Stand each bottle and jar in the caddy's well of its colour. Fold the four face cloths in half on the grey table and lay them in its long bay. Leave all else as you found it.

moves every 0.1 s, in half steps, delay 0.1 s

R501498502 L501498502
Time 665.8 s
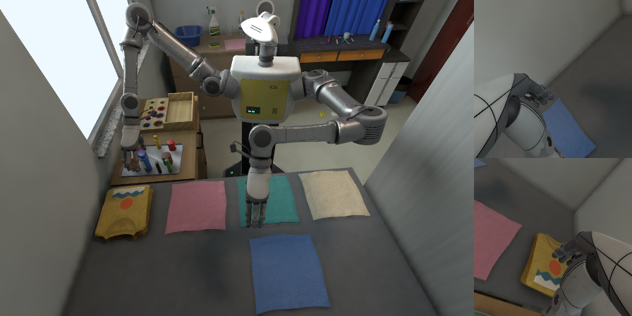C547 R395683414500600500493500400104t509490633i525612635m507613635r489613631e400578507 L512666346500600500507500600103t509510633i525388635m506387635r489387631e602619393

L510498503
L522500503
L537500503500498500500
L547500504500496500500
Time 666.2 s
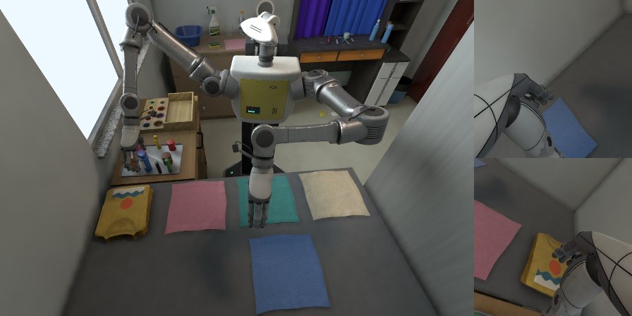C547 R395683414500600500493500400104t509490633i525612635m507613635r489613631e399578507 L515667346500600500507500600103t509510633i525388635m506387635r489387631e604619393

L559498505500496500500
L570500505500496500500
L582502504500494500500e569500521
L596502506500494500500e577500528
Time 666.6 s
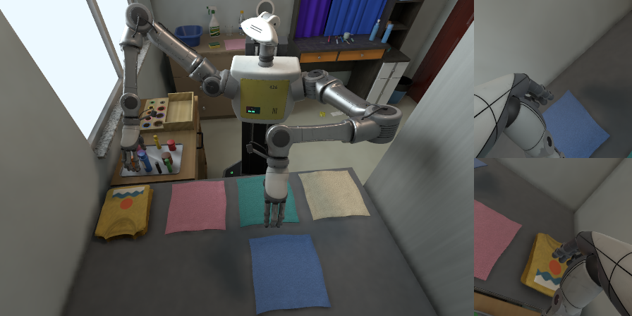C547 R395683414500600500493500400104t509490633i525612635m507613635r489613631e399578507 L528667346500600500504500600103t509510633i525388635m506387635r489387631e614620396

L604502509500494500500e581498535
L604502509500494500500
L603502511502492501500
L603502512502492501500
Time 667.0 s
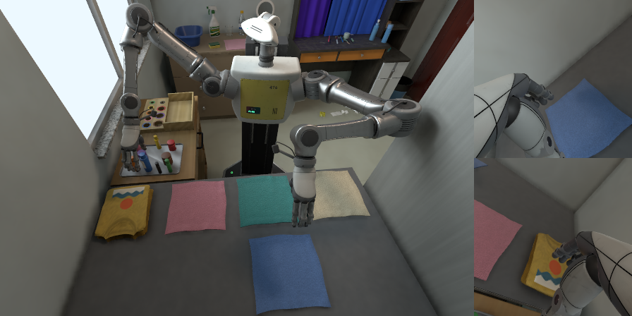C547 R395683414500600500493500400104t509490633i525612635m507613635r489613631e399578507 L549668347500600499499501600103t509510633i525388635m506387635r489387631e632620403

L602502516501492498500
L504498501500500500500
hold
hold
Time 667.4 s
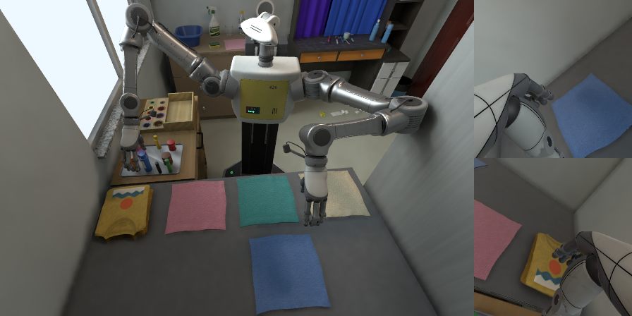C547 R394683414500600500493500400104t509490633i525612635m507613635r489613631e399578507 L555668348499600500497500600103t509510633i525388635m506387635r489387631e639620407

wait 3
B500500497
B500501490
B499501482
B498501474
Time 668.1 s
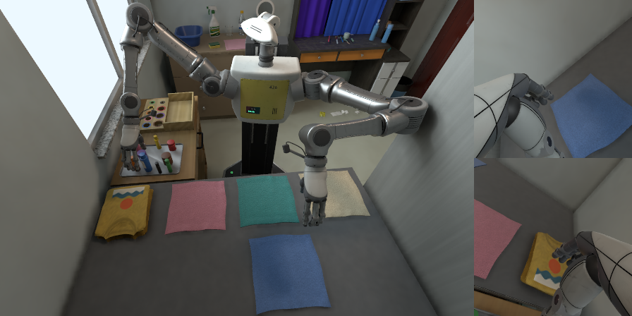C547 R394683415500600500492500400104t509490633i525612635m507613635r489613631e400578508 L554668348499600500498500600103t509510633i525388635m506387635r489387631e639620406

B498501466
B498502458
B498502451
R504496501 B497503445
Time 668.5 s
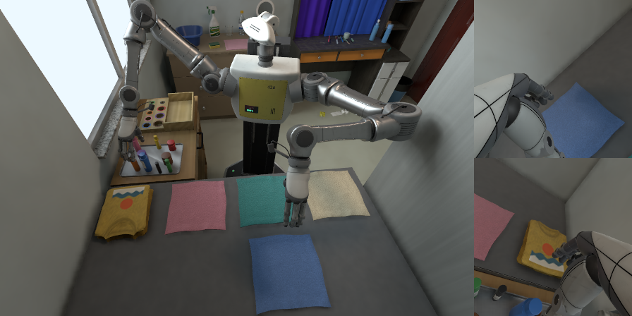C547 R385683430500600500482500402104t509490633i525612635m507613635r489613631e400578522 L538668347499600500508500600103t509510633i525388635m506387635r489387631e628620397

B497503439
B497504434
B497504429
B496504425
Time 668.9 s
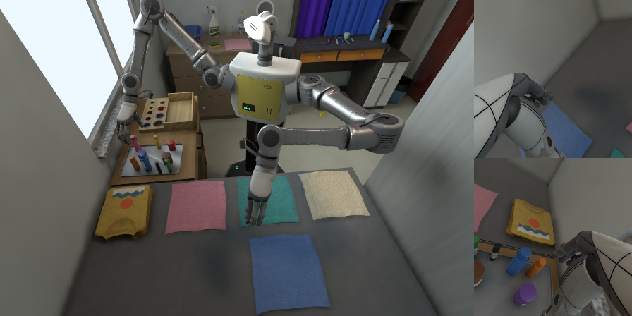C547 R375683458500600500465500406104t509490633i525612635m507613635r489613631e406578546 L510668350499600500526500597103t509510633i525388635m506387635r489387631e607620383

B496504421
B496504419
B496505417
B496505416
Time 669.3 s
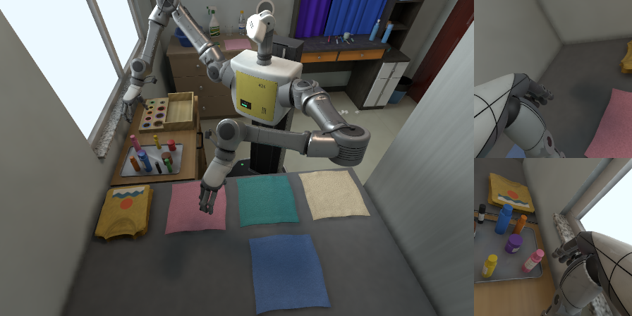C547 R368683497500600500444500417104t509490633i525612635m507613635r489613631e418578575 L475668360499600500547500588103t509510633i525388635m506387635r489387631e577620370

B496505415
B496504416
B496504418
B496504420
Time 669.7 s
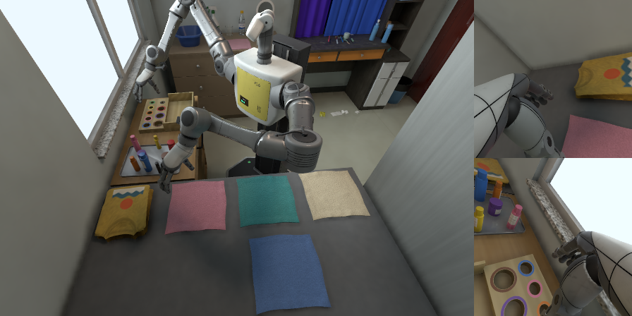C547 R371683539500600500425500433104t509490633i525612635m507613635r489613631e440578603 L441668380499600500568500574103t509510633i525388635m506387635r489387631e542620364

B496504423
B496504426
B496504430
B497504436
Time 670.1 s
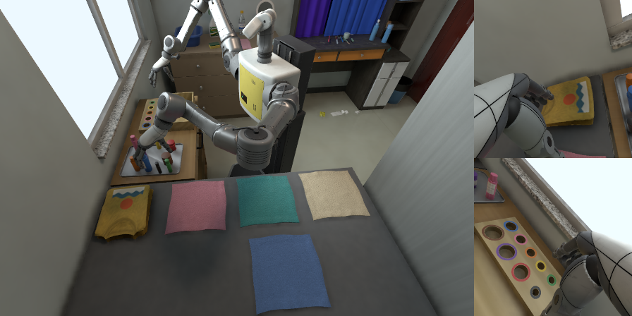C547 R384683577500600500412500452104t509490633i525612635m507613635r489613631e465578623 L415668406500600500583500556103t509510633i525388635m506387635r489387631e510620367

B497503442
B498503448
B498502455
B498502462
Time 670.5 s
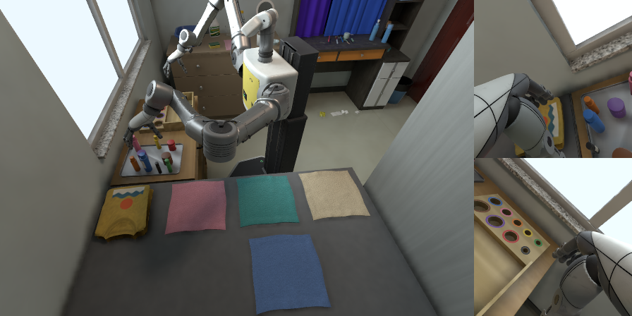C547 R399683603500600500405500469104t509490633i525612635m507613635r489613631e487578634 L399668430500600501591500541103t509510633i525388635m506387635r489387631e486620374

B498501470
B499501477
B499501486
B500501494
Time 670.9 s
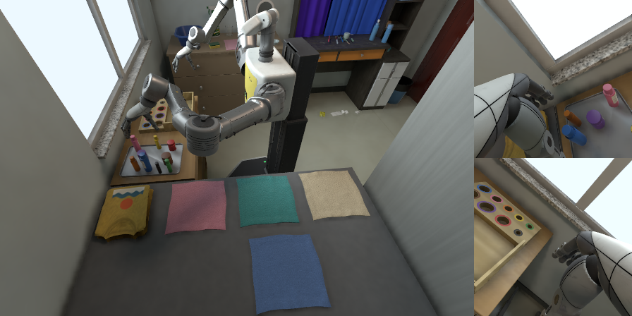C547 R409683616500600500402500478104t509490633i525612635m507613635r489613631e499578638 L393668443500600501595500532103t509510633i525388635m506387635r489387631e474620380

hold
hold
hold
hold
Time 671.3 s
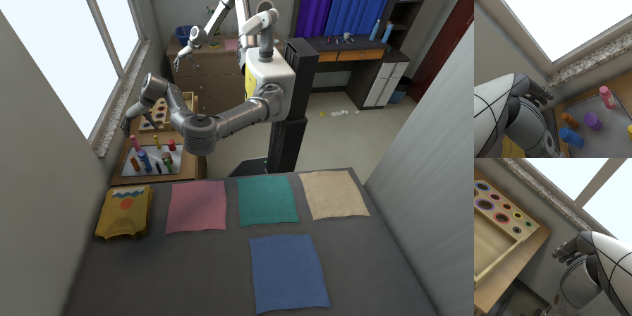C547 R410683617500600500402500479104t509490633i525612635m507613635r489613631e500578639 L392668444500600501595500531103t509510633i525388635m506387635r489387631e472620381

hold
hold
L506498487
L509498476500498500500
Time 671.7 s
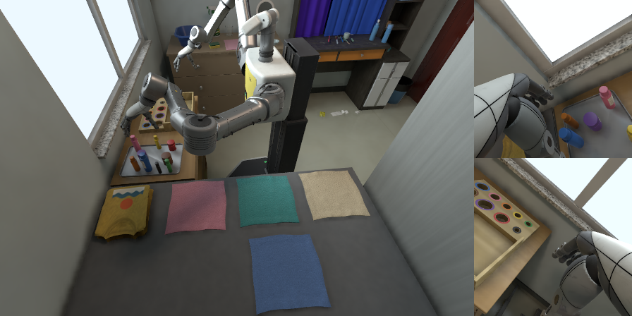C547 R410683617500600500402500479104t509490633i525612635m507613635r489613631e500578639 L392668445500600501595500531103t509510633i525388635m506387635r489387631e472620381

L514498462500496500500
L515498452500496500500
L519498439500496500500
L522498427500494500500
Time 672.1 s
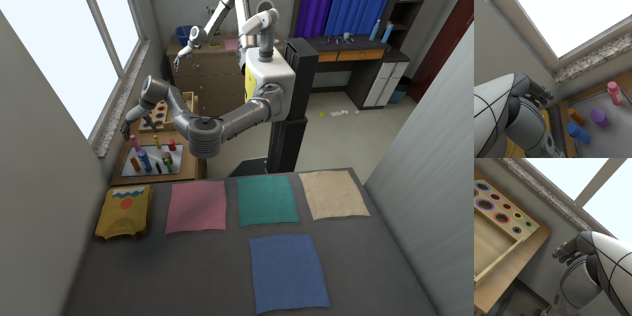C547 R410683617500600500402500479104t509490633i525612635m507613635r489613631e500578639 L394668437500600500595500533103t509510633i525388635m506387635r489387631e477620377

L526496416500494500500
L529496406500492500500e567492464
L532498401500492500500e571490467
L532496401500492500500e569492471
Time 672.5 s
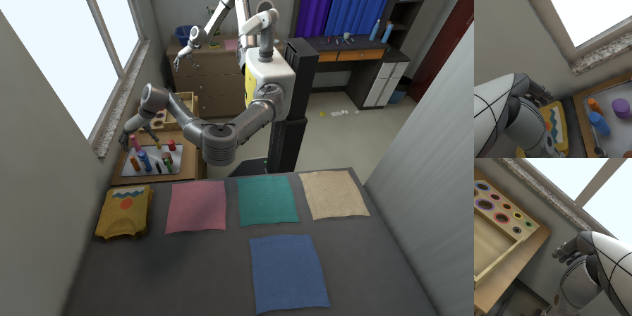C547 R410683617500600500402500479104t509490633i525612635m507613635r489613631e500578639 L398668420500600501593500537103t509510633i525388635m506387635r489387631e490620369

L535496404500490500500e571492473
L539498405500490500500
L543498407498490499500
L547496408498490499500
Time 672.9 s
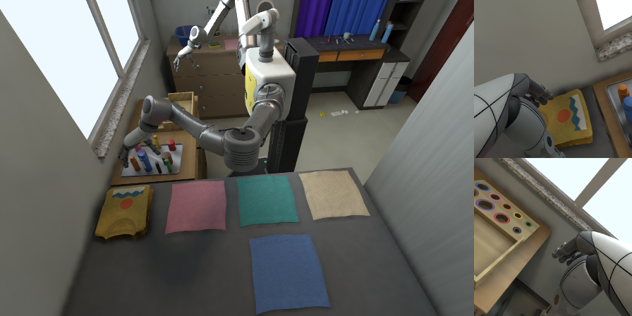C547 R410683617500600500402500479104t509490633i525612635m507613635r489613631e500578639 L406667400500600501590500543103t509510633i525388635m506387635r489387631e506618363

L550496411500490500500
L552498411500490500500
L555498414500488500500
L559498417498488499500
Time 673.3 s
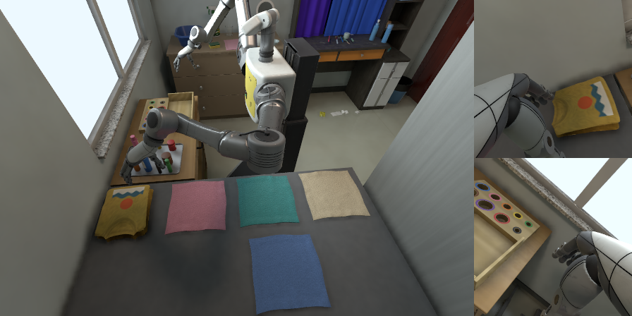C547 R410683617500600500402500479104t509490633i525612635m507613635r489613631e500578639 L416667380500600501587500549103t509510633i525388635m506387635r489387631e522616359

L562498421498488499500
L566498422500488500500
L566498426500490500500
L565498430500490500500
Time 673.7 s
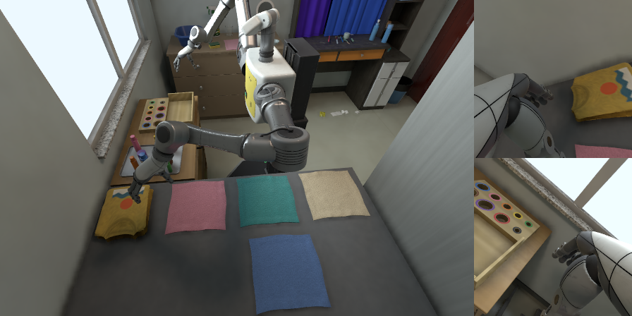C547 R410683617500600500402500479104t509490633i525612635m507613635r489613631e500578639 L430667360500600500582500558103t509510633i525388635m506387635r489387631e542612360

L560498439500490500500
L551500449500490500500
L540498458498492499500
L533498468498494499500
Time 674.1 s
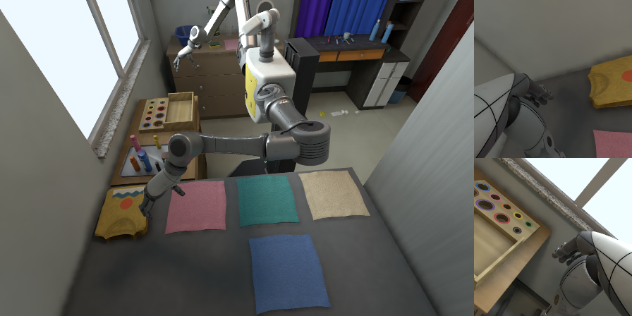C547 R410683617500600500402500479104t509490633i525612635m507613635r489613631e500578639 L440667349499600501578500563103t509510633i525388635m506387635r489387631e551610362

L523498478
L517498484500498500500
hold
hold
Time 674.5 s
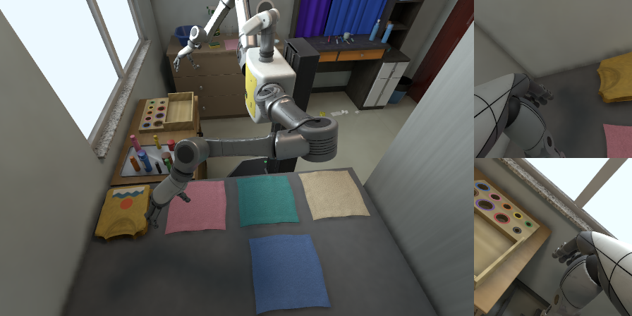C547 R410683617500600500402500479104t509490633i525612635m507613635r489613631e500578639 L446667343500600500576500565103t509510633i525388635m506387635r489387631e555608364

hold
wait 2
L503496503
hold
hold
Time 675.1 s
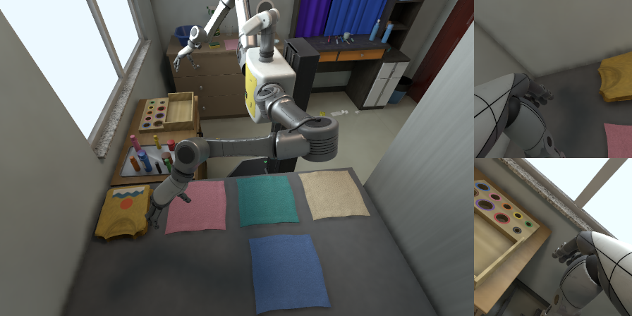C547 R410683617500600500402500479104t509490633i525612635m507613635r489613631e500578639 L446667343500600500576500565103t509510633i525388635m506387635r489387631e555608364

hold
R500498500
R493496496497502503500
R479490487493506510500
R461482478487510517500 L502498501
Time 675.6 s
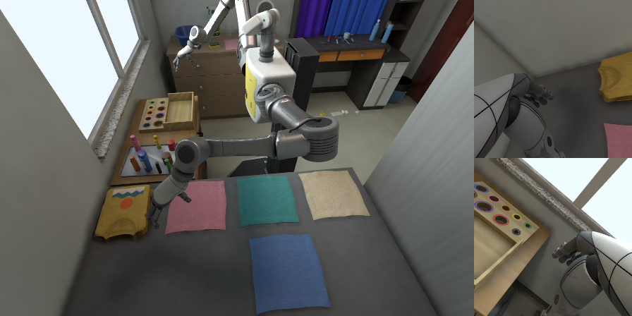C547 R408683616498600498402498480104t509490633i525612635m507613635r489613631e500579639 L446667343500600500576500565103t509510633i525388635m506387635r489387631e555608364

R445474469481514521500
R433468459477518527500e492562546
R427462451473522527500e486578552
R426458440470524524500e474590551
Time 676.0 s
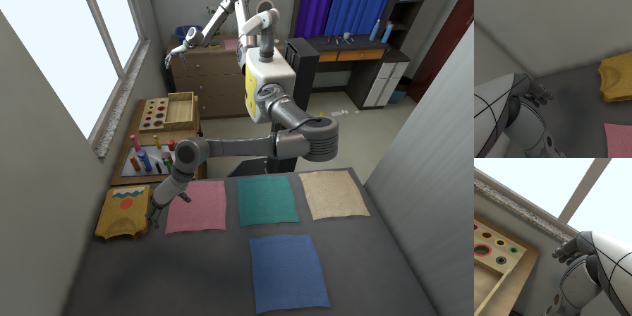C547 R395677608481597485402480493104t509490633i525612635m507613635r489613631e499587646 L446667343500600500576500565103t509510633i525388635m506387635r489387631e555608364

R428454428467526519500e457598545
R434456415466524515500e439604536
R441462405469520507500e420602522
R454486402480510496500e406596505
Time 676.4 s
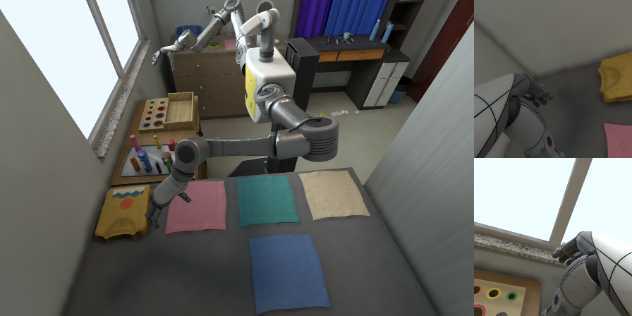C547 R379667592466588468406470516104t509490633i525612635m507613635r489613631e491607655 L446667343500600500576500565103t509510633i525388635m506387635r489387631e555608364

R467516402497498489500e397582488
R476534399508490486500e390570471
R486532389515482484500e386550455
R500528383520476483500e390534443
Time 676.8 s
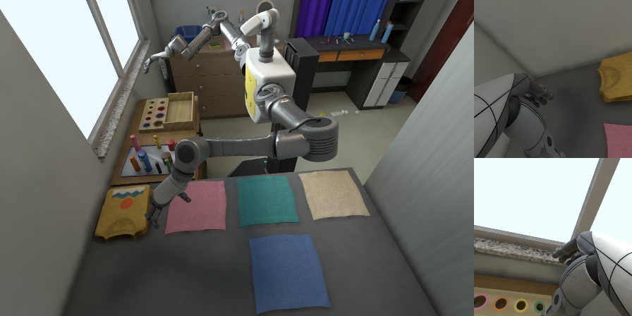C547 R372671570475591466403479515104t509490633i525612635m506613635r489613631e470624653 L446667343500600500576500565103t509510633i525388635m506387635r489387631e555608364

R511522382524474484500e396516435
R519516391527472485500e405504429
R525510403529472488500e416492426
R529504417528474490500e429484430
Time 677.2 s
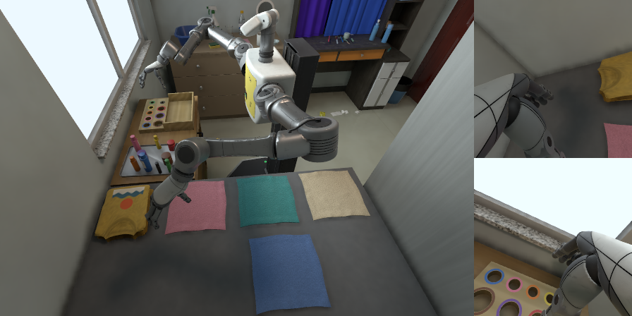C547 R375676546492598480401490492104t509490633i525612635m506613635r489613631e448628640 L446667343500600500576500565103t509510633i525388635m506387635r489387631e556608364

R529502433526476491500e443484439
R524498449521480494500e457486449
R519498466516486496500e470488462
R512498483509492499500e482494476
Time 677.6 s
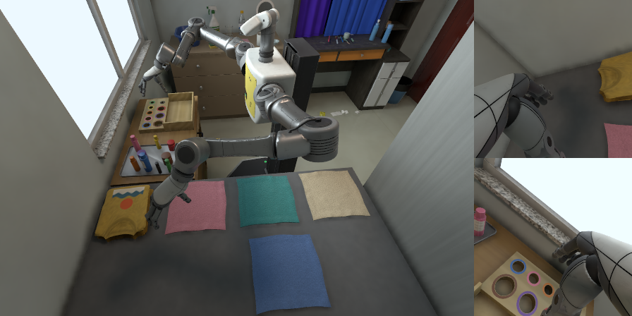C547 R380677533499600497403499475104t509490633i525612635m507613635r489613631e436625628 L446667343500600500576500565103t509510633i525388635m506387635r489387631e556608364

R506498495e493496489
hold
R501498502500500500500
hold
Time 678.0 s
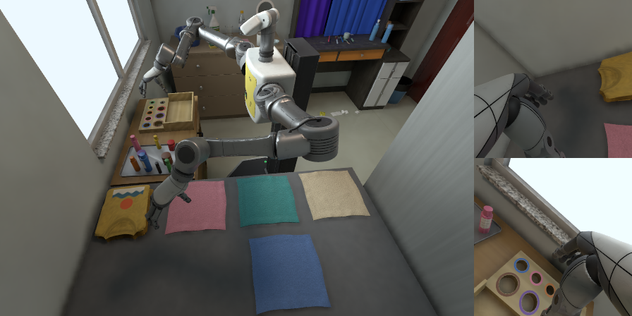C547 R381677532500600500404500473104t509490633i525612635m507613635r489613631e434623625 L446667343500600500576500565103t509510633i525388635m506387635r489387631e556608364

hold
hold
Rr499483501
Rr499454491
Ri501500500r500435460
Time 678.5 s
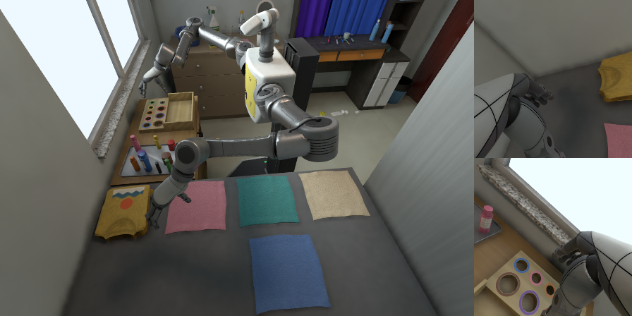C547 R381677532500600500404500473104t509490633i525612635m507613635r488609632e434623625 L446667343500600500576500565103t509510633i525388635m506387635r489387631e556608364

Rr501452443
Rr502480454
hold
Rr501500494
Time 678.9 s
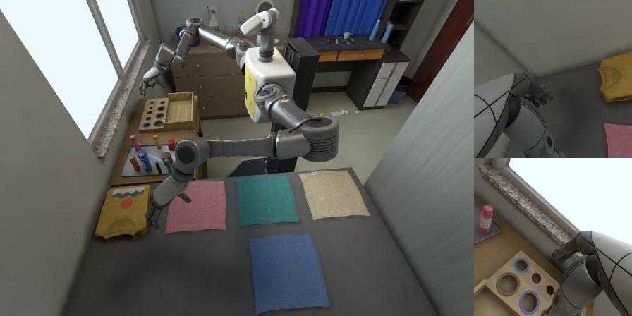C547 R381677532500600500404500473104t509490633i526612635m507613635r489543578e434623625 L446667343500600500576500565103t509510633i525388635m506387635r489387631e556608364

Rt500503501i500499501m500499500r500500498
R506500494500498500500t501506501i500495501m500495500
R512502483500494500500t501509501i500492501m500492500
R515504471500490500500t502510500i500491500m500490500
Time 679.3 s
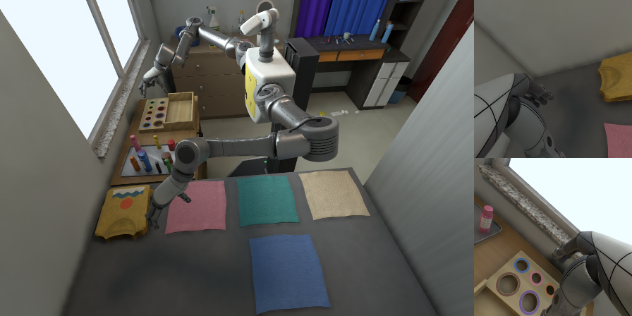C547 R382677531500600500404500472097t509495634i526607637m506610635r489543572e433624624 L446667343500600500576500565103t509510633i525388635m506387635r489387631e556608364

R518506462500486500500t502509499m500490500
R523510451500482500500t501509500m500490500
R531512440500480500500t501504500i500497499m500489500
R537514428498476499500t501505500i500493499m500495500
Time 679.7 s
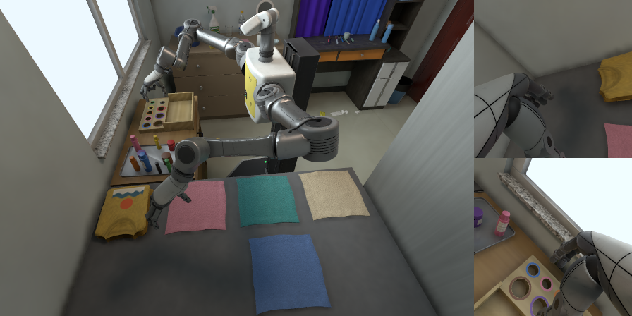C547 R385679523500600501407500463077t511505634i526600636m506598635r489543572e430625620 L446667343500600500576500565103t509510633i525388635m506387635r489387631e556608364

R540516418498472501500i500491500m500495500e468516446
R541518414498470501500t501504500i500497500e468514440
R541518412500470500500i500497500
R541516412500470500500t500505500i500498500m500498500r500500499
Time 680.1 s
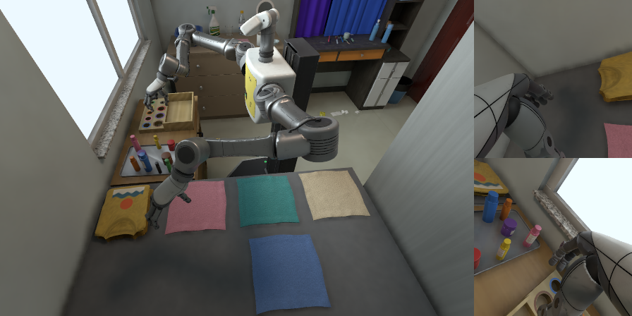C547 R393683505500600500416500446065t512510634i525592636m506591635r489543572e423628609 L446667343500600500576500565103t509510633i525388635m506387635r489387631e556608364

R541518412498470499500t500501500i500501500m501500500
R541520414498470499500i500499500
R540522416498472499500
R535534427498476499500e481526438
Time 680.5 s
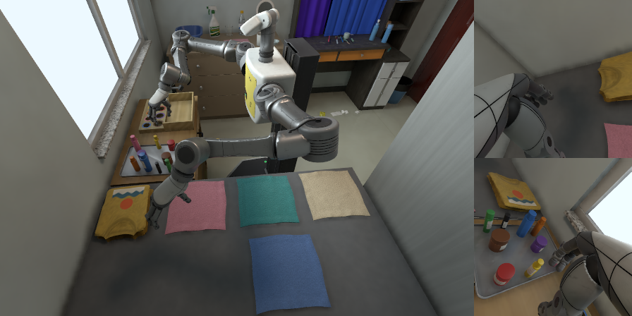C547 R401687486500600501430501428061t512513634i526591636m507590635r489543571e417633594 L446667343500600500576500565103t509510633i525388635m506387635r489387631e556608364

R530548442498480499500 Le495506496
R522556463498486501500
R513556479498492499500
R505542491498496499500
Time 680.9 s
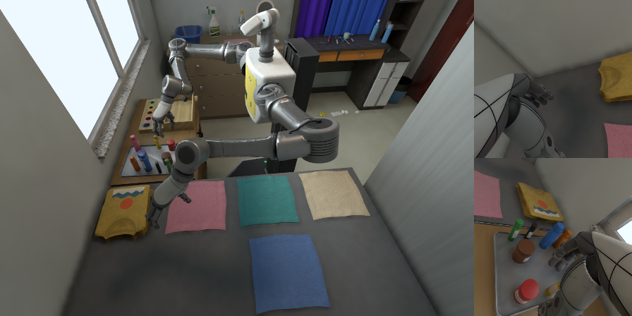C547 R407697473500600501442501419061t512512634i525590636m507590635r489543571e414640583 L446667343500600500576500565103t509510633i525388635m506387635r489387631e556609364

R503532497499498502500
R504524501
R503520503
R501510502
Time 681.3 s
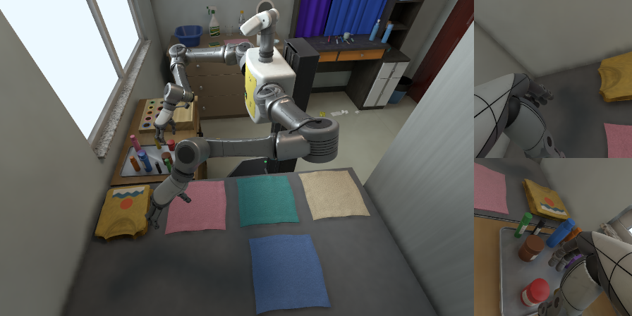C547 R408705471500600500443500418061t512512634i525590636m507590635r489543571e414647581 L446667343500600500576500565103t509510633i525388635m506387635r489387631e556609364

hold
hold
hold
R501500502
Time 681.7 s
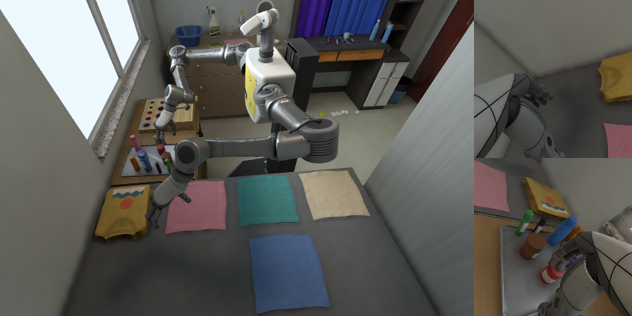C547 R408706471500600500443500418061t512512634i525590636m507590635r489543571e414648581 L446667343500600500576500565103t509510633i525388635m506387635r489387631e556609364

hold
R502496501t500498500i500502500m499502500
R505488497500504500500
R507480492500508500500e496484484
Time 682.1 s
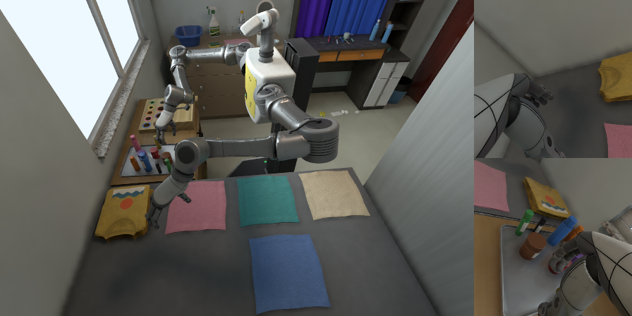C547 R408706471500600500443500418062t512512634i525590636m507590635r489543571e414648581 L446667343500600500576500565103t509510633i525388635m506387635r489387631e556609364

R511472485500514500500
R511466478500518500500
R509468471500522500500
R506472466500526500500
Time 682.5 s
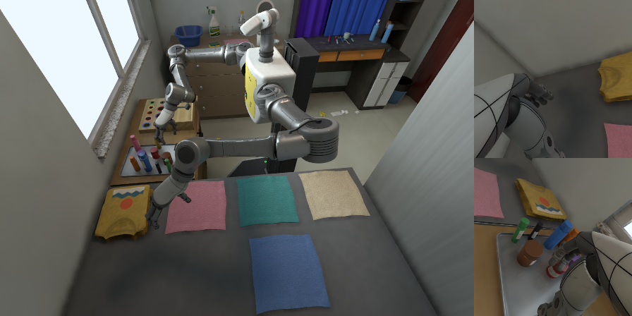C547 R409701467500600500436500423065t512511634i525592636m506592635r489543571e413644576 L446667343500600500576500565103t509510633i525388635m506387635r489387631e556609364

R502482459500530500500
R498490453499534502500
R494496450499536502500
R494498450499534502500
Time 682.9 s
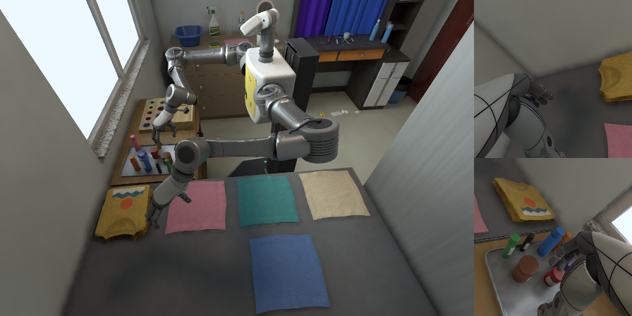C547 R409697457500600500419500442065t512511634i525592636m506592635r489543571e413644558 L446667343500600500576500565103t509510633i525388635m506387635r489387631e556609364

R495500455500532500500e511502424
R495506461500528500500e512500435
R496524472499522502500
R500536481499514502500
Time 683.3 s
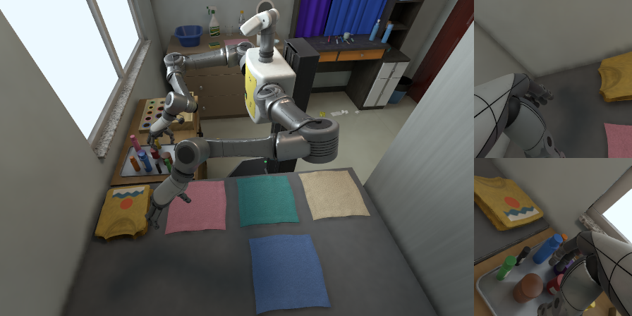C547 R408698448501600500408501460065t512511634i525592636m506592635r489543571e415644547 L446667343500600500576500565103t509510633i525388635m506387635r489387631e556609364

R500534492499508502500
R501524498
R501512502
hold
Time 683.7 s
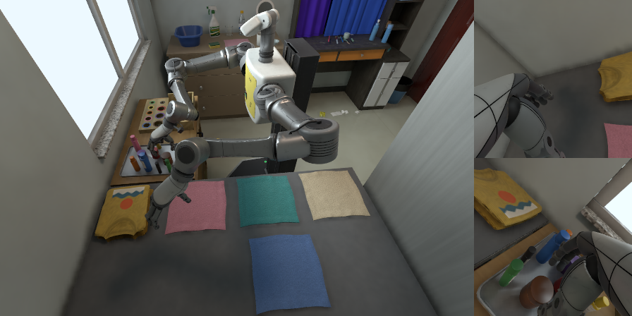C547 R407705445500600500406500467065t512511634i525592636m506592635r489543571e416649543 L446667343500600500576500565103t509510633i525388635m506387635r489387631e556609364

hold
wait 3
R503496505
hold
hold
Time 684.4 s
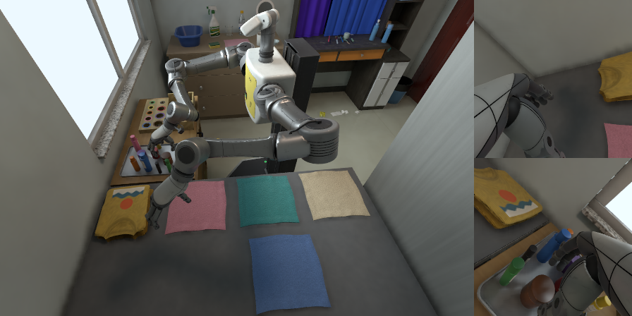C547 R407705445500600500406500466065t512511634i525592636m506592635r489543571e416649543 L446667343500600500576500565103t509510633i525388635m506387635r489387631e556609364

hold
R502506501
R502514501
R503522503
R503526503
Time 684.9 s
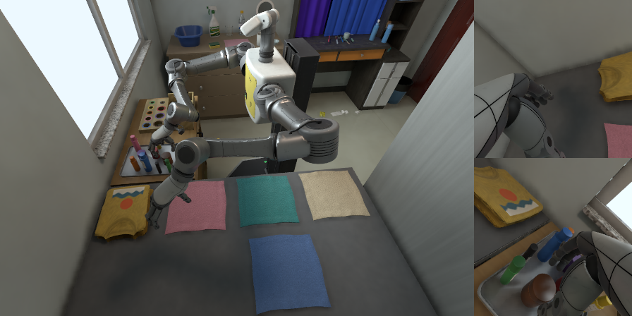C547 R408707445500600500406500466065t512511634i525592636m506592635r489543571e416650543 L446667343500600500576500565103t509510633i525388635m506387635r489387631e556609364

R503528503
R501526502
R501514502
R501504502
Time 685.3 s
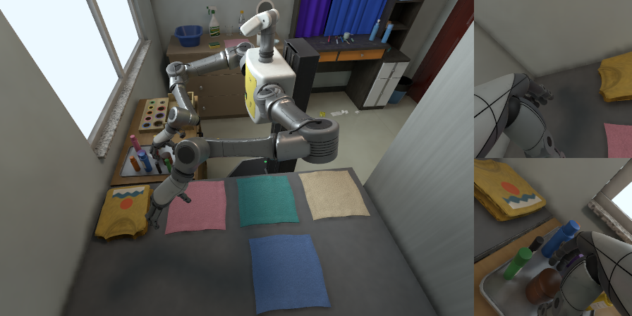C547 R408713445500600500406500466065t512511634i525592636m506592635r489543571e417654543 L446667343500600500576500565103t509510633i525388635m506387635r489387631e556609364

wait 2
Rt500502500i500499500m500498500
Rt501505500i500495500m500495500
Rt501505500
Rt501505500i500495500m500495500
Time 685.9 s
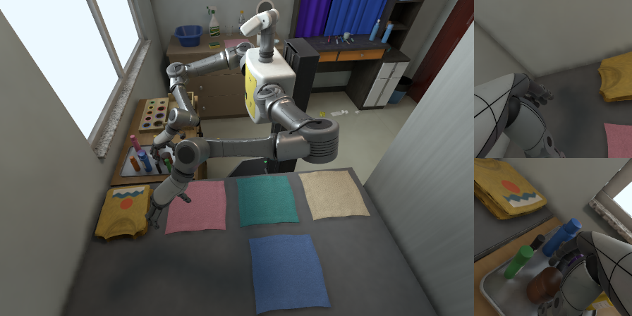C547 R408714445500600500406500466061t512513634i525590636m506590635r489543571e417655543 L446667343500600500576500565103t509510633i525388635m506387635r489387631e556609364

Rt501504500i500495500m500495500
Rt501504500i500495500m501495500
Rt501503500i500495500m501495500
Rt501503500i500495500m500495500
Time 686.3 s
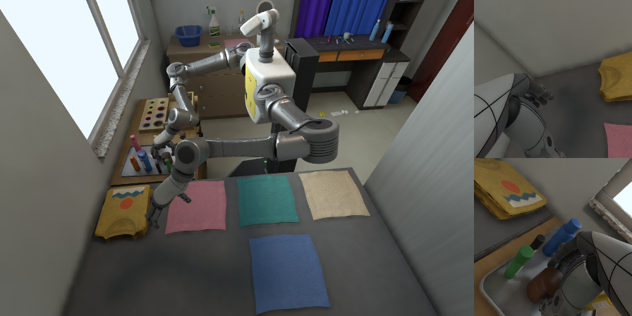C547 R408714446500600500406500466049t513518634i525583636m507583635r489543571e417655543 L446667343500600500576500565103t509510633i525388635m506387635r489387631e556609364

Rt501503500i500494500m500495500
Rt500499500i500494500m499500500
Rt500502500i500499500m500499500
Rt501508499i500498499m500497499r500500499
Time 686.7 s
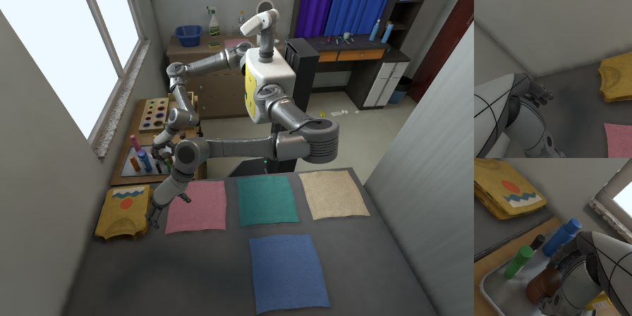C547 R408714445500600500406500466044t513519634i526578636m507579636r489543571e417655543 L446667343500600500576500565103t509510633i525388635m506387635r489387631e556609364

Rt501513498i499497498m500495498r500500497
Rt501512498i499495499m500495498r500500497
Rt501512498i499494499m500494498r500500497
Rt501511499m500494499r500500497
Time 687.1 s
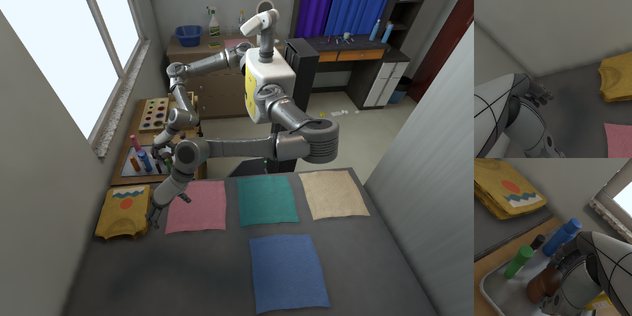C547 R408714446500600500406500466042t514521634i525579635m507579635r489543568e417655543 L446667343500600500576500565103t509510633i525388635m506387635r489387631e556609364

Rt501511499r500500497
Rt501511498r500500497
Rt501511498r500501497
R501496502t501511498r500501497
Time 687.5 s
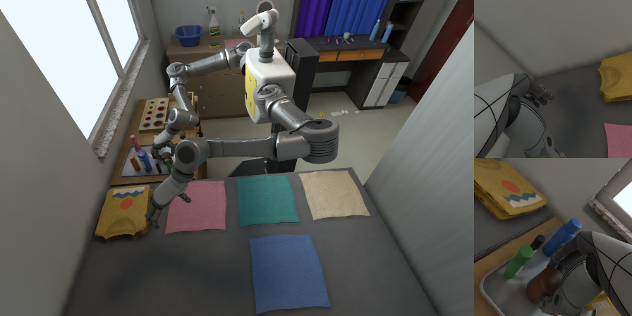C547 R408714445500600500406500466042t514521634i525579635m507579635r489543564e417655543 L446667343500600500576500565103t509510633i525388635m506387635r489387631e556609364

R501486502t501511498e499488498
R501474502t500511498r500501498e498480501
R501460502t500511498e497474497
R501448502t500511498r500502499
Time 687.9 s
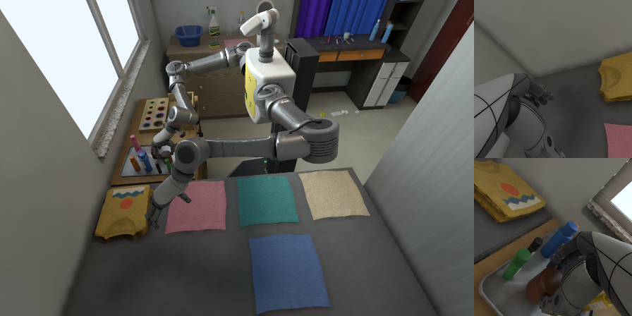C547 R408710446500600500406500466042t514521634i525579635m507579635r489545561e417653543 L446667343500600500576500565103t509510633i525388635m506387635r489387631e556608364

R502436507t500511498
R499426516t500511498
R497432545t500511498
R492444573t500511498e486468567
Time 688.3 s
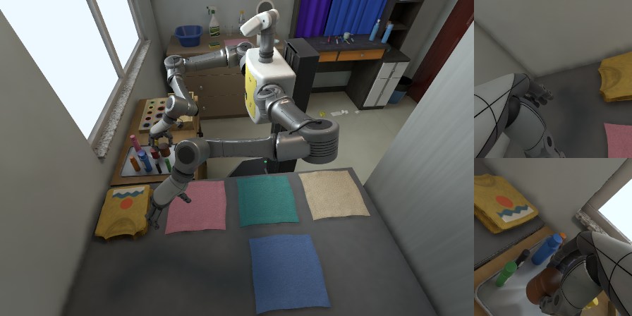C547 R407695450500600500406500466042t514521634i525579635m507578635r489546561e415644547 L446667343500600500576500565103t509510633i525388635m506387635r489387631e556609364

R490466593t500511498e486478586
R490486601t500511498e490490593
R489498603t500511498e496500597
R487498605t500511498e501494601
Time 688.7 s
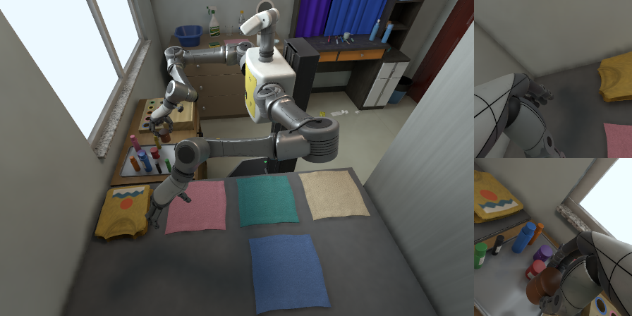C547 R405691467499600500406499466042t514521634i525579635m507578635r489546561e413641562 L446667343500600500576500565103t509510633i525388635m506387635r489387631e556608364

R481498603t500511498
R474498601t500511498
R462498597t500512498
R452500594t500511498
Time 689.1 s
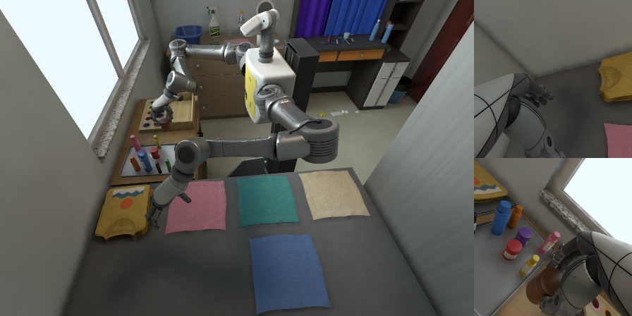C547 R400691488499600500406499466042t514521634i525579635m507578635r489546561e414640584 L446667343500600500576500565103t509510633i525388635m506387635r489387631e556609364

R444500588t500511498e524490585
R438500581t500511498e525490575
R434502578t500511498e525490568
R437508577t500511498
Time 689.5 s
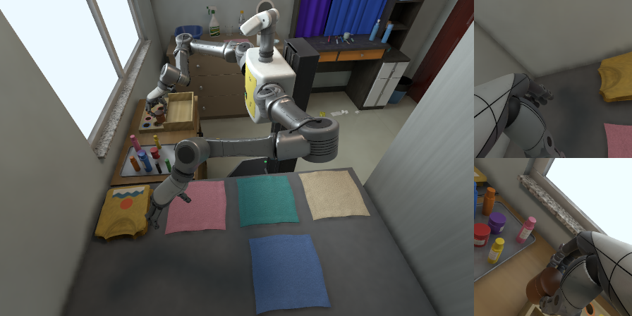C547 R386691508500600500406500466042t514521634i525579635m507578635r489546561e422638607 L446667343500600500576500565103t509510633i525388635m506387635r489387631e556608364

R449524564t500511498
R463544545t500511498
R482552524t500511498
R495550509t500511498
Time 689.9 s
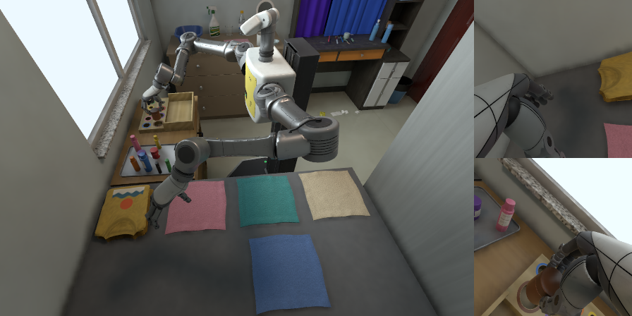C547 R378698518500600500406500466042t514521634i525579635m507578635r489546561e425640613 L446667343500600500576500565103t509510633i525388635m506387635r489387631e556608364

R501536502t500511498
R501522502t500511498
Rt500511498
R502502501t500511498
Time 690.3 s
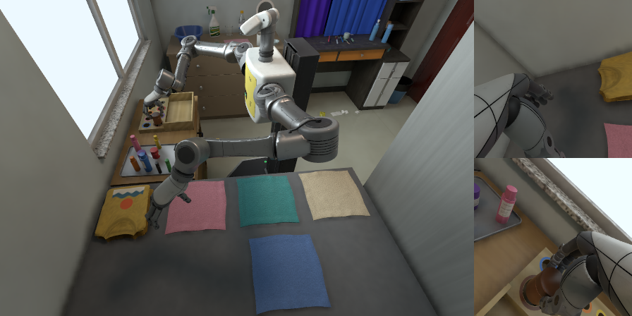C547 R378705519500600500406500466042t514521634i525579635m507578635r489546561e426646614 L446667343500600500576500565103t509510633i525388635m506387635r489387631e556608364

R502498501t500511498
Rt500511498
Rt500511498
R501500502t500511498
R500502500t500511498
R500504500t500511498
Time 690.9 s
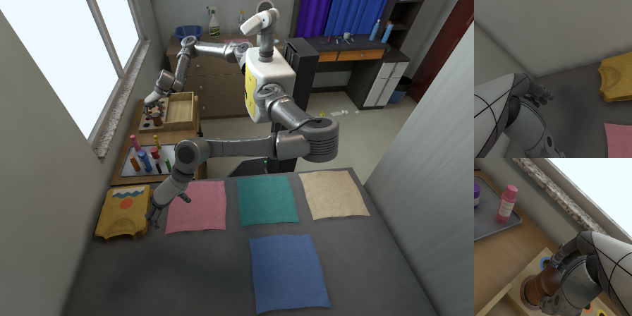C547 R377706519500600500406500466042t514521634i525579635m507578635r489546561e425646614 L446667343500600500576500565103t509510633i525388635m506387635r489387631e556608364

R501504502t500511498
R503506503t500511498
R501508502t500511498
R501512502t500511498
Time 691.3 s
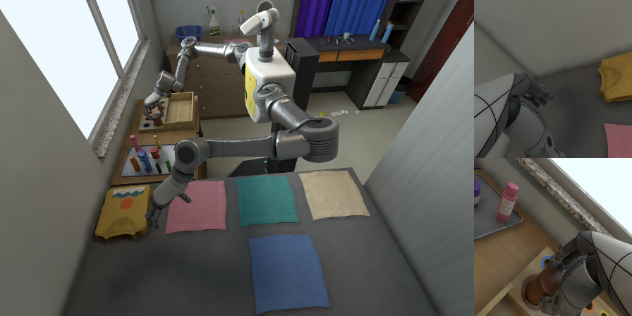C547 R378707518500600500406500466042t514521634i525579635m507578635r489546561e425647614 L446667343500600500576500565103t509510633i525388635m506387635r489387631e556608364

R501514502t500511498e499504498
R501514502t500511498
R501512502t500511498
R501514502t500511498
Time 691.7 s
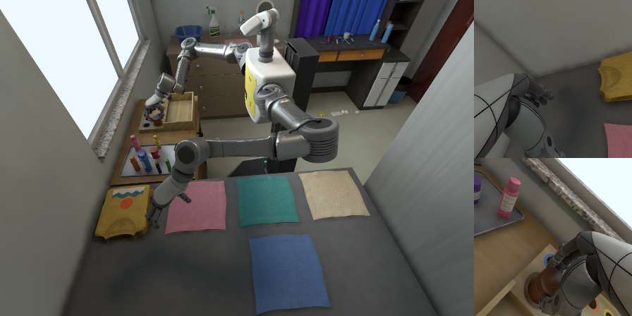C547 R377710518500600500406500466042t514521634i525579635m507578635r489546561e425649613 L446667343500600500576500565103t509510633i525388635m506387635r489387631e556609364

R501512502t500511498
R501506502t500511498
Rt500511498
Rt500511498
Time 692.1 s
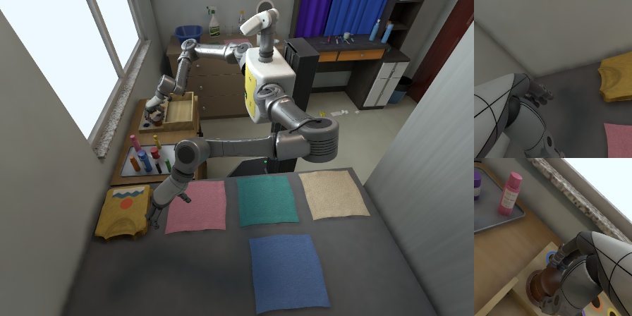C547 R377713518500600500406500466042t514521634i526579635m507578635r489546561e426650613 L446667343500600500576500565103t509510633i525388635m506387635r489387631e556609364

R502498501t500511498i500494499
Rt500511498
Rt500511498
R501500502t500509499i499496500m500496499
Rt500503500i500499500m500498500
Rt500499500i500501500m500501500
R501498502
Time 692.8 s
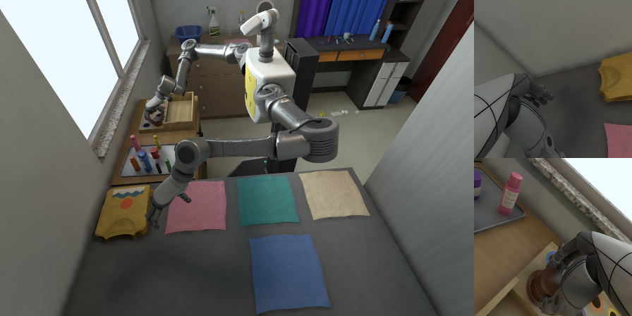C547 R377713518500600500406500466043t514520634i526579636m507579636r489546561e426651613 L446667343500600500576500565103t509510633i525388635m506387635r489387631e556609364

Ri500501500m500501500
Rt500499500i500501500m500501500
Rt500497500i500503500m500503500
Rt499493500i500507500m500508500r500499503
Rt499492500i500510500m500510500r500498506
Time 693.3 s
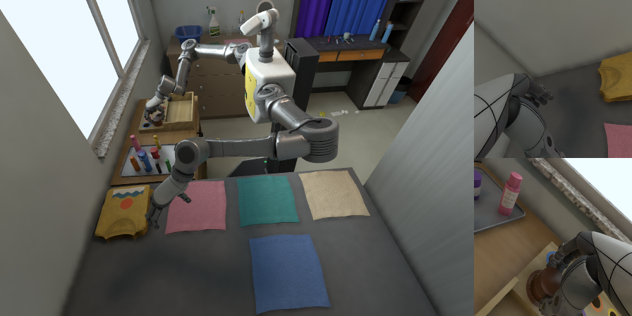C547 R377713518500600500406500466048t513517634i526582636m507582636r489546561e426651613 L446667343500600500576500565103t509510633i525388635m506387635r489387631e556609364

Rt499495500r500497507
Ri499504500r500499506
Rr500499504
Rr500500503
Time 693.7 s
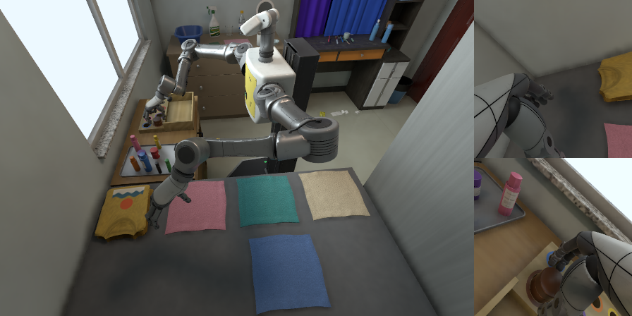C547 R377713518500600500406500466064t512511634i526591636m507591635r489544569e426651613 L446667343500600500576500565103t509510633i525388635m506387635r489387631e556609364

hold
hold
R501486502
R501474502
R501460502
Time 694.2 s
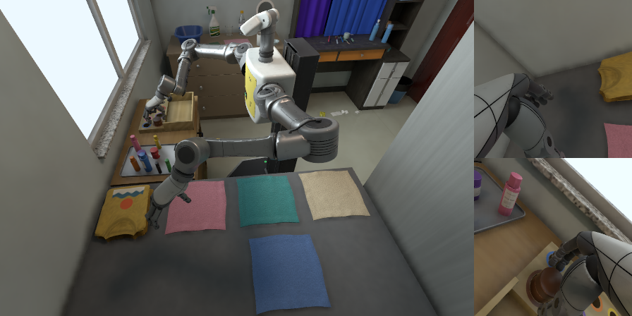C547 R377712518500600500406500466064t512511634i525591636m507591635r489544571e426650613 L446667343500600500576500565103t509510633i525388635m506387635r489387631e556609364

R502450501
R501438498
R502428488e491454489 Le494502498
R501430463e479458464
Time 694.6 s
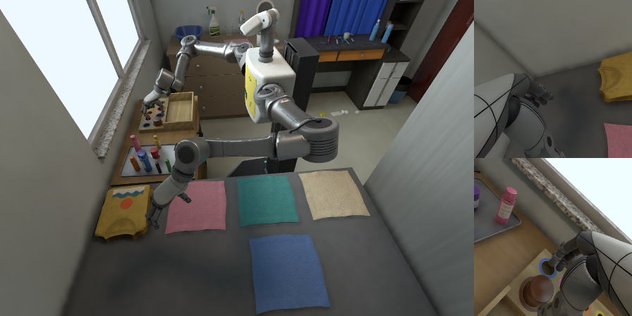C547 R377702518500600500406500466064t512511634i525591636m507591635r489544571e425644614 L446667343500600500576500565103t509510633i525388635m506387635r489387631e556609364

R501440435e470468441
R501462415
R500480404500502500500
R499490399
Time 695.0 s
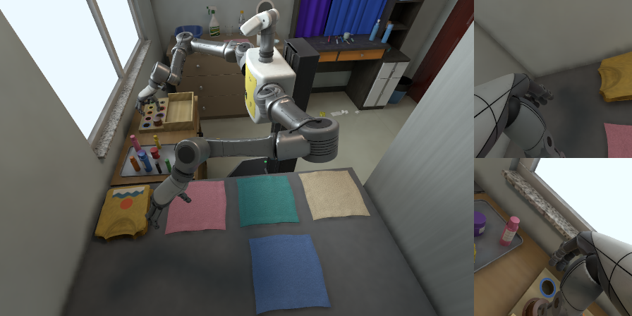C547 R377690505500600500406500466064t512511634i525591636m507591635r489544571e420637602 L446667343500600500576500565103t509510633i525388635m506387635r489387631e556609364

R501492400
R501492402e478500401
R501494402e487498400
R499496399498502501500e492500397
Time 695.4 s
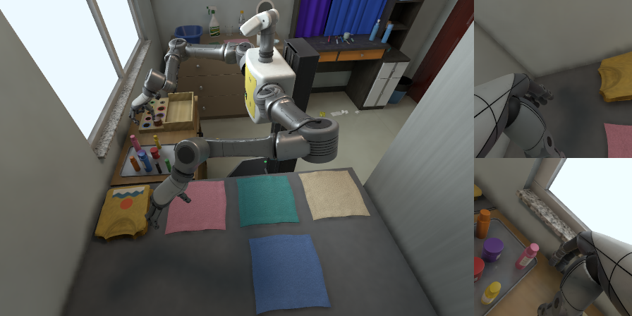C547 R377689484501600501405501467064t512511634i525591636m507591635r489544571e414638581 L446667343500600500576500565103t509510633i525388635m506387635r489387631e556609364

R497502399
R494510402499502502500
R494520408499502502500
R496540432
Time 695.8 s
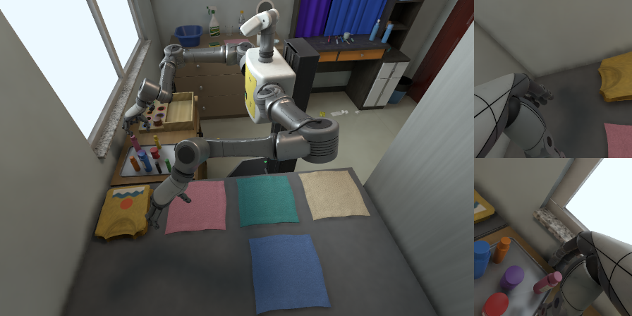C547 R376689462501600501405501469064t512511634i525591636m507591635r489544571e413639559 L446667343500600500576500565103t509510633i525388635m506387635r489387631e556609364

R496558457
R497562482e508536475
R499554496e505530489
R501540502e504526495
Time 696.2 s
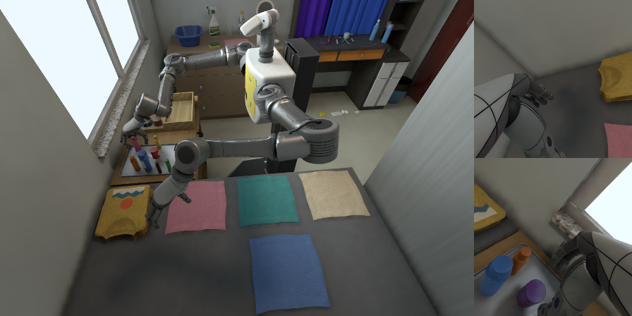C547 R374700450501600501405501469064t512511634i525591636m507591635r489544571e415645547 L446667343500600500576500565103t509510633i525388635m506387635r489387631e556609364

R503528505
R501512504
hold
R501498502
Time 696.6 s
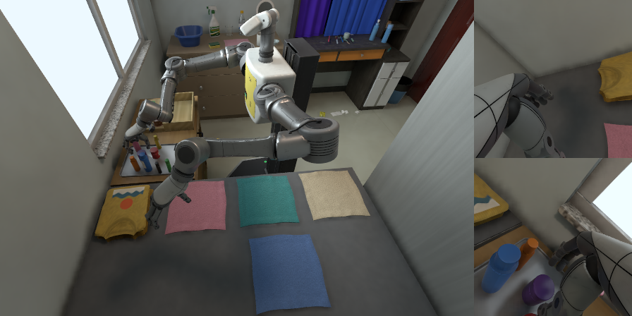C547 R375707450500600500405500469064t512511634i525591636m507591635r489544571e415649547 L446667343500600500576500565103t509510633i525388635m506387635r489387631e556608364

hold
R501498502
R501504502
R501514502
R501522502
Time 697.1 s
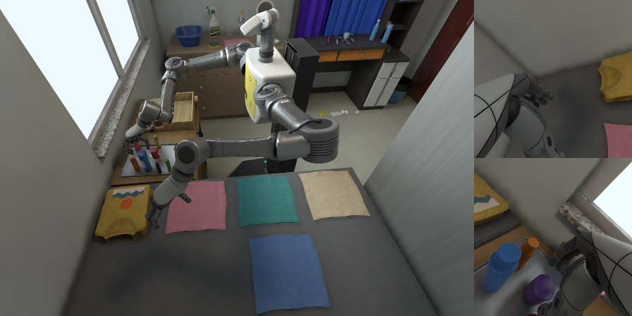C547 R374708450500600500405500469064t512511634i525591636m507591635r489544571e415649547 L446667343500600500576500565103t509510633i525388635m506387635r489387631e556608364

R503526503
R503526503
R503520503
R503510503
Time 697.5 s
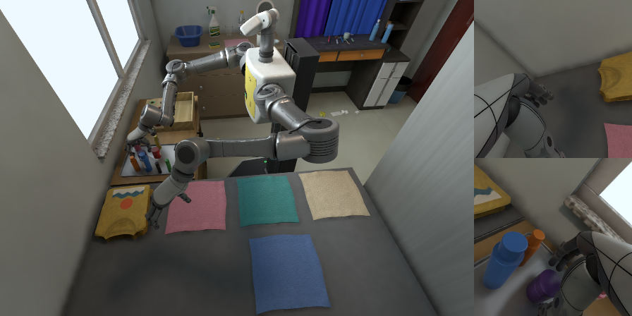C547 R375714450500600500405500469063t512511634i525591636m507591635r489544571e416654547 L446667343500600500576500565103t509510633i525388635m506387635r489387631e556608364

R501502502
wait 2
Rt500502500i500499500m500498500
Rt501505500i500496500m500495500
Rm500495500
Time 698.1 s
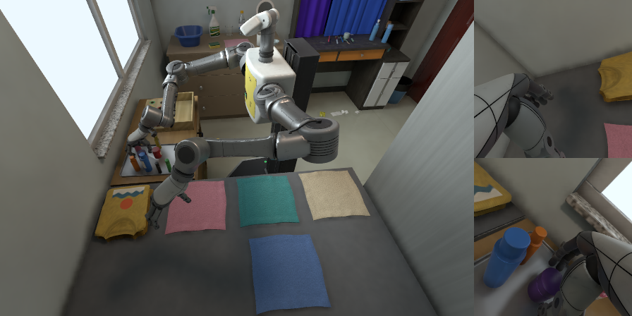C547 R375714450500600500405500469063t512511634i525591636m507590636r489544571e416654547 L446667343500600500576500565103t509510633i525388635m506387635r489387631e556608364

Rt501505500i500495500m500495500
Rt501504500i500495500m500495500
Rt501504500i500495500m500495500
Rt501503500i500495500m500495500
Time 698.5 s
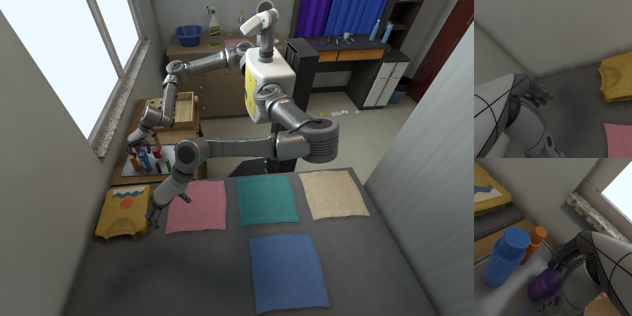C547 R375714450500600500405500469051t513517634i525585636m507584636r489544571e416654547 L446667343500600500576500565103t509510633i525388635m506387635r489387631e556608364

Rt501503500i500494500m500495500
Rt501503500i500494500m500495500
Rt501504500i500494500m500495500
Rt500499500i500497500m500494500
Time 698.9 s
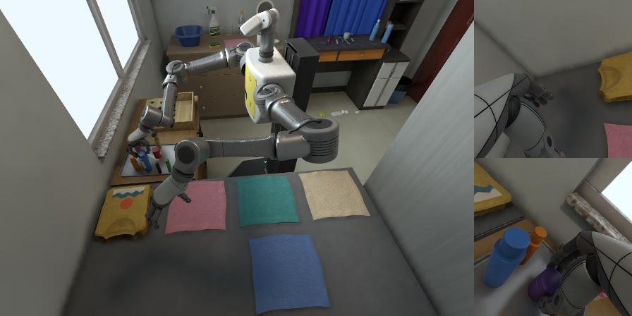C547 R375714450500600500405500469040t514521634i525577636m507577636r489544571e416654547 L446667343500600500576500565103t509510633i525388635m506387635r489387631e556608364

Rt500502500m500499499
Rt500507499i500497499m500498499r500500499
Rt501512498i500496498m500498498r500500497
Rt501509499i500497499m500497499
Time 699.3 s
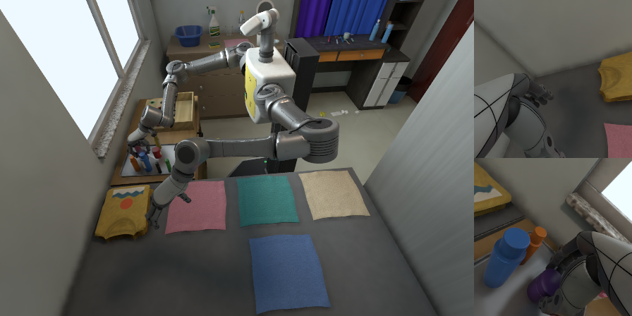C547 R375714450500600500405500469038t514521634i526576636m507576635r489544570e416654547 L446667343500600500576500565103t509510633i525388635m506387635r489387631e556608364

Rt501509499i499495499m500496499r500500497
Rt501509499m500495499r500500497
Rt501509499r500500497
Rt501509499r500500497
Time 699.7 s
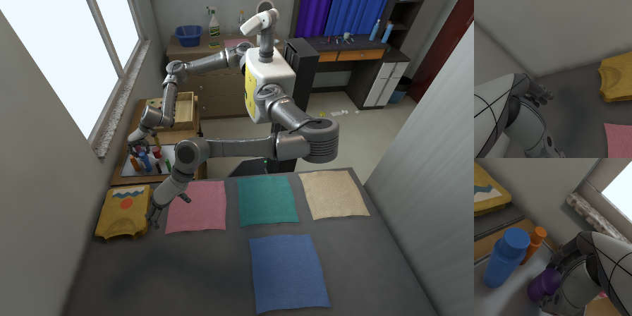C547 R375714450500600500405500469038t514522634i526576635m507575635r489544566e416654547 L446667343500600500576500565103t509510633i525388635m506387635r489387631e556608364

R502496501t501510498r500501497
R502486501t501510498r500501497
R501474502t501510498i499494499r500501497
R501460504t501510498r500501498e496474499
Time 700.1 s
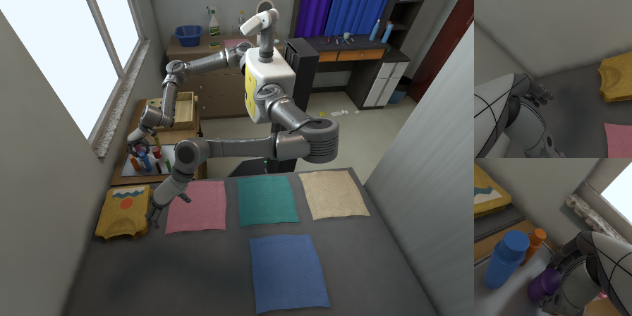C547 R374713450500600500405500469037t514522634i526576635m507575635r489545562e416654547 L446667343500600500576500565103t509510633i525388635m506387635r489387631e556608364

R503450503t501510498e496468499
R504436501t501512498m500494498r499502499e497464497
R501424502t501512498e497458497
R501412509t501512498e496448505
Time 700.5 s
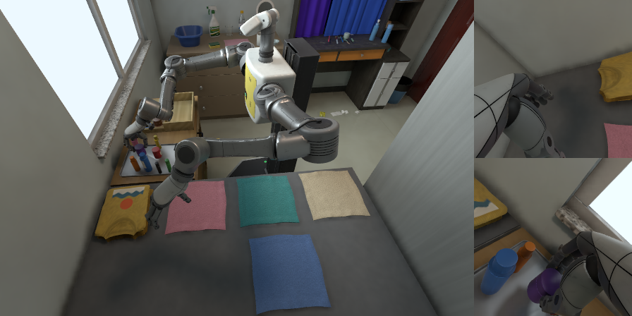C547 R375701450500600500405500469037t514522634i525576635m507575635r489546560e415647548 L446667343500600500576500565103t509510633i525388635m506387635r489387631e556608364

R502408521t501512498
R502422549t501512499
R505448579t501512498
R504476597t501512498
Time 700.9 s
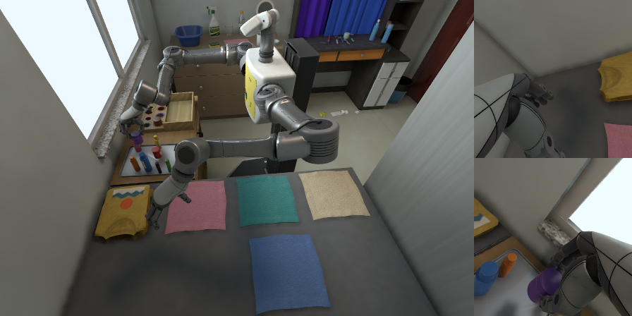C547 R375685457499600500405499469037t514522634i525576635m507575635r488547560e414637553 L446667343500600500576500565103t509510633i525388635m506387635r489387631e556609364

R504492604t501512498i500493499e497496593
R504502604t501512498e502496597
R502506603t501512498e507500594
R501510605t501512498e513506596
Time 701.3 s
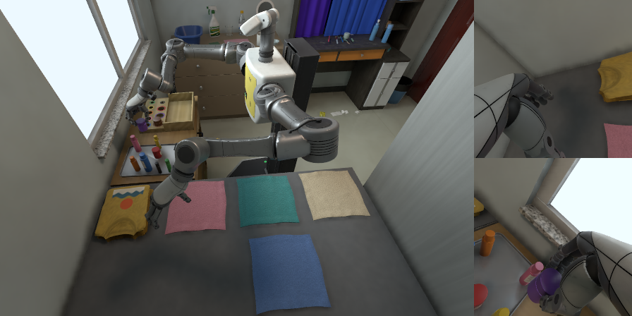C547 R376683478499600500405499469037t514522634i526576636m507575635r488547560e413635574 L446667343500600500576500565103t509510633i525388635m506387635r489387631e556608364

R500512604t501512498e517506595
R500514604t501512498e522508592
R500514604t501512498e528502588
R500516602e532500587
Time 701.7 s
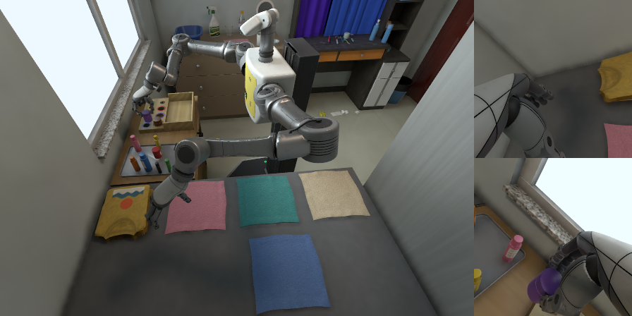C547 R375686503499600500405499469037t514522634i526576636m507575635r488547560e419636600 L446667343500600500576500565103t509510633i525388635m506387635r489387631e556608364

R500514602
R500514602
R500514602
R500520596
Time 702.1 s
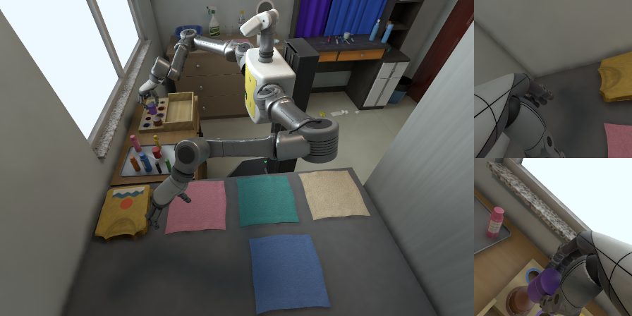C547 R375689522500600500405500469037t514522634i526576636m507575635r488547560e425636614 L446667343500600500576500565103t509510633i525388635m506387635r489387631e556609364

R502530584
R501544559e528512538
R500554535e513520521
R500552515e501524504
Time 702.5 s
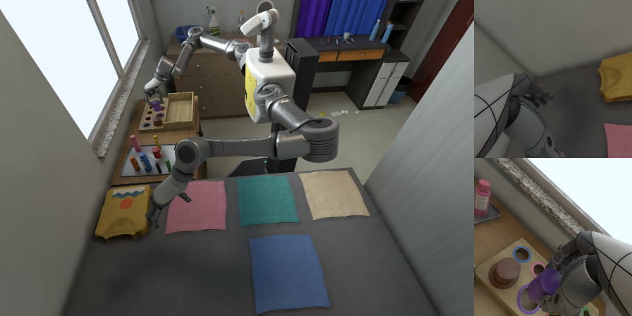C547 R375697537500600500405500469037t514522634i526576636m507575635r488547560e434638627 L446667343500600500576500565103t509510633i525388635m506387635r489387631e556609364

R503542505500502500500
R502528501
R501518502
hold
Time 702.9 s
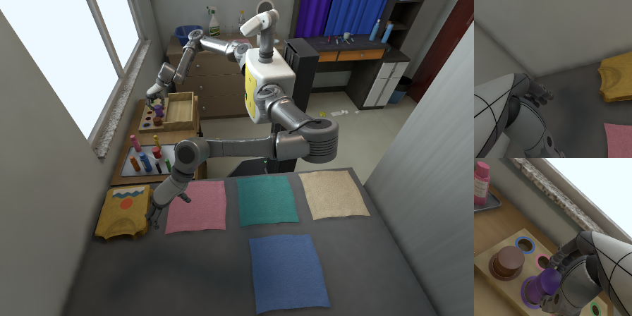C547 R375705538500600500405500470037t514522634i526576636m507575635r488547560e435642628 L446667343500600500576500565103t509510633i525388635m506387635r489387631e556609364

hold
R502498501
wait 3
R501500502
R500502500
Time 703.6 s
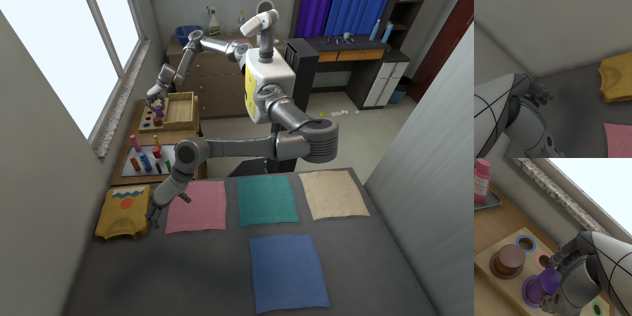C547 R375706538500600500405500470037t514522634i526576636m507575635r488547560e435643628 L446667343500600500576500565103t509510633i525388635m506387635r489387631e556609364

R500504500
R502506501
R501508502
R501508502
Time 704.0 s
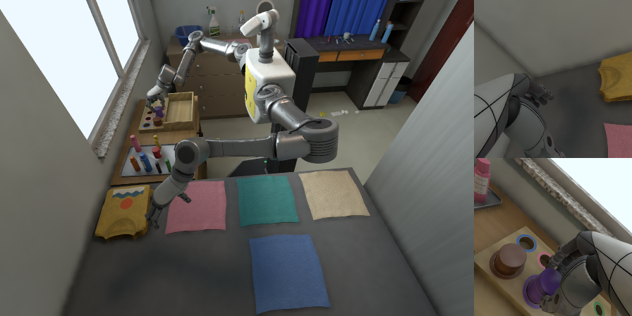C547 R375708538500600500405500470037t514522634i526576636m507575635r488547560e435644628 L446667343500600500576500565103t509510633i525388635m506387635r489387631e556609364

R501510502
R502514501i498493499m500495499
R502516501
R501514502
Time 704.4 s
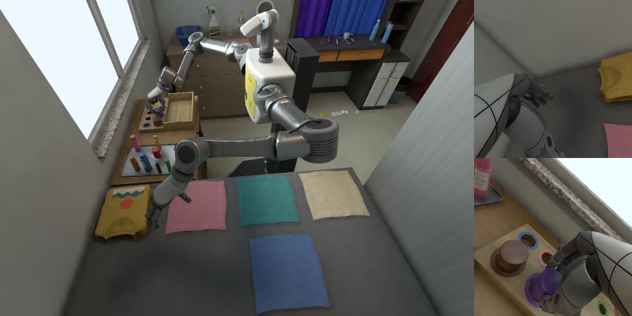C547 R375711538500600500405500470037t514522634i526576636m507575635r488547560e435646627 L446667343500600500576500565103t509510633i525388635m506387635r489387631e556609364

R501512502
R502512501
hold
hold
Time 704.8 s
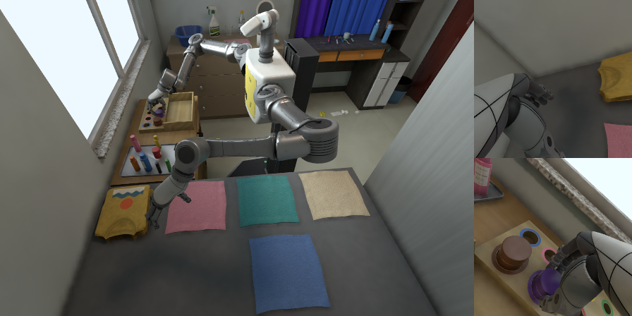C547 R375714538500600500405500470037t514522634i525576636m507575636r488547560e435648627 L446667343500600500576500565103t509510633i525388635m506387635r489387631e556609364

R501498502
hold
hold
hold
Rt501506499i499496499m500497499
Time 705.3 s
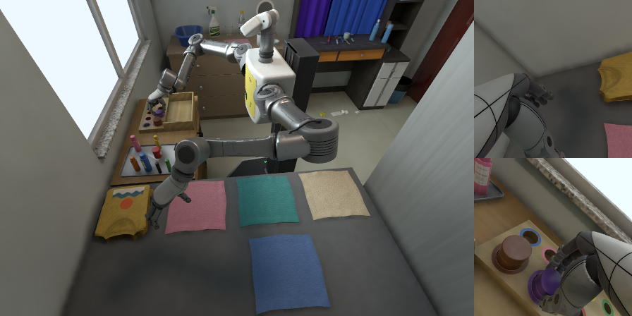C547 R375714538500600500405500470038t514522634i525576636m507576636r488547560e435648627 L446667343500600500576500565103t509510633i525388635m506387635r489387631e556609364

Rt500499500i500499500m500499500
Ri500501500m500501500
hold
Rt500500499i500502500m500502500
Rt500499500
Rt499496500i500505500m500505500
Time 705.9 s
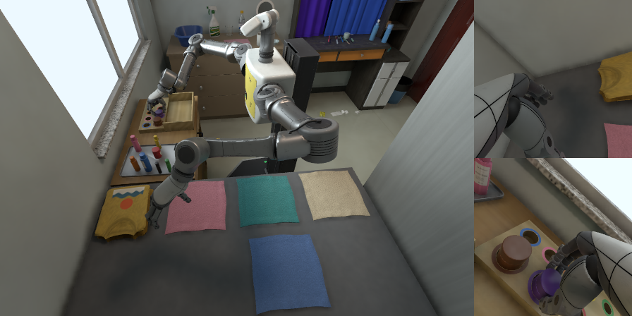C547 R375714538500600500405500470041t514520634i526578636m507577636r488547560e435648627 L446667343500600500576500565103t509510633i525388635m506387635r489387631e556609364

Rt499493500i500509499m500509499r500498505
Rt499493500i500510500m500510500r500499505
Rt499496500i500506500r501499506
Rt500499500i500502500r501499505
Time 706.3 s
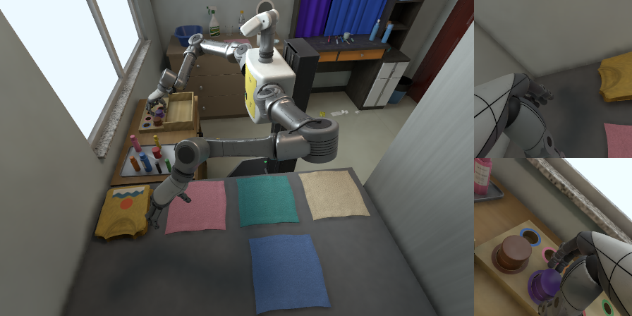C547 R375714538500600500405500470059t512513634i526588636m507588636r489546565e435648627 L446667343500600500576500565103t509510633i525388635m506387635r489387631e556609364

Rt500501500r500499505
Rr500498504
hold
hold
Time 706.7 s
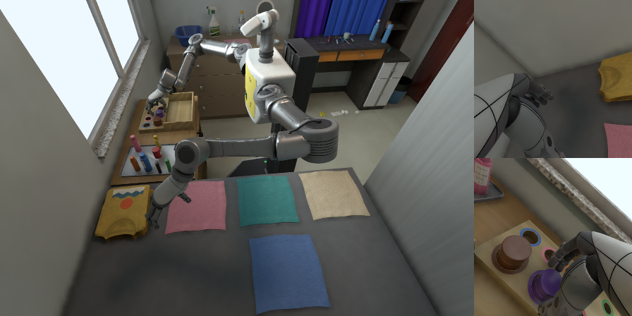C547 R375714538500600500405500470059t512513634i526588636m507588636r489543571e435648627 L446667343500600500576500565103t509510633i525388635m506387635r489387631e556609364

R502488501
R502474501
R502460501
R502452499
R505442489500498500500
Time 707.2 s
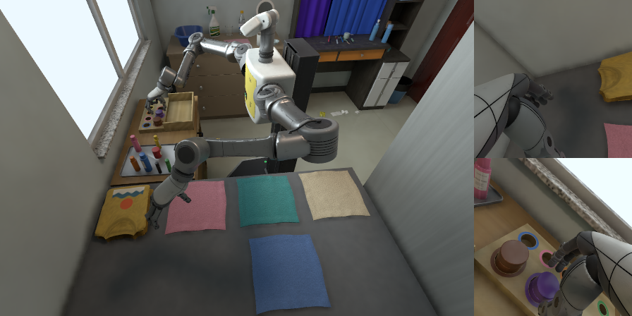C547 R375709538500600500405500470059t512513634i526588636m507588636r489543571e435646628 L446667343500600500576500565103t509510633i525388635m506387635r489387631e556609364

R508436475e484464485
R512442447500498500500e472470462
R518458422500496500500
R522476406500494500500
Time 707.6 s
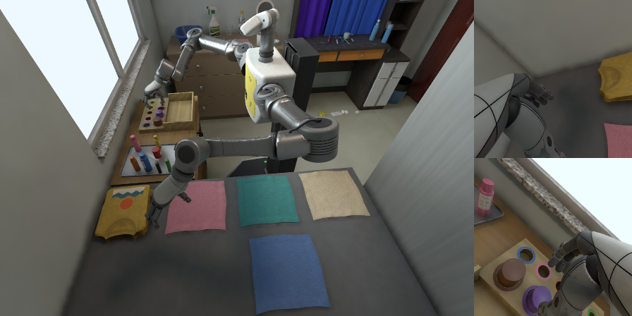C547 R376697532500600500405500469059t512513634i526588636m507588636r489543571e432639624 L446666343500600500576500565103t509510633i525388635m506387635r489387631e556608364

R523486403500494500500
R523490403500494500500
R523490403500494500500e459500414
R525490403500494500500
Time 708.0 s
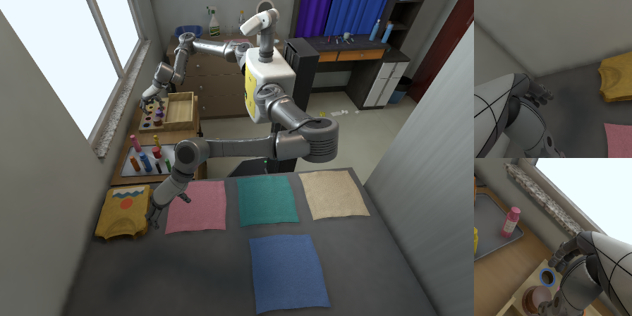C547 R381693511500600500406500465059t512513634i526588636m507589636r489543571e422640608 L446667343500600500576500565103t509510633i525388635m506387635r489387631e556608364

R523490403
R523488403498494501500
R523492403498492501500
R521496404500492500500e484502407
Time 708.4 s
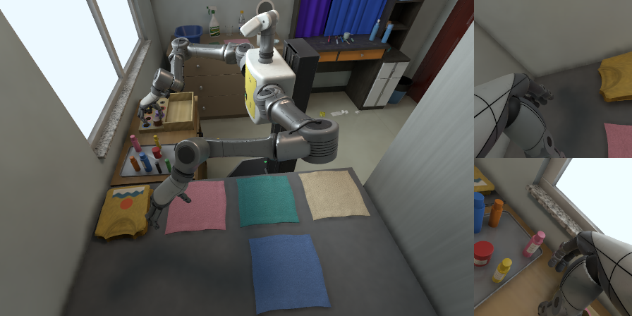C547 R385691489500600500408500461059t512513634i526588636m507589636r489543571e416641589 L446667343500600500576500565103t509510633i525388635m506387635r489387631e556609364

R521500404500490500500e489502407
R520508406499488502500e495508415
R519520412498486501500e498516418
R513536431498488501500
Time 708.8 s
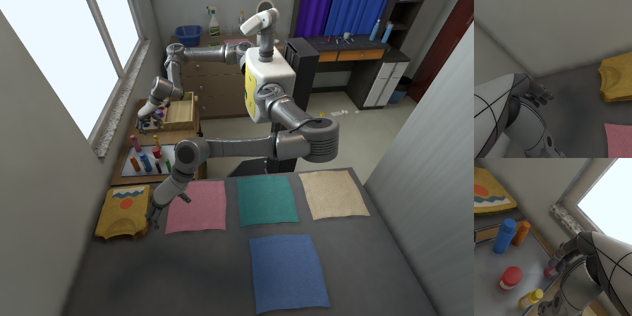C547 R389692468500600501411501454059t513513634i526588636m507589636r489543571e413641570 L446667343500600500576500565103t509510633i525388635m506387635r489387631e556608364

R509550457498492501500
R505554483
R502548499
R502534501
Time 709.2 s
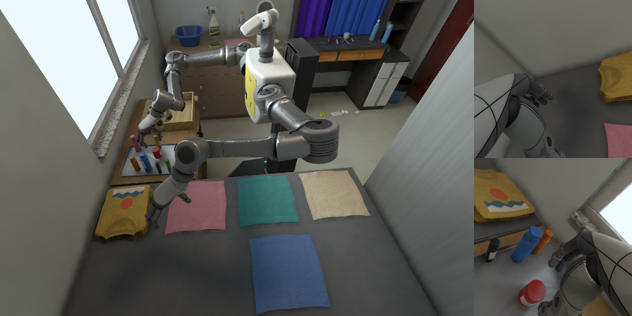C547 R391701457500600501414500449059t513514634i526588636m507589636r489543571e413648560 L446667343500600500576500565103t509510633i525388635m506387635r489387631e556609364

R501522502500500500500
hold
R501502502
hold
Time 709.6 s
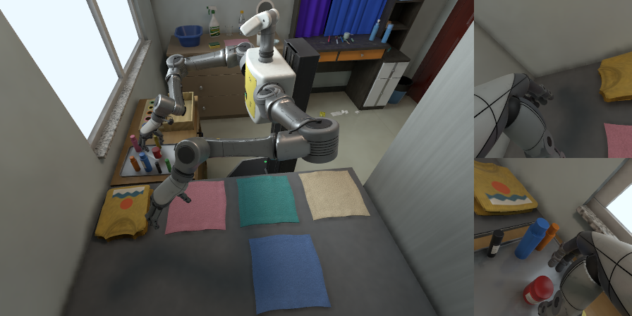C547 R391707457500600500414500449059t513514634i526588636m507589636r489543571e414651560 L446667343500600500576500565103t509510633i525388635m506387635r489387631e556609364

hold
R501506502
R501514502
R501522502
R503524503
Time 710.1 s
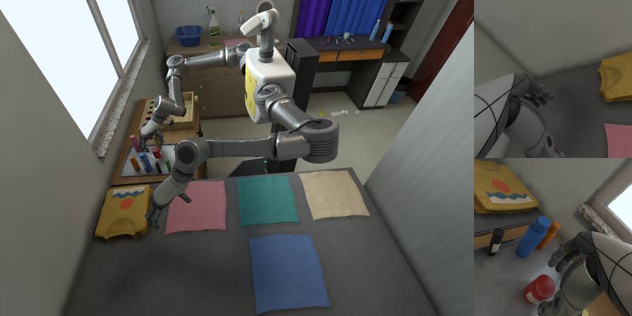C547 R391709457500600500414500449059t513514634i526588636m507589636r489543571e414653560 L446667343500600500576500565103t509510633i525388635m506387635r489387631e556609364

R503524503
R501520502e502508494
R501512502
hold
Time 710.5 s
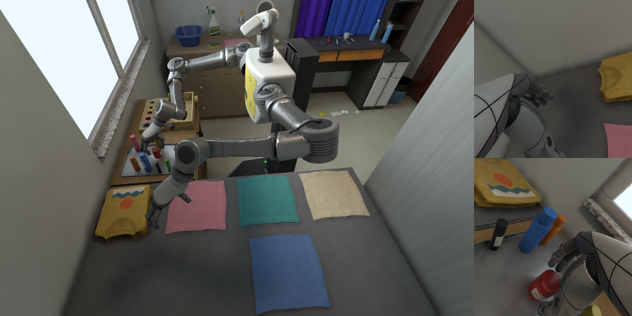C547 R391714457500600500414500449059t513514634i526588636m507589636r489543571e414656560 L446667343500600500576500565103t509510633i525388635m506387635r489387631e556608364

hold
hold
Rt501503500i500497500m500496500
Rt501505500i500495500m500494500
Ri500495500
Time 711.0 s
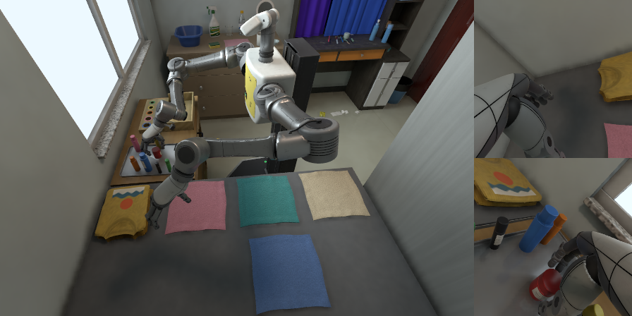C547 R391715457500600500414500449055t513515634i526586636m507586636r489543571e414656560 L446667343500600500576500565103t509510633i525388635m506387635r489387631e556608364

Rt501504500i500495500m500494500
Rt501504500i500494500m500494500
Ri500494499m500494499
Rt501504500i500494499m500494499
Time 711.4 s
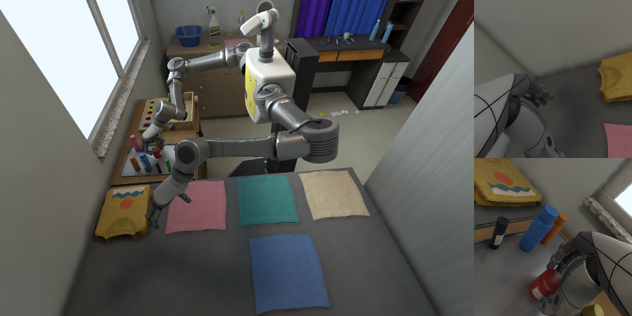C547 R391715457500600500414500449042t514520634i526579636m507579636r489543571e414656560 L446667343500600500576500565103t509510633i525388635m506387635r489387631e556608364

Rt501504500i500495500m500494500
Rt501504500
Rt500499500i500496500m500501500
Rt500503500i500499500m500498499
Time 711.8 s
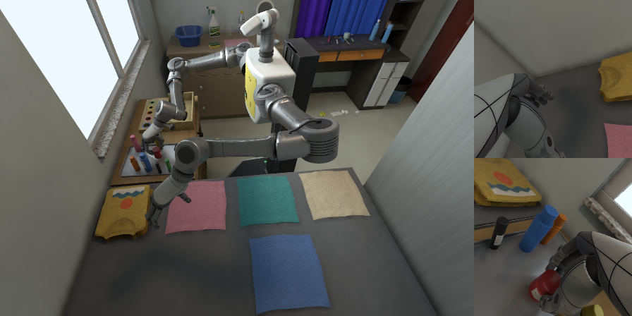C547 R391715457500600500414500449035t514522634i526574636m507574636r489543571e414656560 L446667343500600500576500565103t509510633i525388635m506387635r489387631e556608364

Rt501508498i500498499m499496498r500501498
Rt501512498i499497499m499495498r500500497
Rt501508498i499498499m500497499r500500497
Rt500508499i499496499m500495499r500500497
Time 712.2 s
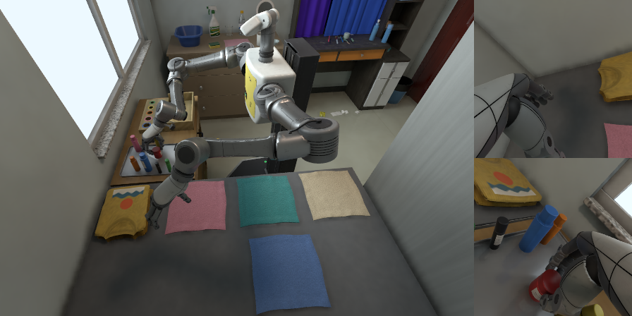C547 R391715457500600500414500449034t514524634i526574635m506573635r489544569e414656560 L446667343500600500576500565103t509510633i525388635m506387635r489387631e556608364

Rt500508499r500500497
Rt500508499r500500497
Rt500509499r500501497
Rt500510499r500501497
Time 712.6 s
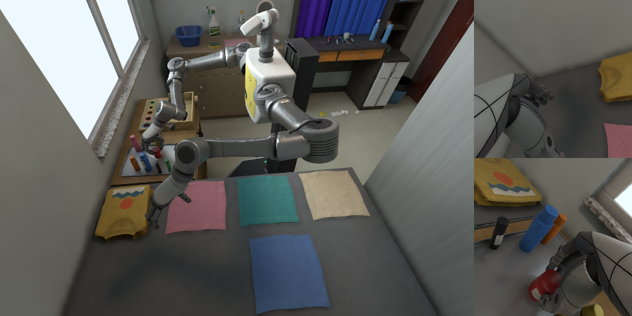C547 R391715457500600500414500449034t514523634i525574635m507573635r489544565e414656560 L446667343500600500576500565103t509510633i525388635m506387635r489387631e556608364

R501492502t500510498r500501497
R501482502t500510498i500496499r500501497
R501468502t500510498i500495499
R501456502t500510498r500501499
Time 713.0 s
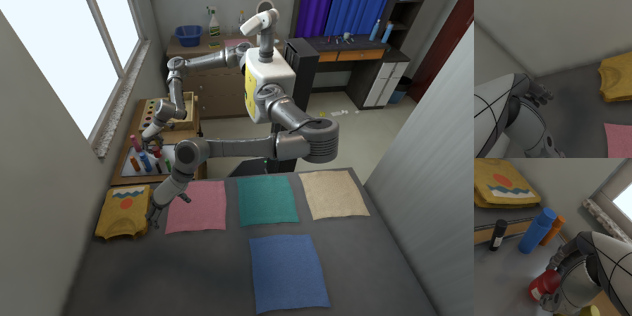C547 R391712457500600500414500449033t514524634i526574635m507573635r489545561e414655560 L446667343500600500576500565103t509510633i525388635m506387635r489387631e556608364

R502442501t500511498m500494498r500501499
R502428501t500511498
R500420508t500511498e495450503
R496410520t500511498e495442515
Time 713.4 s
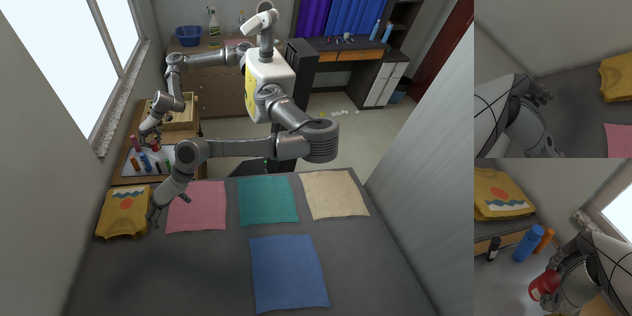C547 R391700457500600500414500449033t514524634i526574635m507573635r489546560e413649560 L446667343500600500576500565103t509510633i525388635m506387635r489387631e556608364

R491422543500502500500t500511498e496450534
R480452571500504500500t500511498e496470560
R476480591500506500500t500511498e501484580
R476494599t500511498
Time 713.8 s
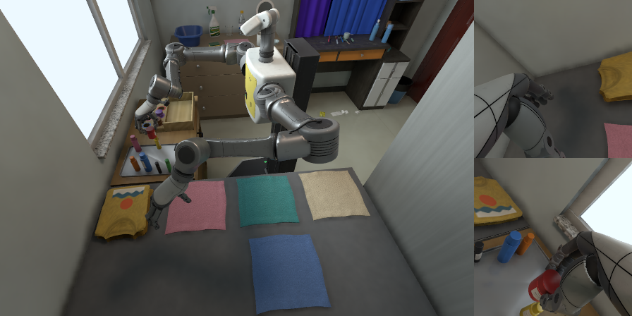C547 R388687468499600500413500451033t514524634i526574635m507573635r489546560e413639569 L446667343500600500576500565103t509510633i525388635m506387635r489387631e556608364

R479498602501504498500t500511498
R482502601t500511498
R482506601t500511498
R484506602500502500500t500511498e525498589
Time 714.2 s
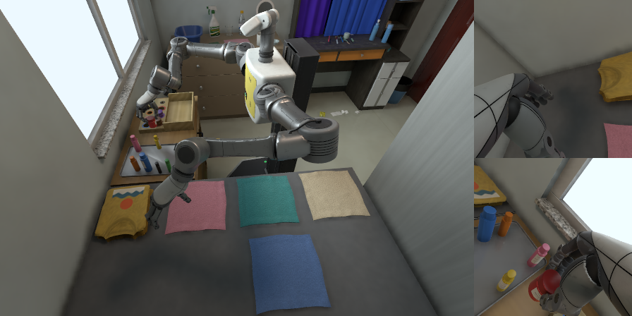C547 R384687489500600500412500453033t514524634i526574635m507573635r489546560e415638589 L446667343500600500576500565103t509510633i525388635m506387635r489387631e556609364

R484506602500504500500t500511498e530494587
R486506602t500511498e535494584
R486508602t500511498e540496583
R484504600t499511498e543490578
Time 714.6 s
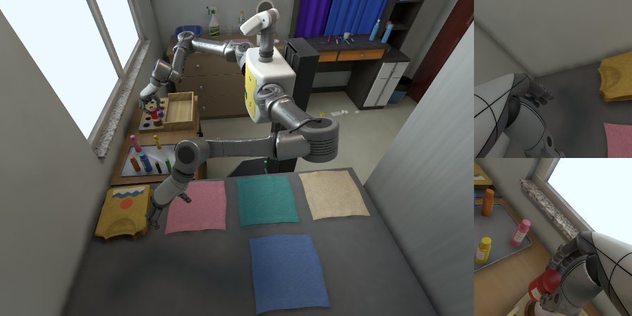C547 R380689511500600500411500454033t514524634i526574635m507573635r489546560e422638608 L446667343500600500576500565103t509510633i525388635m506387635r489387631e556608364

R486508600501502498500t499511498e545490572 Le492500498
R486506602t499511498e548488569
R486506602500502500500t499511498e550486563
R486510602t499511498e552488562
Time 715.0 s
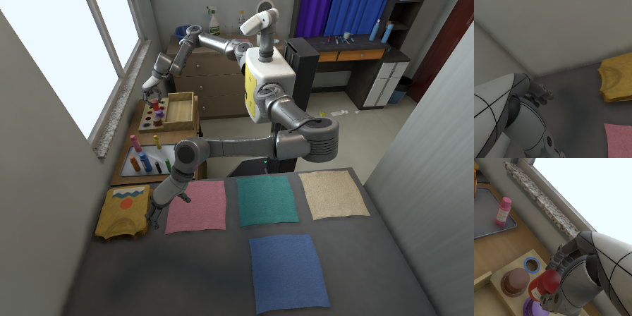C547 R377690532500600500411500455033t514524634i526574635m507573635r489546560e433635625 L446667343500600500576500565103t509510633i525388635m506387635r489387631e556608364

R485510598502502501500t499511498
R487518592t499511498
R490532574500502500500t499511498
R493544550t499511498
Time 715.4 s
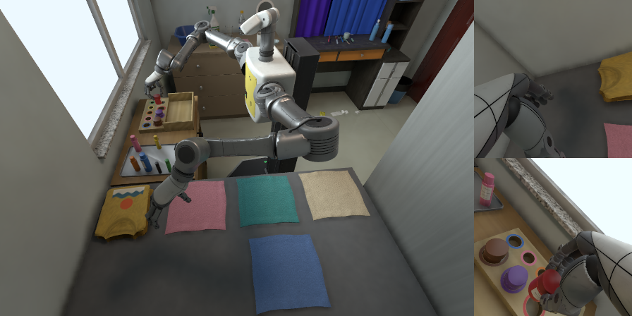C547 R374695554500600500410500456033t514524634i526574635m507573635r489546560e446633639 L446667343500600500576500565103t509510633i525388635m506387635r489387631e556608364

R496548526t499511498
R499544510t499511498
R501534502t499511497
R502524501t499511497
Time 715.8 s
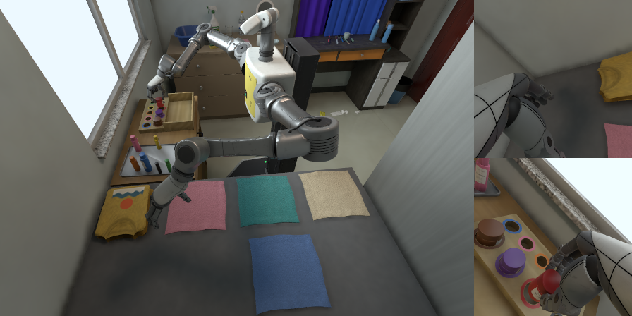C547 R373704557500600500410500456033t514524634i526574635m507573635r489546560e447637640 L446667343500600500576500565103t509510633i525388635m506387635r489387631e556608364

R502512501t499511498
R504504501t499511498
Rt499511498
R502498501t499511498
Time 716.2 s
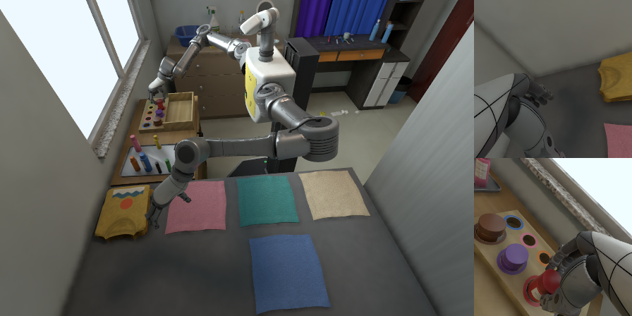C547 R373707557500600500410500457033t514524634i526574635m507573635r489546560e447639640 L446667343500600500576500565103t509510633i525388635m506387635r489387631e556608364

Rt499511498
Rt499511498
Rt499511498
R501500498501500502500t499511498
R499502498t499511498
R500504500502500501500t499511498
R501506502t499511498
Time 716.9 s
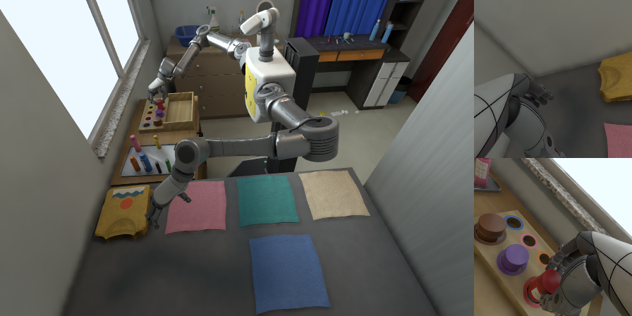C547 R373707556499600501410500456033t514524634i526574635m507573635r489546560e446639640 L446667343500600500576500565103t509510633i525388635m506387635r489387631e556608364

R502508501t499511498
R502510501t499511498
R501510502t499511498
R501512502t499511498
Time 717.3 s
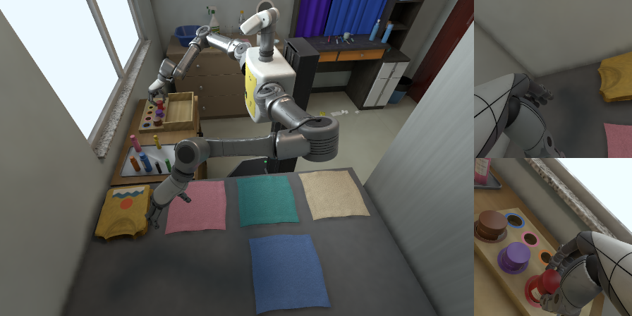C547 R373709556499600501410500457033t514524634i526574635m507573635r489546560e446641639 L446667343500600500576500565103t509510633i525388635m506387635r489387631e556608364

R502514501t499511498
R502516501t498511498
R502514501t498511498e497506497
R502512501t498511498e497504497
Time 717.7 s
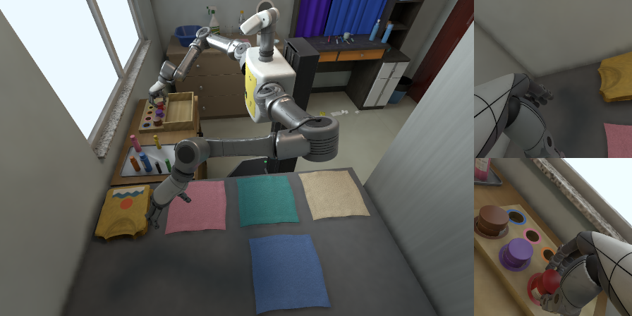C547 R372712556499600501410500457033t514524634i526574635m507573635r489546560e446643639 L446667343500600500576500565103t509510633i525388635m506387635r489387631e556608364

Rt498511498e497504497
Rt498511498
Rt498511498i499495499
Rt498511498m500494498
Rt498511498
Rt498511498
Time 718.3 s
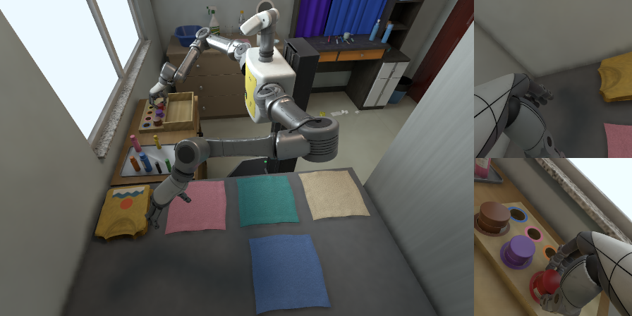C547 R373714556499600501410500456033t514524634i526574635m507573635r489546560e445643639 L446667343500600500576500565103t509510633i525388635m506387635r489387631e556608364

R501500502t499509498i499496499m500496498
Rt500503500i500499500m500498500
Rt500499500i500501500m500501500
R502498501
Rt500499500i500501500m500501500
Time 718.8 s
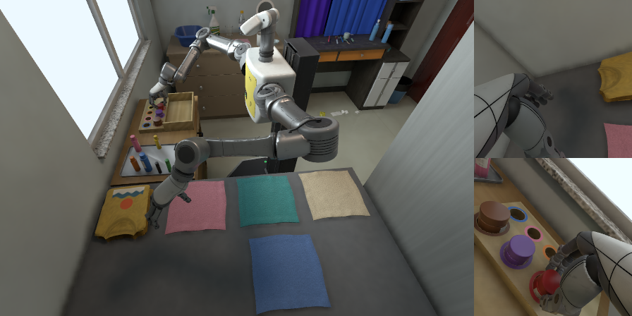C547 R372714557499600501410500456035t514523634i526574635m507574636r489546560e445643639 L446667343500600500576500565103t509510633i525388635m506387635r489387631e556608364

Ri500501500m500501500
Rt500497500i500503500m500503500
Rt499494500i500507500m500508500r500499503
Rt499493500i500509500m500510500r500498506
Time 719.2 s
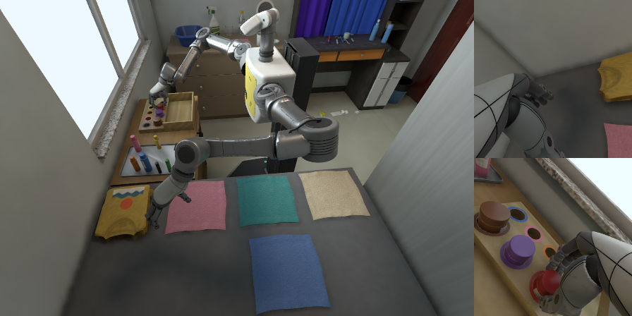C547 R372714556499600501410500457040t514520634i526577635m507576635r489546560e445643639 L446667343500600500576500565103t509510633i525388635m506387635r489387631e556608364

Rt499496500r500498508
Rt500499500r500498507
Rr500499505
hold
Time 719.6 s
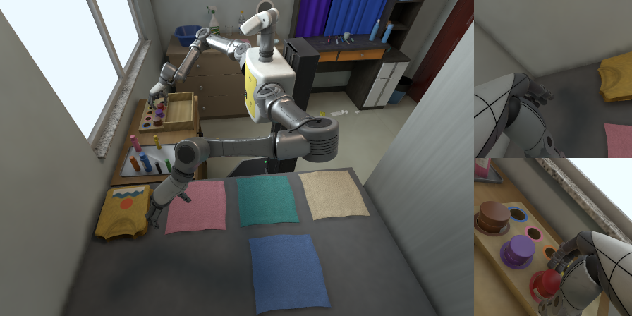C547 R372714556499600501410500456054t513515634i526585635m507585635r489544568e445643639 L446667343500600500576500565103t509510633i525388635m506387635r489387631e556608364

hold
R502486501t500503500i500498500m500498500r500500501
R502474501t501505500i500495500m500495500
R502460501t501505500m500495500
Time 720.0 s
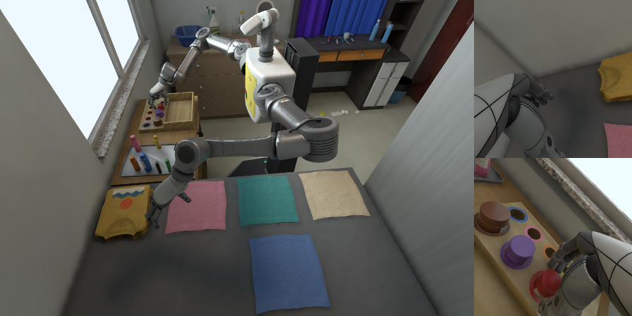C547 R372713556499600501410500457053t513516634i526585635m507585635r489543571e445643639 L446667343500600500576500565103t509510633i525388635m506387635r489387631e556608364

R501450498t501505500i500495500m500495500
R505438491500498500500t501504500i500496500m500496500
R509434476500496500500t500501500i500500501m500499500
R520442450500492500500t500504499i500498500m500497499r500500499e479474479
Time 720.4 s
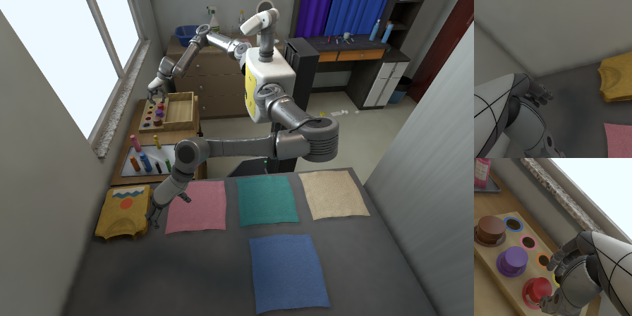C547 R373703556499600501410500456040t514522634i526578635m507579635r489543571e446637639 L446667343500600500576500565103t509510633i525388635m506387635r489387631e556608364

R527458425500488500500t500501500i500499500m500499500r500501500
R532474409500484500500t500501500i500498500
R534484404500484500500t500505499i500496499m500498499r500500499
R533490406498484499500t500501500i500499500m500499500r500499500
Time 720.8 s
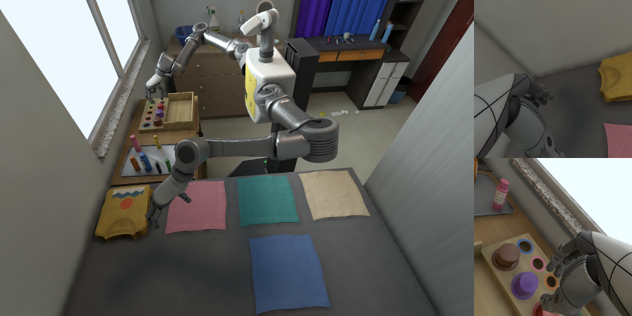C547 R378694541499600501414500449037t514524634i526577636m507577635r489544571e440635633 L446667343500600500576500565103t509510633i525388635m506387635r489387631e556609364

R533490406498484499500m500500501e454508444
R534490404500484500500m500501501r500500501
R535490404500484500500i500501500
R533490406498484499500
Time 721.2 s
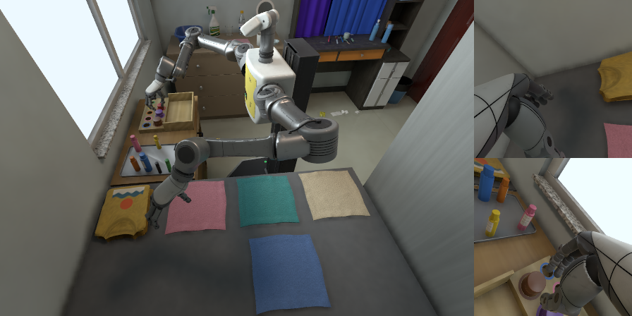C547 R384692520499600501421500439035t514525634i526576635m507576636r489543571e430637621 L446667343500600500576500565103t509510633i525388635m506387635r489387631e556609364

R533490406498482499500
R531490405500482500500
R529492404500482500500e462502417
R527492404498482499500e469498417
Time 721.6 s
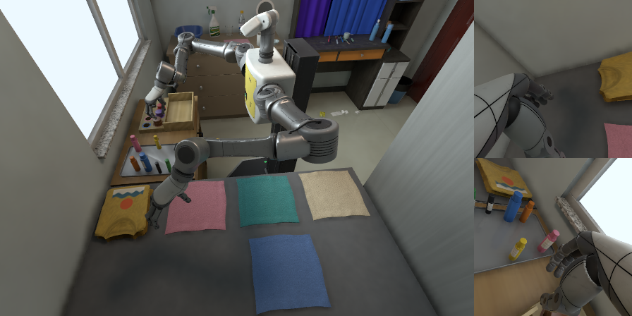C547 R391690499499600501429500430035t514525634i526577635m507576636r489543572e421639606 L446667343500600500576500565103t509510633i525388635m506387635r489387631e556609364

R525492403498482499500e472500414
R523496403498480499500e475506411
R520496401498480499500e483504411
R517496403498480501500e484502409
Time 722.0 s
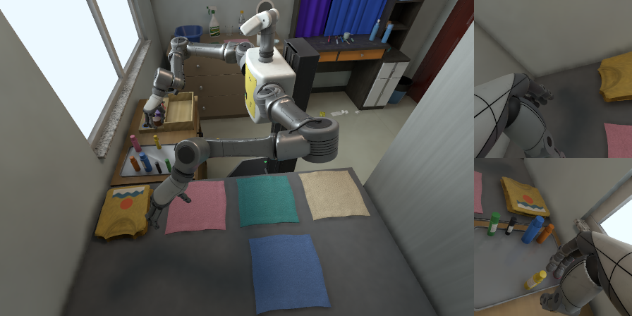C547 R396689477500600501440501420035t514525634i526577635m507577636r489543572e415638587 L446667343500600500576500565103t509510633i525388635m506387635r489387631e556609364

R515496402498478501500
R511496401498478499500
R509496400498478499500
R511498401498478501500
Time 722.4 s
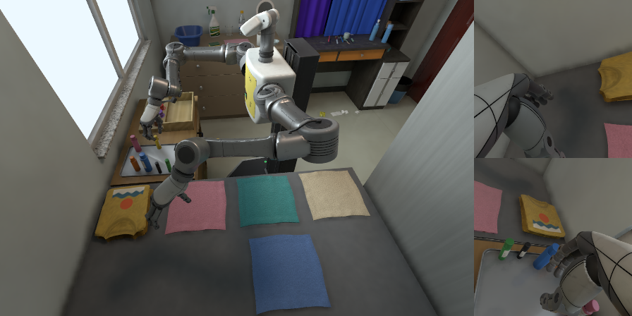C547 R399689453501600501455501411035t514525634i526577635m507577636r489543572e413638562 L446667343500600500576500565103t509510633i525388635m506387635r489387631e556609364

R510500405498478501500
R509512415498482501500e514504414
R506526431498486501500
R505540457498490501500
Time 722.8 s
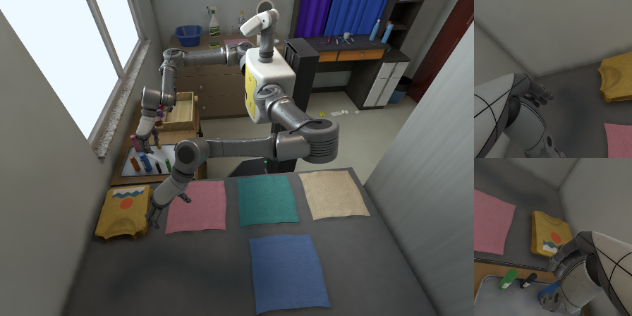C547 R401691435501600501467501405035t514525634i526577635m507577636r489543572e415638548 L446667343500600500576500565103t509510633i525388635m506387635r489387631e556609364

R503548482
R501542498
R499528504
R501514502
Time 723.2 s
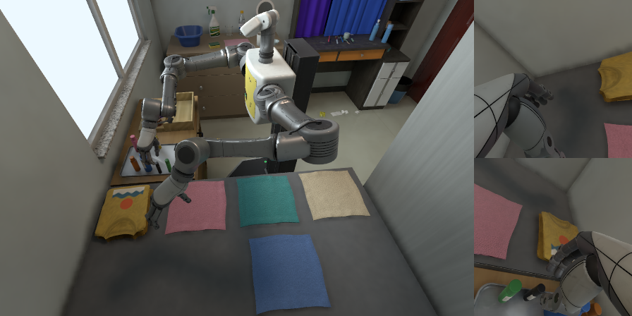C547 R401700428500600500472500404035t514525634i526577635m507577636r489543572e416645541 L446667343500600500576500565103t509510633i525388635m506387635r489387631e556609364

hold
R501498502
hold
hold
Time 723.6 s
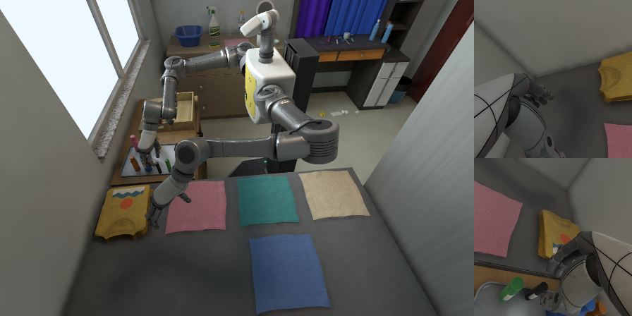C547 R401702428500600500472500404035t514525634i526577635m507577636r489543572e416646541 L446667343500600500576500565103t509510633i525388635m506387635r489387631e556609364

hold
R501504502
R501514502
R503522503
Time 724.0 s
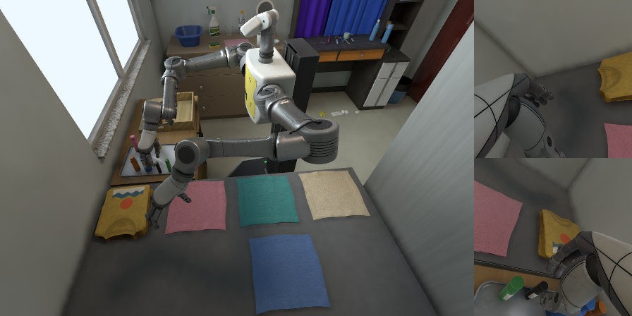C547 R401703429500600500472500404035t514525634i526577635m507577636r489543572e416647541 L446667343500600500576500565103t509510633i525388635m506387635r489387631e556609364

R503526503
R503526503
R503520503
R501510502
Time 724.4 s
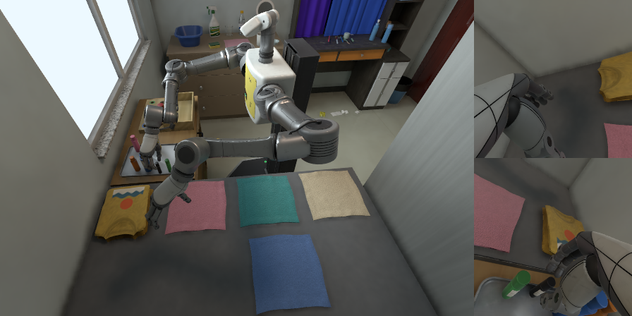C547 R401708429500600500472500404035t514525634i526577635m507577636r489543572e417650541 L446667343500600500576500565103t509510633i525388635m506387635r489387631e556609364

hold
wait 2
Rt500503500i500496500m500496500
Rt501504500i500495500m500494500
Rt501504500i500495500m500494500
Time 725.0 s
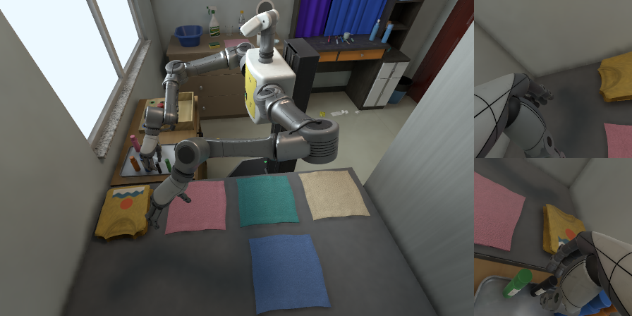C547 R401709429500600500471500404034t515526634i526576635m507576636r489543572e417651541 L446667343500600500576500565103t509510633i525388635m506387635r489387631e556609364

Rt501504500i500495500m500494500
Ri500495500m500494500
Rt500503501i500495500m500494500
Rt500503501i500495500m500494500
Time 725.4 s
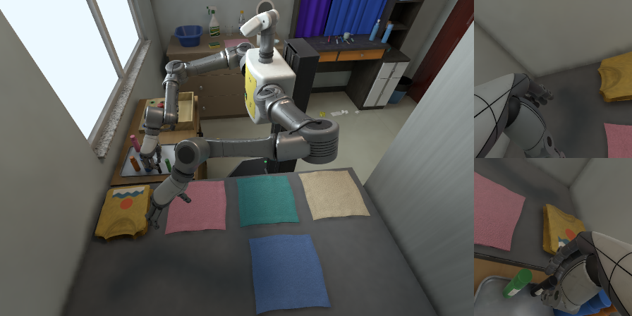C547 R401709429500600500471500404021t515531634i526569635m507567636r489543572e417651541 L446667343500600500576500565103t509510633i525388635m506387635r489387631e556609364

Rt501504500i500495500m500494500
Rt501506500i500495500m500494500
Rt501506500i500494500m500494500
Rt500501500i500494500m500499499
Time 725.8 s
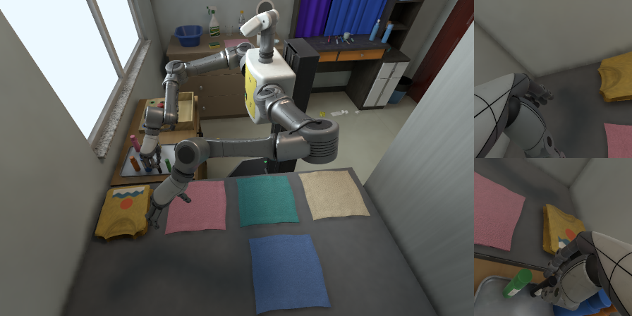C547 R401709429500600500471500404011t516534635i526563636m507561636r489543572e417651541 L446667343500600500576500565103t509510633i525388635m506387635r489387631e556609364

Rt501506498i499498499m499497498
Rt501511496i499498498m499495497r500500498
Rt501512496i499498498r500500497
Rt501510497i499496498r500500497
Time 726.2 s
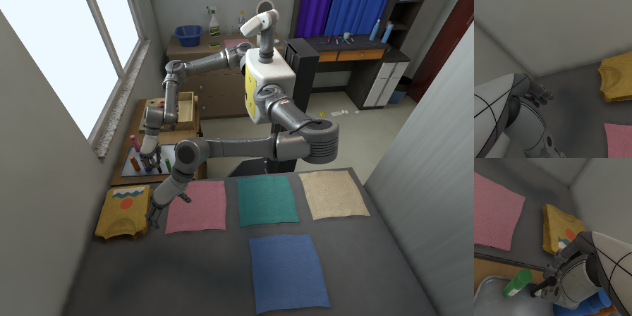C547 R401709429500600500471500404009t516535635i526562636m507560636r489543571e417651541 L446667343500600500576500565103t509510633i525388635m506387635r489387631e556609364

Rt501508498i499494498r500500497
Rt500508498r500500497
hold
Rt501509498r500500497
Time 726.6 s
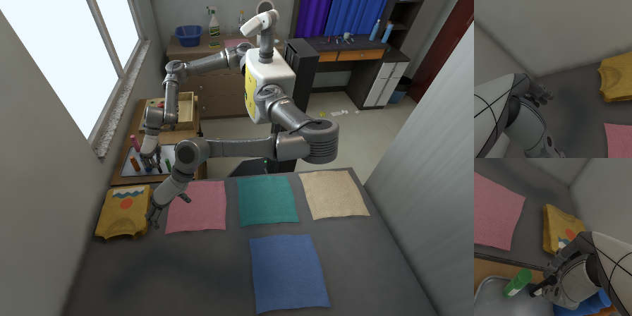C547 R401709429500600500471500404008t516536634i526562635m506559636r489543566e417651541 L446667343500600500576500565103t509510633i525388635m506387635r489387631e556609364

R501492502
R503480503t500509497r500501497
R503466503t500509497r500501497
R501456502t500509497
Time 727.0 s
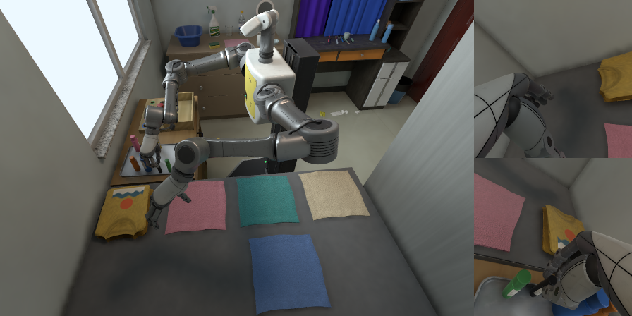C547 R401707429500600500472500404008t516536634i526562635m506559636r489544563e416649542 L446667343500600500576500565103t509510633i525388635m506387635r489387631e556609364

R501444502t500509498r500501498e498462493
R501432502t500509498i498495498r500502499e499454498
R502424520500504500500t500509498e494452513
R502430549500512500500t500509497e490462541
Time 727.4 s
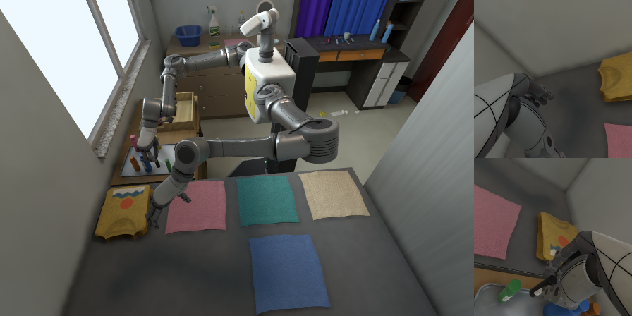C547 R401696429500600500471500404008t516536634i526562635m506559636r489545561e416642542 L446667343500600500576500565103t509510633i525388635m506387635r489387631e556608364

R500446575500518500500t500510497e487472565
R499468592500524500500t500511497i499494498e486484581
R498488602500528500500t500512497i499493498m500495498e490494587
R498494604502528501500t500512497
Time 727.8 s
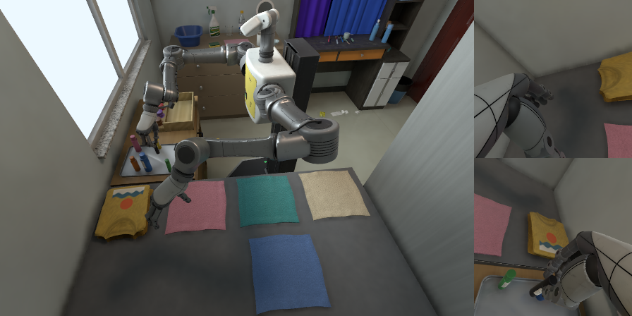C547 R401685442499600500460499408008t516536634i526562635m506559636r489546561e413636556 L446667343500600500576500565103t509510633i525388635m506387635r489387631e556608364

R498496604502528501500t500512497r500500499
R496494603502526501500t500512496m500494497
R493496606502524499500t500512496
R489498605502524499500t500512496
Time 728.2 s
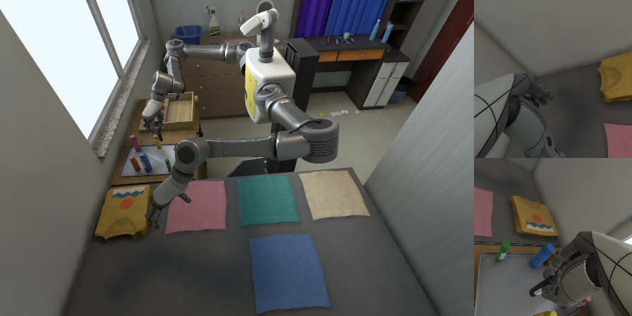C547 R400684464498600500442499418008t516536635i526562636m507559636r489546560e413636575 L446667343500600500576500565103t509510633i525388635m506387635r489387631e556609364

R485500604502522501500t500512496e516494586
R481500603500520500500t500512497e521490588
R479500602500518500500t500512497
R475502601502516501500t500512497
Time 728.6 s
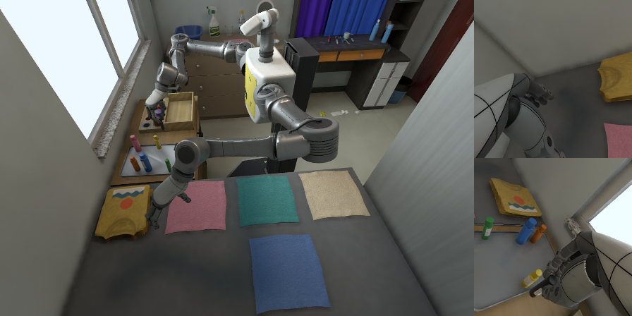C547 R397684488498600500428498430008t516536634i526562636m507559636r489546560e418635599 L446667343500600500576500565103t509510633i525388635m506387635r489387631e556609364

R472502600502514501500t500512496i498493497
R470502599502514499500t500512496m499495498
R472504598502512499500t500512496
R472504598500512500500t500512497m500495498e544488574
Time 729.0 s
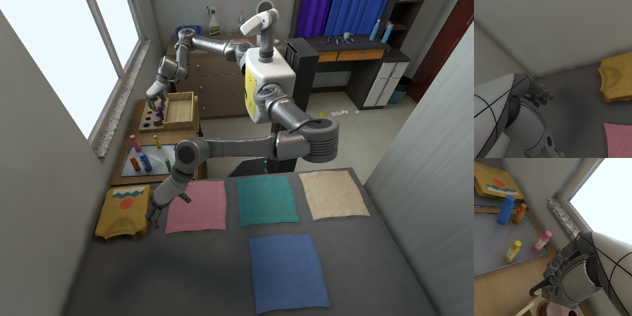C547 R390684509498600501421499438008t516536634i526562635m507559636r489546560e426634616 L446667343500600500576500565103t509510633i525388635m506387635r489387631e556609364

R472502598499514502500t500512497
R472502598502514501500t499510497i499493498m500496498
R470504598502514501500t499510497
R470504599500514500500t499511497
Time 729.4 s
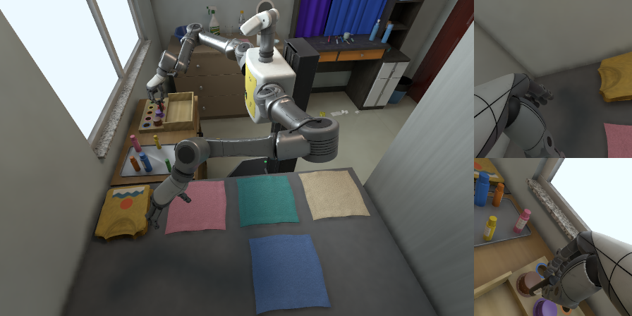C547 R384685530498600501416499446008t516536635i526562635m507559636r489546560e437631630 L446667343500600500576500565103t509510633i525388635m506387635r489387631e556609364

R470502598500514500500t499511497
R472502598502512501500t499511497
R472502600502514501500t499512496i498493498m500495498e547480539
R472502598499514502500t499512496e546480535
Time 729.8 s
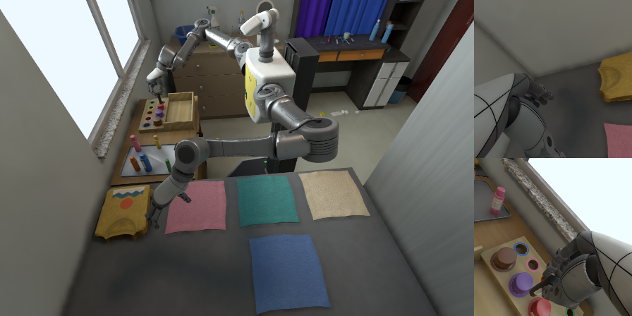C547 R379686548498600502412499453008t516536635i526562635m507559636r489546560e445629638 L446667343500600500576500565103t509510633i525388635m506387635r489387631e556609364

R471506594499512502500t499512496
R474516586500512500500t499512496
R479530569502510501500t499512497
R489544543502506501500t499512497
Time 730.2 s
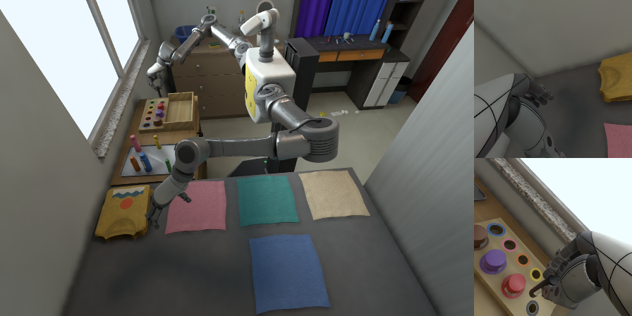C547 R372688568498600501408498462008t516536634i526562636m507559636r489546560e455626645 L446667343500600500576500565103t509510633i525388635m506387635r489387631e556609364

R496548520t499512497i498492497
R500542506t499512496
R501530502t499512496
R502522501499500502500t499512496i498493497
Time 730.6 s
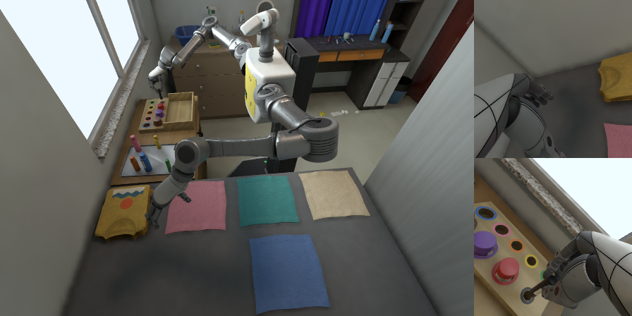C547 R371698574498600502407499464008t516536635i526562636m507559636r489546560e456630646 L446667343500600500576500565103t509510633i525388635m506387635r489387631e556609364

R502514501t499512496
Rt499512496
Rt499512497
Rt499512497
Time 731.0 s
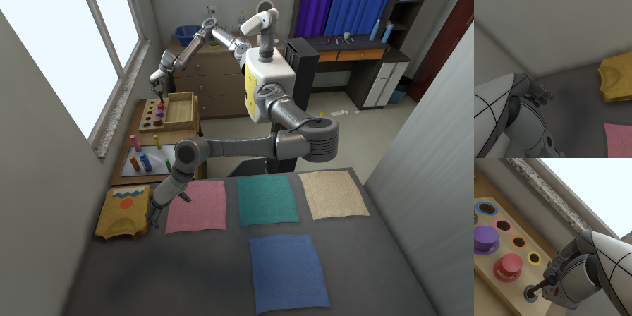C547 R371701574497600502407498464008t516536634i526562635m507559636r489546560e455632646 L446667343500600500576500565103t509510633i525388635m506387635r489387631e556609364

Rt499512497
Rt499512496m500496498
Rt499512496
R502500501t499512496
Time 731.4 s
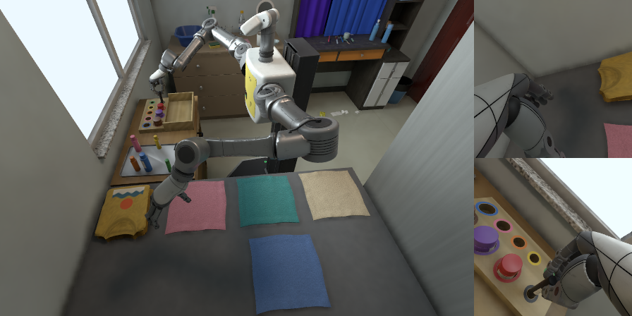C547 R371701574497600502407498464008t516536635i526562635m507559636r489546560e455632646 L446667343500600500576500565103t509510633i525388635m506387635r489387631e556609364

R502502501t499512496
R502504501t499512496
R501506502t499512497
R501508502t498512497
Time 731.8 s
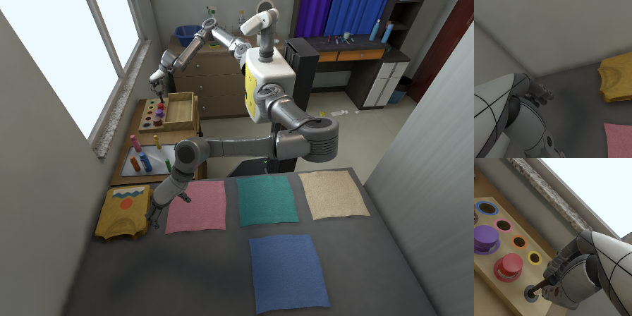C547 R371702574497600502407498464008t516536634i526562635m507559636r489546560e455632646 L446667343500600500576500565103t509510633i525388635m506387635r489387631e556609364

R502510501t498512497
R502512501t498512496
R502514501t498512496
R502514501t498512496
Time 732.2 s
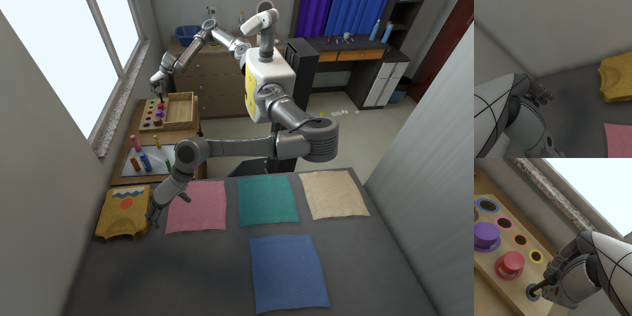C547 R371705574497600502407498464008t516536634i526562635m507559636r489546560e455634646 L446667343500600500576500565103t509510633i525388635m506387635r489387631e556609364

R502514501t498512496
R502514501t498512496
R502512501t498512496
R502508501t498512496
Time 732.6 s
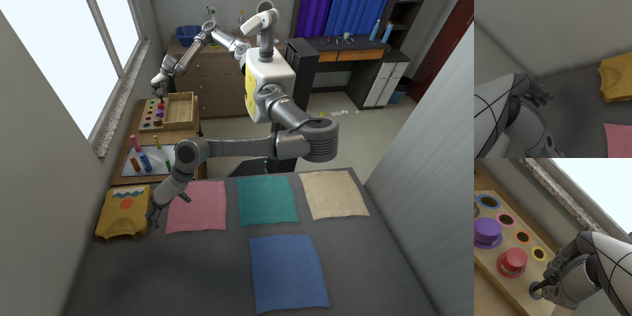C547 R371708574497600502407498464008t516536634i526562635m507559636r489546560e454636646 L446667343500600500576500565103t509510633i525388635m506387635r489387631e556609364

Rt498512497
Rt498512497
Rt498512496
Rt498512496
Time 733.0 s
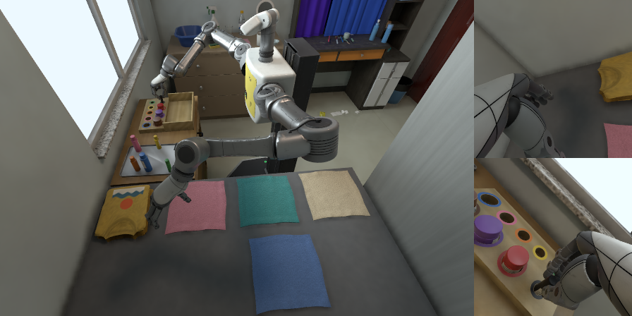C547 R371709574497600502407498464008t516536634i526562635m507559636r489546560e454636646 L446667343500600500576500565103t509510633i525388635m506387635r489387631e556609364

Rt498512496
Rt498512496
Rt498512497
Rt498512497
R502500501t498512497
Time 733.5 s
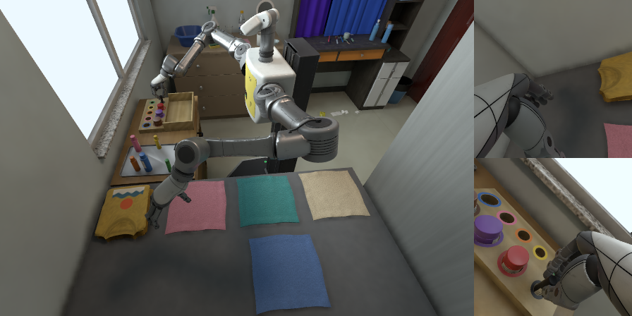C547 R371709574497600502407498464008t516536634i526562635m507559636r489546560e454636646 L446667343500600500576500565103t509510633i525388635m506387635r489387631e556609364

Rt498512496
Rt498512496
Rt498512496
Rt498512496
Rt499506498i499496499m500498499
Rt500500501i500499500m500500501
Rt500499500i500501500m500501500
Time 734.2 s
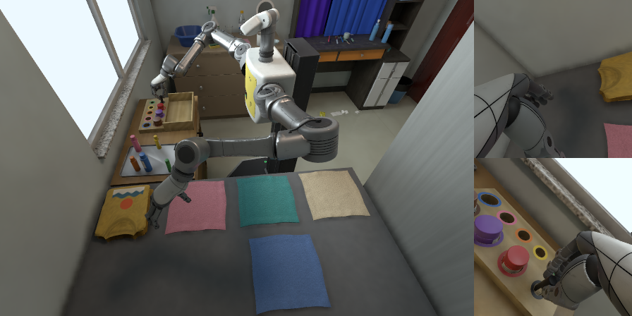C547 R371709574497600502407498464008t516536634i526562635m507559636r489546560e454636646 L446667343500600500576500565103t509510633i525388635m506387635r489387631e556609364

hold
Rt500500499i500501499m500502499
Rt500499500i500501500m500502500
Rt499495500i500505500m500506500r500500501
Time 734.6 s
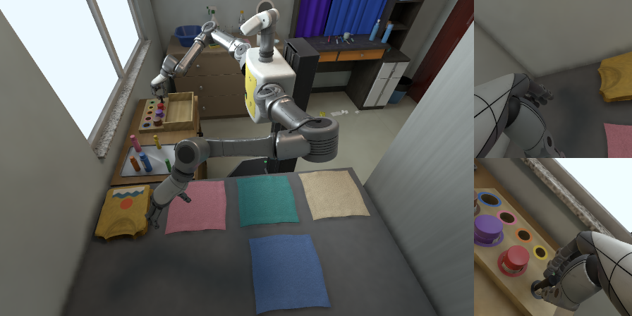C547 R371709574497600502407498464012t516534634i526564635m507561635r489546560e454636646 L446667343500600500576500565103t509510633i525388635m506387635r489387631e556609364

Rt499493500i500509500m500513500r500498505
Rt499491500i500511500m500514500r500497507
Ri500508500m500510500r500497507
Rr500499506
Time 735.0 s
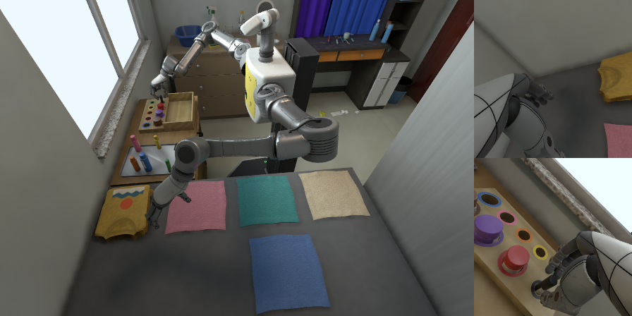C547 R371709574497600502407498464032t514526634i526574635m507574635r489544566e454636646 L446667343500600500576500565103t509510633i525388635m506387635r489387631e556609364

Rt500500499r500500504
Rt500501500
hold
Rr500500501
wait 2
R502486501t500499500i500502500m500501500
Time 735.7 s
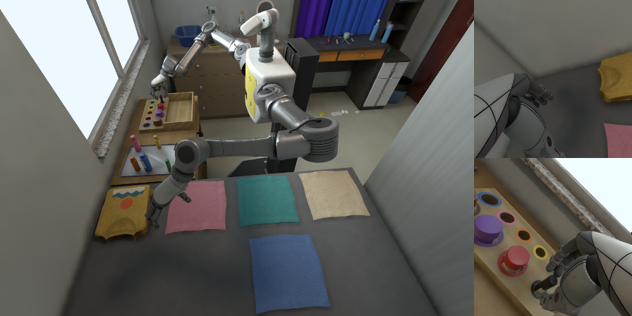C547 R371709574497600502407498464035t514525634i526576635m507576635r489543571e454636646 L446667343500600500576500565103t509510633i525388635m506387635r489387631e556609364

R502474501
R503460497e502474501
R505452491
R513448472
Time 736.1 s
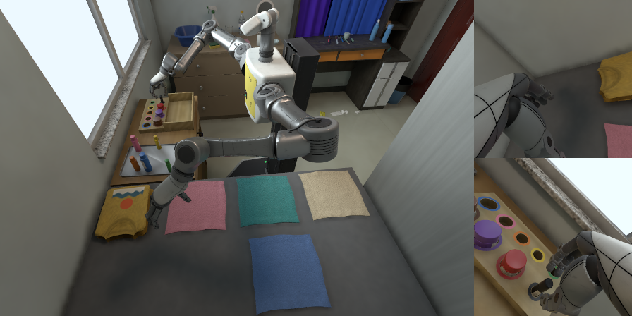C547 R371705574497600502407498464037t514524634i526578635m507577635r489543571e455633646 L446667343500600500576500565103t509510633i525388635m506387635r489387631e556609364

R518452453
R525466430498498499500
R531482413499496498500
R535492406
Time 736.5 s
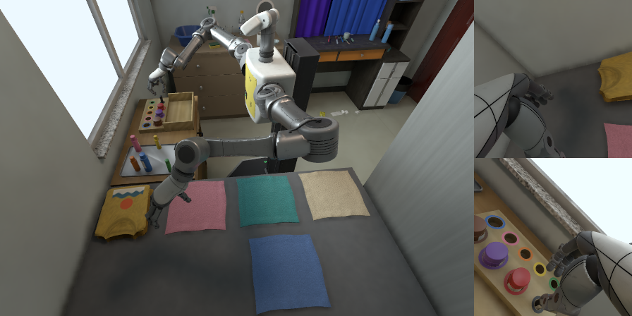C547 R374695564497600501407498464037t514524634i526578635m507577635r489543571e452631644 L446667343500600500576500565103t509510633i525388635m506387635r489387631e556609364

R535492404500498500500e446518452
R535492404500496500500e445516448
R535492404e444518445
R535494406e443520439
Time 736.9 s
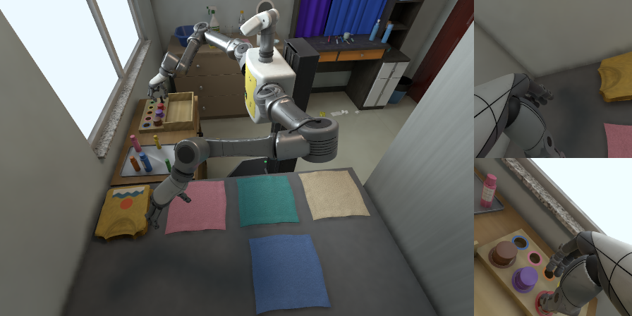C547 R381694543498600502408498462037t514524634i526578635m507577635r489543571e441635635 L446667343500600500576500565103t509510633i525388635m506387635r489387631e556609364

R535494406498498499500e446516431
R535496404498496499500
R534492404500496500500
R535492406500496500500
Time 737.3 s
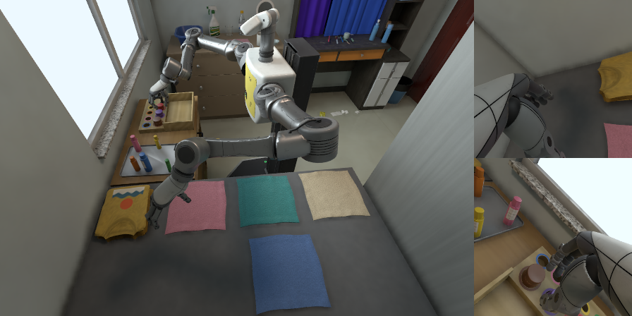C547 R388693523498600501408499460037t514524634i526578635m507577635r489543571e430638621 L446667343500600500576500565103t509510633i525388635m506387635r489387631e556608364

R535494406
R535494406498496499500e459508408
R533494406e464502405
R533494406500496500500
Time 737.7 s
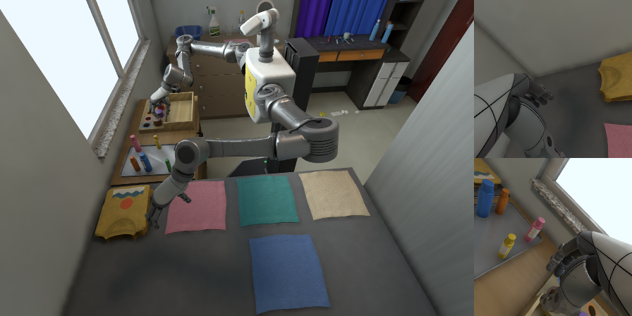C547 R395692502498600501409499458037t514524634i526578635m507577635r489543571e420641602 L446667343500600500576500565103t509510633i525388635m506387635r489387631e556608364

R531494405500496500500
R531496405498496499500
R529498404498496499500
R527498404498496499500e492504402
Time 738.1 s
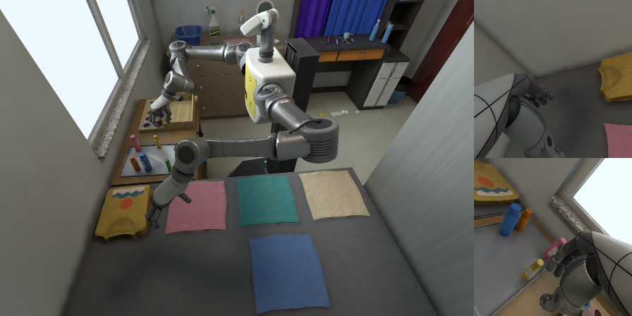C547 R402691478499600501410500456037t514524634i526578635m507577635r489543571e413643576 L446667343500600500576500565103t509510633i525388635m506387635r489387631e556609364

R527498404498496499500e497500399
R527500406498496501500e503500403
R527502406498494501500e508502406
R525498403498494499500
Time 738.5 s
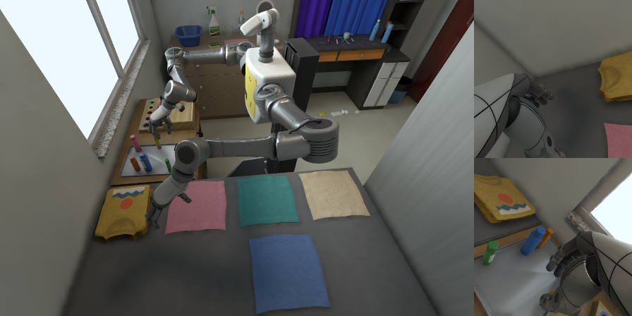C547 R407691457499600501412500453037t514524634i526578635m507577635r489543571e413642555 L446667343500600500576500565103t509510633i525388635m506387635r489387631e556609364

R525500405498496499500
R522506415498496499500
R520512429
R513522452498498501500
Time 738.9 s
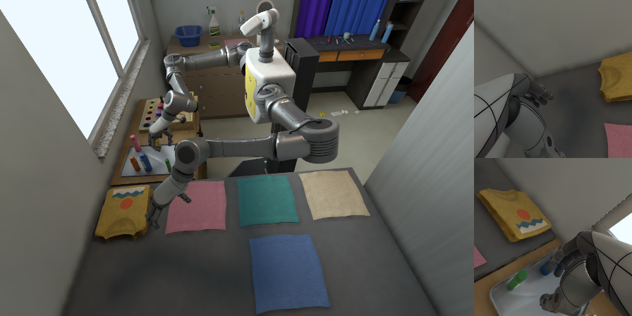C547 R412693437501600501413501450037t514524634i526578635m507577635r489543571e418644537 L446667343500600500576500565103t509510633i525388635m506387635r489387631e556608364

R509530471498498501500
R503528489e507514485
R503520497
hold
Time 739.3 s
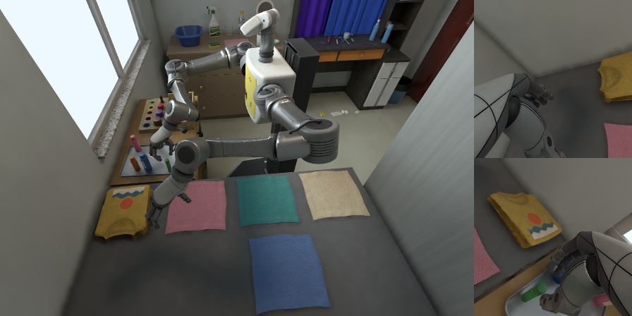C547 R414698431500600501414501449037t514524634i526578635m507577635r489543571e419646533 L446667343500600500576500565103t509510633i525388635m506387635r489387631e556608364

R501502502
hold
hold
hold
hold
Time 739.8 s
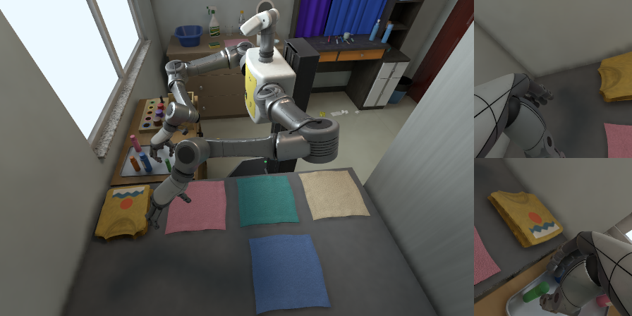C547 R413699431500600500414500449037t514524634i526578635m507577635r489543571e419647533 L446667343500600500576500565103t509510633i525388635m506387635r489387631e556608364

hold
R501496504
hold
R501498502
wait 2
R501506502
R503514503
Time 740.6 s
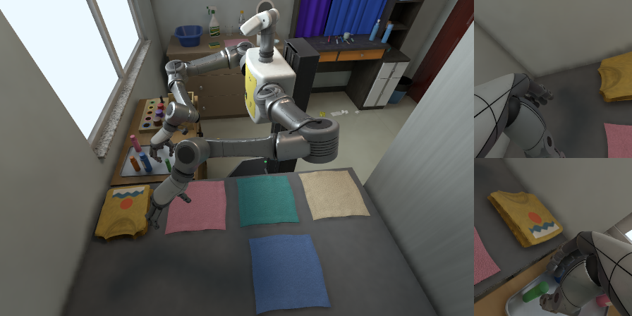C547 R413699431500600500414500449037t514524634i526578635m507577635r489543571e419647533 L446667343500600500576500565103t509510633i525388635m506387635r489387631e556608364

R503522503
R503526503
R501524502
R501520502
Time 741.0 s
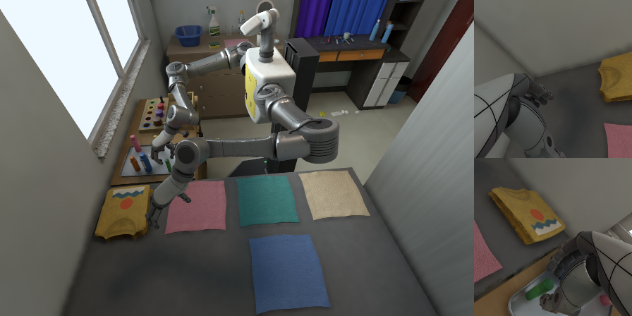C547 R414704431500600500414500449037t514524634i526578635m507577635r489543571e419650533 L446667343500600500576500565103t509510633i525388635m506387635r489387631e556608364

R501510502
R503502503
hold
R501498502
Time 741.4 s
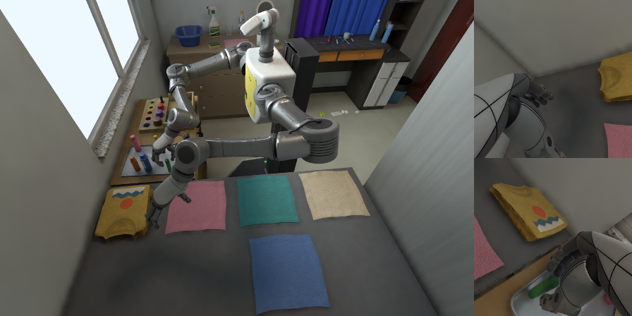C547 R414707431500600500414500449037t514524634i526578635m507577635r489543571e420652533 L446667343500600500576500565103t509510633i525388635m506387635r489387631e556608364

Rt500503500i500499500m500498500
Rt501506500i500496500m500495500
Rm500495500
Rt501505500i500495500m500495500
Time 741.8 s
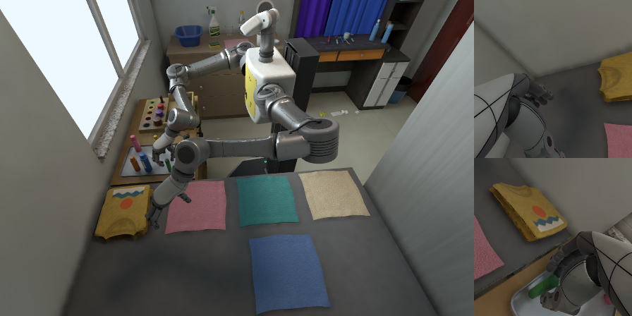C547 R414707431500600500414500449031t515528634i526576635m507574635r489543571e420652533 L446667343500600500576500565103t509510633i525388635m506387635r489387631e556608364

Rt501504500i500495500m500495500
Rt501504500i500495500m500495500
Rt501504500i500495500m500494500
Rt501504500i500495500m500494500
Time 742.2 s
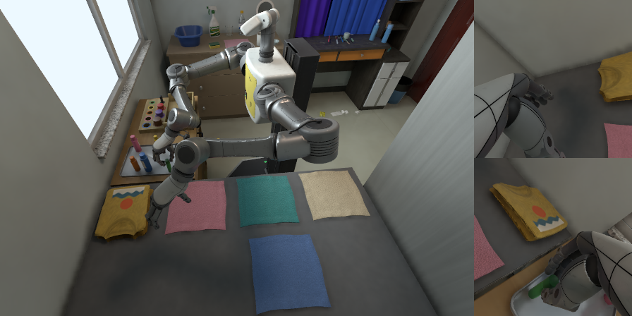C547 R414707431500600500414500449019t516533634i526570635m507568636r489543571e420652533 L446667343500600500576500565103t509510633i525388635m506387635r489387631e556608364

Rt501504500i500495500m500494500
Rt500499500i500495500m500500499
Ri500495500
Rt500503499i499500500m499497499
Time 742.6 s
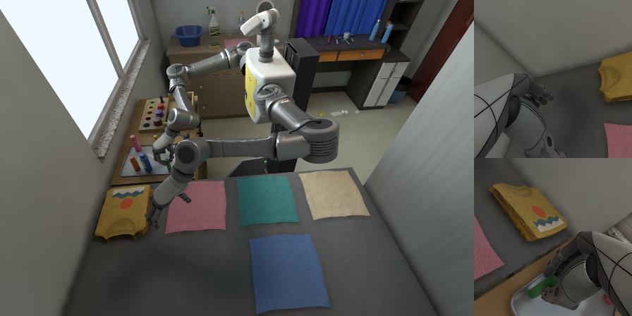C547 R414707431500600500414500449015t516533635i526564636m507565636r489543571e420652533 L446667343500600500576500565103t509510633i525388635m506387635r489387631e556608364

Rt501509498i499499499m499495499r500500499
Rt501512497i499498499m499494499r500500497
Rt501511497m500495498
Rt501509498i499496499r500500497
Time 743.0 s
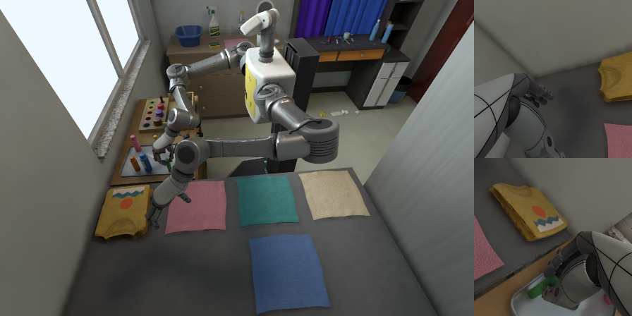C547 R414707431500600500414500449013t516535634i526564636m506564636r489543569e420652533 L446667343500600500576500565103t509510633i525388635m506387635r489387631e556608364

Rt501509498m500494498r500500497
Rt500509498r500500497
hold
R501496502t500509498r500501497
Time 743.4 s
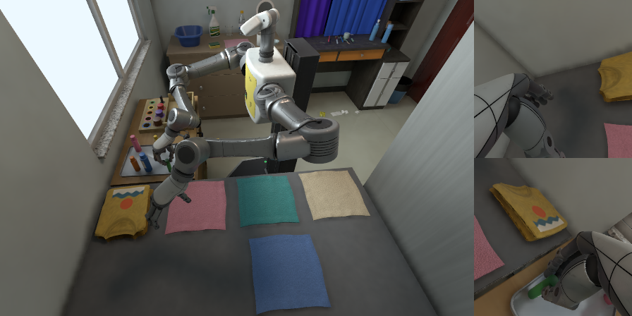C547 R414707431500600500414500449013t516535635i525564636m507564636r489543566e420652533 L446667343500600500576500565103t509510633i525388635m506387635r489387631e556608364

R501486502t500509498
R501474502t500509498r500501497
R501460502t500509497r500501498
R501450504t500509497e497466497
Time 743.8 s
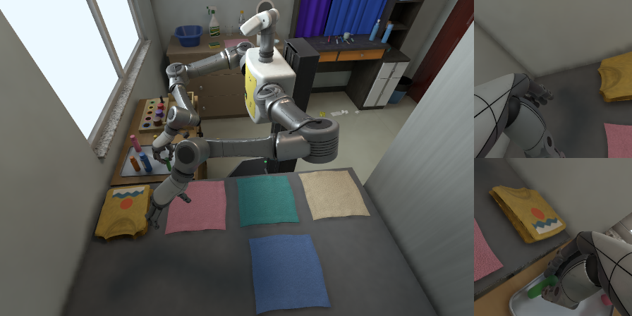C547 R414702431500600500414500449013t516535635i525564636m507564636r489545562e419649533 L446667343500600500576500565103t509510633i525388635m506387635r489387631e556608364

R499440510t500509497r500501499
R496430520t500509498r500501499
R488434547t500509498
R482444574t500510497m500494497
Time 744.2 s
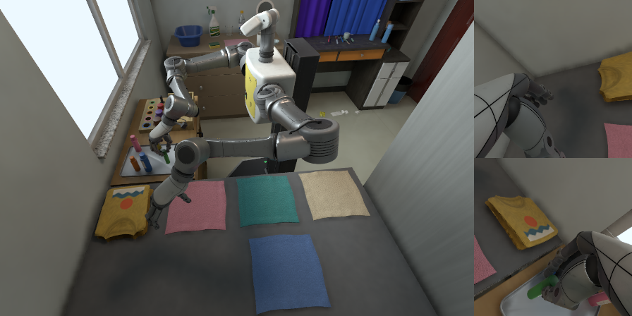C547 R413691434500600500414500449013t516535635i525564636m507564636r489546561e418643535 L446667343500600500576500565103t509510633i525388635m506387635r489387631e556608364

R476462591500502500500t500510497e477476581
R472478598t500511497i500495499m500493497
R470486599502502501500t500512497i499495498r500501499
R470488599t500512497i499495498
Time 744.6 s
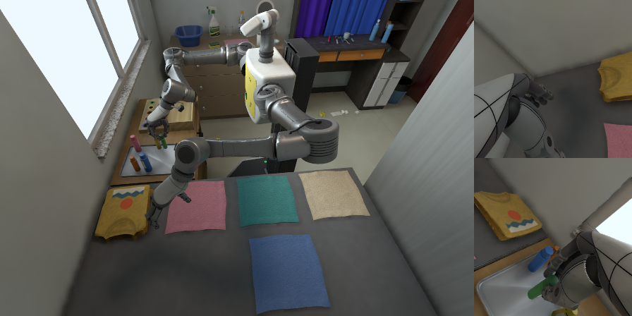C547 R407683453500600499413499450012t516535634i526564636m507564636r489546561e414638552 L446667343500600500576500565103t509510633i525388635m506387635r489387631e556609364

R468490597t500512496
R466492598502502499500t500512496e501492594
R462494597t500512497m499492497e504490595
R458494596500502500500t499512497e511496593
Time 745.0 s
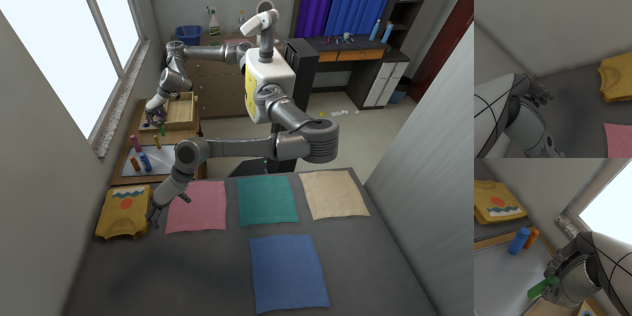C547 R400682473499600500413500451012t516535634i525564635m507564636r489547560e413637573 L446667343500600500576500565103t509510633i525388635m506387635r489387631e556609364

R457496593500502500500t499512497e516498591 Le492502498
R455498593t499512496e519498587
R454500590t499512496e524500580
R450496589500502500500t499511497i500496499m500493497e527494577
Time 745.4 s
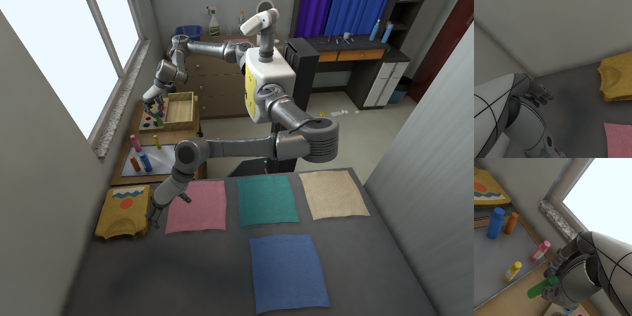C547 R391681493500600500412500452012t516535634i525564635m506563636r489547560e416637593 L446667343500600500576500565103t509510633i525388635m506387635r489387631e556608364

R450500589t499512497e529496576
R448500589502502501500t499512497e530492568
R448500589t499512496m500493496
R450502589499502502500t499512496m500492496
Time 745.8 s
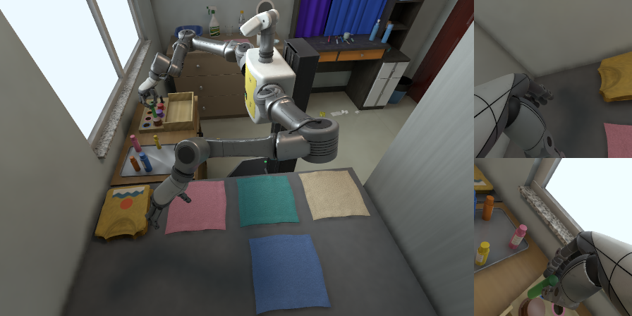C547 R379681512500600501412500453012t516535635i526563635m507563636r489547560e423635609 L446667343500600500576500565103t509510633i525388635m506387635r489387631e556609364

R449502591499502502500t499512496
R451502592t499512497
R454500590t499512497
R456502591500502500500t499512497e533488543
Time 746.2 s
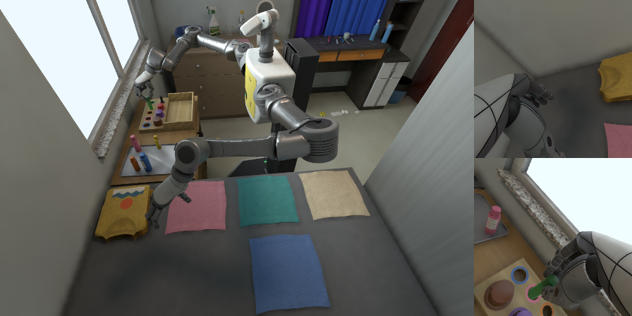C547 R369682531499600501412499453012t516535634i526563635m507563635r489547560e430634622 L446667343500600500576500565103t509510633i525388635m506387635r489387631e556609364

R459502594t499512497
R463504595501502502500t499512497
R470506598501504502500t499512496
R474506599t499512496
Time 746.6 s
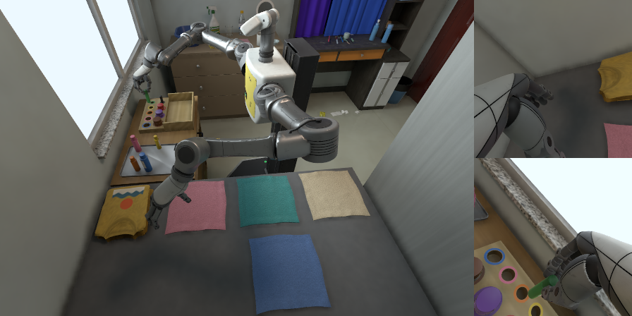C547 R360683551498600501411499454012t516535635i526563635m507563635r489547560e438632631 L446667343500600500576500565103t509510633i525388635m506387635r489387631e556609364

R479510598t499512496
R481516588500502500500t498512497
R488534567t498512497
R493548544t498512497e508514509
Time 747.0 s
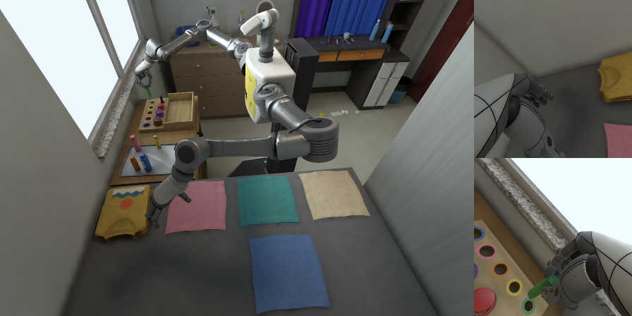C547 R355686570498600501410499456012t516535634i526563635m507563635r489547560e446631639 L446667343500600500576500565103t509510633i525388635m506387635r489387631e556609364

R498552520t498512496e501514502
R500544506499502502500t498508497i499498499m499494497
R502532499t498508497
R502520499t498509498r500500501
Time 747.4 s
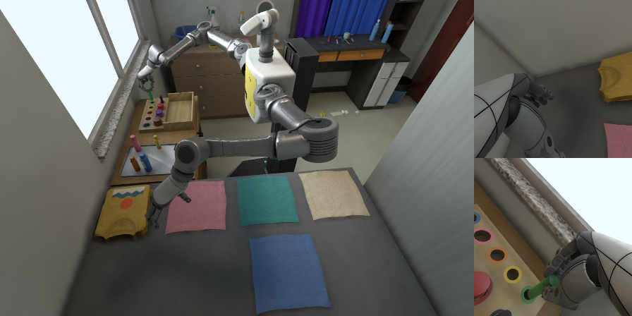C547 R354697574498600501410499457012t516535634i526564635m507563635r489547560e447634640 L446667343500600500576500565103t509510633i525388635m506387635r489387631e556609364

Rt498509498
Rt498509498
R502498501t498509498
Rt498509498
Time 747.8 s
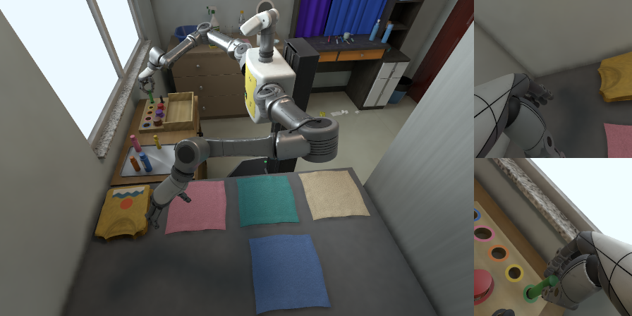C547 R354699574498600501410499457012t516535635i526564635m506563635r489547561e447636640 L446667343500600500576500565103t509510633i525388635m506387635r489387631e556609364

Rt498509498
Rt498509498
Rt498509498
R502498499t498509497
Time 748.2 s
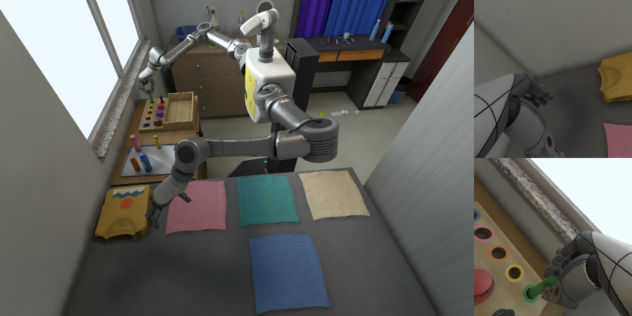C547 R354699574498600501410499457012t516535635i526564635m506563635r489547561e447636640 L446667343500600500576500565103t509510633i525388635m506387635r489387631e556609364

Rt498509497
R502498501t498509497
Rt498509498
Rt498509498
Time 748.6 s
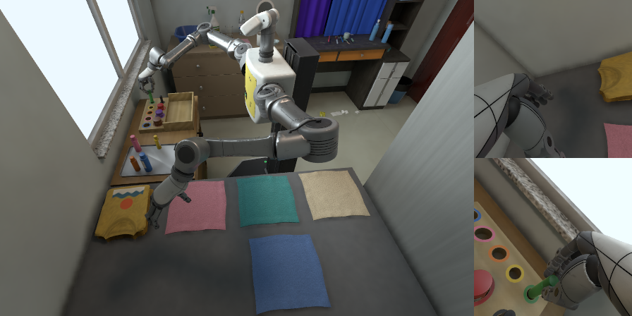C547 R354699574498600501410499457012t516535635i526564635m506563635r489547561e447636640 L446667343500600500576500565103t509510633i525388635m506387635r489387631e556609364

R499500502501500498500t498509498
R496500501500500494500t498509497
R496502499t498509497
R500504500t498509497
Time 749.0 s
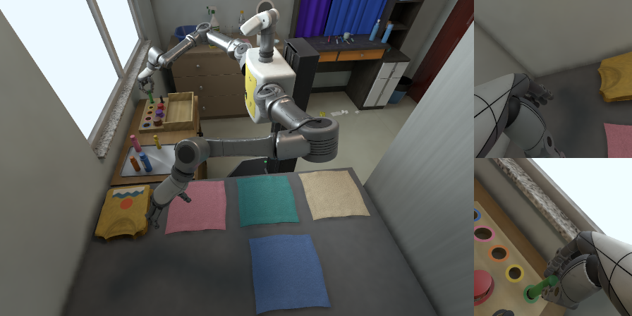C547 R354699574501600501410501457012t516535635i526564635m506563635r489547561e446636639 L446667343500600500576500565103t509510633i525388635m506387635r489387631e556609364

R502508501t498509498
R502508501t498509498
R502510501t498509498
R502514501t498509497
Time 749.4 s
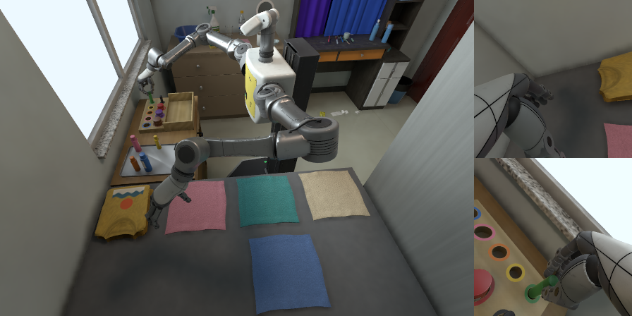C547 R354701574501600501410501457012t516535635i526564635m506563635r489547561e445637639 L446667343500600500576500565103t509510633i525388635m506387635r489387631e556609364

R502516501t498509497
R502514501t498509497
R502512501t498509498
R502512501t498509498
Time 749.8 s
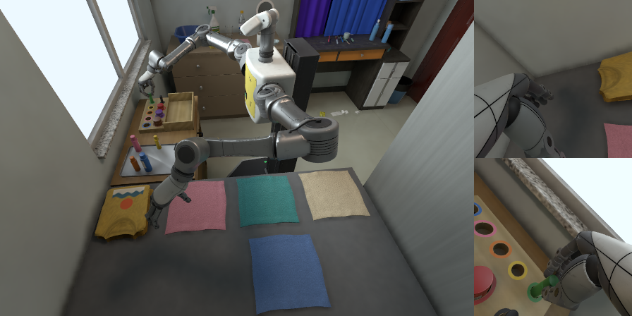C547 R354704573501600501410501457012t516535634i526564635m506563635r489547561e445638639 L446667343500600500576500565103t509510633i525388635m506387635r489387631e556609364

R501510502t498509498
Rt498509497
Rt498509497m500495498
Rt498509497
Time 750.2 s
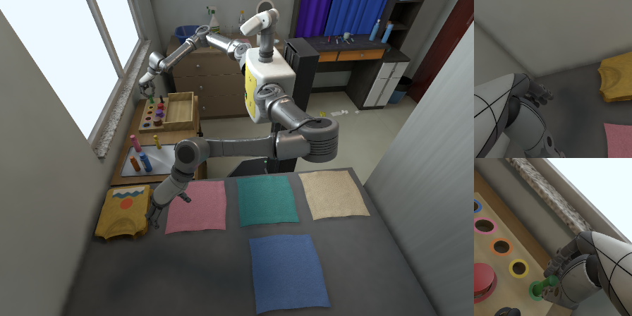C547 R354706574501600501410501457012t516535634i526564635m506563635r489547561e445639639 L446667343500600500576500565103t509510633i525388635m506387635r489387631e556609364

Rt498509498
R502498501t498509498
Rt498509498
Rt499504499i500499500m500497499
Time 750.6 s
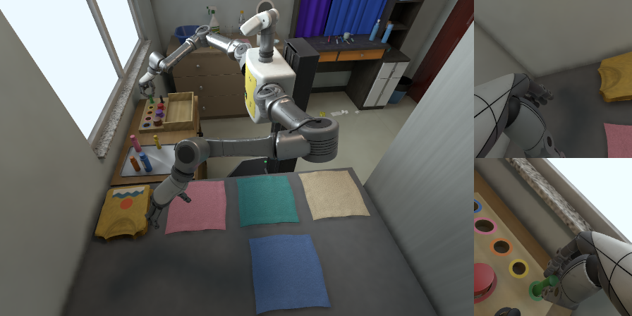C547 R354706574501600501410501457012t516535635i526564635m506563635r489547561e445639639 L446667343500600500576500565103t509510633i525388635m506387635r489387631e556609364

Rt500500499i500499500m500499500
Rt500499500i500501500m500501500
hold
Rt500499500i500502500m500501500
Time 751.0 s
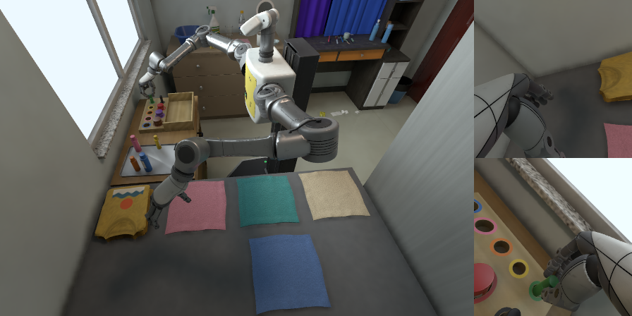C547 R354706574501600501410501457015t516533635i526564635m506564636r489547561e445639639 L446667343500600500576500565103t509510633i525388635m506387635r489387631e556609364

Ri500502500m500501500
Rt499496500i500505500m500506500
Rt499493500i500508500m500510500r500498505
Rt499492500i500510500m500511500r500497507
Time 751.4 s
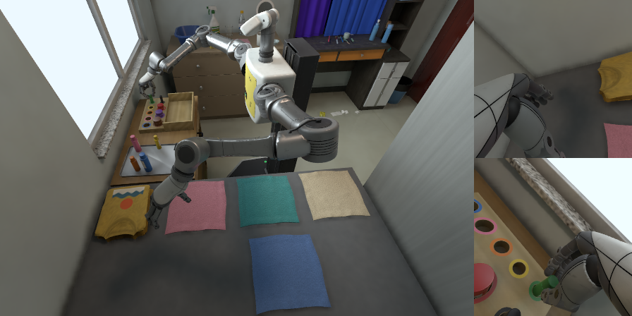C547 R354706574501600501410501457022t515530635i526568635m506568635r489547561e445639639 L446667343500600500576500565103t509510633i525388635m506387635r489387631e556609364

Rr500497507
Rr500499505
Rr500500503
Rr500500502
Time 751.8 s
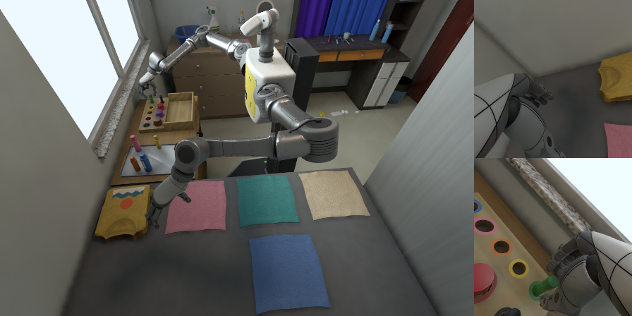C547 R354706574501600501410501457037t514524634i526577635m506577636r489544569e445639639 L446667343500600500576500565103t509510633i525388635m506387635r489387631e556609364

hold
Rr500500501
Rt500501500
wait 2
R502486501
R504474501
R505460497
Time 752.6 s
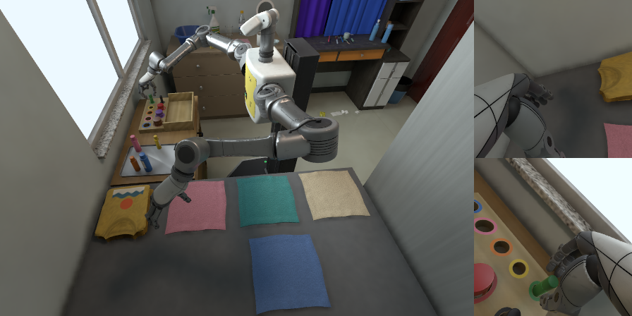C547 R354705574501600501410501457037t514524635i526577635m506577636r489544571e445638639 L446667343500600500576500565103t509510633i525388635m506387635r489387631e556609364

R505454489
R511450472
R517454451
R526468428
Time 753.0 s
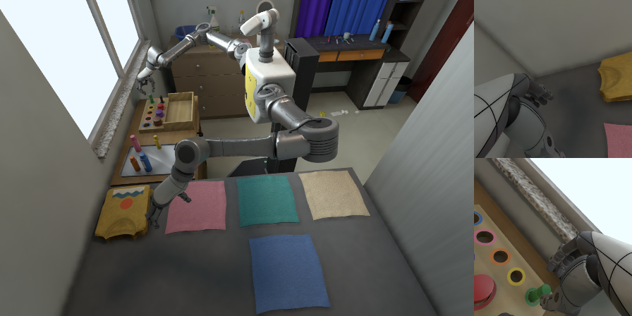C547 R355697571501600501410501457037t514525635i526577635m506577636r489544571e445635639 L446667343500600500576500565103t509510633i525388635m506387635r489387631e556609364

R531482413e469498470
R533492406e462506461
R534492402e460514459 Le494498498
R536494402e460514454
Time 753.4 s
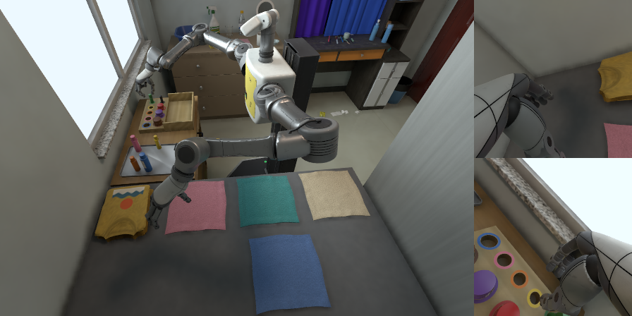C547 R360692553501600501410501457037t514525635i526577635m506577636r489544571e440635633 L446667343500600500576500565103t509510633i525388635m506387635r489387631e556608364

R535496404
R534494404
R535496404
R535496406
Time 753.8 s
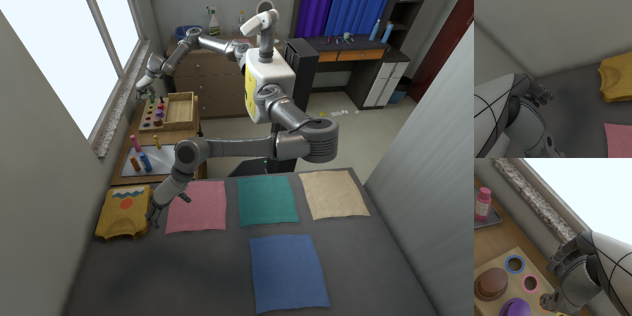C547 R367691532501600501410501457037t514525635i526577635m506577636r489544571e431638623 L446667343500600500576500565103t509510633i525388635m506387635r489387631e556609364

R537496407
R537496407
R537496405e465510422
R537496407e468506421 Le492498498
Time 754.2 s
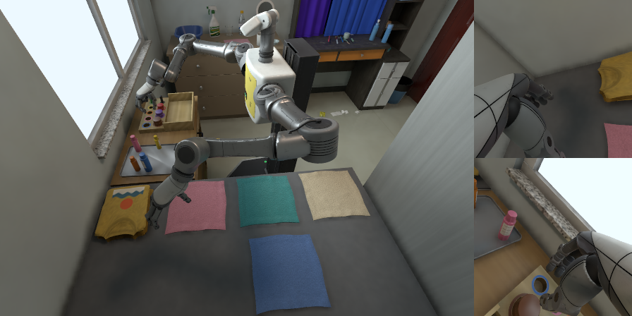C547 R375691511501600501410501457037t514525635i526577635m506577636r489544571e422642609 L446667343500600500576500565103t509510633i525388635m506387635r489387631e556609364

R539498407498498501500e471506418
R539502407e475512417
R539496407e479510412
R536504415e484512416
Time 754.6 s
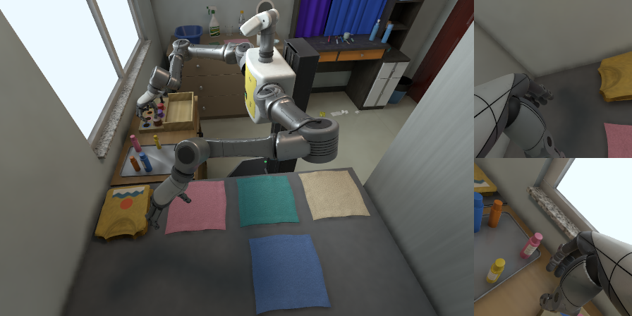C547 R382690491500600500410501456037t514525635i526577635m506577636r489544571e416643591 L446667343500600500576500565103t509510633i525388635m506387635r489387631e556609364

R532510428e489514426
R522522448e494518444
R516532467e498522460
R509528484
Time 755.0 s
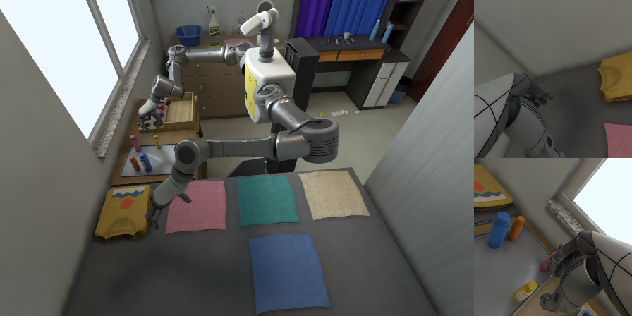C547 R388693475500600501410501456037t514525635i526577635m506577636r489544571e413646576 L446667343500600500576500565103t509510633i525388635m506387635r489387631e556609364

R503520497
R502510501
hold
hold
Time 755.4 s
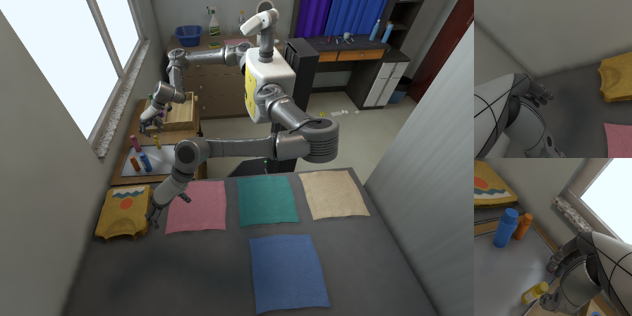C547 R389698472500600500410500456037t514525635i526577635m506577636r489544571e414649574 L446667343500600500576500565103t509510633i525388635m506387635r489387631e556608364

hold
hold
hold
R501498504
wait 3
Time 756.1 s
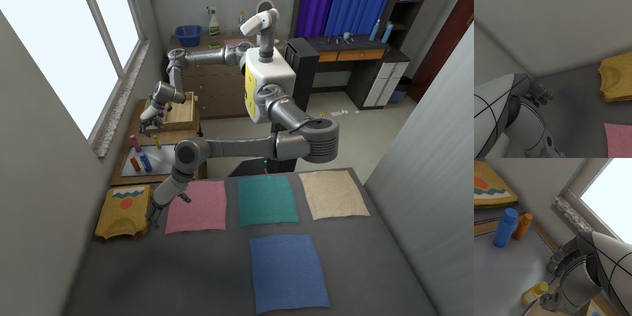C547 R389698472500600500410500456037t514525635i526577635m506577636r489544571e414649574 L446667343500600500576500565103t509510633i525388635m506387635r489387631e556608364

R503506503
R503514503
R501522502
R501526502
R501526502
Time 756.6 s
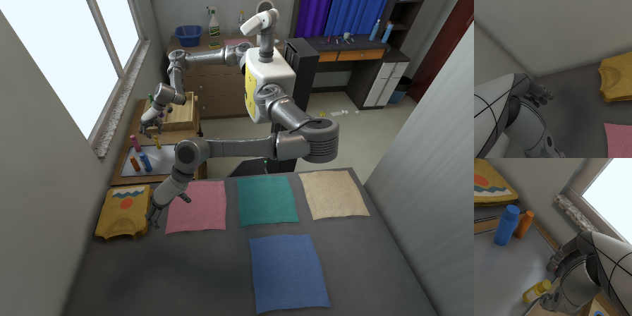C547 R389702472500600500410501456037t514525635i526577635m506577636r489544571e414652574 L446667343500600500576500565103t509510633i525388635m506387635r489387631e556608364

R501522502
R501512502
hold
R501498502
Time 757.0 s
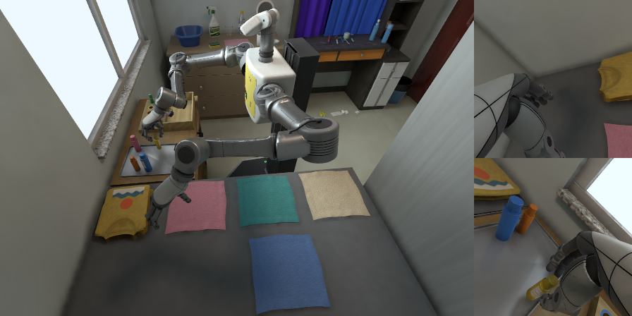C547 R389706472500600500410501456037t514525635i526577635m506577636r489544571e414654574 L446667343500600500576500565103t509510633i525388635m506387635r489387631e556608364

hold
Rt500503500i500499500m501498500
Rt501506500i500495500m501495500
Rt501506500m500495500
Rt501505500i500495500m500494500
Rt501505500i500495500m500494500
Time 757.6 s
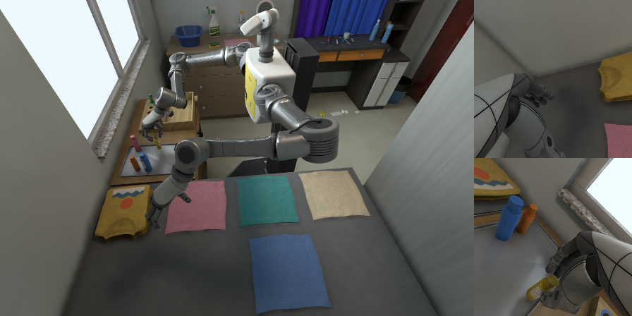C547 R389706472500600500410500456028t515530635i526573635m507573636r489544571e414654574 L446667343500600500576500565103t509510633i525388635m506387635r489387631e556608364

Rt501504500i500495500m500494500
Rt501505500i500495500m500494500
Rt501505500i500495500m500494500
Rt501505500i500495500m500494500
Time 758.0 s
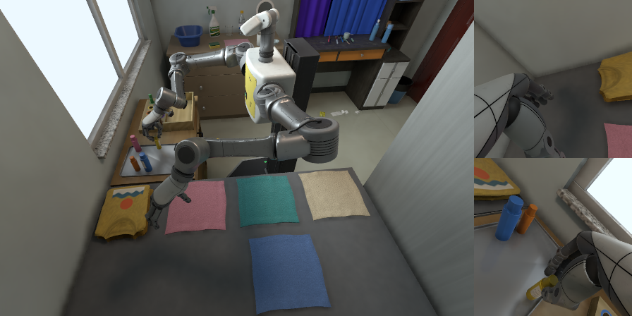C547 R389706472500600500410500456015t516535635i526567635m507566636r489544571e414654574 L446667343500600500576500565103t509510633i525388635m506387635r489387631e556608364

Rt500500499i500495500m500494500
Rt500503499i499499500m500497499
Rt501509498i499498499m500497498r500500499
Rt502515496i499498498m499496497r500500497
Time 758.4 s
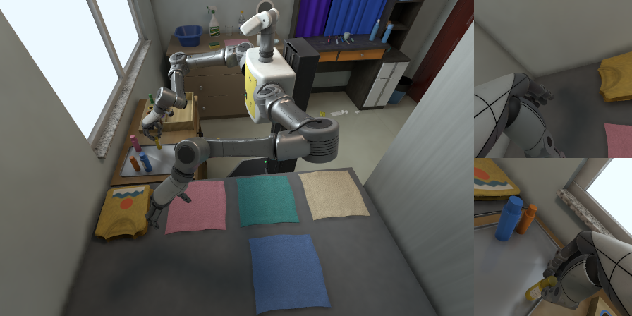C547 R389706472500600500410500456012t516534635i526563636m507562637r489544571e414654574 L446667343500600500576500565103t509510633i525388635m506387635r489387631e556608364

Rt502515496i499495498m499494497
Rt501513496r500500497
Rt501512496i499493498r500500497
Rt501511496r500500497
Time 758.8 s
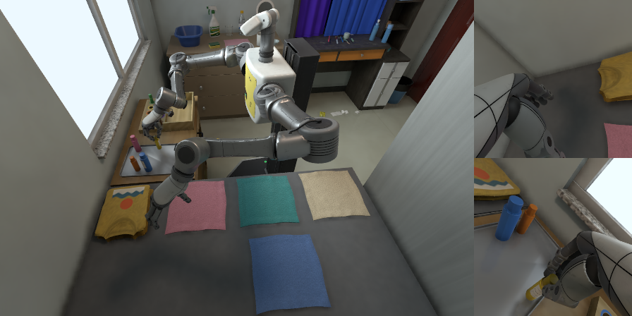C547 R389706473500600500410500456009t516538634i526565635m506563636r489544568e414654574 L446667343500600500576500565103t509510633i525388635m506387635r489387631e556608364

Rt500508498i499495499m500496498r500500497
Rt500508498r500501497
R503496503t500508498r500501497
R501488502t500509497r500501497
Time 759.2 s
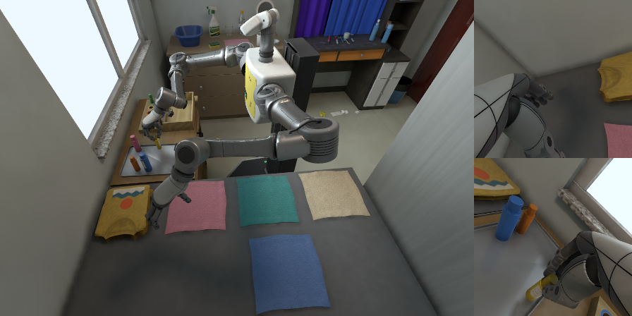C547 R389706472500600500410500456010t516537634i526564636m506562635r489544564e414654574 L446667343500600500576500565103t509510633i525388635m506387635r489387631e556608364

R501474502t500509497r500501498
R501460502t500509497
R501450502t500508498i499495498r500501499e495468494
R498438508t500508498e496458501
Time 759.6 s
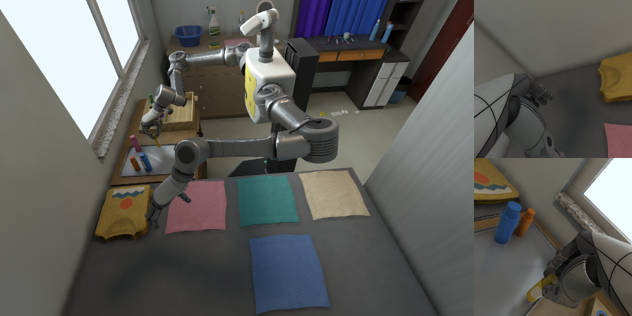C547 R389700473500600500410500456010t516537634i526564636m506562635r489546561e414650574 L446667343500600500576500565103t509510633i525388635m506387635r489387631e556608364

R492430519t500508498e497452511
R481436542500502500500t500509498
R467448567t500509498m500497499
R458468583500502500500t500509498
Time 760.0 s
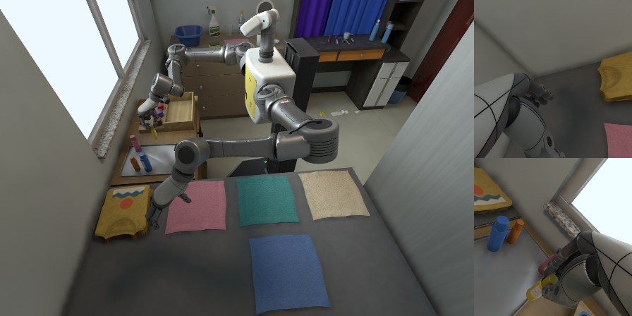C547 R387688477500600500410500457010t516537635i526564635m506562635r489546561e414643578 L446667343500600500576500565103t509510633i525388635m506387635r489387631e556609364

R454488590500502500500t500509498
R453498592500504500500t500509497e517490574
R455498593t499509497m500496498
R457496593500502500500t500510496i499494498m500495498
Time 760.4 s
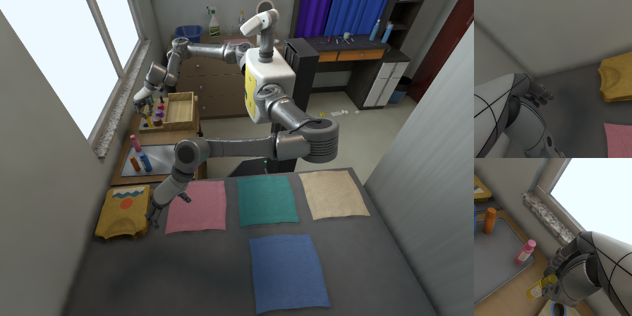C547 R377685495500600500409500459010t516537635i526564635m506563636r489546561e417640594 L446667343500600500576500565103t509510633i525388635m506387635r489387631e556609364

R459496594500502500500t500511496
R460498597500504500500t500512496
R463500595t499512497
R466502598502504501500t499511497i498493498e532492560
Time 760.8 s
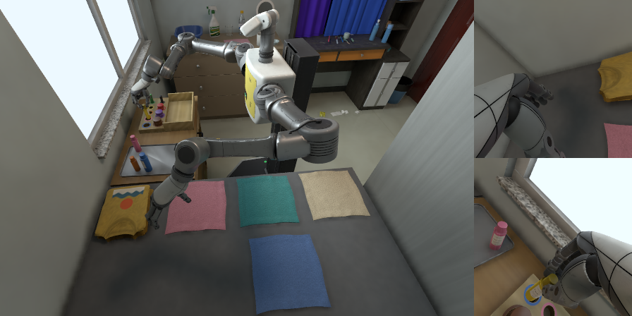C547 R368684515500600500408500460009t516538634i526564635m507562636r489546561e423638610 L446667343500600500576500565103t509510633i525388635m506387635r489387631e556609364

R468502599t499511497e534486559
R472504600500504500500t499511497
R474504599t499511497
R476504599500504500500t499512497
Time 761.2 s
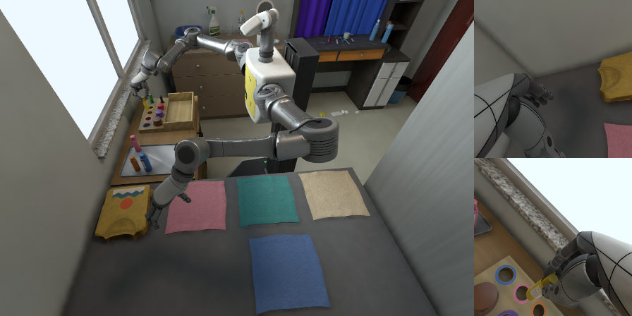C547 R361685535500600500407500462010t516538634i526564636m507562636r489546561e431636623 L446667343500600500576500565103t509510633i525388635m506387635r489387631e556609364

R477506595t499512496
R484520581t499512496
R487534563500502500500t499512496
R493544538t499511497
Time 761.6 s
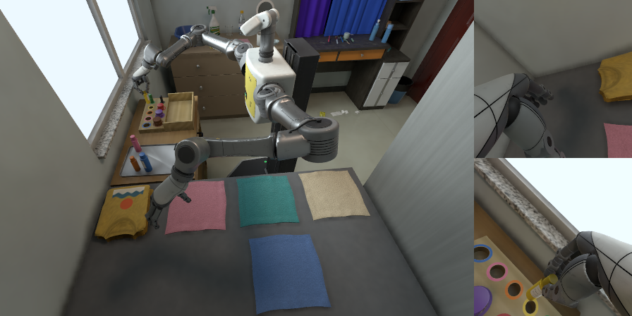C547 R356688557500600500407500464009t516538634i526564636m507562636r489546561e440636633 L446667343500600500576500565103t509510633i525388635m506387635r489387631e556609364

R497544516t498508497i499495498m500497498e501516502
R501532504t498508497
R501520502t498508498m500497499
R504510501t498508498
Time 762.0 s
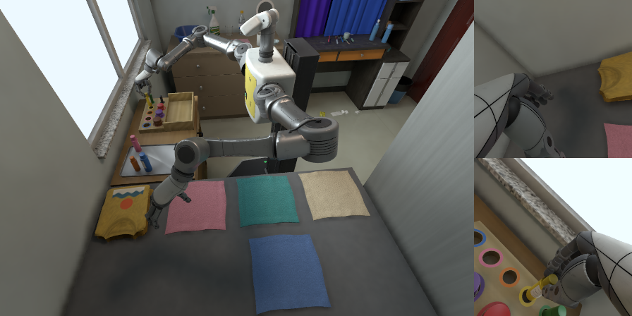C547 R355697560501600500406501465010t516537634i526564635m507562635r489546561e440639634 L446667343500600500576500565103t509510633i525388635m506387635r489387631e556609364

Rt498508498
R502498501t498509498
Rt498509498
Rt498509498
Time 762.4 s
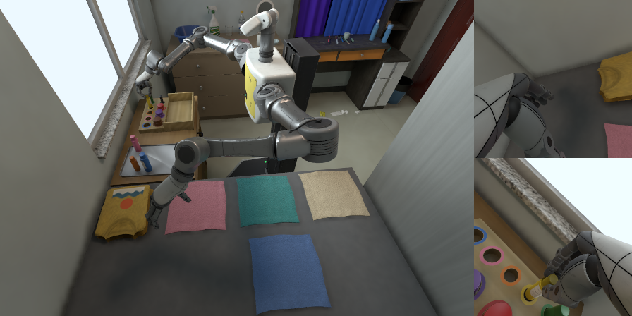C547 R355698560500600500406501465010t516537635i526564635m507562636r489546561e440639634 L446667343500600500576500565103t509510633i525388635m506387635r489387631e556609364

Rt498509497
Rt498508497
R502498499t498508497
Rt497508498
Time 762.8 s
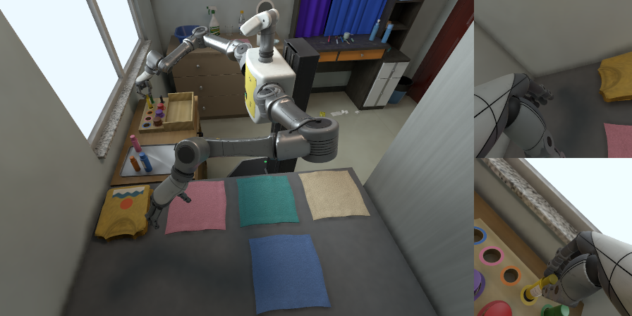C547 R355698560500600500406501465010t516537635i526564635m507563636r489546561e440639634 L446667343500600500576500565103t509510633i525388635m506387635r489387631e556609364

Rt497508498
Rt497509498
Rt497509497
R501498502499500502500t497509497
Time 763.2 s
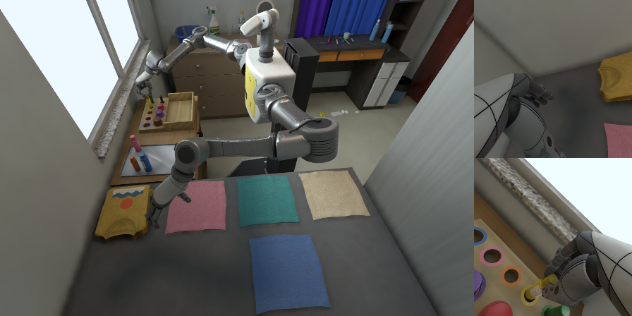C547 R355698560500600500406500465010t516537635i526564635m507563636r489546561e440639634 L446667343500600500576500565103t509510633i525388635m506387635r489387631e556609364

R503500503501500502500t497508497
R505504504t497508498
R503506503t497508498
R501506502t497509498
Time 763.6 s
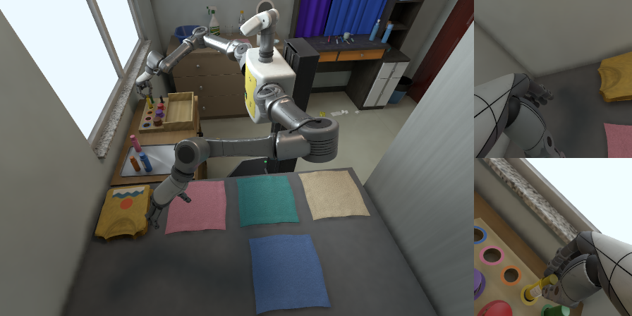C547 R355698560499600501406500465010t516537634i526564635m507562636r489546561e440640634 L446667343500600500576500565103t509510633i525388635m506387635r489387631e556609364

R502508501t497509497
R502510501t497509497
R502514501t497509497
R502514501t497508498
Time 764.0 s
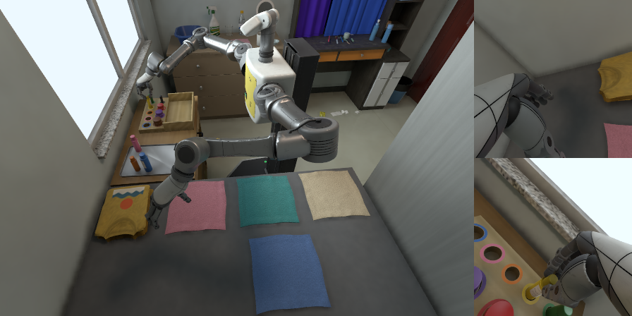C547 R355700560499600501406500465010t516537635i526564635m507562636r489546561e440641634 L446667343500600500576500565103t509510633i525388635m506387635r489387631e556609364

R502514501t497508498
R502514501t497508498
R502514501t497509497
R502510501t497509497
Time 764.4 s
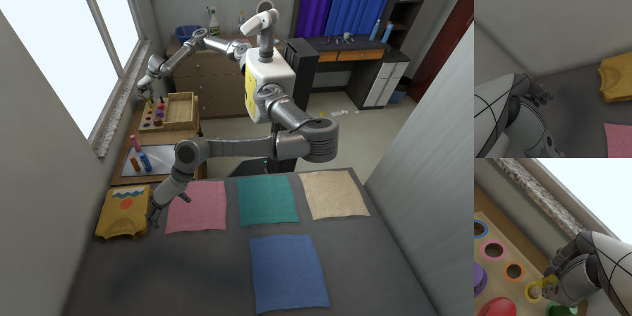C547 R355704560499600501406500465010t516537635i526564635m507562636r489546561e440643634 L446667343500600500576500565103t509510633i525388635m506387635r489387631e556609364

Rt497509497
Rt497508497
Rt497508498
R501498502t497509498
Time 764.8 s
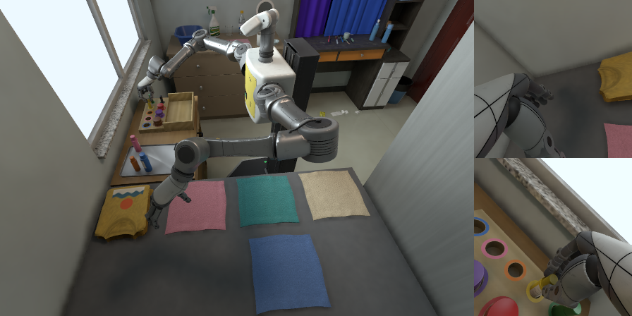C547 R355705560500600501406500465010t516537634i526564635m507562636r489546561e440644634 L446667343500600500576500565103t509510633i525388635m506387635r489387631e556609364

Rt497509498
Rt497509497
Rt498504498i500498499m500499499
Rt500499500i500499500m500499500
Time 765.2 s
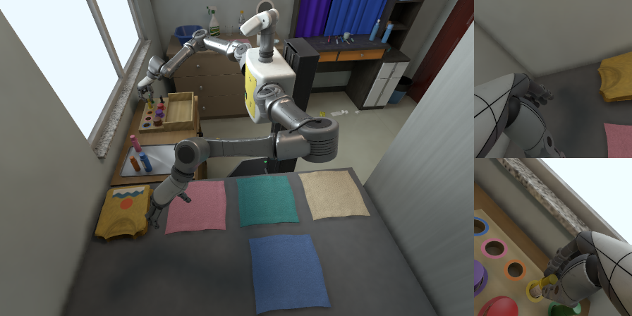C547 R355705560499600501406500465010t516537635i526564635m507562636r489546561e440644634 L446667343500600500576500565103t509510633i525388635m506387635r489387631e556609364

Ri500501500m500501500
Rt500499500
Ri500501500m500502500
Rt500499500i500501500m500502500
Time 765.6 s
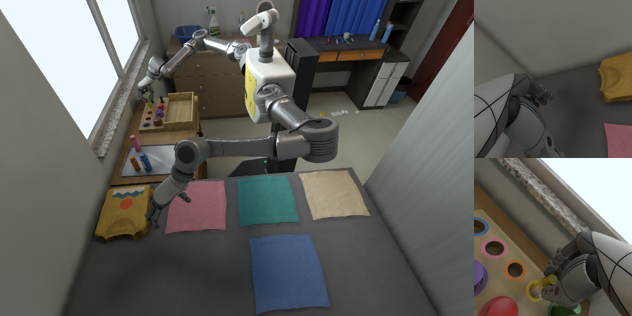C547 R355705560499600501406500465013t516535635i526566635m507564636r489546561e440644634 L446667343500600500576500565103t509510633i525388635m506387635r489387631e556609364

Rt499495500i500505500m500505500r500500501
Rt499493500i500508500m500509500r500498505
Rt499491499i500511500m500511499r500497507
Rt499493499i500509500m500509499r500498507
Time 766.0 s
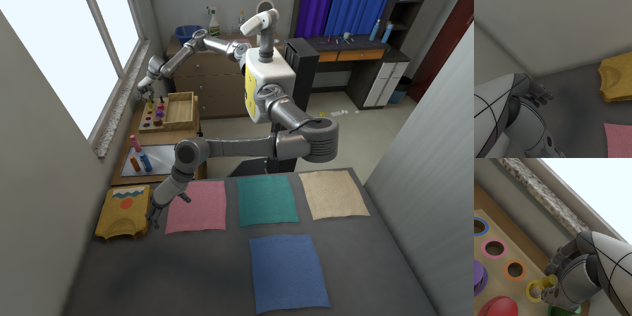C547 R355705560499600501406500465022t515531635i526570635m507569636r489545562e440644634 L446667343500600500576500565103t509510633i525388635m506387635r489387631e556609364

Ri500504500m500505500r500499505
Rr500500503
Rr500500502
hold
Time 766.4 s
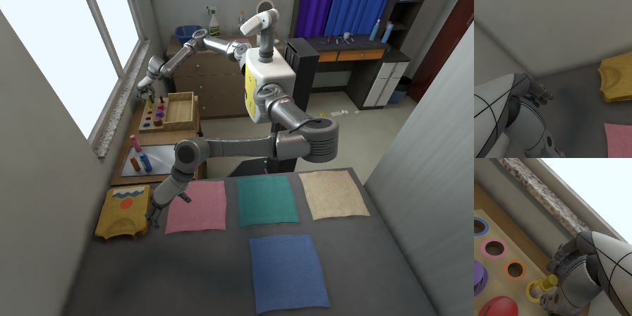C547 R355705560499600501406500465038t514524634i526578635m507578635r489543570e440644634 L446667343500600500576500565103t509510633i525388635m506387635r489387631e556609364

Rr500500501
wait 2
R502488501
R502474501
R503460497
R505452491500498500500
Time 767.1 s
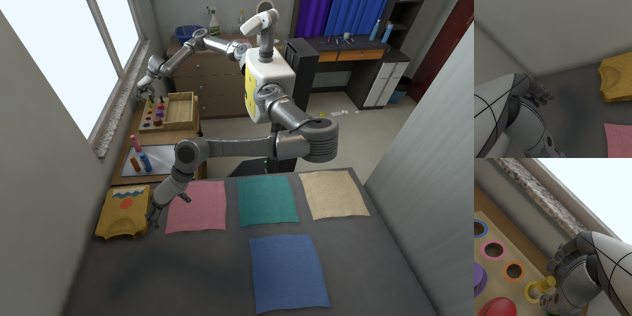C547 R355703560499600501406500465038t514524634i526578635m507578636r489543571e440642634 L446667343500600500576500565103t509510633i525388635m506387635r489387631e556609364

R506448475500496500500
R510452453500494500500e480478477
R514466427500490500500
R515480408500488500500
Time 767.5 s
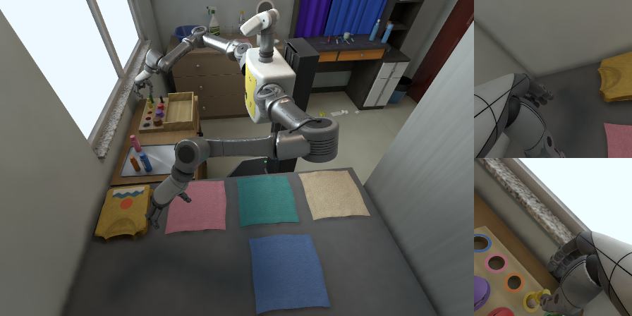C547 R356693554499600501407500462038t514524634i526578635m507578636r489543571e438638632 L446667343500600500576500565103t509510633i525388635m506387635r489387631e556609364

R515488402500486500500
R518492401500486500500
R518492401500486500500
R518492401500486500500e460506433
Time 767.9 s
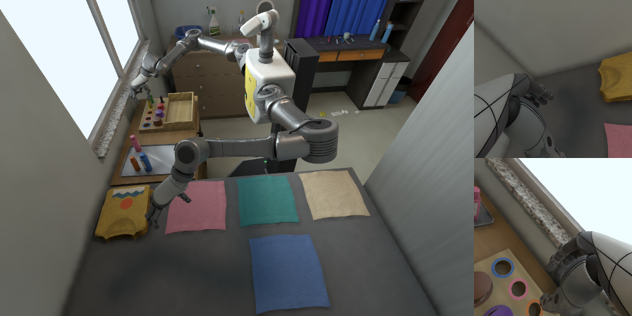C547 R359690534499600501412500453038t514524634i526578635m507578636r489543571e430639621 L446667343500600500576500565103t509510633i525388635m506387635r489387631e556609364

R518490401498486499500e462502432
R518492401498486499500e463502428
R518494401500486500500
R518492401499486502500
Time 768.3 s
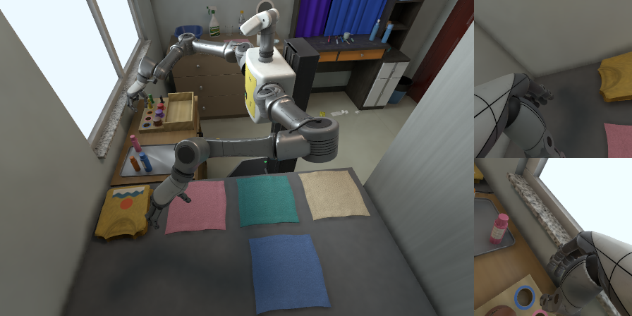C547 R363689512500600501417500445038t514524634i526578635m507578636r489543571e422640607 L446667343500600500576500565103t509510633i525388635m506387635r489387631e556609364

R518492401498486501500
R517492403498484499500
R515494402498484499500
R513494402498482501500e483500413
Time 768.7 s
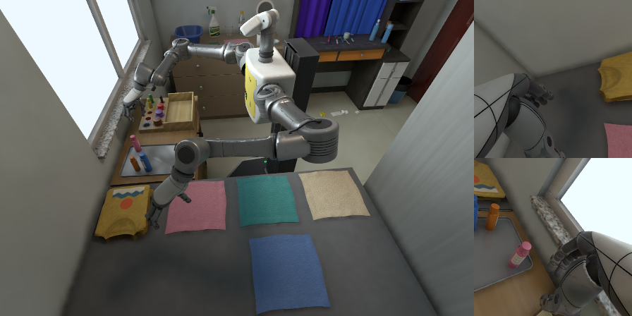C547 R366687490500600501423501436038t514524634i526578635m507578636r489543571e416641590 L446667343500600500576500565103t509510633i525388635m506387635r489387631e556609364

R516498400498482501500e487498412
R513498402499480502500
R513500402500478500500
R511498401498478499500
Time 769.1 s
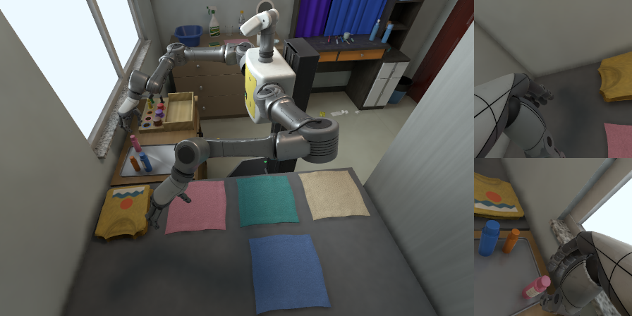C547 R368687468500600501433501426038t514524634i526578635m507578636r489543571e413641572 L446667343500600500576500565103t509510633i525388635m506387635r489387631e556609364

R511500401498478501500
R511500403498478501500
R510506411498480501500e515500402
R509512423498482501500
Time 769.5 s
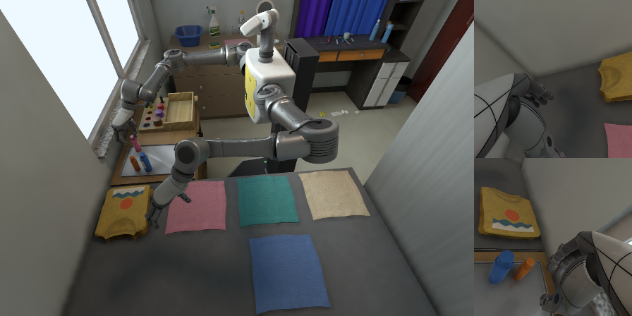C547 R370688446501600501446501416038t514524634i526578635m507578636r489543571e414641551 L446667343500600500576500565103t509510633i525388635m506387635r489387631e556609364

R506526447499486502500
R502536471499492502500
R501534490
R502524499
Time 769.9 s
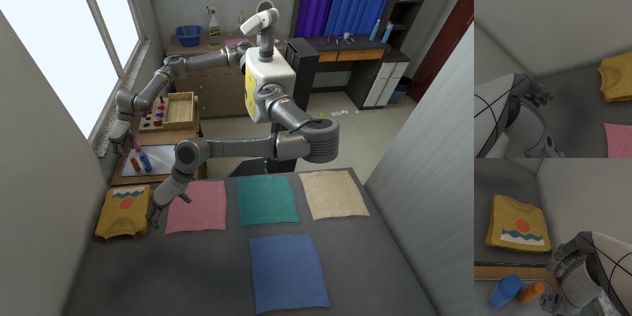C547 R371693433500600501455501411038t514524634i526578635m507578636r489543571e417643538 L446667343500600500576500565103t509510633i525388635m506387635r489387631e556608364

R501512502
hold
hold
hold
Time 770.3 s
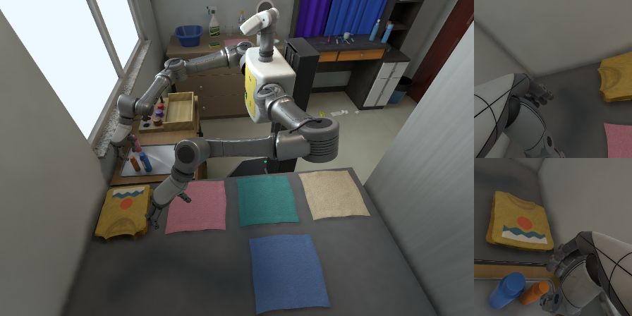C547 R371697433500600500455500410038t514524634i526578635m507578636r489543571e418645537 L446667343500600500576500565103t509510633i525388635m506387635r489387631e556608364

hold
hold
R503496505
hold
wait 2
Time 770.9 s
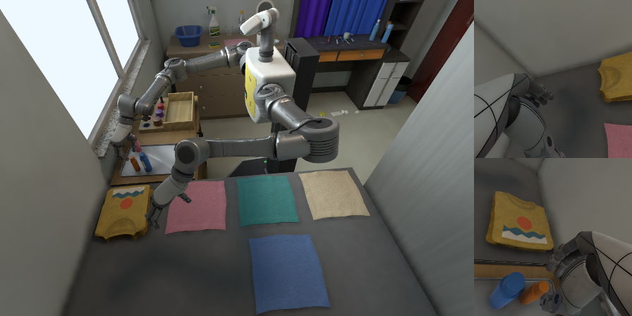C547 R371697433500600500455500411038t514524634i526578635m507578636r489543571e418645537 L446667343500600500576500565103t509510633i525388635m506387635r489387631e556608364

R501506502
R501514502
R503522503
R503526503
R503526503
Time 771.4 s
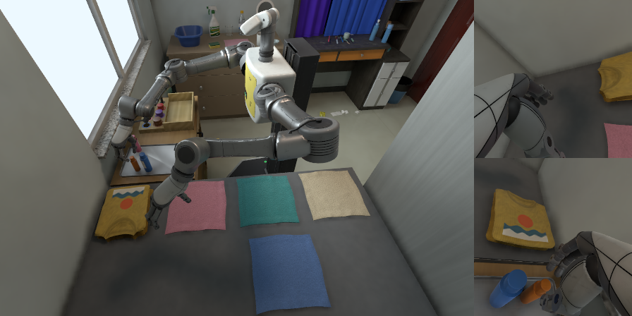C547 R371699433500600501455500411038t514524634i526578635m507578636r489543571e418647537 L446667343500600500576500565103t509510633i525388635m506387635r489387631e556608364

R503520503
R504510501
hold
hold
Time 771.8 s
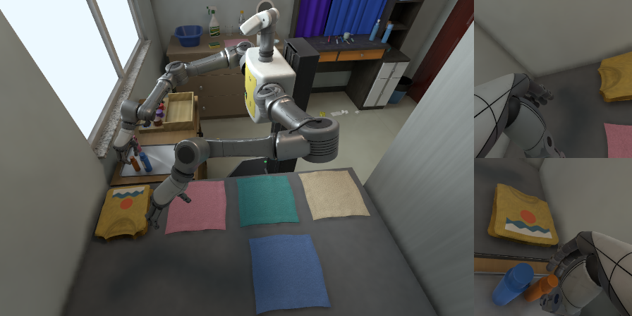C547 R371704433500600500455500411038t514524634i526578635m507578636r489543571e418650537 L446667343500600500576500565103t509510633i525388635m506387635r489387631e556608364

hold
Rt500502501i500497500m500496500
Rt501504501i500495500m500495500
Rm500494500
Rt501506500i500495500m500494500
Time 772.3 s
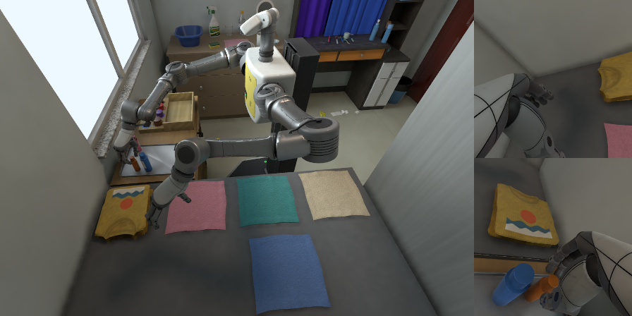C547 R371704433500600500455500411031t515527635i526574635m507574636r489543571e418650537 L446667343500600500576500565103t509510633i525388635m506387635r489387631e556608364

Rt501506500i500495500m500494500
Rt501505500i500495500m500494500
Rt501505500i500495500m500494500
Rt501505500i500495500m500494500
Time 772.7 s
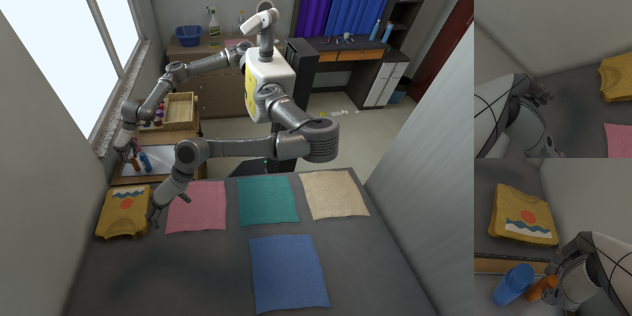C547 R371704433500600500455500411018t516533635i526568635m507566636r489543571e418650537 L446667343500600500576500565103t509510633i525388635m506387635r489387631e556608364

Rt500501500i500495500m500499500
Ri500495500m500500499
Rt501505498i499499499m500496498
Rt501511497i499498499m500494498r500500498
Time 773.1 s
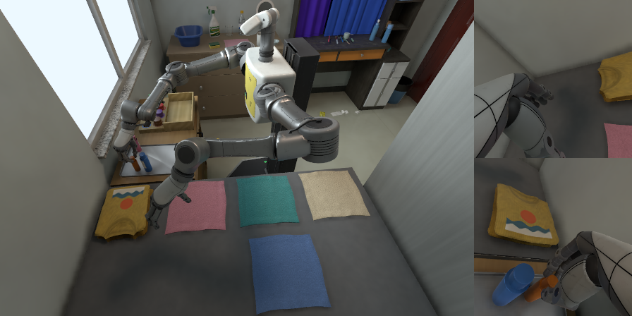C547 R371704433500600500455500411015t516533635i526564636m507565636r489543571e418650537 L446667343500600500576500565103t509510633i525388635m506387635r489387631e556608364

Rt501512497r500500497
Rt501511498i499496499r500500497
Rt501510498m500494498r500500497
Rt501510498r500500497
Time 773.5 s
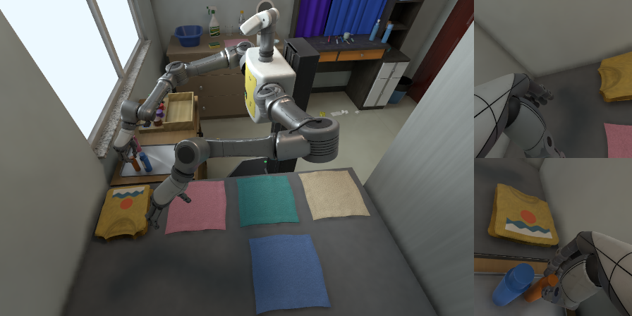C547 R371704433500600500455500411013t516535635i526565636m507564636r489543568e418650537 L446667343500600500576500565103t509510633i525388635m506387635r489387631e556608364

hold
Rt501510497r500501497
hold
R501492502t501510497r500501497
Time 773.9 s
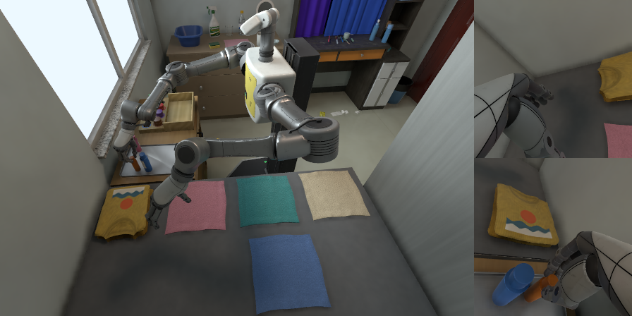C547 R371704433500600500455500411013t516535635i526565636m507564636r489544564e418650537 L446667343500600500576500565103t509510633i525388635m506387635r489387631e556608364

R501482502
R503466503t501510497r500501498
R503454503
R503440505e497466497
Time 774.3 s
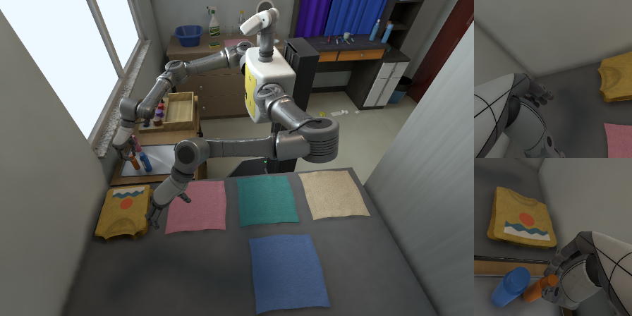C547 R372700433500600500455500411013t516535635i526565636m507564636r489545562e418648537 L446667343500600500576500565103t509510633i525388635m506387635r489387631e556608364

R503432511t501510497r500501499e495460503
R505432531500504500500t501510497e490462526
R511442560500510500500t501510497e482468559
R514458586498514499500t501511497i499495498m499493497e480480588
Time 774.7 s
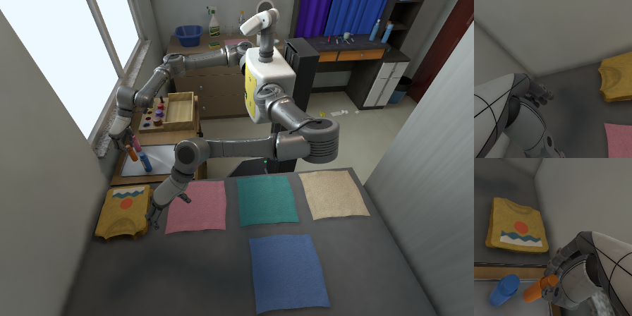C547 R372686437500600500453500411013t516535634i526565636m507564636r489546561e416641541 L446667343500600500576500565103t509510633i525388635m506387635r489387631e556608364

R515476601499516498500t501512497i499494498
R517486603501518498500t501513497m499492497
R517492603502518499500t501513496
R510494603501516498500t501513496m500493497
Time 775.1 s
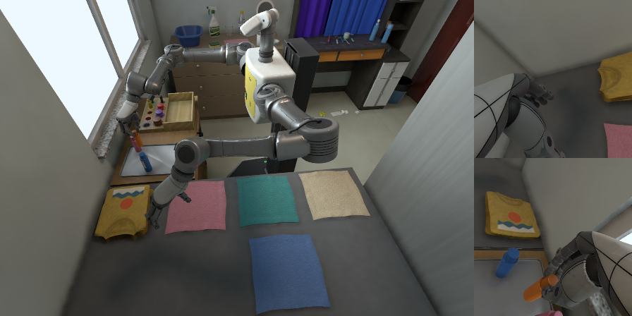C547 R375682457499600500443499418013t516535635i526565635m506564636r489546561e413638562 L446667343500600500576500565103t509510633i525388635m506387635r489387631e556609364

R501496605501516498500t501513496e506498592
R491498606501516498500t501513496e509496586
R483500604502516499500t500512496e513496581
R475500601502516499500t500512496e515498574
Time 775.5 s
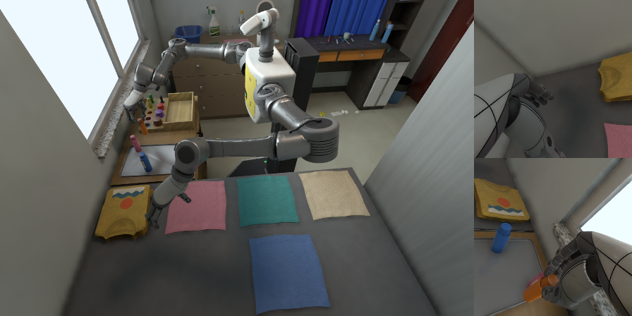C547 R375681479500600499433499425013t516535634i526565635m507564636r489546561e414637583 L446667343500600500576500565103t509510633i525388635m506387635r489387631e556608364

R472504600501514498500t500513496e520498573
R470500599500514500500t500513496
R469502601500514500500t500513497
R470502599501516498500t500513497
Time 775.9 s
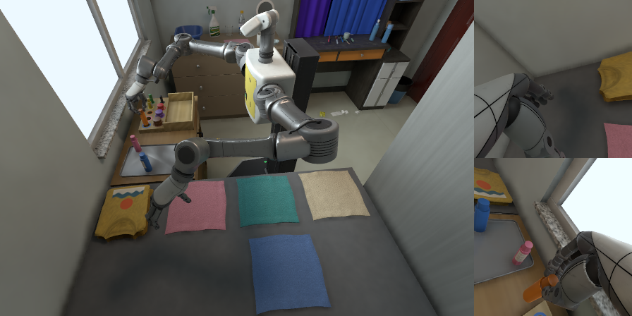C547 R368682503500600500425499434013t516535634i526565635m507564636r489546561e420637603 L446667343500600500576500565103t509510633i525388635m506387635r489387631e556609364

R472504600501518498500t500513496
R474504599502518501500t500513496
R476504599502518501500t500513496e531494557
R476506599500520500500t500513496e533492556
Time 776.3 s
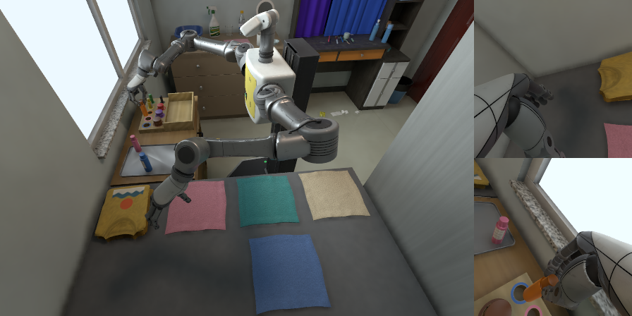C547 R362683521500600500418500443013t516535635i526565635m507564636r489546561e425637613 L446667343500600500576500565103t509510633i525388635m506387635r489387631e556609364

R478506600500522500500t500513496
R483516591502522501500t500512496
R487528571500518500500t500512496
R492542548500510500500t500513496
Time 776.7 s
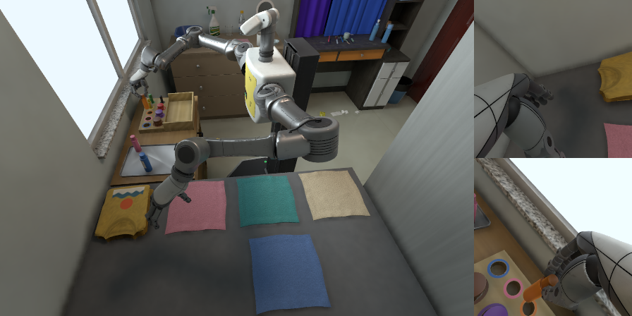C547 R358686541500600500410500456013t516535634i526565635m507564636r489546561e432636625 L446667343500600500576500565103t509510633i525388635m506387635r489387631e556608364

R494546525500506500500t500513496
R500540508t500513497
R502526501t500513497
R504514501t500513496
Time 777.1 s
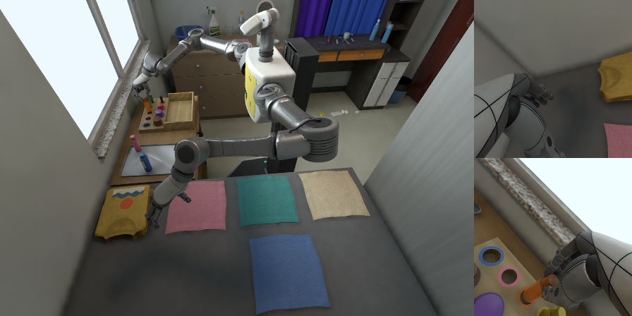C547 R357695545501600500408500460013t516535635i526565635m507564636r489546561e434640627 L446667343500600500576500565103t509510633i525388635m506387635r489387631e556608364

Rt500513496
R501500502t500513496
Rt500512496
Rt500512496
R502498501t499512496
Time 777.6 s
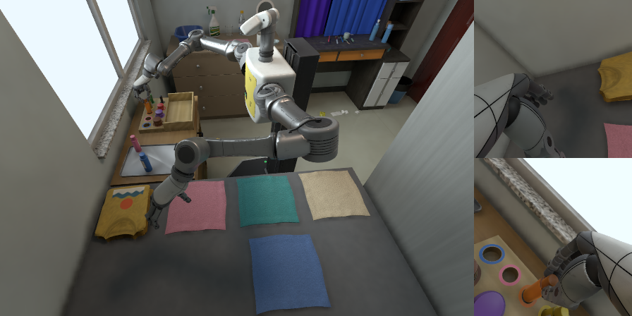C547 R357696546500600500408500460013t516535634i526565635m507564636r489546561e435641627 L446667343500600500576500565103t509510633i525388635m506387635r489387631e556608364

Rt499513496
R502498499t499513497
Rt499512497
Rt499513496
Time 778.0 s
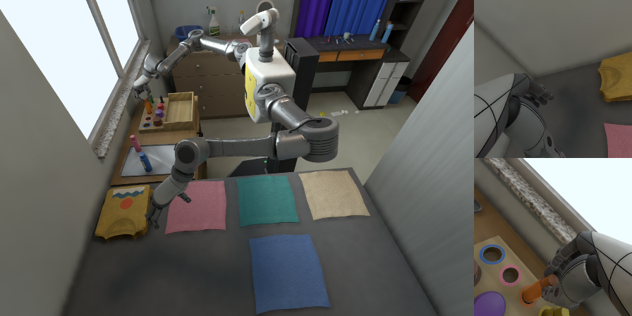C547 R357696545500600500408500460013t516535635i526565635m507564636r489546561e434641627 L446667343500600500576500565103t509510633i525388635m506387635r489387631e556608364

Rt499513496
Rt499513496
Rt499512496
R503500503501500502500t499512496
R503502503503500505500t499512496
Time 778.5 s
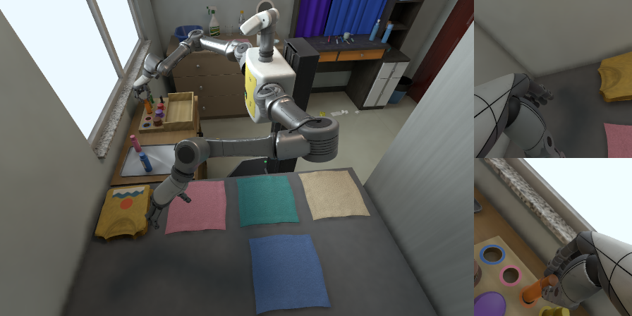C547 R357696545500600500408500460013t516535634i526565635m507564636r489546561e434642627 L446667343500600500576500565103t509510633i525388635m506387635r489387631e556608364

R504504501t499512496
R502506501t499512497
R501508502t499512497
R501510502t499512497
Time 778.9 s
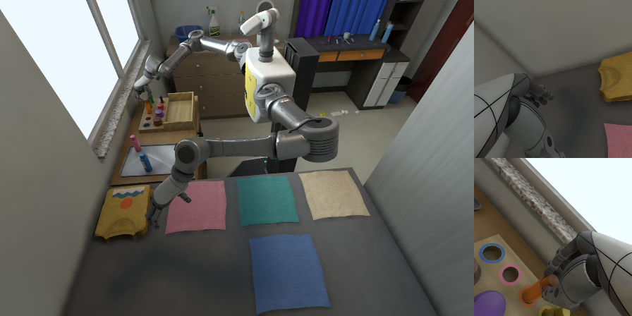C547 R357697545498600501408499460013t516535634i526565635m507564636r489546561e434642627 L446667343500600500576500565103t509510633i525388635m506387635r489387631e556608364

R502512501t499513496
R502514501t499513496
R502514501t499513496
R502514501t499512496
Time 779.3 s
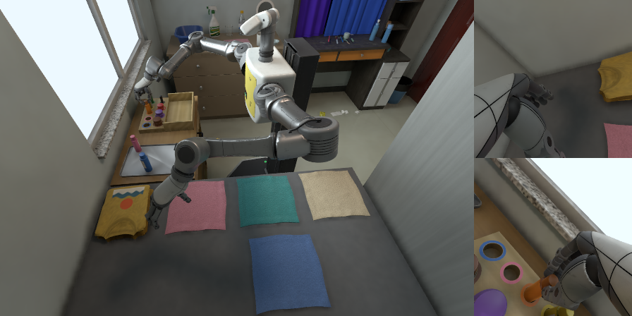C547 R357700545498600501408499460013t516535634i526565635m507564636r489546561e434644627 L446667343500600500576500565103t509510633i525388635m506387635r489387631e556608364

R501512502t499512496e495504494
R501512502t499512496e497498497
Rt499512497e495502494
Rt499512497
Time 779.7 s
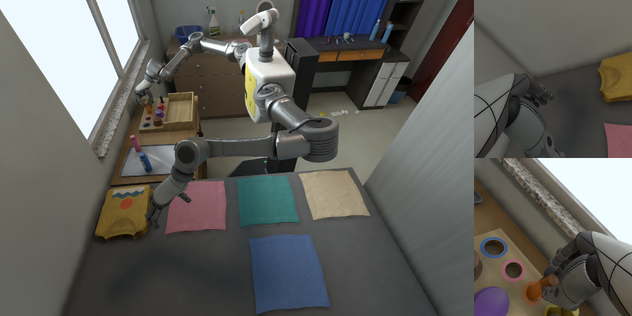C547 R357703545498600501408499460013t516535634i526565635m507564636r489546561e434645627 L446667343500600500576500565103t509510633i525388635m506387635r489387631e556609364

Rt499512497
Rt499513496
Rt499513496
Rt498513496
Rt498512496
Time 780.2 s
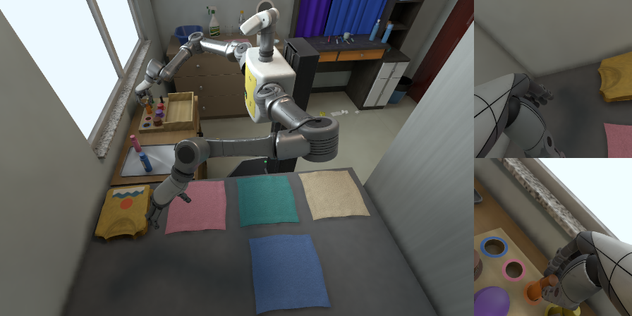C547 R357704545498600501408499460013t516535634i526565635m507564636r489546561e434645627 L446667343500600500576500565103t509510633i525388635m506387635r489387631e556608364

Rt498512496
Rt499506499i500497499m500497499
Rt500500501i500501500m500500501
Rt500499500m500501500
hold
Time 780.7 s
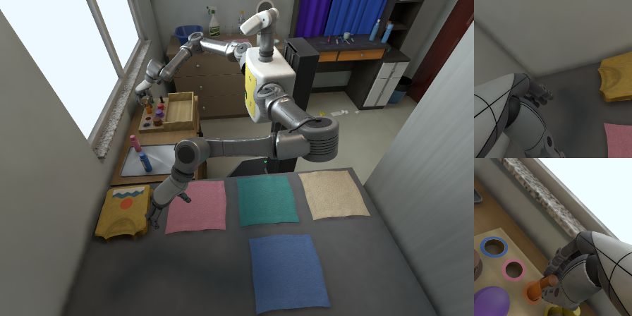C547 R357704545498600501408499460015t516534635i526565635m507564636r489546561e434645627 L446667343500600500576500565103t509510633i525388635m506387635r489387631e556608364

Rt500500499i500501500m500501499
Rt500499500i500502500m500501500
Rt499496500i500505500m500505500r500500501
Rt499493500i500508500m500509500r500498505
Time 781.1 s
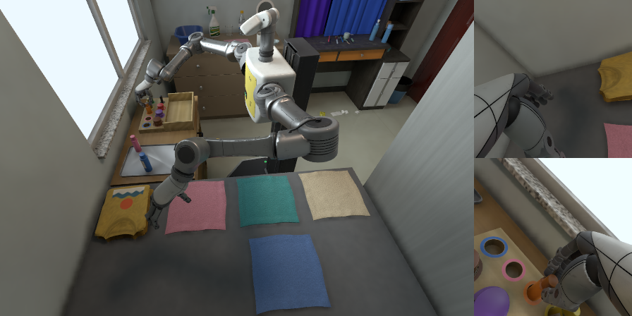C547 R357704545498600501408499460017t516533634i526567635m507566636r489546561e434645627 L446667343500600500576500565103t509510633i525388635m506387635r489387631e556608364

Rt499491499i500510500m500511499r500497507
Rt499493499i500508500m500509499r500498507
Rt499496500r500499505
Rr500500503
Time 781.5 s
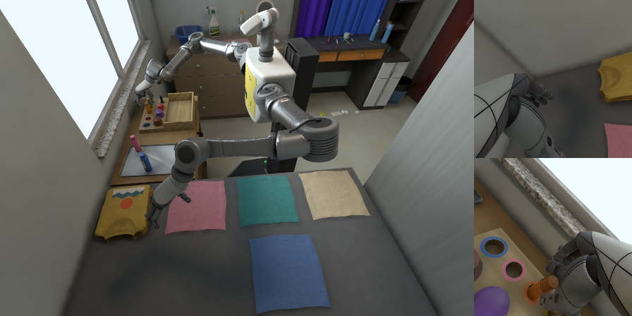C547 R357704545498600501408499460039t514523634i526578635m507578635r489543568e434645627 L446667343500600500576500565103t509510633i525388635m506387635r489387631e556608364

Rr500500502
hold
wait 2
R502488501
R502476501
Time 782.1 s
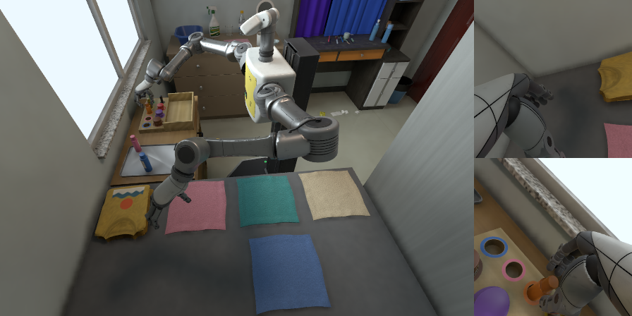C547 R357703545498600501408499460041t514522634i526579635m507579635r489543571e434645627 L446667343500600500576500565103t509510633i525388635m506387635r489387631e556608364

R502462501
R504452495502498501500
R505446476
R505446457500496500500
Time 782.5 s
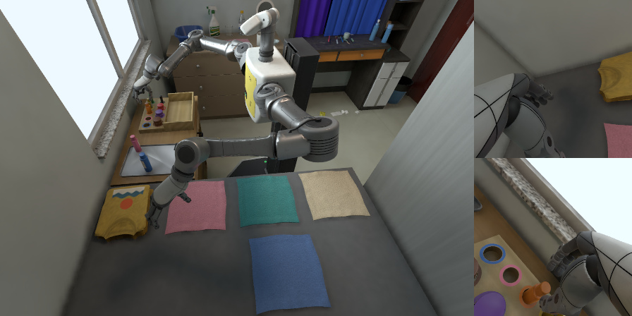C547 R357695544498600502409499459041t514522634i526579635m507579635r489543571e434642627 L446667343500600500576500565103t509510633i525388635m506387635r489387631e556608364

R506462431498492499500
R510478413500490500500
R511488403501490498500e458500433
R511490401500490500500e457498428
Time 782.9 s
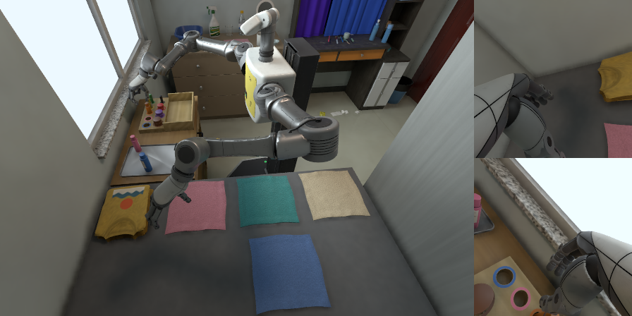C547 R359688526499600501411500453041t514522634i526579635m507579635r489543571e426639615 L446667343500600500576500565103t509510633i525388635m506387635r489387631e556609364

R511490401498490499500
R511492403498488499500
R509496402498488499500
R507496402498488499500
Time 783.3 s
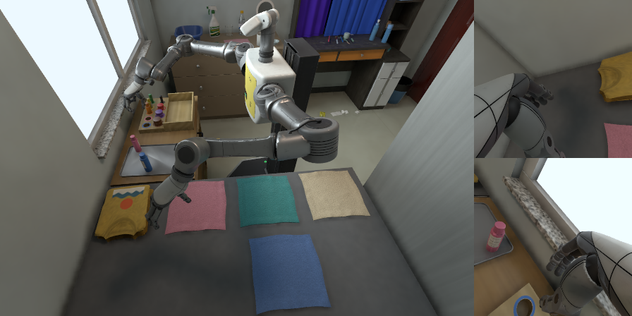C547 R360687507499600501415500447041t514522634i526579635m507579635r489543571e420640604 L446667343500600500576500565103t509510633i525388635m506387635r489387631e556609364

R507496402500490500500
R506496404499490502500e478498414
R506496406498488501500 Le492500498
R506498412498488499500
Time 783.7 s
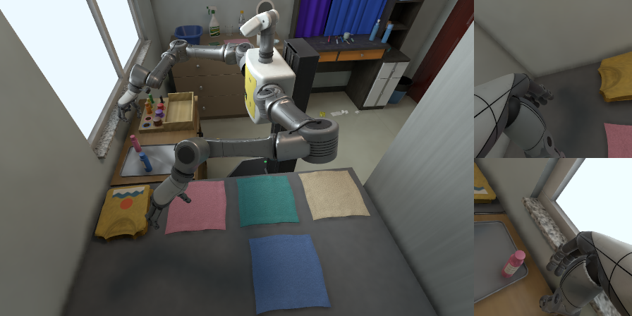C547 R361687485500600501420500440041t514522634i526579635m507579635r489543571e415641586 L446667343500600500576500565103t509510633i525388635m506387635r489387631e556609364

R506506425498492499500
R504516439498494501500
R502522461498494501500
R502528480
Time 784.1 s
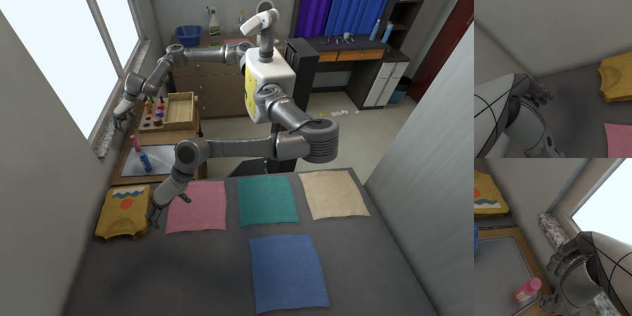C547 R362689469500600501424501435041t514522634i526579635m507579635r489543571e413641571 L446667343500600500576500565103t509510633i525388635m506387635r489387631e556609364

R502526494
R502518499
hold
hold
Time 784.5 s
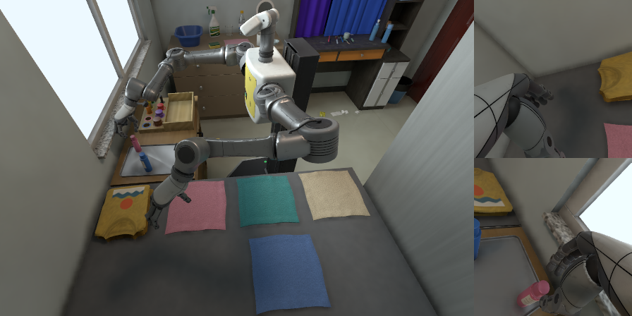C547 R362694467500600500424500435041t514522634i526579635m507579635r489543571e413645568 L446667343500600500576500565103t509510633i525388635m506387635r489387631e556609364

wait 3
R501498504
hold
R503498505
hold
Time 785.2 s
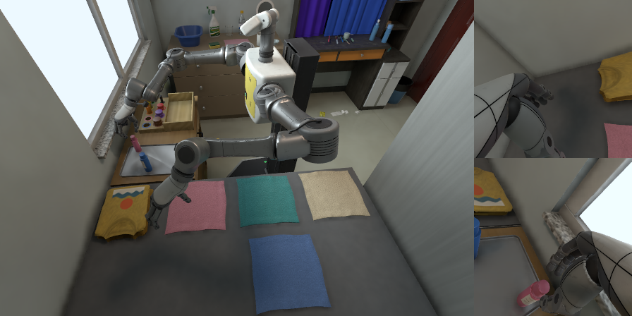C547 R362694468500600500424500435041t514522634i526579635m507579635r489543571e413645568 L446667343500600500576500565103t509510633i525388635m506387635r489387631e556609364

R501498502
R501500502
R501506502
R501512502
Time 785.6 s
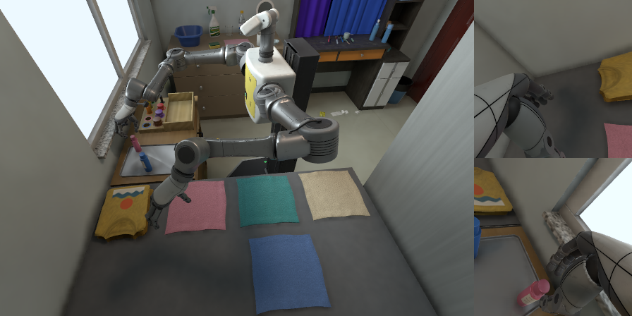C547 R362695468500600500424500435041t514522634i526579635m507579635r489543571e413645568 L446667343500600500576500565103t509510633i525388635m506387635r489387631e556609364

R502520501
R502526501
R504528501
R503522503
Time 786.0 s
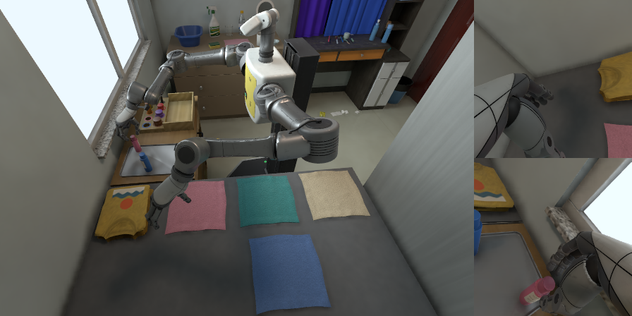C547 R362700468500600500424500435041t514522634i526579635m507579635r489543571e413649568 L446667343500600500576500565103t509510633i525388635m506387635r489387631e556609364

R501510502
R501502502
hold
hold
Rt500503500i500498500m500499500
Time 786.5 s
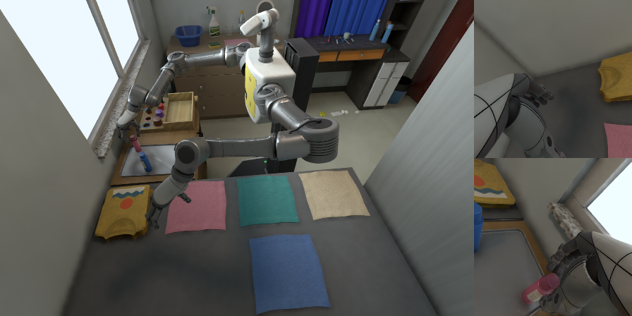C547 R362702468500600500424500435041t514522634i526579635m507579635r489543571e413650568 L446667343500600500576500565103t509510633i525388635m506387635r489387631e556609364

Rt501506500i500495500m500496500
Ri500495500
Rt501505500i500495500m500496500
Rt501504500i500495500m500496500
Rt501504500i500495500m500496500
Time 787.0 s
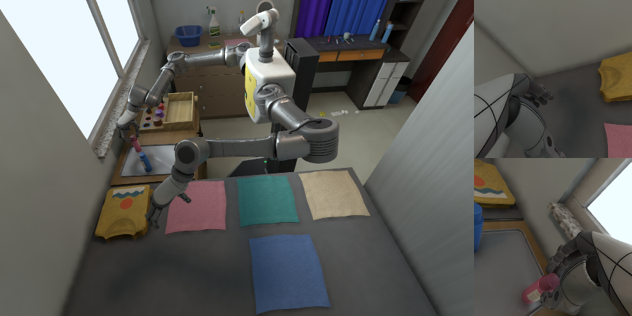C547 R362702468500600500424500435029t515529634i526573635m507575635r489543571e413650568 L446667343500600500576500565103t509510633i525388635m506387635r489387631e556609364

Rt501504500i500495500m500496500
Rt501504500i500495500m500496500
Rt501504500i500495500m500496500
Rt500499500i500499500m500496500
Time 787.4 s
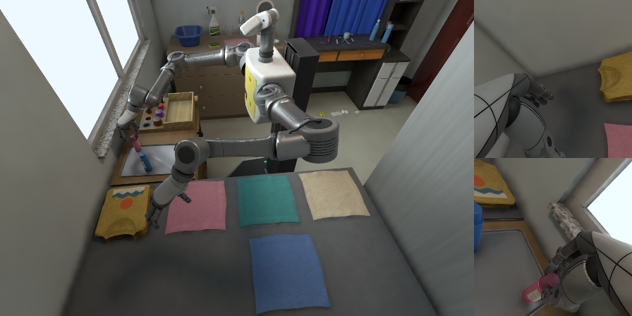C547 R362702468500600500424500435020t516532635i526567636m507569635r489543571e413650568 L446667343500600500576500565103t509510633i525388635m506387635r489387631e556609364

Rm500495500
Rm500495500
Rt500502499i499498499m500501500
Rt501508498i499496499m500500499
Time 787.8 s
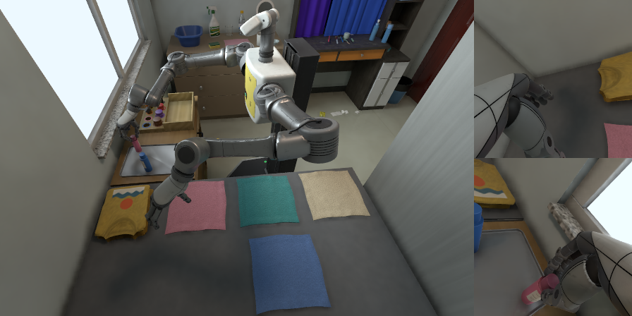C547 R362702468500600500424500435019t515530635i526567636m507565635r489543571e413650568 L446667343500600500576500565103t509510633i525388635m506387635r489387631e556609364

Rt501512497i499494498m500498498r500500497
Rt501511498m500496499
Rt501509498m500496499r500500497
Rt501509498r500500497
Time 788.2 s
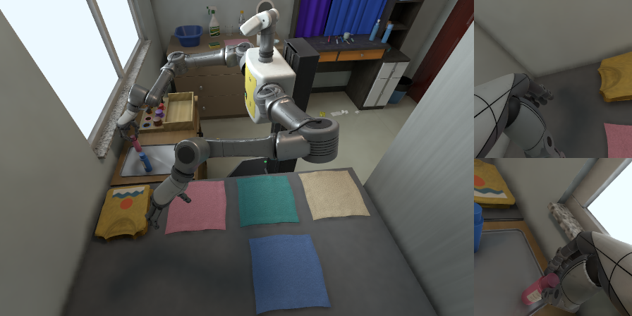C547 R362702468500600500424500435017t516533634i526566635m507566635r489543569e413650568 L446667343500600500576500565103t509510633i525388635m506387635r489387631e556609364

Rt501509498r500500497
Rt501509498r500500497
Rt500509498r500501497
R501496502t500509498r500501497
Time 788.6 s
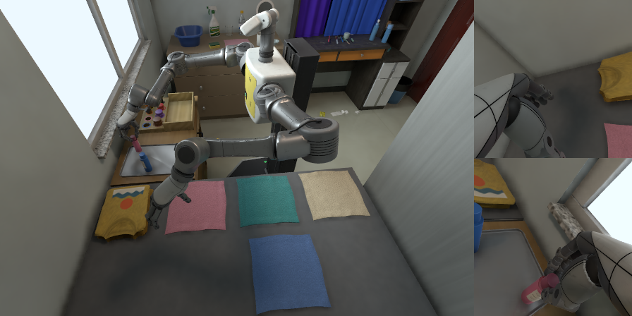C547 R362702468500600500424500435017t516533634i526566635m507565635r489543565e413650568 L446667343500600500576500565103t509510633i525388635m506387635r489387631e556609364

R501486502t500509498r500501497
R501474502t500509498r500501498
R501460502t500509498
R503450505t500509498r500502499
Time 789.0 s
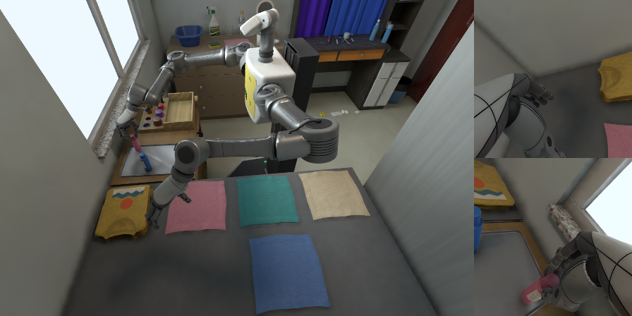C547 R362700468500600500424500435017t516533634i526566635m507565635r489545561e413649568 L446667343500600500576500565103t509510633i525388635m506387635r489387631e556609364

R502440515500502500500t501511497
R500436534500504500500t501512496i499493498m499495498e497458522
R500448563500510500500t501513496
R500466588502514501500t501513496
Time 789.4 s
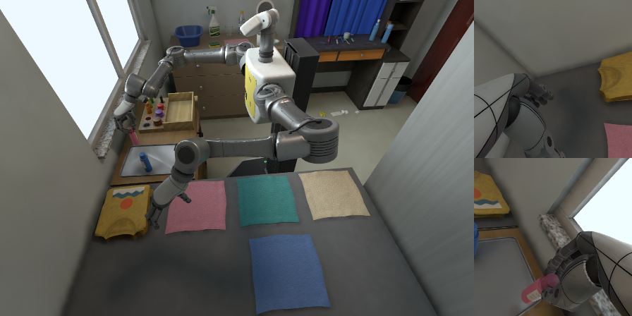C547 R362688471500600500423500436016t516533634i526566635m507565635r489547560e413642571 L446667343500600500576500565103t509510633i525388635m506387635r489387631e556609364

R499480600500514500500t500512497
R498490602500516500500t500512497i498492498
R498496602501516498500t500512497
R498498602502516499500t500512497e520492573
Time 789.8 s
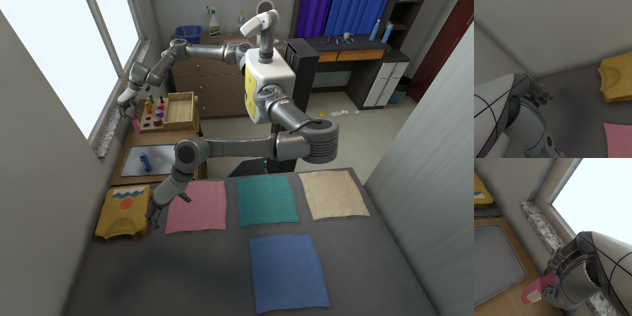C547 R361683490499600500417499445016t516534634i526566636m506565635r489547560e415640588 L446667343500600500576500565103t509510633i525388635m506387635r489387631e556609364

R496500603502516499500t500512497e525490570
R494500603502516501500t500512497e526492573
R492502600500516500500t500513497e528498565
R492504594500516500500t500513497e529498557
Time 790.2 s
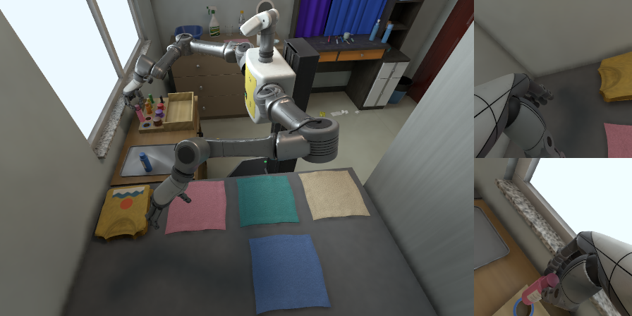C547 R360684512499600501411500455016t516533634i526566636m506565635r489547560e421638605 L446667343500600500576500565103t509510633i525388635m506387635r489387631e556609364

R496516576502512499500t500512496e521504546
R497528558502508499500t500512496e515510532
R498534535500506500500t500512496
R500534519t500512497
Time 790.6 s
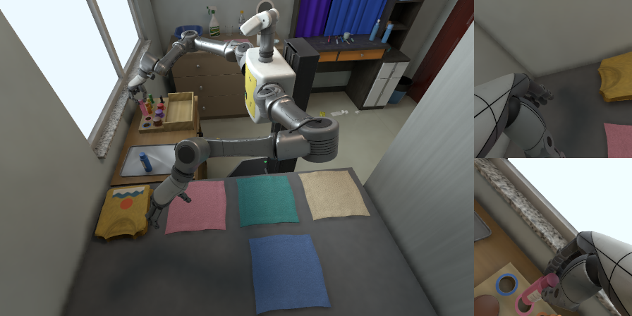C547 R359687528500600501407500463016t516534634i526566636m506565635r489547560e426639616 L446667343500600500576500565103t509510633i525388635m506387635r489387631e556609364

R502528507t499512497
R501518502t499512497
R502510501t499512496
Rt499512496
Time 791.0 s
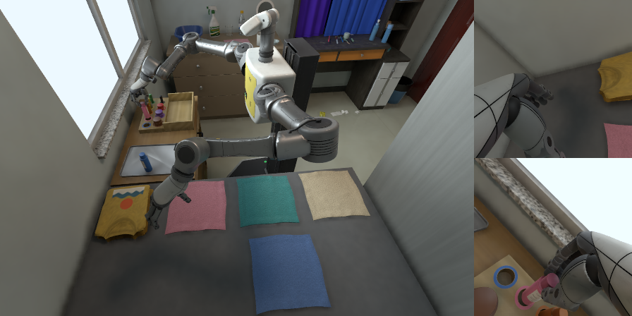C547 R359693530500600501406500465016t516533634i526566636m506565635r489547560e427642617 L446667343500600500576500565103t509510633i525388635m506387635r489387631e556609364

Rt499512496
Rt499512497
Rt499512497
R503500503498500501500t499512497
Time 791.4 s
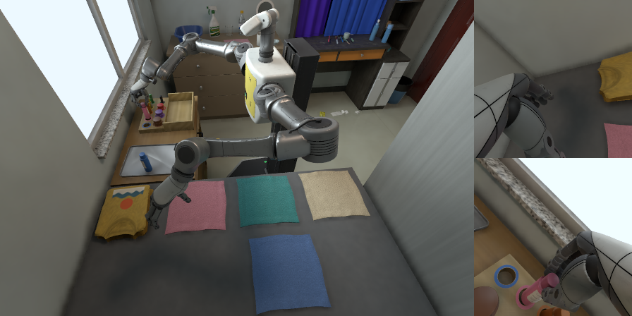C547 R359694530500600501406500465016t516533634i526566636m506565635r489547560e427642617 L446667343500600500576500565103t509510633i525388635m506387635r489387631e556609364

R503502503493500502500t499512496
R503504505t499512496
R501504502498500501500t499512496
R501506502t498512497
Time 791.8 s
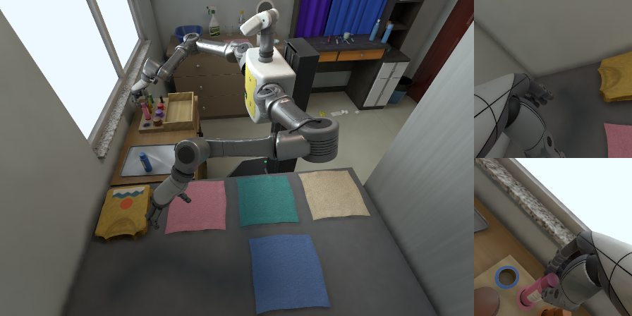C547 R359695530499600498406498465016t516533634i526566636m506565635r489547560e428643619 L446667343500600500576500565103t509510633i525388635m506387635r489387631e556609364

R502510501t498512497
R501512502t498512497
R501514502t498512497
R501514502t498512497
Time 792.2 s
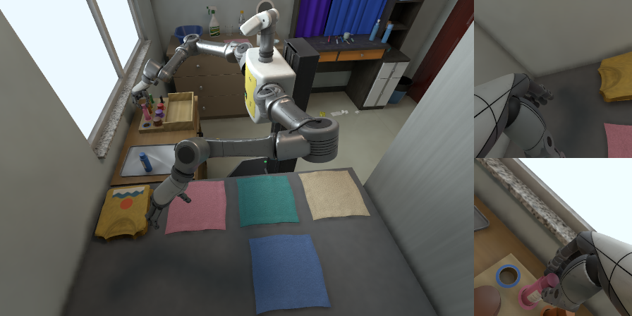C547 R359697530499600498406498465016t516533634i526566636m506565635r489547560e428645619 L446667343500600500576500565103t509510633i525388635m506387635r489387631e556609364

R502514501t498512496
R502514501t498512496
R503512503t498512496
R503506503t498512497
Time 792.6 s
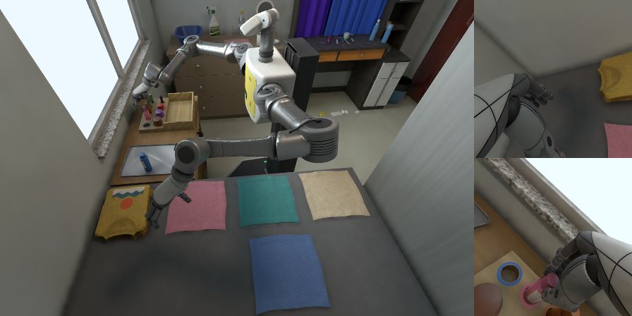C547 R359700530499600498406498465016t516533634i526566636m506565635r489547560e428647618 L446667343500600500576500565103t509510633i525388635m506387635r489387631e556609364

R501500502t498512497i499492497
Rt497512497
Rt497512496
Rt497512496
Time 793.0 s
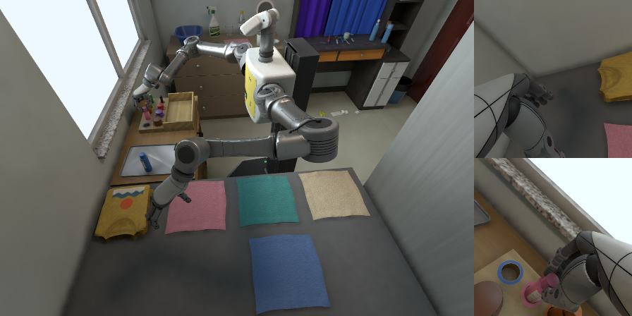C547 R359701530498600498406498465016t516533634i526565635m506565635r489547560e428648618 L446667343500600500576500565103t509510633i525388635m506387635r489387631e556609364

Rt497512497
Rt498509498i499494499m500497499
Rt499503500i500498500m500499500
Rt500500499i500501500m500501500
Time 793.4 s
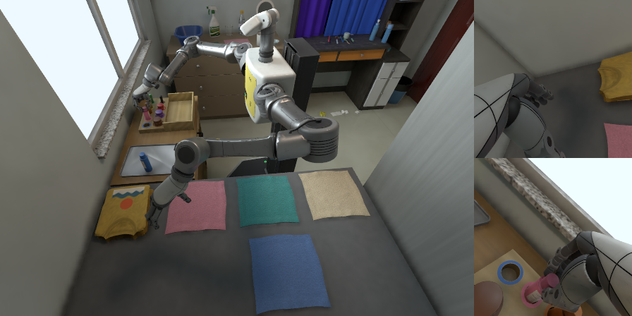C547 R359701530498600498406498465016t516533634i526565635m506565635r489547560e428648618 L446667343500600500576500565103t509510633i525388635m506387635r489387631e556609364

Rt500500499
R501500502t500500499m500501500
Rt500499500i500501500m500501500
Rt500497501i500503500m500503500
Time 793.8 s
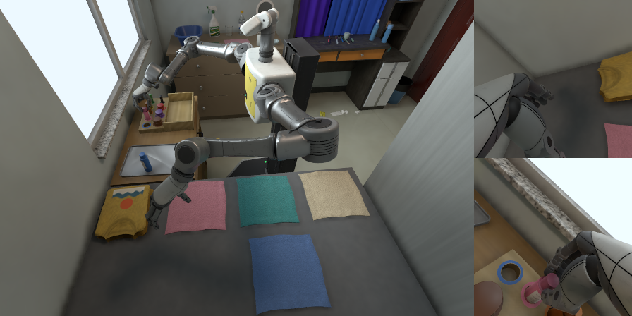C547 R359702530498600498406498465019t515531634i526567636m506566635r489547560e428648618 L446667343500600500576500565103t509510633i525388635m506387635r489387631e556609364

Rt499493501i500508500m500508500r500499503
Rt499491500i499511500m500511500r500499506
Rt499492500i499510500m500511500r500499506
Rr500499506
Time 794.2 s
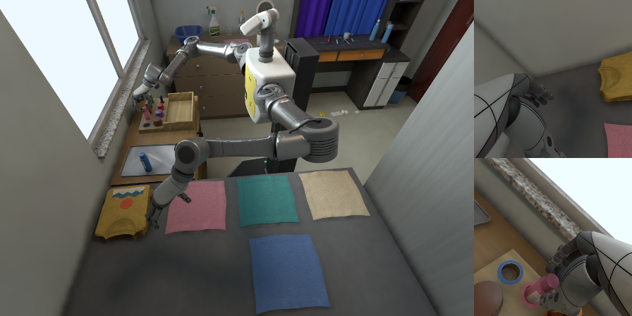C547 R359702530498600498406498465036t514523634i526577636m506576635r489546565e428648618 L446667343500600500576500565103t509510633i525388635m506387635r489387631e556609364

Rt500499500r500498505
hold
Rr500499502
hold
hold
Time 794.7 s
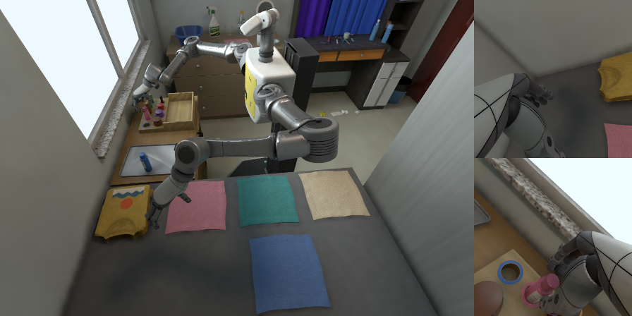C547 R359702530498600498406498465043t514521634i525580636m506580635r489543571e428648618 L446667343500600500576500565103t509510633i525388635m506387635r489387631e556609364

R502486501t500499500i500501500m501501500
R502474501
R502460501
R503452497t500499500e497470497
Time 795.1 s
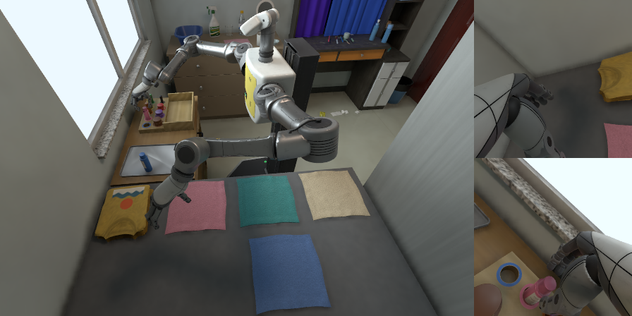C547 R359698530498600498406498465044t514521634i525581636m507581635r489543571e428647618 L446667343500600500576500565103t509510633i525388635m506387635r489387631e556609364

R508446480
R514446460
R520462435500498500500
R524478415
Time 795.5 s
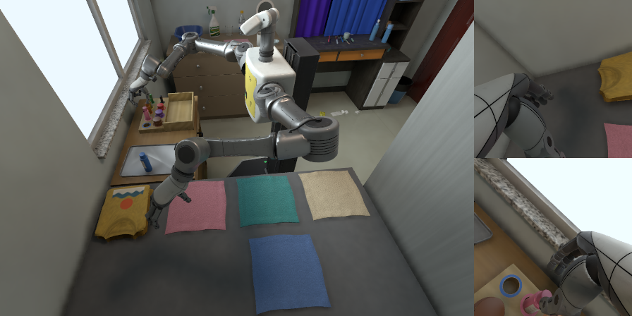C547 R361688524498600498406498465045t514520634i525581636m507581635r489543571e426641616 L446667343500600500576500565103t509510633i525388635m506387635r489387631e556608364

R529490404501496498500
R530492402e466498421
R529492404500498500500
R529492406
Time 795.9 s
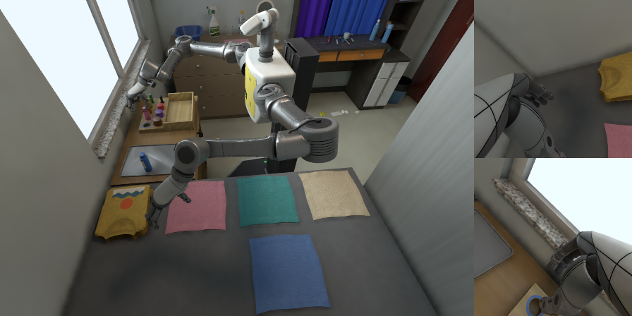C547 R367685501499600499407499463045t514520634i525581636m507581635r489543571e418641597 L446667343500600500576500565103t509510633i525388635m506387635r489387631e556609364

R529492404500496500500
R529494404
R529494404500498500500e484496407
R529496406500498500500e489496407
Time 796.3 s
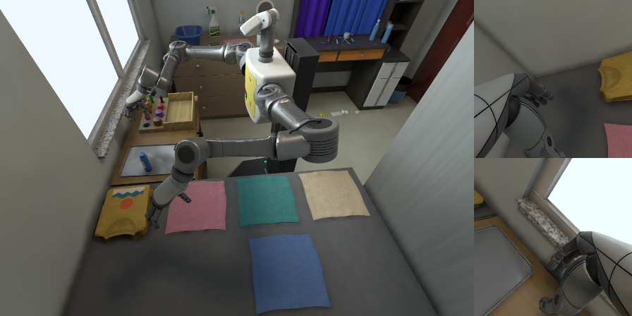C547 R372685482500600499408499461045t514520634i525581636m507581635r489543571e414641584 L446667343500600500576500565103t509510633i525388635m506387635r489387631e556609364

R529496406499496502500e494496410
R529498404
R529496404500498500500
R529496406500498500500
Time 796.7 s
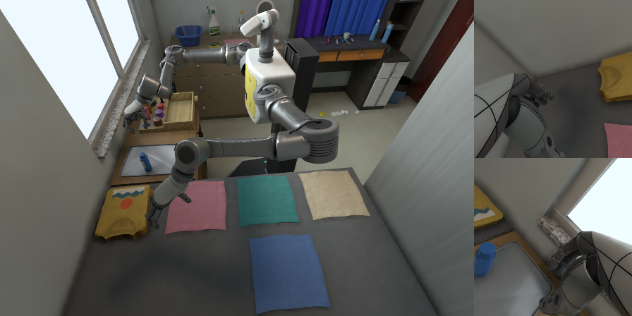C547 R378684461500600500409500459045t514520634i525581636m507581635r489543571e413640564 L446667343500600500576500565103t509510633i525388635m506387635r489387631e556609364

R528498408500496500500
R526498414
R525506426e519502422
R521514439498498501500e518502441
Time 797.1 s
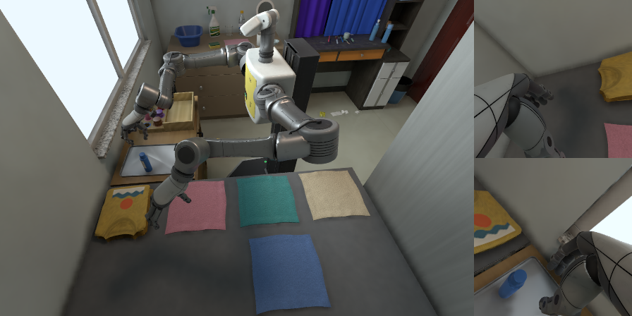C547 R383684442501600501410501457045t514520634i525581636m507581635r489543571e415640544 L446667343500600500576500565103t509510633i525388635m506387635r489387631e556609364

R514522462e512508460
R506528479e509518476
R502522492e505518483
R502518499
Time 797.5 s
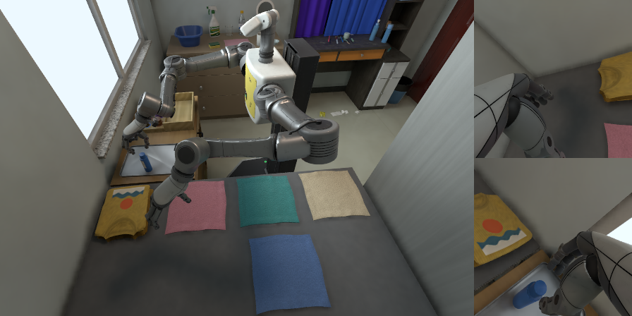C547 R385690433500600500410500457045t514520634i525581636m507581635r489543571e418641535 L446667343500600500576500565103t509510633i525388635m506387635r489387631e556609364

hold
hold
R503498503
hold
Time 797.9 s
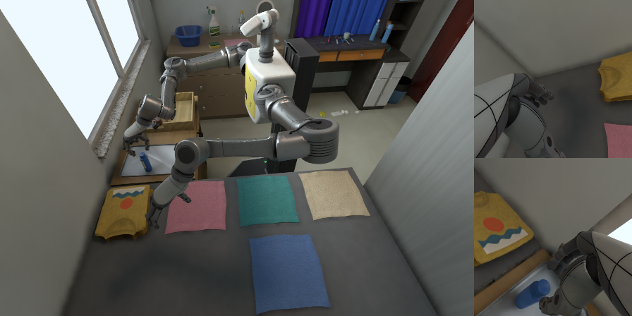C547 R385692433500600500410500457045t514520634i525581636m507581635r489543571e418643535 L446667343500600500576500565103t509510633i525388635m506387635r489387631e556609364

R501500502
R501504502
R501512502
R501520502
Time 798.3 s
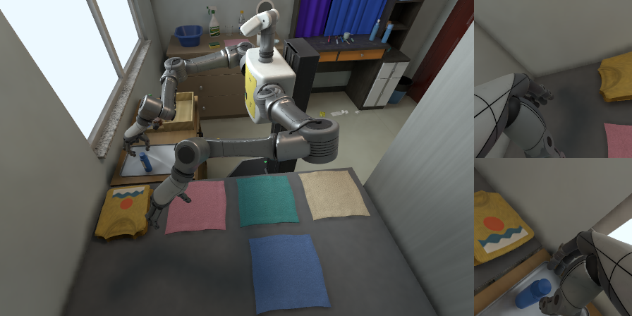C547 R385693433500600500410500457045t514520634i525581636m507581635r489543571e418644535 L446667343500600500576500565103t509510633i525388635m506387635r489387631e556609364

R503526503
R503526503
R503522503
R501512502
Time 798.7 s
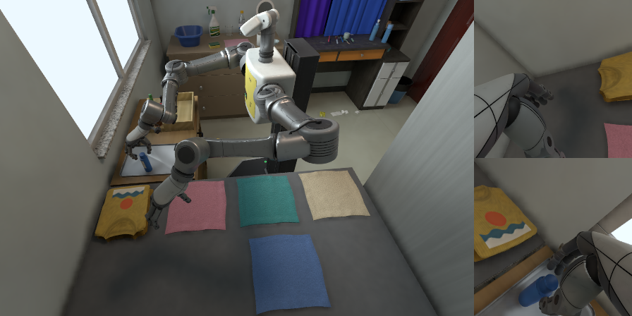C547 R385698433500600500410500457045t514520634i525581636m507581635r489543571e418647535 L446667343500600500576500565103t509510633i525388635m506387635r489387631e556609364

hold
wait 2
Rt501504500i500496500m500497500
Rt501505500i500494500m500495500
Rt501505500i500494500
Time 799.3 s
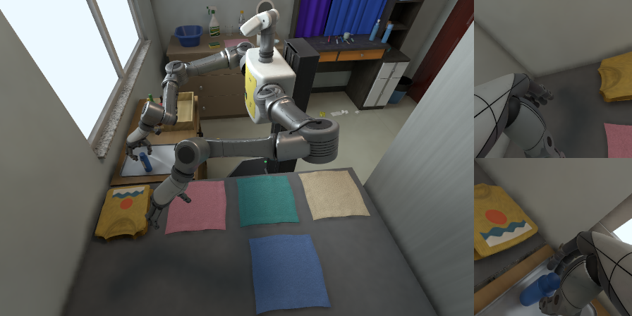C547 R385699433500600500410500457044t514521634i525581636m507581635r489543571e419648535 L446667343500600500576500565103t509510633i525388635m506387635r489387631e556609364

Rt501505500i500494500m500495500
Rt501504500i500494500m500495500
Rt501504500i500494500m500495500
Rt501504500i500494500m500495500
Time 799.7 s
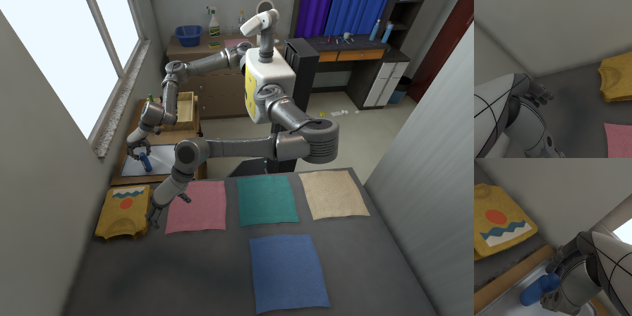C547 R385699433500600500410500457030t515527634i525572636m507574635r489543571e419648535 L446667343500600500576500565103t509510633i525388635m506387635r489387631e556609364

Rt501504500i500494500m500495500
Rt501504500i500494500m500495500
Rt500499500i500499499m500495500
Rt500502500i500497499m500499500
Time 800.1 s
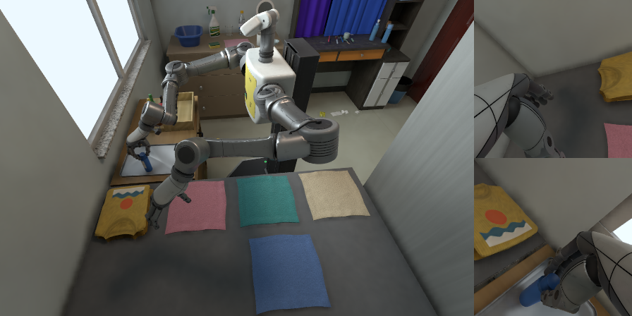C547 R385699433500600500410500457021t515529635i526566636m507568635r489543571e419648535 L446667343500600500576500565103t509510633i525388635m506387635r489387631e556609364

Rt501508498i499495498m499499499r500500499
Rt502514496i499493498m499497498r500500497
Rt501513497
Rt501511497i499492498m500496498r500500497
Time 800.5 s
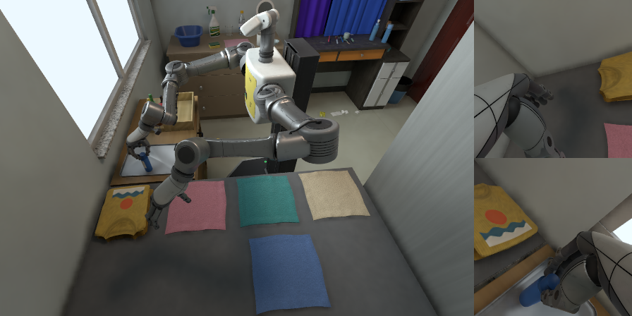C547 R385699433500600500410500457020t515530634i526566636m507567635r489543570e419648535 L446667343500600500576500565103t509510633i525388635m506387635r489387631e556609364

Rt501511497r500500497
Rt501512497r500500497
Rt501512497r500500497
Rt501512497m500496499r500501497
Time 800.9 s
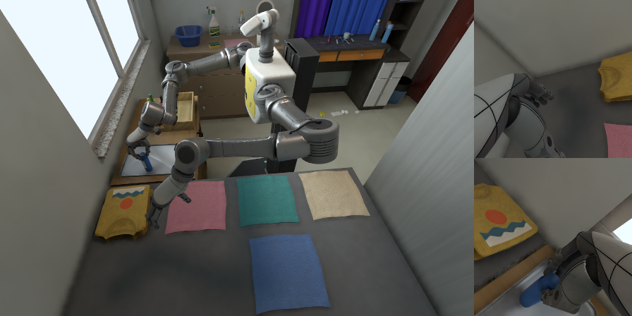C547 R385699433500600500410500457019t515531634i526566636m507567635r489543566e419648535 L446667343500600500576500565103t509510633i525388635m506387635r489387631e556609364

R501492502t501513497r500501497
R501480502t501513497i498492498r500501497
R501466502t501513497i498491497m500495498r500501498
R503454505t501513497
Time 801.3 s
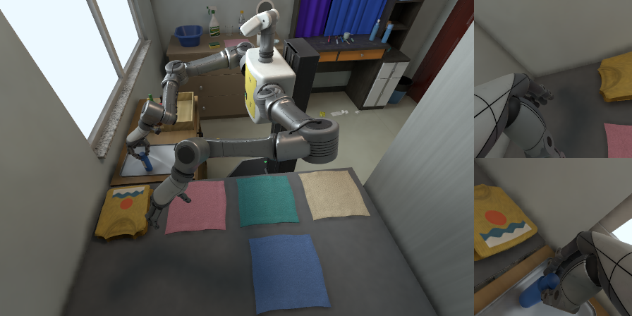C547 R385697433500600500410500457019t515531634i526566636m507567635r489545562e418647535 L446667343500600500576500565103t509510633i525388635m506387635r489387631e556609364

R498444512t501514496r500502499
R494440525t501515496i498491497e492462514
R485446550t501516496
R475462576500502500500t501515496
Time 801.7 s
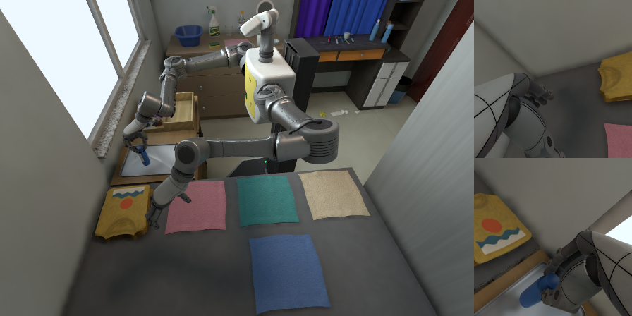C547 R384686437500600500410500457019t515531634i526565636m507567635r489547560e416640540 L446667343500600500576500565103t509510633i525388635m506387635r489387631e556609364

R468480591t501515496
R466490596501504498500t501515496
R466492596t501515496e488494580
R468494597502502501500t501515496
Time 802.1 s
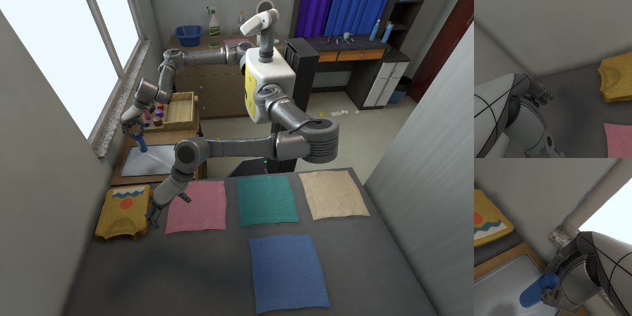C547 R378682453500600499409500458019t515531634i526566636m507567635r489547560e414640554 L446667343500600500576500565103t509510633i525388635m506387635r489387631e556609364

R470494598502502501500t501515496
R470494598t501515496
R470496598501504498500t501515496
R472496598t501515496e508498578
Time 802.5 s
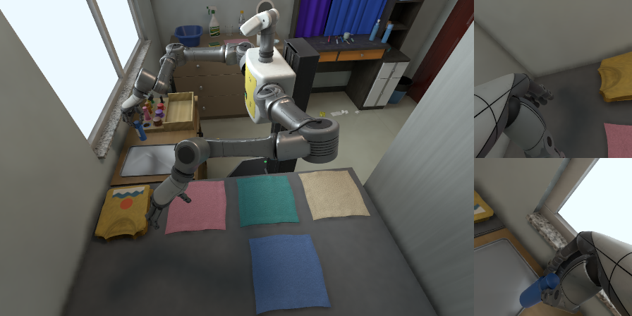C547 R371681474500600500409500460019t515531634i526566636m507567635r489547560e413639573 L446667343500600500576500565103t509510633i525388635m506387635r489387631e556609364

R474498599500504500500t501515496e512496579
R474498599500504500500t501515496e514494577
R477500597t500515496e519496575
R478500594500504500500t500515496e521498569
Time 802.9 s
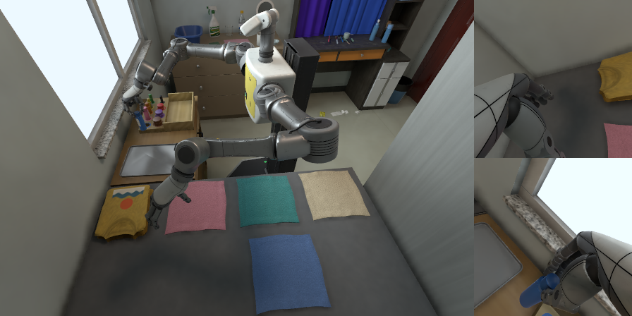C547 R366682494500600500407500462019t515531634i526566636m507567635r489547560e416639590 L446667343500600500576500565103t509510633i525388635m506387635r489387631e556609364

R484510581t500515496
R487522565t500515496
R491532543502502499500t500515496
R495532524t500515496
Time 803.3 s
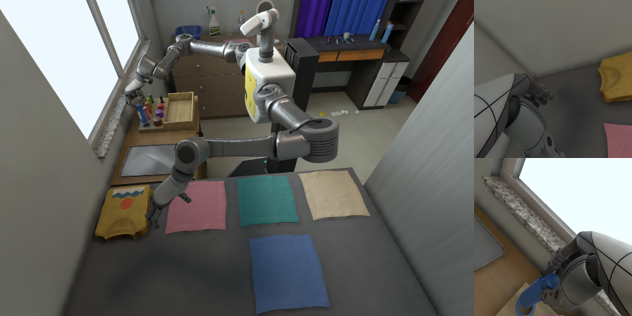C547 R362684511500600500407500464019t515531634i526566636m507567635r489547560e420640604 L446667343500600500576500565103t509510633i525388635m506387635r489387631e556609364

R499528510t500515496
R503522505t500515496
R503514503t500515496
Rt500515496
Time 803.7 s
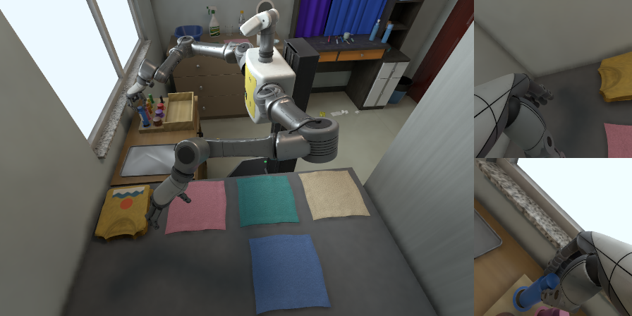C547 R361691515501600501406501465019t515531634i526566636m507567635r489547560e421643606 L446667343500600500576500565103t509510633i525388635m506387635r489387631e556609364

Rt500515496
Rt500515496
Rt500515496
R502498501498500501500t500515496
R502500501495500503500t500515496
R504502501495500503500t500515496
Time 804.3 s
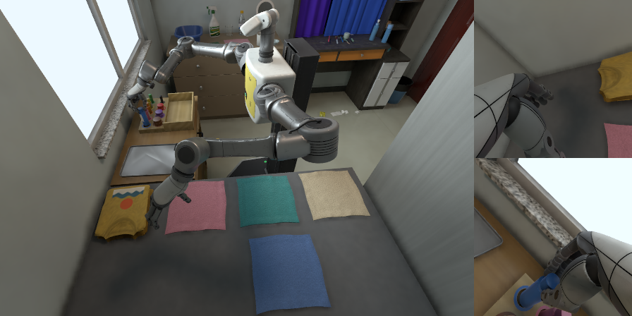C547 R361691514500600500406500465019t515531634i526566636m507567635r489547560e421644606 L446667343500600500576500565103t509510633i525388635m506387635r489387631e556609364

R504504501t500515496
R501506502t500515496
R501508502t500515496
R501510502t500515496
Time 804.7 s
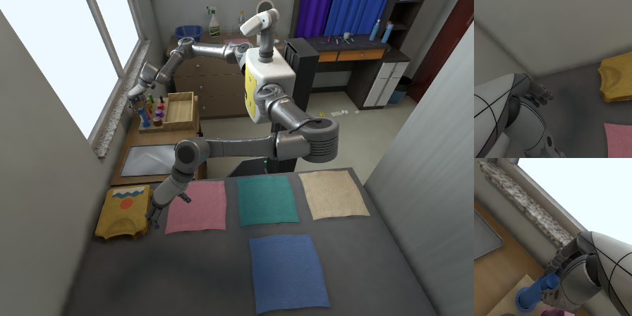C547 R361693514499600498406498465019t515531634i526566636m507567635r489547560e422645607 L446667343500600500576500565103t509510633i525388635m506387635r489387631e556609364

R501512502t500515496
R501514502t500515496
R501516502t500515496
R501514502t500515496
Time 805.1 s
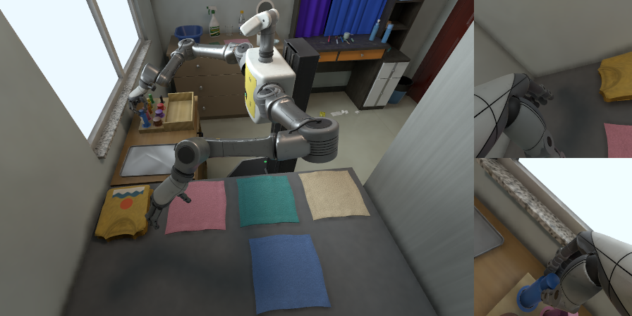C547 R361696514499600498406498465019t515531634i526566636m507567635r489547560e422647607 L446667343500600500576500565103t509510633i525388635m506387635r489387631e556609364

R501512502t500515496
R504508501t500515496
Rt500515496
Rt499515496
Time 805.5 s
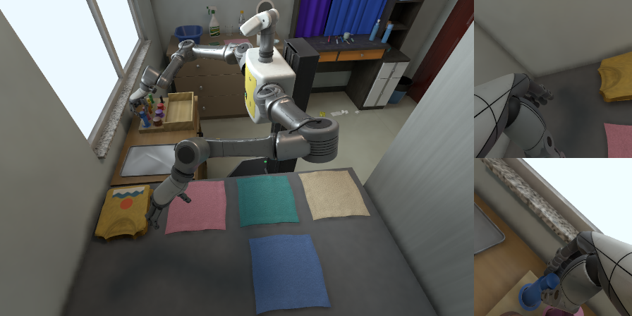C547 R361699514499600498406499465019t515531634i526566636m507567635r489547560e422649607 L446667343500600500576500565103t509510633i525388635m506387635r489387631e556609364

Rt499515496
Rt499515496
Rt500508498i499495499m500497499
Rt500501500i500499500m500499500
R501498502t500499500i500501500m500501500
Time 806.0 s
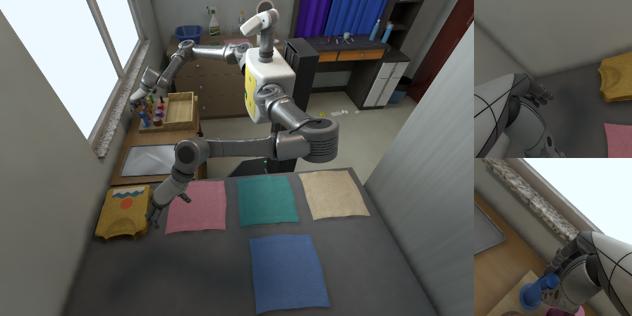C547 R361699514499600498406498465019t515531634i526566636m507567635r489547560e422649607 L446667343500600500576500565103t509510633i525388635m506387635r489387631e556609364

hold
Rt500500499i500501500m500501500
Rt500499500i500501500m500502500
Rt499496500i500505500m500506500
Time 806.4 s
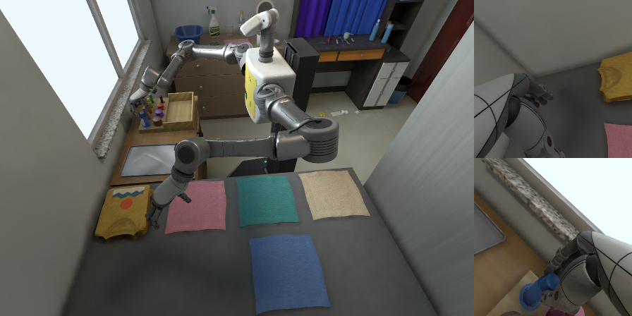C547 R361699514499600498406498465023t515529634i526568636m507568635r489547560e422649607 L446667343500600500576500565103t509510633i525388635m506387635r489387631e556609364

Rt499493500i499511499m500509500r500498505
Rt499491500i500512499m500510500r500497507
Rt499491500i500511500m500510500r500497507
Rt499495500r500499506
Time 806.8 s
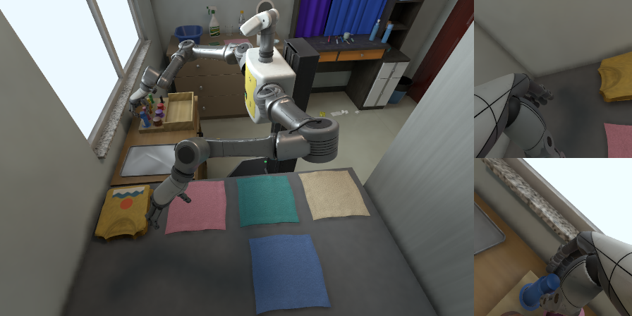C547 R361699514499600498406498465039t514522634i526577635m507577635r489545565e422649607 L446667343500600500576500565103t509510633i525388635m506387635r489387631e556609364

Rt500498500i500503500
hold
Rr500500501
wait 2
R501488502 L495498511
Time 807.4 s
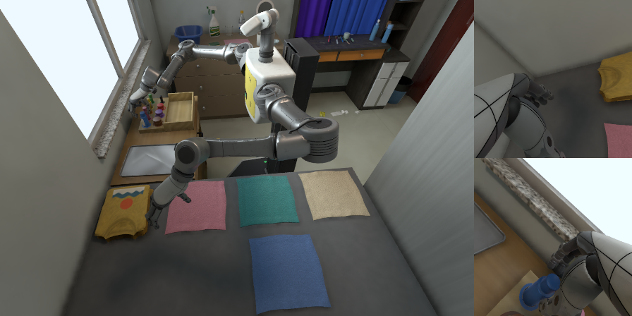C547 R361699514499600498406498465050t513517634i526583636m507584635r489543571e422649607 L446667343500600500576500565103t509510633i525388635m506387635r489387631e556609364

R501474502e497480497 L487500521500504500500
R501464502 L479500533500506500500
R501458502 L473502542500508500500
R501454502 L465502552500508500500
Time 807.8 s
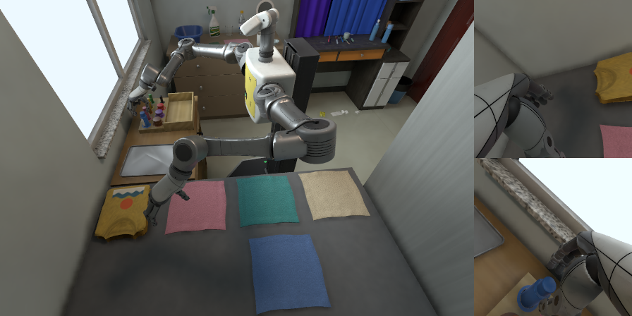C547 R361693514499600498406498465050t513517634i526583636m507584635r489543571e422645607 L442667348500600500578500563103t509510633i525388635m506387635r489387631e552609363

R501454502 L459504561500510500500
R504454501 L451506571500512500500
R507454498 L446506582500514500500
R514460494500502500500 L445506586500516500500
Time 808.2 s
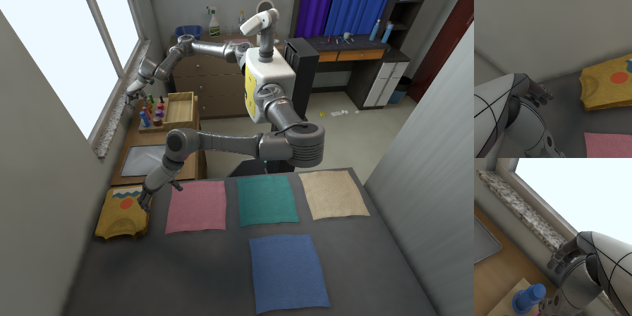C547 R361685514499600498406498465050t513517634i526583636m507584635r489543571e422641607 L434669359500600500582500558103t509510633i525388635m506387635r489387631e545611361

R521464487502504501500 L445506586500514500500
R528472483502504499500 L446506588500514500500
R534480479502506499500 L448506589499514502500
R534490479501506498500e493488483 L448506589499514502500
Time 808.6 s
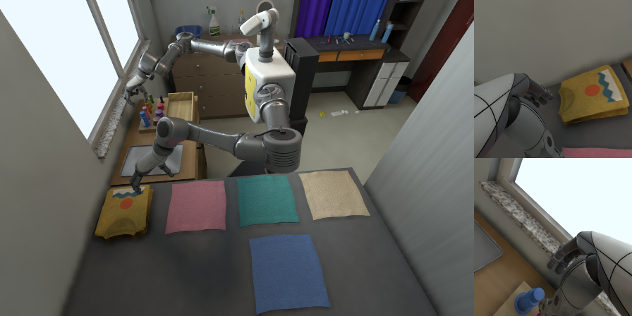C547 R365678511499600499406499467050t513517634i526583636m507584635r489543571e421637605 L422670377501600500588500548103t509510633i525388635m506387635r489387631e530615359

R529496482501504498500 L448504589500514500500
R522496488 L450504589502514501500
R517498493502502501500 L452506590502514501500
R509498497 L454506590500514500500e416514521
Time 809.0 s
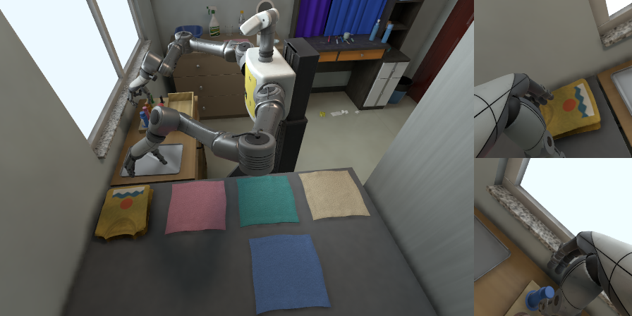C547 R371677507500600500405500470050t513517634i526583636m507584635r489543571e419635602 L411672396500600500592500539103t509510633i525388635m506387635r489387631e513619360

L456506591499512502500e414508528
L455504593499512502500e415512531
L457504593500514500500
L457504593502514501500
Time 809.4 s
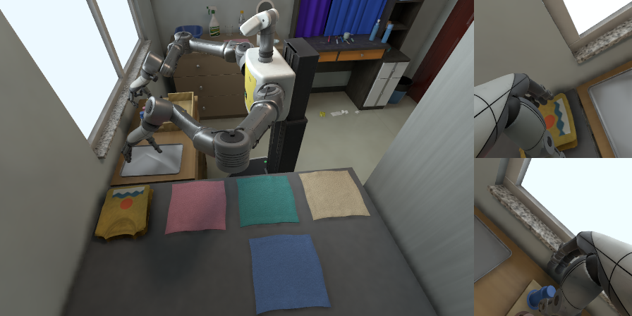C547 R372677506500600500404500471050t513517634i526583636m507584635r489543571e419635601 L400674418500600500596500529103t509510633i525388635m506387635r489387631e491622368

L459504592501512502500
L460506590499512502500
L462506589500512500500e426508551
L467504580500510500500
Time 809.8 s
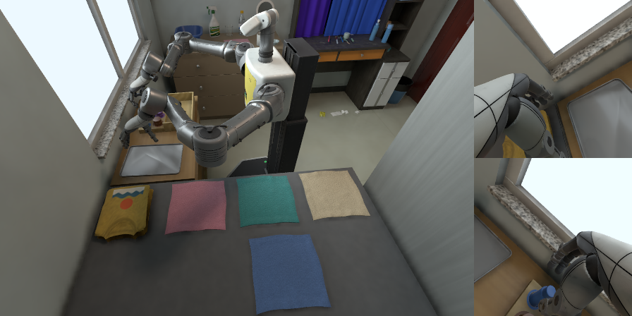C547 R372677506500600500404500471050t513517634i526583636m507584635r489543571e419635601 L391675435500600500598500521103t509510633i525388635m506387635r489387631e479625374

L473502569501508502500
L479504554501506502500
L483500543500506500500
L489500530500504500500
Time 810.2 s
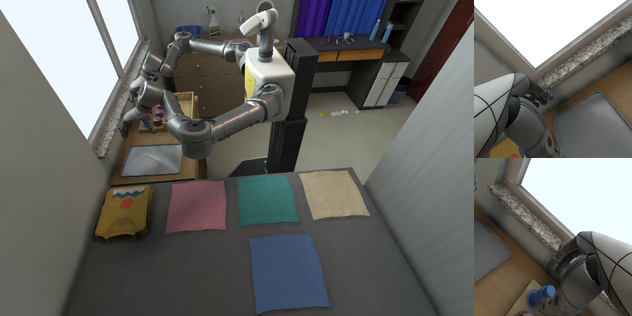C547 R372677507500600500404500471050t513517634i526583636m507584635r489543571e419635601 L385676450500600500599500515103t509510633i525388635m506387635r489387631e468626383

L494500519
L497498510501502502500
hold
hold
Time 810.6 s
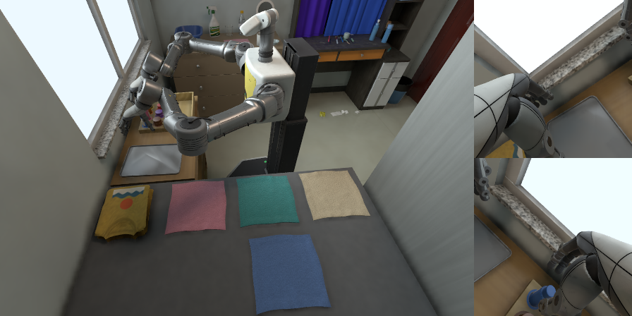C547 R372677507500600500404500471050t513517634i526583636m507584635r489543571e419635601 L383677455500600500599500513103t509510633i525388635m506387635r489387631e464627387

hold
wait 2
R505500497 L504498499
hold
R502498499 L502498499
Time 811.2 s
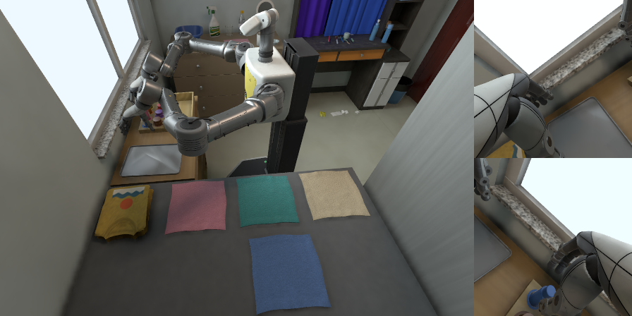C547 R372677506500600500404500471050t513517634i526583636m507584635r489543571e419635601 L383677454500600500599500512103t509510633i525388635m506387635r489387631e465627386

hold
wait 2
Rt500498500i500504501m500502500r500500501
Rt498489501i500514502m500509501r500498514
Rt497480500i499519501m500519501r498511542
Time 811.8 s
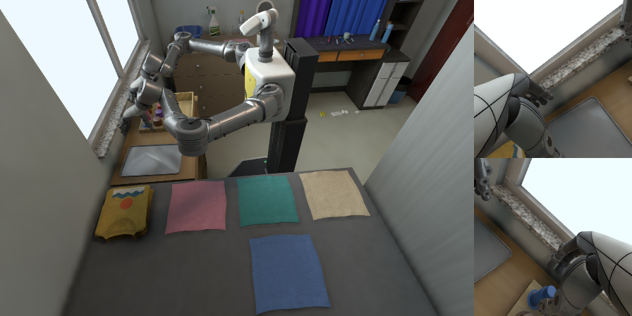C547 R372677506500600500404500471051t513517634i526584636m507584635r489543571e419635601 L383677454500600500599500512103t509510633i525388635m506387635r489387631e465627386

Rt497479499i499523498m499524500r497542557
Rt497483498m499519499r498567542
Rr500557516
Rr502526501
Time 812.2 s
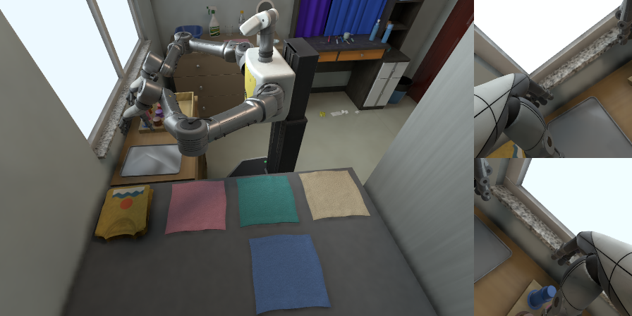C547 R372677506500600500404500471100t509494634i525611635m506609636r486582631e419635601 L383677454500600500599500512103t509510633i525388635m506387635r489387631e465627386

Rr502510498
hold
B500499503
B500498510
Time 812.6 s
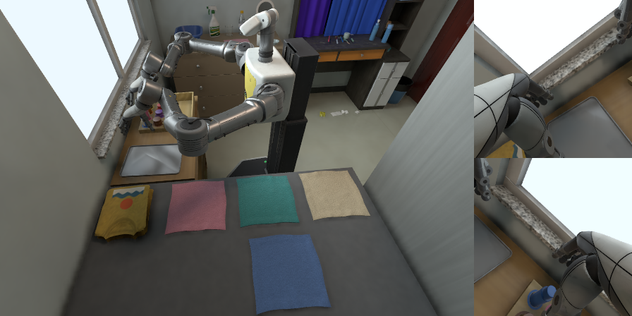C547 R372677506500600500404500471104t509490633i525612635m506612635r489612631e419635601 L383677454500600500599500512103t509510633i525388635m506387635r489387631e465627386

Rr500501500 B500497517
B500496524
B500495531
B500493538
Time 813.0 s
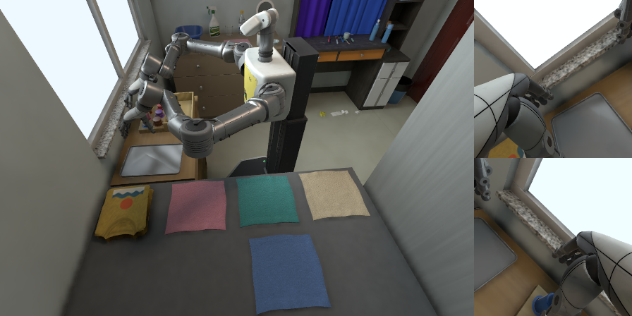C547 R372677499500600500406500466104t509490633i525612635m506612635r489613631e415635596 L385677448500600500599500517103t509510633i525388635m506387635r489387631e470627384

B500492543
B500491550
B500490556
B500489561
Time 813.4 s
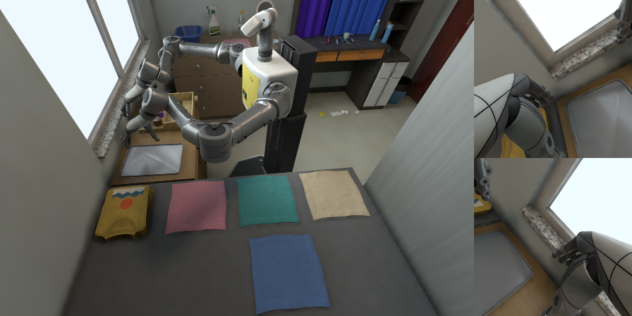C547 R375677481500600500411500455104t509490633i525612635m506612635r489613631e405635582 L394677432500600500596500529103t509510633i525388635m506387635r489387631e487627379

B500488565
B501487570
B501487574
B501486577
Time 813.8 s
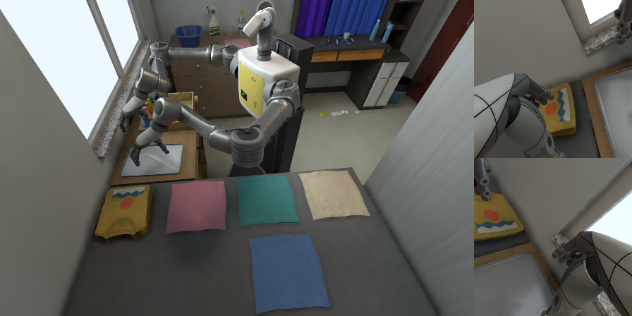C547 R383677454500600500421500438104t509490633i525612635m506612635r489613631e393635559 L412677410500600500588500547103t509510633i525388635m506387635r489387631e513627375

B500486581
B500485583
L503498503 B501485584
B501485585
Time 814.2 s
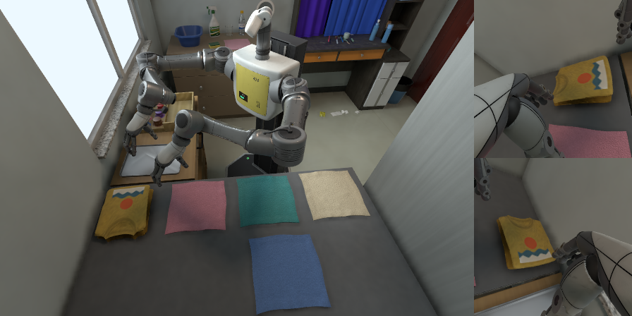C547 R403677420500600500441500419104t509490633i525612635m506612635r489613631e384635520 L442677385499600500572500569103t509510633i525388635m506387635r489387631e553627380

B501485586
B500484586
B501484585
B501485584
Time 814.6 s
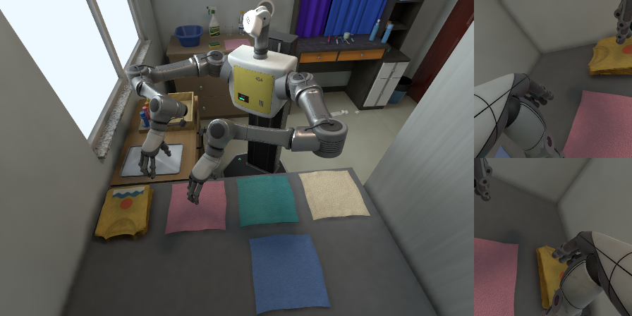C547 R425677396500600500460500408104t509490633i525612635m506612635r489613631e384635494 L472677371499600500555500583103t509510633i525388635m506387635r489387631e577627389

B501486582
B500486579
B500486576
B500487573
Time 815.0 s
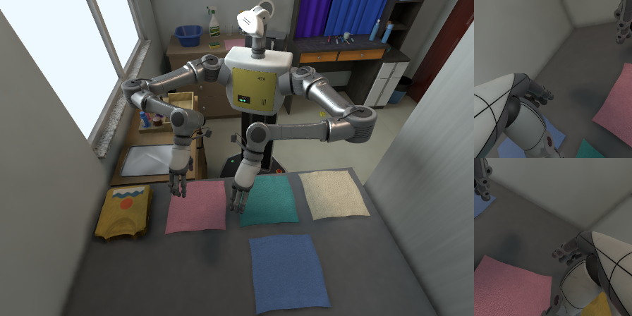C547 R460677375500600500486500401104t509490633i525612635m506612635r489613631e395635455 L511677363499600500531500595103t509510633i525388635m506387635r489387631e610627412

B501488569
B501488564
B500489559
B500490554
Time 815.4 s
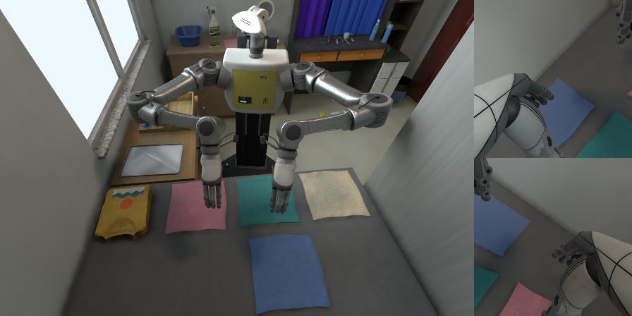C547 R484677367500600500504500400104t509490633i525612635m506612635r489613631e405635437 L537677365499600500513500599103t509510633i525388635m506387635r489387631e624627427

B500492548
B500493542
B500494535
B500494529
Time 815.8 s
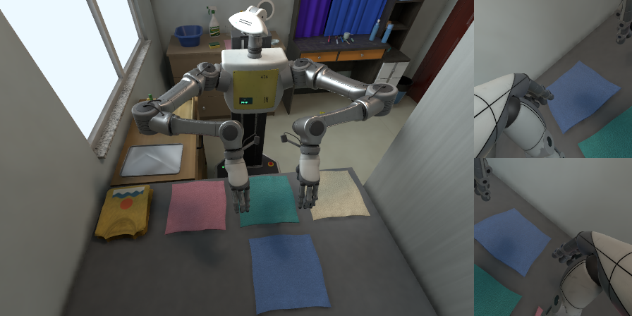C547 R508677364500600500520500402104t509490633i525612635m506612635r489613631e419635418 L560677370499600500497500600103t509510633i525388635m506387635r489387631e637627446

B500496522
B500497515
B500499507
hold
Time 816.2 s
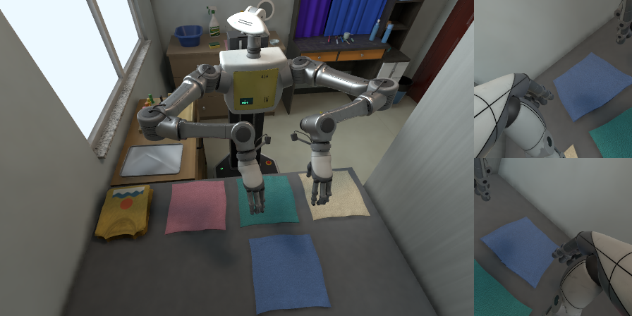C547 R516677363500600500526500403104t509490633i525612635m506612635r489613631e423635414 L568677372499600500492500600103t509510633i525388635m506387635r489387631e639627451

hold
R499500504t500502501r500499500 L499500504
R497506510t501506501i500497501m500497500r500495500 L496508507t501496501i500504501m500504500r500504500
R495516517500502500500t501509501i500493501m500493500r500492500 L492516514t501493501i500507501m500507500r500507500
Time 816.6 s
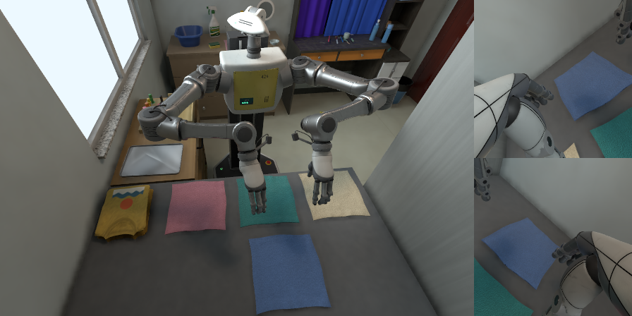C547 R516677363500600500526500403104t509490633i525612635m506612635r489613631e423635414 L568677373499600500491500600103t509510633i525388635m506387635r489387631e640627452

R493528523t502510500i500490500m500490500r500490500 L485526521500502500500t502491500i500510500m500510500r500510500
R491534529498504499500i500490499m500489500r500490500 L482534526t502490500i500510500m500511500r500510500
R490538533i500492499m500489500r500489500 L481540528498502499500t502490500i500510500m500511500r500511500
R489540536500504500500t500502499i500491500m500489500r500489500 L479540527498502499500t502490500i500510500m500511500r500511500
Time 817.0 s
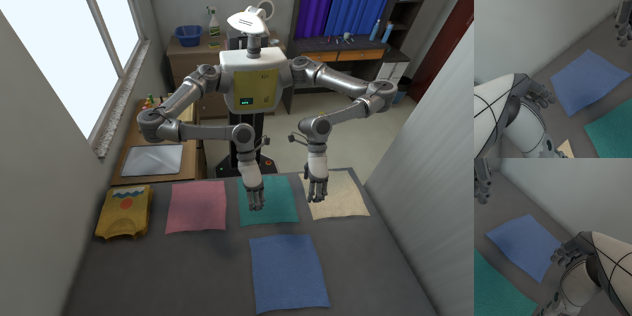C547 R515682368500600499524499403083t511502635i525601636m506602635r489602631e421638415 L566682376500600500492500600084t510499634i525399636m506398635r489397631e640630451

R489542536500504500500t501505500i500490500m500490500r500489500 L479542529t502490500i500510500m500510500r500511500
R488542534t501509500i500489500m500490500r500494500 L479542529500502500500t502490500i500510500m500510500r500510500
R488542534500504500500t502511500i500495500m500495500r500495500 L481544530500504500500t501497500i500504500m500505500r500505500
R490540534t502511500i500495500m500495500r500496500 L481542528t500497500i500504500m500505500r500504500e495528496
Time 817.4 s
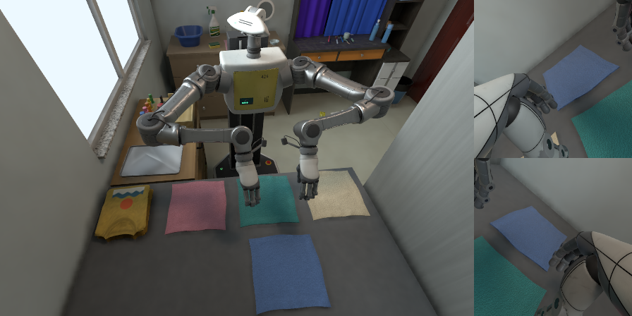C547 R513691375500600499522499402065t511507634i525588635m506588635r489589631e418645416 L561692382500600499494501600059t512487634i525412636m506412635r489411631e639637451

R489542536500504500500t500507500i500495500e494524506 L481542530498502499500t500497500e495526494
R490542534t500499500i500499500m500499500r500499500 L479540529498502499500t500496500i500503500m500501500
R490542533498502499500t500501500i500499500m500499500r500499500 L479542527t501486498i500509498m500504499
R490546533498504499500i500501500 L482546526500502500500t500499500i500501500m501500500
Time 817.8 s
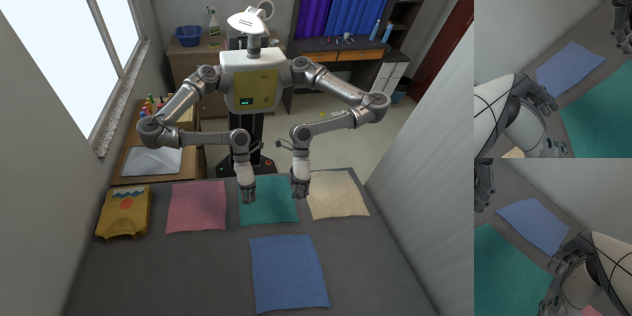C547 R510700382500600498519498402051t513516634i525583635m506584635r489585631e416650418 L557701387500600498495502600051t513483634i525416636m506416635r489415631e638643450

R492546527 L485546521i500498500m500499500
R494548521 L488548519500502500500
R495552517 L492552514
R498552514500502500500e502530507 L493550508e494534500
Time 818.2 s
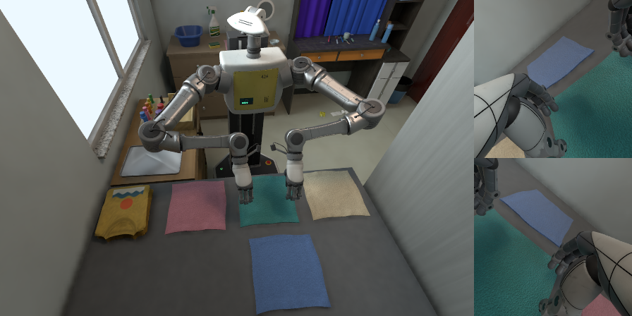C547 R508712387501600497517497402050t513517634i525584635m506583635r489585631e414660421 L553712392500600498497502600049t513481634i525417635m506416635r489415631e636653449

R500548508 L496546505e497530503
R499540502 L501540504e497526503
R499526502 L501528502
R499512502 L499512502
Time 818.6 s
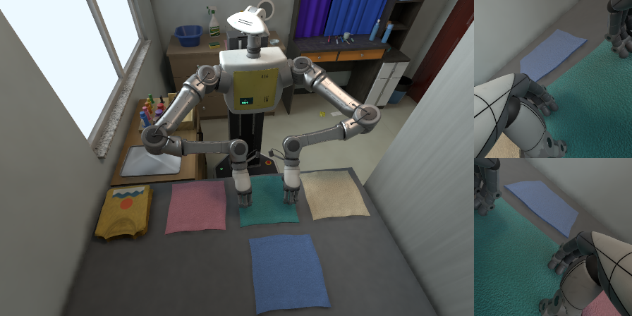C547 R508722389500600497516497401050t513517634i525584635m506583635r489584631e414665422 L553722393500600498497502600049t513482634i525417635m506416635r489415631e635658450

R499504502 L499502502
Lm500501500
hold
Rm501500500 L499500502
hold
R499502502m501501500 L499502502
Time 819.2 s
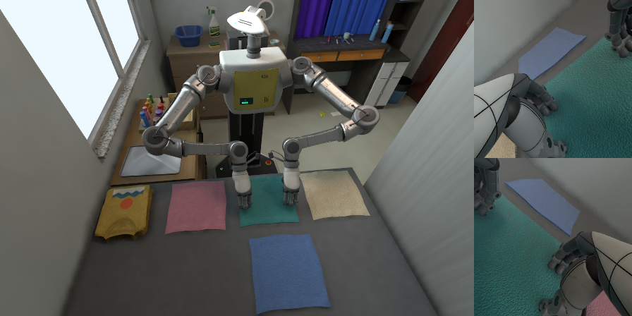C547 R508723389501600497517497401050t513518634i525584635m507583635r489584631e414665422 L553723393500600498497502600049t513482634i525416635m506416635r489415631e635659450

R501504502 L499504502
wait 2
Rt500503500i500497500m500496500r500497500 Lt500497500i500503500m500503500r500503500
Rt501504500i500495500m500495500r500495500 Lt501495500i500505500m500505500r500505500
R499504502 Lr500505500
Rt501505500i500495500m499495500r500495500 Li500505500m500505500r500505500
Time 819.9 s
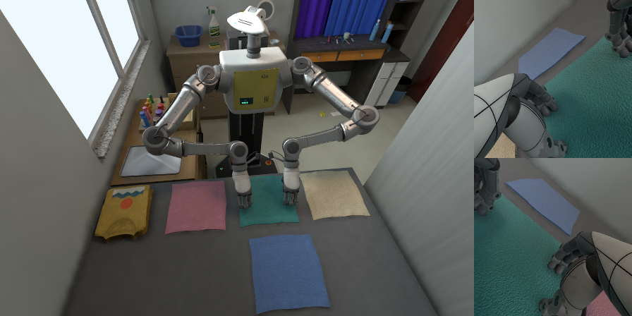C547 R508723389500600497517497401047t513518634i525582635m507582635r489582631e414665422 L553723393500600498497502600048t513482634i525418635m506417635r489418631e635659450

Ri500495500m499495500r500496500 Lt501495500i500505500m500505500r500505500
Ri500495500m500495500r500496500 Li500505500m500505500r500505500
Rt501505500i500494500m500494500r500496500 Lt501494500i500506500m500506500r500505500
Rt501506500i500494500m500494500r500496500 Li500506500m500506500r500505500
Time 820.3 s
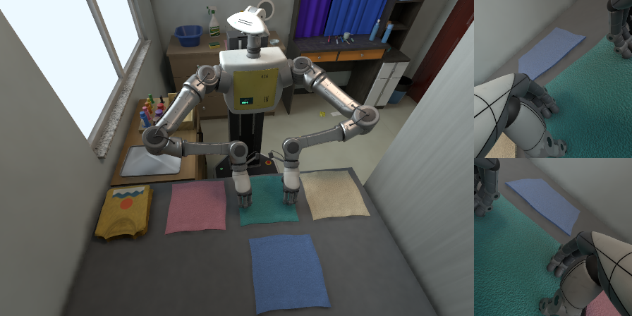C547 R508723389501600497517497401042t513519634i525577636m506577636r489576631e414665422 L553723393500600498497502600043t513481634i525422636m506421636r489424631e635659450

Ri500494500m500494500r500496500 Lt500498500i500507500m500506500r500505500
Rt500502500i500493500m500493500r500496500 Li500507499m500507499r500505500
Ri500493499m500493499r500496500 Li500508499m500507499r500505500
Ri500492499m500493499r500496500 Li500508499m500507499r500505500
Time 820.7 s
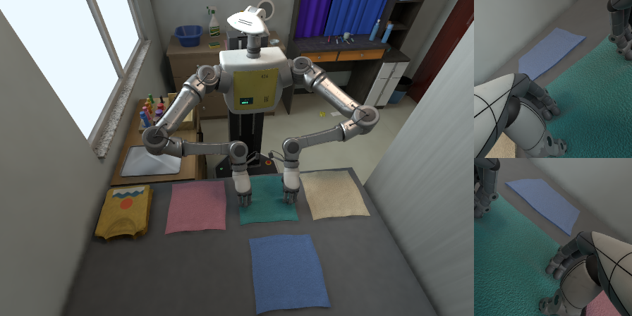C547 R508723389501600497517497401037t513519634i525572636m507572636r489571631e414665422 L553723393500600497497503600038t513481635i525427636m506426636r489431631e635659450

Ri500493500m500493499r500496500 Lm500506500r500505500
Ri500494500m500494500r500496500 Li500506500m500506500r500505500
Ri499493500m500494500r500496500 Li500506500m500506500r500505500
Ri499491499m500493499r500496500 Li500506499m500507499r500506500
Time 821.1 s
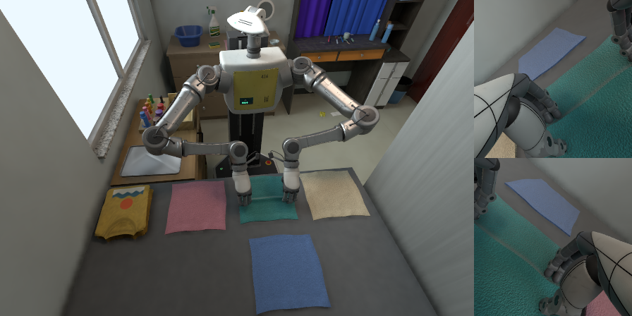C547 R508723389501600497517497401031t513518634i525565636m507565636r489566631e414665422 L553723393500600497497503600032t513481635i525434636m507432636r489436632e635659450

Ri499491499m500492499r500496500 Li500508499m500507499r500506500
Ri500490499m500493499r500496500 Li500507499m500507499r500506500
Ri500491498m499493499r500496500 Li499506500m500506500r500506500
Rm499494499r499496500 Li499506500m500506500r500505500
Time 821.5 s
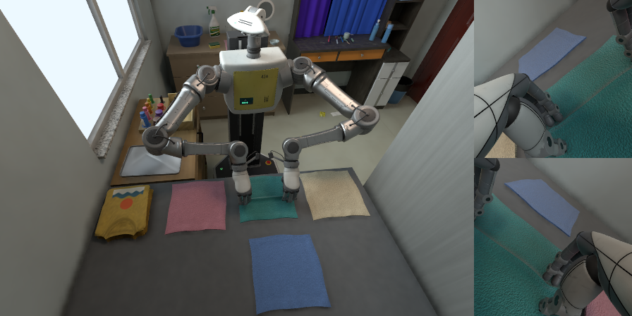C547 R508723388501600497517497401024t513518635i525558636m507558636r489561631e414665422 L553723393500600497497503600025t513481635i525441636m507439636r489444631e635659450

Rm500494500r499495500 Li500506499m500506499
Rt502519497i498494497m500497498r500493500 Li500506498m500507499
Rt504533492i496487494m499494496 Lt502487499i499504499m499503499
Rt505543486i494482491m499492494 Lt503473495i497510496m499506497
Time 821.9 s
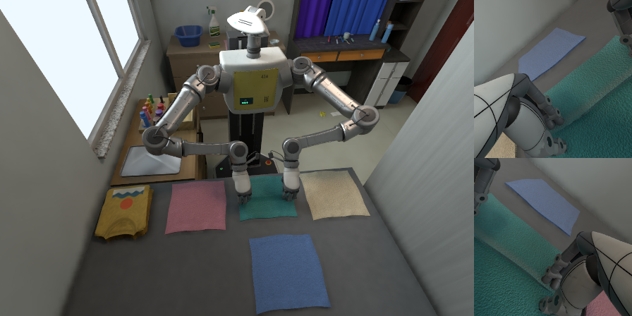C547 R508723389501600498517497401011t514524634i524550634m506552634r489554631e414665422 L553723393500600497497503600018t513480635i525447635m507445636r489448632e635659450

R500504500t504535487m499491495 Lt505461488i495517492m499510494
Rt503531488m500491496 Lt504464486i495519490m499512494
Rt503532488m500491497 Lt503468487m499512494
Rt504533487 Lt503468487
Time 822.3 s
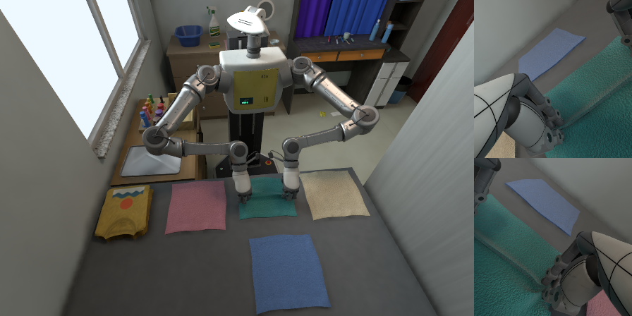C547 R508723389501600497517497401000t516533633i525548634m505550633r489552631e414665422 L552723393500600497497503600002t516466633i524449634m507446635r489448632e635659450

Rt504534487 Lt504468487m499513494
Rt504534487 Lt504467487
Rt504534487 Lt504467487
R498502499t504534486 L501504502t504467486
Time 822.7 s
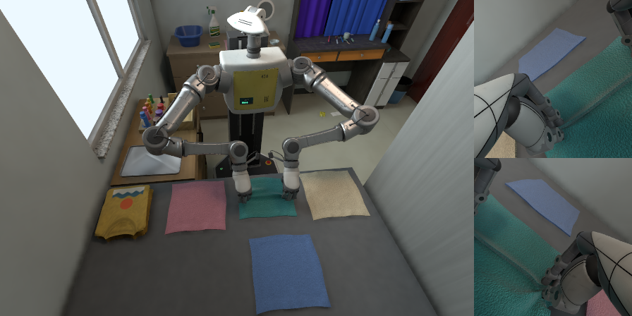C547 R508723389501600497517497401000t516534633i525549634m505549634r489552631e415665422 L553723393500600497497503600002t516466633i524449635m508446636r489448632e635659450

R498498499t504534486 L501498502t504467486
R498492499t504534486i494483491 L501492502t504467486
R501484498t504533486m501492495 L502484501t504467486
R501478498t504533486 L502478499t504467486
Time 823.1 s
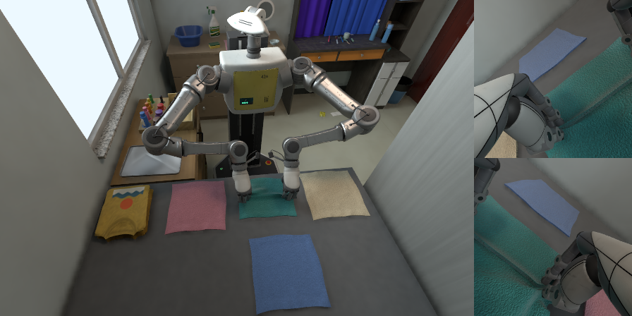C547 R508722388501600498516498401000t516535633i525550634m505549634r489552631e414665422 L553722393500600498497502600001t516465633i524449635m509446637r489448632e635658450

R501472498t504532486 L502472499t504467486
R499468496t504532486 L501468496t504467486i495519490
R500464492t504532486 L500466492t504467486
R502464488t504532486 L502466488t504467486e498472493
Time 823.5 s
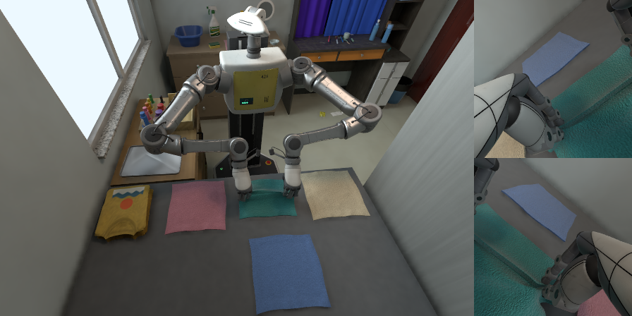C547 R508716387501600497516497401000t516535633i525551635m503548634r489551631e414662421 L553716392500600498497502600001t516465633i524449635m509446637r489448632e636655449

R503464484t504532486 L504464487t504467486
R503464482500498500500t504532486 L503464482t504467486
R504466480t504532486e502470492 L504466480t504467486
R503466476t504532486 L503468478t504467486
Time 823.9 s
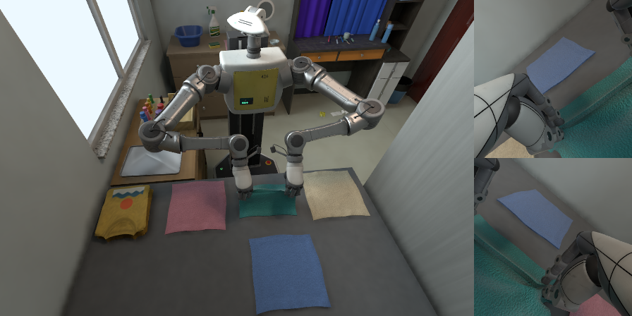C547 R509709383501600497517497402000t516535633i525551635m503548634r489551631e415657420 L553709388500600498497502600001t516465633i525449635m509446637r489448632e636649448

R504470472t504532486 L503468476t504467486
R503472470t504532486 L504470474500498500500t504467486
R503474470500498500500t504532486 L505474470t504467486
R503474470t504532486 L505474470t504467486
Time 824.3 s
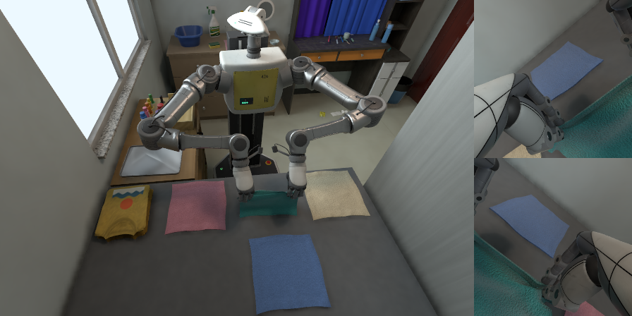C547 R510702376501600498518498402000t516535633i525551635m503548634r489551631e416651418 L554702381500600498496502600001t516465633i525449635m509446637r489448632e634644447

R505474470t504532486 L504476472t504467486
R504478472t504532486 L506476475498498499500t504467486
R504480474500498500500t504532486 L505478476t504467486e492484493
R503480478t504532486 L504480478t504467486e490484491
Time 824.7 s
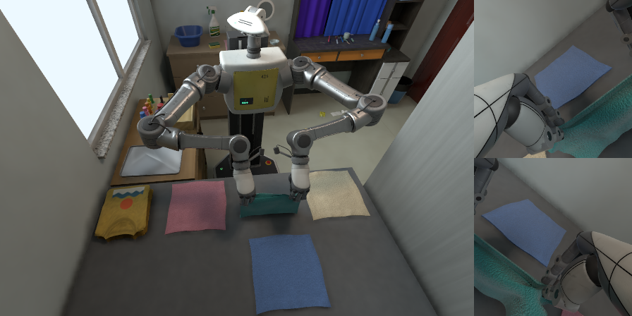C547 R510698370501600498518498402000t516535633i525551635m503548634r489551631e417648417 L555698376500600498495502600001t516465633i525449635m509445637r489448632e633642446

R503482482t504532486 L503484482t504467486
R503484484t504532486 L503484484t504467486
R502488486t504532486 L502486486t504467486
R502490488t504532486 L503490490t504467486
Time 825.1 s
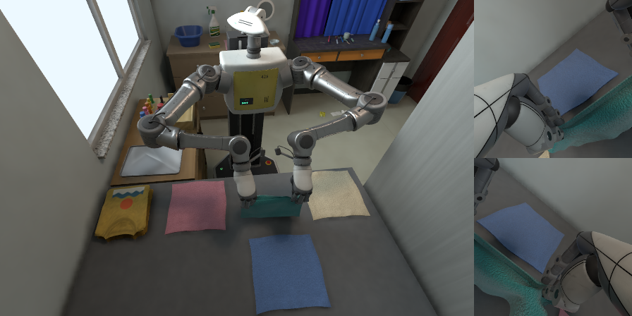C547 R511695366501600498519498402000t516535633i525551635m503548634r489551631e419646416 L555695371500600498495502600001t516465633i525449635m509445637r489448632e632639445

R501490490t504532486 L502492492500498500500t504467486
R502492494t504532486 L502492494t504467486
Rt504532486 Lt504467486
Rt504532486 Lt504467486
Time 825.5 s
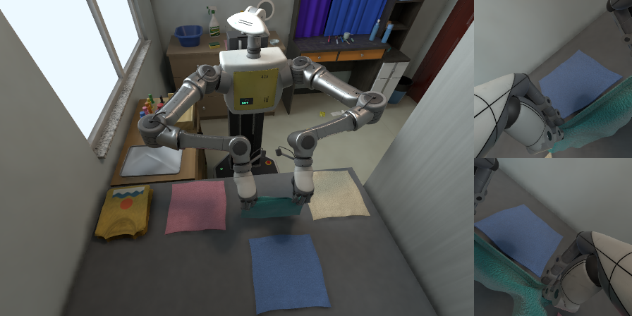C547 R511693364501600498519498402000t516535633i525551635m503548634r489551631e419645416 L556693369500600498494502600001t516465633i525449635m509445637r489448632e631638444

Rt504532486 Lt504467486
R499498502t504532486 Lt504467486
Rt504532486 Lt504467486
Rt504532486 Lt504467486
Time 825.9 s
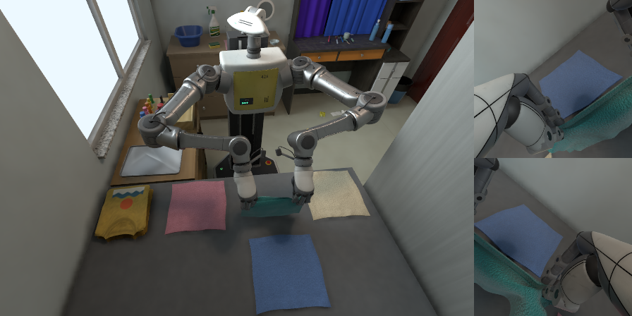C547 R511693364501600498519498402000t516535633i525551635m503548634r489551631e419645416 L556693369500600498494502600001t516464633i525449635m509445637r489448632e631638444

Rt504532486 Lt504467486
Rt504532486 Lt504467486
Rt504532486 Lt504467486
Rt504532486 Lt504467486
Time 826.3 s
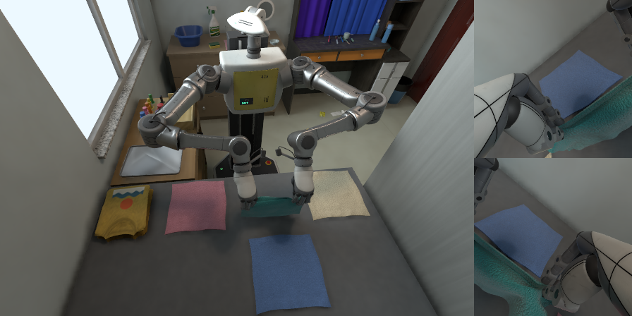C547 R511693364501600498519498402000t516535633i525551635m503548634r489551631e419645416 L556693369500600498494502600001t516464633i525448635m509445637r489448632e631638444

Rt504532486 Lt504467486
Rt504532486 Lt504467486
Rt504532486 Lt504467486
Rt504532486 Lt504467486
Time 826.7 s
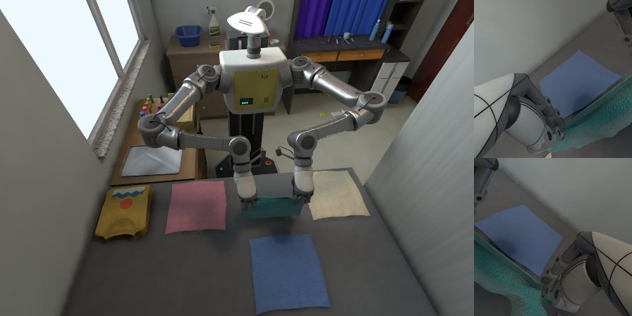C547 R511693364501600498519498402000t516535633i525551635m503548634r489551631e419645416 L556693369500600498494502600001t516464633i525448635m509445637r489448632e631638444

Rt504532486 Lt504467486
Rt504532486 Lt504467486
Rt504532486 Lt504467486
Rt504532486 Lt504467486
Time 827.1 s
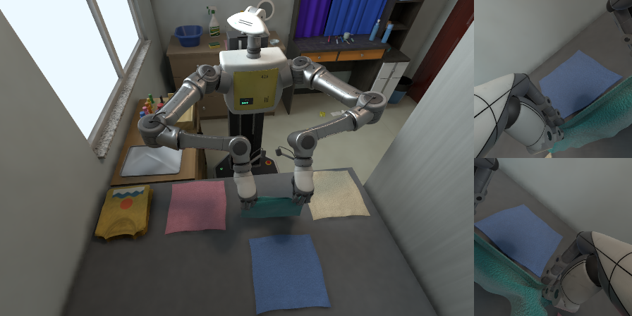C547 R511693364501600498519498402000t516535633i525551635m503548634r489551631e419645416 L556693369500600498494502600001t516464633i525448635m509445637r489448632e631638444

Rt504532486 Lt504467486
Rt504532486 Lt504467486
Rt504532486 Lt504467486
Rt504532486 Lt504467486
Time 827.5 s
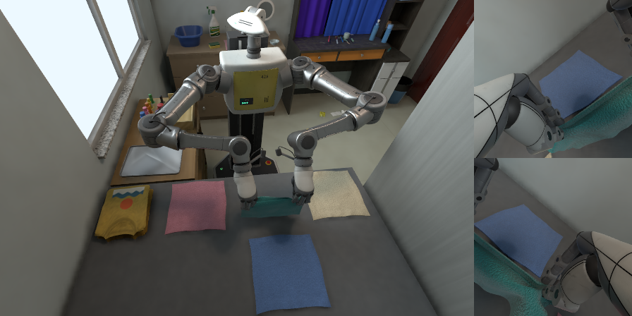C547 R511693364501600498519498402000t516535633i525551635m503548634r489551631e419645416 L556693369500600498494502600001t516464633i525448635m509445637r489448632e631638444

Rt504532486 Lt504467486
Rt504532486 Lt504467486
Rt504532486 Lt504467486
Rt504532486 Lt504467486
Rt504532486 Lt504467486
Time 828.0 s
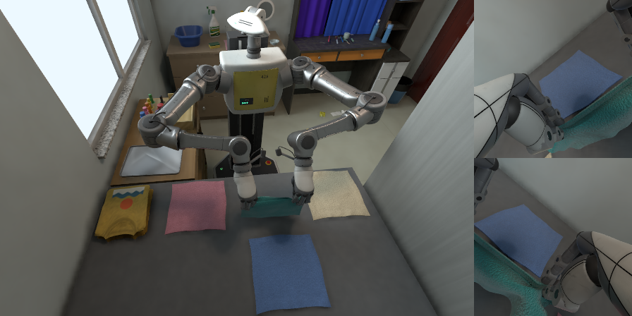C547 R511693364501600498519498402000t516535633i525551635m503548634r489551631e419645416 L556693369500600498494502600001t516464633i525448635m509445637r489448632e631638444

Rt504532486 Lt504467486
Rt504532486 Lt504467486
Rt504532486 Lt504467486
Rt504532486 Lt504467486
Rt504532486 Lt504467486
Rt504532486 Lt504467486
Rt504532486 Lt504467486
Rt504532486 Lt504467486
R500496508t504532486 L500496506t504467486
R498492514t504532486 L500492515t504467486
R498488520t504532486 L498486520t504467486
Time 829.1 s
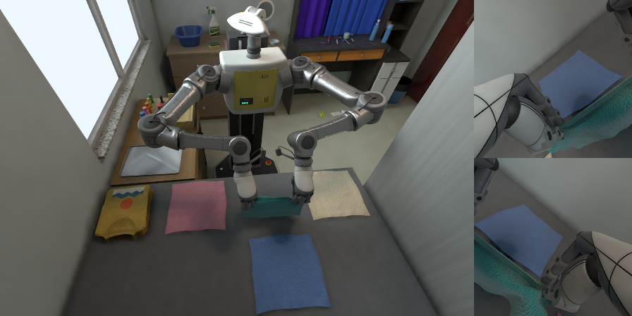C547 R511693364501600498519498402000t516535633i525551635m503548634r489551631e419645416 L556693370500600498494502600001t516464633i525448635m509445637r489448632e631638444

R497484524499498502500t504532486e496486501 L497484524t504467486
R495482530t504532486 L498484529t504467486
R496482534500500500500t504532486 L496482534t504467486
R497482537t504532486 L495482538t504467486e510484507
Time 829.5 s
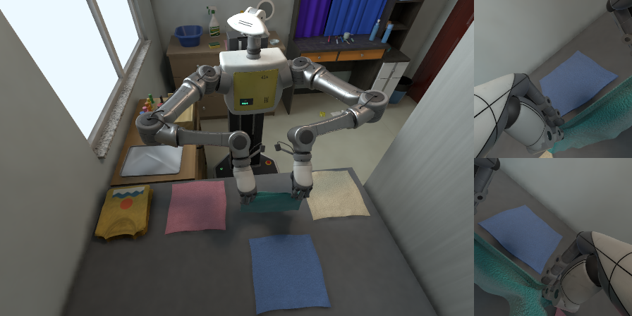C547 R510691369500600497520497402000t516536633i525551635m503548634r489551631e418643417 L555691374500600497494503600001t516464633i525448635m509445637r489448632e632637445

R494486540t504532486 L496486541t504467486
R494488542t504532486 L496490541t504467486
R495492543t504532486 L495492543t504467486
R495496543t504532486 L495496543t504467486
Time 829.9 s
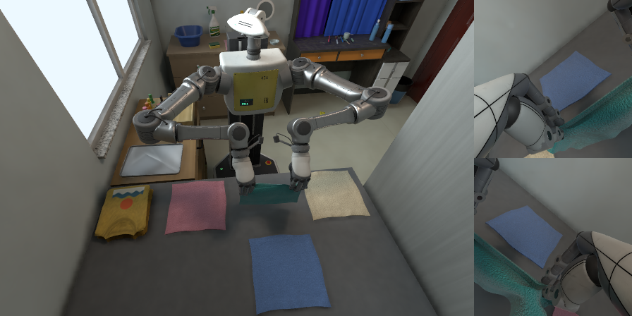C547 R509688377501600497520497402000t516536633i525551635m503548634r489551631e415642418 L554688382500600497494503600001t516464633i525448635m509445637r489448632e635634447

R495498543t504532486 L495498543t504467486
R494500542t504532486 L495500543t504467486
R494502542t504532486e498496501 L495502543t504467486
R495502543t504532486 L495504543t504467486
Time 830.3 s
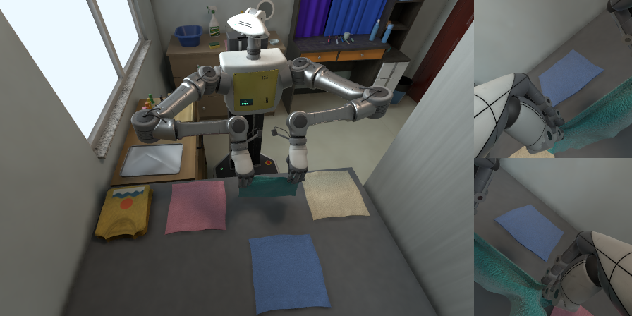C547 R508688386501600497520497402000t516536633i525551635m503548634r489551631e413642419 L553688391500600497494503600001t516464633i525448635m509445637r489448632e636635448

R495504543t504532486 L494504542t504467486
R496516532t504532486 L496516534t504467486
R496526520t504532486 L498526520t504467486
R499534502t504532486 L499532502t504467486
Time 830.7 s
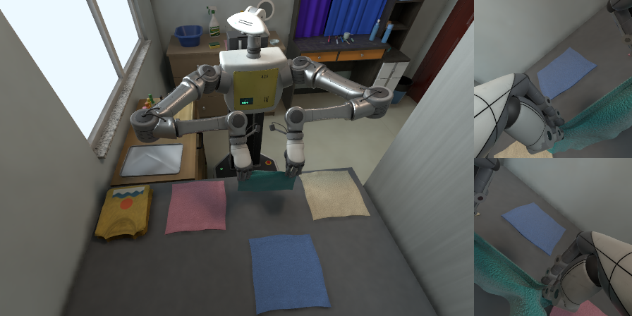C547 R507689393501600497519497402000t516535633i525551635m503548634r489551631e412643420 L552689399500600497494503600001t516464633i525448635m509445637r489448632e637636449

R502534488t504532486 L502534488t504467486
R504532478t504532486 L504532478t504467486
R505530476502500501500t504532486 L505532476502500501500t504467486e495516496
R503530476t504532486 L506530475t504467486
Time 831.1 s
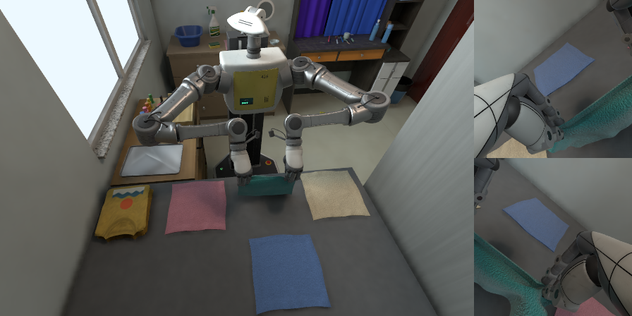C547 R508697391500600498520498402000t516535633i525551635m503548634r489551631e413648420 L552697397500600498494502600001t516464633i525448635m509445637r489448632e637641449

R504528474502500501500t504532486 L504528474502500501500t504467486
R504528472504500501500t504532486 L504528474504500501500t504467486
R502526471504500501500t504532486 L504526472504502501500t504467486
R504526472504500501500t504532486 L504526472504500501500t504467486
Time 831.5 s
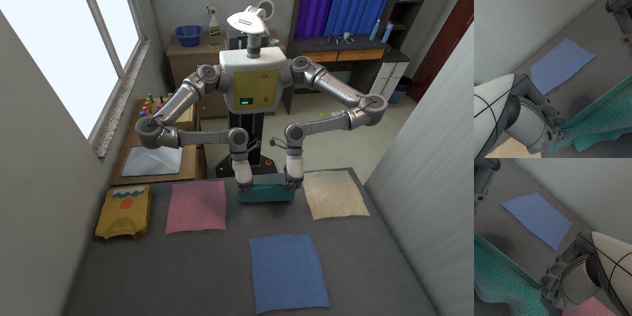C547 R509704385499600501520501402000t516535633i525551635m503548634r489551631e415652419 L553704391500600501494499600001t516464633i525448635m509445637r489448632e635645447

R504526472504500499500t504532486e512508495 L504526472504500501500t504467486
R504526472504500499500t504532486 L505526470504500501500t504467486
R502524471504500501500t504532486 L505524470t504467486
R503524470504500501500t504532486 L505524470504500499500t504467486
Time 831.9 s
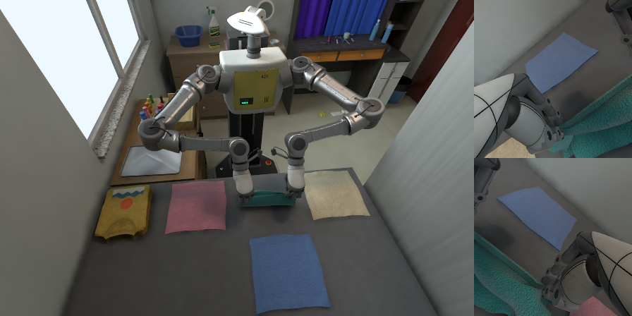C547 R509710379499600504520504402000t516535633i525551635m503548634r489551631e416653418 L554710385500600504494496600001t516464633i525448635m509445637r489448632e634647446

R505524468504500501500t504532486 L505522470504500499500t504467486
R504522466504500501500t504532486 L505520468504500501500t504467486e485502489
R504518466504500501500t504532486 L506520466504500501500t504467485
R505516468504500501500t504532486 L506516466504500501500t504467485
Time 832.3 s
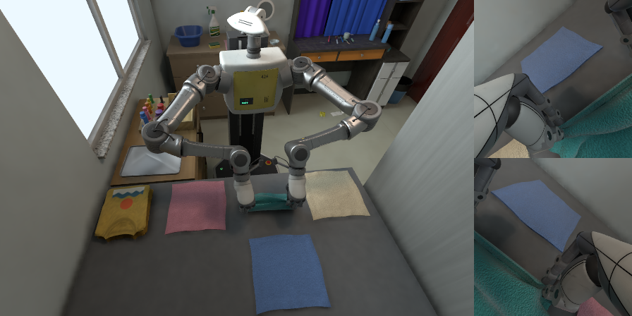C547 R510715372498600508519508402000t516535633i525551635m503548634r489551631e419655417 L555715378500600508494492600001t516464633i525448635m509445637r489448632e631649445

R505514468t504532486 L505514468504500501500t504467486
R504510472502500499500t504532486 L504510472504500499500t504467486
R503506476504500499500t504532486 L503508476t504467485
R503504478t504532486e517496493 L503504478502500501500t504467485
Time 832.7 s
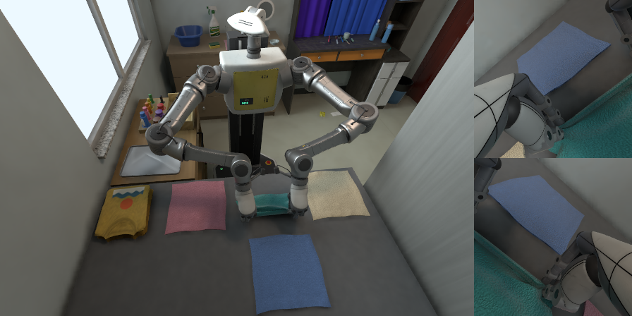C547 R511719365498599511520511403000t516535633i525551635m503548634r489551631e423657416 L556719371499599512494488599001t516464633i525448635m509445637r489448632e627650442

R503504482502500501500t504532486 L503504482t504467485
R502502486t504532486 L504502487502500501500t504467485
R501500490502500501500t504532486 L503502490t504467485
R500500494t504532486 Lt504467485
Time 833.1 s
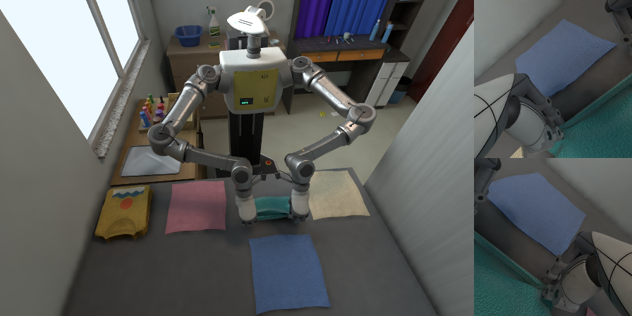C547 R512720361498599513519513403000t516535633i525551635m503548634r489551631e425656415 L556720366499599514494486599001t516464633i525448635m509445637r489449632e625650441

Rt504532486 Lt504467485
Rt504532486 L502498501t504467485
Rt504532486 Lt504467485
Rt504532486 Lt504467485
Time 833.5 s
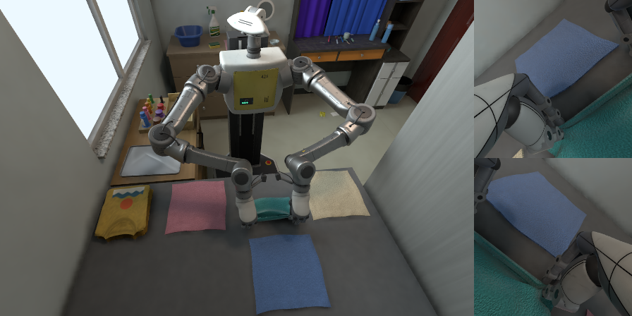C547 R512720360498599514519514403000t516535633i525551635m503548634r489551631e426656414 L556720365499599514494486599001t516464633i525448635m509445637r489449632e624650441

Rt503532487 Lt503468486
Rt502527490i496487494m502496498r500505501 Lt503473489i496514493m497509494r500496500
R500496500t500509497i500506500m503512501r500514502 L500498500t500491497i500495500m498493498r499485502
R501496498t497488501i501526502m503529502r500529502 L501496498t497512501i501477502m499479499r500474501
R501496496t497480501i501528501m502535503r500527500 L501494496t497519501i502471500m499475500r500472500
R501496496t496478501i499522499m501523500r500517499 L501496496t496522501i500473499m499482499r500483499
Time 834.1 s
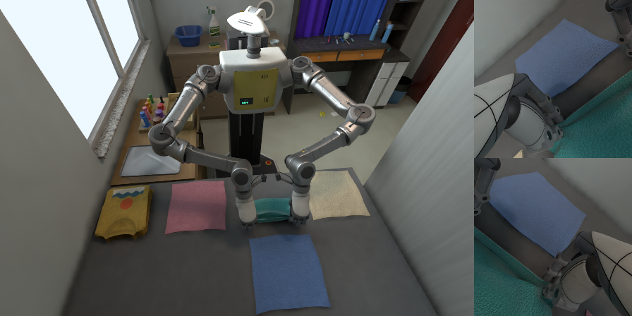C547 R512720359497599514519514403007t516537633i525560636m506561635r489566633e426656414 L556720365499599514494486599008t516463633i525441636m507437636r488434633e624650440

R501494496t498490500i499512499r500508499 L501496498t498510500i499487499m499489499r500492499
R501494498m500501499 L501496498
R502494499i501502500 L501494498t500499500m500498500
R501496498t500501500 L501494498i500501500
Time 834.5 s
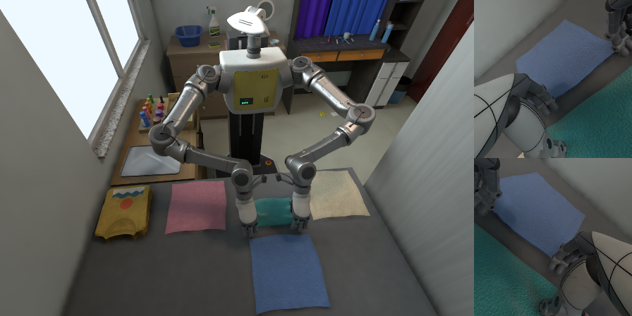C547 R512719358498599514519514403050t513517634i524584635m507584635r489584632e427656414 L557719364499599514494486599051t513483634i525416635m506417635r489416632e624650440

R501496498 L501496498
R501496498 L501496498
R502496499 L501496496
R501496498 L501496498
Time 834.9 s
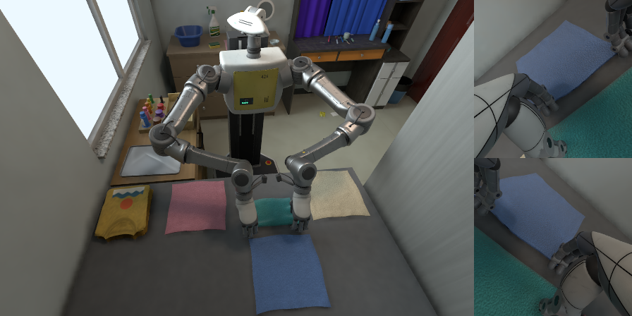C547 R512719357497599514519514403049t513518634i525583635m507584636r489585632e427655414 L557719363499599514494486599049t513482634i525416635m506416635r489416632e623650440

hold
hold
R501496502 L501496502
R501486502498500499500 L501486502
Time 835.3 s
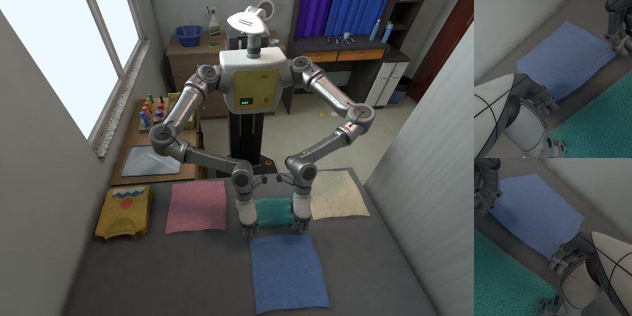C547 R512719357497599514519514403049t513518634i525583635m507584636r489585632e427655414 L557719362499599514494486599049t513482634i525416635m506416635r489416632e623650440

R501474504496500501500 L499474504498500499500
R496460505496500501500 L496462505496500499500
R490452505494500498500 L492452506494500500500e499474496
R474448509494500498500e470470508 L474446509494500500500
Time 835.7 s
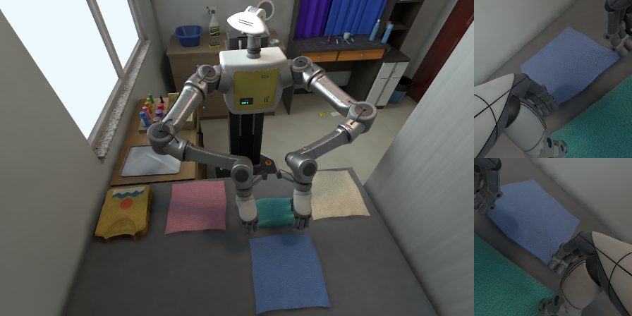C547 R512713357498599511519511403049t513518634i525583635m507584636r489585632e426653414 L556713363499599512494488599049t513482634i525416635m506416635r489416632e624647440

R454450515494500498500 L454448513494500500500
R438462519494502498500 L436464518494502500500
R427480522496502499500 L427480520494502498500
R422490522498500501500 L423490520496502499500
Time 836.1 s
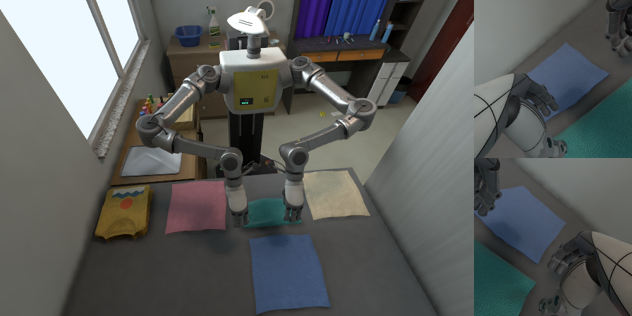C547 R501704360499600506519506402049t513518634i525583635m507584636r489585632e416647418 L546704365499600507495493600049t513482634i525416635m506416635r489416632e621642438

R420494522498500501500 L421492520
R422494524496502499500 L420494522496502501500
R423492525e438480546 L422492522e442498478
R423492525498502499500 L424494523496500501500
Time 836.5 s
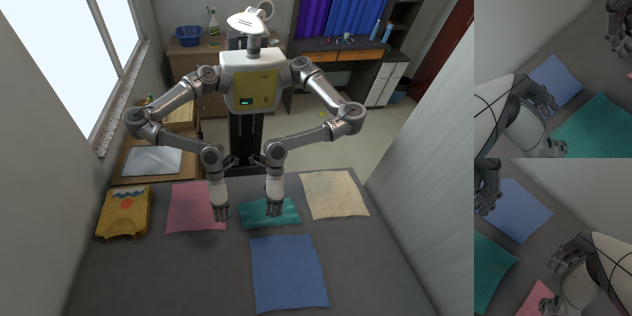C547 R482703365500600503518503402049t513518634i525583635m507584636r489585632e398644430 L526703370500600504496496600049t513482634i525416635m506416635r489416632e607643432

R422492522498502501500 L425492521496500501500
R422494522496500501500 L423494520496502501500
R422496522 L423494520
R423498525498502499500 L422498522496502499500e435504488
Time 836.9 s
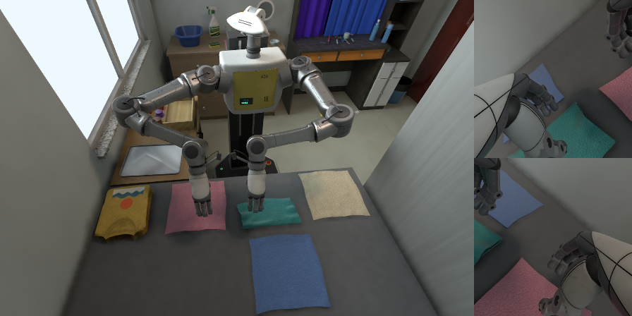C547 R467702369500600501518501402049t513518634i525583635m507584636r489585632e388640439 L512702373500600502497498600049t513482634i525416635m506416635r489416632e598643429

R423500525498502499500 L423502525e430500489
R423506525 L425506525498500501500
R425510525498500499500 L425510525498500501500
R426514523 L426514523496500501500
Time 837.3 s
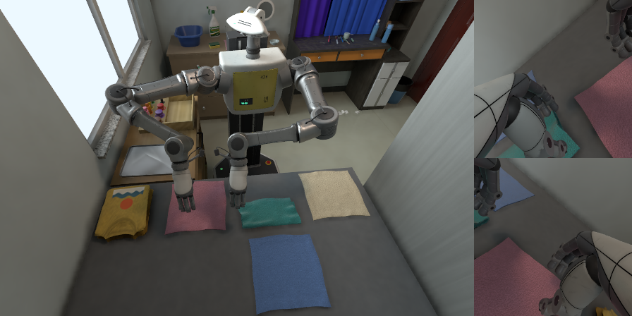C547 R450703374500600500517499401049t513518634i525583635m507584636r489585632e378635453 L495703378500600500497500600049t513482634i525416635m506416635r489416632e583644427

R428518524498500499500e473472554 L427520526
R432530523e480480544 L434530524
R444542520498500501500e486494531 L446542521
R462550516 L462548514498500501500
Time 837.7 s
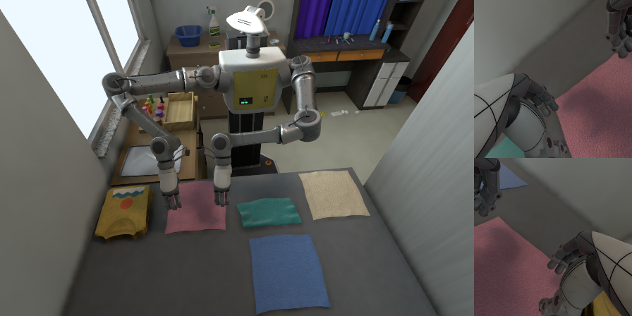C547 R435708378501600498517498401049t513518634i525583635m507584636r489585632e373629465 L480708383500600499497502600049t513482634i525416635m506416635r489416632e569648427

R481546509 L481546509
R493534504 L494536505
R499522504 L499522504
R501510502 L501508502
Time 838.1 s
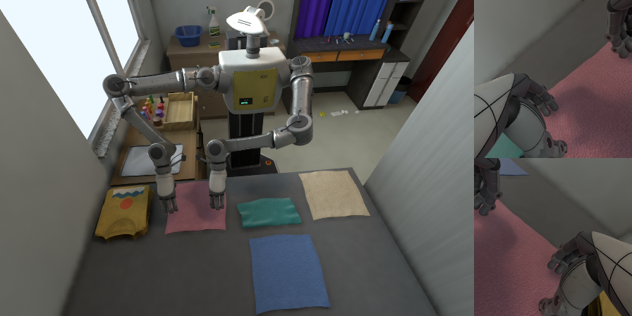C547 R431718380500600498517498401049t513518634i525583635m507584636r489585632e371632467 L476718384500600498497502600049t513482634i525416635m506416635r489416632e563655429

hold
L501498502
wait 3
L504498501
R504496501
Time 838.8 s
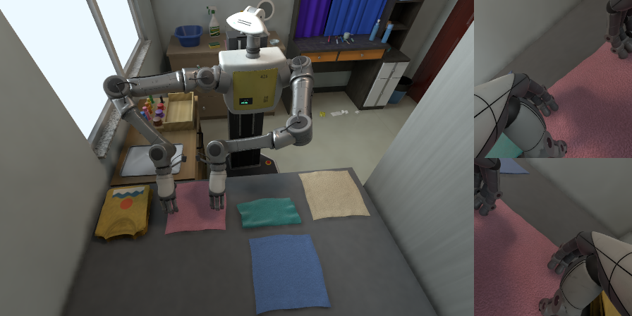C547 R431719380500600498517498401049t513518634i525583635m507584636r489585632e371633467 L475718384500600497497502600049t513482634i525416635m506416635r489416632e563655429

hold
L503496503
hold
L501498502
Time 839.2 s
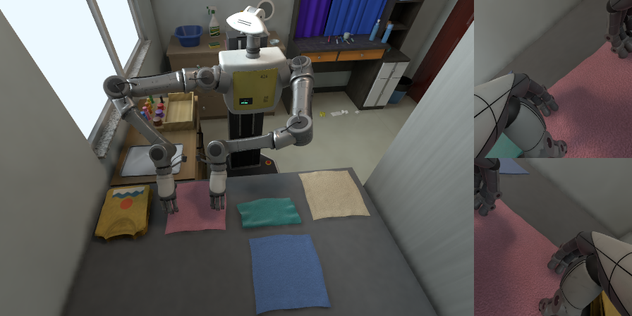C547 R431718380500600498517498401049t513518634i525583635m507584636r489585632e372633467 L476718384500600497497503600049t513482634i525416635m506416635r489416632e563655429

R501500502t501504500i500497500m500496500r500496500 L501500502t501497500i500503500m500503500r500504500
R501504504t501505500i500495500m500495500r500494500 L501504504t501495500i500505500m500505500r500506500
R501508504t501505500m500494500 L501508504i500505500e496498501
R503510505t501504500i500495500m500495500r500495499 L501512504t501496500i500505500m500505500r500504500e493504502
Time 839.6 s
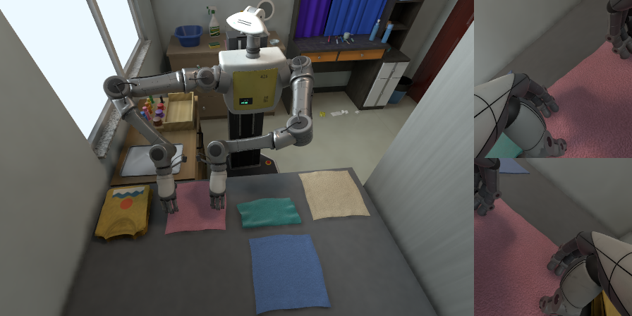C547 R431719380500600498517498401042t514522634i525580635m507580636r489580632e371633467 L476719384500600498497502600042t514479634i525420635m506420635r489421632e563656429

R503510505i499498500m500499500 L503512505t500499500i500501500m501500500e493508502
R502512507t501514497i499492498m500496498r500498500 L503512505t500492499i499504500m500502500
R500512506t500501500i500499500m500499500 L503510505t500499500i500501500m500501500
R501510504t500506499i500496500m500497500 L501508504t500498500i500502500m500501500
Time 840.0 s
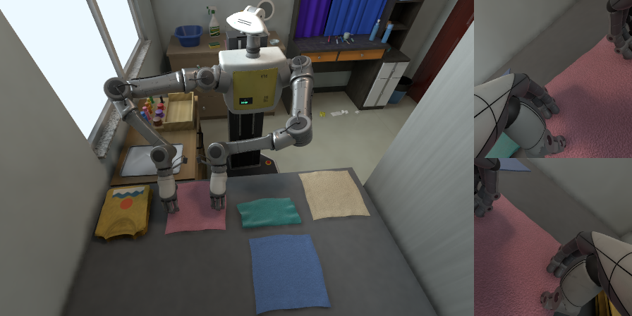C547 R431722381500600498517498401027t515531633i524573634m507575634r489576631e371635466 L476722385500600498497502600034t515473634i525424635m506423635r489423632e563656429

R501506502t499494501i500503501m500501501 L501506504t501488497i500507498m500504499r500505500
Lt500501500i500500501m500501500r500500499
Rt499495501 Lt499503501i500498501
Rt499494501 Lt499507502i500496501m500500501r500498500
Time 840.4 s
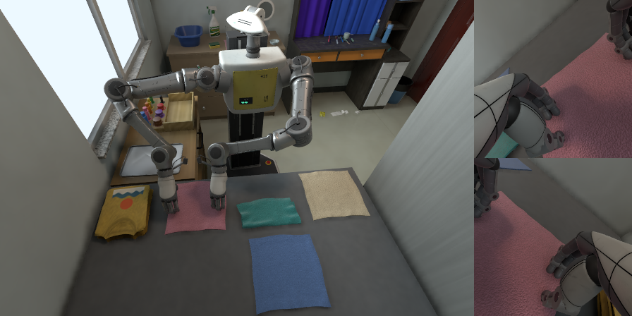C547 R431723381500600497517497401029t515529633i524575635m507575635r489576632e371636466 L476723385500600497497503600027t515469633i525427635m506425635r489425631e563657430

Rt499493501 Lt499507502
Rt500499501i501498500m500497500r500496500 Lt500501501i500503500m500502500r500503500
Rt500502501i500496500m500496500r500495500 Lt500497500i500505500m500505500r500505500
Rm500495500r500494500 Lt501496500r500505500
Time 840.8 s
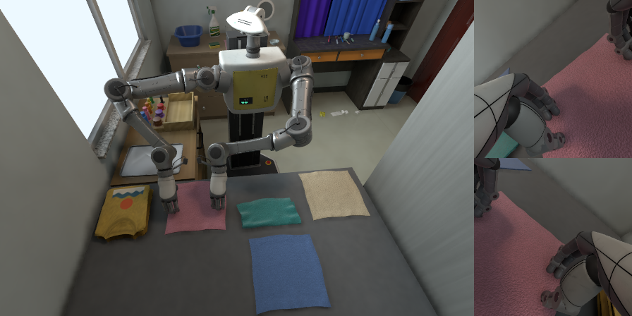C547 R431723381500600497517497401029t515529634i525574635m507574635r489574632e371636466 L476723385500600497497503600028t515471634i525427636m506426635r489425631e563657430

R501502504t501503500i500496500m500495500r500494500 Li500506500m500505500r500505500
Rt501504500i500495500m500495500r500494500 Lt501496500i500506500m500506500r500505500
Rt501504500m500495500r500494500 Lt501495500i500507500r500505500
Rt501505500i500495500m500495500r500494500 Lt501494500i500508499m500506499r500505500
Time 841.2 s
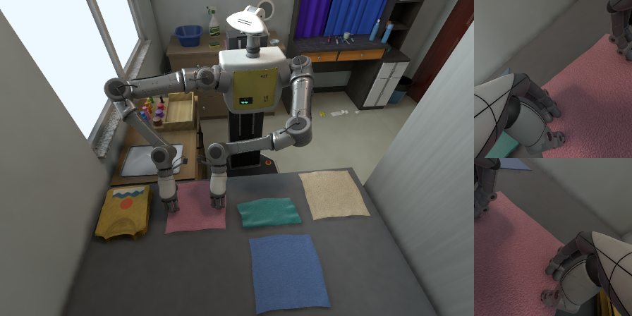C547 R431723381500600497517497401022t515531634i525570636m507569636r489567632e371636466 L476723385500600497497503600022t515470635i525431636m506431636r489432631e562657430

Rt501506500i500494500m500494500r500494500 Lt501493499i500509499m500507499r500505500
Rt501507500i500494500m500494500r500494500 Lt500498499i500508499r500505500
Rt501503499i500493499m500494499r500494500 Li500507499m500505500r500505500
Ri500493499m500493499r500494500 Li500507499m500505500r500505500
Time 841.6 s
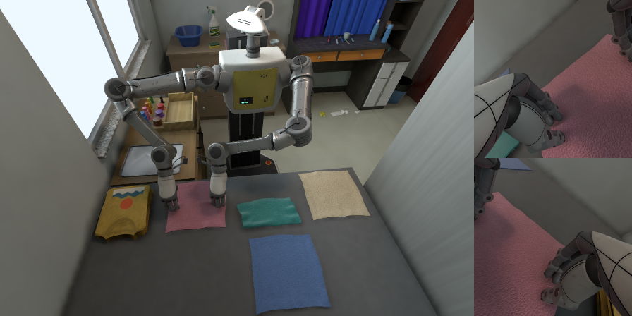C547 R431723381500600498517498401015t515532635i525564636m507562636r489558632e371636466 L476723385500600497497503600014t515469635i525439636m506437636r489439631e562657430

Ri500493500m500494500r500494500 Li499507500m500505500r500505500
Rm500494500r500495499 Li499507499m500506499r500505500
Ri500493499m500494499 Li499507498m500507499r500505500
Ri500492498m500493499 Lm500507499r500505500
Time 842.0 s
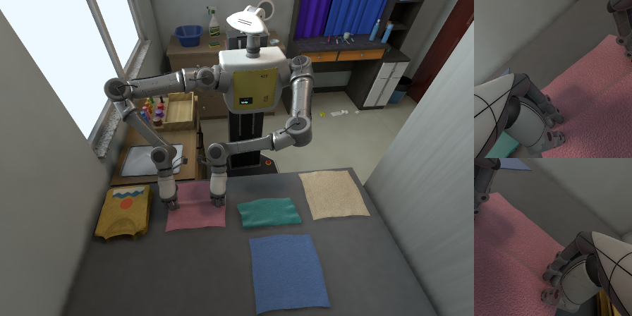C547 R431723381500600497517497402010t515531635i525558636m507557636r489552631e371636466 L476723385500600497497503600009t515470635i525445636m507442636r489445632e562657430

Rt501510498i499494498m499496498 Lm500506500
Rt503524493i497489495m499493496 Lt501491498m500502498
Rt504536486i495484492m499490494 Lt502477493i497509496m499505496
Rt504535485i495483492m499489494 Lt504466487i495516493m499509495
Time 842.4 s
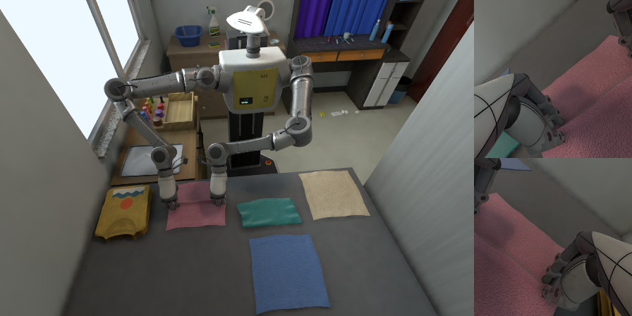C547 R431723381500600497517497402001t516536634i525552634m507555635r489551631e371636466 L476723385500600497497503600005t516467634i525447635m507446635r489449632e562657430

Rt504534485 Lt504465485i495519491m499510495
Rt504534484i495482491m498488494 Lt504466485
Rt504535484i494481491m499488494 Lt504465485i493519490m499511495
Rt504535484 Lt504465485i494520490
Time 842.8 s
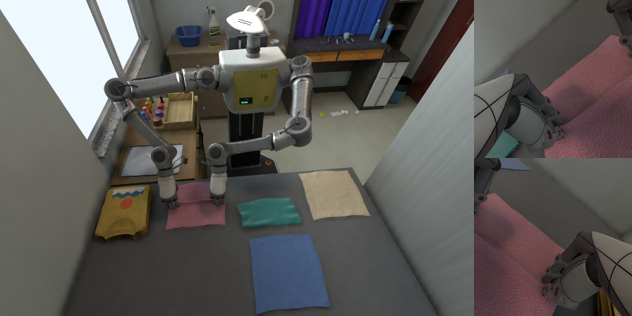C547 R431723381500600497517497402000t516538634i525552635m505553635r489551631e371636466 L476723385500600497497503600001t516463634i525447635m507446635r489449632e562657430

Rt504535484m499488495 Lt504465485
Rt505537483i494481490 Lt504465484m498512494
R499500502t505537483 L501500502t504465484
R499496502t505537483m497489494 L503494503t504465484m500513494
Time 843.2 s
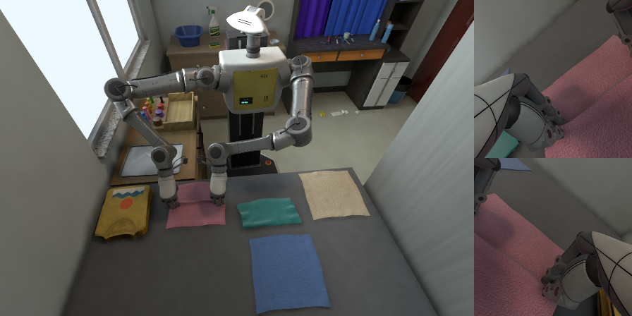C547 R431723381500600497517497401000t516537634i525551635m509552635r489551631e371636466 L476723385500600497497503600000t516463634i526447635m504447635r489449632e562657430

R499488502t505537483 L503488503t504465484
R501482502t505536483 L501480502t504465484
R501474502t505536483 L501474502t504465484m503511494
R501470502t504536483r500501501 L501470502t504465484
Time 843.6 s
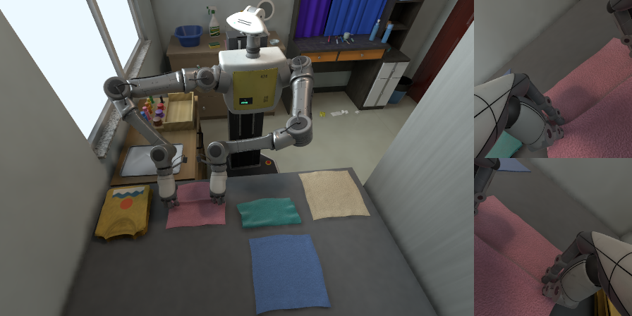C547 R431720381500600498517498401000t517538634i525552635m503551635r489550630e371634467 L476720385500600497497503600000t516463634i526447635m502448635r489451631e563656429

R501466502t504536484 L501468502t504465484
R501464502t504536484 L501464502t504465484
R501460502t504536483 L503460503t504465484e499474496
R501456504t504536483 L503456505t504465484
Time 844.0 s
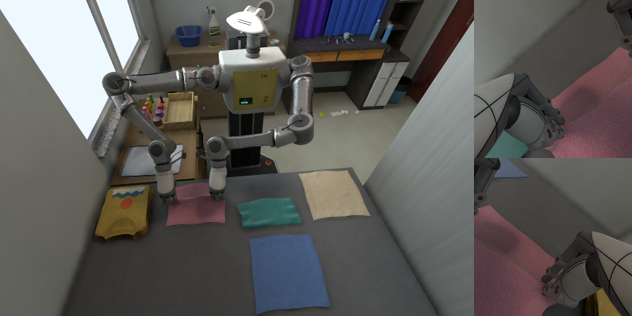C547 R431714381500600497517497401000t517539634i525553635m503551635r489550631e371630468 L476714385500600497497503600000t516462634i526447635m505447636r489449631e564653429

R501452504t504535483 L502452507t504465484
R502452507t504535483 L500452508t504465484
R500454506t504535483 L500454508t504465484
R500454508500498500500t504535483 L501454511501498498500t504465484
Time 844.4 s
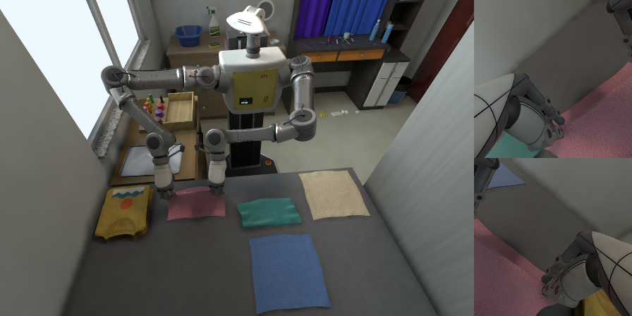C547 R431704382500600497517497401000t517539634i525553635m503551635r489550631e371625471 L476704386500600497497503600000t516462634i526447635m505447636r489449631e564647428

R500456508t504535483 L501456511t504465484
R501460509500498500500t504535483 L501460511t504465484e498472499
R501464509t504535483 L501466511500498500500t504465484
R501468509500498500500t504535483 L501468511t504465484
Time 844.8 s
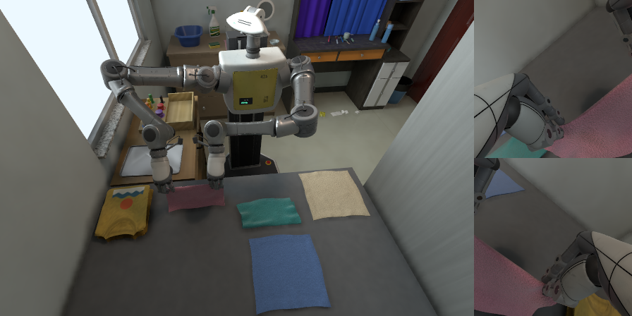C547 R431695383501600497518497402000t517539634i525553635m503551635r489550631e371620474 L476695388500600498496502600000t516462634i526447635m505447636r489449631e564642427

R500472508t504535483 L501472511t504465484
R500476508t504535483 L501476511t504465484
R500478506t504535483 L500478508t504465484
R500482506t504535483 L500482506500498500500t504465484
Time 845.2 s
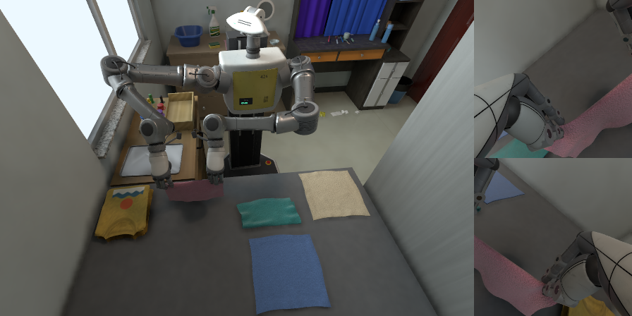C547 R431690384501600497519497402000t517539634i525553635m503551635r489550631e371616478 L475689390500600498495502600000t516462634i526447635m505447636r489449631e564638427

R503486505500498500500t504535483 L501488504t504465484
Rt504535483 Lt504465484
Rt504535483 Lt504465484
Rt504535483 Lt504465484
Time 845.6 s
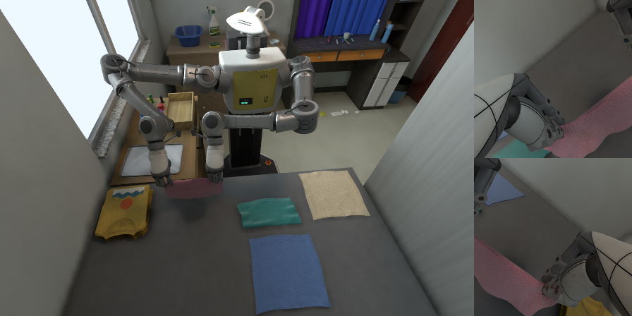C547 R431688385501600497520497402000t517539634i525553635m503551635r489550631e371616478 L475688390500600498494502600000t516462634i526447635m505447636r489449631e563637427

Rt504535483 Lt504465484
Rt504535483 Lt504465484
Rt504535483 Lt504465484
Rt504535483 Lt504465484
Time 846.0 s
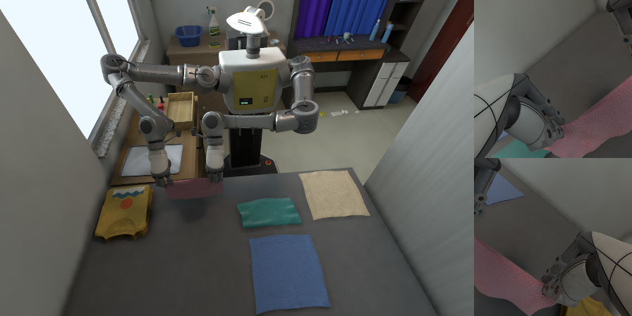C547 R431688385501600497520497402000t517539634i525553635m503551635r489550631e371616478 L475688390500600498494502600000t516462634i526447635m505447636r489449631e563637427

Rt504535483 Lt504465484
Rt504535483 Lt504465484
R501502498t504535483 L502502501t504465484
R501510496t504535483 L503510497t504465484
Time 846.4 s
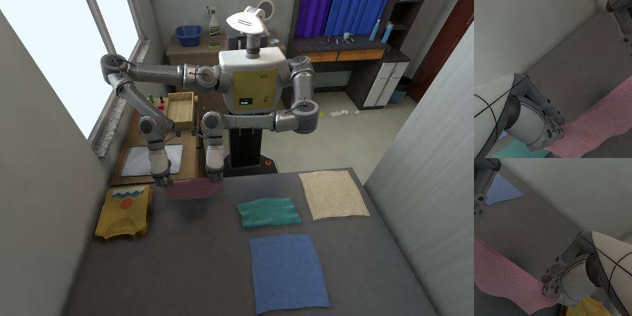C547 R431688385501600497520497402000t517539634i525553635m503551635r489550631e371616478 L475688390500600498494502600000t516462634i526447635m505447636r489449631e563637427

R502516492502500501500t504535483 L504518493t504465484
R503520490t504535483 L503520489502500501500t504465484
R504524487502500501500t504535483 L504524487t504465484
R505528485t504535483 L505526485502500501500t504465484
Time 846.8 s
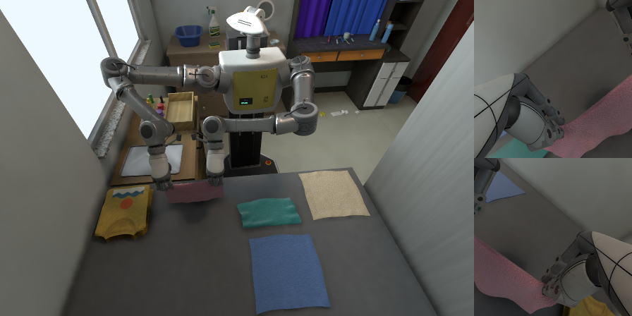C547 R431693382500600499520499402000t517539634i525553635m503551635r489550631e371619474 L476693387500600499494501600000t516462634i526447635m505447636r489449631e563641427

R503530482502500501500t504535483 L506528481t504465484
R504530478t504535483 L506530479502500501500t504465484
R505530476502500501500t504535483 L504530478502500501500t504465484e493514502
R505528476504502501500t504535483 L505528476502500501500t504465484e493512502
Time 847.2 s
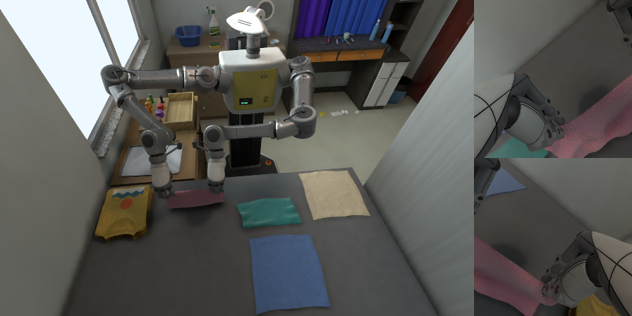C547 R432699377500600500520500402000t517539634i525553635m503551635r489550631e372623470 L476699383500600501494499600000t516462634i526447635m505447636r489449631e563644428

R506526475t504535483e511522464 L506528475504500501500t504465484e493516502
R506526473501500502500t504535483 L506528473t504465484e489520503
R504526472501500502500t504535483 L506526473502500501500t504465484e489514503
R506526475502500501500t504535483 L506526475502500501500t504465484
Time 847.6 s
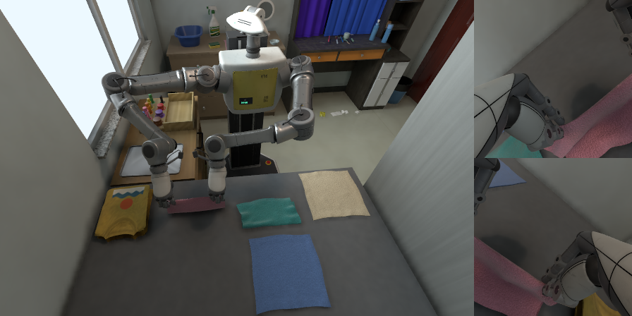C547 R432706371499600503519503402000t517539634i525553635m503551635r489550631e374628463 L477706377500600503494497600000t516462634i526447635m505447636r489449631e562646428

R506524473502500501500t504535483 L506524473502500501500t504465484
R506524473504500501500t504535483 L506524473502500501500t504465484
R504524472t504535483 L506524473504500501500t504465484
R505522470504500501500t504535483 L507524471504500501500t504465484
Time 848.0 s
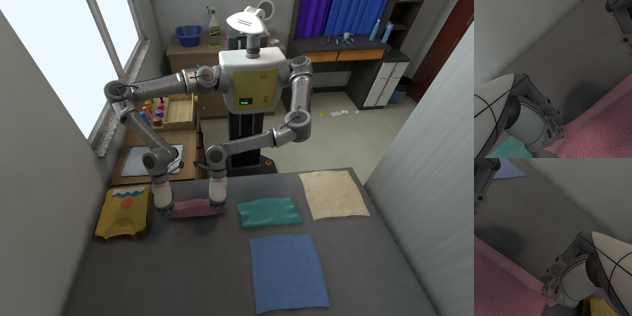C547 R433712365499600506519506402000t517539634i525553635m503551635r489550631e376633457 L478712371500600506494494600000t516462634i526447635m505447636r489449631e560649429

R505522468504500501500t504535483 L505522468504500501500t504465484
R505520468504500501500t504535483 L505520468504500501500t504465484e473502506
R505516470503500503500t504535483 L507516471504500501500t504465484e472488504
R506512473503500503500t504535483 L506512473504500501500t504465484e469484505
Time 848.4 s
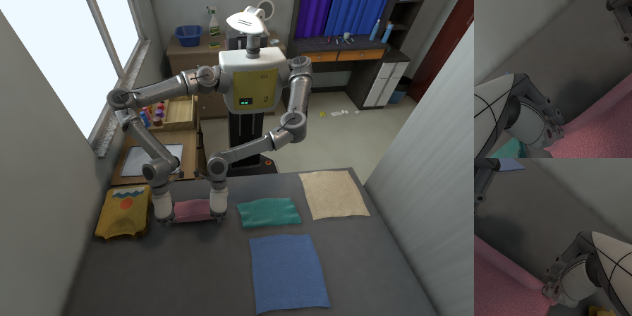C547 R434717358499600509520509402000t517539634i525553635m503551635r489550631e380638450 L479717364500600510494490599000t516463634i526447635m505447636r489449631e556652430

R506508475504500501500t504535483 L506508475504500501500t504465484e467490507
R505504476504500501500t504535483 L507504477502500501500t504465484e470494508
R505504483t504535483 L505504485502500501500t504465484e474502509
R504502487t504536483 L503502489t504465484
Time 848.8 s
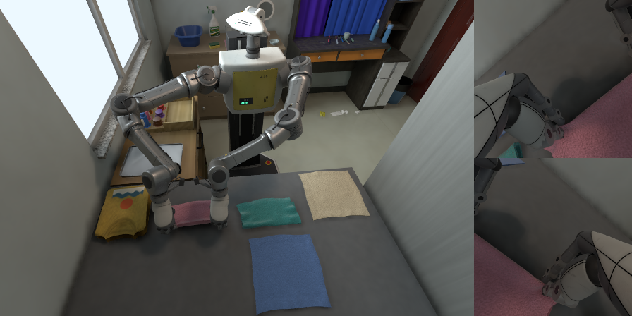C547 R435719352498599512520513403000t517539634i525553635m503551635r489550631e384641444 L479719358499599513494487599000t516463634i526447635m505447636r489449631e551648431

R503502490502500501500t504536483 L503500490500500500500t504465484
R503500490t504535483 L503500490t504465484
R502498494t504535483 L504498495500500500500t504465484
Rt504535483 Lt504465484
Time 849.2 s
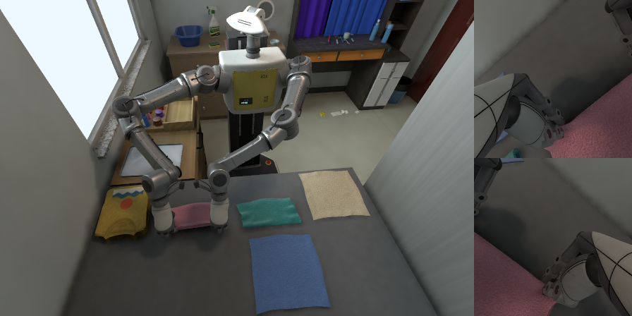C547 R435720350497599514520514403000t517539634i525553635m503551635r489550631e386642442 L480720355499599514494486599000t516463634i526447635m505447636r489449631e547649432

Rt504536483 Lt504465484
Rt504536483 Lt504465484
Rt504535483 Lt504465484
Rt504535483 Lt504465484
R502498501t504533485i494481491m503491495r500502500 Lt504467485i494519491m500511494r500498500
R502496499t502519492i498494497m503501498r500508501 L502496501t502481493i498504498m501500498r500491501
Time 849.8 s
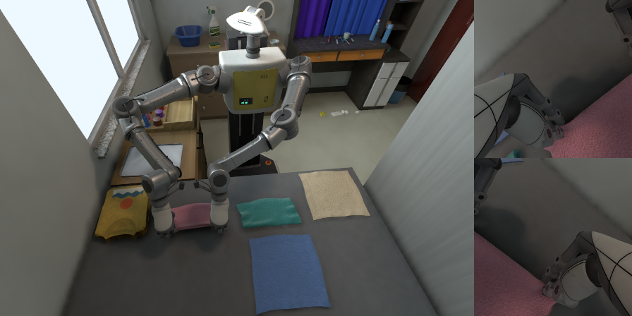C547 R435720350497599513520514403000t517539634i525553635m503551635r489550631e386642441 L480720355499599513494487599000t516463634i526447635m505447636r489449631e547649432

R502494499t499498498i500515501m502517500r500517501 Lt499502499i500487500m502488500r500483502
R502494499t498487500i499518500m500522500r500521501 L502494501t498512500i501479500m503478500r500476500
R502494499t497483501i499520500m500517500r500514499 L504494501t497515501i500479499m502480500r500484500
R502494499t498487501i499513499m500511500r500509499 L504494501i499487500r500491499
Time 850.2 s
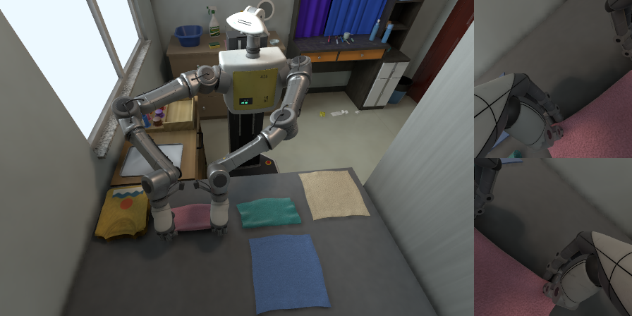C547 R435720349497599513520514403011t517537633i525564636m507565635r489567632e387642441 L480720355499599513494486599012t516464633i526436635m506436635r489433633e546649432

R502494501t499496500i500506499r500505499 L502496501t499504500i499496500m500496500e484494505
R502494501i500501500m500502500r500503500 L502496501e482490505
R501494498 L502494499500500500500t500499500i500501500e483494507
L502494501
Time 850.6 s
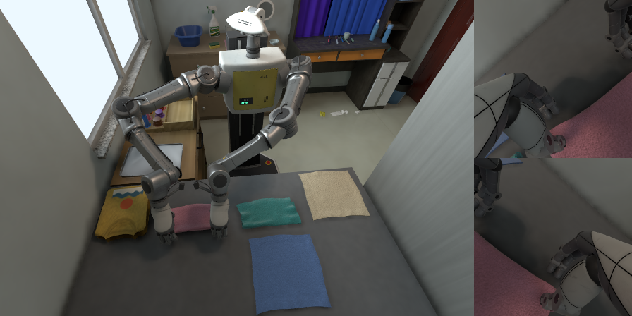C547 R435719348497599513519514403034t514525634i525576635m507576635r489576631e387642441 L480719354499599513494486599035t514475634i525424635m506424635r489424632e546647432

R502496499 L504494501
hold
hold
hold
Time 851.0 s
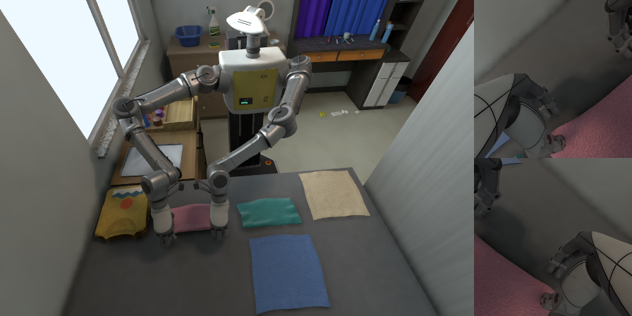C547 R435718348497599514520514403034t514526634i525576636m507576635r489576631e387642440 L480718353499599514494486599034t515474634i525424635m506424635r489424632e545647432

hold
hold
L503498505
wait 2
R501486502 L503486505
R501472502498500499500 L505472506498500499500
R506458500494500498500 L508458502496500501500
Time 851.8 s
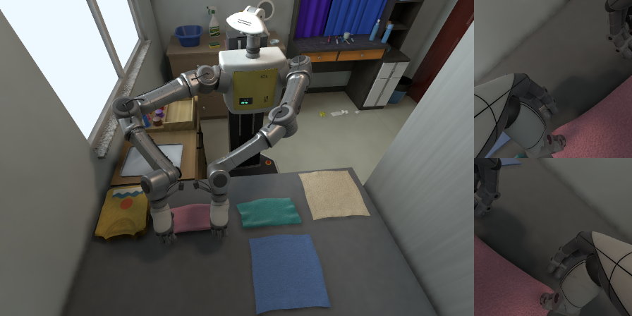C547 R435716348497599513519513403034t514526634i525576636m507576635r489576631e387640441 L480716353500599513494487599034t515474634i525424635m506424635r489424632e546645432

R515452498494500498500 L515452500494500500500
R531452493494500500500 L531450493494500500500
R550454486494502500500 L551454484494502500500e544468486
R572468478494502498500e532506464 L572470478494502500500
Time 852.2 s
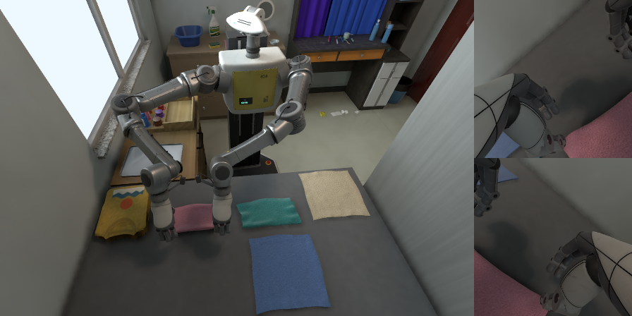C547 R440708346498600509519509402034t514526634i525576635m507576635r489576631e387638441 L484707352500600509494491599034t515474634i525424635m506424635r489424632e552640430

R583482473494500498500e543510455 L583482473
R588490472496500501500 L588490470496500501500
R587492474496502501500 L588492470
R587490474496502499500 L590492473496502499500
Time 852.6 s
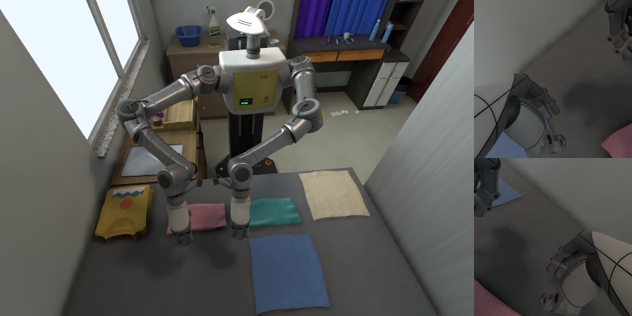C547 R457704340499600506519506402034t515526634i525576636m507576635r489576631e395640432 L501704345500600505495495600034t515474634i525424635m506424635r489424632e566636427

R587492474494502498500 L588492472496502499500
R588492472 L588492472496502501500e552496501
R588492472496500501500 L588494472
R590492473494500498500 L588492472496500499500
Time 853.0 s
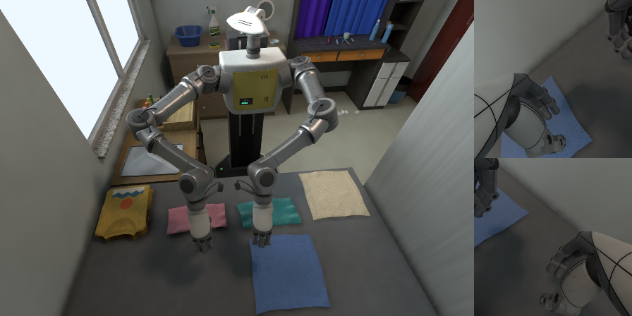C547 R475703333499600503517503402034t515526634i525576636m507576635r489576631e407644423 L520703338500600502497498600034t515474634i525424635m506424635r489424632e580635427

R587496474494502498500 L588494472496500499500
R586498472e580508464 L587498470496502501500
R587502470496500501500 L587502468
R587506470496500501500 L587508470498500499500
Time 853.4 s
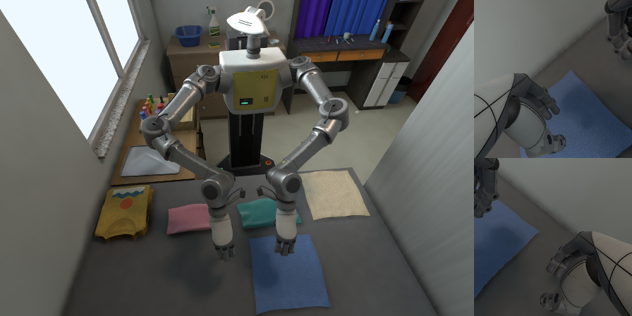C547 R494703326500600501517501401034t515526634i525576636m507576635r489576631e423646414 L539703331500600500498500600034t515474634i525424635m506424635r489424632e591635428

R585510469496500499500 L585510469496500499500e516518503
R583512469496500499500 L585512469e510518503
R580518470 L582516471e501526502
R568530475496500501500 L570528475e491536501
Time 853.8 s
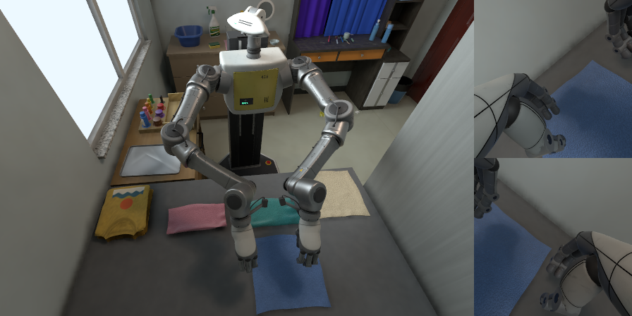C547 R512706319500600499517499401034t515526634i525576636m507576635r489576631e441649409 L557706323500600499498501600034t515474634i525424635m506424635r489424632e596638429

R551538482 L553540483496500499500e488542498
R530544490 L530544490
R514540496 L516540496498498499500
R504530499 L506528502
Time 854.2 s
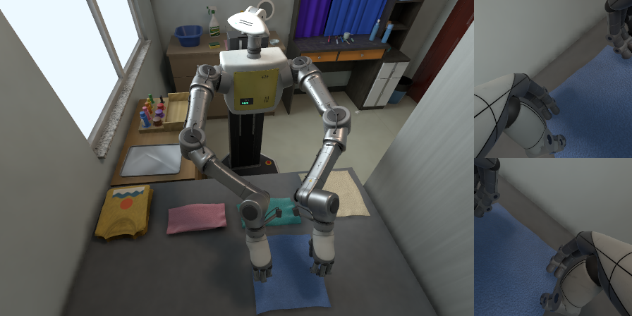C547 R522715314500600498517498401034t515526634i525576636m507576635r489576631e458655408 L567715319500600498497502600034t515474634i525424635m506424635r489424632e595646429

R501520502 L501518504
R499508504 L498508506
hold
R499498504
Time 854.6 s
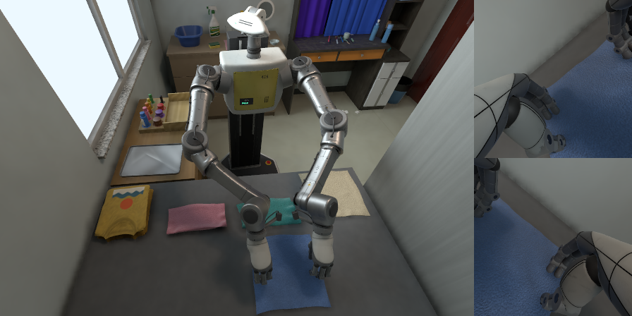C547 R522718314500600497517498401034t515526634i525576636m507576635r489576631e458657408 L567718319500600498497502600034t515474634i525424635m506424635r489424632e594649429

hold
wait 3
R498496506 L498496506
hold
R499498504
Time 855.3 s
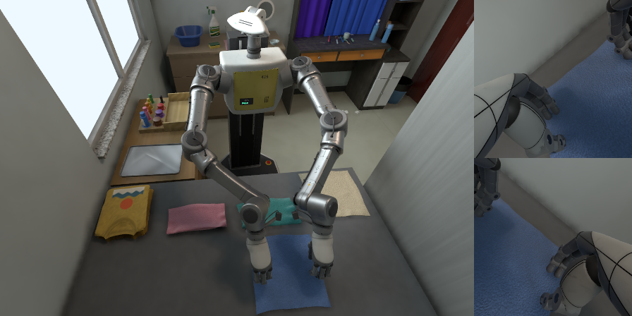C547 R522718315500600497517497401034t515526634i525576636m507576635r489576631e458657408 L567718319500600498497502600034t515474634i525424635m506424635r489424632e594649429

L500498506
hold
R499500504 L500500506
R499504504 L500504506
R499508504 L500508506
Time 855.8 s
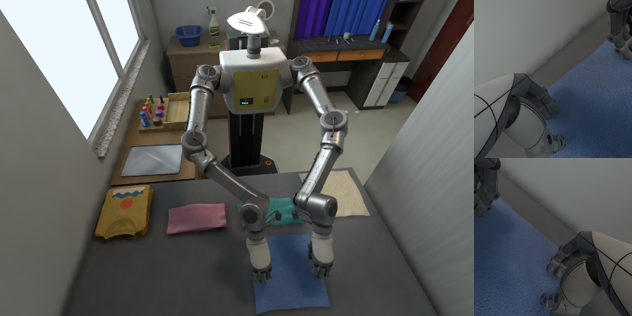C547 R522719315500600497517497401034t515526634i525576636m507576635r489576631e458657408 L567719319500600498497503600034t515474634i525424635m506424635r489424632e594649429

R501510504 L500510506
R501510504 L500510506
R501510504 L500510506
R501512504 L500512506
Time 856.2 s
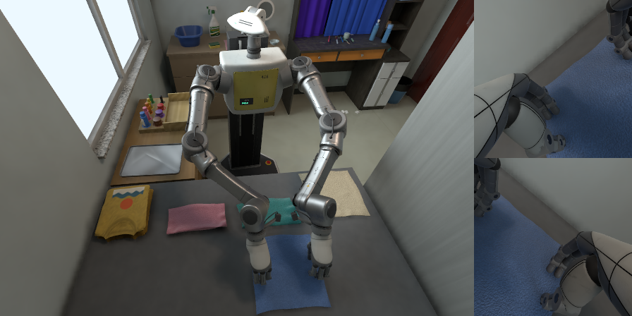C547 R522721315500600497517497401034t515526634i525576636m507576635r489576631e458659408 L566721319500600497497503600034t515474634i525424635m506424635r489424632e594650429

R501512504 L500512506
R499508504 L500508506
hold
Lm500501500
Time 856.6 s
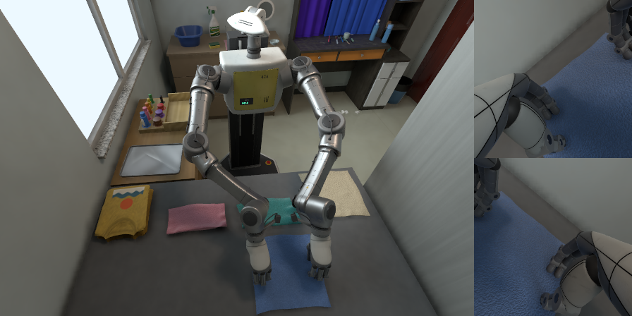C547 R522723315500600497517497401034t515526634i525576636m507576635r489576631e459660409 L567723319500600497497503600033t515474634i525424635m506424635r489424632e593652429

Lt500501500
Rt500499501
Rt500502501i500496500m500497501r500497500 Lt500498500i500503500m500504500r500504500
Rt501504500i500495500m500496500r500495500 Lt501497500i500505500m500505500r500506500
Rt501505500i500494500m500495500 Lm500505500r500506500
Rt501506500i500494500m500494500r500495500 Lt501496501i500505500m500506500r500506500
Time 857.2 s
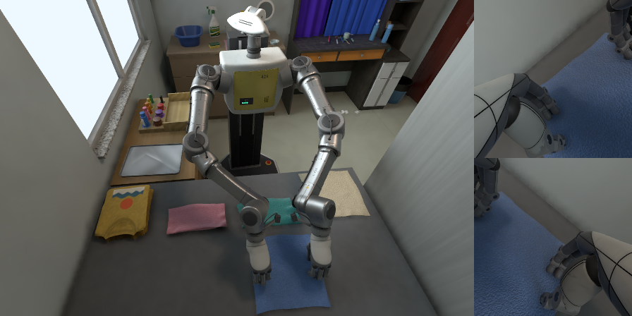C547 R522723315500600497517497401031t515526635i525573636m507574636r489574631e459660409 L567723319500600497497503600031t515473634i525426636m506426636r489427632e593652429

Ri500494500m500495500r500495500 Li500506500m500506500r500506500
R499504502t500502500i500493500m500494500r500495500 Lt501495500i500506500m500506499r500506500
Rt500501499i500493499m500494499r500495500 Lt501492499i500506499m500507499r500506500
Ri500492499m500494499r500495500 Lt501492499i500507499m500506499r500506500
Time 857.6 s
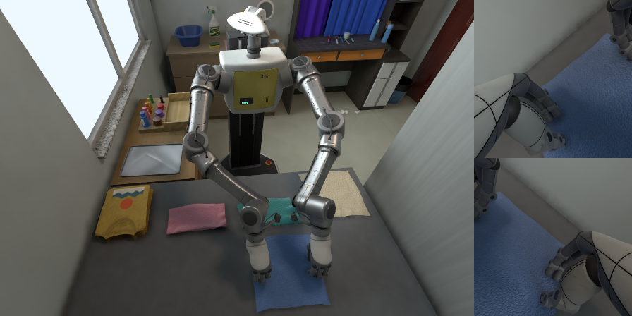C547 R522723315500600497517497401024t515527635i525568636m507568636r489567631e459660409 L567723319500600497497503600024t515472635i525432636m506431636r489435632e593652429

Ri500492499m500494500r500495500 Lt501493500i500506500m500505500r500506500
Rm500495500r500495500 Lt500498499m500506500r500506499
Ri500493500m500495500r500495500 Li500506500m500505500r500506499
Ri499494500m500494500r500495500 Li500507499m500506499r500506500
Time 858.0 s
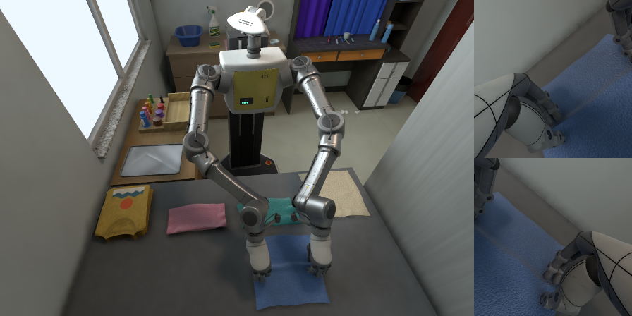C547 R522723315500600497517497401018t515526634i525560636m507561636r489561631e459660409 L567723319500600498497502600016t515469635i525437636m506437636r489442632e593652429

Ri499493499m500494500r500495500 Li499507499m500507499r500505500
Ri499493498m499493499r500495500 Li499507499
Rt501505500i500496499m499495499r500495500 Li499506499m500506500
Rt502518496i498491496m499495497 Li500506499m500506500
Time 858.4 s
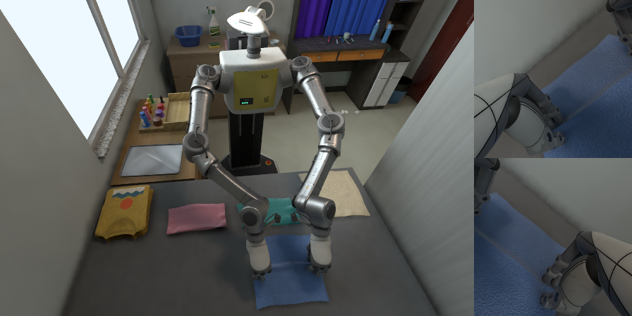C547 R522723315500600497517497401012t515526634i525553635m507555636r489554632e459660409 L567723319500600497497503600010t515470634i525444636m507443636r489448631e593652429

Rt503531491i496485494m500493496 Lt501485497i498508497m500504498
Rt505538485i494482491m499490495 Lt503472491i496514494m499508495
Rt504535485 Lt505462484i495518491m499511493
Rt504534486m499491496 Lt504464484
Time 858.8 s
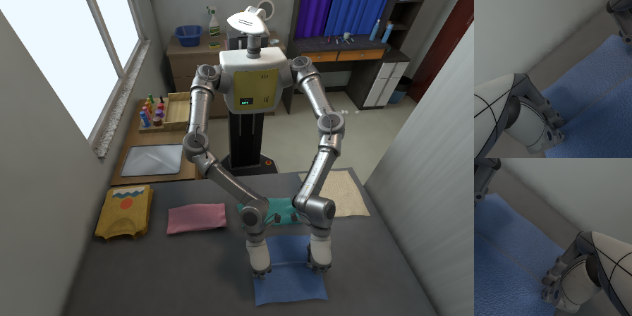C547 R522723315500600497517497401000t516534634i524549634m506552634r489551631e459660409 L567723319500600497497503600002t516466634i524449634m507446635r489449631e593652429

Rt504534485m501491495 Lt504465485i496518491
Rt504535485i494484491 Lt504465485i495520490
Rt504535485m500490495 Lt504465485m497511495
Rt504535485 Lt504464485
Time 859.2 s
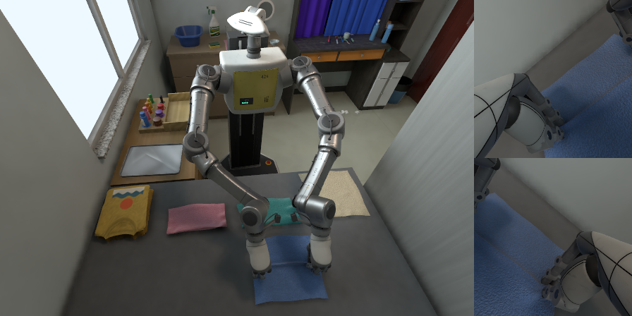C547 R522723315500600497517497401000t516535633i525549634m508550634r489551631e459660409 L567723319500600497497503600000t516464634i525448635m509447635r489449631e593652429

Rt504535485i494482491m497490495 Lt504464484m496512494
R499498502t504534485 L499500504t504464484
R499494502t504535485 L499494504t504464484
R499488502t504535485 L501486504t505464484
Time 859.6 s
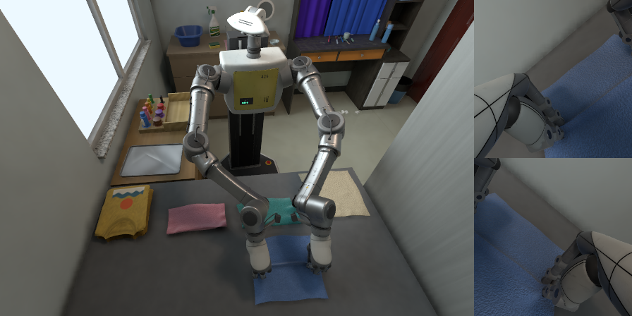C547 R522723315500600497517497401000t516536634i525550634m508551635r489551631e459660409 L567723319500600497497503600000t516464634i525448635m509447635r489449631e593652429

R499480504t504535485 L500480506t505464484
R499474504t504535485 L500474506t505464484
R499470504t504535485 L500470506t505464484
R499468504t504535485 L500466506t505464484
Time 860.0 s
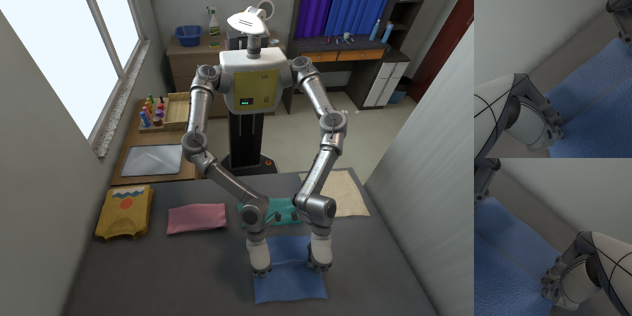C547 R522720315500600497517497401000t516536634i525550634m508551635r489551631e458658408 L566720319500600497497503600000t516464634i525448635m509447636r489449631e594650429

R499464504t504535484e503478497 L500464506t505464484e499478498
R501460504t504535484 L500460506t505464484
R500456506t504535484 L500454508t505464484
R498452508t504535484 L501450511t505464484
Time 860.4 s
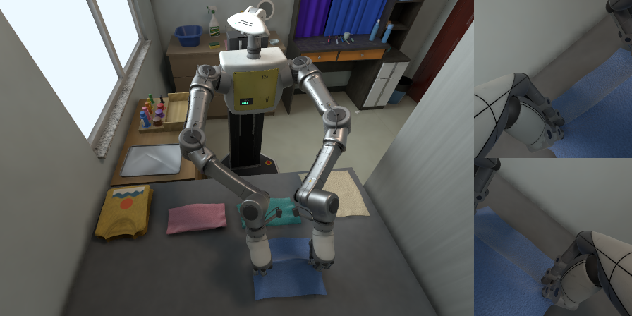C547 R522713315500600497517497401000t516536634i525551635m508551635r489551631e456654408 L566713319500600497497503600000t516464634i525448635m509447636r489449631e597644429

R499448510t504535484 L500450515t505464484
R498450514500498500500t504535484 L499450516t505464484
R497450516t504535484 L498450520t505464484
R498452520t504535484 L499452525500498500500t505464484
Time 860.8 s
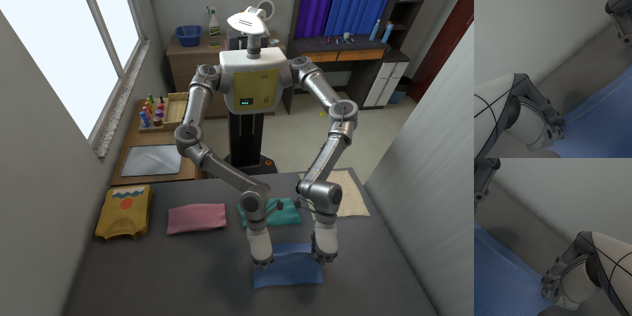C547 R522703317500600497517497402000t516536634i525551635m508551635r489551631e453649407 L566702321500600497497503600000t516464634i525448635m509447636r489449631e601638430

R497454522500498500500t504535484e488474498 L498454527t505464484e515466505
R496456528t504535484 L497458530502498501500t505464484
R494460534502498501500t504535484 L495460536502498501500t505464484
R494466540502498501500t504535484 L495468543t505464484
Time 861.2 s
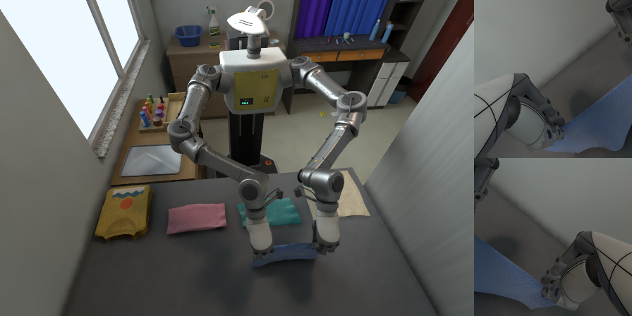C547 R521693321500600497518497402000t516536634i525551635m508551635r489551631e448643407 L566693326500600497496503600000t516464634i525448635m509447636r489449631e607630432

R495474544t504535484 L494474546t505464484
R496482547500498500500t504535484 L494480548500498500500t505464484
R494488546t504535484 L494488546t505464484
R493492544t504535484 L497494545t505464484
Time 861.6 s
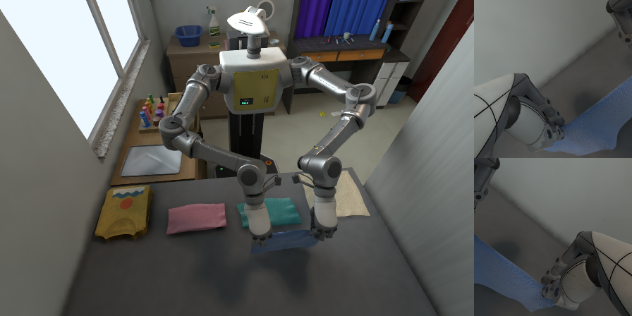C547 R520688330500600497519497402000t516536634i525551635m508551635r489551631e441640408 L564687335500600497494503600000t516464634i525448635m509447636r489449631e615624436

R494496540t504535484e482494503 L495498543t505464484
R495498536t504535484 L497498539t505464484
R495498536t504535484 L495498536t505464484e512492508
R496498532t504535484 L496498532t505464484
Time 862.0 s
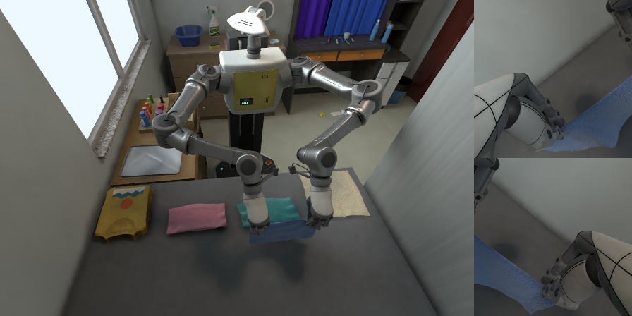C547 R519687338500600497519497402000t516536634i525551635m508551635r489551631e435639410 L564687344500600497494503600000t516464634i525448635m509447636r489449631e620623439

R498498529t504535484 L498498529t505464484
R497500524t504535484 L499500525t505464484
R496500520t504535484 L498500520t505464484
R497498518t504535484 L497498518t505464484
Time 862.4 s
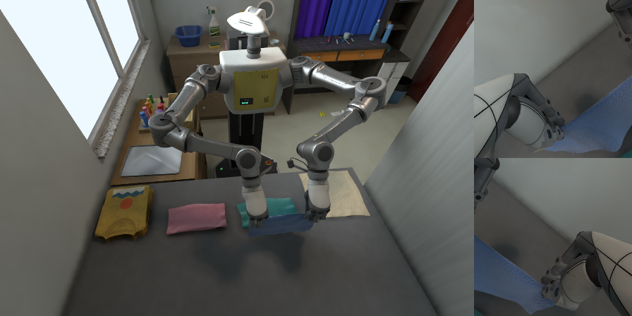C547 R518687344500600497519497402000t516536634i525551635m508551635r489551631e432639411 L563687350500600497494503600000t516464634i525448635m509447636r489449631e623621441

R497498516t504535484 L497498516t505464484
R500498513t504535484 L500498513t505464484
R500498506t504535484 Lt505464484
Rt504535484 Lt505464484
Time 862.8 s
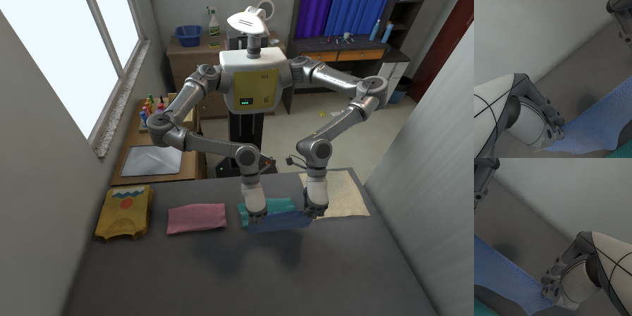C547 R518687347500600497519497402000t516536634i525551635m508551635r489551631e430640411 L562687353500600497494503600000t516464634i525448635m509447636r489449631e625621442

Rt504535484 Lt505464484
Rt504535484 Lt505464484
Rt504535484 Lt505464484
Rt504535484 Lt505464484
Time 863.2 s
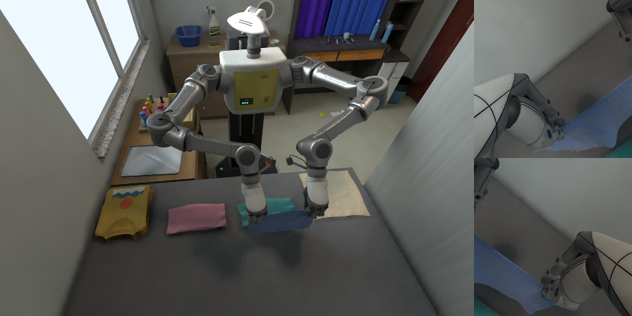C547 R518687347500600497519497402000t516536634i525551635m508551635r489551631e430640411 L562687353500600497494503600000t516464634i525448635m509446636r489449631e625621442

Rt504535484 L499498502t505464484
Rt504535484 Lt505464484
Rt504535484 Lt505464484
Rt504535484 Lt505464484
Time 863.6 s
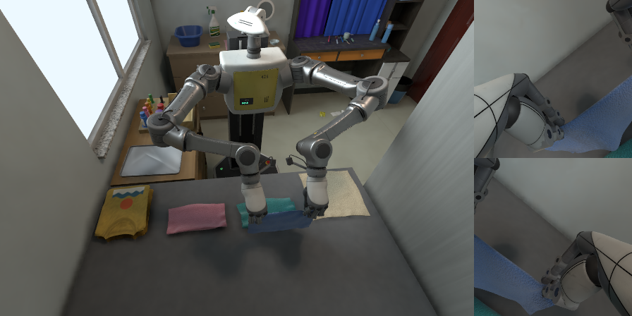C547 R518687347500600497519497402000t516536634i525551635m508551635r489551631e430640411 L562687353500600497494503600000t516464634i525448635m509446636r489449631e625621442

Rt504535484 Lt505464484
Rt504535484 Lt505464484
Rt504535484 Lt505464484
Rt504535484 Lt505464484
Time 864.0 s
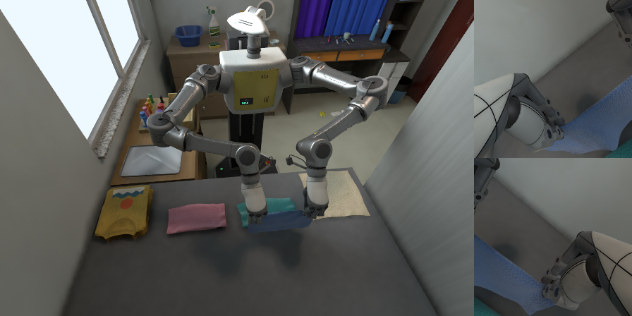C547 R518687347500600497520497402000t516536634i525551635m508551635r489551631e430640411 L562687353500600497494503600000t516464634i525448635m509446636r489449631e625621442

Rt504535484 Lt505464484
Rt504535484 L502500501t505464484
R500504500t504535484 L501506498t505464484
R501512496t504535484 L501512496t505464484
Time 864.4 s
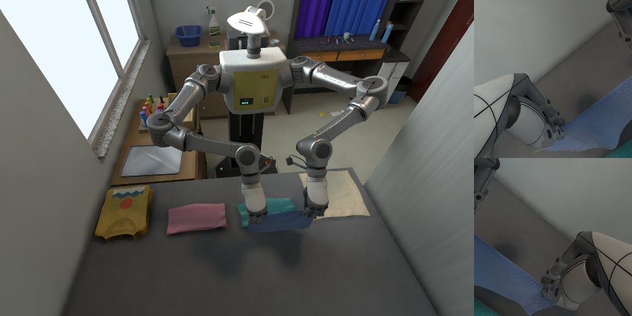C547 R518687347500600497520497402000t516536634i525551635m508551635r489551631e430640411 L562687352500600497494503600000t516464634i525448635m509446636r489449631e625621442

R500518492502500501500t504535484 L502518492502500501500t505464484
R502522488t504535484 L503520490t505464484
R502526486t504535484 L502524486t505464484
R502528486502500501500t504535484 L501528484502500501500t505464484
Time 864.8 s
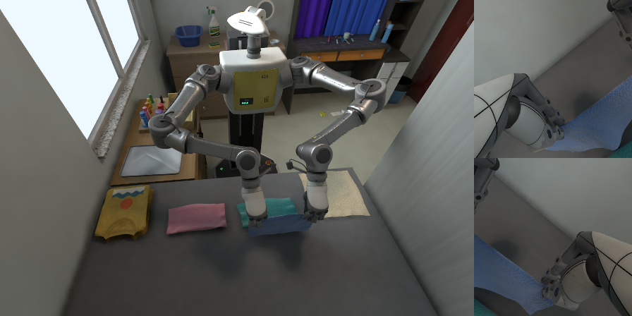C547 R518691345500600498519498402000t516536634i525551635m508551635r489551631e432642411 L563691350500600498494502600000t516464634i525448635m509446636r489449631e624624441

R503530484t504535484 L503532482t505464484e479520485
R504530480t504535484 L504532480t505464484
R503530476500500500500t504535484 L503530478500502500500t505464484
R503530476t504535484 L505528476t505464484
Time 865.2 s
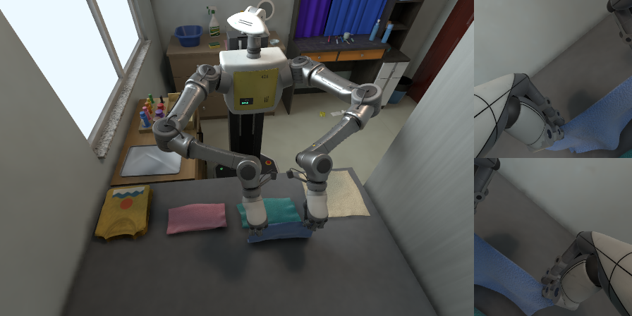C547 R519697341500600500519500402000t516536634i525551635m508551635r489551631e435645410 L563698346500600500494500600000t516464634i525448635m509446636r489449631e620627438

R503528476t504535484 L503528476500500500500t505464484
R503528476500500500500t504535484 L503528476t505464484
R504528474t504535484 L504526474500500500500t505464484
R504526474500500500500t504535484e528510496 L506526475t505464484
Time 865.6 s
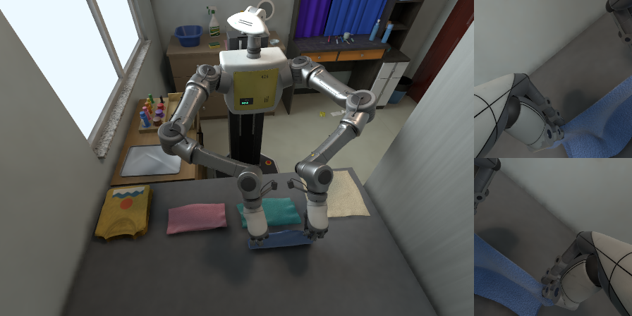C547 R519704335500600501519501402000t516536634i525551635m508551635r489551631e439649409 L564704340500600501494499600000t516464634i525448635m509447636r489449631e616633436

R504524474t504535484 L504526474500500500500t505464484
R502524471500500500500t504535484 L504526472t505464484
R504526472t504535484 L504524472500500500500t505464484
R504524472500500500500t504535484 L504524472t505464484
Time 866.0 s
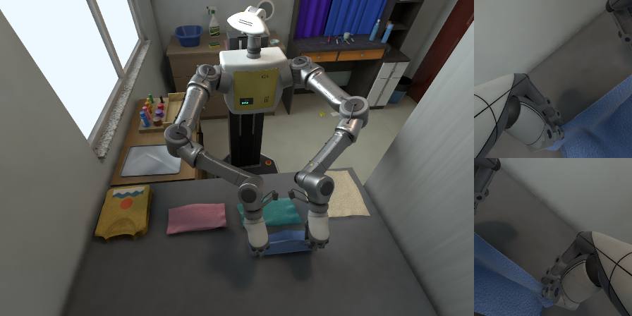C547 R520710328499600501520502402000t516536634i525551635m508551635r489551631e444651409 L565710334500600502494498600000t516464634i525448635m509447636r489449631e611638433

R504524472t504535484 L504524472500500500500t505464484
R502522471500500500500t504535484 L504522472t505464484
R502518471502500501500t504535484 L504518472500500500500t505463484
R504514472t504535484 L504514474t505464484
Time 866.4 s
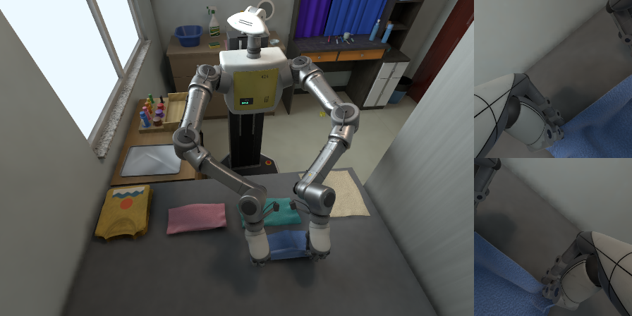C547 R521717321499600503520503402000t516536634i525551635m508551635r489551631e454655408 L566717326499600503495497600000t516464634i525448635m509446636r489449631e600645430

R506510475t504535484 L503510476502500499500t505463484
R504506478t504535484 L504508478t505463484
R501502484500500500500t504535484 L503504484t505463483
R501502490t504535484 L501502490t505463483
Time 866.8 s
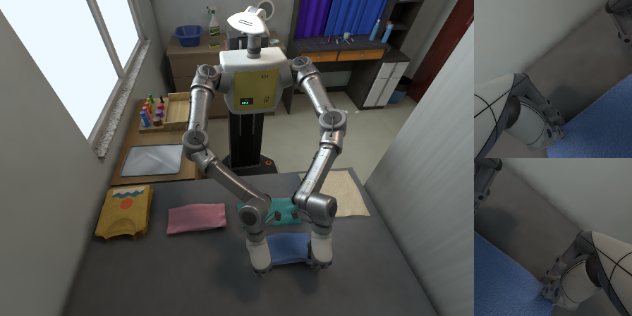C547 R522719315499600504520504402000t516536634i525551635m508551635r489551631e460656408 L566719321500600505495495600000t516463634i525448635m509446636r489449631e591649429

R500500492t504535484 L502498492t505463483
R502500494t504535484 L501498496t505463483
R501498496t504535484 L501498502t505463483
Rt504535484 Lt505463483
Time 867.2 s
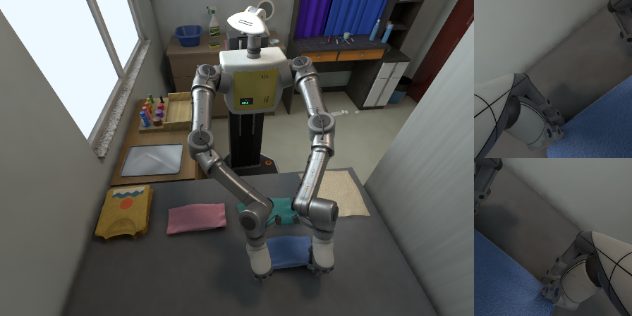C547 R522720313499600504520504402000t516536634i525551635m508551635r489551631e465656408 L567720318500600504495496600000t516463634i525448635m509446636r489449631e581652428

R501496504t504535484 Lt505463483
Rt504535484 Lt505463483
Rt504535484 Lt505463483
Rt504535484 Lt505463483
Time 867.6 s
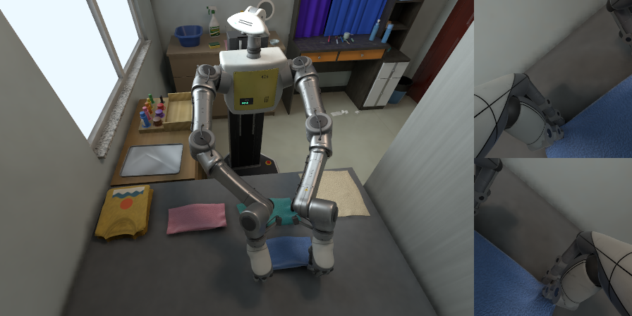C547 R522720312499600504520504402000t516536634i525551635m508551635r489551631e465656408 L567720317500600504495496600000t516463634i525448635m509446636r489449631e580652428

Rt504531487i495485493m498493496r500502500 L501496509t504468486i495517492m497510494r500498500
R499496502t501515494i499500499m498505499r500512501 Lt501484494i498501498m498499497r500488501
R500494500t499496499i501517501m500519501r500517501 L501496509t499504499i501483500m499484500r500482501
R502494501t498489501i501522502m500524502r500518500 Lt498512500i501480500m498481500r500482500e448508499
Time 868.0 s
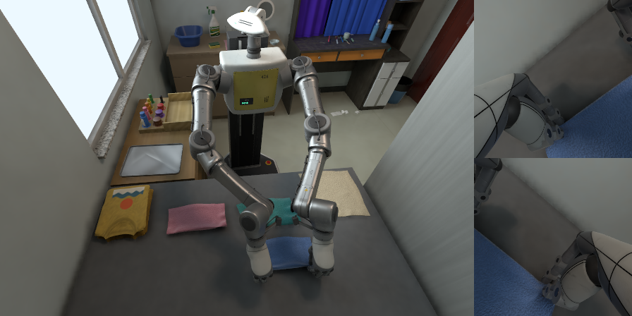C547 R522720312499600504520504402000t516537634i525552635m507554634r489558632e466656408 L567720317500600504495496600001t517462634i525445636m508443635r489442632e579653428

R502494501t497485501i500523498m499519500 L500492508t497516501i500483499m498481500r500490499
Rt498491501i499514499r500509499 L497488510t498510501i499489500m498491500r500492499e498496499
R499494502i499505499m499502499 Lt500503500i499496500r500495500e523496499
R500494500 L505496512m500501500
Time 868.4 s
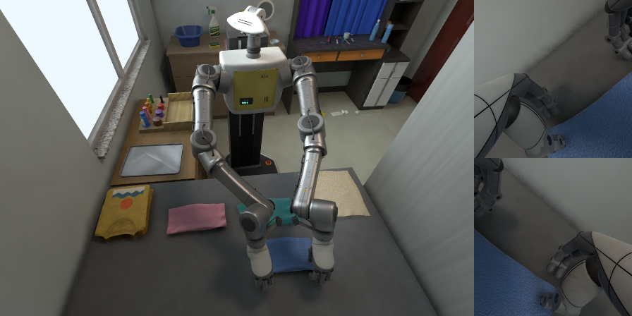C547 R522719311499600504520504402035t514525634i525577635m506576635r489575631e467656408 L566719316500600504495496600035t514475634i525425635m506423636r489426631e573652428

Rt500501500 Lt500499500
Ri500499501
hold
Ri500499500 L500496513
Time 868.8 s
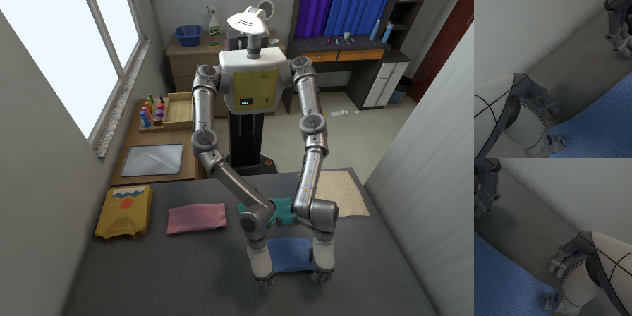C547 R522719311499600504520504402034t514526634i525576636m506576635r489576631e468656408 L567719316500600504495496600034t514474634i524424635m506424636r489424631e575652428

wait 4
R500496506
hold
hold
R498496506 L500494513
R500486508 L500484513498500501500
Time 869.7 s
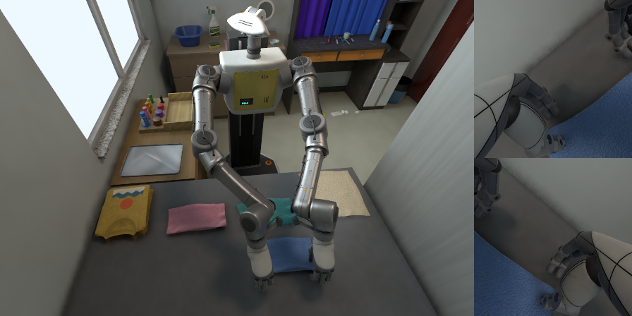C547 R522719311499600504520504402034t514526634i525575635m506576635r489576631e468656408 L567719316500600504495496600034t514474634i524424635m506424636r489424631e575652428

R498476512498500499500 L501472517
R500464519 L503464524498500501500
R499460525498500499500e475476494 L501460530496500501500
R501458532496500499500e466474496 L502456536
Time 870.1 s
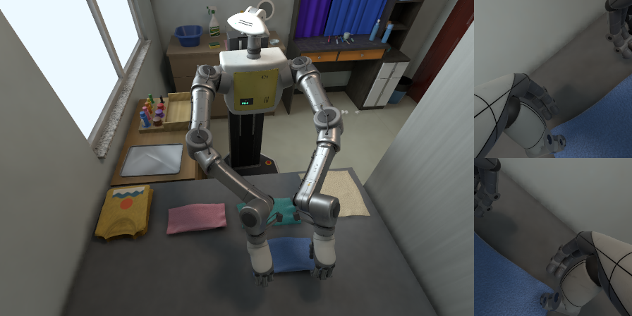C547 R522712314500600502520502402034t514526634i525575635m506576635r489576631e461652407 L567713319500600502495498600034t514474634i524424635m506424636r489424631e592642428

R502458540e463482499 L503456545498500501500
R504462556498500499500 L503462557
R505468566498500499500 L506470569498500499500
R506480577 L508480578500500500500
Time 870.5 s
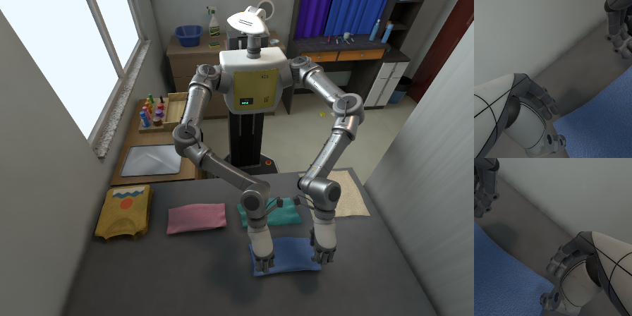C547 R523706322500600500520500402034t514526634i525575635m506576635r489576631e452649407 L567706328500600500494500600034t514474634i524424635m506424636r489424631e604632431

R508488584 L510488585
R509494586e467498505 L509494586e560478531
R510494585 L510496585e553482531
R510494585 L508494584e551486532
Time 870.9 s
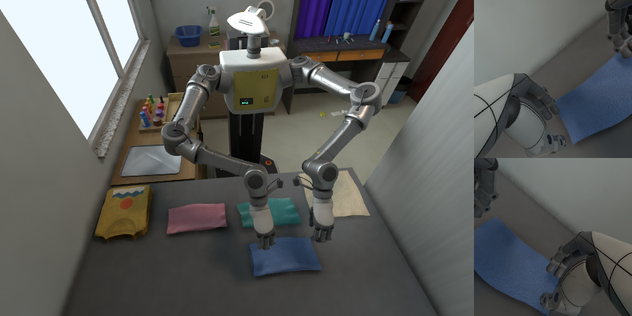C547 R525703342500600499519499402034t514526634i525575635m506576635r489576631e440648409 L570703348500600499494501600034t514474634i524424635m506424636r489424631e623624440

R509496586 L510494585e548486534
R509496586 L510496585e545488532
R510496585 L508496584e544490534
R510496585 L508496584e540492533
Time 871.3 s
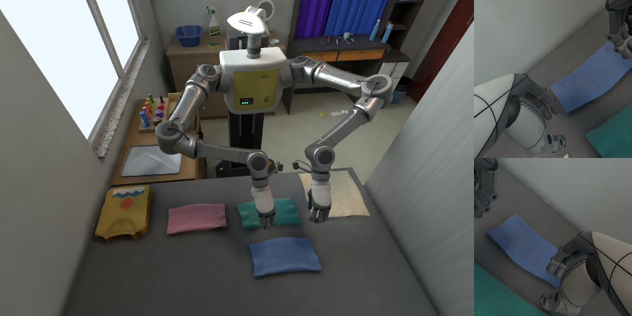C547 R527702359500600499520499402034t514526634i525575635m506576635r489576631e435648410 L572702366500600499494501600034t514474634i524424635m506424636r489424631e634621448

R510496585 L510496585e540494535
R516496584 L517496582e539494537
R523498582 L524498580e542494542
R535498578502502501500 L536500576e542498546
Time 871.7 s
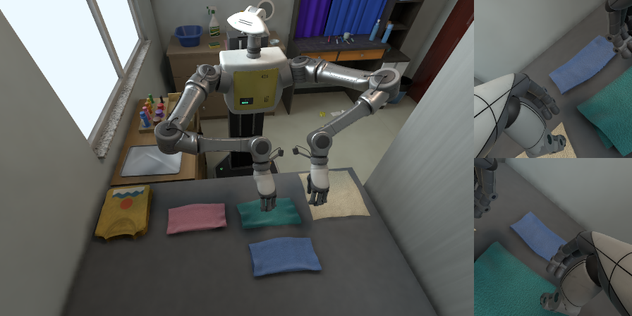C547 R530701375500600499519499402034t514526634i525575635m506576635r489576631e435649410 L574701381500600499494501600034t514474634i524424635m506424636r489424631e641620455

R545500570 L546502568500500500500e546500554
R558502564499502502500 L557504561
R564502557498502501500 L563504555
R568504552500504500500 L569506548
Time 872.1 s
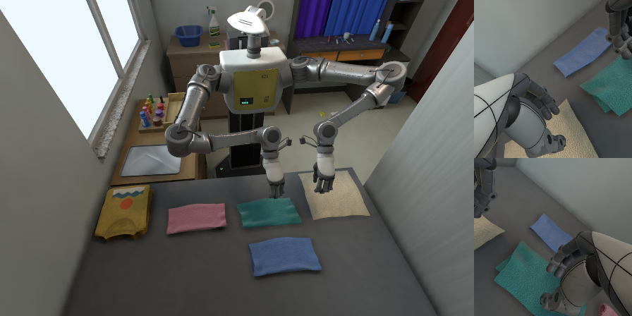C547 R540702389500600499518499402034t514526634i525575635m506576635r489576631e444651409 L585702395500600498494502600034t514474634i524424635m506424636r489424631e652619467

R570506546500504500500 L571504542500498500500
R571506542498504499500e584508498 L571506541498498499500e535498569
R571506541 L574508537
R573508535498502499500 L574510533
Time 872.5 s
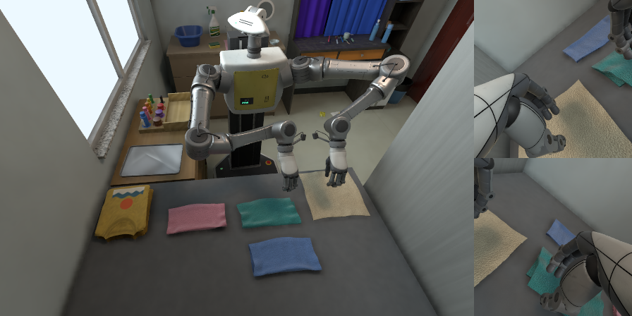C547 R558703399500600498515498401034t514526634i525575635m506576635r489576631e466654408 L602704405500600497494503600034t514474634i524424635m506424636r489424631e663620487

R575512529 L575512527
R574516518e575512514 L573516516
R568520510e571504515 L569518508
R558524503501502498500 L560524502
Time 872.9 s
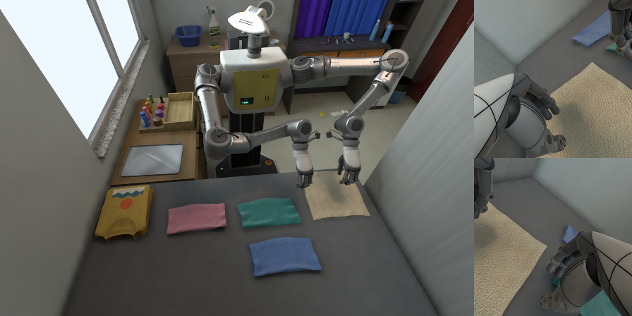C547 R572706403500600497514497401034t514526634i525575635m506576635r489576631e479656410 L617707408499600497494503600034t514474634i524424635m506424636r489424631e667620497

R547528498 L549528498
R536530492 L535530494
R526532491 L525530493
R516528490 L515528492
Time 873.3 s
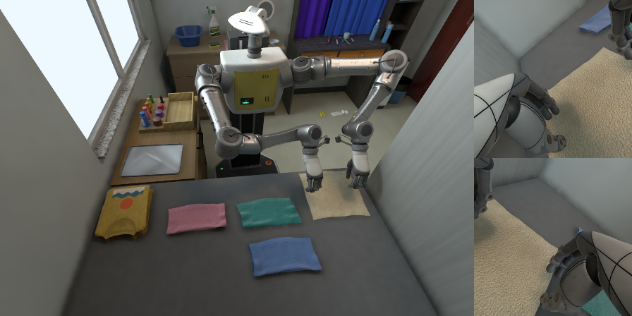C547 R582713402500600498513498401034t514526634i525575635m506576635r489576631e490659413 L627713407500600498494502600034t514474634i524424635m506424636r489424631e668622501

R509524492 L509524492
R502518494 L504516495e496506484
R501510498 L501508496
R498504499 L499502498
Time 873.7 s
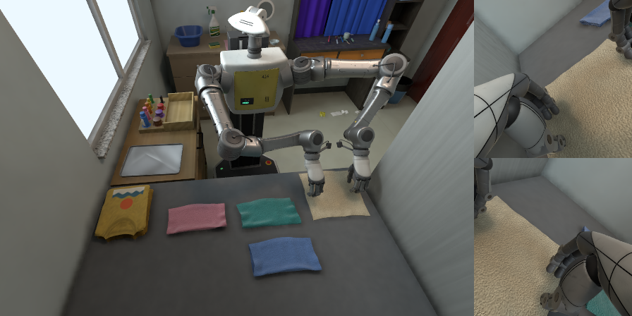C547 R584718400500600498513498401034t514526634i525575635m506576635r489576631e492662414 L629718405500600497494503600034t514474634i524424635m506424636r489424631e668625499

hold
R498498501
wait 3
R498498499 L498498501
R497498497
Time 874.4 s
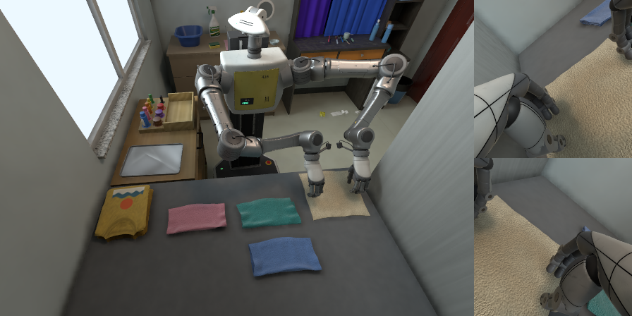C547 R584718400500600498513498401034t514526634i525575635m506576635r489576631e492662414 L629719405500600497494503600034t514474634i524424635m506424636r489424631e668625498

L496498501
hold
hold
hold
R498502501 L499502502
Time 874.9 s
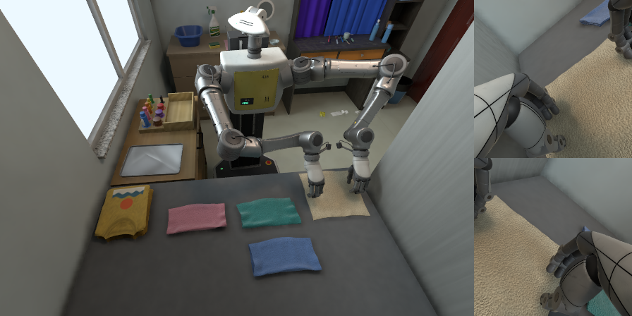C547 R584718400500600498513498401034t514526634i525575635m506576635r489576631e491662414 L629719405500600497494503600034t514474634i524424635m506424636r489424631e668625498

R498508501 L500506500
R498510499 L499510498
R500512500 L499510498
R499512502 L499512498
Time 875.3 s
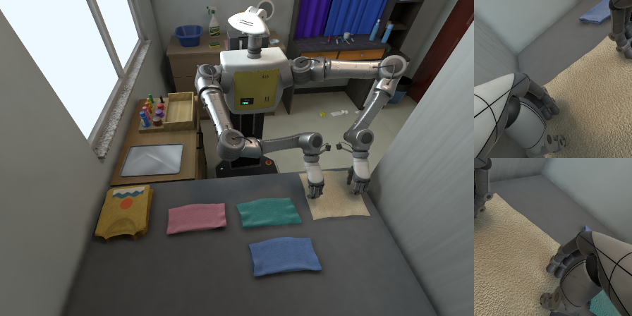C547 R584720399500600498513498401034t514526634i525575635m506576635r489576631e491663415 L629721405500600497494503600034t514474634i524424635m506424636r489424631e668626497

R498512501e501502502 L498510499
R498510499 L498508499
R498506499 L498506499
R498504501
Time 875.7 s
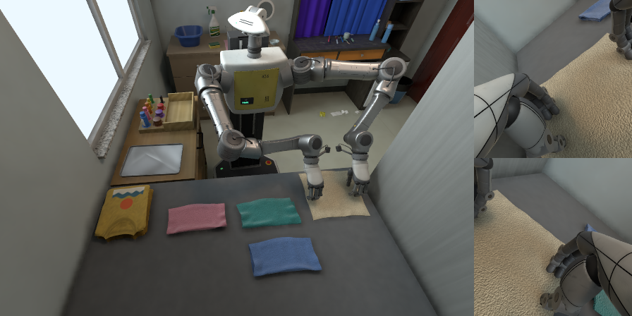C547 R584723399500600498513498401034t514525634i525575635m506576635r489576631e492664415 L629723404500600497494503600034t514475634i524425635m506425635r489424631e668627496

hold
Li501500501
L499504502
Rt500502500i500499500m500499500r500499500 Lt500498500m500501500r500502500
Rt501505500i500496500m500496500r500496500 Lt501495500i500504500m500505500r500505500
Li500507499r500505500
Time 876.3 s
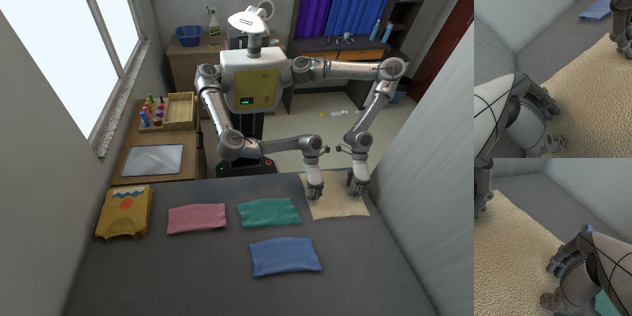C547 R584723399500600498513498401034t514526634i525575635m506576635r489576631e492664415 L629723404500600497494503600033t514475634i525425636m506425635r489425631e668628496

Rt501506500i500495500m500496500r500496500 Lt501494500m500505500r500505500
R498504499t501506500i500495500m500496500r500496500 Lt500499500i500507500m500505500r500505500
Rt501506499i500495500m500495500r500496500 Lm500505500r500505500
Rt500502499i500495500m500495500r500496500 Li500506500m500506500r500505500
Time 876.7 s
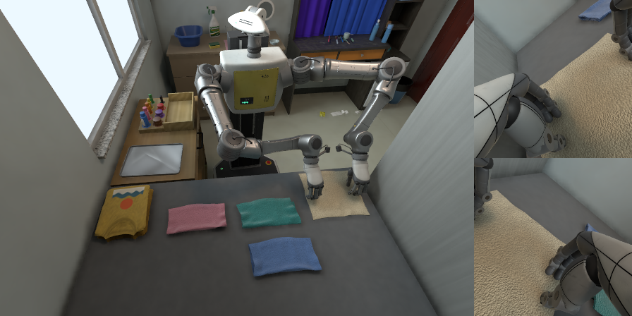C547 R584723399500600498513498401027t515527635i525569635m506571635r489570631e492664415 L629723404500600497494502600027t514474635i525432636m506430636r489432631e668628496

Ri500495500m500495500r500496500 Li500508499m500506499r500505500
Ri500495500m500495500r500496500 Li499508499m500506499r500505500
Ri500494500m500494500r500495500 Li499508499m500506499r500505500
Rt500502500i500494500m500494500r500495500 Li499507499m500505500r500505500
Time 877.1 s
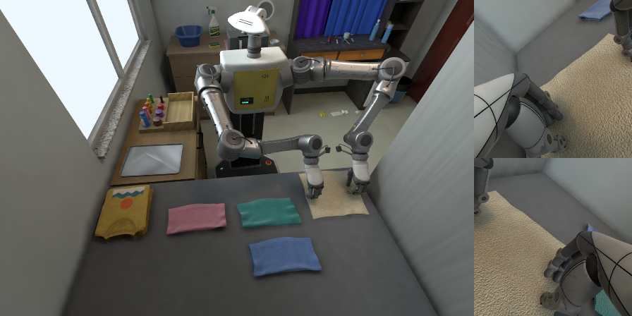C547 R584723399500600498513498401023t515526634i525564636m506566636r489565631e492664415 L629723404500600497494503600022t514475635i525438636m506437635r489438631e668628496

Ri500493500m500493500r500495500 Li500507499m500505500r500505500
Ri500493499m500493499r500495500 Li500507499m500505500r500506500
Ri499492499m500497499r500495500 Li500507499m500505500r500506500
Ri499493498r500495500 Li499506499m500506500r500505500
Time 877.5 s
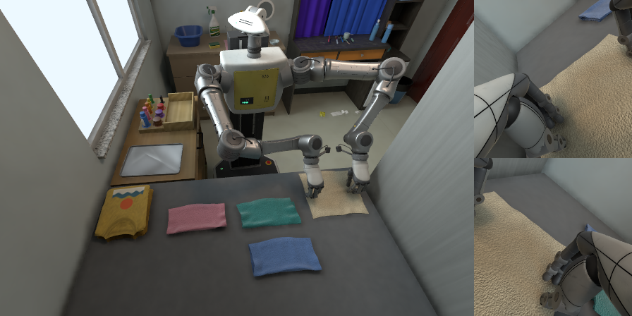C547 R584723399500600497513497401018t514526635i525557636m507562637r489559631e492664415 L629723404500600497494503600016t514475635i525444636m506442636r489445632e668628496

Rt502517497i498492497m500494498r500494500 Lm500506500
Rt503530491i497486493m499490496r500495500 Lt501488498i499504499m500503498
Rt505540484i496486492m499486494 Lt503474494i497510496m499507496
Rt504532486m499488495 L499506504500500500500t504462487i495516492m499511493
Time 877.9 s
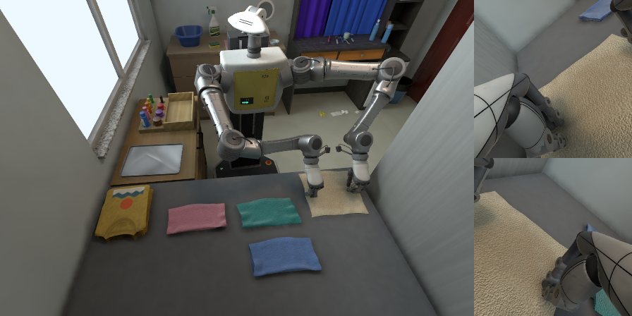C547 R584723399500600498513498401000t516537633i523545632m506557635r489553632e492664415 L629723404500600497494503600008t515472634i524450634m507444636r489449632e668628496

Rt503530487 Lt504463485i495516491m499511494
Rt503528487i495486492m500491496 Lt504464485m500510495
Rt503528487i495484492r500499500 Lt504465485
Rt503528487m499490496 Lt504465485i494517491m499511495
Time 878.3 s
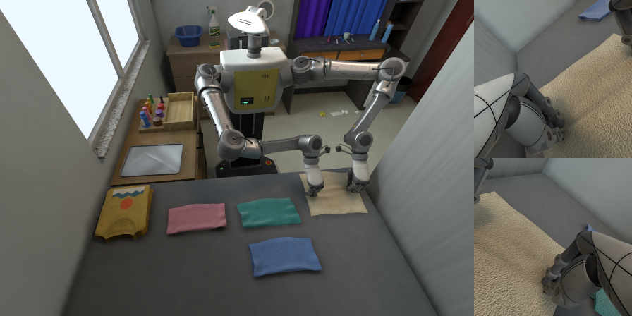C547 R584723399500600497513497401000t517542632i525549634m507553634r489552631e492664415 L629723404500600497494503600000t516465634i525450634m508448634r489449632e668628496

Rt503528487 Lt504464485
R497502503500500500500t503529487i495483491 Lt504464485m498511495
Rt503528487m499492496 Lt504464485
Rt503528487 L499502502t504465485
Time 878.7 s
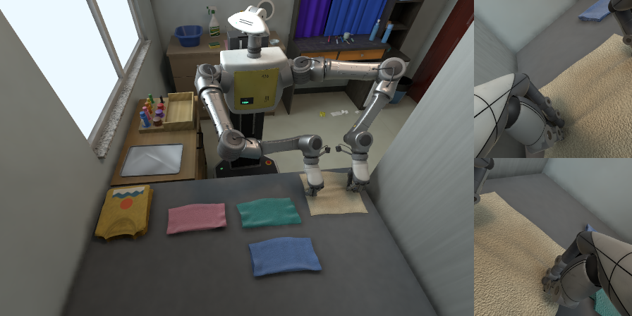C547 R585723399500600497513497401000t518544632i525551635m505550634r489551631e492664415 L629723404500600497494503600000t516465634i525450634m503449635r489450631e668628496

R497496503t503527487m500492496 L499498502t504465484
R495490503t503527486 L499492502t504465484
R495482503t503526487 L499484502t504465484
R496476501t503526487 L498478501t504465485
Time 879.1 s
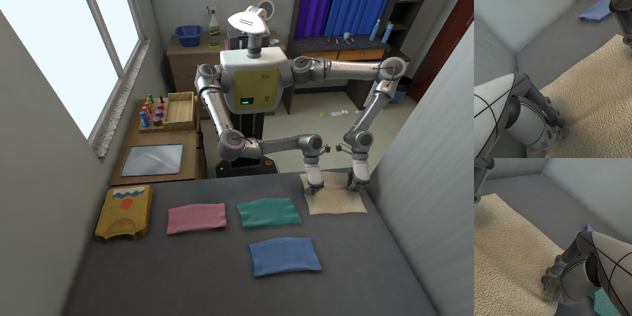C547 R584721399500600497513497401000t518545632i525551635m504546632r489550631e492664415 L629722404500600497494503600000t516464634i525449635m503450635r489450631e668627497

R497472503t503526487 L498472501t504465485
R497470503t503526487 L497468503t504465485
R497466503t503526487 L495464503t504465485
R495462503t503526487e502476494 L496462501t504465484
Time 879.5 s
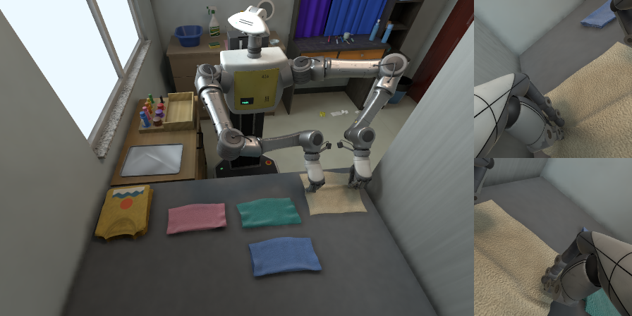C547 R584716399500600498513498401000t518545632i525552635m504545632r489550631e491662414 L629716404500600497494503600000t516464634i525449635m503449635r489450631e668624498

R495458503t503526486i495484491m502500498r500505500 L495458503t504465484
R495456503t503526486 L494454505t504465484
R494454505t504521490i496487493m501501499 L494452505t504465484
R493454508t502512495i498490496m500502501 L494452506t504465484
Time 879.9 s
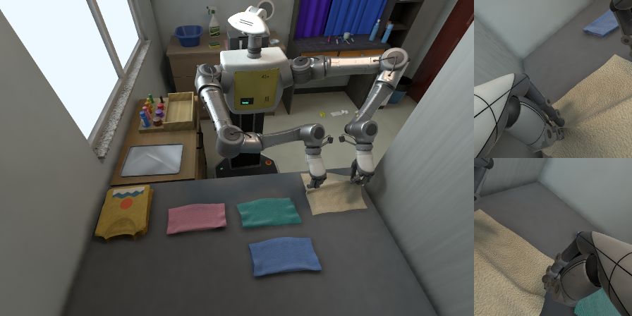C547 R583708400500600497513497401000t518547631i524554635m506548631r489554631e491657413 L628708404500600497494503600000t516464634i525449635m503449635r489450631e667620501

R491454508500498500500t501503498i499495498m499504502 L491454508500498500500t504465484
R491454508t499494501i500499500m500506503 L490454512t504465484
R490456512500498500500t499494501i499500500e497472495 L490454514t504465484e495474511
R487456515500498500500t499495501i500501500 L488456517501498498500t504465484
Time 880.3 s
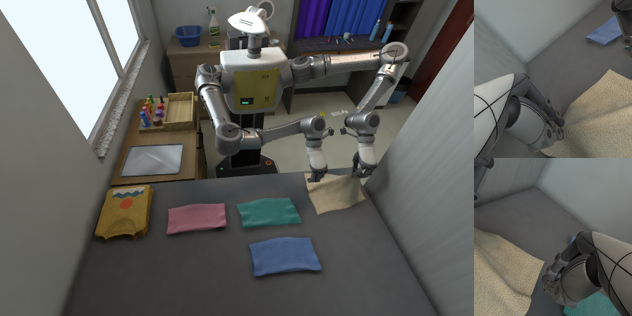C547 R582698401501600497514497401000t517543632i525554636m506552634r489555631e490652412 L627698406500600497493503600000t516464634i525449635m503449635r489450631e667615504

R486458519t500499500i500499500m500501501 L485460521t504465484
R483464522500498500500t503514495i498492496m500496498 L482466526500498500500t504465484
R482472526t499494501i500501500m500501500e497482497 L483472528t504465484
R482480530t499495502m500502501e493470496 L482480530t504465484
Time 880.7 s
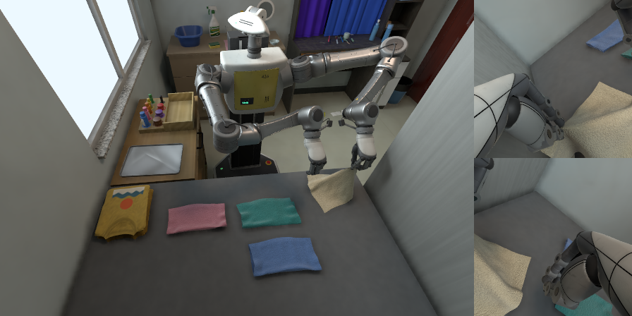C547 R579690405501600497516497401000t518544631i525553635m506552634r489555631e488647411 L624690411500600497491503600000t516464634i525449635m503449635r489450631e667611509

R482486530t499496502e493460496 L481486530t504465484
R481492528t500500501e497456495 L481490528t504465484
R484494524t500502501e497462497 L484494524t504465484
R487496521t500503501e497472497 L487496523t504465484
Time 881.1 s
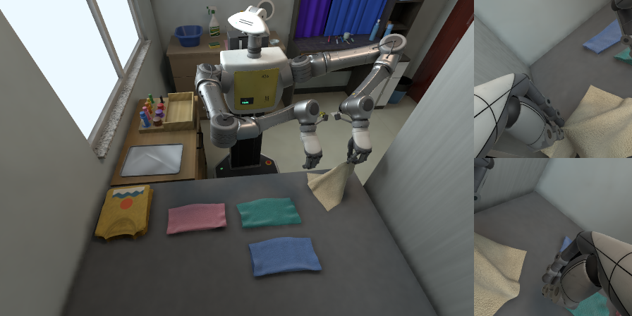C547 R576688411501600497516497401001t517538634i525555636m506555635r489555631e486640410 L621688417500600497491503600000t516464634i525449635m503449635r489450631e667610513

R488496517t501504500e498478499 L488496519t504465484
R488498517t501505500i500499500e498480499 L488498517t504465484
R489498515t501505500e498480499 L490498514t504465484
R492498512t501513496i498492497m500496498e503476503 L492498512t504465484
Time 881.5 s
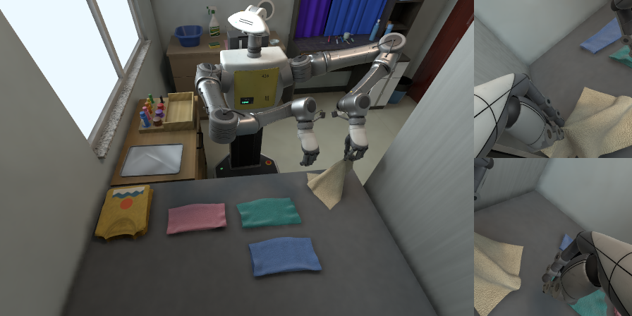C547 R574688415501600497516497401000t517543634i525556636m506555635r489555631e486634409 L619688420500600497491503600000t516464634i525449635m503449635r489450631e668610515

Rt503525489i496485493m500492496e500488500 Lt504465484
Rt502523489m500493496 Lt504465484
R498496501t503513494i498491496m500497498 Lt504465484
Rt501503498i500495498m500499500 Lt504465484
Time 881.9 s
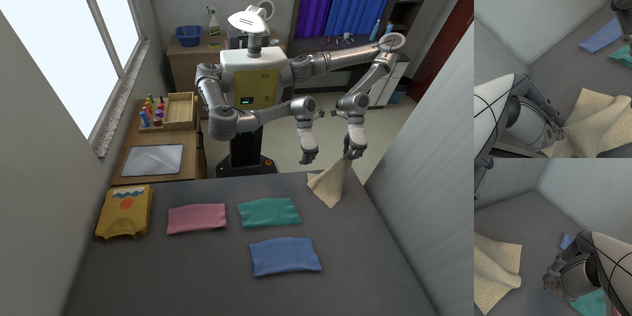C547 R573687416501600497516497401000t518547633i524556636m506552634r489555631e486631410 L618688421500600497491503600000t516464634i525449635m503449635r489450631e668610516

Rt500499500i501498500m500501501 Lt504465484
Lt504465484
Ri500498499 Lt504465484
Rt500501499 Lt504465484
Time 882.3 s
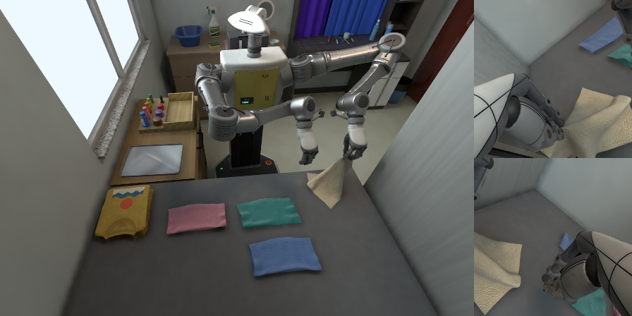C547 R573688416501600497516497401000t518544634i525555636m506553635r489555631e486631410 L618688421500600497491503600000t516464634i525449635m503449635r489450631e668610516

Lt504465484
Lt504465484
Lt504465484
Rt500502500 Lt504465484
R500500500t500501500i499500500m500502500r500502501 L499500502t504465484
R503506497500498500500t499492501i501509501m500508501r500510501 L504506499t504465484
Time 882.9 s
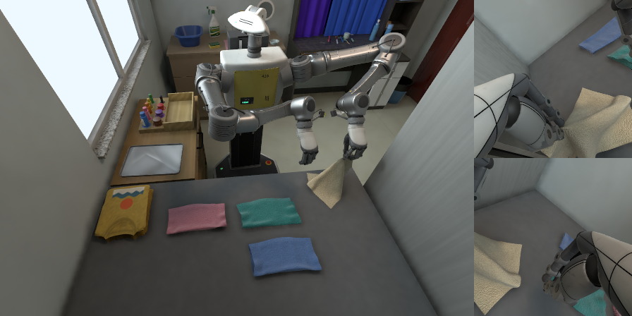C547 R573688416501600497516497401000t518544633i525555635m506553635r489555631e486631410 L618688421500600497491503600000t516464634i525449635m503449635r489450631e668610516

R506510495500496500500t497482501i501516502m500520501r500518501 L509510497t504465484
R509512492t497479500i500520500m500523501r500520500 L512514495t504465484
R509514490500496500500i499516500m500516500 L514518496t504465484
R510518488500494500500t499494500i499508499r500507499 L514520496t504465484
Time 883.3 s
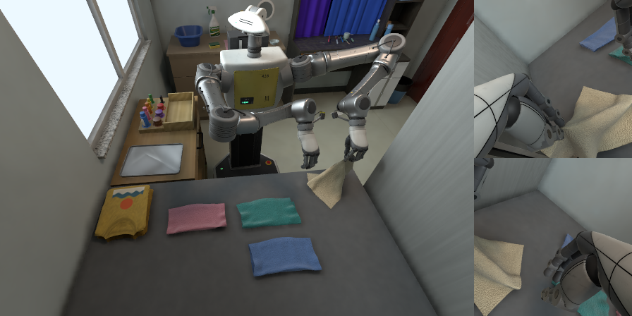C547 R575690414500600498517498402025t515529634i526570637m506571636r488572632e486633410 L620690420500600497491503600000t516464634i525449635m503449635r489450631e668611516

R512520489 L514522494t504465484
R512518489499496498500 L514524494t504465484
R512518487499494498500m500501500 L512524493t504465484
R512520487500494500500 L512524493t504465484
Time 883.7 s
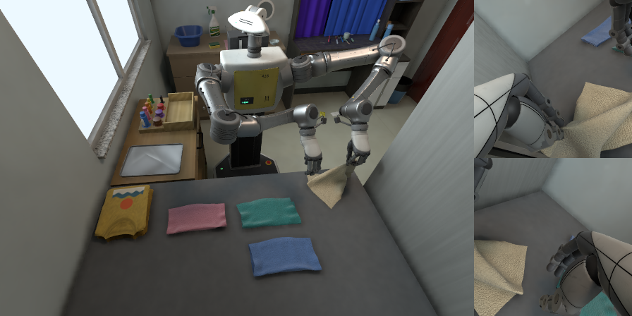C547 R578694411500600498521498402039t514523634i525578636m506578636r488579631e487635410 L624695419500600497491503600000t516464634i525449635m503449635r489450631e668613515

R512520489500496500500 L511524493t504465484
R513518491498496499500 L510524495t504465484
R514518490498496499500 L509524492t504465484
R512518489501496498500 L506526494t504465484
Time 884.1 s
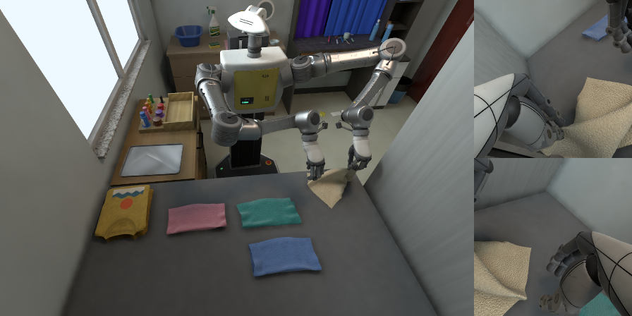C547 R581699409500600497525497403039t514523634i525578636m506579636r488579631e489638410 L627701417500600497491503600000t516464634i525449635m503449635r489450631e669615513

R512518489501496498500 L506524494t504465484
R509516490500496500500 L504522495t504465484
R509512492500496500500 L504518495t504465484
R508510494e508502502 L503514497t504465484
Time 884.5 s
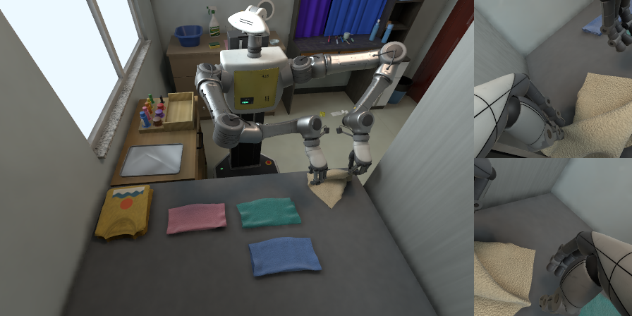C547 R584703406500600498528498404039t514523634i525578636m506579636r488579631e490641411 L628707415500600497491503600000t516464634i525449635m503449635r489450631e669617510

R506508495499498498500 L503512497t504465484e498502485
R503508497498498499500 L502510499t504465484e498500485
R503504497500498500500 L499506498t504465484
R500504500 Lt504465484
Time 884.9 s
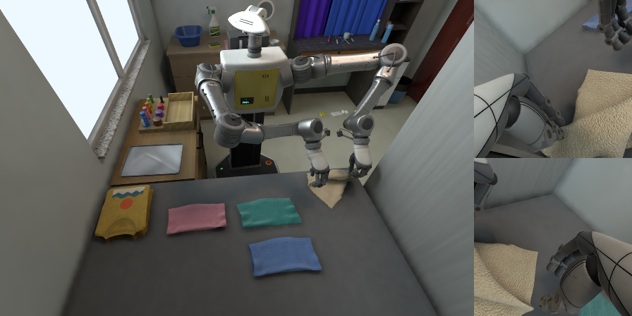C547 R586705404501600497529497404039t514523634i525578636m506579636r488579631e491641411 L630710414500600497491503600000t516464634i525449635m503449635r489450631e669618508

Lt504465484
Lt504465484
Lt504465484
R502500501500498500500 Lt504465484
R510506495500496500500 Lt504465484
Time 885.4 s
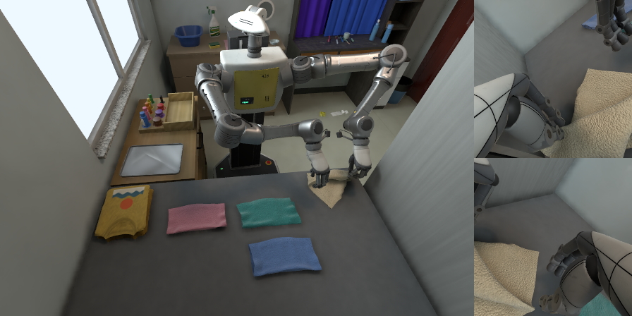C547 R586706404501600498530498405039t514523634i525578636m506579636r488579631e491641411 L629711414500600497491503600000t516464634i525449635m503449635r489450631e669619508

R517512491498492499500 Lt504465484
R522516488499490498500 Lt504465484
R525516487501490498500 Lt504465484
R523516486500490500500 Lt504465484
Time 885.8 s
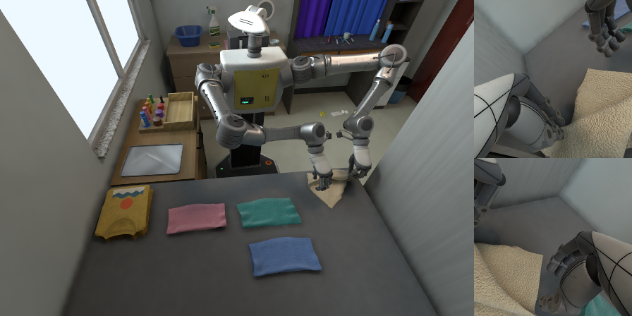C547 R590708402501600497534497406039t514523634i525578636m506579636r488579631e493643412 L630711414500600497491503600000t516464634i525449635m503449635r489450631e669619508

R523516486498490499500 Lt504465484
R525518487499488498500 Lt504465484
R522522488501490498500 Lt504465484
R515526492500492500500 Lt504465484
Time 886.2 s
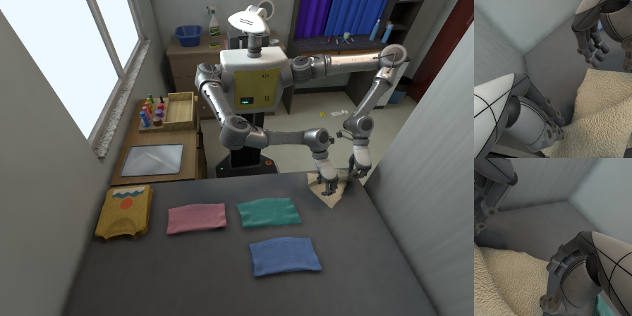C547 R596712399501600497542497409039t514523634i525578636m506579636r488579631e496646413 L630711414500600497491503600000t516464634i525449635m503449635r489450631e669619508

R510530495 Lt504465484
R505532497499498498500 Lt504465484
R502530499 Lt504465484
R499526502 Lt504465484
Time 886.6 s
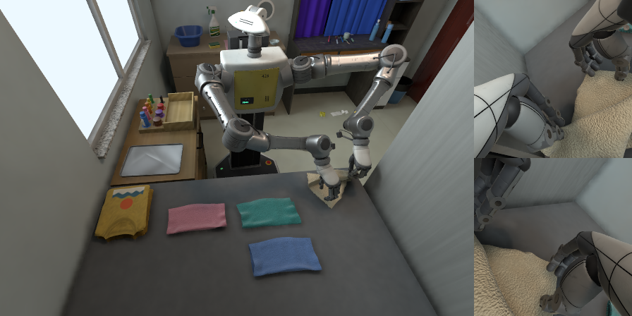C547 R599719397501600498545497411039t514523634i525578636m506579636r488579631e498650415 L630711414500600497491503600000t516464634i525449635m503449635r489450631e669619508

R498518501 Lt504465484
Lt504465484
Lt504465484
Lt504465484
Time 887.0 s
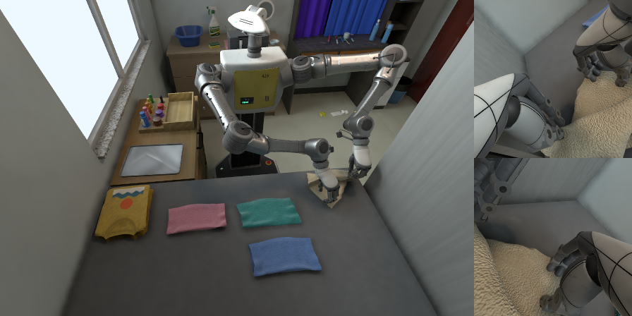C547 R599723397502600497546497411039t514523634i525578636m506579636r488579631e498653415 L629711414500600497491503600000t516464634i525449635m503449635r489450631e669619508

Ri500501499 Lt504465484
Lt504465484
R496502499 Lt504465484
R495502494500502500500m500499499 Lt504465484
R495502490500506500500 Lt504465484
R493502488500508500500i500500501e508496502 Lt504465484
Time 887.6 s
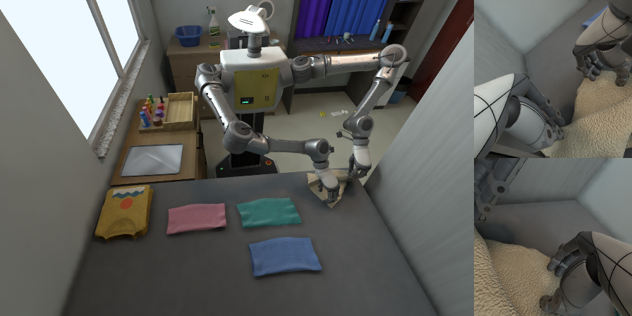C547 R599723396501600498544497410041t514521634i525579635m506578635r488579631e499653415 L630711414500600497491503600000t516464634i525449635m503449635r489450631e669619508

R492502485500506500500e504496501 Lt504465484
R490502484498506499500m500501501 Lt504465484
R490502484498506499500t501504499 Lt504465484
R490502484498506501500m500501501 Lt504465484
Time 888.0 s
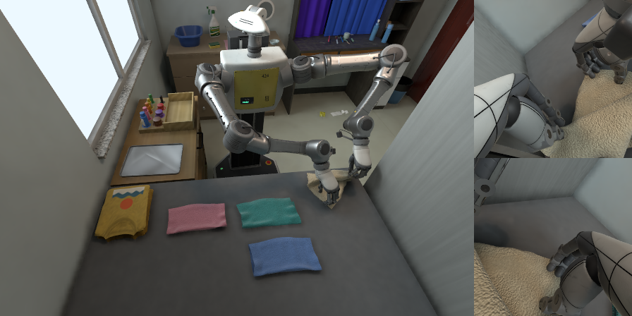C547 R598723394502600498540498409042t513520634i525578636m506578635r488579631e499653415 L629711414500600497491503600000t516464634i525449635m503449635r489450631e669619508

R490502484499508502500t501505500 Lt504465484
R492502485500508500500t501505500 Lt504465484
R492502485498506499500t501505500i499501500 Lt504465484
R490502484498506499500t501506499m500502500 Lt504465484
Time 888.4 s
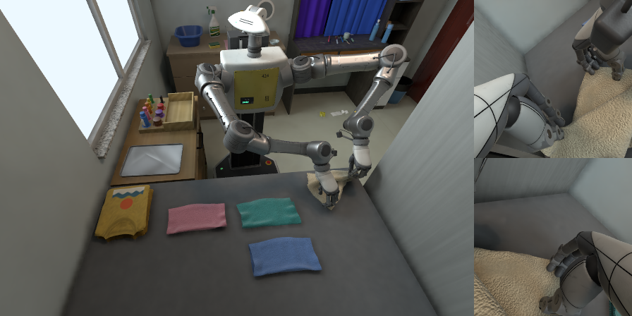C547 R598723392501600498536498407041t514520634i525578636m506578635r488579631e499653416 L629711414500600497491503600000t516464634i525449635m503449635r489450631e669619508

R490502484498508499500t501506499 Lt504465484
R492502485500508500500t501507499 Lt504465484
R492502485500506500500i500502500 Lt504465484
R492502485498506501500m500501501 Lt504465484
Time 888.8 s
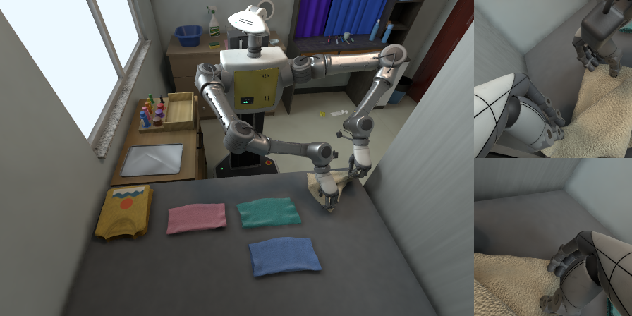C547 R597723389501600498532498405039t514522634i524578635m506579635r488579631e499653416 L629711414500600497491503600000t516464634i525449635m503449635r489450631e669619508

R492502485498508501500 Lt504465484
R491502487 Lt504465484
R493502489498504499500i501502500 Lt504465484
R494502492498504499500 Lt504465484
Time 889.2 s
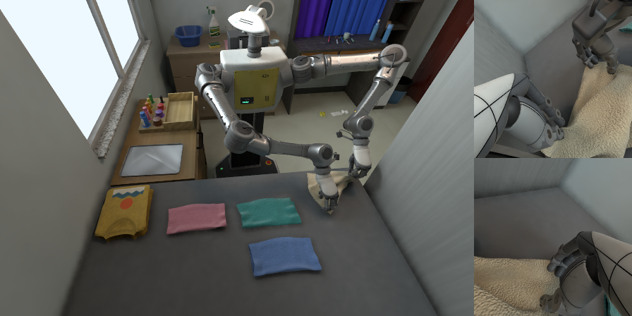C547 R596723386501600498528497404038t514524634i525578635m507578635r488579631e500654416 L630711414500600497491503600000t516464634i525449635m503449635r489450631e669619508

R495502494 Lt504465484
Ri500502500m500502500 Lt504465484
Rt501504500 Lt504465484
Lt504465484
Lt504465484
R496500499t501503500m500502501 Lt504465484
R496492499500500500500 Lt504465484
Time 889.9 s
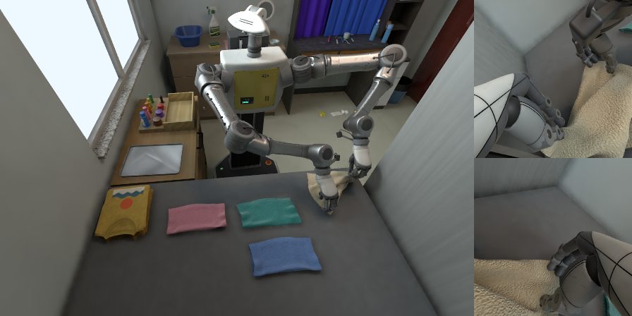C547 R596723386501600497527497404040t514523634i525579635m507579635r488579631e500654416 L629711414500600497491503600000t516464634i525449635m503449635r489450631e669619508

R496484501i500500501 Lt504465484
R494472505500498500500m500501500 Lt504465484
R494466513498496499500t500498500i500498500m500499499e495478494 Lt504465484
R494468521t500497500m500498499e497478495 Lt504465484
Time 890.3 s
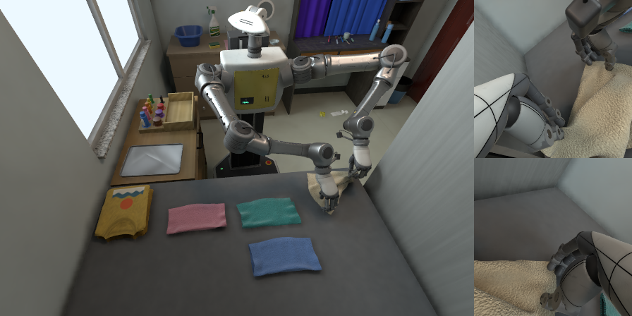C547 R595720386501600498527498404038t515526634i525580636m507581636r488579631e499652415 L629711414500600497491503600000t516464634i525449635m503449635r489450631e669619508

R493478529500496500500e495488496 Lt504465484
R491488535e497492497 Lt504465484
R491492535500496500500e499496498 Lt504465484
R491496537500496500500 Lt504465484
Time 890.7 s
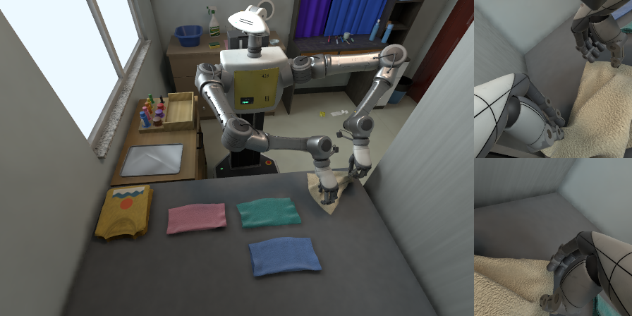C547 R594716392501600497530497405039t514523634i525578635m507579635r488579631e497648414 L630711414500600497491503600000t516464634i525449635m503449635r489450631e669619508

R491498537 Lt504465484
R491506535502496501500 Lt504465484
R493514531 Lt504465484
R494524521 Lt504465484
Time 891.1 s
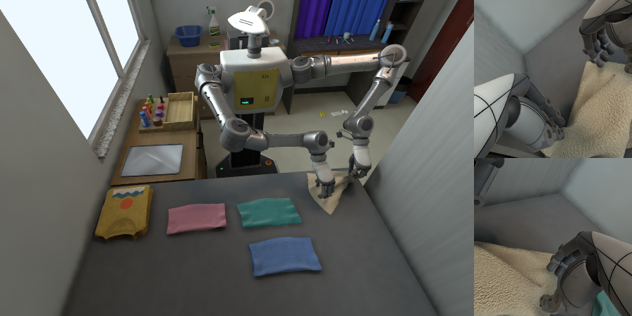C547 R593716399501600497532497405039t514523634i525578635m507579635r488579631e496649413 L629711414500600497491503600000t516464634i525449635m503449635r489450631e669619508

R496530513 Lt504465484
R498530506 Lt504465484
R497524503 Lt504465484
Lt504465484
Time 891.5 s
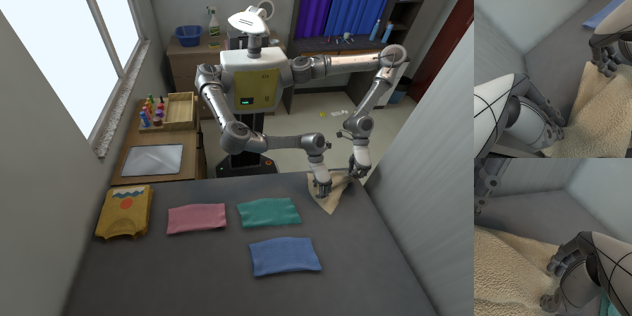C547 R592722402501600498533498406039t514523634i525578635m507579635r488579631e496653414 L630711414500600497491503600000t516464634i525449635m503449635r489450631e669619508

R498504501t500499500 Lt504465484
Lt504465484
Rt500498500 Lt504465484
Rt500501500i500497500m500498500r500498500 Lt504465484
Rt500503500i500495500m500496500r500495500 Lt504465484
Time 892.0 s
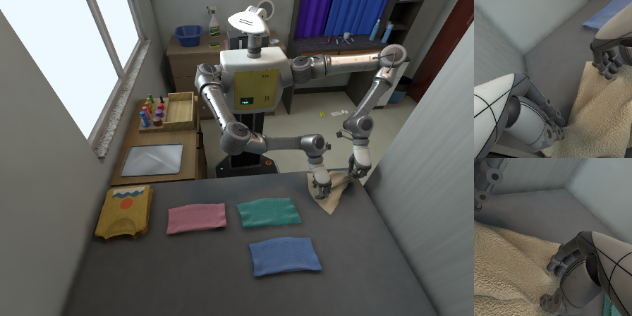C547 R592723402501600498533498406039t514524634i525578635m507579635r488579631e496654414 L629711414500600497491503600000t516464634i525449635m503449635r489450631e669619508

Ri500495500 Lt504465484
Ri500494499m500495500r500495500 Lt504465484
Rt501504500i500494499m500495500r500495500 Lt504465484
Ri500494500m500495500r500495500 Lt504465484
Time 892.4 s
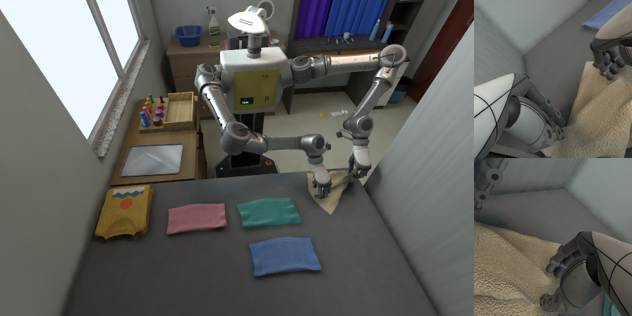C547 R592723402501600498533498406033t514524634i525573635m507575635r488572631e496654414 L629711414500600497491503600000t516464634i525449635m503449635r489450631e669619508

Rm500495500r500495500 Lt504465484
Rt501505500i500496500m500494500r500495500 Lt504465484
Ri499494500m500494500r500495500 Lt504465484
Rt501506500i499494499m500493499r500495500 Lt504465484
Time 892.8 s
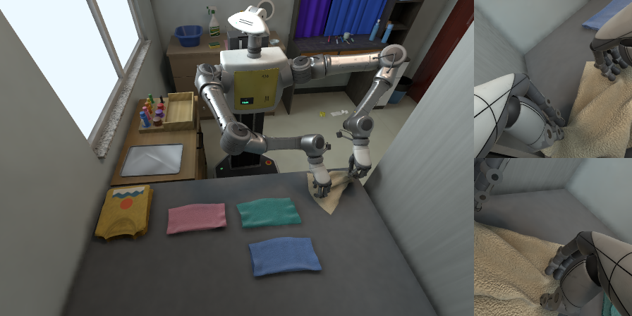C547 R592723402501600498533498406029t514525634i525569636m507572636r488566631e496654414 L629711414500600497491503600000t516464634i525449635m503449635r489450631e669619508

Rt500502500i500494500m500499499r500495500 Lt504465484
Ri500494500r500495500 Lt504465484
Ri500494500r500495500 Lt504465484
Ri500492499r500495500 Lt504465484
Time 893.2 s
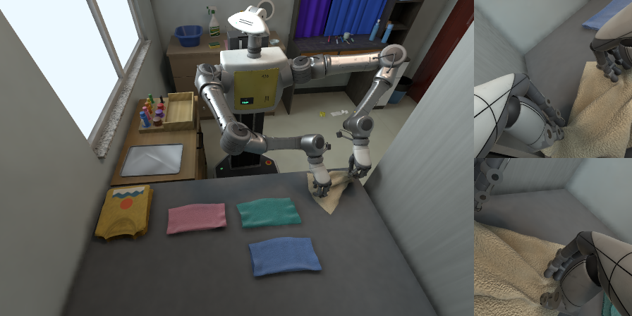C547 R592723402501600498533498406025t514526635i525564636m507570635r489560631e496654414 L629711414500600497491503600000t516464634i525449635m503449635r489450631e669619508

Rt501505499i500494499r500498500 Lt504465484
Rt502519496i498489496m500496499r500502500 Lt504465484
Rt504532490i496483492m499492497r500502500 Lt504465484
Rt504537486i496480490m499489496 Lt504465484
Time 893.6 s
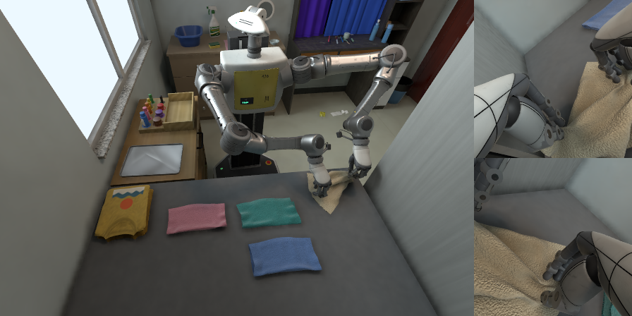C547 R592723402501600498533498406014t516533633i525558635m507568635r488558631e496654414 L629711414500600497491503600000t516464634i525449635m503449635r489450631e669619508

Rt503528488i497482492r500499500 Lt504465484
Rt502525489 Lt504465484
Rt502526489i496480492m500495499r500498500 Lt504465484
Rt502526488i499478490m500495499r500497500 Lt504465484
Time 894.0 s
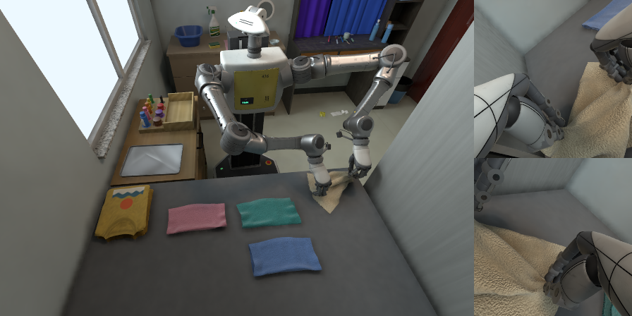C547 R593723402501600498533497406001t517542632i521558635m506560632r489558631e496654414 L629711414500600497491503600000t516464634i525449635m503449635r489450631e669619508

Rt503527488i498477490r500497500 Lt504465484
Rt503527488i496477490m500495499r500497500 Lt504465484
R499502502t503527488i495477490r500497500 Lt504465484
R497498503t503527487i494477489m500496499e502494501 L499496502t504465484
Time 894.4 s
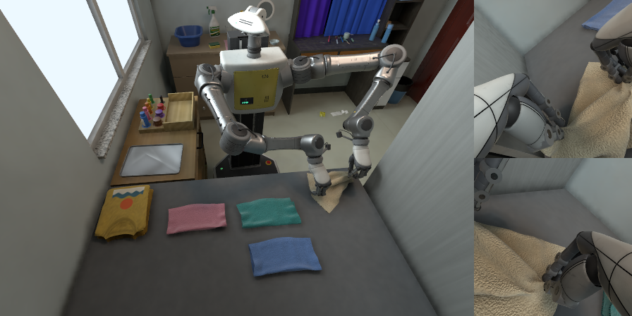C547 R592723402501600498533497405000t518545632i525556636m506556632r489553631e496654414 L629711414500600497491503600000t516464634i525449635m503449635r489450631e669619508

R494494505t503527487i494476489m500495499r500498500 L498492501t504465484
R494488506500502500500t502525488m500496499 L495488503t504465484
R492484506t502524488m500496499 L494484505t504465484
R489476507500504500500t502523488m500496498 L493482504t504465484
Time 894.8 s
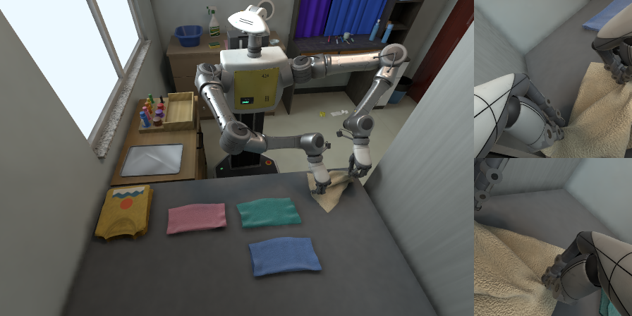C547 R592721402501600498532497405000t519550631i526554636m506554632r489552631e496653414 L629709414500600497491503600000t516464634i525449635m503449635r489450631e669618508

R488472507t502523488 L493480504t504465484
R487470509500504500500t502523488m500496498 L493478504t504465484
R485466508500504500500t502524488 L493476504t504465484
R484462510500506500500t502524488e499474496 L491474503t504465484
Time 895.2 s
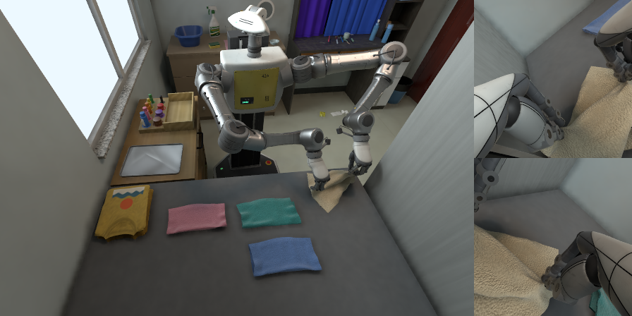C547 R589715404501600498529497404000t519550631i526555636m506553632r489551631e494649413 L628705415500600497491503600000t516464634i525449635m503449635r489450631e669616510

R484462510500506500500t502524488 L491474503t504465484
R484462512500506500500t502524487 L491474503t504465484
R484460510t502524487 L489472503t504465484
R483462509499504502500t502524487 L489472503t504465484
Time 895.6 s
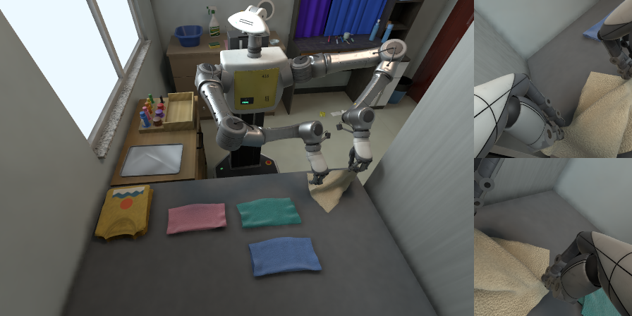C547 R586708406501600497525497403000t519550631i526555636m506553632r489551631e493645412 L626700415500600497491503600000t516464634i525449635m503449635r489450631e668615511

R484462510499506502500t502524487i494481490r500504500 L489472503t504465484
R484462510500506500500t502524487 L489474503t504465484
R484460510500506500500t504520489i495482491m499497499 L488474505t504465484
R483462509t502511494i496486494m499499500 L486474504t504465484
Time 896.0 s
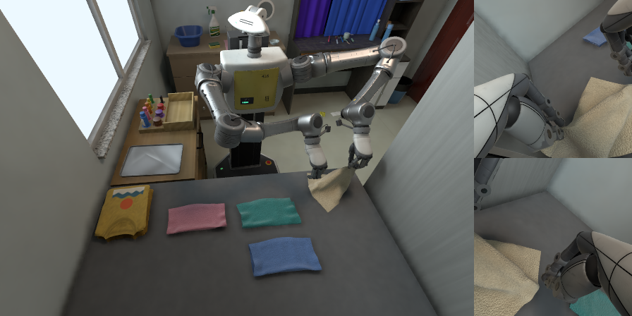C547 R583699408501600497521497402000t519552630i525557636m506553632r489555631e490640411 L624694416500600497491503600000t516464634i525449635m503449635r489450631e668612513

R482462511500504500500t501502498i498490496m500501501e492474498 L486476506t504465484
R482466511500504500500t499494501i501494498m501504502 L485478508t504465484
R482468511500504500500t498491502i499498500m501504502 L484478510t504465484
R481472513500504500500 L486482510t504465484
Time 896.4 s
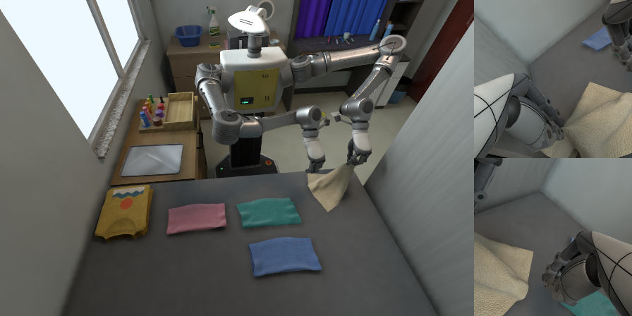C547 R580693409501600497519497402000t519548630i526556636m506554633r489555631e489636410 L622690417500600497491503600000t516464634i525449635m503449635r489450631e668611513

R481478515 L486486512t504465484
R483482516499502502500t502509497i498493497m500498499 L486490510t504465484
R485484514t499495502i500501501m500499501 L486492510t504465484
R488488513t499496502m500498501 L489494509t504465484
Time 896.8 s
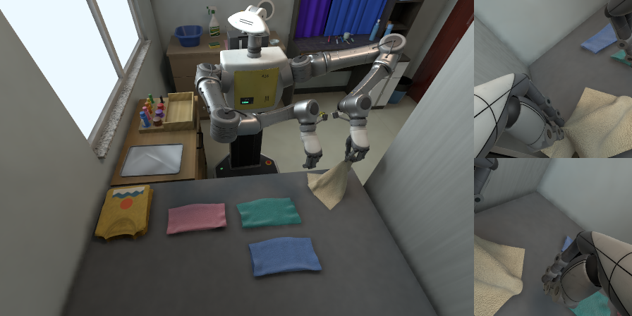C547 R577688412501600497517497401000t518545631i526554636m507556634r489555631e487634410 L619688419500600497491503600000t516464634i525449635m503449635r489450631e668611515

R488492511 L491494508t504465484
R488494511t500500501 L491494508t504465484
R488496511t500502500i500499500 L491496508t504465484
Ri499499500 Lt504465484
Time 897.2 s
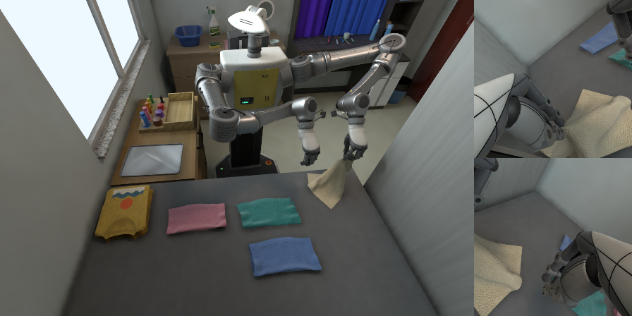C547 R574687415500600497517497401000t517541634i526556636m507555635r489555631e486633410 L618687420500600497491503600000t516464634i525449635m503449635r489450631e668610515

Rt500503500 L497498503t504465484
Lt504465484
Rt500503501i500499499 Lt504465484
Rt500503500 Lt504465484
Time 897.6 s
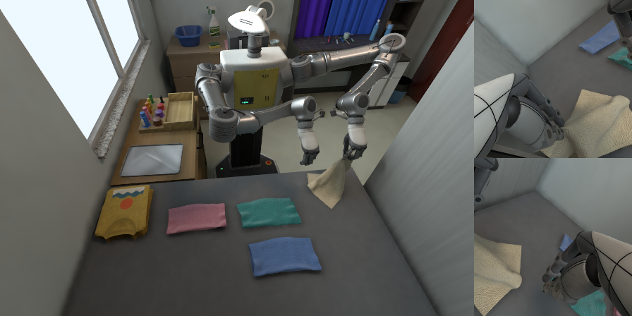C547 R574687415500600497517497401000t517543634i525556636m507555635r489555631e486633410 L618687420500600497491503600000t516464634i525449635m503449635r489450631e668610515

Rt501509496i498493497m500497498 Lt504465484
Rt502522490i497486494m499493496 Lt504465484
Rt502519492i497488495m499494497 Lt504465484
Rt500509497i498493497m500498499 Lt504465484
Rt500499500i498499500m500501501 Lt504465484
Lt504465484
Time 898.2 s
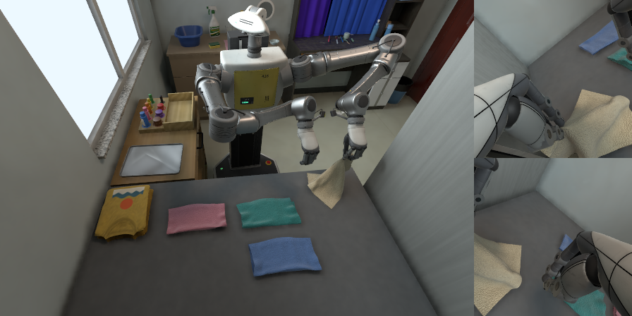C547 R574687415500600497517497401000t518546633i525555635m506553634r489555631e486633410 L618687420500600497491503600000t516464634i525449635m503449635r489450631e668610515

Ri500498499 Lt504465484
Lt504465484
Rt500501499 Lt504465484
R502502501t499493500i501507501m501509501r500508501 Lt504465484
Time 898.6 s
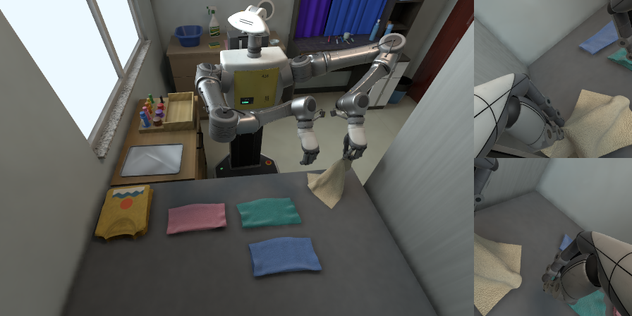C547 R574687415500600497517497401000t518544633i526555635m506553635r489555631e486633410 L618687420500600497491503600000t516464634i525449635m503449635r489450631e668610515

R507508498500498500500t496479501i502521502m501523503r500520502 Lt504465484
R512516493t495470501i501528502m500531501r500530500 Lt504465484
R516520490501496498500t496476500i500525499m500521499r500521499 Lt504465484
R517520491501494498500i498515498m500514498 Lt504465484
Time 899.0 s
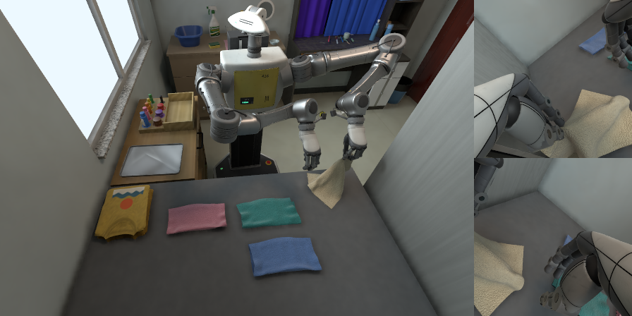C547 R576690414500600497518497402042t514521634i527579637m507580637r488580632e487634410 L618687421500600497491503600000t516464634i525449635m503449635r489450631e668610515

R517520491r500506499 Lt504465484
R517520491500496500500t500499500 Lt504465484
R517522491500494500500 Lt504465484
R517520491 Lt504465484
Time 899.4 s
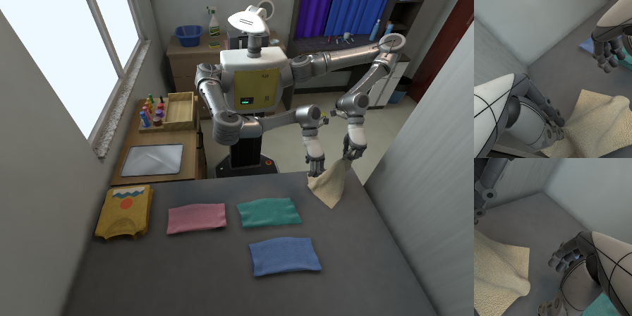C547 R581695411500600498522498403060t512513634i525589635m507589635r488589631e490638411 L618687421500600497491503600000t516464634i525449635m503449635r489450631e668610515

R517520491499496498500e513510504 Lt504465484
R517520493499494498500e511508503 Lt504465484
R517520493 Lt504465484
R515522492500496500500 Lt504465484
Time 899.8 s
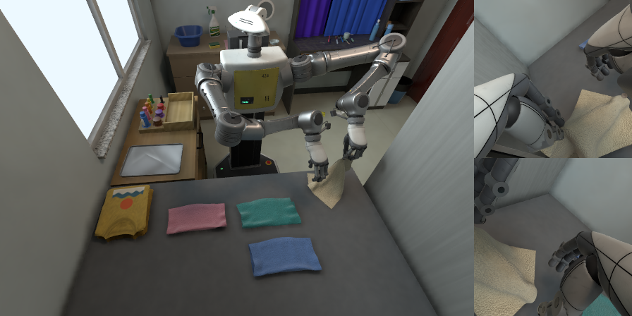C547 R585699409501600497525497403060t512513634i525589635m507589635r488589631e492639411 L618687421500600497491503600000t516464634i525449635m503449635r489450631e668610515

R515522492500496500500 Lt504465484
R514524494 Lt504465484
R514524496501498498500 Lt504465484
R511526497 Lt504465484
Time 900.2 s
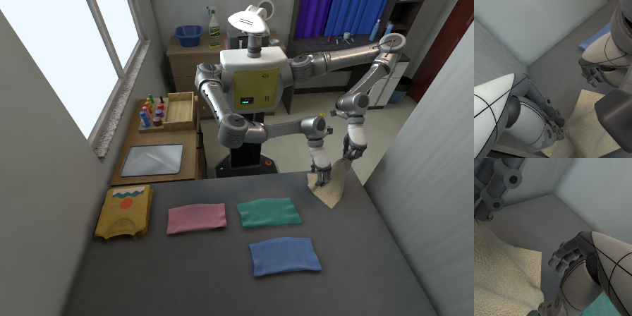C547 R589705407500600498527498404060t512513634i525589635m507589635r488589631e494642412 L618687420500600497491503600000t516464634i525449635m503449635r489450631e668610515

R509526497 Lt504465484
R509528499 Lt504465484
R506528500498500499500 Lt504465484
R504528501 Lt504465484
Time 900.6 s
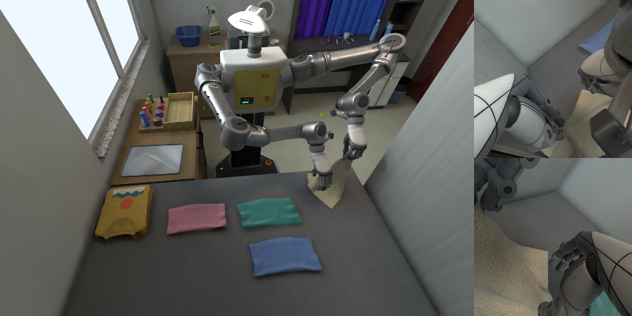C547 R591711406501600498528498404060t512513634i525589635m507589635r488589631e496647413 L618687420500600497491503600000t516464634i525449635m503449635r489450631e668610515

R502528501e511512505 Lt504465484
R502530501 Lt504465484
R500530500 Lt504465484
R498530501 Lt504465484
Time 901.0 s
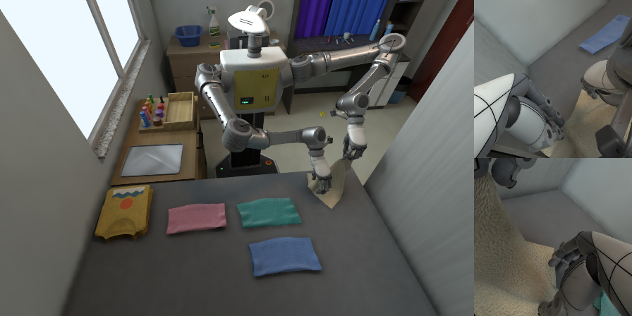C547 R592718406501600497528497404060t512513634i525589635m507589635r488589631e498650414 L618687421500600497491503600000t516464634i525449635m503449635r489450631e668610515

R498528501 Lt504465484
R499518502 Lt504465484
R498510501 Lt504465484
R498504501 Lt504465484
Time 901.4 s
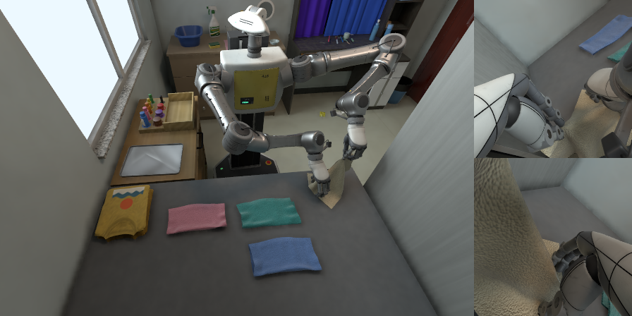C547 R592723406501600497528497404060t512513634i525589635m507589635r488589631e498654415 L618687420500600497491503600000t516464634i525449635m503449635r489450631e668610515

Lt504465484
Ri499500500 Lt504465484
Lt504465484
Rm499500500 Lt504465484
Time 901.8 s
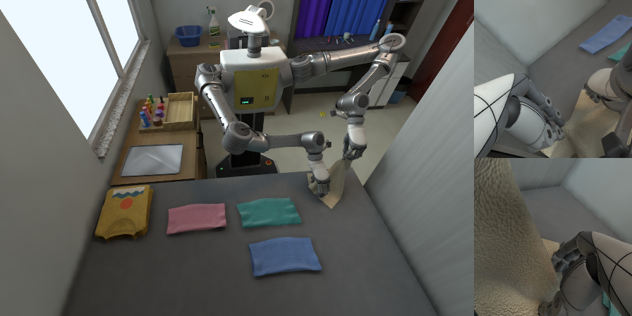C547 R592723406501600497528497404060t512513634i525589635m507589635r488589631e498654415 L618687421500600497491503600000t516464634i525449635m503449635r489450631e668610515

Lt504465484
Lt504465484
Rt500501500i500499500m500499500r500499500 Lt504465484
Rt501505500i500495500m500496500r500496500 Lt504465484
Rm500495500r500495500 Lt504465484
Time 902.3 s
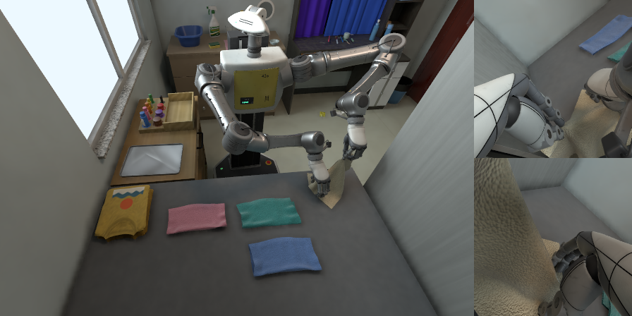C547 R592723406501600497528497404059t512513634i524589635m506588635r488589631e498654415 L618687421500600497491503600000t516464634i525449635m503449635r489450631e668610515

Ri500495500r500495500 Lt504465484
Ri500495500m500495500r500495500 Lt504465484
Ri500495500m500495500r500495500 Lt504465484
Rt500501500i500495500m500495500r500495500 Lt504465484
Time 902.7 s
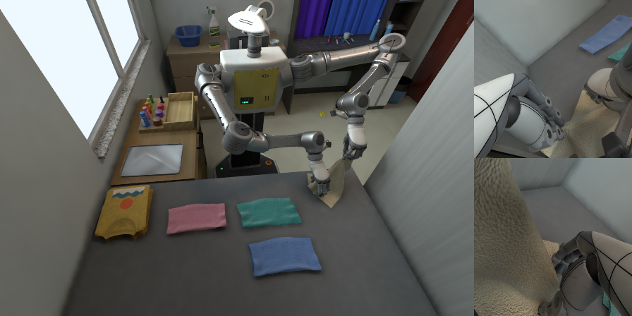C547 R592723406501600497528497404055t512513634i524584635m506584635r488583631e498654415 L618687421500600497491503600000t516464634i525449635m503449635r489450631e668610515

Ri500495500m500495500r500495500 Lt504465484
Ri500495500m500495500r500495500 Lt504465484
Ri500495500m500495500r500496500 Lt504465484
R497504503i500494500m500495500r500496500 Lt504465484
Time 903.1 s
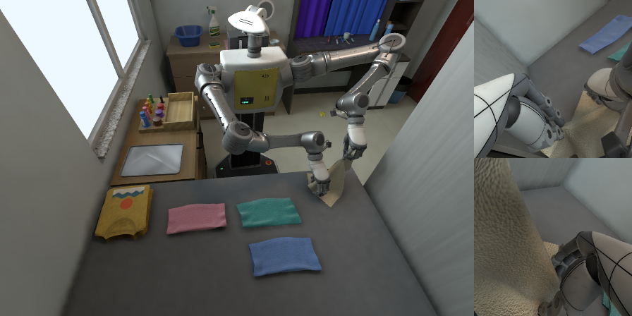C547 R592723406501600497528497404051t512512634i525579636m506580636r489576631e498654415 L618687420500600497491503600000t516464634i525449635m503449635r489450631e668610515

Ri500494500m500494500r500496500 Lt504465484
Ri500493499r500496500 Lt504465484
Ri500493499m500494499r500496500 Lt504465484
Ri500493499m500493499r500496500 Lt504465484
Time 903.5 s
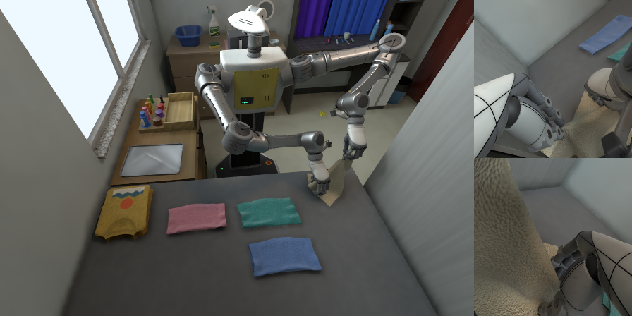C547 R592723406501600497528497404046t512513634i525574636m506576636r489571631e498654415 L618687421500600497491503600000t516464634i525449635m503449635r489450631e668610515

Ri500495500r500496500 Lt504465484
Ri500495500m500494500r500496500 Lt504465484
Ri500495500m500495500r500496500 Lt504465484
Ri500494499m500494499r500496500 Lt504465484
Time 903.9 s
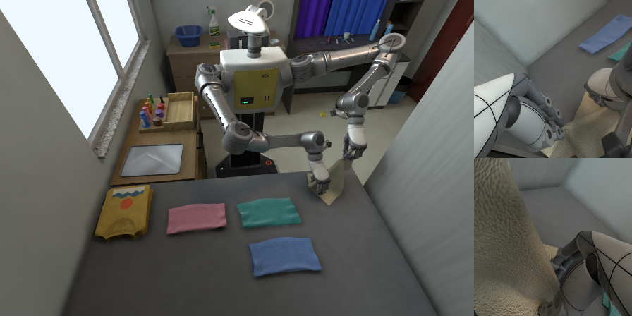C547 R592723406501600497528497404041t512513634i525568636m506571636r489566631e498654415 L618687421500600497491503600000t516464634i525449635m503449635r489450631e668610515

Ri500493499m500493499r500495500 Lt504465484
Rm500499499r500495500 Lt504465484
Ri500495500r500495500 Lt504465484
Ri500495500r500495500 Lt504465484
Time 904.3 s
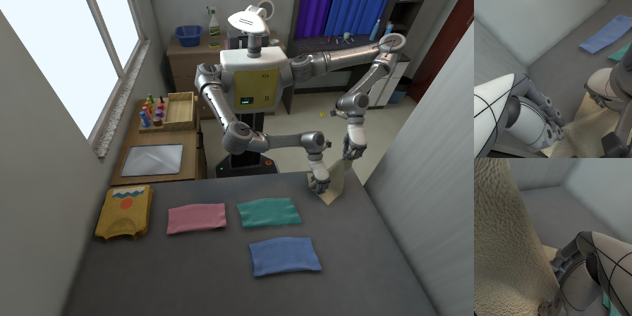C547 R592723406501600497528497404036t512513634i525562635m506567636r489560631e498654415 L618687421500600497491503600000t516464634i525449635m503449635r489450631e668610515

Ri500494500r500495500 Lt504465484
Ri499493499r500495500 Lt504465484
Rt502517499i498492497m500498500r500502500 Lt504465484
Rt503531495i497486494m500494498 Lt504465484
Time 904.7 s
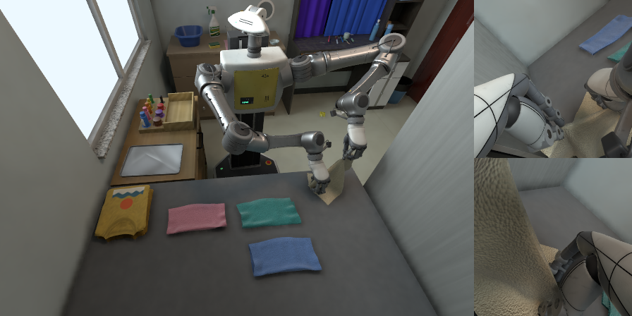C547 R592723406501600497528497404035t512513634i526560637m506568635r489554631e498654415 L618687421500600497491503600000t516464634i525449635m503449635r489450631e668610515

Rt505542489i496480490m500489496r500503500 Lt504465484
Rt504537488i496483492m499489496r500498500 Lt504465484
Rt502526491i497484494m499491498r500496500 Lt504465484
Rt502527490i497483493r500495500 Lt504465484
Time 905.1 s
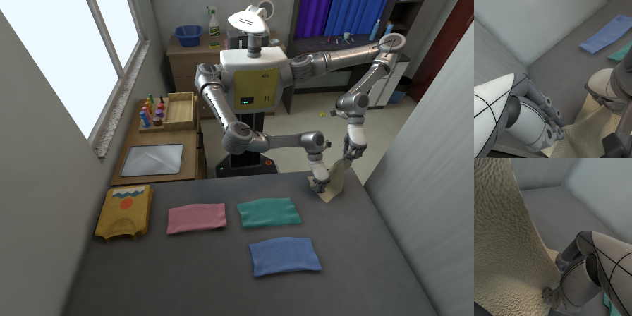C547 R592723406501600497528497404004t516534632i524551633m506557631r489556631e498654415 L618687421500600497491503600000t516464634i525449635m503449635r489450631e668610515

Rt503528489i495482491m500494499 Lt504465484
Rt503531488m500493498 Lt504465484
Rt503531488m500492498 Lt504465484
Rt503532488 Lt504465484
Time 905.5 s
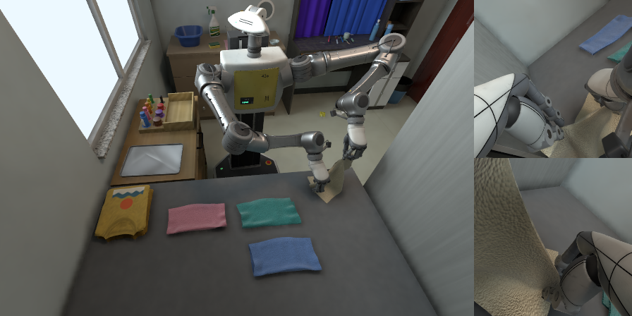C547 R592723406501600497528497404002t516534633i524550634m506555633r489552632e498654415 L618687421500600497491503600000t516464634i525449635m503449635r489450631e668610515

Rt503532487m500492497 Lt504465484
Rt504532487m500492497 Lt504465484
Rt504532487 Lt504465484
R498500501t504532487 Lt504465484
R497494503t504533487m499492496 Lt504465484
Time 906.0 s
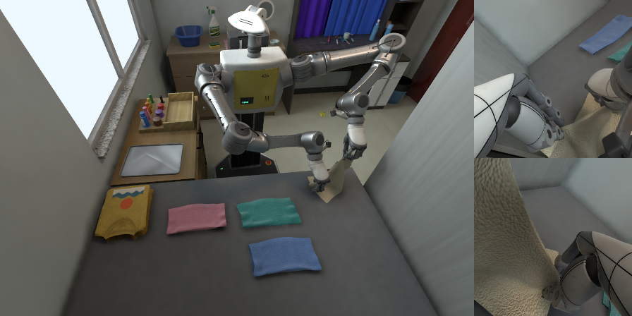C547 R592723406501600497528497404001t516535633i525550634m507553634r489552631e498654415 L618687421500600497491503600000t516464634i525449635m503449635r489450631e668610515

R497490503t504533487 Lt504465484
R495484503t504533486 Lt504465484
R494480505t504533486m498491496 Lt504465484
R494476506500502500500t504533486 Lt504465484
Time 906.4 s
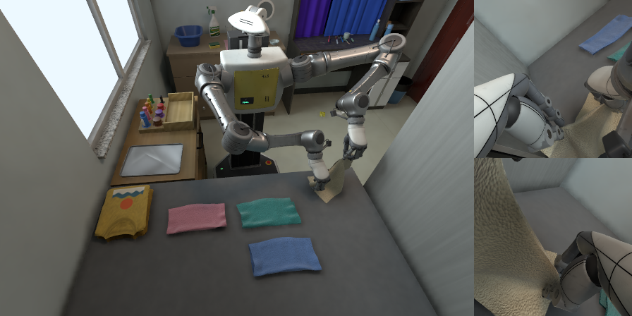C547 R592721406501600497528497404001t516536633i525551635m507553634r489552631e498653415 L618687420500600497491503600000t516464634i525449635m503449635r489450631e668610515

R492474506t504533486 Lt504465484
R490472505t504533486e499478496 Lt504465484
R486470506500502500500t504533486 Lt504465484
R483468507t504533486 Lt504465484
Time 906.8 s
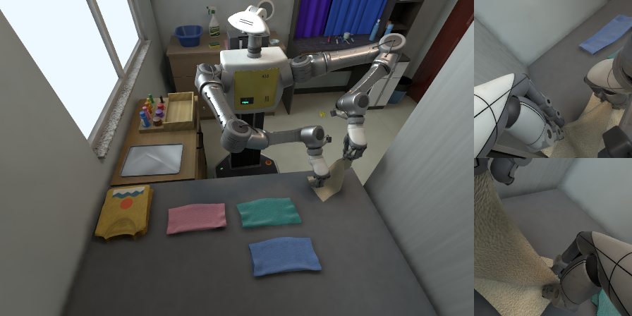C547 R590716407501600497527497404000t516536633i525552635m505553634r489552631e497650414 L618687420500600497491503600000t516464634i525449635m503449635r489450631e668610515

R480468511500502500500t504533486 Lt504465484
R478468510t504533486 Lt504465484
R478470510500502500500t504533486 Lt504465484
R476470509t504533486 Lt504465484
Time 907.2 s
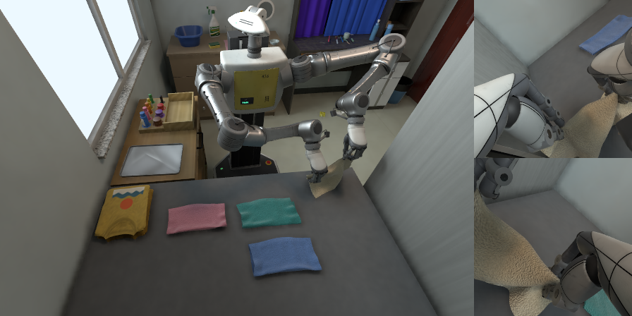C547 R586709409501600497525497403000t516536633i525552635m505553635r489552631e494646412 L618687420500600497491503600000t516464634i525449635m503449635r489450631e668611515

R476470511500502500500t504533486 Lt504465484
R476470511500504500500t504533486m501491495 Lt504465484
R478470512t504533486 Lt504465484
R478470510t504533486 Lt504465484
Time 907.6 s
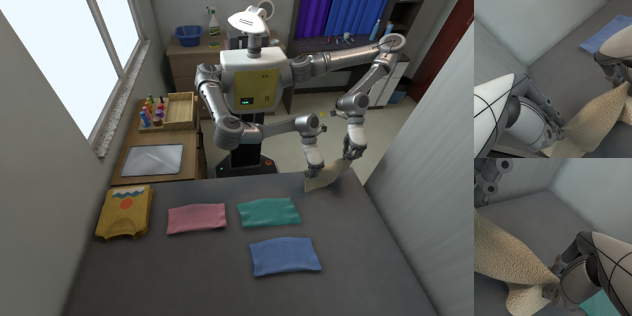C547 R582703411501600497523497403000t516536633i525552635m507553635r489552631e490643411 L618687420500600497491503600000t516464634i525449635m503449635r489450631e668611515

R482472511501502502500t504533485e490476497 Lt504465484
R483472509t504533485 Lt504465484
R486474510t504533485 Lt504465484
R486476510t504533485 Lt504465484
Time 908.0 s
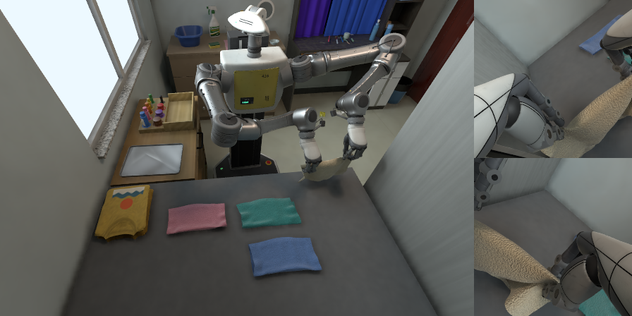C547 R578698413500600497522497403000t516536633i525552635m508553634r489552631e488639410 L618687421500600497491503600000t516464634i525449635m503449635r489450631e668610515

R489478509500502500500t504533485 Lt504465484
R489480507t504533485 Lt504465484
R491482508t504533485 Lt504465484
R492484506t504533485 Lt504465484
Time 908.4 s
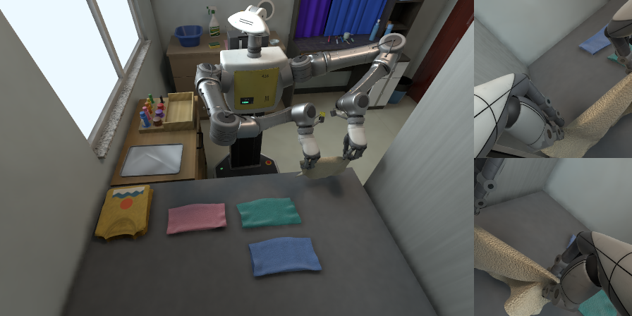C547 R576693415500600498521498402000t516536633i525552635m508553634r489552631e487637410 L618687420500600497491503600000t516464634i525449635m503449635r489450631e668610515

R493490504t504533485 Lt504465484
Rt504533485 Lt504465484
Rt504533485 Lt504465484
Rt504533485 Lt504465484
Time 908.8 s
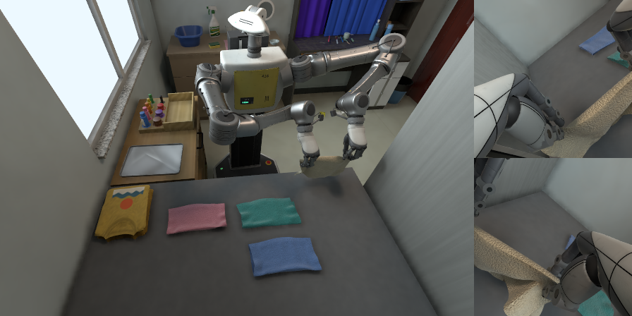C547 R575692415500600497521497402000t516536633i525552635m508553634r489552631e486636410 L618687420500600497491503600000t516464634i525449635m503449635r489450631e668610515

Rt504533485 Lt504465484
Rt504533485 Lt504465484
Rt504533485 Lt504465484
Rt504533485 Lt504465484
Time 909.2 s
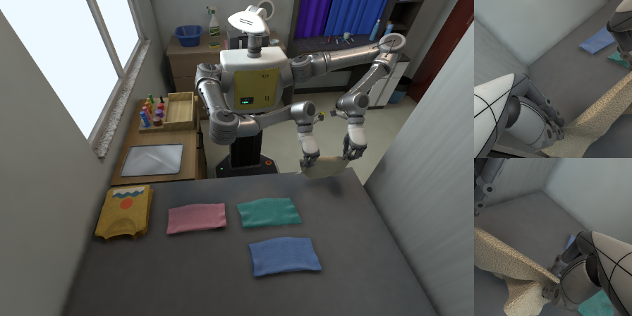C547 R576692415500600498521498402000t516536633i525552635m508553634r489552631e486636410 L618687420500600497491503600000t516464634i525449635m503449635r489450631e668610515

Rt504533485 Lt504465484
Rt504533485 Lt504465484
R496504499t504533485 L498504499t504465484
R495510496t504533485 L497512495502498499500t504465484
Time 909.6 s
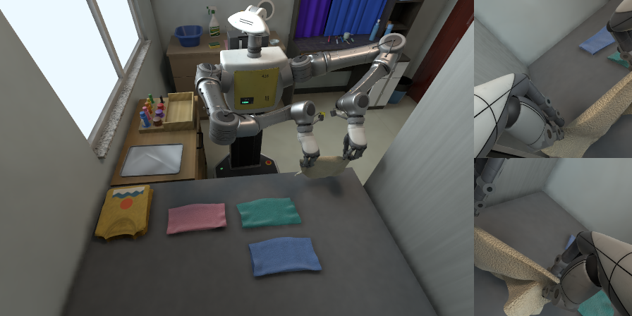C547 R576692415500600498521498402000t516536633i525552635m508553634r489552631e486636410 L618687420500600497491503600000t516464634i525449635m503449635r489450631e668610515

R494514492t504533485 L495518490t504465484
R495518490t504533485 L495522488t504465484e497500470
R493522488502500499500t504533485 L495526488502498501500t504465484
R493524488t504533485 L495526484t504465484
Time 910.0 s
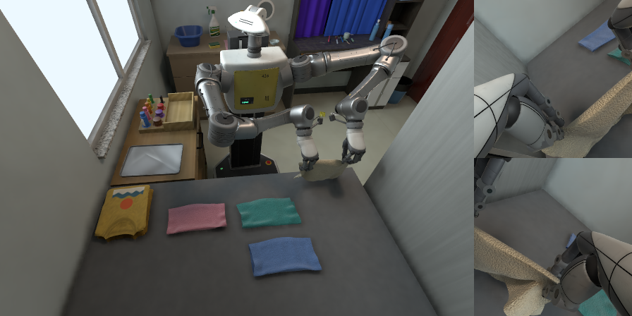C547 R575696413500600498521498402000t516536633i525552635m508553634r489552631e485638409 L617692418500600499490502600000t516464634i525449635m503449635r489450631e667611511

R494526486t504533485 L495530482t504465484
R495526484500500500500t504533485 L498532479t504465484
R495528482502500501500t504533485 L498532479500500500500t504465484
R496526480t504533485 L499530477t504465484
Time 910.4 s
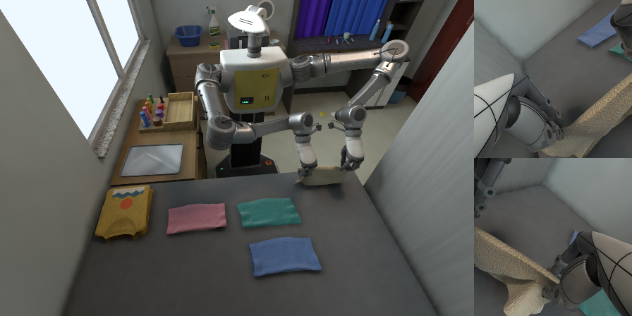C547 R574702409500600499521499402000t516536633i525552635m508553634r489552631e483642409 L617699414500600499489501599000t516464634i525449635m503449635r489450631e667613504

R496524480t504533485 L499526475t504465484
R498524479t504533485e498508499 L499526475t504465484
R498524479t504533485 L500526473t504465484e492514464
R501522477t504533485 L502528473t504465484
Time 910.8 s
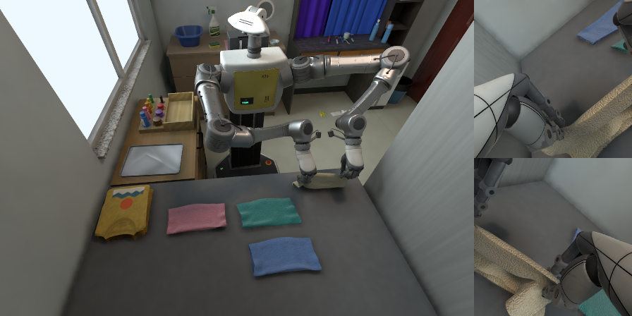C547 R574708405500600500521500402000t516536633i525552635m508553634r489552631e482645409 L617705408500600500490500599000t516464634i525449635m503449635r489450631e666617497

R499522477t504533485 L502524473t504465484
R499524477t504533485 L502526473t504465484
R501522477t504533485 L501524471t504465484
R501522475t504533485 L502524471t504465484
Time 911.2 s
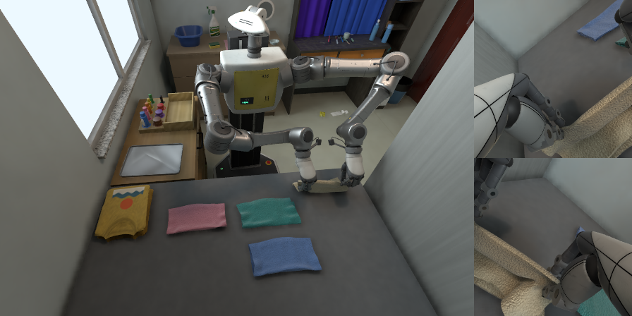C547 R574713399500600500521500402000t516536633i525552635m508553634r489552631e481647409 L618711402500600500489500599000t516464634i525449635m503449635r489450631e665620491

R500520473t504533485 L503524470t504465484
R500516473t504533485 L503520470500498500500t504465484
R502512473t504533485 L501518469t504465484
R501510475t504533485 L501514471t504465484
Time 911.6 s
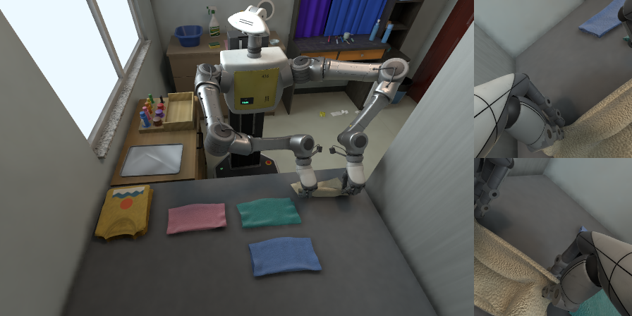C547 R575718393500600500521500402000t516536633i525552635m508553634r489552631e481650409 L618717395500600500489500599000t516464634i525449635m503449635r489450631e663623485

R501506477t504533485 L502510473t504465484
R500504479t504533485 L503506478t504465484
R499502483t504533485 L501504482t504465484
R500500487t504533485 L500502485t504465484
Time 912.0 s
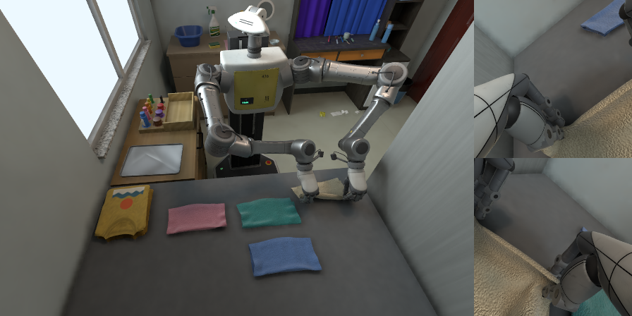C547 R576720388500600500521500402000t516536633i525552635m508553634r489552631e482651409 L619719389500600500489500599000t516464634i525449635m503449635r489450631e661626480

R499498491t504533485 L499500489t504465484
R498498493t504533485 L500500492t504465484
R497498495t504533485 L499500496t504465484
R498498499t504533485 Lt504465484
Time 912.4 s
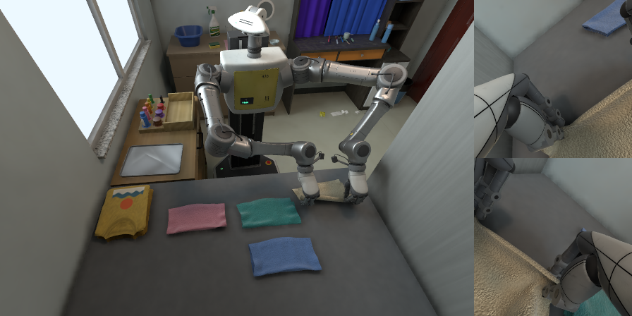C547 R576720386500600500521500402000t516536633i525552635m508553634r489552631e482652410 L619720386500600500489500599000t516464634i525449635m503449635r489450631e660627478

Rt504533485 Lt504465484
Rt504533485 L499496502t504465484
R498498501t504532486 Lt504466485
R499498498t502525490i497488494m498496497r500505501 Lt503473490i496511495m503504497r500495500
R497496495t499505498i500508501m499511501r500512501 L498498499t500494497i500491501m503490500r500483502
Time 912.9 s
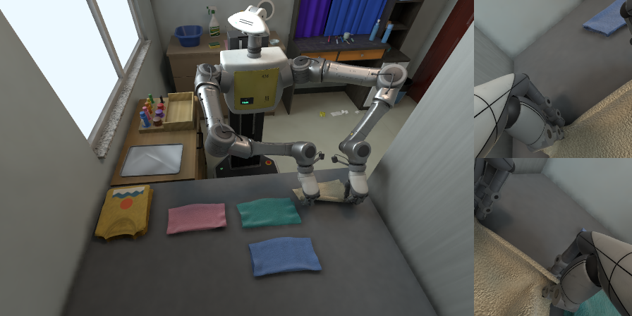C547 R576720386500600500521500402000t516536633i525552635m508553634r489552631e482652410 L619720386500600500489500599000t516464634i525449635m503449635r489450631e660627478

R498494493t498488501i500525501m499523502r500524502 L499496498t498512500i501476501m502474501r499474501
R498494493t497483501i498527501m499524501r500526501e504492499 Lt497518500i501473500m501476500r500475501e495494490
R498496493t497483501i499519499m499518499r500516499 L498494499i500478499r500486499
R498496493t499493500i498509499m499508499r500507498 L498494499t499508500i500491499m501492499r501493499
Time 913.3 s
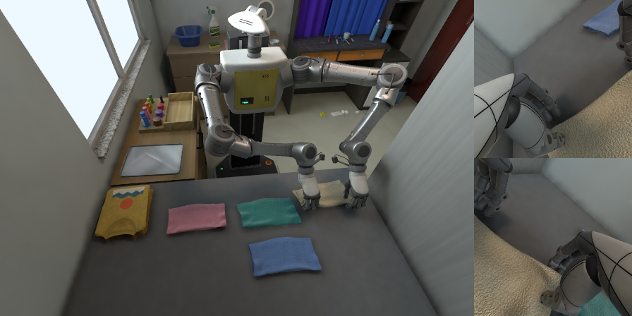C547 R576719384500600500521500402036t514524634i526575636m507577636r489578633e482651409 L620720386500600500489500599034t514475634i525424636m506425635r488423632e660626477

R498494493m500502500 L498496499i500498500m501496500
R498494493 Lm500498500
R498494493 L498496499
R500494494 L499496498
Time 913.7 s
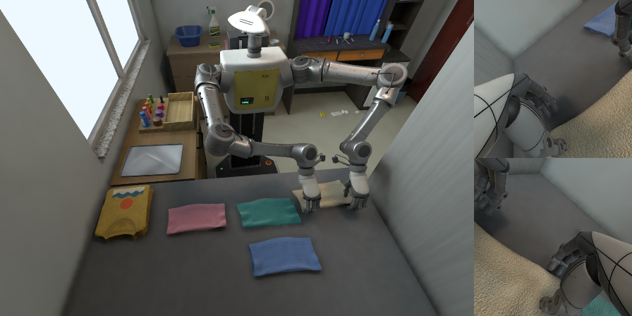C547 R576719382500600500521500402044t514520634i524581635m507581635r488582631e482650409 L620719385500600500489500599044t514480634i525419635m507420635r489419631e659625477

R500494492
R499496491 L498496499
R498496493 L498496499
R497494495 L498494499
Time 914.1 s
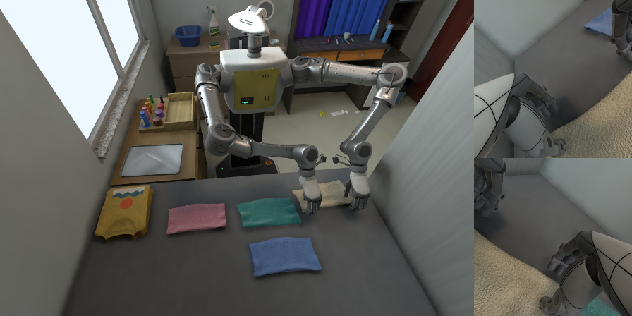C547 R576718380500600500521500402044t514520634i524581635m507581635r488582631e482650409 L620719385500600500489500599044t514480634i525419635m506420635r489419631e659625477

R499496498
hold
R498498501 L498498501
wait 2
R498488501 L498488501
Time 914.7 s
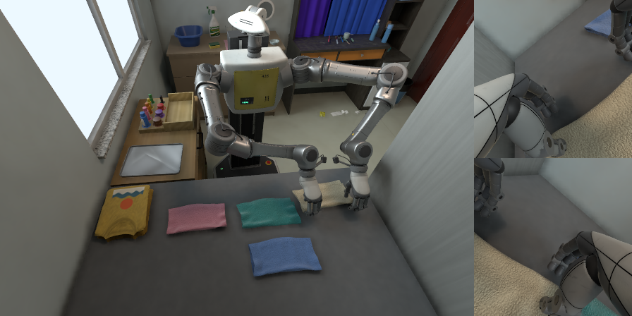C547 R576718379500600500521500402044t514520634i524581635m507581635r488582631e482650409 L620718384500600500489500599044t514480634i525419635m506420635r489419631e659625476

R496478499 L496476501
R492464498 L491464501
R484456497 L487456500
R468452496e471468491 L471450499500502500500
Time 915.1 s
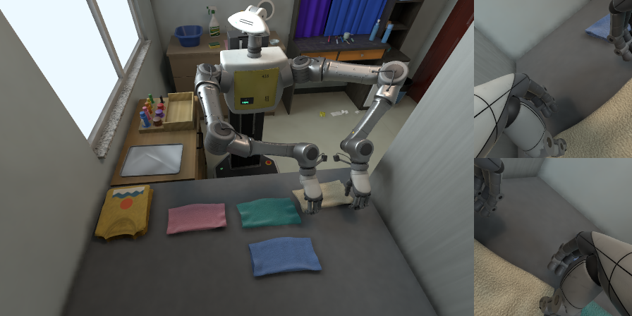C547 R576714379500600500521500402044t514521634i524581635m507581635r488582631e481647409 L619714384500600500489500599044t514480634i525419635m506420635r489419631e659622477

R450452493e457466489 L453450496500504500500
R435464493500502500500e442474491 L437460495501504498500
R425476494 L425474494501504498500
R418488494 L421486493500504500500e468494453
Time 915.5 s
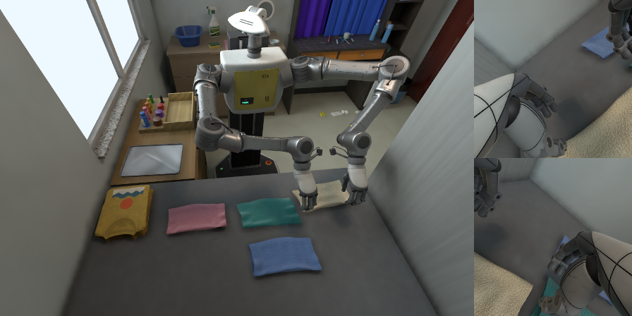C547 R564704377500600499521499402044t514521634i524581635m507581635r488582631e467640406 L608704383500600500491500600044t514480634i525419635m506420635r489419631e655617473

R419490492502502501500 L421488491500504500500
R420490488 L421488486
R421492484 L422492482500502500500
R423496479e433490507 L423496477e454504444
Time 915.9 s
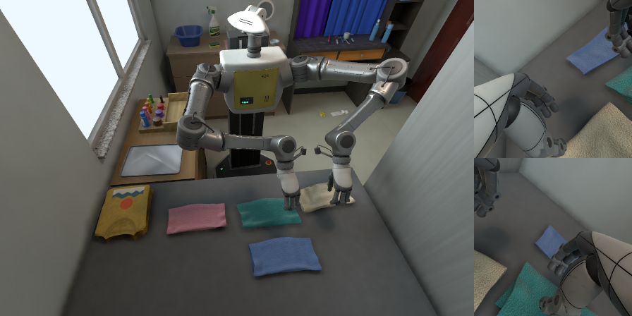C547 R550703375501600500520499402044t514521634i524581635m507581635r488582631e455639406 L594703381500600500493500600044t514480634i525419635m506420635r489419631e650616465

R425498473e437490508 L425498473e452502446
R426500467e440494511 L426498469e446506444
R426502467e442498514 L426500467e445510446
R427504465e443500514 L429502466e441512447
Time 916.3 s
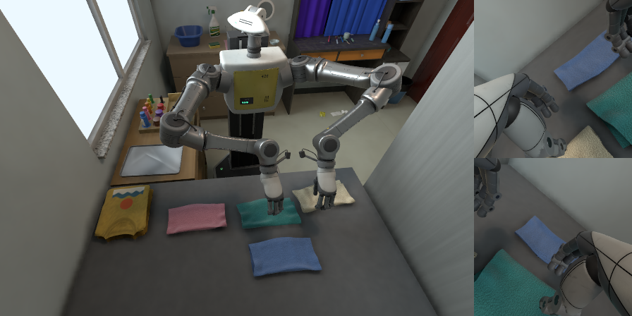C547 R534702369500600500520500402044t514521634i524581635m507581635r488582631e440637409 L578703375500600500494500600044t514480634i525419635m506420635r489419631e640617454

R429506466e447502515 L431506466e442514451
R437514466e459508512 L439514467e446522456
R449524470e470514510 L451524470e453528463
R465530477 L465530477e461532469
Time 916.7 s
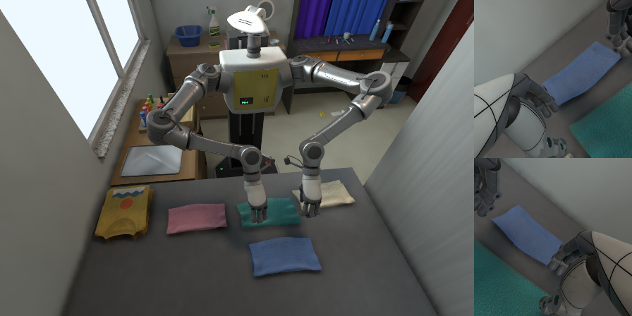C547 R519704362500600500520500402044t514521634i524581635m507581635r488582631e428637412 L563704368500600500494500600044t514480634i525419635m506420635r489419631e628619444

R478526483 L480528483e475528480
R488522490 L488522490
R495516494 L493516496
R498510499 L499508498
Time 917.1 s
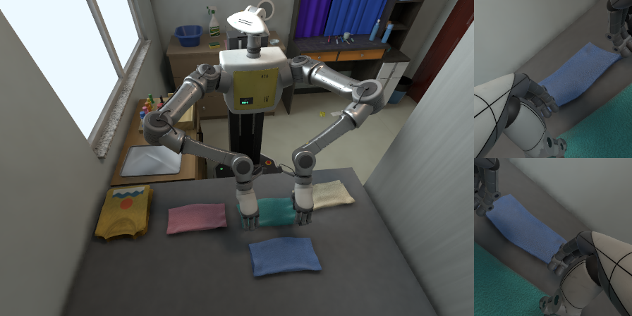C547 R513711357500600500520500402044t514521634i524581635m507581635r488582631e425641413 L557711363500600500494500600044t514480634i525419635m506420635r489419631e621625439

R499502502 L500502500
hold
hold
hold
hold
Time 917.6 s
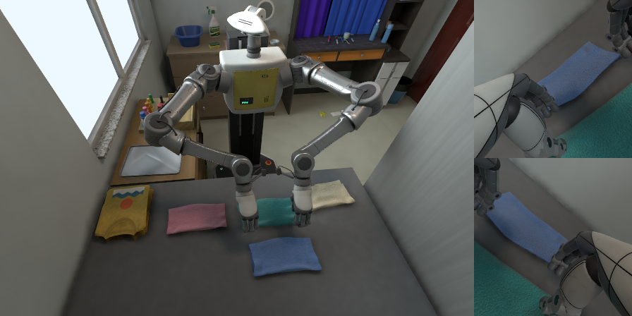C547 R513712357500600500520500402044t514521634i524581635m507581635r488582631e425641413 L557712363500600500494500600044t514480634i525419635m506420635r489419631e621625439

L501498502
R503498503 L503498503
hold
R502498501
hold
R499498502
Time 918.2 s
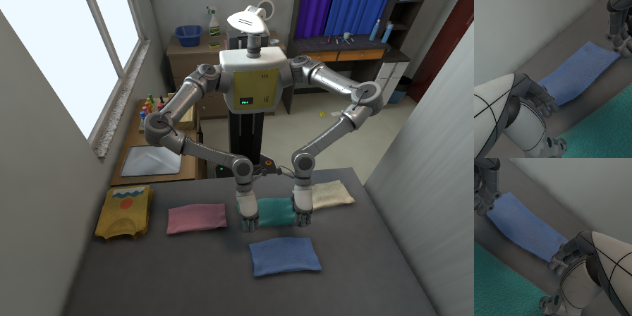C547 R513712357500600500520500402044t514521634i524581635m507581635r488582631e425641413 L558712363500600500494500600044t514480634i525419635m506420635r489419631e622625439

R499500502 L499502502
R500506500504500501500 L500506500504502501500
R501514498506500502500 L501512498506502502500
R501518496508500502500 L502516494508500500500
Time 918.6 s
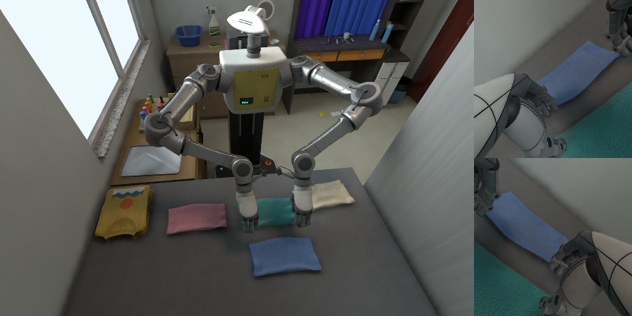C547 R513713357500600501520501402044t514521634i524581635m507581635r488582631e426642413 L557713363500600501494499600044t514480634i525419635m506420635r489419631e621626439

R501520496508500502500 L501520496508500500500
R503520497508500500500 L501520496508500500500
R501520496510500501500 L501522496508500500500
R501518496510500503500 L502520494508500500500
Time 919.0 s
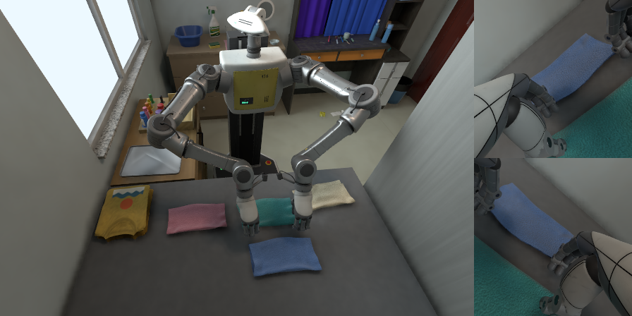C547 R513717356499600507520507402044t514521634i524581635m507581635r488582631e428643412 L558717361500600507495493600044t514480634i525419635m506420635r489419631e619627437

R501518496508500502500 L501520496508500500500e478504489
R501518496506500502500 L501518496508500500500e478506489
R501514498506500502500 L501512498506500500500
R500506500 L500506500
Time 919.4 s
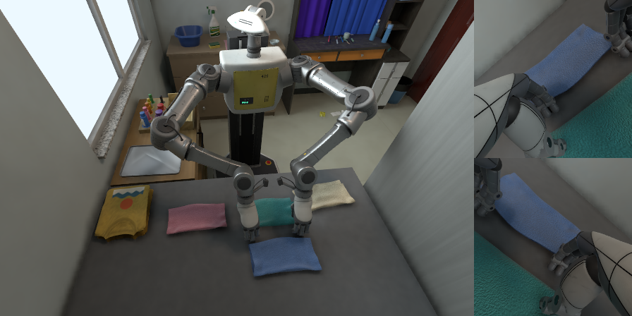C547 R513722355497599514520514403044t514521634i524581635m507581635r488582631e431644411 L558722360499599514495486599044t514480634i525419635m506420635r489419631e615628436

hold
Ri501500501
hold
hold
R501502504t500501500i501499500m500499500r500499500 L501500504t500499500i500500501r500501500
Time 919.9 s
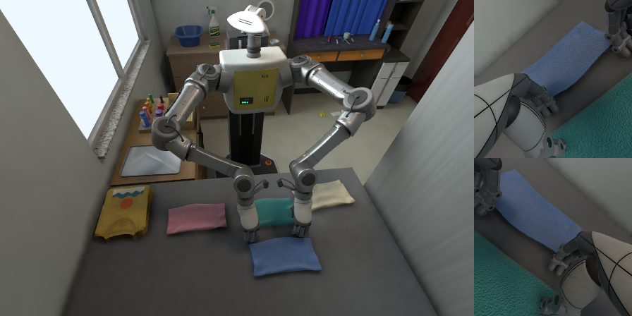C547 R513722354497599515519515403044t514520634i525580636m507581635r488582631e432645411 L558723360499599515495485599043t514480634i525420635m506420635r489419631e615629435

R500502506t501505500i500496500m500495500r500495500 L500500506t501496500i500504500m500504500r500505500
R500502508i500494500 L500502506t501495500i500505500
R500502508t501504500m500495500r500495500 L500502506i500506499m500504500r500505500
R500502508t501504500i500494500m500495500r500495500 L501500509t501497500i500505500m500504500r500505500
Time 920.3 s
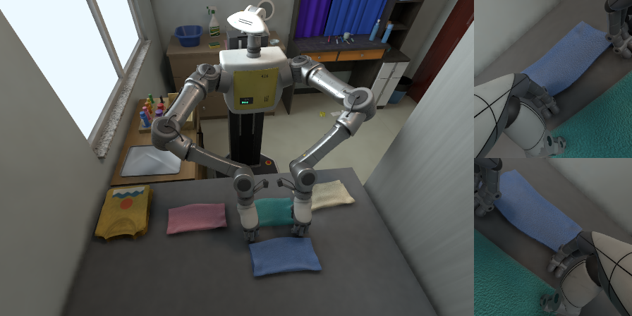C547 R513723355497599515520515403035t514525634i525576636m507576635r489576631e431645411 L558723361499599515495485599035t514476634i525424635m506424635r489424631e615629435

R500502508i500494500m500495500r500495500 L501500509t500497500i500505500m500504500r500505500
Rt501504500i500494500m500495500r500495500 L500500506t500497500i500504500m500504500r500505500
R498500506t501504500i500494500m500495500r500495500 L500500506t500497500i500505500m500504500r500505500
R498500508i500494500m500495500r500495500 L500500506t500497500i500505500m500504500r500505500
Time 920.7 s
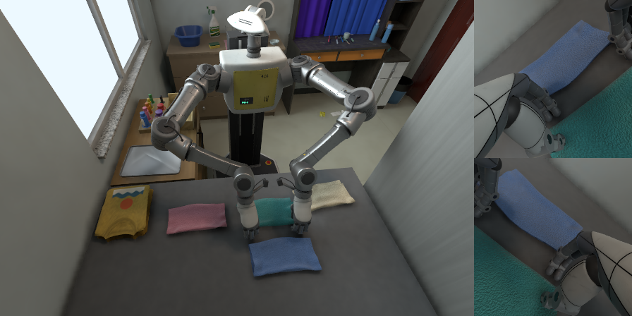C547 R513723356497599515520515403024t515529634i525569636m507569635r489570631e431645411 L558723362499599515495485599027t515472634i525429635m506429635r489430631e616629436

R500500508t501504500i500494500m500495500r500495500 L500500506t500497500i500505500m500504500r500505500
R500500506t501504500i500494500m500495500r500495500 L498498506t500497500i500505500m500504500r500505500
R500500506i500494500m500495500r500495500 L498498506t500497500i500505500m500504500r500505500
R500500506t501504500i500493499m500495500r500494500 L500498506t500497500i500505500m500504500r500505500
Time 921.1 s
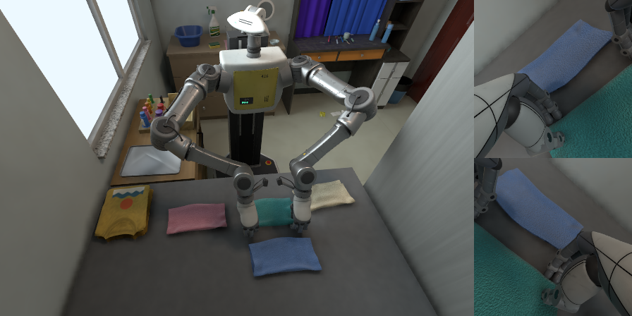C547 R513723357497599515520515403015t516532634i525563636m507564635r489564632e430645411 L557723363499599515495485599018t515469634i525435635m506433635r489436632e616629436

R500500506t501504500i500493499m500495500r500494500 L500500506t501496500i500505500m500504500r500505500
R500500506t501505500i500493499m500494499r500494500 L500500508i500505500m500505500r500506500
R500500508t501505500m500494499r500494500 Lt501496500i500506500m500505500r500506500
Rt501506500i499494499m500493499r500494500 Lt501496501i500506500m500505500r500506500
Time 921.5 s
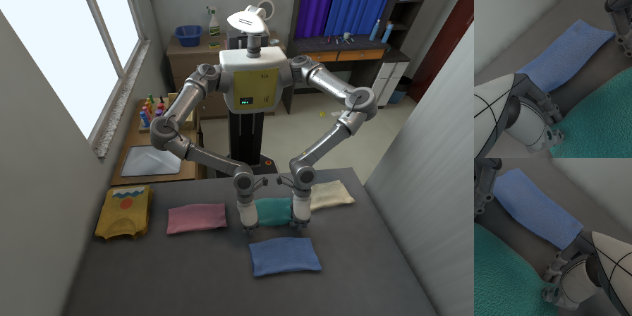C547 R513723358497599515520515403007t516535635i526556636m507559636r489557632e430645412 L557723363499599515495485599010t516466634i525440636m506438636r489442632e616629436

Rt501507500r500495500 Lt501495501i500507499m500506500r500505500
Rt501510497i498494498m499495498 L499500504t501494500i500507498m500506499
Rt503525491i496487494m499490495r500498499 Lt502491499i499506498m500507499
Rt505537484i494480491m499486493 Lt501495499
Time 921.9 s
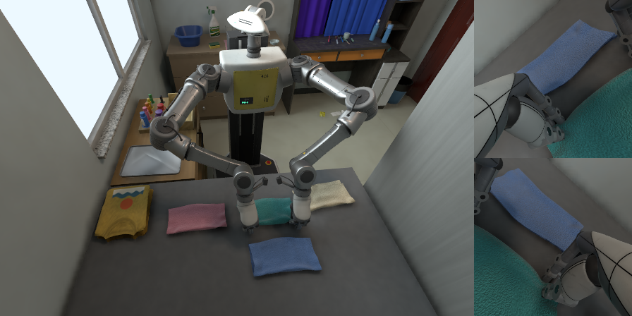C547 R513723358497599515520515403003t516537635i525554636m507558637r489552632e430645412 L557723363499599515495485599005t516465636i526445636m506441637r489448632e616629436

Rt505538482i494478489m499486493 Lt502482495i497509497m500506497
Rt505537482 Lt504468488i495516493m499510494
Rt505537483i493479490 Lt505460481i494522490m499513493
Rt505537483 Lt505462481m499513493
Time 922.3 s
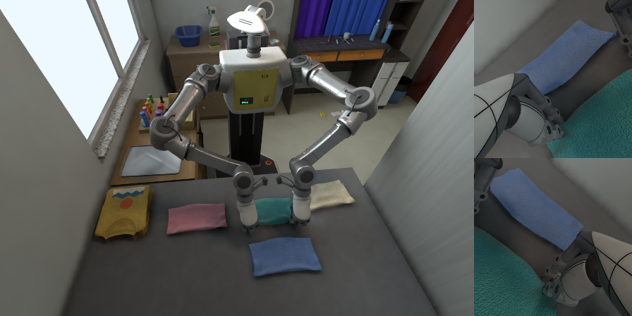C547 R513723358497599515520515403000t517540634i526553636m509557637r489551631e430645412 L557723364499599515495485599001t517461635i523445636m506443636r489448632e616629436

Rt505537482 Lt505463481i496523489
Rt505537482m496485492 Lt505463482
R499500502t505537482 L501502504t505464482
R499496502t505537482e505494497 L501498504t505464482
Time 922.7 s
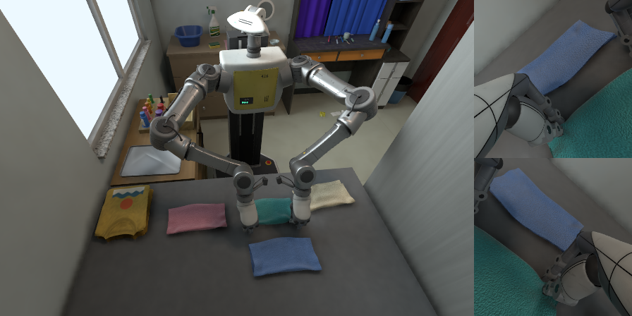C547 R513723358497599515520515403000t517540635i526554636m502554635r489551631e430645412 L557723364499599515495485599000t517459634i525447635m506443636r489448632e616629436

R501492502t505537482m503489494 L501494504t505464482
R501488504498500499500t505537482 L501490504t505464482
R501486504t505537482 L499486504498500499500t505464482
R501484504498500499500t505537482 L499484504t505464483
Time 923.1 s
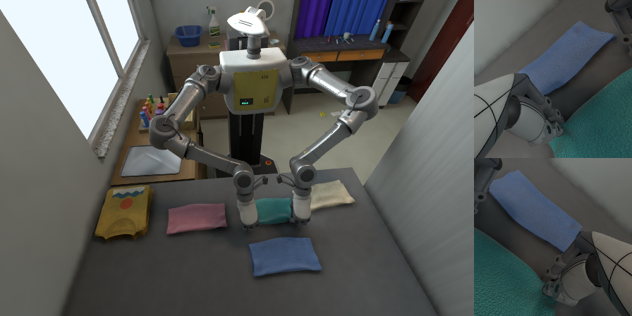C547 R513721359497599515520515403000t517540635i526554636m504553635r489551631e429643412 L557721364499599515495485599000t517459634i525447635m506444636r489448632e617628437

R501482502t505537482 L501484504498500499500t505464483e498490499
R499482502498500499500t505537482 L501482504498500499500t505464483e498490499
R499482502t505537482 L499482504t505464482e498494499
R499484504498500499500t505537482 L499484504498500501500t505464482e498494499
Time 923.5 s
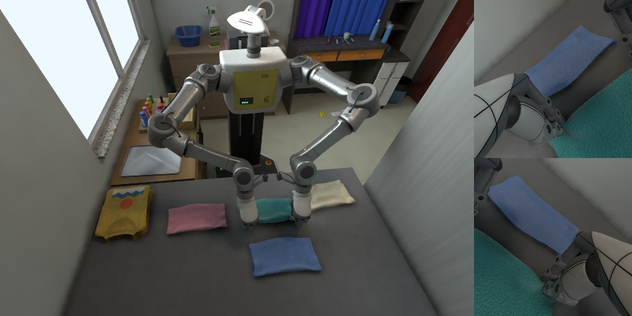C547 R513718359498599514520514403000t517540635i526554636m504553635r489551631e429642412 L557718364500599514495486599000t517458635i526446636m506444636r489448632e617626437

R501484502t505537482 L501484502t505464482
R501486502498500501500t505537482 L501486502498498499500t505464482
R501488502t505537482 L499490504t505464482
R499494504498500499500t505537482 L499494504t505464482
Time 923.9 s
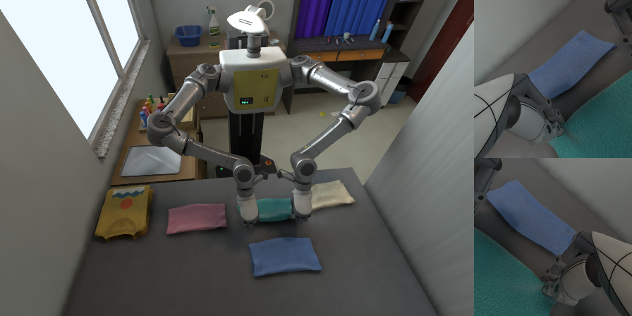C547 R513715359497599512520512403000t517540635i526554636m504553635r489551631e428640412 L557715364499599512494488599000t517458635i526446636m506444636r489448632e618624437

Rt505537482 Lt505464482
Rt505537482 Lt505464482
R501498502t505537482 Lt505464482
R501496502t505537482 L501496502t505464482
R500490506t505537482 L500490506498500499500t505464482
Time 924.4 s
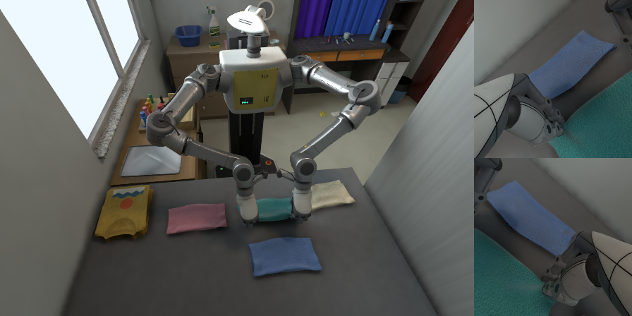C547 R513715359498599512520512403000t517540635i526554636m504553635r489551631e428640412 L557715365500599513494487599000t517458635i526446636m506444636r489448632e618623437

R501484511498500499500t505537482 L499482510t505464482
R500478513t505537482 L500478513496500501500t505464482
R500474515496500499500t505537482 L499474516496500501500t505464482
R499468518496500501500t505537482 L500470519496500501500t505464482
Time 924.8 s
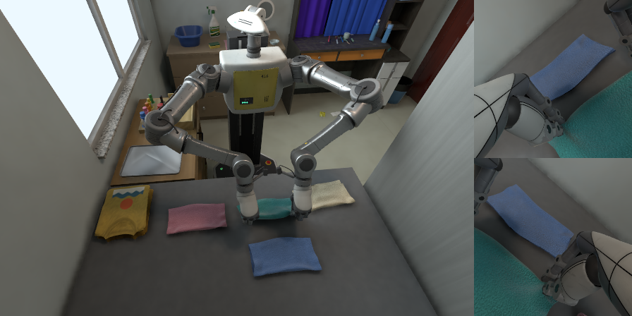C547 R513712360498599511520511403000t517540635i526554636m504553635r489551631e427639412 L557712366499599510494490599000t517458635i525446636m506444636r489448632e619622439

R500466521496500501500t505537482 L500466521496500499500t505464482
R501462525496500499500t505537482 L501462525496500499500t505464482
R501460530494500498500t505537482 L501460530496500501500t505464482
R500456534494500498500t505537482 L502456536494500500500t505464482e516472517
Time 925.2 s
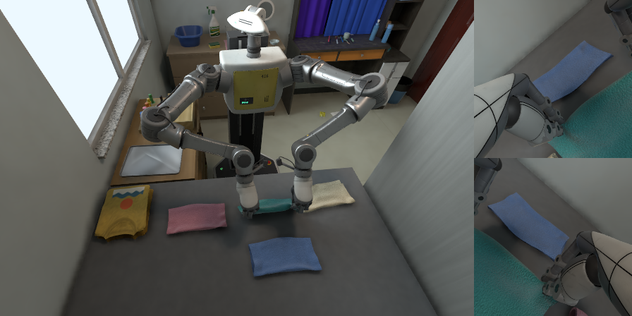C547 R513704365499600507520507402000t517540635i526554636m504553635r489551631e424635414 L557704371500600507494493600000t517458635i525446636m506444636r489448632e623618441

R503456539496498499500t505537482 L503456539t505464482
R504456541496498501500t505537482e493474504 L504456543496498499500t505464482
R506456544496498501500t505537482e497472503 L505458545496498499500t505464482
R507456544t505537482e501474502 L507458546496498499500t505464482
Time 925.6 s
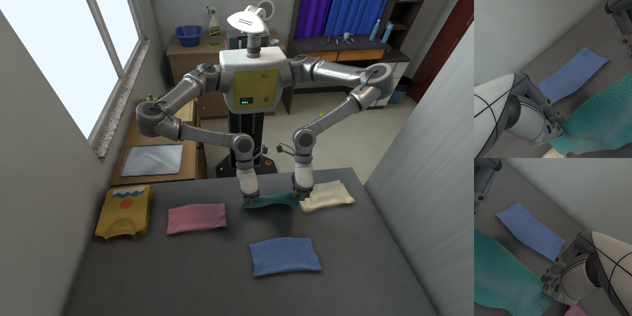C547 R513695373499600503521503402000t517540635i526554636m504553635r489551631e421631415 L557695379500600503493497600000t517458635i525447636m506444636r489448632e627611446

R509456540498498499500t505537482e497478503 L508456542t505464482
R507454531498498499500t505537482e501478502 L506456535498500499500t505464482
R507454525498498499500t505537482e501476502 L506454527498498501500t505464482
R509456519t505537482e506472502 L506456521t505464482
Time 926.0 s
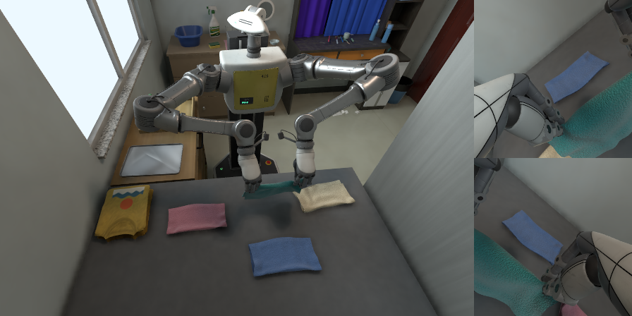C547 R515686380500600500522500402000t517540635i526554636m504553635r489551631e420625416 L559686387500600500493500600000t517458635i526447635m506444636r489448632e632605451

R509460513500498500500t505537482 L505458516500498500500t505464482
R506460508t505537482 L507462512t505464482
R505464506500498500500t505537482 L506466508t505464482
R505468504t505537482 L505470506501498498500t505464482
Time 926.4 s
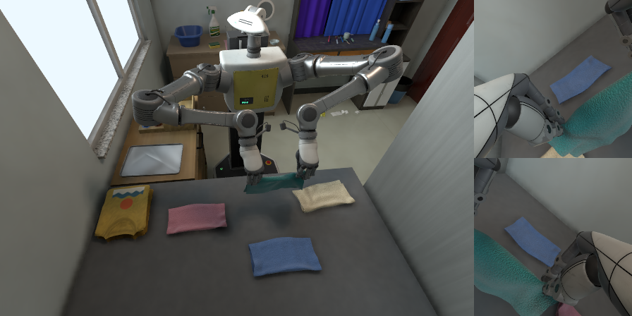C547 R517678382500600500523500403000t517540635i526554636m504553635r489551631e421620417 L560678389500600500491500600000t517458635i526447635m506444636r489448632e634600456

R504474501t505537482 L503472505t505464482
R504478501t505537482 L503476503500498500500t505464482
R503482503500498500500t505537482 L503482503t505464482
R501490502t505537482 Lt505464482
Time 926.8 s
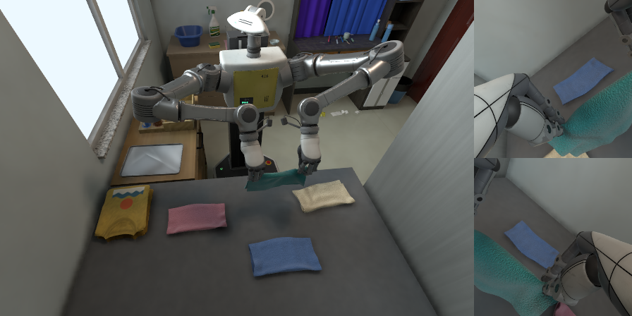C547 R517673382500600500523500403000t517540635i526554636m504553635r489551631e422616417 L561673390500600500490500599000t517458635i526447635m506444636r489448632e634596458

Rt505537482 L499496502t505464482
Rt505537482 Lt505464482
R499498502t505537482 L499498502t505464482
Rt505537482 Lt505464482
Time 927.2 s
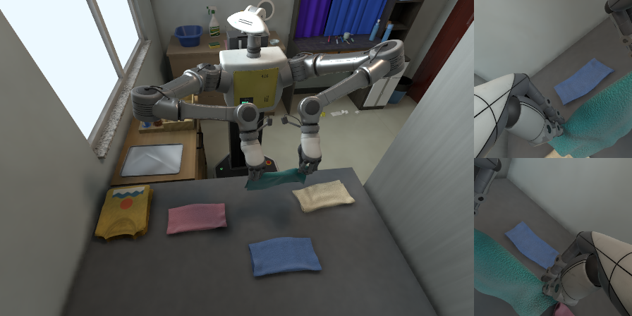C547 R517672382500600500524500403000t517540635i526554636m504553635r489551631e422616417 L561672390500600500490500599000t517458635i526447635m506444636r489448632e634596458

Rt505537482 Lt505464482
Rt505537482 Lt505464482
Rt505537482 Lt505464482
Rt505537482 Lt505464482 B500500499
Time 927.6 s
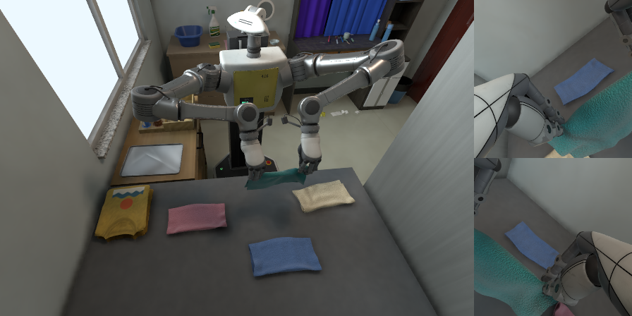C547 R517672382500600500524500403000t517540635i526554636m504553635r489551631e421616417 L561672390500600500490500599000t517458635i526447635m506444636r489448632e634596458

Rt505537482 Lt505464482 B499500495
Rt505537482 Lt505464482 B497501489
Rt505537482 Lt505464482 B494502482
Rt505537482 Lt505464482 B492503475
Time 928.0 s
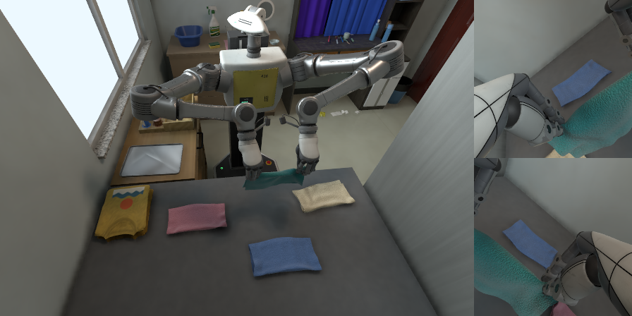C547 R514672383500600501522500402000t517540635i526554636m504553635r489551631e420616419 L558672389500600500492500600000t517458635i526447635m506444636r489448632e633596457

Rt505537482 Lt505464482 B491504468
Rt505537482 Lt505464482 B490504462
Rt505537482 Lt505464482 B488505456
Rt505537482 Lt505464482 B486506450
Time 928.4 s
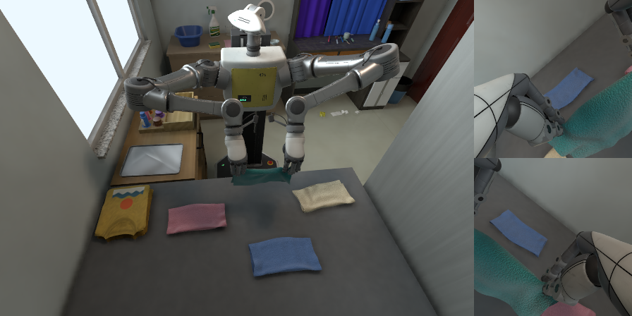C547 R500672388500600500512500401000t517540635i526554636m504553635r489551631e411616432 L544672390500600500502500600000t517458634i526447635m506444636r489448632e626596451

Rt505537482 Lt505464482 B484506444
Rt505537482 Lt505464482 B483507440
Rt505537482 Lt505464482 B481508435
Rt505537482 Lt505464482 B480508430
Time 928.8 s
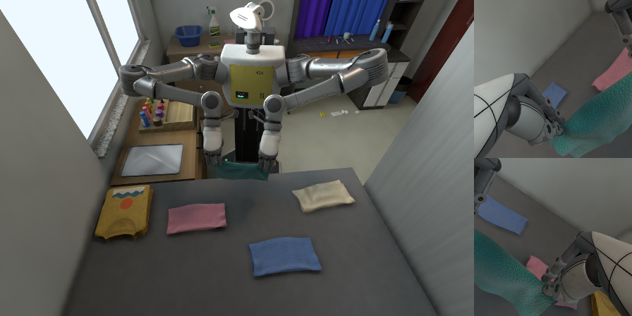C547 R477672400500600500495500400000t517540635i526554636m504553635r489551631e397616457 L521672395500600500519500598000t517458634i526447635m506444636r489448632e613596441

Rt505537482 Lt505465482 B479508426
Rt505537482 Lt504465482 B479509423
Rt505537482 Lt504465483m500512494 B478510420
Rt505537482 Lt504465483 B477510418
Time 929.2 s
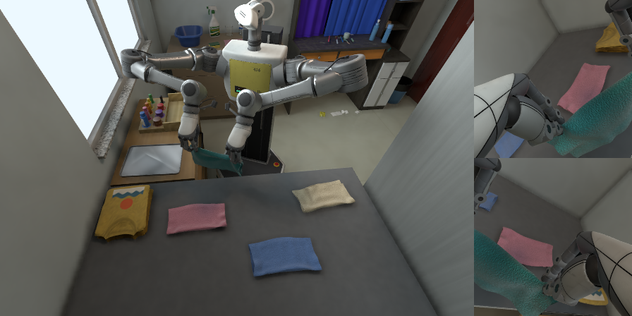C547 R450672421501600500473500404000t517540635i526554636m504553635r489551631e385616494 L492672406500600500540500592000t517457634i526447635m506444636r489448632e592596431

Rt505537482 Lt504465483 B476511416
Rt505537482 Lt504465482 B476511415
Rt505537482 Lt504465482 B476511414
R502498501499500502500t505537482 Lt504465482 B476510414
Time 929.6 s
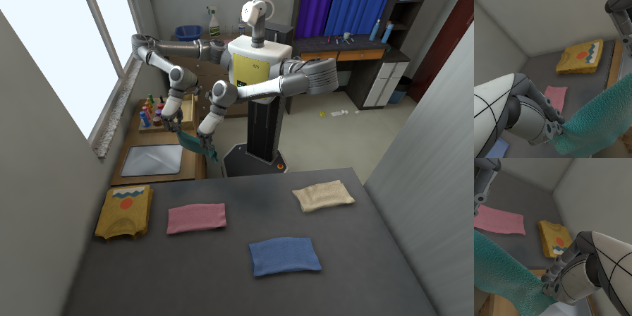C547 R425672455501600500447500415000t517540635i526554636m504553635r489551631e383616549 L461672429500600500564500577000t517457634i526447636m507444636r489448632e561596425

Rt505537482 Lt504465483 B476510414
Rt505537482 Lt504465482 B477510415
Rt505537482 Lt504465482 B477511416
Rt505537482 Lt504465482 B477510418
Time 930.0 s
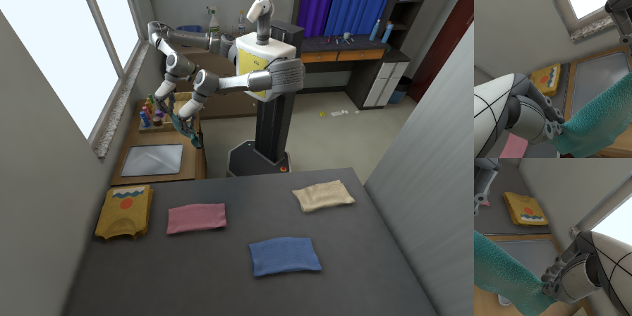C547 R412672487500600500430500429000t517540635i526554636m504553635r489551631e390616582 L441672453500600500580500560000t517457634i526446636m507444636r489448632e541596426

R504498499t505537482 Lt504465482 B478510421
Rt505536482 Lt504465482 B479509424
Rt505536482 Lt504465482 B480509428
Rt505537482 Lt504465482 B481508432
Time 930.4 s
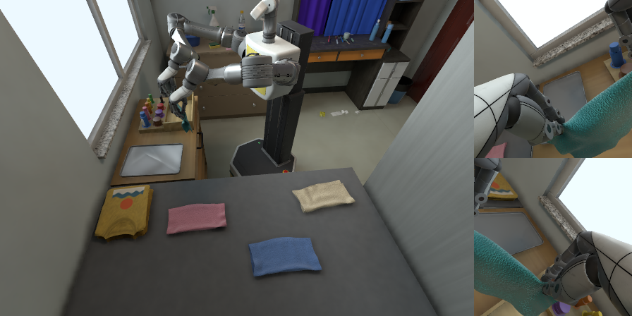C547 R406672521500600500415500447000t517540635i526554636m504553635r489551631e408616619 L427672482500600500592500540000t517457634i526446636m507444636r489448632e517596433

Rt505537482 Lt504465482 B482507436
Rt505536482 Lt504465482 B483507441
Rt505536482 Lt504465482 B485506446
Rt505536482 Lt504465482 B487505452
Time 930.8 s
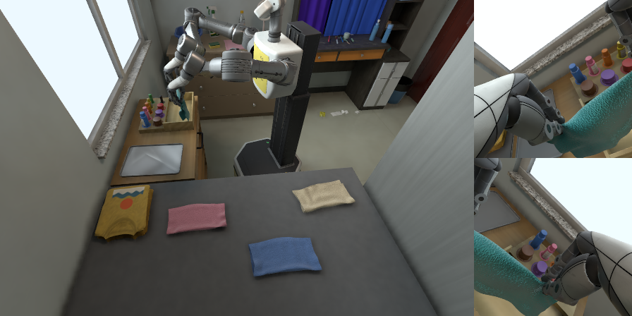C547 R408672549500600500407500464000t517541635i526554636m504553635r489551631e428616646 L421672507500600500597500523000t517457634i526446636m507444636r489448632e500596442

Rt505537482 Lt504465482 B488505458
Rt505537482 Lt504465482 B490504464
Rt505536482 Lt504465482 B492503470
Rt505536482 Lt504465482 B493502477
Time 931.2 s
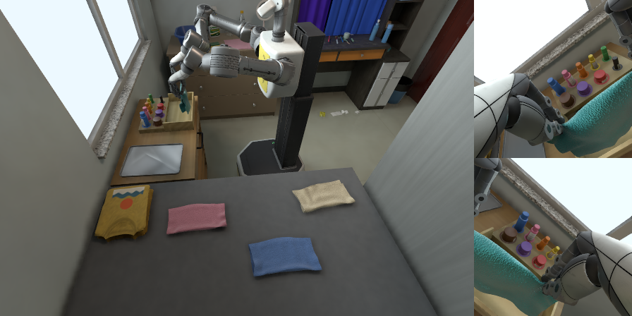C547 R411672567500600500403500475000t517541635i526554636m504553635r489551631e444616662 L419672523500600500599500511000t517457634i526446636m507444636r489448632e489596450

Rt505536482 Lt504465482 B495502484
Rt505536482 Lt504465482 B497501491
Rt505536482 Lt504465482
Rt505536482 Lt504465482
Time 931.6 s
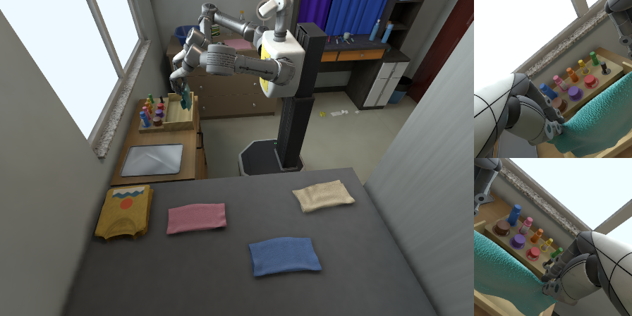C547 R413672573500600500402500479000t517541635i526554636m504553635r489551631e452616668 L419672529500600500600500507000t517457634i526446636m507444636r489448632e485596454

Rt505536482 Lt504465482
Rt505536482 Lt504465482
Rt505536482 Lt504465482
Rt505536482 Lt504465482
Rt505536482 Lt504465482
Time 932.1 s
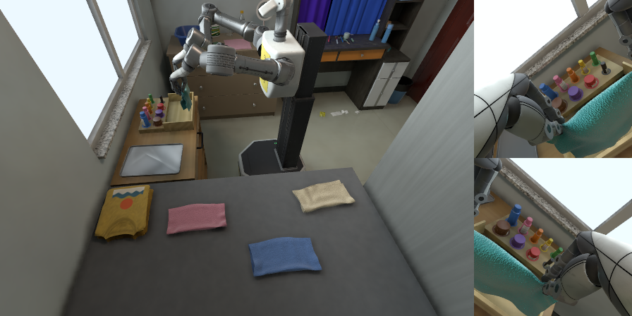C547 R413672573500600500402500479000t517541635i526554636m504553635r489551631e452616668 L419672529500600500600500507000t517457634i526446636m507444636r489448632e485596454

Rt505536482 Lt504465482
Rt505536482 Lt504465482
Rt505536482 Lt504465482
Rt505536482 Lt504465482
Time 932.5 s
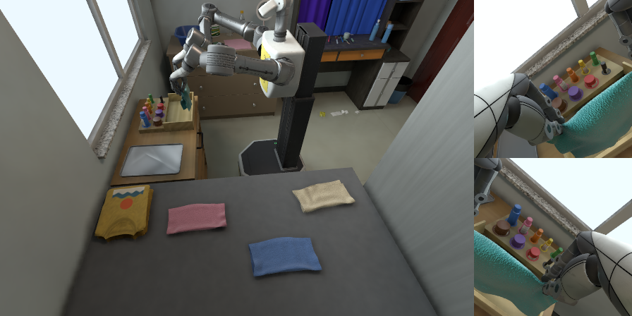C547 R413672573500600500402500479000t517541635i526554636m504553635r489551631e452616668 L419672529500600500600500507000t517457634i526446636m507444636r489448632e485596454

R502500501t505536482 L502500501t504465482
R500506500499500502500t505536482 L500506500499500502500t504465482
R498514499t505536482 L496514499t504465482
R496520499499502504500t505536482 L494520498501502504500t504465482
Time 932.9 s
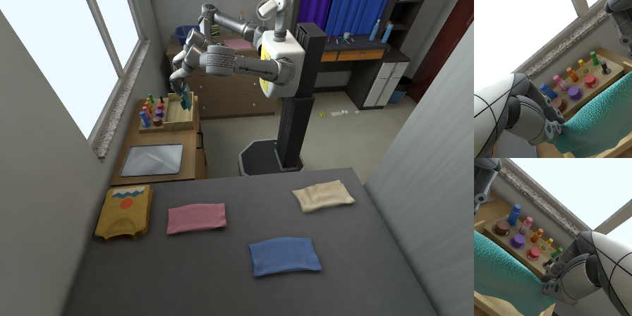C547 R413673573499600500402499479000t517541635i526554636m504553635r489551631e452616668 L419673529499600499600501507000t517457634i526446636m507444636r489448632e485596454

R494524498498502506500t505536482 L494524498501502504500t504465482
R495528496t505536482 L495528496500502506500t504465482
R496534499499500504500t505536482 L495532496t504465482
R498538499498500506500t505536482 L497538497501500504500t504465482
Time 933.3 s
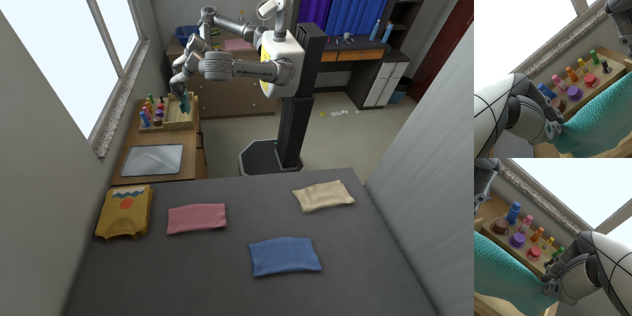C547 R411679573497600499402496480000t517541635i526554636m504553635r489551631e450621667 L417679529496600500600504506000t517457634i526446636m507444636r489448632e483601453

R500540500498500506500t505536482 L498540499501500504500t504465482
R500538500t505536482 L500540500500500506500t504465482e484532504
R500538500499500504500t505536482 L500538500t504465482
R498538499t505536482e495526494 L500538500t504465482
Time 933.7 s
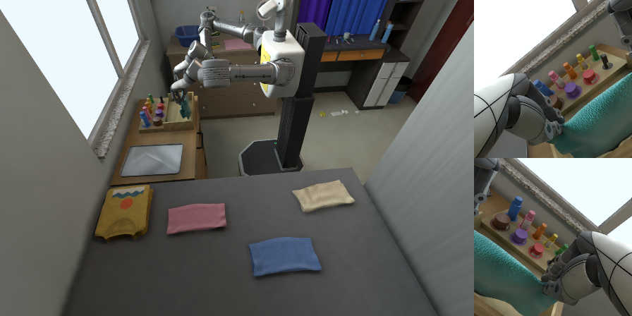C547 R410687573493600498402493480000t517541635i526554636m504553635r489551631e449628668 L416688528493600500600507506000t517457634i526446636m507444636r489448632e480607453

R496540499499500504500t505536482 L496540499499500504500t504465482
R492538498501500504500t505536482 L492540498t504465482m498512494
R488536498499500504500t505536482 L488536498501502504500t504465482
R482534499499500504500t505536482 L484532497501502504500t504465482
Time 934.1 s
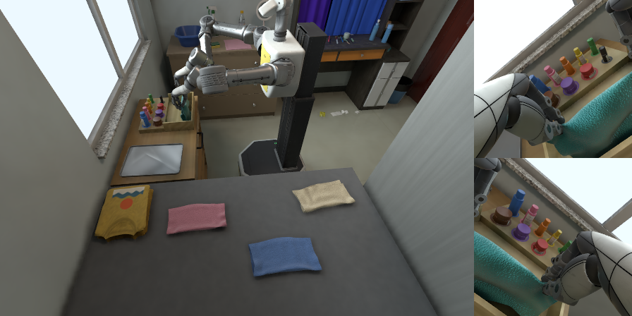C547 R408696572491600498402490480000t517541635i526554636m504553635r489551631e449634667 L414696528491600499599509506000t517457634i526446636m506444636r489448632e477614453

R482534499498500506500t505536482 L480532496500500506500t504465482
R480532496t505536482 L478532497500500506500t504465482
R478530496498500506500t505536482 L478532497501500504500t504465482e489526507
R478530497t505536482e495522488 L478530496501500504500t504465482
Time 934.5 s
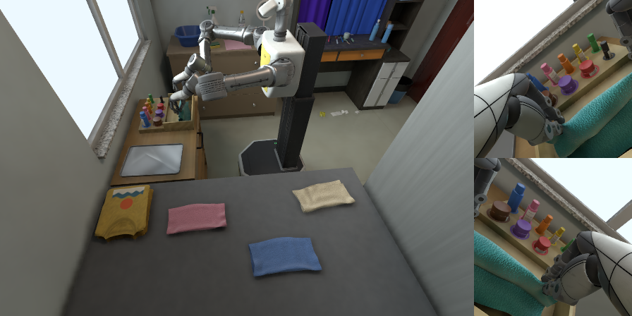C547 R404704572488599497403488480000t517541635i526554636m504553635r489551631e448640666 L409704528487599499599513505000t517457634i526446636m505445636r489448632e475621453

R478530497498500506500t505536482 L478530496500500506500t504465482
R478528497498500506500t505536482 L478530496500500506500t504465482
R478530497500502506500t505536482 L478530497500500506500t504465482
R476528497498500508500t505536482 L476526497500500508500t504465482
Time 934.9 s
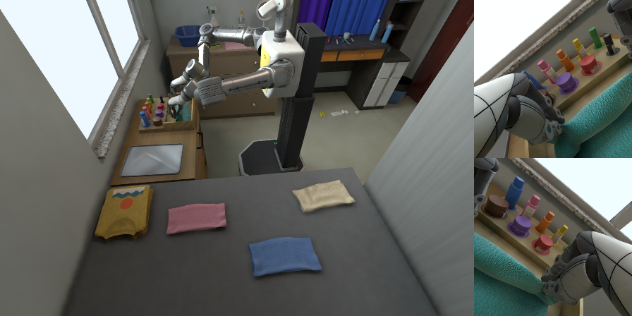C547 R398710571484599497403484481000t517541635i526554636m504553635r489551631e448645664 L404711527484599499599516505000t517457634i526446636m505445636r489448632e474627455

R478524496498500508500t505536482 L476524497500500508500t504465482
R480518498498500508500t505536482 L480518496500500508500t504465482
R482514499498500506500t505536482 L482514497500500506500t504465482
R484510497498500506500t505536482 L484510497500500506500t504465482
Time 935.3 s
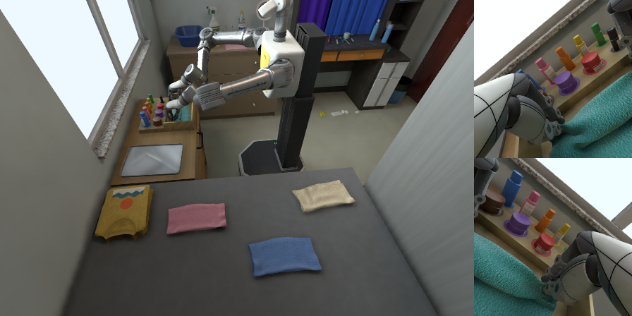C547 R393716570479598496404479481000t517541634i526554636m504553635r489551631e447651663 L399716526479598499598521505000t517457634i526446636m505445636r489448632e472634456

R488508498t505536482e497508489 L488508498t504465482
R490506499499500504500t505536482 L492506500499500504500t504465482
R492502500t505536482 L492504498t504465482
Rt505536482 L496502499t504465482
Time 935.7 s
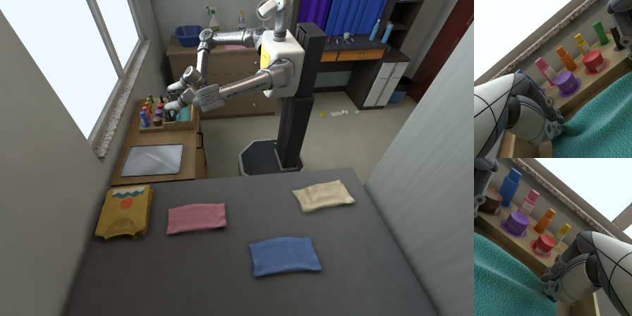C547 R390718570477597495405476481000t517541634i526554636m504553635r489551631e447652662 L395718526476597498597524505000t517457634i526446636m505445636r489448632e472637457

R500498500t505536482 Lt504465482
Rt505536482 Lt504465482
Rt505536482 Lt504465482
Rt504535483r500501500 Lt504466483i493521490
Rt502523490i497492496m502497497r500507501 L502496499t502478490i496510495m501503497r499493500
R502496501t499501498i500508500m502511500r500514501 Lt499501498i500491501m502489500r499481502
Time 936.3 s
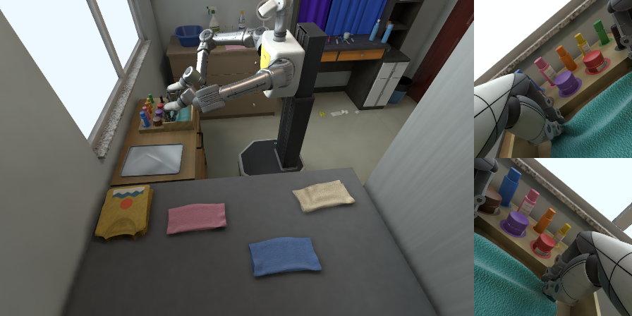C547 R389718570477597495405476481000t517541635i526554636m504553635r489551631e447653661 L395718526476597498597524505000t517457634i526446636m505445636r489448632e472637457

R502494501t498486500i500517501m502516500r500518501 L500494500t497516500i499483500m502481501r500481500
R500492500t497483500i500518499m501520500r500512500 L500494500t497519501i500482500m501483500r500488499e496492505
Ri498515499r500509499 L502494501t497516501i499485499m500489500r500492498
R502494501t499495500i499506499m500506500r500507499 L502494501t499505500i499494499m500497499
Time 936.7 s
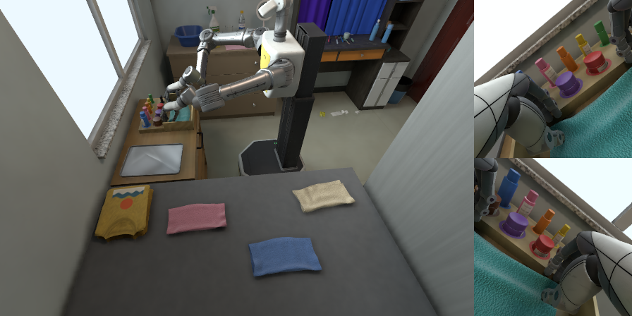C547 R389717570477597495405476481027t515529634i526572636m506572635r488569632e447652662 L395717525476597498597524505028t515471634i526428636m507427636r489429631e471636457

Ri499501500r500505500 L502494501r500497500
R502494501 L502494501i500501500
R502494501t500501500i500499500 L502494501
R502494499 L500494500
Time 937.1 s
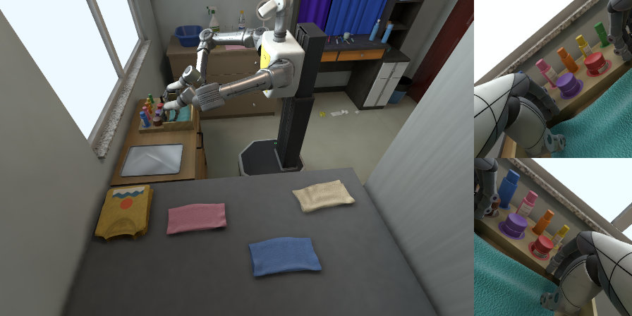C547 R389716570477597495405476481033t515526634i525575635m506575635r488575631e447652662 L395716526476597498597524505032t515474634i525425635m507425635r488425631e471635457

hold
hold
R502496501 L504496499
R504488501 L506486500501500498500
R508476502501500496500 L508476500501500496500
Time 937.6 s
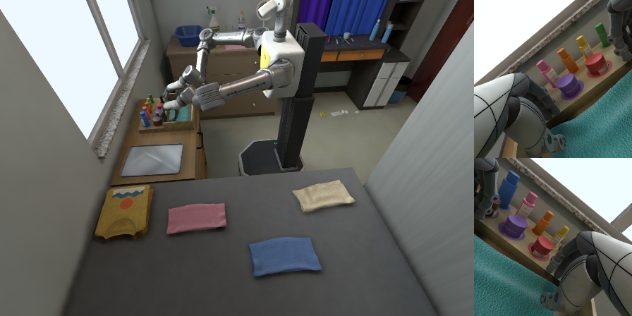C547 R389716570477597495405476481032t515527634i525575635m506575635r488575631e447652662 L395716526476597498597524505032t515474634i525425635m507425635r488425631e472635457

R510464501502500494500 L510464501500500494500
R512454502502500492500e495458496 L514454502500500492500
R518444501503500490500e496448499 L520442502501498490500
R524434505503498489500e498442506 L529434502502498488500
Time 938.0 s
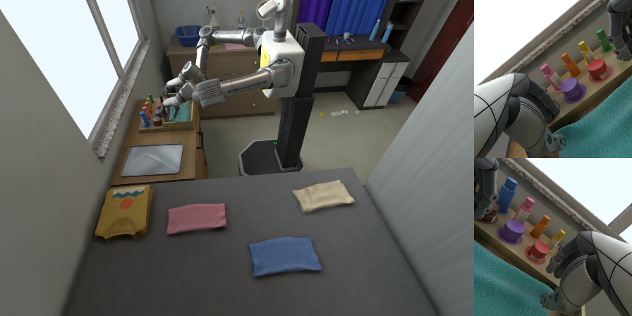C547 R391709570480598496404480481032t515527634i525575635m506575635r488575631e447646662 L397709526480598499598520505032t515474634i525425635m507425635r488425631e473629456

R532432505505498485500e502440507 L534432504500498485500
R536434505503498484500e505440506 L540434506501498484500e515430505
R535436502502496486500 L539436508500496485500
R532446504504496487500 L538446505500496487500
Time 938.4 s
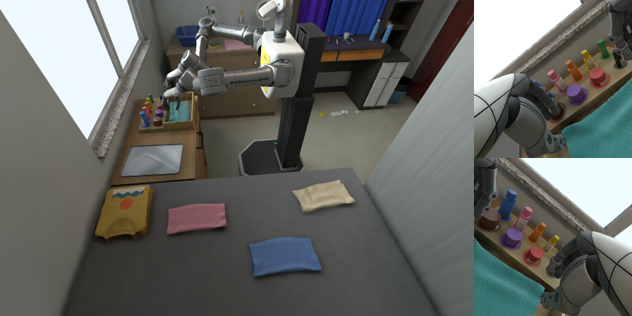C547 R397696571490599498403490479032t515527634i525575635m506575635r488575631e447633664 L404696526490600500599510507032t515474634i525425635m507425635r488425631e476615455

R528458504503496489500 L530460505499498489500
R520468502502498492500 L522470503500498492500
R514476502502500494500 L516478503500498494500
R512482502502498494500 L514482502499500496500
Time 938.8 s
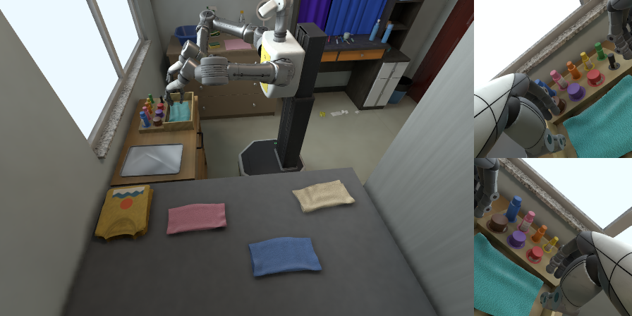C547 R403687572498600499403497477032t515527634i525575635m506575635r488575631e449625666 L410687527498600500600502510032t515474634i525425635m507425635r488425631e479606456

hold
R504496499500500500500 L504494501501500498500
hold
hold
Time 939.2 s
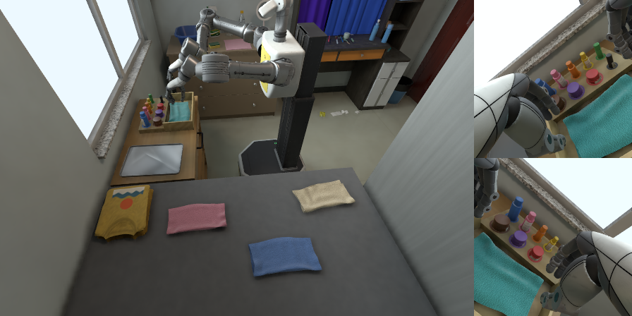C547 R405684572500600500403500476032t515527634i525575635m506575635r488575631e449623666 L412684528500600500600500510032t515474634i525425635m507425635r488425631e480604456

R502498501
B502500504
B505501512
B508502522
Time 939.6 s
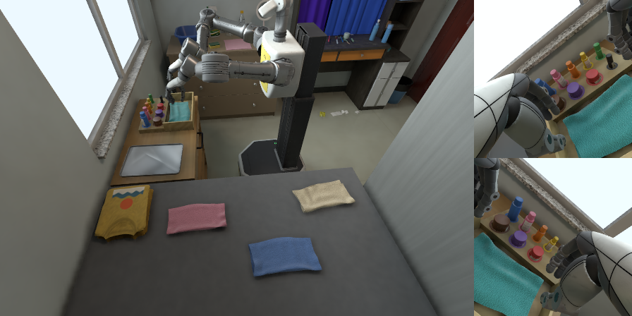C547 R404684572500600500403500476032t515527634i525575635m506575635r488575631e449623665 L412684527500600500599500510032t515474634i525425635m507425635r488425631e480604455

B512503530
B515503538
B518504546
B521505554
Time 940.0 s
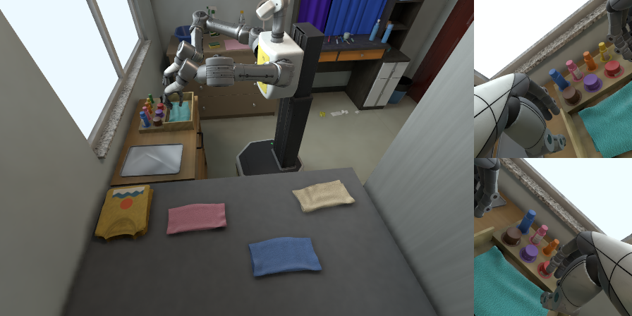C547 R400684556500600500405500468032t515527634i525575635m506575635r488575631e437623653 L412684513500600500598500518032t515474634i525425635m507425635r488425631e485604447

B523506561
B525507567
B528507571
B530508576
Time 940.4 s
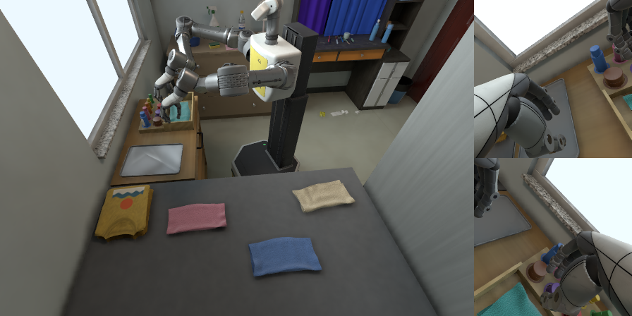C547 R396685523500600500412500452032t515527634i525575635m506575635r488575631e415623625 L415684482500600500593500535032t515474634i525425635m507425635r488425631e499604430

B530508579
B531509582
B532509583
B532509584
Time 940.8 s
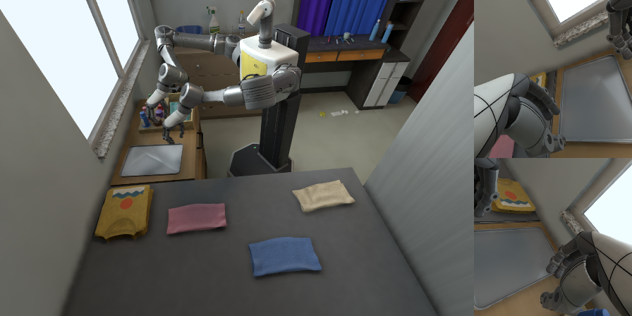C547 R400685479500600500426500433032t515527634i525575635m506575635r488575631e394623583 L428685444500600500583500556032t515474634i525425635m507425635r488425631e522604413

B532509584
B532509582
L504498501 B531508579
B529507575
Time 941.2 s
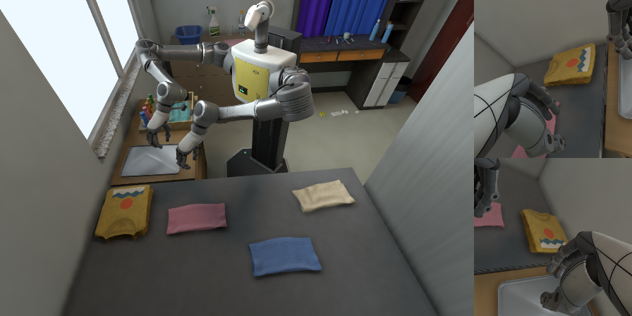C547 R415685435500600500445500417032t515527634i525575635m506575635r488575631e384623534 L451684407500600500566500575032t515474634i525425635m507425635r488425631e549604400

B527507571
B525507566
B523506561
B521505554
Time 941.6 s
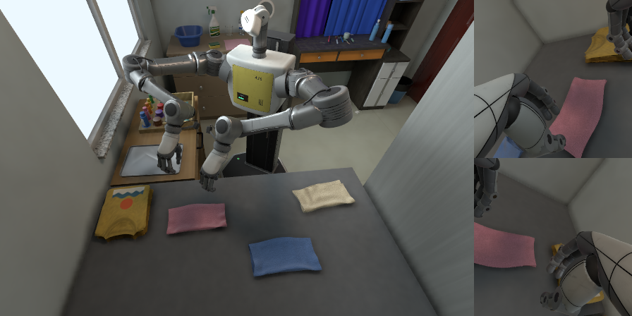C547 R436684400500600500464500407032t515527634i525575635m506575635r488575631e385623491 L477684381500600500549500587032t515474634i525425635m507425635r488425631e575604396

B518504546
B515504538
B511503530
B508502521
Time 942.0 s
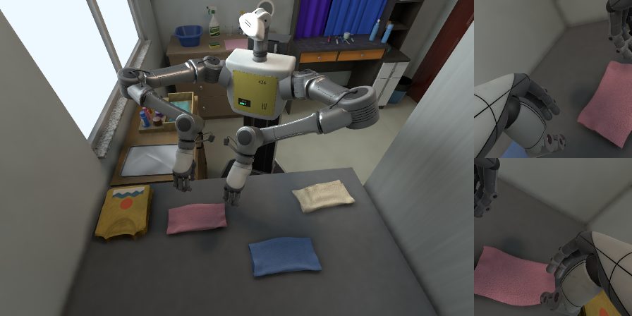C547 R455685380500600500478500403032t515527634i525575635m506575635r488575631e391623463 L498685367500600500536500593032t515474634i525425635m507425635r488425631e592604396

B505501512
hold
hold
hold
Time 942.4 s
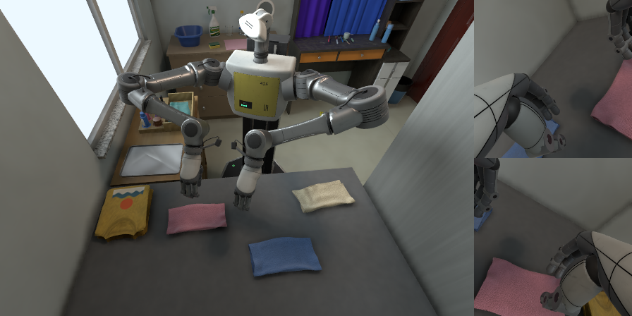C547 R461685375500600500482500402032t515527634i525575635m506575635r488575631e393623455 L504684364500600500532500595032t515474634i525425635m507425635r488425631e598604396

hold
hold
R495506494502498501500t500498500i500502500m500501500r500502500 L494506498502498501500t500501500i500499500m500499500r500498500
R487512488502494501500t499495500i500505500m500505500r500505500 L489514497502494501500t499504500i500495500m500495500r500495500
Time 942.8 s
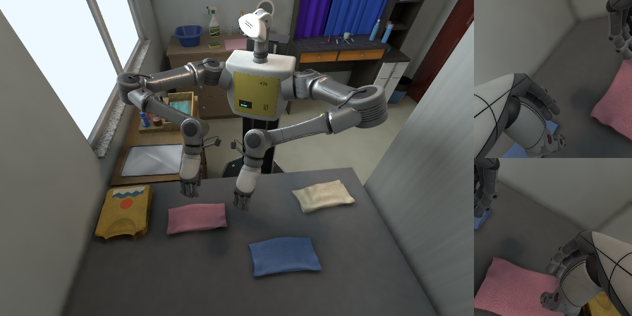C547 R460684375500600500482500402032t515527634i525575635m506575635r488575631e393623455 L504684364500600500532500595032t515474634i525425635m507425635r488425631e597604396

R482520482502492501500t499494500i500506500m500506500r500506500 L483520495502492499500t499506500i500494500m500494500r500494500
R479522479502490499500 L480524492502490499500
R477526474504490499500 L476528491504488499500
R471530470504488499500 L472532487504486499500r500499500
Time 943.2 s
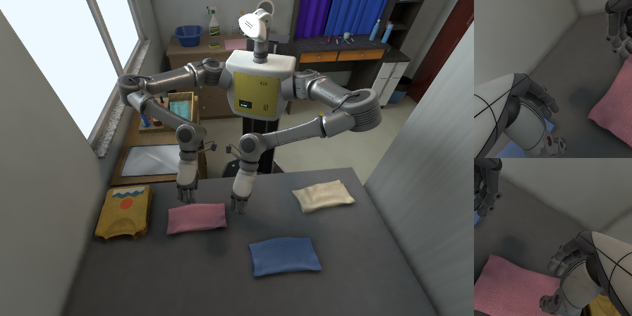C547 R457689371500600502487502401043t514521634i525581635m506581635r488581631e393626455 L500689363501600502527497596043t514479634i525420635m507420635r488419631e592606394

R469536465506486500500 L469536486506486500500
R465540462506484502500 L467540486506484500500
R466540460506484502500 L465542485506482500500e438528490
R464540460504484499500 L465542485504482499500
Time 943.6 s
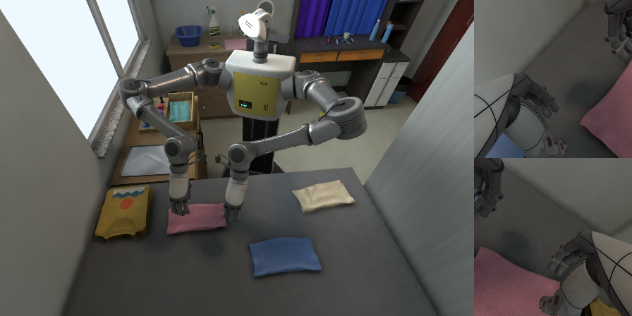C547 R450696364499600507497507400044t514521634i525581635m506581635r488581631e393629454 L494697359501600508516492598044t514480634i525419635m507419635r488418631e582612391

R464538460504484499500 L465542485504484499500
R466540460506484500500e522518475 L467542486506484500500
R467540463506486502500e525516474 L469542484506484500500
R471538466504486501500 L473542486504486499500
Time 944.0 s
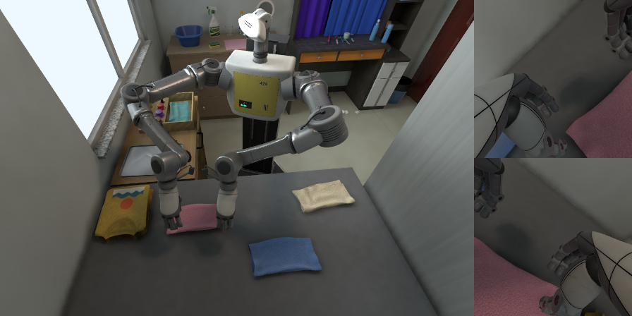C547 R442706355499599512510512401044t514521634i525581635m506581635r488581631e396633450 L486706356500599513504487599044t514480634i525419635m507419635r488418631e570619390

R477538472502490501500 L482542490502490501500
R485540481502492501500 L489538495500494500500
R493538488 L495534496500496500500
R497532491 L497532497
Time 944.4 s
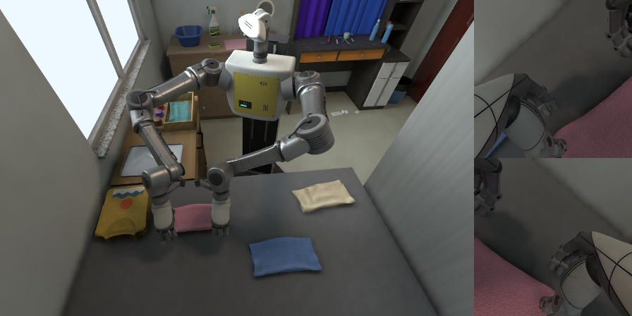C547 R437715349498599515518516403044t514521634i525581635m506581635r488581631e400638446 L481716353500599515496485599044t514480634i525419635m507419635r488418631e562626390

R499528496499498502500 L501526496
R501522498 L502520501e489514501
R502516501 L502512501
R501510502 L500506500
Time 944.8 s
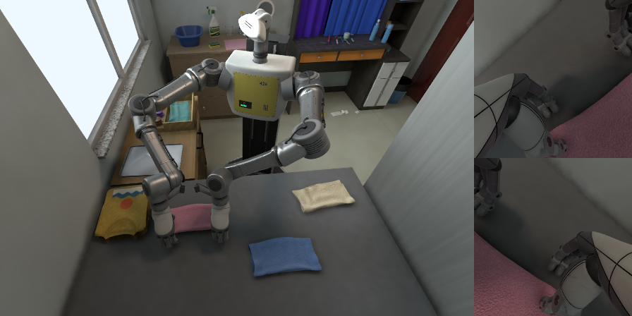C547 R436721347497599516519516403044t514521634i525581635m506581635r488581631e402642444 L481722353500599516495484599044t514480634i525419635m507419635r488418631e560630389

L502502501
hold
hold
Rt500502500i500499500m500499500r500498500 L501502502t500498500i500501500m500501500r500502500
R502502507t501505500i500496500m500495500r500495500 L503502505t501495500i500504500m500505500r500505500
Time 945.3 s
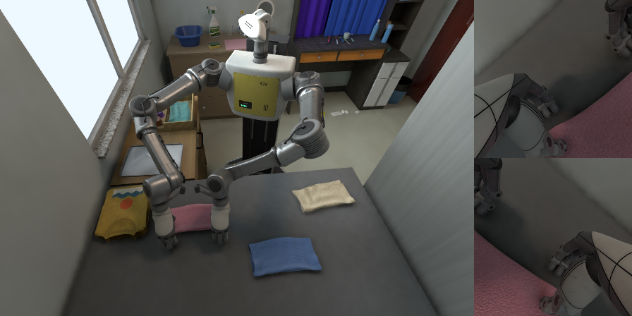C547 R436723347497599515519515403044t514521634i525581635m506581635r488581631e402643444 L480723353499599515495485599044t514480634i525420635m507419635r488418631e560631390

Rr500495500 L502502507t501495500
R501502509t501504500i500496500m500495500r500495500 L501502509t501495500i500504500m500505500r500505500
Rt501504500i500496500m500495500r500495500 Lt501496500i500504500m500505500r500505500
R500502508i500496500r500495500 L502500507t501496500i500504500m500505500r500505500
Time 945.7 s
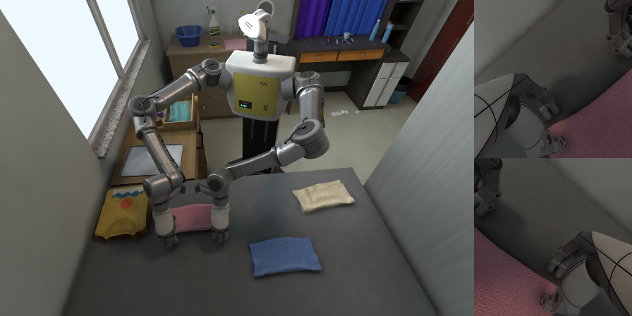C547 R436723348497599515519515403033t515526634i525577635m506575635r488574631e401643445 L480723353499599515495485599033t514474634i525423635m507426635r488425631e560631390

R500502508t501503500i500496500m500495500r500495500 L501500509t501496500i500504500m500505500r500505500
R500500508t501503500i500496500m500495500r500495500 Lt501496500i500504500m500505500r500505500
R501500509t501503500i500496500m500495500r500495500 L500500506t501496500i500504500m500505500r500505500
R501500509t500503500i500496500m500495500r500494500 L500500506t501496500i500504500m500505500r500505500
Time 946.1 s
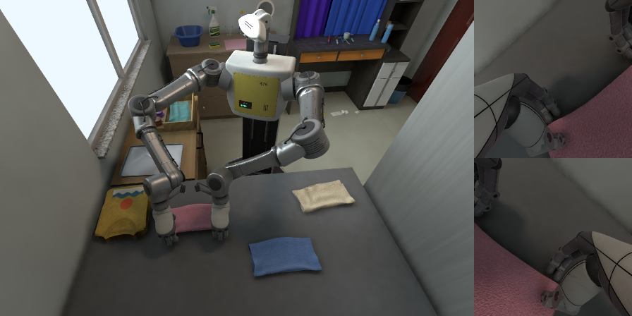C547 R435723349497599515519515403025t515530634i525573635m506569635r488569632e401643445 L480723354499599515495485599025t515471634i525428635m507431635r488431631e560631389

Rt500503500i500496500m500495500r500494500 L500500506t501495500i500504500m500505500r500505500
R500500506t500503500i500496500m500495500r500494500 L500500506t501495500i500505500m500505500r500505500
R500500506t500503500i500496500m500495500r500494500 L500500506t501495500i500505500m500505500r500505500
R500500506t501503500i500496500m500495500r500494500e502500499 L502500507t501495500i500505500m500505500r500505500
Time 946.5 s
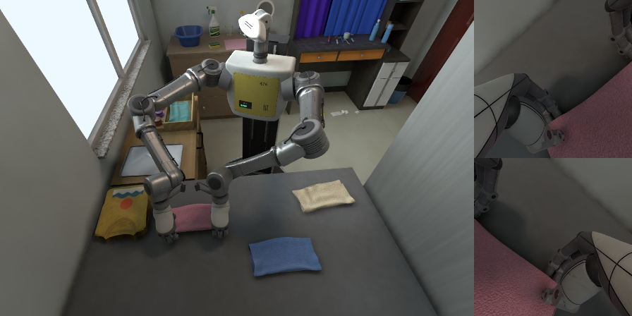C547 R435723350497599515519516403016t516533634i525568635m506563635r488561632e400643446 L480723355499599516495484599014t516466635i525433635m507438635r489437631e560631390

R502500507t500503500i500496500m500495500r500494500e502500499 Lt501495500i500505500m500505500r500505500
R502500507t500503500i500495500m500495500r500494500e502502499 L501500504t501495500i500505500m500505500r500505500
Rt501503501i500495500m500495500r500495500e506502495 Lt501494500i500505500m500506500r500505500
Rt501504501i500495500m500494500 Lt501493500i500505500m500506500r500505500
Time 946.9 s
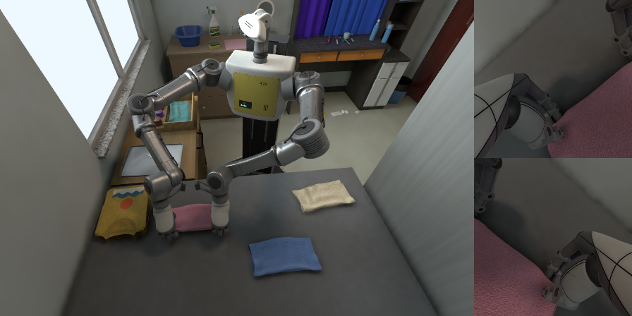C547 R435723351496599515519516403007t516537634i525563635m506558636r488554632e400643447 L480723356500599516495484599005t516462635i525439636m507442636r489444631e560631390

Rt501505500i500495500m500493499 Lt501492499i500506500m500507499r500504500
Rt501508500i500494500 Lt501495498i500507499m500503498
Rt501504499i500493499m500497498 Lt501495498i500508498
Ri499492499 Lt502481494i498509496m499509496
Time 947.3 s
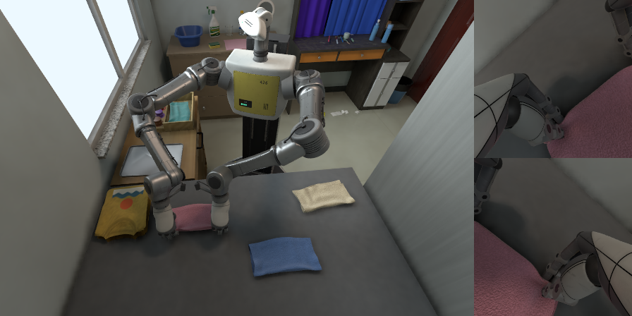C547 R435723351496599515519516403004t516537636i526559637m507556638r488552632e400642446 L480723356500599516495484599002t516462636i526444636m507443637r489448632e560630390

Rt502513496i498493497m500493497 Lt504467488i496514494m498513495
Rt503527491i496487494m499489495 Lt506457480i494519490m498516492
Rt505539483i495482491m499486493 L501500502t505459480
Rt505541481i496481490m498485492 Lt505461480
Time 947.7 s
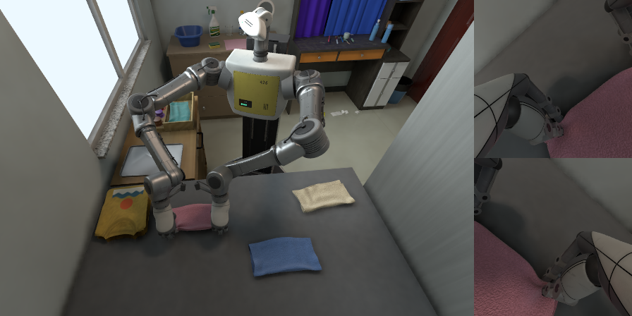C547 R435723351497599515519516403000t516539635i525555636m507556637r488552632e400642446 L480723356500599516495484599000t517459635i526444636m506444638r489448632e560630390

Rt505540481 Lt505461480
R501492504t505539481i494480490 L501494502t505461480
R500482506t505539481 L501482504t505461481
R500474508t505539481 L500474506t505461481
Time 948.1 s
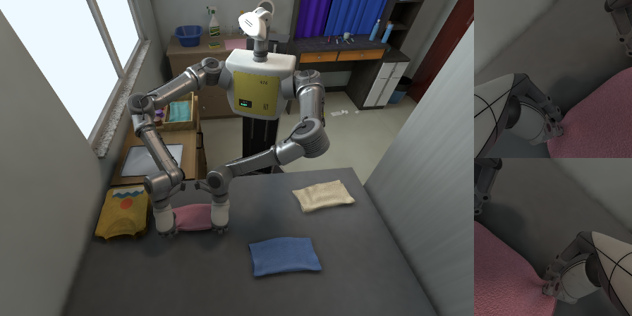C547 R435722351497599516519516403000t517541635i525556636m510556637r488552632e400642447 L480722356500599516495484599000t517458635i526444636m506444638r489448632e560630390

R502468507t505539481 L502470507t505461481
R502468507t505539481 L502470507t505461481
R502470507t505539481 L500470506t505461481
R501478504t505539481 L501478504t505461481
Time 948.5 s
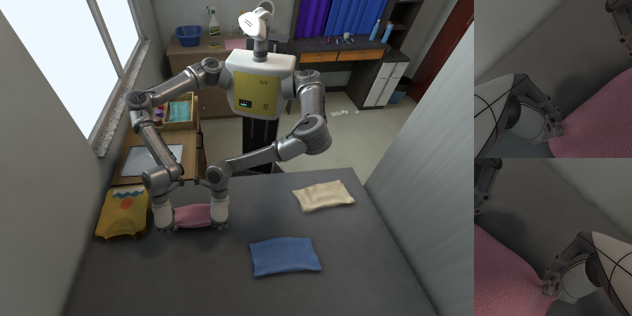C547 R435716352497599515519516403000t517541635i526555636m510556637r488552632e398639448 L480716358499599515495485599000t517458635i526443636m506444638r489448632e561626390

Rt505539481 Lt505462481
Rt505539481 Lt505462481
Rt505539481 Lt505462481
Rt505539481 Lt505462481
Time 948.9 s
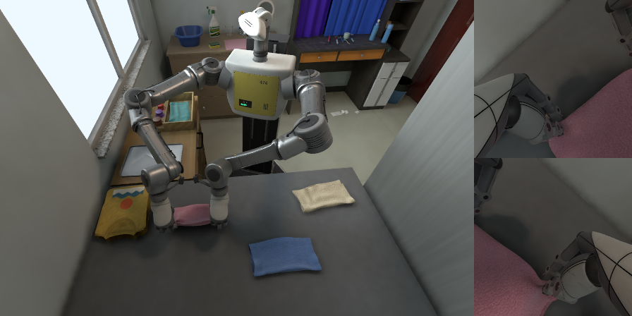C547 R435714352497599515519516403000t517541635i526556636m510556637r488552632e397637449 L480714358499599515495485599000t517458635i526443636m506444638r489448632e561625390

R503492505498500499500t505539481 L503492505t505462481
R501482511t505539481 L501484509498500501500t505462481
R500474515496500499500t505539481 L500476515496500501500t505462481
R501470517494500498500t505539481 L499472516496500499500t505462481e493480504
R500464521494500498500t505539481 L499468518496500499500t505462481
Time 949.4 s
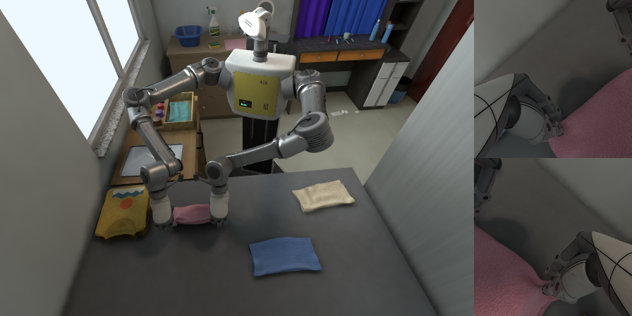C547 R435712354497599514519514403000t517541635i526556636m510556637r488552632e395636451 L480712359499599514495486599000t517458635i526443636m506444638r489448632e562623390

R499458525494500498500t505539481 L497462522494500500500t505462481
R502452528494502498500t505539481e480476525 L501456525492500500500t505462481
R506446529492502498500t505539481e482472524 L503448526492500500500t505462481
R507442531492502498500t505539481 L504446526492502500500t505462481
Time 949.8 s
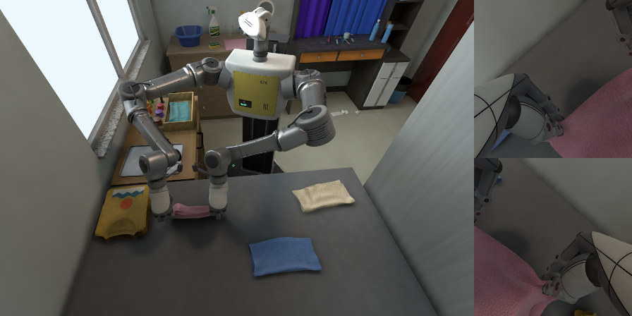C547 R435703358498600509519509402000t517541635i526556636m510556637r488552632e390631457 L479704363500600509495491599000t517458635i526443636m506444638r489448632e562617391

R509442532492504500500t505539481 L507446525492504500500t505462481
R514444529492506500500t505539481 L513444521494506500500t505462481
R520448529494508498500t505539481 L519446518494508498500t505462481e520462508
R531452530496512499500t505539481 L527450514494510498500t505462481e531464507
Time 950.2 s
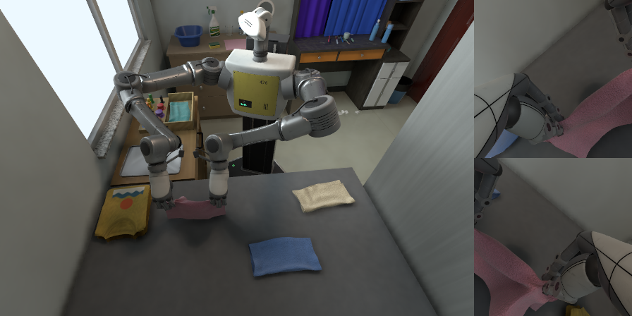C547 R436691364499600502516502401000t517541635i526556636m510556637r488552632e386626463 L480693368500600503497497600000t517458635i526443636m506444638r489448632e564609392

R541456531498514499500t505539481 L536454511496514499500t505462481e544468507
R548464529500516500500t505538481 L544460505498516499500t505462481e559474505
R552470528500518500500t505538481 L550466501500518500500t505462481e565482505
R552472528500518500500t505539481 L551470499500520500500t505462481e569486506
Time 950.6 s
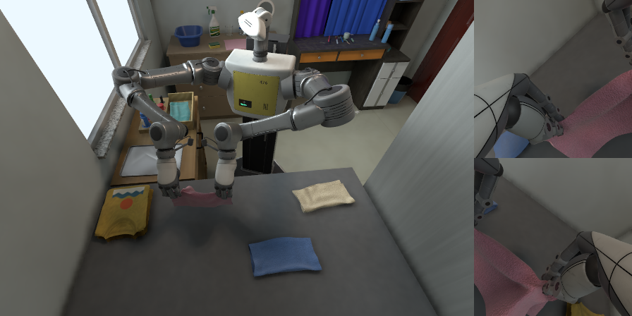C547 R444682370500600500505500400000t517541635i526556636m510556637r488552632e386622465 L487683370500600500507500600000t517458635i526443636m506444638r489448632e574601394

R552474528500518500500t505539481 L551472499502520501500t505462481e569488508
R549476525500518500500t505538481 L546474499500518500500t505462481e564492509
R543476524502516501500t505538481 L542476500500516500500t505462481e555492511
R537480522502512501500t505538481 L535480500500514500500t505462481e549494511
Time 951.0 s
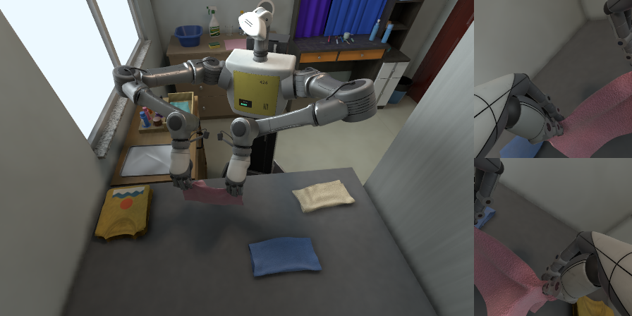C547 R454677376500600499492499400000t517541635i526556636m510556637r488552632e389619461 L497677369500600500521500598000t517458635i526443636m506444638r489448632e589598396

R530482518500510500500t505538481 L532482499500512500500t505462481e541494510
R525486514500510500500t505538481 L525486499500510500500t505462481
R522490511502508501500t505538481 L518488501502508501500t505462481
R518490510502506501500t505538481 L516490501502506501500t505462481
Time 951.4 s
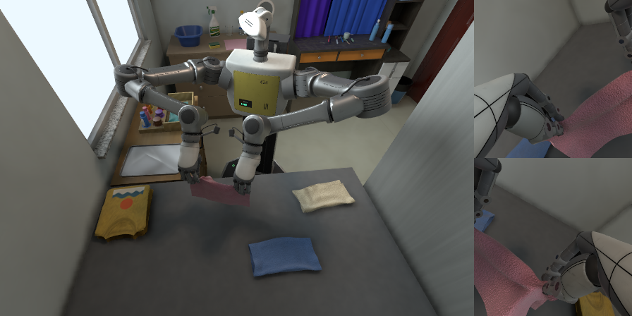C547 R461673379500600500483500401000t517541635i526555636m510556637r488552632e392617458 L504674369500600500530500595000t517458635i526443636m506444638r489448632e598596398

R515490511500504500500t505538481 L516490501500506500500t505462481
R512494510500504500500t505538481 L512492502t505462481
Rt505538481 Lt505462481
Rt505538481 Lt505462481
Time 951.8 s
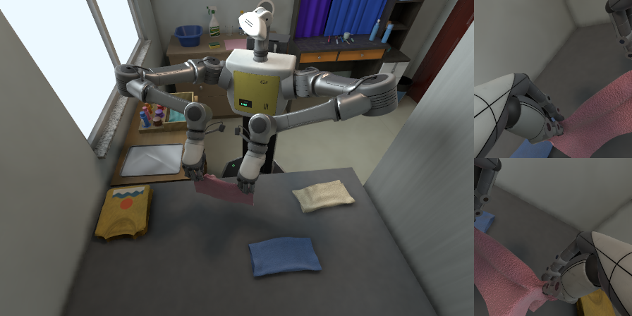C547 R464672381500600500479500402000t517541635i526555636m510556637r488552632e394615456 L507672369500600500534500594000t517457635i526443636m506444638r489448632e602596400

Rt505538481 Lt505462481
Rt505538481 Lt505462481
Rt505538481 Lt505462481
Rt505538481 Lt505462481
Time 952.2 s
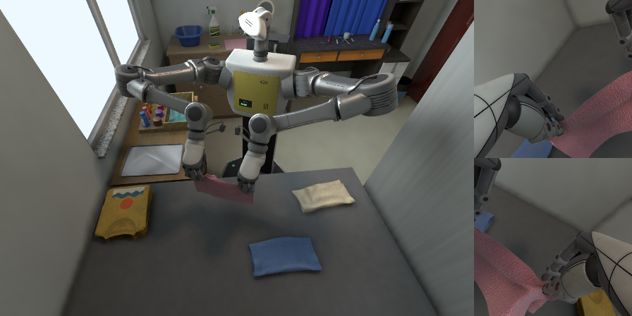C547 R464672381500600500479500402000t517541635i526555636m510556637r488552632e394615456 L507672369500600500534500594000t517457635i526443636m506444638r489448632e602596400

Rt505538481 Lt505462481
Rt505538481 Lt505462481
Rt505538481 Lt505462481
Rt505538481 Lt505462481
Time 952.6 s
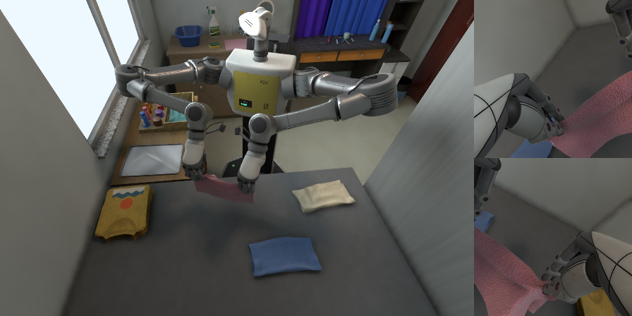C547 R464672381500600500479500402000t517541635i526555636m510556637r488552632e394615456 L507672369500600500534500594000t517457635i526443636m506444638r489448632e602596400

Rt505538481 Lt505462481
Rt505538481 Lt505462481
Rt505538481 Lt505462481
Rt505538481 Lt505462481
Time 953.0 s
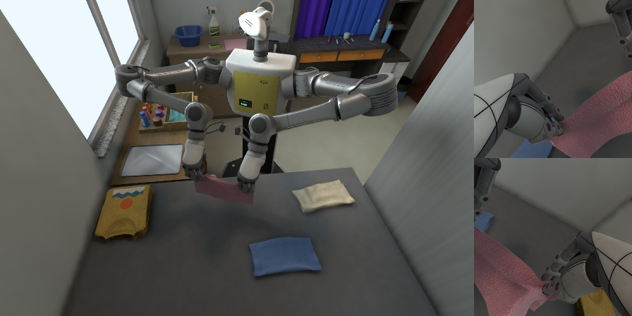C547 R464672381500600500479500402000t517541635i526555636m510556637r488552632e394615456 L507672369500600500534500594000t517457635i526443636m506444638r489448632e602596400

Rt505538481 Lt505462481
Rt505538481 Lt505462481
Rt505538481 Lt505462481
Rt505538481 Lt505462481
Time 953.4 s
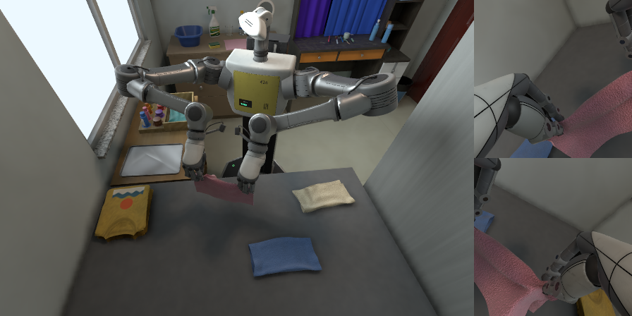C547 R464672381500600500479500402000t517541635i526555636m510556637r488552632e394615456 L507672369500600500534500594000t517457635i526443636m506444638r489448632e602596400

Rt505538481 Lt505462481
Rt505538481 Lt505462481
Rt505538481 Lt505462481
Rt505538481 Lt505462481
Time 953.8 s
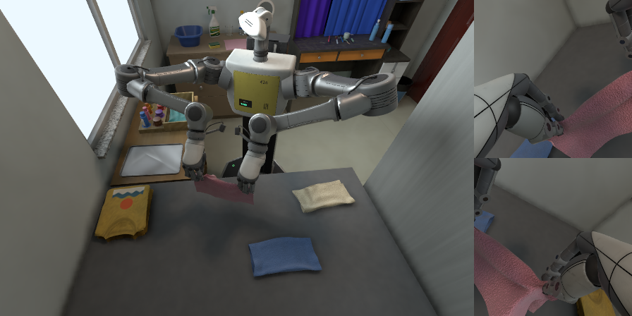C547 R464672381500600500479500402000t517541635i526555636m510556637r488552632e394615456 L507672369500600500534500594000t517457635i526443636m506444638r489448632e602596400

Rt505538481 Lt505462481
Rt505538481 Lt505462481
Rt505538481 Lt505462481
Rt505538481 Lt505462481
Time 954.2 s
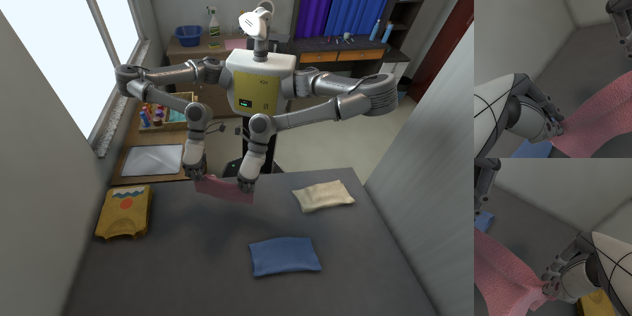C547 R464672381500600500479500402000t517541635i526555636m510556637r488552632e394615456 L507672369500600500534500594000t517457635i526443636m506444638r489448632e602596400

Rt505538481 Lt505462481
Rt505538481 Lt505462481
Rt505538481 Lt505462481
Rt505538481 Lt505462481
Rt505538481 Lt505462481
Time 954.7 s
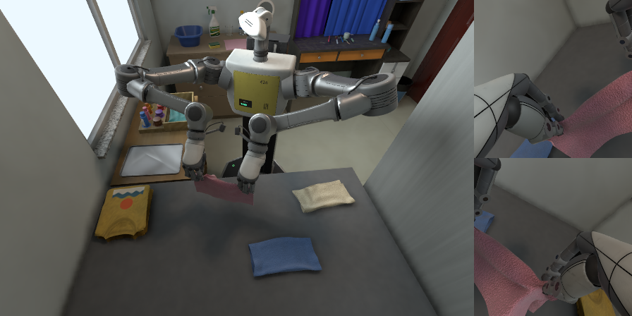C547 R464672381500600500479500402000t517541635i526555636m510556637r488552632e394615456 L507672369500600500534500594000t517457635i526443636m506444638r489448632e602596400

Rt505538481 Lt505462481
Rt505538481 Lt505462481 B500500499
Rt505538481 Lt505462481 B498500495
Rt505538481 Lt505462481 B495499487
Rt505538481 Lt505462481 B492498478
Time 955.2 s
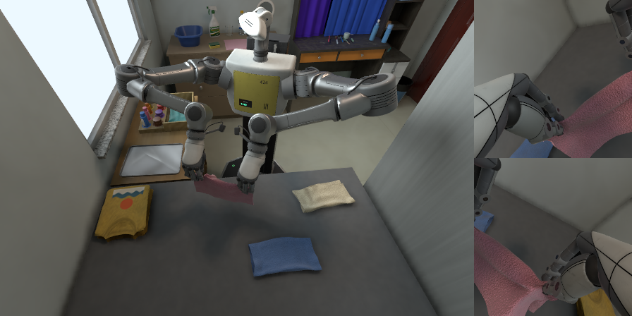C547 R464672381500600500478500402000t517541635i526555636m510556637r488552632e394615457 L506672369500600500534500594000t517457635i526443636m506444638r489448632e602596400

Rt505538481 Lt505462481 B489498469
Rt505538481 Lt505462481 B486498461
Rt505538481 Lt505462481 B483497454
Rt505538481 Lt505462481 B481497447
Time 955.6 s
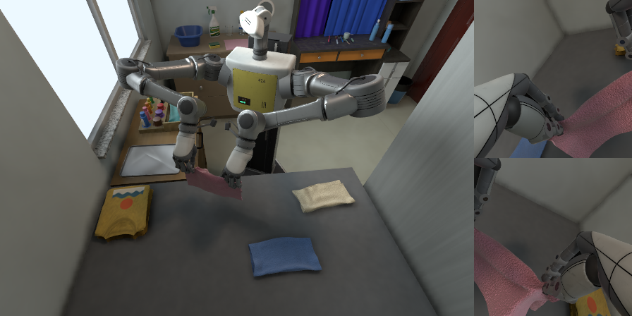C547 R452672392500600500470500405000t517541635i526555636m510556637r488552632e389615473 L494672376500600500543500591000t517457635i526443636m506444638r489448632e592596398

Rt505538481 Lt505462481 B479497440
Rt505538481 Lt505462481 B477496434
Rt505538481 Lt505462481 B474496429
Rt505538481 Lt505462481 B473496425
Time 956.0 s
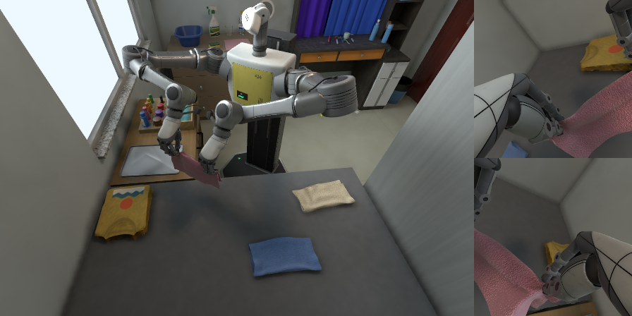C547 R432672416500600500454500411000t517541635i526555636m510556638r488552632e384615507 L470672393500600500558500582000t517457635i526443636m506444638r489448632e570596398

Rt505538481 Lt505462481 B472496421
Rt505538481 Lt505462481 B471496419
Rt505538481 Lt505463481 B470496417
Rt505538481 Lt505463481 B470496416
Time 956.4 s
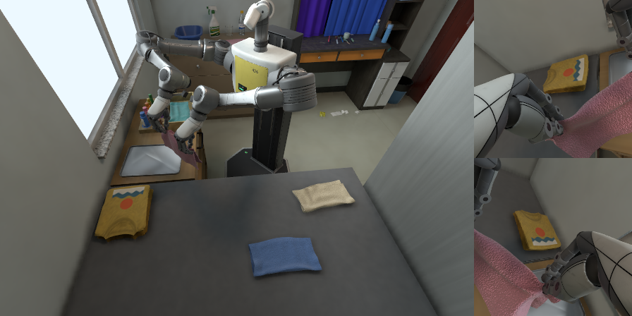C547 R412672453500600500435500424000t517541635i526555636m510557638r488552632e387615552 L444672422500600500575500566000t517457635i526443636m506444638r489448632e543596403

Rt505538481 Lt505463481 B470496416
Rt505538481 Lt505463481 B470496418
Rt505538481 Lt505463481 B470496419
Rt505538481 Lt505463481 B472496421
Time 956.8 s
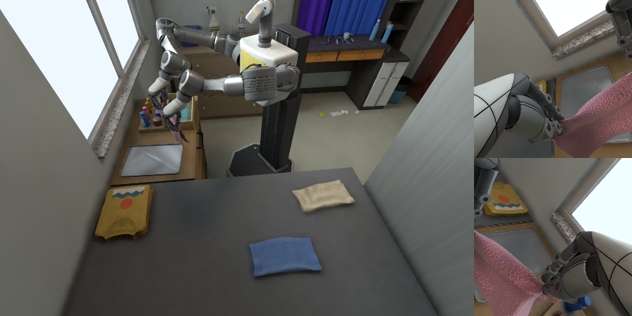C547 R401672502500600500416500445000t517541635i526555636m510557638r488552632e406615609 L423672463500600500590500543000t517457635i526443636m506444638r489448632e510596420

Rt505538481 Lt505463481 B473496425
Rt505538481 Lt505463481 B475496430
Rt505538481 Lt505463481 B477496436
Rt505538481 Lt505463481 B479497441
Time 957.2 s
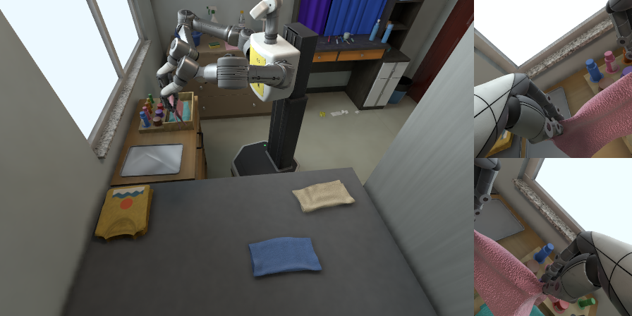C547 R401672537500600500407500462000t517541635i526555636m510557638r488552632e424615637 L415672495500600500597500525000t517457635i526443636m506444638r489448632e495596433

Rt505538481 Lt505463481 B481497447
Rt505538481 Lt505463481 B484497454
Rt505538481 Lt505463481 B487498463
R501498498t505538481 Lt505463481 B490498471
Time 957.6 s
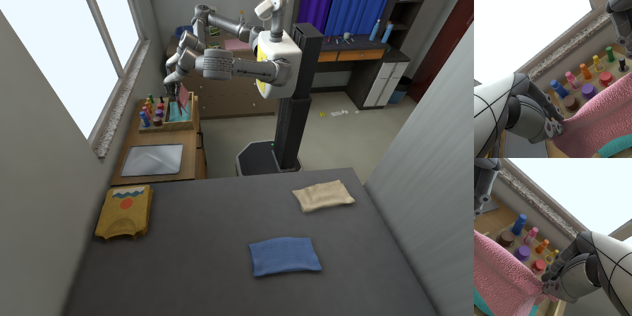C547 R407672565500600500402500478000t517541635i526555636m510557638r488552632e445615660 L414672521500600500600500509000t517457635i526443636m506444638r489448632e482596448

Rt505538481 Lt505463481 B492499479
Rt505538481 Lt505463481 B495499487
Rt505538481 Lt505463481
Rt505538481 Lt505463481
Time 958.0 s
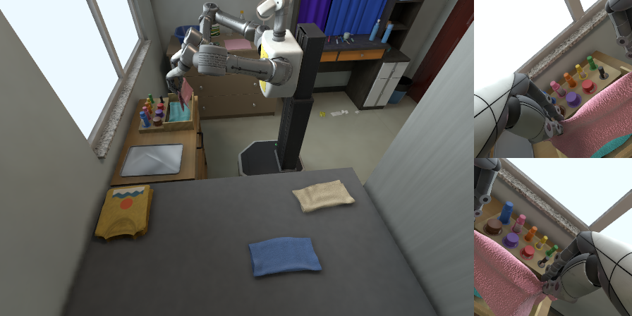C547 R410672577500600500401500484000t517541635i526555636m510557638r488552632e454615669 L414672532500600500600500502000t517457635i526443636m506444638r489448632e477596454

Rt505538481 Lt505463481
Rt505538481 Lt505463481
Rt505538481 Lt505463481
Rt505538481 Lt505463481
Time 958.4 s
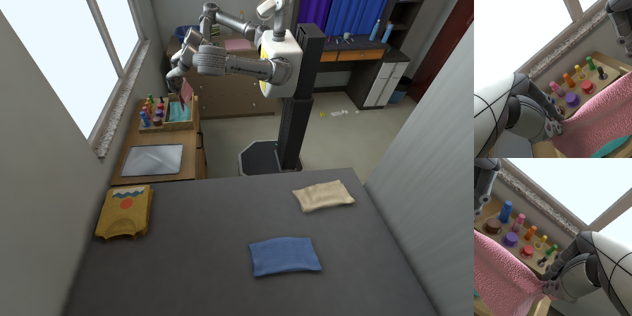C547 R410672577500600500401500485000t517541635i526555636m510557638r488552632e455615669 L414672532500600500600500502000t517457635i526443636m506444638r489448632e477596455

Rt505538481 Lt505463481
Rt505538481 Lt505463481
Rt505538481 Lt505463481
Rt505538481 Lt505463481
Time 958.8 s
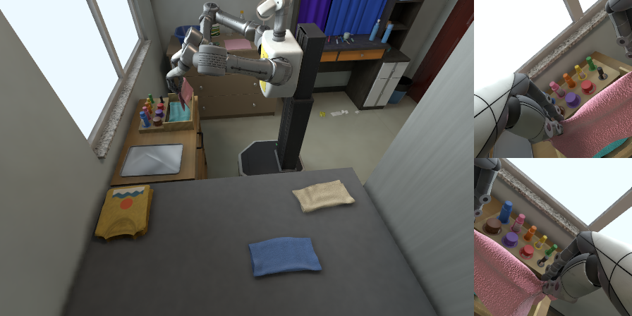C547 R410672577500600500401500485000t517541635i526555636m510557638r488552632e455615669 L414672532500600500600500502000t517457635i526443636m506444638r489448632e477596455

Rt505538481 Lt505463481
Rt505538481 Lt505463481
Rt505538481 Lt505463481
Rt505538481 Lt505463481
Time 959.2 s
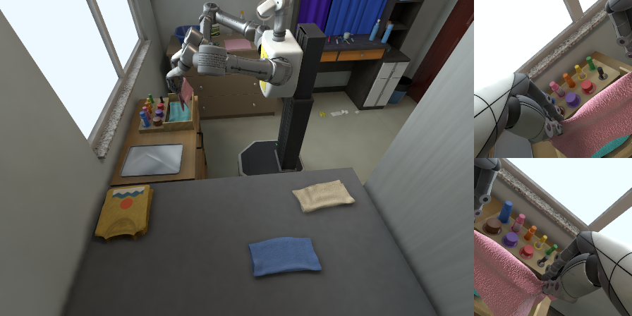C547 R410672577500600500401500485000t517541635i526555636m510557638r488552632e455615669 L414672532500600500600500502000t517457635i526443636m506444638r489448632e477596455

Rt505538481 Lt505463481
Rt505538481 Lt505463481
Rt505538481 Lt505463481
Rt505538481 Lt505463481
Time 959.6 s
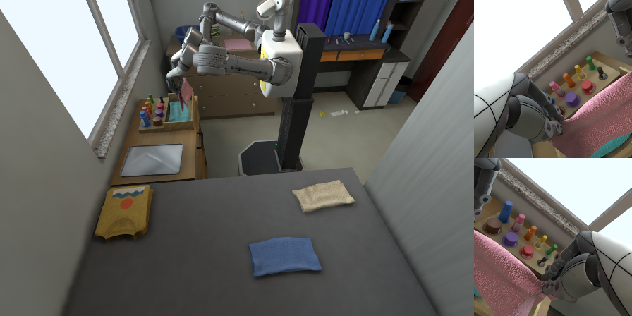C547 R410672577500600500401500485000t517541635i526555636m510557638r488552632e455615669 L414672532500600500600500502000t517457635i526443636m506444638r489448632e477596455

R499504498t505538481 L501504496t505463481
R495510494499498502500t505538481 L498510493499498502500t505463481
R492514491499498504500t505538481 L493516489501498504500t505463481
R488518490499498504500t505538481 L493518488501498504500t505463481
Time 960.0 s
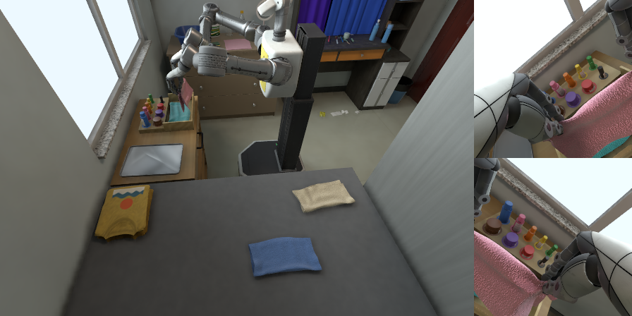C547 R410673576500600500401500484000t517541635i526555636m510557638r488552632e454616668 L414673532500600500600500503000t517457635i526443636m506444638r489448632e477597454

R487524488498496506500t505538481 L494524486501498504500t505463481
R488526486500496506500t505538481 L494528486498498506500t505463481
R493532489500498506500t505538481 L497532489498498506500t505463481
R500534494499498504500t505538481 L502534492501498504500t505463481
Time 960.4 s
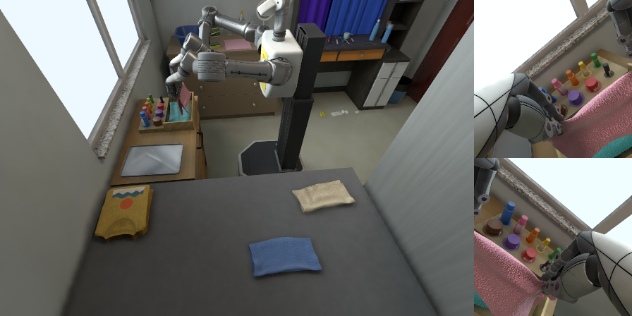C547 R406678574497600500402497482000t517542635i526555636m510557638r488552632e452621667 L412679529496600500600504504000t517457635i526443636m506444638r489448632e476601452

R509536499499498504500t505538481 L511536497t505463481
R515534500t505538481 L516534501499500502500t505463481e492520498
R515536500499500502500t505538481 L516536501499500504500t505463481
R510536501499500502500t505538481 L510534503t505463481
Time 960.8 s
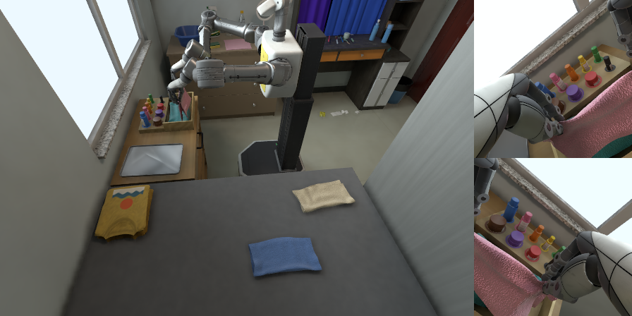C547 R407686573494600499402494480000t517542635i526555636m510557638r488552632e451627666 L413686528494600500600506505000t517457635i526443636m506444638r489448632e475607451

R502536501499500504500t505538481e498524501 L500536500501500502500t505463481
R492534500t505538481 L490534499501500504500t505463481
R484532499499500504500t505538481 L484532497499500504500t505463481
R480530498498500506500t505538481 L480528496499500504500t505463481
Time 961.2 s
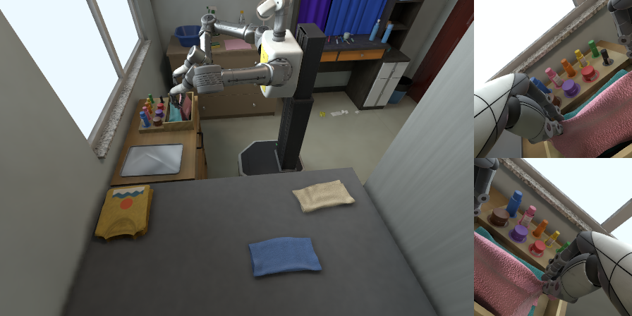C547 R406695573492600499402492481000t517542635i526555636m510557638r488552632e451633666 L412695528491600500599509505000t517457635i526443636m506444638r489448632e472615451

R478528497498500506500t505538481 L478528497500500506500t505463481
R478528497499500504500t505538481 L478528497500500506500t505463481
R478526496498500506500t505538481 L476528495500500506500t505463481e489524507
R478526496498500506500t505538481 L476526495t505463481
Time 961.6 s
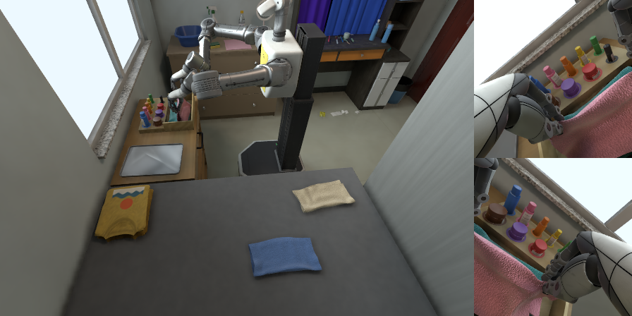C547 R402701572489599498403489480000t517542635i526555636m510557638r488552632e450638665 L407701527488599499599512506000t517457635i526443636m506444638r489448632e471619452

R476526497498500506500t505538481 L478526497500500506500t505463481
R473524498498500506500t505538481 L476524497500500506500t505463481
R476524497498500506500t505538481e496520486 L474522496500500506500t505463481
R476522497498500508500t505538481 L474520496500500506500t505463481
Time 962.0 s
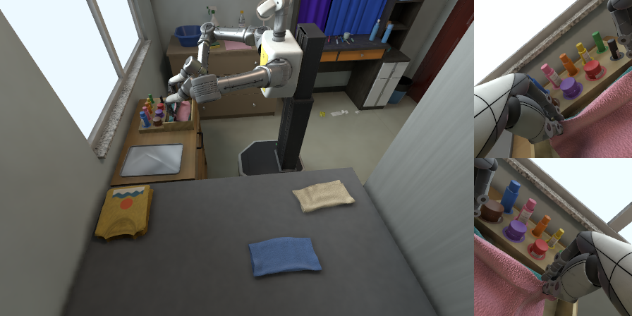C547 R396706571485599497403485481000t517542635i526555636m510557638r488552632e450643664 L402707526485599499599515506000t517457635i526443636m506444638r489448632e469624453

R475518499498500508500t505538481 L476518497500500508500t505463481
R478516497498500506500t505538481 L480516496t505463481
R482512497498500506500t505538481 L482512497498500506500t505463481
R486508498498500506500t505538481 L486508498t505463481
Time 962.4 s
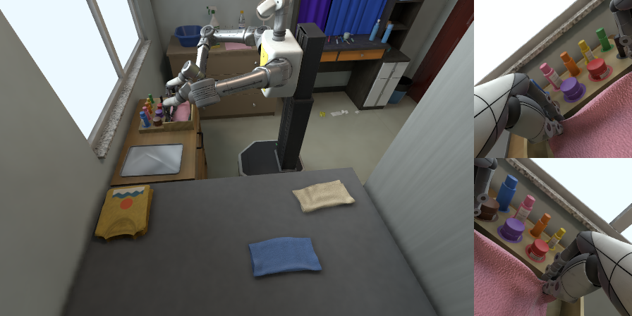C547 R390711571481598496404481481000t517542635i526555636m510557638r488552632e449647662 L396711525481598499598519506000t517457635i526443636m506444638r489448632e467629454

R488506498t505538481 L488506498501500504500t505463481
R492504500499502504500t505538481 L492504500501502504500t505463481
R496500499t505538481 L496502499t505463481
R500498500t505538481 Lt505463481
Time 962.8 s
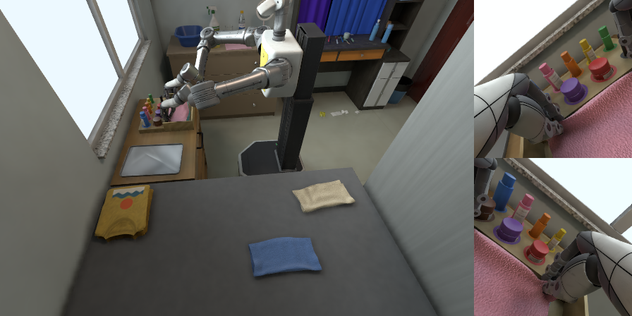C547 R387713570478598495404478481000t517542635i526555636m510557638r488552632e449650661 L393713525478598499597522505000t517457635i526443636m506444638r489448632e467632455

Rt505538481 Lt505463481
Rt505538481 Lt505463481
Rt505538481 Lt505463481
Rt505538481 Lt505463481
Rt505538481 Lt505463481
Rt505537482i494481491 Lt505464482i494520491m500515492
R502496501t503524489i496491495m496493494r500506500 L502496501t502477489i496511494m500506494r500494501
Rt499501497i498508499m498507498r500519502 L502494501t499500497i498492500m500492497r500486500
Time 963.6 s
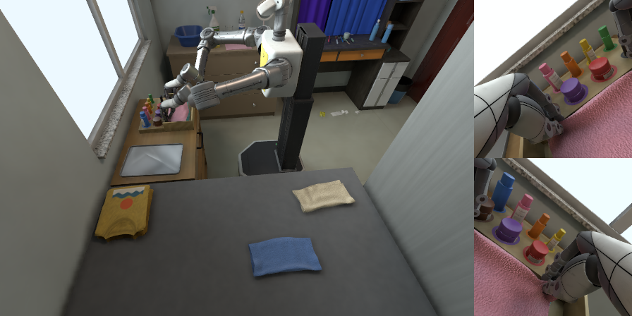C547 R387713570478597495404477481000t517542635i526555636m510557638r488552632e449650661 L392713525478597499597522505000t517457635i527443636m507443638r489448632e467632455

R502494501t498486500i500517501m499518500r500519500 L502494501t497516500i499484501m499484498r500482500
R502494501t497483500i500517500m499516499 L502494501t497519500i499484499m500484499r500483499
R502494501t497485501i500513500m498511499r500508498 L504494501t497517501i499488499r500490500
R504494501t499494500i499505499m499503498 L504494501t499506500i499495499m499496500r500495500
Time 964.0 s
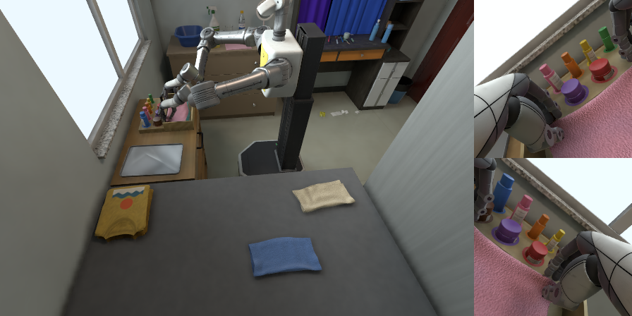C547 R387712570478597495404477481023t515532634i525570636m508572637r488570632e449650661 L392712525478597499597523505023t515468634i526429636m507428635r488430631e467632455

R504494499t500499500i500501500r500503500 L502494501i500499500
R502494499i500499500 L502494499t500499500i500501500m500501500
R502494501 Lt500499500
L502496501
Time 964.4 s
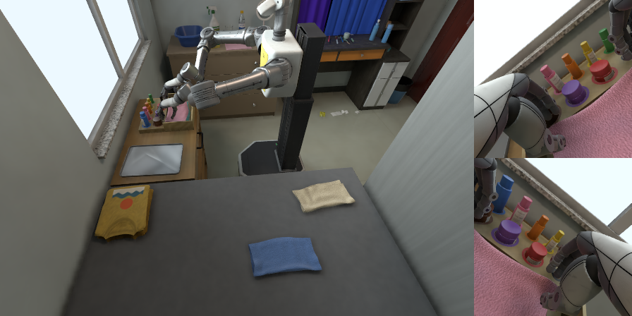C547 R387711570478597495404477482033t515526634i525575636m507575635r488575631e449649661 L393711525478597499597523505033t514474634i525425635m506424635r488425631e467631454

hold
hold
hold
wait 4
R506488502501500498500 L506486502501498498500
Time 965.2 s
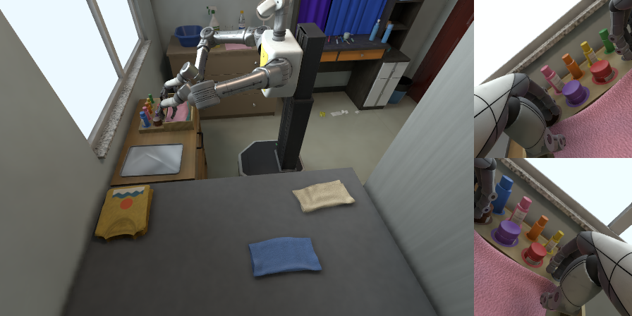C547 R387711570478597495404477481032t515526634i525575635m507575635r488575631e449649661 L393711525478597499597523505032t515474634i525425635m507425635r488425631e467631454

R510476501501500496500e496472499 L510474501e501476502
R512462502502500494500e496466499 L512462502499500496500
R516452503502500492500e498462501 L516454503500500492500
R523442501503498490500e498452501 L522442504501500490500
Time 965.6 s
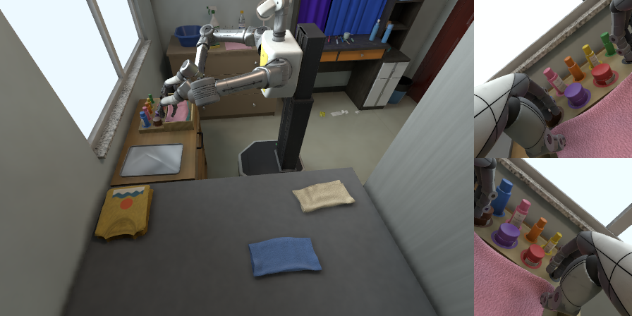C547 R388707570480598496404480481032t515526634i525575635m507575635r488575631e449644662 L394707525479598499598521506032t515474634i525425635m507425635r488425631e468626454

R531440501503498489500e499448504 L531438501500500487500
R537432501502500486500e503444505 L539434502500500485500
R546436501502500486500e504444501 L545438503500500485500
R543446503504500487500e504452501 L545446503500500485500
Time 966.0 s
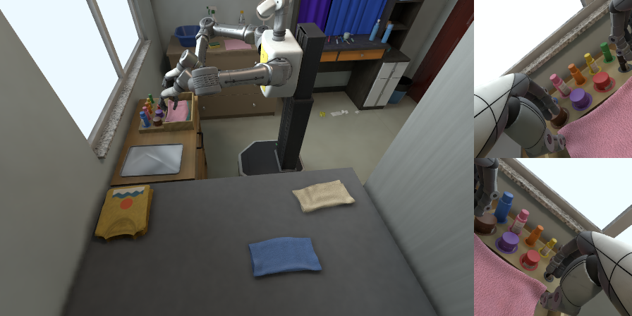C547 R396693571490599497402489480032t515526634i525575635m507575635r488575631e450630663 L402693526489599500599511506032t515474634i525425635m507425635r488425631e472611453

R539454502504500487500e504458501 L541454504500500487500
R529464501503500490500 L530464503501500490500
R523476501502500492500 L523474501500500492500
R517480499502498494500 L516480501500500494500
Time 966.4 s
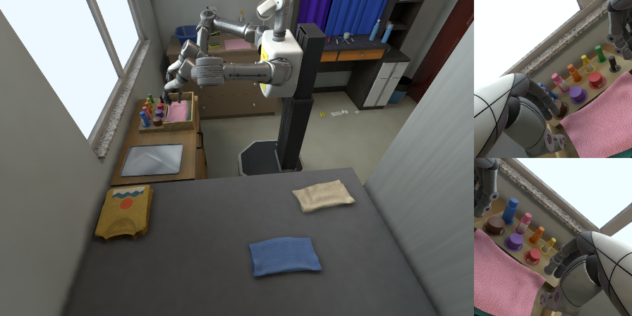C547 R403685571497600499402497480032t515526634i525575635m507575635r488575631e450624664 L409685526497600500600503506032t515474634i525425635m507425635r488425631e475605452

R513484500501500496500 L513484500
R508490500501500498500 L508490500
hold
hold
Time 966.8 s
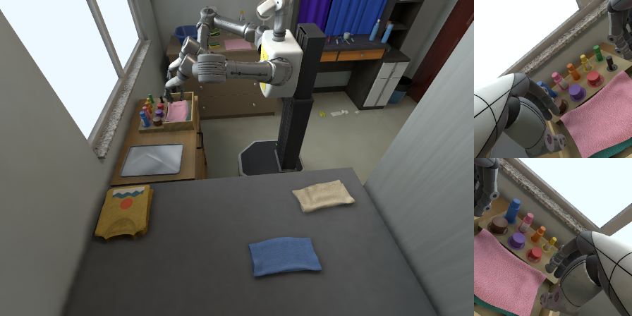C547 R406682571500600500402500480032t515526634i525575635m507575635r488575631e451622664 L411682526499600500600501506032t515474634i525425635m507425635r488425631e477602452

hold
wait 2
L504498501
hold
hold
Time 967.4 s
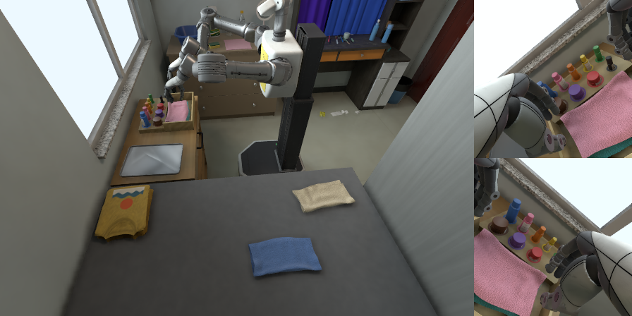C547 R406682571500600500402500480032t515526634i525575635m507575635r488575631e451622664 L412682526499600500600501506032t515474634i525425635m507425635r488425631e477602452

hold
B501500502
B503500507
B506501514
L500500500 B509502522
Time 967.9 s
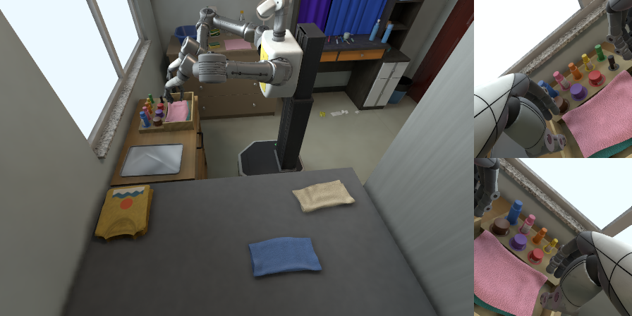C547 R405682569500600500402500478032t515526634i525575635m507575635r488575631e449622663 L411682524499600500600501507032t515474634i525425635m507425635r488425631e477602451

B512503530
B515503537
B518503544
B520504551
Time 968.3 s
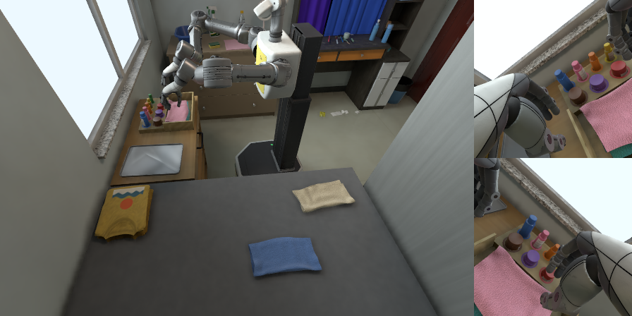C547 R400682552500600500405500469032t515526634i525575635m507575635r488575631e437622651 L411682508499600500599501517032t515474634i525425635m507425635r488425631e482602443

R502498501 B522505557
B525505562
B527506567
B529507572
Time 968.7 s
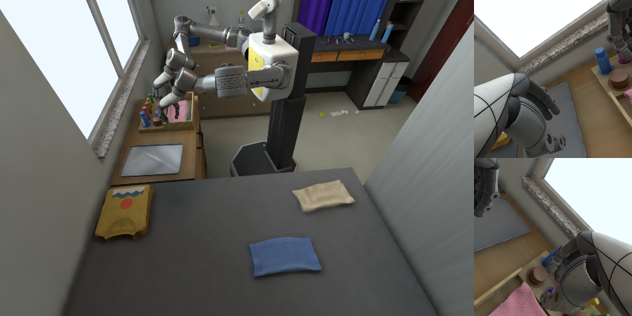C547 R396682520500600500412500453032t515526634i525575635m507575635r488575631e416622626 L414682479499600500594501534032t515474634i525425635m507425635r488425631e495602428

B530507576
B531507579
B533508582
B534508584
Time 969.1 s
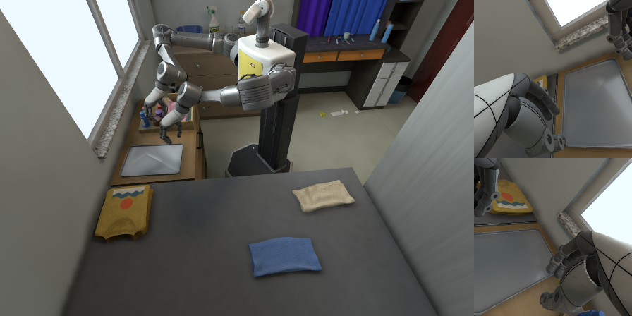C547 R398682478500600500425500434032t515526634i525575635m507575635r488575631e394622587 L425682442500600500584500554032t515474634i525425635m507425635r488425631e516602411

B534508585
B533508585
B533508585
B533508584
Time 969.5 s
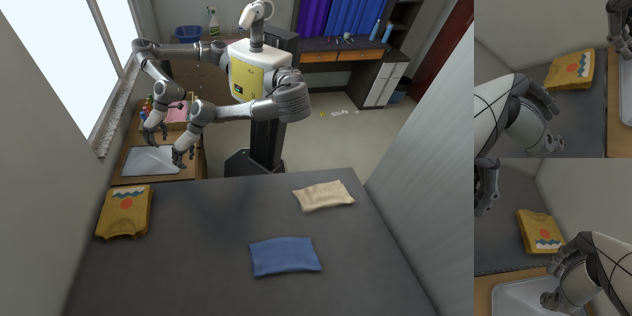C547 R412682434500600500444500417032t515526634i525575635m507575635r488575631e381621539 L447682406500600500568500574032t515474634i525425635m507425635r488425631e543602399

B533508582
B532508579
B531507577
B528506572
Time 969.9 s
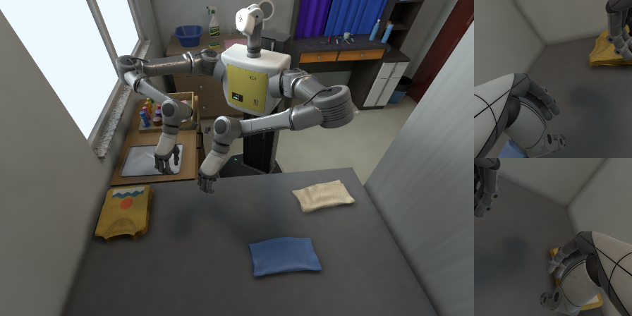C547 R436682396500600500465500406032t515526634i525575635m507575635r488575631e381621489 L477682377500600500548500588032t515474634i525425635m507425635r488425631e571602393

B526506568
B525506563
B523505557
B521504551
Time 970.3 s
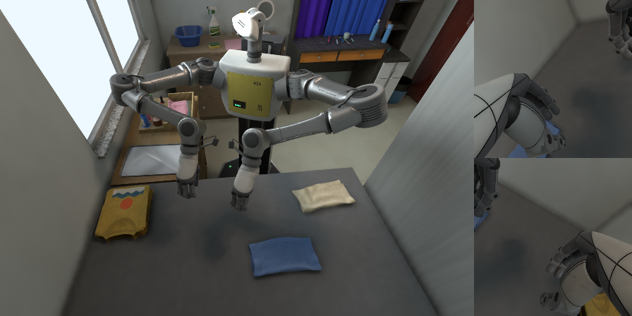C547 R462682370500600500484500401032t515526634i525575635m507575635r488575631e389621450 L505682360500600500530501595032t515474634i525425635m507425635r488425631e596602394

B518503545
B515503538
B512503530
B509502522
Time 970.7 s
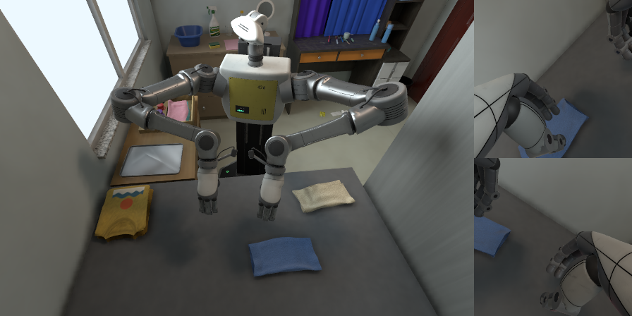C547 R480682356500600500497500400032t515526634i525575635m507575635r488575631e399621424 L525682352500600500517500598032t515474634i525425635m507425635r488425631e612602398

B506501515
B503500508
hold
hold
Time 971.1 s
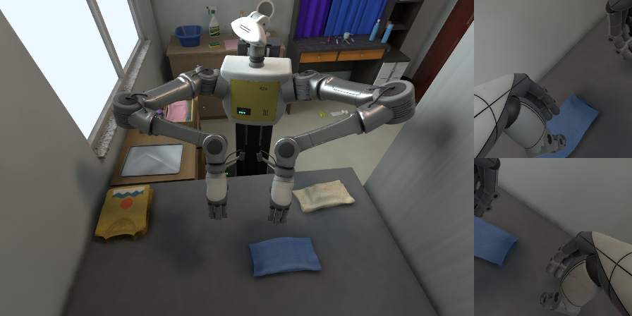C547 R487682353500600500501500400032t515526634i525575635m507575635r488575631e404621415 L531682350500600500514500599032t515474634i525425635m507425635r488425631e617602399

hold
hold
R508504494t500499500i500501500r500501500 L508504494t500501500i500499500m500499500r500498500
R515510486502498501500t499496500i500504500m500504501r500505500 L514510488502498501500t499504500i500496500m500495500r500495500
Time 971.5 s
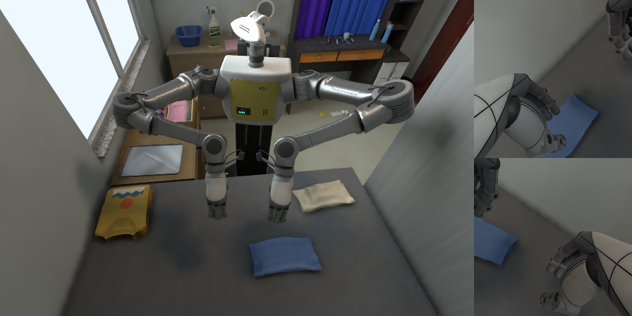C547 R486682353500600500501500400032t515526634i525575635m507575635r488575631e404622415 L531682350500600499514501599032t515474634i525425635m507425635r488425631e617602399

R521516479502496501500t499494500i500506500m500506501r500506500 L522516484502496501500t499506500i500494500m500494500r500494500
R522518475502496501500i500505500m500505500r500505500 L525520480502496499500r500495500
R528520471502496501500 L528522477504496499500
R531522468502496499500 L529524473504496501500
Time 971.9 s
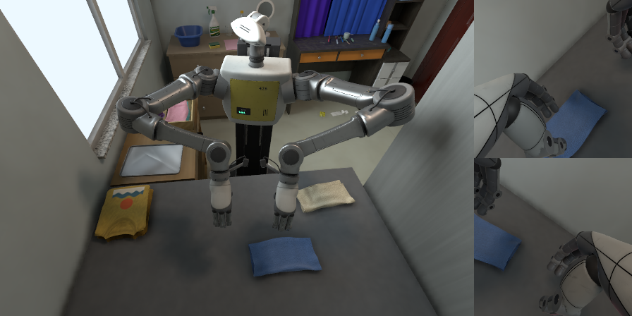C547 R491686348499600502503502400043t514521634i525581635m507581635r488581632e408624412 L536686346500600502511498599043t514479634i525419635m507419635r488419632e619604399

R534528462504494499500 L535528469504494501500
R538532457504494501500 L540530466504494499500
R541532456504494501500 L542532465504494499500e503516497
R541532456504494499500 L540532464504494499500
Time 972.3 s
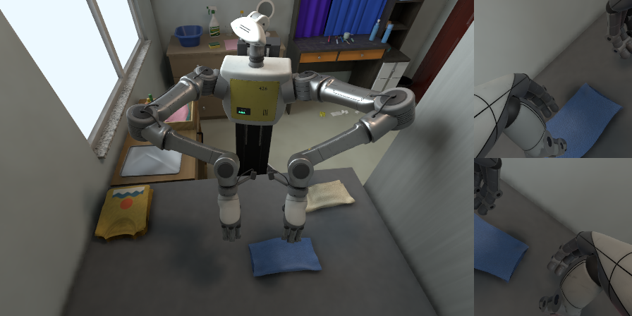C547 R498692339499600506507506400044t514520634i525581635m507581635r488582632e417628406 L543692339500600506507494600044t514480634i525419635m507419635r488418632e621608399

R540532458502494499500e558522476 L540530464504492499500
R538532457502494501500 L540532464502492499500
R539530455502494501500 L540532464502494499500
R541532456504494501500 L540532464504494499500
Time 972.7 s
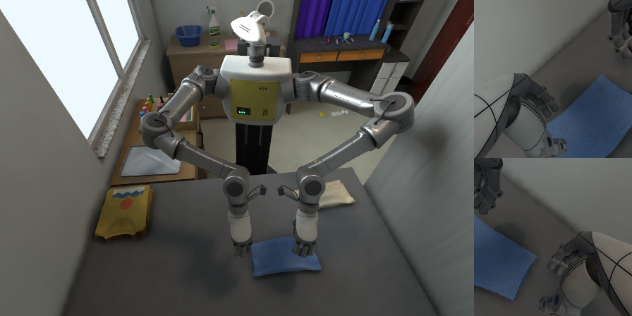C547 R507700329498600509512510401044t514520634i525581635m507581635r488582632e429632401 L552700330500600509502491600044t514480634i525419635m507419635r488418632e622612399

R541532456504494499500 L540532464504494501500
R539532455502496499500 L538532464504494501500
R538532457502496501500 L538532465504494499500
R535532460502494501500 L535532469502494499500
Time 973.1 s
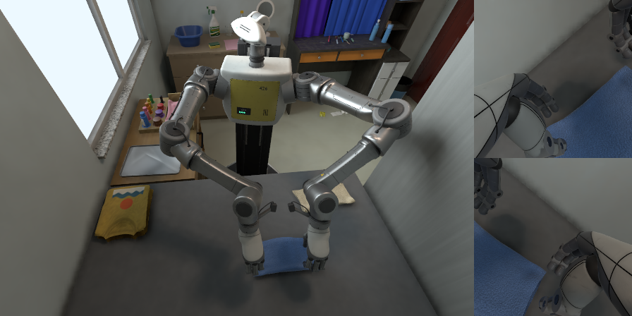C547 R517708318497599514516514402044t514520634i525581635m507581635r488582632e448640397 L562708321499599514497486599044t514480634i525419635m507419635r488418632e622618397

R531532466 L529534473502494499500e483524487
R523536472500496500500 L523536478e481522486
R514536481 L513534485500498500500e485526487
R508534488500498500500 L507534492500498500500
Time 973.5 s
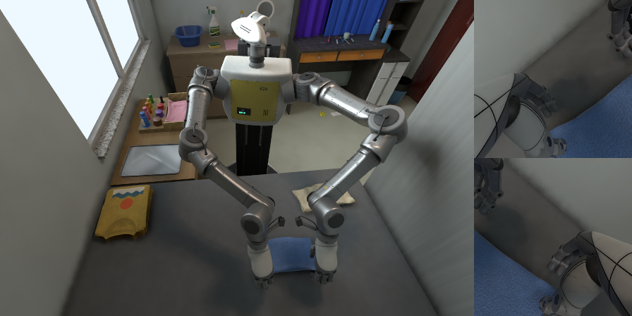C547 R522716311497599516519516403044t514520634i525581635m507581635r488582632e462646397 L567716316499599516495484599044t514480634i525419635m507419635r488418632e620622395

R504532495 L503530497
R501526498 L501524498
R500518500 L500516500
R498512501 L499510502
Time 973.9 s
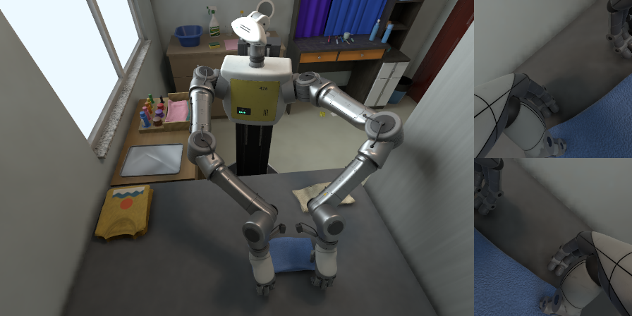C547 R523722310497599516520516403044t514520634i525581635m507581635r488582632e467650398 L568722315499599516494484599044t514480634i525419635m507419635r488418632e619626394

hold
R498502506
hold
hold
R498502508t501505500i500497500m500497500r500496500 Lt501495500i500503500m500503500r500504500
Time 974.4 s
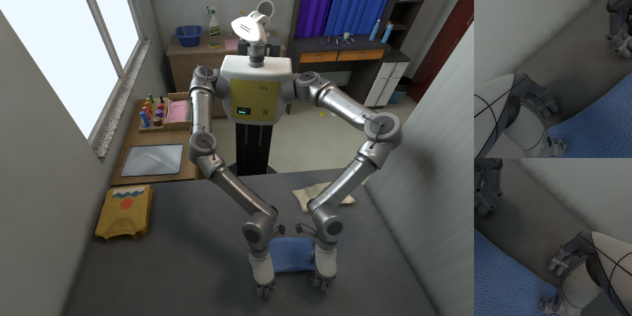C547 R523723310497599515520515403044t514520634i525580635m507581635r488582632e467651398 L568723315499599515494485599044t514480634i525419635m507419635r488418632e619627394

Rt501507500i500496500m500495500r500495500 L498502506t501494500i500504500m500505500r500505500
R497502510r500495500 L498502508t501494500m500505500r500505500
R497502511t501505500i500495500m500495500r500495500 Lt501495500i500504500m500505500r500505500
Rt501504500i500496500m500495500r500495500 L498500508t501496500i500504500m500505500r500506500
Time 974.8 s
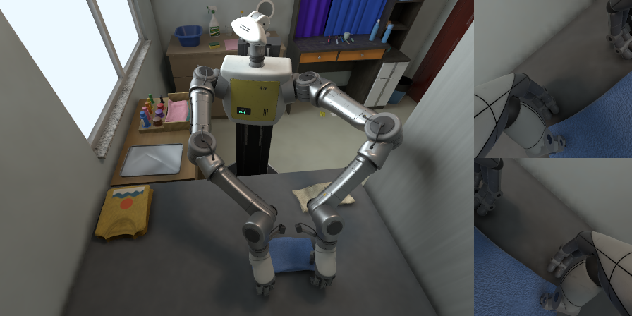C547 R523723310497599515520515403034t515526634i525578635m507576635r488576632e466651398 L568723315499599515494485599035t514474634i525422635m507424635r488423632e619627394

R497502510t501504500i500496500r500494500 L499500510t501496500i500504500m500505500r500506500
R497500510t501504500i500495500m500495500r500494500 Lt501496500i500504500m500505500r500506500
R497500511t501505500m500495500r500494500 L498500508t501496500i500504500m500505500r500506500
Rt501504500i500495500m500495500r500494500 L498500508t501496500i500504500m500505500r500506500
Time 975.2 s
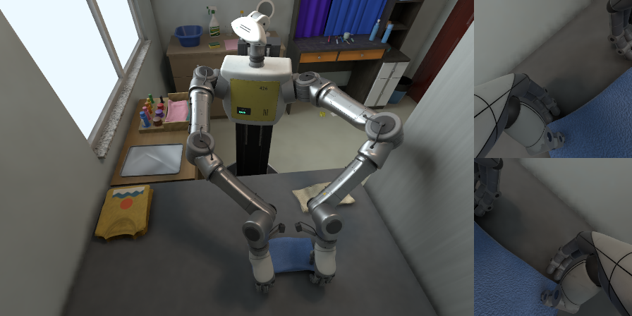C547 R523723311497599515520515403024t515531634i525573635m507570635r488569632e465651398 L568723316499599515494485599025t515470634i525427635m507431635r488431632e620627394

R497500510t501504500i500495500m500495500r500494500 L498500508t501496500i500504500m500505500r500506500
Rt501505500i500495500m500495500r500494500 Lt501496500i500504500m500505500r500506500
R498500508t501505500i500495500m500495500r500494500 L496500505t501496500i500504500m500505500r500506500
R498500508t501505500i500495500m500495500r500494500 L498500508t501495500i500504500m500505500r500506500
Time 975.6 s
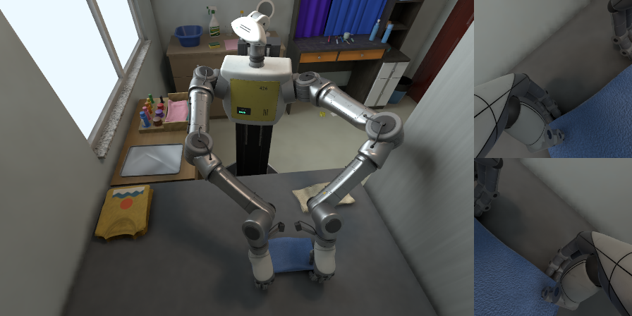C547 R523723312497599515520516403014t516535635i525567635m507564635r488562632e463651397 L568723317499599515494485599015t516466634i525432635m507437635r488439632e620627395

R498500508t501506500i500495500m500495500r500494500 L498500508t501495500i500504500m500505500r500506500
R500500508t501506500i500495500m500495500r500494500 L496500507t501495500i500504500m500506500r500506500
R500500508t501507500i500495500m500495500r500494499 L496500505t501494499i500504500m500506499r500506499
Rt501508499i500494500m500494499e504498501 L496500505t501494500i500504500m500507499
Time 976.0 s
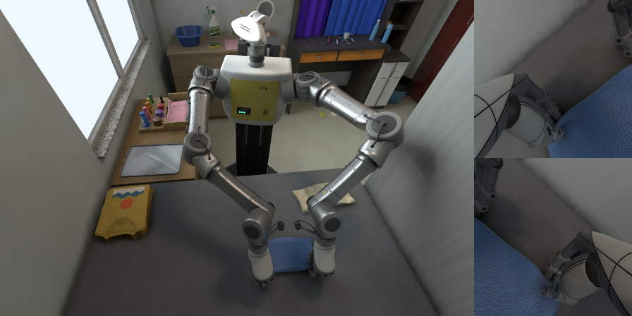C547 R523723313496599515520516403005t517539635i525561636m507560636r488554632e462650397 L568723318499599515494484599007t516462635i525436635m507441637r488446632e620627395

Rt502509499i500493499m500493499 Lt501493500i500505500m500502499
R498502506t501504499i499492499m499497499 Lt500498499i500505500
Rt501508498i499495499m499495498 Li500506500
Rt503521493i497488496m499491496 Li500506500
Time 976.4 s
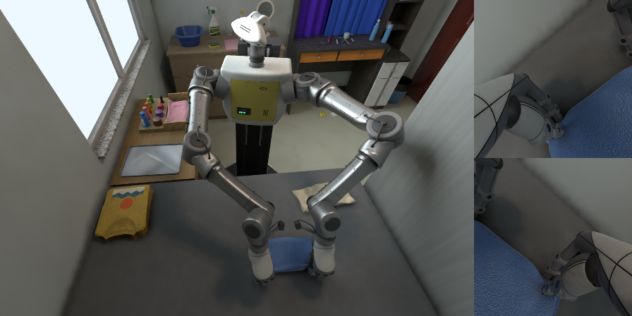C547 R523723313497599515520516403003t517540636i526558637m507559637r488551631e462649397 L568723318499599515494484599003t517461635i525441636m507441637r488449631e621627395

Rt504534486i496482492m499487494 Li500507499
Rt506543479i495479489m499485492 Lt501491498i499506498m499504498
Rt506543479 Lt503478492i497512494m499508496
Rt506542479i494480490m498485492 Lt504466485i495518491m499512494
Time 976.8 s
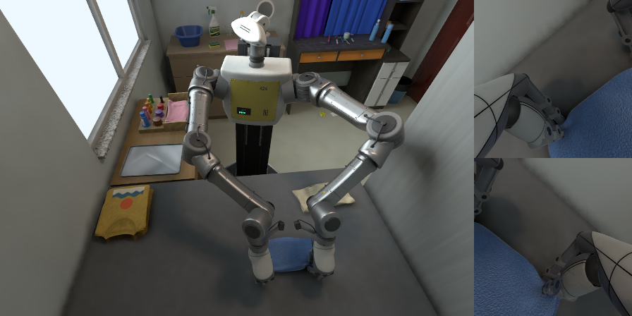C547 R523723313497599515520516403000t517542636i526557636m508558637r488551631e462649397 L567723318499599515494485599001t517460635i526444636m506442636r488449631e621627395

Rt505541480 Lt505463482i494520490m499513494
Rt505540480 Lt504465483m499512494
R498492506t505539480 L498492506t504465483i495521490
R498482508t505539480 L498480508t504466483
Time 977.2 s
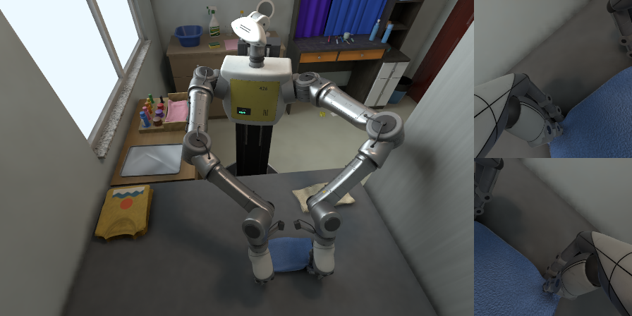C547 R523723313497599515520516403000t517544635i525558637m503556636r488551631e462649397 L567723318499599515494484599000t517458634i527444636m506443636r488449631e621627395

R497474510t505539480 L498472508t504466483
R497468511t505539480 L497468510t504466483
R495468511t505539480 L499468510t504466483e498480501
R497470510t505539480 L498470508t504466483
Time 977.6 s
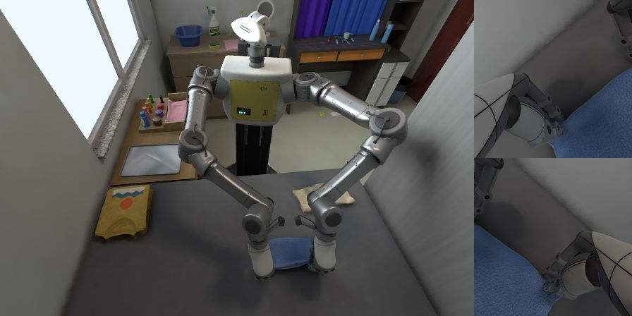C547 R523717315497599515520516403000t517544635i525558637m503556636r488551631e458646397 L567717320499599515494485599000t517457634i526444636m506444636r488449631e622622396

R498480506t505539480 L498480506t504466483
Rt505539480 Lt504466483
Rt505539480 L499498502t504466483
R497498503t505539480 Lt504466483
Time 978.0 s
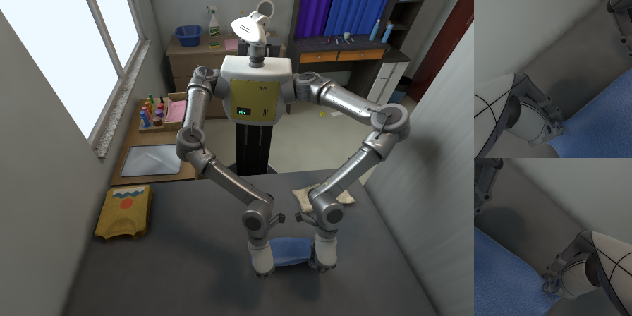C547 R523714315497599515520516403000t517544635i525558637m503556636r488551631e458644397 L567715320499599515494485599000t517457634i526444636m506443636r488449631e623621397

Rt505539480 Lt504466483
Rt505539480 Lt504466483
Rt505539480 Lt504466483
R497498503t505539480 Lt504466483
Rt505539480 Lt504466483
Rt505539480 Lt504466483
Rt505539480 Lt504466483
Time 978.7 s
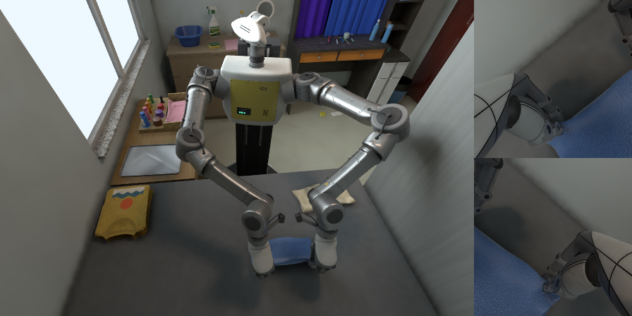C547 R522714315497599515520516403000t517544635i525558637m503556636r488551631e457644397 L567715320499599515494484599000t517457634i526444636m506443636r488449631e623621397

Rt505539480 Lt504466483
R497494503t505539480 L499494504t504466483
R496484505t505539480 L496486505t504466483
R496474507t505539480 L494478506t504466483
R494468506t505539480 L493470508t504466483
R491462508t505539480 L491464508t504466483
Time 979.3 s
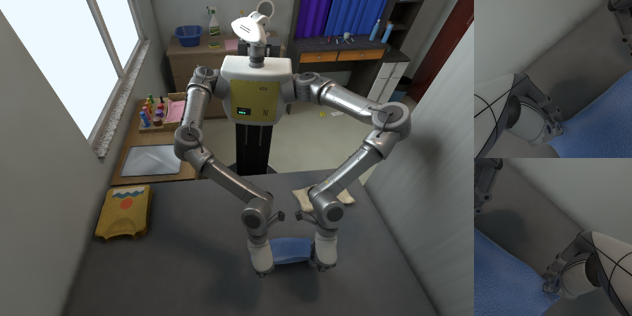C547 R522711316497599515520516403000t517544635i525558637m503556636r488551631e456643397 L567712321499599515494484599000t517457634i526444636m506443636r488449631e623619397

R487456509t505539480e490470499 L489460509t504466483
R482452511t505539480 L484456510t504466483
R477446514500502500500t505539480 L480448511t504466483
R471444514t505539480 L475446513501502498500t504466483e487470500
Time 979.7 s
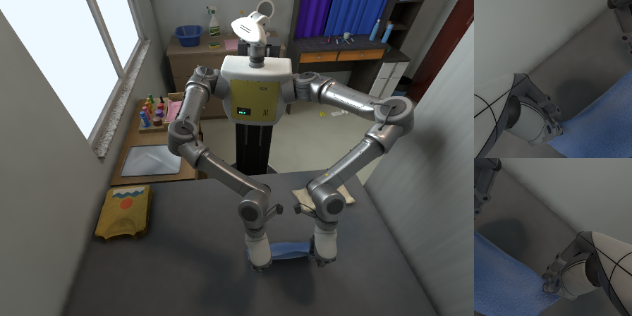C547 R519702317497599515520515403000t517544635i525558637m503556636r488551631e452636397 L564703322499599515494485599000t517457634i526444636m506444636r488449631e623615399

R464446516498504499500t505539480 L469446513498504499500t504466483e484468499
R459448519t505539480 L465450512498504499500t504466483
R456452522498504499500t505539480 L462454514t504466483
R454456521498504499500t505539480 L458456514498504499500t504466483
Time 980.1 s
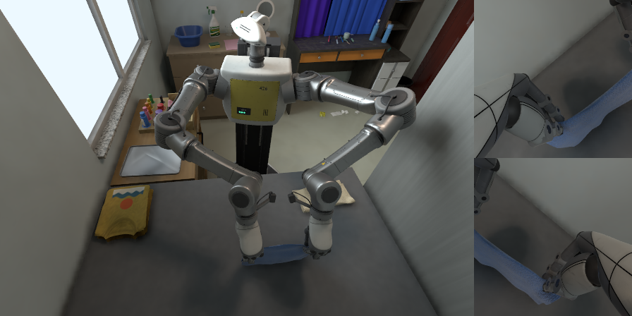C547 R512691321497599514517514402000t517544635i525558637m503556636r488551631e442629398 L558692325499599514496486599000t517457634i526444636m505444636r488449631e621608400

R451460525498506499500t505539480 L455460516498506499500t504466483
R448464528498506499500t505539480 L455464518496506499500t504466483
R447468530498506499500t505539480 L452466519496506501500t504466483
R446470532496506499500t505539480 L450468520496506501500t504466483e473486492
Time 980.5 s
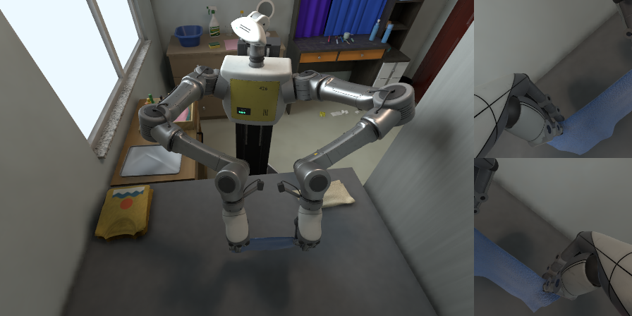C547 R502683326499599511513511402000t517544635i525558637m503556636r488551631e430624402 L548685328500599512500488599000t517457634i526443636m505444636r488449631e618604399

R446472532496508501500t505539480e449478524 L450470520496506499500t504466483e471482493
R448472534498508501500t505539480 L451472523496506499500t504466483e473484494
R450472539498506501500t505539480 L453472525496508501500t504466483
R455476545496508499500t505539480 L455474530496508501500t504466483
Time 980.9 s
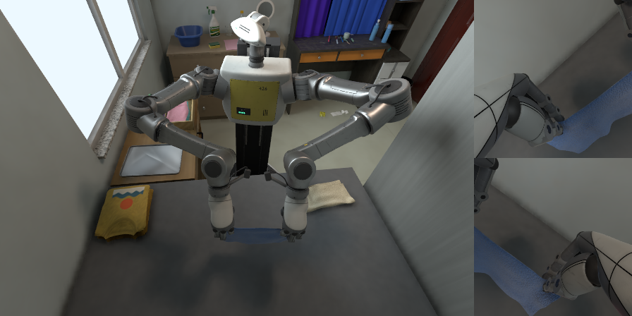C547 R491677332499600508508508401000t517544635i525558637m503556636r488551631e418619407 L538679332500600509505491599000t517457634i526443636m505444636r488449631e613600399

R463480552496508499500t505539480 L459476538496508501500t504466483
R472486558496508501500t505539480 L464480543494508500500t504466483
R480490559496508501500t505539480 L473484546494508500500t504466483
R488492555496508501500t505539480 L482488547496508501500t504466483
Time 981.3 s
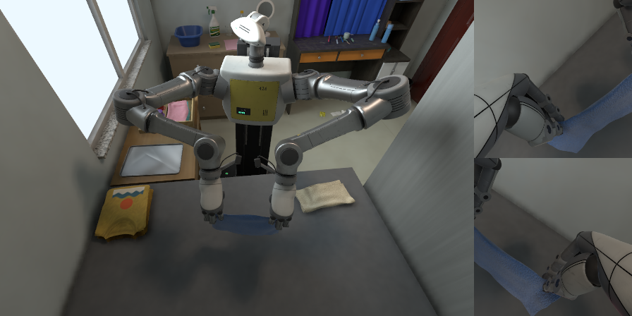C547 R484674343500600504502504400000t517544635i525558637m503556636r488551631e407617414 L529674340501600505510495599000t517457634i526443636m505444636r488449631e611597399

R492494548498506501500t505539480 L487492544496508501500t504466483e505492506
R494494542498504501500t505539480 L490494539496508501500t504466483
R493496536498504499500t505539480 L492496533498506501500t504466483m500512494
R493496529500504500500t505539480 L492496527t504466483
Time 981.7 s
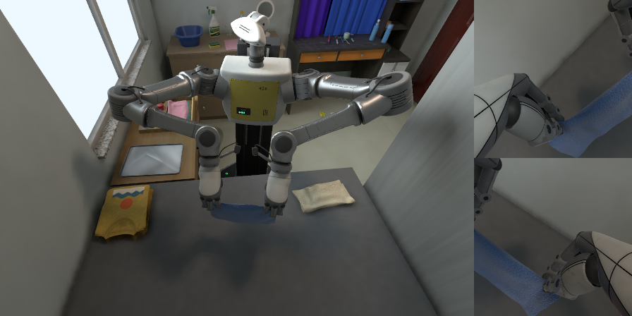C547 R482672353500600501498501400000t517544635i525558637m503556636r488551631e402616418 L527673348500600501516499599000t517457634i526443636m505444636r488449631e613595400

R494496525500502500500t505539480e496490507 L493496523498502499500t504466483
R497496518500502500500t505539480e496492505 L495496517498504499500t504466483i494522490
R499496510t505539480 Lt504466483
Rt505539480 L501498504t504466483
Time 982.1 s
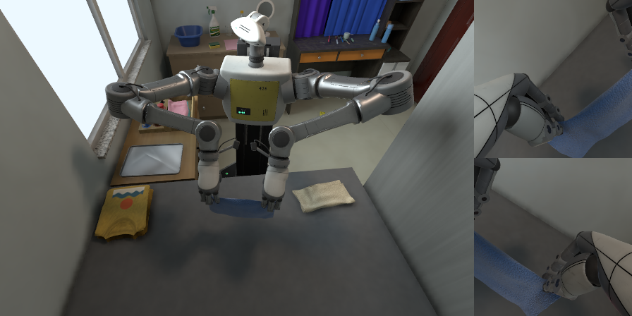C547 R481672357500600500496500400000t517544635i525558637m503556636r488551631e400614420 L525672352500600500518500598000t517457634i526444636m506444636r488449631e613595401

R501498502t505539480 Lt504466483
Rt505539480 Lt504465483
Rt505539480 Lt504465483
Rt505539480 Lt504465483 B499500497
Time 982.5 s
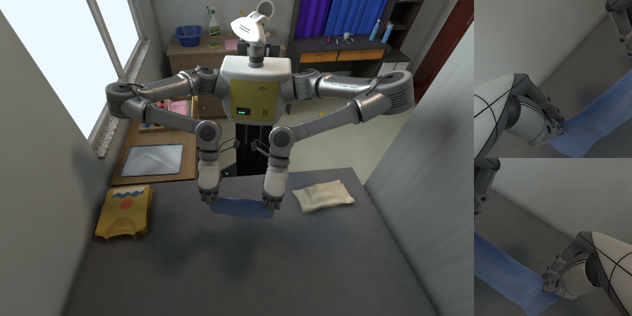C547 R481672357500600500496500400000t517544635i525558637m503556636r488551631e400614420 L525672352500600500518500598000t517457634i526444636m506444636r488449631e613595401

Rt505539480 Lt504465483 B496499490
Rt505539480 Lt504465483m500512494 B492499482
Rt505539480 Lt504465482 B488498474
R498496506498500499500t505539480 Lt504465482i494523489m500513493 B485498466
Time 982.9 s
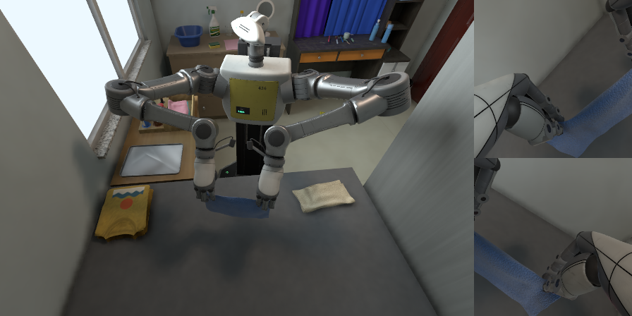C547 R475672361500600501492501400000t517544635i525558637m503556636r488551631e397614425 L520672354500600500522500598000t517457634i526443636m506444636r488449631e610595400

Rt505539480 Lt504465482 B482498459
R499500502t505539480 Lt504465482 B479498452
Rt505539480 Lt504465482 B476497446
Rt505539480 Lt504465482 B474497440
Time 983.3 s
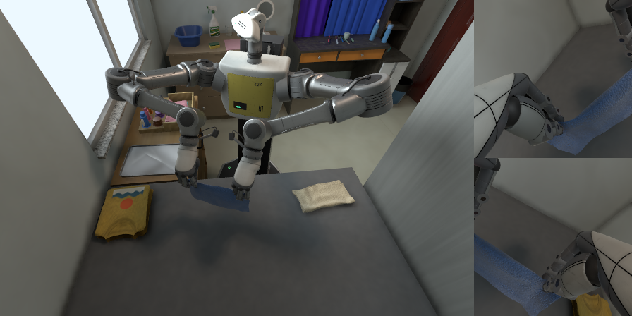C547 R457672376500600500479500402000t517544635i525558637m503556636r488551631e388614448 L500672364500600500534500594000t517457634i526443636m507444636r488449631e597595398

Rt505539480 Lt504465482 B472497434
Rt505539480 Lt504465482 B469497429
Rt505539480 Lt504465482 B467497425
Rt505539480 Lt504465482 B466497422
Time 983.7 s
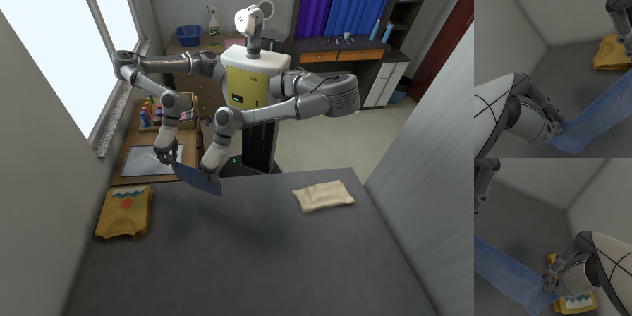C547 R432672404500600500460500408000t517544635i525558637m503555636r488551631e380614487 L472672383500600500552500585000t517457634i526443636m507444636r488449631e575595397

Rt505539480 Lt504465482 B465497419
Rt505539480 Lt504465482 B464497416
Rt505539480 Lt504465482 B463497415
Rt505539480 Lt504465482 B463497415
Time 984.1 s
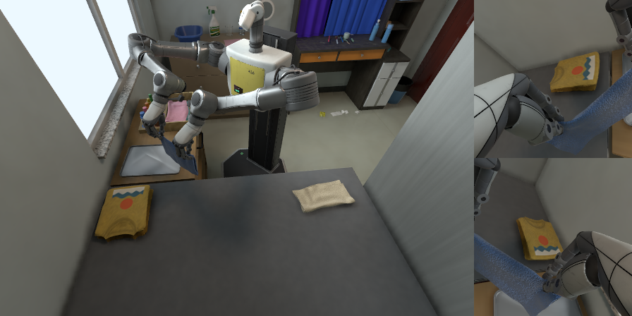C547 R410672444500600500439500421000t517544635i525558637m503555636r488551631e380615536 L444672414500600500571500570000t517457634i526443636m507444636r488449631e548595402

Rt505539480 Lt504465482 B463497416
Rt505539480 Lt504465482 B464497417
Rt505539480 Lt504465482 B464497418
Rt505539480 Lt504465482 B465497420
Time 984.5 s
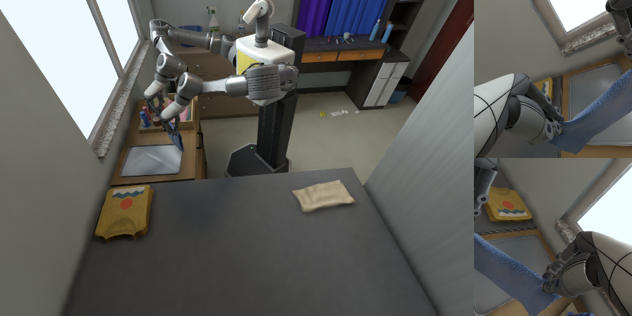C547 R398672494500600500420500441000t517544635i525558637m503555636r488551631e397615597 L422672456500600500588500547000t517457634i526443636m507444636r488449631e516595418

Rt505539480 Lt504465482 B467497424
Rt505539480 Lt504465482 B469497428
Rt505539480 Lt504465482 B471497433
Rt505539480 Lt504465482 B473497438
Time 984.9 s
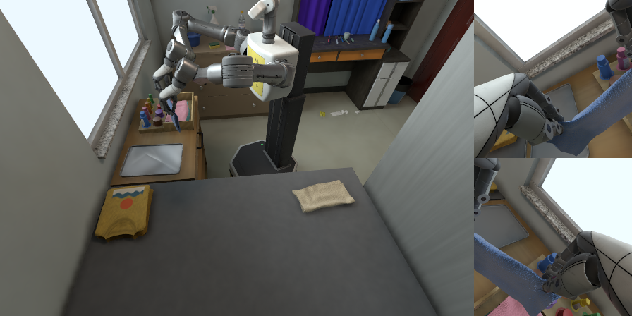C547 R399672530500600500410500457000t517544635i525558637m503555636r488551631e414615627 L415672489500600500596500529000t517457634i525443636m507444636r488449631e501595431

Rt505539480 Lt504465482 B476497444
Rt505539480 Lt504465482 B478497450
Rt505539480 Lt504465482 B481498457
Rt505539480 Lt504465482 B485498464
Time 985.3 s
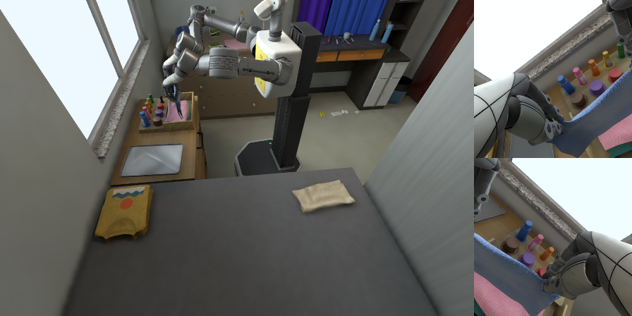C547 R404672560500600500404500472000t517544635i525558637m503555636r488551631e436615654 L413672516500600500599500514000t517457634i525443636m507444636r488449631e488595446

Rt505539480 Lt504465482 B488499472
Rt505539480 Lt504465482 B491499480
Rt505539480 Lt504465482 B495499487
Rt505539480 Lt504465482
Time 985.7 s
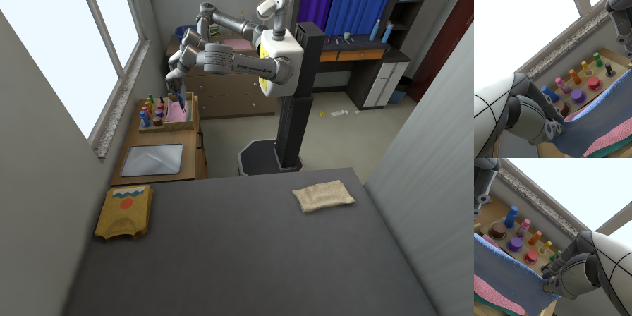C547 R408672573500600500402500480000t517544635i525558637m503555636r488551631e449615666 L414672529500600500600500506000t517457634i525443636m507444636r488449631e483595455

Rt505539480 Lt504465482
Rt505539480 Lt504465482
Rt505539480 Lt504465482
Rt505539480 Lt504465482
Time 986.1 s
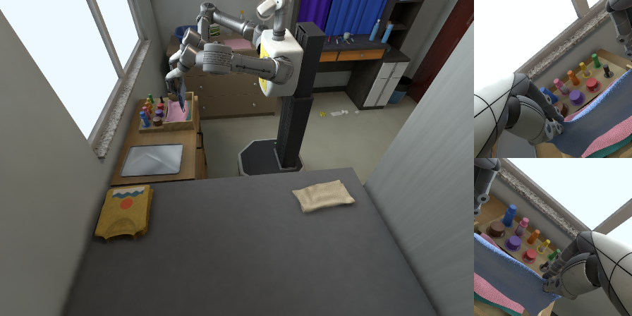C547 R408672574500600500402500480000t517544635i525558637m503555636r488551631e451615668 L414672529500600500600500506000t517457634i525443636m507444636r488449631e482595456

Rt505539480 Lt504465482
Rt505539480 Lt504465482
Rt505539480 Lt504465482
Rt505539480 Lt504465482
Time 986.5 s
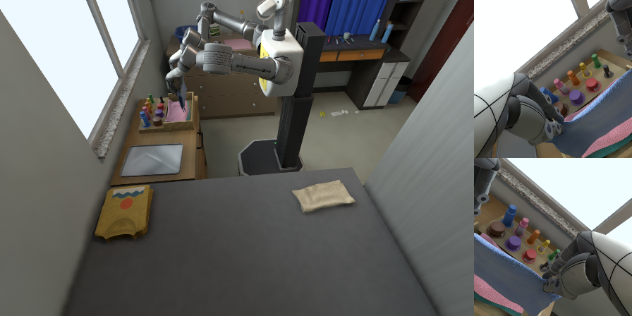C547 R408672574500600500402500480000t517544635i525558637m503555636r488551631e450615668 L414672529500600500600500506000t517457634i525443636m507444636r488449631e482595456

Rt505539480 Lt504465482
Rt505539480 Lt504465482
Rt505539480 Lt504465482
Rt505539480 Lt504465482
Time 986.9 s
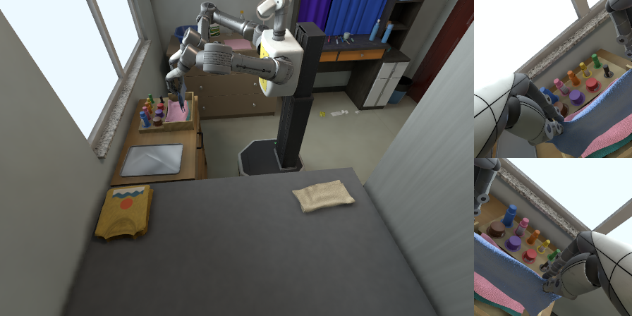C547 R408672574500600500402500480000t517544635i525558637m503555636r488551631e450615668 L414672529500600500600500506000t517457634i525443636m507444636r488449631e482595455

Rt505539480 Lt504465482
Rt505539480 Lt504465482
Rt505539480 Lt504465482
Rt505539480 Lt504465482
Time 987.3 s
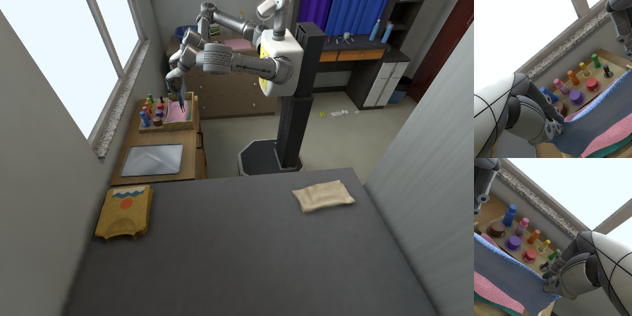C547 R408672574500600500402500480000t517544635i525558637m503555636r488551631e450615668 L414672529500600500600500506000t517457634i525443636m507444636r488449631e482595455

Rt505539480 Lt504465482
Rt505539480 Lt504465482
Rt505539480 Lt504465482
R502500499t505539480 L502500499t504465482
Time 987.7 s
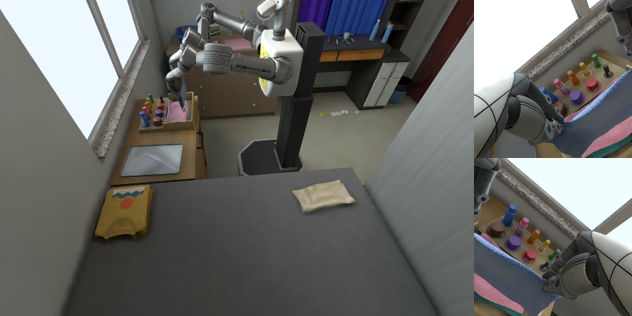C547 R408672574500600500402500480000t517544635i525558637m503555636r488551631e450615668 L414672529500600500600500506000t517457634i525443636m507444636r488449631e482595455

R505506497499500502500t505539480 L505508497499500502500t504465482
R507514496t505539480 L509514497t504465482
R510520495499500502500t505539480 L510520495501500502500t504465482
R512524495499500504500t505539480 L511524493501500504500t504465482
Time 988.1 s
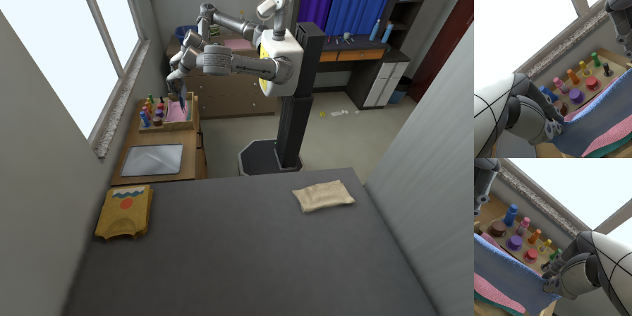C547 R409674573499600499402499480000t517544635i525558637m503555636r488551631e450616667 L415674529499600500600501506000t517457634i525443636m507444636r488449631e482596455

R512530495t505539480 L511530493t504465482
R510534495501500504500t505539480 L511534493499500504500t504465482
R507538496501500504500t505539480 L507536496501500504500t504465482
R507538498499500504500t505539480 L507536498501500504500t504465482
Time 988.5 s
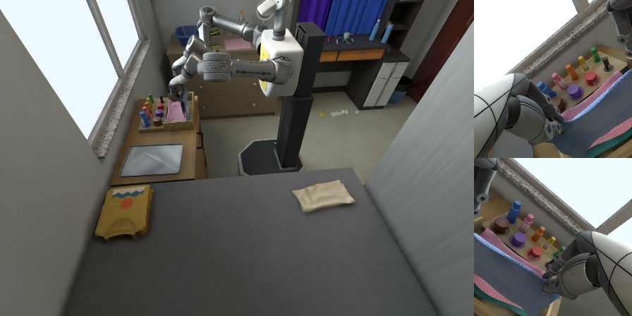C547 R411681572496600499402496480000t517544635i525558637m503555636r488551631e449621667 L416681527496600499600504506000t517457634i525443636m507444636r488449631e481601453

R504536499499500504500t505539480 L504536499501500504500t504465482e487528500
R500536500499500504500t505539480 L500536500499500504500t504465482e487526502
R494536500499500504500t505539480 L494536498499500504500t504465482e484534505
R488534498498500506500t505539480 L488534498500500506500t504465482e487532500
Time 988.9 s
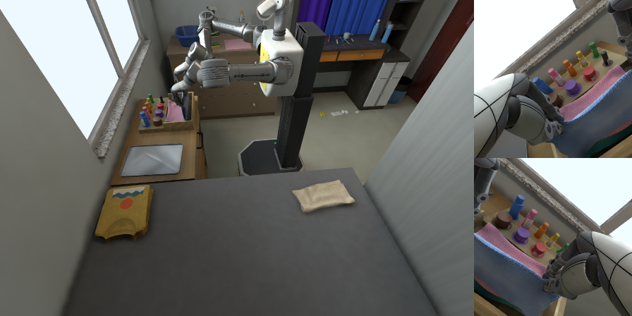C547 R411690572494600499402494480000t517544635i525558637m503555636r488551631e448627666 L416689527494600499600507506000t517457634i525443636m507444636r488449631e479607452

R482530499498500506500t505539480 L482530497500500506500t504465482
R480528498498500506500t505539480e497522491 L480528496500500506500t504465482
R478526497498500506500t505539480 L478526497500500506500t504465482
R476526497498500506500t505539480 L476526497500500506500t504465482
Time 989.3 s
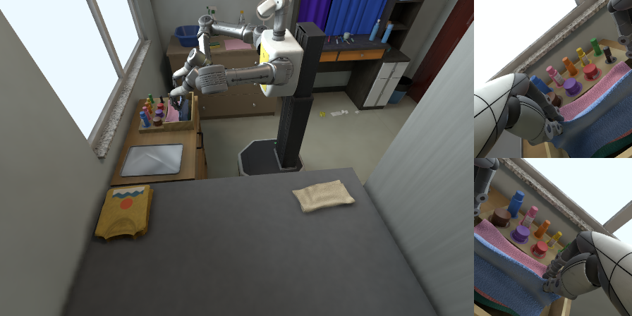C547 R406696571490599498403490480000t517544635i525558637m503555636r488551631e447632665 L412696526489599499599511506000t517457634i525443636m507444636r488449631e477613452

R476526497498500506500t505539480 L476526497t504465482
R476526497500500506500t505539480 L476526497501500504500t504465482
R476524497498500506500t505539480 L474524496500500506500t504465482
R474522496498500506500t505539480 L474522496500500506500t504465482
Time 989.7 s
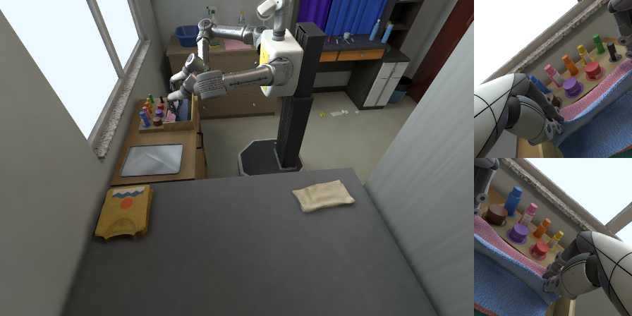C547 R400702570486599497403486480000t517544635i525558637m503555636r488551631e446638664 L406702526486599499599514506000t517457634i525443636m507444636r488449631e475619453

R474520496t505539480 L476520497498500506500t504465482
R476518497499500504500t505539480 L476518497t504465482
R480514498499500504500t505539480 L478514496501500504500t504465482e491516510
R484510499499500504500t505539480 L482510497t504465482
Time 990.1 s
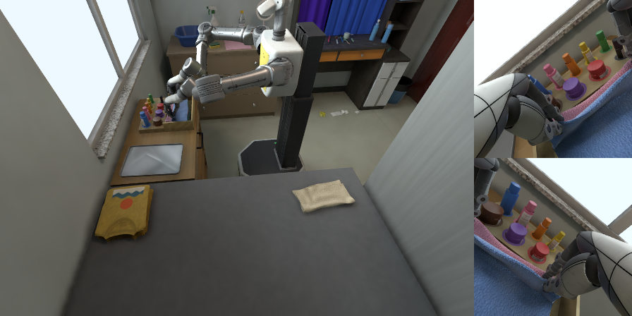C547 R394707569483599497403483480000t517544635i525558637m503555636r488551631e446642662 L400707525483599499598517506000t517457634i525443636m507444636r488449631e473625454

R486506498t505539480 L486506498t504465482
R488506498t505539480e497504491 L490504499499502502500t504465482
R490504499499502502500t505539480e497502491 L492504500499502504500t504465482
R494502500t505539480 L494502498t504465482
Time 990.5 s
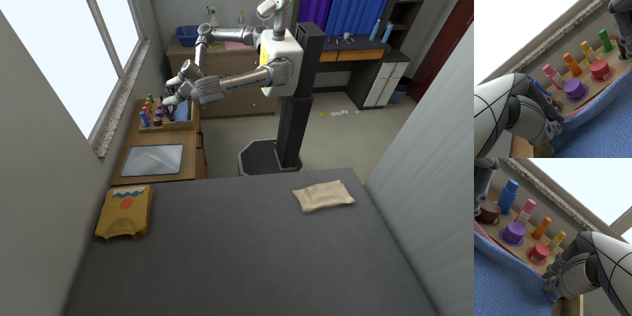C547 R391709569482598496404482480000t517544635i525558637m503555636r488551631e445644661 L397708524482598499598518505000t517457634i525443636m507444636r488449631e472626455

R498500499499500502500t505539480 L496500499t504465482
Rt505539480 L500498500t504465482
Rt505539480 Lt504465482
Rt505539480 Lt504465482
Rt505539480 Lt504465482
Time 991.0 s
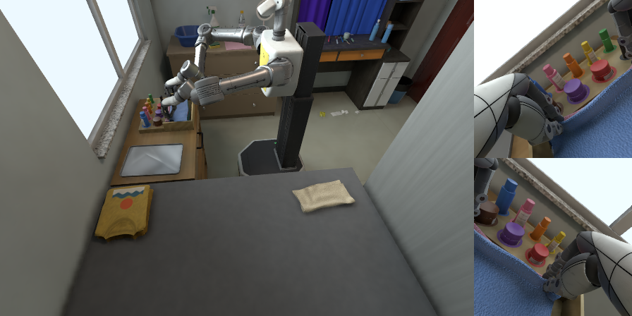C547 R390709569481598496404481481000t517544635i525558637m503555636r488551631e445644661 L396709524481598499598519505000t517457634i525443636m507444636r488449631e472627455

Rt505539480 Lt504465482
R502498499t505539480 Lt504465482
Rt505539480 Lt504465482
Rt505539480 Lt504465482
Rt505539480 Lt504465482
Rt505539480 Lt504465482
Rt505539480 Lt504465482
R500496500t503530486i497483492m502492495r500505501 Lt503473487i496517492m499507495r500495501
R498494499t500507495i500502499m502505498r500512501 L500496500t500494496i499500498m499494498r500488501
Rt498486499i499509498m502516499r500525502 L498494499t498513500i499487500m499488500r500475502
R500496500t497481500i497516499m502514500r500517500 Lt497518501i498483500m499484500r500483500
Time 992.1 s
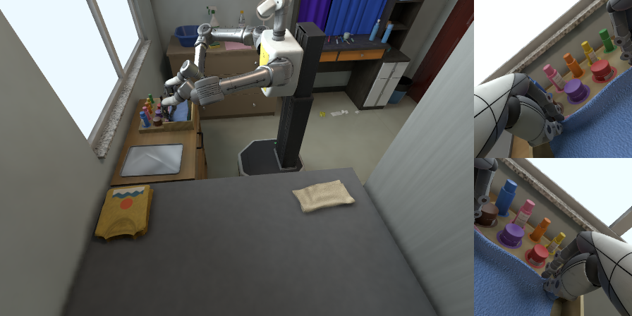C547 R389709569481598496404481481000t518545634i527561636m505559635r488559632e445644661 L395709524481598499598519505000t518456633i526440636m507440635r488441632e472627455

R500496500t496478500i498515498m502515500r500511499 L500494500t497520501i498483499m500486500r500489499
R498494499t498491500i499509500m501507500 L500494500t499509500i500492499m500493500
Rt500498500i500502500m500503500 L500494500t500502500i500499500
R500494500 L500494500t500498500
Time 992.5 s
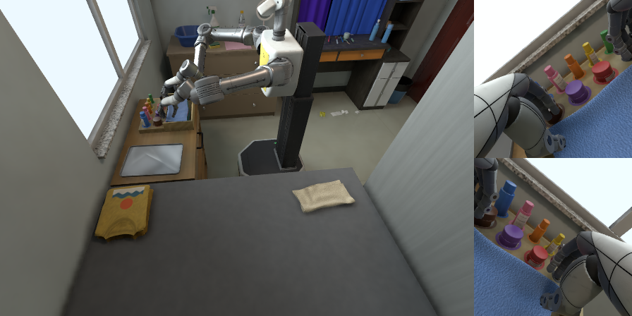C547 R389708568481598496404481481035t514525634i524576635m507575635r488575631e445643660 L395708524481598499598519505034t514475634i525424635m506425635r488425631e472627455

R500494500 L498494499
Rt500501500i500499500
R500496500 L500496500
hold
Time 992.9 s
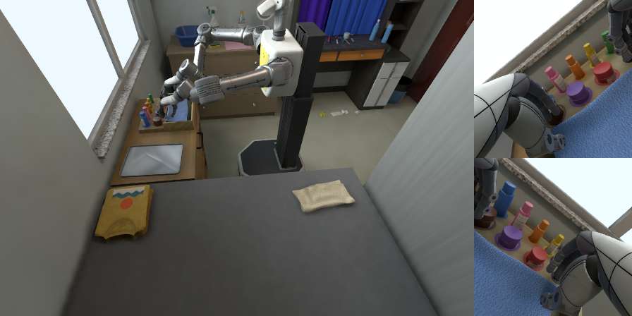C547 R389707568481598496404481481032t515526634i525575635m507575635r488575631e445643660 L394707524481598499598519505032t515473634i525425636m506425635r488425631e472626456

hold
hold
R506488502501500498500 L506488502501498498500
R508476502501500496500 L510476503501498496500
R512464502502500494500 L514464502500500494500
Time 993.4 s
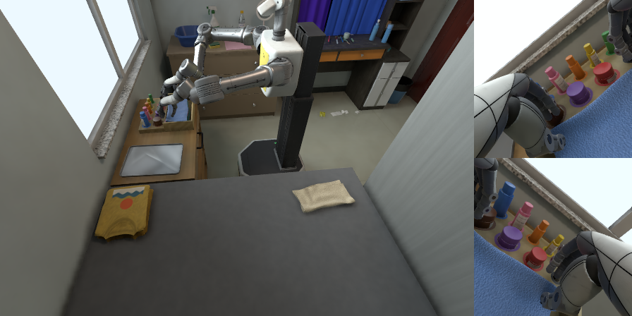C547 R389707568482598496404482481032t515527634i525575635m507575635r488575631e445642660 L394707524481598499598519506031t515473634i525425636m506425635r488425631e472625456

R518454501502500492500 L518456501499500491500e505454504
R526446504502500488500 L526446504500500487500e509442505
R534440506502500486500 L534440506500500485500e513438504
R540444506505500485500 L539442508501500484500e516442503
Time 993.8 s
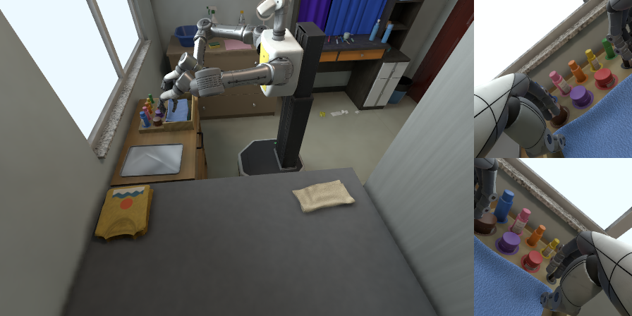C547 R392698569488599497403488481032t515527634i525575635m507575635r488575631e445635661 L398698524488599499599513506031t515473634i525425636m506425635r488425631e473616456

R541448504505498485500 L542450506501500484500e516448503
R537460503505498485500 L536462505500500485500
R528470504503500489500 L529470502502498488500
R520480502500500492500e502478499 L522478503500498492500
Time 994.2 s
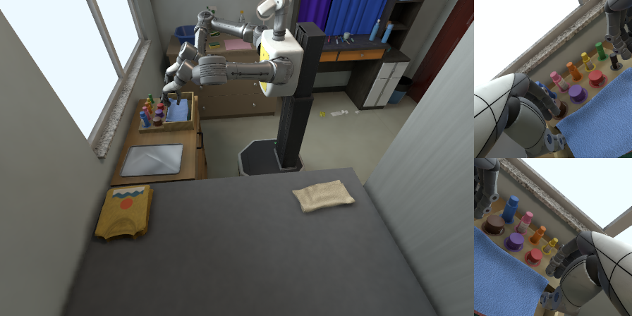C547 R401688570499600500402499480032t515527634i525575635m507575635r488575631e446625663 L407688526498600500600502506031t515473634i525425636m506425635r488425631e477605455

R514486502502500494500 L516486503500500494500
R510492503501500496500 L508492502
L504496501
R502498501
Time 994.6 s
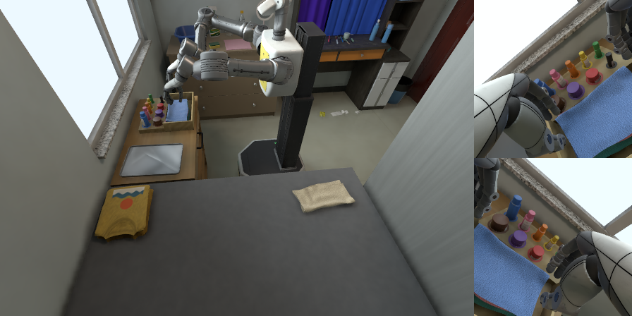C547 R404684571503600501402503480032t515527634i525575635m507575635r488575631e447621663 L410685526503600500600497507031t515473634i525425636m506425635r488425631e479602455

hold
hold
B500500503
B501499508
B502498515
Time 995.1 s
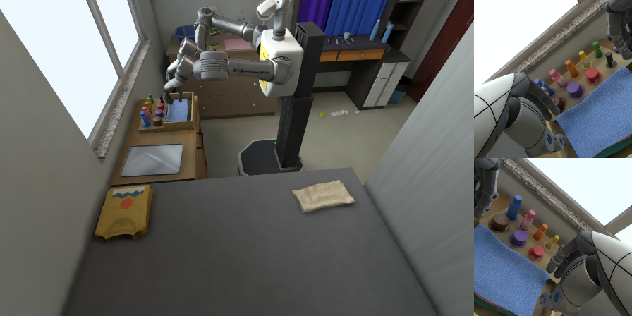C547 R404684570503600501402503480032t515527634i525575635m507575635r488575631e447621663 L410684526503600500600497507031t515473634i525425636m506425635r488425631e479601455

B503497521
B503497527
B503496532
B504495538
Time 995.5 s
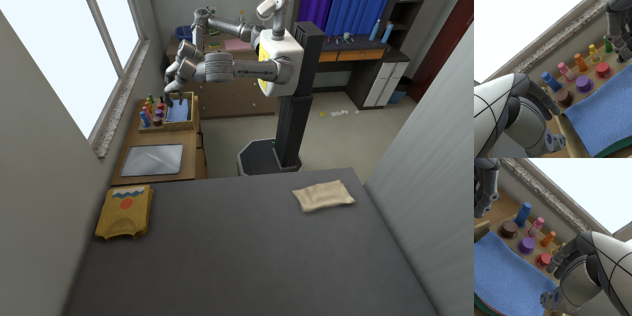C547 R403685562503600501404503474032t515527634i525575635m507575635r488575631e440621657 L412685518503600501599497513031t515473634i525425636m506425635r488425631e485601451

B505494544
B506494549
B506494554
B507493558
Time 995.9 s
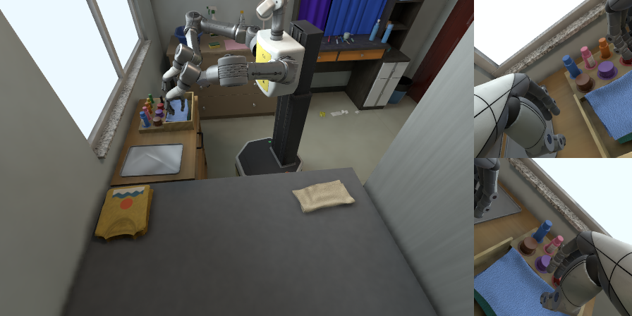C547 R403684540503600501408503460032t515527634i525575635m507575635r488575631e425621637 L419684498503600501596497527031t515473634i525425636m506425635r488425631e503601442

B507492563
B508492567
B508492571
B509491574
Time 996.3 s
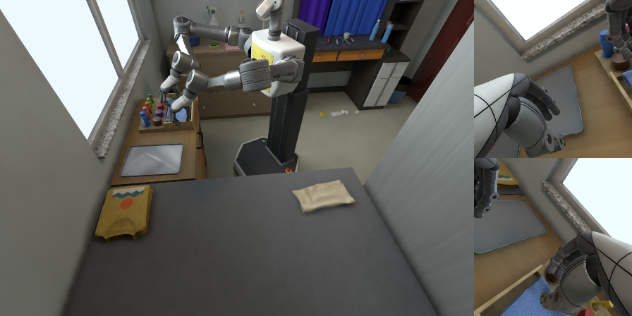C547 R408684517503600502416503445032t515527634i525575635m507575635r488575631e414621618 L430684478503600502590497543031t515473634i525425636m506425635r488425631e520601437

B509491577
B510491580
B510490583
B510490584
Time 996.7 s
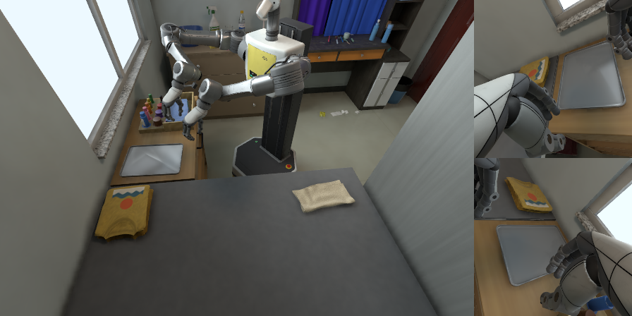C547 R422684481502600503433504426032t515527634i525575635m507575635r488575631e401621577 L453684449502600502576497564031t515473634i525425636m506425635r488425631e554601433

B510490586
B510490586
B510490587
B510490587
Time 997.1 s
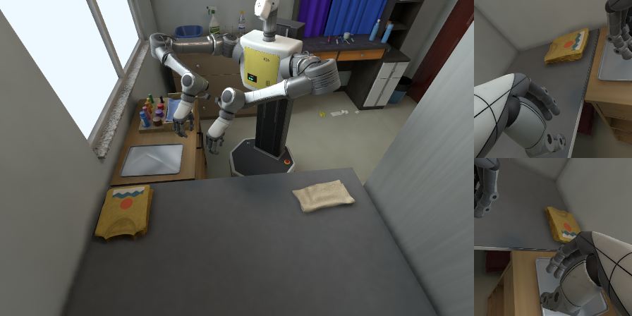C547 R441684455502600503451504413032t515527634i525575635m507575635r488575631e400621548 L479685431502600503560497580031t515473634i525425636m506425635r488425631e577601437

B511489587
B510489586
B510490585
B510491583
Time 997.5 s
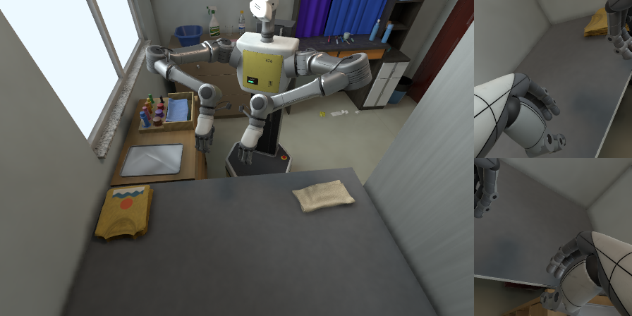C547 R470684431501600503475504403032t515527634i525575635m507575635r488575631e406621510 L513685417501600503538497593031t515473634i525425636m506425635r488425631e606601448

B510491581
B509491579
B509491575
B508491572
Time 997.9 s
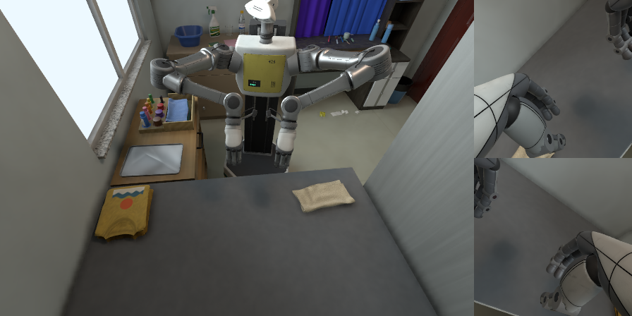C547 R502685415500600504500504400032t515527634i525575635m507575635r488575631e421621477 L547685412500600503514497599031t515473634i525425636m506425635r488425631e630601465

B508491568
B508492565
B507493560
B506494556
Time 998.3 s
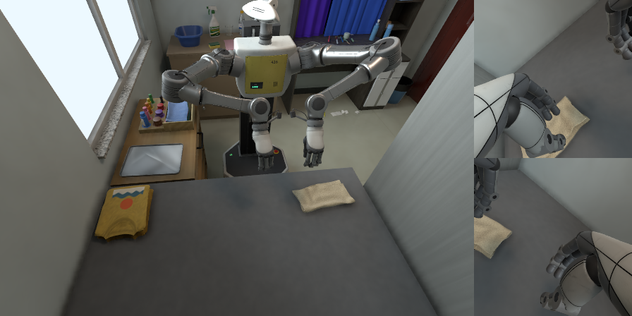C547 R531684409499600503520503402032t515527634i525575635m507575635r488575631e439621452 L576684415500600503494497600031t515473634i525425636m506425635r488425631e647601483

B506494551
B505494546
B505495540
B504496534
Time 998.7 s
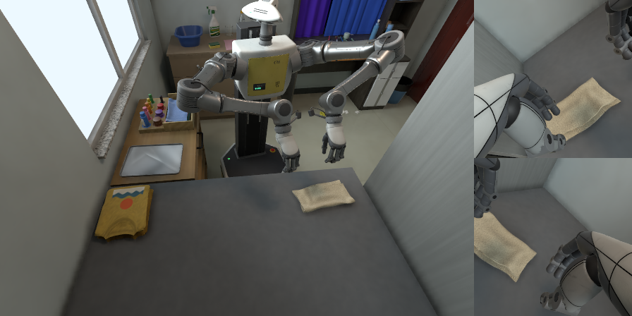C547 R554684408499600503535504406032t515527634i525575635m507575635r488575631e456621437 L597684421499600503478497598031t515473634i525425636m506425635r488425631e656601500

B503496529
B502497523
B502498517
B501499510
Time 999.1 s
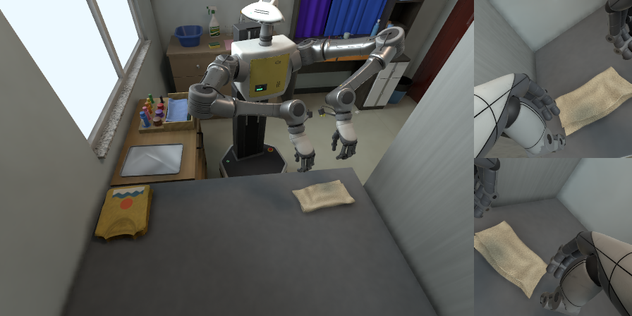C547 R567685409498600503543504410032t515527634i525575635m507575635r488575631e467621429 L609685426499600503470497595031t515473634i525425636m506425635r488425631e661601509

B501499505
hold
hold
hold
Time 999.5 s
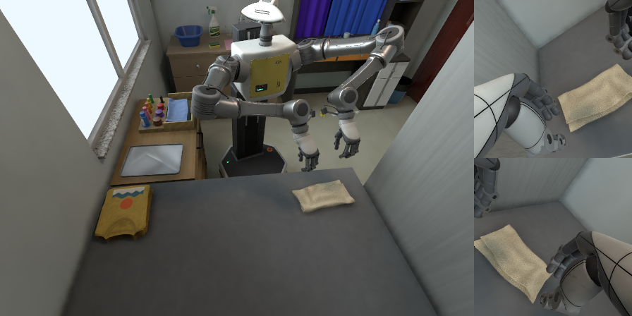C547 R570684409499600503545503411032t515527634i525575635m507575635r488575631e470621427 L611684427499600503468497595031t515473634i525425636m506425635r488425631e662601512

hold
R502504494500502500500t500498500i500502500m500502500r500502500 L502504492500502500500t500501500i500499500m500499500r500499500
R502512486502502501500t499495500i500506500m500505500r500506500 L505512483502502501500t499505500i500495500m500495500r500495500
R504518478502504501500t499494500m500506500r500506500 L506518475502504501500t499506500i500494500m500494500r500493500
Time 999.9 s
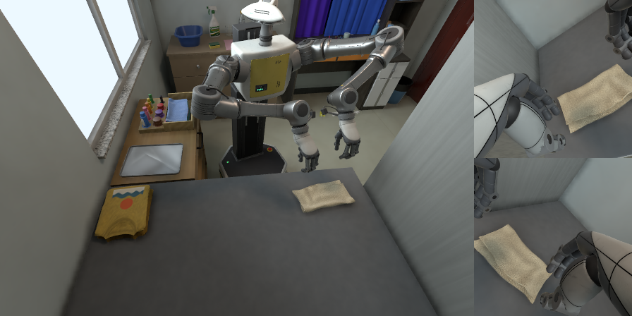C547 R570685408498600503544504410034t514526634i525576635m507576635r488576631e470621427 L612685426499600503469496595033t515474634i525425636m506425635r488424631e662602511

R508522475502504501500 L507520469502504501500t499505500
R508524473502506501500 L509524465502506501500
R507528469504506501500 L510526461502506501500
R509532463504506501500 L512530453504506501500
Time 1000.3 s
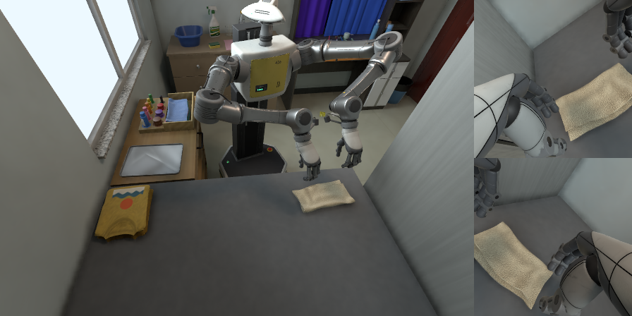C547 R572691401498600506540507409044t514521634i525580635m507581635r488581631e473626426 L614691417498600506473494596044t514479634i525419636m506419635r488418631e659607506

R510536459504508501500 L514534448504508501500e476528461
R510538455504508501500 L514536446504508501500e472528460
R511538457504508501500 L514536446502508501500e472532460
R511536457502508501500 L514536446502508501500
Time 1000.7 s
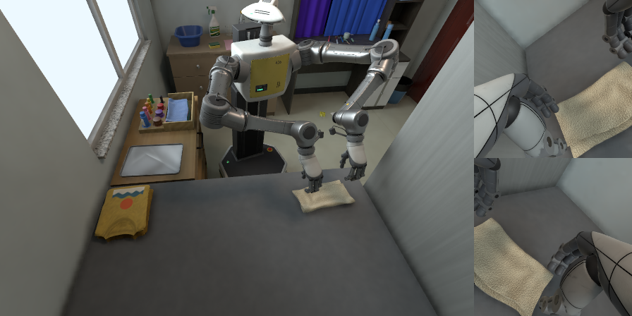C547 R574700392497599511535511407044t514521634i525581635m507581635r488581631e479631425 L617699405498599510478489597044t514479634i525419636m506419635r488418631e654612498

R511536457501508502500 L514536448502508501500
R509538457503508503500 L514536448502506501500
R510538459504508501500e540524500 L514536448502506499500
R509538465502508501500 L513536452502506499500
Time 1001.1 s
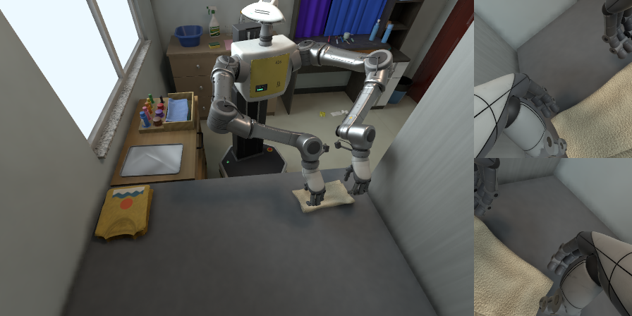C547 R576707384496599514530514406044t514521634i525581635m507581635r488581631e484635425 L619707395497599513483487598044t514479634i525419636m506419635r488418631e649618492

R507536471500506500500 L510536459502506501500
R504536478500504500500 L507536471502504501500
R504534487 L504536480500504500500e470542474
R502530492 L502534488e475534480
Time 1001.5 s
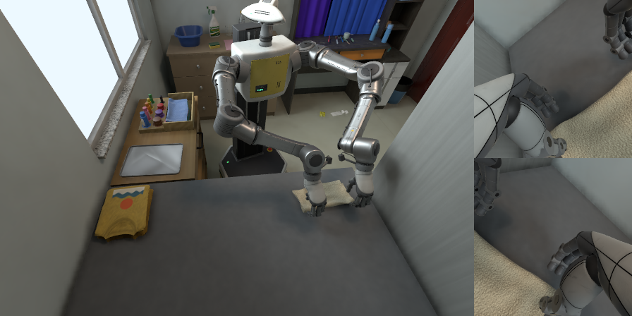C547 R578717377496599515526516405044t514521634i525581635m507581635r488581631e491641426 L621716386498599516488484598044t514479634i525419636m506419635r488418631e641629485

R501526496 L502530492
R498520499 L501522498
R498516499 L500516500
R499510502 L499512502
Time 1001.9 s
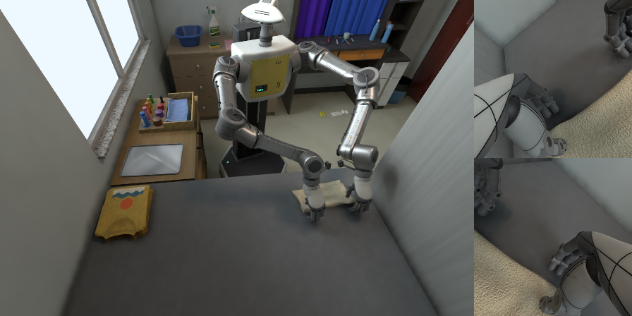C547 R578722376496599515526516405044t514521634i525581635m507581635r488581631e492645426 L622721385498599515488485598044t514479634i525419636m506419635r488418631e639633483

R501506502 L499508502
hold
R499500502i500501501 L499502504
Li500499500
hold
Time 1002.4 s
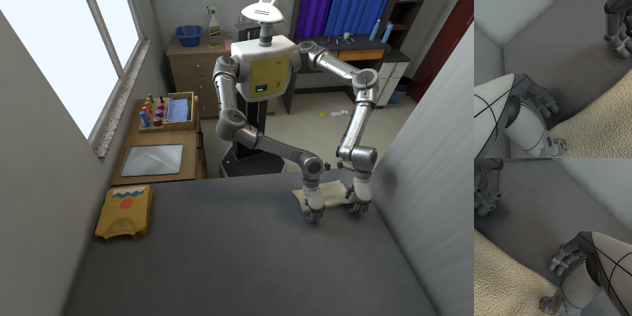C547 R578723376496599515526515405044t514520634i525580635m506581635r488581631e492646426 L622722384498599515488485598044t514479634i524420636m506419635r488418631e639634483

Rt500502500i500499500m500498500r500498500 Lt500497500i501502500m500502500r500502500
R499502504t501505500i500495500m500495500r500495500 Lt501495500i500505500m500505500r500505500
R498502506t501505500m500495500 L500500508t501495500i500506500m500505500
R498502508t501505500i500495500m500495500r500495500 L499500510t501496500i500506500m500505500r500505500
R498500508t501504500i500494500m500495500r500495500 L499500510t501496500i500506500m500505500r500505500
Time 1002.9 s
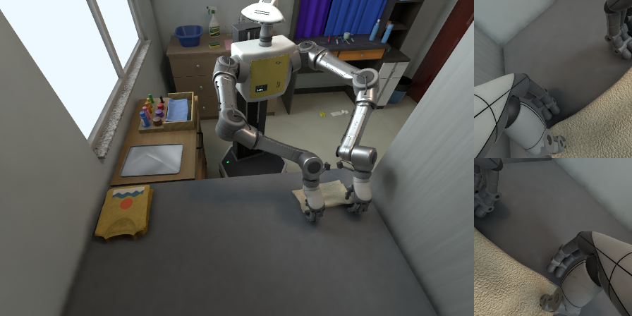C547 R578723376496599514526515405035t514525634i525576636m506576635r488576631e491646426 L622723385498599515488485598033t514474634i525425636m506424635r488423631e640634483

R498500508t501504500i500494500m500495500r500495500 L498500508t501496500i500506500m500505500r500505500
R498500508t501504500i500494500m500495500r500495500 L498500508t501496500i500506500m500505500r500505500
R498500508t501504500i500494500m500495500r500495500 Lt501496500i500506500m500505500r500505500
R500500508t501504500i500494500m500495500r500495500 L498498508t501496500i500506500m500505500r500505500
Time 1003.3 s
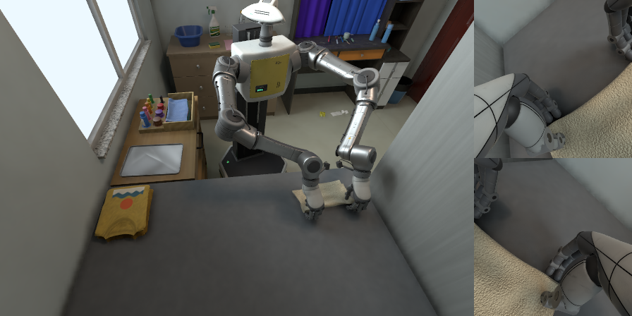C547 R578723377496599515526515405025t515529634i525569636m506570635r488570631e491646426 L622723386498599515488485598023t515471634i525432636m506430636r488429631e640634484

Rt501504500i500494500m500495500r500495500 L498498508t501496500i500506500m500505500r500505500
R498498506t501504500i500494500m500495500r500495500 L498498508t501496500i500506500m500506500r500505500
R498498506t501505500i500494500m500495500r500495500 L500500506t501496500i500506500m500506500r500505500
R498500508t501505500i500493500m500495500r500495500 L500500506t501495500i500507499m500506499r500505500
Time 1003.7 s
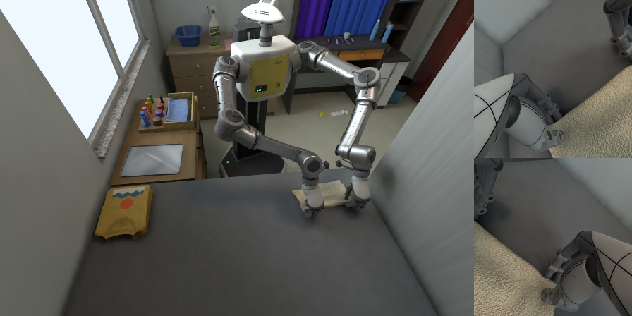C547 R578723378496599515526515405014t516533634i525563636m506564636r488564631e491646426 L621723387498599515488485598012t516467634i525439636m506437636r488435631e641633484

Rt501505500i500493499m500494500r500495500 L498500508t501495500i500507499m500506499r500505500
R498500506t501506500i500492499m500494500r500495500 L498500508t501494500i500506499m500506500r500505500
R498500506t501506499i500493498m500494499r500495500 L498500508t501494500i500505499r500506500
R498500506t501507499m500493499r500494500 L498500508t501493500m500505500r500506500
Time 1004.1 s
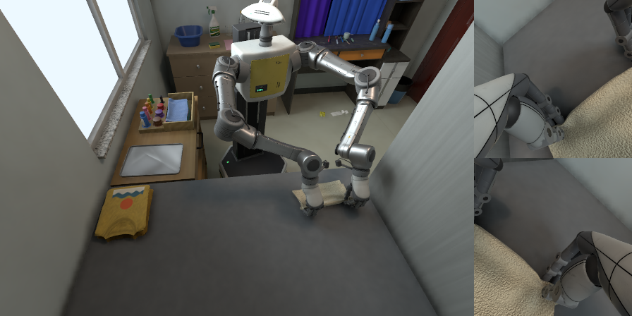C547 R577723379496599515526515405005t516537635i526557636m507559636r488558632e490646426 L621723388498599515488485598003t516463635i526444636m506443636r488442632e641633484

R498502506t501507499m500493499r500494500 Lt501492499m500506499r500506500
Rt501509497i498495498m500497498 Lt501489497i498506498m500504498
Rt503523492i496487495m499493496 Lt503475491i496514495m499509496
R499502504t504535484i494480491m499489493 Lt505463483i494520491m499512493
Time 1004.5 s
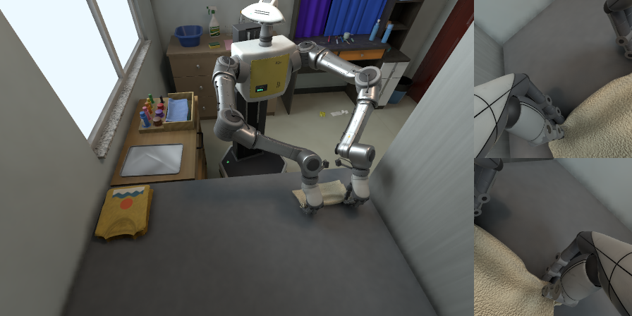C547 R577723379496599515526515405001t516538635i526555636m507556636r488551632e490646426 L621723388498599515488485598001t516461636i526445636m507444637r488448632e642633485

Rt505538482i494478490m499488493 Lt505461481i493522490m499514493
Rt505537482 Lt505461481
Rt505537483m497488494 Lt505461481
Rt505537482 Lt505461481i493521490
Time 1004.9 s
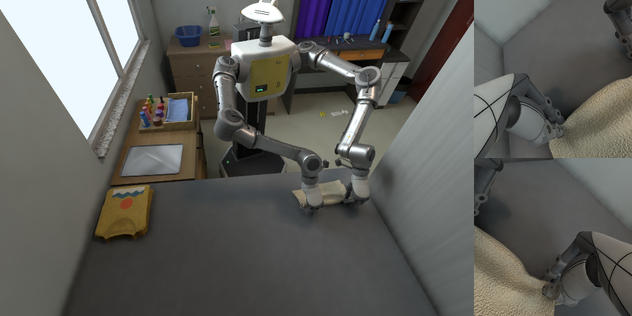C547 R578723379496599515526515405000t517539635i525554636m508556636r488551632e490646426 L621723388498599515488485598000t517460635i526447635m508444637r488448632e642633485

Rt505537482 Lt505461481m498515493
Rt505537482 Lt505461481
R497500503t505537482 L499500504t505461481
R496492505t505537482e509492499 L498490506t505460481
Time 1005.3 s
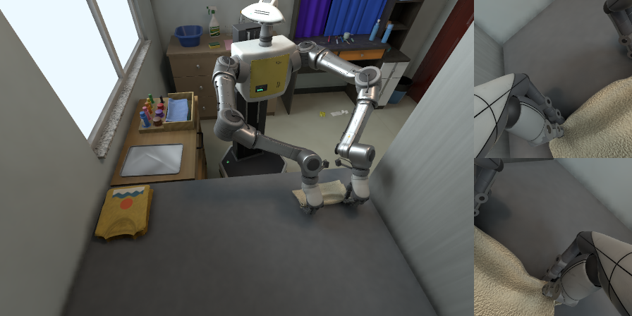C547 R578723380496599515526515405000t517539635i525554636m504554635r488551632e490646426 L621723388498599515488485598000t517460635i526447635m509444637r488448632e642633485

R498482508t505537482 L499480510t505460481
R497472510t505537482 L499472510t505460481
R497470510t505537482 L497470510t505460481m496515492
R498472508t505537482 L497470510t505460481
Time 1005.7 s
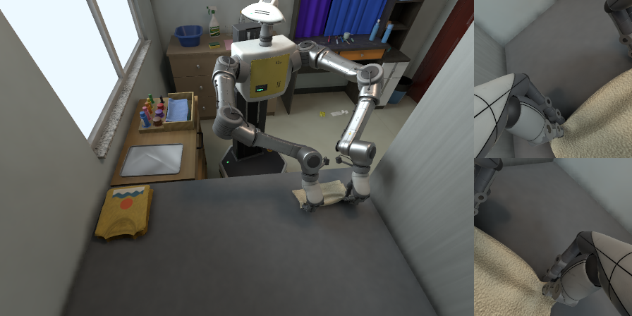C547 R577719381496599515526515405000t517539635i525554636m504554635r488551632e489643426 L621719389498599515488485598000t517460635i526447635m509444637r488448632e643630486

R498474508t505537482 L497474510t505460481
R498472508t505537482 L500474508t505460481
R500472508t505537482 L500472508t505460481
R499472510t505537482 L498470508t505460481e496482499
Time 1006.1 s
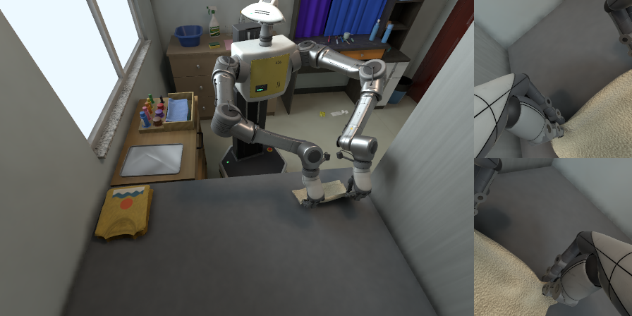C547 R577713382496599515526515405000t517539635i525554636m504554635r488551632e487639425 L621714391498599515488485598000t517460635i526447635m508444637r488448632e645626487

R498474508t505537482 L495474509t505460481
R498482506t505537482 L498482508t505460481
Rt505537482 Lt505460481
R499498502t505537482 Lt505460481
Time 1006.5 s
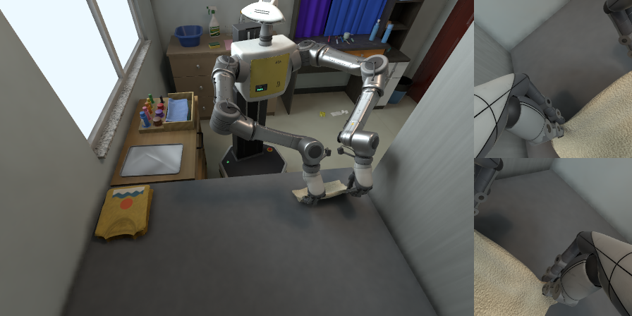C547 R577709383496599515526515405000t517539635i525554636m504554635r488551632e487637425 L620709392498599515488485598000t517460635i526447635m508444637r488448632e646622488

Rt505537482 Lt505460481
Rt505537482 Lt505460481
R499496504t505537482 Lt505460481
R498490506t505537482 L498490508t505460481
R497484510498500499500t505537482 L496482513498500499500t505460481
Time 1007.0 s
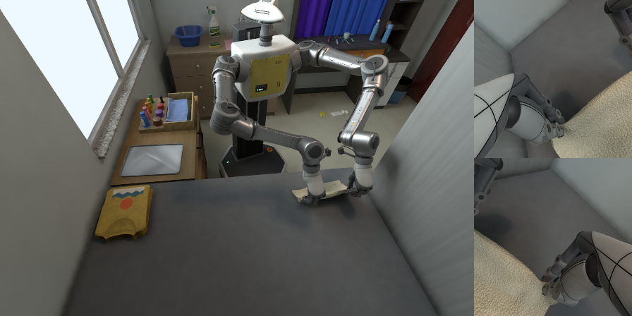C547 R577709383496599515526515405000t517539635i525554636m504554635r488551632e487637425 L620709392498599515488485598000t517460635i526447635m508444637r488448632e646622488

R495476515496500499500t505537482 L495474517496500499500t505460481
R497472518496500499500t505537482 L494470519496500499500t505460481
R496468520496500499500t505537482 L495464524494498500500t505460481
R494464521494500498500t505537482 L494460525494498500500t505460481
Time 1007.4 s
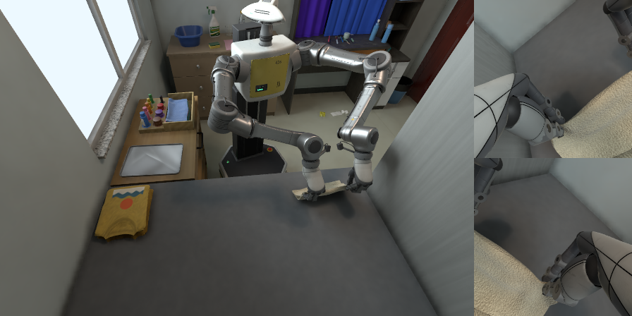C547 R576705385497599513526513404000t517539635i525554636m504554635r488551632e484634425 L620705394499599513488487598000t517460635i526447635m508444637r488448632e648618491

R493460523494498498500t505537482e489476501 L494456527494498498500t505460481
R492456525494498498500t505537482 L489454528494498498500t505460481e511470520
R491454524496498499500t505537482 L487450528494498500500t505460481e509468519
R491454522496498499500t505537482 L489450528496498501500t505460481
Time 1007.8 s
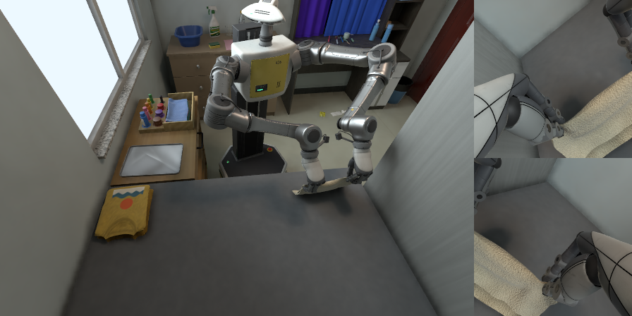C547 R575697390498600508527508404000t517539635i525554636m504554635r488551632e481629425 L618696399499600508486492599000t517460635i526447635m508443637r488448632e653612497

R492454520496496501500t505537482 L489452530496496499500t505460481
R491456522496496501500t505537482 L488456532496496499500t505460481
R488456526496496499500t505537482 L485458535498494499500t505460481
R487458528496494499500t505537482 L482460538498494499500t505460481
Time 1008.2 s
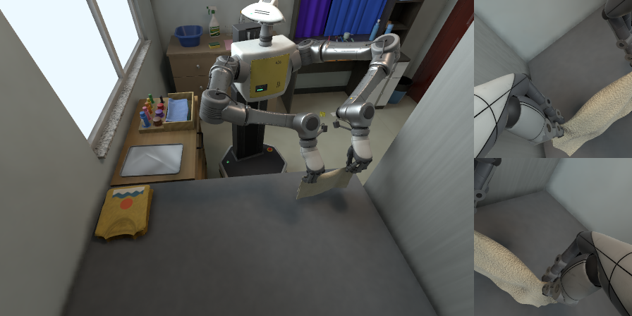C547 R573688394498600505530505405000t517539635i525554636m504554635r488551632e477624426 L616686405500600504484496599000t517460635i526447636m508443638r488448632e656605502

R486462531498492499500t505537482 L481462540498494499500t505460480
R484464533498492499500t505537482 L482468545498492499500t505460480e505476518
R483464535498492499500t505537482 L482472545498492499500t505460480e503474518
R483466537498492499500t505537482 L482472545500492500500t505460480
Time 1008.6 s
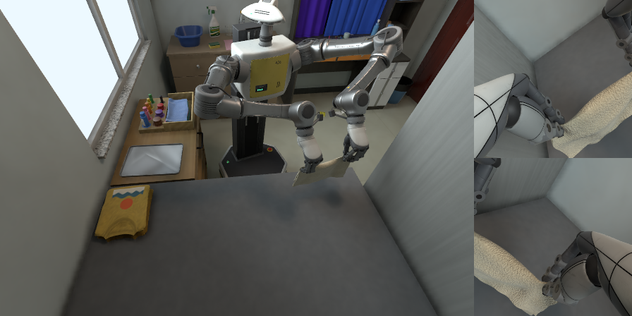C547 R570679401499600502535502406000t517539635i525554636m504554635r488551632e470618427 L612677415500600501478499597000t517460635i526446636m508443638r488448632e658598509

R483470535500494500500t505537482 L483474543500492500500t505460480
R486474531500494500500t505537482e481478507 L482474538500494500500t505461480
R487476528500494500500t505537482 L485478535500496500500t505461480
R490478526498494499500t505537482 L486480531500496500500t505461481
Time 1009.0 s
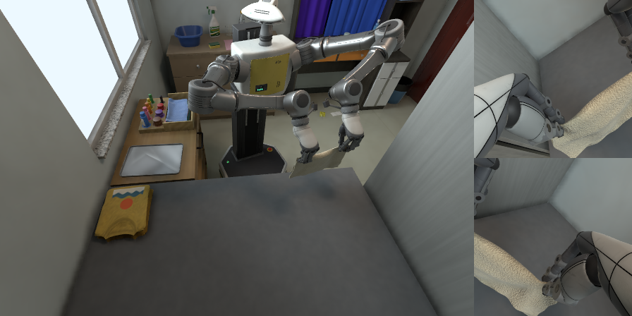C547 R567673408500600501540501408000t517540635i525554636m504554635r488551632e466614429 L608672423500600501473499596000t517460635i526447636m508443638r488448632e659594513

R491482522500494500500t505537482 L488484526500496500500t505461481
R490484518500496500500t505537482 L491486522500496500500t505460481
R493486515500496500500t505537482 L492488519500496500500t505460481
R496488513t505537482 L493490517t505461481
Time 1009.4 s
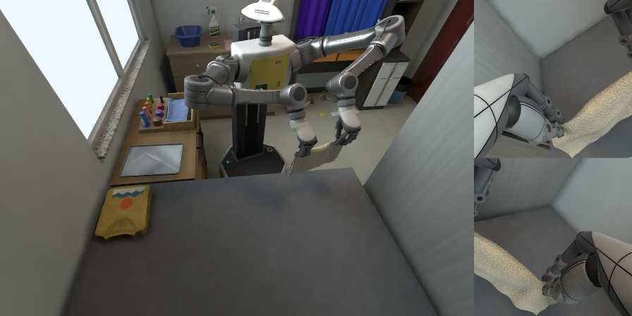C547 R565670411500600500543500410000t517540635i525554636m504554635r488551632e464612430 L606669428500600500470500596000t517460635i526447635m508443638r488448632e659592515

R497492510t505537482 L497492511t505461481
Rt505537482 Lt505461481
Rt505537482 Lt505461481
Rt505537482 Lt505461481
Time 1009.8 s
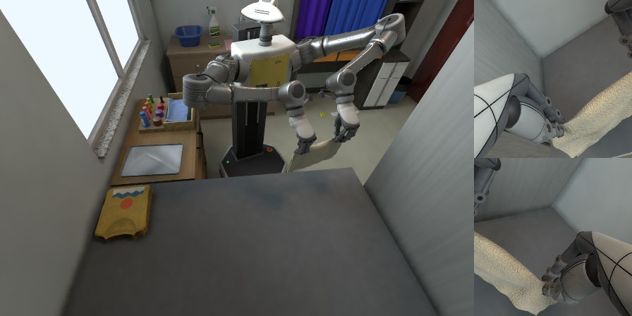C547 R564668413500600500544500410000t517540635i525554636m504554635r488551632e463611430 L606668430500600500469500595000t517460635i526447636m508443638r488448632e659591516

Rt505537482 Lt505461481
Rt505537482 Lt505461481
Rt505537482 Lt505461481
Rt505537482 Lt505461481
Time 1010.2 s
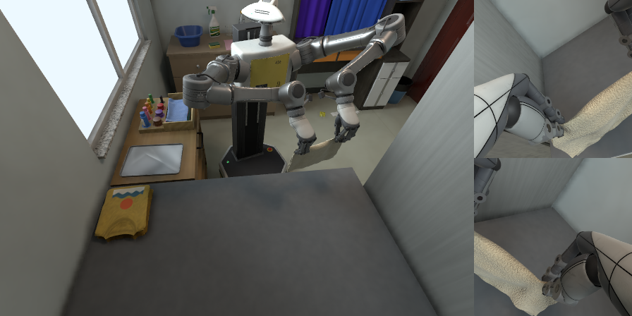C547 R564668413500600500544500410000t517540635i525554636m504554635r488551632e463611430 L606668430500600500469500595000t517460635i526447636m508443638r488448632e659591516

Rt505537482 Lt505461481 B500500499
Rt505537482 Lt505461481 B499501495
Rt505537482 Lt505461481 B499502490
Rt505537482 Lt505461481 B498503483
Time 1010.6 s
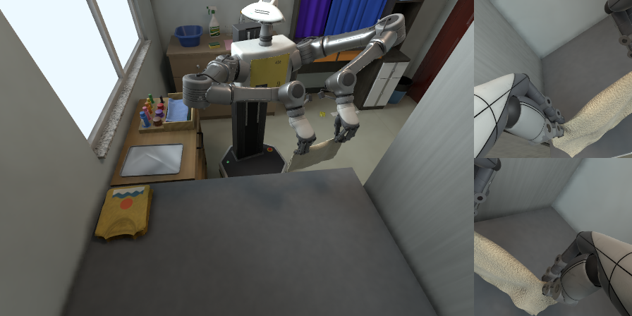C547 R564668413500600500543500410000t517540635i525554636m504554635r488551632e463611431 L605668429500600500470500595000t517460635i526447636m508443638r488448632e659591515

Rt505537482 Lt505460481 B497503477
R498498501t505537482 Lt505460481 B496504471
Rt505537482 Lt505461481 B496505466
Rt505537482 Lt505461480 B496506460
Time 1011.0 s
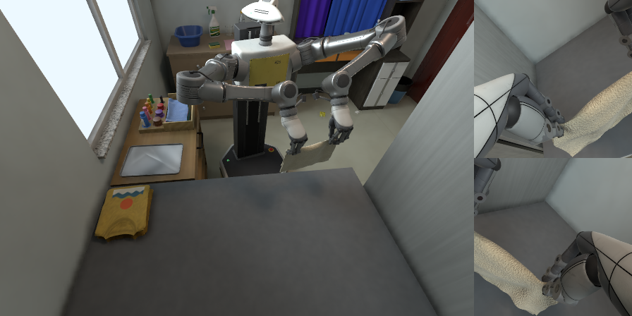C547 R555668412500600500537500407000t517540635i525554636m504554635r488551632e455611437 L597668426500600500476500597000t517459635i526446636m508443638r488448632e656591508

Rt505537482 Lt505461480 B495507454
Rt505537482 Lt505461481 B494508449
Rt505537482 Lt505461481 B493509445
Rt505537482 Lt505461481 B493509440
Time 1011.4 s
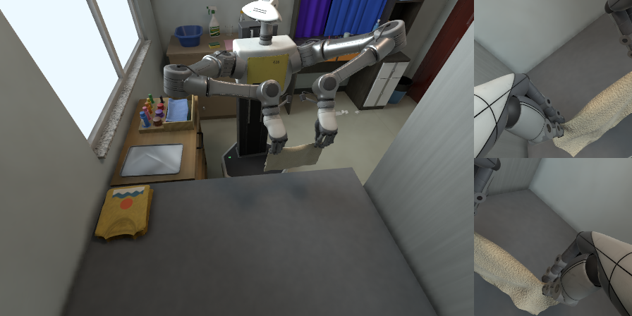C547 R533668413500600500523500403000t517540635i525554636m504554635r488551632e436611456 L577668420500600500491500600000t517459635i526446636m508443638r488448632e647591491

Rt505537482 Lt505461481 B493510435
Rt505537482 Lt505461481 B493511431
Rt505537482 Lt505461481 B492511428
Rt505537482 Lt505461481 B491511425
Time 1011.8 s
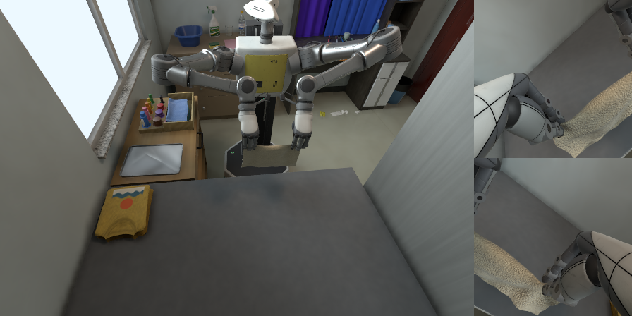C547 R510668418500600500506500400000t517540635i525554636m504554635r488551632e423611473 L555668418500600500508500600000t517459635i526446636m508444637r488448632e637591477

Rt505537482 L499498504t505461481 B491512422
Rt505537482 Lt505461481 B491513419
Rt505537482 Lt505461481 B491513417
Rt505537482 Lt505461481 B491513415
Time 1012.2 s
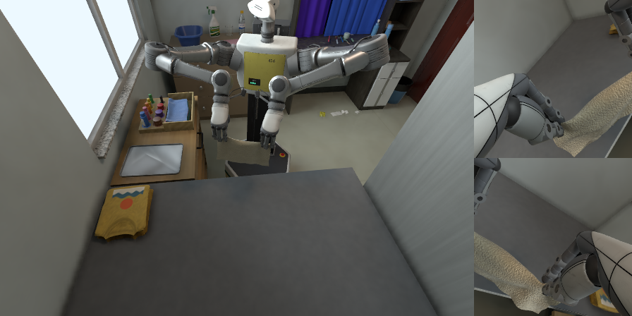C547 R480668432500600500483500401000t517540635i525554636m504554635r488551632e409611505 L524668421500600500531500595000t517459635i526447636m508444637r488448632e618591459

Rt505537482 Lt505461481 B491514414
Rt505537482 Lt505461481 B490514414
Rt505537482 Lt505461481 B490514414
Rt505537482 Lt505461481 B490513413
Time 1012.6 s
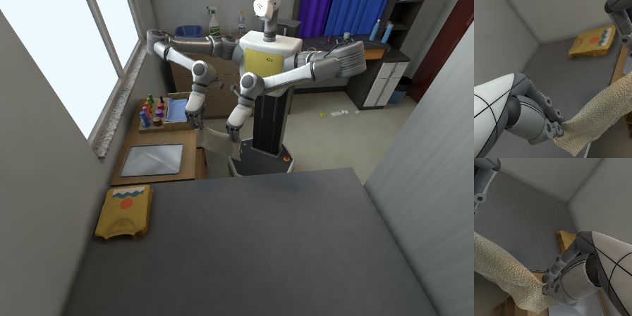C547 R452668453500600500458500409000t517540635i525554636m504554635r488551632e402611543 L492668432500600500554500584000t517459635i526447636m508444637r488448632e592591445

Rt505537482 Lt505461481 B491513413
Rt505537482 Lt505461481 B491514414
Rt505537482 Lt505461481 B491514416
Rt505537482 Lt505461481 B491513418
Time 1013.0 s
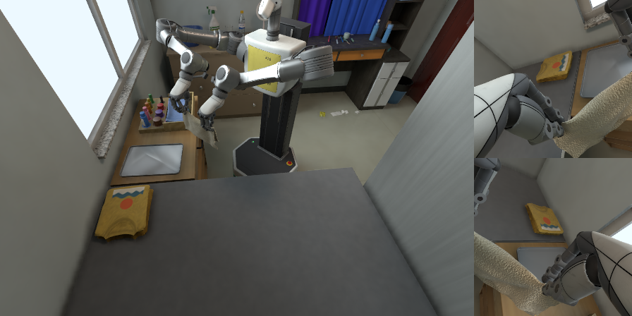C547 R431668482500600500437500423000t517540635i525554636m504554635r488551632e404611581 L463668452500600500574500567000t517459635i526447635m508444637r488448632e563591439

Rt505536482 Lt505461481 B491512420
Rt505536482 Lt505461481 B491512422
Rt505536482 Lt505461481 B491512425
Rt505536482 L502498501499500502500t505461481 B492511429
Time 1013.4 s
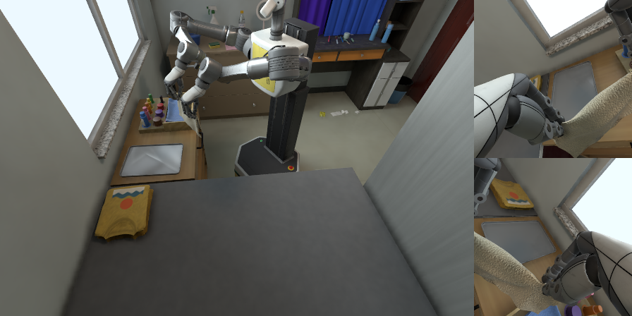C547 R418668513500600500420500440000t517540635i525554636m504554635r488551632e416611616 L442668475500600500588500548000t517459635i526447635m508444637r488448632e536591439

Rt505536482 Lt505461481 B493510432
Rt505536482 Lt505461481 B493510436
Rt505536482 Lt505461481 B493509441
Rt505536482 Lt505461481 B494508446
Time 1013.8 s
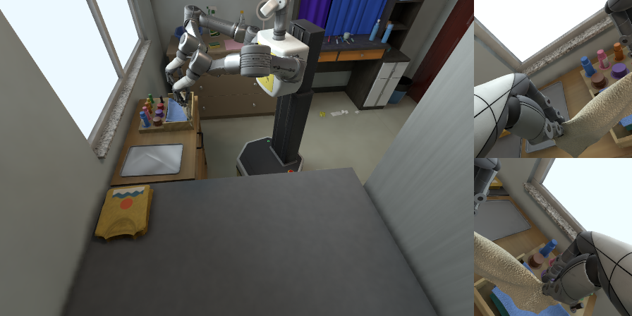C547 R412668541500600500409500458000t517540635i525554636m504554635r488551632e432611642 L428668499500600500596500529000t517459635i526447635m508444637r488448632e514592444

Rt505536482 Lt505461481 B494508451
Rt505536482 Lt505461481 B495507455
Rt505536482 Lt505461481 B495506461
Rt505536482 L502498499t505461481 B496505467
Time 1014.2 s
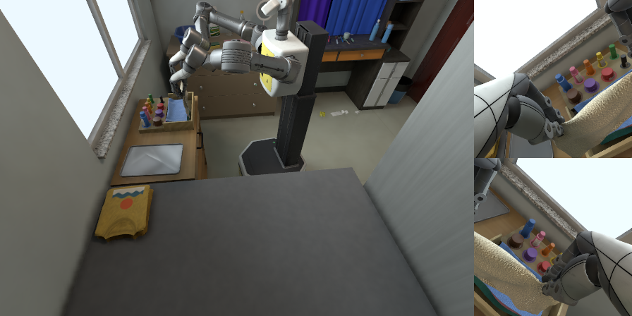C547 R413668564500600500404500473000t517540635i525554636m504554635r488551632e450611662 L422668520500600500599500513000t517459635i526447636m508444637r488448632e495592453

Rt505536482 Lt505461481 B497504473
Rt505536482 Lt505461481 B498503478
Rt505536482 Lt505461481 B498502484
Rt505536482 Lt505461481 B499502490
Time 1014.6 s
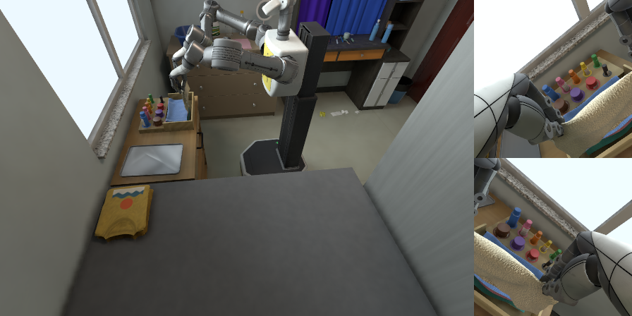C547 R414668575500600500402500481000t517540635i525554636m504554635r488551632e457611668 L420668530500600500600500505000t517459635i526447636m508444637r488448632e489592457

Rt505536482 Lt505461481
Rt505536482 Lt505461481
Rt505536482 Lt505461481
Rt505536482 Lt505461481
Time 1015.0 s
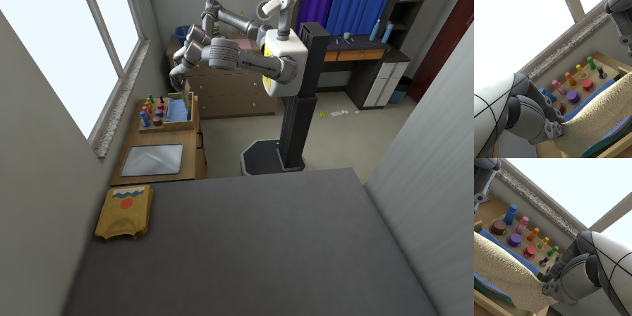C547 R414668576500600500402500482000t517540635i525554636m504554635r488551632e458611669 L419668532500600500600500504000t517459635i526447636m508444637r488448632e488592457

Rt505536482 Lt505461481
Rt505536482 Lt505461481
Rt505536482 Lt505461481
Rt505536482 Lt505461481
Rt505536482 Lt505461481
Rt505536482 Lt505461481
R502500501t505536482 L502500501t505461481
R499506498t505536482 L499506498t505461481
R495512494t505536482 L495512494t505461481
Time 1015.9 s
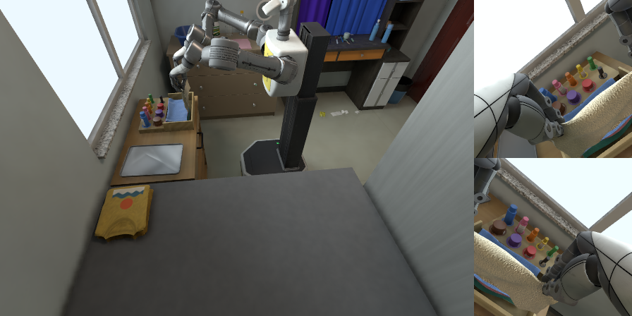C547 R414668576500600500402500482000t517540635i525554636m504554635r488551632e458611669 L419668532500600500600500504000t517459635i526447636m508444637r488448632e488592457

R494516492499500502500t505536482 L494518492t505461481
R493520489t505536482 L493520489499500502500t505461481
R491526489499500502500t505536482 L491524489t505461481
R489530488499498502500t505536482 L491528489499498502500t505461481
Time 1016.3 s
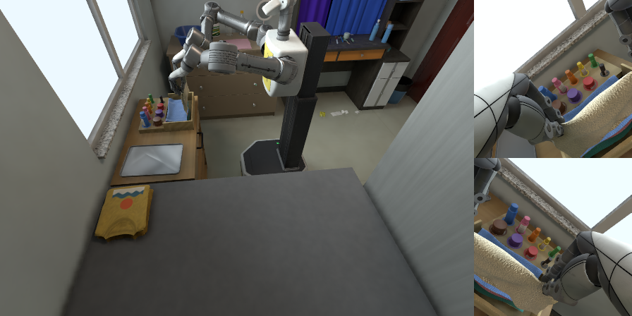C547 R412673574500600500402500482000t517540635i525554636m504554635r488551632e457614667 L417673530499600500600501504000t517459635i526447636m508444637r488448632e487594456

R490532491499498504500t505536482 L492534491501498502500t505461481
R494534494t505536482 L495536494t505461481
R499536496t505536482 L499536496499500502500t505461481
R501536498499500502500t505536482 L501534498499500504500t505461481e487524502
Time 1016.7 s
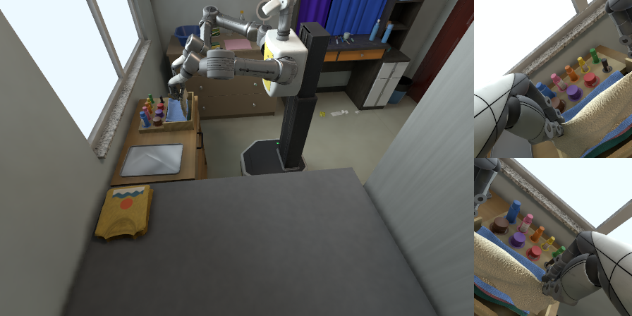C547 R410680572498600500402498481000t517540635i525554636m504554635r488551632e454619665 L415680528498600500600502505000t517459635i526447636m508444637r488448632e485600455

R498536499499500504500t505536482 L499536498t505461481e487524502
R496536499499500504500t505536482 L496536499501500504500t505461481
R490534499499500504500t505536482 L490534499501500504500t505461481
R484532497498500506500t505536482e495522494 L484532497501500504500t505461481
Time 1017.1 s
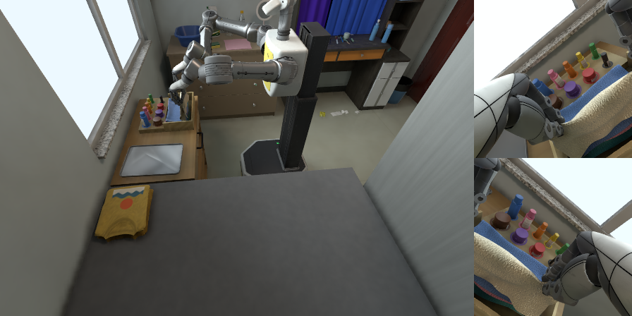C547 R409688572496600499402496481000t517540635i525554636m504554635r488551632e453625665 L414688528496600500600504505000t517459635i526447636m508444637r488448632e482605455

R480530498498500506500t505536482e495522490 L480530496500500506500t505461481
R480526498498500506500t505536482 L478526496500500506500t505461481
R478524497498500506500t505536482 L478526497498500506500t505461481
R478526497498502506500t505536482 L478526497498502506500t505461481
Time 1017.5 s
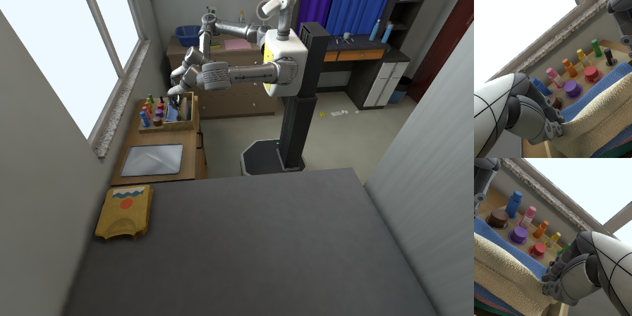C547 R404695571492600498402492481000t517540634i525554636m504554635r488551632e452630664 L409695527492600500600508506000t517459635i526447636m508444637r488448632e480611455

R476524497498502508500t505536482 L476524497500500506500t505461481
R476524497t505536482 L474522496500500506500t505461481
R476520497500500506500t505536482 L476520497500500506500t505461481e489520507
R478516497t505536482 L478516496500500506500t505461481
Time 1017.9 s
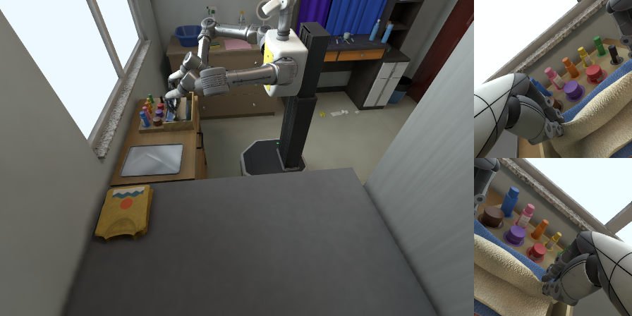C547 R398700570489599498402488481000t517540634i525554636m504554635r488551632e452635662 L403700526488599499599512505000t517459635i526447636m508444637r488448632e478617456

R480514498499500504500t505536482 L482512497t505461481
R484510497499500504500t505536482 L484510497499500504500t505461481
R488506498499500504500t505536482 L487506500t505461481
R490504499t505536482 L492504500t505461481
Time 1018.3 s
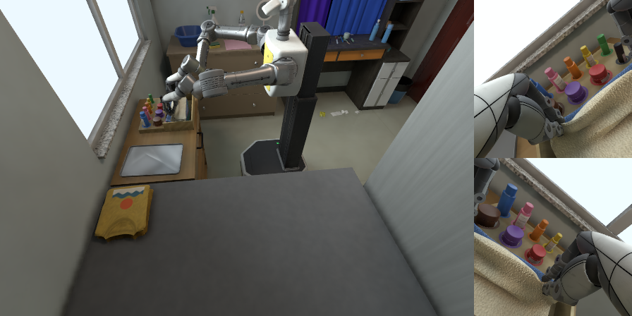C547 R394703570486599498403486481000t517540634i525554636m504554635r488551632e451639661 L399703525485599499599515505000t517459635i526447636m508444637r488448632e476620458

R492502500499500502500t505536482 L492502500501500502500t505461481
R494502498499500502500t505536482 L492502498t505461481
R498500499t505536482 Lt505461481
Rt505536482 Lt505461481
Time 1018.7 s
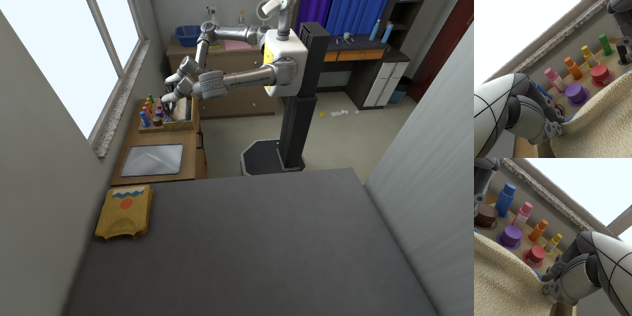C547 R391704569485599497403485481000t517540634i525554636m504554635r488551632e451640660 L397704525485599499599515506000t517459635i526447636m508444637r488448632e475622458

Rt505536482 Lt505461481
R502498501t505536482 Lt505461481
Rt504535483i494479490r500501500 L502498501t505462481i493520490
R500496500t502523490i498492496m501499497r500507501 L500496500t503476489i497508497m498506495r500493501
Rt499500498i499508500m502512500r500517501 Lt499499497i500491501m499490498r500481502
R500494500t498486500i500519500m502520500r500520501 L500494500t498515499i499479500m499483498r500480500
R500494500t497482500i499518500m502518500r500513499 L500494500t497518500i499484499
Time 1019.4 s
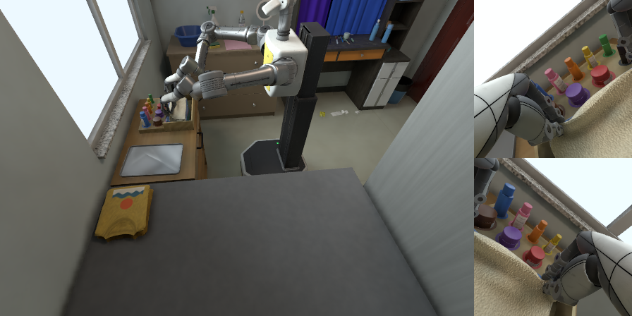C547 R391704569485599497403484481000t517542633i526558636m505558635r488559632e451640660 L397704525484599499599516505000t517458634i526443636m507441636r488441633e475622458

R500494500t497485501i499515499m501512500r500508499 L500494500i498484499m500488500r500492498
R500496500t499494500i499506499m500504500r500506499 L500496500t499506500i499494499m500495500r500495499
R500494500t500499500i500501499 L500494500t500501500
R500494500t500501500i500499500 L500494500t500499500
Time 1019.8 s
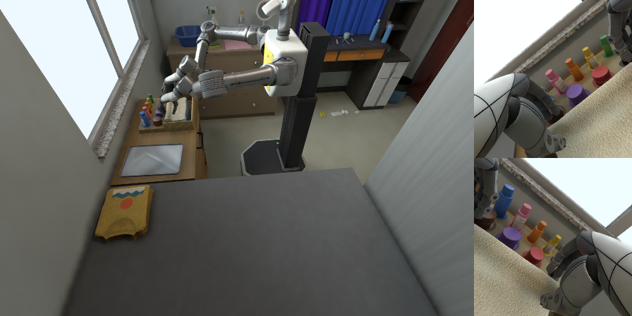C547 R391703569485599497403484481035t514525634i524577635m507576635r488575631e451639660 L396703525484599499599516505035t514475634i524424635m507424635r488424631e475622458

R500494500 L500494500
R500496500 L500496500
hold
hold
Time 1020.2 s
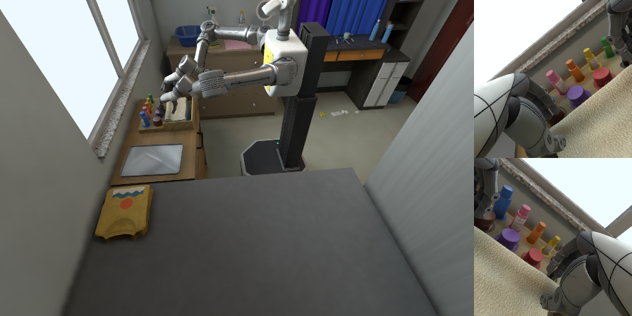C547 R390703569485599497403484481034t514526634i525575635m507576635r488577631e451639660 L396703525484599499599516505034t514474634i525424635m507424635r488424631e475621458

R506486502t500497500i500503500m500502500r500503500e499486498 L504488499t500502500i500498501m500497500r500497500e496504505
R510476503501500498500t499494500i500507500m500506500r500506500 L511476499499500498500t499506500i500494501m500494500r500494500e504478499
R513464504501500496500t498491500i500509500m500509500r500509500 L517464499499500496500t499509500i500491500m500491500r500491500e505466504
R517458505501500496500t498490500i500510500m500511500r500510500 L518458501501500496500t498511500i500490500m500490500r500490500e508464500
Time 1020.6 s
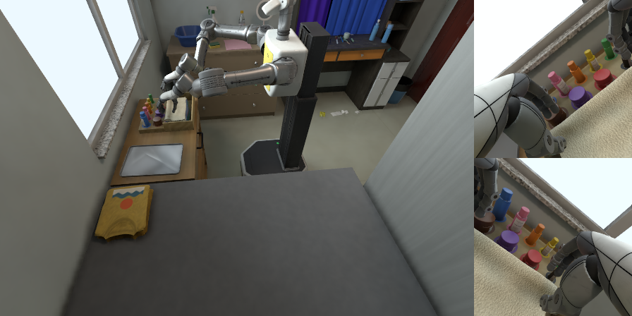C547 R391700570486599497403485481042t514522634i525580635m507580635r488581631e451636660 L397700525486599499599514505042t514478634i525420636m507420635r488419631e476619458

R522456504501500496500t498489500i500511500m500511500r500511500 L520456502501500496500t498511500i500489500m500489500r500489500
R523460507502500494500t498489500i500511500m500511500r500511500 L525460499500500494500t498511500i500489500m500489500r500489500
R527462508500500494500t498489500i500511500m500511500r500511500 L527460500500500494500t498511500i500489500m500489500r500489500
R529462507500500494500t498489499i500511500m500511500r500510500 L529464501t498511500i500490500m500489500r500489500
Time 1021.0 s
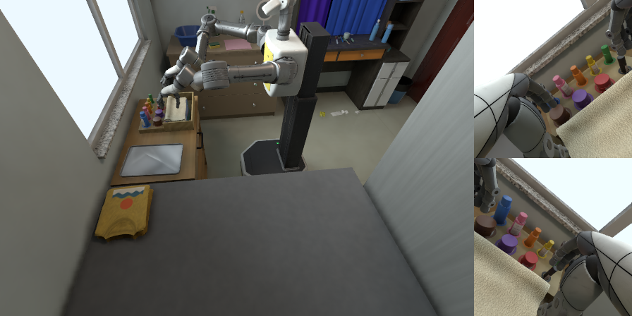C547 R396690571490599498402489481073t511506634i525596635m507596635r488597632e452629663 L402690525489599500599511506073t511494634i525404636m507404635r488404631e480610456

R531464507t498489499i500511500m500510500r500510500 L531464501499500496500t498511499i500490500m500490500r500489500
R533466508501500496500t498489500i500510500m500510500r500510500 L534468500500500494500t498510499i500490500m500490500r500490500
R535470509502500494500t498490499m500510500r501509500 L535470502t499509499m500490500r500490500
R535472509i500503500r501506500e508472507 L537472501499500496500t499506499i500494499e516472495
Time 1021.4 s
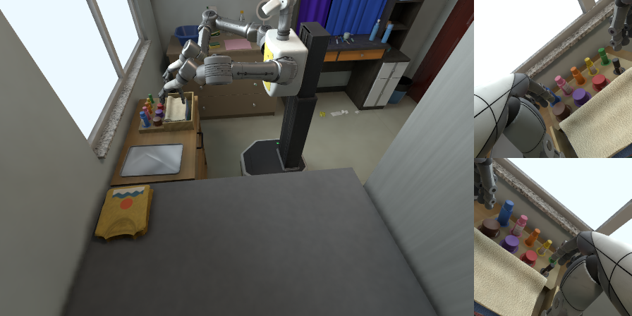C547 R402684573492600498402492481099t509493634i525609635m507608635r488608632e453625665 L408684525492600500600508506097t509506634i525391636m507392636r488391631e482605455

R535472509503500497500i500503500m500503500 L539470502499500496500i500497499e518468497
R537472509501500496500 L539472502499500496500
R537470509501500496500 L539472502499500496500
R537474509502500494500 L537472501501500496500
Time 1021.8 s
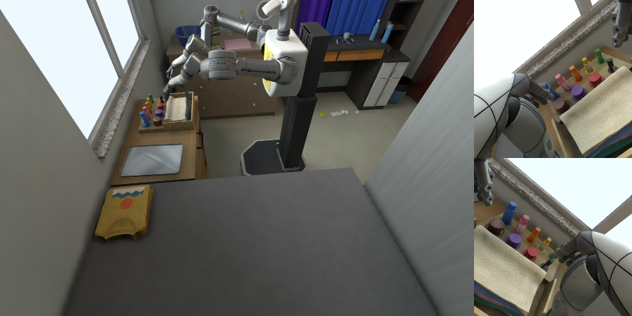C547 R410678574495600499402494481104t509490633i525611635m507613635r489613632e456619668 L416678525495600500600505505103t509510633i525388635m507387635r488386631e487600453

R537474509 L537474501502500494500
R537472509501500496500 L537474501
R537474509501500496500 L537474501499500496500
R533476508501500496500 L535476502499500496500
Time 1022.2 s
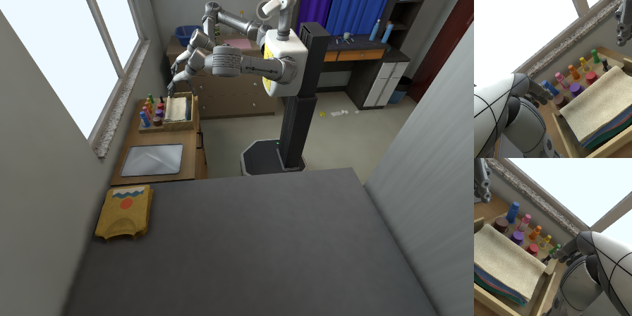C547 R417673576498600499402498481104t509490633i525610636m507613635r489613632e458615670 L424673525497600500600503506103t509510633i525388635m507387635r488386631e491595451

R525480506501500496500 L525480501
R518486503 L516486501499500498500
L510492501
R504496501
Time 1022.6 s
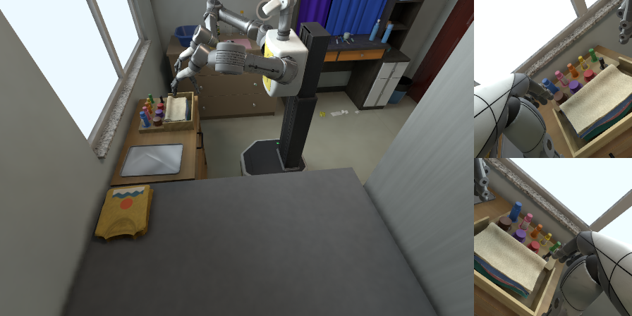C547 R422670577499600500402499481104t509490633i525610636m507613635r489613632e459612672 L428669525500600500600500506103t509510633i525388635m507387635r488386631e494592450

hold
hold
hold
hold
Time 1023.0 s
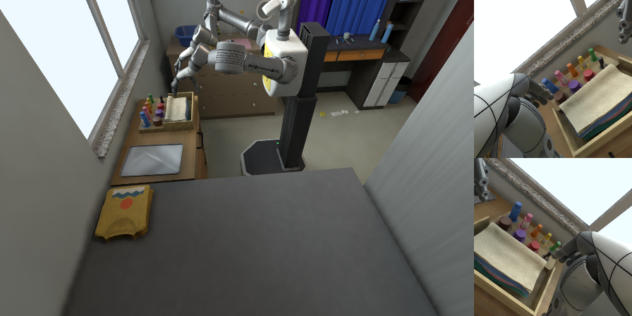C547 R422669578500600500402500481104t509490633i525610636m507613635r489613632e460611672 L429669526500600500600500506103t509510633i525388635m507387635r488386631e494592450

hold
hold
hold
hold
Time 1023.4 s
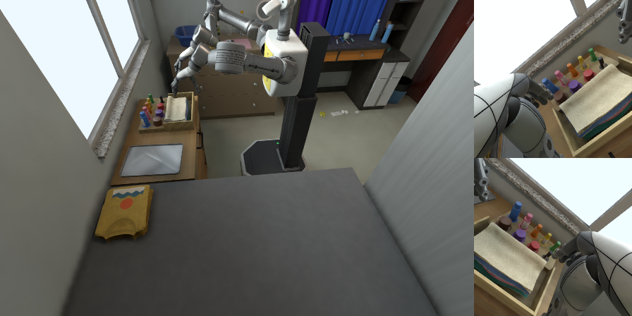C547 R422669578500600500402500481104t509490633i525610636m507613635r489613632e460611672 L429669526500600500600500506103t509510633i525388635m507387635r488386631e494592450

done
